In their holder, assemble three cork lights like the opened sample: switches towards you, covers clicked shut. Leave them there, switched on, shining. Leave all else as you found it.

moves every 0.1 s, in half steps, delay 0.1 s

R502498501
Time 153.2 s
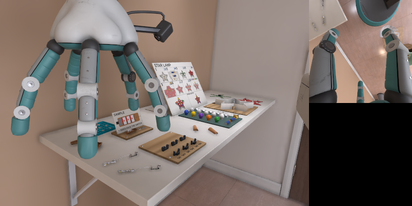C513 R481519318500600500454500411158t500410647i585472647m553573647r447573647l415472647e560392317

R502504501
R503518500e500518500
R504534501e503536500
R504544501e500544500
R502548501e494542500
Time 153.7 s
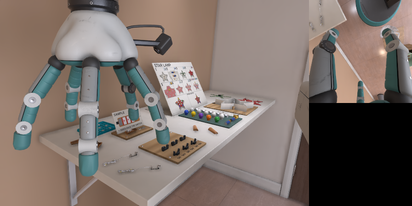C513 R481526318500600500454500411158t500410647i585472647m553573647r447573647l415472647e559398317

R502546501e494542500
R502538501e500540500
R502532501e506538500
R503522500e510536501
R504508501
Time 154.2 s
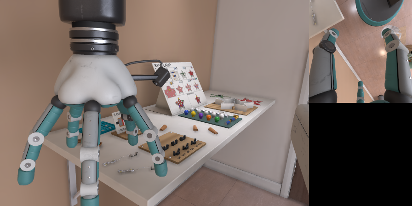C513 R481537318500600500454500411158t500410647i585472647m553573647r447573647l415472647e560409317

hold
R502500501
hold
hold
Ri501500500l499500500
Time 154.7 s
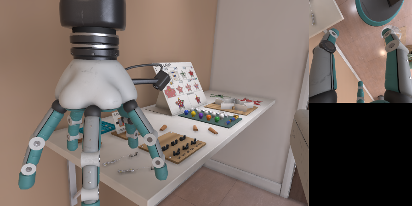C513 R481537318500600500454500411158t500410647i586472647m553573647r447573647l414472647e560410317

Ri506498497l494498497
Ri515495492l485495492
Ri517494490l483494490
Ri520494487l480494487
Ri514495489l486495489
Ri510497492l490497492
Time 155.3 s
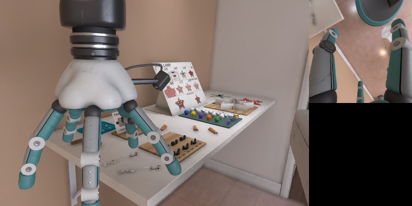C513 R481537318500600500454500411158t500410647i609465633m553573647r447573647l391465633e560410317

hold
Ri504499496l496499496
R502498504500502500500t500502500i502500498m499498500r501498500l498500498
R498498514500506500500t500506500i501500499m497495500r503495500l499500499
R493498529500514500500t500509500m495493500r505493500
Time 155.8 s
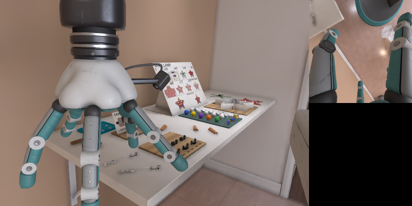C513 R481537320500600500453500412158t500413647i611464631m551570647r449570647l389464631e560410317

R486498552501526498500t500510500m494492500r506492500
R479498575504538498500t500510500m494492500r506492500
R474500597504550498500t500507500m493491500r506491500
R469498611503556497500t500506500m494491500r506491500
R468498615503558497500t500505500m494491500r506491500
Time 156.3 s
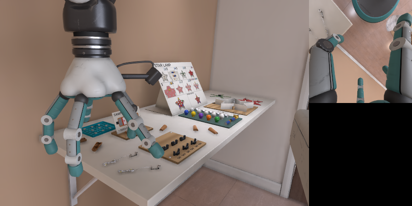C513 R474537341503600501423503437128t500427647i611464631m542557647r458557647l389464631e552412323

R468500615504558495500t500506500m494491500r507491500
R468500615504560495500t500507500m493491500r507491500
R467500617504560495500t500508500m493491500r507491500
R467506617504558495500t500508500m493491500r507491500
R468516615501558496500t500508500m493491500r507491500
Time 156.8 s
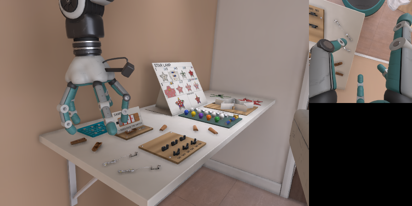C513 R465537373509600500401509488099t500437647i611464631m532544647r468544647l389464631e538421337

R468532615501558496500t500508500m493491499r507491499
R469548611501556496500t500508500m493490495r507490495
R474566599500550497500t500509500m493490491r507490491
R478572582501542498500t500510500m493491489r507491489
R484566558501530498500t500511497m494492490r506492490
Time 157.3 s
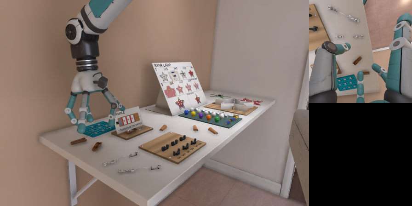C513 R457552401512599494408513537065t500450647i611464631m521529639r479529639l389464631e524442355

R491552535502518501500t500511493m494492494r506492494
R498534514502508501500t500511490m498497497r502497497
R500518503t500511489m498498499r502498499
Rt500511492m498497500r502497500
R501500498t500510496m498497500r502497500
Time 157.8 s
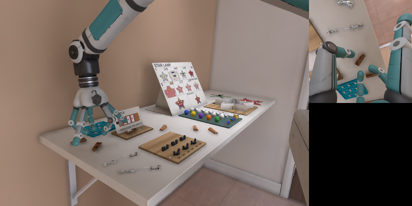C513 R455561406512599494412513545042t500469634i611464631m516523633r484523633l389464631e521449359

R501498498t500502501i501499499m498497498r502497498l499499499
Rt500494502i502499498m500499500r500499500l498499498
Rt500496499m500499500r500499500
Rt500502498
Rt500505497m500500499r500500499
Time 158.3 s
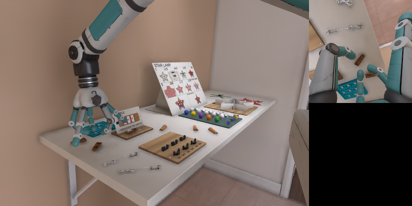C513 R455561406512599494412513545038t500469633i613463629m515520633r485520633l387463629e521449359

Rt500512493i498501502m495494495r505494495l502501502
Rt500503500i500500499m499500500r501500500l500500499
Rt500502499i499500500m498498499r502498499l501500500
R503496500t500497504i501500499m502503503r498503503l499500499
Rt500499502
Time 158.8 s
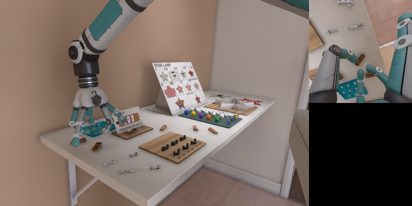C513 R455561406512599494412513545030t500476631i612464630m513518631r487518631l388464630e521449359

hold
R503498500
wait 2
R500512506t500496500m502503500r498503500
R495532514500502500500t500495500m503504500r497504500
R493544520500504500500
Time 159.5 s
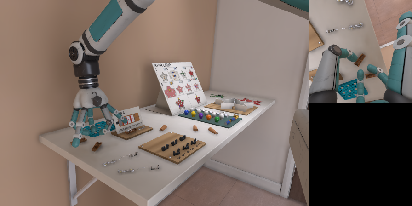C513 R454564407512599494412513545039t500472633i613464629m516522633r484522633l387464629e520451360

R493544523500506500500
R494538519
R497534513500502503500
R499526507
R500520503
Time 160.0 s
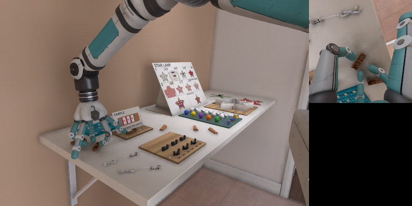C513 R453575412511599493413513548043t500470633i613464629m517524633r483524633l387464629e517461364

R503512500500500500500
hold
hold
Rt500504500m499498500r501498500
Rt500506500m497496500r503496500
Rt500506500
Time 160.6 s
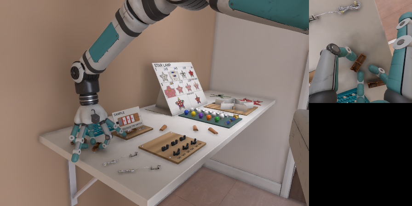C513 R453576412511599493413513548039t500473633i613464629m516522632r484522632l387464629e517461364

Rt500505500m497496501r503496501
R501500498t500504500m497496501r502496501
Rt500504500m497496500r503496500
Rt500504500m497496500r503496500
Rt500505500m497496500r503496500
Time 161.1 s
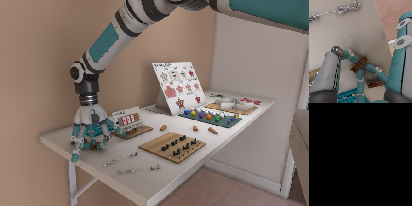C513 R452576412511599493413513548024t500480633i613464629m512516632r488516632l387464629e517462364

Rt500505500m497496500r503496500
Rt500505500m497496500r503496500
Rt500500499m497496500r503496500
Rt500502498m499499499r501499499
Rt500502498i496501504m499499499l504501504
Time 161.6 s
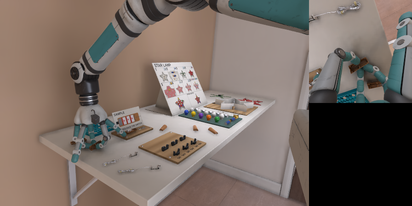C513 R453576412511599493413513548013t500484632i613464629m508511632r492511632l387464629e517462364

Rt500504499i494502505r500500499l506502505
R503498500i494502505l506502505
Rt500502499
Ri495501503r501499500l506502505
Ri496501503l506502505
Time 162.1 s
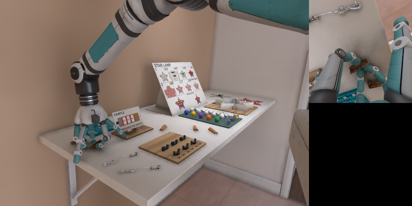C513 R453576412511599494413513548012t500486632i605466635m508512632r492512631l391465632e516462364

Ri496501503
hold
hold
R501492498
R501484498
R503478500499502502500
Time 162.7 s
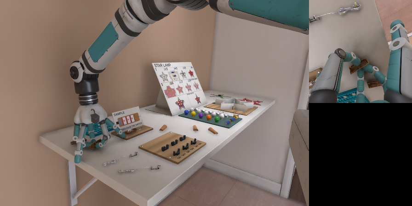C513 R453575412511599494413513548012t500486632i602467638m508512632r492512632l395466636e517461364

R508472499500504500500t500502499l503501502
R519464493500514500500
R533460487500526500500
R554472481500542500500
R569488476500554500500
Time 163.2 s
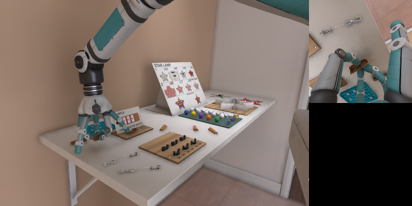C513 R460567409510599492425513564012t500487633i602467638m508512632r492512632l398467638e522450362

R580496472499562502500
R586498472500566500500
R589498472498568499500
R589498474498568499500
R591498479500568500500
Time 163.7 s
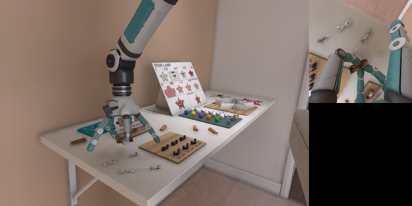C513 R482567401503599487477513596012t500487633i602467638m508512632r492512632l398467638e535434360

R591498481500566500500
R591498487498566499500
R590498494498566499500
R585498506498564499500
R576500516500558500500
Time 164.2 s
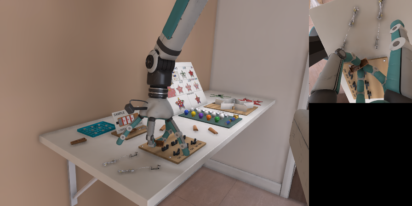C513 R506567399495599488539514591012t500487633i602467638m508512632r492512632l398467638e549425358

R557504523500546500500
R534506525500532497500t500503498
R517512517500518497500
R508514507
R502508501
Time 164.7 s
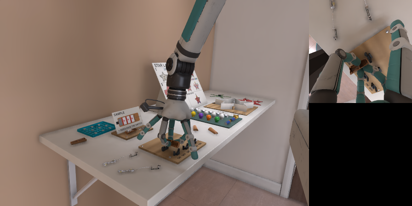C513 R515569404492599489562513578011t500487632i602467638m508512632r492512632l398467638e553425361

R501502498502500501500
hold
R501498498500500500500
hold
hold
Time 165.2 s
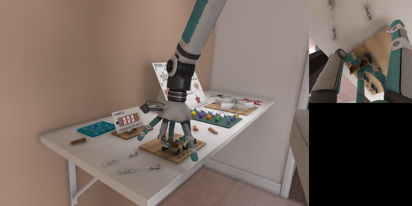C513 R515570404492599489562513577011t500487632i602467638m508512632r492512632l398467638e553425361

R480498514505500497500
R458498530508500494500
R450498536509500492500
R453498536511502491500
R461500529511502494500
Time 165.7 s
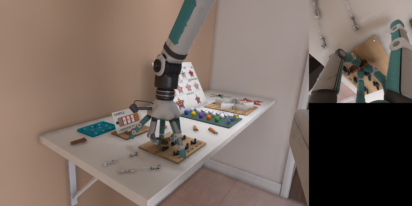C513 R505570412498600496563504578011t500487632i602467638m508512632r492512632l398467638e547429362

R470504522508500497500
R485508511
R496514502
R501516498500500500500
R501514498
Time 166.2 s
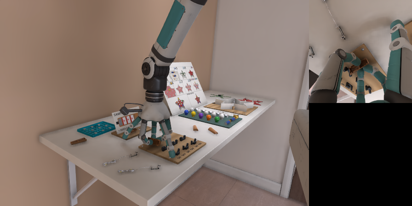C513 R501573415500600500563500578011t500487632i602467638m508512632r492512632l398467638e543432364

R503508500
R503502500
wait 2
Rt500501499
Rt500501500r500499500
R503500500t500499500m500501500r500501500
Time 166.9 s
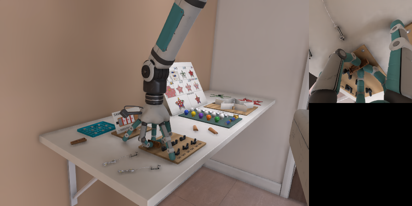C513 R501574415500600499563501578011t500487632i602467638m508512632r492512632l398467638e543433365

Rm501501500r499501500
Rt500498500m501502500r499502500
Rt500498500m501502500
Rt500494500i501500500m503504500r497504500l499500500
Rt500491500i506498496m505507501r495507501l495499496
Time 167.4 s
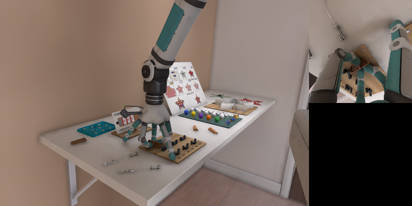C513 R501574415500600499563501578015t500485633i602467638m509513632r491513632l398466638e543433365

Rt500491500i508497494m505507501r494507501l491498493
Ri506498495m504504501r496504501l492498493
Ri504499496r498502500
Ri504499496
hold
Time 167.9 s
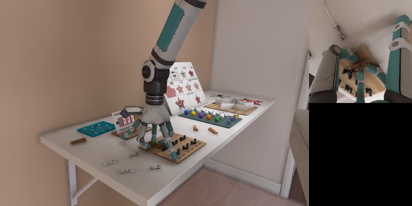C513 R501574415500600500563500578033t500475633i609465633m514520633r486520633l388464630e543433365

R502498501i502499498
R503498503i505498496
R506498502
R504498501i504499496
hold
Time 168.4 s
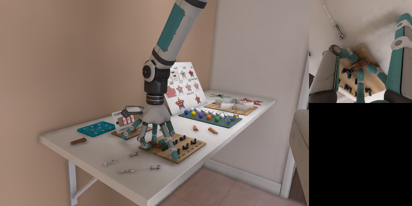C513 R502574416500600500563500578033t500475633i612464630m515520633r486520632l387464629e543433365

R502498501i501500499
hold
hold
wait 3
R504494495500504500500
R507492492500508500500
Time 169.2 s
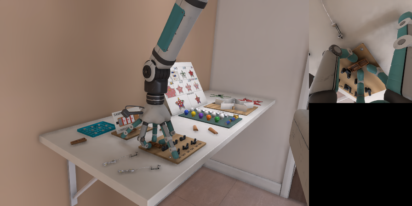C513 R502574416500600500563500577033t500475633i612464629m515520633r486520632l387464629e543433365

R505494494
hold
hold
Rt500502500m499499500r501499500
Rt500505500m497496500r503496500
Rt500505500
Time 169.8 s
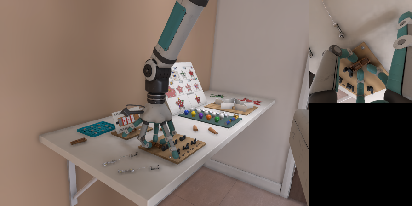C513 R502573415500600500566500575032t500476633i612464629m514519633r486520632l387464629e544432365

Rt500505500m497496500r503496500
Rt500505500m497496500r503496500
Rt500504500m497496500r503496500
Rt500505500m497496500r503496500
Rt500500499m497496500r500499500
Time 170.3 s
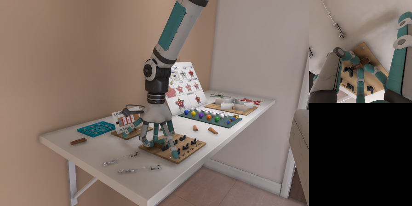C513 R502573415500600500566500575018t500483633i612464629m510514633r490514633l387464629e544432365

Rt500502498i499500501m499498498r500498498l501500500
Ri496501504l503501503
Rt500503499i494502505r501498499l504501503
Ri494502505l503501502
hold
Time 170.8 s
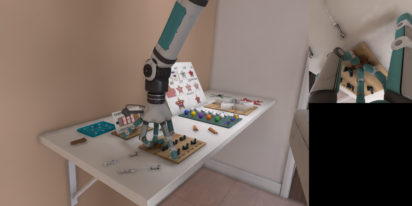C513 R502573415500600500566500575016t500484633i608465633m509513632r491514632l392465633e544432365

Ri495502503l505501504
hold
Ri497501502l505501504
hold
R503498500
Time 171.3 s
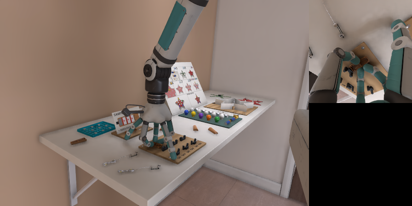C513 R502573415500600500566500575016t500484633i602467637m509513632r491514633l397466637e544432365

R503490500
R501482498
R501476498
R505472497
R516464488
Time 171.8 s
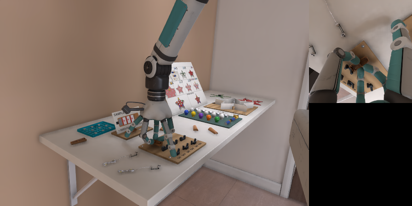C513 R503570415500600500566500575016t500484633i602467637m509513632r491514633l398467638e545430362

R528458480500498500500
R541470472500496500500t500503498i499500501m501499501r499497499
R549490466500496500500
R543512469498496499500
R532524475
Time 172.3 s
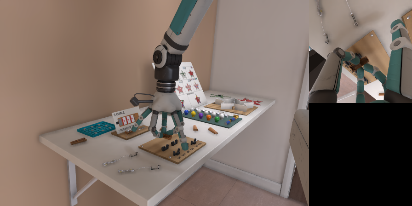C513 R512563408500600500564500577016t500484633i602467638m510513633r490513633l398467638e552423356

R519526485500498500500m500498499
R508520494
R504510498
hold
hold
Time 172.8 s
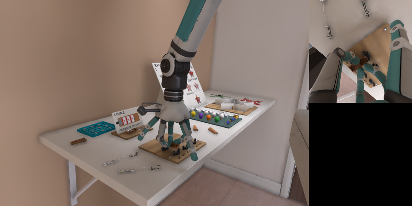C513 R515569405500600500563500578016t500484633i601467638m510513633r490513633l398467638e551424358

hold
hold
R502506501505502504500t500503497m499498498r501499499
R502514504508504507500
R502516504506504505500
R502514501
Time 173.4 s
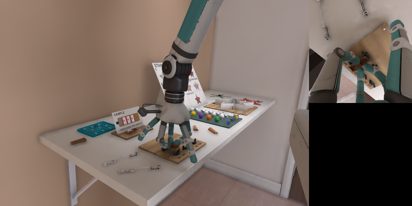C513 R515571406497600503564500577016t500484633i601467638m510513633r491513633l398467638e551424359

R501508498
hold
Rm501499501r500498500
hold
Rt500503498
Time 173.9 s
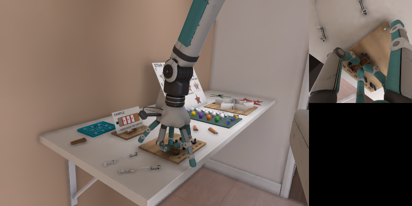C513 R515572406497600504564499576016t500484633i601467638m509512632r491513632l398467638e551425359

Rt500501500m501500500r500499500
Rt500499500m500500499r500500499
Rm501501500r499501500
Rt500499500
Rt500498500m502502500r499502500
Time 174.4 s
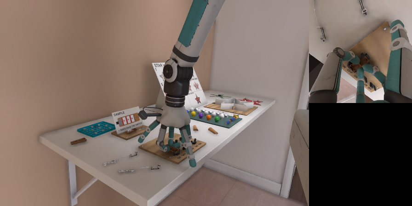C513 R515573406497600504564499577017t500483633i601467638m509512632r491514632l398467638e551425359

Rt500496500m503504501r498503500
Rm504504501
Rm503504501
Rm503503501
hold
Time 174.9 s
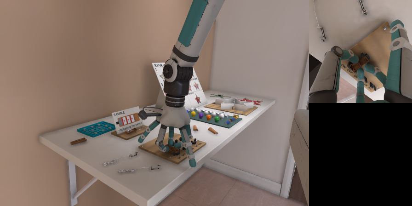C513 R515572406497600504564499576024t500479633i601467638m511517632r489516632l398467638e551425359

Rm501500500r499502500
Rm500499500
Rm499498500
hold
R503498500t500502500i511496491r500500501l489497491
R502492501495498496500t500505500m498496500r502497501
R500486500492496493500t500505500i510497492m497496500
R501488498t500505500m497496500r503496500
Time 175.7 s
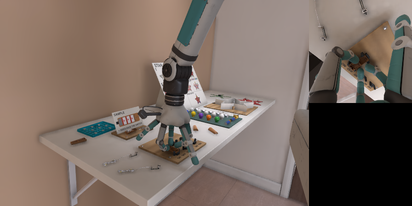C513 R515571406499600501563500577020t500483633i611463630m511514633r489515633l388464630e551425359

R503494497t500504500m497496500r503496500
Rt500502499i499500501m499499499r501498499l501500500
R500498497t500502498i497501503m499498498r501498498l503501502
Rt500501500i500501500m499500500r500499500l500500499
R503500497t500502499i499500500m499498499r501498499l500500501
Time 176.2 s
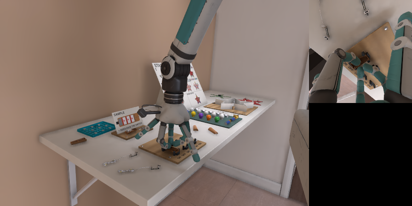C513 R515570406500600500563500578011t500487632i611464631m508511632r492512632l390464631e551424359

R503502497i498501501m499499500r501499500l502500502
R501504498i498500502l503501503
R500506500t500499501i504499496m500501501r500501501l499499499
R500506500i504499496m500500501r500500501l497499497
hold
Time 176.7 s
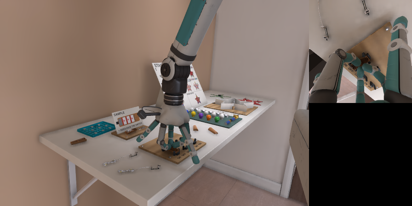C513 R515572405500600500563500578010t500487632i608465634m508511632r492511632l389464631e550425359

Ri502499498
hold
Ri503499497
hold
Rt500500501
hold
Rm500501501
Ri505498496
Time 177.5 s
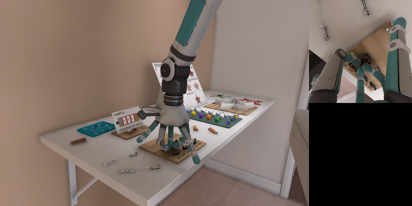C513 R515572405500600500563500578010t500487633i606466636m507510632r492511632l387463629e550425359

R503496500t500496500m503504500r498503500
R503490500t500491500m505508500r496505500
R501484498t500492500i504499497m504506500
R501480498t500496500i504499496m502503500
R500482500
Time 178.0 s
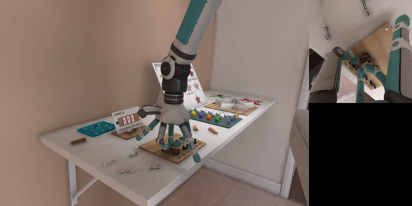C513 R515570405500600500563500578023t500479633i610464632m511516633r489515632l387463629e551424358

Rt500501500
hold
R503498500
hold
hold
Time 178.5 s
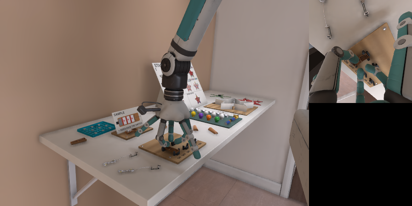C513 R516568405500600500563500578024t500480633i612463629m512516633r488516633l387463629e552423357

hold
R500490500t500497500m502502500r498503500
R494478500500496500500t500495500m503504500r497505500
R479468503500488500500r497504500
R461468505500478500500
R434480509500466500500
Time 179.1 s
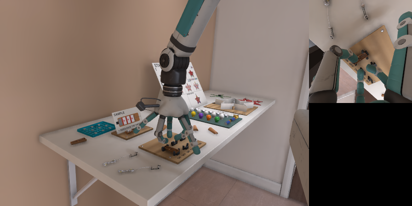C513 R512563406500600500558500581033t500476633i612464629m514520633r486520632l387463629e552422355

R412492513500454500500
R396498515500444500500
R389498517499440502500
R385498516499438502500
R384498518500438500500
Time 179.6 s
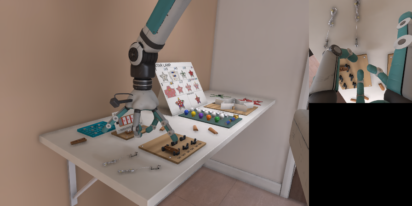C513 R485562410500600500513500599034t500475633i612464629m515520633r485520633l387463629e538432358

R384498518502438501500
R384498518500438503500
R386498517500440503500
R389500517500442503500
R402498515502448501500
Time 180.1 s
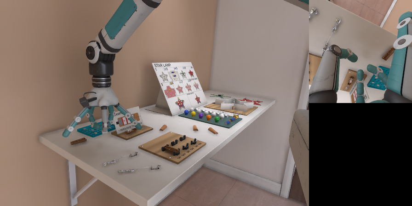C513 R453562415500600500456501590034t500475633i612464629m515520633r485520633l387463629e522450362

R423498512502458501500
R447496509500470503500
R468496506499482502500
hold
R497498500502498501500
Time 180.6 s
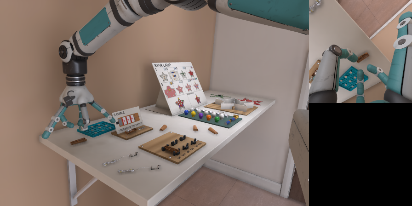C513 R436562417500600499431501572034t500475633i612464629m515520633r485520633l387463629e515463363

hold
R503498500
hold
hold
hold
R499520507500502500500
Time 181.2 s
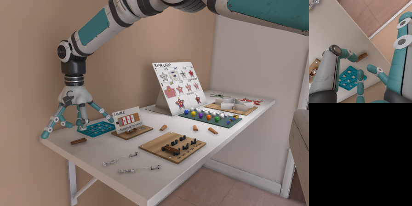C513 R436562417500600500430500572034t500475633i612464629m515520633r485520633l387463629e515463363

R498542514500504500500
R498552517500506500500
R498544514
R501532508
R502522504
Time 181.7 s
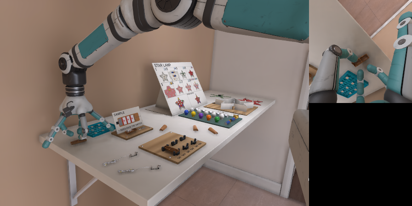C513 R435573421501600500433501574034t500475633i612464629m515520633r485520633l387463629e513473366

R503520500
R501518498
R501510498
hold
hold
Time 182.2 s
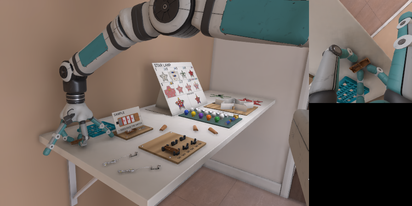C513 R435577421500600500433500574033t500475632i612464629m514520632r485520632l387463629e512476366

R503494500
R503486500t500502500m499499500r501499500
Rt500505500m497496500r503496500
Rt500505500
Rt500505500m497496500r503496500
Rt500504500m497496500r503496500
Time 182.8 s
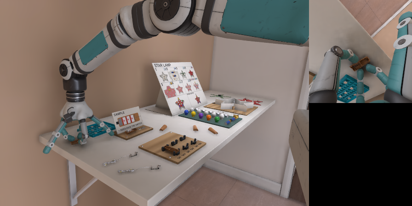C513 R435575421500600500433500574025t500480633i612464629m512517633r487517632l387463629e513475366

Rt500504500m497496500r503496500
Rt500505500m497496500r503496500
Rt500499500m497496500r500501500
Rt500501499m500499499r501499499l500500501
Rt500502498i496501504m500498498r501498498l503501503
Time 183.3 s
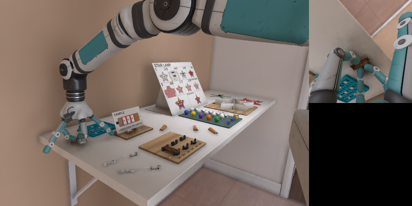C513 R435575421500600500433500574017t500483633i612464629m509513634r490514633l387463629e513475366

R503500500t500503498i495502504l504502504
Ri494502505l506502505
Rt500502499i495502504l506502505
Ri495501504m499498499l506502505
hold
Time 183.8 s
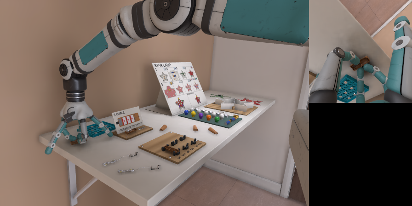C513 R435575421500600500433500574017t500484632i606466635m509513633r491514632l394465634e513475366

Ri496501503l504501503
hold
hold
R503492500
R503484500
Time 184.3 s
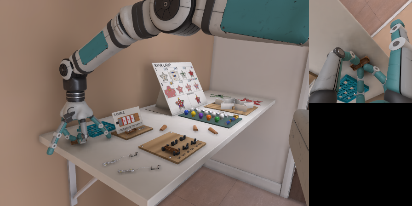C513 R435575421500600500433500574017t500483633i602467638m509513633r491514632l398467638e513474366

R504474498500502500500
R508470497500504500500
R525464493500512500500
R546462487500520500500
R574472480500532500500
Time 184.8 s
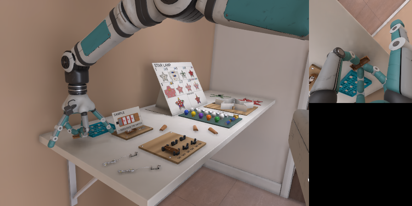C513 R440567419500600500440500580016t500483633i602467638m509513632r491514632l398467638e516463365

R595488474500542500500
R610496472500548500500
R620498470500554500500
R624498471498556499500m500499499r499498500
R626498475498556499500
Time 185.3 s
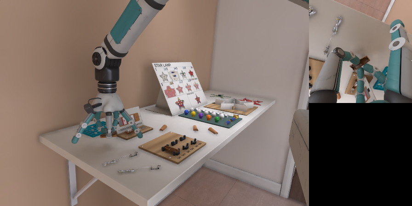C513 R470566412500600500482500598016t500483633i602467638m509513632r491514632l398467638e531439360

R625500482498554499500
R627500486498554499500
R627498495498556499500
R626498502498554499500
R619500514498552499500
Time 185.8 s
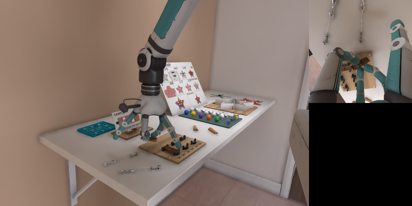C513 R504566409499600500534501594017t500483633i602467638m509513632r490513633l398467638e548426358

R606500524500548497500
R583502527500538497500
R557506526501528498500
R532510518501516498500
R513514506
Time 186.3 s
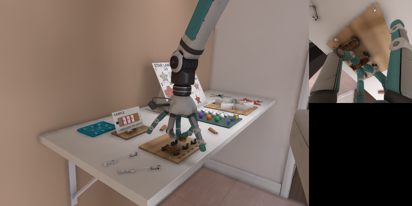C513 R524567416500600500563500578017t500483633i602467638m509513632r490513633l398467638e556424362

R504510501500500500500
hold
R501498498
hold
Rt500503498m501498499r500498499
hold
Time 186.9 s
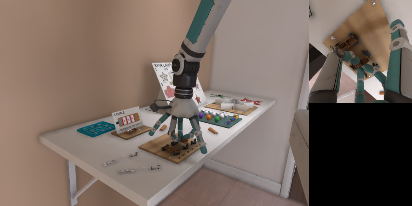C513 R525569416500600500563500578017t500483633i602467638m509513632r490513633l398467638e556425363

hold
R498506499499500504500
R497512500496500507500
R499512502498500506500
R502510501
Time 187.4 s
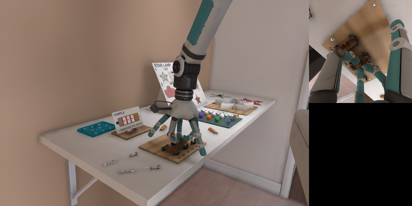C513 R524571416497600498562504578017t500483633i602467638m510513632r490513633l398467638e556426365

hold
R501502498
R501500498
hold
Rt500502499m500499500
Rt500501500r500499500
Rt500499500m500501500r500501500
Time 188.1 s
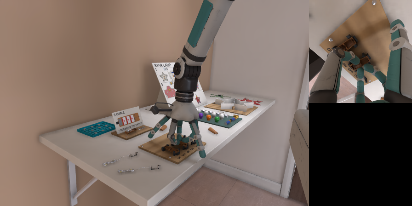C513 R524572416496600498562504578017t500483633i602467638m510513632r490514633l398467638e555427365

Rm501501500r499501500
Rt500498500
Rt500498500m502502500r499501500
Rt500497500m503503500r498503500
Rm503504501
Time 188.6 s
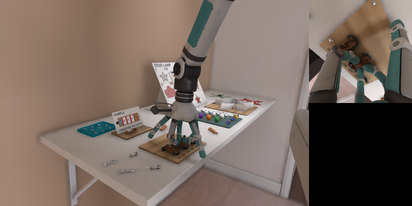C513 R524572416496600498562504578020t500481633i602467638m510514632r489515633l398467638e555427365

Rt500498500m503503501
Rm503503501
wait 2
Rm502501501
hold
Rm501500501
R501498498m501499501
R503490500
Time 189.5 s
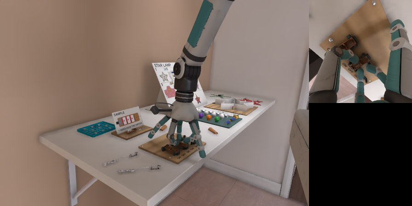C513 R524572416496600498563504578027t500479633i602467638m513518632r488517633l398467638e555427365

R503482500
R502480501m500499501
R500480500i505498496m499500500l495498496
R501472498501500498500i508498494l492498494
R501464498501500496500i509497493m499500499l491497493
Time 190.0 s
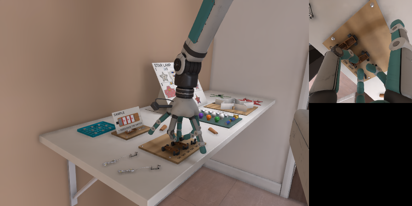C513 R524567416496600498562504578027t500479633i604466637m513517633r488517633l396466637e557424362

R501468498502500494500i507498494l494498495
R501480498l496499497
R500490500501500498500
Ri503499497
Ri503499497
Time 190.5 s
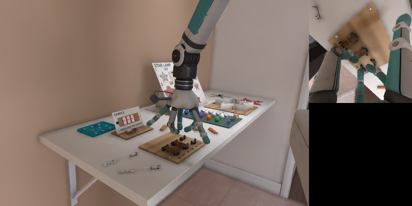C513 R524562417500600500563500578026t500479633i610464632m513517632r488517633l388464630e558422359

Ri504499496
B500499500
B503493500
B507480500
B512466500
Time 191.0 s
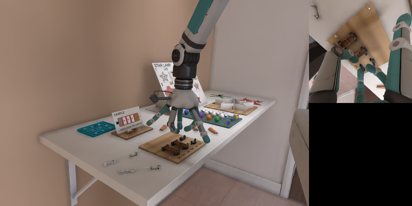C513 R524561419500600500563500578026t500479633i611464631m513517632r488517633l388464630e558422363

B517455500
B520448500
B520446500
B519448500
B517454500
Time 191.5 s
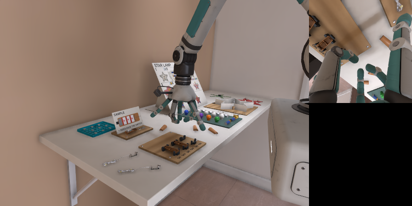C513 R528562450500600500563500578026t500479633i611464631m513517632r488517633l388464630e562422392

B514463500
B509475500
B504488500
R501496493
hold
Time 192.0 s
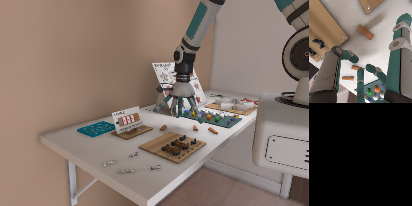C513 R530562462500600500563501578026t500479633i611464631m513517632r488517633l388464630e563422404

hold
hold
hold
hold
hold
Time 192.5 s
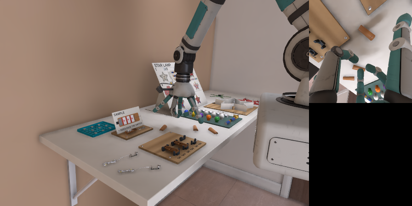C513 R530562462500600500563500578026t500479633i611464631m513517632r488517633l388464630e563422404

R500488500t500499500m500501500r499501500
R496474502500496500500t500496500m502503500r498503500
R485454508500486500500
R471438515499474502500
R452442524499458502500
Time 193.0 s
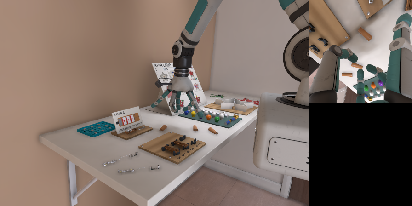C513 R526553463499600499554501584033t500475633i611464631m514519632r486520633l388464630e564420401

R437456535499446502500
R425476540497438500500
R421490542497434500500
R421498542496432502500
R422498543496432502500
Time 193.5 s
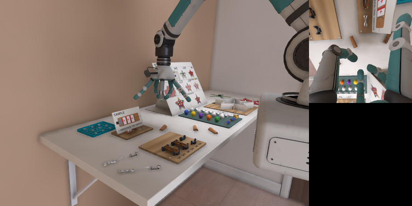C513 R506547474500600496498504600034t500475633i611464631m515520632r486520633l388464630e555428408

R421504542497432500500
R422512541498434499500
R427528537498440499500
R438542534499448502500
R455550524499460502500
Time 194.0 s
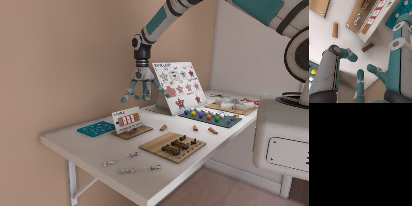C513 R485553485504600494443507582034t500475633i611464631m515520632r486520633l388464630e541446418

R471550515500474500500
R486538507502488501500
R497522500
R501508498
hold
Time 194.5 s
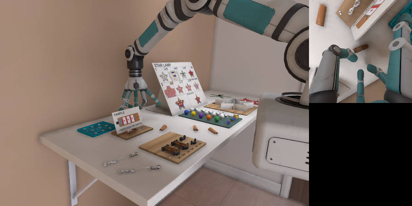C513 R481562487505600495433507574034t500475633i611464631m515520632r486520633l388464630e538454421

hold
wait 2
R505496512503496500500
R507498528508492499500
R512500550514486499500
R513506567517482499500
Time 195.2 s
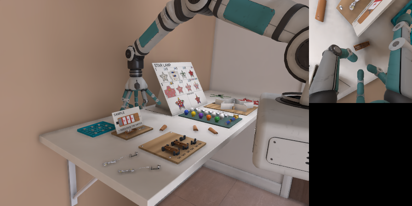C513 R482562492505600499430504571034t500475633i611464631m515520632r486520633l388464630e538455422

R511520563517484499500
R509530545514488502500
R504528522509492502500
R505522507
R503522500
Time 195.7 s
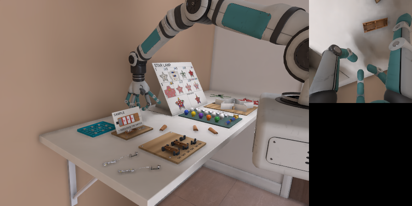C513 R484568505504599511422496563034t500475633i611464631m515520632r486520633l388464630e538461426

R501520498
R504516501
R511512502
R519506506
R520500507
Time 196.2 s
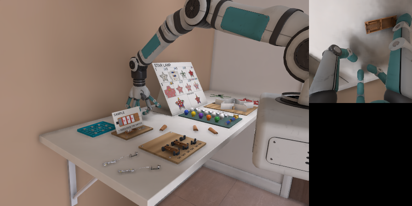C513 R485573505504599511422496563034t500475633i611464631m515520632r486520633l388464630e538463427

R520496510
R520496510
R514498505
hold
hold
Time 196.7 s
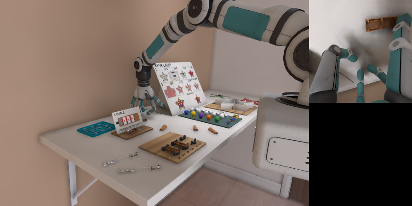C513 R490573508504599511422496563034t500475633i611464631m515520632r486520633l388464630e540463428

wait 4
R500498497
hold
hold
hold
R500486497
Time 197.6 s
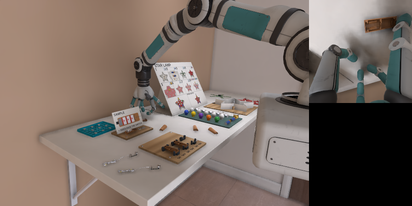C513 R489573508504599511422496563034t500475633i611464631m515520632r486520633l388464630e540463428

R495476493
R488474484496502502500
R481478476489506504500
R480482469485510505500
R481484464485510505500
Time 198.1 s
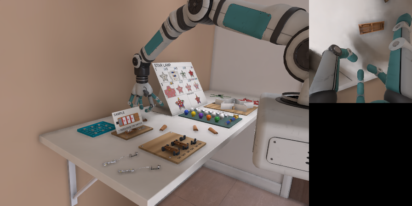C513 R486568504502600506424498565034t500475633i611464631m515520632r486520633l388464630e539461427

R488478474490508505500
R496472483496506502500
R505474473495514496500
R510478455494524495500
R508486454494524495500
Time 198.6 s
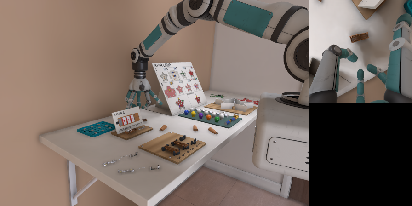C513 R484563496502600498432503574034t500475633i611464631m515520632r486520633l388464630e540455423

R506494466494518495500
R505500483497510497500
R504500493497504500500
hold
R503498500500500500500
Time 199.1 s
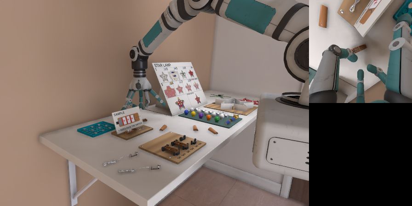C513 R486562489504600494442507581034t500475633i611464631m515520632r486520633l388464630e540453422

hold
hold
R504516490500504500500
R506536481500508500500
R506546478500510500500
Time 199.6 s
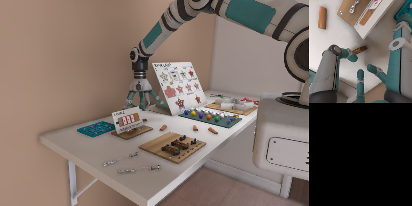C513 R486566488504600494444507583034t500475633i611464631m515520632r486520633l388464630e539453422

R504542480500510500500
R505532486
R504524493
R503520497
R501518498
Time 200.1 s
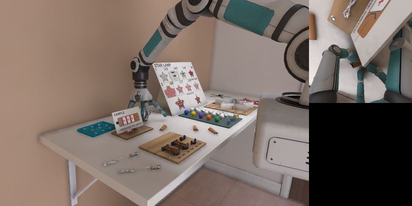C513 R487575485504600494448507585034t500475633i611464631m515520632r486520633l388464630e538456423

R500508500
hold
hold
R501494498
R501490498t500502500i502499498m499499500r501499500
Rt500506500m497497500r503496500
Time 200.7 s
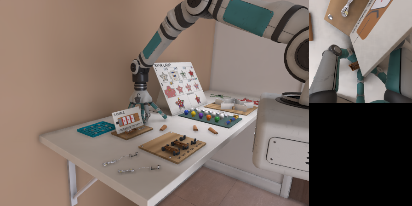C513 R487576485504600494448507585033t500475633i610464631m515520632r486520633l388464630e538456423

hold
R501500498t500505500m497496500r503496500
Rt500505500m497496500r503496500
Rt500505500m497496500r503496500
Rt500505500m497496500r503496500
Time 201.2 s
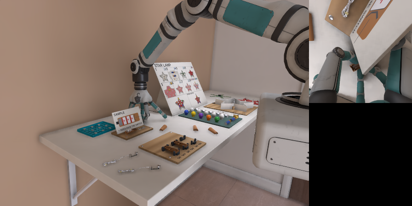C513 R487576485504600494448507585018t500484633i611464631m510514633r490514633l388464630e538456423

Rt500505500m497496500r503496500
Rt500500499m499498500r500500499
R500496500t500503497i501500499m500499499r501498498l501500501
R500490500i499501501l504501504
R501482498t500505497i498501502m499499499l505501505
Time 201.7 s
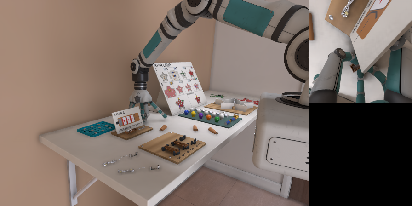C513 R487575485504600494448507585014t500485633i610464632m509512632r492512632l388464630e538456423

R503476497t500504498i498501502r500498500
R503468497i498500501
R501448498500502500500
R500426500
R501414498t500504497i496501503l499500499
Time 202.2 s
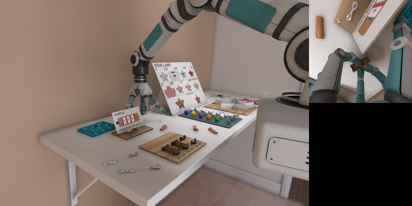C513 R487563485504600494449507585014t500485634i606465635m509512633r491512633l394465636e540449420

R501410498
R503410500
R503416500
R501438498
R503460497
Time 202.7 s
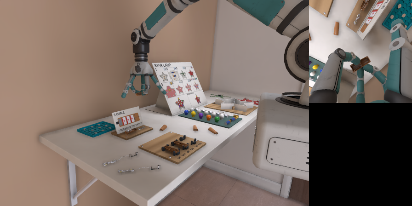C513 R487541485503600494449507586014t500485634i603466638m509512633r491512633l396466637e544440415

R508480491500504500500
R517492480500512500500
R534498458500524500500
R550498437500536500500
R565498416500548500500
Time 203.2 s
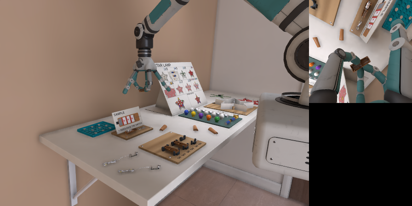C513 R493539476502600494464507593014t500485634i602466638m509512633r491512633l396466637e550431409

R577500403500558500500
R581510398500560500500
R581524398497560500500
R581544398497562500500
R581562398498560499500
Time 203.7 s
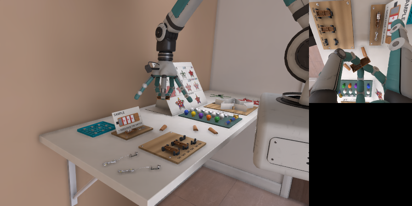C513 R515545449498600494520507598014t500485634i602466638m509512633r491512633l396466637e564416392

R580578403498558499500
R574584410498554499500
R558576428500542500500
R542564449500528500500
R524544473498516499500
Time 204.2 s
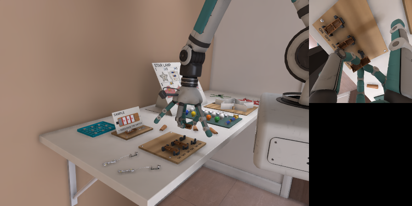C513 R532565428496600495560507580014t500485634i602466638m509512633r491512633l396466637e566415391

R509526489
R503512497500502500500t500504496i499501500m501498499
hold
hold
hold
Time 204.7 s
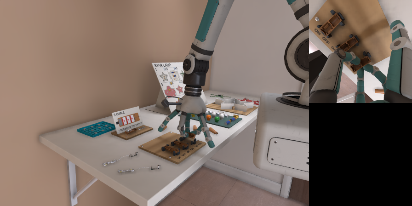C513 R533569426496600495563507578014t500485634i601467638m509512632r492513633l396466637e564416393

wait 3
R502498501
hold
Rm499499500r499498500
hold
hold
R503506500494500510500
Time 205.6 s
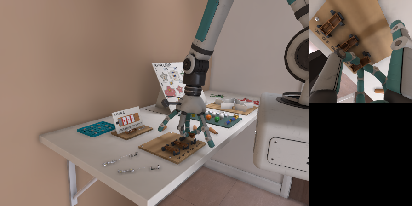C513 R533569427496600495562507578014t500485634i601467638m509512633r491513633l396466637e564416393

R504510501487498518500
R505510504488498516500
R503510503492500512500
R503512500
R503510500
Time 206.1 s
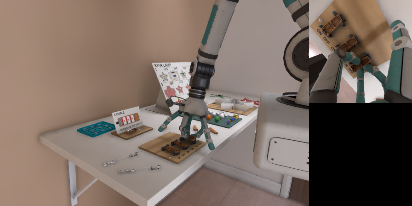C513 R533572427484598486560521577014t500485634i601467638m509512633r491513633l396466637e565418399

R500506500
hold
hold
R503498500
Rt500503497l498499498
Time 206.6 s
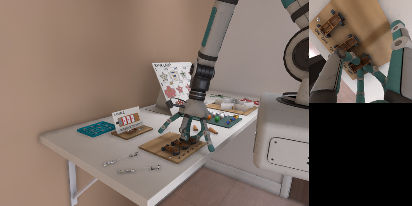C513 R533573427484598486560520577014t500485634i601467638m509512633r491512633l396466637e565419400

Rt500501499m500499500r500499500l499500499
Rt500499500m500501500r500501500l499500500
hold
Rt500499500m501501500r499501500
Rt500499500m501502500r499501500
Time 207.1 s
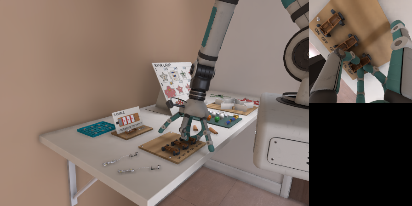C513 R533573427484598486560520577016t500484634i601467638m509513633r491513633l397467638e565419400

Rt500497500m502503500r497503500l501500501
Rt500495499i505498497m503504500r497504500l496498497
Ri507498495l494498495
Ri509497493l494498495
Rl496499496
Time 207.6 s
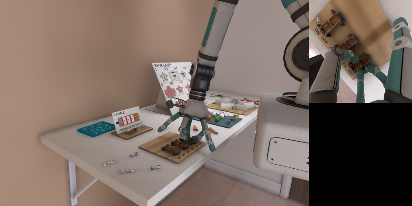C513 R533573427484598486560520577026t500479633i608465634m512517633r488517633l393465634e565419400

Ri505498496l496499497
Rl496499496
Rl496499496
Rl497499497
R501498498501500498500
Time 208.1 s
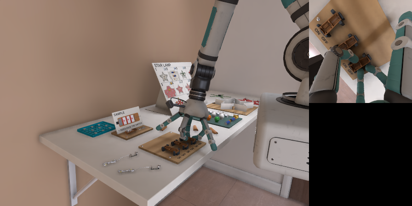C513 R533573427484598486560520577026t500479633i613463629m512517633r487517633l388464630e565419400

R501494498509500489500
R500488497517500480500t500501500m500499500r501499500
R498488499517502480500t500505500m498496500r503496500
R498490499515502483500m497496500r503495500
R500494500509502489500t500505500m497496500r503495500
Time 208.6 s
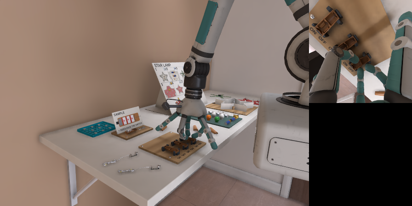C513 R533571427498600498563502578020t500482633i613463629m511515633r489515633l387463629e562417393

R500496500r502498499
R500498500t500502499i499500501m499498499r501498498l502501502
Ri497501503l506502505
Rt500502499i496501504m499498499r501497499l506502505
R500500497i496502504l506502505
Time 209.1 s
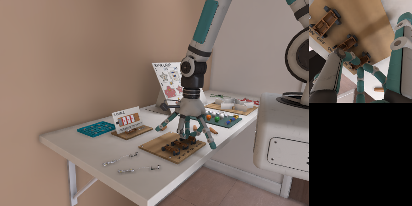C513 R533571427500600500563500578014t500485632i610464632m509512632r491513632l392465633e562417393

R500502497i497501503m499499499r501498499l505502504
R501506498l505501504
R501506498l504501503
R500506497i499500501
R500504497
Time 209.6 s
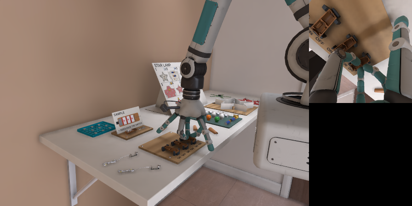C513 R533572427500600500563500578013t500487632i607465634m508513632r492513633l398467638e561417394

hold
hold
hold
R500494497
R500490497
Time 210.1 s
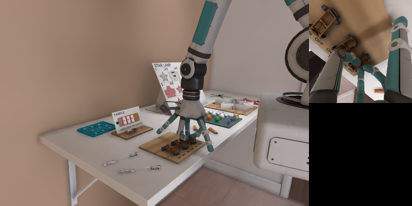C513 R533572427500600500563500578013t500487632i607465635m508513632r492513633l398467638e561417393

R500492497
R500494497
Rr501497499
R500500497
R500502497r501497499
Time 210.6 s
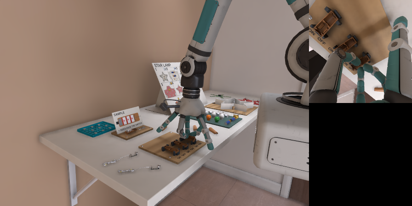C513 R533571427500600500563500578013t500487632i607465635m508512632r492513633l398467638e562417392

R500504497
R500504497
R500506497
R500506497
R500504497
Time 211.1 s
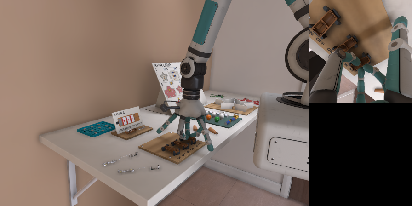C513 R533572427500600500563500578014t500487632i607465635m508513633r492514633l398467638e561417393

R500502497
hold
hold
R500492497
R501486498
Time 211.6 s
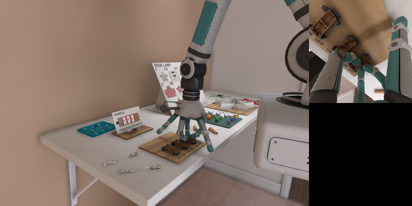C513 R533572427500600500563500578014t500487632i607465635m508513632r492514633l398467638e561417393

R501488498
hold
hold
hold
hold
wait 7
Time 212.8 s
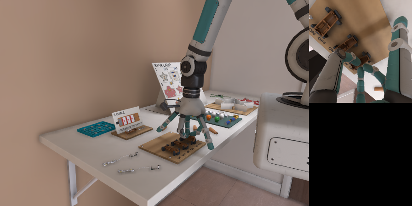C513 R533570427500600500563500578012t500487632i607465635m508512632r492513633l398467638e562416392

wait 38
R500500497
hold
hold
R500502497
R500506497
R500508497
R500508497
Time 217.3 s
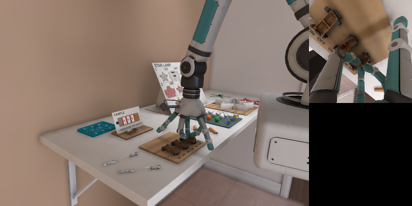C513 R533571427500600500563500578014t500487632i607465635m508513632r492514633l398467638e561417393

R500506497
hold
hold
R500500497
hold
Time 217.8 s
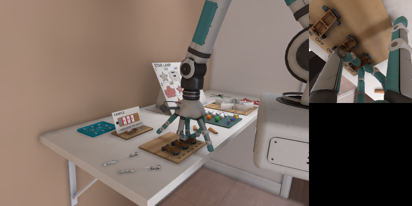C513 R533572427500600500563500578014t500487632i607465635m508513632r492514634l398467638e561417394

hold
Rm500497499
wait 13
R501500498t500498500i502499498m501499499r499498498l496499497
Rt500496501i504499496m503501500r498500499l491497493
R501498498t500495501m503502500r497502499l490497492
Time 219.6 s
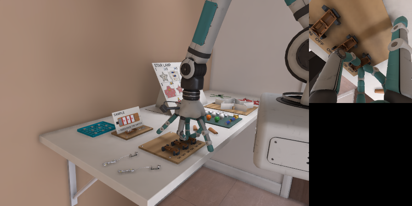C513 R533572427500600500563500578014t500486632i607465635m508513632r492514633l396466637e561417394

R501494498t500496501m503502501r497502500
R501490498r497501500
R500488500l498499498
R500488500r499500500
R502490501
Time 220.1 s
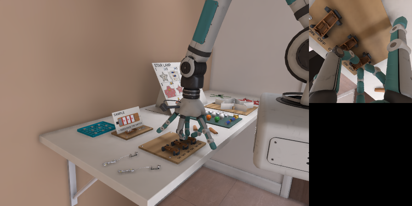C513 R533570426500600500563500578022t500481633i606465635m511515633r488516633l388463630e562416392

R503496500r501500500
hold
Rt500502500i506498494m499498500r501499500
Rt500505500m497496500r503496500
Rt500505500r503496500
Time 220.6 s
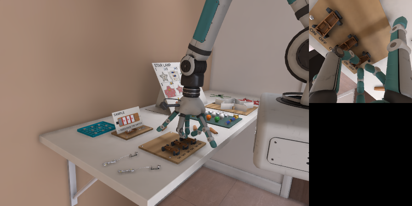C513 R533570427500600500563500578021t500482633i607465634m511515633r489515633l387463629e562416392

Rt500505500m497496500r503496500
Rt500501499m499499499r500499499
Rt500502498i503499497m498498498r501498498l502501502
Rt500502500i505498495m499499500r501499500l500501500
Rt500501500i505498496m500499500r501500500
Rt500501500i503499498m499499500r501499500l502501502
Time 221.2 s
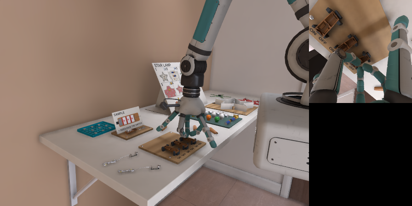C513 R533570427500600500563500578009t500488632i608465633m507510632r492511632l388464630e562416392

Rt500501499i500501500m499498499l506501505
Ri497501503r501498499
Rm499499499l505501504
Rt500500501i505498495m499500501r500500501l495498496
Ri505498495m499500500r500501500
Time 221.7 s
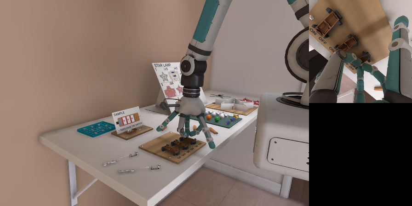C513 R533570427500600500563500578007t500489631i608465634m507509632r493509632l393465635e562416392

Rt500501500i502499498r501500500l499500499
R501496498t500497500i502499498m501502500r500501500l497500498
R501488498t500494500m503505500r498504500l498500498
R498478496500496500500t500493501r497505501
R490466484500490500500i501500499m503504500
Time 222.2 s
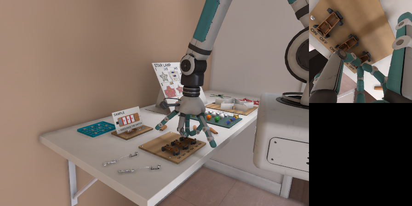C513 R533568426500600500563500578013t500485632i612463630m508511632r492512632l388464630e564415390

R479460466500480500500
R467470444502468501500
R457484428500458500500
R446494416500450500500
R440498408499444502500
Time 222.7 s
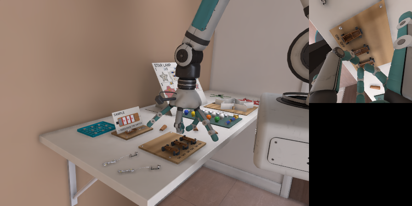C513 R524561413500600501539499592020t500482633i613463629m511514632r490515633l387464629e565411378

R440498402499442502500
R444498403497444500500
R451500417497452500500
R460500433499462502500
R473500455499474502500
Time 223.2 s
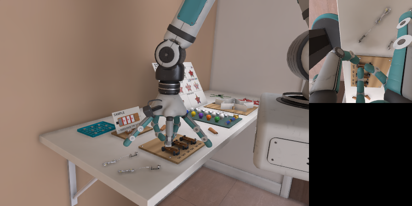C513 R509561388500600501490499599020t500482633i613463629m511514632r489515633l387464629e559412370

R486498474499484502500
R495498490497492500500
hold
R502500501
hold
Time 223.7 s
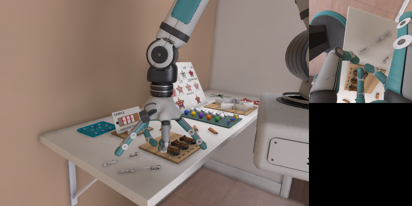C513 R505561383500600500479500598020t500482633i613463629m511514632r489515633l387464629e558412369

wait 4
R503498503
hold
hold
hold
R502522501
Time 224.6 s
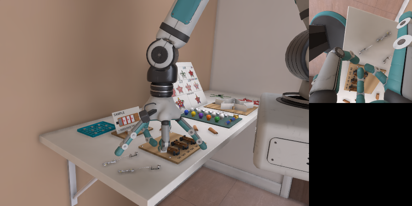C513 R505561383500600500479500598020t500482633i613463629m511514632r489515633l387464629e558412369

R500546500500498500500
R500552500
R500546500500498503500
R500534500500498503500
R503522500
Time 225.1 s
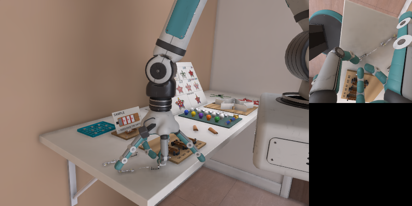C513 R505573383500600500478500597020t500482633i613463629m511514632r489515633l387464629e546418372

R503510500
hold
hold
Rt500502500m499499501r501498500
Rt500505500m497496501r503495500
Rt500505500m497496500
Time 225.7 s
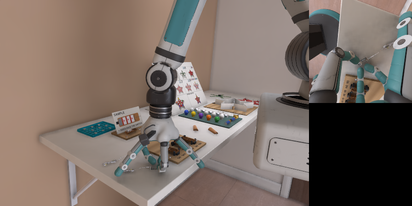C513 R505575383500600500477500597017t500484633i613463629m510513633r490513633l387464629e545419372

Rt500505499m496495499r503495499
Rt500505500m496495499r504495499
Rt500505500
Rt500505500m497496500r504496500
Rt500501500m496495501r502499500
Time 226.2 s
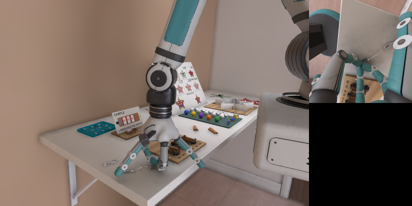C513 R505575383500600500477500597004t500491633i613463629m507508634r493508634l387464629e545419372

Rt500502498i499500501m498498498r502498498l501500501
Ri495502504m498498496r503498496l504501504
Rt500503497i494502505r502498497l505501504
Ri494502505m498499497l506502505
Ri496501503l506502505
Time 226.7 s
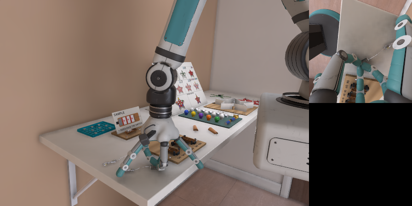C513 R505575383500600500477500597004t500490633i608465633m507507633r494508633l392465633e545419372

Ri496501503r502498499l505502504
Ri496501503l505502504
hold
hold
R502492501t500504497i497501503m497497497r503497498l503501502
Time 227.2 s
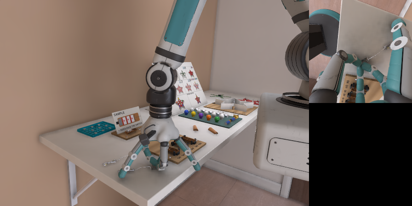C513 R505575383500600500477500597004t500491633i603466637m507508633r494508633l398467638e545419372

R502484501i494502504r503497497l505501503
R502476501t500505496m496497496r504496496l506502504
R503470503i495502503l507502504
R503454505500502500500t500503497i496502502m497498497r503497497
R502434510500508500500l502501501
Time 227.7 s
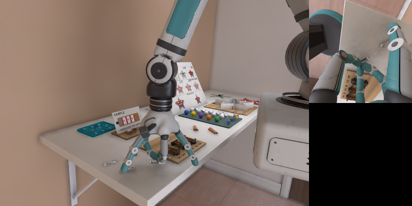C513 R505567383500600500478500598004t500491633i596469642m507508633r494508633l405469642e552415371

R500422524500520500500i499500500l499500500
R497422543500532500500
R494436564500548500500t500504498m496497497
R494456577498560499500i499500501l501500500
R493476584498564499500t500505497i497501502r504496496
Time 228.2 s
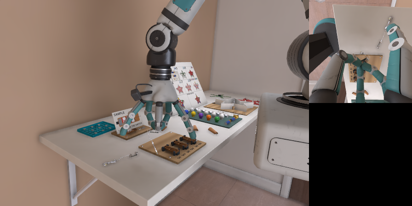C513 R504549396499600500514501599004t500491633i595469642m507508633r494508633l405469642e566410371

R491492586501564498500i496502503l502500501
R494502577503558500500i496502502l504501502
R496508563501548498500i497501502l505502502
R497512543500534500500
R502516525502520501500
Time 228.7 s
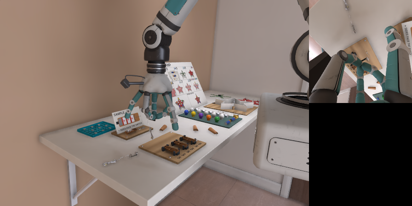C513 R501550415500600499560501580004t500491633i591471645m507508633r494508633l410471645e560413379

R513518503502510501500
R523522486
R528524477
R530526475
R531528477
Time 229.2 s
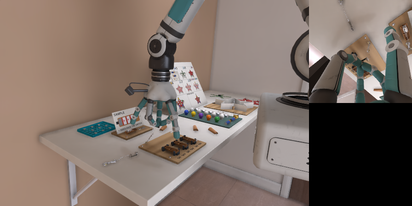C513 R507557412500600500563500578004t500491633i590471645m507508633r494508633l411471645e560413379

R533530478
R531532477
R531530477
R531526477
R530520478
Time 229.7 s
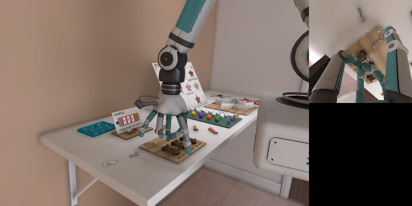C513 R515565405500600500563500578004t500491633i590471645m507508633r494508633l411471645e558414380

R527516478
R524512481
R516506490
hold
R503500500
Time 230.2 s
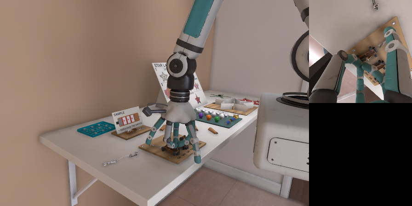C513 R519568402500600500563500578004t500491633i590471645m507508633r494508633l411471645e558414379

hold
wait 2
R501504498504498495500
R501508498508498494500
R501508498
R501504498
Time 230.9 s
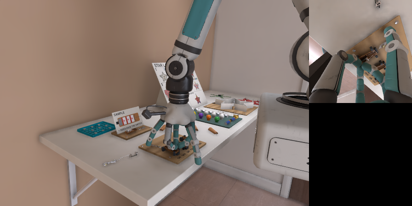C513 R519570401503600503562496578004t500491633i590471645m507508633r494508633l411471645e555415379

R503502500
R503502500
hold
R503500500
R503500500t500503497i501499499m496498497r503497497l498499500
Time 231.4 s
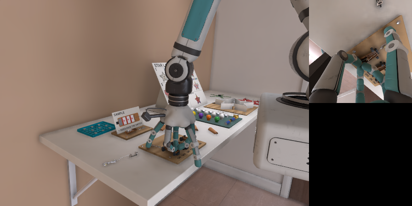C513 R520571401503600503562496578004t500491633i590471645m507508633r494508634l411471645e555415379

Ri503499498l496498498
R503500500i505499497l495498498
Ri505499497l496499498
hold
hold
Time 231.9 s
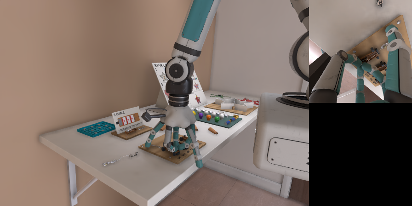C513 R520571401503600503562496578004t500491632i595470642m507508633r494508634l405469643e555415379

Rt500501499m498499499r502499499
Rt500500501i499500501m500499500r500499500l501500500
Rt500499500m500501500r500501500
Rm501501500r499501500
Rt500498500m501502500r499502500
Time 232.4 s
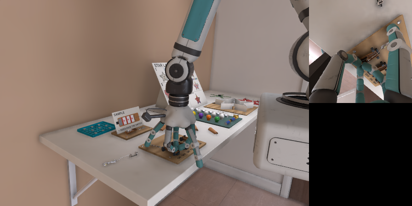C513 R520571401503600503562496578005t500490633i595469643m508508634r493508634l406470643e555415379

Rt500496500i508498495m501503500r498503500l492497495
Ri512496492m501503499r499503499l489496493
Ri512496491m500502499l488496492
Ri510496492l490497493
Ri508497493l492498494
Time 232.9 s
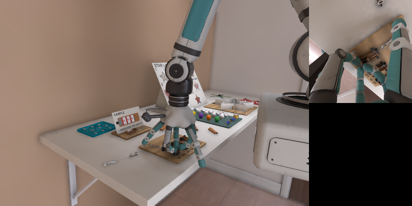C513 R520571401503600503562496578012t500486633i607465634m509511633r492511633l394465635e555415379

Rl494498495
Rl496499496
hold
Ri501500499
hold
R502494501
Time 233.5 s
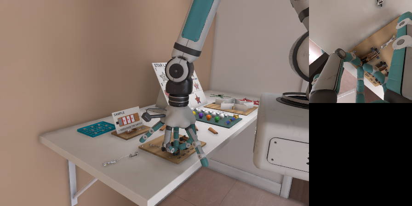C513 R520571401503600503562496578012t500486633i612463629m508511633r492512633l388464629e555415379

R502486501
R500482500496500505500t500501500r500499500
R494488500489500512500t500503498i498501502m498498498r502498498l501500502
R487494502486500519500t500501500i501500500m499499500r501499500l499500500
R486496504483500522500t500501499i500500501m499499499r501499499l500500501
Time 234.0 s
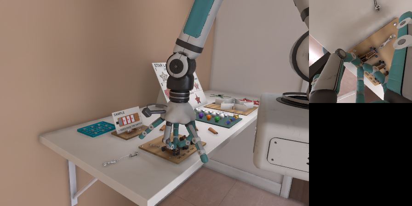C513 R518568401497600498562503578009t500488632i612464630m508511632r492511632l387464629e559414380

R486498504486500519500t500499501i501500499m500501501r500500501
R492502503492500512500t500501500m499500500r500499500
R497504500t500502499i497501502m499498499r501498499l502500501
R500504500499500502500t500499500i499500500m500499500r501500500l502500502
R501504498t500499500i501499499r501500500l499500499
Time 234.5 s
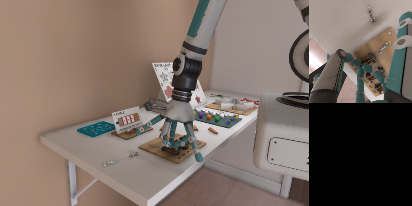C513 R515569401485598490561517577007t500489632i611464630m507510632r492510632l389464631e559414383

R503504500t500499501i502499498m500500501
R503504500l499500499
Rl497499497
R503504500
R503506500m499502501l497499497
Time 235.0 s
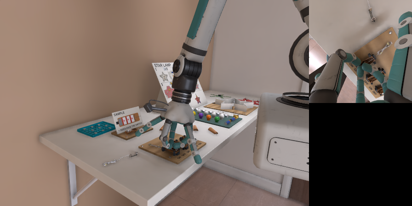C513 R515570401485598490561517577007t500488632i612464629m507508631r493510632l389464631e558415383

Rm499502502
R503504500
R503506500m500503502r500501501
R503508500m500504503r500501502
hold
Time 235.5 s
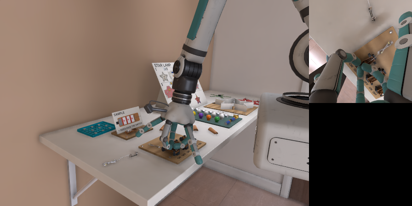C513 R516570402485598490561517577006t500488632i612463629m507507631r493509631l388464630e557415384

R501508498m500505504
Rm500506504r499503503
R498506499m500505504
Rr499503503
R498506499m501506504r499504504
R498508499
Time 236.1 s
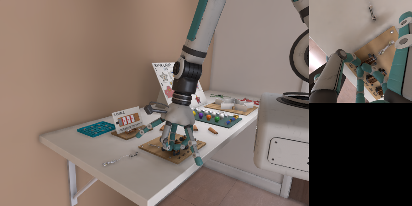C513 R516571401485598490561517577006t500488633i612463629m506509631r493508631l388464630e557416384

R498510499
R498512499m501506505
R500514500m502506505r499505505
Rm502507506
R500516497r499507506
R498516499m502508507r499507507
R498516499m503509508r499508508
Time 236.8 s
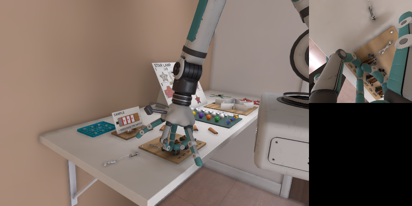C513 R516571402485598491561517577005t500488633i612463629m506507630r493507630l388464630e556416385

Rr499509508
Rm503510509r499510509
Rm503511509r498511509
Rr498512510
Rm503512510
R498514499m504513510r498513511
R498508499m504513510r498514511
R498502499t500497500m506516510r496516510
R500498500t500496500m507517509r494518509
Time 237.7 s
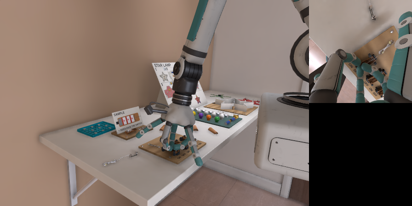C513 R516571401485598491561517577007t500488633i612463629m507509633r494508632l388464630e557415384

R504490501m507516507r493517508
R511480502r493514506
R517476502r495509503
R511484502m499494496r500496497
R504494501m497489494r503489494
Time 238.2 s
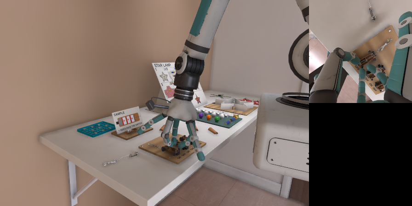C513 R518566401485598490561517577033t500484633i612463629m513525640r487526640l388464630e562413381

Rm496489493r503488493
hold
hold
hold
Rm500499500
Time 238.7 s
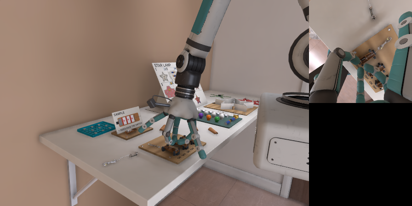C513 R518566401485598490561517577017t500484633i612463629m509514633r490513632l388464630e562413381

R501500498
hold
hold
R500488500t500499500m500501500
R500478500500496500500t500496500m502503500r498503500
R494476500501486498500
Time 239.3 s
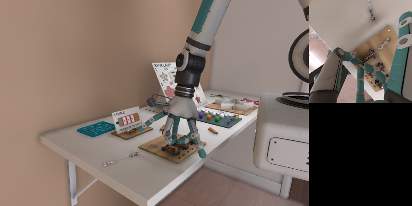C513 R517564401485598490560517578018t500483633i612463629m510514633r490514632l388464630e564412379

R486478501501476498500
R475486502503462497500
R465494501504450495500
R460500500505442497500
R457500500505436497500
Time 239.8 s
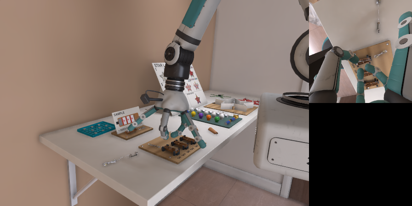C513 R510561401493599489526513596024t500480633i612463629m511516633r488516632l388464630e561413379

R457498500507434498500
R457498500507436498500
R459498498508436499500
R457500500508434499500
R459498501507436501500
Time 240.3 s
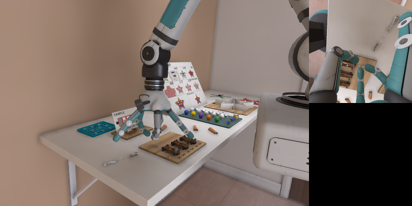C513 R498561401501600494465506593024t500480633i612463629m511516633r488516633l388464630e552416379

R460498500506438502500
R466498499506444502500
R473500500506454502500
R480498501503468503500
R489498501502482501500
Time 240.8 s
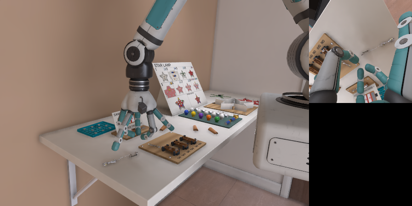C513 R489561401501600500426501567024t500480633i612463629m511516633r488516633l388464630e547418378

R497498500502492501500
hold
hold
hold
hold
R502524501
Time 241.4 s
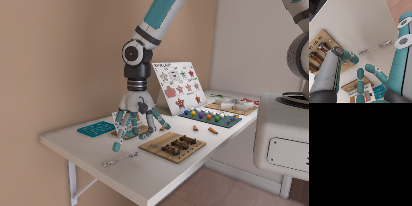C513 R488561401500600500423500564024t500480633i612463629m511516633r488516633l388464630e547419378

R499546502499498502500
R499552502
R502544501500498500500
R503534500
R503522500
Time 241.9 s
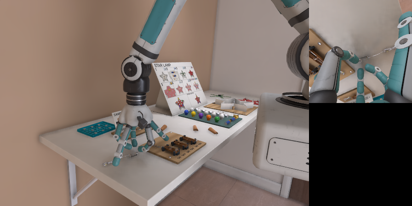C513 R488573401500600500422500563024t500480633i612463629m511516633r488516633l388464630e538425381

R502510501
hold
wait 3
Rt500502500m499498500r501499500l499499499
Rt500505500m497496500r503496500
Rt500505500m497496500
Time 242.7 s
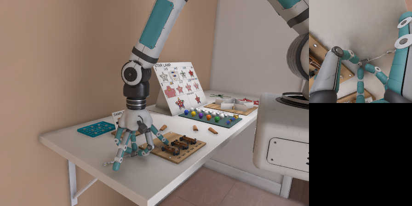C513 R488575401500600500422500563022t500481633i612463629m511515633r489516633l388464630e538426382

Rt500505500m497496500r503496500l499500499
Rt500505500m497495500r503496500
Rt500505500m497496500r503496500
Rt500505500m497495500r503496500
Rt500505500m496495499r503496500
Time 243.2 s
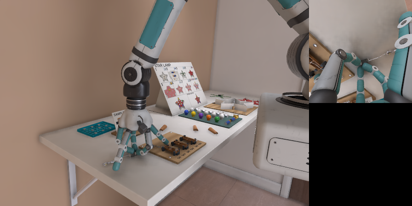C513 R488575401500600500422500563007t500489633i612463629m507509633r493510633l389464631e538425382

Rt500505500m496495500r503495499
Rt500501499m498499498r501499499
Rt500502497i499500502m497498496r502498497l501500501
R503502500i497501503l502501502
Ri496501504l503501503
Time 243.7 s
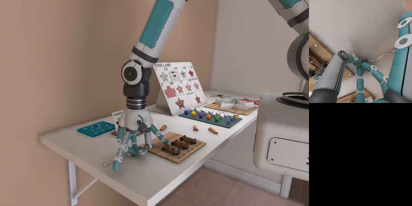C513 R488575401500600500422500563004t500491633i612463629m506507634r493508633l389464631e538425382

Ri494502505m498499498r502499498l503501503
Ri494502505r502499499
Ri494502505l502501502
Ri495502504
Rt500503497m498498498r503498498
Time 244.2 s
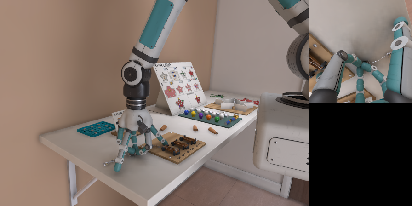C513 R488575401500600500422500563004t500491633i605466636m506508633r493508633l392465634e537425381

R503492500t500504496i496501503m497497497r503497497l503501502
R502482501i494502504l505501504
R502476501i494502504m496496497l505501504
R503468500t500503498i495502503r504497497l506502504
R505448504500504500500i496501503l504501503
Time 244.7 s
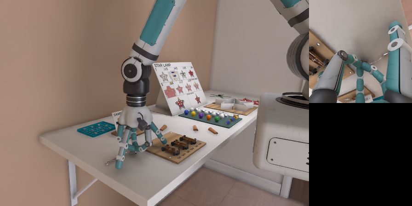C513 R488571401500600500422500563000t500494630i597468641m506506632r493507632l397466638e541423380

R508426507500510500500i496501502
R514414515500524500500t500500503i517494487m497498502r503499501l487496489
R523414523500538500500t500502503m496497503r504497502
R530428532500554500500t500503502m496497502r505496502
R534446537500566500500t500502499i505498495m496497498r503498498l494498495
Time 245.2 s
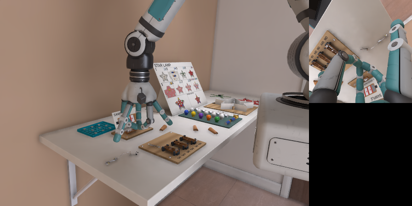C513 R491551405500600500439500579000t500493634i610464632m506505636r493506635l392465634e557414376

R534470540500568500500t500503497i499501501m495496496r504497495l498499498
R523490525500544500500i497501502m495496496r504497495l501500500
Rt500504497i498501502l502501502
Ri499500501m495496497l505502504
R503498500500500500500i501500499l506502505
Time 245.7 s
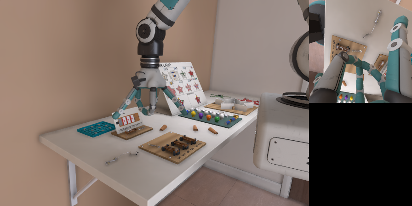C513 R496546411500600500474500596000t500493634i607465635m506504637r493505635l391464632e561412376

R498502496500506500500t500501498m497498497r503499497l504501503
R492506488500514500500t500495499i504499497m501504497r499504498l498499498
R480520474500524500500t500490499i504499496m505509496r496508498l493498494
R469536462500538500500t500489500m506510497r496509499l492498493
R469550462500538500500t500493500i504499497m504508499
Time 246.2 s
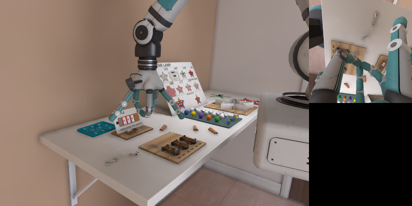C513 R493549407500600500488500599009t500487633i607465635m508509633r491510633l391465633e556414376

R475556470500530500500i503499497m502504500
R488546484499518502500r500501500
R497530495499508502500i504498497
R503514500i504499497
R503504500
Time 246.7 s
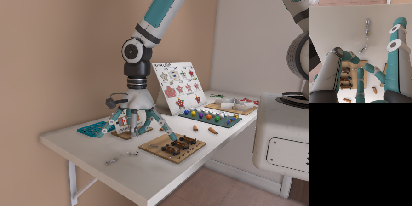C513 R488561402500600500508500600020t500482633i608465634m511514633r489515633l387464629e547419378

Ri504499496
hold
hold
hold
hold
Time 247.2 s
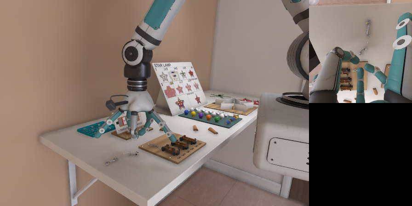C513 R488561402500600500508500600020t500482633i613464629m511514633r489515633l387464629e547419378

hold
R503496503
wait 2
R502524501500504500500t500499500m500501500
R502548501500506500500t500498500m501502500r499502500
R502554501500506500500
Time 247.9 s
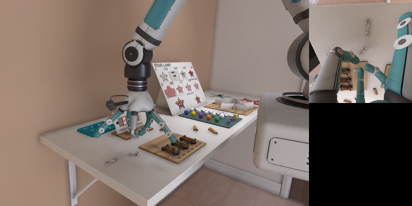C513 R488565402500600500510500600020t500482633i613464629m511515633r489515633l387464629e543421380

R502544501502506501500
R503532500
R503522500
R502512501
hold
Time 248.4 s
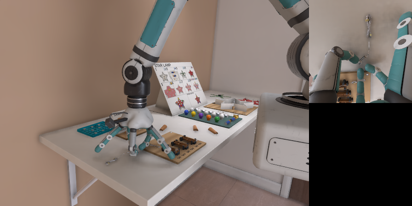C513 R488575402500600500513500599024t500480633i613464629m512516633r488516633l387464629e538425382

hold
hold
Rt500504500m498497500r502497500
Rt500505500m497496500r503496500
Rt500505500m497496500r503496500
Rt500505500m497496500r503495500
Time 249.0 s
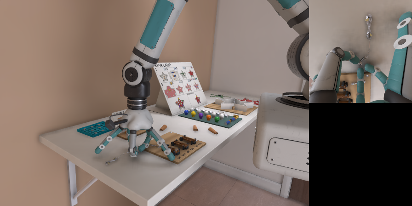C513 R488575402500600500513500599017t500484633i613464629m510514633r490514633l387464629e538426382

Rt500505500m497496500r503495500
Rt500505500m497496500r503495500
Rt500505500m497495499r503495499
Rt500505500m496495499r504495499
Rt500501500m499499499r502499499
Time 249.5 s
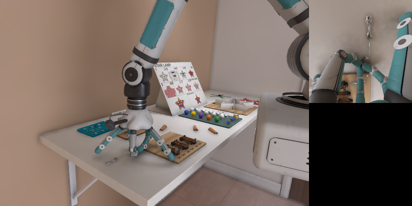C513 R488575402500600500513500599005t500491633i613464629m507508633r493508634l387464629e538425382

Rt500502497i497501503m498499497r503498497l503501503
Ri495501504l505501504
Ri494501505m498498498l505501505
Ri494502505r502499498l506502505
Ri495502504m498498499l506502505
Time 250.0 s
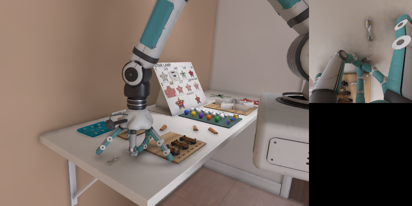C513 R488575402500600500513500599004t500491632i608465633m507509633r494508633l391464632e538425382

Ri495502504l503501503
Rl503501502
hold
hold
Rt500501499r502498498l502500501
hold
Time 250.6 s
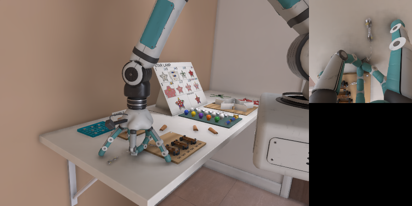C513 R488575402500600500513500599004t500491632i602467638m507509633r493508633l398467637e538425382

hold
hold
hold
R503490500t500502499i499500500m498498498r503498498
R503482500t500503498i496501503m497497497r503497497l504502503
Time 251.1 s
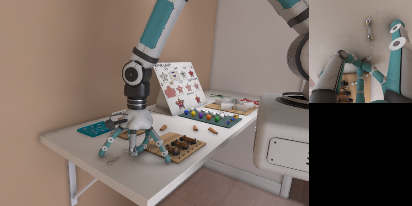C513 R488574402500600500513500599004t500491632i602467638m507508633r493508633l398466638e538425382

R502476501t500504498i493502504l506503504
R503472503l506503504
R505452504500502500500i494502504l507502504
R509432508500506500500i494502503l506502503
R518418519500512500500l505501503
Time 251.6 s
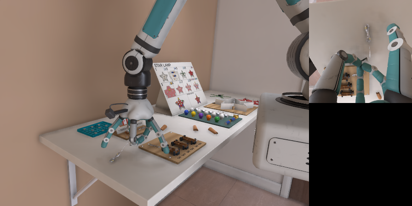C513 R489563403500600501515499599004t500491633i594469643m507508633r493508633l407470643e546419379

R529416531500520500500l504501502
R541426547500530500500i498501501
R553444557498536499500
R557466563498538499500
R557488563500540500500
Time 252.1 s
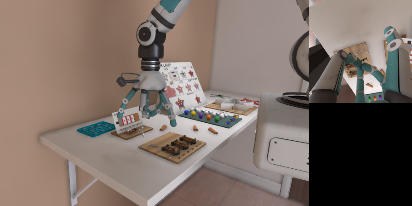C513 R500546416500600500542500591004t500491633i590471645m507508633r493508633l411471645e562412378

R552510556500536500500
R544526547501530498500
R530528532501520498500
R520522517502512501500
R520520499
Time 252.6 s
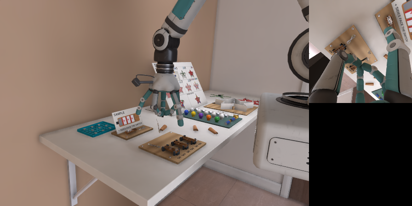C513 R510552427500600500563500578004t500491633i589471645m507508633r493508633l411471645e563413383

R524520484
R530524478
R531526477
R531528477
R530530475
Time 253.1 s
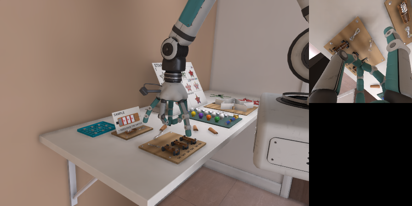C513 R517559421499600500563500578004t500491633i589471645m507508633r493508633l411471645e563413383

R532532475
R532530475
R530526478
R527520478
R527516478
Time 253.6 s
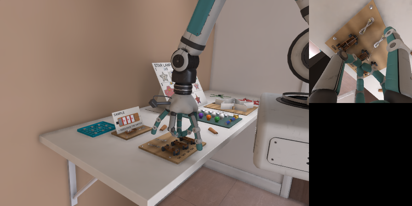C513 R525567415499600500563500578004t500491633i589471645m507508633r493508633l411471645e562414384

R524512481
R516506490
hold
hold
hold
R501500498
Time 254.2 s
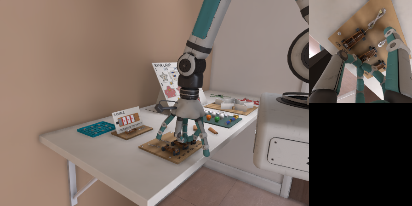C513 R528568412499600500563500578004t500491633i589471645m507508633r493508633l411471645e562414384

hold
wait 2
R501502498507498495500
R500504497514498493500
R500506497514498496500
R500506497510498498500
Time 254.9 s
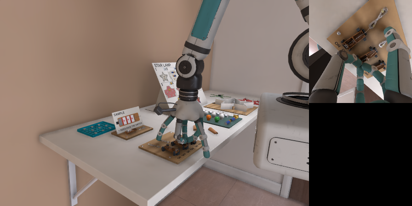C513 R528569412502600507562493578004t500491633i589471645m507508633r493508633l411471645e560414383

R501504498
R503502500
R504502501
hold
R503502500
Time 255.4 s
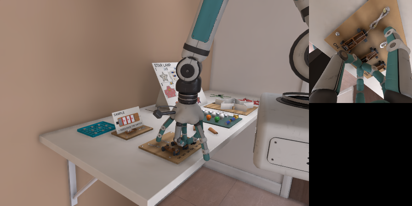C513 R528570412503599510561490578004t500491633i589471645m507508633r493508633l411471645e559415383

hold
hold
Rt500503498r504497496
hold
Rt500502499i502499499r504498497l498500499
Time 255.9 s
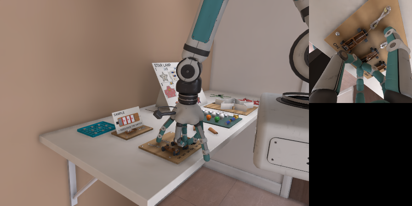C513 R528571412503599510561491578004t500491633i589471645m507508633r493508633l411471645e558415383

Ri504499498l496499498
Ri505498498l495498497
Ri503499499m498498498r503498498l497499498
Rt500501499i499500501m499499499r501499499l501500501
Rt500499500i496501502m500501500r500501500l503501502
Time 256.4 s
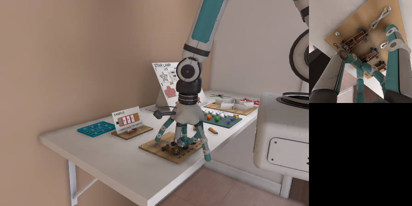C513 R528571412503599510561491578004t500491633i594470643m507508633r493508633l406470643e558415383

hold
Rt500498500m501501500r499501500
Rt500498500m501501500r499501500
Rt500496500i509497495m502503500r498503500l491497495
Ri515495490m501502500r499503500l487496492
Ri516495489l487496492
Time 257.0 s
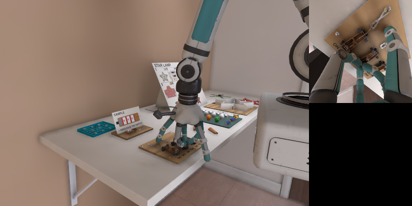C513 R528571412503599510561491578010t500487633i595469643m509510633r492510633l405469643e558415383

Ri512496491l489496492
Ri509497493l490497492
hold
hold
R503490500
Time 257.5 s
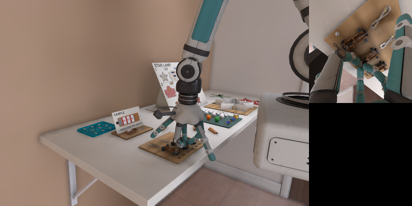C513 R528571412503599510561491578012t500486633i611464631m509511633r491511633l390464631e558415383

R503482500499500502500t500502500i501500499m498499500r502498500l498499498
R497484500492500506500t500502499m498499499r502498499l499500499
R492492501484502512500t500504497i498501502m497497497r503497497l503501502
R489496504481502518500t500501500i501500499m499499500r501500500l499500499
R488498505480500520500
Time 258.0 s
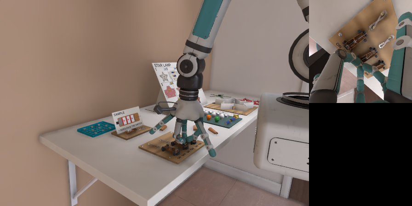C513 R527568412497600502562501578007t500489631i612464630m507509632r493509632l390464631e563413383

R489498504481500518500
R490500502487500512500
R496502502493500508500
R500504500
R501506498
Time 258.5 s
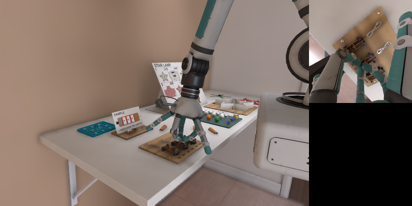C513 R524568412485598490562517577008t500488632i613464629m507510633r493510633l387464629e563414388

R501504498
R503504500
R503504500m500501500
R501506498
R501506498m500502501
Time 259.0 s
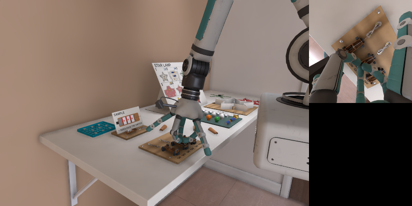C513 R524569412485598490562517577007t500488632i613464629m507508631r493510633l387464629e562415388

R503506497m500502502
R503506497m500503503
R503508497
R503510500
Rr499500501
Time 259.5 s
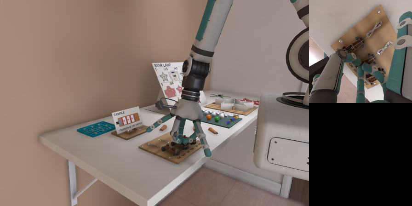C513 R524570412485598490562517577007t500488632i613464629m507508631r494510632l387464629e562415389

R503508497
R501508496m501503504r499501501
Rm501504505
R500508494r498501502
R500510494m501505506
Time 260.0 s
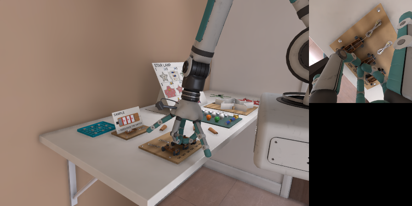C513 R524571413485598491562517577006t500488633i613464629m506508630r494509631l387464629e561416389

Rm502505506r498501502
R500512494m502506507r498502503
R500514494
R500516494m503507508
R501518493
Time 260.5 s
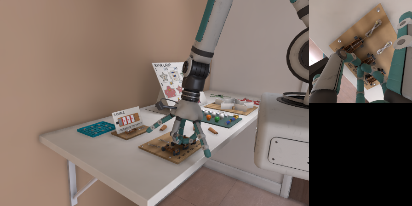C513 R524571413485598491562517577005t500488633i613464629m506507629r493509631l387464629e561416390

R501520493m504508509r498503504
R501520493m504509510
Rr498504505
Rm505511511r498505506
Rm506512512r497505506
Rm506513513r497505507
Rm506514513r497506507
R499520492m507514513r496506507
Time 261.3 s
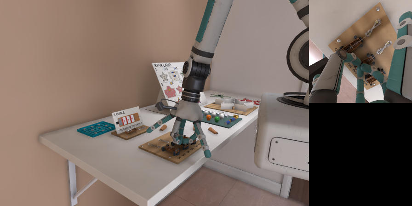C513 R524571413485598491562516577005t500488633i613464629m506507629r494508631l387464629e561416390

Rm507515514r496507507
R499514492m508516514
R499508492t500499500m509518515r494508508
R501502493t500496500m511521514r492511507
R502496494m511521513r492510505
R511488496m511521511r492508503
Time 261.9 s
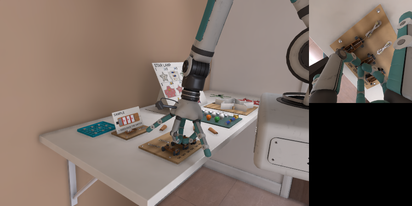C513 R524570412485598491561517577013t500486633i613464629m507512634r493514635l387464629e562415388

R520478499r492505502
R516482500m507511505r498500499
Rm496491494r503495496
Rm493485490r505494495
Rm493486491
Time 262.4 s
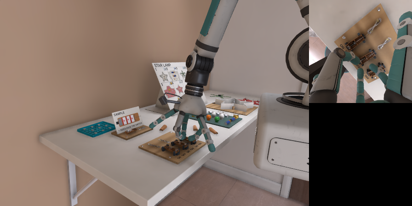C513 R527566412485598490562517577027t500484633i613464629m515524640r488517635l387464629e566413386

hold
hold
Rm499498499
hold
R500500500
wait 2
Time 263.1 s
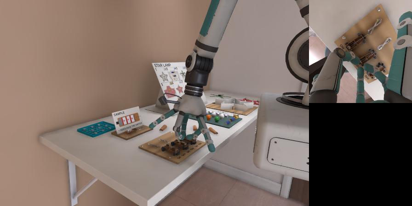C513 R526566412485598490562517577016t500484633i613464629m510513633r490513632l387464629e566413386

R502498501500492500500t500501500r500499500
R502498501501482498500t500501499i499500501m499498499r501499499l501500500
R500500500501470498500t500501500i500499500m499499499r501499500l500499500
R499500502501456498500
R500500503501444498500l499500500
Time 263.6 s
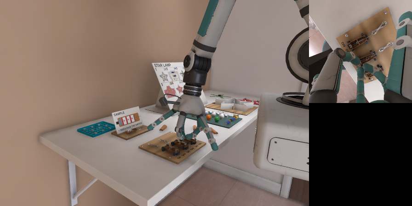C513 R526566412489599488543516589014t500485632i613463629m509512632r491513632l387463629e565414386

R500500503503436497500
R499498502504432498500i500501500
R499498502504432498500
R500498503503432500500
R500500503503432500500i502499498
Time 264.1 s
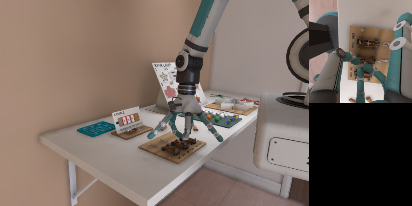C513 R526566413499599487481513597014t500485632i611464631m509512632r491512632l387464629e562415387

R499500502503432500500
R499500502504432501500
R500498503504432501500i501500499
R502498501504432501500
R500500500503432503500
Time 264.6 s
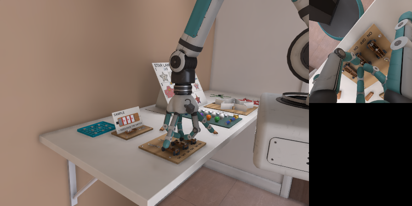C513 R526566413505600492426509566014t500485632i612464630m509512632r491512632l387464629e560415386

R500500500503432503500i502499498
R500498503503432503500
R500498503502432504500i502499498
R502498501502432504500
R502498501502432504500
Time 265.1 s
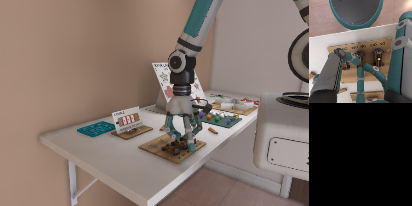C513 R525566414505600498400506507014t500485632i613463629m509512632r491512632l387464629e560414384

R502500501502432504500
R500500503499432504500
R500498503499432504500
R500498503499432504500
R502498501499438504500
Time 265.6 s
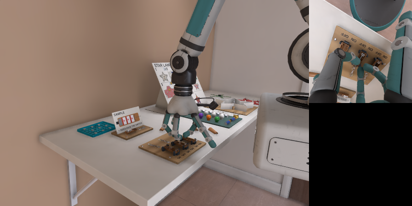C513 R525566415502600500416502445014t500485632i613463629m509512632r491512632l387464629e561414384

R502500501500448503500
R502500501499464502500
R502502501499478502500
R502506501500490500500
R503510500
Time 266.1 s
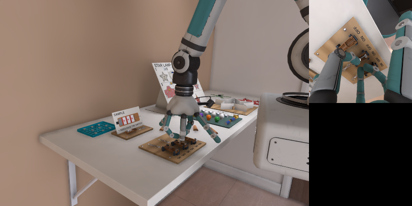C513 R525567415501600500437500422014t500485632i613463629m509512632r491512632l387464629e561414385

hold
hold
hold
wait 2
R499508502
R497516500
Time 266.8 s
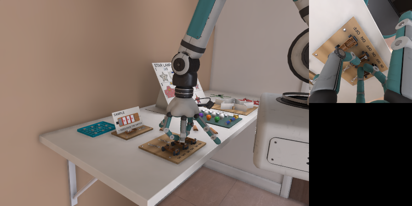C513 R525568415501600500437500423014t500485632i613463629m509512632r491512632l387464629e559415386

R496514499
R498508499
R501506498
R501506498
R500502497
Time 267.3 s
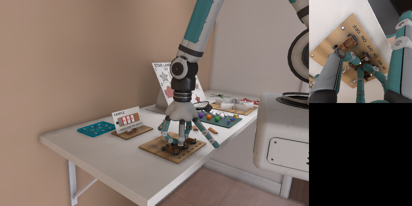C513 R524572415501600500437500423014t500485632i613463629m509512632r491512632l387464629e557417387

R500500497
hold
R501500498
R500500497
hold
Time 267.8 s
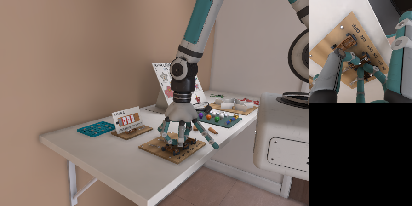C513 R523572414501600500437500423014t500485633i613463629m509512632r491512632l387464629e556417387

R500500497
hold
R500500497
R500500497
hold
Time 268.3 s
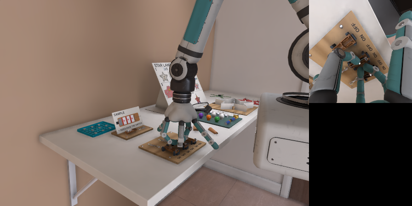C513 R523572414501600500437500423014t500484633i613463629m509512632r491512632l387464629e556417387

hold
hold
Rt500502499
hold
hold
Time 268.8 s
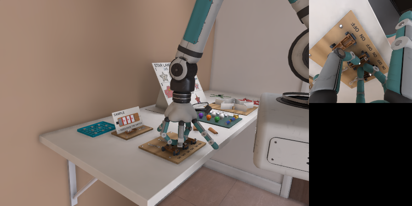C513 R523572414501600500437500423014t500484632i613463629m509512632r491512632l387464629e556417387

Rt500502500
hold
hold
R502500501
R503500503t500502499
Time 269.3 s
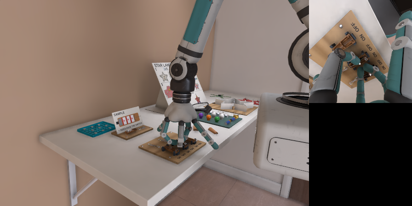C513 R523572414501600500437500423014t500485633i613463629m509512632r491512632l387464629e556417387

R505500504
R505498504t500501500
R505496504
R504492501t500499500
R504488501
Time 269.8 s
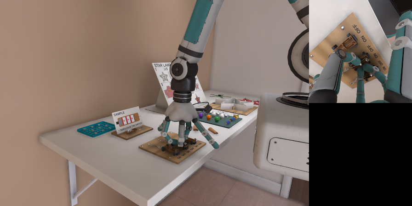C513 R524571415501600500437500423013t500487632i613463629m509512632r491512632l387464629e557416387

R506482502
R510478506
R510480506
hold
R502496501
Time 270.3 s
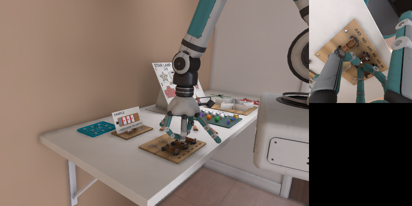C513 R526567416501600500437500423013t500486632i613463629m509512632r491512632l387464629e561414385

hold
hold
hold
R502500501500506500500
R502500501500516500500
R502498501502530501500
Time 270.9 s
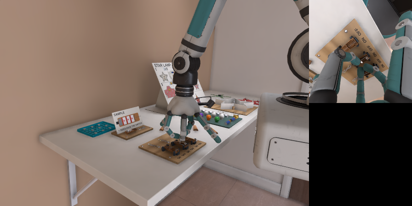C513 R525567416501600500433501426013t500486632i613463629m509512632r491512632l387464629e561414385

R501498498502544501500
R501498498499556502500
R501498498499564502500
R501500498500568500500
R501500498500568500500
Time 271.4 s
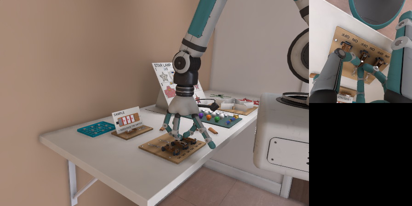C513 R525567416500600500404500471013t500486632i613463629m509512632r491512632l387464629e561414385

R502498501500570500500
R502498501500570500500
R501498498500568500500
R501500498500568500500
R501500498500568500500
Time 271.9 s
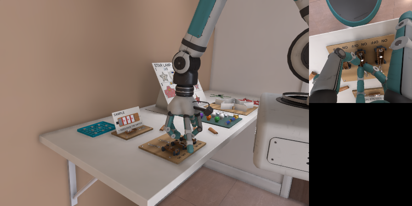C513 R525567416500600500407500536013t500486632i613463629m509512632r491512632l387464629e561414385

R501498498500568500500
R501498498500570500500
R501498498500570500500
R500500500500568500500
R502500501502568501500
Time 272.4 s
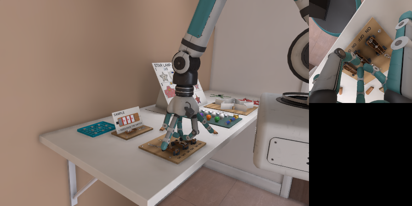C513 R525567415501600500448500585013t500486632i613463629m509512632r491512632l387464629e561414385

R503498500502568501500
R501498498499568502500
R501498498499570502500
R501500498500570500500
R501498498500568500500
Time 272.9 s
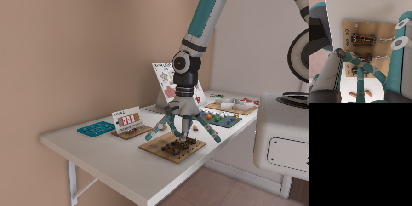C513 R525567415500600500511500599013t500486632i613463629m509512632r491512632l387464629e561414384

R501498498500566500500
R503498500500562500500
R502500501500552500500
R502500501500536500500
R501500498500522500500
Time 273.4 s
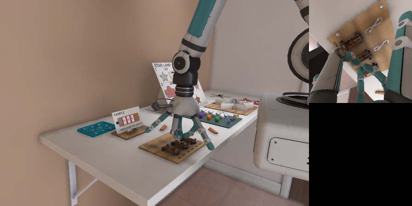C513 R525567415500600500559500581013t500486632i613463629m509512632r491512632l387464629e561414385

R501502498500510500500
R502504501
R502504501
hold
hold
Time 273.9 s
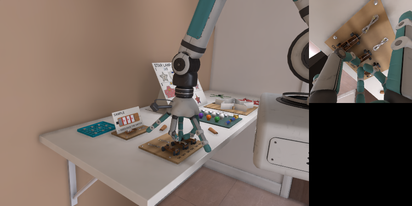C513 R525568415500600500562500578013t500486632i613463629m509512632r491512632l387464629e560415385

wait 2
R500506503
R499514504
R499514504
R500508503
R503506503
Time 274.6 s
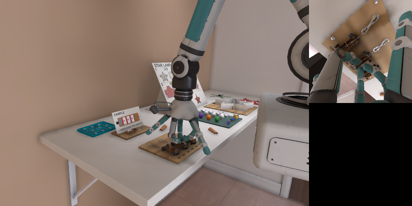C513 R524571416500600500562500578013t500486632i613463629m509512632r491512632l387464629e558416387

R503506503
hold
R504500501
hold
hold
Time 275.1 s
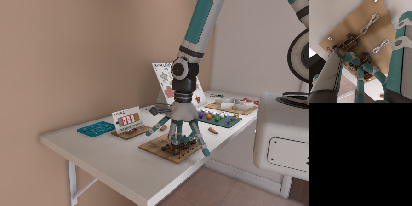C513 R525572416500600500562500578013t500486632i613463629m509512632r491512632l387464629e557417388

R503498503
Rt500499500
R503500503t500499500
Rt500500501
Rt500500501
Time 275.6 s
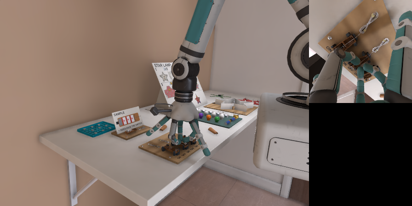C513 R525572417500600500562500578014t500484632i613463629m509512632r491512632l387464629e557417389

hold
hold
Rt500501500
hold
hold
hold
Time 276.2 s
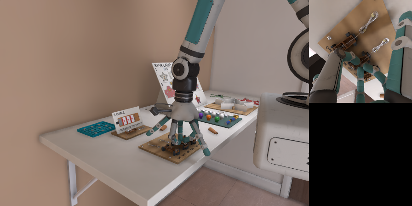C513 R525572417500600500562500578014t500485633i613463629m509512632r491512632l387464629e557417388

hold
R501498498
R500498497
R498498496
R500494497
R500490497
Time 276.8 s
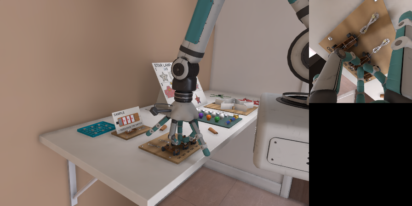C513 R524572416500600500562500578014t500485633i613463629m509512632r491512632l387464629e557417388

R504486493
R508484488
R510482485
R512484484
R509490487
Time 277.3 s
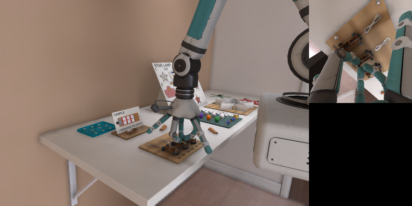C513 R526568413500600500562500578014t500485633i613463629m509512632r491512632l387464629e561414384

hold
hold
hold
hold
R499500502494502510500t500503499m498498500r502497500
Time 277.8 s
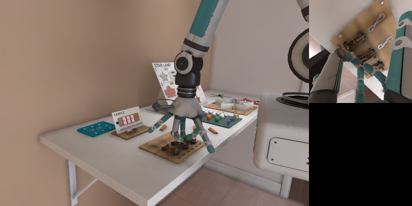C513 R526567412500600500562500578014t500485633i613463629m509512632r491512632l387464629e562413383

R494502500484500521500t500502498i499500501m499499499r501498499l501500501
R495504503486500522500t500502500i499500500m500499500r500499500l500499500
R495506503491500516500r500499500
R497506500495500509500t500502499i499501501m499498499r501498499l502500501
R500506500t500500501i502500498m500501500r501500500l500501500
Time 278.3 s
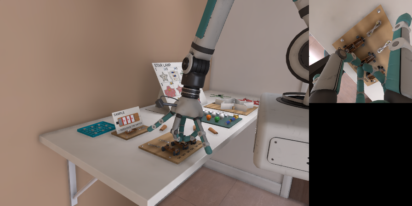C513 R524568412485598490562517577009t500488632i609464633m508510632r492510632l388463630e563414387

R500504500t500502499i503499498m499499499r501499499l500501500
R500504500t500499501m499500501r500500501l496499496
R503504500i504499496l496499496
R503504500
hold
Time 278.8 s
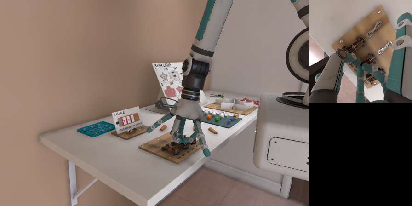C513 R524570412485598490561517577008t500488633i612464630m507510632r493509632l390465632e562415389

R503504500
R503506500l496498496
hold
R501506498m500501502
R501508498m500502503r500502502l498499498
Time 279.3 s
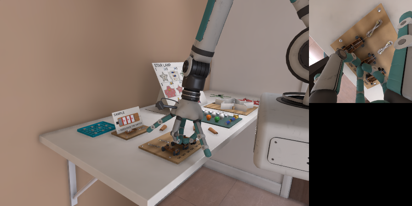C513 R524570412485598490561517577006t500488633i613464629m507508631r493508631l388463630e562415389

R501508498r500503502l499500499
R500506500
Rr500504502
Rm501503503r500504503
R500506497
R500508497m501504503r501505503
Rr501505504
R498510499m501504504
R498512499r500506504
R500514500m501505505r500506505
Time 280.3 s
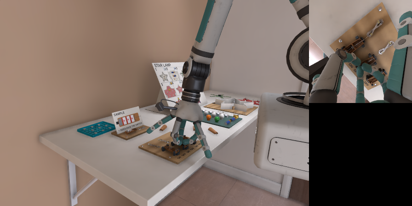C513 R524571412485598491562517577006t500488633i613464629m507508631r493508631l387463629e561416390

R500516500
R498518499m502506506r500508506
Rm502507506r500509507
Rm502508507
Rm502509508r500510508
Rm502510508r500511509
Rm503510509r500512510
Rm503511509r500513510
hold
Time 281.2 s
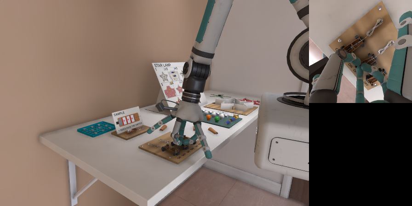C513 R525571412485598491562516577005t500488633i613464629m507507630r493507630l387463629e561416390

R498512499m503512510r500514511
R498506499m503513510r499515511
R498500499t500496500m505516509r496518510
R500496500m506516507r495518508
R506488502r494517507
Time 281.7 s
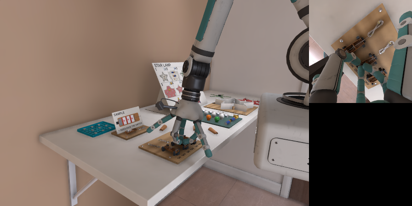C513 R524570412485598491562516577017t500485633i613464629m508516636r494515635l387463629e562415388

R514478502r495513505
R514478502m501500499r496504501
R507486501m498492495r500492495
Rm497490494r501488493
Rr502489494
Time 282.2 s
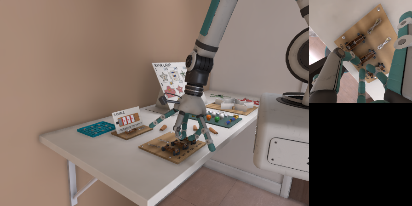C513 R526566412485598490562517577023t500484633i613464629m511517635r489519636l387463629e566413385

hold
Rm499498499
Rm500499499
R502494501t500498500m501501499r499501500
R503482503
R514476515m501501500
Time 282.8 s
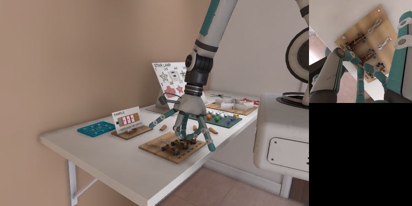C513 R526565412485598490561517577018t500483633i613464629m510514632r490514633l387463629e567412384

R527478529
R543484551501500498500
R557492571503500497500
R571498586501498496500
R578502593502498494500
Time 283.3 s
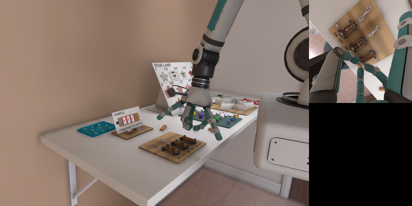C513 R537561425486599491561516577020t500482633i613464629m511514632r489515633l387463629e574412388

R581502598504500495500
R581500598504500495500
R581500598504500495500
R580500597505500494500
R580500597504500493500
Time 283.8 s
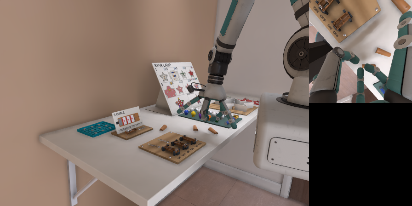C513 R559561452489599493562512578020t500482633i613464629m511514632r489515633l387463629e580416401

R579500598502500494500
R580500600504500495500
R581500598504500495500
R580500597504500495500
R578500596505500494500
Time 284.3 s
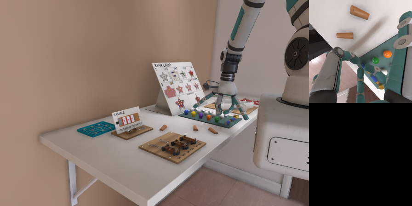C513 R581561479493600495562508578020t500482633i613464629m511514632r489515633l387463629e588425415

R578500596
R578498596504498495500
R578498596504498495500
R577498594504500495500
R571500586504500495500
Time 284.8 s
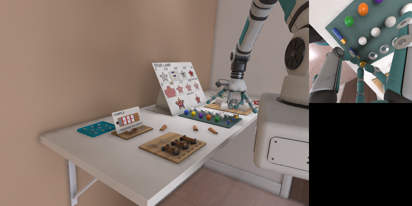C513 R603561506497600498561504579020t500482633i613464629m511514632r489515633l387463629e597438428

R563500574504500495500
R546498554504500495500
R529498534
R512496516
hold
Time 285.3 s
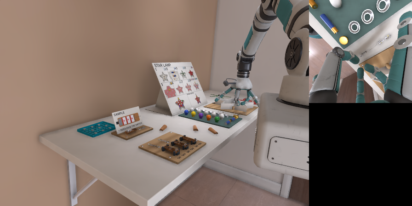C513 R616561522500600499562501579020t500482633i613464629m511514632r489515633l387463629e601448435

R500498500
hold
R500500497
hold
hold
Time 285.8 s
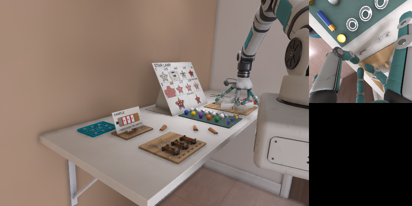C513 R617561522500600500562500579020t500482633i613464629m511514632r489515633l387463629e601448435

hold
hold
hold
R498496496
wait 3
R500524500500506500500
R500546500500510500500
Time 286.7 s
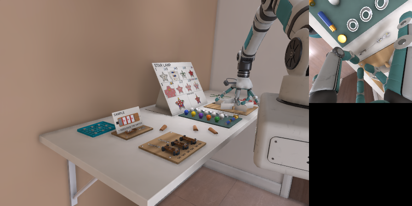C513 R616562522500600500562500578020t500482633i613464629m511514632r489515633l387463629e601449436

R500552500500510500500
R501542498501508498500
R501532498
R500522497500502500500
R500510500
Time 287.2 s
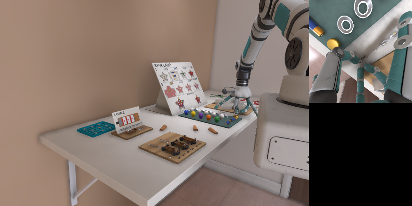C513 R617574522500600500567500574020t500482633i613464629m511514632r489515633l387463629e602455439

hold
hold
R500498497
Rt500502500m499499500r501498500
Rt500505500m497496500r503496500
Rt500505500r503496500
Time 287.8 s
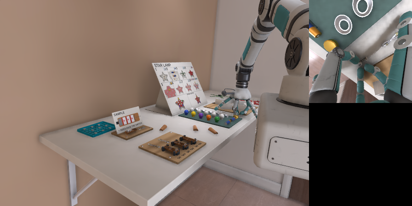C513 R617575522500600500568500574017t500484633i613464629m510513633r490513633l387463629e602455439

Rt500505500m497496500r503496500
Rt500505500m497496500r503495500
Rt500505500m497496500r503496500
Rt500505500m497496500r504495499
Rt500501500m496495500r501499499
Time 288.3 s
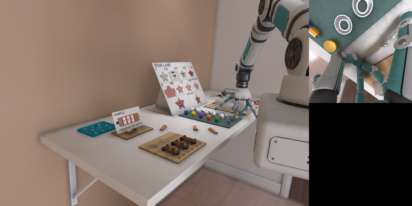C513 R617575522500600500568500574004t500491633i613464629m506508634r493508634l387463629e602455439

Rt500502498i498500502m498499498r502498497l502500502
Ri495501504m499499497r503498496l505501504
Rt500503497i494502505r503498497l506502505
Ri494502505l505502504
Rt500502498i495502504l506502505
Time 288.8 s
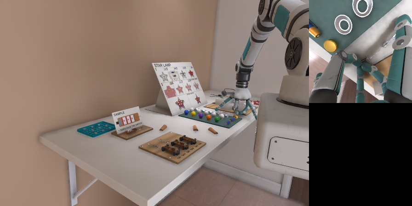C513 R617575522500600500568500574004t500491633i608465633m507508633r494508633l392465633e602455439

hold
Ri496501503l505502504
hold
Ri497501502
hold
R500492497t500503498i498501502m498498498r503497498l502500501
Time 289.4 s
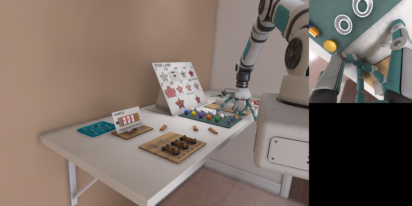C513 R617575522500600500568500574004t500491632i602467638m507508633r494508633l398467638e602455439

R500482497i497501502l503501502
R500474500i496501502m497498498l504501502
R500468500i496501502l503501502
R498448499
R495426493
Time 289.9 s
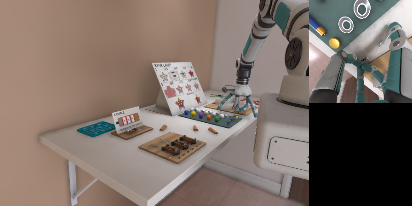C513 R617567522500600500568500574004t500491633i597468640m507508633r494508634l402468640e602451437

R483412483
R467410468
R444416451500498500500
R426428435i499500501r503497497l501500501
R413452423
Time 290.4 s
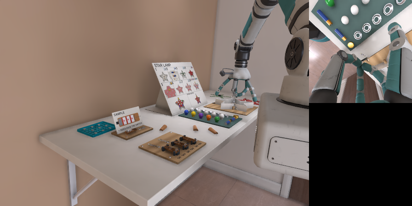C513 R605545512500600500567499574004t500491632i597468641m507508633r494508634l402468641e595432423

R405474417499498502500i498501501m497497497l502501501
R402490414i497501502m496497497
R402496414t500504497i495502502r503496496l502501501
R402498414500498500500i495502503l504501502
R404498416l505501502
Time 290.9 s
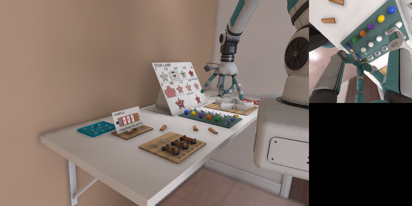C513 R578542489500600501566499575004t500491633i592470643m507508633r494508633l405469642e585419407

R405498414499498502500t500503498m497497497r503497497
R405498414l502501501
R404498416499498502500t500504497m496497496l501501501
R404498416i499500500
R404500416499498502500
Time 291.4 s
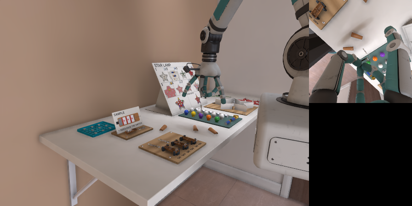C513 R552542466500600501565499576004t500491633i590471645m507508633r494508633l410471645e577413393

R404500416
R405506417499498502500
R407516418
R415532428499498502500
R430542441
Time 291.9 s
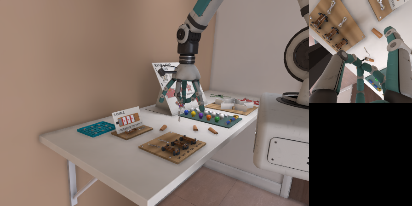C513 R526545444501600501563499577004t500491633i589471645m507508633r494508633l410471645e570412385

R453538459
R474526475
R499522480t500503498m497497497
R520522477i503499499l498499499
R530524478i505499498l496498498
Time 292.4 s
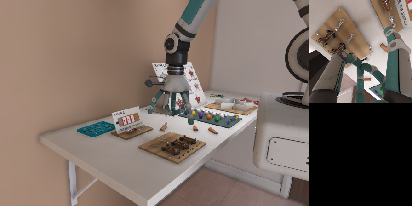C513 R521554435500600500563500578004t500491633i590471645m507508633r494508633l410471645e565413387

R530526478i505498498m497498497l495498497
R531530477i504499498
R531530477
R531530477
R531530477l498500499
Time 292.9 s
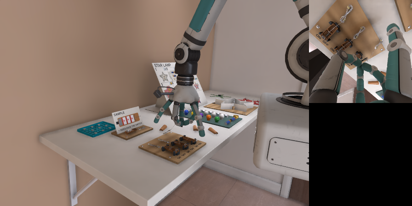C513 R529562429500600500563500578004t500491633i596469642m507508632r494508633l405469642e565414388

R531526477
R527520478
R526516480
R526514480
R516506488
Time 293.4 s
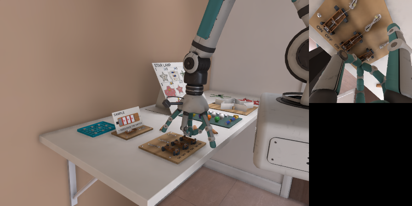C513 R536568423500600500563500578004t500491633i596469642m507508632r494508633l404469641e565414389

R505500497
hold
hold
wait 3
R503500503
hold
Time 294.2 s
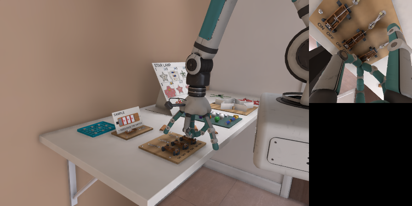C513 R537568423500600500563500578004t500491633i596469642m507508632r494508633l404469641e565414389

hold
hold
R501504498501498498500
R504508498503498497500
R503508500503498497500
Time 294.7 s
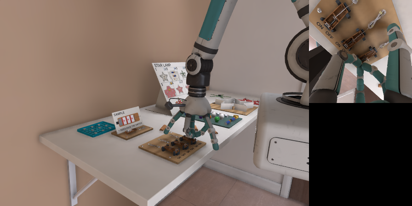C513 R537569423501600501563499578004t500491633i596469642m507508632r494508633l404469641e564415389

R503506500
R503504500
hold
R503500497
hold
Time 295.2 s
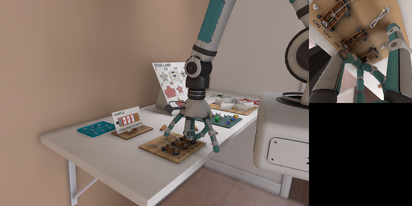C513 R537570423502600501562498578004t500491633i596469642m507508632r494508633l404469641e564415390

R503502500
hold
hold
Rm496498498
Rt500504497i499500501l502500501
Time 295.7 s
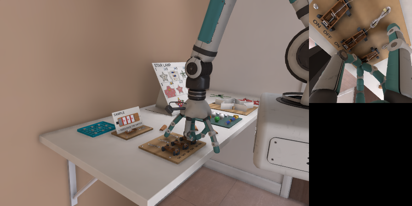C513 R537571423502600501562498578004t500491633i596469642m507508632r494507633l404469641e563415390

Ri497501501r504497497l504501502
Ri497501502m496497497l505501503
Ri497501501l505501502
Rt500503498i498501501m497498498r503498498l502501501
Rt500501499i499500500m499499499r501499499l499500499
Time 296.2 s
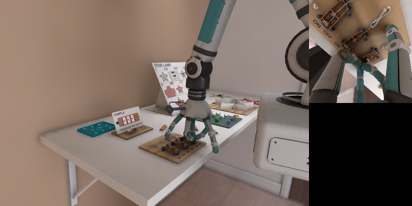C513 R537571423502600501562498578004t500491633i592470644m507508633r494507633l409470644e563415390

Rt500499500i502499499m500501500r500501500l497499498
Rr499501500
Rt500499500m501501500
Rt500498500m501502500r499501500l499500500
Rt500496500m502503500r498503500
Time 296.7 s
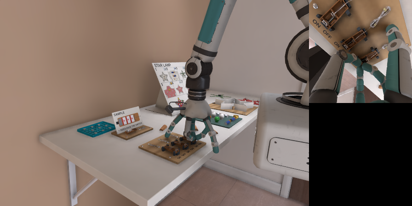C513 R537571423502600501562498578007t500489633i594469643m508509633r492508633l406469642e563415390

Rm501502500
Ri506498496l494498497
Ri512496492r500501500l489496493
Ri513496491r501501499l486495490
Ri511496492l488496491
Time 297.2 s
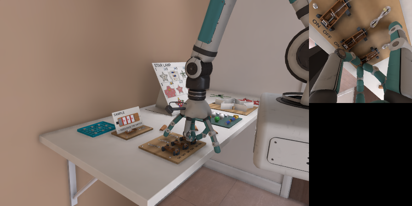C513 R537571423502600501562498578012t500486633i604466637m509511633r491511633l397466637e563415390

Ri508497493m499500500l492497493
Ri506498495l495499496
hold
Rl497499497
R502490501l498499498
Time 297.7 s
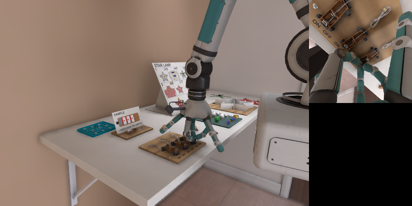C513 R537571423502600501562498578012t500486633i613463629m508511633r492512632l388464630e563415390

R500482500499500502500t500502500m499499500r501499500
R496484499493500508500t500502499m499499499r501499499
R490490499490500515500t500504498i498501502m498497498r502497498l502501501
R483496501487502521500t500501500i500500499m500499500r500499500l500500499
R482498500484502521500t500502499i499500501m499499499r501499499l501500500
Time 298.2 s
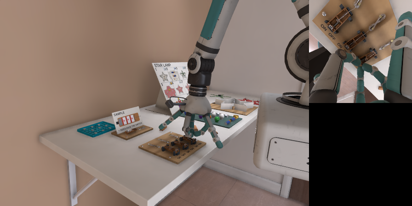C513 R535568423492600495562509578007t500489631i611464631m507509632r493510632l391465632e567414390

R489500501490500515500t500499501i501500499m500501501r500500501l498499498
R494502500496500507500i501500499l498499498
R498506499l495499495
R501506498i502499498l496499496
R503504500i502499498
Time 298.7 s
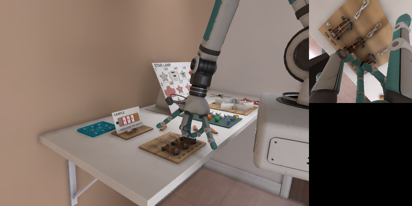C513 R532569422485598490562517577008t500488632i610464632m507510632r492510633l392465633e567415393

R503504500
Ri502499498l494498494
R501504498
R501504498
R503504500i501500499l496499496
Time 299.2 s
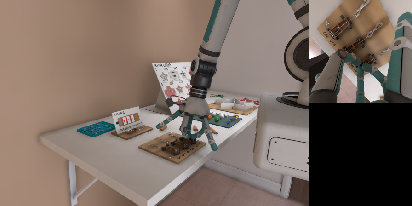C513 R533570423485598490562517577008t500488632i612463630m507509632r493509632l390464632e566416394

R503506500
Rl496499496
R500506500i502500498m500502503r500502502
R500508500m500503503
Rm500503503
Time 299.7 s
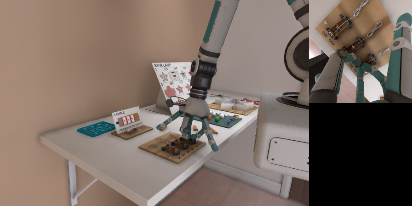C513 R533571423485598490562517577006t500488632i611464631m507508632r493508631l389464631e565416395

R501504498i503499497r500502502
R501506498m500504503r500503503
R500506497
Ri502499498
R500508497m500505503r500504503
R500510497m500505504r500504504
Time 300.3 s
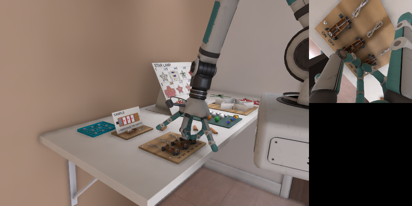C513 R533571423485598490562517577006t500488632i613463629m506508631r493509631l389464631e565416395

R500512497
R501514498m501506504
R501516498m501506505r500505505
Rm501507505
R500516497m501508506r499507506
Rm501509507r498508507
R500516497m501510508r498509508
hold
Rm502511509r498510509
Rm502512509r497511509
Rr497512510
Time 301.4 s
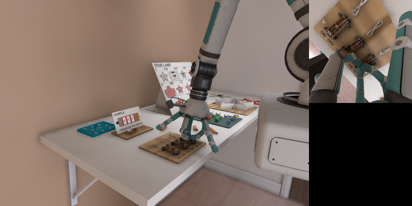C513 R533571423485599491562516577005t500488632i613463629m507507630r494507630l389464631e565417395

Rm502513509r496512510
R500510497m503514510r496513510
R500504497t500498500m504516510r494515510
R501498498t500496500m506518509r492517509
R504492501r492516508
R511484502
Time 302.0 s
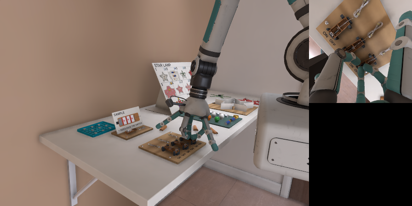C513 R533569423485598491562516577021t500485632i613463629m509518636r491518636l389464631e566416393

R517476502m504508503r495508504
R513480501m500495497r500497498
Rm498489494r503490494
Rm497489494r504489493
hold
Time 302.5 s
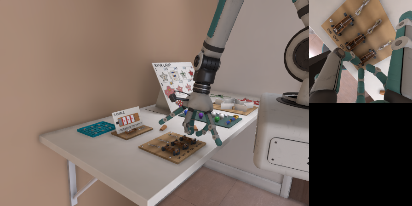C513 R535566423485598490562517577021t500484632i613463629m511516635r489516635l389464631e570414390

hold
R491500492t500501500m499498499r502498499l498499498
R479500484500498500500t500501499i499500501m499497498r501498499l499499499
R458500469501498498500t500501500m499498499r501499500l498499498
R436498457503498497500m500499500
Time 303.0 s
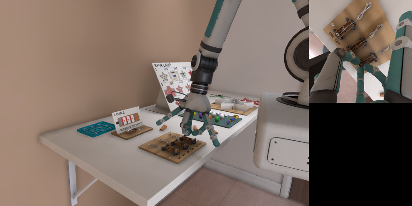C513 R530566419486599490561516577014t500485632i613463629m509512632r491512632l389464631e567414389

R414498449504498495500
R399498446504496495500
R390500449504496495500
R386498454503498497500
R383498461501498496500
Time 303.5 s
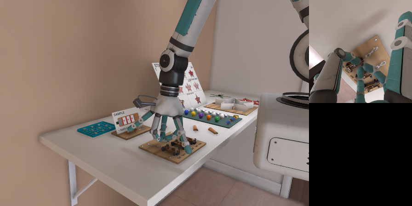C513 R502566406491599494560510580014t500485632i612463630m509512633r491512633l388464630e553417382

R382498471502496494500
R380498485504496495500
R378498499504498498500i500500499
R381498518503498497500
R386498533504496495500i501500499
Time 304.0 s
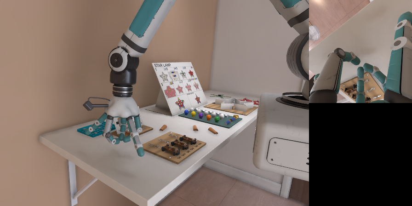C513 R469566403497600497558504582014t500485632i610464631m509512633r491512633l388464630e535428381

R393498555504496495500i504499496
R404498573504496498500i504499496
R418498590503498500500
R433498598
R450498597
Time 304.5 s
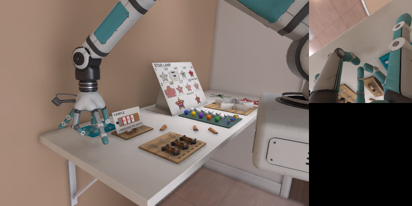C513 R444566424501600500556500583014t500485632i610464631m509512633r491512633l388464630e521446390

R463496587i504499496
R477496565
R487498542
R496500520i503499497
R500504506
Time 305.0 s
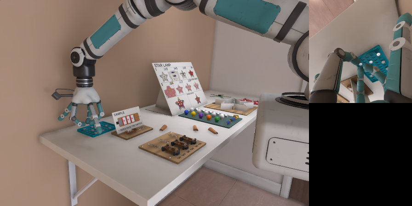C513 R437566439500600500556500583014t500485632i611464631m509512633r491512633l388464630e518456398

R502502501
hold
hold
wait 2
R500514500500502500500
R498530499
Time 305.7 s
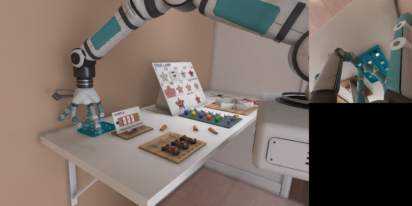C513 R437567439500600500556500583014t500485632i612464630m509512633r491512633l388464630e517457398

R498532499500502500500
R500526500
R502520501500502500500
R503514500
R503506500
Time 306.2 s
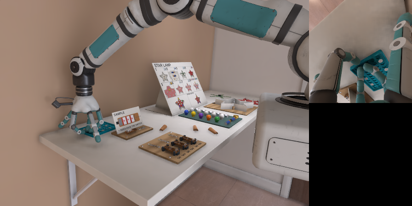C513 R437575439501600500558500582014t500485632i612464630m509512633r491512633l388464630e515462399

hold
hold
hold
Rt500503500i501499499m498497500r502497500
Rt500505500m497496500r503496500
Rm497496500r503496500
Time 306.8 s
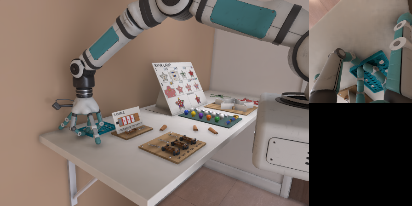C513 R437576439501600500558500582009t500488632i612463630m508510633r493511633l388464630e515462399

Rt500505500i501500499m496496500r503496500
Rt500505500m496496499r503496499
R502498501t500499500m499500499r503497500
Rt500502498i500500499m498498497r502498497l500500499
Rt500502497i498501501l502501502
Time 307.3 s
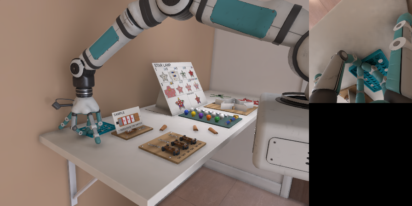C513 R437575439500600500558500582004t500490633i611464631m507508633r494508634l388464630e515462399

Rt500504498i498501502m497497498l503501503
Rt500503498i499500501r502498498l502501502
Rl502501501
Ri499500500l502501501
Rl501500501
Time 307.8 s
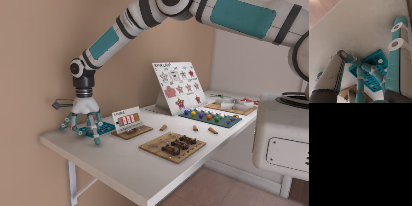C513 R437575439500600500558500582004t500490633i607465634m506508633r493508634l394466635e515462399

Rl505501503
Ri496501503
R498500493l503501502
R492500482l501501501
R486500474
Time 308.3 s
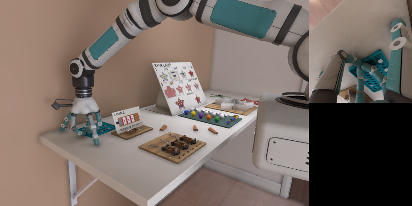C513 R436575437500600500558500582004t500490633i603466638m506508633r493508634l397467637e515462398

R484500470499498502500
R484500470
R484500470
R485500471
R485500471
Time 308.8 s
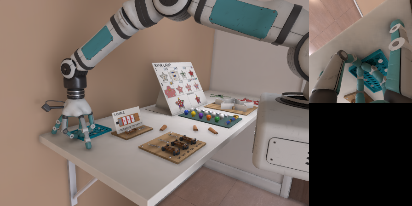C513 R431575429500600500557500582004t500490633i602467638m506508633r493508634l398467638e513463394

R484500470500498500500
R483500471
R485500471
R487498473
R493498472
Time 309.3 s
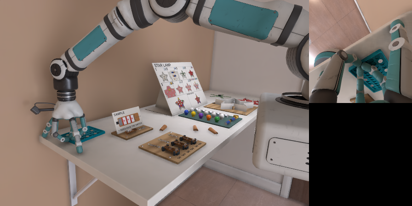C513 R426575422500600500556500583004t500490633i602467638m506508633r493508634l398467638e510464390

R502500473
R512500474
R521500476
R525500477
R527500476
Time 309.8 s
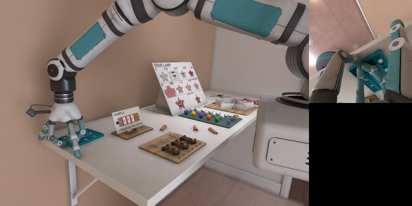C513 R429575415500600500556500583004t500490633i602467638m506508633r493508634l398467638e512459387

R527500476
R527500476
R527500476500502500500
R527500476
R527500476
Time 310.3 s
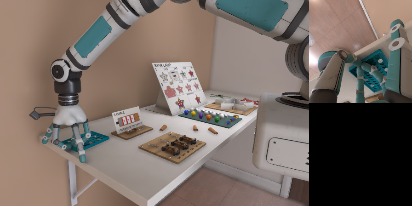C513 R435575408500600500557500582004t500490633i602467638m506508633r493508634l398467638e514452384

R527500476
R525500477
R525500477
R521500482m499496498
hold
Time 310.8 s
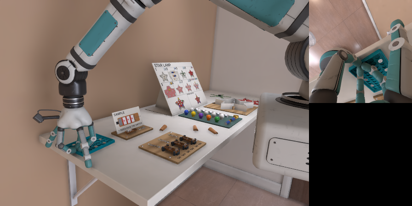C513 R441575402500600500557500582004t500490633i602467638m506508633r493508634l398467638e517447381

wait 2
Rt500501499m499498499r501499499
Rt500501500m500499500r501500500
Rt500499500m500501500r500501500
Rm501501500r499501500
Rt500498500m501501500r499501500
Rt500498500m501502500r499502500
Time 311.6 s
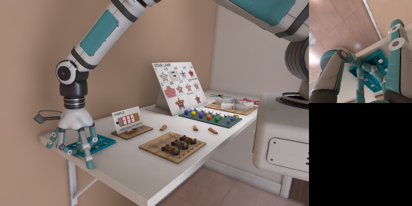C513 R442576401500600500557500582006t500489632i602467638m507508633r493509633l398467638e517447381

Rt500495500m502503500r498504500
Rt500497500m502503500
Rm502503500r498503500
Rr499501500
Rm500501500
hold
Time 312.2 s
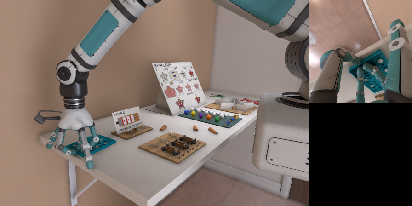C513 R441576401500600500557500582014t500486633i602467638m509512633r490512633l398467638e517447381

Ri501500500l499500500
Ri506498496l494498496
Ri508498494r501499500l492497494
R503492500i505499495
R503484500i504499497
R502478501i504499496r501500499l496499496
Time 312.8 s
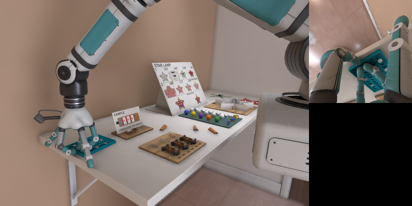C513 R442574401500600500557500582013t500486633i607465634m509512633r491512633l391465633e517446381

R503478503i504499497
R508472509l496499496
R514462523i504499496
R523462541i503499497
R532478560
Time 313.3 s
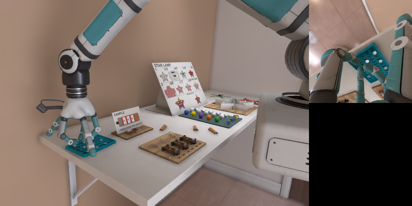C513 R444566406500600500557500582013t500486633i611464631m509512633r492512632l391465633e521441382

R534490567
R534496564
R529496552
R521498534
R511498518
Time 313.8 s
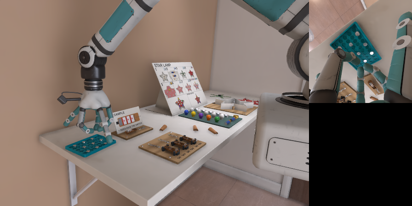C513 R452565421500600500557500582013t500486633i612464630m509512633r492512632l391465633e525439389

R505498507
hold
hold
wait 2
R503486500
R503472500500496500500
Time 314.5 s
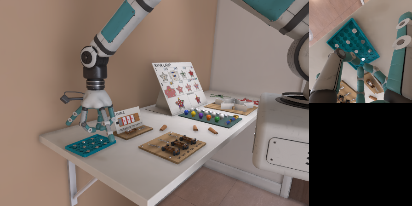C513 R452564422500600500557500582013t500486633i612464630m509512633r492512632l391465633e526439389

R502452501500486500500
R500438503500474500500
R500440503500456500500
R500456503500442500500
R500478503500436500500
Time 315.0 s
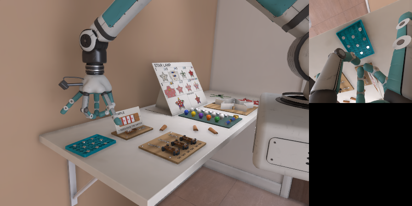C513 R452551422500600500528500596013t500486633i612464630m509512633r492512632l391465633e530433387

R500492503500432500500
R500498503500430500500
R499498504500430500500
R500498506500430500500
R502498504500430500500
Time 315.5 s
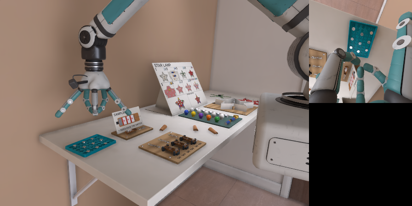C513 R451550423500600500463500593013t500486633i612464630m509512633r492512632l391465633e530434387

R500498503500432500500
R500498503500432500500
R500498503500430500500
R499498504500430500500
R499498504500430500500
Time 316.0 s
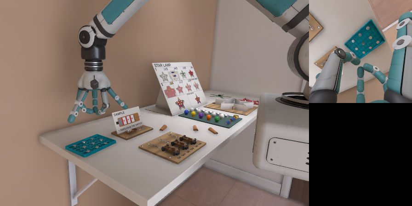C513 R450550424500600500414500551013t500486633i612464630m509512633r492512632l391465633e530434388

R500500503500430500500
R500502503500430500500
R500508503500432500500
R500524503500436500500
R500540503500444500500
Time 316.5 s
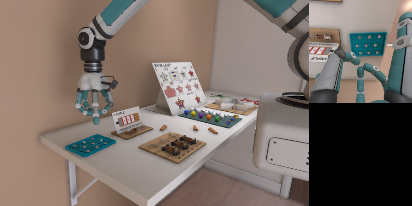C513 R450553425500600500401500488013t500486633i612464630m509512633r492512632l391465633e528436389

R500550503500458500500
R502552501500472500500
R503540500499486502500
R503522500
R504508501
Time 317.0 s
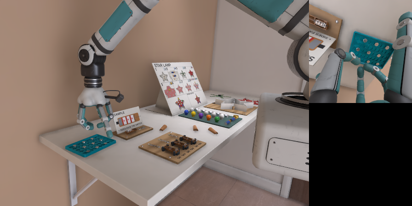C513 R449565425500600500406500465013t500486633i612464630m509512633r492512632l391465633e524441391

hold
R502498501
hold
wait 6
R514514502
R527532502
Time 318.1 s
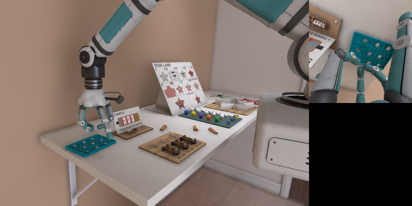C513 R449565425500600500406500465013t500486633i612464630m509512633r492512632l391465633e524442391

R527540502
R523536501
R516526500
R507516501
R503508500
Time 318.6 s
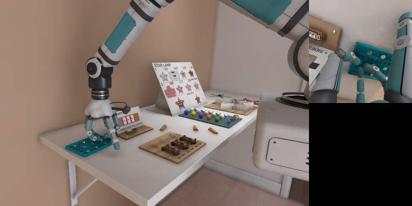C513 R455575425500600500406500466013t500486633i612464630m509512633r492512632l391465633e523444393

hold
Rt500501500m498498499r501499500
Rt500504500m496496499r502496500
Rt500504501m497496500
Rt500504501m497496500r503496500
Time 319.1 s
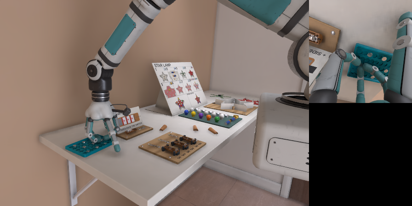C513 R455576425500600500406500466007t500489632i612464630m507509633r493509633l391465633e523444393

Rt500504501m497496500r500501500
R502498501t500501499m499499499r501499499
Rt500502497i497501502m498498497r502498497l498499498
Ri495501505r502498498l500499500
Ri494502505l501500501
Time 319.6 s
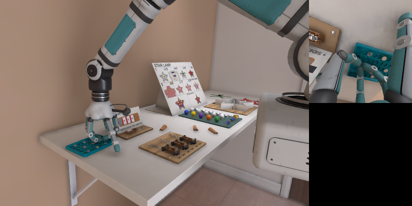C513 R455576425500600500406500466006t500490633i610465631m507509633r493509633l391465633e523444393

Ri495501504m498498498l501500501
Ri495502504
R503494500i495501503l502501501
R503492500
R502488501
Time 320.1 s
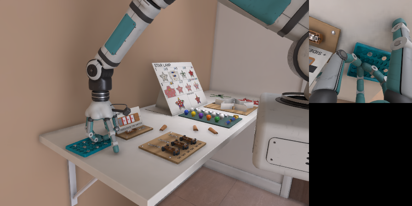C513 R455575425500600500406500466006t500490633i602467637m507509633r493509633l394466635e523444393

R502486501i499500501l504501503
R502488501
hold
hold
hold
R503486500
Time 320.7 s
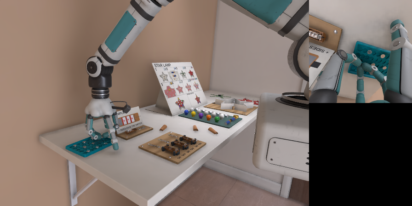C513 R455573425500600500406500466006t500490633i601467638m507509633r493509633l398467638e524443392

R503472500
R503448500m498499499
R503430500501498498500
R511416496503496497500
R521412492502492494500
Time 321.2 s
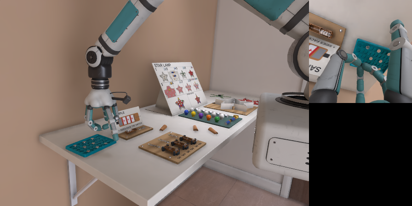C513 R455561425500600501407501465006t500490632i601467638m507509633r493509633l398467638e530435389

R539418486505486488500
R555432479509480484500
R571454474512476481500
R580478469514472478500
R583504469517470478500
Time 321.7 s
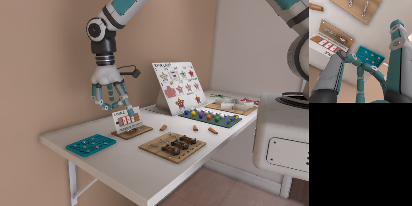C513 R469543420512599510415515450006t500490632i601467638m507509633r493509633l398467638e540423381

R580526469517472480500
R569548473516476485500
R555564479513480488500
R537578488508488491500
R521582494504494495500
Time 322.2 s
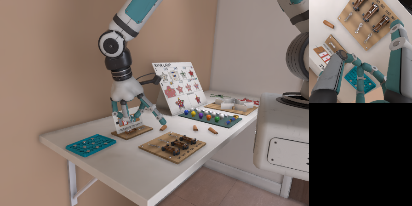C513 R487555413523593528432535436006t500490632i601467638m507509633r493509633l398467638e539423376

R510574498
R504560498
R503542500500500500500
R502524501
R502512501
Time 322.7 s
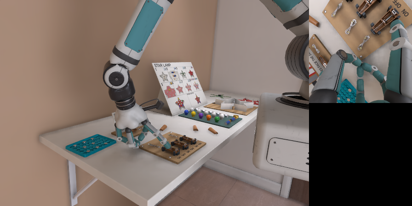C513 R489572413524593529434538435006t500490632i601467638m507509633r493509633l398467638e530431378

R503508500
R503504500
Rt500502499m498498498r503497498
hold
hold
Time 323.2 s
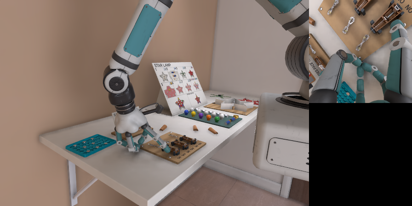C513 R489574413524593529434537435006t500490633i601467638m507509633r493509633l398467638e529431378

Rt500501499m499499499r501499499
Rt500500499m500501500r499500500
Rr499501500
Rt500499500m501501500
Rt500497501i503499498m502503500r499503500l497499498
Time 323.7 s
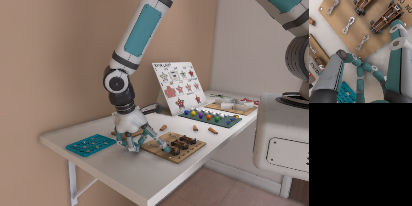C513 R489574413524593529434537435007t500489632i601467638m507509633r492509633l398467638e529431378

Rt500496501i507498495l493498495
Rt500497500i509498493l492498494
Ri508498494l493498494
Rm500501499
Ri503499497r500500499l497499497
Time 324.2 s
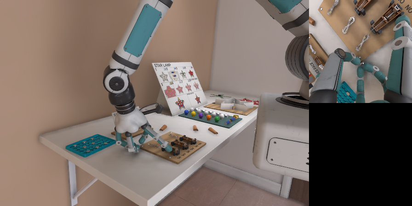C513 R489574413524593529434537435013t500486633i610464632m509512633r491512633l390464632e529431378

hold
hold
R502488501t500499500r500501500l497499497
R502474501500504500500
R502464501499516502500
R502462501499530502500
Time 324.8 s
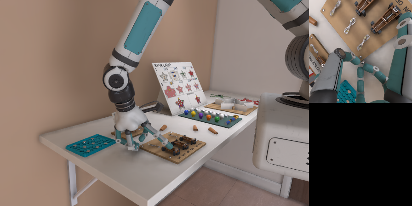C513 R489570413524593528432537437014t500485633i612464629m509512632r491512632l388464631e532429378

R500472503497546503500
R500488503499560504500
R500498503499566504500
R500500503499568504500
R500498503498570506500
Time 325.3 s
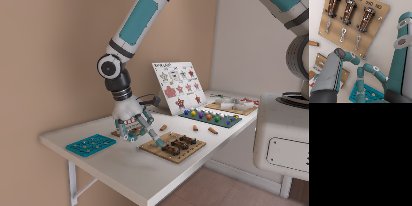C513 R489566413532594513408534478014t500485633i612464629m509512632r491512633l388464630e532430382

R500498503498572506500
R502498504500570506500
R503498503502568504500
R502498501502562504500
R500498503502554504500
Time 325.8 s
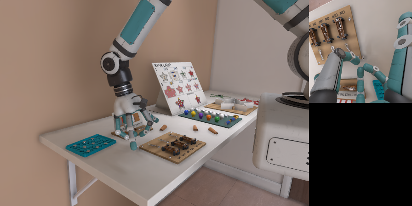C513 R488566412529595492413529540014t500485633i612464629m509512632r491512633l388464630e533431388

R502498501500538503500
R504498501500522503500
R503498500502510501500
hold
hold
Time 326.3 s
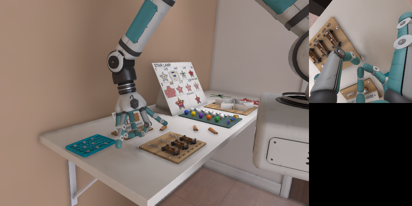C513 R488566413524596486426527561014t500485633i612464629m509512632r491512633l388464630e535430389

hold
hold
R503518500500494500500
R501536498500488500500
R500538497499488502500
R500530497499492502500
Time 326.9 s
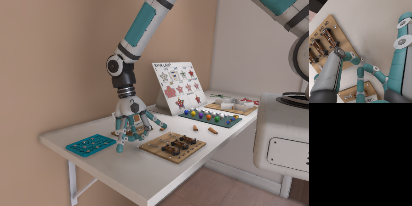C513 R488571412525596488423527557014t500485633i612464629m509512632r491512633l388464630e531434390

R503522500
R503516500
R503508500500500500500
hold
Rt500502500m500499501r501499500l499499499
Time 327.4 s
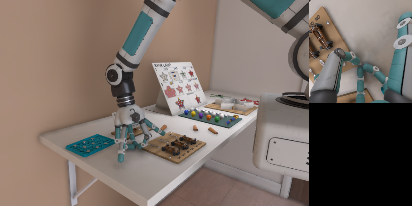C513 R488576412525596488421527555014t500485633i612464629m509512632r491512633l388464630e529436391

Rt500505500m498497501r503496500
Rt500505500
Rt500505500m497496500r503496500l499500499
Rt500501500m497496500r500499500
Rt500500499m496496499
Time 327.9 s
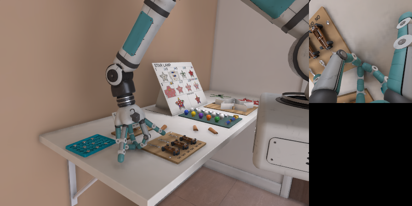C513 R488576412525596488421527555006t500489633i612464629m507508633r493510633l388463630e529436391

R502500501t500501499m499499499r501499499
Rt500504498i499500502m499499498r502497498l500500499
Ri495501504l502501502
R500498500t500505497i494502505l504501503
R497498500i494502505m498498498r503497498l504501503
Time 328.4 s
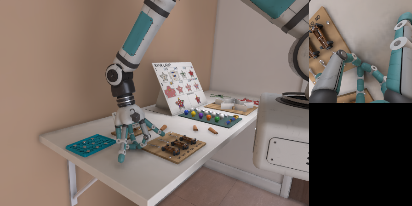C513 R488576412525596488421528555006t500489633i607465634m506508633r493509633l392465633e529436391

R497500500i497501502l504501503
Rr503496497l506502505
Ri501500500l506502505
hold
R502498501i502500499l501500500
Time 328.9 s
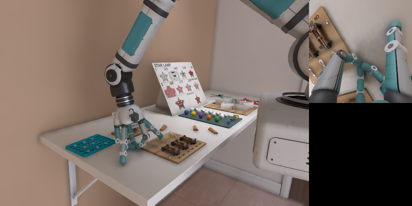C513 R487576412525596488421528555006t500489633i602467639m506508633r493510633l398467639e529436391

R502492501
R503486500i498500501
R503478500i499500501
R506472500500496500500
R513462498502486501500i498501501r502496497l496499497
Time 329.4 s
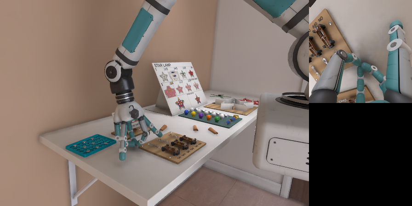C513 R487571412525596488420528554006t500489633i601467639m506508633r493510633l403468641e531434390

R521454494503474505500i499500500
R533462489503458508500
R542480486502446510500i497501501
R547492486502438510500i495502503
R550498485501434511500
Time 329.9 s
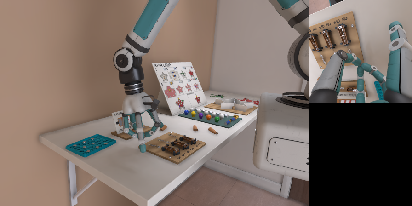C513 R496564409520598500403520517006t500489633i597468641m506508633r493509633l403468642e541423383

R553498485499434513500i496501502
R554498484499434513500
R553498485497432513500
R552498487495432512500
R552498487494436510500
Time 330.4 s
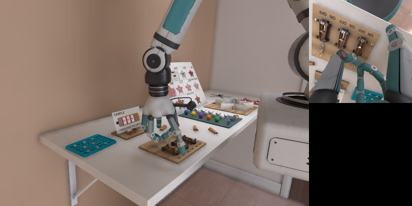C513 R510564405505600507411508455006t500489633i593469643m506508633r493509633l403468642e554415378

R547500486495440509500
R538502490495450506500
R529506494495464503500
R517512496496480502500
R507514498499490502500
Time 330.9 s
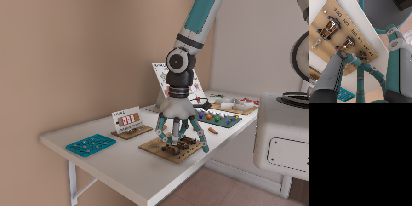C513 R518566403498600503436500423006t500489633i593469643m506508633r493509633l403468642e560413378

R503510500
hold
hold
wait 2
R502506501
R502514501
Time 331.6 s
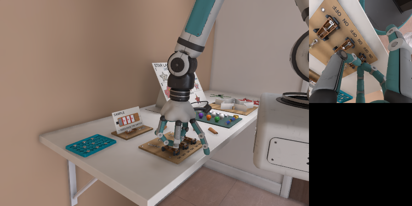C513 R518567402497600502437500422006t500489633i593469643m506508633r493509633l403468642e558414379

R502516501
R503510500
R503504500
R504502498
R505502497
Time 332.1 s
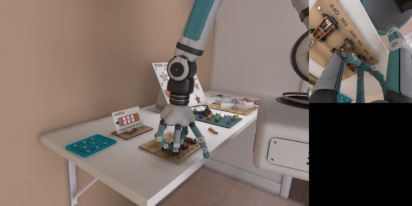C513 R518571403497600502437500422006t500489633i593469643m506508633r493509633l403468642e556415380

hold
R503500500
hold
hold
hold
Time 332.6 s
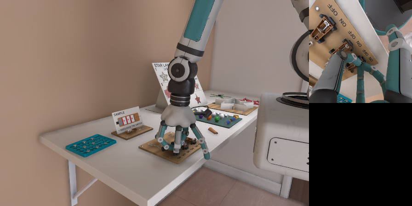C513 R519571402497600502437500422006t500489633i593469643m506508633r493509633l403468642e556415380

R503500500
Rt500503498m499499499r501498499l498499499
Rt500501500m500500501r501500500l499500500
Rt500499500m501500500r500501500
Rm501501500
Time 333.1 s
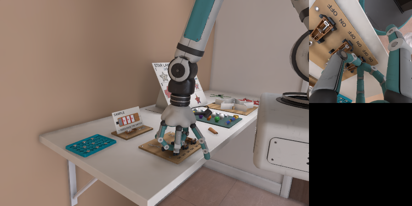C513 R519571402497600502437500422006t500489634i593469643m506508633r493510634l402468642e556415380

Rt500498500m501502500r499501500
Rt500497500i501500499m501503500r499502500l498499499
Rt500495500m502503500r498502499
hold
Rt500496500r499501500
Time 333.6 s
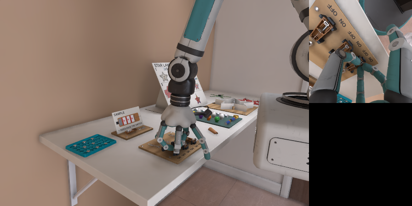C513 R519571402497600502437500422013t500485633i594469642m508511633r491512633l402468641e556415380

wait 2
Rt500500501
hold
Rt500501501
hold
R502496501
R502490501
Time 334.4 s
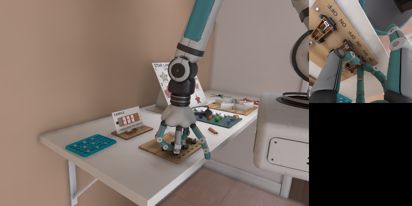C513 R519571402497600502437500422015t500484634i594469642m509511633r491512633l401468641e556415380

R502482501t500501500i505498497l496499497
R500476500t500501499i511496493r501500500l491497493
R489478501500498500500t500501499i511496493
R469482502498494499500t500501499i513496491r501499499l491497493
R442488505498490499500l493498494
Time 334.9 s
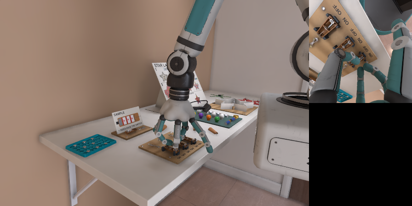C513 R516566402498600502439500421014t500485633i606465635m509511633r491512633l393465634e559413378

R417494504498486499500
R398498504497482497500i503499497l497499497
R387498505497480497500
R383500509498480499500
R382498513498480499500i501500499l497499497
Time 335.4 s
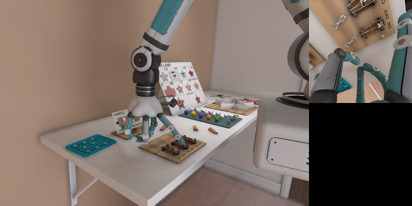C513 R487565404500600500452500412013t500485633i612463630m509511633r492512633l389464631e544421380

R382498522498480499500
R383498530498480499500
R389498544498480499500
R399498558498480499500
R417498568498486499500
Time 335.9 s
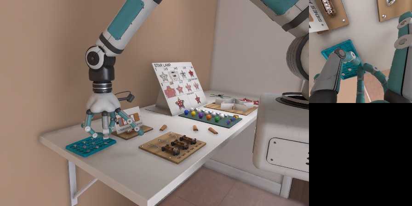C513 R456565414504600499470500404013t500485633i612464629m509511633r492512633l388464630e526437386

R439498569500494500500
R461496559
R481496542
R493496523
R501498508
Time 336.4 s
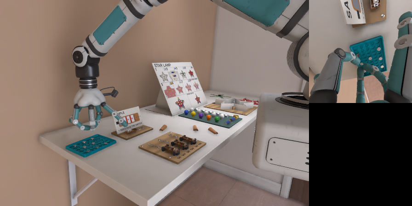C513 R446565427504600499473500404013t500485633i612464629m509511633r492512633l388463630e521446392

hold
hold
hold
hold
R502518501
R503536503
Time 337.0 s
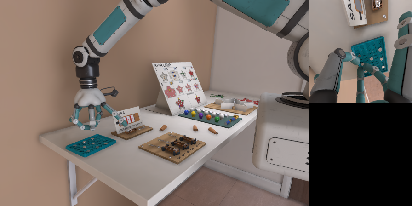C513 R446567427504600499473500404013t500485633i612464629m509511633r492512633l388463630e521447392

R503540503
R502534501
R503524500
R503516500
hold
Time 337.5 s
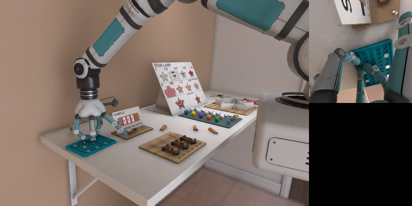C513 R446575427504600499473500404013t500485633i612464629m509511633r492512633l388463630e518452394

hold
R503500500t500502500m499499500r501499500l499500499
Rt500505500m497496500r503496500
Rt500505500
Rt500505500m497496500r503496500
Rt500500499m496496500r500499500
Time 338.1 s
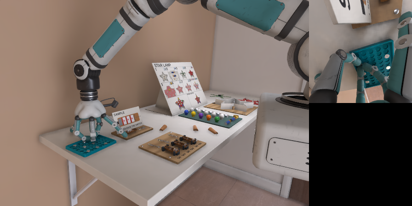C513 R446576427504600499473500404006t500489633i612464629m507509633r493510633l389464631e518452394

Rt500500499m495495501r500500499
Rt500502498m498499498r501498498
Rt500505498i498501502r503498498l501500500
Ri496501503m499500497l502501502
Rt500504498i496501504r503497498l502501502
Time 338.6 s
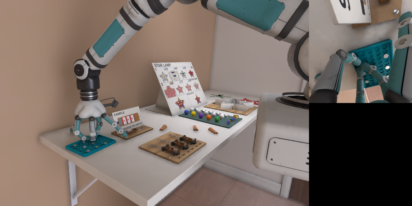C513 R446576427504600499473500404006t500489634i612464630m506507633r492510633l391465633e518452394

R504498501i496501504l501500501
R504496501i496501503
R502494501i494502505
R502488501
R503484500i496501503l501500501
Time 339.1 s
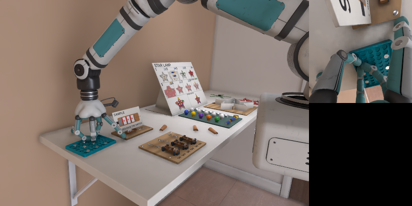C513 R446575427504600499473500404006t500489634i605466636m506507633r493510634l392465634e518451394

R503488500
hold
hold
R503486500
R506470500500502500500
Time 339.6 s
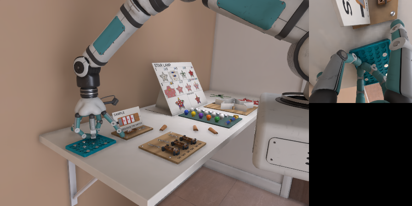C513 R446573427504600499473500404006t500489634i602467638m506507633r493510634l393465635e519450393

R518448495504506501500
R532428491508510499500
R550414483513516498500
R562412478515520498500
R571418474517524496500
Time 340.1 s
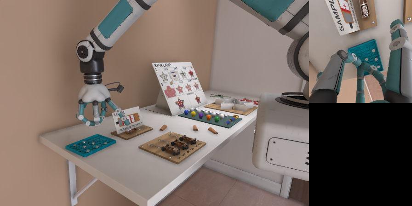C513 R454556425505600506464507407006t500489634i602467638m506507633r493510634l393465635e530433386

R575432472518526495500
R578456472519526493500
R579480471519526490500r502496497
R578504472518526489500
R573524474516524490500
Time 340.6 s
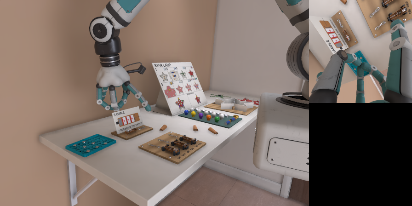C513 R475544417513597522444525421006t500489634i602467638m506507633r492510634l393465635e543420377

R564546479515522492500
R550564483511518494500
R532578491507510495500
R518582495503504497500
R508576497501502498500
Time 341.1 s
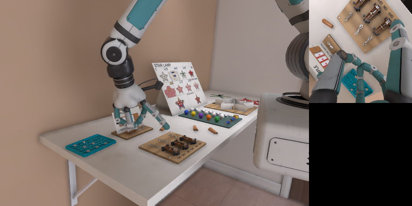C513 R488560413523593529434537434006t500489634i602467638m506507633r492509634l393465635e536425377

R504562498
R503540500
R502524501
R503514503
R504508501
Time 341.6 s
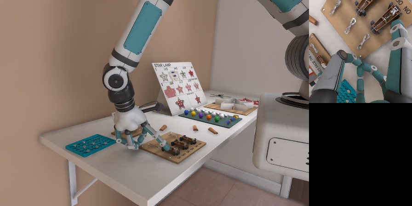C513 R489573413524593529434537435006t500489634i602467638m506507633r492509634l393465635e529431378

R503502500
hold
hold
R502498501t500502498r502497497
Rt500501499m499500499r501499499
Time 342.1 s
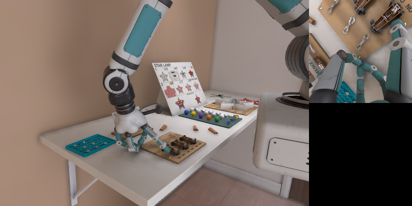C513 R489574413523593529434537435006t500489634i602467638m506507633r492509634l393465635e529431378

Rt500499500m500501500r500501500
Rm501501500
Rt500498500m501501500r499501500
Rt500496500i505499496m502504500r498503500l497499498
Rt500496499i508498494m502504500r499502499l496499496
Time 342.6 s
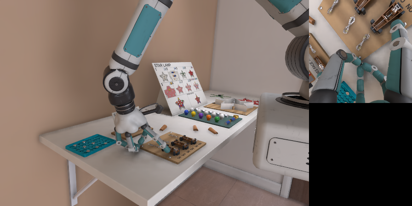C513 R489574413523593529434537435009t500487634i602466637m507509633r491511634l393465634e529431378

Ri509497493l495499496
Rt500499499m501502500
Ri504499497
Rl496499496
Ri501500499l497499497
Rl497499497
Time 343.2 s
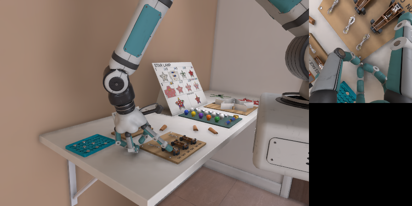C513 R489574413523593529434537435014t500485633i611464631m509512633r491512633l389464631e529431378

Ri502499498
Rl497499497
R502496501
R502486501500502500500i501500499
R503476500500506500500
R503466500499516502500
R502462501499528502500
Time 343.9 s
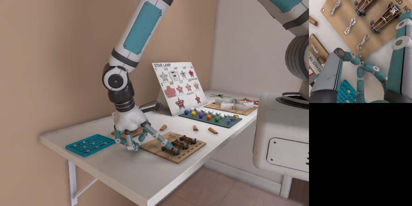C513 R489570412525593528432537437014t500485633i613464629m509512633r491512633l389464631e532429378

R500472503497546503500
R500488503497560503500
R499498504499566504500
R500500503499568504500
R502498504498570506500
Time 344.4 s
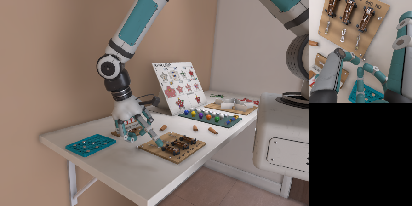C513 R488566413532594513408534478014t500485633i613464629m509512633r491512633l389464631e532430382

R502498504499572507500
R502498504500572506500
R502498501502568504500
R502498501502562504500
R503498503502552504500
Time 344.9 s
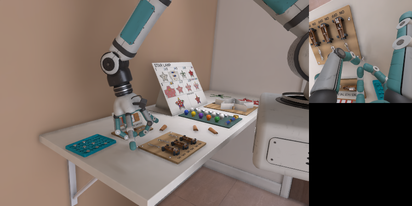C513 R488566412529596492413529540014t500485633i613464629m509512633r491512633l389464631e533431388

R502498501500538503500
R502498501499522502500
R502498501500510500500
hold
hold
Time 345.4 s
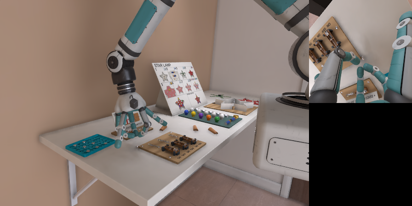C513 R488566413524596486426528561014t500485633i613464629m509512633r491512633l389464631e534431389

hold
hold
R503518500
R501536498
R500538500
R500530500
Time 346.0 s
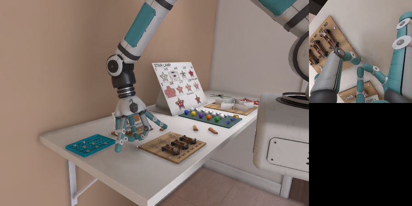C513 R488571412525596486426528561014t500485633i613464629m509512633r491512633l389464631e531434391

R503522500500502503500
R503516500
R503508500500500500500
hold
hold
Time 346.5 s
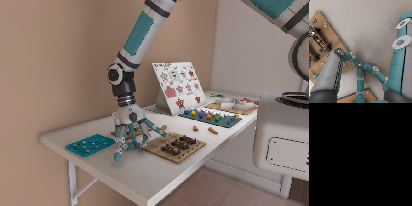C513 R488576412524596486426527561014t500485633i613464629m508512632r491512633l389464631e530436392

Rt500502500m499499500r502498500l498499498
Rt500505500m497496500r503496500
hold
Rt500505500m497496500r503496499
Rt500499500m497496500r501499499
Rt500501498i499500501m499499499r501499498
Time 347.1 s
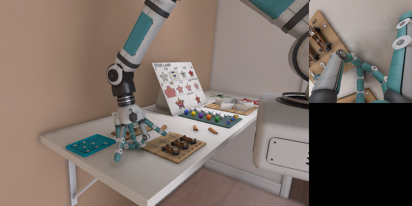C513 R488576412524596486426528561006t500489633i613464629m506508633r493509633l388463630e530436392

Rt500504496i496501503m499498497r503497497l502501502
Rt500505497i494502505m499500498r502498498l505502505
Rt500504498i494502505m499500499l506502505
R500498500i494502505r501498499
R497498500t500503498i494502505l503501502
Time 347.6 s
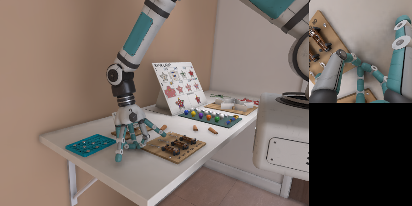C513 R488576412524596486426528561006t500489633i607465634m506508632r493509633l393465634e530436392

Ri494502505m498499499l504501503
Ri495501503l506502504
Ri497501502
Rr502497498l504501503
Ri498501501l503501502
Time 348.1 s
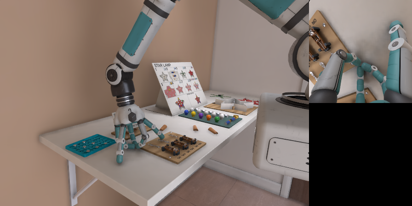C513 R487576412524596486426528561006t500489633i600467639m506508633r493509633l399467638e529436392

Rl503501502
hold
R502492501i499500501m498498498l503501502
R502486501i499500501l503501502
R503478500
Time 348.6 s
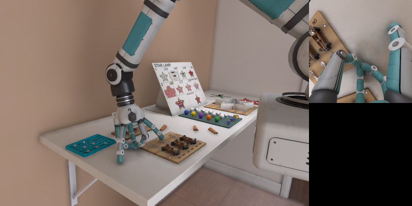C513 R487575412524596486426528561004t500490632i598468641m506508632r493508633l401468640e530436391

R504470498500496503500r503498498l502501501
R511456496502484504500i499500500
R521448494502470504500
R532460491503456505500i498501501l501500500
R542478489505444510500t500502499l501500501
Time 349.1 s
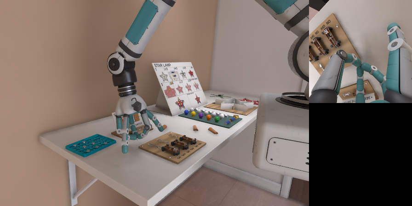C513 R490565412523597491416524549004t500490632i596469641m506508632r493508633l404469642e538427386

R547490486504434511500
R549496484502430513500i498501501l502501501
R550498485501430511500r503498498
R549498487498432511500
R549498487498432511500m497498497
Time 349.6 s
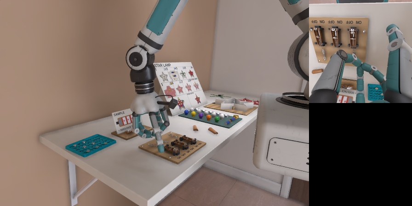C513 R502563408513599505402514489004t500490632i594470643m506507632r493508633l407470643e549418379

R550498488497430513500
R549498487494432510500
R546500490493436508500
R536502492495446506500
R527506494495460506500
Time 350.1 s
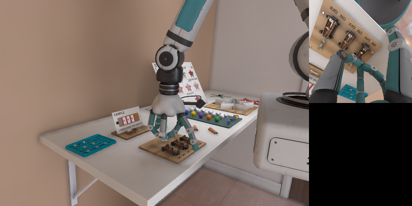C513 R514563404500600504426503433004t500490632i594470643m505507632r494509633l407470643e560413377

R517512496497478503500
R508514499499490502500
R504510501
hold
hold
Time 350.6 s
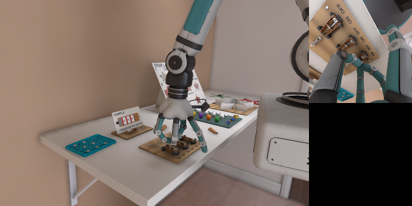C513 R517566404497600502437500422004t500490632i594470643m505507632r494509633l407470643e559413379

hold
Rm499498498
hold
hold
R501510498
R503520497
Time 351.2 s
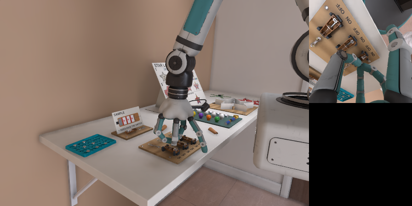C513 R517566404497600502437500422004t500490632i594470643m506507631r494508633l407470643e558414379

R501520498m498499499
R503512500
R504506498i501500500l499500500
R507504498
R508502497r503497497
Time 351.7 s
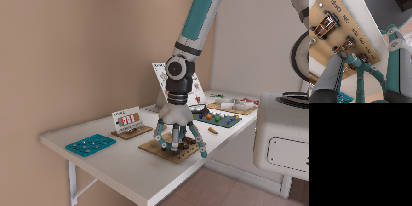C513 R517570403497600502437500422004t500490632i594470643m506507631r493508633l406470643e556415381

R505502497m498499500
R505500497i502499498m499500500r502498498l498499498
Ri504498497l496498497
Ri505498497r503499498l495498497
R503500500r504498498
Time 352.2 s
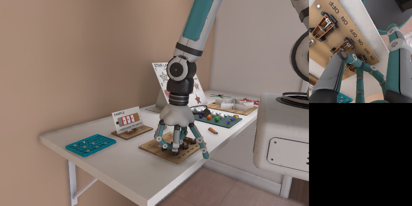C513 R518571403497600502437500422003t500491631i597469641m506506631r492508633l403469641e556415380

Rm499500500
Ri499500500
Ri499500500
hold
Ri501500500
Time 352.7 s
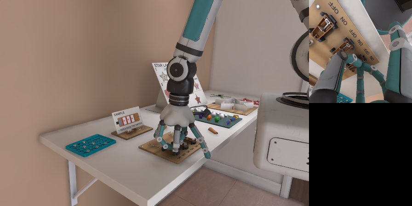C513 R518571403497600502437500422003t500491631i598468640m506506631r493509633l400468639e556415380

Rm499500500r502498499
Rt500501500i499500500m499500500r500499500
Rt500499500m500501500r500501500
Ri499500500r500501500
Rt500498500m501501500r499501499
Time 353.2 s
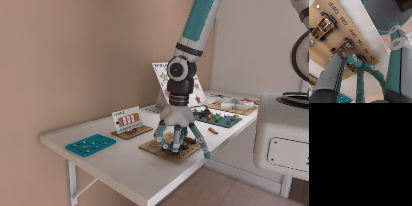C513 R518571403497600502437500422004t500491631i598468640m506507631r492509634l400468639e556415380

Rt500496500i507498496m502504500r498503499l494498496
Rt500496501i509497494m502504501r499503499l491497493
Ri509497493m502504501l490497492
Rt500498501i508497493r500501500l492498494
Ri506498495l495498496
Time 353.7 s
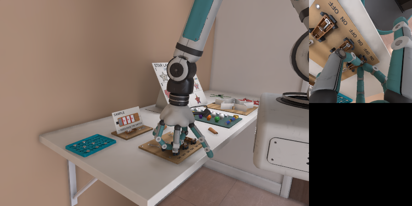C513 R518571403497600502437500422012t500486632i608465633m509511632r491512633l391465632e556415381

Rl497499497
Ri503499498
hold
R502496501l496499496
R502490501l496499496
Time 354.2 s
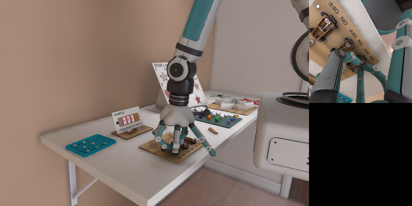C513 R518571403497600502437500422013t500486632i613463629m509511632r491512633l391465633e556415380

R502484501
R501480498l496499496
R494478498l496499496
R477482496498502499500
R454488494498506499500
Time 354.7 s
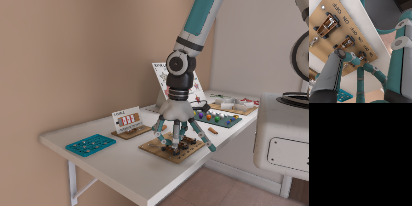C513 R516566402497600502436500423013t500486632i613463629m509511632r491512633l390465632e559413378

R429494490498508499500
R408498486498510499500
R394498487498512499500
R388498495498514499500l496498496
R384498508497514500500
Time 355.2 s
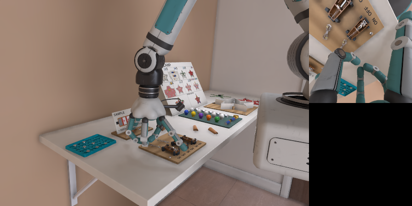C513 R490565399500600501429501430013t500486632i613463629m509511632r491512633l389464631e545419378

R387498520499514502500
R395498541499514502500l499500499
R412498558497512500500
R436498566
R459498562
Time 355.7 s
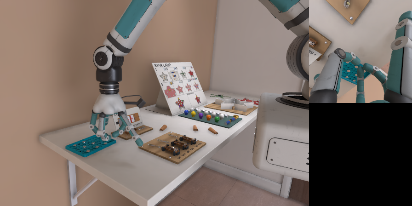C513 R463565411501600499421500438013t500486632i613463629m509511632r491512633l389464631e531432384

R479498545502500501500l498499498
R492498527
R499498513
Rl499500499
hold
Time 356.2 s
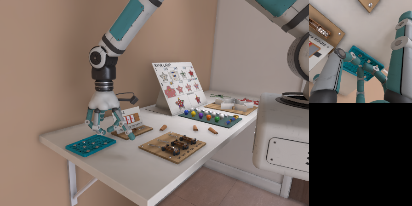C513 R460565418500600500421500438013t500486632i613463629m509511632r491512633l387463629e529434387

hold
hold
R502516501l498499498
R502536501
R500540503
R500532503l500500499
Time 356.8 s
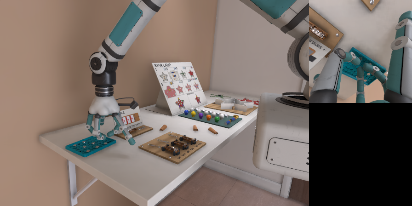C513 R460572418500600500421500438013t500486632i613463629m509511632r491512633l387463629e527438389

R502524501
R503516500
R503506500
Rl500500501
Rt500501500m499499500r501498500l499500500
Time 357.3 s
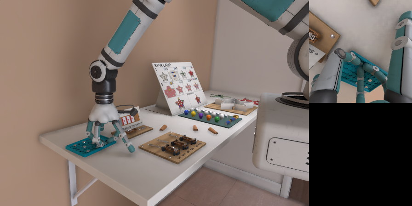C513 R460576418500600500421500438013t500486632i613463629m509511632r491512633l387463629e525440389

Rt500505500m497497500r503496500
hold
Rt500505500m497496500r503496499
Rm498498500r504495500
Rt500501499m499499499r501499499
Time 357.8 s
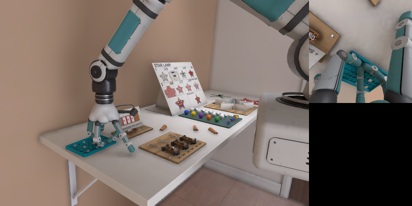C513 R460575418500600500421500438006t500490634i613463629m507509634r493508634l388464630e525440389

Rt500502497i498501502m498498497r502498497l501500501
Rt500503497i496502504l503501503
Ri495502504m498499498l504501503
R503496500i496501504l504501503
R503492500
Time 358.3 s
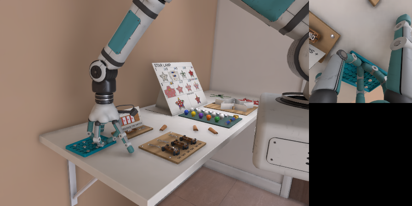C513 R460576418500600500421500438006t500490633i608465634m508509633r493508633l392465634e525440389

R502486501i496501503l504501503
R502484501i497501502l505502504
hold
Ri497501502
hold
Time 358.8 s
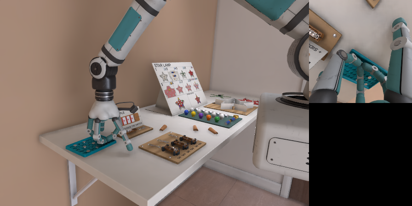C513 R460573418500600500421500438006t500490633i604466637m507509633r493509633l397467638e526439389

hold
R503486500
R503470500
R502448501
R502428501
R511416499501500498500m499499499l501500500
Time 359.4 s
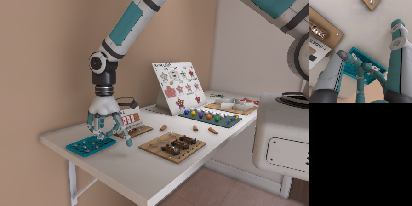C513 R460565418500600500421500438006t500490633i602466638m507509633r493509633l398467638e530433387

R520412496504498495500
R534418492508496491500
R546432490513494488500
R559456488517494483500
R567478487519492482500
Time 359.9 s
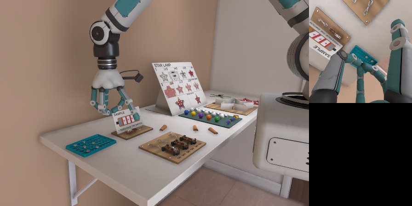C513 R468545416507599508424510436006t500490633i602466638m508510633r493509633l399467638e542422380

R569504486520492480500
R569524486519492482500
R557548486516492485500
R546564490513494488500
R532578494509498492500
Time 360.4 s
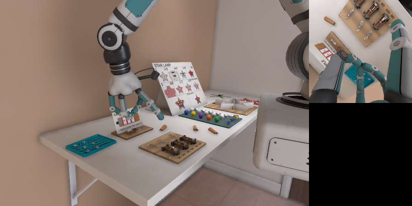C513 R485551413521594526432533434006t500490633i602466638m508510633r493509633l399467638e541421376

R518582497505498497500
R508574499
R503560500500500500500
R503542500
R503526500
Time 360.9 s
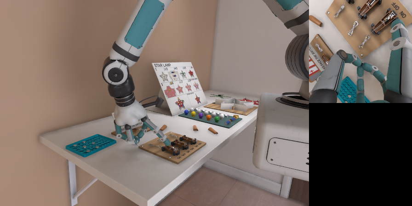C513 R488571413524593529434537435006t500490633i602466638m508510633r493509633l399467638e531430378

R503514500
R502508501
R502502501
hold
hold
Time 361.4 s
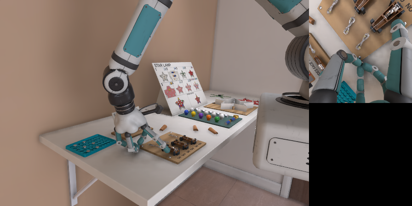C513 R489574412523593529434537435006t500490633i602466638m508510633r493509633l399467638e529431378

Rt500501499m499499500r501499499
Rt500501500m500499500r500499500
Rt500499500m500501500r500501500
Rm501501500r499501500
Rt500498500m501502500r499502500
Rt500496500i505499497m502503500r498503500l495498496
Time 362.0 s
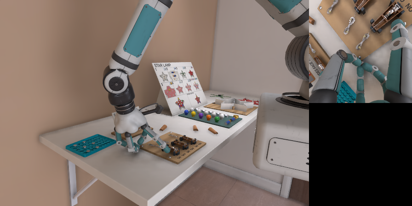C513 R489574412523593529434537435008t500489633i602466638m508510633r493509633l399467638e529431378

Rt500496500i507498494m501502499l492497494
Ri508498494m500501499l491497493
Rl493498495
Rl496499497
Ri504499496r500500499l498499498
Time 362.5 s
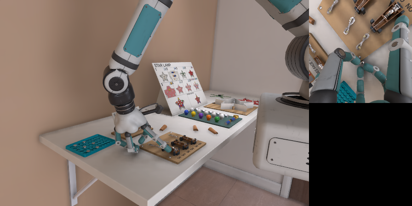C513 R489574412523593529434537435014t500485633i610465632m509512633r491512633l389464630e529431378

hold
Rl498499498
Ri504498496
Ri502499498
R503492500i503499496r500501500l499500499
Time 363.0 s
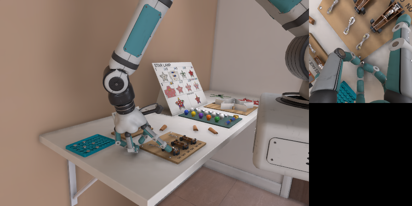C513 R489574412523593529434537435014t500485633i611464631m509512633r491512632l388463630e529431378

R503482500500502500500i501500499
R502470501499510502500
R502460501499522502500
R500464503499538502500
R500482503497552503500
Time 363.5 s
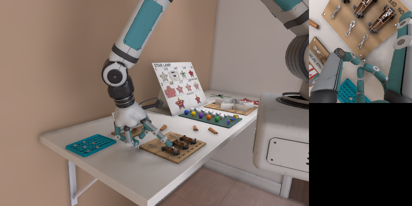C513 R489567412526593526426536443014t500485633i613464629m509512633r491512632l388463630e533428378

R500496503497562503500
R502498504499568504500
R500498503499572504500
R502498504499572504500
R502498504500570506500
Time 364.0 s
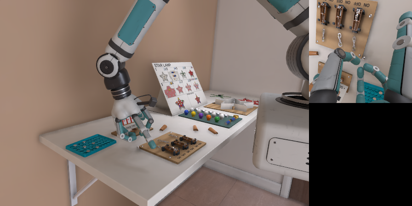C513 R488566412532594506405532497014t500485633i613464629m509512633r491513632l388463630e532431384

R503498503500570506500
R500498503500566506500
R500498503502558504500
R503498503502546504500
R504498501500530503500
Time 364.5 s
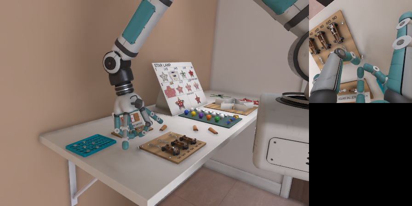C513 R488566412526596488420528553014t500485633i613464629m509512633r491513632l388463630e534431389

R503498500500516500500
hold
hold
hold
hold
hold
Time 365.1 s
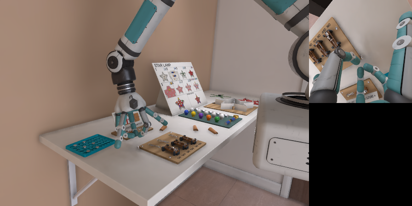C513 R488566412524596486426528561014t500485633i613464629m509512633r491513632l388463630e534431389

R503516500499504502500
R503532500499510502500
R503534500500512500500
R503530500502510501500
R503522500502506501500
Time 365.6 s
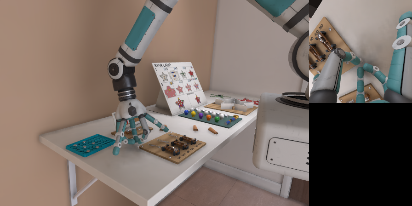C513 R488573412523596484431528566014t500485633i613464629m509512633r491513632l388463630e531434392

R503516500
R500510503
R500506503
hold
hold
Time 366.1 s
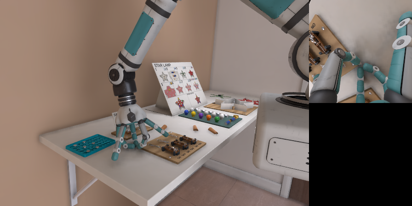C513 R488576412522596484431527567014t500485633i613464629m509511632r491513632l388463630e530436392

Rt500502500m499500501r501499500
Rt500505500m497497501r503496501
Rt500505500r503496500
Rt500505500m497496500r503496500
Rt500500499m496496500r500499500
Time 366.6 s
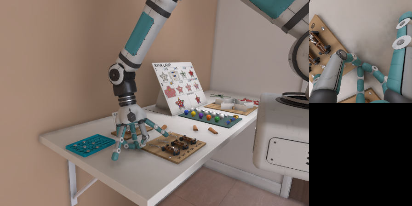C513 R488576412522596484431527567006t500489633i613464629m507509633r493510633l388463630e530436392

Rt500502498m499499498r501498498
R502500501t500504497i496501504m498498497r502497497l504501503
Rt500504497i494502505m499499497l506502505
Rt500503498i494502505m499499499r502498499l506502505
R500498500i495501504l506502505
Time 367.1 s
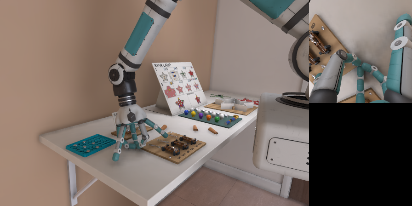C513 R488576413523596484431527567006t500489633i608465634m507508633r493509633l392465634e530436392

R497498500i494502504l506502505
Ri494502504r502498498l506502504
hold
Ri496501503l503501502
Rt500503498m498498498l502501501
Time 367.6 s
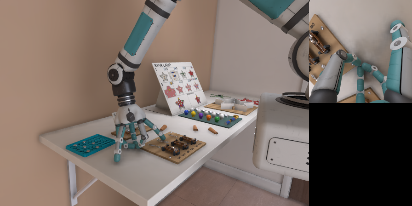C513 R487576413523596484431527567006t500489633i601467638m507508633r493509633l400467639e530436392

Rl502501502
Ri498501501l503501502
hold
Ri498501501
R500492500l503501502
R500486500t500504497i498500501
R503480500l503501502
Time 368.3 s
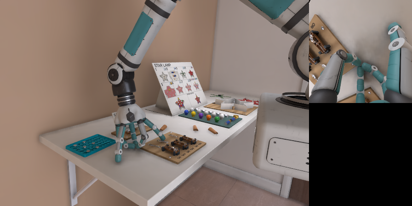C513 R487575413523596484431527567006t500489633i597469641m507508633r493509633l402468641e530436392

R506474500499496502500r502497498l502501501
R510460498500486503500i498501501l502501501
R517450496503476503500
R525456493503462505500
R532472491505450507500
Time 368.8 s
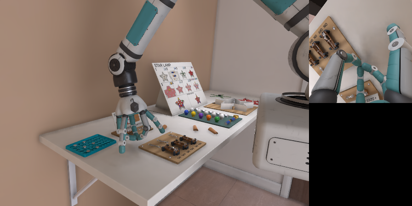C513 R489565412523597488422525557006t500489633i595469642m507509633r493509633l405469642e537428387

R537488488503442508500
R540496487502438510500
R542498489502436510500i499500501l501500501
R542498489502436510500
R542498489501436511500
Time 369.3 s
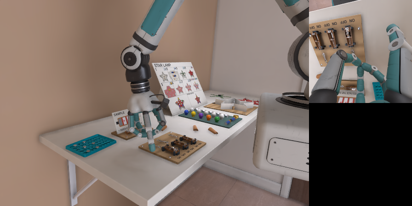C513 R499563409516599503401516506006t500489633i594469642m507509633r493509633l405469643e546420381

R545498489498434511500
R543498490496434510500
R542498492496436510500
R540500490495440509500
R538500490493444508500
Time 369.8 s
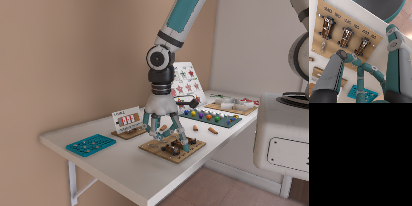C513 R510563406503600506415506447006t500489633i594469643m507509633r493509633l406469643e557414378

R529502494495454506500
R522506496496466505500
R514512496496480502500
R508514499497492500500
R504510501500498500500
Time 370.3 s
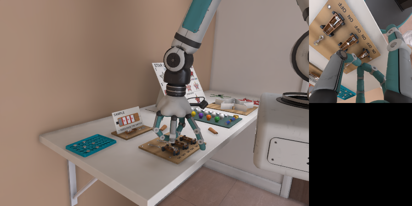C513 R516565404497600502437500423006t500489633i594469643m507509633r493509633l406469643e559413379

hold
hold
hold
hold
R503508497
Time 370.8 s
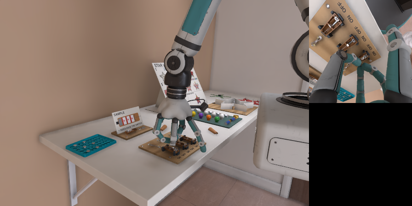C513 R516566405497600502437500422006t500489633i594469643m507509633r493509633l406469643e559414379

R504518495
R505516497
R504510498
hold
R503504500
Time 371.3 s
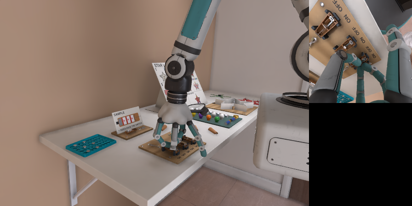C513 R517570404497600502437500422006t500489632i594469643m507509633r493509633l406469643e556415380

R503506500
R503506500
hold
hold
hold
R503500500
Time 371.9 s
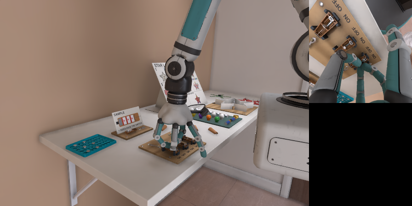C513 R517570404497600502437500422006t500490632i594469643m507509633r493510633l406469643e556415381

R503494500
R503490500
R506486500
R508484497
R508484497
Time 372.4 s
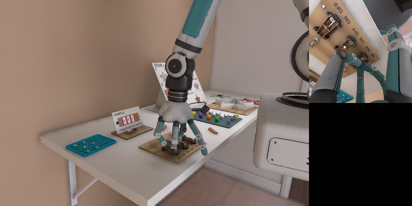C513 R517567403497600502437500422006t500490632i594469643m507509633r493509633l406469643e558414379

R507490498
hold
R503500500
hold
hold
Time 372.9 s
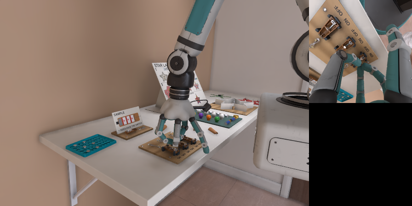C513 R518566403497600502437500422006t500490632i594469643m507509633r493509633l406469643e560413378

hold
R503488503
R506480505
R518484519
R531492535
R538504541
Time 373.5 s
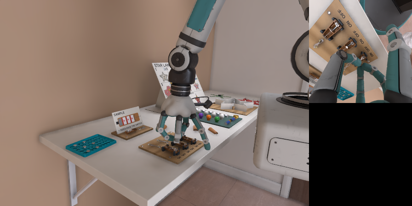C513 R521564406497600502437500422006t500490632i594469643m507509633r493509633l406469643e564412378

R538512541
R526516528
R512516513t500503498m499497498r503497497l499500499
R505510504
hold
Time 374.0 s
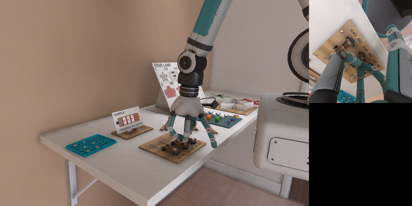C513 R527567413497600502437500422006t500489633i594469643m507509633r493509633l406469643e563413383

Rl501500500
hold
hold
R502508501
R502516501
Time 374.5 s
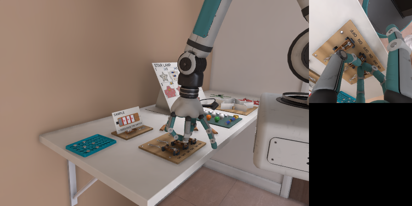C513 R527568413497600502437500422006t500489633i594469643m507508633r493509633l407469643e562414384

R500516500
R500510500
R503504500
R504502498
R505502497
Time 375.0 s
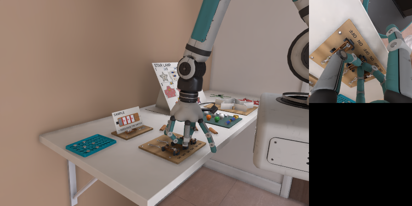C513 R527571413497600502437500422006t500489633i594469643m507508633r493509633l407469643e560415386

Rm497498498
hold
R503500500
hold
hold
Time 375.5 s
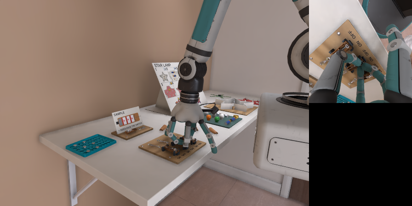C513 R527571413497600502437500422006t500489633i594469643m507508633r493509633l407469643e560415386

hold
hold
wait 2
R502502501
hold
hold
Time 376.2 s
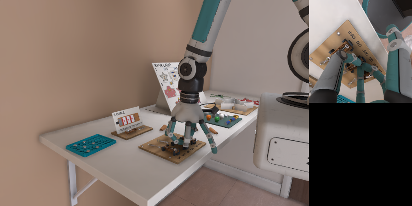C513 R527571413497600502437500422006t500489633i594469643m507508632r493509633l407469643e560415386

Rt500503498m498499499r502498498
Rt500501499m499499499r501499499
Rt500499500m501500500r500501500
Rm501501500
Rt500498500r499501500
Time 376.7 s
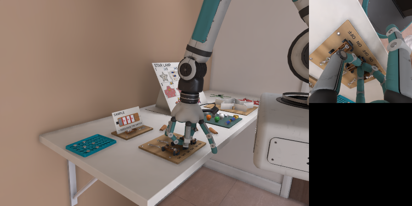C513 R527571413497600502437500422007t500489632i594469643m507509632r493510633l407469643e560415386

Rm501502500r499501500
Rt500497501m502503501r499502500
Rt500497501
Rt500496501
hold
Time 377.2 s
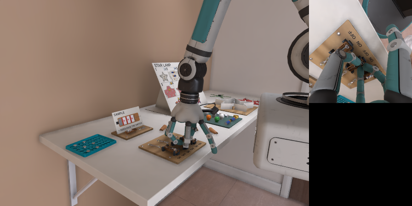C513 R527571413497600502437500422012t500486632i594469643m509511632r492512633l407469643e560415386

hold
hold
R501492498
R501486498
R501480498t500500501i507498496l493498496
R497478497500502500500t500501500i513496492m499500500l488496493
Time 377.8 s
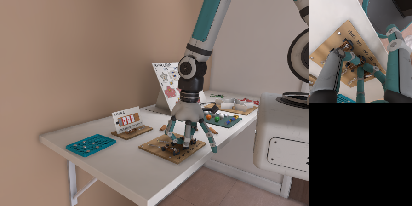C513 R527570413497600502437500422014t500484633i594469643m509512633r492512633l407469643e562414384

R485476492498510499500i513496491l487496492
R472476483498520499500i510497492l488496491
R457484476497530497500l492498493
R450494472497536497500i508497492l494498495
R459504477497530497500
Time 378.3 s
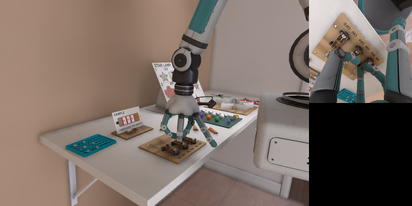C513 R520564408499600501424500435013t500485633i605466636m509512633r492512633l390464632e561413380

R473508485497520500500l498499498
R488512492499510502500i507498494
R500512497i504499496
R502508501i504499496
R502502501
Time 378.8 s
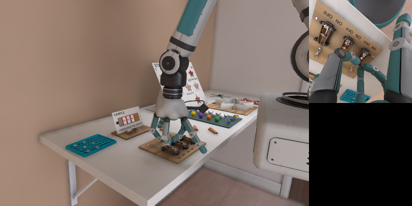C513 R515567405500600500416500445013t500485633i610464631m508512633r492512633l388463629e556415381

hold
hold
hold
R508506494
R512512489
R511514491
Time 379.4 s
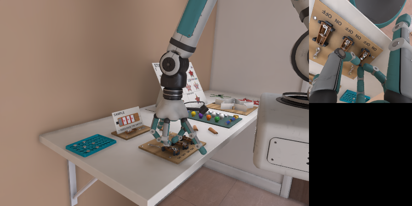C513 R515568405500600500416500445013t500485633i610464632m508512633r492512633l388463629e555415381

R507512495
R504510498
R503508500
hold
hold
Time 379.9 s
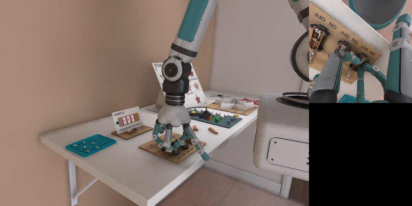C513 R516572404500600500416500445013t500485633i610464632m508512633r492512633l388463629e553416382

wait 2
Rt500502500i503499497m499499500r501498500
Rt500505500m497496500r503495500
Rt500505500
Rt500505500m497496500r503495500
Rt500506500m496496500r501499499
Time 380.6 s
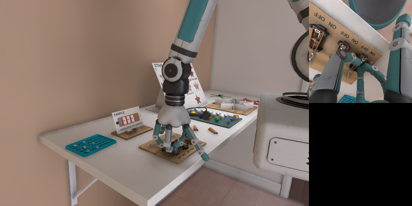C513 R516572404500600500416500445006t500489633i610464632m507509633r493509634l388463629e553416382

Rm496495501
Rt500501498m498498497r503497497
Rt500503496i501500499m497496495r504496496l503501503
Rt500504495i497501503m497496494r505495496l506502505
Ri494502505m497496496l506502505
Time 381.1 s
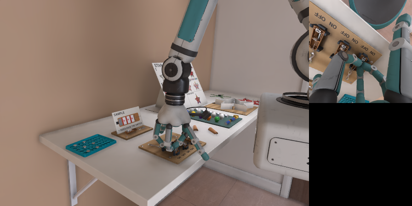C513 R516571404500600500416500445003t500491633i610464632m506508634r493508633l389464630e553416382

Ri493502505r504496497l506502505
Ri494502505l506502505
Rt500502499i494502504l506502505
Ri494502504l506502504
Ri496501503l506502504
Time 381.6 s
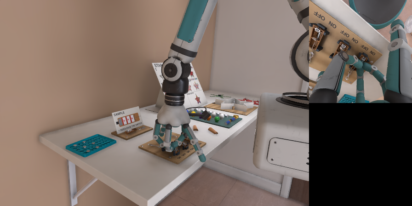C513 R516571404500600500416500445001t500495630i600467639m507508634r494507633l398467638e553416382

Ri496501503l506502504
Rl506502504
R504500498i501500499l505502503
R503498497
Rt500501500m496496496
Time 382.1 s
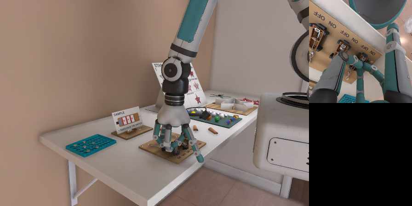C513 R516571403500600500416500445000t500495630i596469643m507507634r494507633l406469643e553416382

R501498498l501501500
Ri505498496l501500500
R501498498i506498496m497498497r503498498
Ri507498495
Ri506498496m496497497r504497497
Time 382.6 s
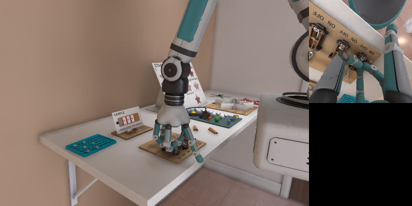C513 R516571403500600500416500445000t500494631i596469643m506507633r494506633l408470644e553416381

R502498501i504499497l501501500
Ri503499498l502501501
hold
R502498501i503499498
R500492503t500499500i504499497m498499497r502499498l495498497
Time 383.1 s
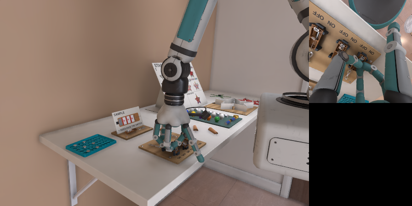C513 R516571403500600500416500445000t500494631i599468641m506506633r494506632l410471645e553416381

R500484506t500495501i507498494m500503498r500503499l485495491
R498482511t500492502i512496490m502505499r498506500l483494489
R495484514t500493502i512496489m502505500
R498490509r498504501l489497491
Ri506498494l493498494
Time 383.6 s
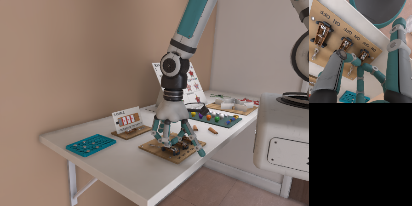C513 R515568405500600500416500445011t500487633i608465633m508511632r492511632l394465634e556415381

R502498501i502499498
hold
hold
hold
R501500493500492500500t500496500i504499496m502503500r498503500
R498502487499486502500t500493500m504505500r496506500
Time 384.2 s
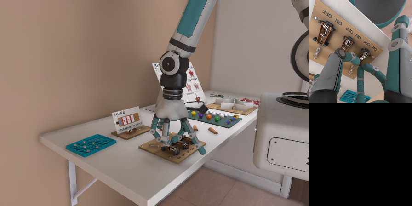C513 R515567405500600500417500445013t500486633i608465633m509512632r491512633l388464629e556415381

R498504485499482502500t500493500m504506500r496506500
R499504486500482500500
R499502486500482500500i506498494
R499502486499482502500
R498502485499482502500i504499496
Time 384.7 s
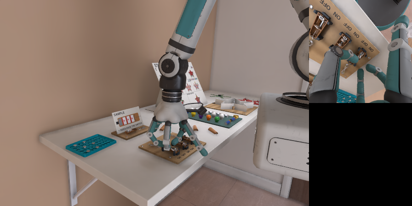C513 R513569401499600500427499431028t500478633i609465633m513518632r487518633l388464629e555415379

R499502486499484502500i504499496
R499502489499486502500
R499504492499488502500
R498506496
R500506500
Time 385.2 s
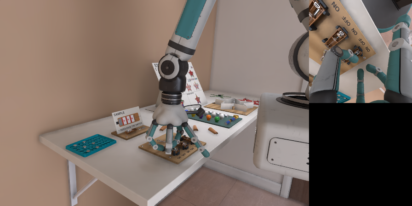C513 R513570398499600498437498422028t500478633i610465632m513518633r487518633l388464629e553416379

R502506501500500500500
R504506501
hold
hold
Rt500499501
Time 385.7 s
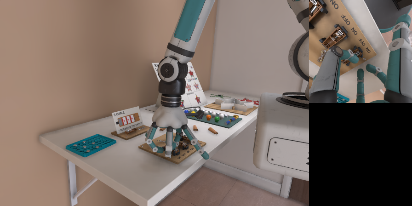C513 R513571398499600499437498422027t500479632i610465632m513518633r487518633l388464629e552416380

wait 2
R503500503t500498501
R505500504
R506500505
R508498507
R508498507
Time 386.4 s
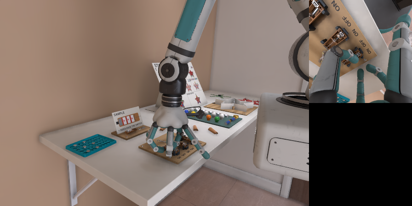C513 R513571399499600499437498422028t500478632i610465632m513518633r487518633l388464629e552416380

R506498505t500498502
R506498505
R506496505
R505494504
R505492504t500503499i503499497m499499500r501499500
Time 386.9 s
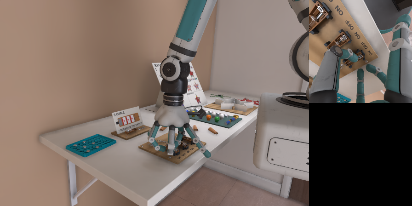C513 R514571400499600498437498422029t500476634i610465632m513518633r487518633l388464629e553416380

R503490503500504500500t500503498m499499499r501499499
R502488504500510500500t500505496i500500499m498497498r502497498l504501504
R501490511501520498500t500501499i503499497m500499500r500499500l499500500
R503492518501530498500t500502499i502499498m499499499r501499499l501500501
R503492521501536498500t500503499i500499500m499498499r501498499l503501503
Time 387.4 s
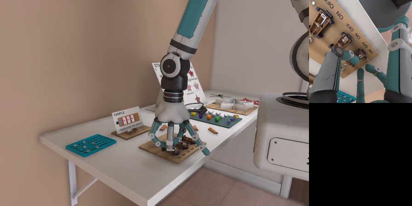C513 R515568403499600499427499432024t500480631i609465633m512516632r488516632l389464631e555415380

R501492520501534498500i496501503l506502505
R502494513501522498500t500499501i504499496m500501501r500501501l497499497
Rt500497502m501501502r499501502l496499496
Rl495498496
Ri503499497l496499496
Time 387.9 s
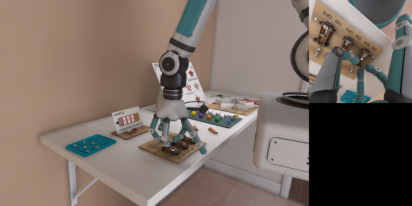C513 R515567406500600500416500446023t500480632i611464630m512516632r488516632l391465633e556415381

hold
Rl497499497
R501500498499498502500t500498500m501502500r499502500
R496502489499488502500
R493504478499476502500
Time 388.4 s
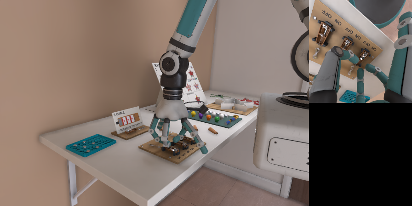C513 R514568404500600499418500443026t500479632i612464629m513517633r488517633l387463629e556415381

R491504471500470503500
R493504472500472503500
R493506475499474502500
R493506478499476502500
R496506486499486502500
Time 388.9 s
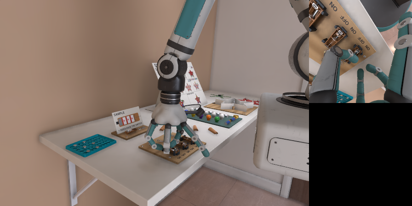C513 R511570397499600499436498423028t500478632i613464629m513518633r487518633l387463629e553416378

R501508496
R503508503500500500500
R505506504
R505502504
R506500505
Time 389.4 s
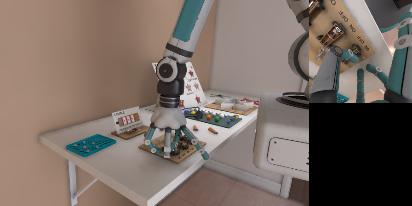C513 R512572397499600499437498422028t500478632i613464629m513518633r487518633l387463629e551417379

R506500505
R506498505t500500501
R506498505
R506498505t500499501
R506498505
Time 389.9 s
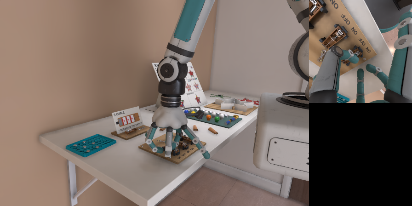C513 R513571398499600499437498422027t500479632i613464629m513518633r487518633l387463629e552416380

R506498505t500498501
R506498505
R506496505
R503492503t500499501
R502488501t500502500m499498500r501498500
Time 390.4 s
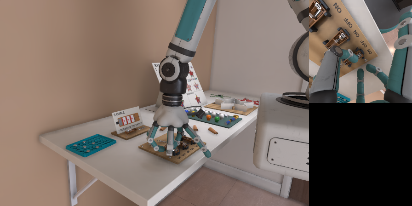C513 R513571399499600499437498422028t500477633i613464629m513518633r487518633l387463629e553416380

R503488505500508500500t500502499i499500501m499499499r501498499l501500501
R504490511500518500500t500504497i497501503m498497498r502497498l505502505
R504492517501524498500t500501500i501500500m499500500r501500500l501500500
R506492521501528498500t500502499i499500501m499498499r501499499l501500501
R506492521501530498500t500503499i494502505m498498499r502498499l503501502
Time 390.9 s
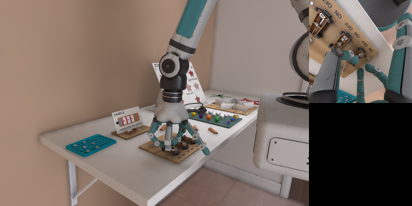C513 R514568403499600499425499434023t500480632i612464630m512516632r489516632l390464632e555415380

R507492519501530498500t500500501i501500499m500500501r499500501l496499496
R505496512500518500500i502499498r499501501l497499497
R502498504500506500500
hold
Rl499500499
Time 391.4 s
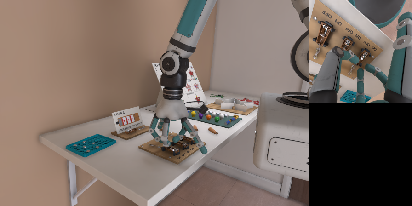C513 R515567405500600500416500446023t500480633i612463630m511516633r488516632l388463630e556415381

hold
hold
R507500498505512497500
R511502496511526494500
R512504495514532493500
R512506495514530493500
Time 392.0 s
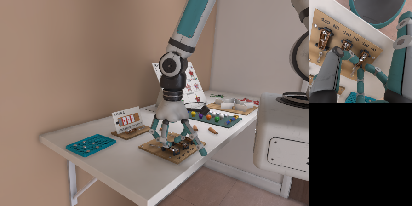C513 R516568405504600506409506460023t500480633i612463629m511516633r488516633l387464629e555415379

R511506496511526494500
R510506498510522495500
R507506501505514497500
R504508501
R503506503
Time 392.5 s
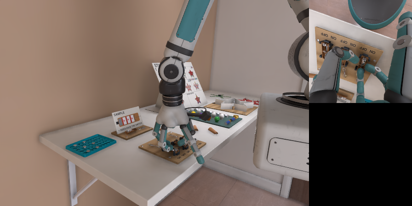C513 R518570405510599512404512475023t500480633i612463629m511516633r488516633l387464629e552416379

R503504503
R503500503
R505498504
R506498505
R507498504
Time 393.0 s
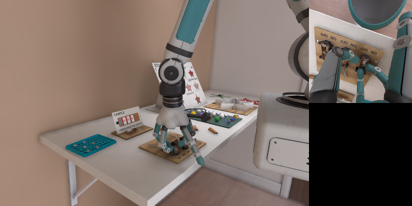C513 R518571405510599512404512475024t500480633i612463629m512517633r488516633l387464629e551417379

R507498504
R506498505
Rm499498499
hold
Rm499498499
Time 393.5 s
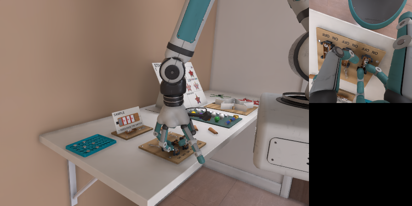C513 R519570406509599512404512475025t500480633i612463629m512517633r488516633l387464629e552416379

hold
Rm499497500
hold
Rm499497500
R506500502
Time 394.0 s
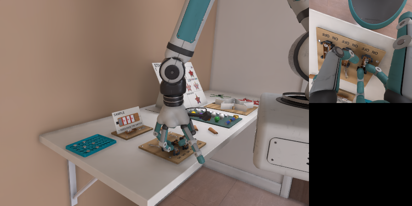C513 R519570406509599512404512475024t500480633i612463629m512517633r488516633l387464629e552416379

R507498504
R507498504
R507498504m499498500
R506496505
R506496505m500501501
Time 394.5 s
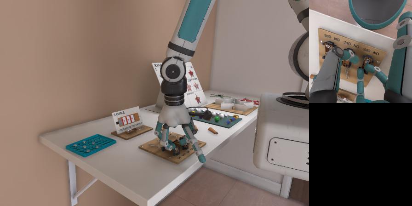C513 R520570407510599512404512475022t500480633i612463629m511514632r488516633l387464629e553416379

hold
R502498501m501502501
hold
Rm501502500
Rm501502500
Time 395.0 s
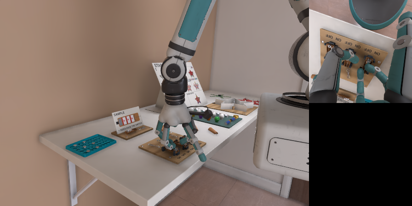C513 R520569407510599512404512475023t500480633i612463629m511515633r488516633l387464629e553416379

Rm500501500
hold
R500496497
R498494496
R497496495
R494498492
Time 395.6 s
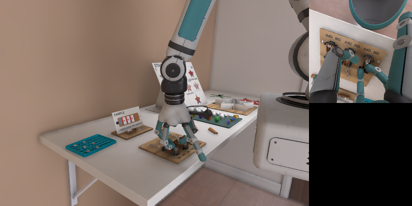C513 R520569406510599512404512475024t500480633i612463629m512517633r488516633l387464629e554416379

R494498489
R495500490
R498500496
hold
hold
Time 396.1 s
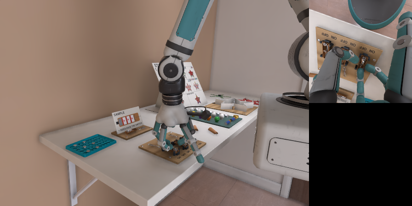C513 R518569404510599512404512475024t500480633i612463629m512517633r488516633l387464629e553416378

R500498500493488502500t500502500m499498500r501499500
R499500502487476502500t500505500m497496500r503496500
R497500503486472504500m497496500
R499500502485474502500t500501499m500499499r501499499
R499500502485474502500t500503498i498501502m498497498r502498498l503501503
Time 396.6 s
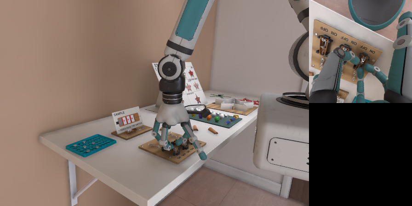C513 R517569404507600505409508459016t500485633i612463629m509513633r490513633l387464629e553416380

R497500503487474502500t500501500i501500500m500499500r500499500l500500501
R499500502492484501500t500503499i498501501m498498499r501498499l502500502
R503498500497494500500t500503498i494502505m498498498r502497498l506502505
R503498500t500499501i501500499m500500501r501500501l500500499
Ri502499498l496499496
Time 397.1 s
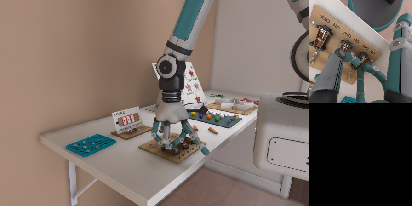C513 R516569404506600498416503445010t500488631i606465635m508511631r492511631l392465634e553416382

Rt500498502i508497492l492497493
Ri504499496
Rl496499496
Ri504499496l499500499
Ri504499496
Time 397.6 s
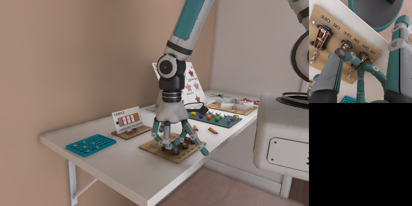C513 R516569404506600498416504445013t500486633i608465633m509512633r492512633l387463629e553416382

R503502500i504499496
R503506500
R503508500
R501508498
hold
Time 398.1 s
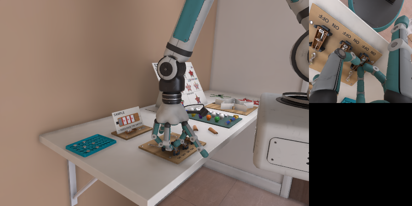C513 R516571404506600498416504445013t500486633i608465634m509512633r492512633l387463629e552417383

R502500501i504498496
Rt500502500i505498495m499498500r501498500
Rt500505500m497496500r503496500
Rt500505500m497496500r503496500
Rt500505500m497496500r503495500
Rt500505500m496495500r500499499
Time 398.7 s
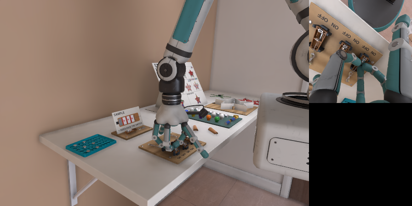C513 R516571404506600498416504445006t500490633i609465632m507509633r493509634l387463629e552417383

Rt500505500m499500499
Rt500502498i503499497m498498497r503497497l501500501
Rt500503495i501500499m497495494r504496496l505502504
Ri497501503r504496497l506502505
Ri495502504m496495496l506502505
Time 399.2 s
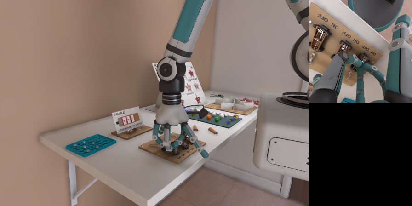C513 R516571404506600498416504445003t500492633i609465633m507509634r493508633l390464631e552417383

Rt500503497i494502504l506502505
Rt500504497i495501504l506502505
Ri494502504m495495495r504497497l506502505
Ri493502504l506502504
Ri497501502l506502504
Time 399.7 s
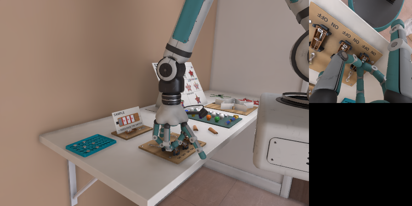C513 R516571404506600498416504445003t500492632i600467640m507508634r493507633l398467638e552417383

Rl506502504
R504498501500492500500l507502504
R504496501500482500500
R504494501498478499500
R504494501498476499500m496494495l503501501
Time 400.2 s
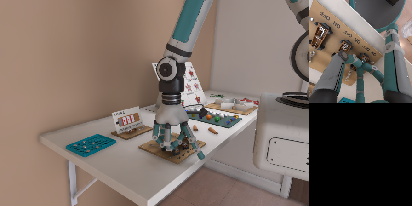C513 R516571404506600498421504438003t500492632i596469642m506509634r493507633l407470644e552417383

R504494501498474499500m497494495l503501501
R504494501498476496500r504496496
R504496501500486497500r505496496l502501501
R503498503500494500500m497493494
hold
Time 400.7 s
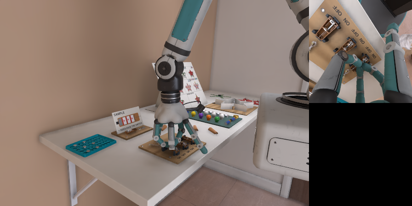C513 R517570404508600499434505425003t500492632i596469642m506509634r493507632l410471645e552417382

hold
hold
R503498500500494500500
R504496501498488499500
R504496501500486497500
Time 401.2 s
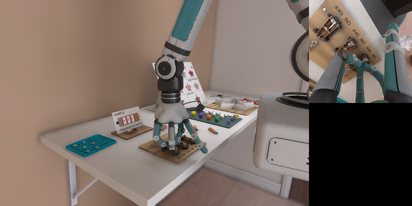C513 R517570404509600499437504423003t500492632i596469642m506509634r493507632l411471645e552417382

R504496501500488497500
R504496501500492500500
R502496501m497496497r503499498
Rt500503498m496498498r503499499
R500498500500500500500t500504497m496497497r503499498
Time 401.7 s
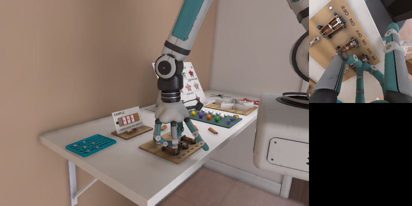C513 R517569405510600499443505418000t500493631i597469642m507506632r494505631l411471645e552417382

R502498501
Rm496497497r503498498
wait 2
R503494500t500499500m498500499r502501500
R503492500500502500500i504499497l497499498
R503492500500514503500t500498501i508497494m499502500r500503501l492497496
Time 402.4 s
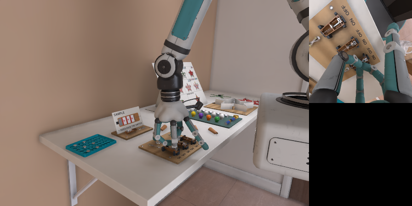C513 R517568405510599499442505418000t500493632i597469642m507506632r494505631l411471645e553416381

R501494498502526507500t500494501i513496490m502505500r497506501l487495492
R503494500503532508500t500491501m503507500r496508501l483494489
R503494500502534510500l485495489
R501494498502534510500l488496490
R503496497502532507500i504499497l493498494
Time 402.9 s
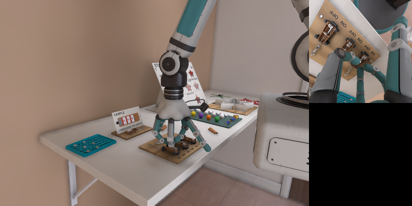C513 R517567404502600499421501439017t500484633i608465634m509513632r490513632l391464632e557415380

R503498500502520504500i504499497
R502498501500506503500i504499496
Ri503499497
Ri503499497
hold
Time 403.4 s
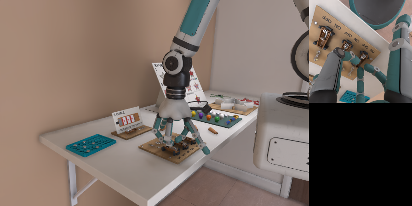C513 R517567404500600500416500446018t500483633i611464631m510514632r490513632l387463629e558414380

hold
R503498500498514496500t500497500m502502500r499502500
R504500498498530493500i503499497
R504500498498534493500
R504500498497534492500
R504500498497534492500
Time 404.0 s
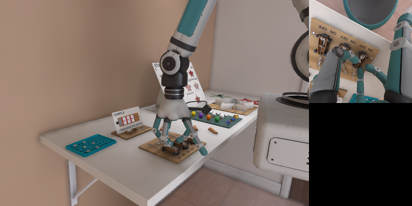C513 R517567404505600497406504467022t500480633i612464630m511516632r489515632l387463629e556415381

R504500498495534493500
R504500498495534493500
R504498498497534492500
R504498498498534493500
R504500498497534492500
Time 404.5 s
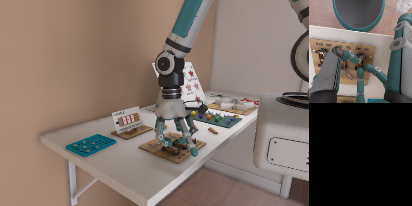C513 R518567403511599492401511499023t500480633i612464630m512516633r489515632l387463629e554416382

R504500498497534492500
R504500498497532492500
R503500500497532495500
R504500498497534495500
R506500500497534492500
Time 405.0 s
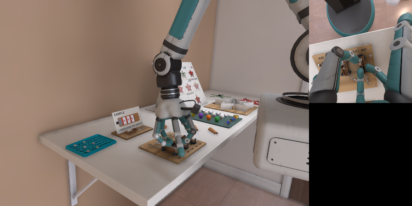C513 R519567402514598484406518530023t500480633i612464630m512516633r489515632l387463629e552418385

R506500500497534492500
R504500498497534492500
R504498498497534492500
R504498498497534492500
R504500498497530495500
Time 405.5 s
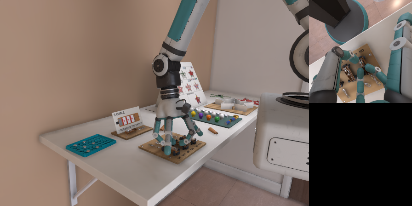C513 R519567402516596476423527558023t500480633i612464630m512516633r489515632l387463629e551419387

R504500498498518496500
hold
hold
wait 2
R502502501
R502506501
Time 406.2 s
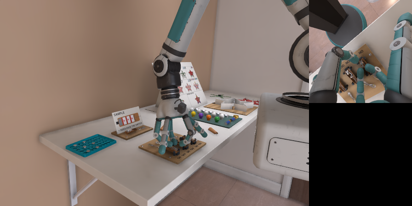C513 R520568402516595475428529563023t500480633i612464630m512516633r489515632l387463629e551420388

R502510501
R502510501
R500508500
R500506500
R503504500
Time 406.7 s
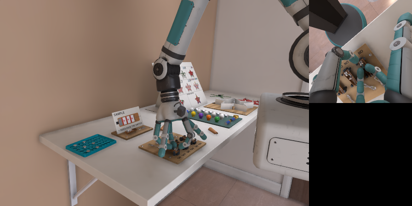C513 R519570402516595475428529563022t500480633i612464630m511515632r488515632l387463629e549421390

R503502500r500501501
Rm500501501r500502501
Rt500502500i501499499m499500501r501500501
Rt500505500m497497501r503497501
Rt500505500
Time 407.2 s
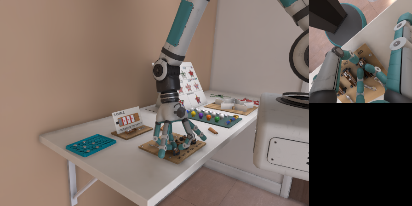C513 R519571402515595475428529563021t500481633i612464630m511515632r488515632l387463629e549421390

Rt500502500m499498500r502499500
Rt500503498m498498498r503499498l501500501
Rt500506496i497501503m496495496r505496496l504501504
Rt500509494i494502506m495493495r506494495l506502505
Rt500507495i492503507m496494495l506502505
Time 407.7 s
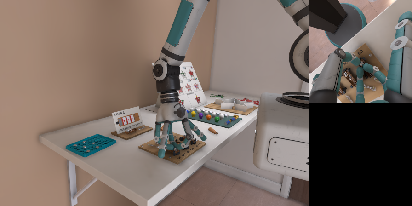C513 R519571402516595475428529563008t500489630i611464631m507510631r492510630l389464631e549421390

Rt500496504i503499497m501502503r499502503l497499497
Rt500494505
hold
Rr500503502
Rm500501501
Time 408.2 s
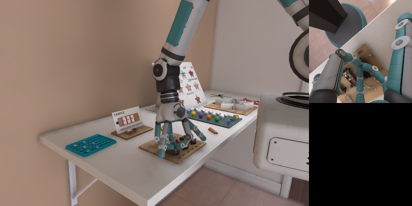C513 R519571402516595475428529563009t500487632i613463629m508510633r492509632l388463629e549421390

Rm500501500r500503501
Rr501503502
Rr501504502
hold
hold
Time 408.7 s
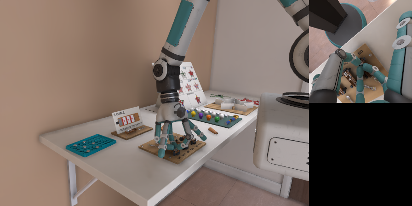C513 R520571402516595475428529563011t500487632i613463629m508511633r492510632l387463629e549421390

Rt500498501m501501500r500505502
R501496498t500494501m504504500r498509502
R501490498t500492500m505506499r496512501
R500486500m504505500r496511501
R502484501m502503500r497506500
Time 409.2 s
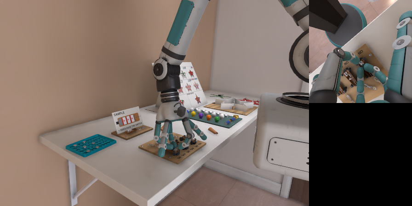C513 R519569402515595475428528563024t500481633i613463629m511515632r489518633l387463629e550420389

R503484500r499499500
R503490500r500496499
hold
hold
hold
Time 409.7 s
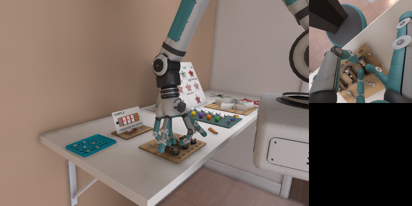C513 R519567402516595475428529563027t500479632i613463629m513517632r487518633l387463629e551419388

hold
R500496500501482508500
R500496500501462514500
R500496500502454515500
R500496500502452515500
R497496500502452515500
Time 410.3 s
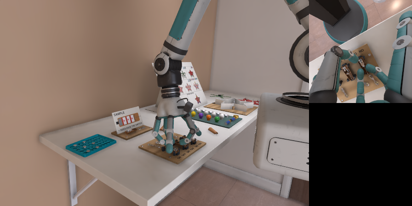C513 R519567402513597479411520541027t500479632i613463629m513517632r487518633l387463629e553417386

R498496499501452514500
R500496500500454516500
R500498500501454517500
R499498502502454515500
R500500500502454515500
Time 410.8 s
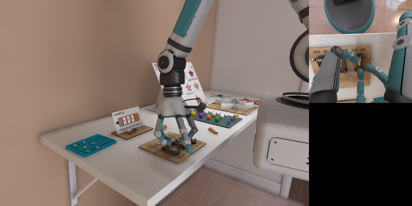C513 R518566402506599485400506498027t500479632i613463629m513517632r487518633l387463629e556416383

R499500502502454515500
R499500502502452515500
R500502500500452516500
R500504500500454516500
R499504502502454515500
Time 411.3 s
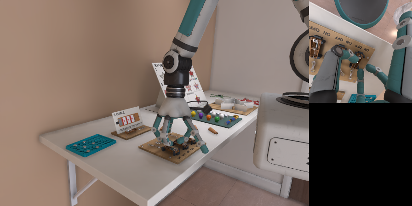C513 R517567402498599487411492455027t500479632i613463629m513517632r487518633l387463629e558415383

R499504502502452515500
R500504500502452515500
R502504501501456514500
R502502501501474508500
hold
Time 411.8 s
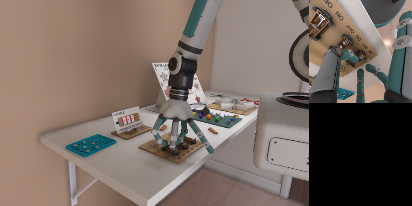C513 R516568403490599486439483423027t500479632i613463629m513517632r487518633l387463629e558415384

hold
hold
hold
R500502500499498502500
R501508498
R503510500
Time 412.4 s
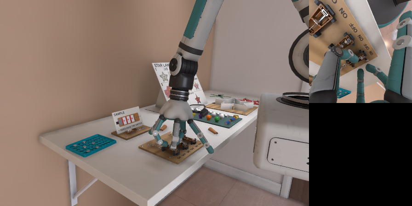C513 R516569402489598486441482421027t500479632i613463629m513517632r487518633l387463629e557416385

R503508500
R500504497
R498502496
R498500496
R500498497
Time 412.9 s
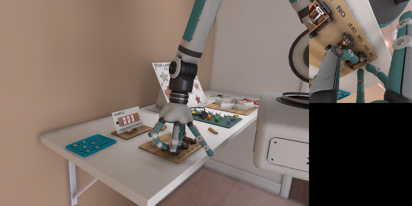C513 R515571402489598486441482421027t500478632i613463629m513517632r487518633l387463629e556416386

R500498497
R498498496t500501500
R498498496
R498498493
R498498493
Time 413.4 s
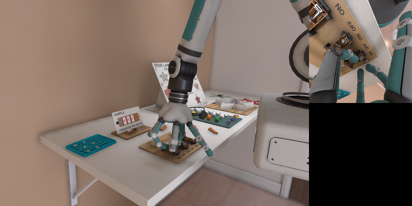C513 R515570401489598486441482421028t500478633i613463629m513517632r487518633l387463629e556416385

R498498493t500502500
R498498493500500500500
R500498494t500501501
R501496498
R502494501500502500500t500501501m499499500r501499500
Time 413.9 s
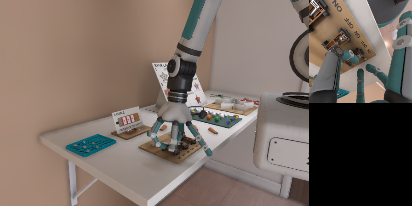C513 R514570400490598486441483421026t500480632i613463629m513517632r487518633l387463629e556416384

R503492505503510497500t500501500m499500500r500499500
R504492511507518492500t500503498i498501502m498498498r502497498l502501502
R504494514511526491500t500501500i499500500m499499500r501499500l500500501
R504496514512530489500t500501500m500499500r501499500
R505496515511532488500t500504498i497501502m498497498r502497498l503501503
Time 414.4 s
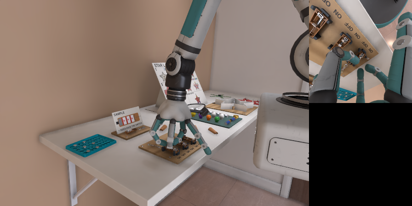C513 R515568403495600494426492433022t500482632i611464630m511516632r489516632l387463629e557415382

R504496514511530488500t500500501i501500499m500499500r500499500l501500500
R503496508507518492500t500501500i501500500m499499500r501499500
Rt500498502i502499499m500500502r500500502l497499497
Rm500500501r500500501
R502500501
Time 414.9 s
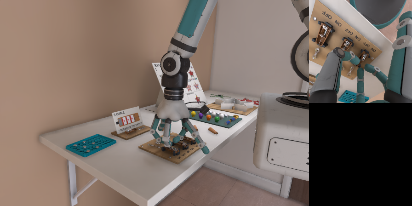C513 R515568405500600500417500444020t500483633i613463629m511515633r489515633l390464632e556415381

hold
Rl497499497
R503498500
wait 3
R505506497t500503500m498497500r502497500l499500499
R507512492502498501500t500503497i499501501m498498498r502498498
R505512494t500502500i500501500m499499500r501499500
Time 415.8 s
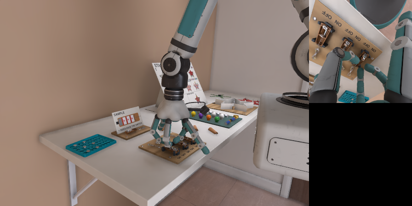C513 R516569405500600500417500444017t500484633i613463629m510514633r490514633l389464631e555415381

R503510497t500502499m499499499r501499499
R502510501t500505498i498501502m498496498r502496498l500500499
R502508501t500501500i501499499m500499500r500499500l498499498
Rt500499501m500500501r500500501l496499496
Rt500497502l496499496
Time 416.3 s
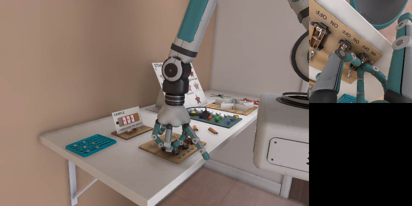C513 R516572404499600500418500443011t500487631i612464630m508511631r492511631l391464633e553417382

Rt500501501m500500501r500500501
Rt500504501m497497501r503497501
Rt500505500r503496500
Rt500505500m497496500r503496500
Rt500505500m497495500r503495500
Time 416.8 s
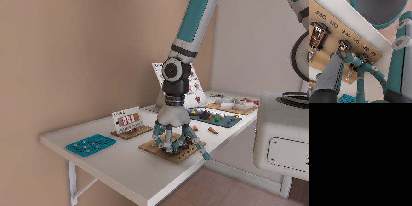C513 R516572404499600500418500443005t500490633i613463629m507509633r493509633l391465633e553417382

Rt500505500m496495500r504495500
Rt500503497i499500501m498498497r502498497
R503502500t500507492i497501503m495495493r505495493l499500499
Rt500511488i494502505m493491489r507492489l502501502
Ri493503506m492491490r508491490l505501504
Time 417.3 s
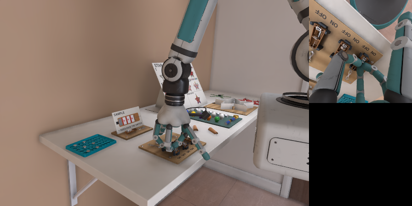C513 R516572404499600500418500443004t500492633i610464632m507508633r493508633l393465634e553417382

Ri494502505r507491491l505501504
Ri494502505l505501504
Ri494502505
Rt500511490i494502504l503501502
hold
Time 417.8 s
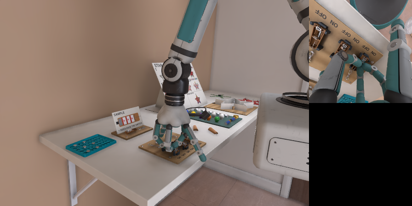C513 R516572404499600500418500443003t500492632i601467639m506509633r493508633l399467639e553417382

hold
R503498500503494497500i496501502m493490490l503501502
R503498503505490494500i495502503
R503498503508490491500
R502498504509494492500i495502503l502501501
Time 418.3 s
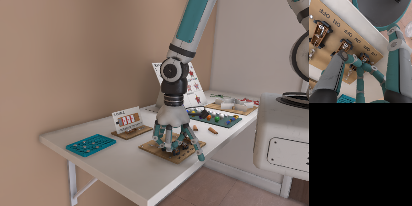C513 R516572404504600504421505439003t500492633i595469643m506509633r493508633l402468641e552417381

R502496504509508492500
R503494505511522494500
R503496505511528494500m493488490r508491491l502501501
R503496505509528492500
R503498505509528492500t500508494m493492492l503501502
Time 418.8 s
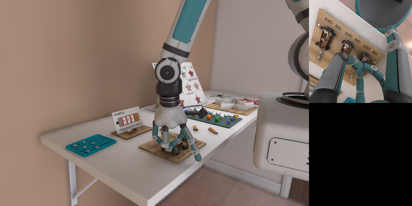C513 R516571405512599512412516455000t500495630i592470645m506506632r495505630l405469643e550417379

R503498505509526492500t500506496m494494494r505495496
R503496505507518495500t500503498i501499499m495496496r504497498l501500500
R505494504504510498500t500501500i504499497m496497498r502499499l497499498
R505492504t500499500i508497495m497498498r502500499l494498496
R503492503t500501500i509497494r502499499l492497495
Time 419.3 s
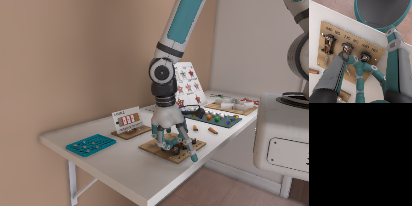C513 R516569406518597515408521469000t500495631i595469642m507507633r494506632l404469642e549418378

Ri508497495l493498495
R503496500t500500501i504499498m497498498r502500499l497499498
R503498500
hold
hold
Ri500500499
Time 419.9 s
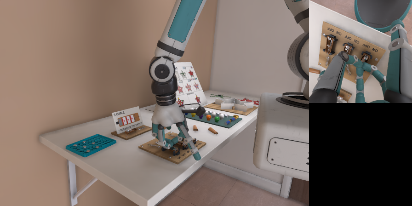C513 R516569406518597515408521469000t500494631i602467638m506507633r494506632l399467638e549418378

R503496500i501500499r502499499
R503490500t500493503i504499497m502504501r498505502l497499498
R503482500t500480507i508497494m510515505r490516506l492497494
R503482503t500474508i510497492m513520506r485523507l489496491
R503486503499500502500t500476504i508497493m514520505r486520505
R505490504497502503500t500485502
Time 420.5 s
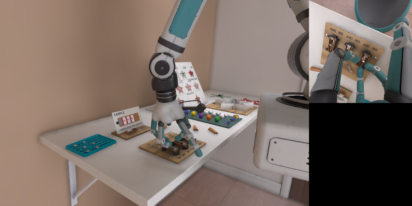C513 R517566406517597515408521468038t500473639i610465632m516521638r483522638l390464632e552416377

R506494505496502505500t500493500
R507496504495502506500t500498500l499500499
R506496502496502505500m500501500
R505496504496502505500
R506496505496502505500
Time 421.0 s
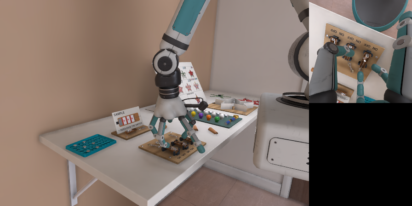C513 R517564407514598511406516470059t500463639i613463629m522531639r477531639l387463629e555415378

R507496504496502505500t500499500
R507496504498502506500
R506496505498502506500
R506496505496500505500
R506496502496502505500
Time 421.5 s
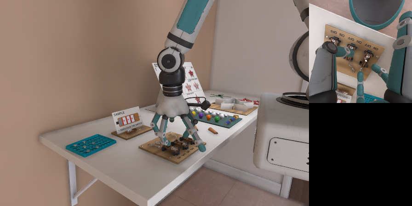C513 R519564408509599508405511471060t500462639i613463629m522531639r477531639l387463629e558414378

R506496502496502505500
R506496505496502505500
R506496505496502505500
R506496502498502506500
R507496504498502506500
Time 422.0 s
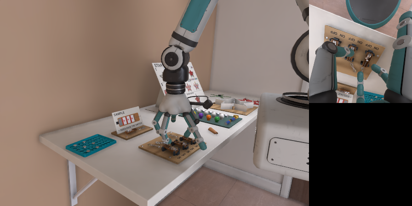C513 R519563409505600504404506472060t500462639i613463629m522531639r477531639l387463629e561413379

R507496504496502505500
R505496504496500505500
R505496504496502505500
R505496504496502505500
R506498502
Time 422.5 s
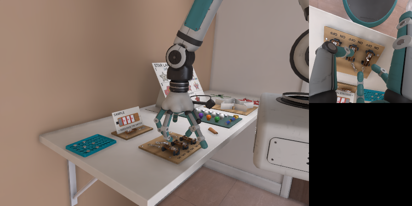C513 R520562410501600500404501474060t500462639i613463629m522531639r477531639l387463629e563412379

R504498501
hold
hold
R502490501500502500500t500502498m499498498r502498498
R502482501500504500500t500506494m497495494r504495494
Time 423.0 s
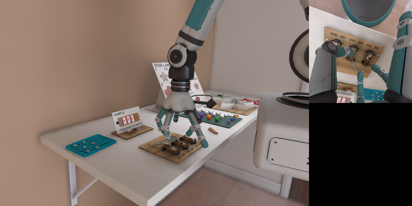C513 R521561410500600500403500474059t500462639i613463629m522531639r478530639l387463629e564412379

R503484503500514500500t500509494m495493494r506493494
R503490505499526502500t500510495m494492495r506492495
R504496511497540500500t500507498m494491498r506491498
R502498515497554500500t500504499m494492499r506492499
R502500515496562502500t500503500m497496500r503496500
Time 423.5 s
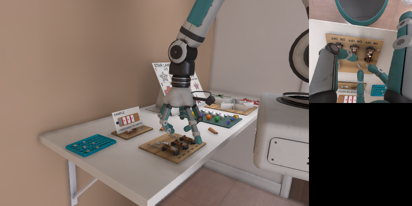C513 R521559412500600498400500504033t500474632i613463629m514520633r486519633l387463629e566411379

R504498517496566502500t500503500m497496500r503496500
R505498518497568503500t500504500m498497500r502497500
R504500517497568503500t500505500
R505500515497566503500t500505500
R504498517499566504500t500501499i499500501m499498499r501498499
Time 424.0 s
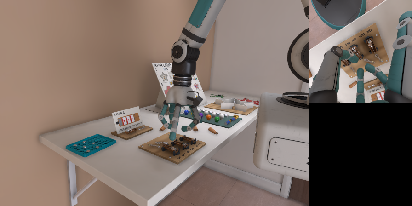C513 R522559416495600497422498563022t500480632i613463629m511515633r489515633l387463629e566412381

R504498517499568504500t500504497i496501504m496495497r503495497l504501504
R505500515499568504500t500501500i499500500m499499500r501499500l501500500
R504500517499568504500t500504498i499501501m498498498r502498498l502501502
R504498517499566504500t500499502i502500498m502502501r499502501l499500499
R504498517502566504500i503499498l496499496
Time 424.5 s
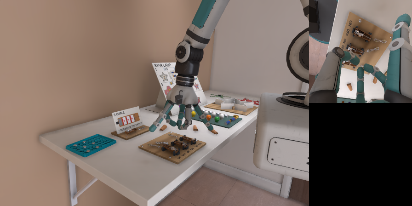C513 R522559421490600500476497597015t500484631i609465632m509513631r491512631l391465633e568412382

R505498515502568504500l496499496
R504498514502568504500i503499497
R502498515502568504500r499501501l497499497
R502500515503568503500l498499498
R504500517503568503500
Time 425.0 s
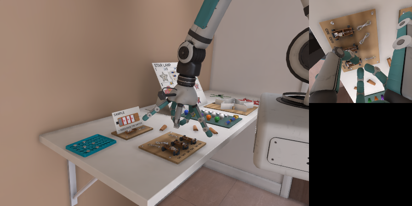C513 R523559426490599509540496592020t500482633i613463629m511514632r490514632l390464632e568411382

R502498515503568503500l496499496
R502498515503568503500
R502498515504566501500
R502500515504566501500
R502500515504568501500
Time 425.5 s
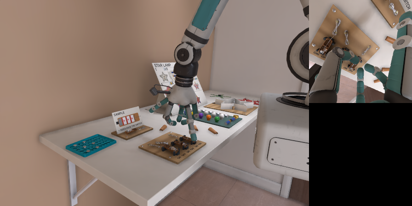C513 R523559430496599516586495550020t500482633i613463629m511514632r489515633l389464631e566412382

R504498517504568501500
R502498515506562500500
R502500513504554498500
R502502510503542500500
R502506507502528501500
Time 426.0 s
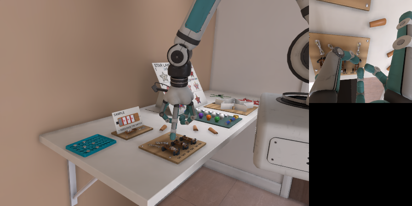C513 R524559434507598519600494499020t500482633i613463629m511514632r489515633l389464631e562414384

R503512503500514500500
R503516500
R501520498
R503522497
R505516497
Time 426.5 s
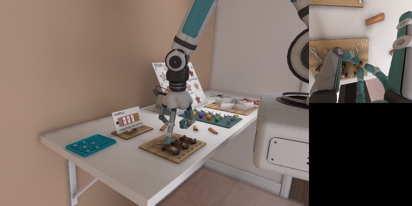C513 R524565434508598519599493492020t500482633i613463629m511514632r489515633l389464631e558416388

R508506497502500501500
R510500495
R508498494
R508494494
R508488494
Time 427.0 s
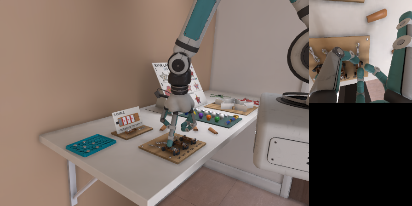C513 R525565433507598520600494492020t500482633i613463629m511514632r489515633l389464631e559416387

R511488491
R513492488
R511496491
hold
hold
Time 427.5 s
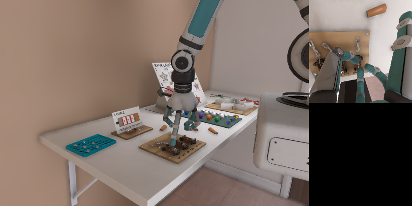C513 R528564431507598520600494492020t500482633i613463629m511514632r489515633l389464631e561414385

hold
hold
R501506498t500503500m498498500r502498500l498499498
R501512498t500502499i499500501m499499500r501498499
R503512500t500508495i496501504m496494496r505494495l500499500
R503510500t500502500i499500500m499499500r501498500l498499498
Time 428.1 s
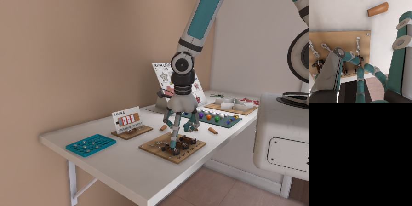C513 R528566431508598519600494492015t500485631i612464630m509513632r491512631l389464631e560415386

R503506500t500503498i499500500m498497498r502497498l499500499
R504504501t500506496i498501502m496495496r504495496l502501502
R507502504t500499502i504499496m500501502r499501502l499500499
R507500504i504499496l501501501
R507500504t500495504l501501501
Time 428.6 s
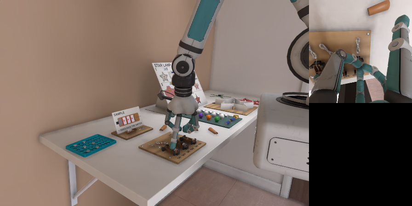C513 R528567431507598519600494492009t500488631i609465632m508510632r492510631l388463629e559416387

R507500504
R507500504i502499498r500501500l501502502
R507498504
R509498505l501503501
Ri504499496l500503500
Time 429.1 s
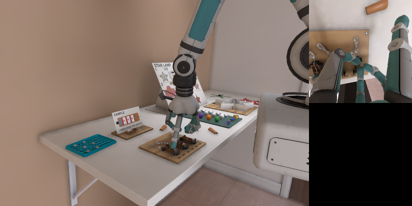C513 R529567432507598519599494492013t500485632i608465633m508512633r491512632l386461627e560415388

R506498502
hold
Rl499503500
hold
Rl500503500
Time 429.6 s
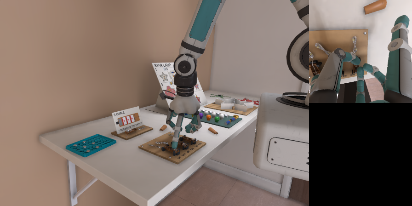C513 R530567432507598519599494492013t500485632i608465633m508512633r491512632l385463626e560415388

Rl501502501
hold
Rl500501501
hold
Rl501501502
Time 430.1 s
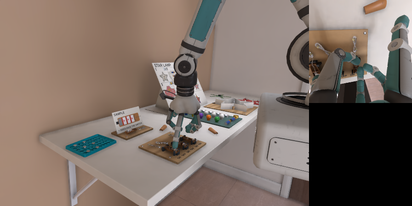C513 R530567432507598519600494492013t500485632i608465633m508512633r491512632l385464627e560415388

R501496498501498498500l504502504
R501488498501496498500
R502482501501494498500
R502480501l501500500
R500484500502492501500t500496500m502503500r498503500l498498498
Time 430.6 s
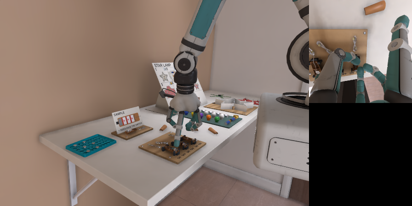C513 R530564432508598519600493495013t500485632i608465633m508512633r491512632l390465631e562414386

R500492497500486500500m503504500r497504500
R500498494498476499500
R498498490498462499500
R496498486498448499500t500499500
R495498485497436497500
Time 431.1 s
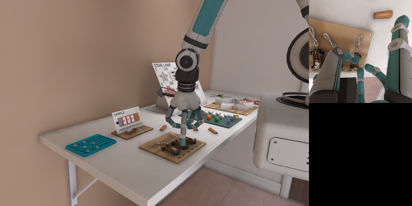C513 R529563430502598520597493524022t500481632i608465633m511516633r489516632l387463629e564413383

R495500485497430497500
R495500485497430497500
R495498485497430497500
R493498483500430497500
R493500483500430497500
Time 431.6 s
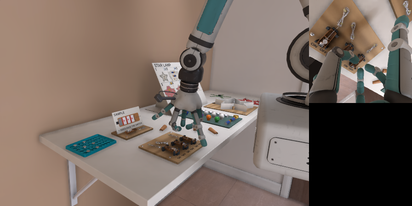C513 R527563425493598517561491579022t500481633i608465633m511516633r489516632l387463629e567412382

R493500483498432496500
R495500485500432497500
R493498483501430496500
R493498483501428496500
R493498483503428497500
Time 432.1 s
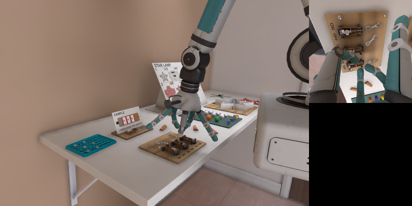C513 R524563421488599511499489599022t500481633i608465633m511516633r489516632l387463629e567411381

R495500485503428497500
R493500483503428497500
R493498483501430498500
R493498483501430498500
R492498485504428498500
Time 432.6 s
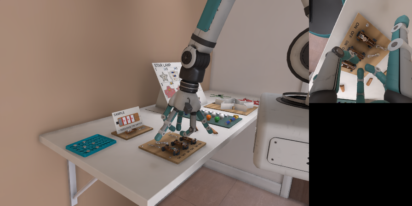C513 R522563416485599504438488577022t500481633i608465633m511516633r489516632l387463629e567411381

R492500485506428500500
R493500483504430501500
R493498483503430500500
R493498483503428500500
R493500483503428503500
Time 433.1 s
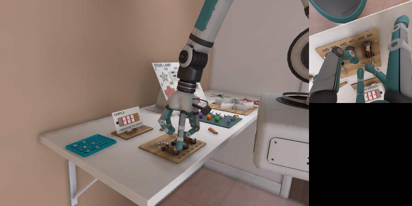C513 R519563411485599498403486521022t500481633i608465633m511516633r489516632l387463629e566412381

R492500485503430503500
R493498486503430503500
R493498483503430503500
R493498483503430503500
R492498485502432504500
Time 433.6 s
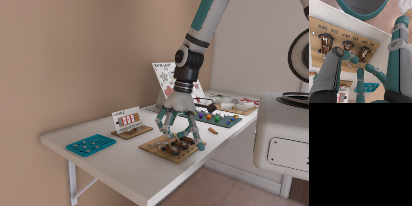C513 R517563407487599491412484456022t500481633i608465633m511516633r489516632l387463629e564412381

R493498486502436504500
R496500489502446504500
R497504492500462503500
R500508494500478500500
R501514498
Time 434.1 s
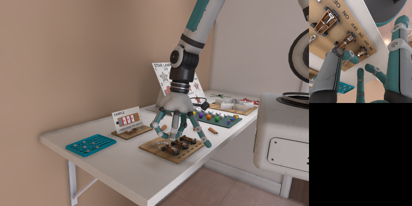C513 R516564404489599486439483423022t500481633i608465633m511516633r489516632l387463629e562413382

R502514501500498500500
hold
hold
hold
hold
hold
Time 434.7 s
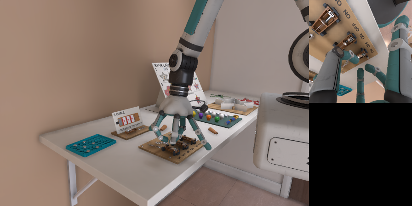C513 R516566404490599486440483422022t500481633i608465633m511516633r489516632l387463629e560414383

R504512495
R507524492
R507522495500502500500
R504516498
R501508498
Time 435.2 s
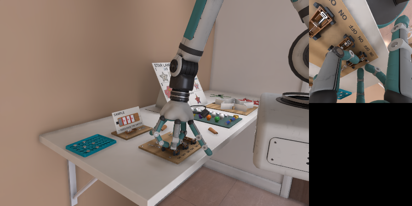C513 R516570403490599486439483423022t500481633i608465633m511516633r489516632l387463629e557416386

R498504496
R498500493
R497498495
R497498495
R495498493t500501500
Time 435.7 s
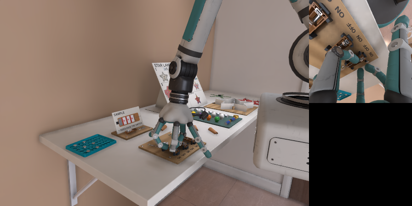C513 R515571402490599486439483423024t500479633i608465633m511516633r489516632l387463629e556416385

R495498490
R495498490t500504499
R494498492t500506498
R494500492t500508497
hold
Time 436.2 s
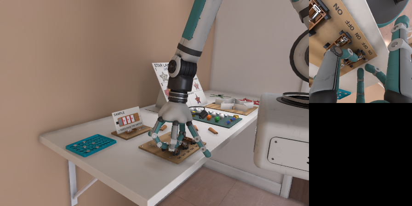C513 R515570401490599487439483423024t500478633i608465633m511516633r489516632l387463629e556416384

R495504493t500507498
hold
Rt500498501
Rt500496501
R503498500t500496501
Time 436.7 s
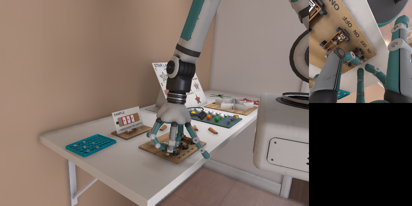C513 R514570400490599486439483423021t500483632i608465633m511516633r489516632l387463629e555416384

Rt500498501
hold
hold
hold
R503490500
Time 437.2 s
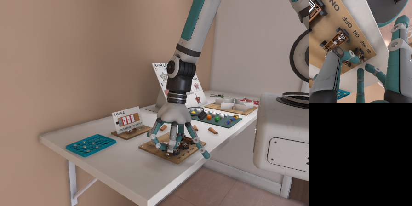C513 R514570400490599486439483423022t500481633i608465633m511516633r489516632l387463629e555416384

R503480500t500502500m499498500r501499500
R502476501t500504500m497496500r503496500
R500474500500504500500t500505497i503499497m497495497r503496497l501500501
R496468502500514500500t500501500i504498496m499499500r500499500l500500499
R492466503500526500500t500501500m500499500r500499500
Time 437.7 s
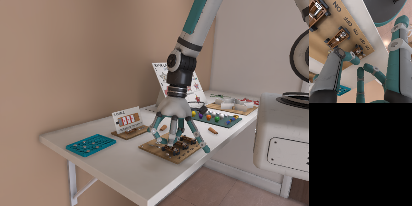C513 R513564400489599487435483426014t500485631i608465633m509512631r491512631l388463630e561413380

R485478505500542497500t500506497i503499497m497495497r503496498l501501501
R479490506498554496500t500500501i504499496m500499501r500500501l498499498
R473498506498562496500t500501499i503499497m499499499r501499499l497499497
R473498506500566494500t500497503m501502502r500501502
R473498506498568496500t500499501l496499497
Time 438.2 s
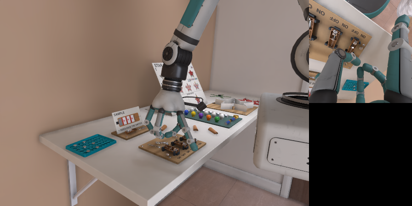C513 R507561401488599493407486467011t500487631i609464633m508510632r492511631l390464632e561413378

R473500506498568496500i504499496
R474500509497568497500l498499498
R474498509497568497500
R473498506497568497500
R475498504494568498500
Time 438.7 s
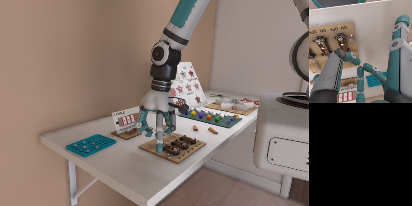C513 R499561403488599498405489530012t500486632i609465633m508511633r492512633l387463629e557414378

R475498507494570500500
R474498509496570499500
R472498507496568499500
R473498506494568500500
R475498507495568503500
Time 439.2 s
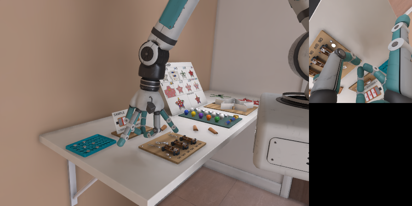C513 R491561405489599501443493582012t500486632i609465633m508511633r492512633l387463629e552416379

R475498507496566502500
R476500506496562502500
R479504506496554502500
R488516505497540503500
R492524503499526502500
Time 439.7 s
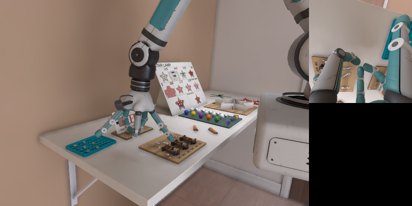C513 R485563407489599503493496600012t500486632i609465633m508511633r492512633l387463629e548419380

R497524500499514502500
R502520501
R504518501
R503516500
R503516500
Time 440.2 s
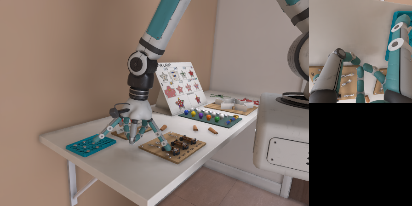C513 R484569407488599503499496600012t500486632i609465633m508511633r492512633l387463629e543422382

R503516500
R502508501
Rl499500499
R497500503l499500499
R493500508
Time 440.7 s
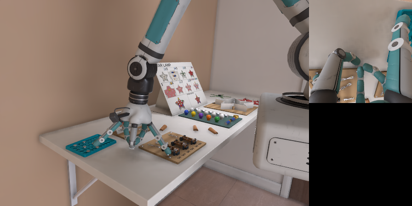C513 R484571407488599503499497600012t500486632i609465633m508511633r492512633l386463628e541423382

R488498511l501500500
R485498514l502501501
R484498515l501501501
R483498517l501501502
R481498515
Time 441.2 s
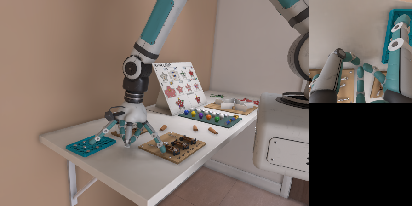C513 R479571411488599503499497600012t500486632i609465633m508511633r492512633l386463628e539425384

R481498515
R484498515l501500501
R484498515l501500501
R482500514l502500501
R482500514
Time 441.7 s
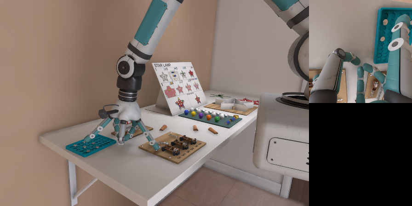C513 R474571415489599503499497600012t500486632i609465633m508511633r492512633l387463629e537428386

R481498515l501500501
R481498515
R481498515l501501501
R485498514l501501501
R492498509
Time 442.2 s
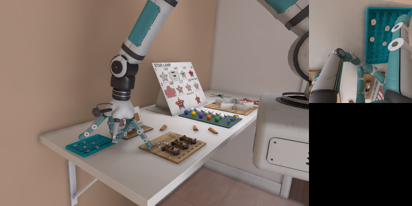C513 R469571418489599503499497600012t500486632i609465633m508511633r492512633l387463629e534430388

Rl501500501
hold
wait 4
Rl501501501
hold
hold
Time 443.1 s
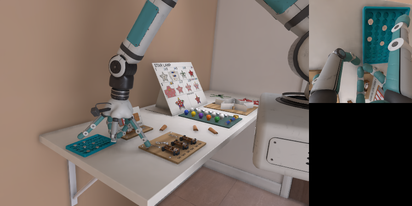C513 R468571419489599503499497600012t500486632i609465633m508511633r492512633l387463629e534430388

R502488501
R502476501
R503470500500498500500
R506472500500496500500
R510480498500484500500l500499499
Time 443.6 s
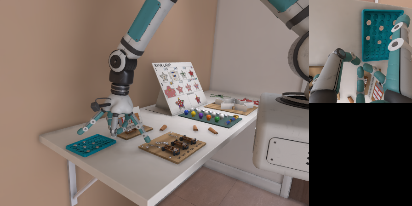C513 R469566419488599503497496600012t500486632i609465633m508511633r492512633l388464630e537428387

R517486496501472498500
R529492494500456497500
R538496490498442496500
R540498490500434494500l500500501
R540498487501432496500
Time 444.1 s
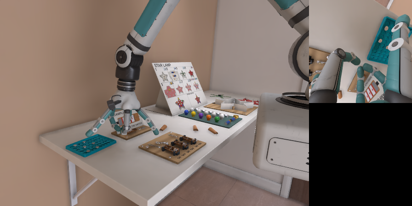C513 R476564417491600499454497589012t500486632i609465633m508511633r492512633l387463629e541425386

R542498486501430496500l500501500
R543498487502430494500
R545500489502430494500
R542498489503430497500l497499497
R542498489503430497500l496498496
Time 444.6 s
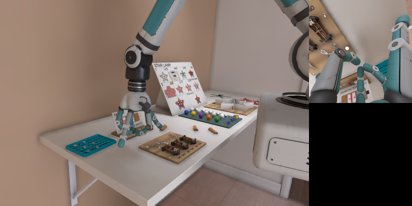C513 R487564413497600497409498541012t500486632i609465633m508511633r492512633l391465632e545422385

R543500487505430497500l496498496
R537498488505438497500
R530498490504448498500
R522498493501462498500
R517500496501478498500
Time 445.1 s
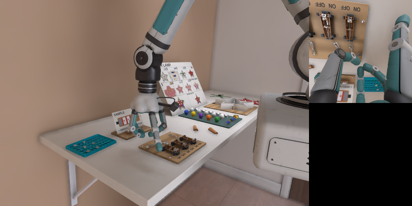C513 R496564410500600500401500489012t500486632i609465633m508511633r492512633l389464631e549419382

R508500499500490500500
hold
hold
hold
hold
R502516501
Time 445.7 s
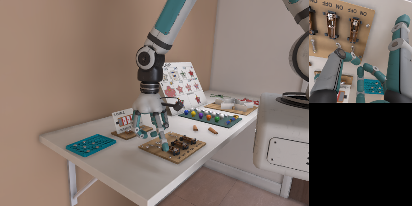C513 R497564410500600500401500484012t500486632i609465633m508511633r492512633l389464631e549419382

R500534503
R499538504
R499532502
R500522500
R503514500
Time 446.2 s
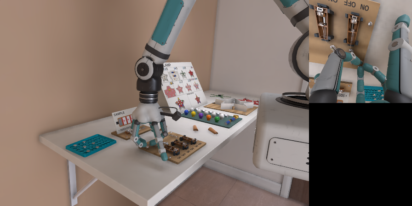C513 R496573410500600500401500485012t500486632i609465633m508511633r492512633l389464631e543423386

R502506501
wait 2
Rt500502500m499499500r501498500
Rt500505500m497496500r503496500
Rr503496500
Rt500505500m497496500r503495500
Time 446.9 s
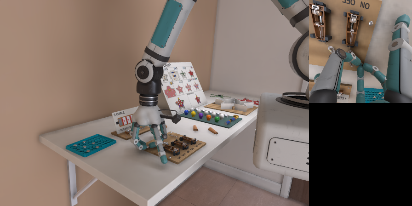C513 R496574410500600500401500485007t500489633i609465633m507510633r493510633l389464631e542424386

Rt500501500m499499499r501499499
Rt500502498i502499498m498498498r502497497l500500499
R503502500i500500499l502501502
Ri499500501l503501502
Rr502498498l502501501
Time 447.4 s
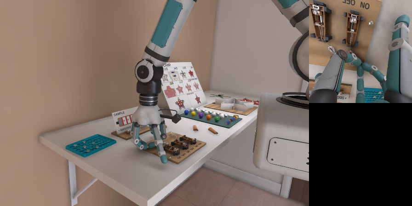C513 R496574410500600500401500485006t500489633i608465634m507508633r493509633l391465633e542424386

R503498500i500500499
R503494500
R503488500i499500500r502499498l498499498
R502484501i496502503
hold
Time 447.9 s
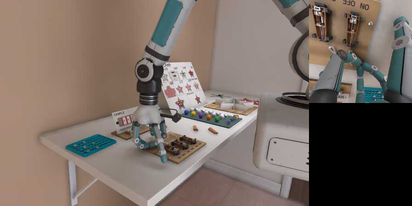C513 R497573410500600500401500485006t500489633i606465634m507508633r493509633l397467638e544423385

R502496501
hold
Rr502498498
R502496501i499500501
R502488501
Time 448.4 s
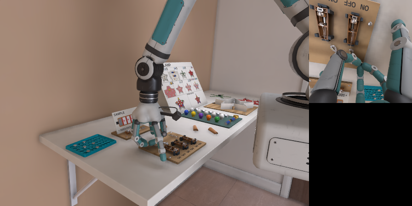C513 R496572410500600500401500485006t500489633i602467637m507508633r493509633l398467638e544422385

R500482500501496498500
R497484500504486493500
R490490502505476486500
R483496504509464478500
R478498504512452474500
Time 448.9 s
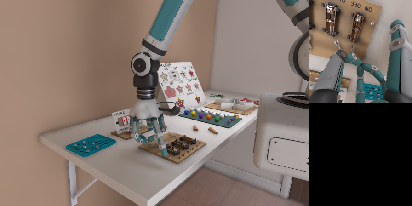C513 R495569411507600503405508471006t500489633i602467638m507508633r493509633l398466638e542423383

R476498503518448473500t500503498
R479500503520448475500
R483508501517458480500
R487514502513470488500
R495516503508484494500
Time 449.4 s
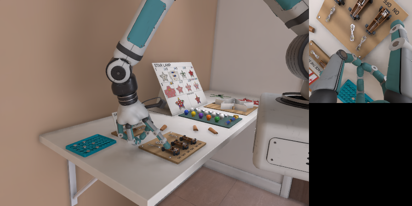C513 R489570412523594525430534438006t500489633i602467638m507508633r493509633l398466638e532429378

R502516501504494498500
R503514500
R503510500
hold
hold
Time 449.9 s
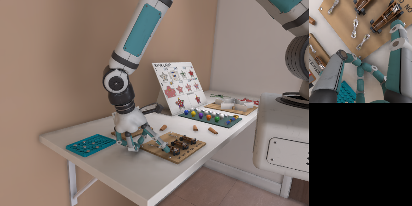C513 R489574412524593529434537435006t500489633i602467638m507508633r493509633l398466638e529431378

R503498500
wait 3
Rt500501499m499499499r501499499l498499498
Rt500500499m500499500r500499500l499500500
Rt500499500m500501500r500501500
Rm501501500r499501500
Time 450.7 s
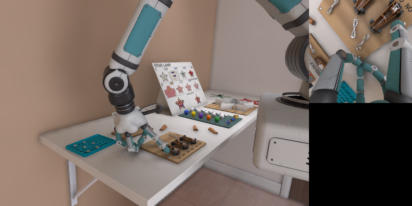C513 R489574412524593529434537435006t500489632i602467638m507508633r492509633l398467639e529431378

Rt500498501i501500500m501502500r499502500
Rt500496500i506498496m502504500r498503500l494498496
Ri508497494r499502500l492498494
Ri505498495l492498493
Ri504499496
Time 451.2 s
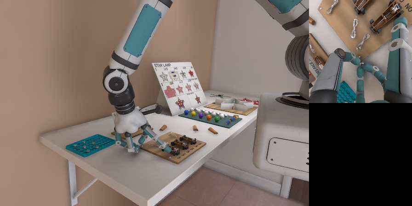C513 R489574412524593529434537435014t500485633i608465634m509512633r491511633l391465633e529431378

Ri504499496l496499496
Ri504499496m500500499
Rl498499498
hold
hold
R502488501r500501499
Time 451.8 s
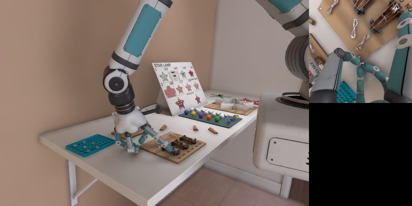C513 R489574412524593529434537435014t500485633i612464629m509512632r491511633l387464629e529431378

R502474501500504500500
R502464501499516502500
R502462501499530502500
R500472503497546503500
R500488503497558503500
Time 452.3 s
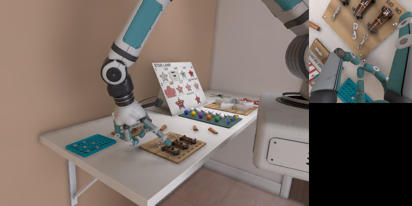C513 R489566412527593525423536447014t500485633i612464629m509512632r491512632l387463629e533428379

R500498503497566503500
R500500503499570504500
R502498504500570506500
R502498504500570506500
R503498503500570506500
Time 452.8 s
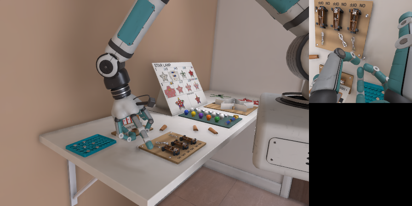C513 R488566412532595504405532504014t500485633i612464629m509512632r491512632l387463629e532431385

R500498503500570506500
R500498503500562506500
R503498503502552504500
R503498500500538503500
R502498501500522503500
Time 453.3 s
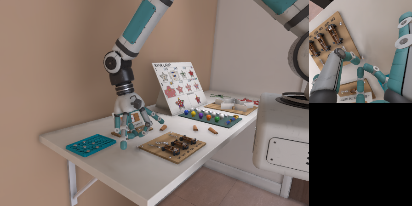C513 R488566412526596488422528556015t500485633i612464629m509512632r491512632l387463629e534431389

R502498501500510500500
hold
hold
hold
hold
R501518498
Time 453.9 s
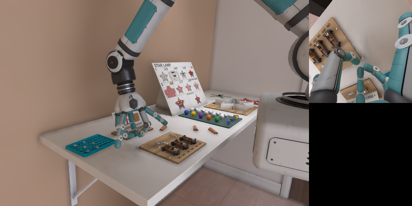C513 R488566412524596486426528561015t500485633i612464629m509512632r491512632l387463629e534431389

R501536498
R501538498
R501530498
R501522498
R503516500
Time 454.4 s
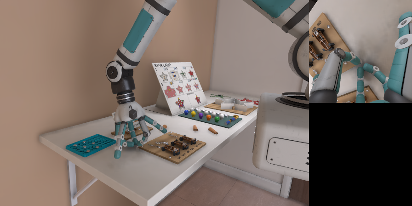C513 R488575412525596486426528561014t500485633i612464629m509512632r491512632l387463629e530436391

R503508500
hold
Rt500502500m499500501r501499501
Rt500505500m497497501r503496501
Rt500505500r503496500
Rt500505500m497496500r503495500
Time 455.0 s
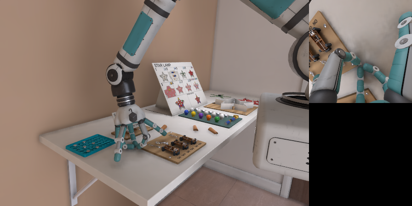C513 R488576412524596486426528561010t500488633i612464629m508511633r492511633l387463629e530436391

Rt500501500m497496500r501499499
Rm497496500
Rt500503498m499499498r502498498l501500501
Rt500505496i498500502m499498497r503496497l505501504
Ri496501504l506502505
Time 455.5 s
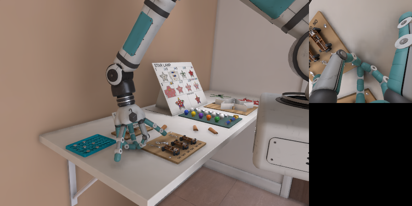C513 R488576412524596486426528561006t500489633i612464629m506508633r493509633l388463629e529436391

R500500500i495502505r502496498l506502505
R497500500i494502505r501496498l506502505
Ri494502505l506502505
Ri494502505l506502504
R502498501i494502504l506502504
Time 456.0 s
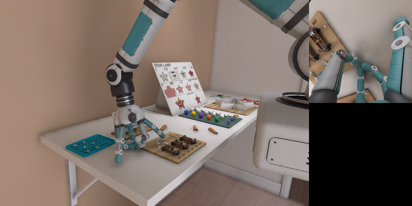C513 R487576412525596486426528561006t500489633i605466636m506508633r494509633l397466637e529437391

Ri494502504m498498497l506502504
Ri494502504l506502504
R502492501i493502504l506502503
R503484500
R503478500
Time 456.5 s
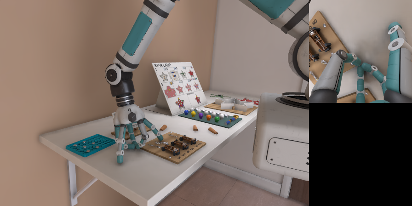C513 R487575412525596486426528561006t500489633i596469642m507508633r494509633l406469642e530436391

R504472498500496503500
R511458496502484504500r500496499
R521448494503472505500
R532458491505456507500
R542476489503442508500
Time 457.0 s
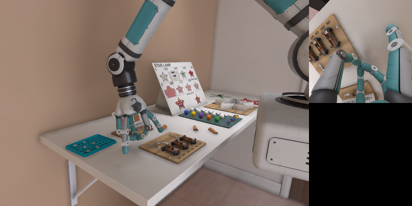C513 R490565411523597491416524549006t500489633i594470643m507508633r493509633l407470643e538427386

R546490487502434510500
R549496487502432513500
R549498487501432511500
R549498487499430513500r503497497
R549500487498430511500t500501500r504499497
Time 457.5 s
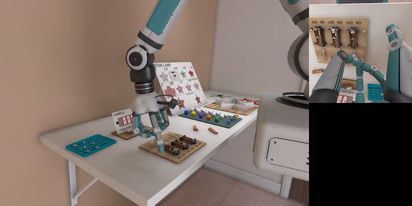C513 R502563408513599505401514489001t500493630i594469643m506507631r492506633l407470643e550418379

R550498488496432510500t500498503i519494486m500501502r503500500l480494486
R549498490494432510500t500502503m498498502r505497502
R546500490494436510500t500503502m497498502
R538502490493448508500m496496502r505496501
R528506493496460505500t500502498i502499499m497498498r504497497l499499499
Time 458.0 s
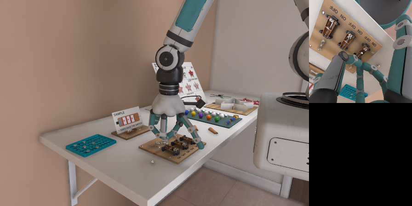C513 R514563404499600505426502433000t500494634i611464630m506506634r494506636l388464630e560413377

R515508498497478503500t500504497i498501502m496497496r505495497l503501503
R506504500i496501504
Ri494502505l505502504
Ri494502505r505496497l506502505
Ri494502505m496498497l506502505
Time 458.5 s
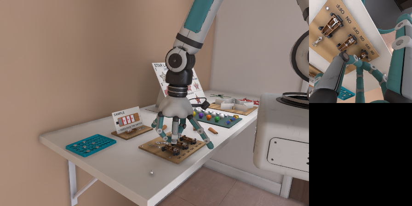C513 R517565404497600503436500423000t500494634i608465633m507505634r494504637l392465633e561413377

Ri495502504
Rl504501503
Rm497498497
Rt500503497i499500501
Rr504497496
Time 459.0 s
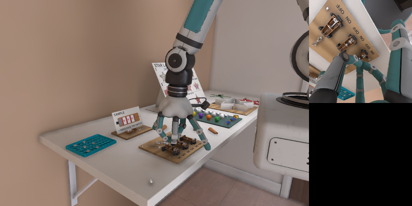C513 R517565404497600503436500424000t500494634i603467638m507505634r494504637l398467638e561413378

hold
Ri500500499
Ri501500499
Ri500500499
Ri499500500
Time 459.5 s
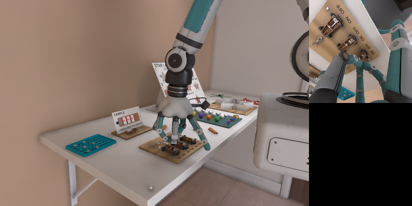C513 R517565404497600503436500424000t500494634i602467638m507505634r494504636l398467638e561413378

Ri499500501
hold
hold
hold
R502506501t500502497r504498497
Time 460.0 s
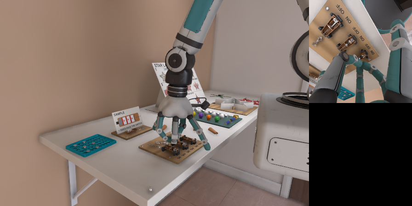C513 R517565404497600503436500424000t500494634i602467638m507505634r494504636l398467638e561413378

R502512501498498499500
R502514501497498497500
R500512500
R501514498498498499500
R501514498498498499500
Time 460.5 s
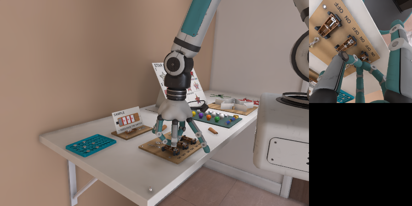C513 R516568404498600501436500423000t500493633i602467638m507505634r494504636l398467638e556415380

R502510501498500499500t500500499i503499498m499500498r502500498l498499498
R502508501498500499500t500496499i508498494m501503498r499505497l493498494
R500504503t500493499i510497492m502505499r497507497l490497492
R497502503t500494500m502505500r497507498
R496500505i505498495l495498496
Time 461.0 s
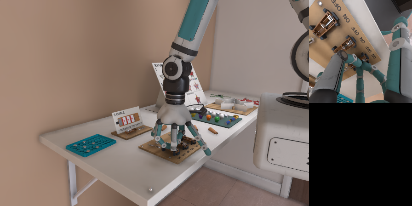C513 R516571404500600500437500422007t500488632i610465632m508508632r493509633l391465632e554416382

R497498503
R499498504m500501500
R499500504i503499497m499500500
R500502503i503499497r501499500
R502504501t500501500
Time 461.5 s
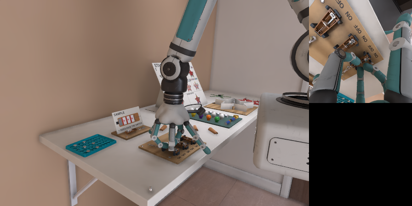C513 R515571405500600500437500422012t500486632i611464631m509511633r491512633l388463629e553417382

R503506500m499500500
R503504500
R501502498
hold
hold
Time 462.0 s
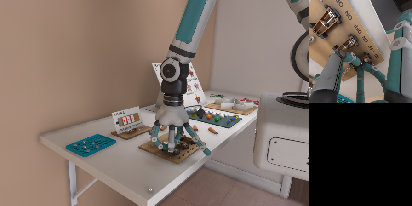C513 R515572405500600500437500422010t500487632i611464630m508510632r492511632l388463630e552417383

R502492501t500500501
R502484501t500497501m501503501r499502501
R503478500r499502500
R502476494501498498500t500498500m501502500
R496478480503492497500
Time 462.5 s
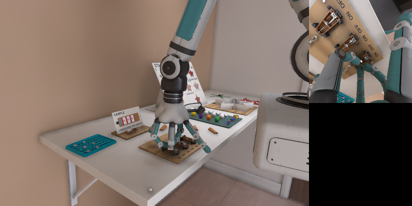C513 R515569405500600500437500422014t500485633i611464630m508512633r491512633l388463630e556415380

R490482462504486495500
R482490439508478494500
R476496418511472494500
R472500401514466493500
R472500393514462493500
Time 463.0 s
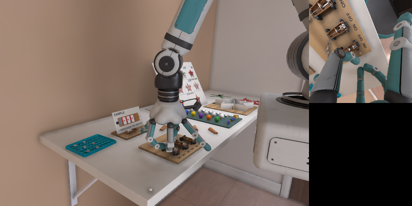C513 R510566389504600508453509412015t500485633i611464630m509513633r491512632l388463630e554414369

R470500389515460495500
R470498394515462495500
R477498408514468496500
R481500425510474498500
R488500450506482500500
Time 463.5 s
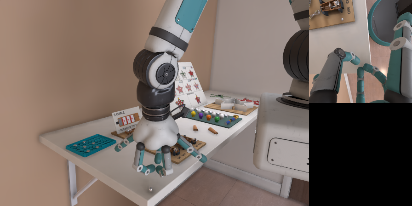C513 R502566362504597525486525404015t500485633i612464630m509513633r491513632l388463630e549416353

R493500472503488500500
R498498487
hold
hold
hold
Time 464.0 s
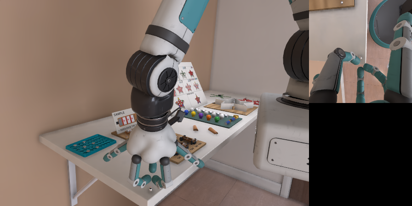C513 R501566356502596528493528404015t500485633i612464630m509513633r491513632l388463630e548417351

hold
R500518506
R499536507
R499538507
R500532506
R502524504
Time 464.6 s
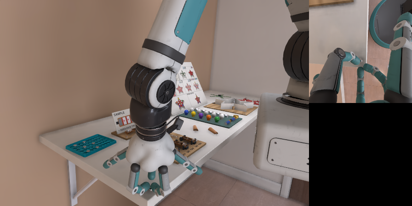C513 R500573357502596527493528404015t500485633i612464630m509513633r491513632l388463630e541421350

R503516503
R502508501
hold
Rt500502500i501500499m500499501r500499501
Rt500505500m498497501r502497501
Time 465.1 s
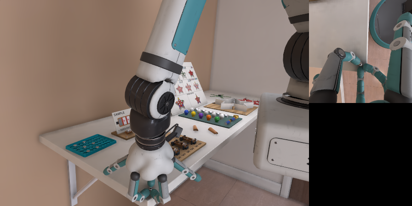C513 R500576357502596527493527404014t500485633i612464630m509512632r491512632l388463630e539423350

Rt500505500
Rt500505500m497497501r503497501
Rt500500499m500501500r503496500
Rt500502498m499499499r501499499
Rt500504496i499500500m498498497r501498497l504501503
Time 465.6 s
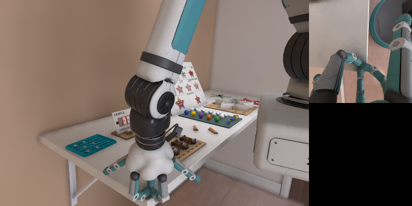C513 R500576357502596527493527404007t500488633i610464632m507509633r494508633l388463630e539423350

Ri496501503r501499498l506502505
Rt500504498i495502504l506502505
Ri497501503l506502505
Ri499500501l506502505
Rr502499498l506502504
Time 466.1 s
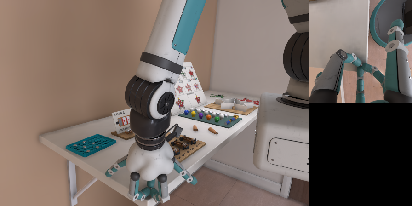C513 R500576357502596527493528404006t500489633i602467638m507509632r493508632l395466636e539423350

Rl506502504
Rl506502504
Rl506502504
hold
R502494501
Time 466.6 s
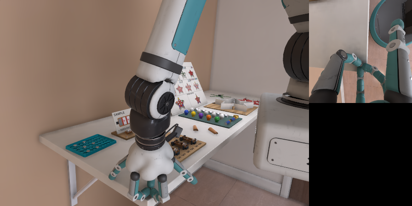C513 R500576357502596527493528404006t500490632i603466638m507509632r493509632l404468642e539423350

R502488504
R501486514
R500488527
R500490537
R497490543
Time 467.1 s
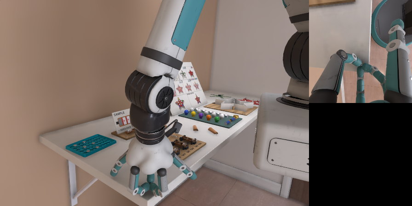C513 R500574361502596527493527404006t500490633i603466638m507510632r493509632l405469643e541421353

R497490543
R498490541
R500482527
R502472510502504501500
R505462504500516500500
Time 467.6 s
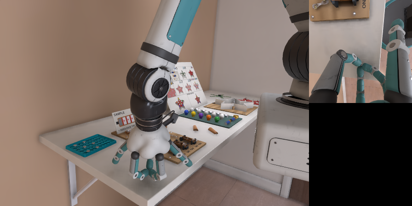C513 R499570370502596527493527404006t500490633i603466638m507510632r493509632l405469643e544418357

R506458508497530500500
R508470515497546500500
R513486519496558502500
R514496520496566502500
R513498522496570502500
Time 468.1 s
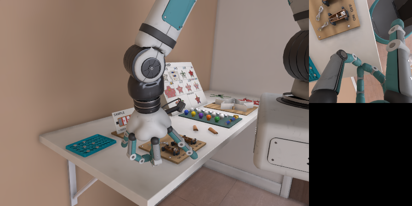C513 R501563373511597522456524414006t500490633i603466638m507510632r493509632l405469643e548416361

R514500523496570502500
R514498523495570503500
R517498523496570505500
R517498523498570506500t500503498i499501501r503498497
R516498522499570504500
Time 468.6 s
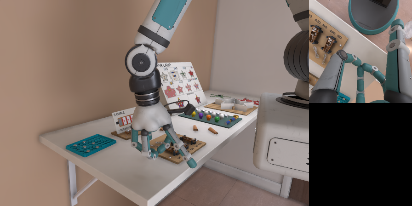C513 R505563379518598507411520460006t500490633i603466638m507510632r493509632l405469643e549416367

R516498522499570504500
R517500523499568504500
R517498523499568507500
R514498523500570506500
R517498523500570506500
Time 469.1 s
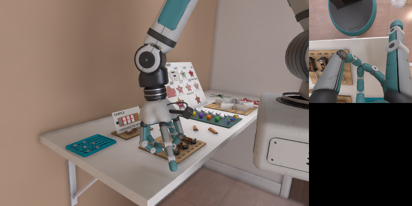C513 R508563385514599495404515524006t500490633i602467639m507509632r493509632l405469643e552415373

R516498522503570505500
R517498520503570505500
R517498520503570505500
R518498521503570503500
R516498522503570503500
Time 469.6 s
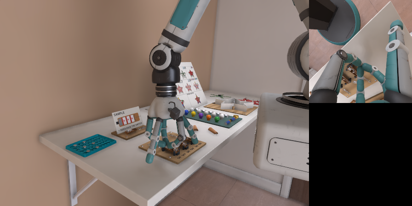C513 R512563390504599491440510579006t500490633i602467639m507509632r493509632l405469643e558413375

R516500522505570504500
R517500520506570502500
R517498520507570501500
R514498520507570501500
R514498520504570501500
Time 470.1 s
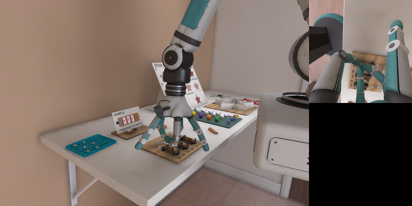C513 R516563396497600496503505600006t500490633i602467639m507509632r493509632l405469643e562412375

R517500520504568498500
R515500519504564498500
R511502515506554500500
R509506511504540498500
R506512505501524498500
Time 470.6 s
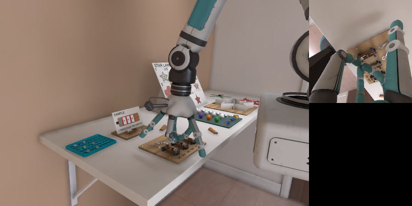C513 R519564401497600502557501582006t500490633i602467639m507509632r493509632l405469643e563412376

R505514504500510500500
R503508503
R502502501
hold
hold
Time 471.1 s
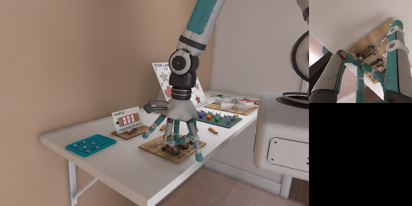C513 R519566402497600502563500578006t500490633i602467639m507509632r493509632l405469643e561413377

hold
R496506505
R489512509
R488514511
R493512508
R497510503
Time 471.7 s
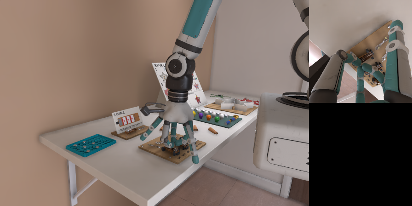C513 R517569403498600502563500578006t500490633i602467639m507509632r493509632l405469643e556415380

R500506500
R504504498m497497498r503498498
R507502498
R504502498
R504502498
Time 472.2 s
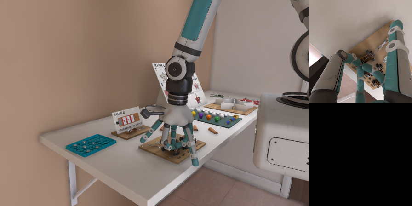C513 R517571403497600502563500578006t500490633i602467639m507509632r493509632l405469643e555415381

hold
hold
hold
Rt500502499m499499499r501499500
Rt500501500m500499500r500499500
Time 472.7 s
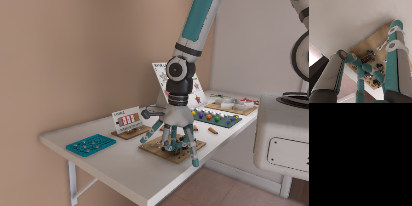C513 R518571403497600502563500578006t500489633i602467639m507509633r494510632l405469643e555415381

Rt500499500m500501500r500501500
Rm500501500r499501500
Rt500497500i501500499m501502500r499502500l499500499
Rt500496500i506498495m501502500r498502501l491497494
Ri505498496l488496492
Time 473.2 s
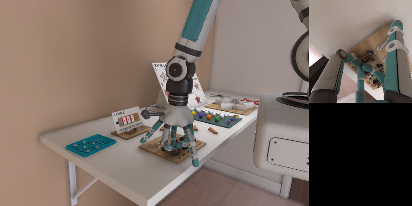C513 R518571403497600502563500578010t500487633i601468639m508511633r493511632l404468642e555415381

Ri505498496l487496491
Ri508497493l490497492
Rl493498494
Ri507498494
Ri504499497
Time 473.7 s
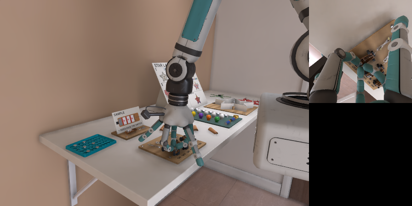C513 R518571403497600502563500578013t500485633i609465633m509512633r492512632l389464631e555415381

Ri504499496
R502494501l499500499
R502488501i502499498
R502482501
R500478500
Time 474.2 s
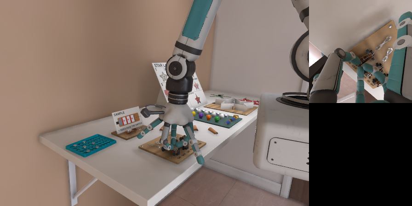C513 R517569403497600502563500578013t500485633i613463629m509512633r492512632l388464629e557414380

R487478502
R471484506
R446490513500498500500
R419496519
R399498524498496499500
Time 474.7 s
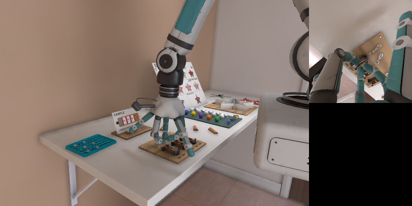C513 R505565406497600502562500578013t500485633i613463629m509512633r492512632l387464629e554416380

R390498526498496499500
R384498526498496499500
R383498527498496499500
R383498527500494500500
R384498526
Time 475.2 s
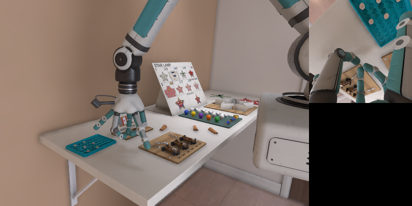C513 R473565413500600501558499581013t500485633i613463629m509512633r492512632l387464629e536427384

R394498524499496502500
R409498521499496502500
R432498517
R457498510500498500500
R479498506
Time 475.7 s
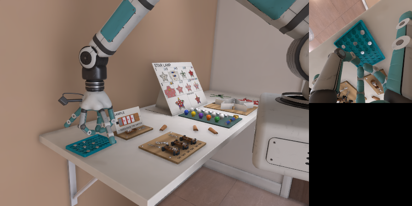C513 R451565418501600500556500583013t500485633i613463629m509512633r492512632l387464629e525439387

R493498502
hold
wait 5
R503496503
hold
hold
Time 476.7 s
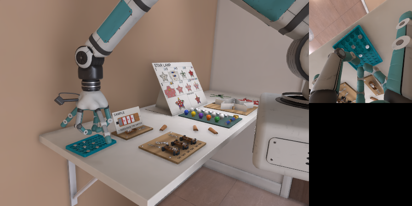C513 R450565418500600500556500583013t500485633i613463629m509512633r492512632l387464629e524440387

hold
R503486500
R503472500500496500500
R503450500499484502500
R503432500499472502500
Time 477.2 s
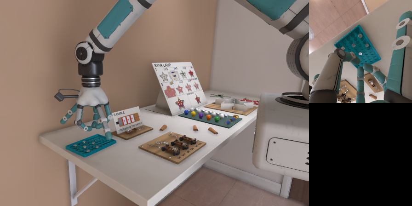C513 R450559418500600500551500586013t500485633i613463629m509512633r492512632l387464629e527437387

R502424501500458500500
R502430501500444500500
R502450501500436500500
R503470503500434500500
R502486501500432500500
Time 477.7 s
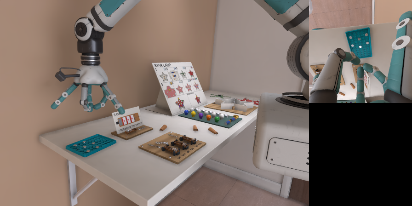C513 R450544418500600500502500600013t500485633i613463629m509512633r492512632l387464629e532431384

R502494501500430500500
R503498500500430500500
R503500500500432500500
R502498501500432500500
R503498503500430500500
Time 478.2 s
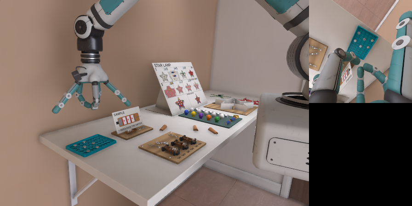C513 R450544418500600500440500580013t500485633i613463629m509512633r492512632l387464629e532431384

R503498503500430500500
R503498500500432500500
R503500500500432500500
R502504501500430500500
R502516501500430500500
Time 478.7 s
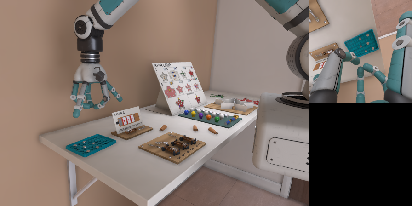C513 R450544418500600500403500526013t500485633i613463629m509512633r492512632l387464629e532431384

R502532501500432500500
R503550500500438500500
R503564500500444500500
R502566501499458502500
R502558501499474502500
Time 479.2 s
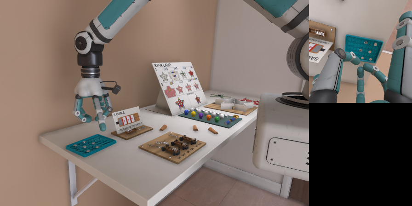C513 R449559418500600500404500472013t500485633i613463629m509512633r492512632l387464629e526437387

R504540501502488501500
R504522501502496501500
R503508500
hold
hold
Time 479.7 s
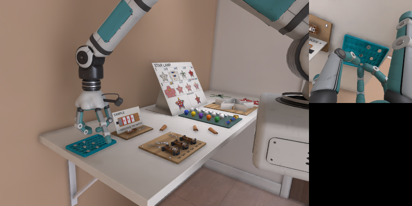C513 R449565418500600500406500467013t500485633i613463629m509512633r492512632l387464629e524440388

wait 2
R503518500
R503536497
R503540497
R501534498
R503524500
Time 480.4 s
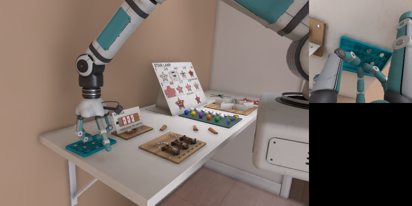C513 R450573418500600500406500467013t500485633i613463629m509512633r492512632l387464629e521444388

R503516500
hold
hold
R502498501t500502500m499499500r501499501
Rt500506500m497496500r503496501
Rr503496500
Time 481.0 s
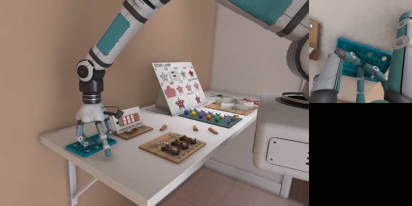C513 R450576418500600500406500467012t500486633i613463629m509511633r492511633l387464629e521445389

Rt500506500m497496500r503495500
Rt500501499r501499499
R503500500t500503497i498501501m498498497r502498497l502500501
Ri496501503l505502505
Ri494502505l506502505
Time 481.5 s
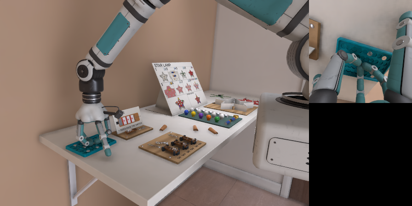C513 R450576418500600500406500467006t500490633i612464630m507509634r493509633l389464630e521445389

Rm498498498
R503496500i496501503l504501503
R503492500i495501504l505501503
R502486501
R502484501i496501503
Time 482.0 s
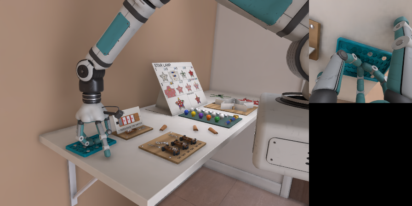C513 R450575417500600500406500467006t500490633i605466636m507509633r493509633l396466636e521444389

hold
hold
hold
R503486500
R503470500
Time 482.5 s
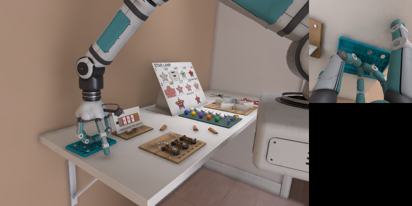C513 R450573418500600500406500467006t500490633i602466638m507509633r493509633l398467637e522443388

R507448501501498498500
R513430501501496496500
R527414497502492494500
R542410494504486490500
R560418492508480485500
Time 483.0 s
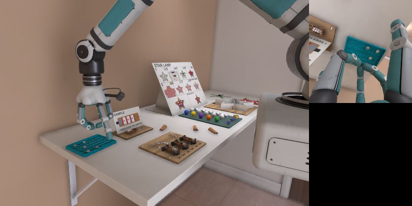C513 R454556417503600502407503462006t500490633i602466638m507509633r493509633l398467637e530432384

R573432490512476481500
R579456489513476479500
R581480489514474481500
R581504489516474482500
R579524489515476483500
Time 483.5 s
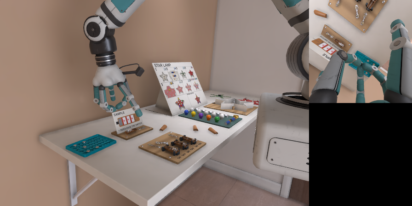C513 R474544414517597516421523444006t500490633i602466638m507509633r493509633l398467637e542422377

R569548491513478485500
R553564494511482488500
R534576495507490492500
R520582496504494498500
R511576499
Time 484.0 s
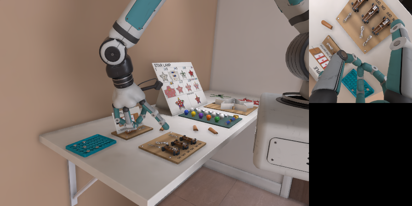C513 R488560413524593529433537435006t500490633i602466638m507509633r493509633l398467637e536425376

R506560500500500500500
R502540501
R502524501
R503514500
R503508500
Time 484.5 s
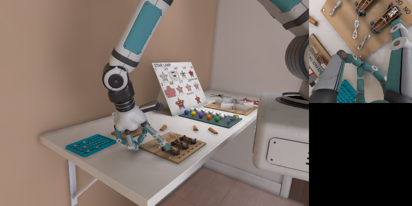C513 R489573413524593529434537435006t500490633i602466638m507509633r493509633l398467637e530431378

R502504501
hold
hold
hold
Rt500502498m499499499r501499499
Rt500499500m500499500r500499500
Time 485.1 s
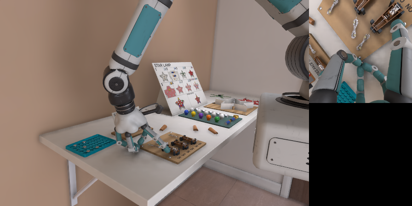C513 R489574413524593529434537435006t500490633i602466638m507509633r493509633l398467637e529431378

Rm500501500r500501500
Rm501501500r499501500
Rt500497500i503499498m501503500r499503500l497499498
Rt500496500i507498495m501503500r498503500l493498495
Ri508498494l493498495
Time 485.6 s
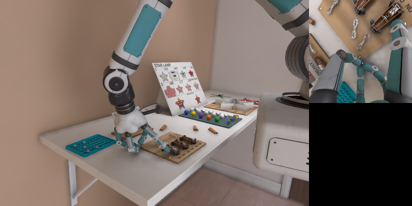C513 R489574413524593529434537435010t500488633i603466637m508510633r492511633l397466637e529431378

Ri507498494r499501500l493498495
Ri505499496l495499496
Ri503499497r500500499l497499497
Rl499500499
hold
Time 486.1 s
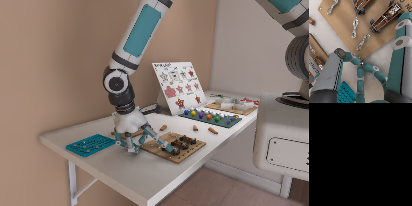C513 R489574413524593529434537435014t500485633i612464630m509512633r491512633l390464632e529431378

Ri502499498l498499498
R503492500i502499498l496499496
R503480500500502500500
R502468501499510502500i504499496
R502462501499522502500i504499496
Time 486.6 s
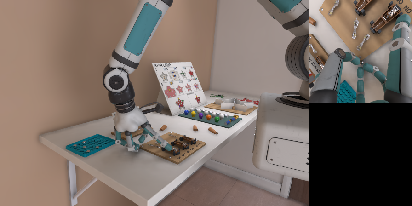C513 R489571412524593529433537436014t500485633i609464633m509512633r491512632l390464632e531429378

R500466503499536502500l498499497
R500482503497552503500
R500494503499564504500i503499498
R500498503499570504500l498499498
R500498503499570504500i503499497l498499498
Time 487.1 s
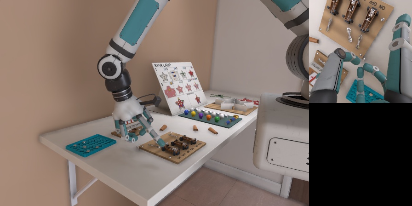C513 R489566412531594515410534472014t500485633i611464631m509512633r491512632l392465633e532430382

R502498504499570504500
R502498504500570506500i501500499
R502498504500570506500m500500499l496499496
R500498503500566506500
R502498501502558504500t500499500
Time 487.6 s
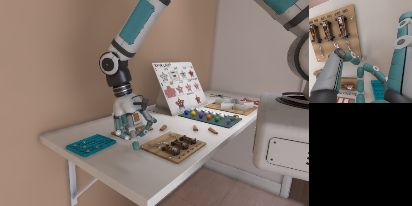C513 R488566413529595494411530535014t500485633i613464629m509512633r491512632l392465633e533431388

R502498501502546504500
R503498500500530503500
R504498501500516500500
hold
R502500501
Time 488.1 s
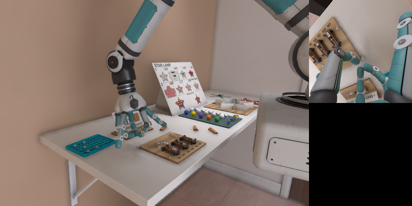C513 R488566413524596486426528561014t500484633i613464629m509512632r491512632l392465633e534431389

hold
hold
hold
R501516498499502502500
R501534498499504502500
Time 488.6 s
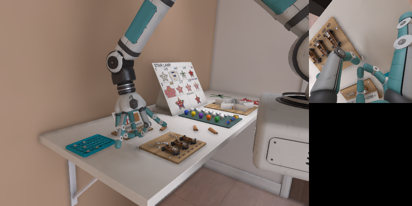C513 R488567412524596485426528561014t500484633i613464629m509512632r491512632l392465633e534432390

R500540500500504500500
R500534500502504501500
R501524498
R504514498
R503506500
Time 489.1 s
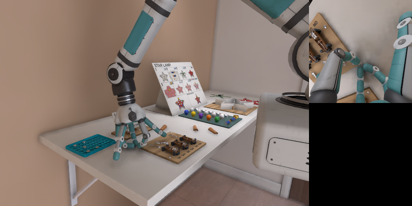C513 R488576412523596485428527563014t500484633i613464629m509512632r491512632l392465633e530436392

hold
Rt500502500m500499501r501499501l495498496
Rt500506500m498497501r503496501
Rr503496500
Rt500506499m497496500r503495499
Rt500500499m497496500r501499499
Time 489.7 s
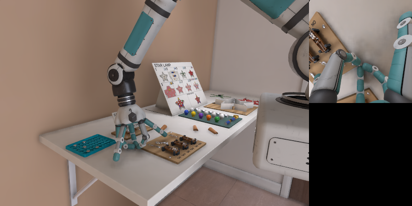C513 R488576412523596485428527564007t500489633i613464629m507509633r493510633l388463630e530436392

Rm496496500
Rt500503498m499499498r502498498
Rt500506497i496501504m499499497r503497497l505502504
Rt500505498i494502505m500500498r502497498l506502505
R499500502i494502505m499499498l506502505
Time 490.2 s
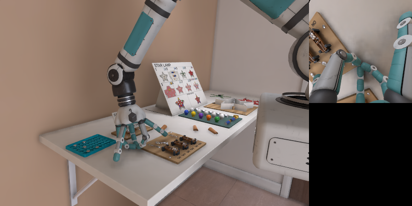C513 R488576412523596485428527563006t500489633i612464630m506507633r493510633l390464631e530436392

R496500502t500504497i494502505m498499498l505502504
R497500500t500505497i494502505l506502504
Ri494502505m498498498l506502504
Ri494502504l506502504
Ri496501503
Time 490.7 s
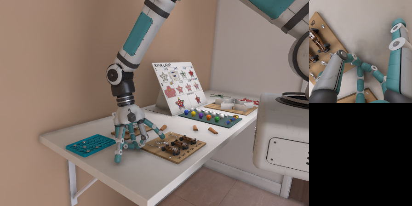C513 R487576412523596485428527564006t500489633i602467638m506507632r493510633l398467637e530436392

Ri497501502l504501503
R503494500i497501502l504501503
R503486500i499500501l504501503
R503476500500498500500i499500500m498499499l504501502
R506468500500496500500t500504497i501499499l501500500
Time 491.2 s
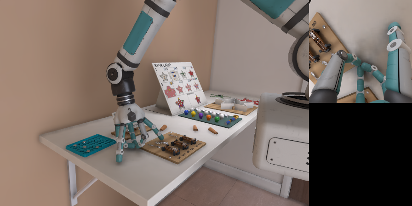C513 R487574412523596485428527563006t500489634i599468641m507507632r493510633l404469642e531435391

R513456498502484501500i504499497l498500499
R520448496502470504500i501500499l496499498
R529458491503454508500i500500499
R539476489505442510500
R546490487504434511500
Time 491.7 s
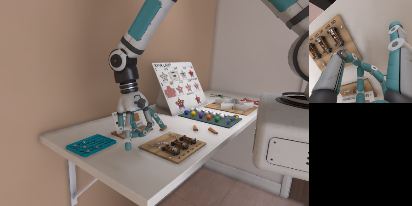C513 R492564411522597494412522541006t500490634i599468640m507508633r493510634l402468640e540425384

R546496487502430513500i500500501
R547498488501430511500t500504496i498501502m498498498r503496497l501500501
R547498488499430510500t500505496i496501502l503501502
R547498488498430511500i497501502
R547498488495430512500i497501502
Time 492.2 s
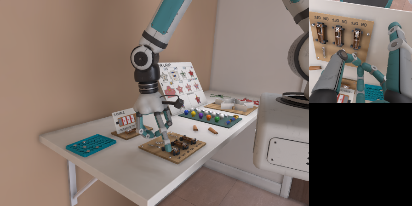C513 R504563408510599506403512477006t500490634i596469641m507508633r493510634l403468641e552416379

R547500488494432510500l502501501
R545500491494436510500
R536502492495446509500
R527506494496458505500
R517512496496476502500
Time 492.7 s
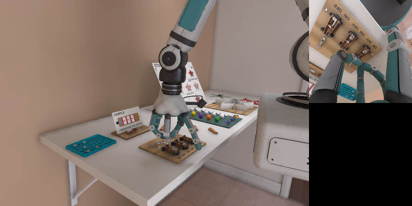C513 R515564405498600503431501428006t500490634i594469643m507508633r493510634l406470643e560413378

R508514499497490500500
R504510501500496500500t500504496
Rt500504497i502500499m498499499r502497498l498499499
Ri503499498l497499498
Ri504499497l496499498
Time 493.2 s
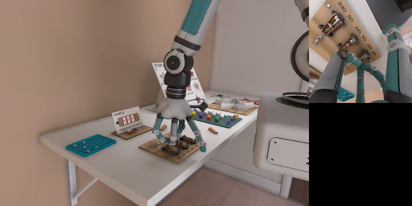C513 R516566405497600502437500422006t500490633i595469643m507508633r493510634l405469642e559414379

Rl497499498
hold
hold
R504506498500486500500
R505512497500472500500
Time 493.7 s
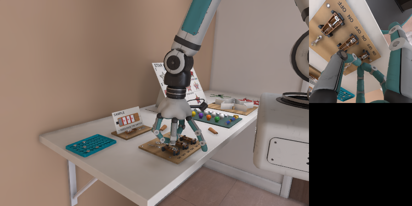C513 R516567404497600502440500420006t500490633i598468640m507508633r493510634l402468640e558414379

R505514497500476500500
R505514497500486500500m498499498r502496497
R504508498r502496498
R504502498500498500500
R504502498i501500500
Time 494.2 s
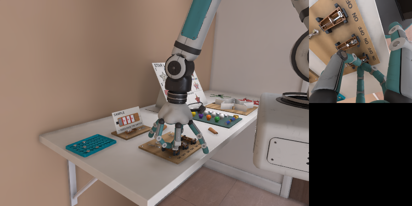C513 R517570404497600502451500413006t500490634i598468640m506508632r493510634l401468640e556415380

R504502498
R503504500
hold
hold
hold
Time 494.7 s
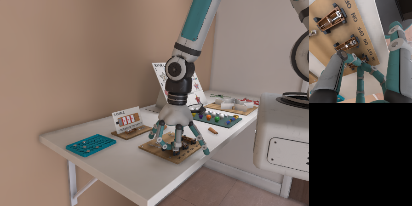C513 R517571403497600502451500413006t500490634i599468640m506508632r492510634l401468640e555415381

R502500501
hold
hold
hold
Rt500502499m499500500r502498499
Rt500499500m500499500r500499500
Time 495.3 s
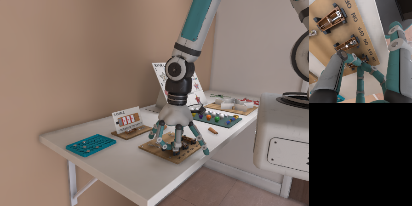C513 R517571403497600502451500413006t500489634i599468640m506508632r492510634l401468640e555415381

Rm500501500r500501500
Rm501501500r499501500
Rt500498499i502499499m501502500r499502499l498499499
Rt500495500i507497495m503505501r498504499l492497495
Rt500493500i510497492m504507501r497504499l490497492
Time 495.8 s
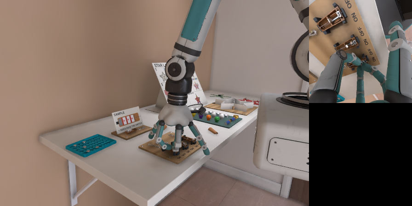C513 R517571404497600502451500413010t500487633i602467638m507509632r491512634l398467638e555415381

Rt500495500m504506501r498503499l491497492
Ri507498494l496499496
Ri505498496m501501500l497499497
Rt500500499
R503498500
hold
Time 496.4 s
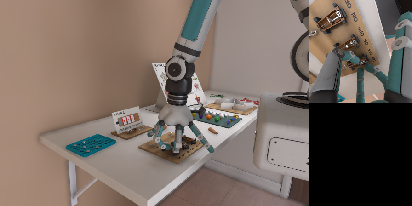C513 R517571403497600502451500413020t500482632i612464630m511515632r489515633l395466636e555415381

Ri501500499
hold
R500494500
R498486499499504502500i502499498
R495484493496512502500
R489490485489522501500
R485498487487522502500
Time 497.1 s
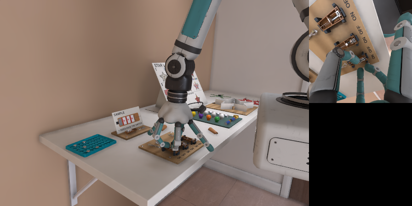C513 R516568402497600500446498416020t500482632i612463630m511515632r489515633l395466636e557415380

R489504491492516501500
R497506495496510502500
R501508498
R503508500500500500500
hold
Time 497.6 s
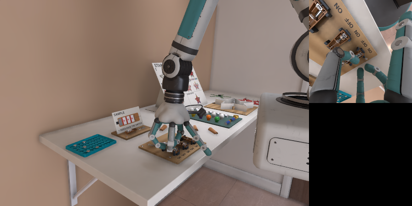C513 R514570400495600495437493423020t500482632i613463629m511515632r489515633l395466636e554416381

hold
hold
R502490507
R504482514t500499501
R504478525t500500501
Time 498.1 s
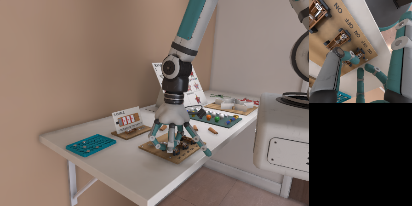C513 R514569401496600495437493423020t500482632i613463629m511515632r489515633l395466636e556415381

R505480531
R504488522
hold
hold
hold
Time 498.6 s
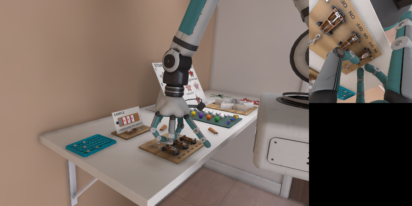C513 R514566406496600495437493423020t500482633i613463629m511515632r489515633l395466636e558414382

hold
R503496500t500502500m499499500r501499500l492497493
R498494499t500501499m499500500r501500500
R483494495t500503498i498501502m498498499r502498499l495498495
R461496493500498500500t500502500i499500500m499499500r501499500l497499497
R433498494501496498500t500501500
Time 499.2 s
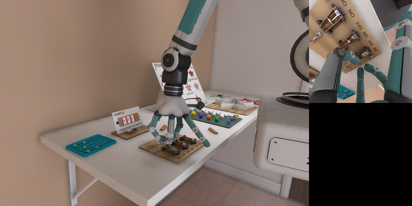C513 R511565405496600495437493422017t500484632i612464630m510514632r490514632l389464631e556415381

R410500496503496497500t500502499i499500501m499498499r501498499l501501501
R390500502504496498500t500499500i502500499m501500500r500499500l499500499
R380498506503496500500t500502499i499500501m499499499r501498499l501500501
R377498512503494500500t500500501i500500499m500500501r500499501l498499498
R379498516504494498500t500501500m499500500r501500500l499500499
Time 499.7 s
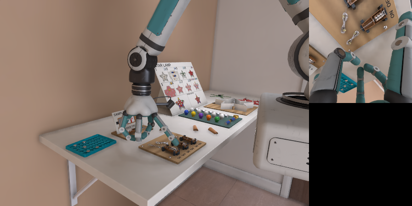C513 R483565405498600497440497420014t500486632i611464631m509513632r491512632l388464630e540424382

R379498516504496498500t500502499i500501500m498498499r502498499l504501503
R382498516503496500500t500500501i504499496m499499500r501500500l499500500
R395498514t500499501i504499496
R414498510i506498494r499501501
R441498507i506498494
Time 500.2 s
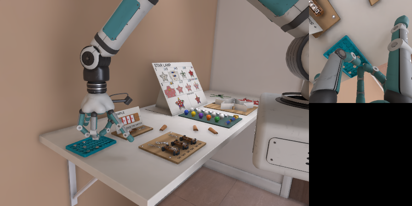C513 R452565409500600500443500418012t500486632i608465633m508512632r492511632l388464630e524438384

R465496504
R485496502i504498496
hold
Ri504499496
Ri503499497
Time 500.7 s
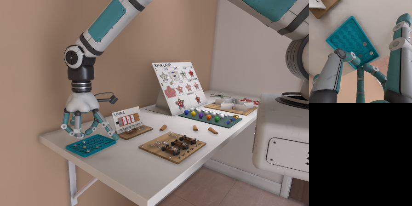C513 R444565410500600500443500418013t500485633i611464631m508512632r492512633l388464629e522441384

hold
hold
R503518500
R503536500
R503540500
R503534500
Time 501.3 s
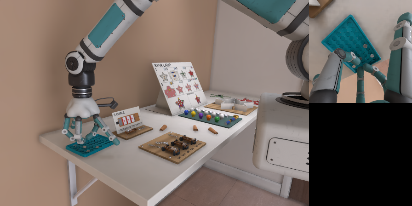C513 R444572410500600500443500418013t500485633i612464630m508512632r492512633l388464629e520444385

R503524500
R502514501
R502506501
hold
hold
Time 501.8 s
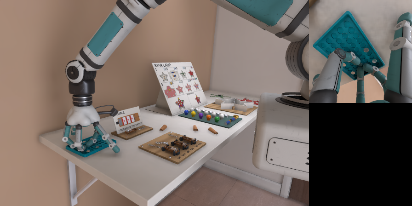C513 R444576410500600500443500418013t500485633i612464630m508512632r492512633l388464629e518447385

Rt500502500i501500499m500499500r501499500
Rt500505500m498496500r503496500
Rt500505500
Rt500505500m497496500r503496500
Rt500500499m497496500r500500499
Rt500503497m499499498r501498498l501500501
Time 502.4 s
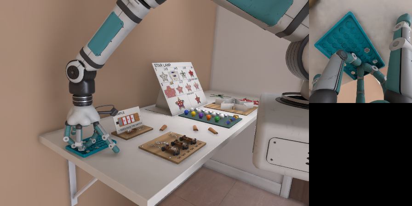C513 R445576410500600500443500418007t500489634i610464632m507509633r493509634l388464629e518446385

Ri499500500m498499498l505501504
Ri498500501m499500498l506502505
Ri498500502l506502505
R503496500l505502504
R503492500i501500499m498499499l505502504
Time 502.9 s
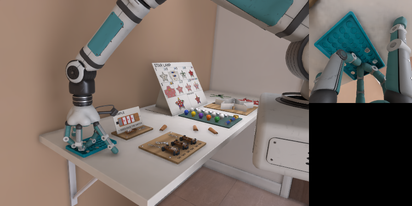C513 R445576410500600500443500418007t500489633i606465635m507509633r493509633l393465634e518446385

R502486501
R502484501l503501502
Ri498501502
R503496500i497501502r502498498
hold
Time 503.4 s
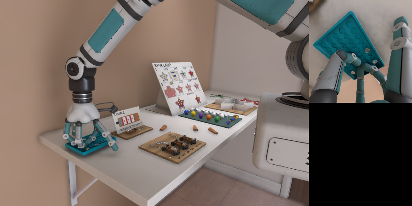C513 R444573410500600500443500418007t500489633i606466635m507509633r493509633l398467638e519445385

Ri499500500
R503496503i498501501
R504486501
R507472501501500498500
R518448500504502498500t500503498i499500501
R533428502507504495500
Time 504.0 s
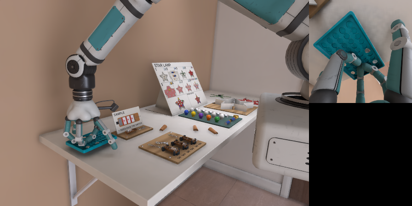C513 R445569410500600501443501418007t500489633i602467638m507509633r493509633l398467638e522441384

R550414504511506494500
R564412503512508492500
R574418501515508489500
R580432503516508488500
R581456505516510488500r502497498
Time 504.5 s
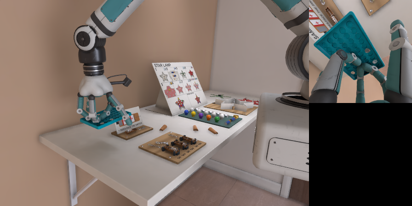C513 R461548411507599512438514422007t500489633i602467638m507509633r493509633l398467638e537425377

R581478505516510488500
R578504505516510488500
R575524505516510488500
R565548504513508488500
R551564502511506491500
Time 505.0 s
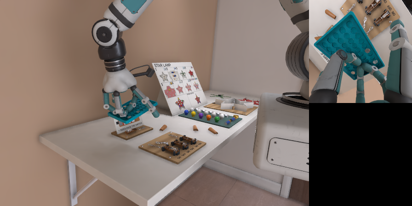C513 R482547412519595525434532432007t500489633i602467638m507509633r493509633l398467638e543420375

R534578501507504495500
R521582500
R510574501501500498500
R504560501
R503542500
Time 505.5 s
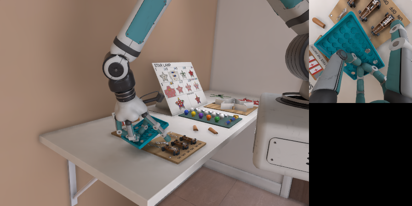C513 R489568413524593529434538435007t500489633i601467638m507509633r493509633l398467638e532429378

R503524500
R502512501
R502508501r502498499
R502504501
Rr502499499
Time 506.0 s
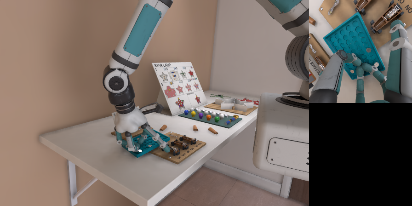C513 R489573413524593529434537435006t500489633i601467638m507509632r493508632l398467638e529431378

Rr502500499
hold
hold
Rt500502499m499500500r501500500
Rt500501500m500500501r500500501
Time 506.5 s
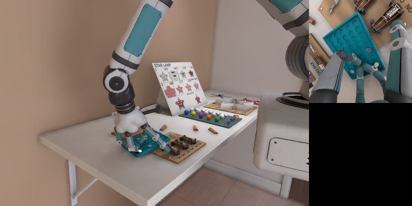C513 R489574413523593529434537435006t500489634i601467638m507508632r493508632l398467638e529431378

Rt500499500m500501500r500501500
Rm501501500r499501500
Rt500498499m501502500r499502500
Rm501503501r498503501
Rt500497500m503505501r497505501
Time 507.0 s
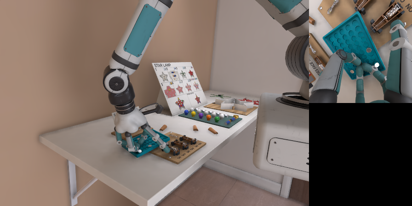C513 R489574413523593529434537435007t500487633i601467638m507508631r493507631l398467638e529431378

Rr497506501
Rm503505502r497506502
Rm503505503r497506503
Rr497506503
Rm503504503
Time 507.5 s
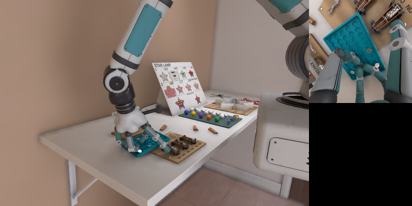C513 R489574413523593529434537435012t500485634i601467638m509511631r491509631l398467638e529431379

Rr497506504
Rm503504503r498506504
Rr498506504
R501496498t500499500m503504503r498507504
R501484498500502500500
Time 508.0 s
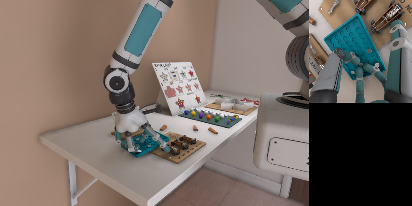C513 R489573413523593529434537435014t500485634i601467638m510512632r490511632l398467638e530431378

R503472500500510500500m502503502
R503462500500522500500i504499497m499499500r501499500l496499498
R500466503499538502500t500500499i507498494m497497499r502496498l493498495
R500482503497552503500i509497493l492497494
R500494503497562503500t500501499i507498494m498498499
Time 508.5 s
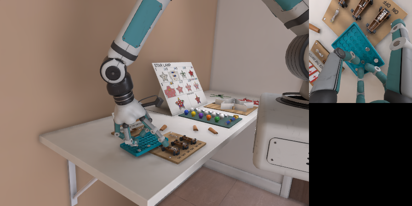C513 R489566412528593523420536451018t500484633i606466635m510514634r490514634l393465635e532429379

R500498503499568504500i505498496l494498494
R502498504499572504500l496499496
R502498504499572504500l497499497
R500498503500570506500l496499496
R502498501500570506500l496499496
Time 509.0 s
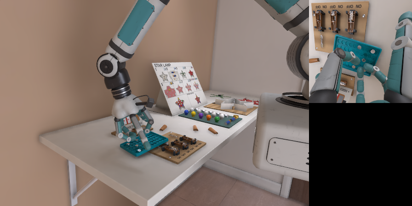C513 R488566412532595501406532510015t500485633i612463629m509512633r490513633l390464632e532431386

R502498504500566506500
R502498504502558504500i500500499
R502498501502546504500
R503498500500530503500i501500499
R503498500502516501500i504499496
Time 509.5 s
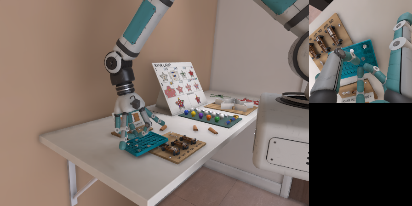C513 R488566412525596487423528558015t500485633i610464632m509512633r490513633l390464632e534431389

Ri504499496
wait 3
Ri504499496
hold
hold
R525500496506506505500
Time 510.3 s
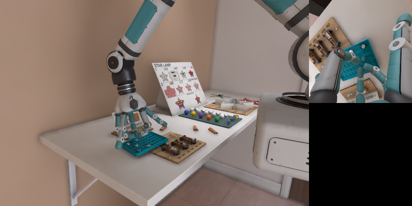C513 R488566412524596486426527561015t500485633i611464631m509512633r490513633l390464632e534431389

R546502490515514510500i503499497
R556502485519516514500
R553502485519516514500
R546506487516514512500i502499498
R538510490513512509500
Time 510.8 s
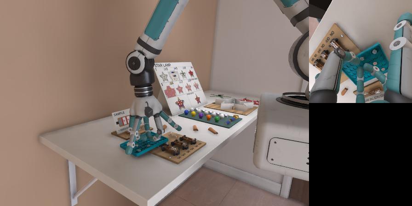C513 R500567409512599499433509574015t500485633i612464630m509512633r490513633l390464632e545421384

R524514494509506505500
R508516499
R504518501
R502512501
R503506500
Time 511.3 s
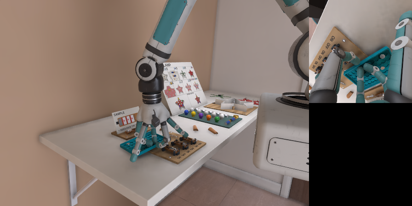C513 R503572409510599503435504576015t500485633i613463629m509512633r490513633l390464632e544422384

hold
hold
R502498501
hold
Rm500501500
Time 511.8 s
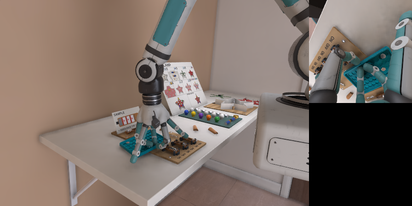C513 R503572409510599503435504576015t500485633i613463629m509512633r490513633l390464632e543422384

hold
hold
Rt500503500m498497500r503497499l497499497
Rt500505500m497496500r503496499
Rt500505500r503496500
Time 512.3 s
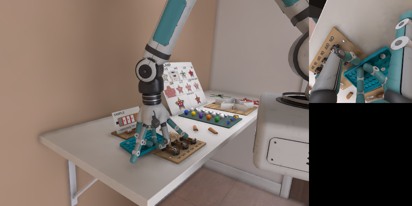C513 R503572409510599503435504576010t500487633i613463629m507511633r492511633l390464632e543422384

Rt500505500m497496500r503496500
Rt500505500m497496500r503496500
Rt500505500m497496500r504496500
Rt500501499i499500500m499499499r502499499
Rt500503496i498501502m497498496r503497496l499499499
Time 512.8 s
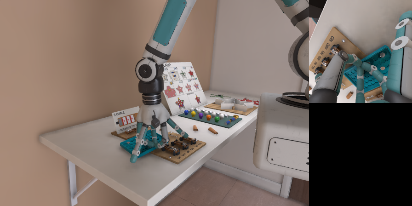C513 R503572409510599503435504576003t500491634i613463629m506508635r493508635l390464632e544422384

Rt500504495i495502505m497497496l502501502
Rt500505496i495502505r504496496l505501504
Ri494502505r503497497l506502505
Rl506502504
Ri496501503l505502504
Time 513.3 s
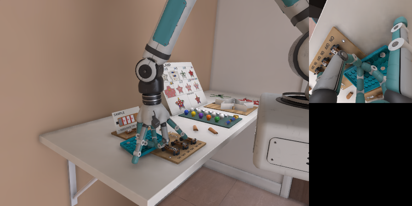C513 R503572409510599503435504576003t500491633i605466636m506507633r494508633l395466636e543422384

Ri497501502r503497498l505502504
Ri497501502l506502504
R503498500500500503500i497501502l503501502
R503494500502500507500i497501502
R504490501501500511500i497501502l501500501
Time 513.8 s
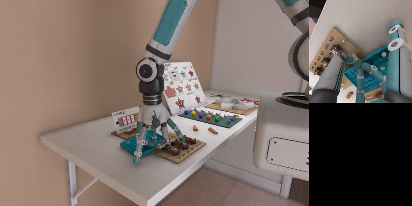C513 R503572409508600503435502576003t500491633i600467639m506507633r494508634l401468641e545421383

R504488501501500511500
R503490500501500511500t500505496i498501501l501500500
R502490501501500511500i498501501r503496496l497499498
R502492501499500510500t500502499i498501501l497499498
R503496500500500506500i497501501r503498497l500500499
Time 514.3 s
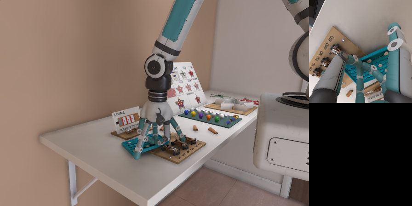C513 R503569409497600504435495576000t500494631i597469641m506506632r494506633l399467639e549418382

R503498500i497501501l499500499
Ri497501501l499500499
Rl503501502
Rt500500499i500499500m497499499r503499499l504501502
Ri504498498l502500501
R500494500500496500500t500499500i505498497m498500499r502499499l498499498
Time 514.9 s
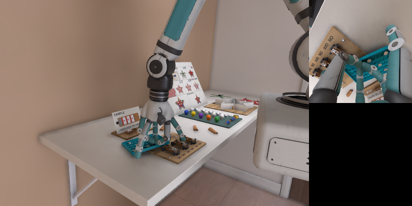C513 R503569409497600504435495576000t500494631i594469643m506506633r494506633l403469641e550418382

R497484500500490500500t500496501i509497494m500502500r500502499l491497494
R492484501500482500500t500493501i512496492m502505500r498505499l488496491
R484490500498472499500t500492501i511497492m502506500r498506500l487496490
R482498500498464499500i509497493m502505500
R480498498498462499500i507498494
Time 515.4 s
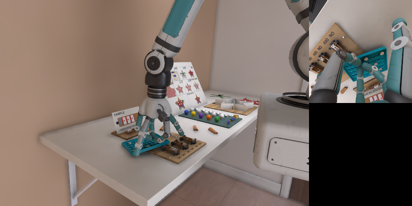C513 R500567409497600503423496564011t500486632i607465634m508511632r492511633l390464632e550418382

R480498498500462500500r499501500
R480498498501460498500
R480496498500460497500
R479496500498462499500
R480498501500462500500
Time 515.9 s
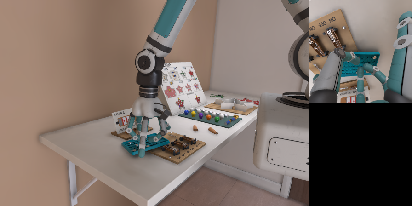C513 R494567408498600502405497531015t500484633i613463629m509512633r491512633l387463629e547420382

R482498500500462500500
R480498498498462499500
R479498500498462499500
R479496500500462500500
R480496498500462500500
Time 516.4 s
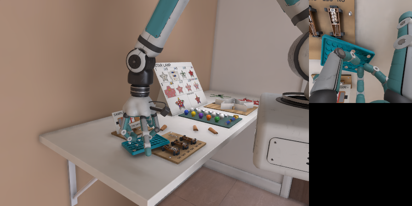C513 R488566408498600500400498494015t500484633i613463629m509512633r491512633l387463629e543422382

R480498498501462498500
R479498500500462497500
R479498500498462499500
R482498500500462500500
R487498499500472500500
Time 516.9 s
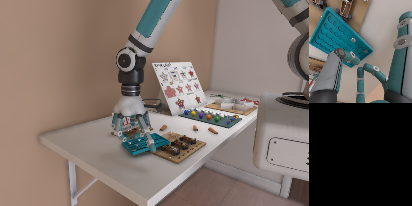C513 R482566408500600500409500459015t500484633i613463629m509512633r491512633l387463629e540424382

R493496499500488500500
hold
hold
hold
hold
R507512495504498498500
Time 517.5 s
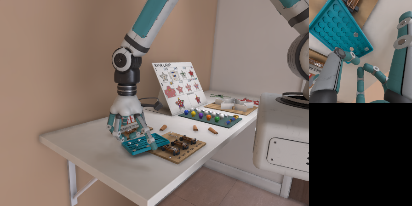C513 R480566407500600500413500451015t500484633i613463629m509512633r491512633l387463629e539424382

R509526489510496498500
R508528488510496498500
R506524490507498498500
R505518494
R504514498
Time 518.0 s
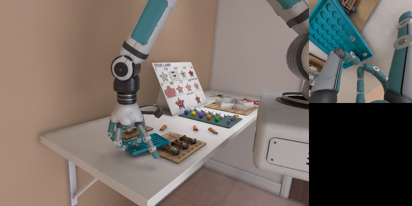C513 R481572405502600507414505449015t500484633i613463629m509512633r491512633l387463629e535427381

R504512501
R502510501
hold
hold
hold
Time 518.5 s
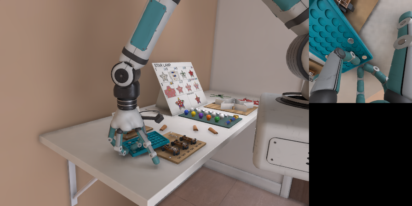C513 R481575405502600507414505449015t500484633i613463629m509512633r491512633l387463629e534428381

Rt500504500m498497500r502497500
Rt500505500m497496500r503496500
Rt500505500m497496500r503496500
Rt500505500m497496500r503496500
Rt500505500m497496500r504495500
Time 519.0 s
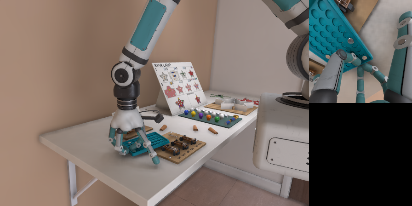C513 R481575405502600507414505449007t500489633i613463629m507509633r493509633l387463629e534428381

Rt500501499m499499499r502498499
Rt500503496i498501502m498497496r502497496l501501501
Ri495502504l503501503
Ri494502505m498498497r502498497l504501504
Ri495502504l505501504
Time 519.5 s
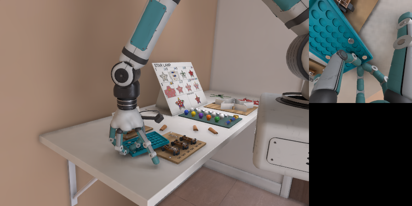C513 R481575405502600507414505449006t500489633i610464632m507509633r493509633l389464631e534428381

Ri496501503
Ri497501503l503501502
Ri497501503l504501503
R498500499i496501503l504502503
R491500495499498502500
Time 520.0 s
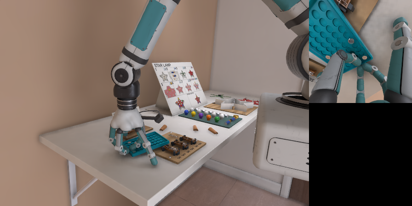C513 R481575405502600507414505449006t500489633i605466636m507509633r493509633l395466636e534428381

R484500491496498502500
R482500490495498503500
R484500491495500503500l501500501
R484500491496500505500r501499499
R481500491497498503500t500501499r502498498l501500501
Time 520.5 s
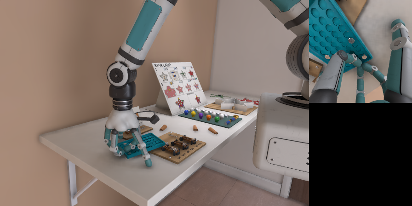C513 R477575402500600503415502448004t500491632i602466637m507508633r493508633l397467638e532430381

R480500490t500501500
R480500490499498502500
R480500490499498502500
R480500490497498500500
R477500490
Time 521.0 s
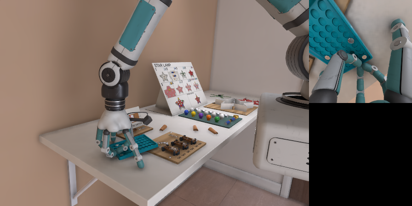C513 R471575399500600501416500446004t500491632i602466637m507508633r493508633l398467638e529432380

R477500490500498500500l500500499
R480500490500496500500
R480500490
R477500490499498502500
R477500490500498500500
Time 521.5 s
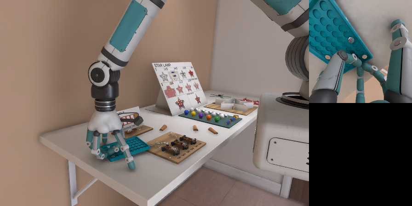C513 R464576397500600501417500444004t500491632i602466638m507508633r493508633l398467638e526434379

R478500491500496500500l500500501
R478500491
R477500493499498502500
R477500496500494500500
R476498500500490500500
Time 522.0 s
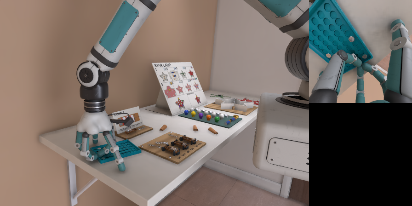C513 R457576394500600500419500442004t500491632i602466638m507508633r493508633l398467638e523437377

R473498506499484502500l500500499
R474500512499480502500
R474500514500478500500l501500500
R473498516500478500500
R473500516500478500500l500500501
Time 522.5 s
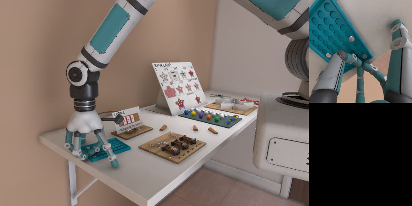C513 R449576396500600500430500429004t500491632i602467638m507508633r493508633l398467638e520442379

R473500516500476500500
R479498511500482500500r502499499
R491498508l500501500
R500500503t500502498l499500499
hold
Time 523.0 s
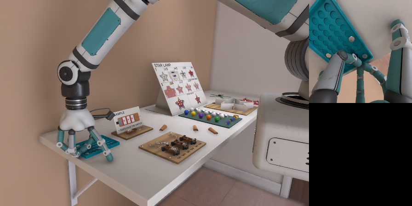C513 R444576399500600500441500419004t500491632i602467638m507508633r493508633l398467638e518445380

Rl501500500
Rt500501499m499499499r501499499l501500501
Rt500500501m500499500r500499500
Rt500499500m500501500r500501500
Rm501501500r499501500
Rt500498500m501502500r499502500l499500500
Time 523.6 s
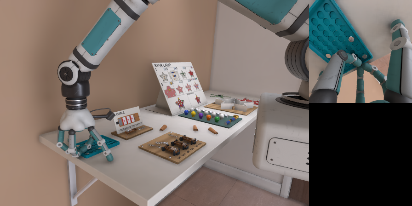C513 R444576399500600500441500419006t500490632i602467638m508509633r493508633l397467638e518445380

Rt500498500
Rt500497500m501502500r498503500l498500499
Rl500500499
hold
Rl499500499
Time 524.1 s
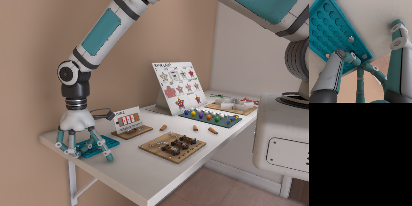C513 R444576399500600500441500419012t500487632i602467638m509511633r491512633l397467637e518445380

Rl501500501
hold
hold
R503488500
R503480500l502501501
R503474503t500499500i503499498l498499498
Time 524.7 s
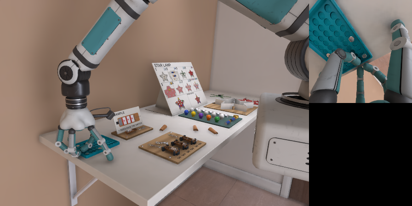C513 R444574399500600500441500419012t500487632i602467638m509511633r491512633l398467638e518444380

R503470508i507498495r501500500l494498495
R509462526i508498494l491497493
R513460543i507498494l492498494
R514472544i505499496
R511490533i503499497l498499498
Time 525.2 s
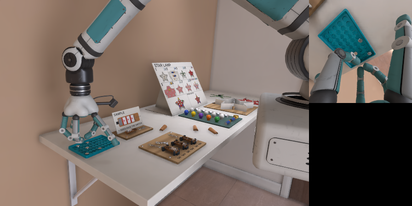C513 R446566407500600500441500419013t500486632i611464631m509511633r491512633l388464630e522440382

R508496518
hold
R503498500i502499498l498500498
Ri502499498
Rl498499498
Ri504499496l497499497
Ri504499496
Rl499500499
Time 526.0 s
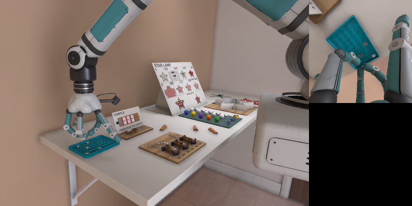C513 R447565409500600500441500419013t500486632i610464632m509511633r492512633l388464630e523440383

R502500501i503499497
R502510501499512502500l499499499
R504522501499524502500l498499498
R506526500500530500500
R503526500500528500500l499500499
R503524500500522500500
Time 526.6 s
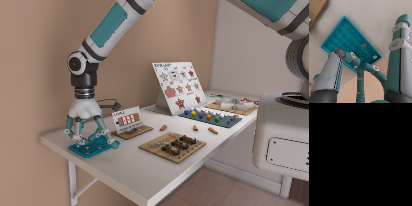C513 R447571409500600500426500433013t500486632i610464632m509511633r492512633l387463629e521443384

R504522501500518500500
R503516500
R502512501
hold
hold
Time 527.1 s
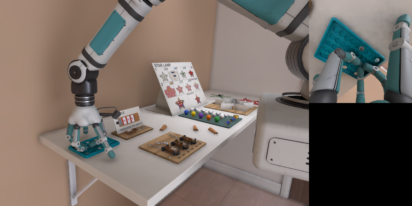C513 R447576409500600500421500439013t500486632i610464632m509511633r492512633l387463629e519445385

Rt500501501m498499500r501498500
Rt500505501m496496500r503495500
Rt500505500
Rt500506500m497496500r503495500
Rt500501499m499499499r501499499
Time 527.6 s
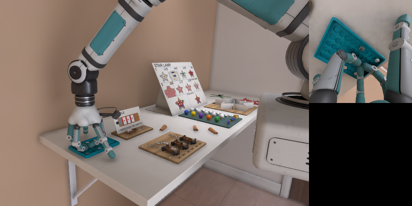C513 R447575409500600500421500439006t500489634i610464632m507508634r493508634l387463629e519445385

R503500500t500503497i502499498m498498497r502498497l503501502
Ri499500500l505501504
Ri498500501l506502505
Ri498501501
R503496500t500502498r503498498l505502504
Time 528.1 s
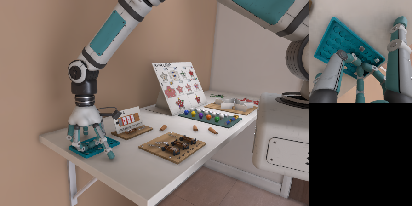C513 R447576409500600500421500439006t500489633i605466636m507509633r493508633l393465634e519445385

R503492500l505502504
R502486501
R502484501
hold
hold
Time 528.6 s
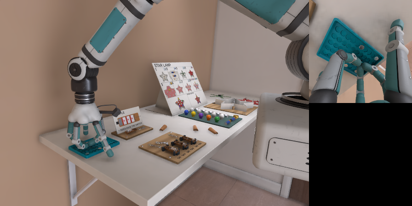C513 R447573409500600500421500439006t500489633i603467638m507509633r493508633l397467637e520444384

hold
R504486501
R507470501
R517448502503500497500i504499497r503499498l501500501
R530428502505498494500
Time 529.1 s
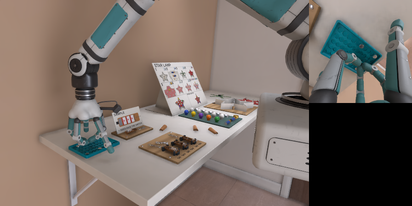C513 R449567409501600501421501439006t500489633i603467638m507509633r493508633l398467638e523440383

R547414504509496492500
R561412506512494489500
R570420505512494486500
R574432507513494485500
R576454508516494485500
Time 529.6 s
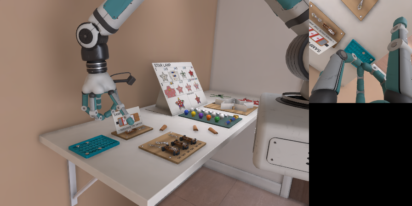C513 R465546410510599511425515436006t500489633i606466635m507509633r493509633l398467638e537425378

R577478506516494485500
R575504505513494485500
R573526505515492486500m497499499
R561548506513494488500
R550564504509496492500
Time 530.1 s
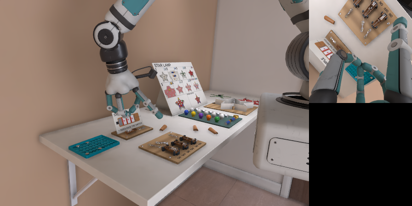C513 R484549412521594526432533435006t500489633i606466635m507509633r493509633l398467638e543421375

R533578502505498494500
R517582502503498497500t500502499m497498498r503498498
R509574502
R506560500
R503540500
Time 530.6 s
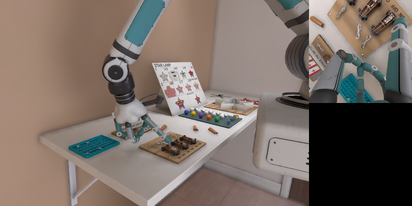C513 R489569413524593529434537435006t500489633i606466635m507509634r493509633l398467638e532429378

R502524501
R502514501
R503510500
hold
hold
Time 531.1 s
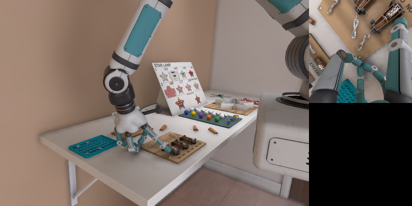C513 R489574413523593529434537435006t500489633i606466635m507509634r493509633l398467638e529431379

hold
Rt500501500m498499499r501499499
Rt500500499m500499500r500499500
Rt500499500m500501500r500501500
Rm501501500r500501500
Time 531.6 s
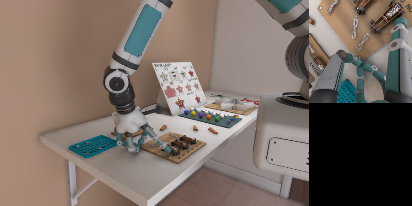C513 R489574413523593529434537435006t500489633i606466635m507509634r493509634l398467638e529431379

Rt500498501m501502500r499502500l499500499
Rt500496500i503499497m502503499r498503499l494498495
Ri505498496l491497493
Ri504498496m501502499l491497493
Rm500501500l494498495
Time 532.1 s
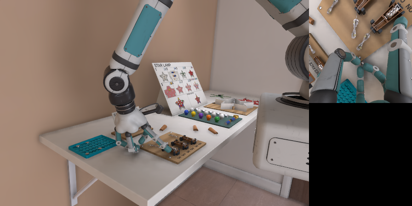C513 R489574413523593529434537435014t500485633i608465634m509512633r491512633l390464632e529431379

Ri504499497
Ri506498494
Ri504499496l499500499
Ri503499497
hold
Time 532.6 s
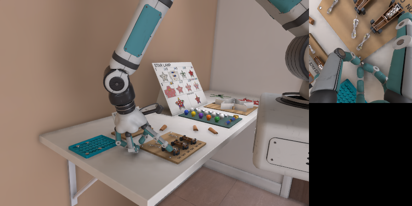C513 R489574413523593529434537435014t500485633i612464629m509512633r491512633l389464631e529431379

Rl498499498
R502492501
R502480501500502500500
R503470500500510500500l499500499
R503462500500522500500
R500466503499538502500
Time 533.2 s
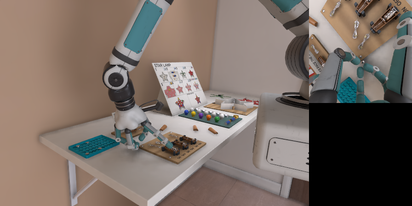C513 R489569412525593527430537438014t500485633i613463629m509512633r491512633l387463629e532429378

R499480504499554504500
R499494504499564504500
R500498503499568504500
R502498501498570506500
R503498503498570506500
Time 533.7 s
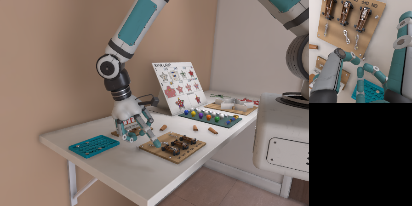C513 R488566413532594510407533485014t500485633i613463629m509512633r491512633l387464629e532430383

R502498504499570504500
R500498503502570504500
R500498503502566504500
R503498503502558504500
R503498503502546504500
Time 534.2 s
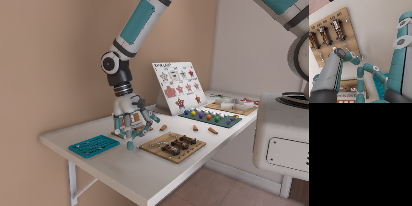C513 R488566413528595491416529545014t500485633i613463629m509512633r491512633l387464629e533431388

R502498501500530503500
R502498501499516502500
hold
hold
hold
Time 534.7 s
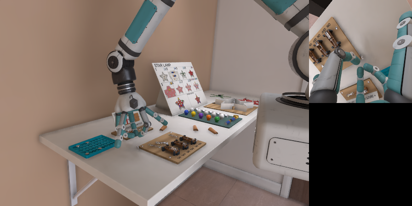C513 R488566413524596485426528561014t500485633i613463629m509512633r491512633l387464629e534431390

hold
hold
R503516500502506501500
R503532500502512501500
R503536500500514500500
R500532500500512500500
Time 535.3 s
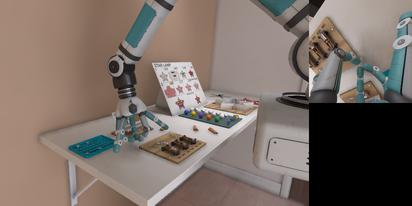C513 R488571412523596484430528566014t500485633i613463629m509512633r491512633l387464629e532434391

R500524500
R503516500500502500500
R502508501
R500504503
Rm500501500
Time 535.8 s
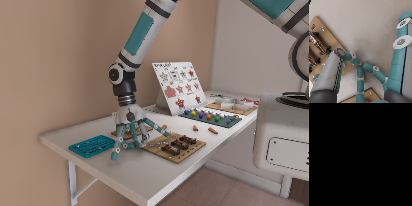C513 R487576413523596484432528568014t500485633i613463629m509511632r491512633l387464629e530436393

hold
Rt500502500m499500501r501499500
Rt500505500m497497501r503496500
Rt500501500
Rt500499500m497496500r503496500
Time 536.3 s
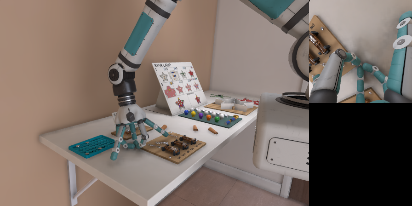C513 R487576413522596484432527568008t500488633i613463629m507509633r492510633l387464629e530436393

Rm496496500r501500500
R503500500m496495501
Rt500501499m498498500r501499499
Rt500503498i498501502m499499497r503497498l502500502
Rt500504498i494502505m499500497l506502505
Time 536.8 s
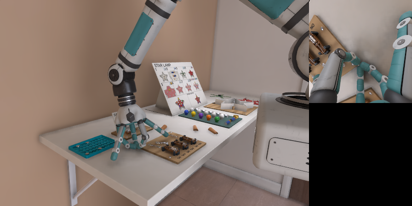C513 R487576413523596484432528568005t500486633i613463629m504505633r493508633l387464629e530436393

R499500502
R497498500i494502505l505502505
Rt500503498i494502504r501497499l506502505
Ri494502504l506502505
Ri495501504l503501502
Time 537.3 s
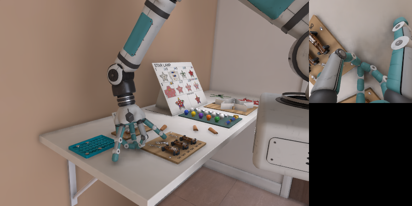C513 R487576413523596484432528568005t500487633i603467636m505506633r494509633l396466637e530437393

hold
R502498501i497501502l501500500
R502492501l502500501
R502486501l503501502
R503478500
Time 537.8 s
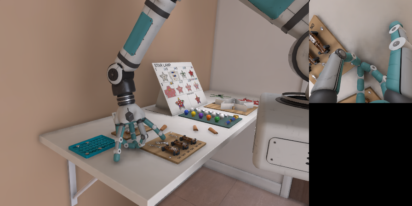C513 R487575413523596484432528568005t500487633i599468639m505506633r494509633l399467638e530436392

R506472500500496500500
R513460501502488501500
R521450500502476504500
R533456499503462505500
R544472501505450507500
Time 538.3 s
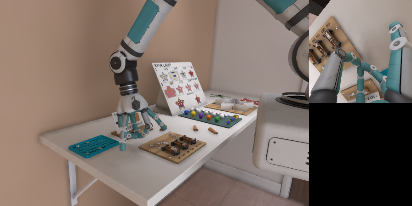C513 R491565413522597489420525555005t500487633i599468639m505506633r494509633l400468639e537428388

R550488501505440510500
R552496501504436511500i499500501r500496498l501500501
R555498501502434510500i498501502r501496498l503501502
R557498502502434510500t500504497i496501502m498498497l504501502
R557498502499436510500i496501502
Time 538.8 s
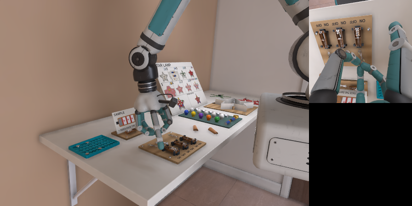C513 R505563413515599504401515500005t500487633i598468641m505506633r494508633l403468641e549419383

R557498502498436511500i497501502l503501502
R555498503496434510500i498501501l502501501
R555498503496434510500
R551498502495438509500
R550498501495442506500
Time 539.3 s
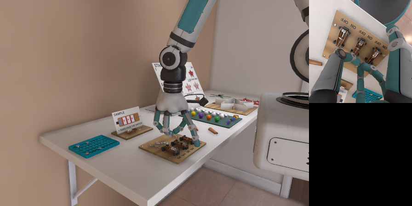C513 R519563414501600505418504443005t500487633i594470643m505506633r494508633l406470643e561413381

R540502503496454505500
R530508502496466505500
R516512500497480503500
R507514501500492500500
R503510500t500503498r501496498
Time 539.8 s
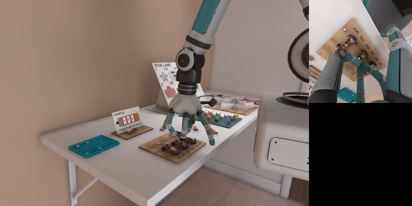C513 R526566414497600502437500423005t500487633i594470643m505506633r494508633l406470643e563413382

R503502500500498500500i502499499m498499498r500497498l498499499
Ri504499498l497499498
Ri504498498l496498498
Ri504499498
hold
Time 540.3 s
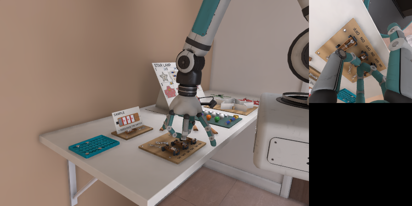C513 R526566414497600502437500422005t500487633i598468640m505506633r493508632l402468640e563413383

Rr501497499l499500499
hold
hold
R500490500
R498482496501498498500
R489484482505492497500
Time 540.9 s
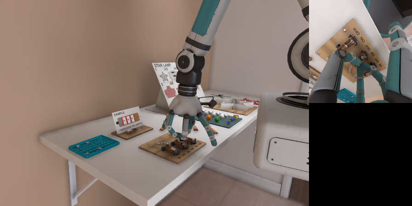C513 R526565414497600503437500422005t500487633i599468640m505507633r493508633l401468640e564412381

R477490466510486495500
R465496446518476492500
R459502429522468490500
R456512419525466493500
R459522419527466494500
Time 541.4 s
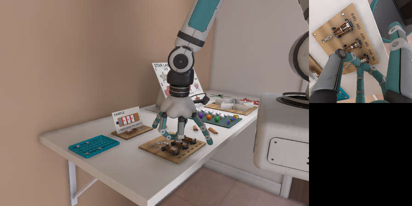C513 R517564401502598518456517412005t500487633i599468640m505507633r493508633l401468640e559412371

R467532428522472496500
R478540443518478497500
R488538465511486499500
R495526485504494501500
R501514496499498502500
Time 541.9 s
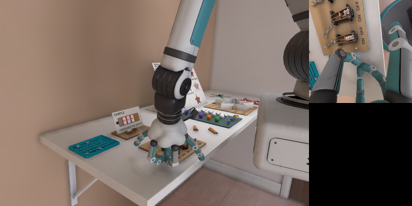C513 R510573386500594535476534409005t500487633i599468640m505507633r493508633l401468640e544419363

R503508500
R504506501
R502506501500500500500
R502504501
hold
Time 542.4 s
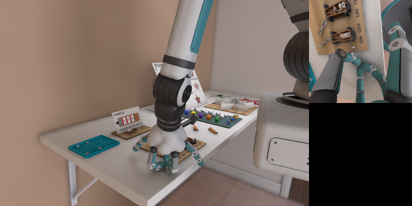C513 R510575386500594535476534409005t500487633i599468640m505506633r493508633l401468640e542420363

hold
Rt500502499m499499499r501498499
Rt500501500m500500499r500499500
Rt500499500m500501500r500501500
Rm501501500r499501500
Rt500498499
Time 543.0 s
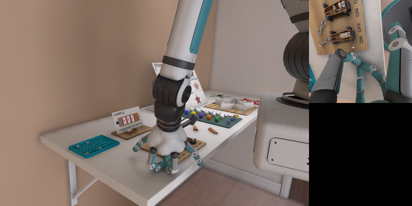C513 R510575386500594534476533409005t500486633i599468640m505506633r493508632l401468640e542420363

Rt500498500m501502500r499502500
Rt500496500m503505500r498504500
Rt500497500m504506500r498504500
Rt500499500m504506501
Rt500501500
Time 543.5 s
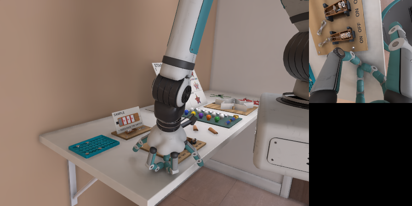C513 R510575386500594534476533409013t500482632i599468640m507509631r491512632l401468640e542420363

Rm503505503
Rm503505504
hold
Rm503505504
Rm503505504
R502500501500504500500m503505504
R502500501498514499500m503505505
R500502500496524499500
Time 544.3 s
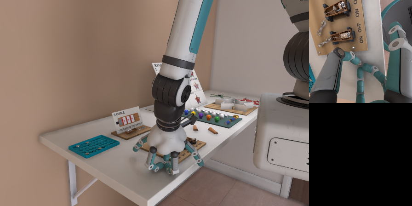C513 R510575386501594534474533409014t500484632i599468640m508510632r490513632l401468640e542420364

R499502502494530498500m502505504
R499500502494532498500m501506503
R497500503494530498500
R499502504494530498500m499505502
R499502504494530498500m499504502
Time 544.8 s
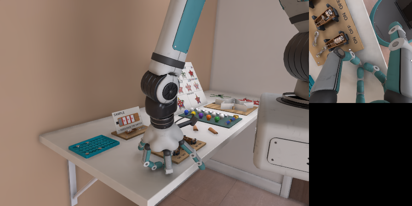C513 R510575386512596527451529418016t500484632i599468640m510512634r490513632l401468640e540421366

R499500502494526498500
R499500502496516499500m499503501
Rm499502501
hold
Rm499501501
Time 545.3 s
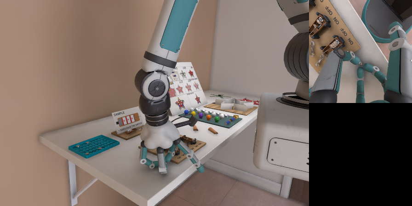C513 R510575386517596521439527425016t500484633i599468640m509513634r490513632l401468640e539422368

hold
Rm499500500
hold
R505502504m499499500
hold
R506502502m500499500
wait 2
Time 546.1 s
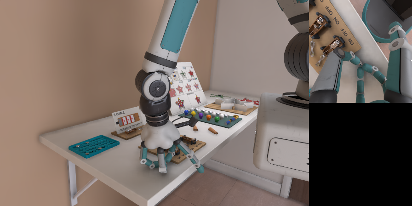C513 R510576386517596521439527425014t500484633i599468640m507511633r490513632l401468639e539422368

Rm501500500l501499501
Rt500502500i514495489m499497500r502499500l487495490
Rt500505500m498495500r503496500
hold
R502500501t500505500m497495500r503496500
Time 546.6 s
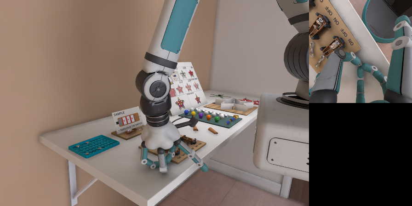C513 R510576386517596521439527425007t500487633i611464631m506507633r492510632l389464631e539422368

Rt500499500m499500499r503496500
Rt500501499m498499498r501500499
Rt500504497i496501504m498498497r502499498l504501504
Ri494502505l506502505
Rr502498498
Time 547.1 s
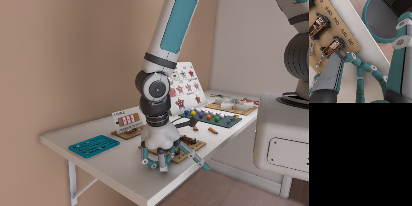C513 R510576387517596521439527425005t500488633i610464632m506506633r493509632l390464632e539422368

R503496500i494502505l506502505
R502494501i494502505l506502505
R502490501i494502505l506502504
R502488501i494502504l506502504
R503490500
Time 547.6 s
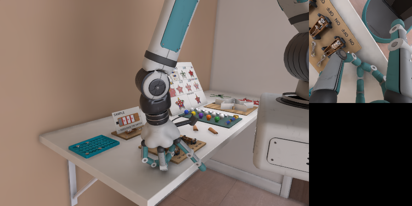C513 R510574387517596521439527425005t500488633i601467639m506506633r492509632l400467639e540421368

Rl505502503
Ri497501502l505502503
Ri496501502m497498498r503498498
R502496501
R503488503
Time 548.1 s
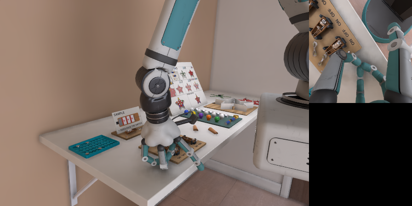C513 R510574386517596521439527425005t500488633i595469642m506507633r492509633l405469642e541421368

R506476508499498502500i498501501m497497497l502500501
R514458523496492505500
R523450541493486508500
R532460563489480512500
R539476577487476512500
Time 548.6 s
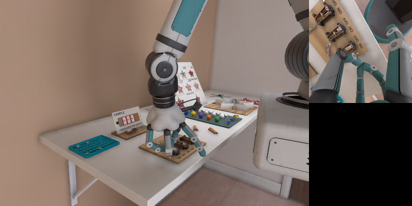C513 R514564395510598517446519418005t500488633i594470643m506507633r492509633l407469643e555414371

R540490572487476512500
R538496560488478511500
R535500554489478509500
R534504549491480508500
R529508539492486506500
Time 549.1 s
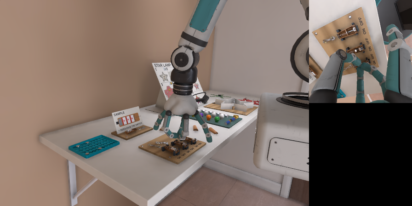C513 R524564411497600506462504407005t500488633i594470643m506507633r492509633l407469643e564412379

R518512521496492505500
R508514509499496502500
hold
hold
hold
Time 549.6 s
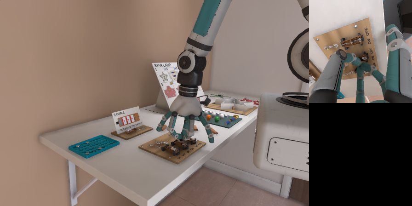C513 R526566415495600503466501406005t500488633i594470643m506507633r492509633l407469643e564413383

hold
hold
R504510498
R507518495500498500500
R505518497m496498497
R503512500
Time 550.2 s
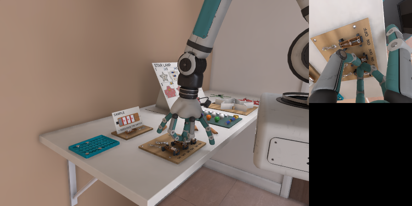C513 R526569414495600503467502406005t500488633i594470643m506507633r492509633l407469643e561414384

R503506500
R504502498
R505500497
R505500497
hold
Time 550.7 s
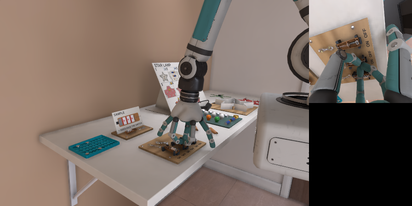C513 R527570414495600503467502406006t500488633i594470643m505507633r492509633l407469643e561414385

hold
hold
hold
hold
R501500498
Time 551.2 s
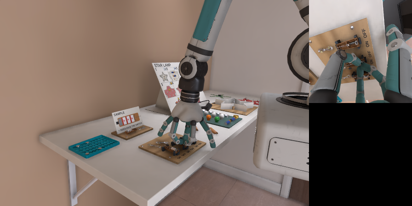C513 R527570413495600503467502406005t500488633i594470643m505506633r492509633l407469643e561414385

hold
Rt500502498m498498498r504498497
R503500500i502499499m499499499l497500498
Ri504499498l496499498
Rr502497497l495499497
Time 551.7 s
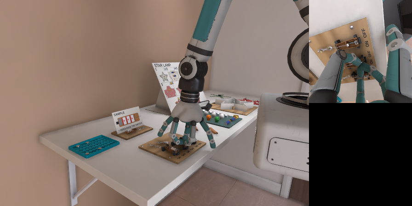C513 R527571413495600503467502406005t500488633i594469643m504505632r493511633l406469642e560415385

Ri504499498
hold
hold
hold
hold
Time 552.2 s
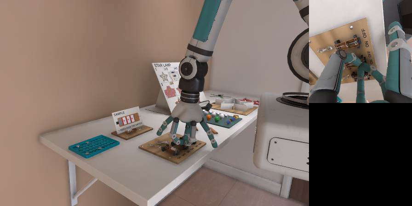C513 R527571413495600503467502406005t500488632i599468640m505505631r493510633l402468640e561415385

hold
hold
hold
R501500498i501500499r502498499l499500499
hold
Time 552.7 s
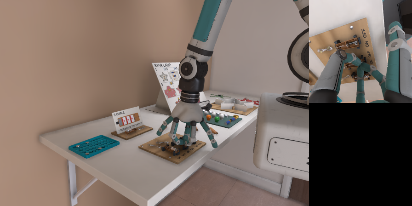C513 R527571413495600503467502406005t500488632i599468640m505505631r493510633l402468640e560415385

R503500500i500500499
Rt500502499r502497498
hold
Rr502497497
hold
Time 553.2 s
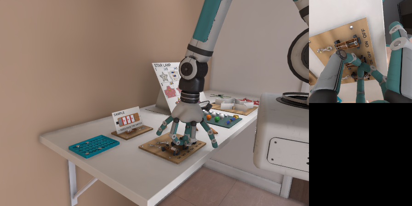C513 R527571413495600503467502406005t500488633i599468639m504505631r493511633l401468639e560415385

hold
Rt500501499r501498498
Rr501499500
Rt500499500m500501500r500501500
Rm501501500
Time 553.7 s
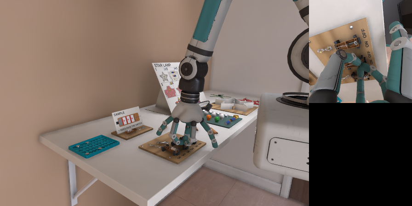C513 R527571413495600503467502406005t500488632i599468639m504505631r492511633l401468639e560415385

Rt500498500r499501500
Rt500497500i505498497m503505501r499502500l495498497
Rt500498500i509497494m503506501r499500499l492497495
Ri510496493r500500499l491497494
Ri508497494m502503501l492497493
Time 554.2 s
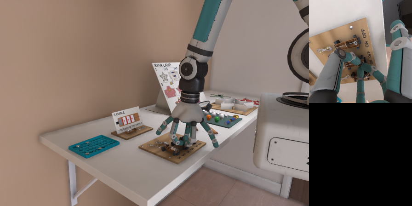C513 R527571413495600503467502406012t500485633i605466636m507510632r491512633l395466636e560415385

Ri505498495l495498495
Ri503499497l496499496
hold
Ri504499496
R500498500500502500500t500498500i504499496m501502500r499501500
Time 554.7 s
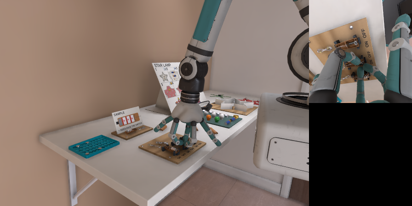C513 R527571413495600503467502406013t500485633i610464632m509511632r491512633l388464629e560415385

R497494500497508500500t500497500m502503500r498503500
R493490499496514499500
R484492500493524499500
R479496497492532501500
R479500497489536501500
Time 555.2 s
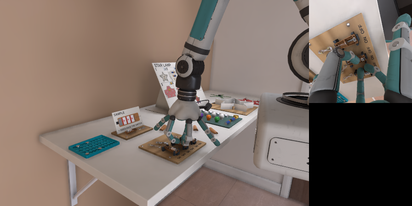C513 R524570413496600499450497413019t500482633i610464632m510514632r490515633l388464629e560415385

R480500498489534501500
R489504498493520499500
R497506500
R504504498
R505500497
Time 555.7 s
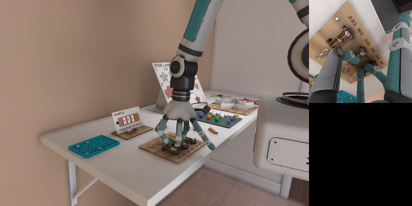C513 R521571412496600494437493422019t500483632i610464632m510514632r489515633l388464629e557416387

R507500495
R507500495
R505500497t500499501
R505500497
hold
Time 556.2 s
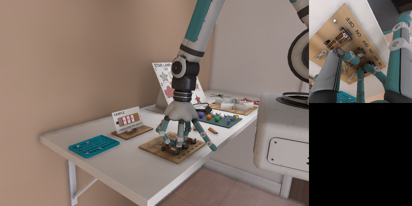C513 R522571411496600495437493422019t500483632i610464632m510514632r489515633l388464629e558416387

hold
R503492500t500498501
R502486501t500501501i503499497m499499500r501498500
R499480502t500501500r500499500
R494478498t500503498i501500499m499498499r502498498l502500502
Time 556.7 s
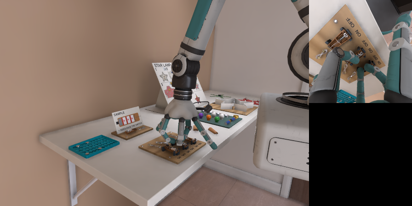C513 R522568411496600495437493422018t500483633i610464632m510514632r490514633l388464629e560415385

R481480488502504501500t500502500i503499497m499499500r501499500l499499500
R462486480502508501500t500501500r501499500
R439492470501510498500t500502499i501499499m499499499r501498499l503501502
R417498461503512497500t500501500i503499497m500499500r500499500l501500500
R398500461503516497500t500501500m500499500l499500499
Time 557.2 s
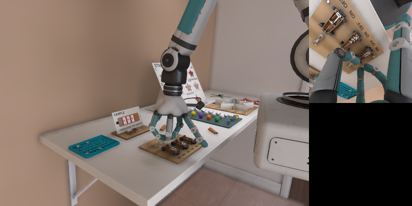C513 R508565405497600497432496427014t500485632i610464632m509512632r491512632l392465633e555415381

R389500466501518498500t500502499i500500499m499498499r501498499l498500499
R385498476501518498500t500500501i502499498m499500501r501500501l495499496
R383498488501518498500i504499496
R383498506501518498500t500499501i503499498
R390498523501516498500i504499496
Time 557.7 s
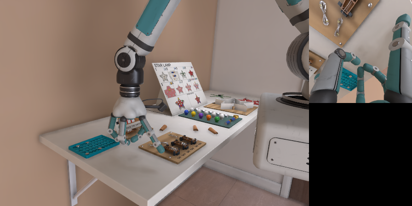C513 R476565400500600499420499440013t500486633i611464631m508512633r492512633l388464631e538425379

R407498533i503499497
R427498537502502501500i502499498
R454498531
R474498520
R491498511
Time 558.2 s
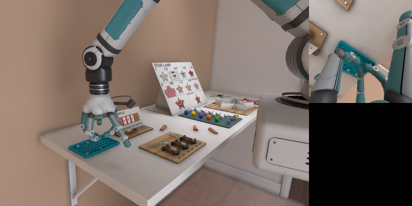C513 R458566408501600500418501443013t500485633i613463629m508512633r492512633l388464631e528433383

R499498504
hold
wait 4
R502496501
hold
hold
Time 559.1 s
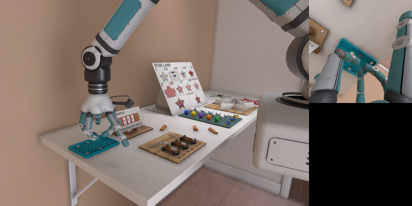C513 R457565408500600500418500443013t500485633i613463629m508512633r492512633l388464631e528434383

hold
R502516501
R502536501
R502540501
R502534501
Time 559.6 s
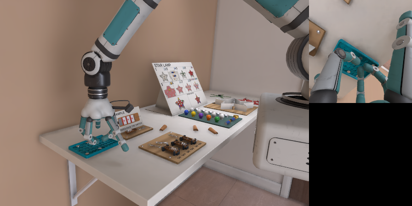C513 R457571408500600500418500443013t500485633i613463629m508512633r492512633l388464631e526437384

R503524500
R503516500
hold
hold
Rt500502500m499498500r501498500
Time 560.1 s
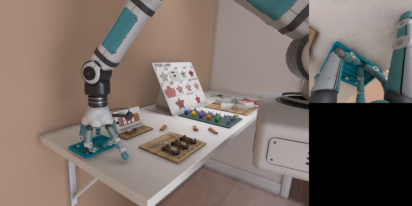C513 R457576408500600500418500443013t500485633i613463629m508512633r492512633l388464631e524439384

Rt500505500m497495500r503495500
Rt500505500
Rt500505500m497495500r503495500
Rt500500499m499499499r504495500
Rt500502498m498498498r502499498
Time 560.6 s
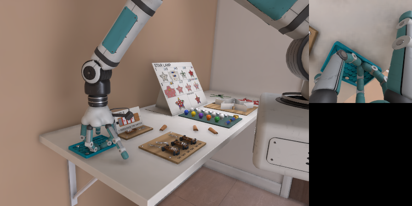C513 R457575408500600500418500443005t500489634i613463629m507509635r494507635l388464631e524439384

Rt500504497i497501502m497497497r502498497l501500500
Ri496502504l502500502
Rt500504498i494502505l503501503
R502498501i494502505
R502494501l502501501
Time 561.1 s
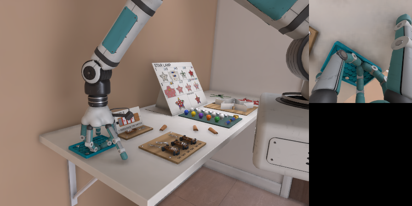C513 R457575408500600500418500443005t500489634i607465634m507509634r493507634l392465633e524439384

R503488500i495502504
R503484500
R503488500
hold
R502498501
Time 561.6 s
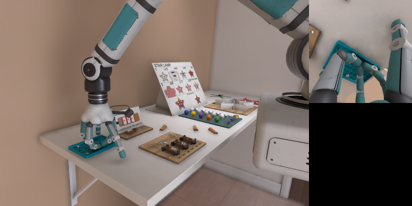C513 R457573408500600500418500443005t500489634i602467638m507509634r493507634l397467638e525438384

hold
R502496501
R504486501
R507472501
R514450502503498497500
R521430503505496494500
R534414503508494491500t500503497i499500500r504499497
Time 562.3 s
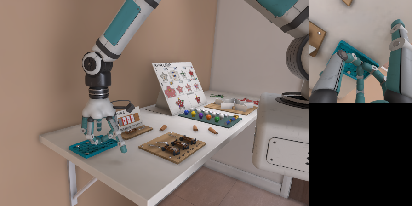C513 R459565409501600502418502442005t500489634i602467638m507509634r493507634l398467638e530432382

R547412507511492488500
R554418508512492486500
R556432506513492485500
R557456508515490483500
R557480508515490483500
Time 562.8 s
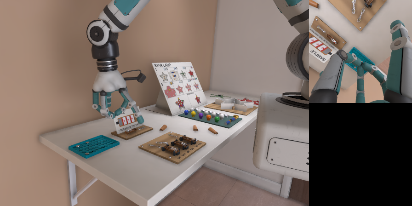C513 R472545410512598513424518437006t500489633i601467638m507509634r494508634l398467638e543421376

R556504506515492486500
R556524506513492488500r502498498l496498497
R549546505512492489500
R537564503511494491500
R524578503
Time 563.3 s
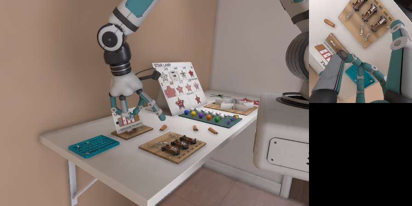C513 R486551412522594527432534435006t500489633i601467638m507509634r494508634l395466636e541421375

R514582502503498497500
R509574502
R503560500
R503542500
R503526500m496497496
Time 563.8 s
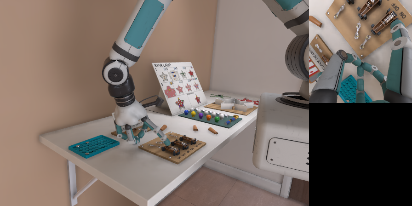C513 R489571413524593529434537435006t500489633i601467638m507509634r494508634l394465635e531430378

R503514500
R503508500
R502502501
hold
hold
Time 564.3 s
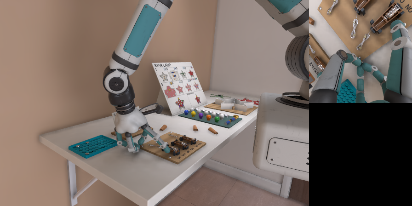C513 R489574413524593529434537435006t500489633i601467638m507509634r493508634l394465635e529431379

hold
Rt500501499m498498498r501499499
Rt500500499m500499500r500499500
Rt500499500m500501500r500501500
Rt500499500m501501500r500501500
Rt500498501i501500500m501502500r499502500
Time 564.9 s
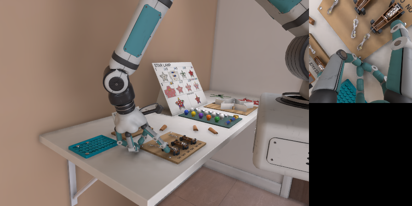C513 R489574413524593529434537435006t500489633i601467638m507509634r493508634l394465635e529431379

Rt500496500i506498496m502503499r498504499l497499497
Ri508497494l495499496
Ri508497494m501502499l496499496
Ri506498495
Rl496499496
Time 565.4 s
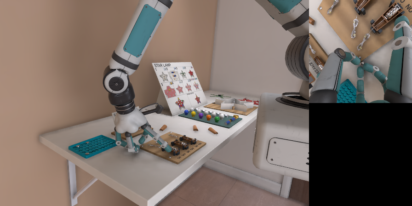C513 R489574413524593529434537435014t500485633i610464632m509512633r491512633l392465634e529431379

Ri502500498l493498494
hold
Ri501500499
Rl497499497
hold
R503492500
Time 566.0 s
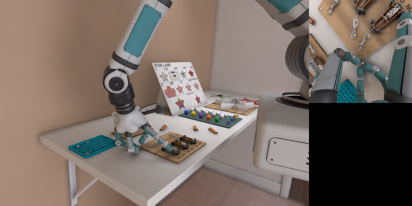C513 R489574413524593529434537435015t500485633i613464629m509512633r491512633l388464630e529431379

R503480500500502500500
R502470501500510500500
R502464501499524502500
R499470502497540503500
R499484502497554503500
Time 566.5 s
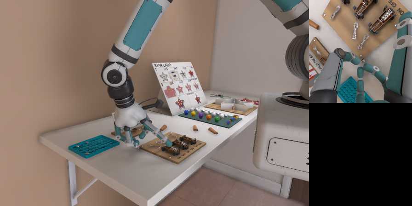C513 R489567412526593525426536444015t500485633i613464629m509512633r491512633l388464630e532429379

R500496503497564503500
R499498504496570505500
R500498503496572505500
R502498501498572506500
R500498503498568506500
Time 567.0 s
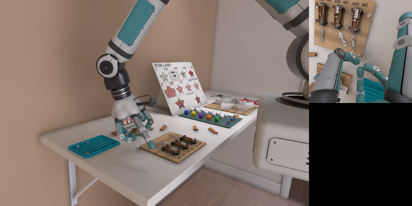C513 R488567412532595503405532498015t500485633i613464629m509512633r491512633l388464630e532431385

R500498503498562506500
R502498501499548504500
R502498501500530503500
R502498501502516501500
hold
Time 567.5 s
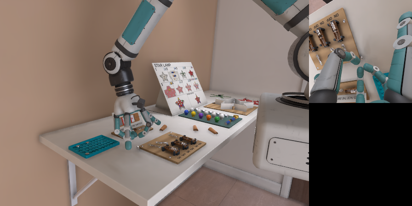C513 R488566412527596489413529540015t500485633i613464629m509512633r491512633l388464630e533431388

R503498500
hold
hold
hold
R503516500499506502500
R504534498499512502500
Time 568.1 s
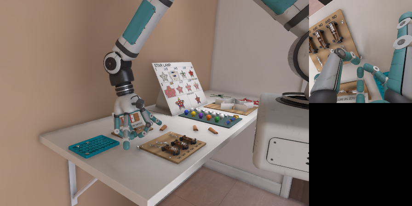C513 R488568412526596488414528543015t500485633i613464629m509512633r491512633l388464630e533432389

R503536500500510500500
R503530500500508500500
R503522500
R503516500
hold
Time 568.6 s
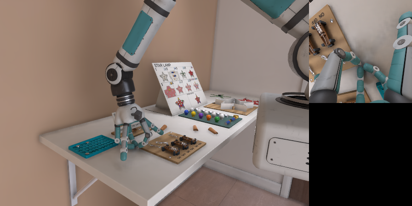C513 R488576412525596487417529548014t500485633i613464629m509512633r491512633l388464630e529436391

hold
Rt500502500m499499500r501499500l499500499
R503500500t500505500m497496500r503496500
Rt500505500
Rt500505500m497496500r503496500l498499498
Rt500500499m497496500r501500500
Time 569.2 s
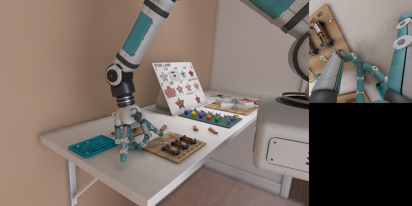C513 R488576412525596487417528548007t500488633i613464629m507509633r493510633l389464631e529436391

Rt500500499m497496500r500500499
Rm496495501
Rt500503499m499500499r502498499
Rt500505497i495501504m498499497r503497498l502501502
Rt500504498i494502505m499501497l504501504
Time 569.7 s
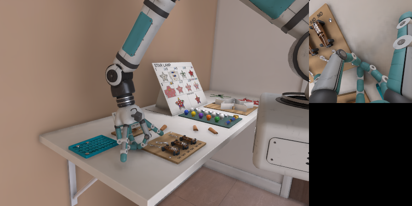C513 R488576412525596487417528548005t500488633i613464629m505505634r492510633l388464630e529436391

Ri494502505m499500498l506502505
R503498500t500504497i494502505l505502505
R503496500i494502505r503496497l505502504
R502490501i494502504l505502504
R502486501t500503498i494502504r502496497l502500501
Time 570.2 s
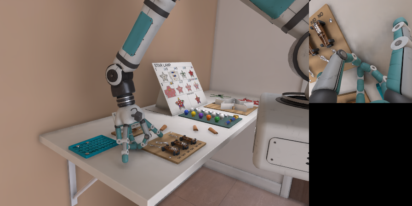C513 R488575412525596487417529548005t500489633i604466637m505506632r493510633l396466637e530436391

Rl498499498
hold
hold
R503486500
R506474500500496500500
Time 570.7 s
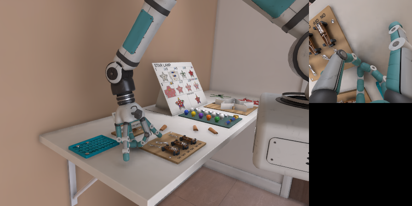C513 R488574412525596487417529548005t500489633i599468640m505506632r492510633l400467640e531435391

R513458501502486501500
R520450502502474504500
R533458502503460505500
R541476502503446508500
R547490504502438510500
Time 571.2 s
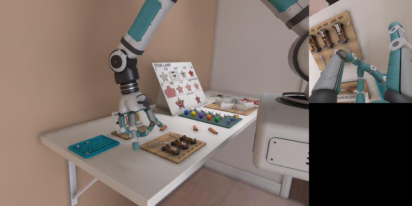C513 R493564412524597495407525527005t500489633i599468640m505506632r492510633l400467640e540425385

R550496504502434510500r503495497
R553498504502434510500i498500501m498499499r503495496l496499497
R553498504499434510500i497501502l497499498
R553498504498432511500i496501502
R551498505496432510500t500504497l498499499
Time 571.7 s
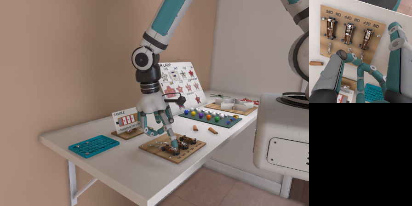C513 R506563413513599507407515466005t500489633i597468641m505506632r492510633l399467639e551417381

R553498506495434509500i497501501
R551498505495434509500
R550498504493436508500i499500501l501500501
R546498506495442506500
R536502505496452505500
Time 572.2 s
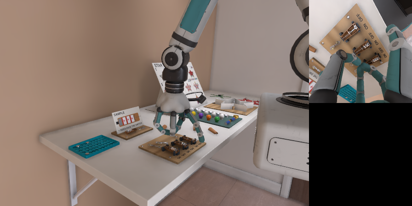C513 R519563415500600506444505418005t500489633i594469643m505506632r492510633l398466638e563413381

R529506504495462503500
R520512502496476502500
R510514501500490500500
R503510500500496500500
hold
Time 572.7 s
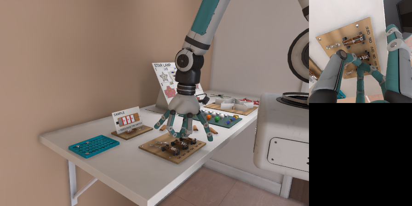C513 R525566415497600503465502406005t500489633i593469643m505506632r492510633l400467640e563413383

hold
hold
hold
R505508497500498500500
R510518495502496501500
R508518497
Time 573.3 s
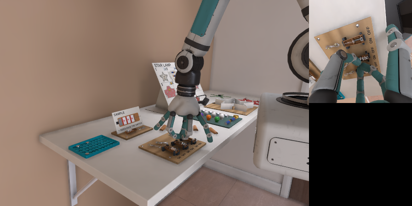C513 R525567415496600503467502406005t500489633i593469643m505506632r492510633l400467640e562414384

R504512498
R503504500r504494495l498500499
R504500498
R504502498
hold
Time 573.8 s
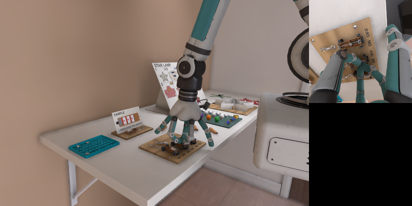C513 R526570414496600504467502406005t500489633i593469643m505506632r492510633l399467639e560415385

R503504500t500503498m499500499r504495495
Ri503499498m499500500r503496496l498499499
R503502500i504499498l498499498
Ri504499498l498499498
Ri503499498m500501500
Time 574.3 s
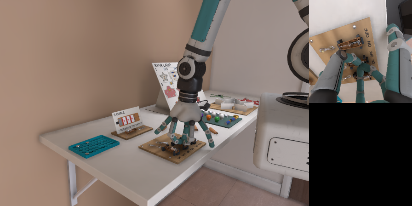C513 R526571414496600503467502406005t500489634i596468642m504505632r492510633l398467639e560415386

Rr504495496
hold
hold
Ri501500500r503496496
Rm499500500l495499496
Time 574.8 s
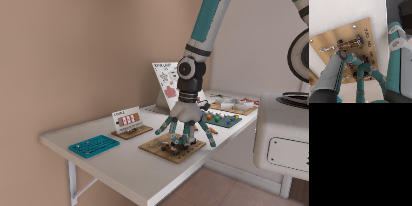C513 R526571414496600503467502406005t500489634i598468640m505506631r492510633l400467640e560415386

Ri501500500
hold
hold
Ri501500499
hold
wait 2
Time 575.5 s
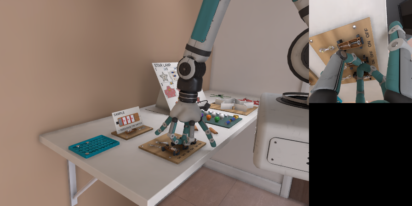C513 R526571414496600503467502406005t500489634i600468639m505506631r492510633l399468639e560415386

hold
hold
hold
hold
hold
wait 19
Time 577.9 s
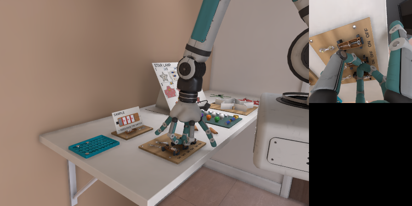C513 R526571414496600503467502406005t500489634i600468639m505506631r492510633l399468639e560415386

hold
hold
Ri499500500r504497497
hold
hold
hold
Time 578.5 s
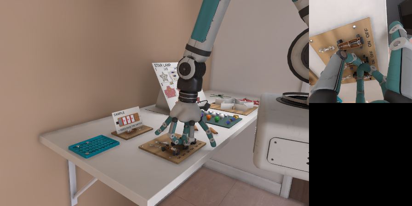C513 R526571414496600503467502406005t500489634i599468639m505506631r492510633l399468639e560415386

hold
R503502500t500502499r503497498l496498497
Rt500501499m499500500r501499499l499499499
Rt500499500m500501500r500501500l501500500
Rm501501501r500501500l501501501
Rt500498500r499501500
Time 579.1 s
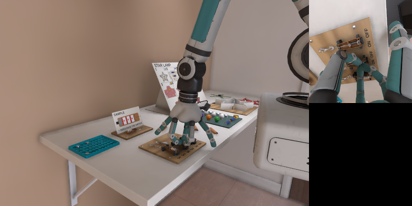C513 R526571414496600503467502406005t500488634i599468639m504506630r492511633l399467639e560415386

Rm502502501
Rt500497500m504504501r498503499
Rt500494500i504499497m507509502r497505500l497499498
Rt500495499i508497495m508510502r498504499l494497495
Rt500497499i508497494m507510503r500501500l495498496
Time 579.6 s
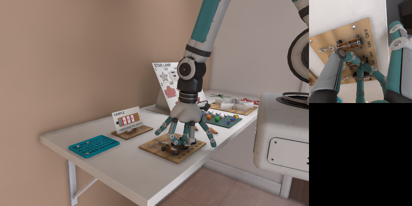C513 R526571414496600503467502406015t500483634i601467638m508510630r489514633l398467638e560415386

Ri507498494m505508503l496498496
Ri506498495m500501501l496499496
Rm498498501
hold
Ri501500499m498498500l495498496
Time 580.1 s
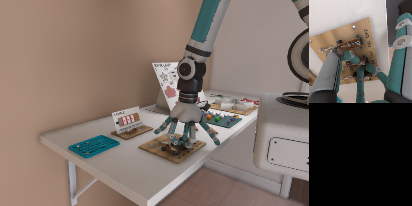C513 R526571414496600503467502406021t500482633i612463630m512516633r489514633l395466636e560415386

hold
Rm499499500
R500498500m499499500l496499497
R500490500500502500500l496499496
R498482499497506500500
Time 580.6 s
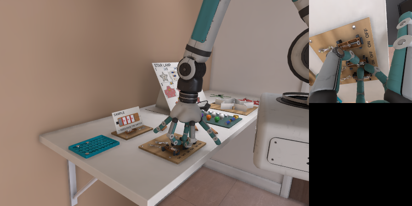C513 R526571414496600503467502406020t500482633i613464629m510514633r490514633l390464632e560415385

R495486493494518500500l497499497
R491492492492530501500m501500500
R489496491490534499500
R489498491490534499500
R491502492492526501500m500501500
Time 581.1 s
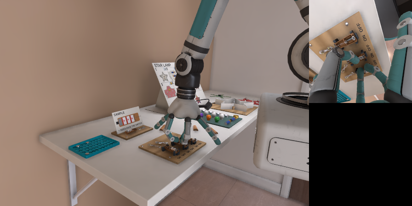C513 R524568412496600498446496416020t500482633i613464629m511514633r490514633l387463629e560414385

R494504495494518500500
R500508497
R501510498499502502500
hold
R502502501
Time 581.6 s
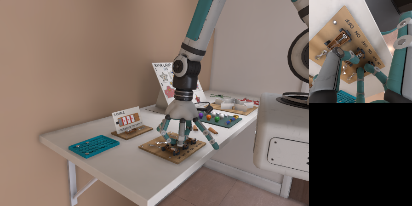C513 R522570411496600495437493423020t500482632i613464629m510515633r490514633l387463629e558416386

hold
hold
R503490505
R502482513
R503480524
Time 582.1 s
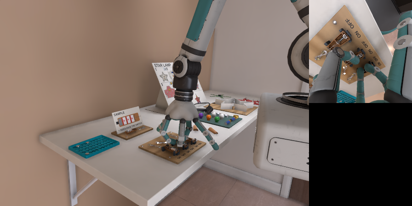C513 R523569412495600495437493422020t500482632i613464629m510515633r490514633l387463629e560415386

R505482531
R504488522
hold
hold
R501498498
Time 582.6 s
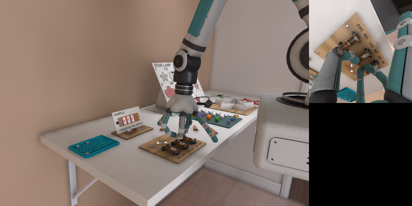C513 R523566417495600494437493422020t500482633i613464629m510515633r490514633l387463629e562415386

hold
hold
R500496500t500502500m499498500r501498500
R497492500t500501500m500499500r501499500
R484494494500498500500t500503498i497501502m498498498r502498498l503501502
R467496489501494498500t500501500i500499500m499499500r501499500l500499500
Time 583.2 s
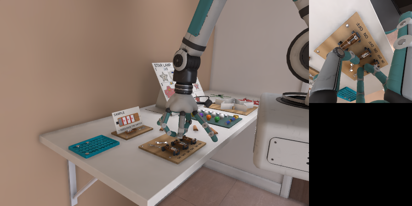C513 R522565416495600495437493422018t500483633i613464629m510514633r490513633l387463629e562414386

R441498483501490498500t500501500i501500500m499499500r501499500l499500500
R416500477501488498500t500502499i498501502m499498499r501498499l502501502
R398500474503486500500t500501500i500501500m500499500r500499500l500501500
R385498473503484500500m500499500r500499500
R380498479503482500500t500502499i502499498m499498499r501498499l502500502
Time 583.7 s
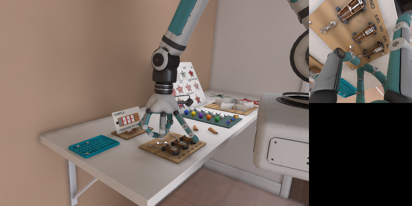C513 R501565411498600496446496416013t500485632i609465633m509512632r491511632l389464631e549419383

R379498487501482498500t500500501i504498496m499500500r501500500l499499499
R379498495503482500500t500500501i502499498r500501501
R378498505503482500500i504499496
R379498516503484500500i504499496l498499498
R386498527502484501500i504499496l497499497
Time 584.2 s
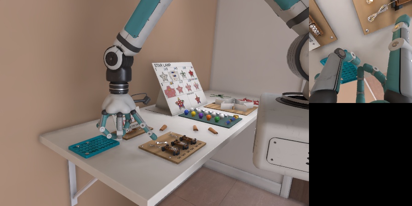C513 R466565409501600499461499408013t500485633i609465633m508512632r492512633l389464631e531431384

R405498536502490501500i502499498
R426498539l499500499
R451498532500500503500l498500498
R470496522i504499496
R488496511
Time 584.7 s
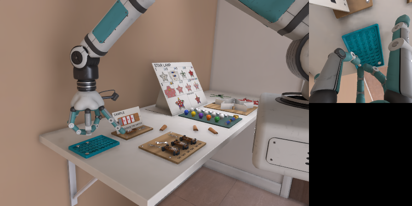C513 R445565418501600500467500406013t500485633i609465633m508512632r492512633l389464631e522443388

hold
Ri502499498
hold
hold
R503518503i504499496
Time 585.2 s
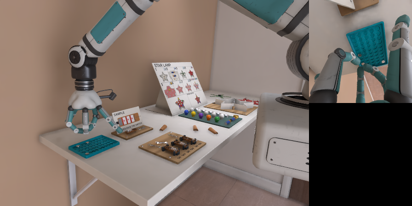C513 R444565418500600500467500406013t500485633i609465633m508512632r492512633l389464631e521443388

R505536504
R505540504
R504534501i502499498
R503524500
R503514500
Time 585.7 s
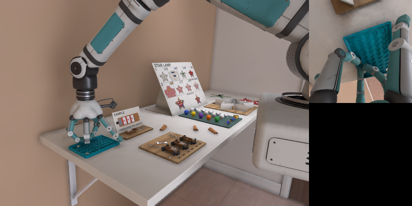C513 R444575419500600500467500406013t500485633i609465633m508512632r492512633l389464631e519448389

R502506501i504499496
hold
hold
Rt500502500m500499501r501498500l498499498
Rt500505500m498496501r503495500
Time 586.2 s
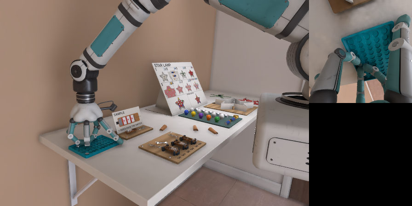C513 R444576419500600500467500406013t500486633i610465632m508512632r492512633l389464631e518449389

Rt500505500
Rt500505500m497496500r503495500
Rt500500499m496496500r500500499
Rt500500499m496495500
Rt500502498m498499498r502498498
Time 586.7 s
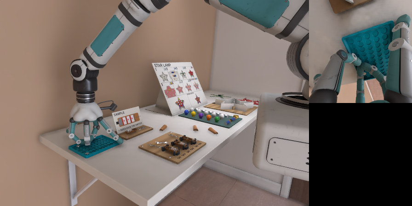C513 R444575419500600500467500406006t500488633i610465632m506507634r492509633l388464630e518449389

Rt500505498i501499499m499499498r504497498l501500501
Ri499500500m499499497l503501503
R503498500t500504498i499500501l504501504
R503494500i498500501r503496497
R503488500l503501503
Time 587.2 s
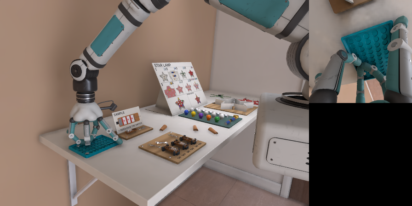C513 R444575419500600500467500406005t500489634i607465634m507508634r493509634l391465633e518449389

R503484500
R503488500i496501503
hold
hold
R504486501i497501502m497499498
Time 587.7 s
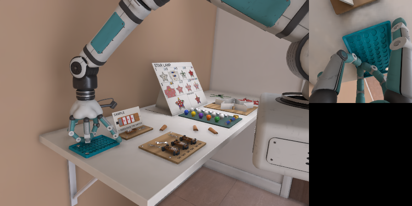C513 R444573419500600500467500406005t500489634i603466637m507507633r493509634l394466635e519447389

R507472501503502500500
R518448497504506498500
R534428495507508498500
R551414494511514496500
R565412490515518495500
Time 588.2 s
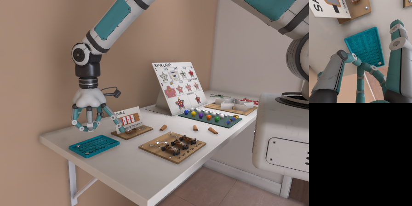C513 R451558418502600505460506408005t500489634i601467638m506508633r493509634l394466636e527435385

R574420488517522493500
R580432488518522492500
R581454489519522490500
R581478489518524489500
R579504489516524488500
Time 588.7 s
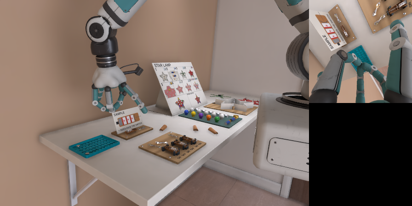C513 R472543415511597521443523421005t500489634i601467638m506508633r493509634l394466636e543421376

R576526489515522489500
R566548491514518491500
R552564492511516491500
R534578495505510494500r504496496
R520582499503504497500
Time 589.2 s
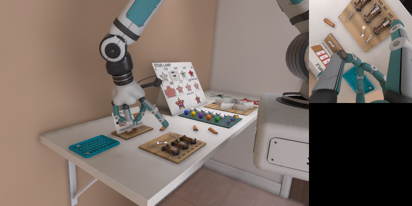C513 R488558413523593529434536434005t500489634i601467638m506508633r493509634l394466636e539423376

R511574499
R504560498
R503542500
R502526501
R502512501
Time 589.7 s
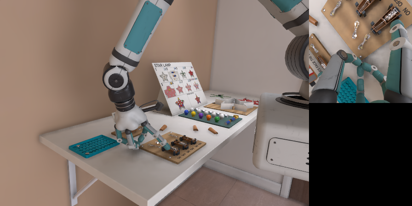C513 R489573413524593529434537435005t500489634i601467638m507508633r493509634l394466636e530431378

R502508501
hold
hold
R503498500
hold
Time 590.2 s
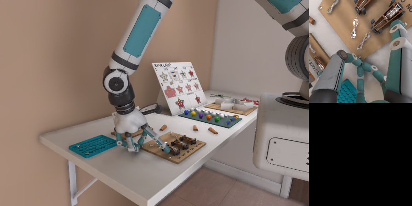C513 R489574413524593529434537435005t500489634i601467638m507508634r493509634l394466636e529432379

hold
Rt500502498m498499498r503497497l499500500
Rt500501499m499500499r501499499
Rt500499500m500501500r500501500
Rr499501500l500499500
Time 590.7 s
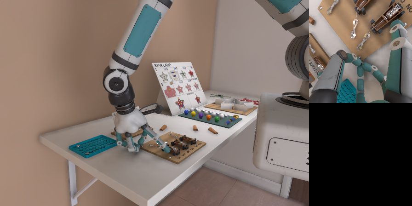C513 R489574413524593529434537435006t500489634i601467638m507508633r493509634l394466635e529431378

Rt500498500m501501500
Rt500496500i506498496m502503500r498503500l497499498
Rt500496499i508498494m502503499r499503499l495499496
Ri508498493r499502499
Rt500499499i506499495l496499496
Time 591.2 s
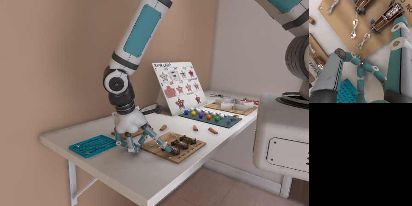C513 R489574413524593529434537435013t500485633i608465634m509511633r491512633l390464632e529431378

Ri505499496m500501500l497499497
hold
hold
R502486501500502500500
R502474501500506500500
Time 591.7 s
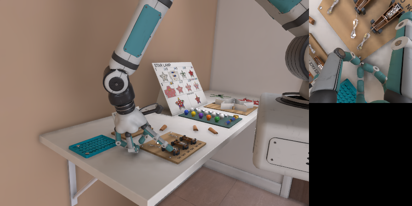C513 R489573413524593529434537435014t500485632i613464629m509512633r491512633l388463630e530431378

R502466501499518502500
R502464501499530502500
R499476502497546503500
R499490502496562505500
R500498503496570505500
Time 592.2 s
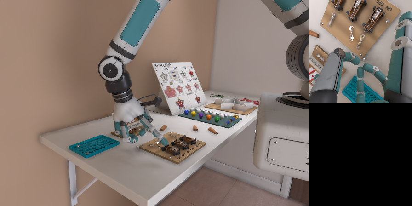C513 R488566412530594517414534462014t500485632i613464629m509512633r491512633l388463629e532430380

R500498503496570505500
R500498503496572505500
R500498503498572506500
R500498503499564504500
R502498501499554504500
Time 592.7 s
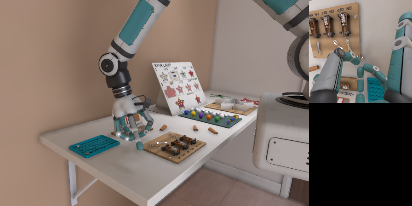C513 R488566412530595495407530523014t500485632i613464629m509512633r491512633l388463629e532432387

R502500501499538504500
R502498501500524503500
R503498500
R503498500500502500500
R502498501500500500500
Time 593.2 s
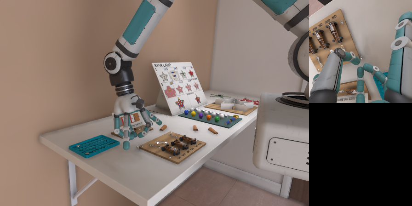C513 R488566412526596489414529541014t500485632i613464629m509512633r491512633l388463629e533431389

hold
hold
hold
R504516498500502500500
R505534497500504500500
R504536498
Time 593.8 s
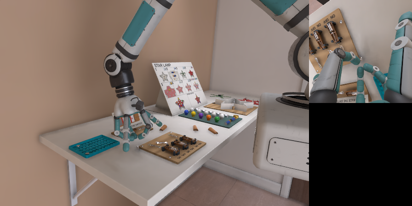C513 R488570412526596488414529543014t500485632i613464629m509512633r491512633l388463629e531433389

R503530500500502500500
R504522498
R503516500
hold
hold
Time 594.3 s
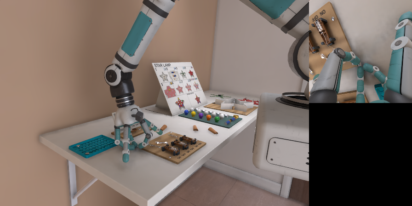C513 R488576412526596488415529543014t500485632i613464629m509511632r491512632l388463629e529436391

Rt500502500m499499500r501499500
R503500500t500505500m497497500r503496500
hold
Rt500505500m497497500r503496500
Rt500500499m497496500r500500499
Rt500500499m497496500r500500499
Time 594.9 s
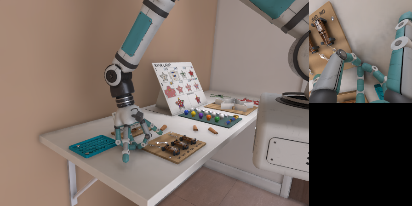C513 R488576412526596488415529543007t500488634i613464629m507509633r493509633l388463629e529436391

Rm496495501
Rt500501499m499500499r501499499
Rt500504498i498500501m498499497r502498498l503501502
Ri495501504r503497498l506502505
Ri494502505m499499498l506502505
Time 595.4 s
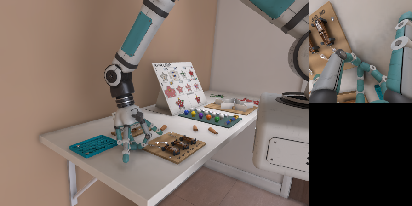C513 R488576412526596488415529543005t500488633i611464631m505506632r492510632l389464631e529436391

R503498500i494502505l506502505
R503496500i494502505l506502505
R502490501i494502505m499500500r503496497l506502504
R502486501i494502504m498499498l506502504
Ri494502504l506502504
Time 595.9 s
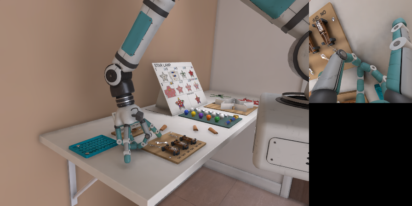C513 R488575412527596488415529543005t500489633i603467638m505505632r492510633l398467638e530436390

Rl506502504
Rt500503497i495501503m498500499l506502504
hold
R503496500
R503488500
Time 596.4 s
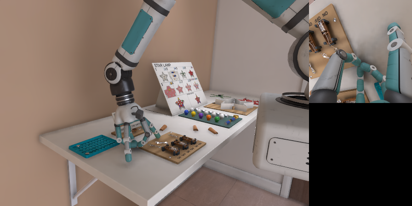C513 R488574412527596488415529543005t500489633i596469642m505505631r492510633l406469643e530435390

R506476502500498503500
R514462505502488504500
R526452507502476504500
R542462507502460504500
R555478511502448507500t500503498i499501500m498500500r504495496
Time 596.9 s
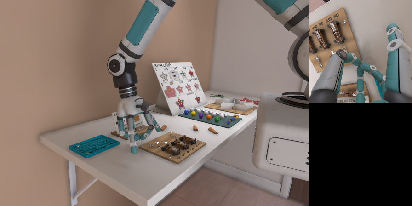C513 R492566413525597493409526532005t500489632i595469642m505505631r492510633l407470643e537427387

R562490514502440510500
R566496516502436510500
R566498516502434510500
R568498517501434511500i499500500m499498498
R568498517498434511500
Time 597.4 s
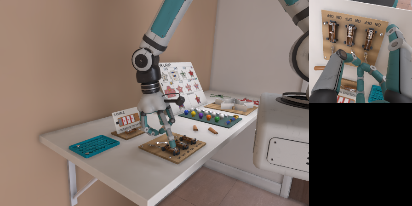C513 R508564417516599507405517475005t500489633i594470642m504506632r492510633l407470643e551418383

R568498517496434510500
R563498516496438507500
R560498513495442506500
R558500513495444506500
R553500515495448506500
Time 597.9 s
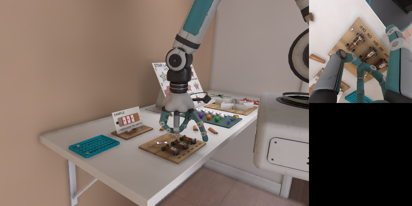C513 R525564421502600508433507426004t500488633i593470643m505505631r492510633l407470643e564413383

R548500512495452506500
R540504509495460503500m498500500
R530508508496470502500
R517512505497484500500
R506512502500494500500
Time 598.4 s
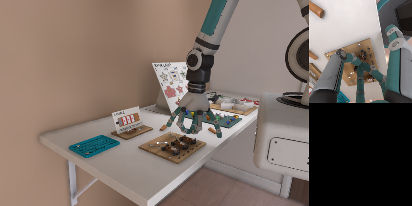C513 R536565424496600503464501407004t500488633i593470643m505505632r493510633l407470643e568413386

R502508501
hold
hold
hold
hold
R503508497505492504500
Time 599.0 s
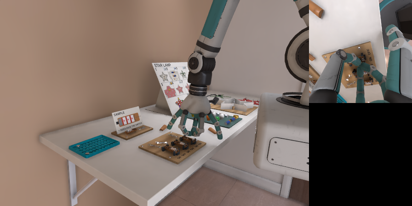C513 R536567424496600503465501406004t500488633i593470643m505505632r493510633l407470643e567413387

R504518495508486507500
R504516495506490505500
R504510498
R504506498
R504504498
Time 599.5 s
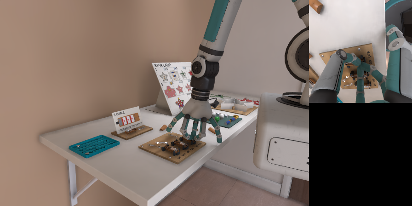C513 R536571423493600506472504404004t500488633i593470643m505505632r493510633l407470643e566414389

R503500497
hold
Rt500503498m499499498r504495495
hold
hold
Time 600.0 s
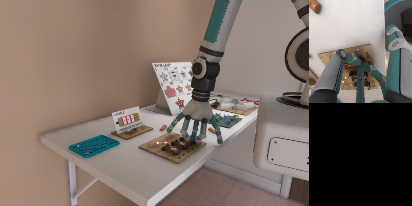C513 R537571423493600506472504404004t500488633i593470643m505505632r493509633l407470643e566414389

Rt500502498i501500500m499499499r503496496
Rt500502499i503499499r502497497l497499498
Ri504499498l496499497
R502498501i504499498m499500500l496499497
Rl496499498
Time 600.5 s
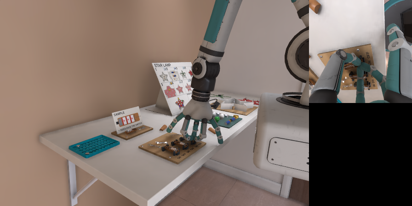C513 R537571423493600506472504404004t500488633i596469641m505505631r493509632l404469642e566414389

R499498502
Ri502499499
Rm499501500l499500499
Ri502499499
Rl498499499
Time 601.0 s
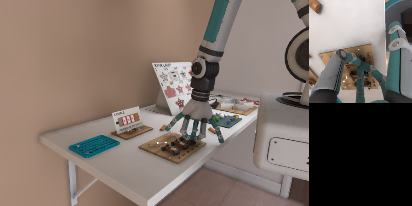C513 R536571423493600506472504404004t500488633i600467639m505505632r493509632l400468639e566414389

Ri501500499l498499499
hold
Ri501500499l499500499
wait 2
R502500501
Rt500501499r501499499l501500500
Rt500499500r500499500
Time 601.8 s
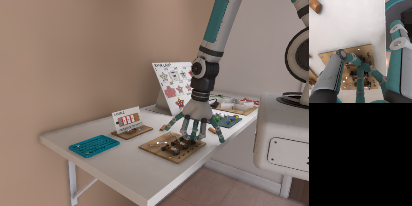C513 R536571423493600506472504404004t500488633i601467638m505506632r493509632l398467638e565414389

Rm500501500r500501500
Rm501501500r499501500l499500500
Rt500497500i506498496m504505501r498503500l495498497
Ri508497494m503505501r499502500l492497494
Ri509497493m503505501r500501500l492497493
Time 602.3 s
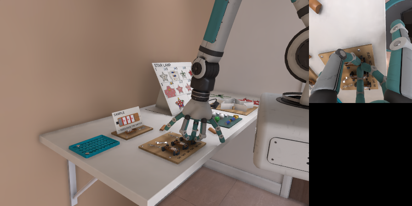C513 R536571423493600506472504404011t500486633i605466636m507509632r491511633l395466636e565414389

Rt500500499i507498494l493498494
hold
hold
R501492498
R501484498
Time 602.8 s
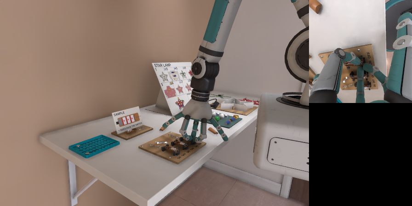C513 R536570423493600506472504404013t500486632i612464630m509512633r491512633l388464630e566414389

R500480500
R498478499500504500500
R487480499500514500500
R477486496498526499500
R464492495498542499500
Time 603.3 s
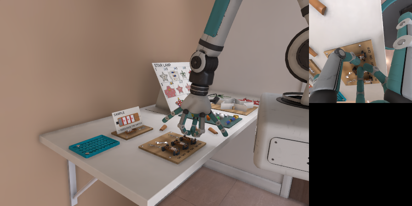C513 R533565423494600507462504408013t500486632i612464630m509512633r491512633l388464630e568412384

R454498494500552500500
R449500495500558500500
R447500494498562499500
R443498492498566499500
R440498493498570499500
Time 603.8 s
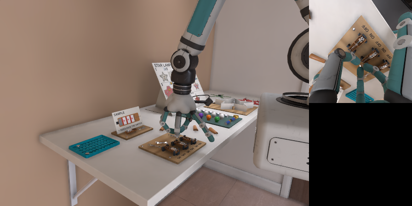C513 R519565421500600508419505442013t500486632i612464630m509512633r491512633l388464630e559415384

R440498493498570499500
R440500493498570499500
R440500493500570500500
R440498495499570502500
R441498494499570502500
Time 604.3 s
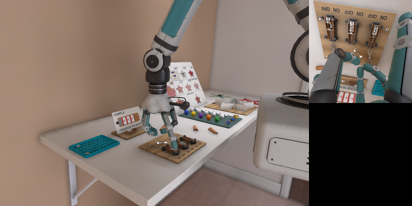C513 R502565419506600506400505504013t500486632i612464630m509512633r491512633l388464630e549419385

R440498493497570500500
R440498493497570500500
R441498494499570502500
R441498494499570502500
R441498494499570502500
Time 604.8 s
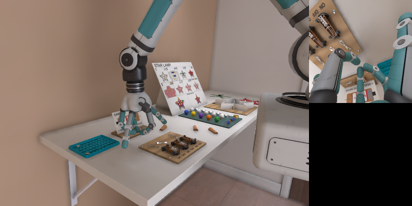C513 R485565417508600500425506565013t500486632i612464630m509512633r491512633l388464630e540426387

R441500494497570503500
R441500494497570503500
R441498494499570502500
R441498494499570502500
R440498493499570504500
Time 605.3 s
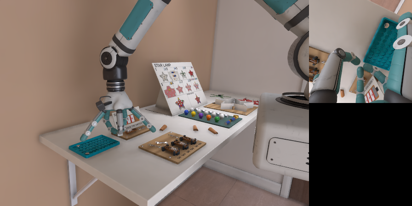C513 R468565415505600494482507598013t500486632i612464630m509512633r491512633l388464630e532432388

R441498494500570503500
R441498494500570503500
R441498494500570503500
R441498494500570503500
R443498492500568503500
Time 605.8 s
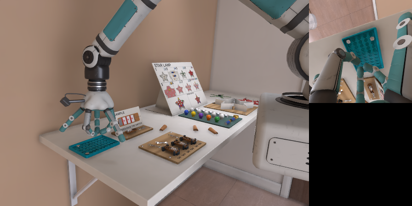C513 R451565413498600493546507588013t500486632i612464630m509512633r491512633l388464630e526438387

R446498492500564503500
R453498493500558503500
R466498497500544503500
R480496498500528503500
R490496499500514503500
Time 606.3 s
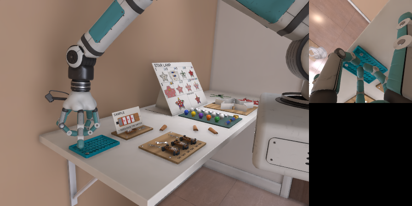C513 R439565412494600495581508558013t500486632i612464630m509512633r491512633l388464630e521443386

hold
R503500500500500500500
hold
hold
R502500501
R502516501
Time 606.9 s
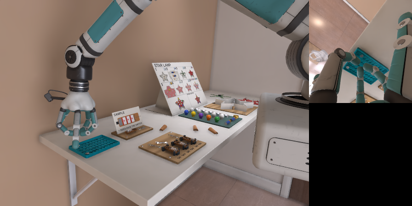C513 R439565411494600495582508556013t500486632i612464630m509512633r491512633l388464630e521443386

R502534501
R500538503
R502532504
R503524503
R503516500
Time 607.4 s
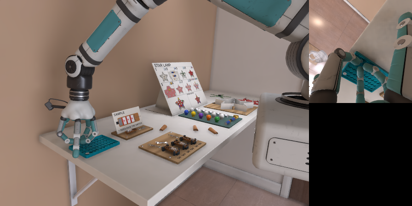C513 R439574412494600495582508556013t500486632i612464630m509512633r491512633l388464630e518448387

hold
hold
R502500501
Rt500503500m498498500r502497500
Rt500505500m497496500r503496500
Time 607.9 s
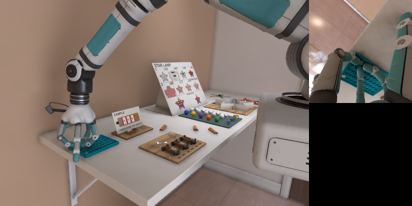C513 R438576412494600496582508556013t500486632i612464630m508511632r491511633l388464630e517449387

Rr503496500
Rt500499500m499498500r503496500
Rt500499499m500500499r504496500
Rr504495501
Rt500503499m498499499r501500499
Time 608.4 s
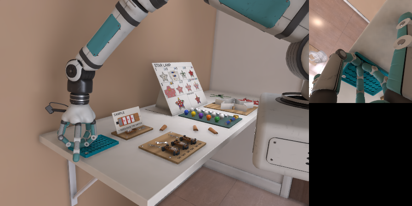C513 R438576412494600495582508556006t500487633i612464630m508509633r495506633l388464630e517449387

Rt500504498i497501503m497498498r501501498l504501503
Ri495501504l506502505
Ri494502505l506502505
Ri494502505l505501504
Ri495502504l505501504
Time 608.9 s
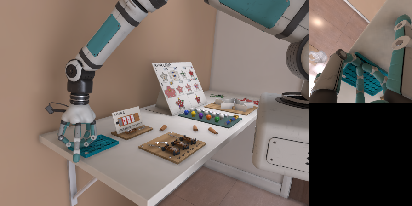C513 R438576412494600496582508556006t500488633i607465634m507510633r494506632l393465634e517449387

R503496500i496501503l504501503
R503494500
R502490501
R502484501
R502484501
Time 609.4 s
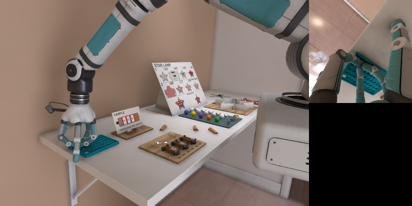C513 R439575412494600495582508556006t500488633i603466637m507510633r494506632l397466637e518448387

hold
hold
Ri499501501m498496498l501501501
hold
R503492500
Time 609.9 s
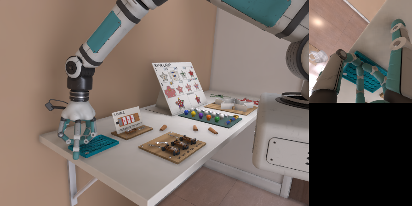C513 R438573412494600495582508556006t500488633i602467638m508510633r494506632l398467638e518448387

R503484500500498500500
R507480498500492500500
R514484496499480502500
R522490496497466503500
R531496492495450503500
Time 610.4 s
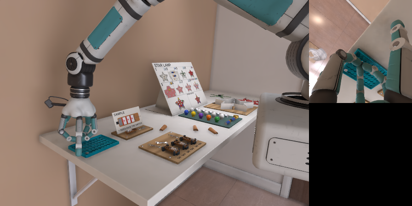C513 R440570411493600494575509565006t500488633i602467638m508510633r494506632l398467638e520444387

R536498489495440503500
R539498489495436503500
R539498489493432502500
R539498489494430500500
R539498489494432500500
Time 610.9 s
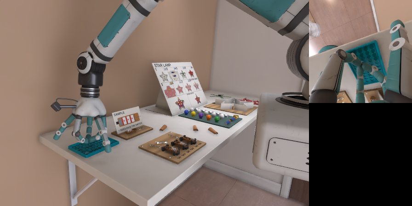C513 R450570408497599486526514595006t500488633i602467638m508510633r494506632l398467638e524441388

R540498490493432499500
R540498490493432499500
R540498490494432498500
R539498492494430498500
R539498492494430495500
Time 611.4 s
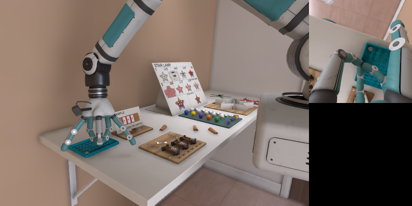C513 R461570405509598482463520591006t500488633i602467638m508510633r494506632l398467638e525439387

R539498492494432495500
R541498493497432495500
R542498494497432495500
R541498496497432495500
R540498497498432493500
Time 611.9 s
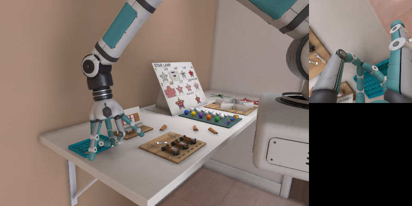C513 R472570403523597489417526549006t500488633i602467638m508510633r494506632l398467638e525437384

R541498499500432494500
R541498502500432494500
R542498507501432493500
R539498513501432493500
R537500519502432494500
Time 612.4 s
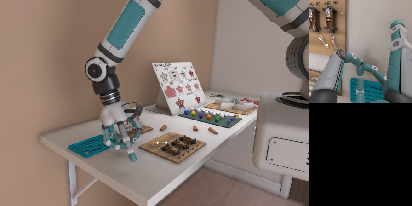C513 R483570404531595507406532489006t500488633i602467638m508510633r494506632l398467638e528433380

R530498524504434495500
R524498527504438495500
R516500527504446495500
R510506522503460497500
R505510512501476498500
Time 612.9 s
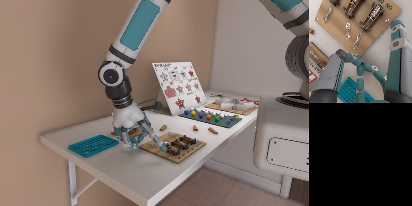C513 R489570411525593526428536440006t500488633i602467638m508510633r494506632l398467638e531430378

R503512508503488500500
R503514503
R503510500
R503506500500500500500t500502499m497496497r502499499
hold
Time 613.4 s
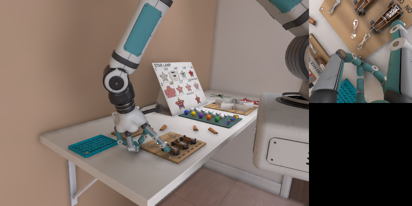C513 R489573413524593529434537435006t500488633i602467638m508510633r494506632l398467638e529431378

hold
hold
R502498501t500501499m499499498r501500499
Rt500500499m500501500r500500499
Rt500499500r500501500
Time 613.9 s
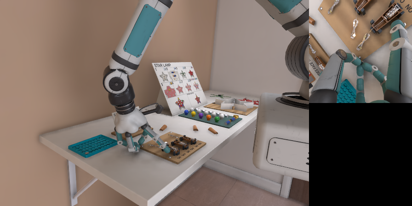C513 R489574413524593529434537435006t500488633i602467638m508509633r494506632l398467638e529431378

Rm501501500r499501500
Rt500497500i503499498m501502500r498504500l497499498
Ri507497495m501502500r497505501l493498495
Ri508497493l492497493
Ri507497494l493497494
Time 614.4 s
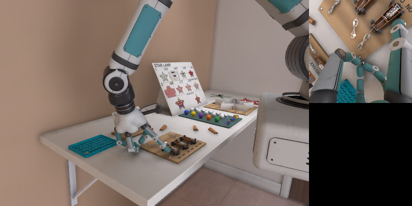C513 R489574413524593529434537435012t500485633i606466635m509511633r492510633l394466635e529431378

Rr500501500l495498495
Ri503499497
hold
Ri501500499
Rl499500499
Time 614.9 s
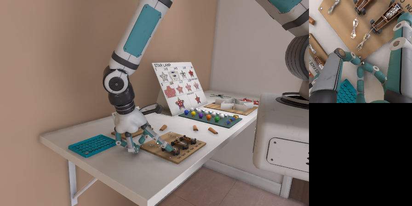C513 R489574413524593529434537435013t500485633i610464632m509512633r491511633l388464630e529431378

R503492500i502499498r500501500
R503480500500502500500i504499496
R502470501499510502500m500501499
R502464501499524502500
R500468503497540503500
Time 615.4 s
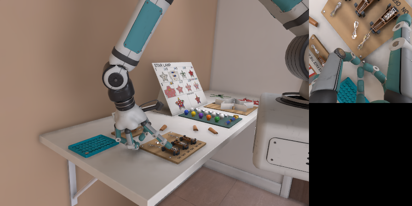C513 R489569413525593528430537439014t500485633i611464631m509512633r491512633l387464629e532429378

R499484502496554502500
R499496502495564503500
R499500504496570505500
R499498504498572506500
R502498501498572506500
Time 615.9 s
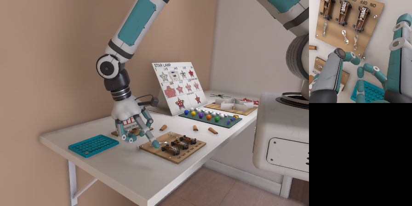C513 R488566412532594508407533485014t500485633i611464631m509512632r491512633l387464629e532431384

R502498501498568506500
R500498503499562504500
R500498503499548504500
R502498501500530503500
R503498500500516503500
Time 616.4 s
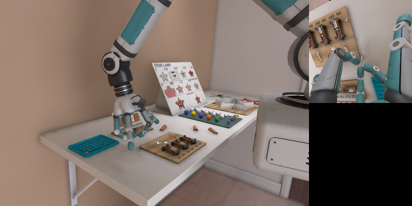C513 R488566412527596490412529537014t500485633i611464631m509512632r491512633l387464629e533431388

hold
R502498501500500500500
R502498501
hold
hold
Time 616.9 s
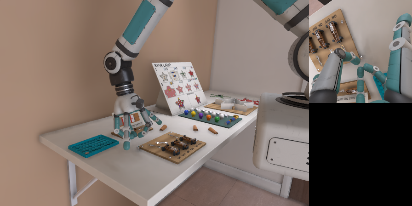C513 R487566412526596489413528541014t500485633i611464631m509512632r491512633l387464629e533431388

R504516498500506500500
R504534498500512500500
R504536498500512500500
R504530498500508500500
R504522498
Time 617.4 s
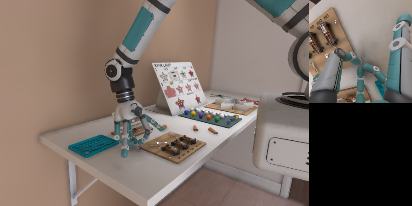C513 R488574412526596487417529548014t500485633i611464631m509512632r491512633l387464629e530435391

R503516500
hold
hold
Rt500502500i502499498m499499501r501498500
Rt500505500m497497501r503496500
Rt500505500m497496500r503496500
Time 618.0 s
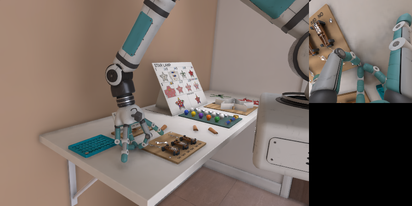C513 R488576412525596487417528548013t500486633i611464631m509512633r492512633l387464629e529436391

Rt500505500m497496500r503496500
Rt500500499m497495499r500500499
Rt500500499m496496500
Rm496495501
Rt500502499m499500499r502498499
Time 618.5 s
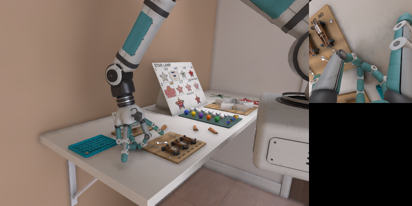C513 R488576412526596487417529548006t500488633i611464631m505506633r492510633l387464629e529436391

Rt500504498i499500501m499500497r503497498l502501503
Ri497501502l504501504
Ri496501503l506502505
R500498500i496501503r502496498l506502505
R500496500i494502505l506502505
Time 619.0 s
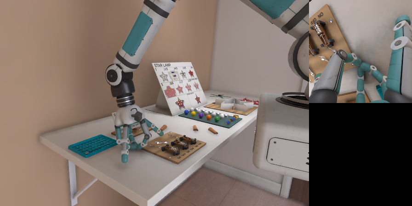C513 R488576412526596487417529548005t500489633i608465634m505506632r493510633l392465633e529436391

R503490500i494502505r502496497l506502505
R503486500i494502504m499499499l506502504
Ri497501502
R502496501i498501501
Rt500502498i498501501l502500501
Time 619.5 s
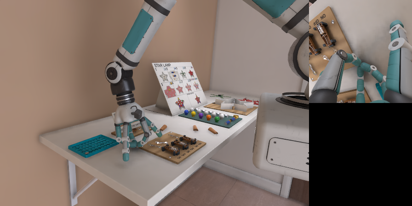C513 R488574411526596487417529548005t500489633i601467639m505506632r492510634l400468639e530435391

Rl501500501
R503496500i499500500
R504488501
R506476502499496502500
R514460505500486503500
R526448507502474504500
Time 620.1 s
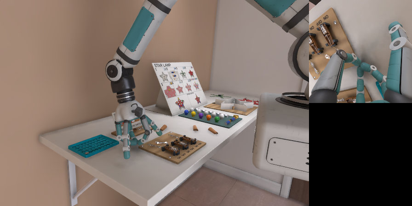C513 R489570412525596487416528546005t500489633i599468639m505505631r492510634l401468640e533432389

R540458509503458505500
R553476512505446507500
R561490516503438508500r503496496
R563496516502434510500i500500501
R565498517501432511500t500503498i498501502r504495496l502501501
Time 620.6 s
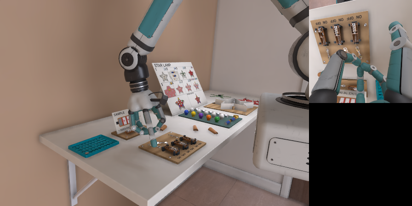C513 R501563415521598501402521503005t500489633i599468639m505505631r492510633l401468640e546421384

R565498517501432511500i497501502m498499499
R565498517499432510500i496502502l503501502
R565498517498432509500i497501502l503501502
R562498517496436507500
R559498517496440507500
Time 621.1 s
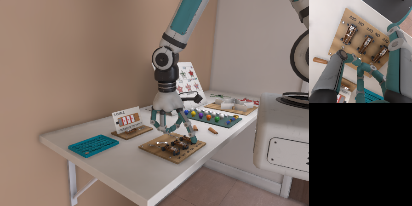C513 R518563420507599509419511442003t500490633i595469642m505505631r493509633l404469642e559414383

R555498516495444506500
R549498514495448506500
R545500513495452506500
R540504512495458503500
R532508509497468500500
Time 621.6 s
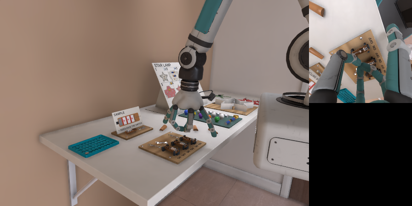C513 R531563424497600505455503411003t500490633i595469643m505505631r493509633l405469643e568412384

R517512505500480500500
R507514501499490502500
hold
R502502501
hold
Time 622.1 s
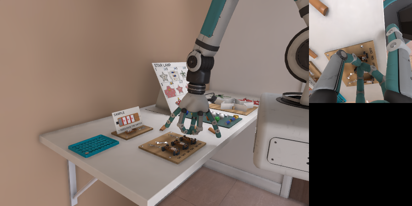C513 R534566425495600503468501405003t500490633i595469643m505505631r493509633l405469643e567413387

hold
hold
R506498508
R514498518498500499500
R523500534498500496500
R530500548498500496500
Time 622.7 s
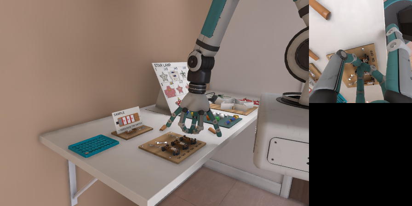C513 R537566429497600502468501405003t500490633i595469643m505505631r493509633l405469643e568414389

R535506554497500497500
R536512553495500496500
R528522541
R517530526500500497500
R509526511
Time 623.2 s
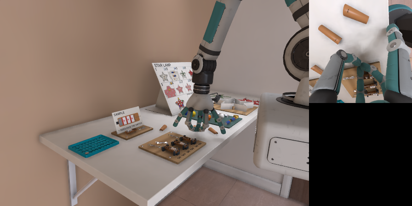C513 R545571441500600499468499405003t500490633i595469643m505505631r493509633l405469643e568418400

R503516503
R500510500
R500508497
R501508498
R501506498
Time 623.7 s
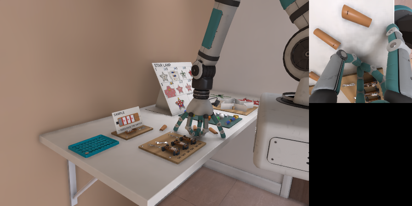C513 R545575441500600500468500405003t500490633i595469643m505505631r493509633l405469643e566420403

R500504500
hold
R501502498
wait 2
Rt500501499m499500499r502498498
Rt500501500i500501500m500499500r500499500
Rt500499500i500501500m500501500r500501500
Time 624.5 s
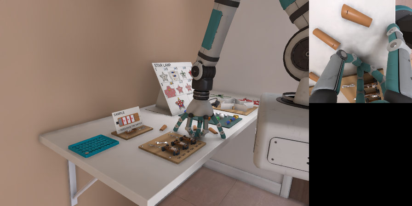C513 R545575441500600501468500405003t500489633i596469642m505505631r493509633l405469643e566420403

Ri499500500m501501500r499501500
Rt500498500i500499500m501502500r499502500
Rt500498500m501502500
Rt500495500m503505500r497504500l499500499
Ri507498496m503506501r498503500l491497494
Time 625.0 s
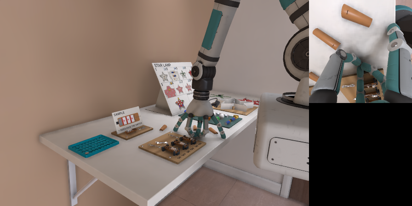C513 R545575441500600501468500405008t500487633i596469642m507506631r492511633l405469643e566420403

Ri509497494m503506501l490497493
Ri515495488r500501500l491497494
Rl488496491
Rm500501501
Ri504499496
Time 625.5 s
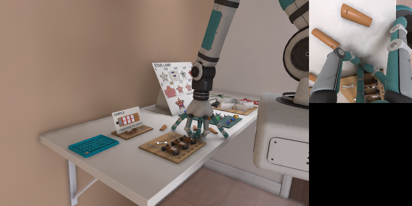C513 R545575441500600500468500405017t500484633i609465633m510513632r490513633l392465633e566421403

Ri504499496
hold
Ri504499496
hold
hold
R501500498
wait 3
R499500502t500501499m499499499r501499499
R497502503t500503498i501499499m498498498r502498498l503501502
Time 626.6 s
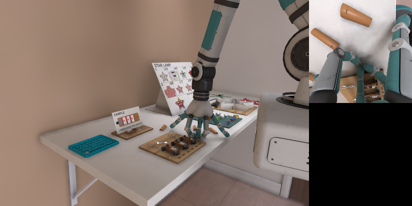C513 R545575441500600500468500405017t500484633i609465632m510513633r490513633l388464630e565421403

R497504503t500501499i503499497m499500499r501499499l500500499
R499506502t500502499i502499498m499499499r501499499l502501502
Ri500500499l503501503
Ri499500501l503501503
Ri499500501l506502505
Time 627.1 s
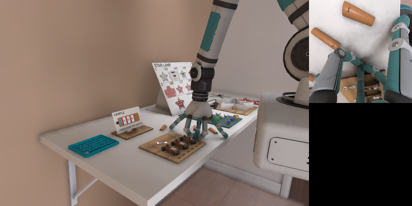C513 R544576442500600500468500405012t500486631i607465634m508512631r492512631l391465633e565421404

Rl506502504
Ri499500500l506502504
Rl504501503
hold
Ri496502503
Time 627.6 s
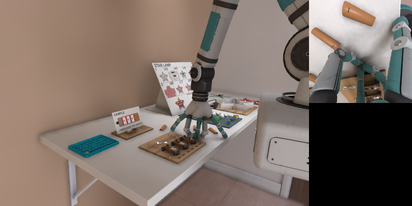C513 R544576442499600500468500405012t500486631i606465635m508512631r492512631l396466636e565421404

Ri495502504
hold
hold
hold
hold
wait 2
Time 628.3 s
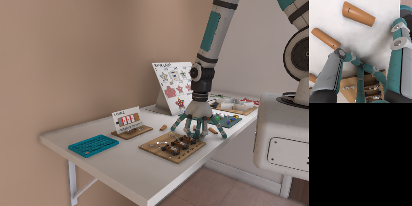C513 R544576442500600500468500405012t500486631i604466636m508512631r492511631l396466636e565421404

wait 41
R501498498
R501496498
R501490498
R501486498r500499500
hold
R503496500
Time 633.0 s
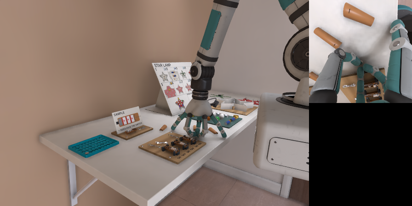C513 R544574442500600500468500405012t500486631i602467638m508512631r492511631l398467638e566420403

Rt500501501i511496491m499499501r501499501l489496491
Rt500503501m498497501r502498501
Rt500503501r502497501
Rt500504501m497496501r503497501l497499497
Rt500504500m497496500r503496500
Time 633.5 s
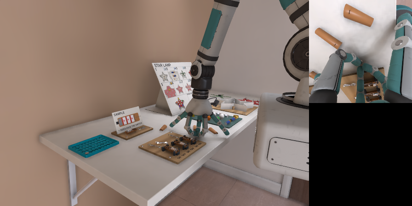C513 R544574442500600500468500405007t500489632i612463630m507510633r493509633l388463630e566420403

Rt500505500m496496499r504496500
Rt500497500m500501499r500502499
Rt500493500m502505499r498506499
hold
Rt500496500
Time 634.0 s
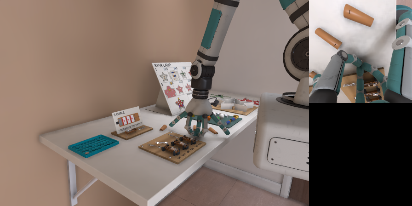C513 R544574442500600500468500405008t500488632i612463629m508510633r493510633l387463629e566420403

hold
hold
R501500498
R500504500
R500508500
R500510500
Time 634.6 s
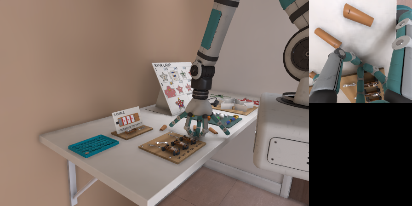C513 R544575442500600500468500405013t500485633i612463629m509512633r492512633l387463629e565421403

R501508498
R501504498
hold
Rr499500501
Rt500502500m499498500r500499501
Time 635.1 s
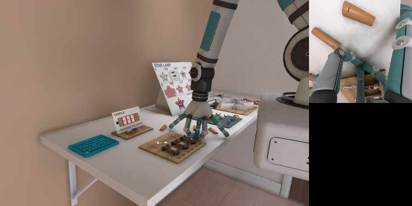C513 R544576442500600500468500405013t500485633i612463629m509512633r492512632l387463629e565421404

Rt500505500m497496500r502496501
Rm497496500
Rt500505500m497496500r503496500
Rt500501499m499499499r501499499
Rt500502498i498501502m498498497r502498497l503501503
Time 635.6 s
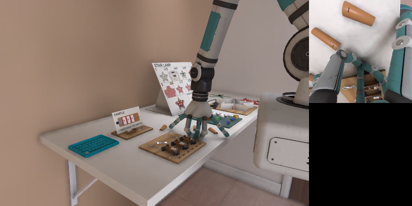C513 R544576442500600500468500405007t500489633i612463629m507509634r493509634l387463629e565421404

Ri495502504l506502505
Ri494502505r502498498l506502505
Ri494502505l506502505
Ri494502505r502499499l506502505
Ri494502505l506502505
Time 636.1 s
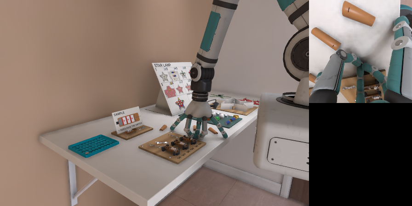C513 R544576442500600500468500405006t500489632i606465635m507509632r493509632l394465635e565421404

hold
R501498498i497501502l503501502
R501494498i498501501l501501501
R501490498
R501486498i497501502l502501501
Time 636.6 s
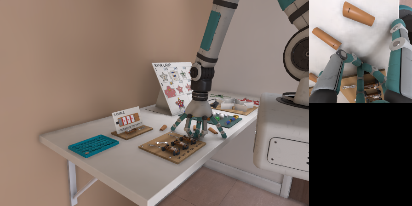C513 R544575442500600500468500405006t500489632i602467637m507509633r493509632l396467637e565421403

Ri497501502l501500500
hold
Rl502501501
hold
R500496500
R500486497500502500500
R497472492503504500500
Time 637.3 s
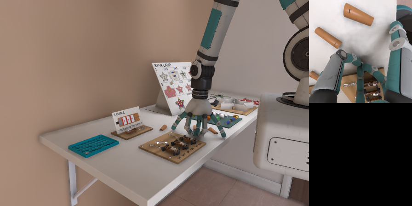C513 R544574442500600500468500405006t500489632i600468639m507509633r493509632l400468639e566419402

R486456474507506498500
R472450459510510498500
R460462446511516496500
R452480439514520496500
R446492440515520495500
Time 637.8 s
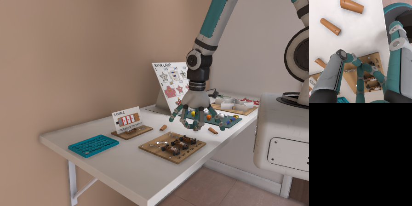C513 R537564432503600508458509410006t500489632i600468639m507509633r493509632l400468639e567413386

R440496444514520493500
R436500449514520493500
R427500449515522492500
R406500452519526490500
R390502459519528490500
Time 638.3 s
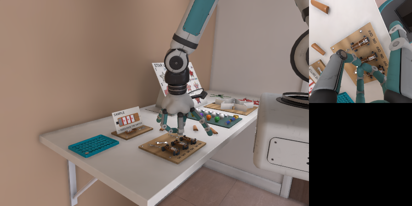C513 R518563418513597522443526422006t500489632i600468639m507509633r493509632l400468639e553416378

R385510471514524491500
R395522483509518492500
R420536494
R446542501
R473532503
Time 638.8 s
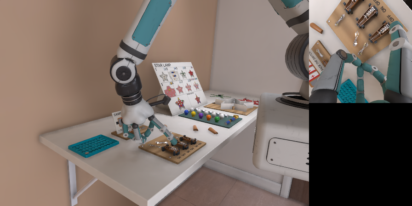C513 R491569412525592529434538435006t500489632i600468639m507509633r493509632l400468639e532429378

R493520502500500503500
R502512501
R503508500
R502504501
hold
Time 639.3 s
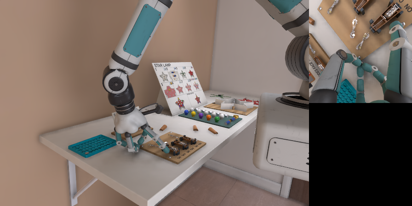C513 R489574412524593529434537435006t500489632i600468639m507509633r493509632l400468639e529432378

hold
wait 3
R504498501
hold
hold
R502498501t500501499r502498498
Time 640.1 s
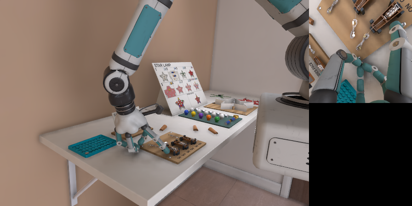C513 R489574412524593529434537435006t500489632i600468639m507509633r493509632l400468639e529432378

Rt500501500m499499499r501499499
Rt500499500m500501500r500501500
hold
Rm501501500r499501500
Rt500496500i506498496m502503500r498503500l494498496
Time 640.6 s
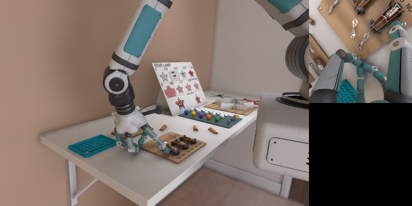C513 R489574412524593529434537435008t500488632i600468639m507510633r492510632l400468639e529432378

Ri509497493r499502500l491497494
Ri510497492m501502500r499502500l491497493
Ri508497494l493497494
Ri505498496
hold
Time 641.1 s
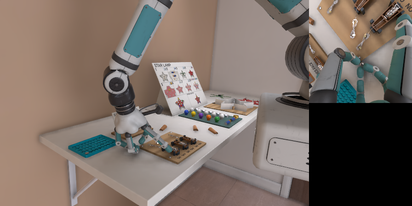C513 R489574412524593529434537435014t500485632i612463630m509512633r491512632l391464632e529432378

Ri501500499l496499496
hold
Rl496499496
R502488501i503499497
R502476501500502500500i503499498
R503468500499514502500
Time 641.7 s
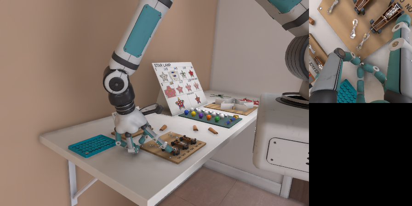C513 R489573413524593529434537435014t500485632i610464632m509512633r491512632l390464632e530430378

R503464500497526500500i502499498
R500470503496542502500
R497486503497558503500
R499498504497568503500
R499500502496570505500
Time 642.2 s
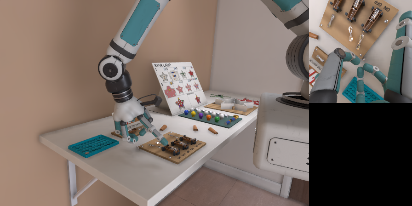C513 R488566412531594517413535464014t500485632i613463629m509512633r491512632l389464631e531430381

R500498503498572506500
R500498503498572506500
R500498503498566506500
R500498503499558504500
R502498501499544504500
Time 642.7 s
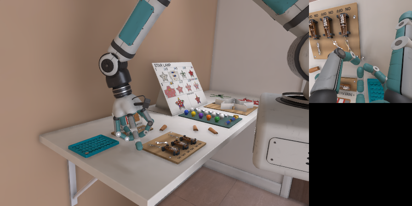C513 R488566412530595494408530524014t500485632i613463629m509512633r491512632l389464631e532432387

R502498501500528503500
R503498500502514501500
R503498500
hold
hold
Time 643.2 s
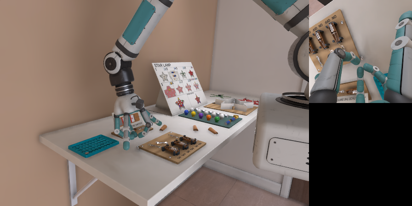C513 R488566412526596489414529542014t500485632i613463629m509512633r491512632l389464631e533431388

hold
R503516500499504502500
R503534500499510502500
R503536500500510500500
R503530497500506500500
R503522497500504500500
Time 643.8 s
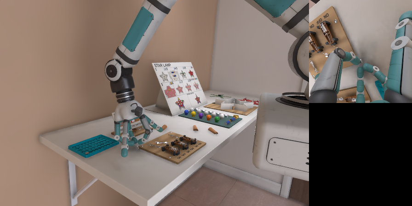C513 R488574412526596487416529547014t500485632i613463629m509512633r491512632l389464631e530435391

R503516500
hold
hold
R503500500t500502500m499499500r501499500l498499498
Rt500505500m497497500r503496500
hold
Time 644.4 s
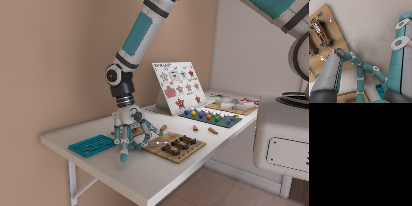C513 R488576412525596487417529547013t500486632i613463629m509511632r491512632l389464631e529436391

Rt500505500m497497500r503496500
Rt500499500m497496500r501500500
Rt500499499m497496500r500500499
Rm496496501
Rt500501499m499500499r501499499
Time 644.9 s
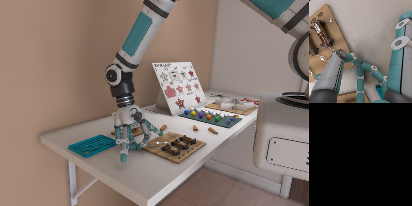C513 R488576412526596487417529547006t500488633i613463629m506506633r492509633l389464631e529436391

Rt500503499i498501502m499499498r502498499l500501500
Ri496502504l502501502
Ri495502505m500500499l503501503
R502498501t500503498i495501504r502497498l502500502
R502496501m499500499l502500502
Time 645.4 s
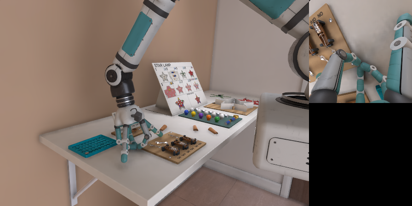C513 R488576412526596487417529547005t500488633i609465633m505506632r493510633l392465634e529436391

R503490500
R503486500i497501502
Rt500502499i496502503
hold
hold
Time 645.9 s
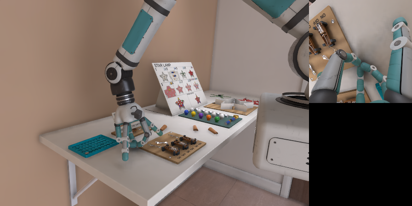C513 R488574411526596487417529547005t500488633i604466636m505506632r492510633l394465635e530435391

R503486500500498500500
R506472502500494500500i499500501r502498498l501500500
R514456505500484503500
R529448507502472504500l501501501
R542460510503456505500l502501502
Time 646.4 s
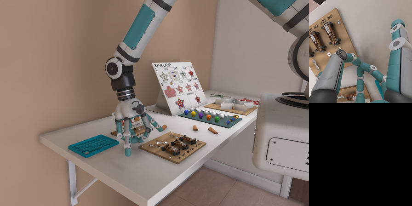C513 R490567412525596489412527540005t500489633i603467638m505506632r492510633l395466636e536429388

R553478512505442507500i501500499
R561490516503434508500l501500501
R562496517502432510500l499500499
R563498516502430510500l498499498
R565498517502430510500
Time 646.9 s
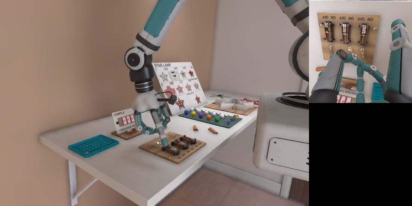C513 R504563416519598505403519486005t500489633i603467637m505506632r492510633l396466637e548419383

R565498517499430510500l501500500
R565498517498430509500
R561498516498434509500
R555498516496440507500
R551498515495444506500
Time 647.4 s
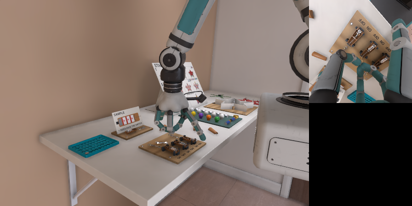C513 R521563421503599511430510429005t500489633i603467637m505506632r492510633l397466637e562413382

R546500514496448505500
R545500513496452505500
R540502512496458505500
R535504509497462503500
R523510507497474500500
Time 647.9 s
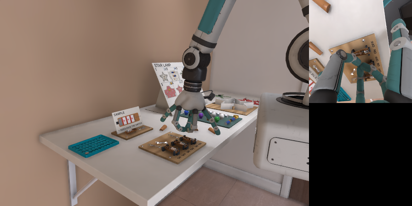C513 R532564424494600507467504406005t500489633i603467637m505506632r492510633l397466637e569412384

R513514503498486499500
R504512501
hold
hold
hold
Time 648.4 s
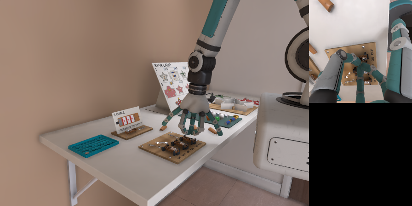C513 R534566425494600505477504403005t500489633i603467637m505506632r492510633l397466637e568413387

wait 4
R500500500
hold
hold
R504508498500498503500
R505516497
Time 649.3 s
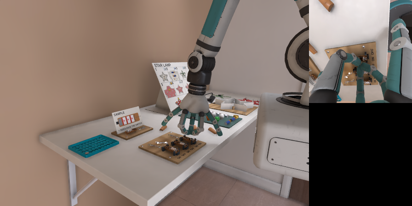C513 R534566425494600505477504403005t500489633i603467637m505506632r492510633l397466637e567413387

R505516497502500501500
R503512500
R504508498
R504504498
R503502497
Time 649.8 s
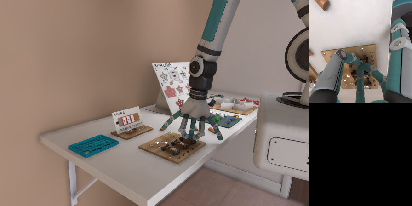C513 R535570425493600506477504403005t500489633i603467637m505506632r492510633l397466637e565414390

R503502497
R504500498
hold
hold
hold
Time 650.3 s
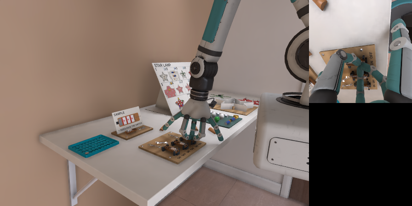C513 R535571424493600506477504403005t500489633i603467637m505506632r492510633l397466637e565415390

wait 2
R501500498t500501499
Rm499500500r501499500
Rt500499500m500501500r500501500
Rm501501500r499501500
Rt500498500
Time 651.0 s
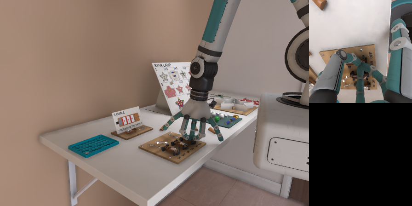C513 R535571424493600506477504403005t500488633i603467637m505506632r492510634l397466637e565415390

Rt500497500i504499497m503505501r499502500l496499497
Ri507498495r500501499l493498495
Ri507497494l493498495
Ri505498495m502503501l495498496
Rl497499497
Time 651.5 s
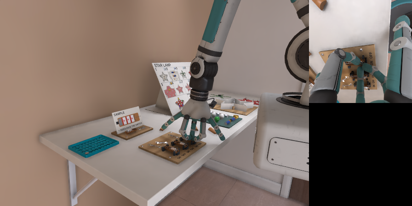C513 R535571424493600506477504403012t500485633i610464632m508510632r491512633l390464632e565415390

Ri502499498m500501500
Ri505499496
hold
R502498501
R502492501i502499498
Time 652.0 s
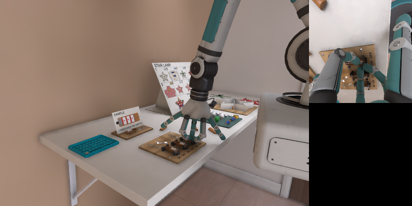C513 R535571424493600506477504403013t500485633i612464630m508512633r491512632l388463629e565415390

R500486500
R501482498l499500500
R497480497500504500500
R486486495500516500500
R471492491500528500500
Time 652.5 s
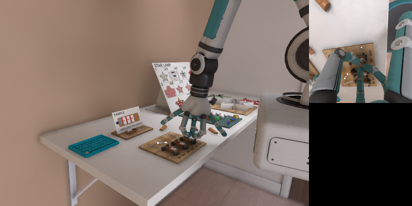C513 R535567424493600506474504403013t500485633i613463629m508512633r491512632l387463629e567413386

R460498488501538498500
R451498486501544498500
R445498484501550498500
R442498481500556497500
R439500481500558497500
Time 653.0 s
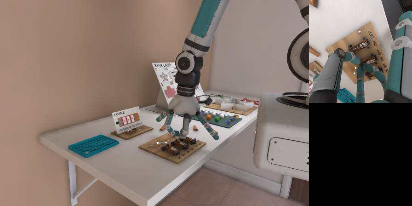C513 R522566420498600509439506421013t500485633i613463629m508512633r491512632l387463629e559415384

R432500480500564497500
R429500478500570497500
R426498478500570497500
R426498478498570499500
R426498478497570497500
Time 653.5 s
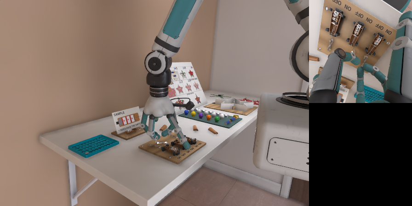C513 R502566414507599508404509472013t500485633i613463629m508512633r491512632l387463629e547420383

R426498478497570497500
R426498478497570497500
R428498479496570499500
R426498481497570500500
R426498481497570500500
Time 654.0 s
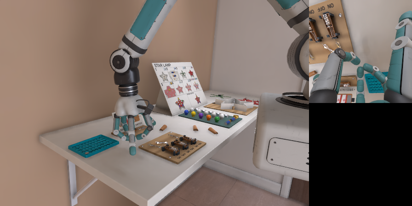C513 R482566408513599498408512537013t500485633i613463629m508512633r491512632l387463629e535428383

R428498479496570499500
R429498481494570500500
R429498481496570502500
R431498479496568502500
R438500480496562502500
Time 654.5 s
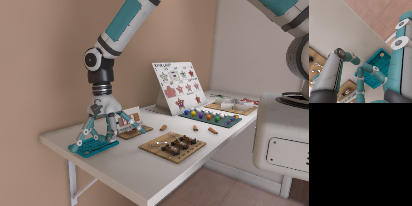C513 R461566402509599488451515586013t500485633i613463629m508512633r491512632l387463629e526436384

R448498484496552502500
R464498490499538502500
R478498494499522502500
R491498498499510502500
hold
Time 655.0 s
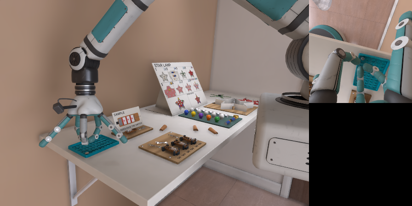C513 R449566398503599483485517597013t500485633i613463629m508512633r491512632l387463629e523440383

hold
hold
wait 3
R504496501
hold
hold
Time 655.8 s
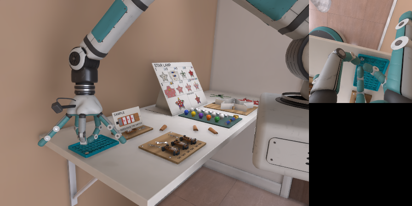C513 R450566398503599483486517598013t500485633i613463629m508512633r491512632l387463629e523440383

hold
R489498504503500503500
R472498507506500505500
R447498515509500508500
R423498521511500512500
R409498524514498515500
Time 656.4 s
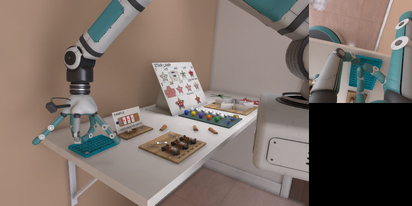C513 R441566401498599488485511598013t500485633i613463629m508512633r491512632l387463629e519444383

R408500526515498516500
R426508520512500513500
R451514513509500508500
R476518506
R493518502
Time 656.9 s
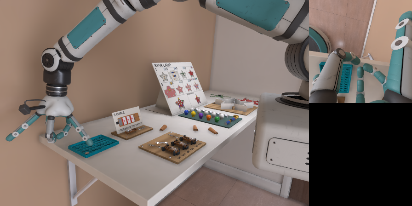C513 R420569406489599499483499599013t500485633i613463629m508512633r491512632l387463629e512455383

R502510501500500503500
hold
hold
hold
hold
R503504500
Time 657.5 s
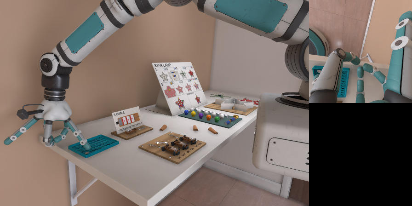C513 R420571406488599499483499599013t500485633i613463629m508512633r491512632l387463629e512456383

R503508500
R502508501
hold
R503502503
R503502500
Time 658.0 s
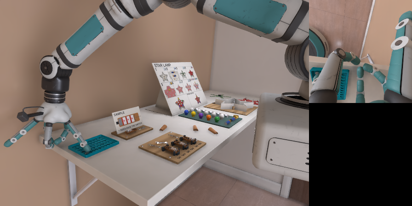C513 R420573406488599499483499599013t500485633i613463629m508512633r491512632l387463629e511457383

R503502500
hold
hold
R503498500
R503498497
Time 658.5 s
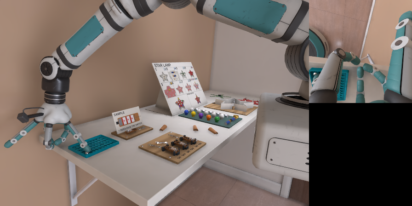C513 R420573406488599499483499599013t500485633i613463629m508512633r491512632l387463629e511457383

R503496497
R503496497
hold
R503494500
R503490500
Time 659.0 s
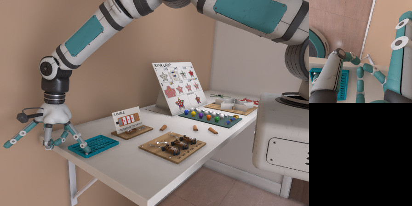C513 R420573405488599499483499599013t500485633i613463629m508512633r491512632l387463629e511457383

R503488500
R503484500
R504478501
R510476501498500499500
R528480495495500496500
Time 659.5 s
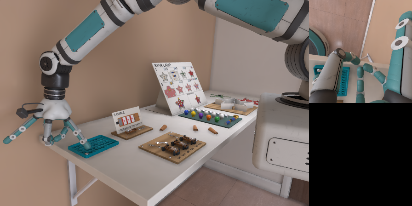C513 R421569405488599499483499599013t500485633i613463629m508512633r491512632l387463629e513454382

R547484488492500493500
R574490482489500491500
R594494478488500487500
R596496478486498485500
R585498479485498487500
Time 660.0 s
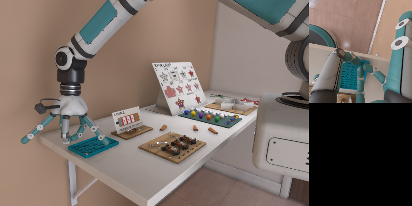C513 R441567400497599489483510598013t500485633i613463629m508512633r491512632l387463629e520443382

R561500485489500491500
R538500493494500495500
R518498497
hold
hold
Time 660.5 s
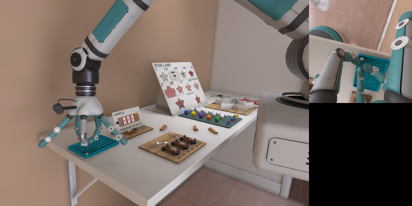C513 R450567397502599484484516597013t500485633i613463629m508512633r491512632l387463629e523439383

hold
R503498500
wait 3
R500514503
R500530503500498500500
R500530503
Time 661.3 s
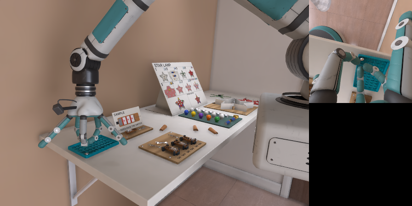C513 R450569397502599484484516597013t500485633i613463629m508512633r491512632l387463629e522441384

R502522501
R503512503500500500500
R504508501
R503508500
R503508500
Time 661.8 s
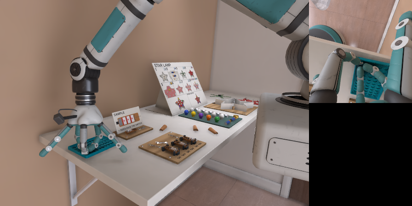C513 R450574398503599484483517597013t500485633i613463629m508512633r491512632l387463629e520444384

R501504498
R501500498
hold
hold
hold
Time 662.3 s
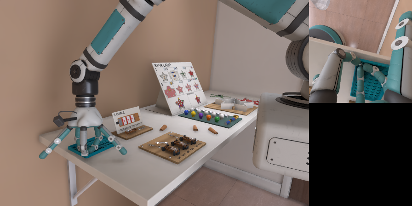C513 R450575397503599484483517597013t500486632i613463629m508512633r491512632l387463629e520444384

hold
hold
Rt500502501m498497500r502497500
Rt500504501m497496500r503496500
Rm497496500
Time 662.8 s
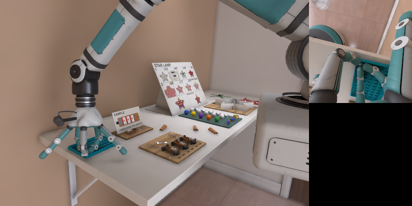C513 R450575397503599484483517597010t500487632i613463629m508511633r492511633l387463629e520444384

Rt500504501m497496500r503496500
Rt500499500m499499498r501499498l501500501
Rt500500499i497501502m499498497r502498497l504501503
Ri496501504l505501504
Ri496501504l505502504
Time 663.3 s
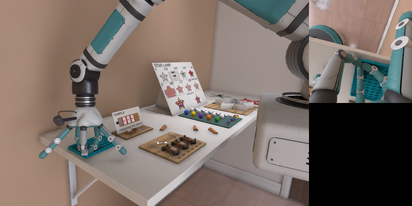C513 R450575397503599484483517597006t500490631i611464631m507509633r493509633l389464631e520444384

Ri494502505r501499499l506502505
R503498503i496501503
Ri498501501l505502504
hold
hold
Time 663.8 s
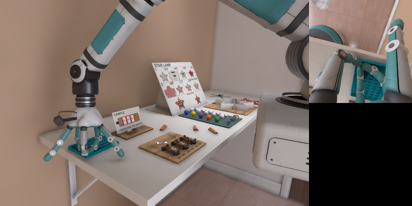C513 R450575398503599484483517597006t500489631i602467638m507509633r493509633l397467637e520444384

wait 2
R502498501
R502496501
R502492501
R503488500l501500501
R503486500m498499499r502499499
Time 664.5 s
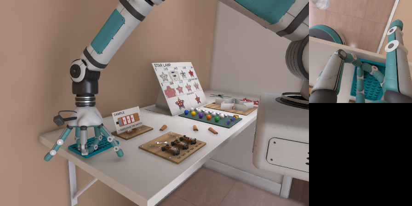C513 R450574398503599484483517597006t500489631i602467638m507509633r493509633l398467638e520443384

R502488501
hold
Rm498498498
Rl500500499
hold
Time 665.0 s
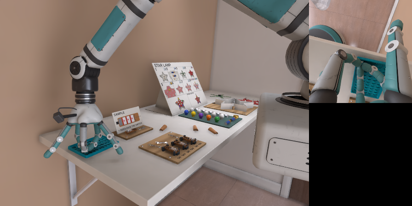C513 R450573398503599484483517597005t500490631i602467638m507508633r493508633l398467638e521443384

R503498500t500500501i511496491m498499500r502499500l489496491
Rt500503501m497496500r504497500l488496491
Rr504496501
R503492500t500495500i506498494m502504499r498504499
R503480500
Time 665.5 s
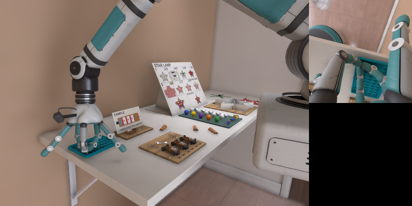C513 R450573398503599484483517597001t500492632i610464632m507506634r494506634l387463629e521443384

R503472500
R503470500t500498501i502499498r499503500
R503478500
hold
Ri504499497
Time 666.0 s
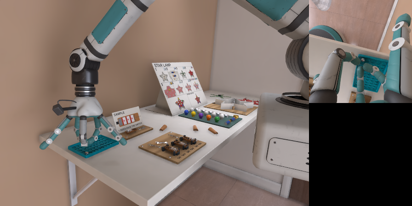C513 R450567397503599484483516597013t500485633i610464632m509511632r492511632l387463629e523440383

hold
R503496500i502500498
hold
hold
hold
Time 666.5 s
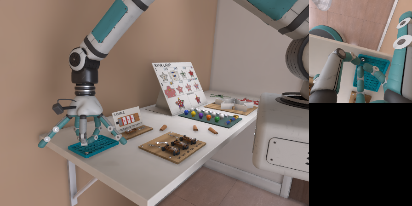C513 R450567397503599484483517597013t500486633i613463629m509512632r492511632l387463629e523439383

R499508510503492500500t500497499m502503500r498503500
R495518517504484501500t500493499m504506500r496506500
R494522522504482501500t500494500m503505500
R494520522506482502500
R497518519506484502500
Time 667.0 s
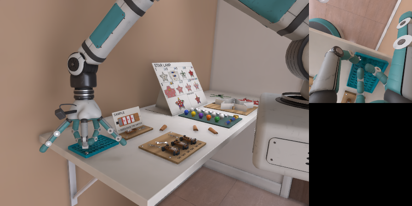C513 R448571402504599488471513595025t500479632i613463629m512516632r488517632l387463629e520443384

R498514514504488501500
R499510507502494501500
R503508503
R504506501
R502506501t500502500m499499500r501499500
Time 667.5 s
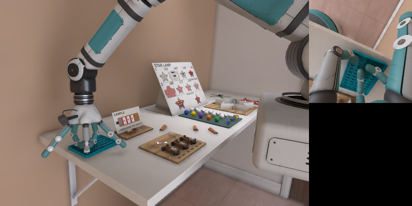C513 R448575404504599490465511593026t500479633i613463629m512517632r488517632l387463629e519446385

R500502503498500499500t500502499i499500501
R502500504496500499500t500503498i496501503m498498498r502497498l502501502
R502500504496500499500t500505497i494502505m497496497r503496497l505502505
R500500503496500499500t500504498i494502505m498497498r502497498l508503507
R500498503493500499500t500504498i494502505m498497498r502497498l508502506
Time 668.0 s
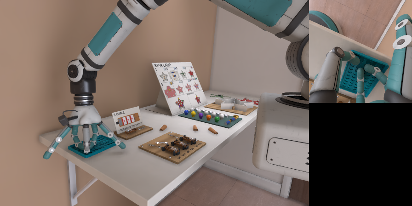C513 R448576404505599487465514593016t500485629i608465633m509514630r490514630l392465633e518447386

R502498504491500498500t500503499i494502505m498497499r502497499l507502505
R502498504t500499504i507498495m500500503r500500503l493497493
R502498504t500496504m502502503r498502503
Rt500500501i505498495m500500501r500500501l493498494
R502496501t500505497i498501502m498496498r502497498l503501503
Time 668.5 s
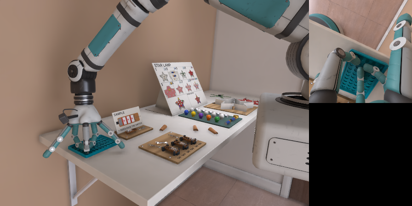C513 R448575405506598483465518592016t500484632i611464631m509513632r491513632l389464630e518449388

R503492500t500507496i494502505m497495497r503495497l506502505
R503486500502500501500i494502505m497496497l506502505
R504482495509500502500t500497503i504498496m501502502r499501502l495499496
R506480490516500506500t500495504l493498494
R506476484522500509500i506498495
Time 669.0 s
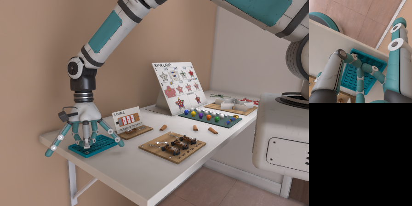C513 R448572404504599489465512593010t500487631i608464633m508511631r492510631l389464631e520444385

R508476485522500509500i504499496
R506484490513500506500r500501501l497499497
hold
R502498501
hold
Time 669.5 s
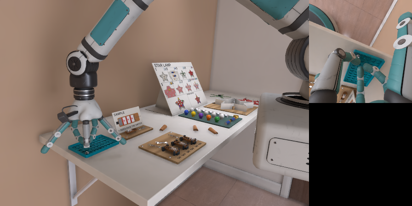C513 R448569402500600500465500594013t500486633i612463629m509512632r492512633l389464631e522439381

hold
R514498505501500498500
R531498514503502497500
R553498525505506494500
R573498535507508492500
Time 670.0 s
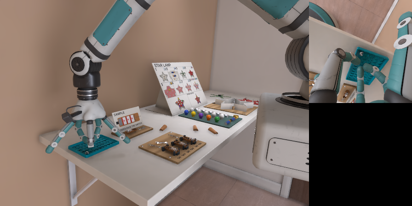C513 R455569405502600502467499594013t500486633i612463629m509512632r492512633l388464630e525437381

R586498541507510492500
R588498542506510490500
R569498534505506491500
R547498522502504494500
R525502511
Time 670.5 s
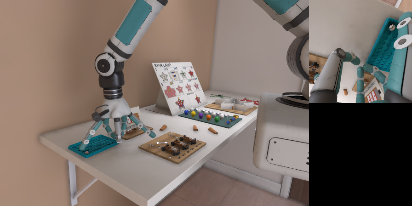C513 R474569414509599506473497596013t500486633i612463629m509512632r492512633l388464630e532431385

R507504504501502498500
hold
hold
hold
R503502503
R503508503
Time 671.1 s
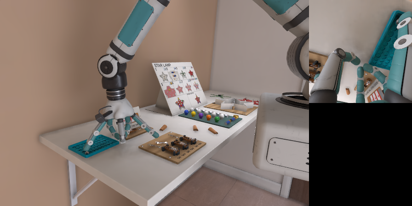C513 R475570415510599506474497597013t500486633i612463629m509512632r492512633l388464630e531432385

R502508504
R499504504
R500500506
R502500504
R502500504
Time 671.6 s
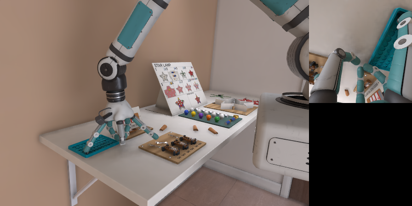C513 R474572416510599506474497597013t500486633i612463629m509512632r492512633l388464630e530433386

R500500506
R499500507i499500501
R500500506i500500501
R500498506i499501501
R499498507i499501501
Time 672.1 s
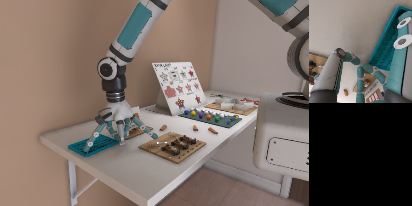C513 R474572417510599506474497597013t500486633i613463629m509512632r492512633l388464630e530434387

R499498507i501500499
R500500506i502500498
hold
R502498501i503499497
R502496501
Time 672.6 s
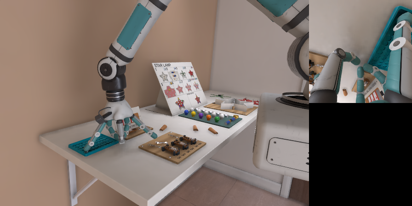C513 R473572418510599506474497597013t500486633i612464630m509512632r492512633l388464630e530434387

R503494500
R503490500
R503484500i501500499
R500480500
R495480496
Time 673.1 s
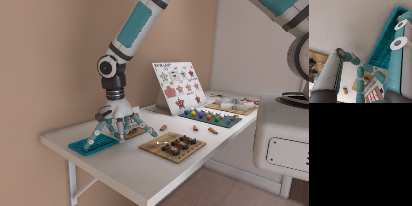C513 R473570418510599506474497597013t500486633i612464630m509512632r492512633l388464630e531432386

R482486487499500502500
R466492475498500506500
R443496458495500509500
R427498447494500510500
R426498445495500509500i502499498
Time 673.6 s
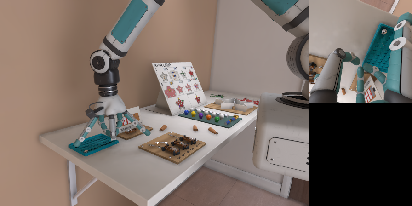C513 R463567411506600504474498597013t500486633i612464630m509512632r492512633l388464630e528434383

R435498453495500509500
R454498468495500506500
R475498480496500505500i500500499
R489496491
hold
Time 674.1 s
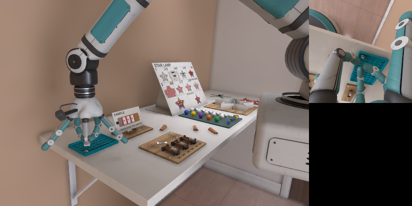C513 R449567401501600500474500597013t500486633i612464630m509512632r492512633l388464630e523438380

R502498501i503499497
Ri504499496
Ri504499496
Ri504499496
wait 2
R490498502500500503500
R472498505499500504500
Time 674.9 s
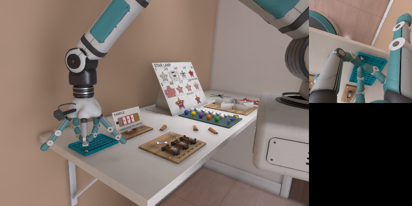C513 R448567401499600500474500597013t500486633i611464631m509512632r492512633l388464630e523438380

R444498506499500507500
R420498509502502510500
R406498510501502511500
R406498510499502513500
R425500509501502511500
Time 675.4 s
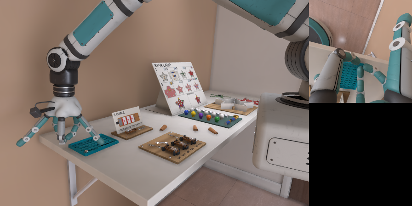C513 R426567403491600500476498597013t500486633i611464631m509512632r492512633l388464630e515450381

R451504505
R476508503500500506500
R493512502
R503508500
R503502500
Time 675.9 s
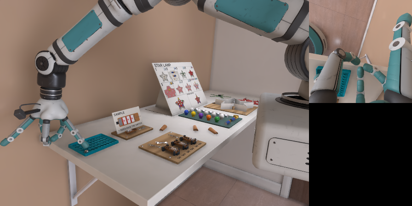C513 R419570404488599501476497597013t500486633i611464631m509512632r492512633l388464630e512456381

hold
hold
R503504503
R502508504
R500506503
R500502503
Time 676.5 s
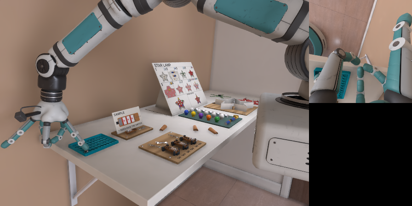C513 R418572404488599501476496597013t500486633i611464631m509512632r492512633l388464630e511457382

hold
R502500504
R500498506
R500498506
R499498504
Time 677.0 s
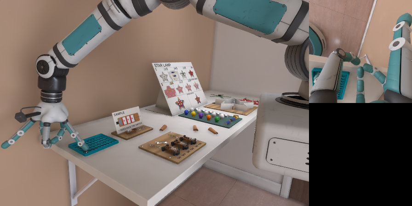C513 R418572405488599501476496597013t500486633i611464631m509512632r492512633l388464630e511458382

R499498504
R500496506
R500496506
R499496504
R499498504
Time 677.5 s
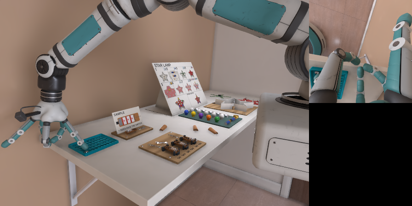C513 R417572406488599501476496597013t500486633i611464631m509512632r492512633l388464630e510459383

R499498507
R500496506
R500496506
R500498506
R500498506
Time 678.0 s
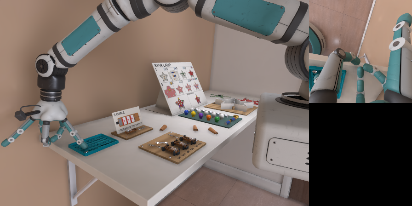C513 R416572408487599501476496597013t500486633i611464631m509512632r492512633l388464630e510460383

R499498504
R499498504
R500498506
R500496506
R500496506
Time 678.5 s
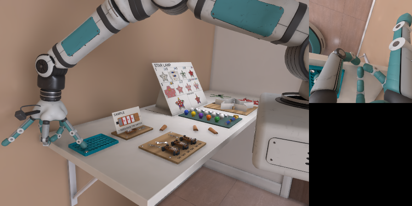C513 R416572409488599501476496597013t500486633i611464631m509512632r492512633l388464630e510461384

R499496504
R499498504
R499498504
R500496506
R500496506
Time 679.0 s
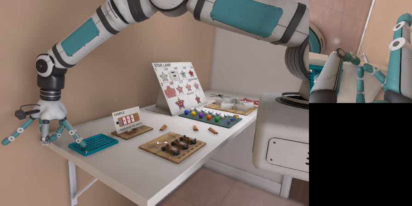C513 R415571410487599501476496597013t500486633i611464631m509512632r492512633l388464630e510462384

R502496504
R500492503
R500486503
R504482501
R511480499501500498500
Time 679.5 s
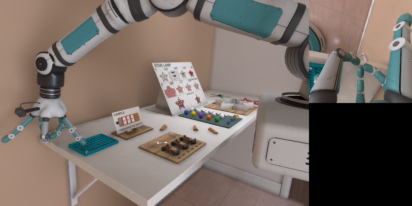C513 R415569411488599501476496597013t500486633i611464631m509512632r492512633l388464630e510461385

R528484495500500497500
R550492491500500494500
R579494489499500492500
R598496485499500489500
R600498484499500489500
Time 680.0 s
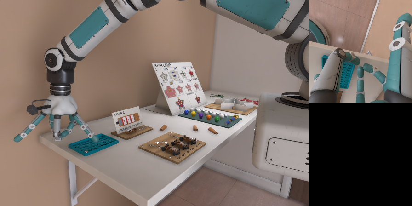C513 R431567408494600501476498597013t500486633i611464631m509512632r492512633l388464630e516448383

R590498486498500490500
R565498490499500492500
R539498495500500494500
R521498497
hold
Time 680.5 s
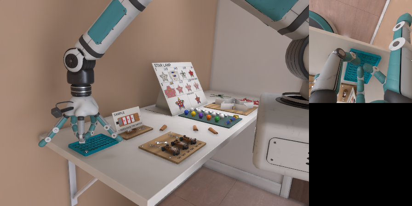C513 R446567406499600500476500597013t500486633i611464631m509512632r492512633l388464630e522440382

R502498501
hold
hold
hold
R512498505
R523498510501500498500
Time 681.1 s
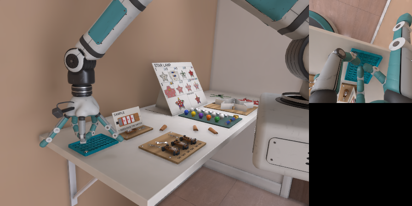C513 R446567406500600500476500597013t500486633i611464631m509512632r492512633l388464630e522440382

R541498520502500494500
R558498527504500493500
R576498538504500493500
R588498542505500491500
R583498539505500491500
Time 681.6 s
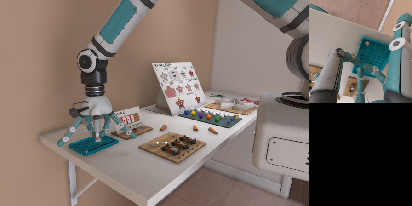C513 R461568413505600503476498597013t500486633i611464631m509512632r492512633l388464630e528434385

R570498532504500493500
R548504524504500495500
R531510516503500497500
R515512508
R506512502501500498500
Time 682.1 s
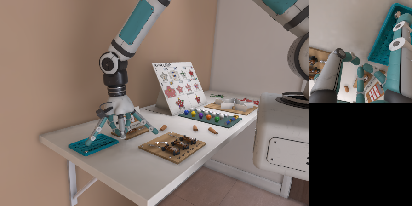C513 R475569420510599506476497597013t500486633i611464631m509512632r492512633l388464630e532432387

R503508500
hold
hold
hold
R503504500
R503510500
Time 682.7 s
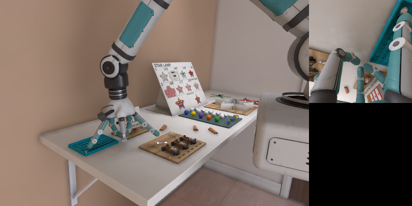C513 R475571420510599507476496597013t500486633i611464631m509512632r492512633l388464630e531433388

R502510501
R502506501
R500504500
R501502498
R501498498
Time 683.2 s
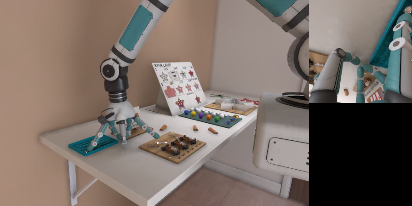C513 R475573420510599507476496597013t500486633i611464631m509512632r492512633l388464630e530434388

R501496498
R500496497
R500496497
R500494500
R500494500
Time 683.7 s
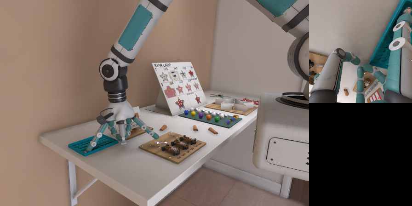C513 R475573419510599507476496597013t500486633i611464631m509512632r492512633l388464630e530434388

R501494498
R501496498
R500496497
R500496497
R500494497
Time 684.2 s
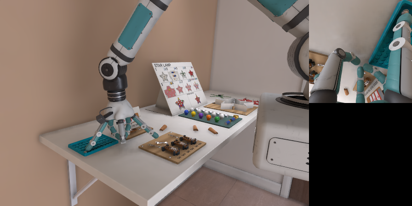C513 R474572419510599506476496597013t500486633i611464631m509512632r492512633l388464630e530434387

hold
hold
R502498501
R502496501
R503496503
R503492503
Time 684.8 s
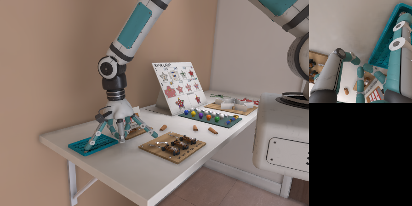C513 R474571419510599507476496597013t500486633i611464631m509512632r492512633l388464630e530433387

R504490501
R503492500
R503496500
hold
hold
R492500503
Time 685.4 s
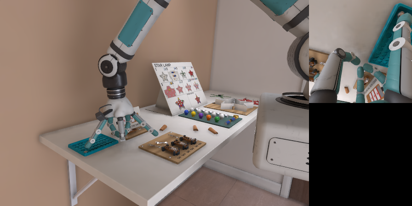C513 R474570419510599507476496597013t500486633i611464631m509512632r492512633l388464630e531433387

R482500505
R479502506
R483504504
R493508502
R500510503
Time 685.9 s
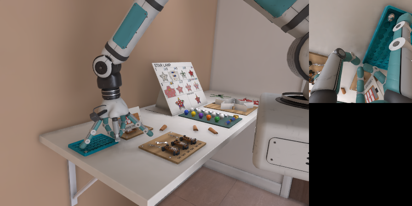C513 R470572419511599506476496597013t500486633i611464631m509512632r492512633l388464630e528436387

R503508503
R503506503
R503504503
hold
R503498505
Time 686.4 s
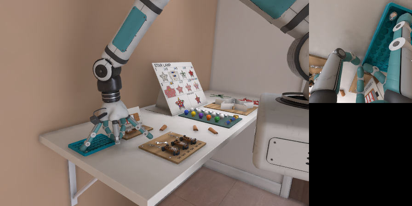C513 R470573420510599506476496597013t500486633i611464631m509512632r492512633l388464630e527437388

R506498508
R508498509
R508498509
R506498511
R506498511
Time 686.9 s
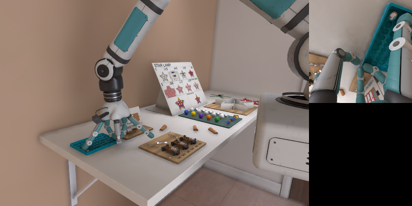C513 R471573422510599506476496597013t500486633i611464631m509512632r492512633l388464630e528437389

R506498511
R506498511
R506500508
R506498505
R503494503
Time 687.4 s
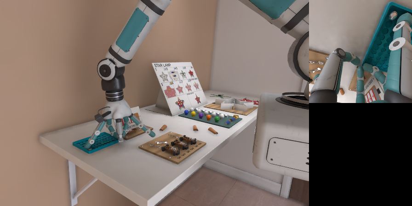C513 R472573425510599506476496597013t500486633i611464631m509512632r492512633l388464630e529437390

R502490501
R501486498
R501484498
R501488498
R503494500
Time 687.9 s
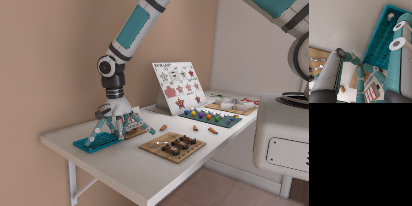C513 R472570424510599507476496597013t500486633i611464631m509512632r492512633l388464630e530435390

hold
hold
R502488501t500498500m501501500r499501500
R502474501
R501452498500498500500t500499500
R500434497500492500500
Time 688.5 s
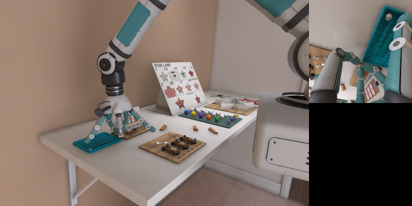C513 R472567425510599506476496597015t500484633i611464631m509513632r491512633l388464630e532432388

R497422495502480501500
R491424492500466503500
R486438488502452504500
R483458485503442505500
R482478481503436505500
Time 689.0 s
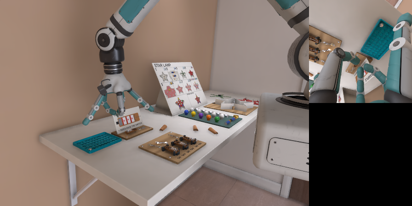C513 R469549422505599510447494585016t500484633i611464631m509513632r491513633l388464630e540424382

R482492481500434506500
R480498483500432506500
R480498483499432507500
R483498483499432507500
R482498484498432506500
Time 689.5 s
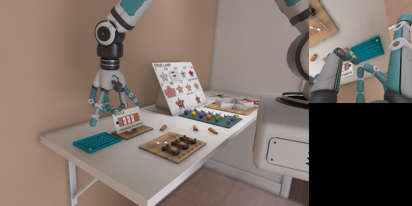C513 R463547417492599510408489537016t500484633i611464631m509513632r491513633l388464630e542422380

R480498483498432506500
R479500484496432507500
R481502486495432506500
R482504484495432503500
R482518484495432503500
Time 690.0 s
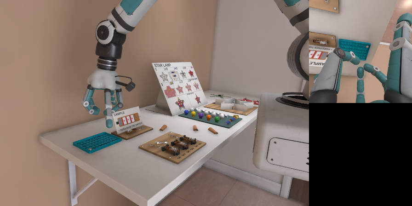C513 R457547412484599499405484475016t500484633i611464631m509513632r491513633l388464630e540423382

R479534484495434503500
R482552487495440503500
R485564487495446503500
R489564491496460502500
R494554495497474503500
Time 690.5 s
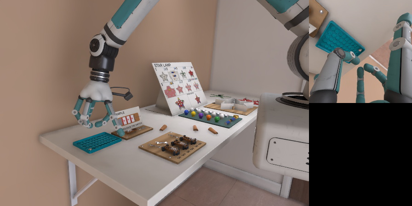C513 R451561408487598485433480428016t500484633i611464631m509513632r491513633l388464630e530434387

R500536497499488502500
R503520500
R503508500
hold
hold
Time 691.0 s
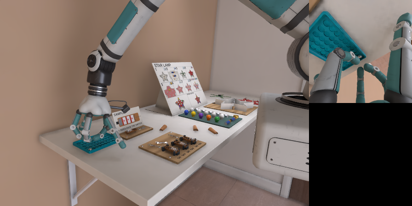C513 R451568407487598484439479424016t500484633i611464631m509513632r491513633l388464630e527437388

R502498501
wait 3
R503510497
R504524493
R504526493
R501520496
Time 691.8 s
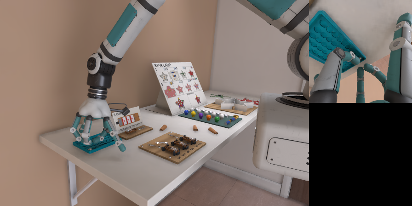C513 R451572406487598483439479424016t500484633i611464631m509513632r491513633l388464630e525439388

R501514498
R501508498
R501502498
R500500497
R500498497
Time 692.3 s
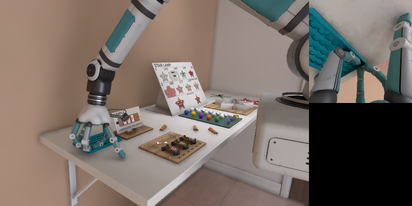C513 R450575405487598484439479424016t500484633i611464631m509513632r491513633l388464630e524440388

R500496497
R501494498
R501494498
R501494498
R500494497
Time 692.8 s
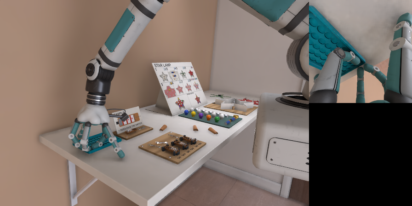C513 R450574404487598484439479424015t500484633i611464631m509513632r491513632l388464630e524440388

R500494497
R498494499
R498494499
R500494497
R500494497
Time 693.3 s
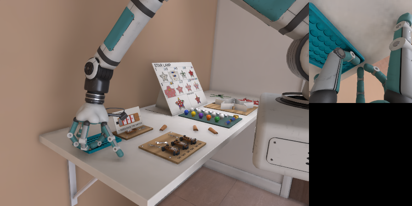C513 R449573404487598484439479424015t500484633i611464631m509513632r491513632l388464630e524440387

hold
R499496502
R497496503
R497498503
R496498505
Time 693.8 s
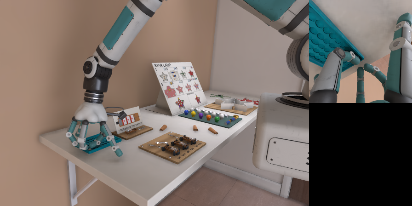C513 R448573403487598484439479424015t500484633i611464631m509513632r491513632l388464630e524440387

R496498505
R496498505
R497498503
R497498503
R496498505
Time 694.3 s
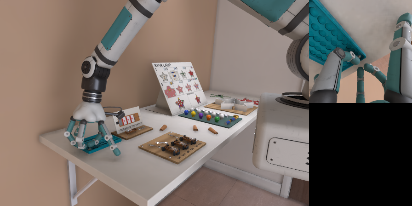C513 R447573404487598484439479424015t500484633i611464631m509513632r491513632l388464630e523441387

R496498505
R499496504
R502492504
R506488505
R512484508
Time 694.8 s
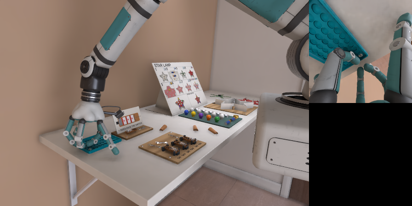C513 R446572405487598484439479424015t500484633i611464631m509513632r491513632l388464630e523441388

R518482513
R522480517
R516486512
hold
hold
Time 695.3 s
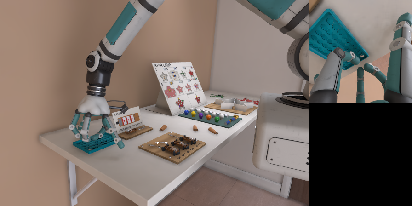C513 R449568408487598483439479424015t500484633i611464631m509513632r491513632l388464630e526438388

hold
hold
R500506494508502494500t500498500m501502500r499502500
R498516487516502488500t500495500m503504500r497504500
R498520485522500484500r497504500
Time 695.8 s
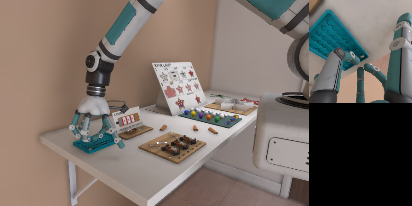C513 R449570407490599488438484423017t500483633i611464631m510513632r490513632l388464630e524439386

R499520486519500485500
R499514492514500491500
R501512496507500495500
R501508498
R502508501
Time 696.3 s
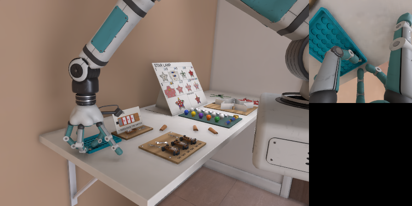C513 R449575405500600500437500422025t500479633i611464631m512517632r488517633l388464630e520443383

hold
hold
Rt500502500i502499498m499499500r501499500l499500499
Rt500505500m497496500r503496500
R503500500
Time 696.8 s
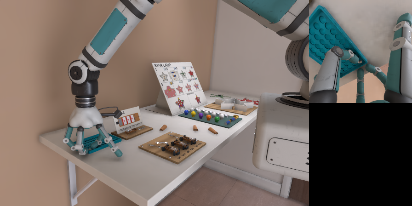C513 R448576405500600500437500422023t500481633i611464631m512516632r489516633l389464631e520443383

Rt500505500m497496500r503496500
Rt500500499m500499500r500499500
Rt500502498i499500500m500498498r501498498l499499499
Rt500503497i497501503m499498498l502500502
Rt500504498i496501504m499498498r501498498l504501503
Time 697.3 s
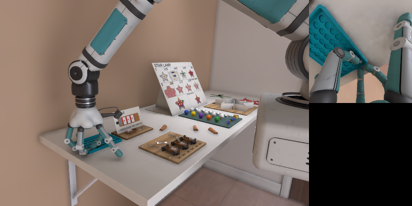C513 R449576405500600500437500422018t500483633i609464633m510514633r490514633l389464631e520443383

Ri497501503l505502504
Ri497501502l504502504
Ri497501502m499497499l506502505
Rl506502504
R502496501503500497500l503501502
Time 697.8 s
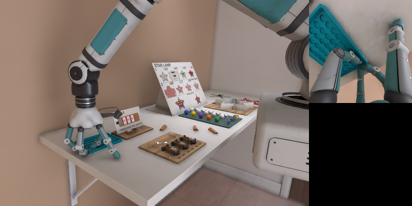C513 R449576405500600500437500422018t500483633i602467638m510514633r491514633l397467638e520443383

R502498501507500495500m500496498r500497499
R501498498508500494500i503499498l503501502
R501498498509500492500
R501498498511500491500
R503498500512500492500l502500501
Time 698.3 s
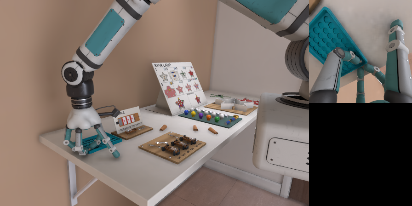C513 R449575405507599508437510423018t500483633i603466638m510514633r491514633l401468640e518445380

R503498500511500494500
R500498500509500492500l501500501
R500498500511500491500
R501498498511500491500
R501498498509500492500l499500499
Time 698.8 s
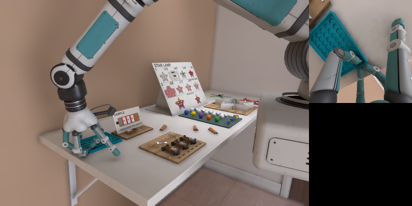C513 R448575405515597518439523425017t500483633i604466637m510513632r490513633l402468641e515448377

R502498501507500495500l498500498
R502500501504500498500
Rt500503498m501498499l501500500
hold
hold
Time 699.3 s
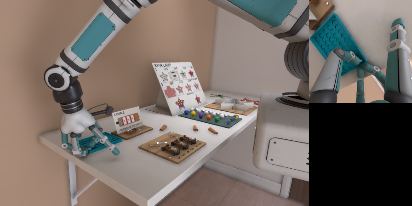C513 R448575405517596522439528426016t500484632i604466637m510513632r491513632l402468640e514449376

hold
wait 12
Rt500503498
hold
hold
hold
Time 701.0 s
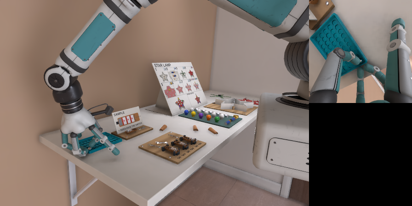C513 R448575405517596522439528426016t500484632i604466637m510513632r491513632l402468640e514449376

hold
hold
hold
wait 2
R503500500
R501498498t500501500m500499500r500499500
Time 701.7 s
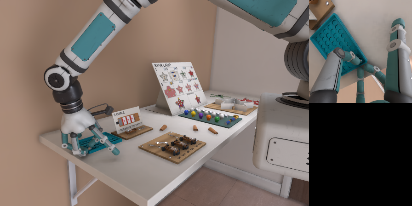C513 R448575405517596522439528426016t500484632i604466637m510513632r491513632l402468640e514449376

R498498496t500499500m500501500r500500499
R498498493m500501500r500501500
R498498493r499501500
R497496495i503499498r499502500l495499497
R498494496t500499500i505498496r499501500l491497494
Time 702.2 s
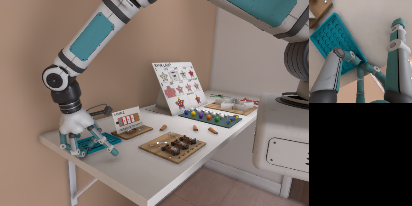C513 R447575404517596521439527425017t500483632i604466637m510514632r490513632l402468640e514449375

R498494496t500499501l490497493
R498496496i507498494l491497493
R497496497l493498494
R496496502i504499496
R496498505m501501501
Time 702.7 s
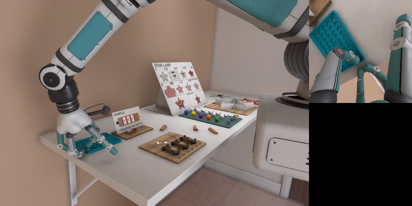C513 R446574403517596521439527425019t500482633i611464631m510514632r490514632l389464631e514449375

R498500506
R497498503i503499497
R497498503i502499498
R497498503
R497498503i504499497
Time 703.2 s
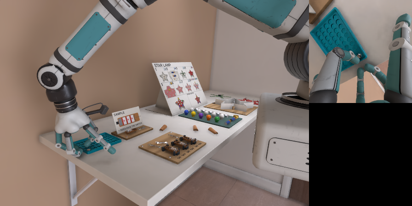C513 R445574403517596521439527425019t500482633i610464632m511515633r490514632l388464630e513451375

R500492503
R502488504t500502500i502499498m499498500r501499501
R506486505493500505500t500502499m499499499r501499500
R509486505485500511500t500503498i495502505m498498498r501498499l505501504
R510486506477500517500t500501500i499500500m499499500r500499500l499500500
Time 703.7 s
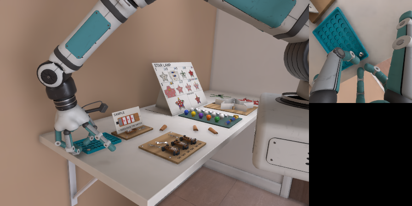C513 R445572404515597518439523425017t500484632i613463629m510513632r490513632l388464630e515448377

R513486509474500520500t500500501
R513488509472500523500t500499501i503499497m500500501r500500501l497499498
R513488509472500523500
R513488509472500523500
R512488508473500522500
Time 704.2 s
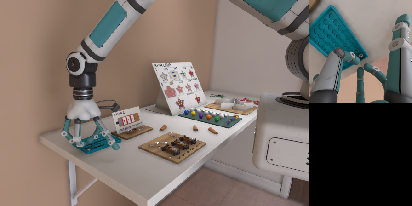C513 R447569406495600494437492423016t500484633i611464631m509513633r490513633l387463629e524439385

R508492507484500515500
hold
hold
hold
hold
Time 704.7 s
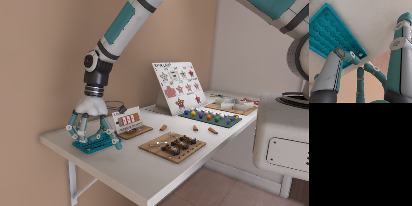C513 R448568406486598484439479424016t500484633i611464631m509513633r490513633l388464630e526438387

R504506495505502494500t500498500m501501500r499502500
R505516491509504489500t500495500m503504500r497504500
R503520487512506489500
R505518488512506492500r498503500
R504514493507504495500
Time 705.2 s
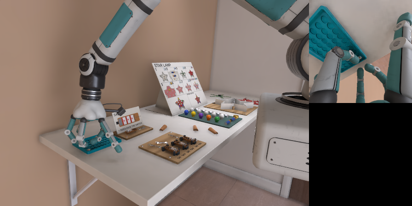C513 R448572404493599491435489425024t500479633i611464631m512516633r488516633l388464630e523440384

R504510498
R503510503
R502508501
R503504500
hold
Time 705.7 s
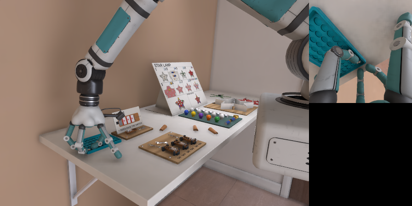C513 R448575404494600493434491426026t500479632i611464631m512517633r487517633l388464630e522442384

hold
Rt500502500m499499500r501498500
Rt500505500m497496500r503496500
hold
Rt500505500m497496500r503496500
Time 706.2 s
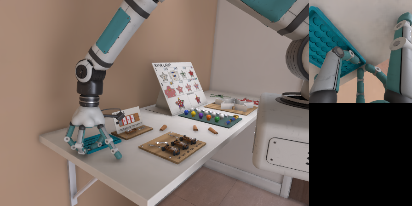C513 R449575404494600493434491426019t500483633i611464630m510514633r489514633l388464630e522442384

R502498501t500501499i501500499m499499499r501498499l500500499
Rt500502498i498501502m499498498r501498498l502501502
Rt500504497i496501504m498496497r502496497l504501503
Ri496501504m499497498l504501503
Ri496501503l503501503
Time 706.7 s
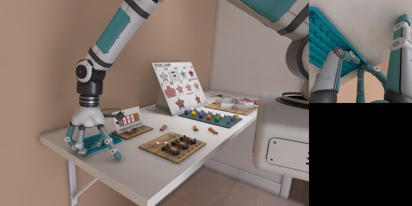C513 R449575404494600493434491426018t500483633i608465634m509514633r490514633l393465634e522442384

Ri497501503l506502504
Rl506502504
Rl504501503
Rl506502504
R503498500501500498500i499501501r501496498
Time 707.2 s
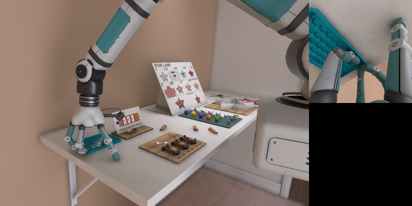C513 R448575404494600493434491426018t500483633i605466636m509514633r490514633l397466637e522442384

R503498500503500497500m499497499l504501503
R501498498504500495500l504501503
R501500498507500492500
R501498498508500491500r501495497l502501501
R501498498511500491500m500497498l501500500
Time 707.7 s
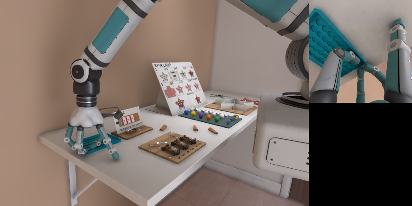C513 R448575404499600499434499425017t500483633i604467637m509513633r491514633l401468640e520442382

R501500498511500491500i500499499r500495497
R501500498511500491500l501500501
R503498500511500491500i500500499r500496498
R500498500509500492500i496501502m500497499
R500498500509500492500i494502504r500496498l500501500
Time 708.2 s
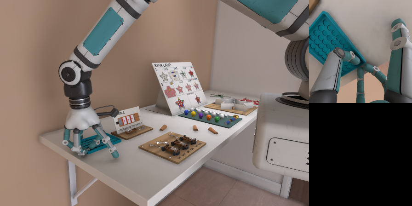C513 R448575404508599509434512426016t500484632i602467637m509513632r491513633l402468641e518445379

R501500498509500489500i496502503l499500499
R501502498509500489500i497501502
R501500498511500491500t500501500m499500499r502499499l501500500
R501500498511500491500m499500500
R501500498511500491500t500501500
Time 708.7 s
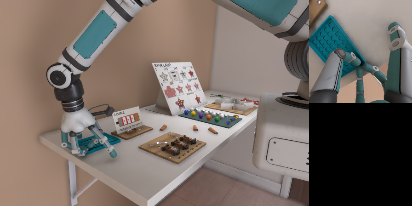C513 R448575403517597519436525428010t500486631i598468640m508510631r492510631l403468641e515448376

R500498500509500492500
R500498500509500492500
R501500498511500491500
R501500498509500492500t500499502i515495489m500502502r499502502l485495489
R501500498508500494500t500498502m501502502
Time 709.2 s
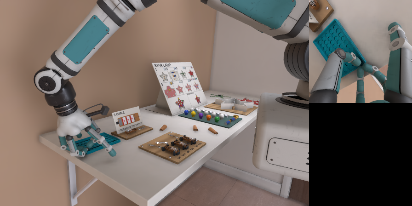C513 R448574403525593527438537431010t500487631i600467639m508510631r492510631l400468639e512453374

R503500500507498495500m501502503r499502503l487496490
R503500500505500494500t500499501
R502500501504500495500m501502503r499502503
Ri501500499m501502502
Rt500501500m500500499r499503502
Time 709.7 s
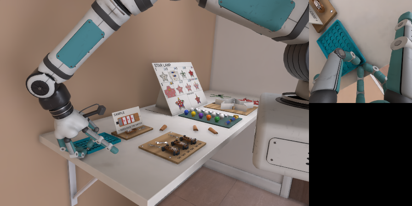C513 R448574403528590532440543432013t500484633i612463630m509512634r492511632l388464630e510455372

hold
hold
Rt500502499i502499498
hold
R503500500501500498500r498503503
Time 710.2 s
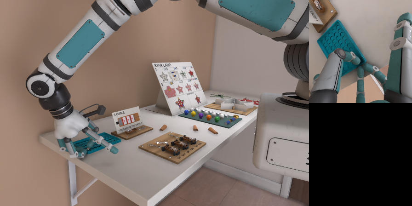C513 R448574403528590532440543432012t500485633i612463630m508512633r492511632l388464630e510455372

R501500498504500495500t500502499i501500499
R501502498505500494500t500502499m500499500r500500501
R501502498508500494500t500503497i498501501m498498498r501498498l502500501
R501502498507500495500t500504497i497501503m498497498r502496497l504501504
Rt500503498i496501503r502497498l506502505
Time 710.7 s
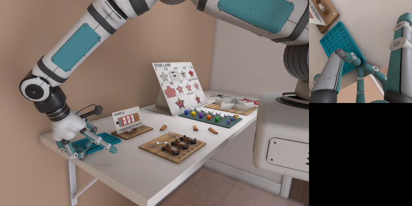C513 R448574403532587537442549435008t500488631i609465633m507510631r492510631l389464631e508458370

R503502500501500498500i497501502l506502505
Rt500501500i497501502m499499499r502499499l506502505
Rt500497503i506498495m500502502r500502502l494498495
Rt500497503
Rt500497504m500503503r500503503
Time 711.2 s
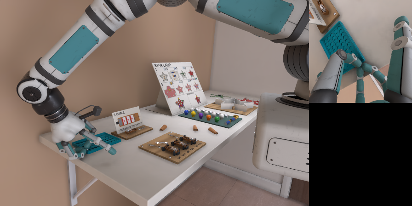C513 R448574403533587538442550435006t500488632i611464631m507508631r493508632l390464632e508459370

Rt500499501r500503502
Rm501503503r500503502
hold
Rm501503502r500504501
R502500501r500504501
R502496501m501504502
R503492500t500498500m502506502r498505502
R503488500r498505501
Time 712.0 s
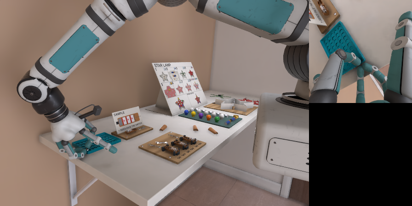C513 R448574403533587537442550435010t500487633i613463629m508511633r493511633l387463629e508458370

R504482501m501502500r499502500
R503478503m500499499r500499499
R502474501m500498498r500497499
R502474501500502500500
R503478500499508502500
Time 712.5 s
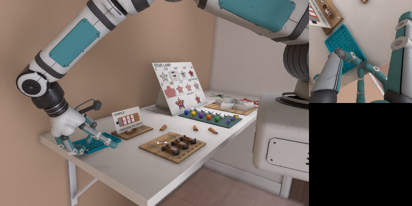C513 R448569403533587538442550435014t500485633i613463629m509513633r491513633l387463629e510455370

R503486503496518502500
R503490503496532505500
R502494504496546505500m499499500
R503498505495558506500
R505498507495564509500
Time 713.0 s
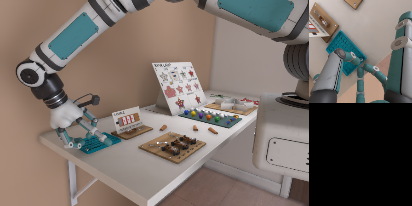C513 R448566403539589524424546454013t500485633i613463629m509512633r491512633l387463629e509458375

R505498504496566510500
R505498504496566510500
R506498505499566510500
R506496505501566511500
R505496504501566511500
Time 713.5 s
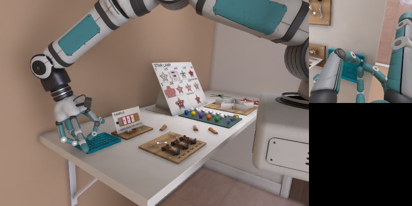C513 R448566403537593497408537508013t500485633i613463629m508512633r491512633l387463629e511457383

R506498502502564510500
R507498504503564508500
R507498504505566510500
R505496504505566510500
R506496502506566508500
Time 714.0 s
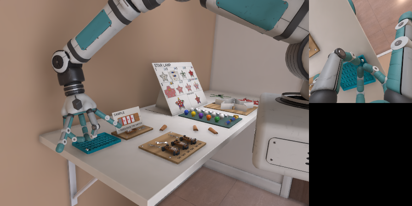C513 R449566404522596482427528563013t500485633i613463629m508512633r491512633l387463629e517449387

R506498502508566507500
R506498502509566505500
R507498501510560504500
R506498500509552502500
R504498501506540502500
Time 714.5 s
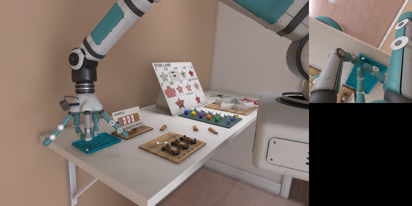C513 R450566404505598482475519595013t500485633i613463629m508512633r491512633l387463629e522442386

R503498503503526503500
R503496503502514501500
R503498500
hold
R503498500500500500500
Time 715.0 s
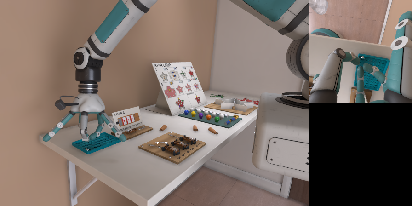C513 R450566404501599483492517598013t500485633i613463629m508512633r491512633l387463629e523440386

hold
hold
R500516503496516502500
R497532503493530505500
R497532503493526505500
R499522502496518505500
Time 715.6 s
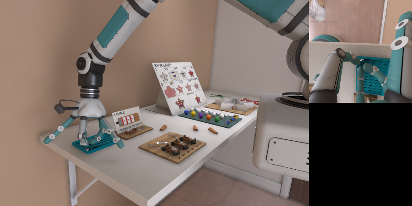C513 R449572404496598480507520598013t500485633i613463629m508512633r491512633l387463629e522443388

R503516500497510503500
R503512500
R501508498
R501506498
hold
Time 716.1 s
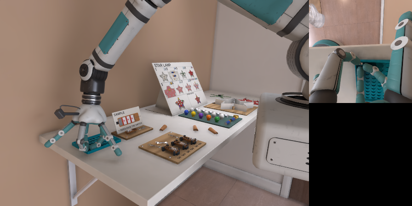C513 R448575404494598479511521597013t500486632i613463629m508512633r491512633l387463629e521444389

hold
Rt500501500m499499500r501499500
Rt500504500m497496500r503496500
hold
Rt500504501m499498500r503496500
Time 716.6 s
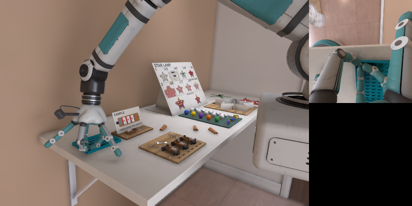C513 R448575404494598479511521597007t500489632i613463629m507509633r493509633l387463629e521444389

Rt500504501m501501500r500501500
Rt500500499i499500501m498499498r502499498l501500501
Rt500500499i497501503m498498498l503501503
Ri496501504l504502504
Ri496501504r502498499l504502504
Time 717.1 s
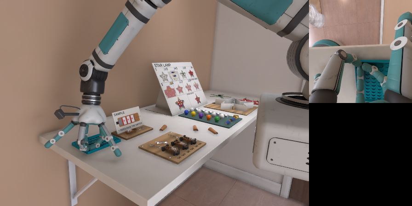C513 R448575404494598479511521597006t500490631i611464631m507509632r493509632l390464631e521444389

Rm498499499l503501503
Ri497501502
hold
hold
hold
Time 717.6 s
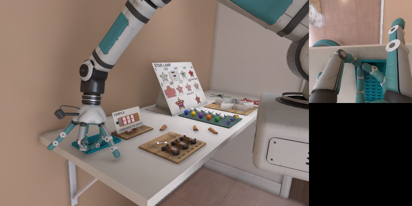C513 R448575404494598479511521597005t500490631i602467638m507509632r493508633l393465634e521444389

hold
hold
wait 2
R503498500
R503496500
R503492500l501500501
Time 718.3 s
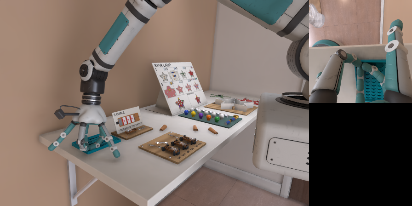C513 R449575404494598479511521597005t500490631i602467638m507509632r493508633l393465634e521444389

R503488500m498498499
R503484500
R503486500
R502488501
Rm498499499
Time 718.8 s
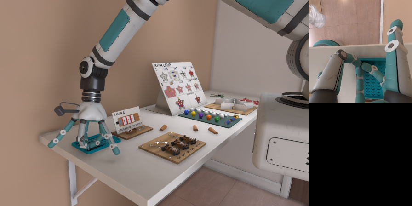C513 R449572404494598479511521597004t500490631i602467638m507507632r493507632l394465635e522443388

hold
Rt500502501i511497491m497498500r503499500l493498494
R503498500t500503501m496497501r504497501
Rt500504501m496496502r505496502
Rt500504500m495496501
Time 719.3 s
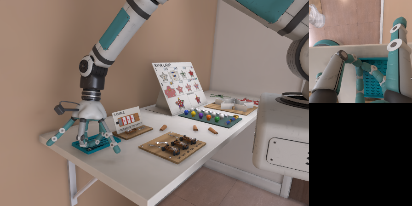C513 R449572404494598479511521597001t500492632i610464632m506506634r493506634l389464631e523442388

R502496501t500500499m497499497r503499497
R502486501500498500500t500498499m498501496r502501496
R504474501501494498500t500495499m501504496r499505496
R504470501504484498500t500494500m502506498r498506498
R504476501505472497500t500495500r498506499
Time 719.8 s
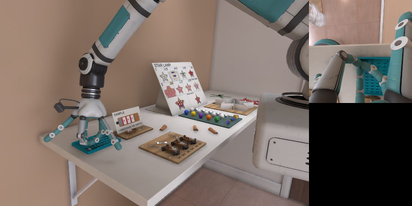C513 R449568404496598480508521598004t500490632i613464629m507507633r493507633l388464630e524440387

R504486501507472495500
R504494501505480497500
R503498500501490498500
hold
hold
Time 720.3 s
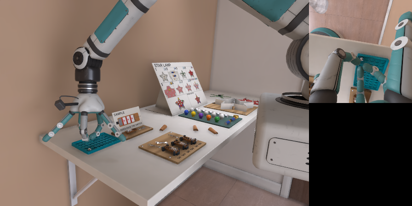C513 R449566404502599483490517598012t500486632i613464629m508511633r491512632l388464630e523441386

hold
hold
R502498501502492501500t500496500m502503500r498503500
R502498501503484500500t500493500m504506500r496505500
R503498500503470500500
R501498498504456501500
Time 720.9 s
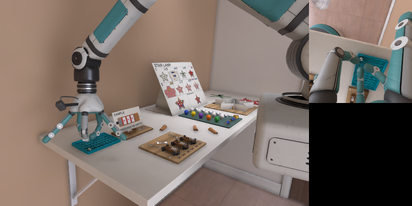C513 R449566404504599485478515596023t500480632i613464629m511516633r488516632l388464630e522441386

R501498498506444502500
R501498498507434504500
R500498500506432505500
R500498500505432504500
R503498500503432505500
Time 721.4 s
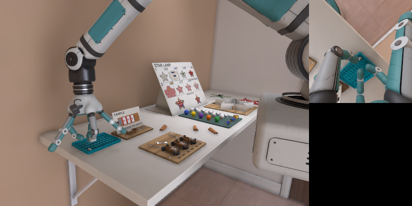C513 R449566404507600494427509567026t500479632i613464629m512517633r487517633l388464630e522441383

R503498500505432507500
R503496500503432508500
R501498498502432507500
R501498498502432507500
R503498500501432508500
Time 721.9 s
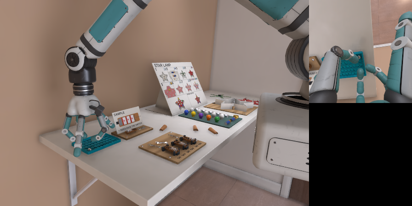C513 R449566404502600500400502509026t500479632i613464629m512517633r487517633l388464630e523439381

R503498500499432507500
R502498501499432507500
R502498501498432509500
R502496501496432507500
R502496501498438506500
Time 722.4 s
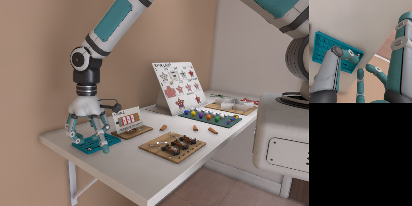C513 R449566404496600497416495447026t500479632i613464629m512517633r487517633l388464630e525437382

R503498500496446505500
R503500500497460503500
R502502501497474503500
R502506501499488502500
R504510501
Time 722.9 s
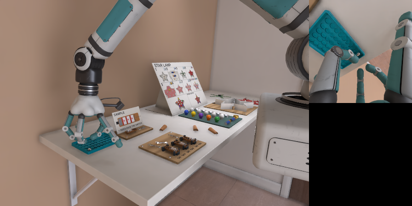C513 R448567404495600493437491422026t500479632i613464629m512517633r487517633l388464630e525438383

R503506500
hold
hold
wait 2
R503512500
R504524501
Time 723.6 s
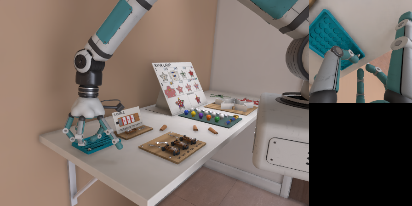C513 R448568404494600493437491423026t500479632i613464629m512517633r487517633l388464630e524439383

R503526503
R502520501
R502514501
R503510500
hold
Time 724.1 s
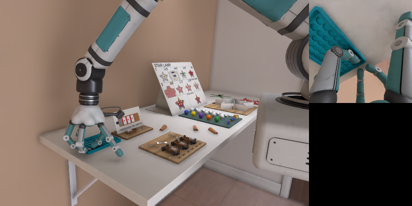C513 R449575404495600493437491423026t500479632i613464629m512517633r487517633l388464630e522442384

R502500501
R502498501t500502500m499498500r501499500
Rt500505500m497496500r503496500
Rm497496500
Rt500505500m497496500r503496500
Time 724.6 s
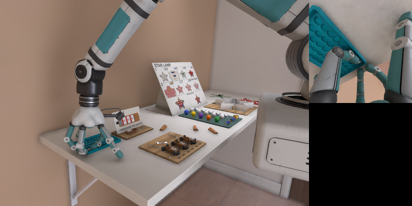C513 R449575404495600493437491423019t500483632i613464629m510514633r489514633l388464630e521442384

Rt500501499m499499499r501499499l500500499
Rt500502498i497501502m499498498r501498498l502501502
Rt500502497i495501504l504501504
Rt500504498i494502505m499496498r502497498l504501503
Ri494502505l504501503
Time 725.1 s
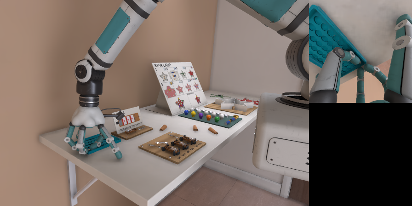C513 R449575404495600493437491423018t500483632i608465633m510514633r490514633l392465634e521442384

Ri494502505r501497498l503501503
Ri494502505l505502504
Ri495502504l504501503
Ri497501502l501500501
R503500500503500497500i499500501
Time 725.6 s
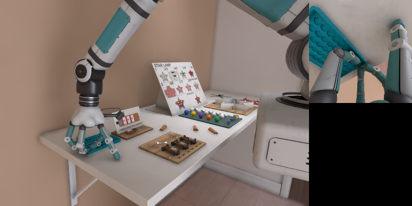C513 R449575404495600494437492423018t500483633i603467638m510514633r491514633l398467638e522442384

R501500498505500494500i499500501
R501500498508500494500i498500501r500496499
R501498498509500492500i501499499
R501498498509500492500i502499498l499500499
R501500498509500492500i500501500
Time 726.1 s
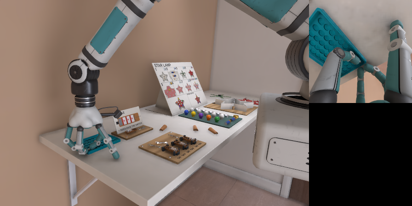C513 R448575404501600501437501422017t500483633i603466638m509513633r490514633l397466638e520443382

R503500500511500491500i499501501r500497498
R503500500511500491500i497501502
R500500500512500492500m500497499
R501498498512500492500i499500500
R501500498511500491500t500504497i499500500r499497499
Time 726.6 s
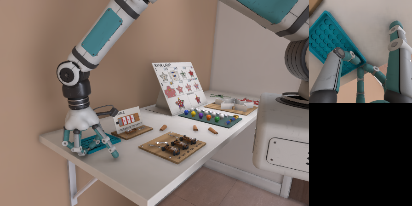C513 R448575403509599512438515423016t500483633i600468640m509513633r491513632l400467640e517445378

R501500498511500491500i498501501
R501500498509500492500t500503498m500498499
R501500498509500492500r500498499
R501500498511500491500r502499499
R501500498511500491500t500500501m499498499
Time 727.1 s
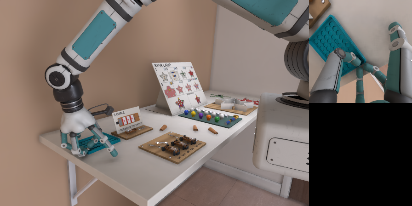C513 R448574403517596521439527425013t500487630i598468640m509512632r490511632l400467640e514449375

R500500500512500492500
R500500500511500494500t500500501m498499499
R501500498508500494500
R503500500507500492500t500501500
R501500498507500492500r501499500
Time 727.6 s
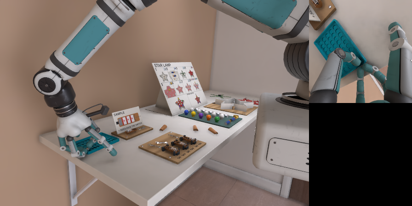C513 R448574403524592530442538428011t500486631i598468640m508510631r492511631l400467640e512452373

R503500500507500495500
R503500500504500498500
hold
Rt500499502i512496491m501501502r499501502l489496490
R503500500500500500500r499502502
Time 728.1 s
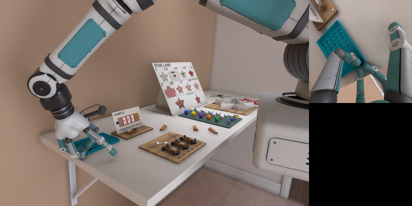C513 R448574403526591533443542430010t500487631i600468639m507510631r492510631l399467639e511454372

Rt500499502i512496491m501502502l490497492
Ri507498494r499502502
Rt500500501m502502502l494498495
Rr499503503
Ri502499498
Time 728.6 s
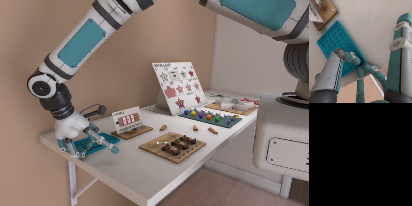C513 R448574403527591533443542430011t500485634i610465632m508511632r492510632l389464631e511454372

Ri502499498m502503503l498499498
Rt500501499r499503503
Ri503499497
R502502501503500497500r499503503l499500499
R502502501507500495500t500501499m500501501r500501502
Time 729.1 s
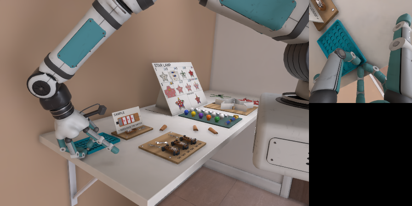C513 R448574403527590534443543430013t500485633i611464631m509513634r493511632l388463630e510454372

R503502500508500494500t500502498i502499498m498498498r500499500
R503502500507500492500t500504497i499500500m497496496r501497498l501501501
R503502500i497501502m497497497r502497497l503501502
R503502500504500498500i496501503l503501503
R503502500t500501500i498501502l503501502
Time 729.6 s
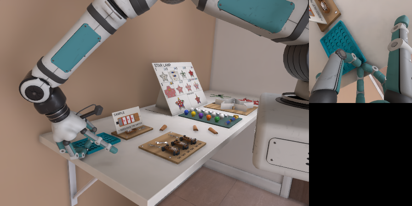C513 R448574403531587539445550433006t500489630i605466636m507509631r493509631l393465635e509457370

Rt500501500i499500500m498499499r501499499l502501501
Rt500501500i499500500m498499499r502499499l502501502
Rt500497504i509497492m500502503r500502502l489496490
Rl488496490
Rm500503503r500503502l491497492
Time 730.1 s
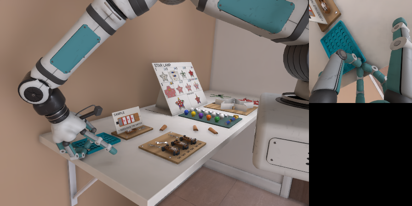C513 R448574403531587539445550433006t500488632i610464632m507508632r493508632l390464632e509458370

Rt500499500m500503502r500503502l497499497
Rm500503502
Rm500504502r500503502
R503496500l498499498
R503490500t500499500m501505501r499504501
R503480500t500498500m502505501r498504500
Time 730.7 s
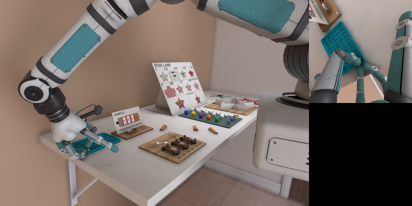C513 R448574403531587539445550433011t500487632i613463629m508512634r492511634l388463630e509457370

R503472500m501501499r499501499l499500499
R502470501m501499499
R502474501500502500500m500498499
R503480503497512500500
R503484503496522502500
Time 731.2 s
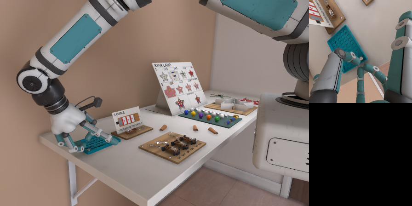C513 R448567403533587537443549435014t500485632i613463629m509512633r491513633l387463629e510454370

R502490504496536505500r500499500
R503496505495550506500
R503498505496560507500
R505498504495564509500
R505498504496566510500
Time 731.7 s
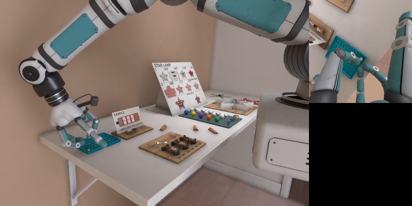C513 R448566403540590516416543467013t500485632i613463629m509512633r491512633l387463629e510457376

R506498505496566510500
R506498505499566510500
R505498504499566510500
R505498504501566511500
R507496504502566510500
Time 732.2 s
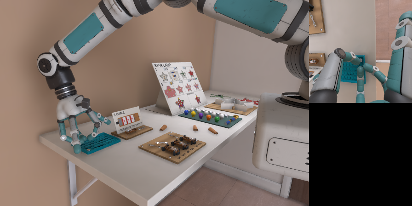C513 R449567403533594491409534525013t500485632i613463629m509512633r491512633l387463629e512455384

R507496504505566510500
R506498502505566510500
R506498502505566510500
R506498502506564508500
R507498504508564507500
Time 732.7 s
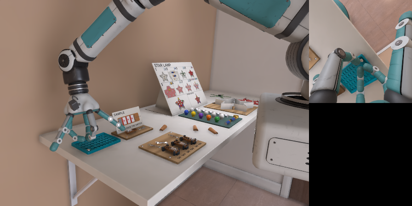C513 R449566404515597481440525576013t500485632i613463629m509512633r491512633l387463629e518447387

R506498502509564505500
R504496501507560504500
R506496500507550504500
R504498501506536502500
R504498501503522500500
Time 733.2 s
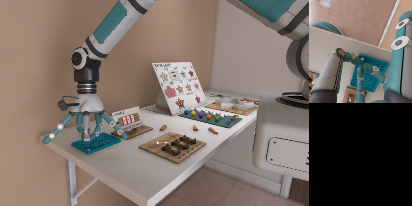C513 R450566404503599483484517597013t500485632i613463629m509512633r491512633l387463629e523441386

R504498501500510500500
hold
R502498501500500500500
hold
hold
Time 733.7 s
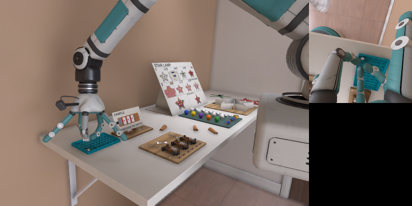C513 R450566404502599483488517598013t500485632i613463629m509512633r491512633l387463629e523441386

R502518501497490500500
R502536504493482502500
R500534506495484503500
R499522504496490502500
R502514501
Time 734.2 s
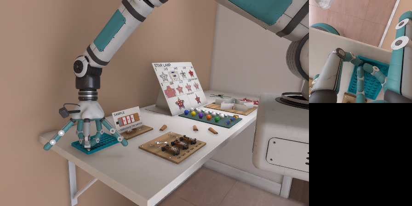C513 R449573405503598480478521595013t500485632i613463629m509512633r491512633l387463629e520446389

R503512500
R503506500
R501504498
hold
hold
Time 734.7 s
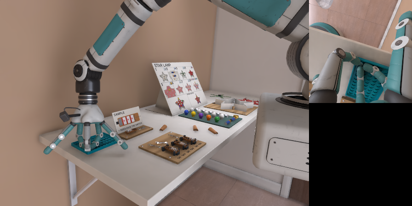C513 R449575404503598479477521595012t500486632i613463629m509512633r492511632l387463629e519447389

hold
Rt500500501
Rr499502501
hold
R504500501t500503501m498497500r502498501
Rt500504501m497496500r503497501
R503500500t500505500m497496500r503496500
Rt500505500m497496500r503496500
Rt500505500m496496500r504496501
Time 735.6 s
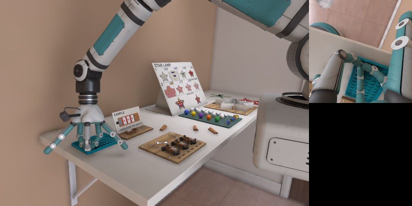C513 R449575404503598479477521595004t500490633i613463629m507508633r493508633l387463629e519447389

Rt500505500m495496501r504496501
Rt500500499m498500499r502500499l501500501
Rt500501498i498501502m497500497r502500497l504501503
Rt500504497i496501504m496498496r504498496l505502505
Ri495502504r504498498l505502505
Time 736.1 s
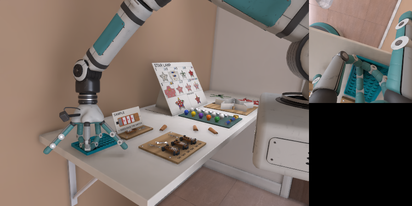C513 R449575404503598479477521595000t500493632i612463630m507506633r494505633l389464631e519447389

Ri496501504l506502505
R503500503l503501502
hold
Rl502501501
Ri499500501l504501503
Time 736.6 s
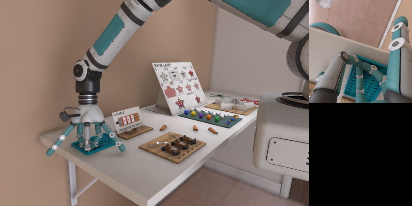C513 R449575404503598479477521595000t500494633i607465634m507506633r494505633l395466635e519447389

Ri499501501
hold
hold
R503492500
R503486500
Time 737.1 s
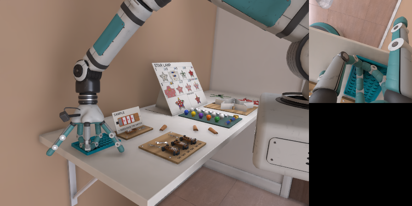C513 R449575404503598479477521595000t500494633i606466635m507506634r494505634l398467638e519447389

R502482501
R502482501
R502488501
hold
hold
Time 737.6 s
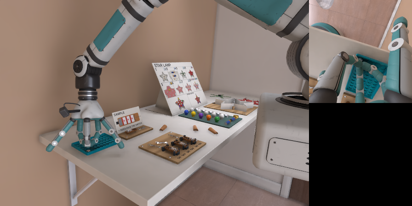C513 R449572404503598479477521595000t500494633i606466635m507506634r494505634l398467638e520445388

R503492500
R503486500502498501500
R497490495502492501500t500500499i502499498m497499498r503500498l497499498
R488496487503486503500t500495500i504498496m500503499r500504499l492497494
R474498472506472505500t500492500i506498495m502505499r498506499l490497491
R462496459509458511500t500493500i505498495m502505499l492497493
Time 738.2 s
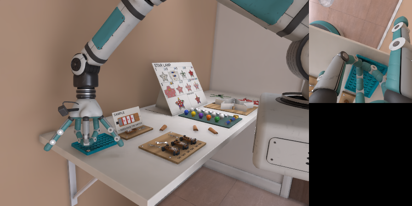C513 R447570402503598482469518593003t500492633i608465633m507507633r493507633l393465635e519445386

R451498446509446514500
R445498441510440516500t500498500l496499496
R448498441508440518500
R451496446505446518500
R463498460502458513500l497499497
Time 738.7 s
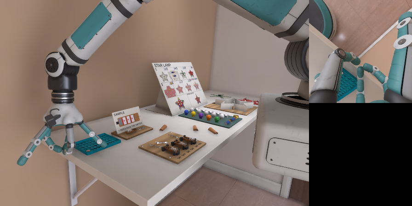C513 R433570387497600491425504566012t500486633i612463629m509511633r492511633l390464631e515447376

R476498473501472508500
R489500488500486506500
R498500496
R503500500499500502500
hold
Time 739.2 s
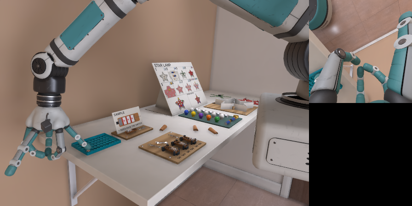C513 R428571382493599491414499551012t500486633i612463629m509511633r492511633l389464631e514449374

hold
hold
R502504501
R502508501
R502508501
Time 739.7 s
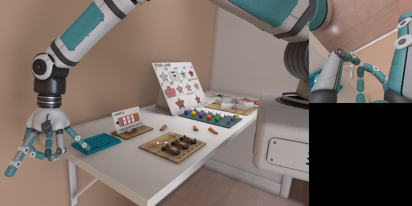C513 R428572382493599490414499551012t500486633i612463629m509511633r492511633l389464631e514449374

R503504500
R503502500
R503502500
R502502501
Rl498499498
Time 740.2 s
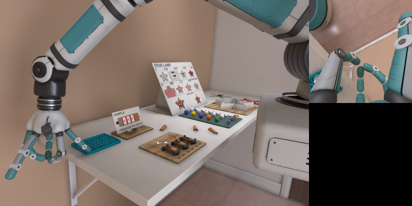C513 R428573382493599490414499551012t500486633i612463629m509511633r492511633l388463630e513450374

Rl498499498
Rl498499497
Rl498499497
hold
Rl499500499
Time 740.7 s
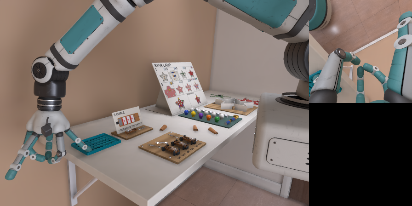C513 R428573382493599490414499551012t500486633i612463629m509511633r492511633l387463629e513450374

Rl498500497
hold
Rl497500496
Rl497500496
R502498501
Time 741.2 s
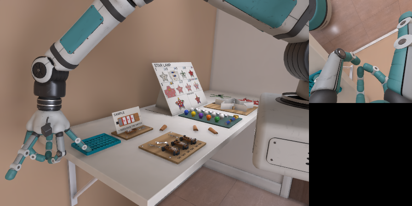C513 R428573382493599490414499551012t500486633i612463629m509511633r492511633l388464630e513450374

R500498503l497499496
R502496504l497499496
R502496504l497499495
Rl496498494
Rl497499496
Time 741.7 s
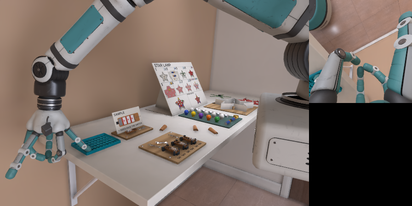C513 R427573383493599490414499551012t500486633i612463629m509511633r492511633l388464630e513450375

Rl497499497
Rl498499498
hold
Rl499500499
hold
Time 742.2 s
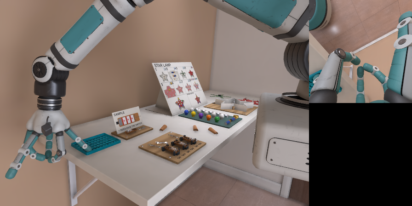C513 R427573383493599490414499551012t500486633i612463629m509511633r492511633l387463629e513450375

hold
Rl499500499
R502498501
hold
Rl499499498
hold
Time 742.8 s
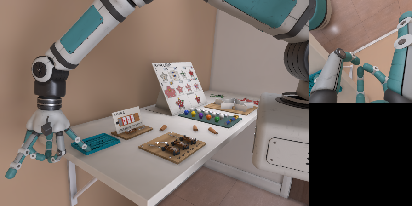C513 R427573383493599490414499551012t500486633i612463629m509511633r492511633l388464630e513450375

hold
Rl497499497
Rl497499496
Rl496499496
Rl496499496
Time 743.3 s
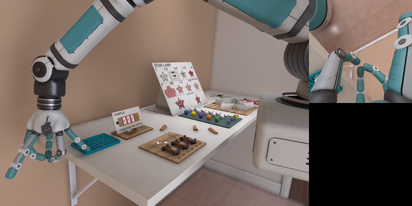C513 R427573383493599490414499551012t500486633i612463629m509511633r492511633l389464631e513450375

Rl496499495
R504492501
R504488498l497499495
R504484495l498499497
R504486493l498499498
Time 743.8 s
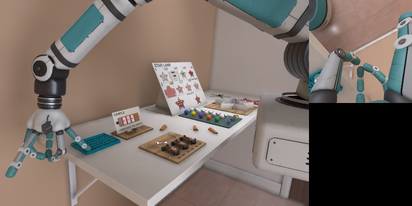C513 R428572383493599490414499551012t500486633i612463629m509511633r492511633l388464630e514449374

R504490495l498499498
hold
hold
R502498501
R501498508
R500498516
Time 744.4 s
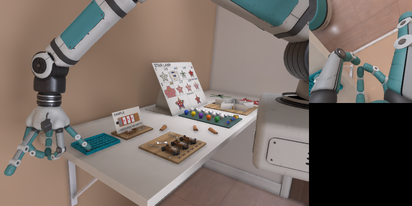C513 R428570382493599490414499551012t500486633i612463629m509511633r492511633l388463630e514449374

R498498517
R498498517
R501500511
R503504505
R503504503
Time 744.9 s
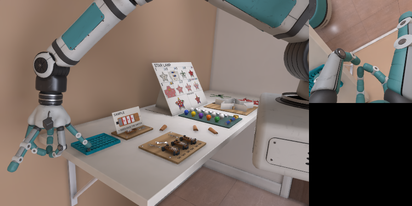C513 R427571386493599490414499551012t500486633i612463629m509511633r492511633l388463630e514450376

R502502504
R502500504
R502502504
hold
R502500504
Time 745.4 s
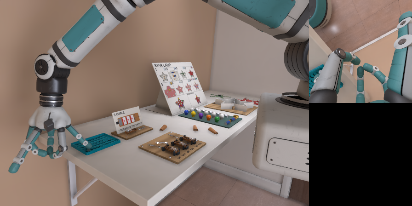C513 R427572387493599490414499551012t500486633i612463629m509511633r492511633l388463630e513451376

R500498506
R500498506
hold
hold
hold
R503492497
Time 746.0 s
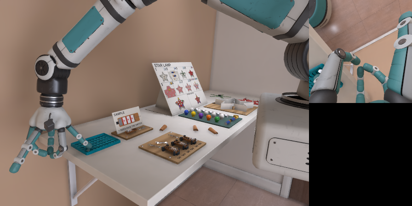C513 R427572388493599490414499551012t500486633i612463629m509511633r492511633l388463630e513451377

R502488494
R503490487
R505496483
R506498481
R505500483
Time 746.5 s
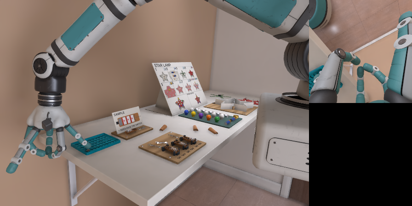C513 R427571384493599490414499551012t500486633i612463629m509511633r492511633l388463630e514449375

R502502491
R501506498
R502506501
R503504500
R503502500
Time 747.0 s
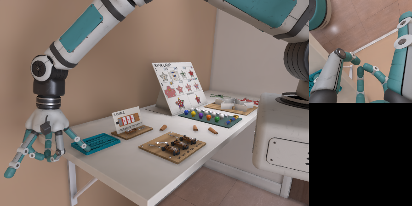C513 R427573383493599490414499551012t500486633i612463629m509511633r492511633l388463630e513450374

R503502500
R502502501l496499496
Rl498500498
R502498504
R502496507l499500498
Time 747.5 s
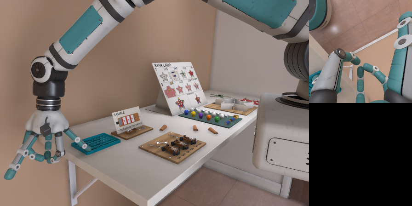C513 R427573383493599490414499551012t500486633i612463629m509511633r492511633l386463628e513451375

R501496508l499500499
R501496508l500500499
R502496507l498500498
R500494506
R499496507
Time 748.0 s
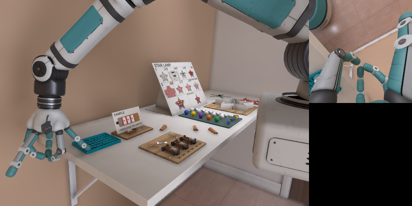C513 R427573385493599490414499551012t500486633i612463629m509511633r492511633l388464630e513451375

R501496508
R501496508
R500496506
R502492504l498499498
R502486501
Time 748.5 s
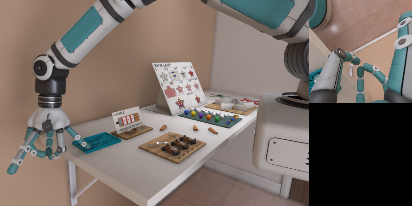C513 R426572386493599490414499551012t500486633i612463629m509511633r492511633l388464630e513451376

R503488500
Rl500499499
hold
R502498501l499500499
Rl498500498
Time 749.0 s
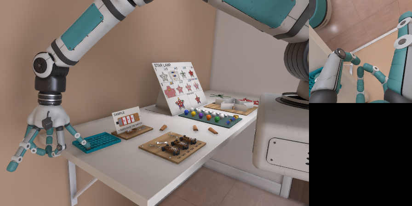C513 R426571386493599490414499551012t500486633i612463629m509511633r492511633l390464632e513450376

Rl498500498
Rl496499496
R502504501l496499496
R502508501l496499496
R502508504l496498496
R503504505
R506502505l495498495
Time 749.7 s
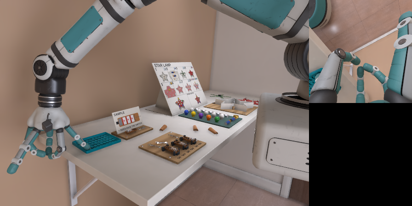C513 R426573387493599490414499551012t500486633i612463629m509511633r492511633l389464631e513452377

R508500507l498500498
R508496509l501500500
R508496512
R508498512l499500499
R508498509l502501502
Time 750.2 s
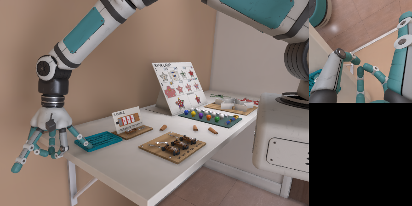C513 R427573389493599490414499551012t500486633i612463629m509511633r492511633l390464631e513451378

R506498508
R505498510l501501501
R503498508l499500499
R505498507l498500498
R505498507l497500497
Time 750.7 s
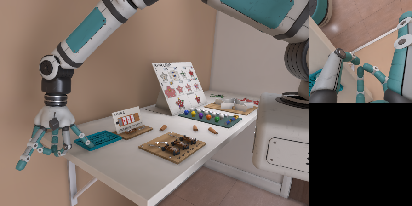C513 R428572391493599491414499551012t500486633i612463629m509511633r492511633l392465633e514451379

R503498508l495499495
R503498508l493499494
R505500510l492499493
R505498510l493498493
R503496508l498499497
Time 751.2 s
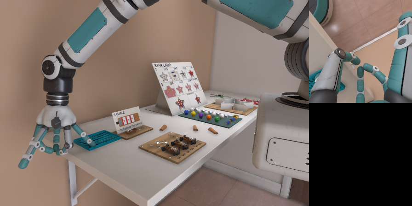C513 R429573393493599490414499551012t500486633i612463629m509511633r492511633l387464630e514451380

Rl500499500
hold
hold
hold
Rl499500499
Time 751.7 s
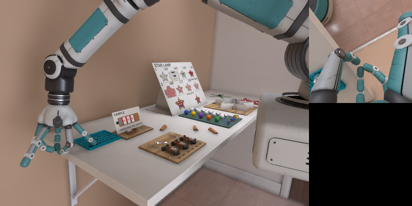C513 R429572394493599490414499551012t500486633i612463629m509511633r492511633l388463630e514451380

hold
hold
hold
R504494501
R504490501
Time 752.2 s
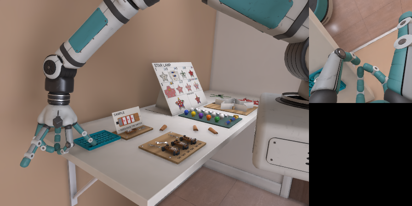C513 R429572394493599490414499551012t500486633i612463629m509511633r492511633l389464631e514450380

R502482501
R502478501
R502476501
R506478502500504500500
R509484508500514500500
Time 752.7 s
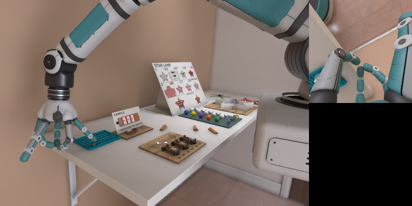C513 R429568394493599490414499551012t500486633i612463629m509511633r492511633l389464631e516447380

R517492515501526498500
R526496522503540497500
R532496531504554495500
R536498534504562495500
R538498536504566495500
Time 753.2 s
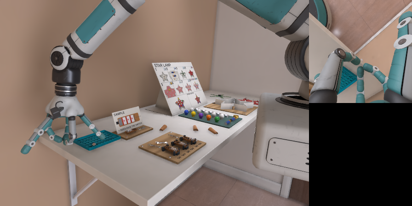C513 R435566400493600495438499579012t500486633i612463629m509511633r492511633l389464631e519443381

R539498537502568494500
R539498537500568494500
R539498537500568494500
R538498536501566493500
R533498532500558494500
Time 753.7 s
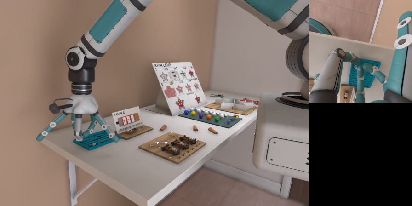C513 R445566410497600500498500600012t500486633i612463629m509511633r492511633l389464631e523440384

R529498528498550496500
R521496518500536497500
R514498512500520497500
R508498507501508498500
R503498503500502500500
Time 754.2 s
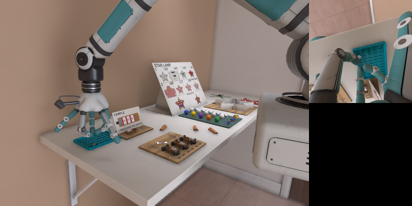C513 R451566415500600500532500595012t500486633i612463629m509511633r492511633l389464631e524439387

hold
hold
hold
R505512507500502500500
R507526514500504500500
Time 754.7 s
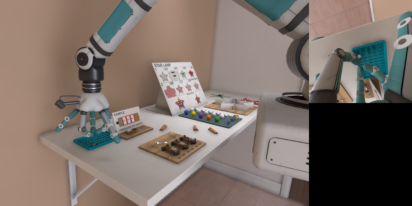C513 R451567416500600500533500594012t500486633i612463629m509511633r492511633l389464631e524440387

R507532517500506500500
R505528515500506500500
R503518508
R503508503
R503504500
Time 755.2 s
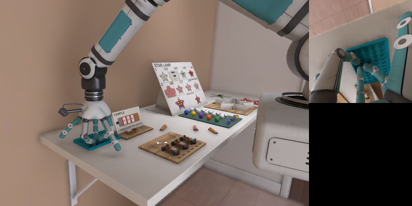C513 R451574419500600500536500593012t500486633i612463629m509511633r492511633l389464631e522444389

R501504498
R500502497
R500502497
hold
R501498496
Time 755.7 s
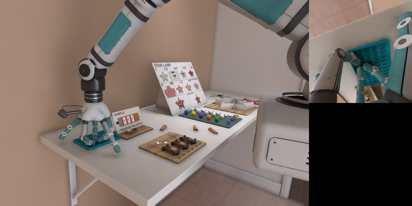C513 R451575418500600500536500593012t500487631i612463629m509511633r492511633l389464631e521444389

R501494493t500498502
R499490489
R498486485
R497488482
R499492489t500501499
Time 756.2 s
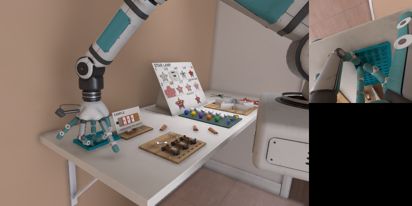C513 R450573415500600500536500593013t500485633i612463629m509511633r492511633l389464631e522443387

hold
R502498501
hold
R503498500
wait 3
R502506501
R502512501
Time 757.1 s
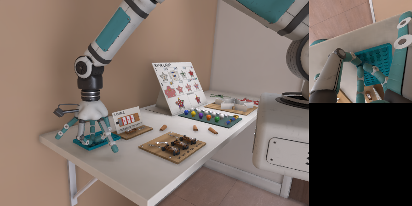C513 R450573414500600500536500593012t500486632i612463629m509511633r492511633l389464631e521443387

R504514501
R504510501
R503504500
Rt500499501
Rt500500501m499499500r501499500
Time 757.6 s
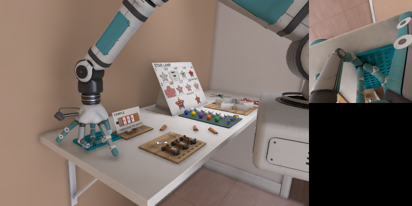C513 R450576414500600500536500593012t500487631i612463629m509511633r492511633l389464631e521444387

R502500501t500504501m497496500r503496500
hold
Rt500504501m497496500r503496500
Rt500499500m496496499r501500499
Rt500501499m498499498r502498498
Rt500502497i497501503m498498497r502498497l501500501
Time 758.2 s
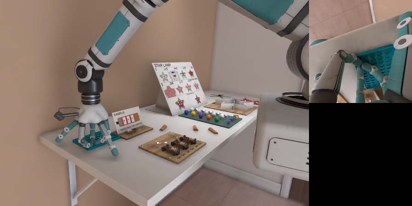C513 R450575414500600500536500593006t500489633i612463629m507508634r493509634l389464631e521444387

Rt500503498i496502504m499499498l502501502
Ri495502505m498499498l503501503
R503496500i494502505
R503494500i494502505l503501502
R502488501i496501503
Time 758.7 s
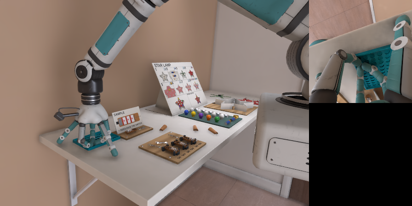C513 R450575414500600500536500593006t500489632i607465635m507508633r493509633l392465633e521444387

R502484501i497501502l502500501
R503488500l504501503
Ri498501501l505502503
hold
hold
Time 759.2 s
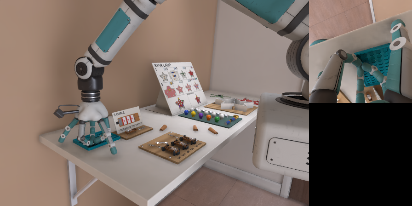C513 R450573414500600500536500593006t500489633i602467638m507508633r493509633l398467637e521443387

R503486503
R504470501499496502500
R510448501499484502500
R517434502496470502500
R526440501494454500500
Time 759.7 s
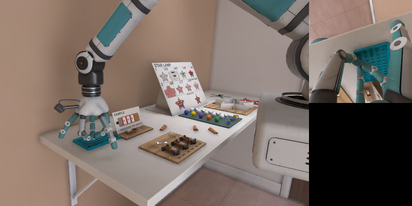C513 R451565414499600499528501596006t500489633i602467638m507508633r493509633l399467638e526437386

R531456501492440501500
R535478499489434498500
R537492500490430496500
R537498500491428495500
R535498499491428495500
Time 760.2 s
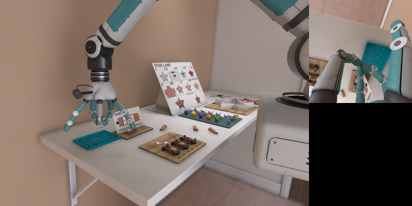C513 R460558414504600491470509595006t500489633i602467638m507508633r493509633l399467638e531432387

R535500499491428495500
R535500499492430493500
R535498499494430492500
R535498499495428490500
R537498498496428489500
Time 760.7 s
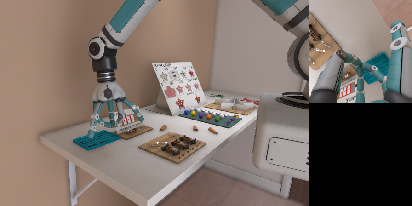C513 R469558413516598491418519554006t500489633i602467638m507508633r493509633l399467638e532432386

R535498496498430490500
R535498496498430490500
R537498498501428490500
R537498498504428490500
R537500498504430490500
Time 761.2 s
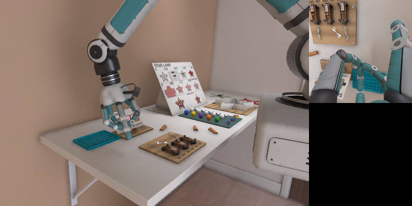C513 R479558413527596506404528491006t500489633i602467638m507508633r493509633l399467638e533429382

R537502498504432490500
R534508498504434493500
R530522497505444494500
R524538497504458495500
R516550500503474497500
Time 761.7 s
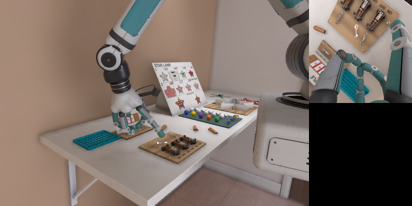C513 R488562413525593526428536441006t500489633i602467638m507508633r493509633l399467638e535426377

R507554501503488500500
R504544501
R503526500
R503514500
R503508500
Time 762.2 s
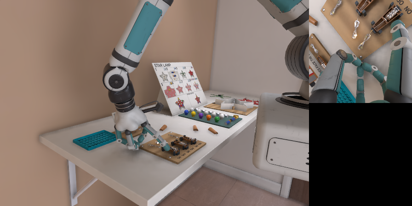C513 R489573413524593529434537435006t500489633i602467638m507508633r493509633l399467638e530431378

hold
R502500501
hold
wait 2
Rt500501499m499499499r502499499
Rt500501500m500499500r500499500
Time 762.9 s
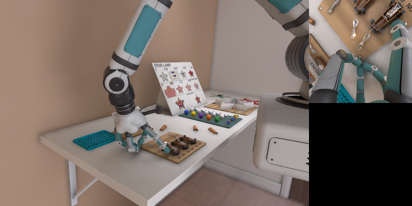C513 R489574413523593529434537435006t500489633i602467638m507508633r493509633l399467638e529431378

Rt500499500m500501500r500501500
Rm501501500r499501500
Rt500498500m501502500r499502500
Rt500496500i505498496m502503500r498503500l494498496
Ri508497494l491497494
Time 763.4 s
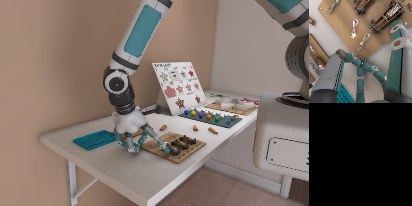C513 R489574413523593529434537435010t500487633i602467637m508510633r492510633l398467637e529431378

Ri508497494r499502499l491497493
Ri506498495m500501499l494498495
Ri504499497
Ri503499497l498499498
Rl498499499
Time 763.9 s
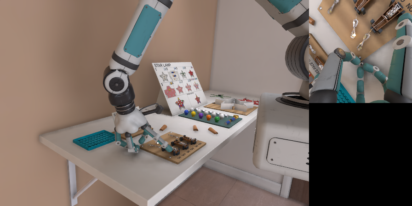C513 R489574413523593529434537435014t500485633i613464629m509512632r491512632l389464630e529431378

hold
hold
R503486500i502499498m500501500
R503472500500504500500i502499498
R502464501497516500500
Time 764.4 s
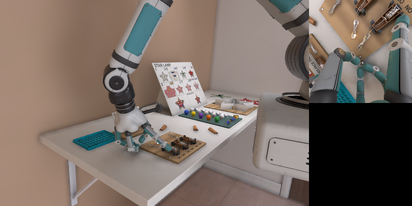C513 R489571413524593529433537436014t500485633i609465633m509512632r491512632l387463629e531430378

R500464503496532502500i504499496
R499476502497548503500
R499490502497560503500
R500498503496568505500
R500498503496572505500
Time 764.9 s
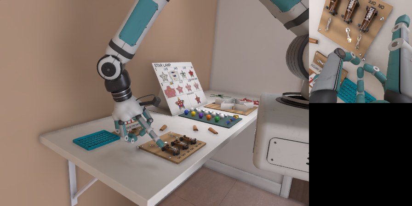C513 R488566412531594513410534473015t500485633i609465633m509513632r491512632l387463629e532430382

R500498503496572505500
R500500503498570506500
R502498501499564504500
R502498501499556504500
R502498501499540504500
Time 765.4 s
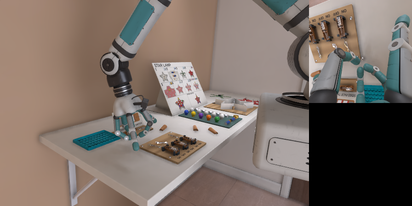C513 R488566412529595492410530532015t500485633i609465633m509513632r491512632l387463629e533432388

R502498501500524503500
hold
hold
hold
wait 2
R502516501500514500500
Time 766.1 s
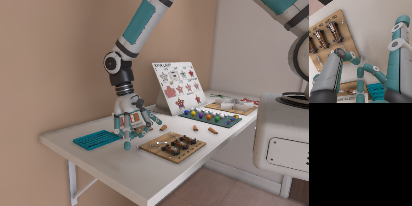C513 R488566412526596489413529541015t500485633i609465633m509513632r491512632l387463629e533431388

R502534501500526500500
R503538503500526500500
R503530500499520502500
R503522500
R503514500
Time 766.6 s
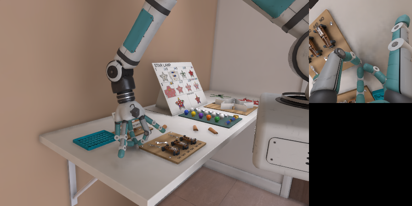C513 R488574412524596484423529556015t500485633i609465633m509513632r491512632l387463629e530436392

R502506501502500501500
hold
R503500500
Rt500502500m499499501r501499500
Rt500505500m497497501r503496500
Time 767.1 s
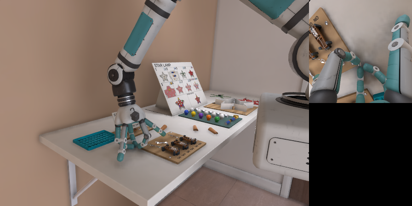C513 R488576412523596484422528556014t500485633i609465633m509512632r491512632l387463629e530436392

hold
Rt500505500m497496500r503496500
Rt500500499m497496500r501500500
Rm497496500
Rt500500499m496495501r500500499
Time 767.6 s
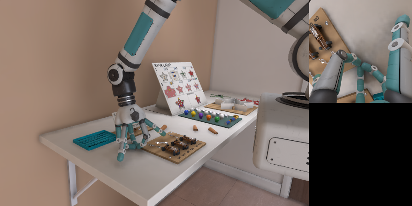C513 R488576412523596484422528556006t500488633i609465633m506507634r493510633l387463629e530436392

Rt500502499m499499498r501499499
Rt500504498i501499499m499500497r502498498l504501504
R503498500i499500500l506502505
R503494500i498500501m499500499l506502505
R502490501i498501501m499500500r502497498
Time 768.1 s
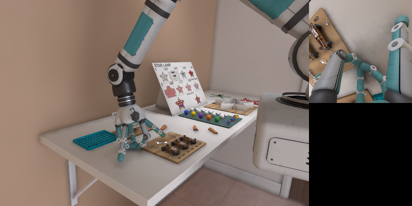C513 R488576412523596484422528556005t500489632i606465635m505506632r493511633l393465634e530436392

R502488501t500502499m499499499l505502504
R502490501l506502504
hold
hold
hold
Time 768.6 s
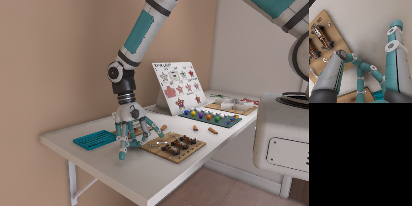C513 R488574412523596484422528556005t500489633i602467638m505506632r492510633l399467638e531435392

R503488500
R506476500500496500500
R513458503502486501500m499500500l499500500
R522450506503476503500
R533458508502460504500l499500499
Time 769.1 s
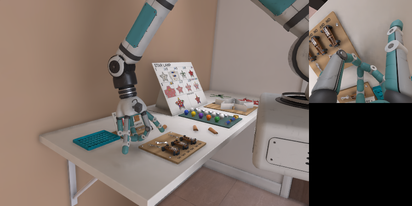C513 R490566413524596488417527549005t500489633i602467638m505506632r492510633l398467638e535430389

R545476510503446505500i505498496l499500499
R552488514505438507500
R556494515503436508500
R556498515503434508500t500501499
R556500515502434507500
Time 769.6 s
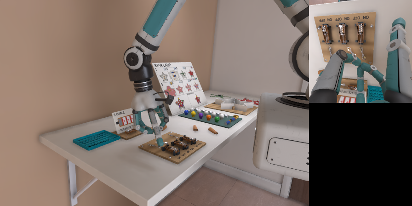C513 R503563417519598504402519496005t500489633i605466636m505506632r492510633l398467637e546421385

R556500515501434508500
R558498516499432510500
R558498516498432509500
R555498516496434507500
R552498516496438507500
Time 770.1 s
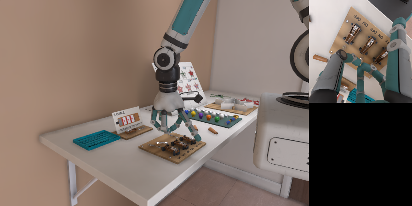C513 R518563421506599510423511437005t500489633i605466636m505506632r493510633l398467637e558415383

R551498515498440506500
R548498512496444505500
R545500513496446505500
R540500512496450505500
R535504509496460502500
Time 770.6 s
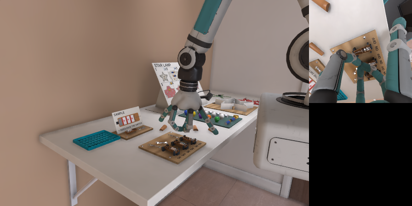C513 R530563425496600507464505407005t500489633i605466636m505506632r493510633l398467637e567412384

R525508508496470502500
R514514505497482500500
R507514501
hold
hold
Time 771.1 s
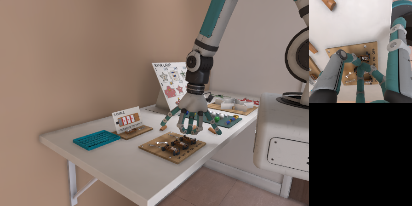C513 R533566426495600504478503403005t500489633i605466636m505506632r493510633l398467637e567413387

hold
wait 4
R500500500
hold
hold
R504508498502500501500
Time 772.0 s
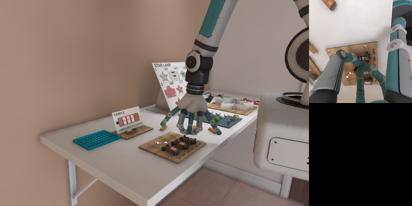C513 R533566426495600504478503403005t500489633i605466636m505506632r493510633l398467637e567413387

R507516498503502503500m498500499l499499499
R507516498
R504510498
R503504500
R504502498
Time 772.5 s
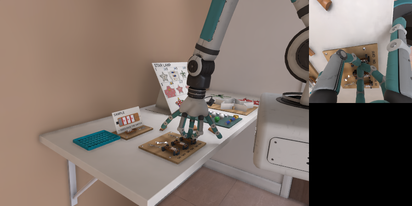C513 R534570425494600505477504403005t500489633i605466636m505506632r492510633l397466637e565415390

hold
R503502497
R501504498
hold
hold
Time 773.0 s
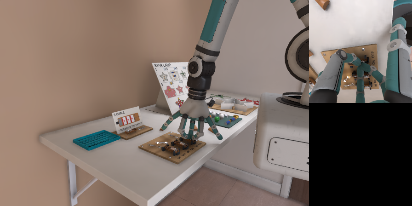C513 R534571425494600505477504403005t500489633i605466636m504506632r492510633l397466636e564415390

hold
hold
hold
hold
hold
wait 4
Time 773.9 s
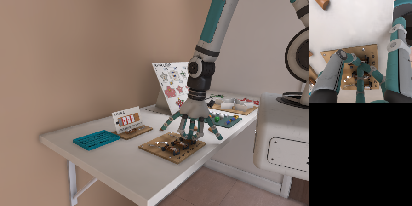C513 R534571425494600505477504403005t500489633i605466636m504506632r493510633l397466636e564415390

hold
hold
hold
hold
hold
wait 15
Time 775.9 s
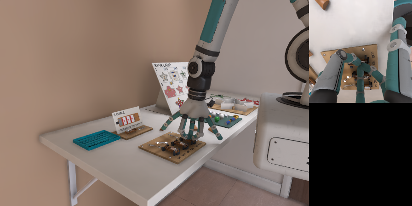C513 R534571425494600505477504403005t500489633i605466636m504506632r493510633l397466636e564415390

hold
hold
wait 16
R500502500
Rm500499500r502499499
R503502500t500501500i501500500m500500501r501500500
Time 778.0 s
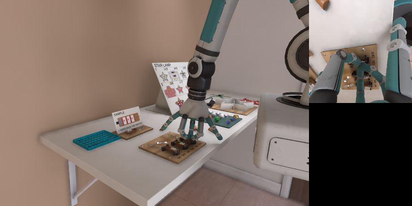C513 R534571425494600505477504403004t500489633i605466636m505506631r492509633l397466636e564415390

Rt500499500m500501501r500501500
hold
Rt500498500i500500501m501503501r499501500
Rt500498500i498500502r499501500
Rt500496500i499500501m503505501r498503499
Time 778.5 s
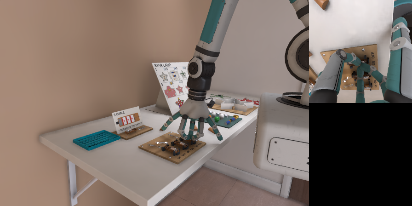C513 R534571425494600505477504403006t500487633i606466635m504506630r491511633l397466636e564415391

Rt500495500i502499498m507510502r497504499l497499498
Ri506498495m508511503r498503500l494498496
Ri505499496m507510503r500502500l493498495
Ri506498494m506508503l494498495
Rm502503502
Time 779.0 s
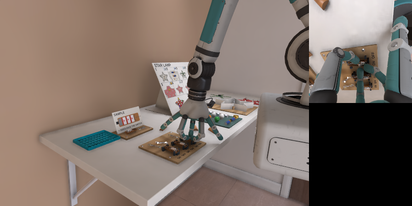C513 R534571425494600505477504403021t500482633i609465633m512516632r489514633l390464632e564415391

Ri504499496m500500501
Ri502499498m499499501
Rm499498501l499500499
R500498500m499498501
R500490500499502502500i504499496m499498501
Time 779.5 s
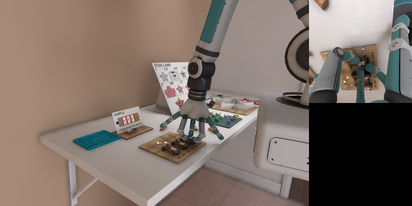C513 R534571425494600505477504403021t500482633i608464633m512516633r490515633l388463630e564415390

R498484499497506500500
R498486496496516499500m499499499
R494494495493528499500
R491498492490532499500
R491498492490534499500
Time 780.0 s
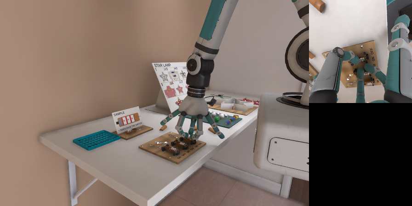C513 R533569424495600502462500407020t500482633i609465633m511514633r490515633l387463629e565414389

R492496493490534499500
R494498492490532499500
R495502493493524499500
R498506496496514499500
R498508499497506500500
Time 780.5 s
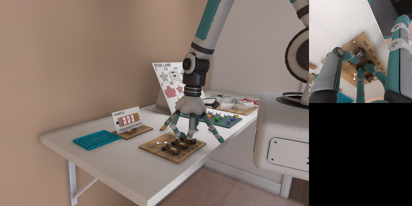C513 R531569422495600495438493421020t500482633i609465633m511514633r490515632l387463629e563415391

R500510500
R503506500500500500500
hold
hold
hold
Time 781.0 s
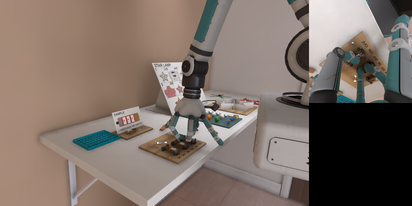C513 R531570422496600495437493422019t500483632i609465633m511514633r490515632l387463629e562416392

hold
Rt500498501
hold
R502498501
R502492504
R502484513
R503480524
R505480531t500501500
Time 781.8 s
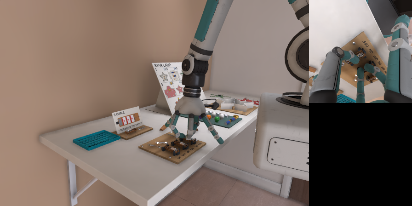C513 R531568424495600495437493422020t500481633i609465633m511514633r490515632l387463629e564415391

R504488520
R502494507
hold
hold
hold
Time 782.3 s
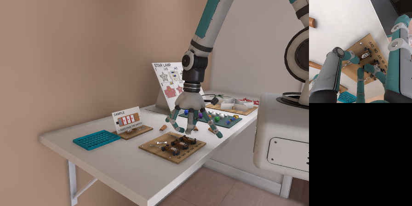C513 R531566427495600494437493422020t500482633i609465633m511514633r490515632l387463629e565415391

R503492500t500497500m502503500r498502500
R505482504500502500500t500493500m504506500r496505500
R510482519500510500500t500492500m505507500r495506500
R515490537501520498500r496505500
R524496561503534497500
R531498580503544497500
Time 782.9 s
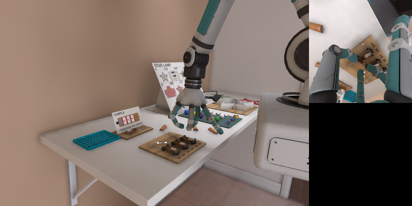C513 R534563433496600495429494430035t500474633i609465633m515521632r485520632l387464629e568415392

R539498595504550495500
R539500601504552495500
R536500590502548494500
R530498575502540494500
R520498550503528497500
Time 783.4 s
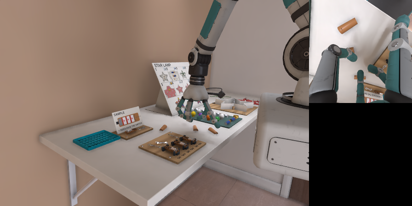C513 R543563458499600499405498468037t500474633i609465633m516522633r484521632l387464629e570420404

R512498529501516498500
R505498512501508498500
hold
R501498498
hold
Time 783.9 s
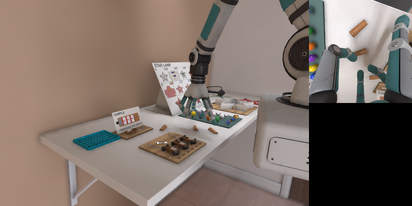C513 R546563464500600500402500480037t500474633i609465633m516522633r484521632l387464629e570421406

hold
R501524498
R501546498500502500500
R501552498500504500500
R503544500502504501500
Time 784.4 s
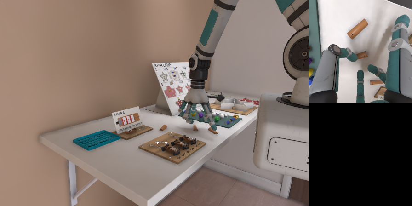C513 R546571464500600499402500481037t500474633i609465633m516522633r484521632l387464629e568425411

R501534498
R501522498
R501510498
hold
hold
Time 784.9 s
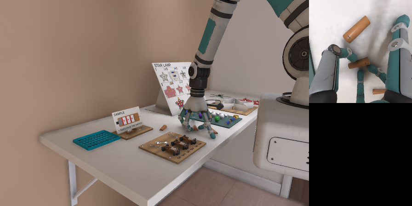C513 R546577464500600500402500482037t500474633i609465633m516522633r484521632l387464629e567428414

hold
Rt500502500m499499500r501499500
Rt500506500m497496500r503496500
hold
Rt500505500m497496500r503496500
Rt500504500m497496500r503496500
Rt500504500m497496500r503496500
Rt500505500m497496500r503496500
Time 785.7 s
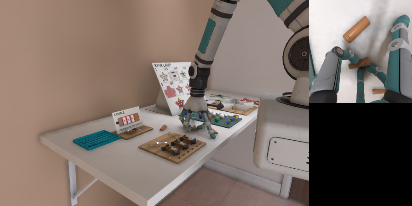C513 R546577464500600500402500482023t500481633i609465633m512517633r488516633l387464629e567428414

Rt500505500m497496500r503496500
Rt500501500m500499500r503496500
R501500498t500499500r502498500
Rt500503498i503499497m498498498r501499498l502500502
Ri501500499l505502505
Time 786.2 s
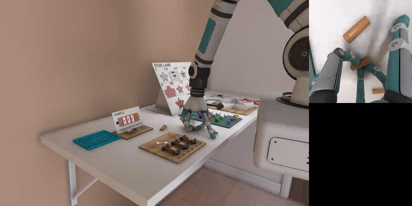C513 R546577464500600500402500482016t500484633i609465633m510514633r491512633l387463629e567428414

Ri499500500l506502505
Ri499500501m499498499l504501503
Rr500498499l502501502
Rm500497499l505501504
hold
Ri499501501l502501502
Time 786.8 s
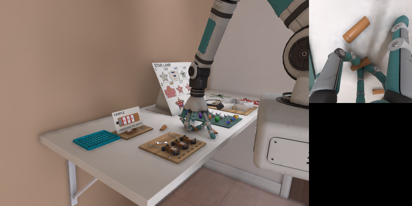C513 R546577464500600500402500482016t500485633i608465634m510514633r491513632l393465634e567428414

hold
R501498498
R501492498
R501484498
R500476497
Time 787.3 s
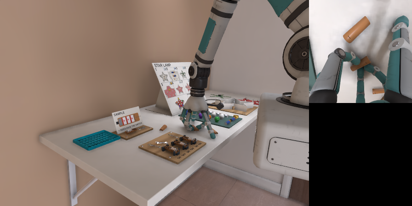C513 R546576464500600500402500482016t500485633i607466634m510514633r491513632l394466635e567427413

R498470490500496500500
R491464471500484500500
R484462449500472500500
R475474419500458500500
R466490396500446500500
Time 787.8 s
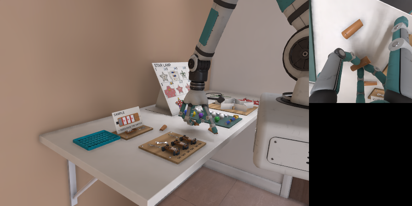C513 R543567456500600500406500467016t500485633i607466634m510514633r491513632l394466635e568419402

R463498388500442500500
R463500390500442500500
R472502411499452502500
R480506438499466502500
R489512467497482500500
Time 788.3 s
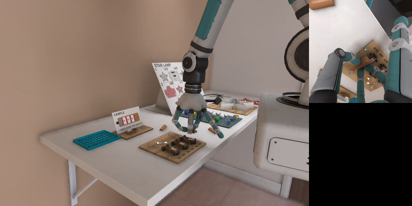C513 R534567429500600501433500426016t500485633i607466634m510514633r491513632l394466635e564415390

R496516486
R500510497499498502500
R501502498
R501498498500500500500
hold
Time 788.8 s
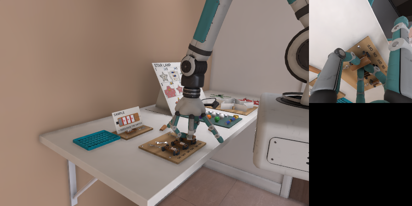C513 R533570425500600500437500422016t500485633i607466634m510514633r491513632l394466635e562416391

hold
R502500501
hold
hold
R503502503500500497500
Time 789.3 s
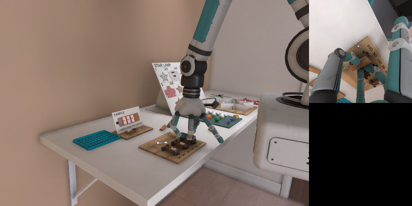C513 R532570426500600500437500422016t500485633i607466634m510514633r491513632l394466635e562416392

R503504503
R502506501500500497500
R502504501
R502504501
R502504501
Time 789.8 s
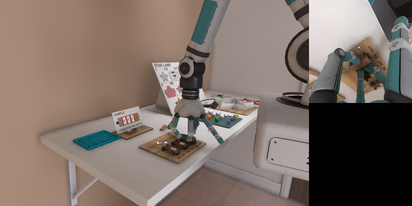C513 R533572426502600500437501422016t500485633i607466634m510514633r491513632l394466635e561417393

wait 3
Rt500501499m499499499r500499500
Rt500500501m500499500r500499500
Rt500499500m500501500r500501500
Rt500499500m501501500r499501500
Rt500499499m501501500r499501500
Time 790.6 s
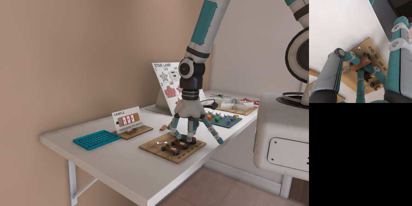C513 R533572426502600500437501422017t500484633i607466634m510515633r491514633l394466635e560417393

Rt500498500m502501500r498501500
Rt500496500m503503500r497503500
Rt500497500m503503500r497503500
hold
Rt500499500i501500499m500500501r500501500l499500499
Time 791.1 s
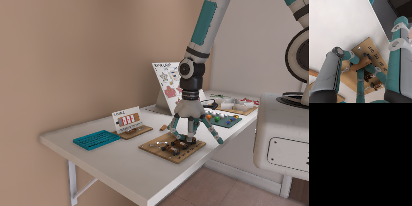C513 R533572426502600500437501422025t500481633i607466634m513517633r488516632l394466635e560417393

Rm499499500
hold
Ri503499497r500499501l495498496
Ri504498497l496498497
Rr500499500
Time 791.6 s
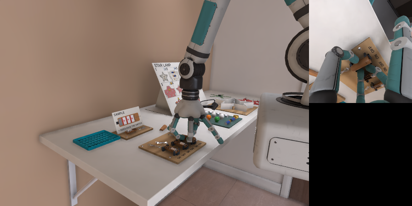C513 R533572426502600500437501422025t500480633i609465633m512517633r488517633l394466636e560417393

Rl496498496
R500498497
R500494497
R500486497l498500498
R504482501503500497500i502499498l498500498
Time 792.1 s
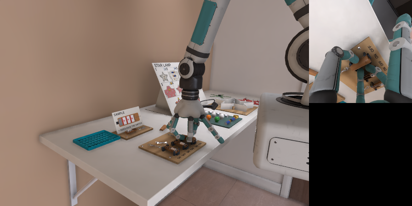C513 R532571426502600500437501422025t500480633i610464632m512517633r488516633l390464631e561417392

R509484508509500492500i503499497
R512488513518500489500
R515490516523500486500l499499499
R512492513522500487500i503499497
R508494507
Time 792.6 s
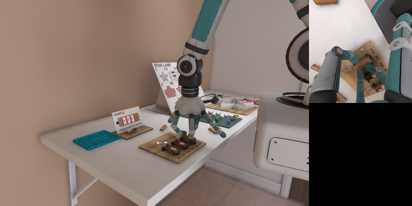C513 R535568429511598513438517423025t500480633i611464631m512517633r488516633l388464629e561415388

hold
hold
hold
R500504500
R499508502
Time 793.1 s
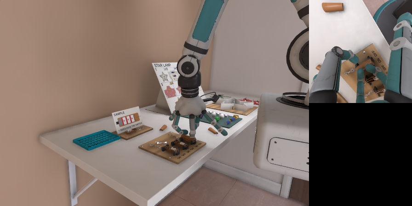C513 R536568430513598516438521424025t500480633i611464631m512517633r488516633l387463629e561415388

R500508503
R502506501
R503506500
R503506500
R504508501
R504510501m500502504r500501502
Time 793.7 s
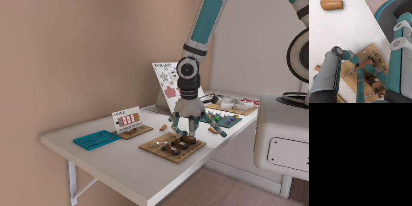C513 R535569430512598516438520424022t500480633i611464631m511515630r488515631l387463629e560416389

R504510501m501503504
R504510501r499502503
R504512501m502505506
R506514500m503506506r498503504
R507516501m503507507r498504505
R507516501m504509508r497505506
R507518501m505510508
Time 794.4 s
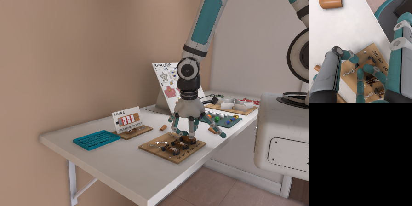C513 R535569430511598516438520424019t500480633i612464630m509512629r490514630l387463629e559416390

R507518501m506511509
R507520501m506512509r496506507
R509522502m507513510r496507508
Rm507514510
Rm508515511r495508509
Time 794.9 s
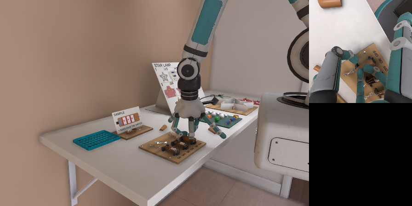C513 R535570430511598516438519424019t500480633i612464630m509512629r490514630l387463629e559416390

Rm508516511r495509509
Rm509517512r494509510
Rm509518512r494510510
R507522501m510518513r493510511
Rm510519513r493510511
R507516501m510520513r492511511
R506510500m511521513
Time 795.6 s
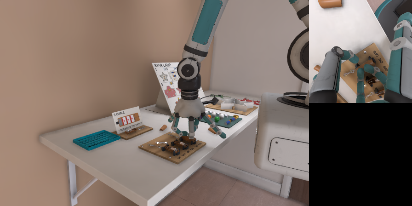C513 R535569430511598515438519424020t500480633i612464630m510513630r490515631l387463629e560416390

R507506498m511521513r491511511
R505502497m512520511r491510509
R503496497m512518510
R503492497m512515508r492509505
R504486498t500496500m512514505r492509502
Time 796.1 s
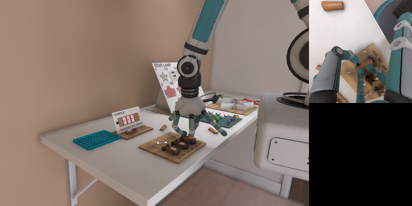C513 R535567430512598516438520424034t500480633i612464630m515524638r485521639l387463629e562415387

R506482502501502498500t500494500m511512502r493508499
R517482515499506502500m503501497r501499494
R530486529495510503500m494490493r505495494
R548492548492518506500m492487493r506494495
R563496561492524509500m493490495r503496497
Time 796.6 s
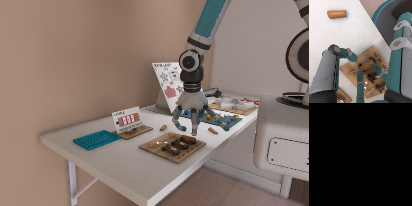C513 R540563434511599512434517427045t500474633i612464630m521529637r482524635l387463629e567414388

R576500572491528511500t500499500
R579500577489528512500
R571500570492526512500m499499499
R557498556495522509500
R539498537495514506500
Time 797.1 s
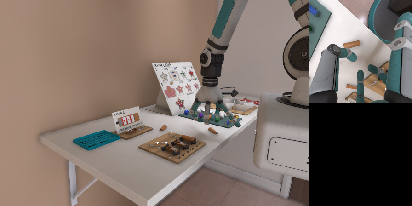C513 R559563453502600502416503445038t500473633i612464630m516522633r484522633l388463629e576416399

R524500521497508503500
R512500508
hold
hold
hold
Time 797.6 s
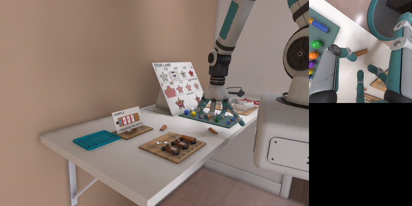C513 R563563457500600500413500450038t500473633i612464630m516522633r484522633l388463629e578417401

R500500500
hold
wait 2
R501522498
R501546498500502500500
R501554498
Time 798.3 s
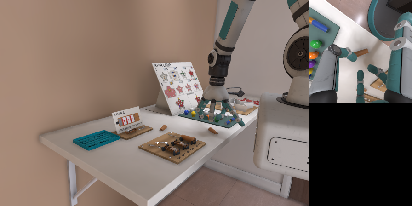C513 R563567457500600500413500450038t500473633i612464630m516522633r484522633l387463629e577419405

R500546500
R500534500
R501522498
R503512497
hold
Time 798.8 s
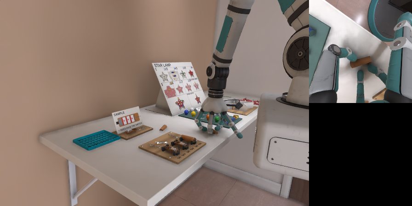C513 R563577457500600500413500451038t500473633i612464630m516522633r484522633l388463629e575424412

hold
Rr501500500
hold
Rt500504500i501500499m498497500r502497500
Rt500505500m497496500r503496500
Rt500505500m497496500r503496500
Rt500504500m497496500r503496500
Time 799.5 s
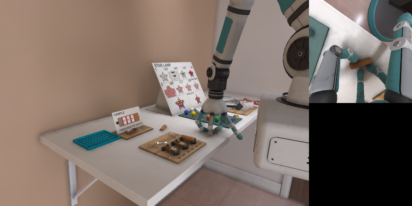C513 R564577457500600500413500451029t500478633i611464631m513519633r487518633l388463629e575424412

Rt500504500m497496500r503496500
R500498500t500504500m497496500r503496500
Rt500504500m497496500r503496500
Rt500505500m497496500r503496500
Rt500505500m497496500r503496500
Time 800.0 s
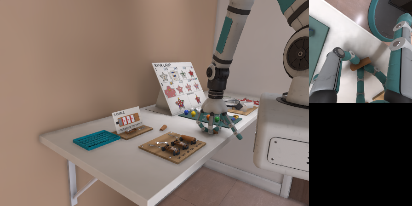C513 R563577457500600500413500451017t500484633i611464631m509514633r491513633l388463629e575424412

Rt500500499m500499499r500499499
Rt500502498i500500499m499498498r501498498l502501502
Ri499500501l504502504
Rt500504498i498501502m498497498l505502505
Ri499500501l506502505
Ri499500501l505502504
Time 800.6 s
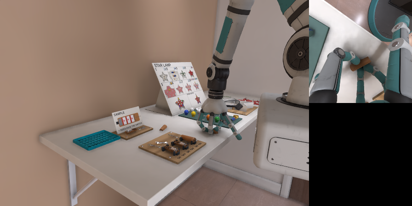C513 R563577457500600500413500451015t500484633i608465633m509513633r491513633l391465633e575424412

hold
Ri499500501m499498499l504501503
Rl505501504
hold
hold
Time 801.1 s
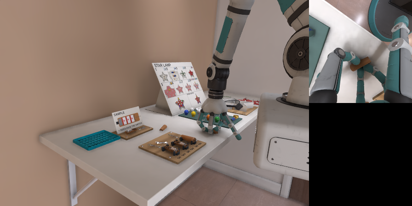C513 R563577457500600500413500451015t500485633i607465634m509513633r491513633l394465635e575424412

R501492498l502501502
R501484498
R501478498500502500500l500501500
R500472497500504500500l498499498
R494460492500514500500
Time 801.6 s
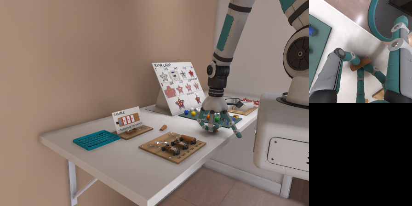C513 R563573457500600500413500452015t500485633i607465634m509513633r491513633l396467637e576421408

R488450487500526500500
R480458477499540502500
R474474469499554502500
R470488468500562500500
R468496467500566500500
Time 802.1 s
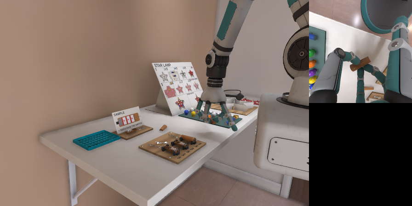C513 R558564452500600500401500486015t500485633i607465634m509513633r491513633l397466638e576416398

R468498464500568500500
R468498464500568500500
R468500464499568502500
R468500464499568502500
R469500462500568500500
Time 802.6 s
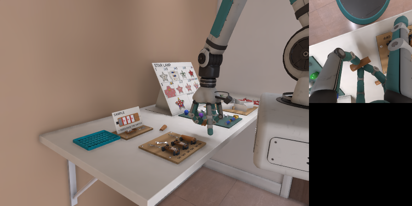C513 R549564442500600500412500548015t500485633i607465634m509513633r491513633l397466638e572414393

R468498464500568500500
R469498465499568502500
R469500465499568502500
R468500464500568500500
R468498464500568500500
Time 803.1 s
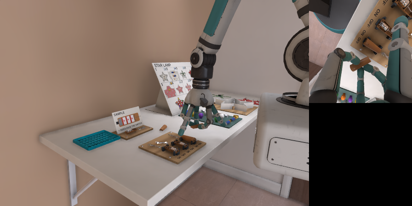C513 R540564432500600500459500591015t500485633i607465634m509513633r491513633l397466638e569413389

R469498465499568502500
R469498465499568502500
R469498465500568500500
R469500465500568500500
R471502466499566502500
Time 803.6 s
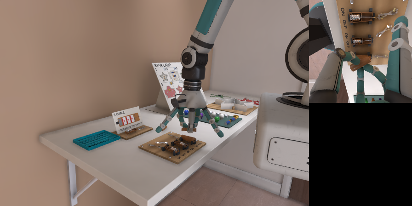C513 R531563422501600500522500598015t500485633i607465634m509513633r491513633l397466638e565413385

R474504469499560502500
R480514474500546500500
R486526482500532500500
R491526492500518503500
R497520497500508503500
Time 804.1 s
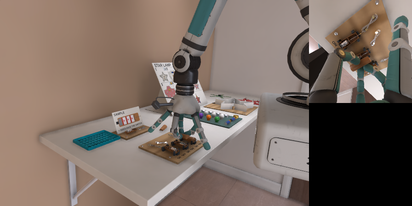C513 R525568416501600500561500579015t500485633i607465634m509513633r491513633l397466638e560415386

R501510498
R503502500500500500500
hold
hold
hold
R502500501503494500500
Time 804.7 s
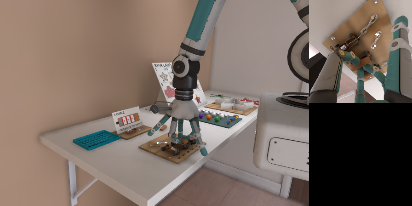C513 R525570415500600500563500578015t500485633i607465634m509513633r491513633l397466638e559416387

R502504501507490498500
R502506501507492498500
R502504501504494498500
R502504501
R502506501
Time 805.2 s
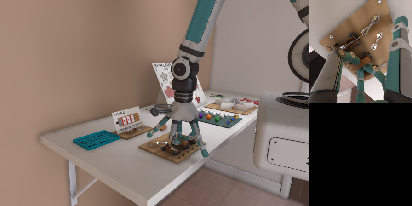C513 R525571416501600504558496582015t500485633i607465634m509513633r491513633l397466638e557416387

hold
hold
hold
Rt500502499r500498500l497499498
Rt500501500m500499500r500499500l499500499
Rt500499500m500501500r500501500l501500500
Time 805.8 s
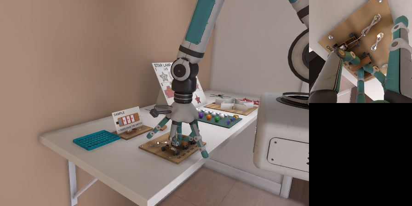C513 R525572416501600504558496582015t500485633i607465634m509513633r491513633l396466637e557417387

Rl501500501
Rt500499500m501501500r499501500
Rt500499500m501501500r499501500
Rt500496500m502503500r498503500
Rt500496500
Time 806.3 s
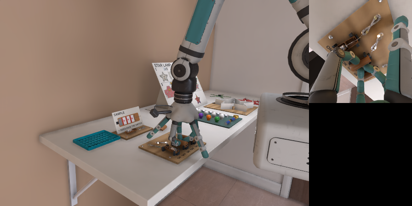C513 R525572416501600504558496582019t500482632i607465634m510514633r490514633l397466638e557417387

Rt500496500r498502500
Rt500499500i502499498m501501500l496499497
Ri504499497l493498495
Rt500501500i504499496
Ri504499496l495499496
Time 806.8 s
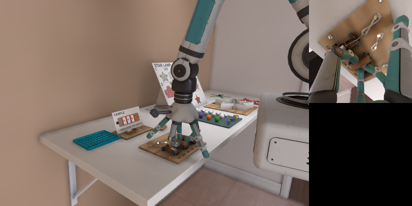C513 R525572416501600504558496582024t500479632i609464632m511517633r489516633l393465634e557417387

Ri503499497l496499496
Rl496499496
Rl497499497
R503498500i501500499
R503496503
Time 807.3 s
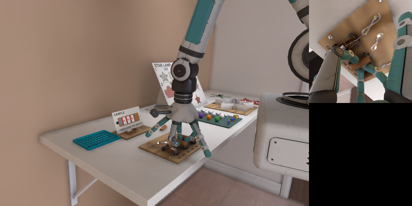C513 R525572416501600504558496582024t500480632i612463630m511517633r489516633l388464630e557417387

R503488503
R503482500499500502500
R498482493491502508500
R494486489481506513500
R488490487474508517500
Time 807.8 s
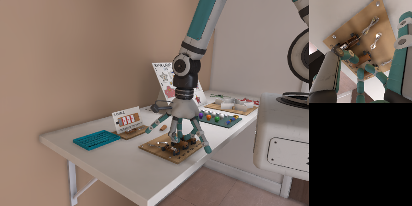C513 R524568415496600497560505580024t500480632i613464629m511517633r489516633l388463629e560415386

R485492487473508519500
R489494491481506513500
hold
R501500498499500502500
hold
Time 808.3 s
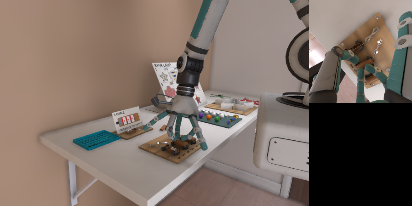C513 R521567412487598484562521576024t500480632i613464629m511517633r489516633l388463629e562415389

hold
hold
R502502501
R501506498
R501508498
hold
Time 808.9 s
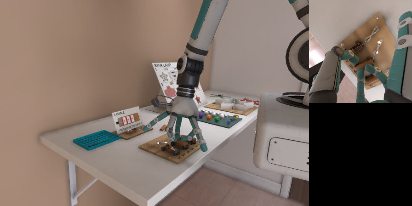C513 R521568412487598484562521576023t500480632i613464629m511516633r489516632l388463629e561416390

R501506498m501500500
Rr499501501
R501508498
Rr499502502
R500510497r498503503
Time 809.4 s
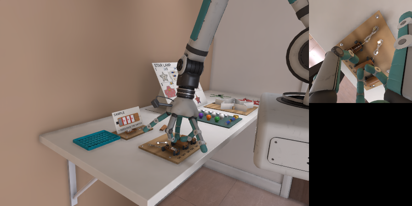C513 R521569413487598484562520576022t500480632i613464629m511515631r489514630l388463629e560416390

R500510497m502501502r498503504
R500512497m502502503r498504505
Rm502502504r498505506
R498514496m502503504
R498516496m502503505r498506507
R500516494m503504505r497507508
R500518494
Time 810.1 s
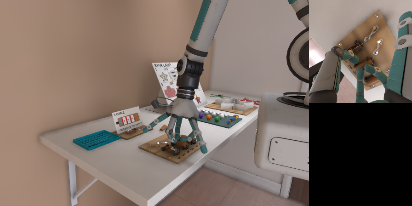C513 R522570413487598485562520576021t500480632i613464629m511514630r489513629l388463629e560417391

R497520495m503505506r497509509
R497522495m503506507r497510510
Rr496511510
Rm503507508r496512511
Rm504508508r496513512
Rr495514512
Rm504509509r495515513
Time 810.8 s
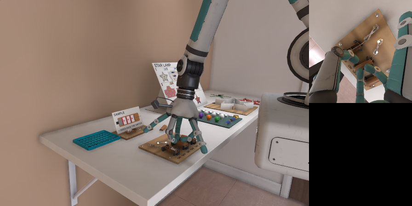C513 R522570413488598486562519576020t500480632i613464629m511514631r489513630l388463629e560417391

hold
Rm505510509r495516513
R498516493m505510509r494517513
R500510494m505511509r494518513
R500506497
R501502498m505509507
R503496500r493516510
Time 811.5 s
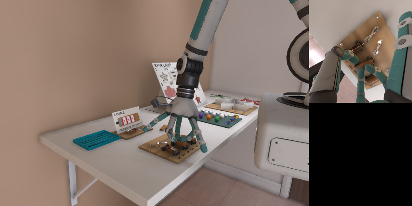C513 R521568412488598485562519576025t500480632i613464629m511518635r490517634l388463629e561416389

R503490500m505507504r492514508
R502486501t500496500m506507501r490514505
R502482504499504502500m501500496r492511502
R500482516500512500500m498495494r496502497
R498484530503522497500m497494495r503490493
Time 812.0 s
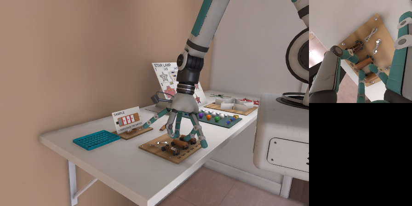C513 R521564413487598485564520574045t500477632i613464629m517525637r481533641l388463629e564414387

R493492550504536495500r505488492
R487496566505548494500r505490494
R485500577507558492500
R486500583505562491500
R486500586504564490500
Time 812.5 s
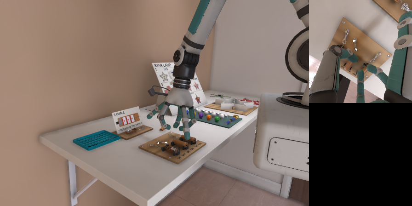C513 R518563430488599494590513542033t500476632i613464629m514520633r486520633l388463629e562416392

R484498587504564490500
R486498586504564490500
R486500583501562490500
R488500574499554492500
R491498562499546492500
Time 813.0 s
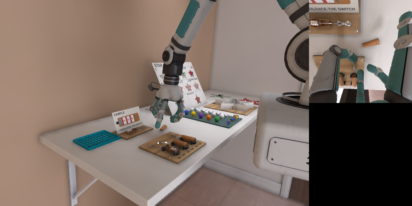C513 R514563454496600500599504485033t500476632i613464629m514520633r486520633l388463629e557424403

R494498540500532494500
R496498523501518498500
R499498510501508498500
hold
hold
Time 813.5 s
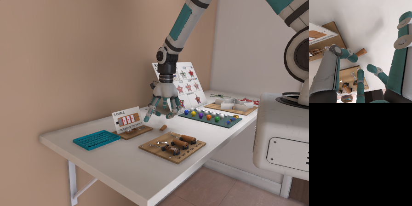C513 R513563462500600500593500464033t500476632i613464629m514520633r486520633l388463629e555426406

hold
hold
R501524498
R501548498500502500500
R498552499
R498544499502502501500
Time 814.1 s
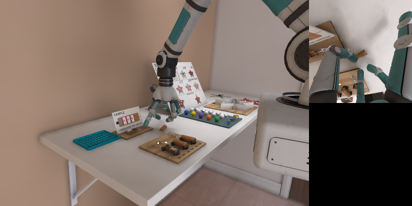C513 R512570462500600500593500463032t500476632i613464629m514520633r486520633l388463629e552431410

R501534498
R504524498
hold
R501502498
hold
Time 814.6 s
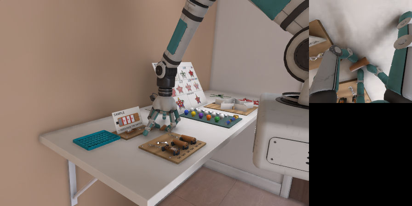C513 R512577462500600500593500463032t500476632i613464629m514520633r486520633l388463629e550433412

hold
Rt500501500m499498500r501498500
Rt500504500m497496500r503496500
Rt500504500m497496500r503496500
Rt500504500m497496500r503496500
Rt500504500m497496500r503496500
Rt500504500m497496500r503496500
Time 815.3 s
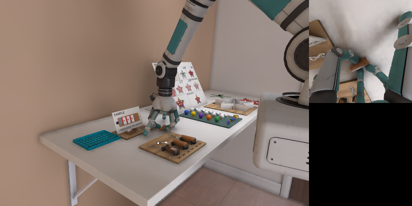C513 R512577462500600500593500463022t500480632i613464629m511515633r489515633l388463629e550433412

Rt500505500m497496500r503496500
Rt500502500m497496500r503496500
Rt500501499m499499499r501499499
Rt500502498i497501503m499498498r501498498l503501503
Ri495501504l506502505
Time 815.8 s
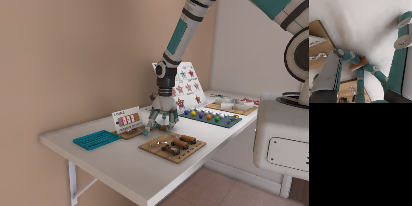C513 R512577462500600500593500463015t500483633i612464629m509512633r491512633l388464630e550433412

Ri494502505
Rt500502499i494502505r500499499l505502504
Rl505502504
Ri496501503l505502504
Ri495502504
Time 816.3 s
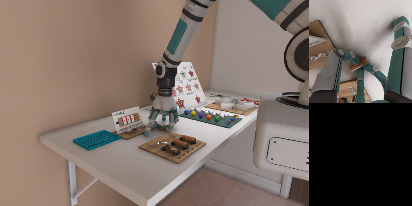C513 R512577462500600500593500463015t500483633i606466635m509512633r491512633l394466635e550433412

hold
hold
R501492498
R501484498
R501478498
R503472497500496500500
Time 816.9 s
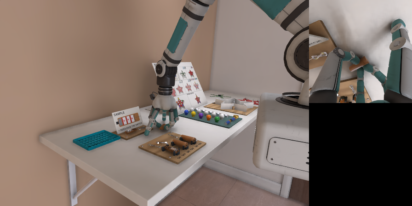C513 R512574462500600500593500463015t500483633i602467638m509512633r491512633l397467637e551432411

R507454492500486500500
R512438486500472500500
R517440480500456500500
R521456473498444499500
R522476469498438499500
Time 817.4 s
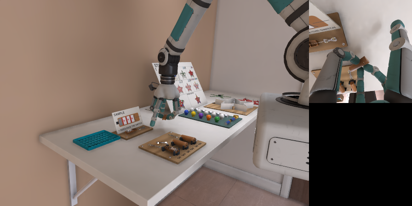C513 R515561458500600500599500488015t500483633i602467638m509512633r491512633l397467638e557423402

R522492469500434500500
R523498467500430500500
R523498467500430500500
R523498467500432500500
R523498467499432502500
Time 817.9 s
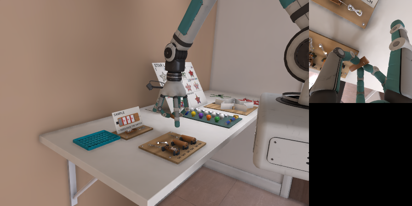C513 R521560450500600501586500550015t500483633i602467638m509512633r491512633l397467638e561419397

R525500466497432500500
R523500467500432500500
R522500466500430500500
R523498464500430500500
R522498466500432500500
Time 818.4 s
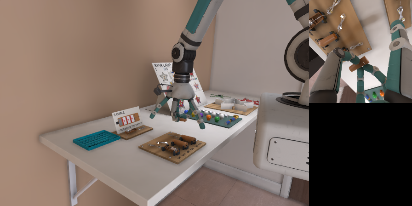C513 R527560441500600500538500593015t500483633i602467638m509512633r491512633l397467638e565415392

R522498466500432500500
R522498466500430500500
R522498466500430500500t500502498m501498499l501500501
R520500465498432499500
R518500465498432499500
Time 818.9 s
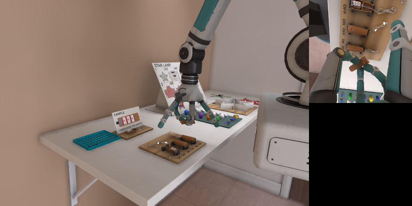C513 R532560431500600500473500596015t500483632i602467638m509512633r491512633l398467638e568412386

R509498465500430500500
R499498467500430500500m499499499r499499500l499500499
R487500470500432500500
R477498472499432502500
R474498472499432502500m500498499l501500500
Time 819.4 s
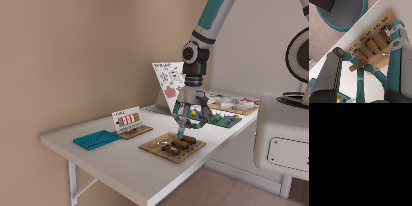C513 R532560422500600500420500560016t500483632i602467638m509512633r491512633l398467638e569411382

R475500470500432500500
R475500470500430500500
R477498469500430500500
R477498469500432500500
R478498467499432502500
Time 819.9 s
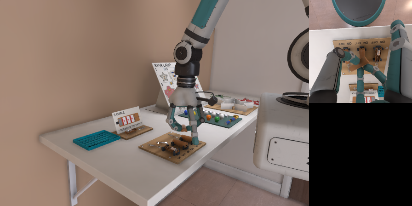C513 R525560414500600500400500498016t500483632i602467638m509512633r491512633l399467638e566411379

R478500467499432502500
R480500469500432500500r501498499
R481508470500434500500
R483518474499440502500
R483532485499452502500
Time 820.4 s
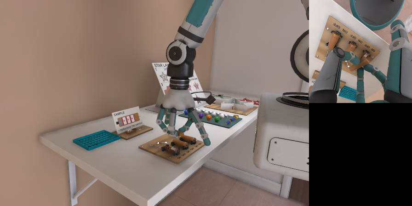C513 R519561405500600500421500438015t500483632i602467638m509512633r491512633l399467638e563412377

R486542498500466500500
R490536502500482500500
R496522502500492500500
R502508501
hold
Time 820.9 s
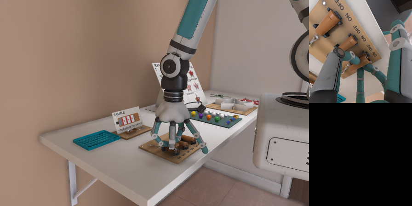C513 R515570404501600500437501422015t500483632i602467638m509512633r491512633l399467638e554416381

hold
hold
hold
R503504500502504501500
R504506498503506500500
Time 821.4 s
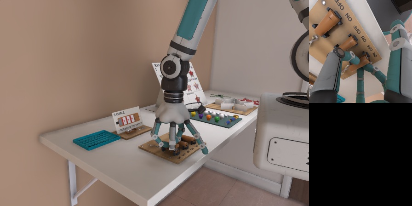C513 R516570404500600501436501423015t500483632i602467638m509512633r491512633l399467638e554416381

R503506497503506500500
R501506498
R503506500
R503504500
hold
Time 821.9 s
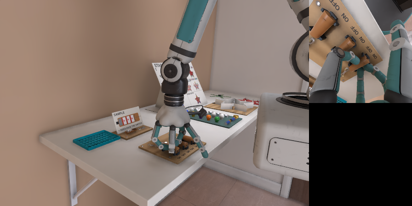C513 R516572404501600502434502425015t500483632i602467638m509512633r491512633l399467638e553417382

R502500501
hold
hold
Rt500501499m499499499r500499499
Rt500501500m500499500r500499500
Rt500499500m500501500r500501500
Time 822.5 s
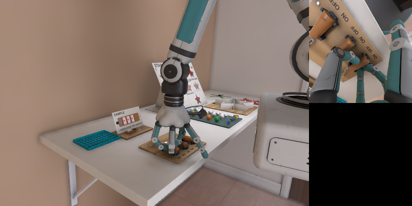C513 R516572404500600502434502425015t500483632i602467638m509512633r491512633l399467638e552417382

Rm501501500
Rt500499500r499501500
Rt500499500m501501500r499501500
Rt500497500m502502500r498502500
Rm502503500r497503500
Rt500499500m503503501
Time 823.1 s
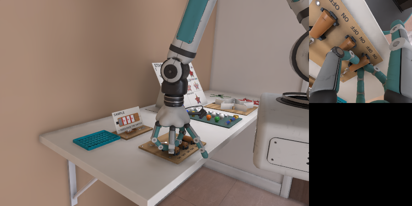C513 R516572404500600502434502425020t500480632i602467638m510514632r490514632l399467638e552417382

Rt500501500m501501501r499501501
hold
hold
Rr500499500
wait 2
R501498498
R501496498m501499500
R501490498
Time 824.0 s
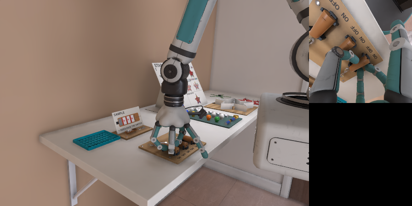C513 R516572404501600502434502425022t500481632i602467638m512515633r489515633l399467638e553417382

R503484500i504499497m500501500r500501500l496499497
R506482505505498494500i507497494l492498495
R509484514513496488500i509497493l491497493
R513488519519496485500t500499500i507497494l493498494
R514492520520496483500l497499497
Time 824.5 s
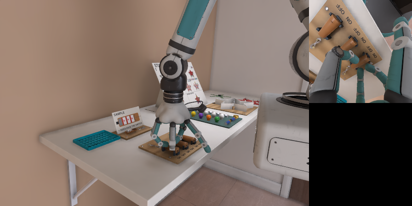C513 R517568406506599508436510424023t500481632i609464632m512516633r489515633l390465632e554415379

R509494514513498488500i502499498r500501499l496498496
Rl496498496
R502498501
Rl496499496
hold
hold
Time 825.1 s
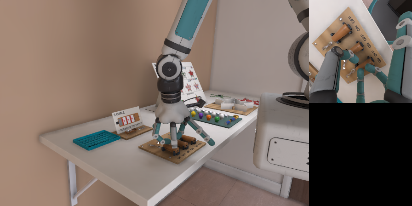C513 R518567408513598516438521424024t500480632i612463629m512516633r489516632l390464632e553416378

R502504501
R502508501
R502508501
hold
R503506503
Rm501502502
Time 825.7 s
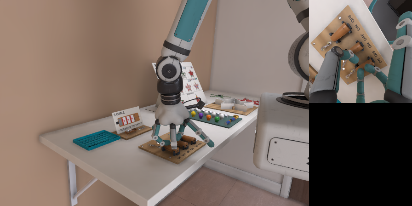C513 R518569408513598516438521424022t500480632i612463629m511514631r489516632l390464632e551417379

R504508501m502503502r499500501
R504508501m502504503r499500502
R504510501
Rm502505505r498501503
R506512502m502506506r498501504
R506514502m502507506
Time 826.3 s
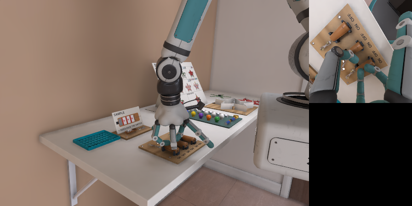C513 R518569408512598516438520424021t500480632i612463629m511513629r489515630l390464632e551417379

R506516502m502508507r497502505
R507518504m503509507
R507518504m503510508r497503506
R507520504m503511508r496504506
Rm503512509
R507522504m503513510r495505507
Rm503514510
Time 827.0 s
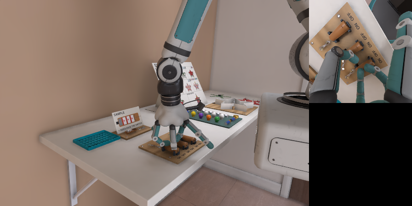C513 R518570408511598515438519424020t500480632i612463629m511512629r489514630l390464632e551417379

Rm504515511r495506508
R509522505m504516511
Rm504517512r494506509
Rm504517512r494507509
Rm505518512
Rm505519513r493507510
R506518502m505520513r493507510
R506512502m506520513
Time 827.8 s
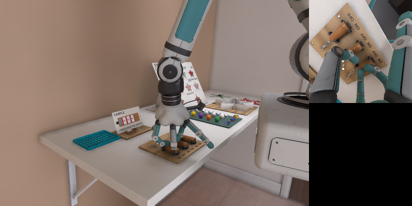C513 R518569408511598515438519424022t500480632i612463629m510514631r489516632l390464632e552417379

R504508501m506520512r493507509
R504504501m508519511
R503496500r493507506
R501490498t500501500m503503504r500499501l497499497
R501486498t500505500m499493498r504495496
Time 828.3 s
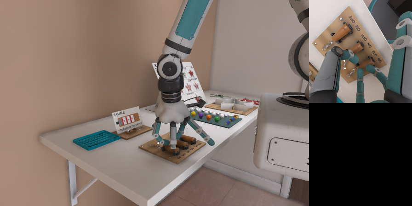C513 R518567408512598516438520424032t500480632i612463629m512524639r484520639l390464632e554415378

R497482500501504498500m497489494r507492494
R487484502500516500500m503499494
R476492503499530502500m503501497
R462498504497546503500m501500499
R451498505497558503500m497496500
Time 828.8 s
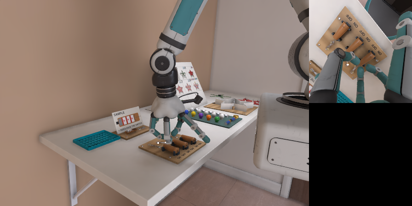C513 R513564409515598512423519439019t500485632i612463629m513518633r491512633l389464631e552416378

R447498506497566503500
R444500506498570506500m497496499
R441500507499570507500t500502499i499501501m500499498r501498498l499499499
R442500505499570504500t500500501i501500500m499498500r500500499l497499497
R442498505499570504500
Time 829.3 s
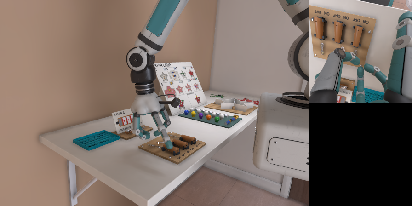C513 R497564410515599500401515499014t500486632i612464630m510513632r492511632l389464631e544422383

R442498505500570506500t500499501l498500498
R442498505502572507500r500500501
R442500505503572505500l498499498
R442500505503570505500l497499497
R444498504503570505500
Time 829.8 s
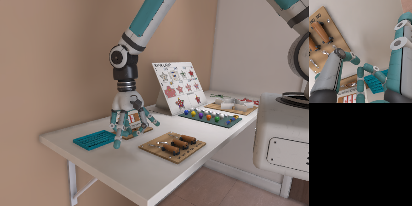C513 R480564411509599494422511562014t500485633i612464630m509512633r491512633l389464631e537427385

R444498504503570505500
R442498505503570503500
R442498505503572503500
R442498505505572504500
R444498504506570502500
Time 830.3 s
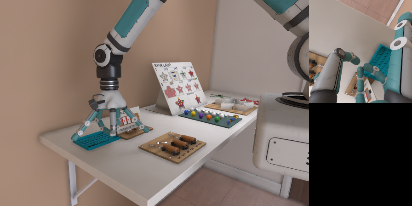C513 R463564412502600494478506597014t500485633i612464630m509512633r491512633l388464630e531432386

R444498504504570501500
R442500505504572501500
R442500505506570500500
R446498503506566500500
R452498503504560501500
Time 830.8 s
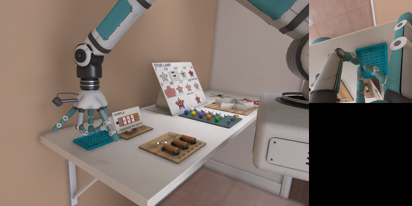C513 R447564413500600499543501590014t500485633i612464630m509512633r491512633l388464630e523440385

R465500504503544500500
R479506503501528498500
R490510502502514501500
R500514500
R503508500
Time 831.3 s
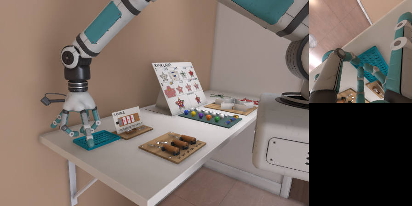C513 R441566413500600500563500577014t500485633i612464630m509512633r491512633l388464630e520445385

R502502501500500500500
hold
hold
R503498500
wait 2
R502514501
R502530501499502502500
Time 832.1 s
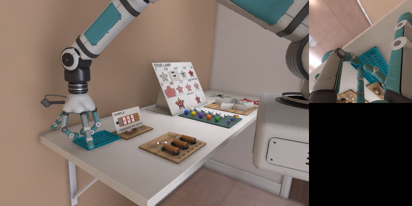C513 R440567413500600500563500577014t500485633i612464630m509512633r491512633l388464630e519446386

R502532501
R502524501
R503520500
R502514501
R502506501
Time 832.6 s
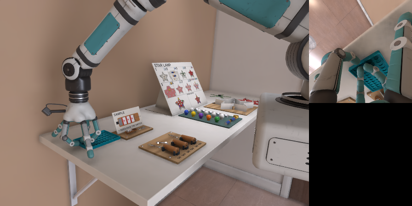C513 R440575413500600500564500577014t500485633i612464630m509512633r491512633l388464630e517450387

hold
hold
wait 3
R504496501
hold
hold
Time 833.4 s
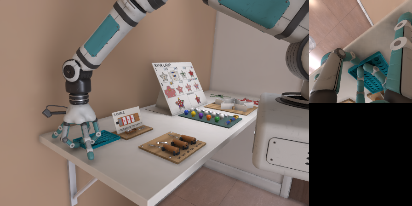C513 R441575414500600500564500577014t500485633i612464630m509512633r491512633l388464630e517450387

hold
Rt500504500m498497500r502497500l499499499
Rt500505500m497496500r503496500
Rt500506500m497496500r503496500
Rt500506500m497496500r503495500l499500499
Rt500506499m496496499r504495500
Rt500501499m498499499r501499499
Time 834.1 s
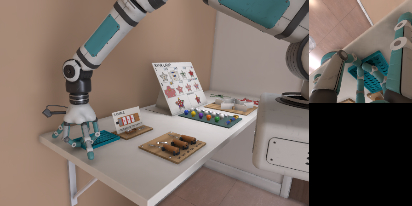C513 R441575414500600500564500577004t500491634i612464630m507509634r494508634l388463630e517450387

Rt500503497i499500500m498498497r502497496l500501500
Ri497501502l502501501
Ri497501503l502501502
Ri499500501r502498498l502500501
hold
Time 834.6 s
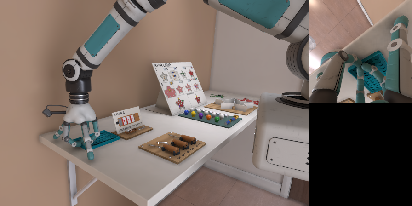C513 R440575414500600500564500577004t500491633i607465635m507508633r494508633l393466635e517450387

Ri499500500
Ri499500501l504501503
hold
Ri497501502l505502504
R495500503i499500500
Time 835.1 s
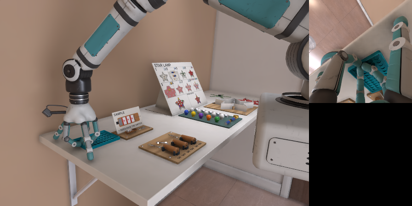C513 R440575414500600500564500577004t500491633i607465635m507508633r494508633l396466637e517450387

R482500508
R473500513500498500500i498501501
R471500517
R473500519
R475500523500498500500
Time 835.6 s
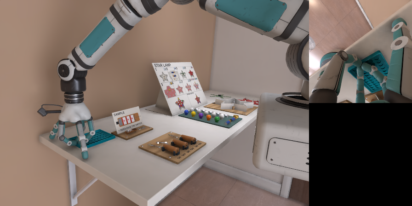C513 R434575417500600500563500577004t500491633i603466637m507508633r494508633l398467638e514456388

R475500523
R475500523500498500500
R477500523502496501500
R482500524
R492500525499498502500
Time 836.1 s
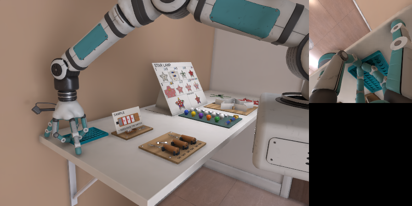C513 R427575423500600500561500579004t500491633i602467637m507508633r494508633l398467638e511464391

R503500527499496502500t500503497i499500501r501499499
R513500527
R520500528500498500500
R523500528500496500500
R525500530
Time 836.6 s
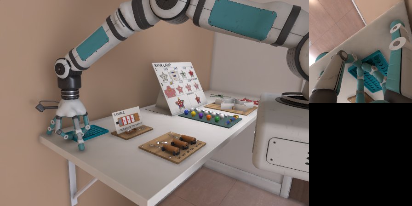C513 R429575430500600500559500581004t500491633i602467638m507508633r493508633l398467638e512464395

R525500530500498500500
R525500530500496500500
R526500528
R524500527500498500500
R518500521500498500500
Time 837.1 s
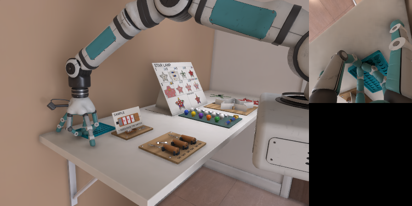C513 R435575437500600500557500582004t500491632i602467638m507508633r493508633l398467638e515462398

R511500512
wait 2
Rt500502499
Rt500501500m499499500r501500500
Rt500499500m500501500r500501500
Rr499501500
Rt500498500m501501500
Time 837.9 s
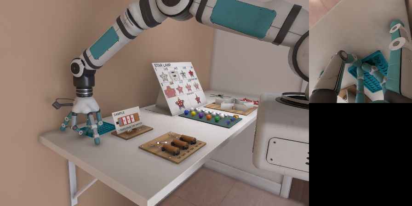C513 R436575440500600500556500583005t500491632i602467638m507509633r493509634l398467638e515462399

Rt500498500m501501500r499501500
Rt500496500m502503500r498503500
hold
Rm501502500
hold
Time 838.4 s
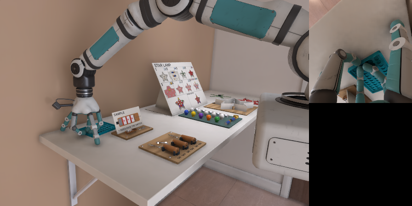C513 R436576440500600500556500583013t500487632i602467638m509512633r491512633l398467638e515462399

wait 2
R503490500
R503480500
R503474500t500499500i504499497l496499497
R503470500i507498495r501500499l493498494
R505456497i509497493l491497493
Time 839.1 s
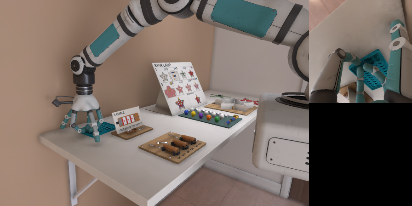C513 R437572439500600500556500583013t500486632i603466637m509512633r490512633l397467637e517459398

R511438494i507498494l493497494
R526422483i504499496l495498496
R542416468i503499497
R562414451
R574416443
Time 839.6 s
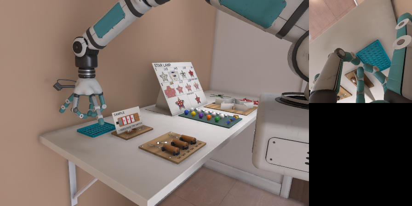C513 R443553434499600500556500583013t500485633i612464630m509512633r491512633l388463630e526440392

R573424444
R563438452
R546460466
R528480480l500500499
R512492492
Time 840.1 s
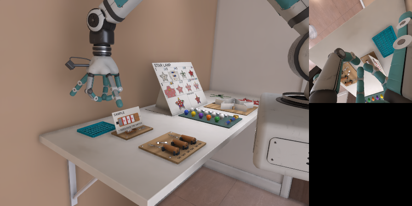C513 R459537421499600500556500583013t500485633i613463629m509512633r491512633l388463630e540424384

R504496498l499500499
Rl496499496
Rl496499496
hold
Rl497499497 B499497500
B497491500
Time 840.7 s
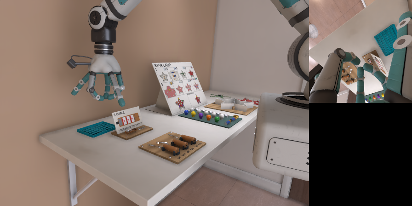C513 R460537420500600500556500583013t500485633i613463629m509512633r491512633l389464631e541424384

B494485500
B491479500
B489473500
B487467500
B485462500
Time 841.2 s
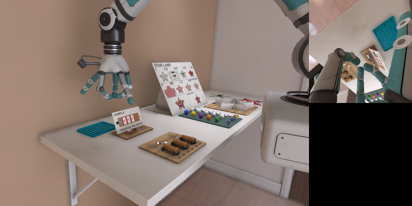C513 R469537428500600500556500583013t500485633i613463629m509512633r491512633l389464630e551424393

B484458500
B482453500
B480449500
B478446500
B478443499
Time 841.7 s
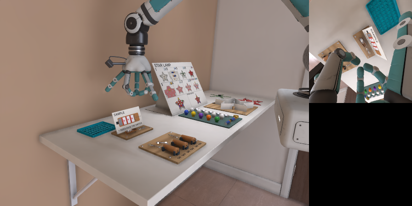C513 R489537446500600500556500583013t500485633i613463629m509512633r491512633l388464630e573424411

B477440499
B476438500
B475437500
B475436500
B475436500
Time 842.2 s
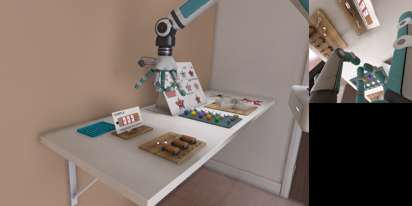C513 R516537470500600500556500583013t500485633i613463629m509512633r491512633l388464630e600424436

B475436500
B475438500
B476439500
B477442499
B478444499
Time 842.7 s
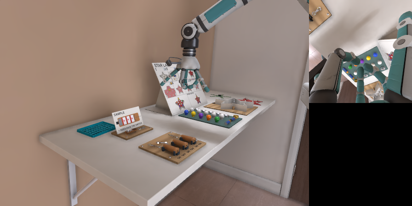C513 R544537495500600500556500583013t500485633i613463629m509512633r491512633l388464630e627424460

B480448500
B481452500
B483456500
B484460500
B487466500
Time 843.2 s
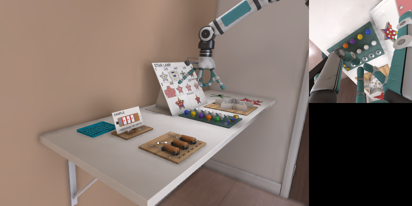C513 R566537514500600500556500583013t500485633i613463629m509512633r491512633l388464630e648424478

B489471500
B491477500
B493483500
B496489500
hold
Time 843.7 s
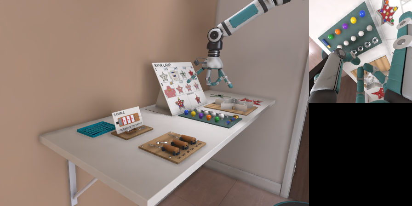C513 R577537524500600500556501583013t500485633i613463629m509512633r491512633l388464630e658424486

hold
hold
hold
hold
hold
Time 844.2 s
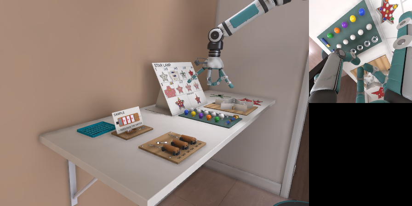C513 R577537524500600500556500583013t500485633i613463629m509512633r491512633l388464630e658424486

hold
R499500492501494498500t500499500r499501500
R494504479501484498500t500495500m502504499r497504500
R486512458504470498500t500495500m503504499
R479518439508456497500
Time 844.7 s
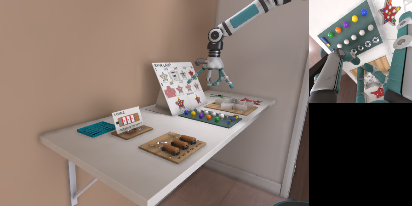C513 R576538520501600501549499587018t500483633i613463629m510513632r490514632l388464630e656424484

R472522423510444495500
R468524411512436495500
R468526406513434498500
R468526406511434499500
R470526407513434501500
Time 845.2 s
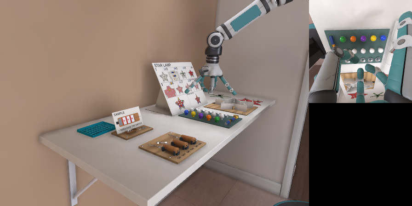C513 R567545498501599513495488599023t500480632i613463629m512516632r488516633l388464630e650427473

R470528407511432502500
R470526407512432505500
R468526409512434505500
R468526409510434506500
R470528410509434508500
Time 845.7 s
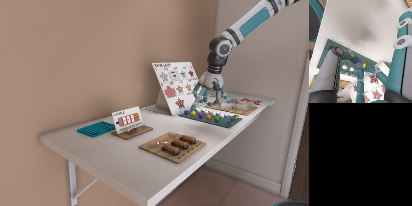C513 R557553472488597521437476574023t500480632i613463629m512516632r488516633l388464630e646430461

R470526410508434512500
R470526410508432512500
R470526410505432512500
R470526410502434513500
R468526411502434513500
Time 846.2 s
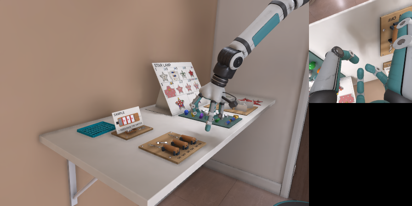C513 R547561447466593513409464520023t500480632i613463629m512516632r488516633l388464630e643434452

R469524414501434514500
R474520424499442513500
R479516439498452511500
R484512457496466507500
R490508472497478503500
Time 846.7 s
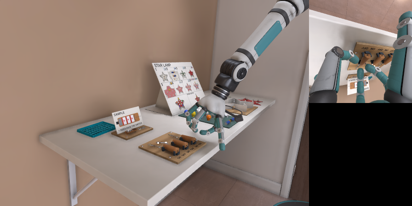C513 R539567425455589492416454472023t500480632i613463629m512516632r488516633l388464630e638440448

R496502486499488502500
hold
hold
hold
hold
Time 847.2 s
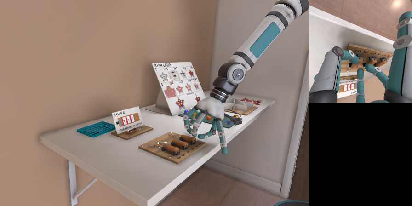C513 R538568422455588488418453466023t500480632i613463629m512516632r488516633l388464630e637441447

R495500493
R489504485
R489506485
R492504491
R497502497
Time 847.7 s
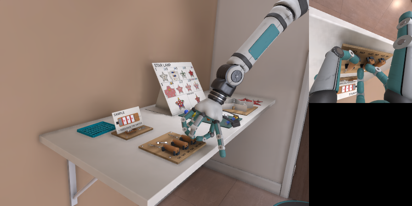C513 R536569420455588488418454466023t500480632i613463629m512516632r488516633l388464630e636443446

R499502502
R499502502
R500502500
R500500497
Rt500499501
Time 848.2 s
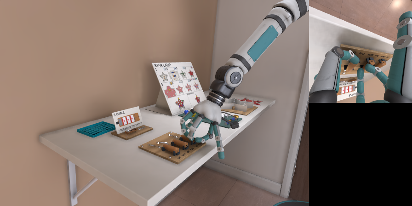C513 R535570419455588488418454466023t500481632i613463629m512516632r488516633l388464630e635444446

hold
R500498500
Rt500498502
hold
hold
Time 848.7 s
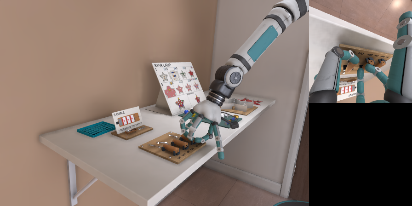C513 R535570419455588488418454466023t500481632i613463629m512516632r488516633l388464630e635444445

Rt500498502
R503498500
R504496498
R507490498t500498502
R511484499
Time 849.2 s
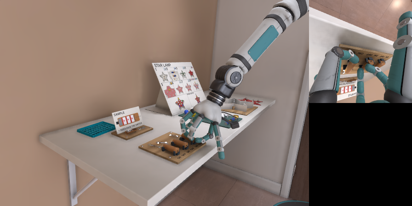C513 R535569419455588488418454466024t500479634i613463629m512516632r488516633l388464630e636444445

R505484497t500500499
R497492492t500501499
R486496483
R476498473
R476498473
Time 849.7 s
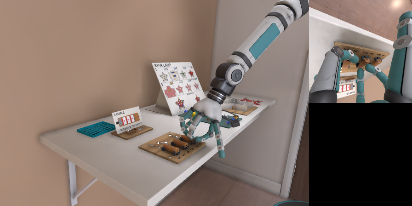C513 R532568415455588488418454466024t500480633i613463629m512516632r488516633l388464630e635445444

R482496479
R491496489500500503500
R498496496
hold
hold
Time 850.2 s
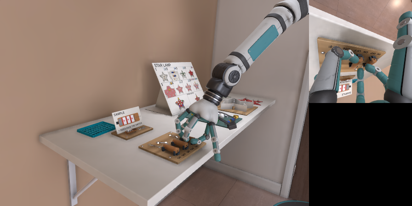C513 R529568412454588488419453466024t500480633i613463629m512516632r488516633l388464630e634447442

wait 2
R495500493
R489502485
R489504485
R491504489
R495504496
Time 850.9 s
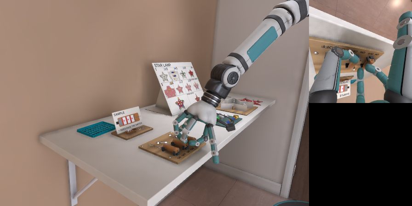C513 R527569409454588489419453466024t500480633i613463629m512516632r488516633l388464630e632450441

R499504502
R500502503
R500502500
hold
R500500497
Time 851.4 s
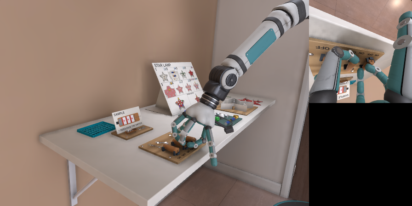C513 R526570409454588488419453466023t500481632i613463629m512516632r488516633l388464630e632452440

hold
hold
hold
hold
hold
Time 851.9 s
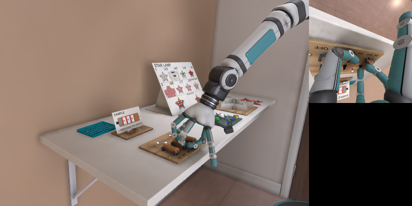C513 R526570408454588489419453466023t500481632i613463629m512516632r488516633l388464630e632452440

hold
Rt500498502
R501498498
R503494500
R506490500
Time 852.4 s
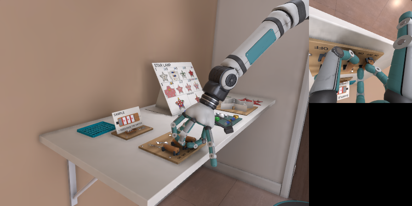C513 R526570408454588489419453466024t500480633i613463629m512516632r488516633l388464630e632452440

R511484499t500501500
R507484495t500501499
R497490492
R486496483
R477498475
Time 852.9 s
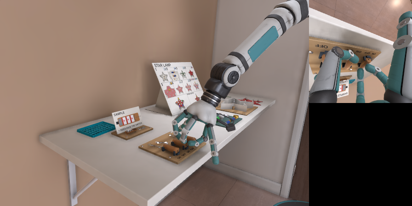C513 R526568406454588488419453466023t500480633i613463629m512516632r488516633l388464630e632452439

R476496473
R483496480
R491496489
hold
hold
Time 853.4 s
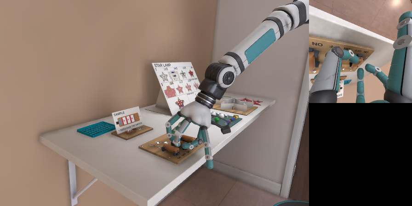C513 R521568401454588489419453466023t500480633i613463629m512516632r488516633l388464630e630456437

hold
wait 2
R494500492
R489502485
R491504486
R492504491
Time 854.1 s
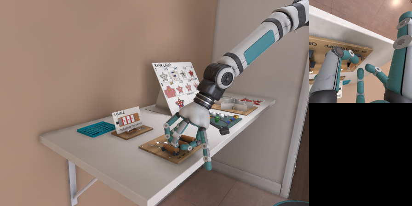C513 R519568399454588489419453466023t500480633i613463629m512516632r488516633l388464630e629459436

R495504496
R500504500
R502502501
R500500500
R498500499
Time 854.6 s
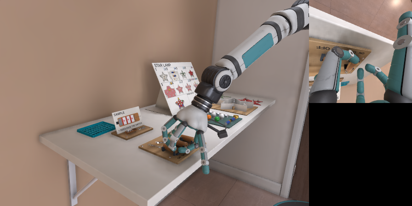C513 R518570398454588488419453466023t500480632i613463629m512516632r488516633l388464630e629461436

R498500499
hold
Rt500499501
hold
hold
Rt500499502
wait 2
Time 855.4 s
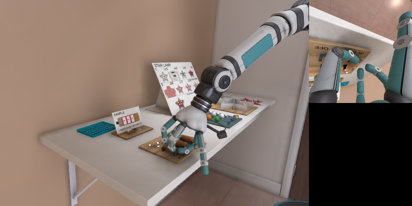C513 R517570398454588489419453466023t500481632i613463629m512516632r488516633l388464630e628462435

R504494498t500498502
R507488498t500496502m501502501r499502500
R519482503t500492501m503505500r497505500
R532474512t500492499m505507500r495507500
R551470523t500491499m506509500r493509500
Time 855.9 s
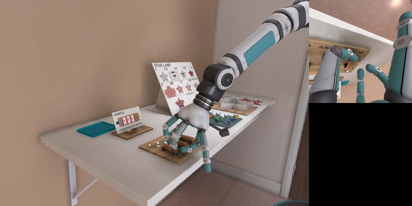C513 R521567399454588488419453466034t500474634i613463629m514519632r486520632l388464630e631456436

R563468534t500492502m507509504r493509504
R568466538
R566468537
R566468537
R569468536500500497500m500501501
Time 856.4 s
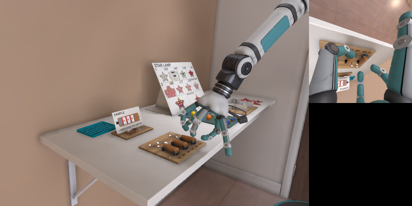C513 R538559408453588488419452466053t500466636i613463629m521528636r479528636l388464630e642438442

R569468536
R566470537
R566470537t500499501
R566468537
R568468535
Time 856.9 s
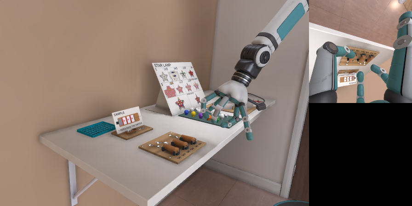C513 R556551418454588488419453466054t500465636i613463629m521529637r479528636l388464630e655424448

R563470534
R540482521
R515494508
hold
hold
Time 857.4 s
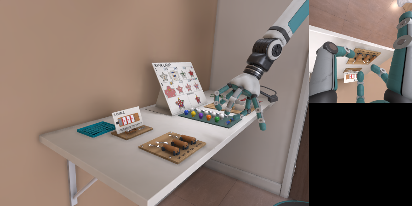C513 R565547422454588488418453466054t500465637i613463629m521529637r479528636l388464630e662419451

hold
hold
hold
hold
hold
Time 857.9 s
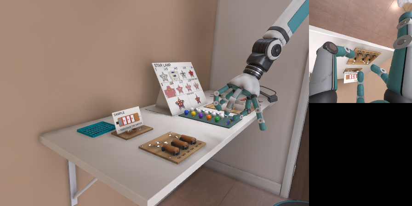C513 R565547422454588488418453466054t500465637i613463629m521529637r479528636l388464630e662419451

hold
hold
hold
hold
hold
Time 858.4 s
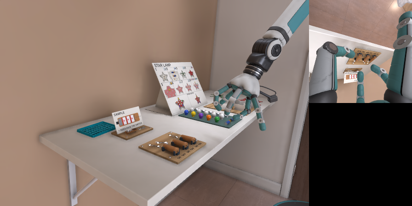C513 R565547422454588488418453466054t500465637i613463629m521529637r479528636l388464630e662419451

done
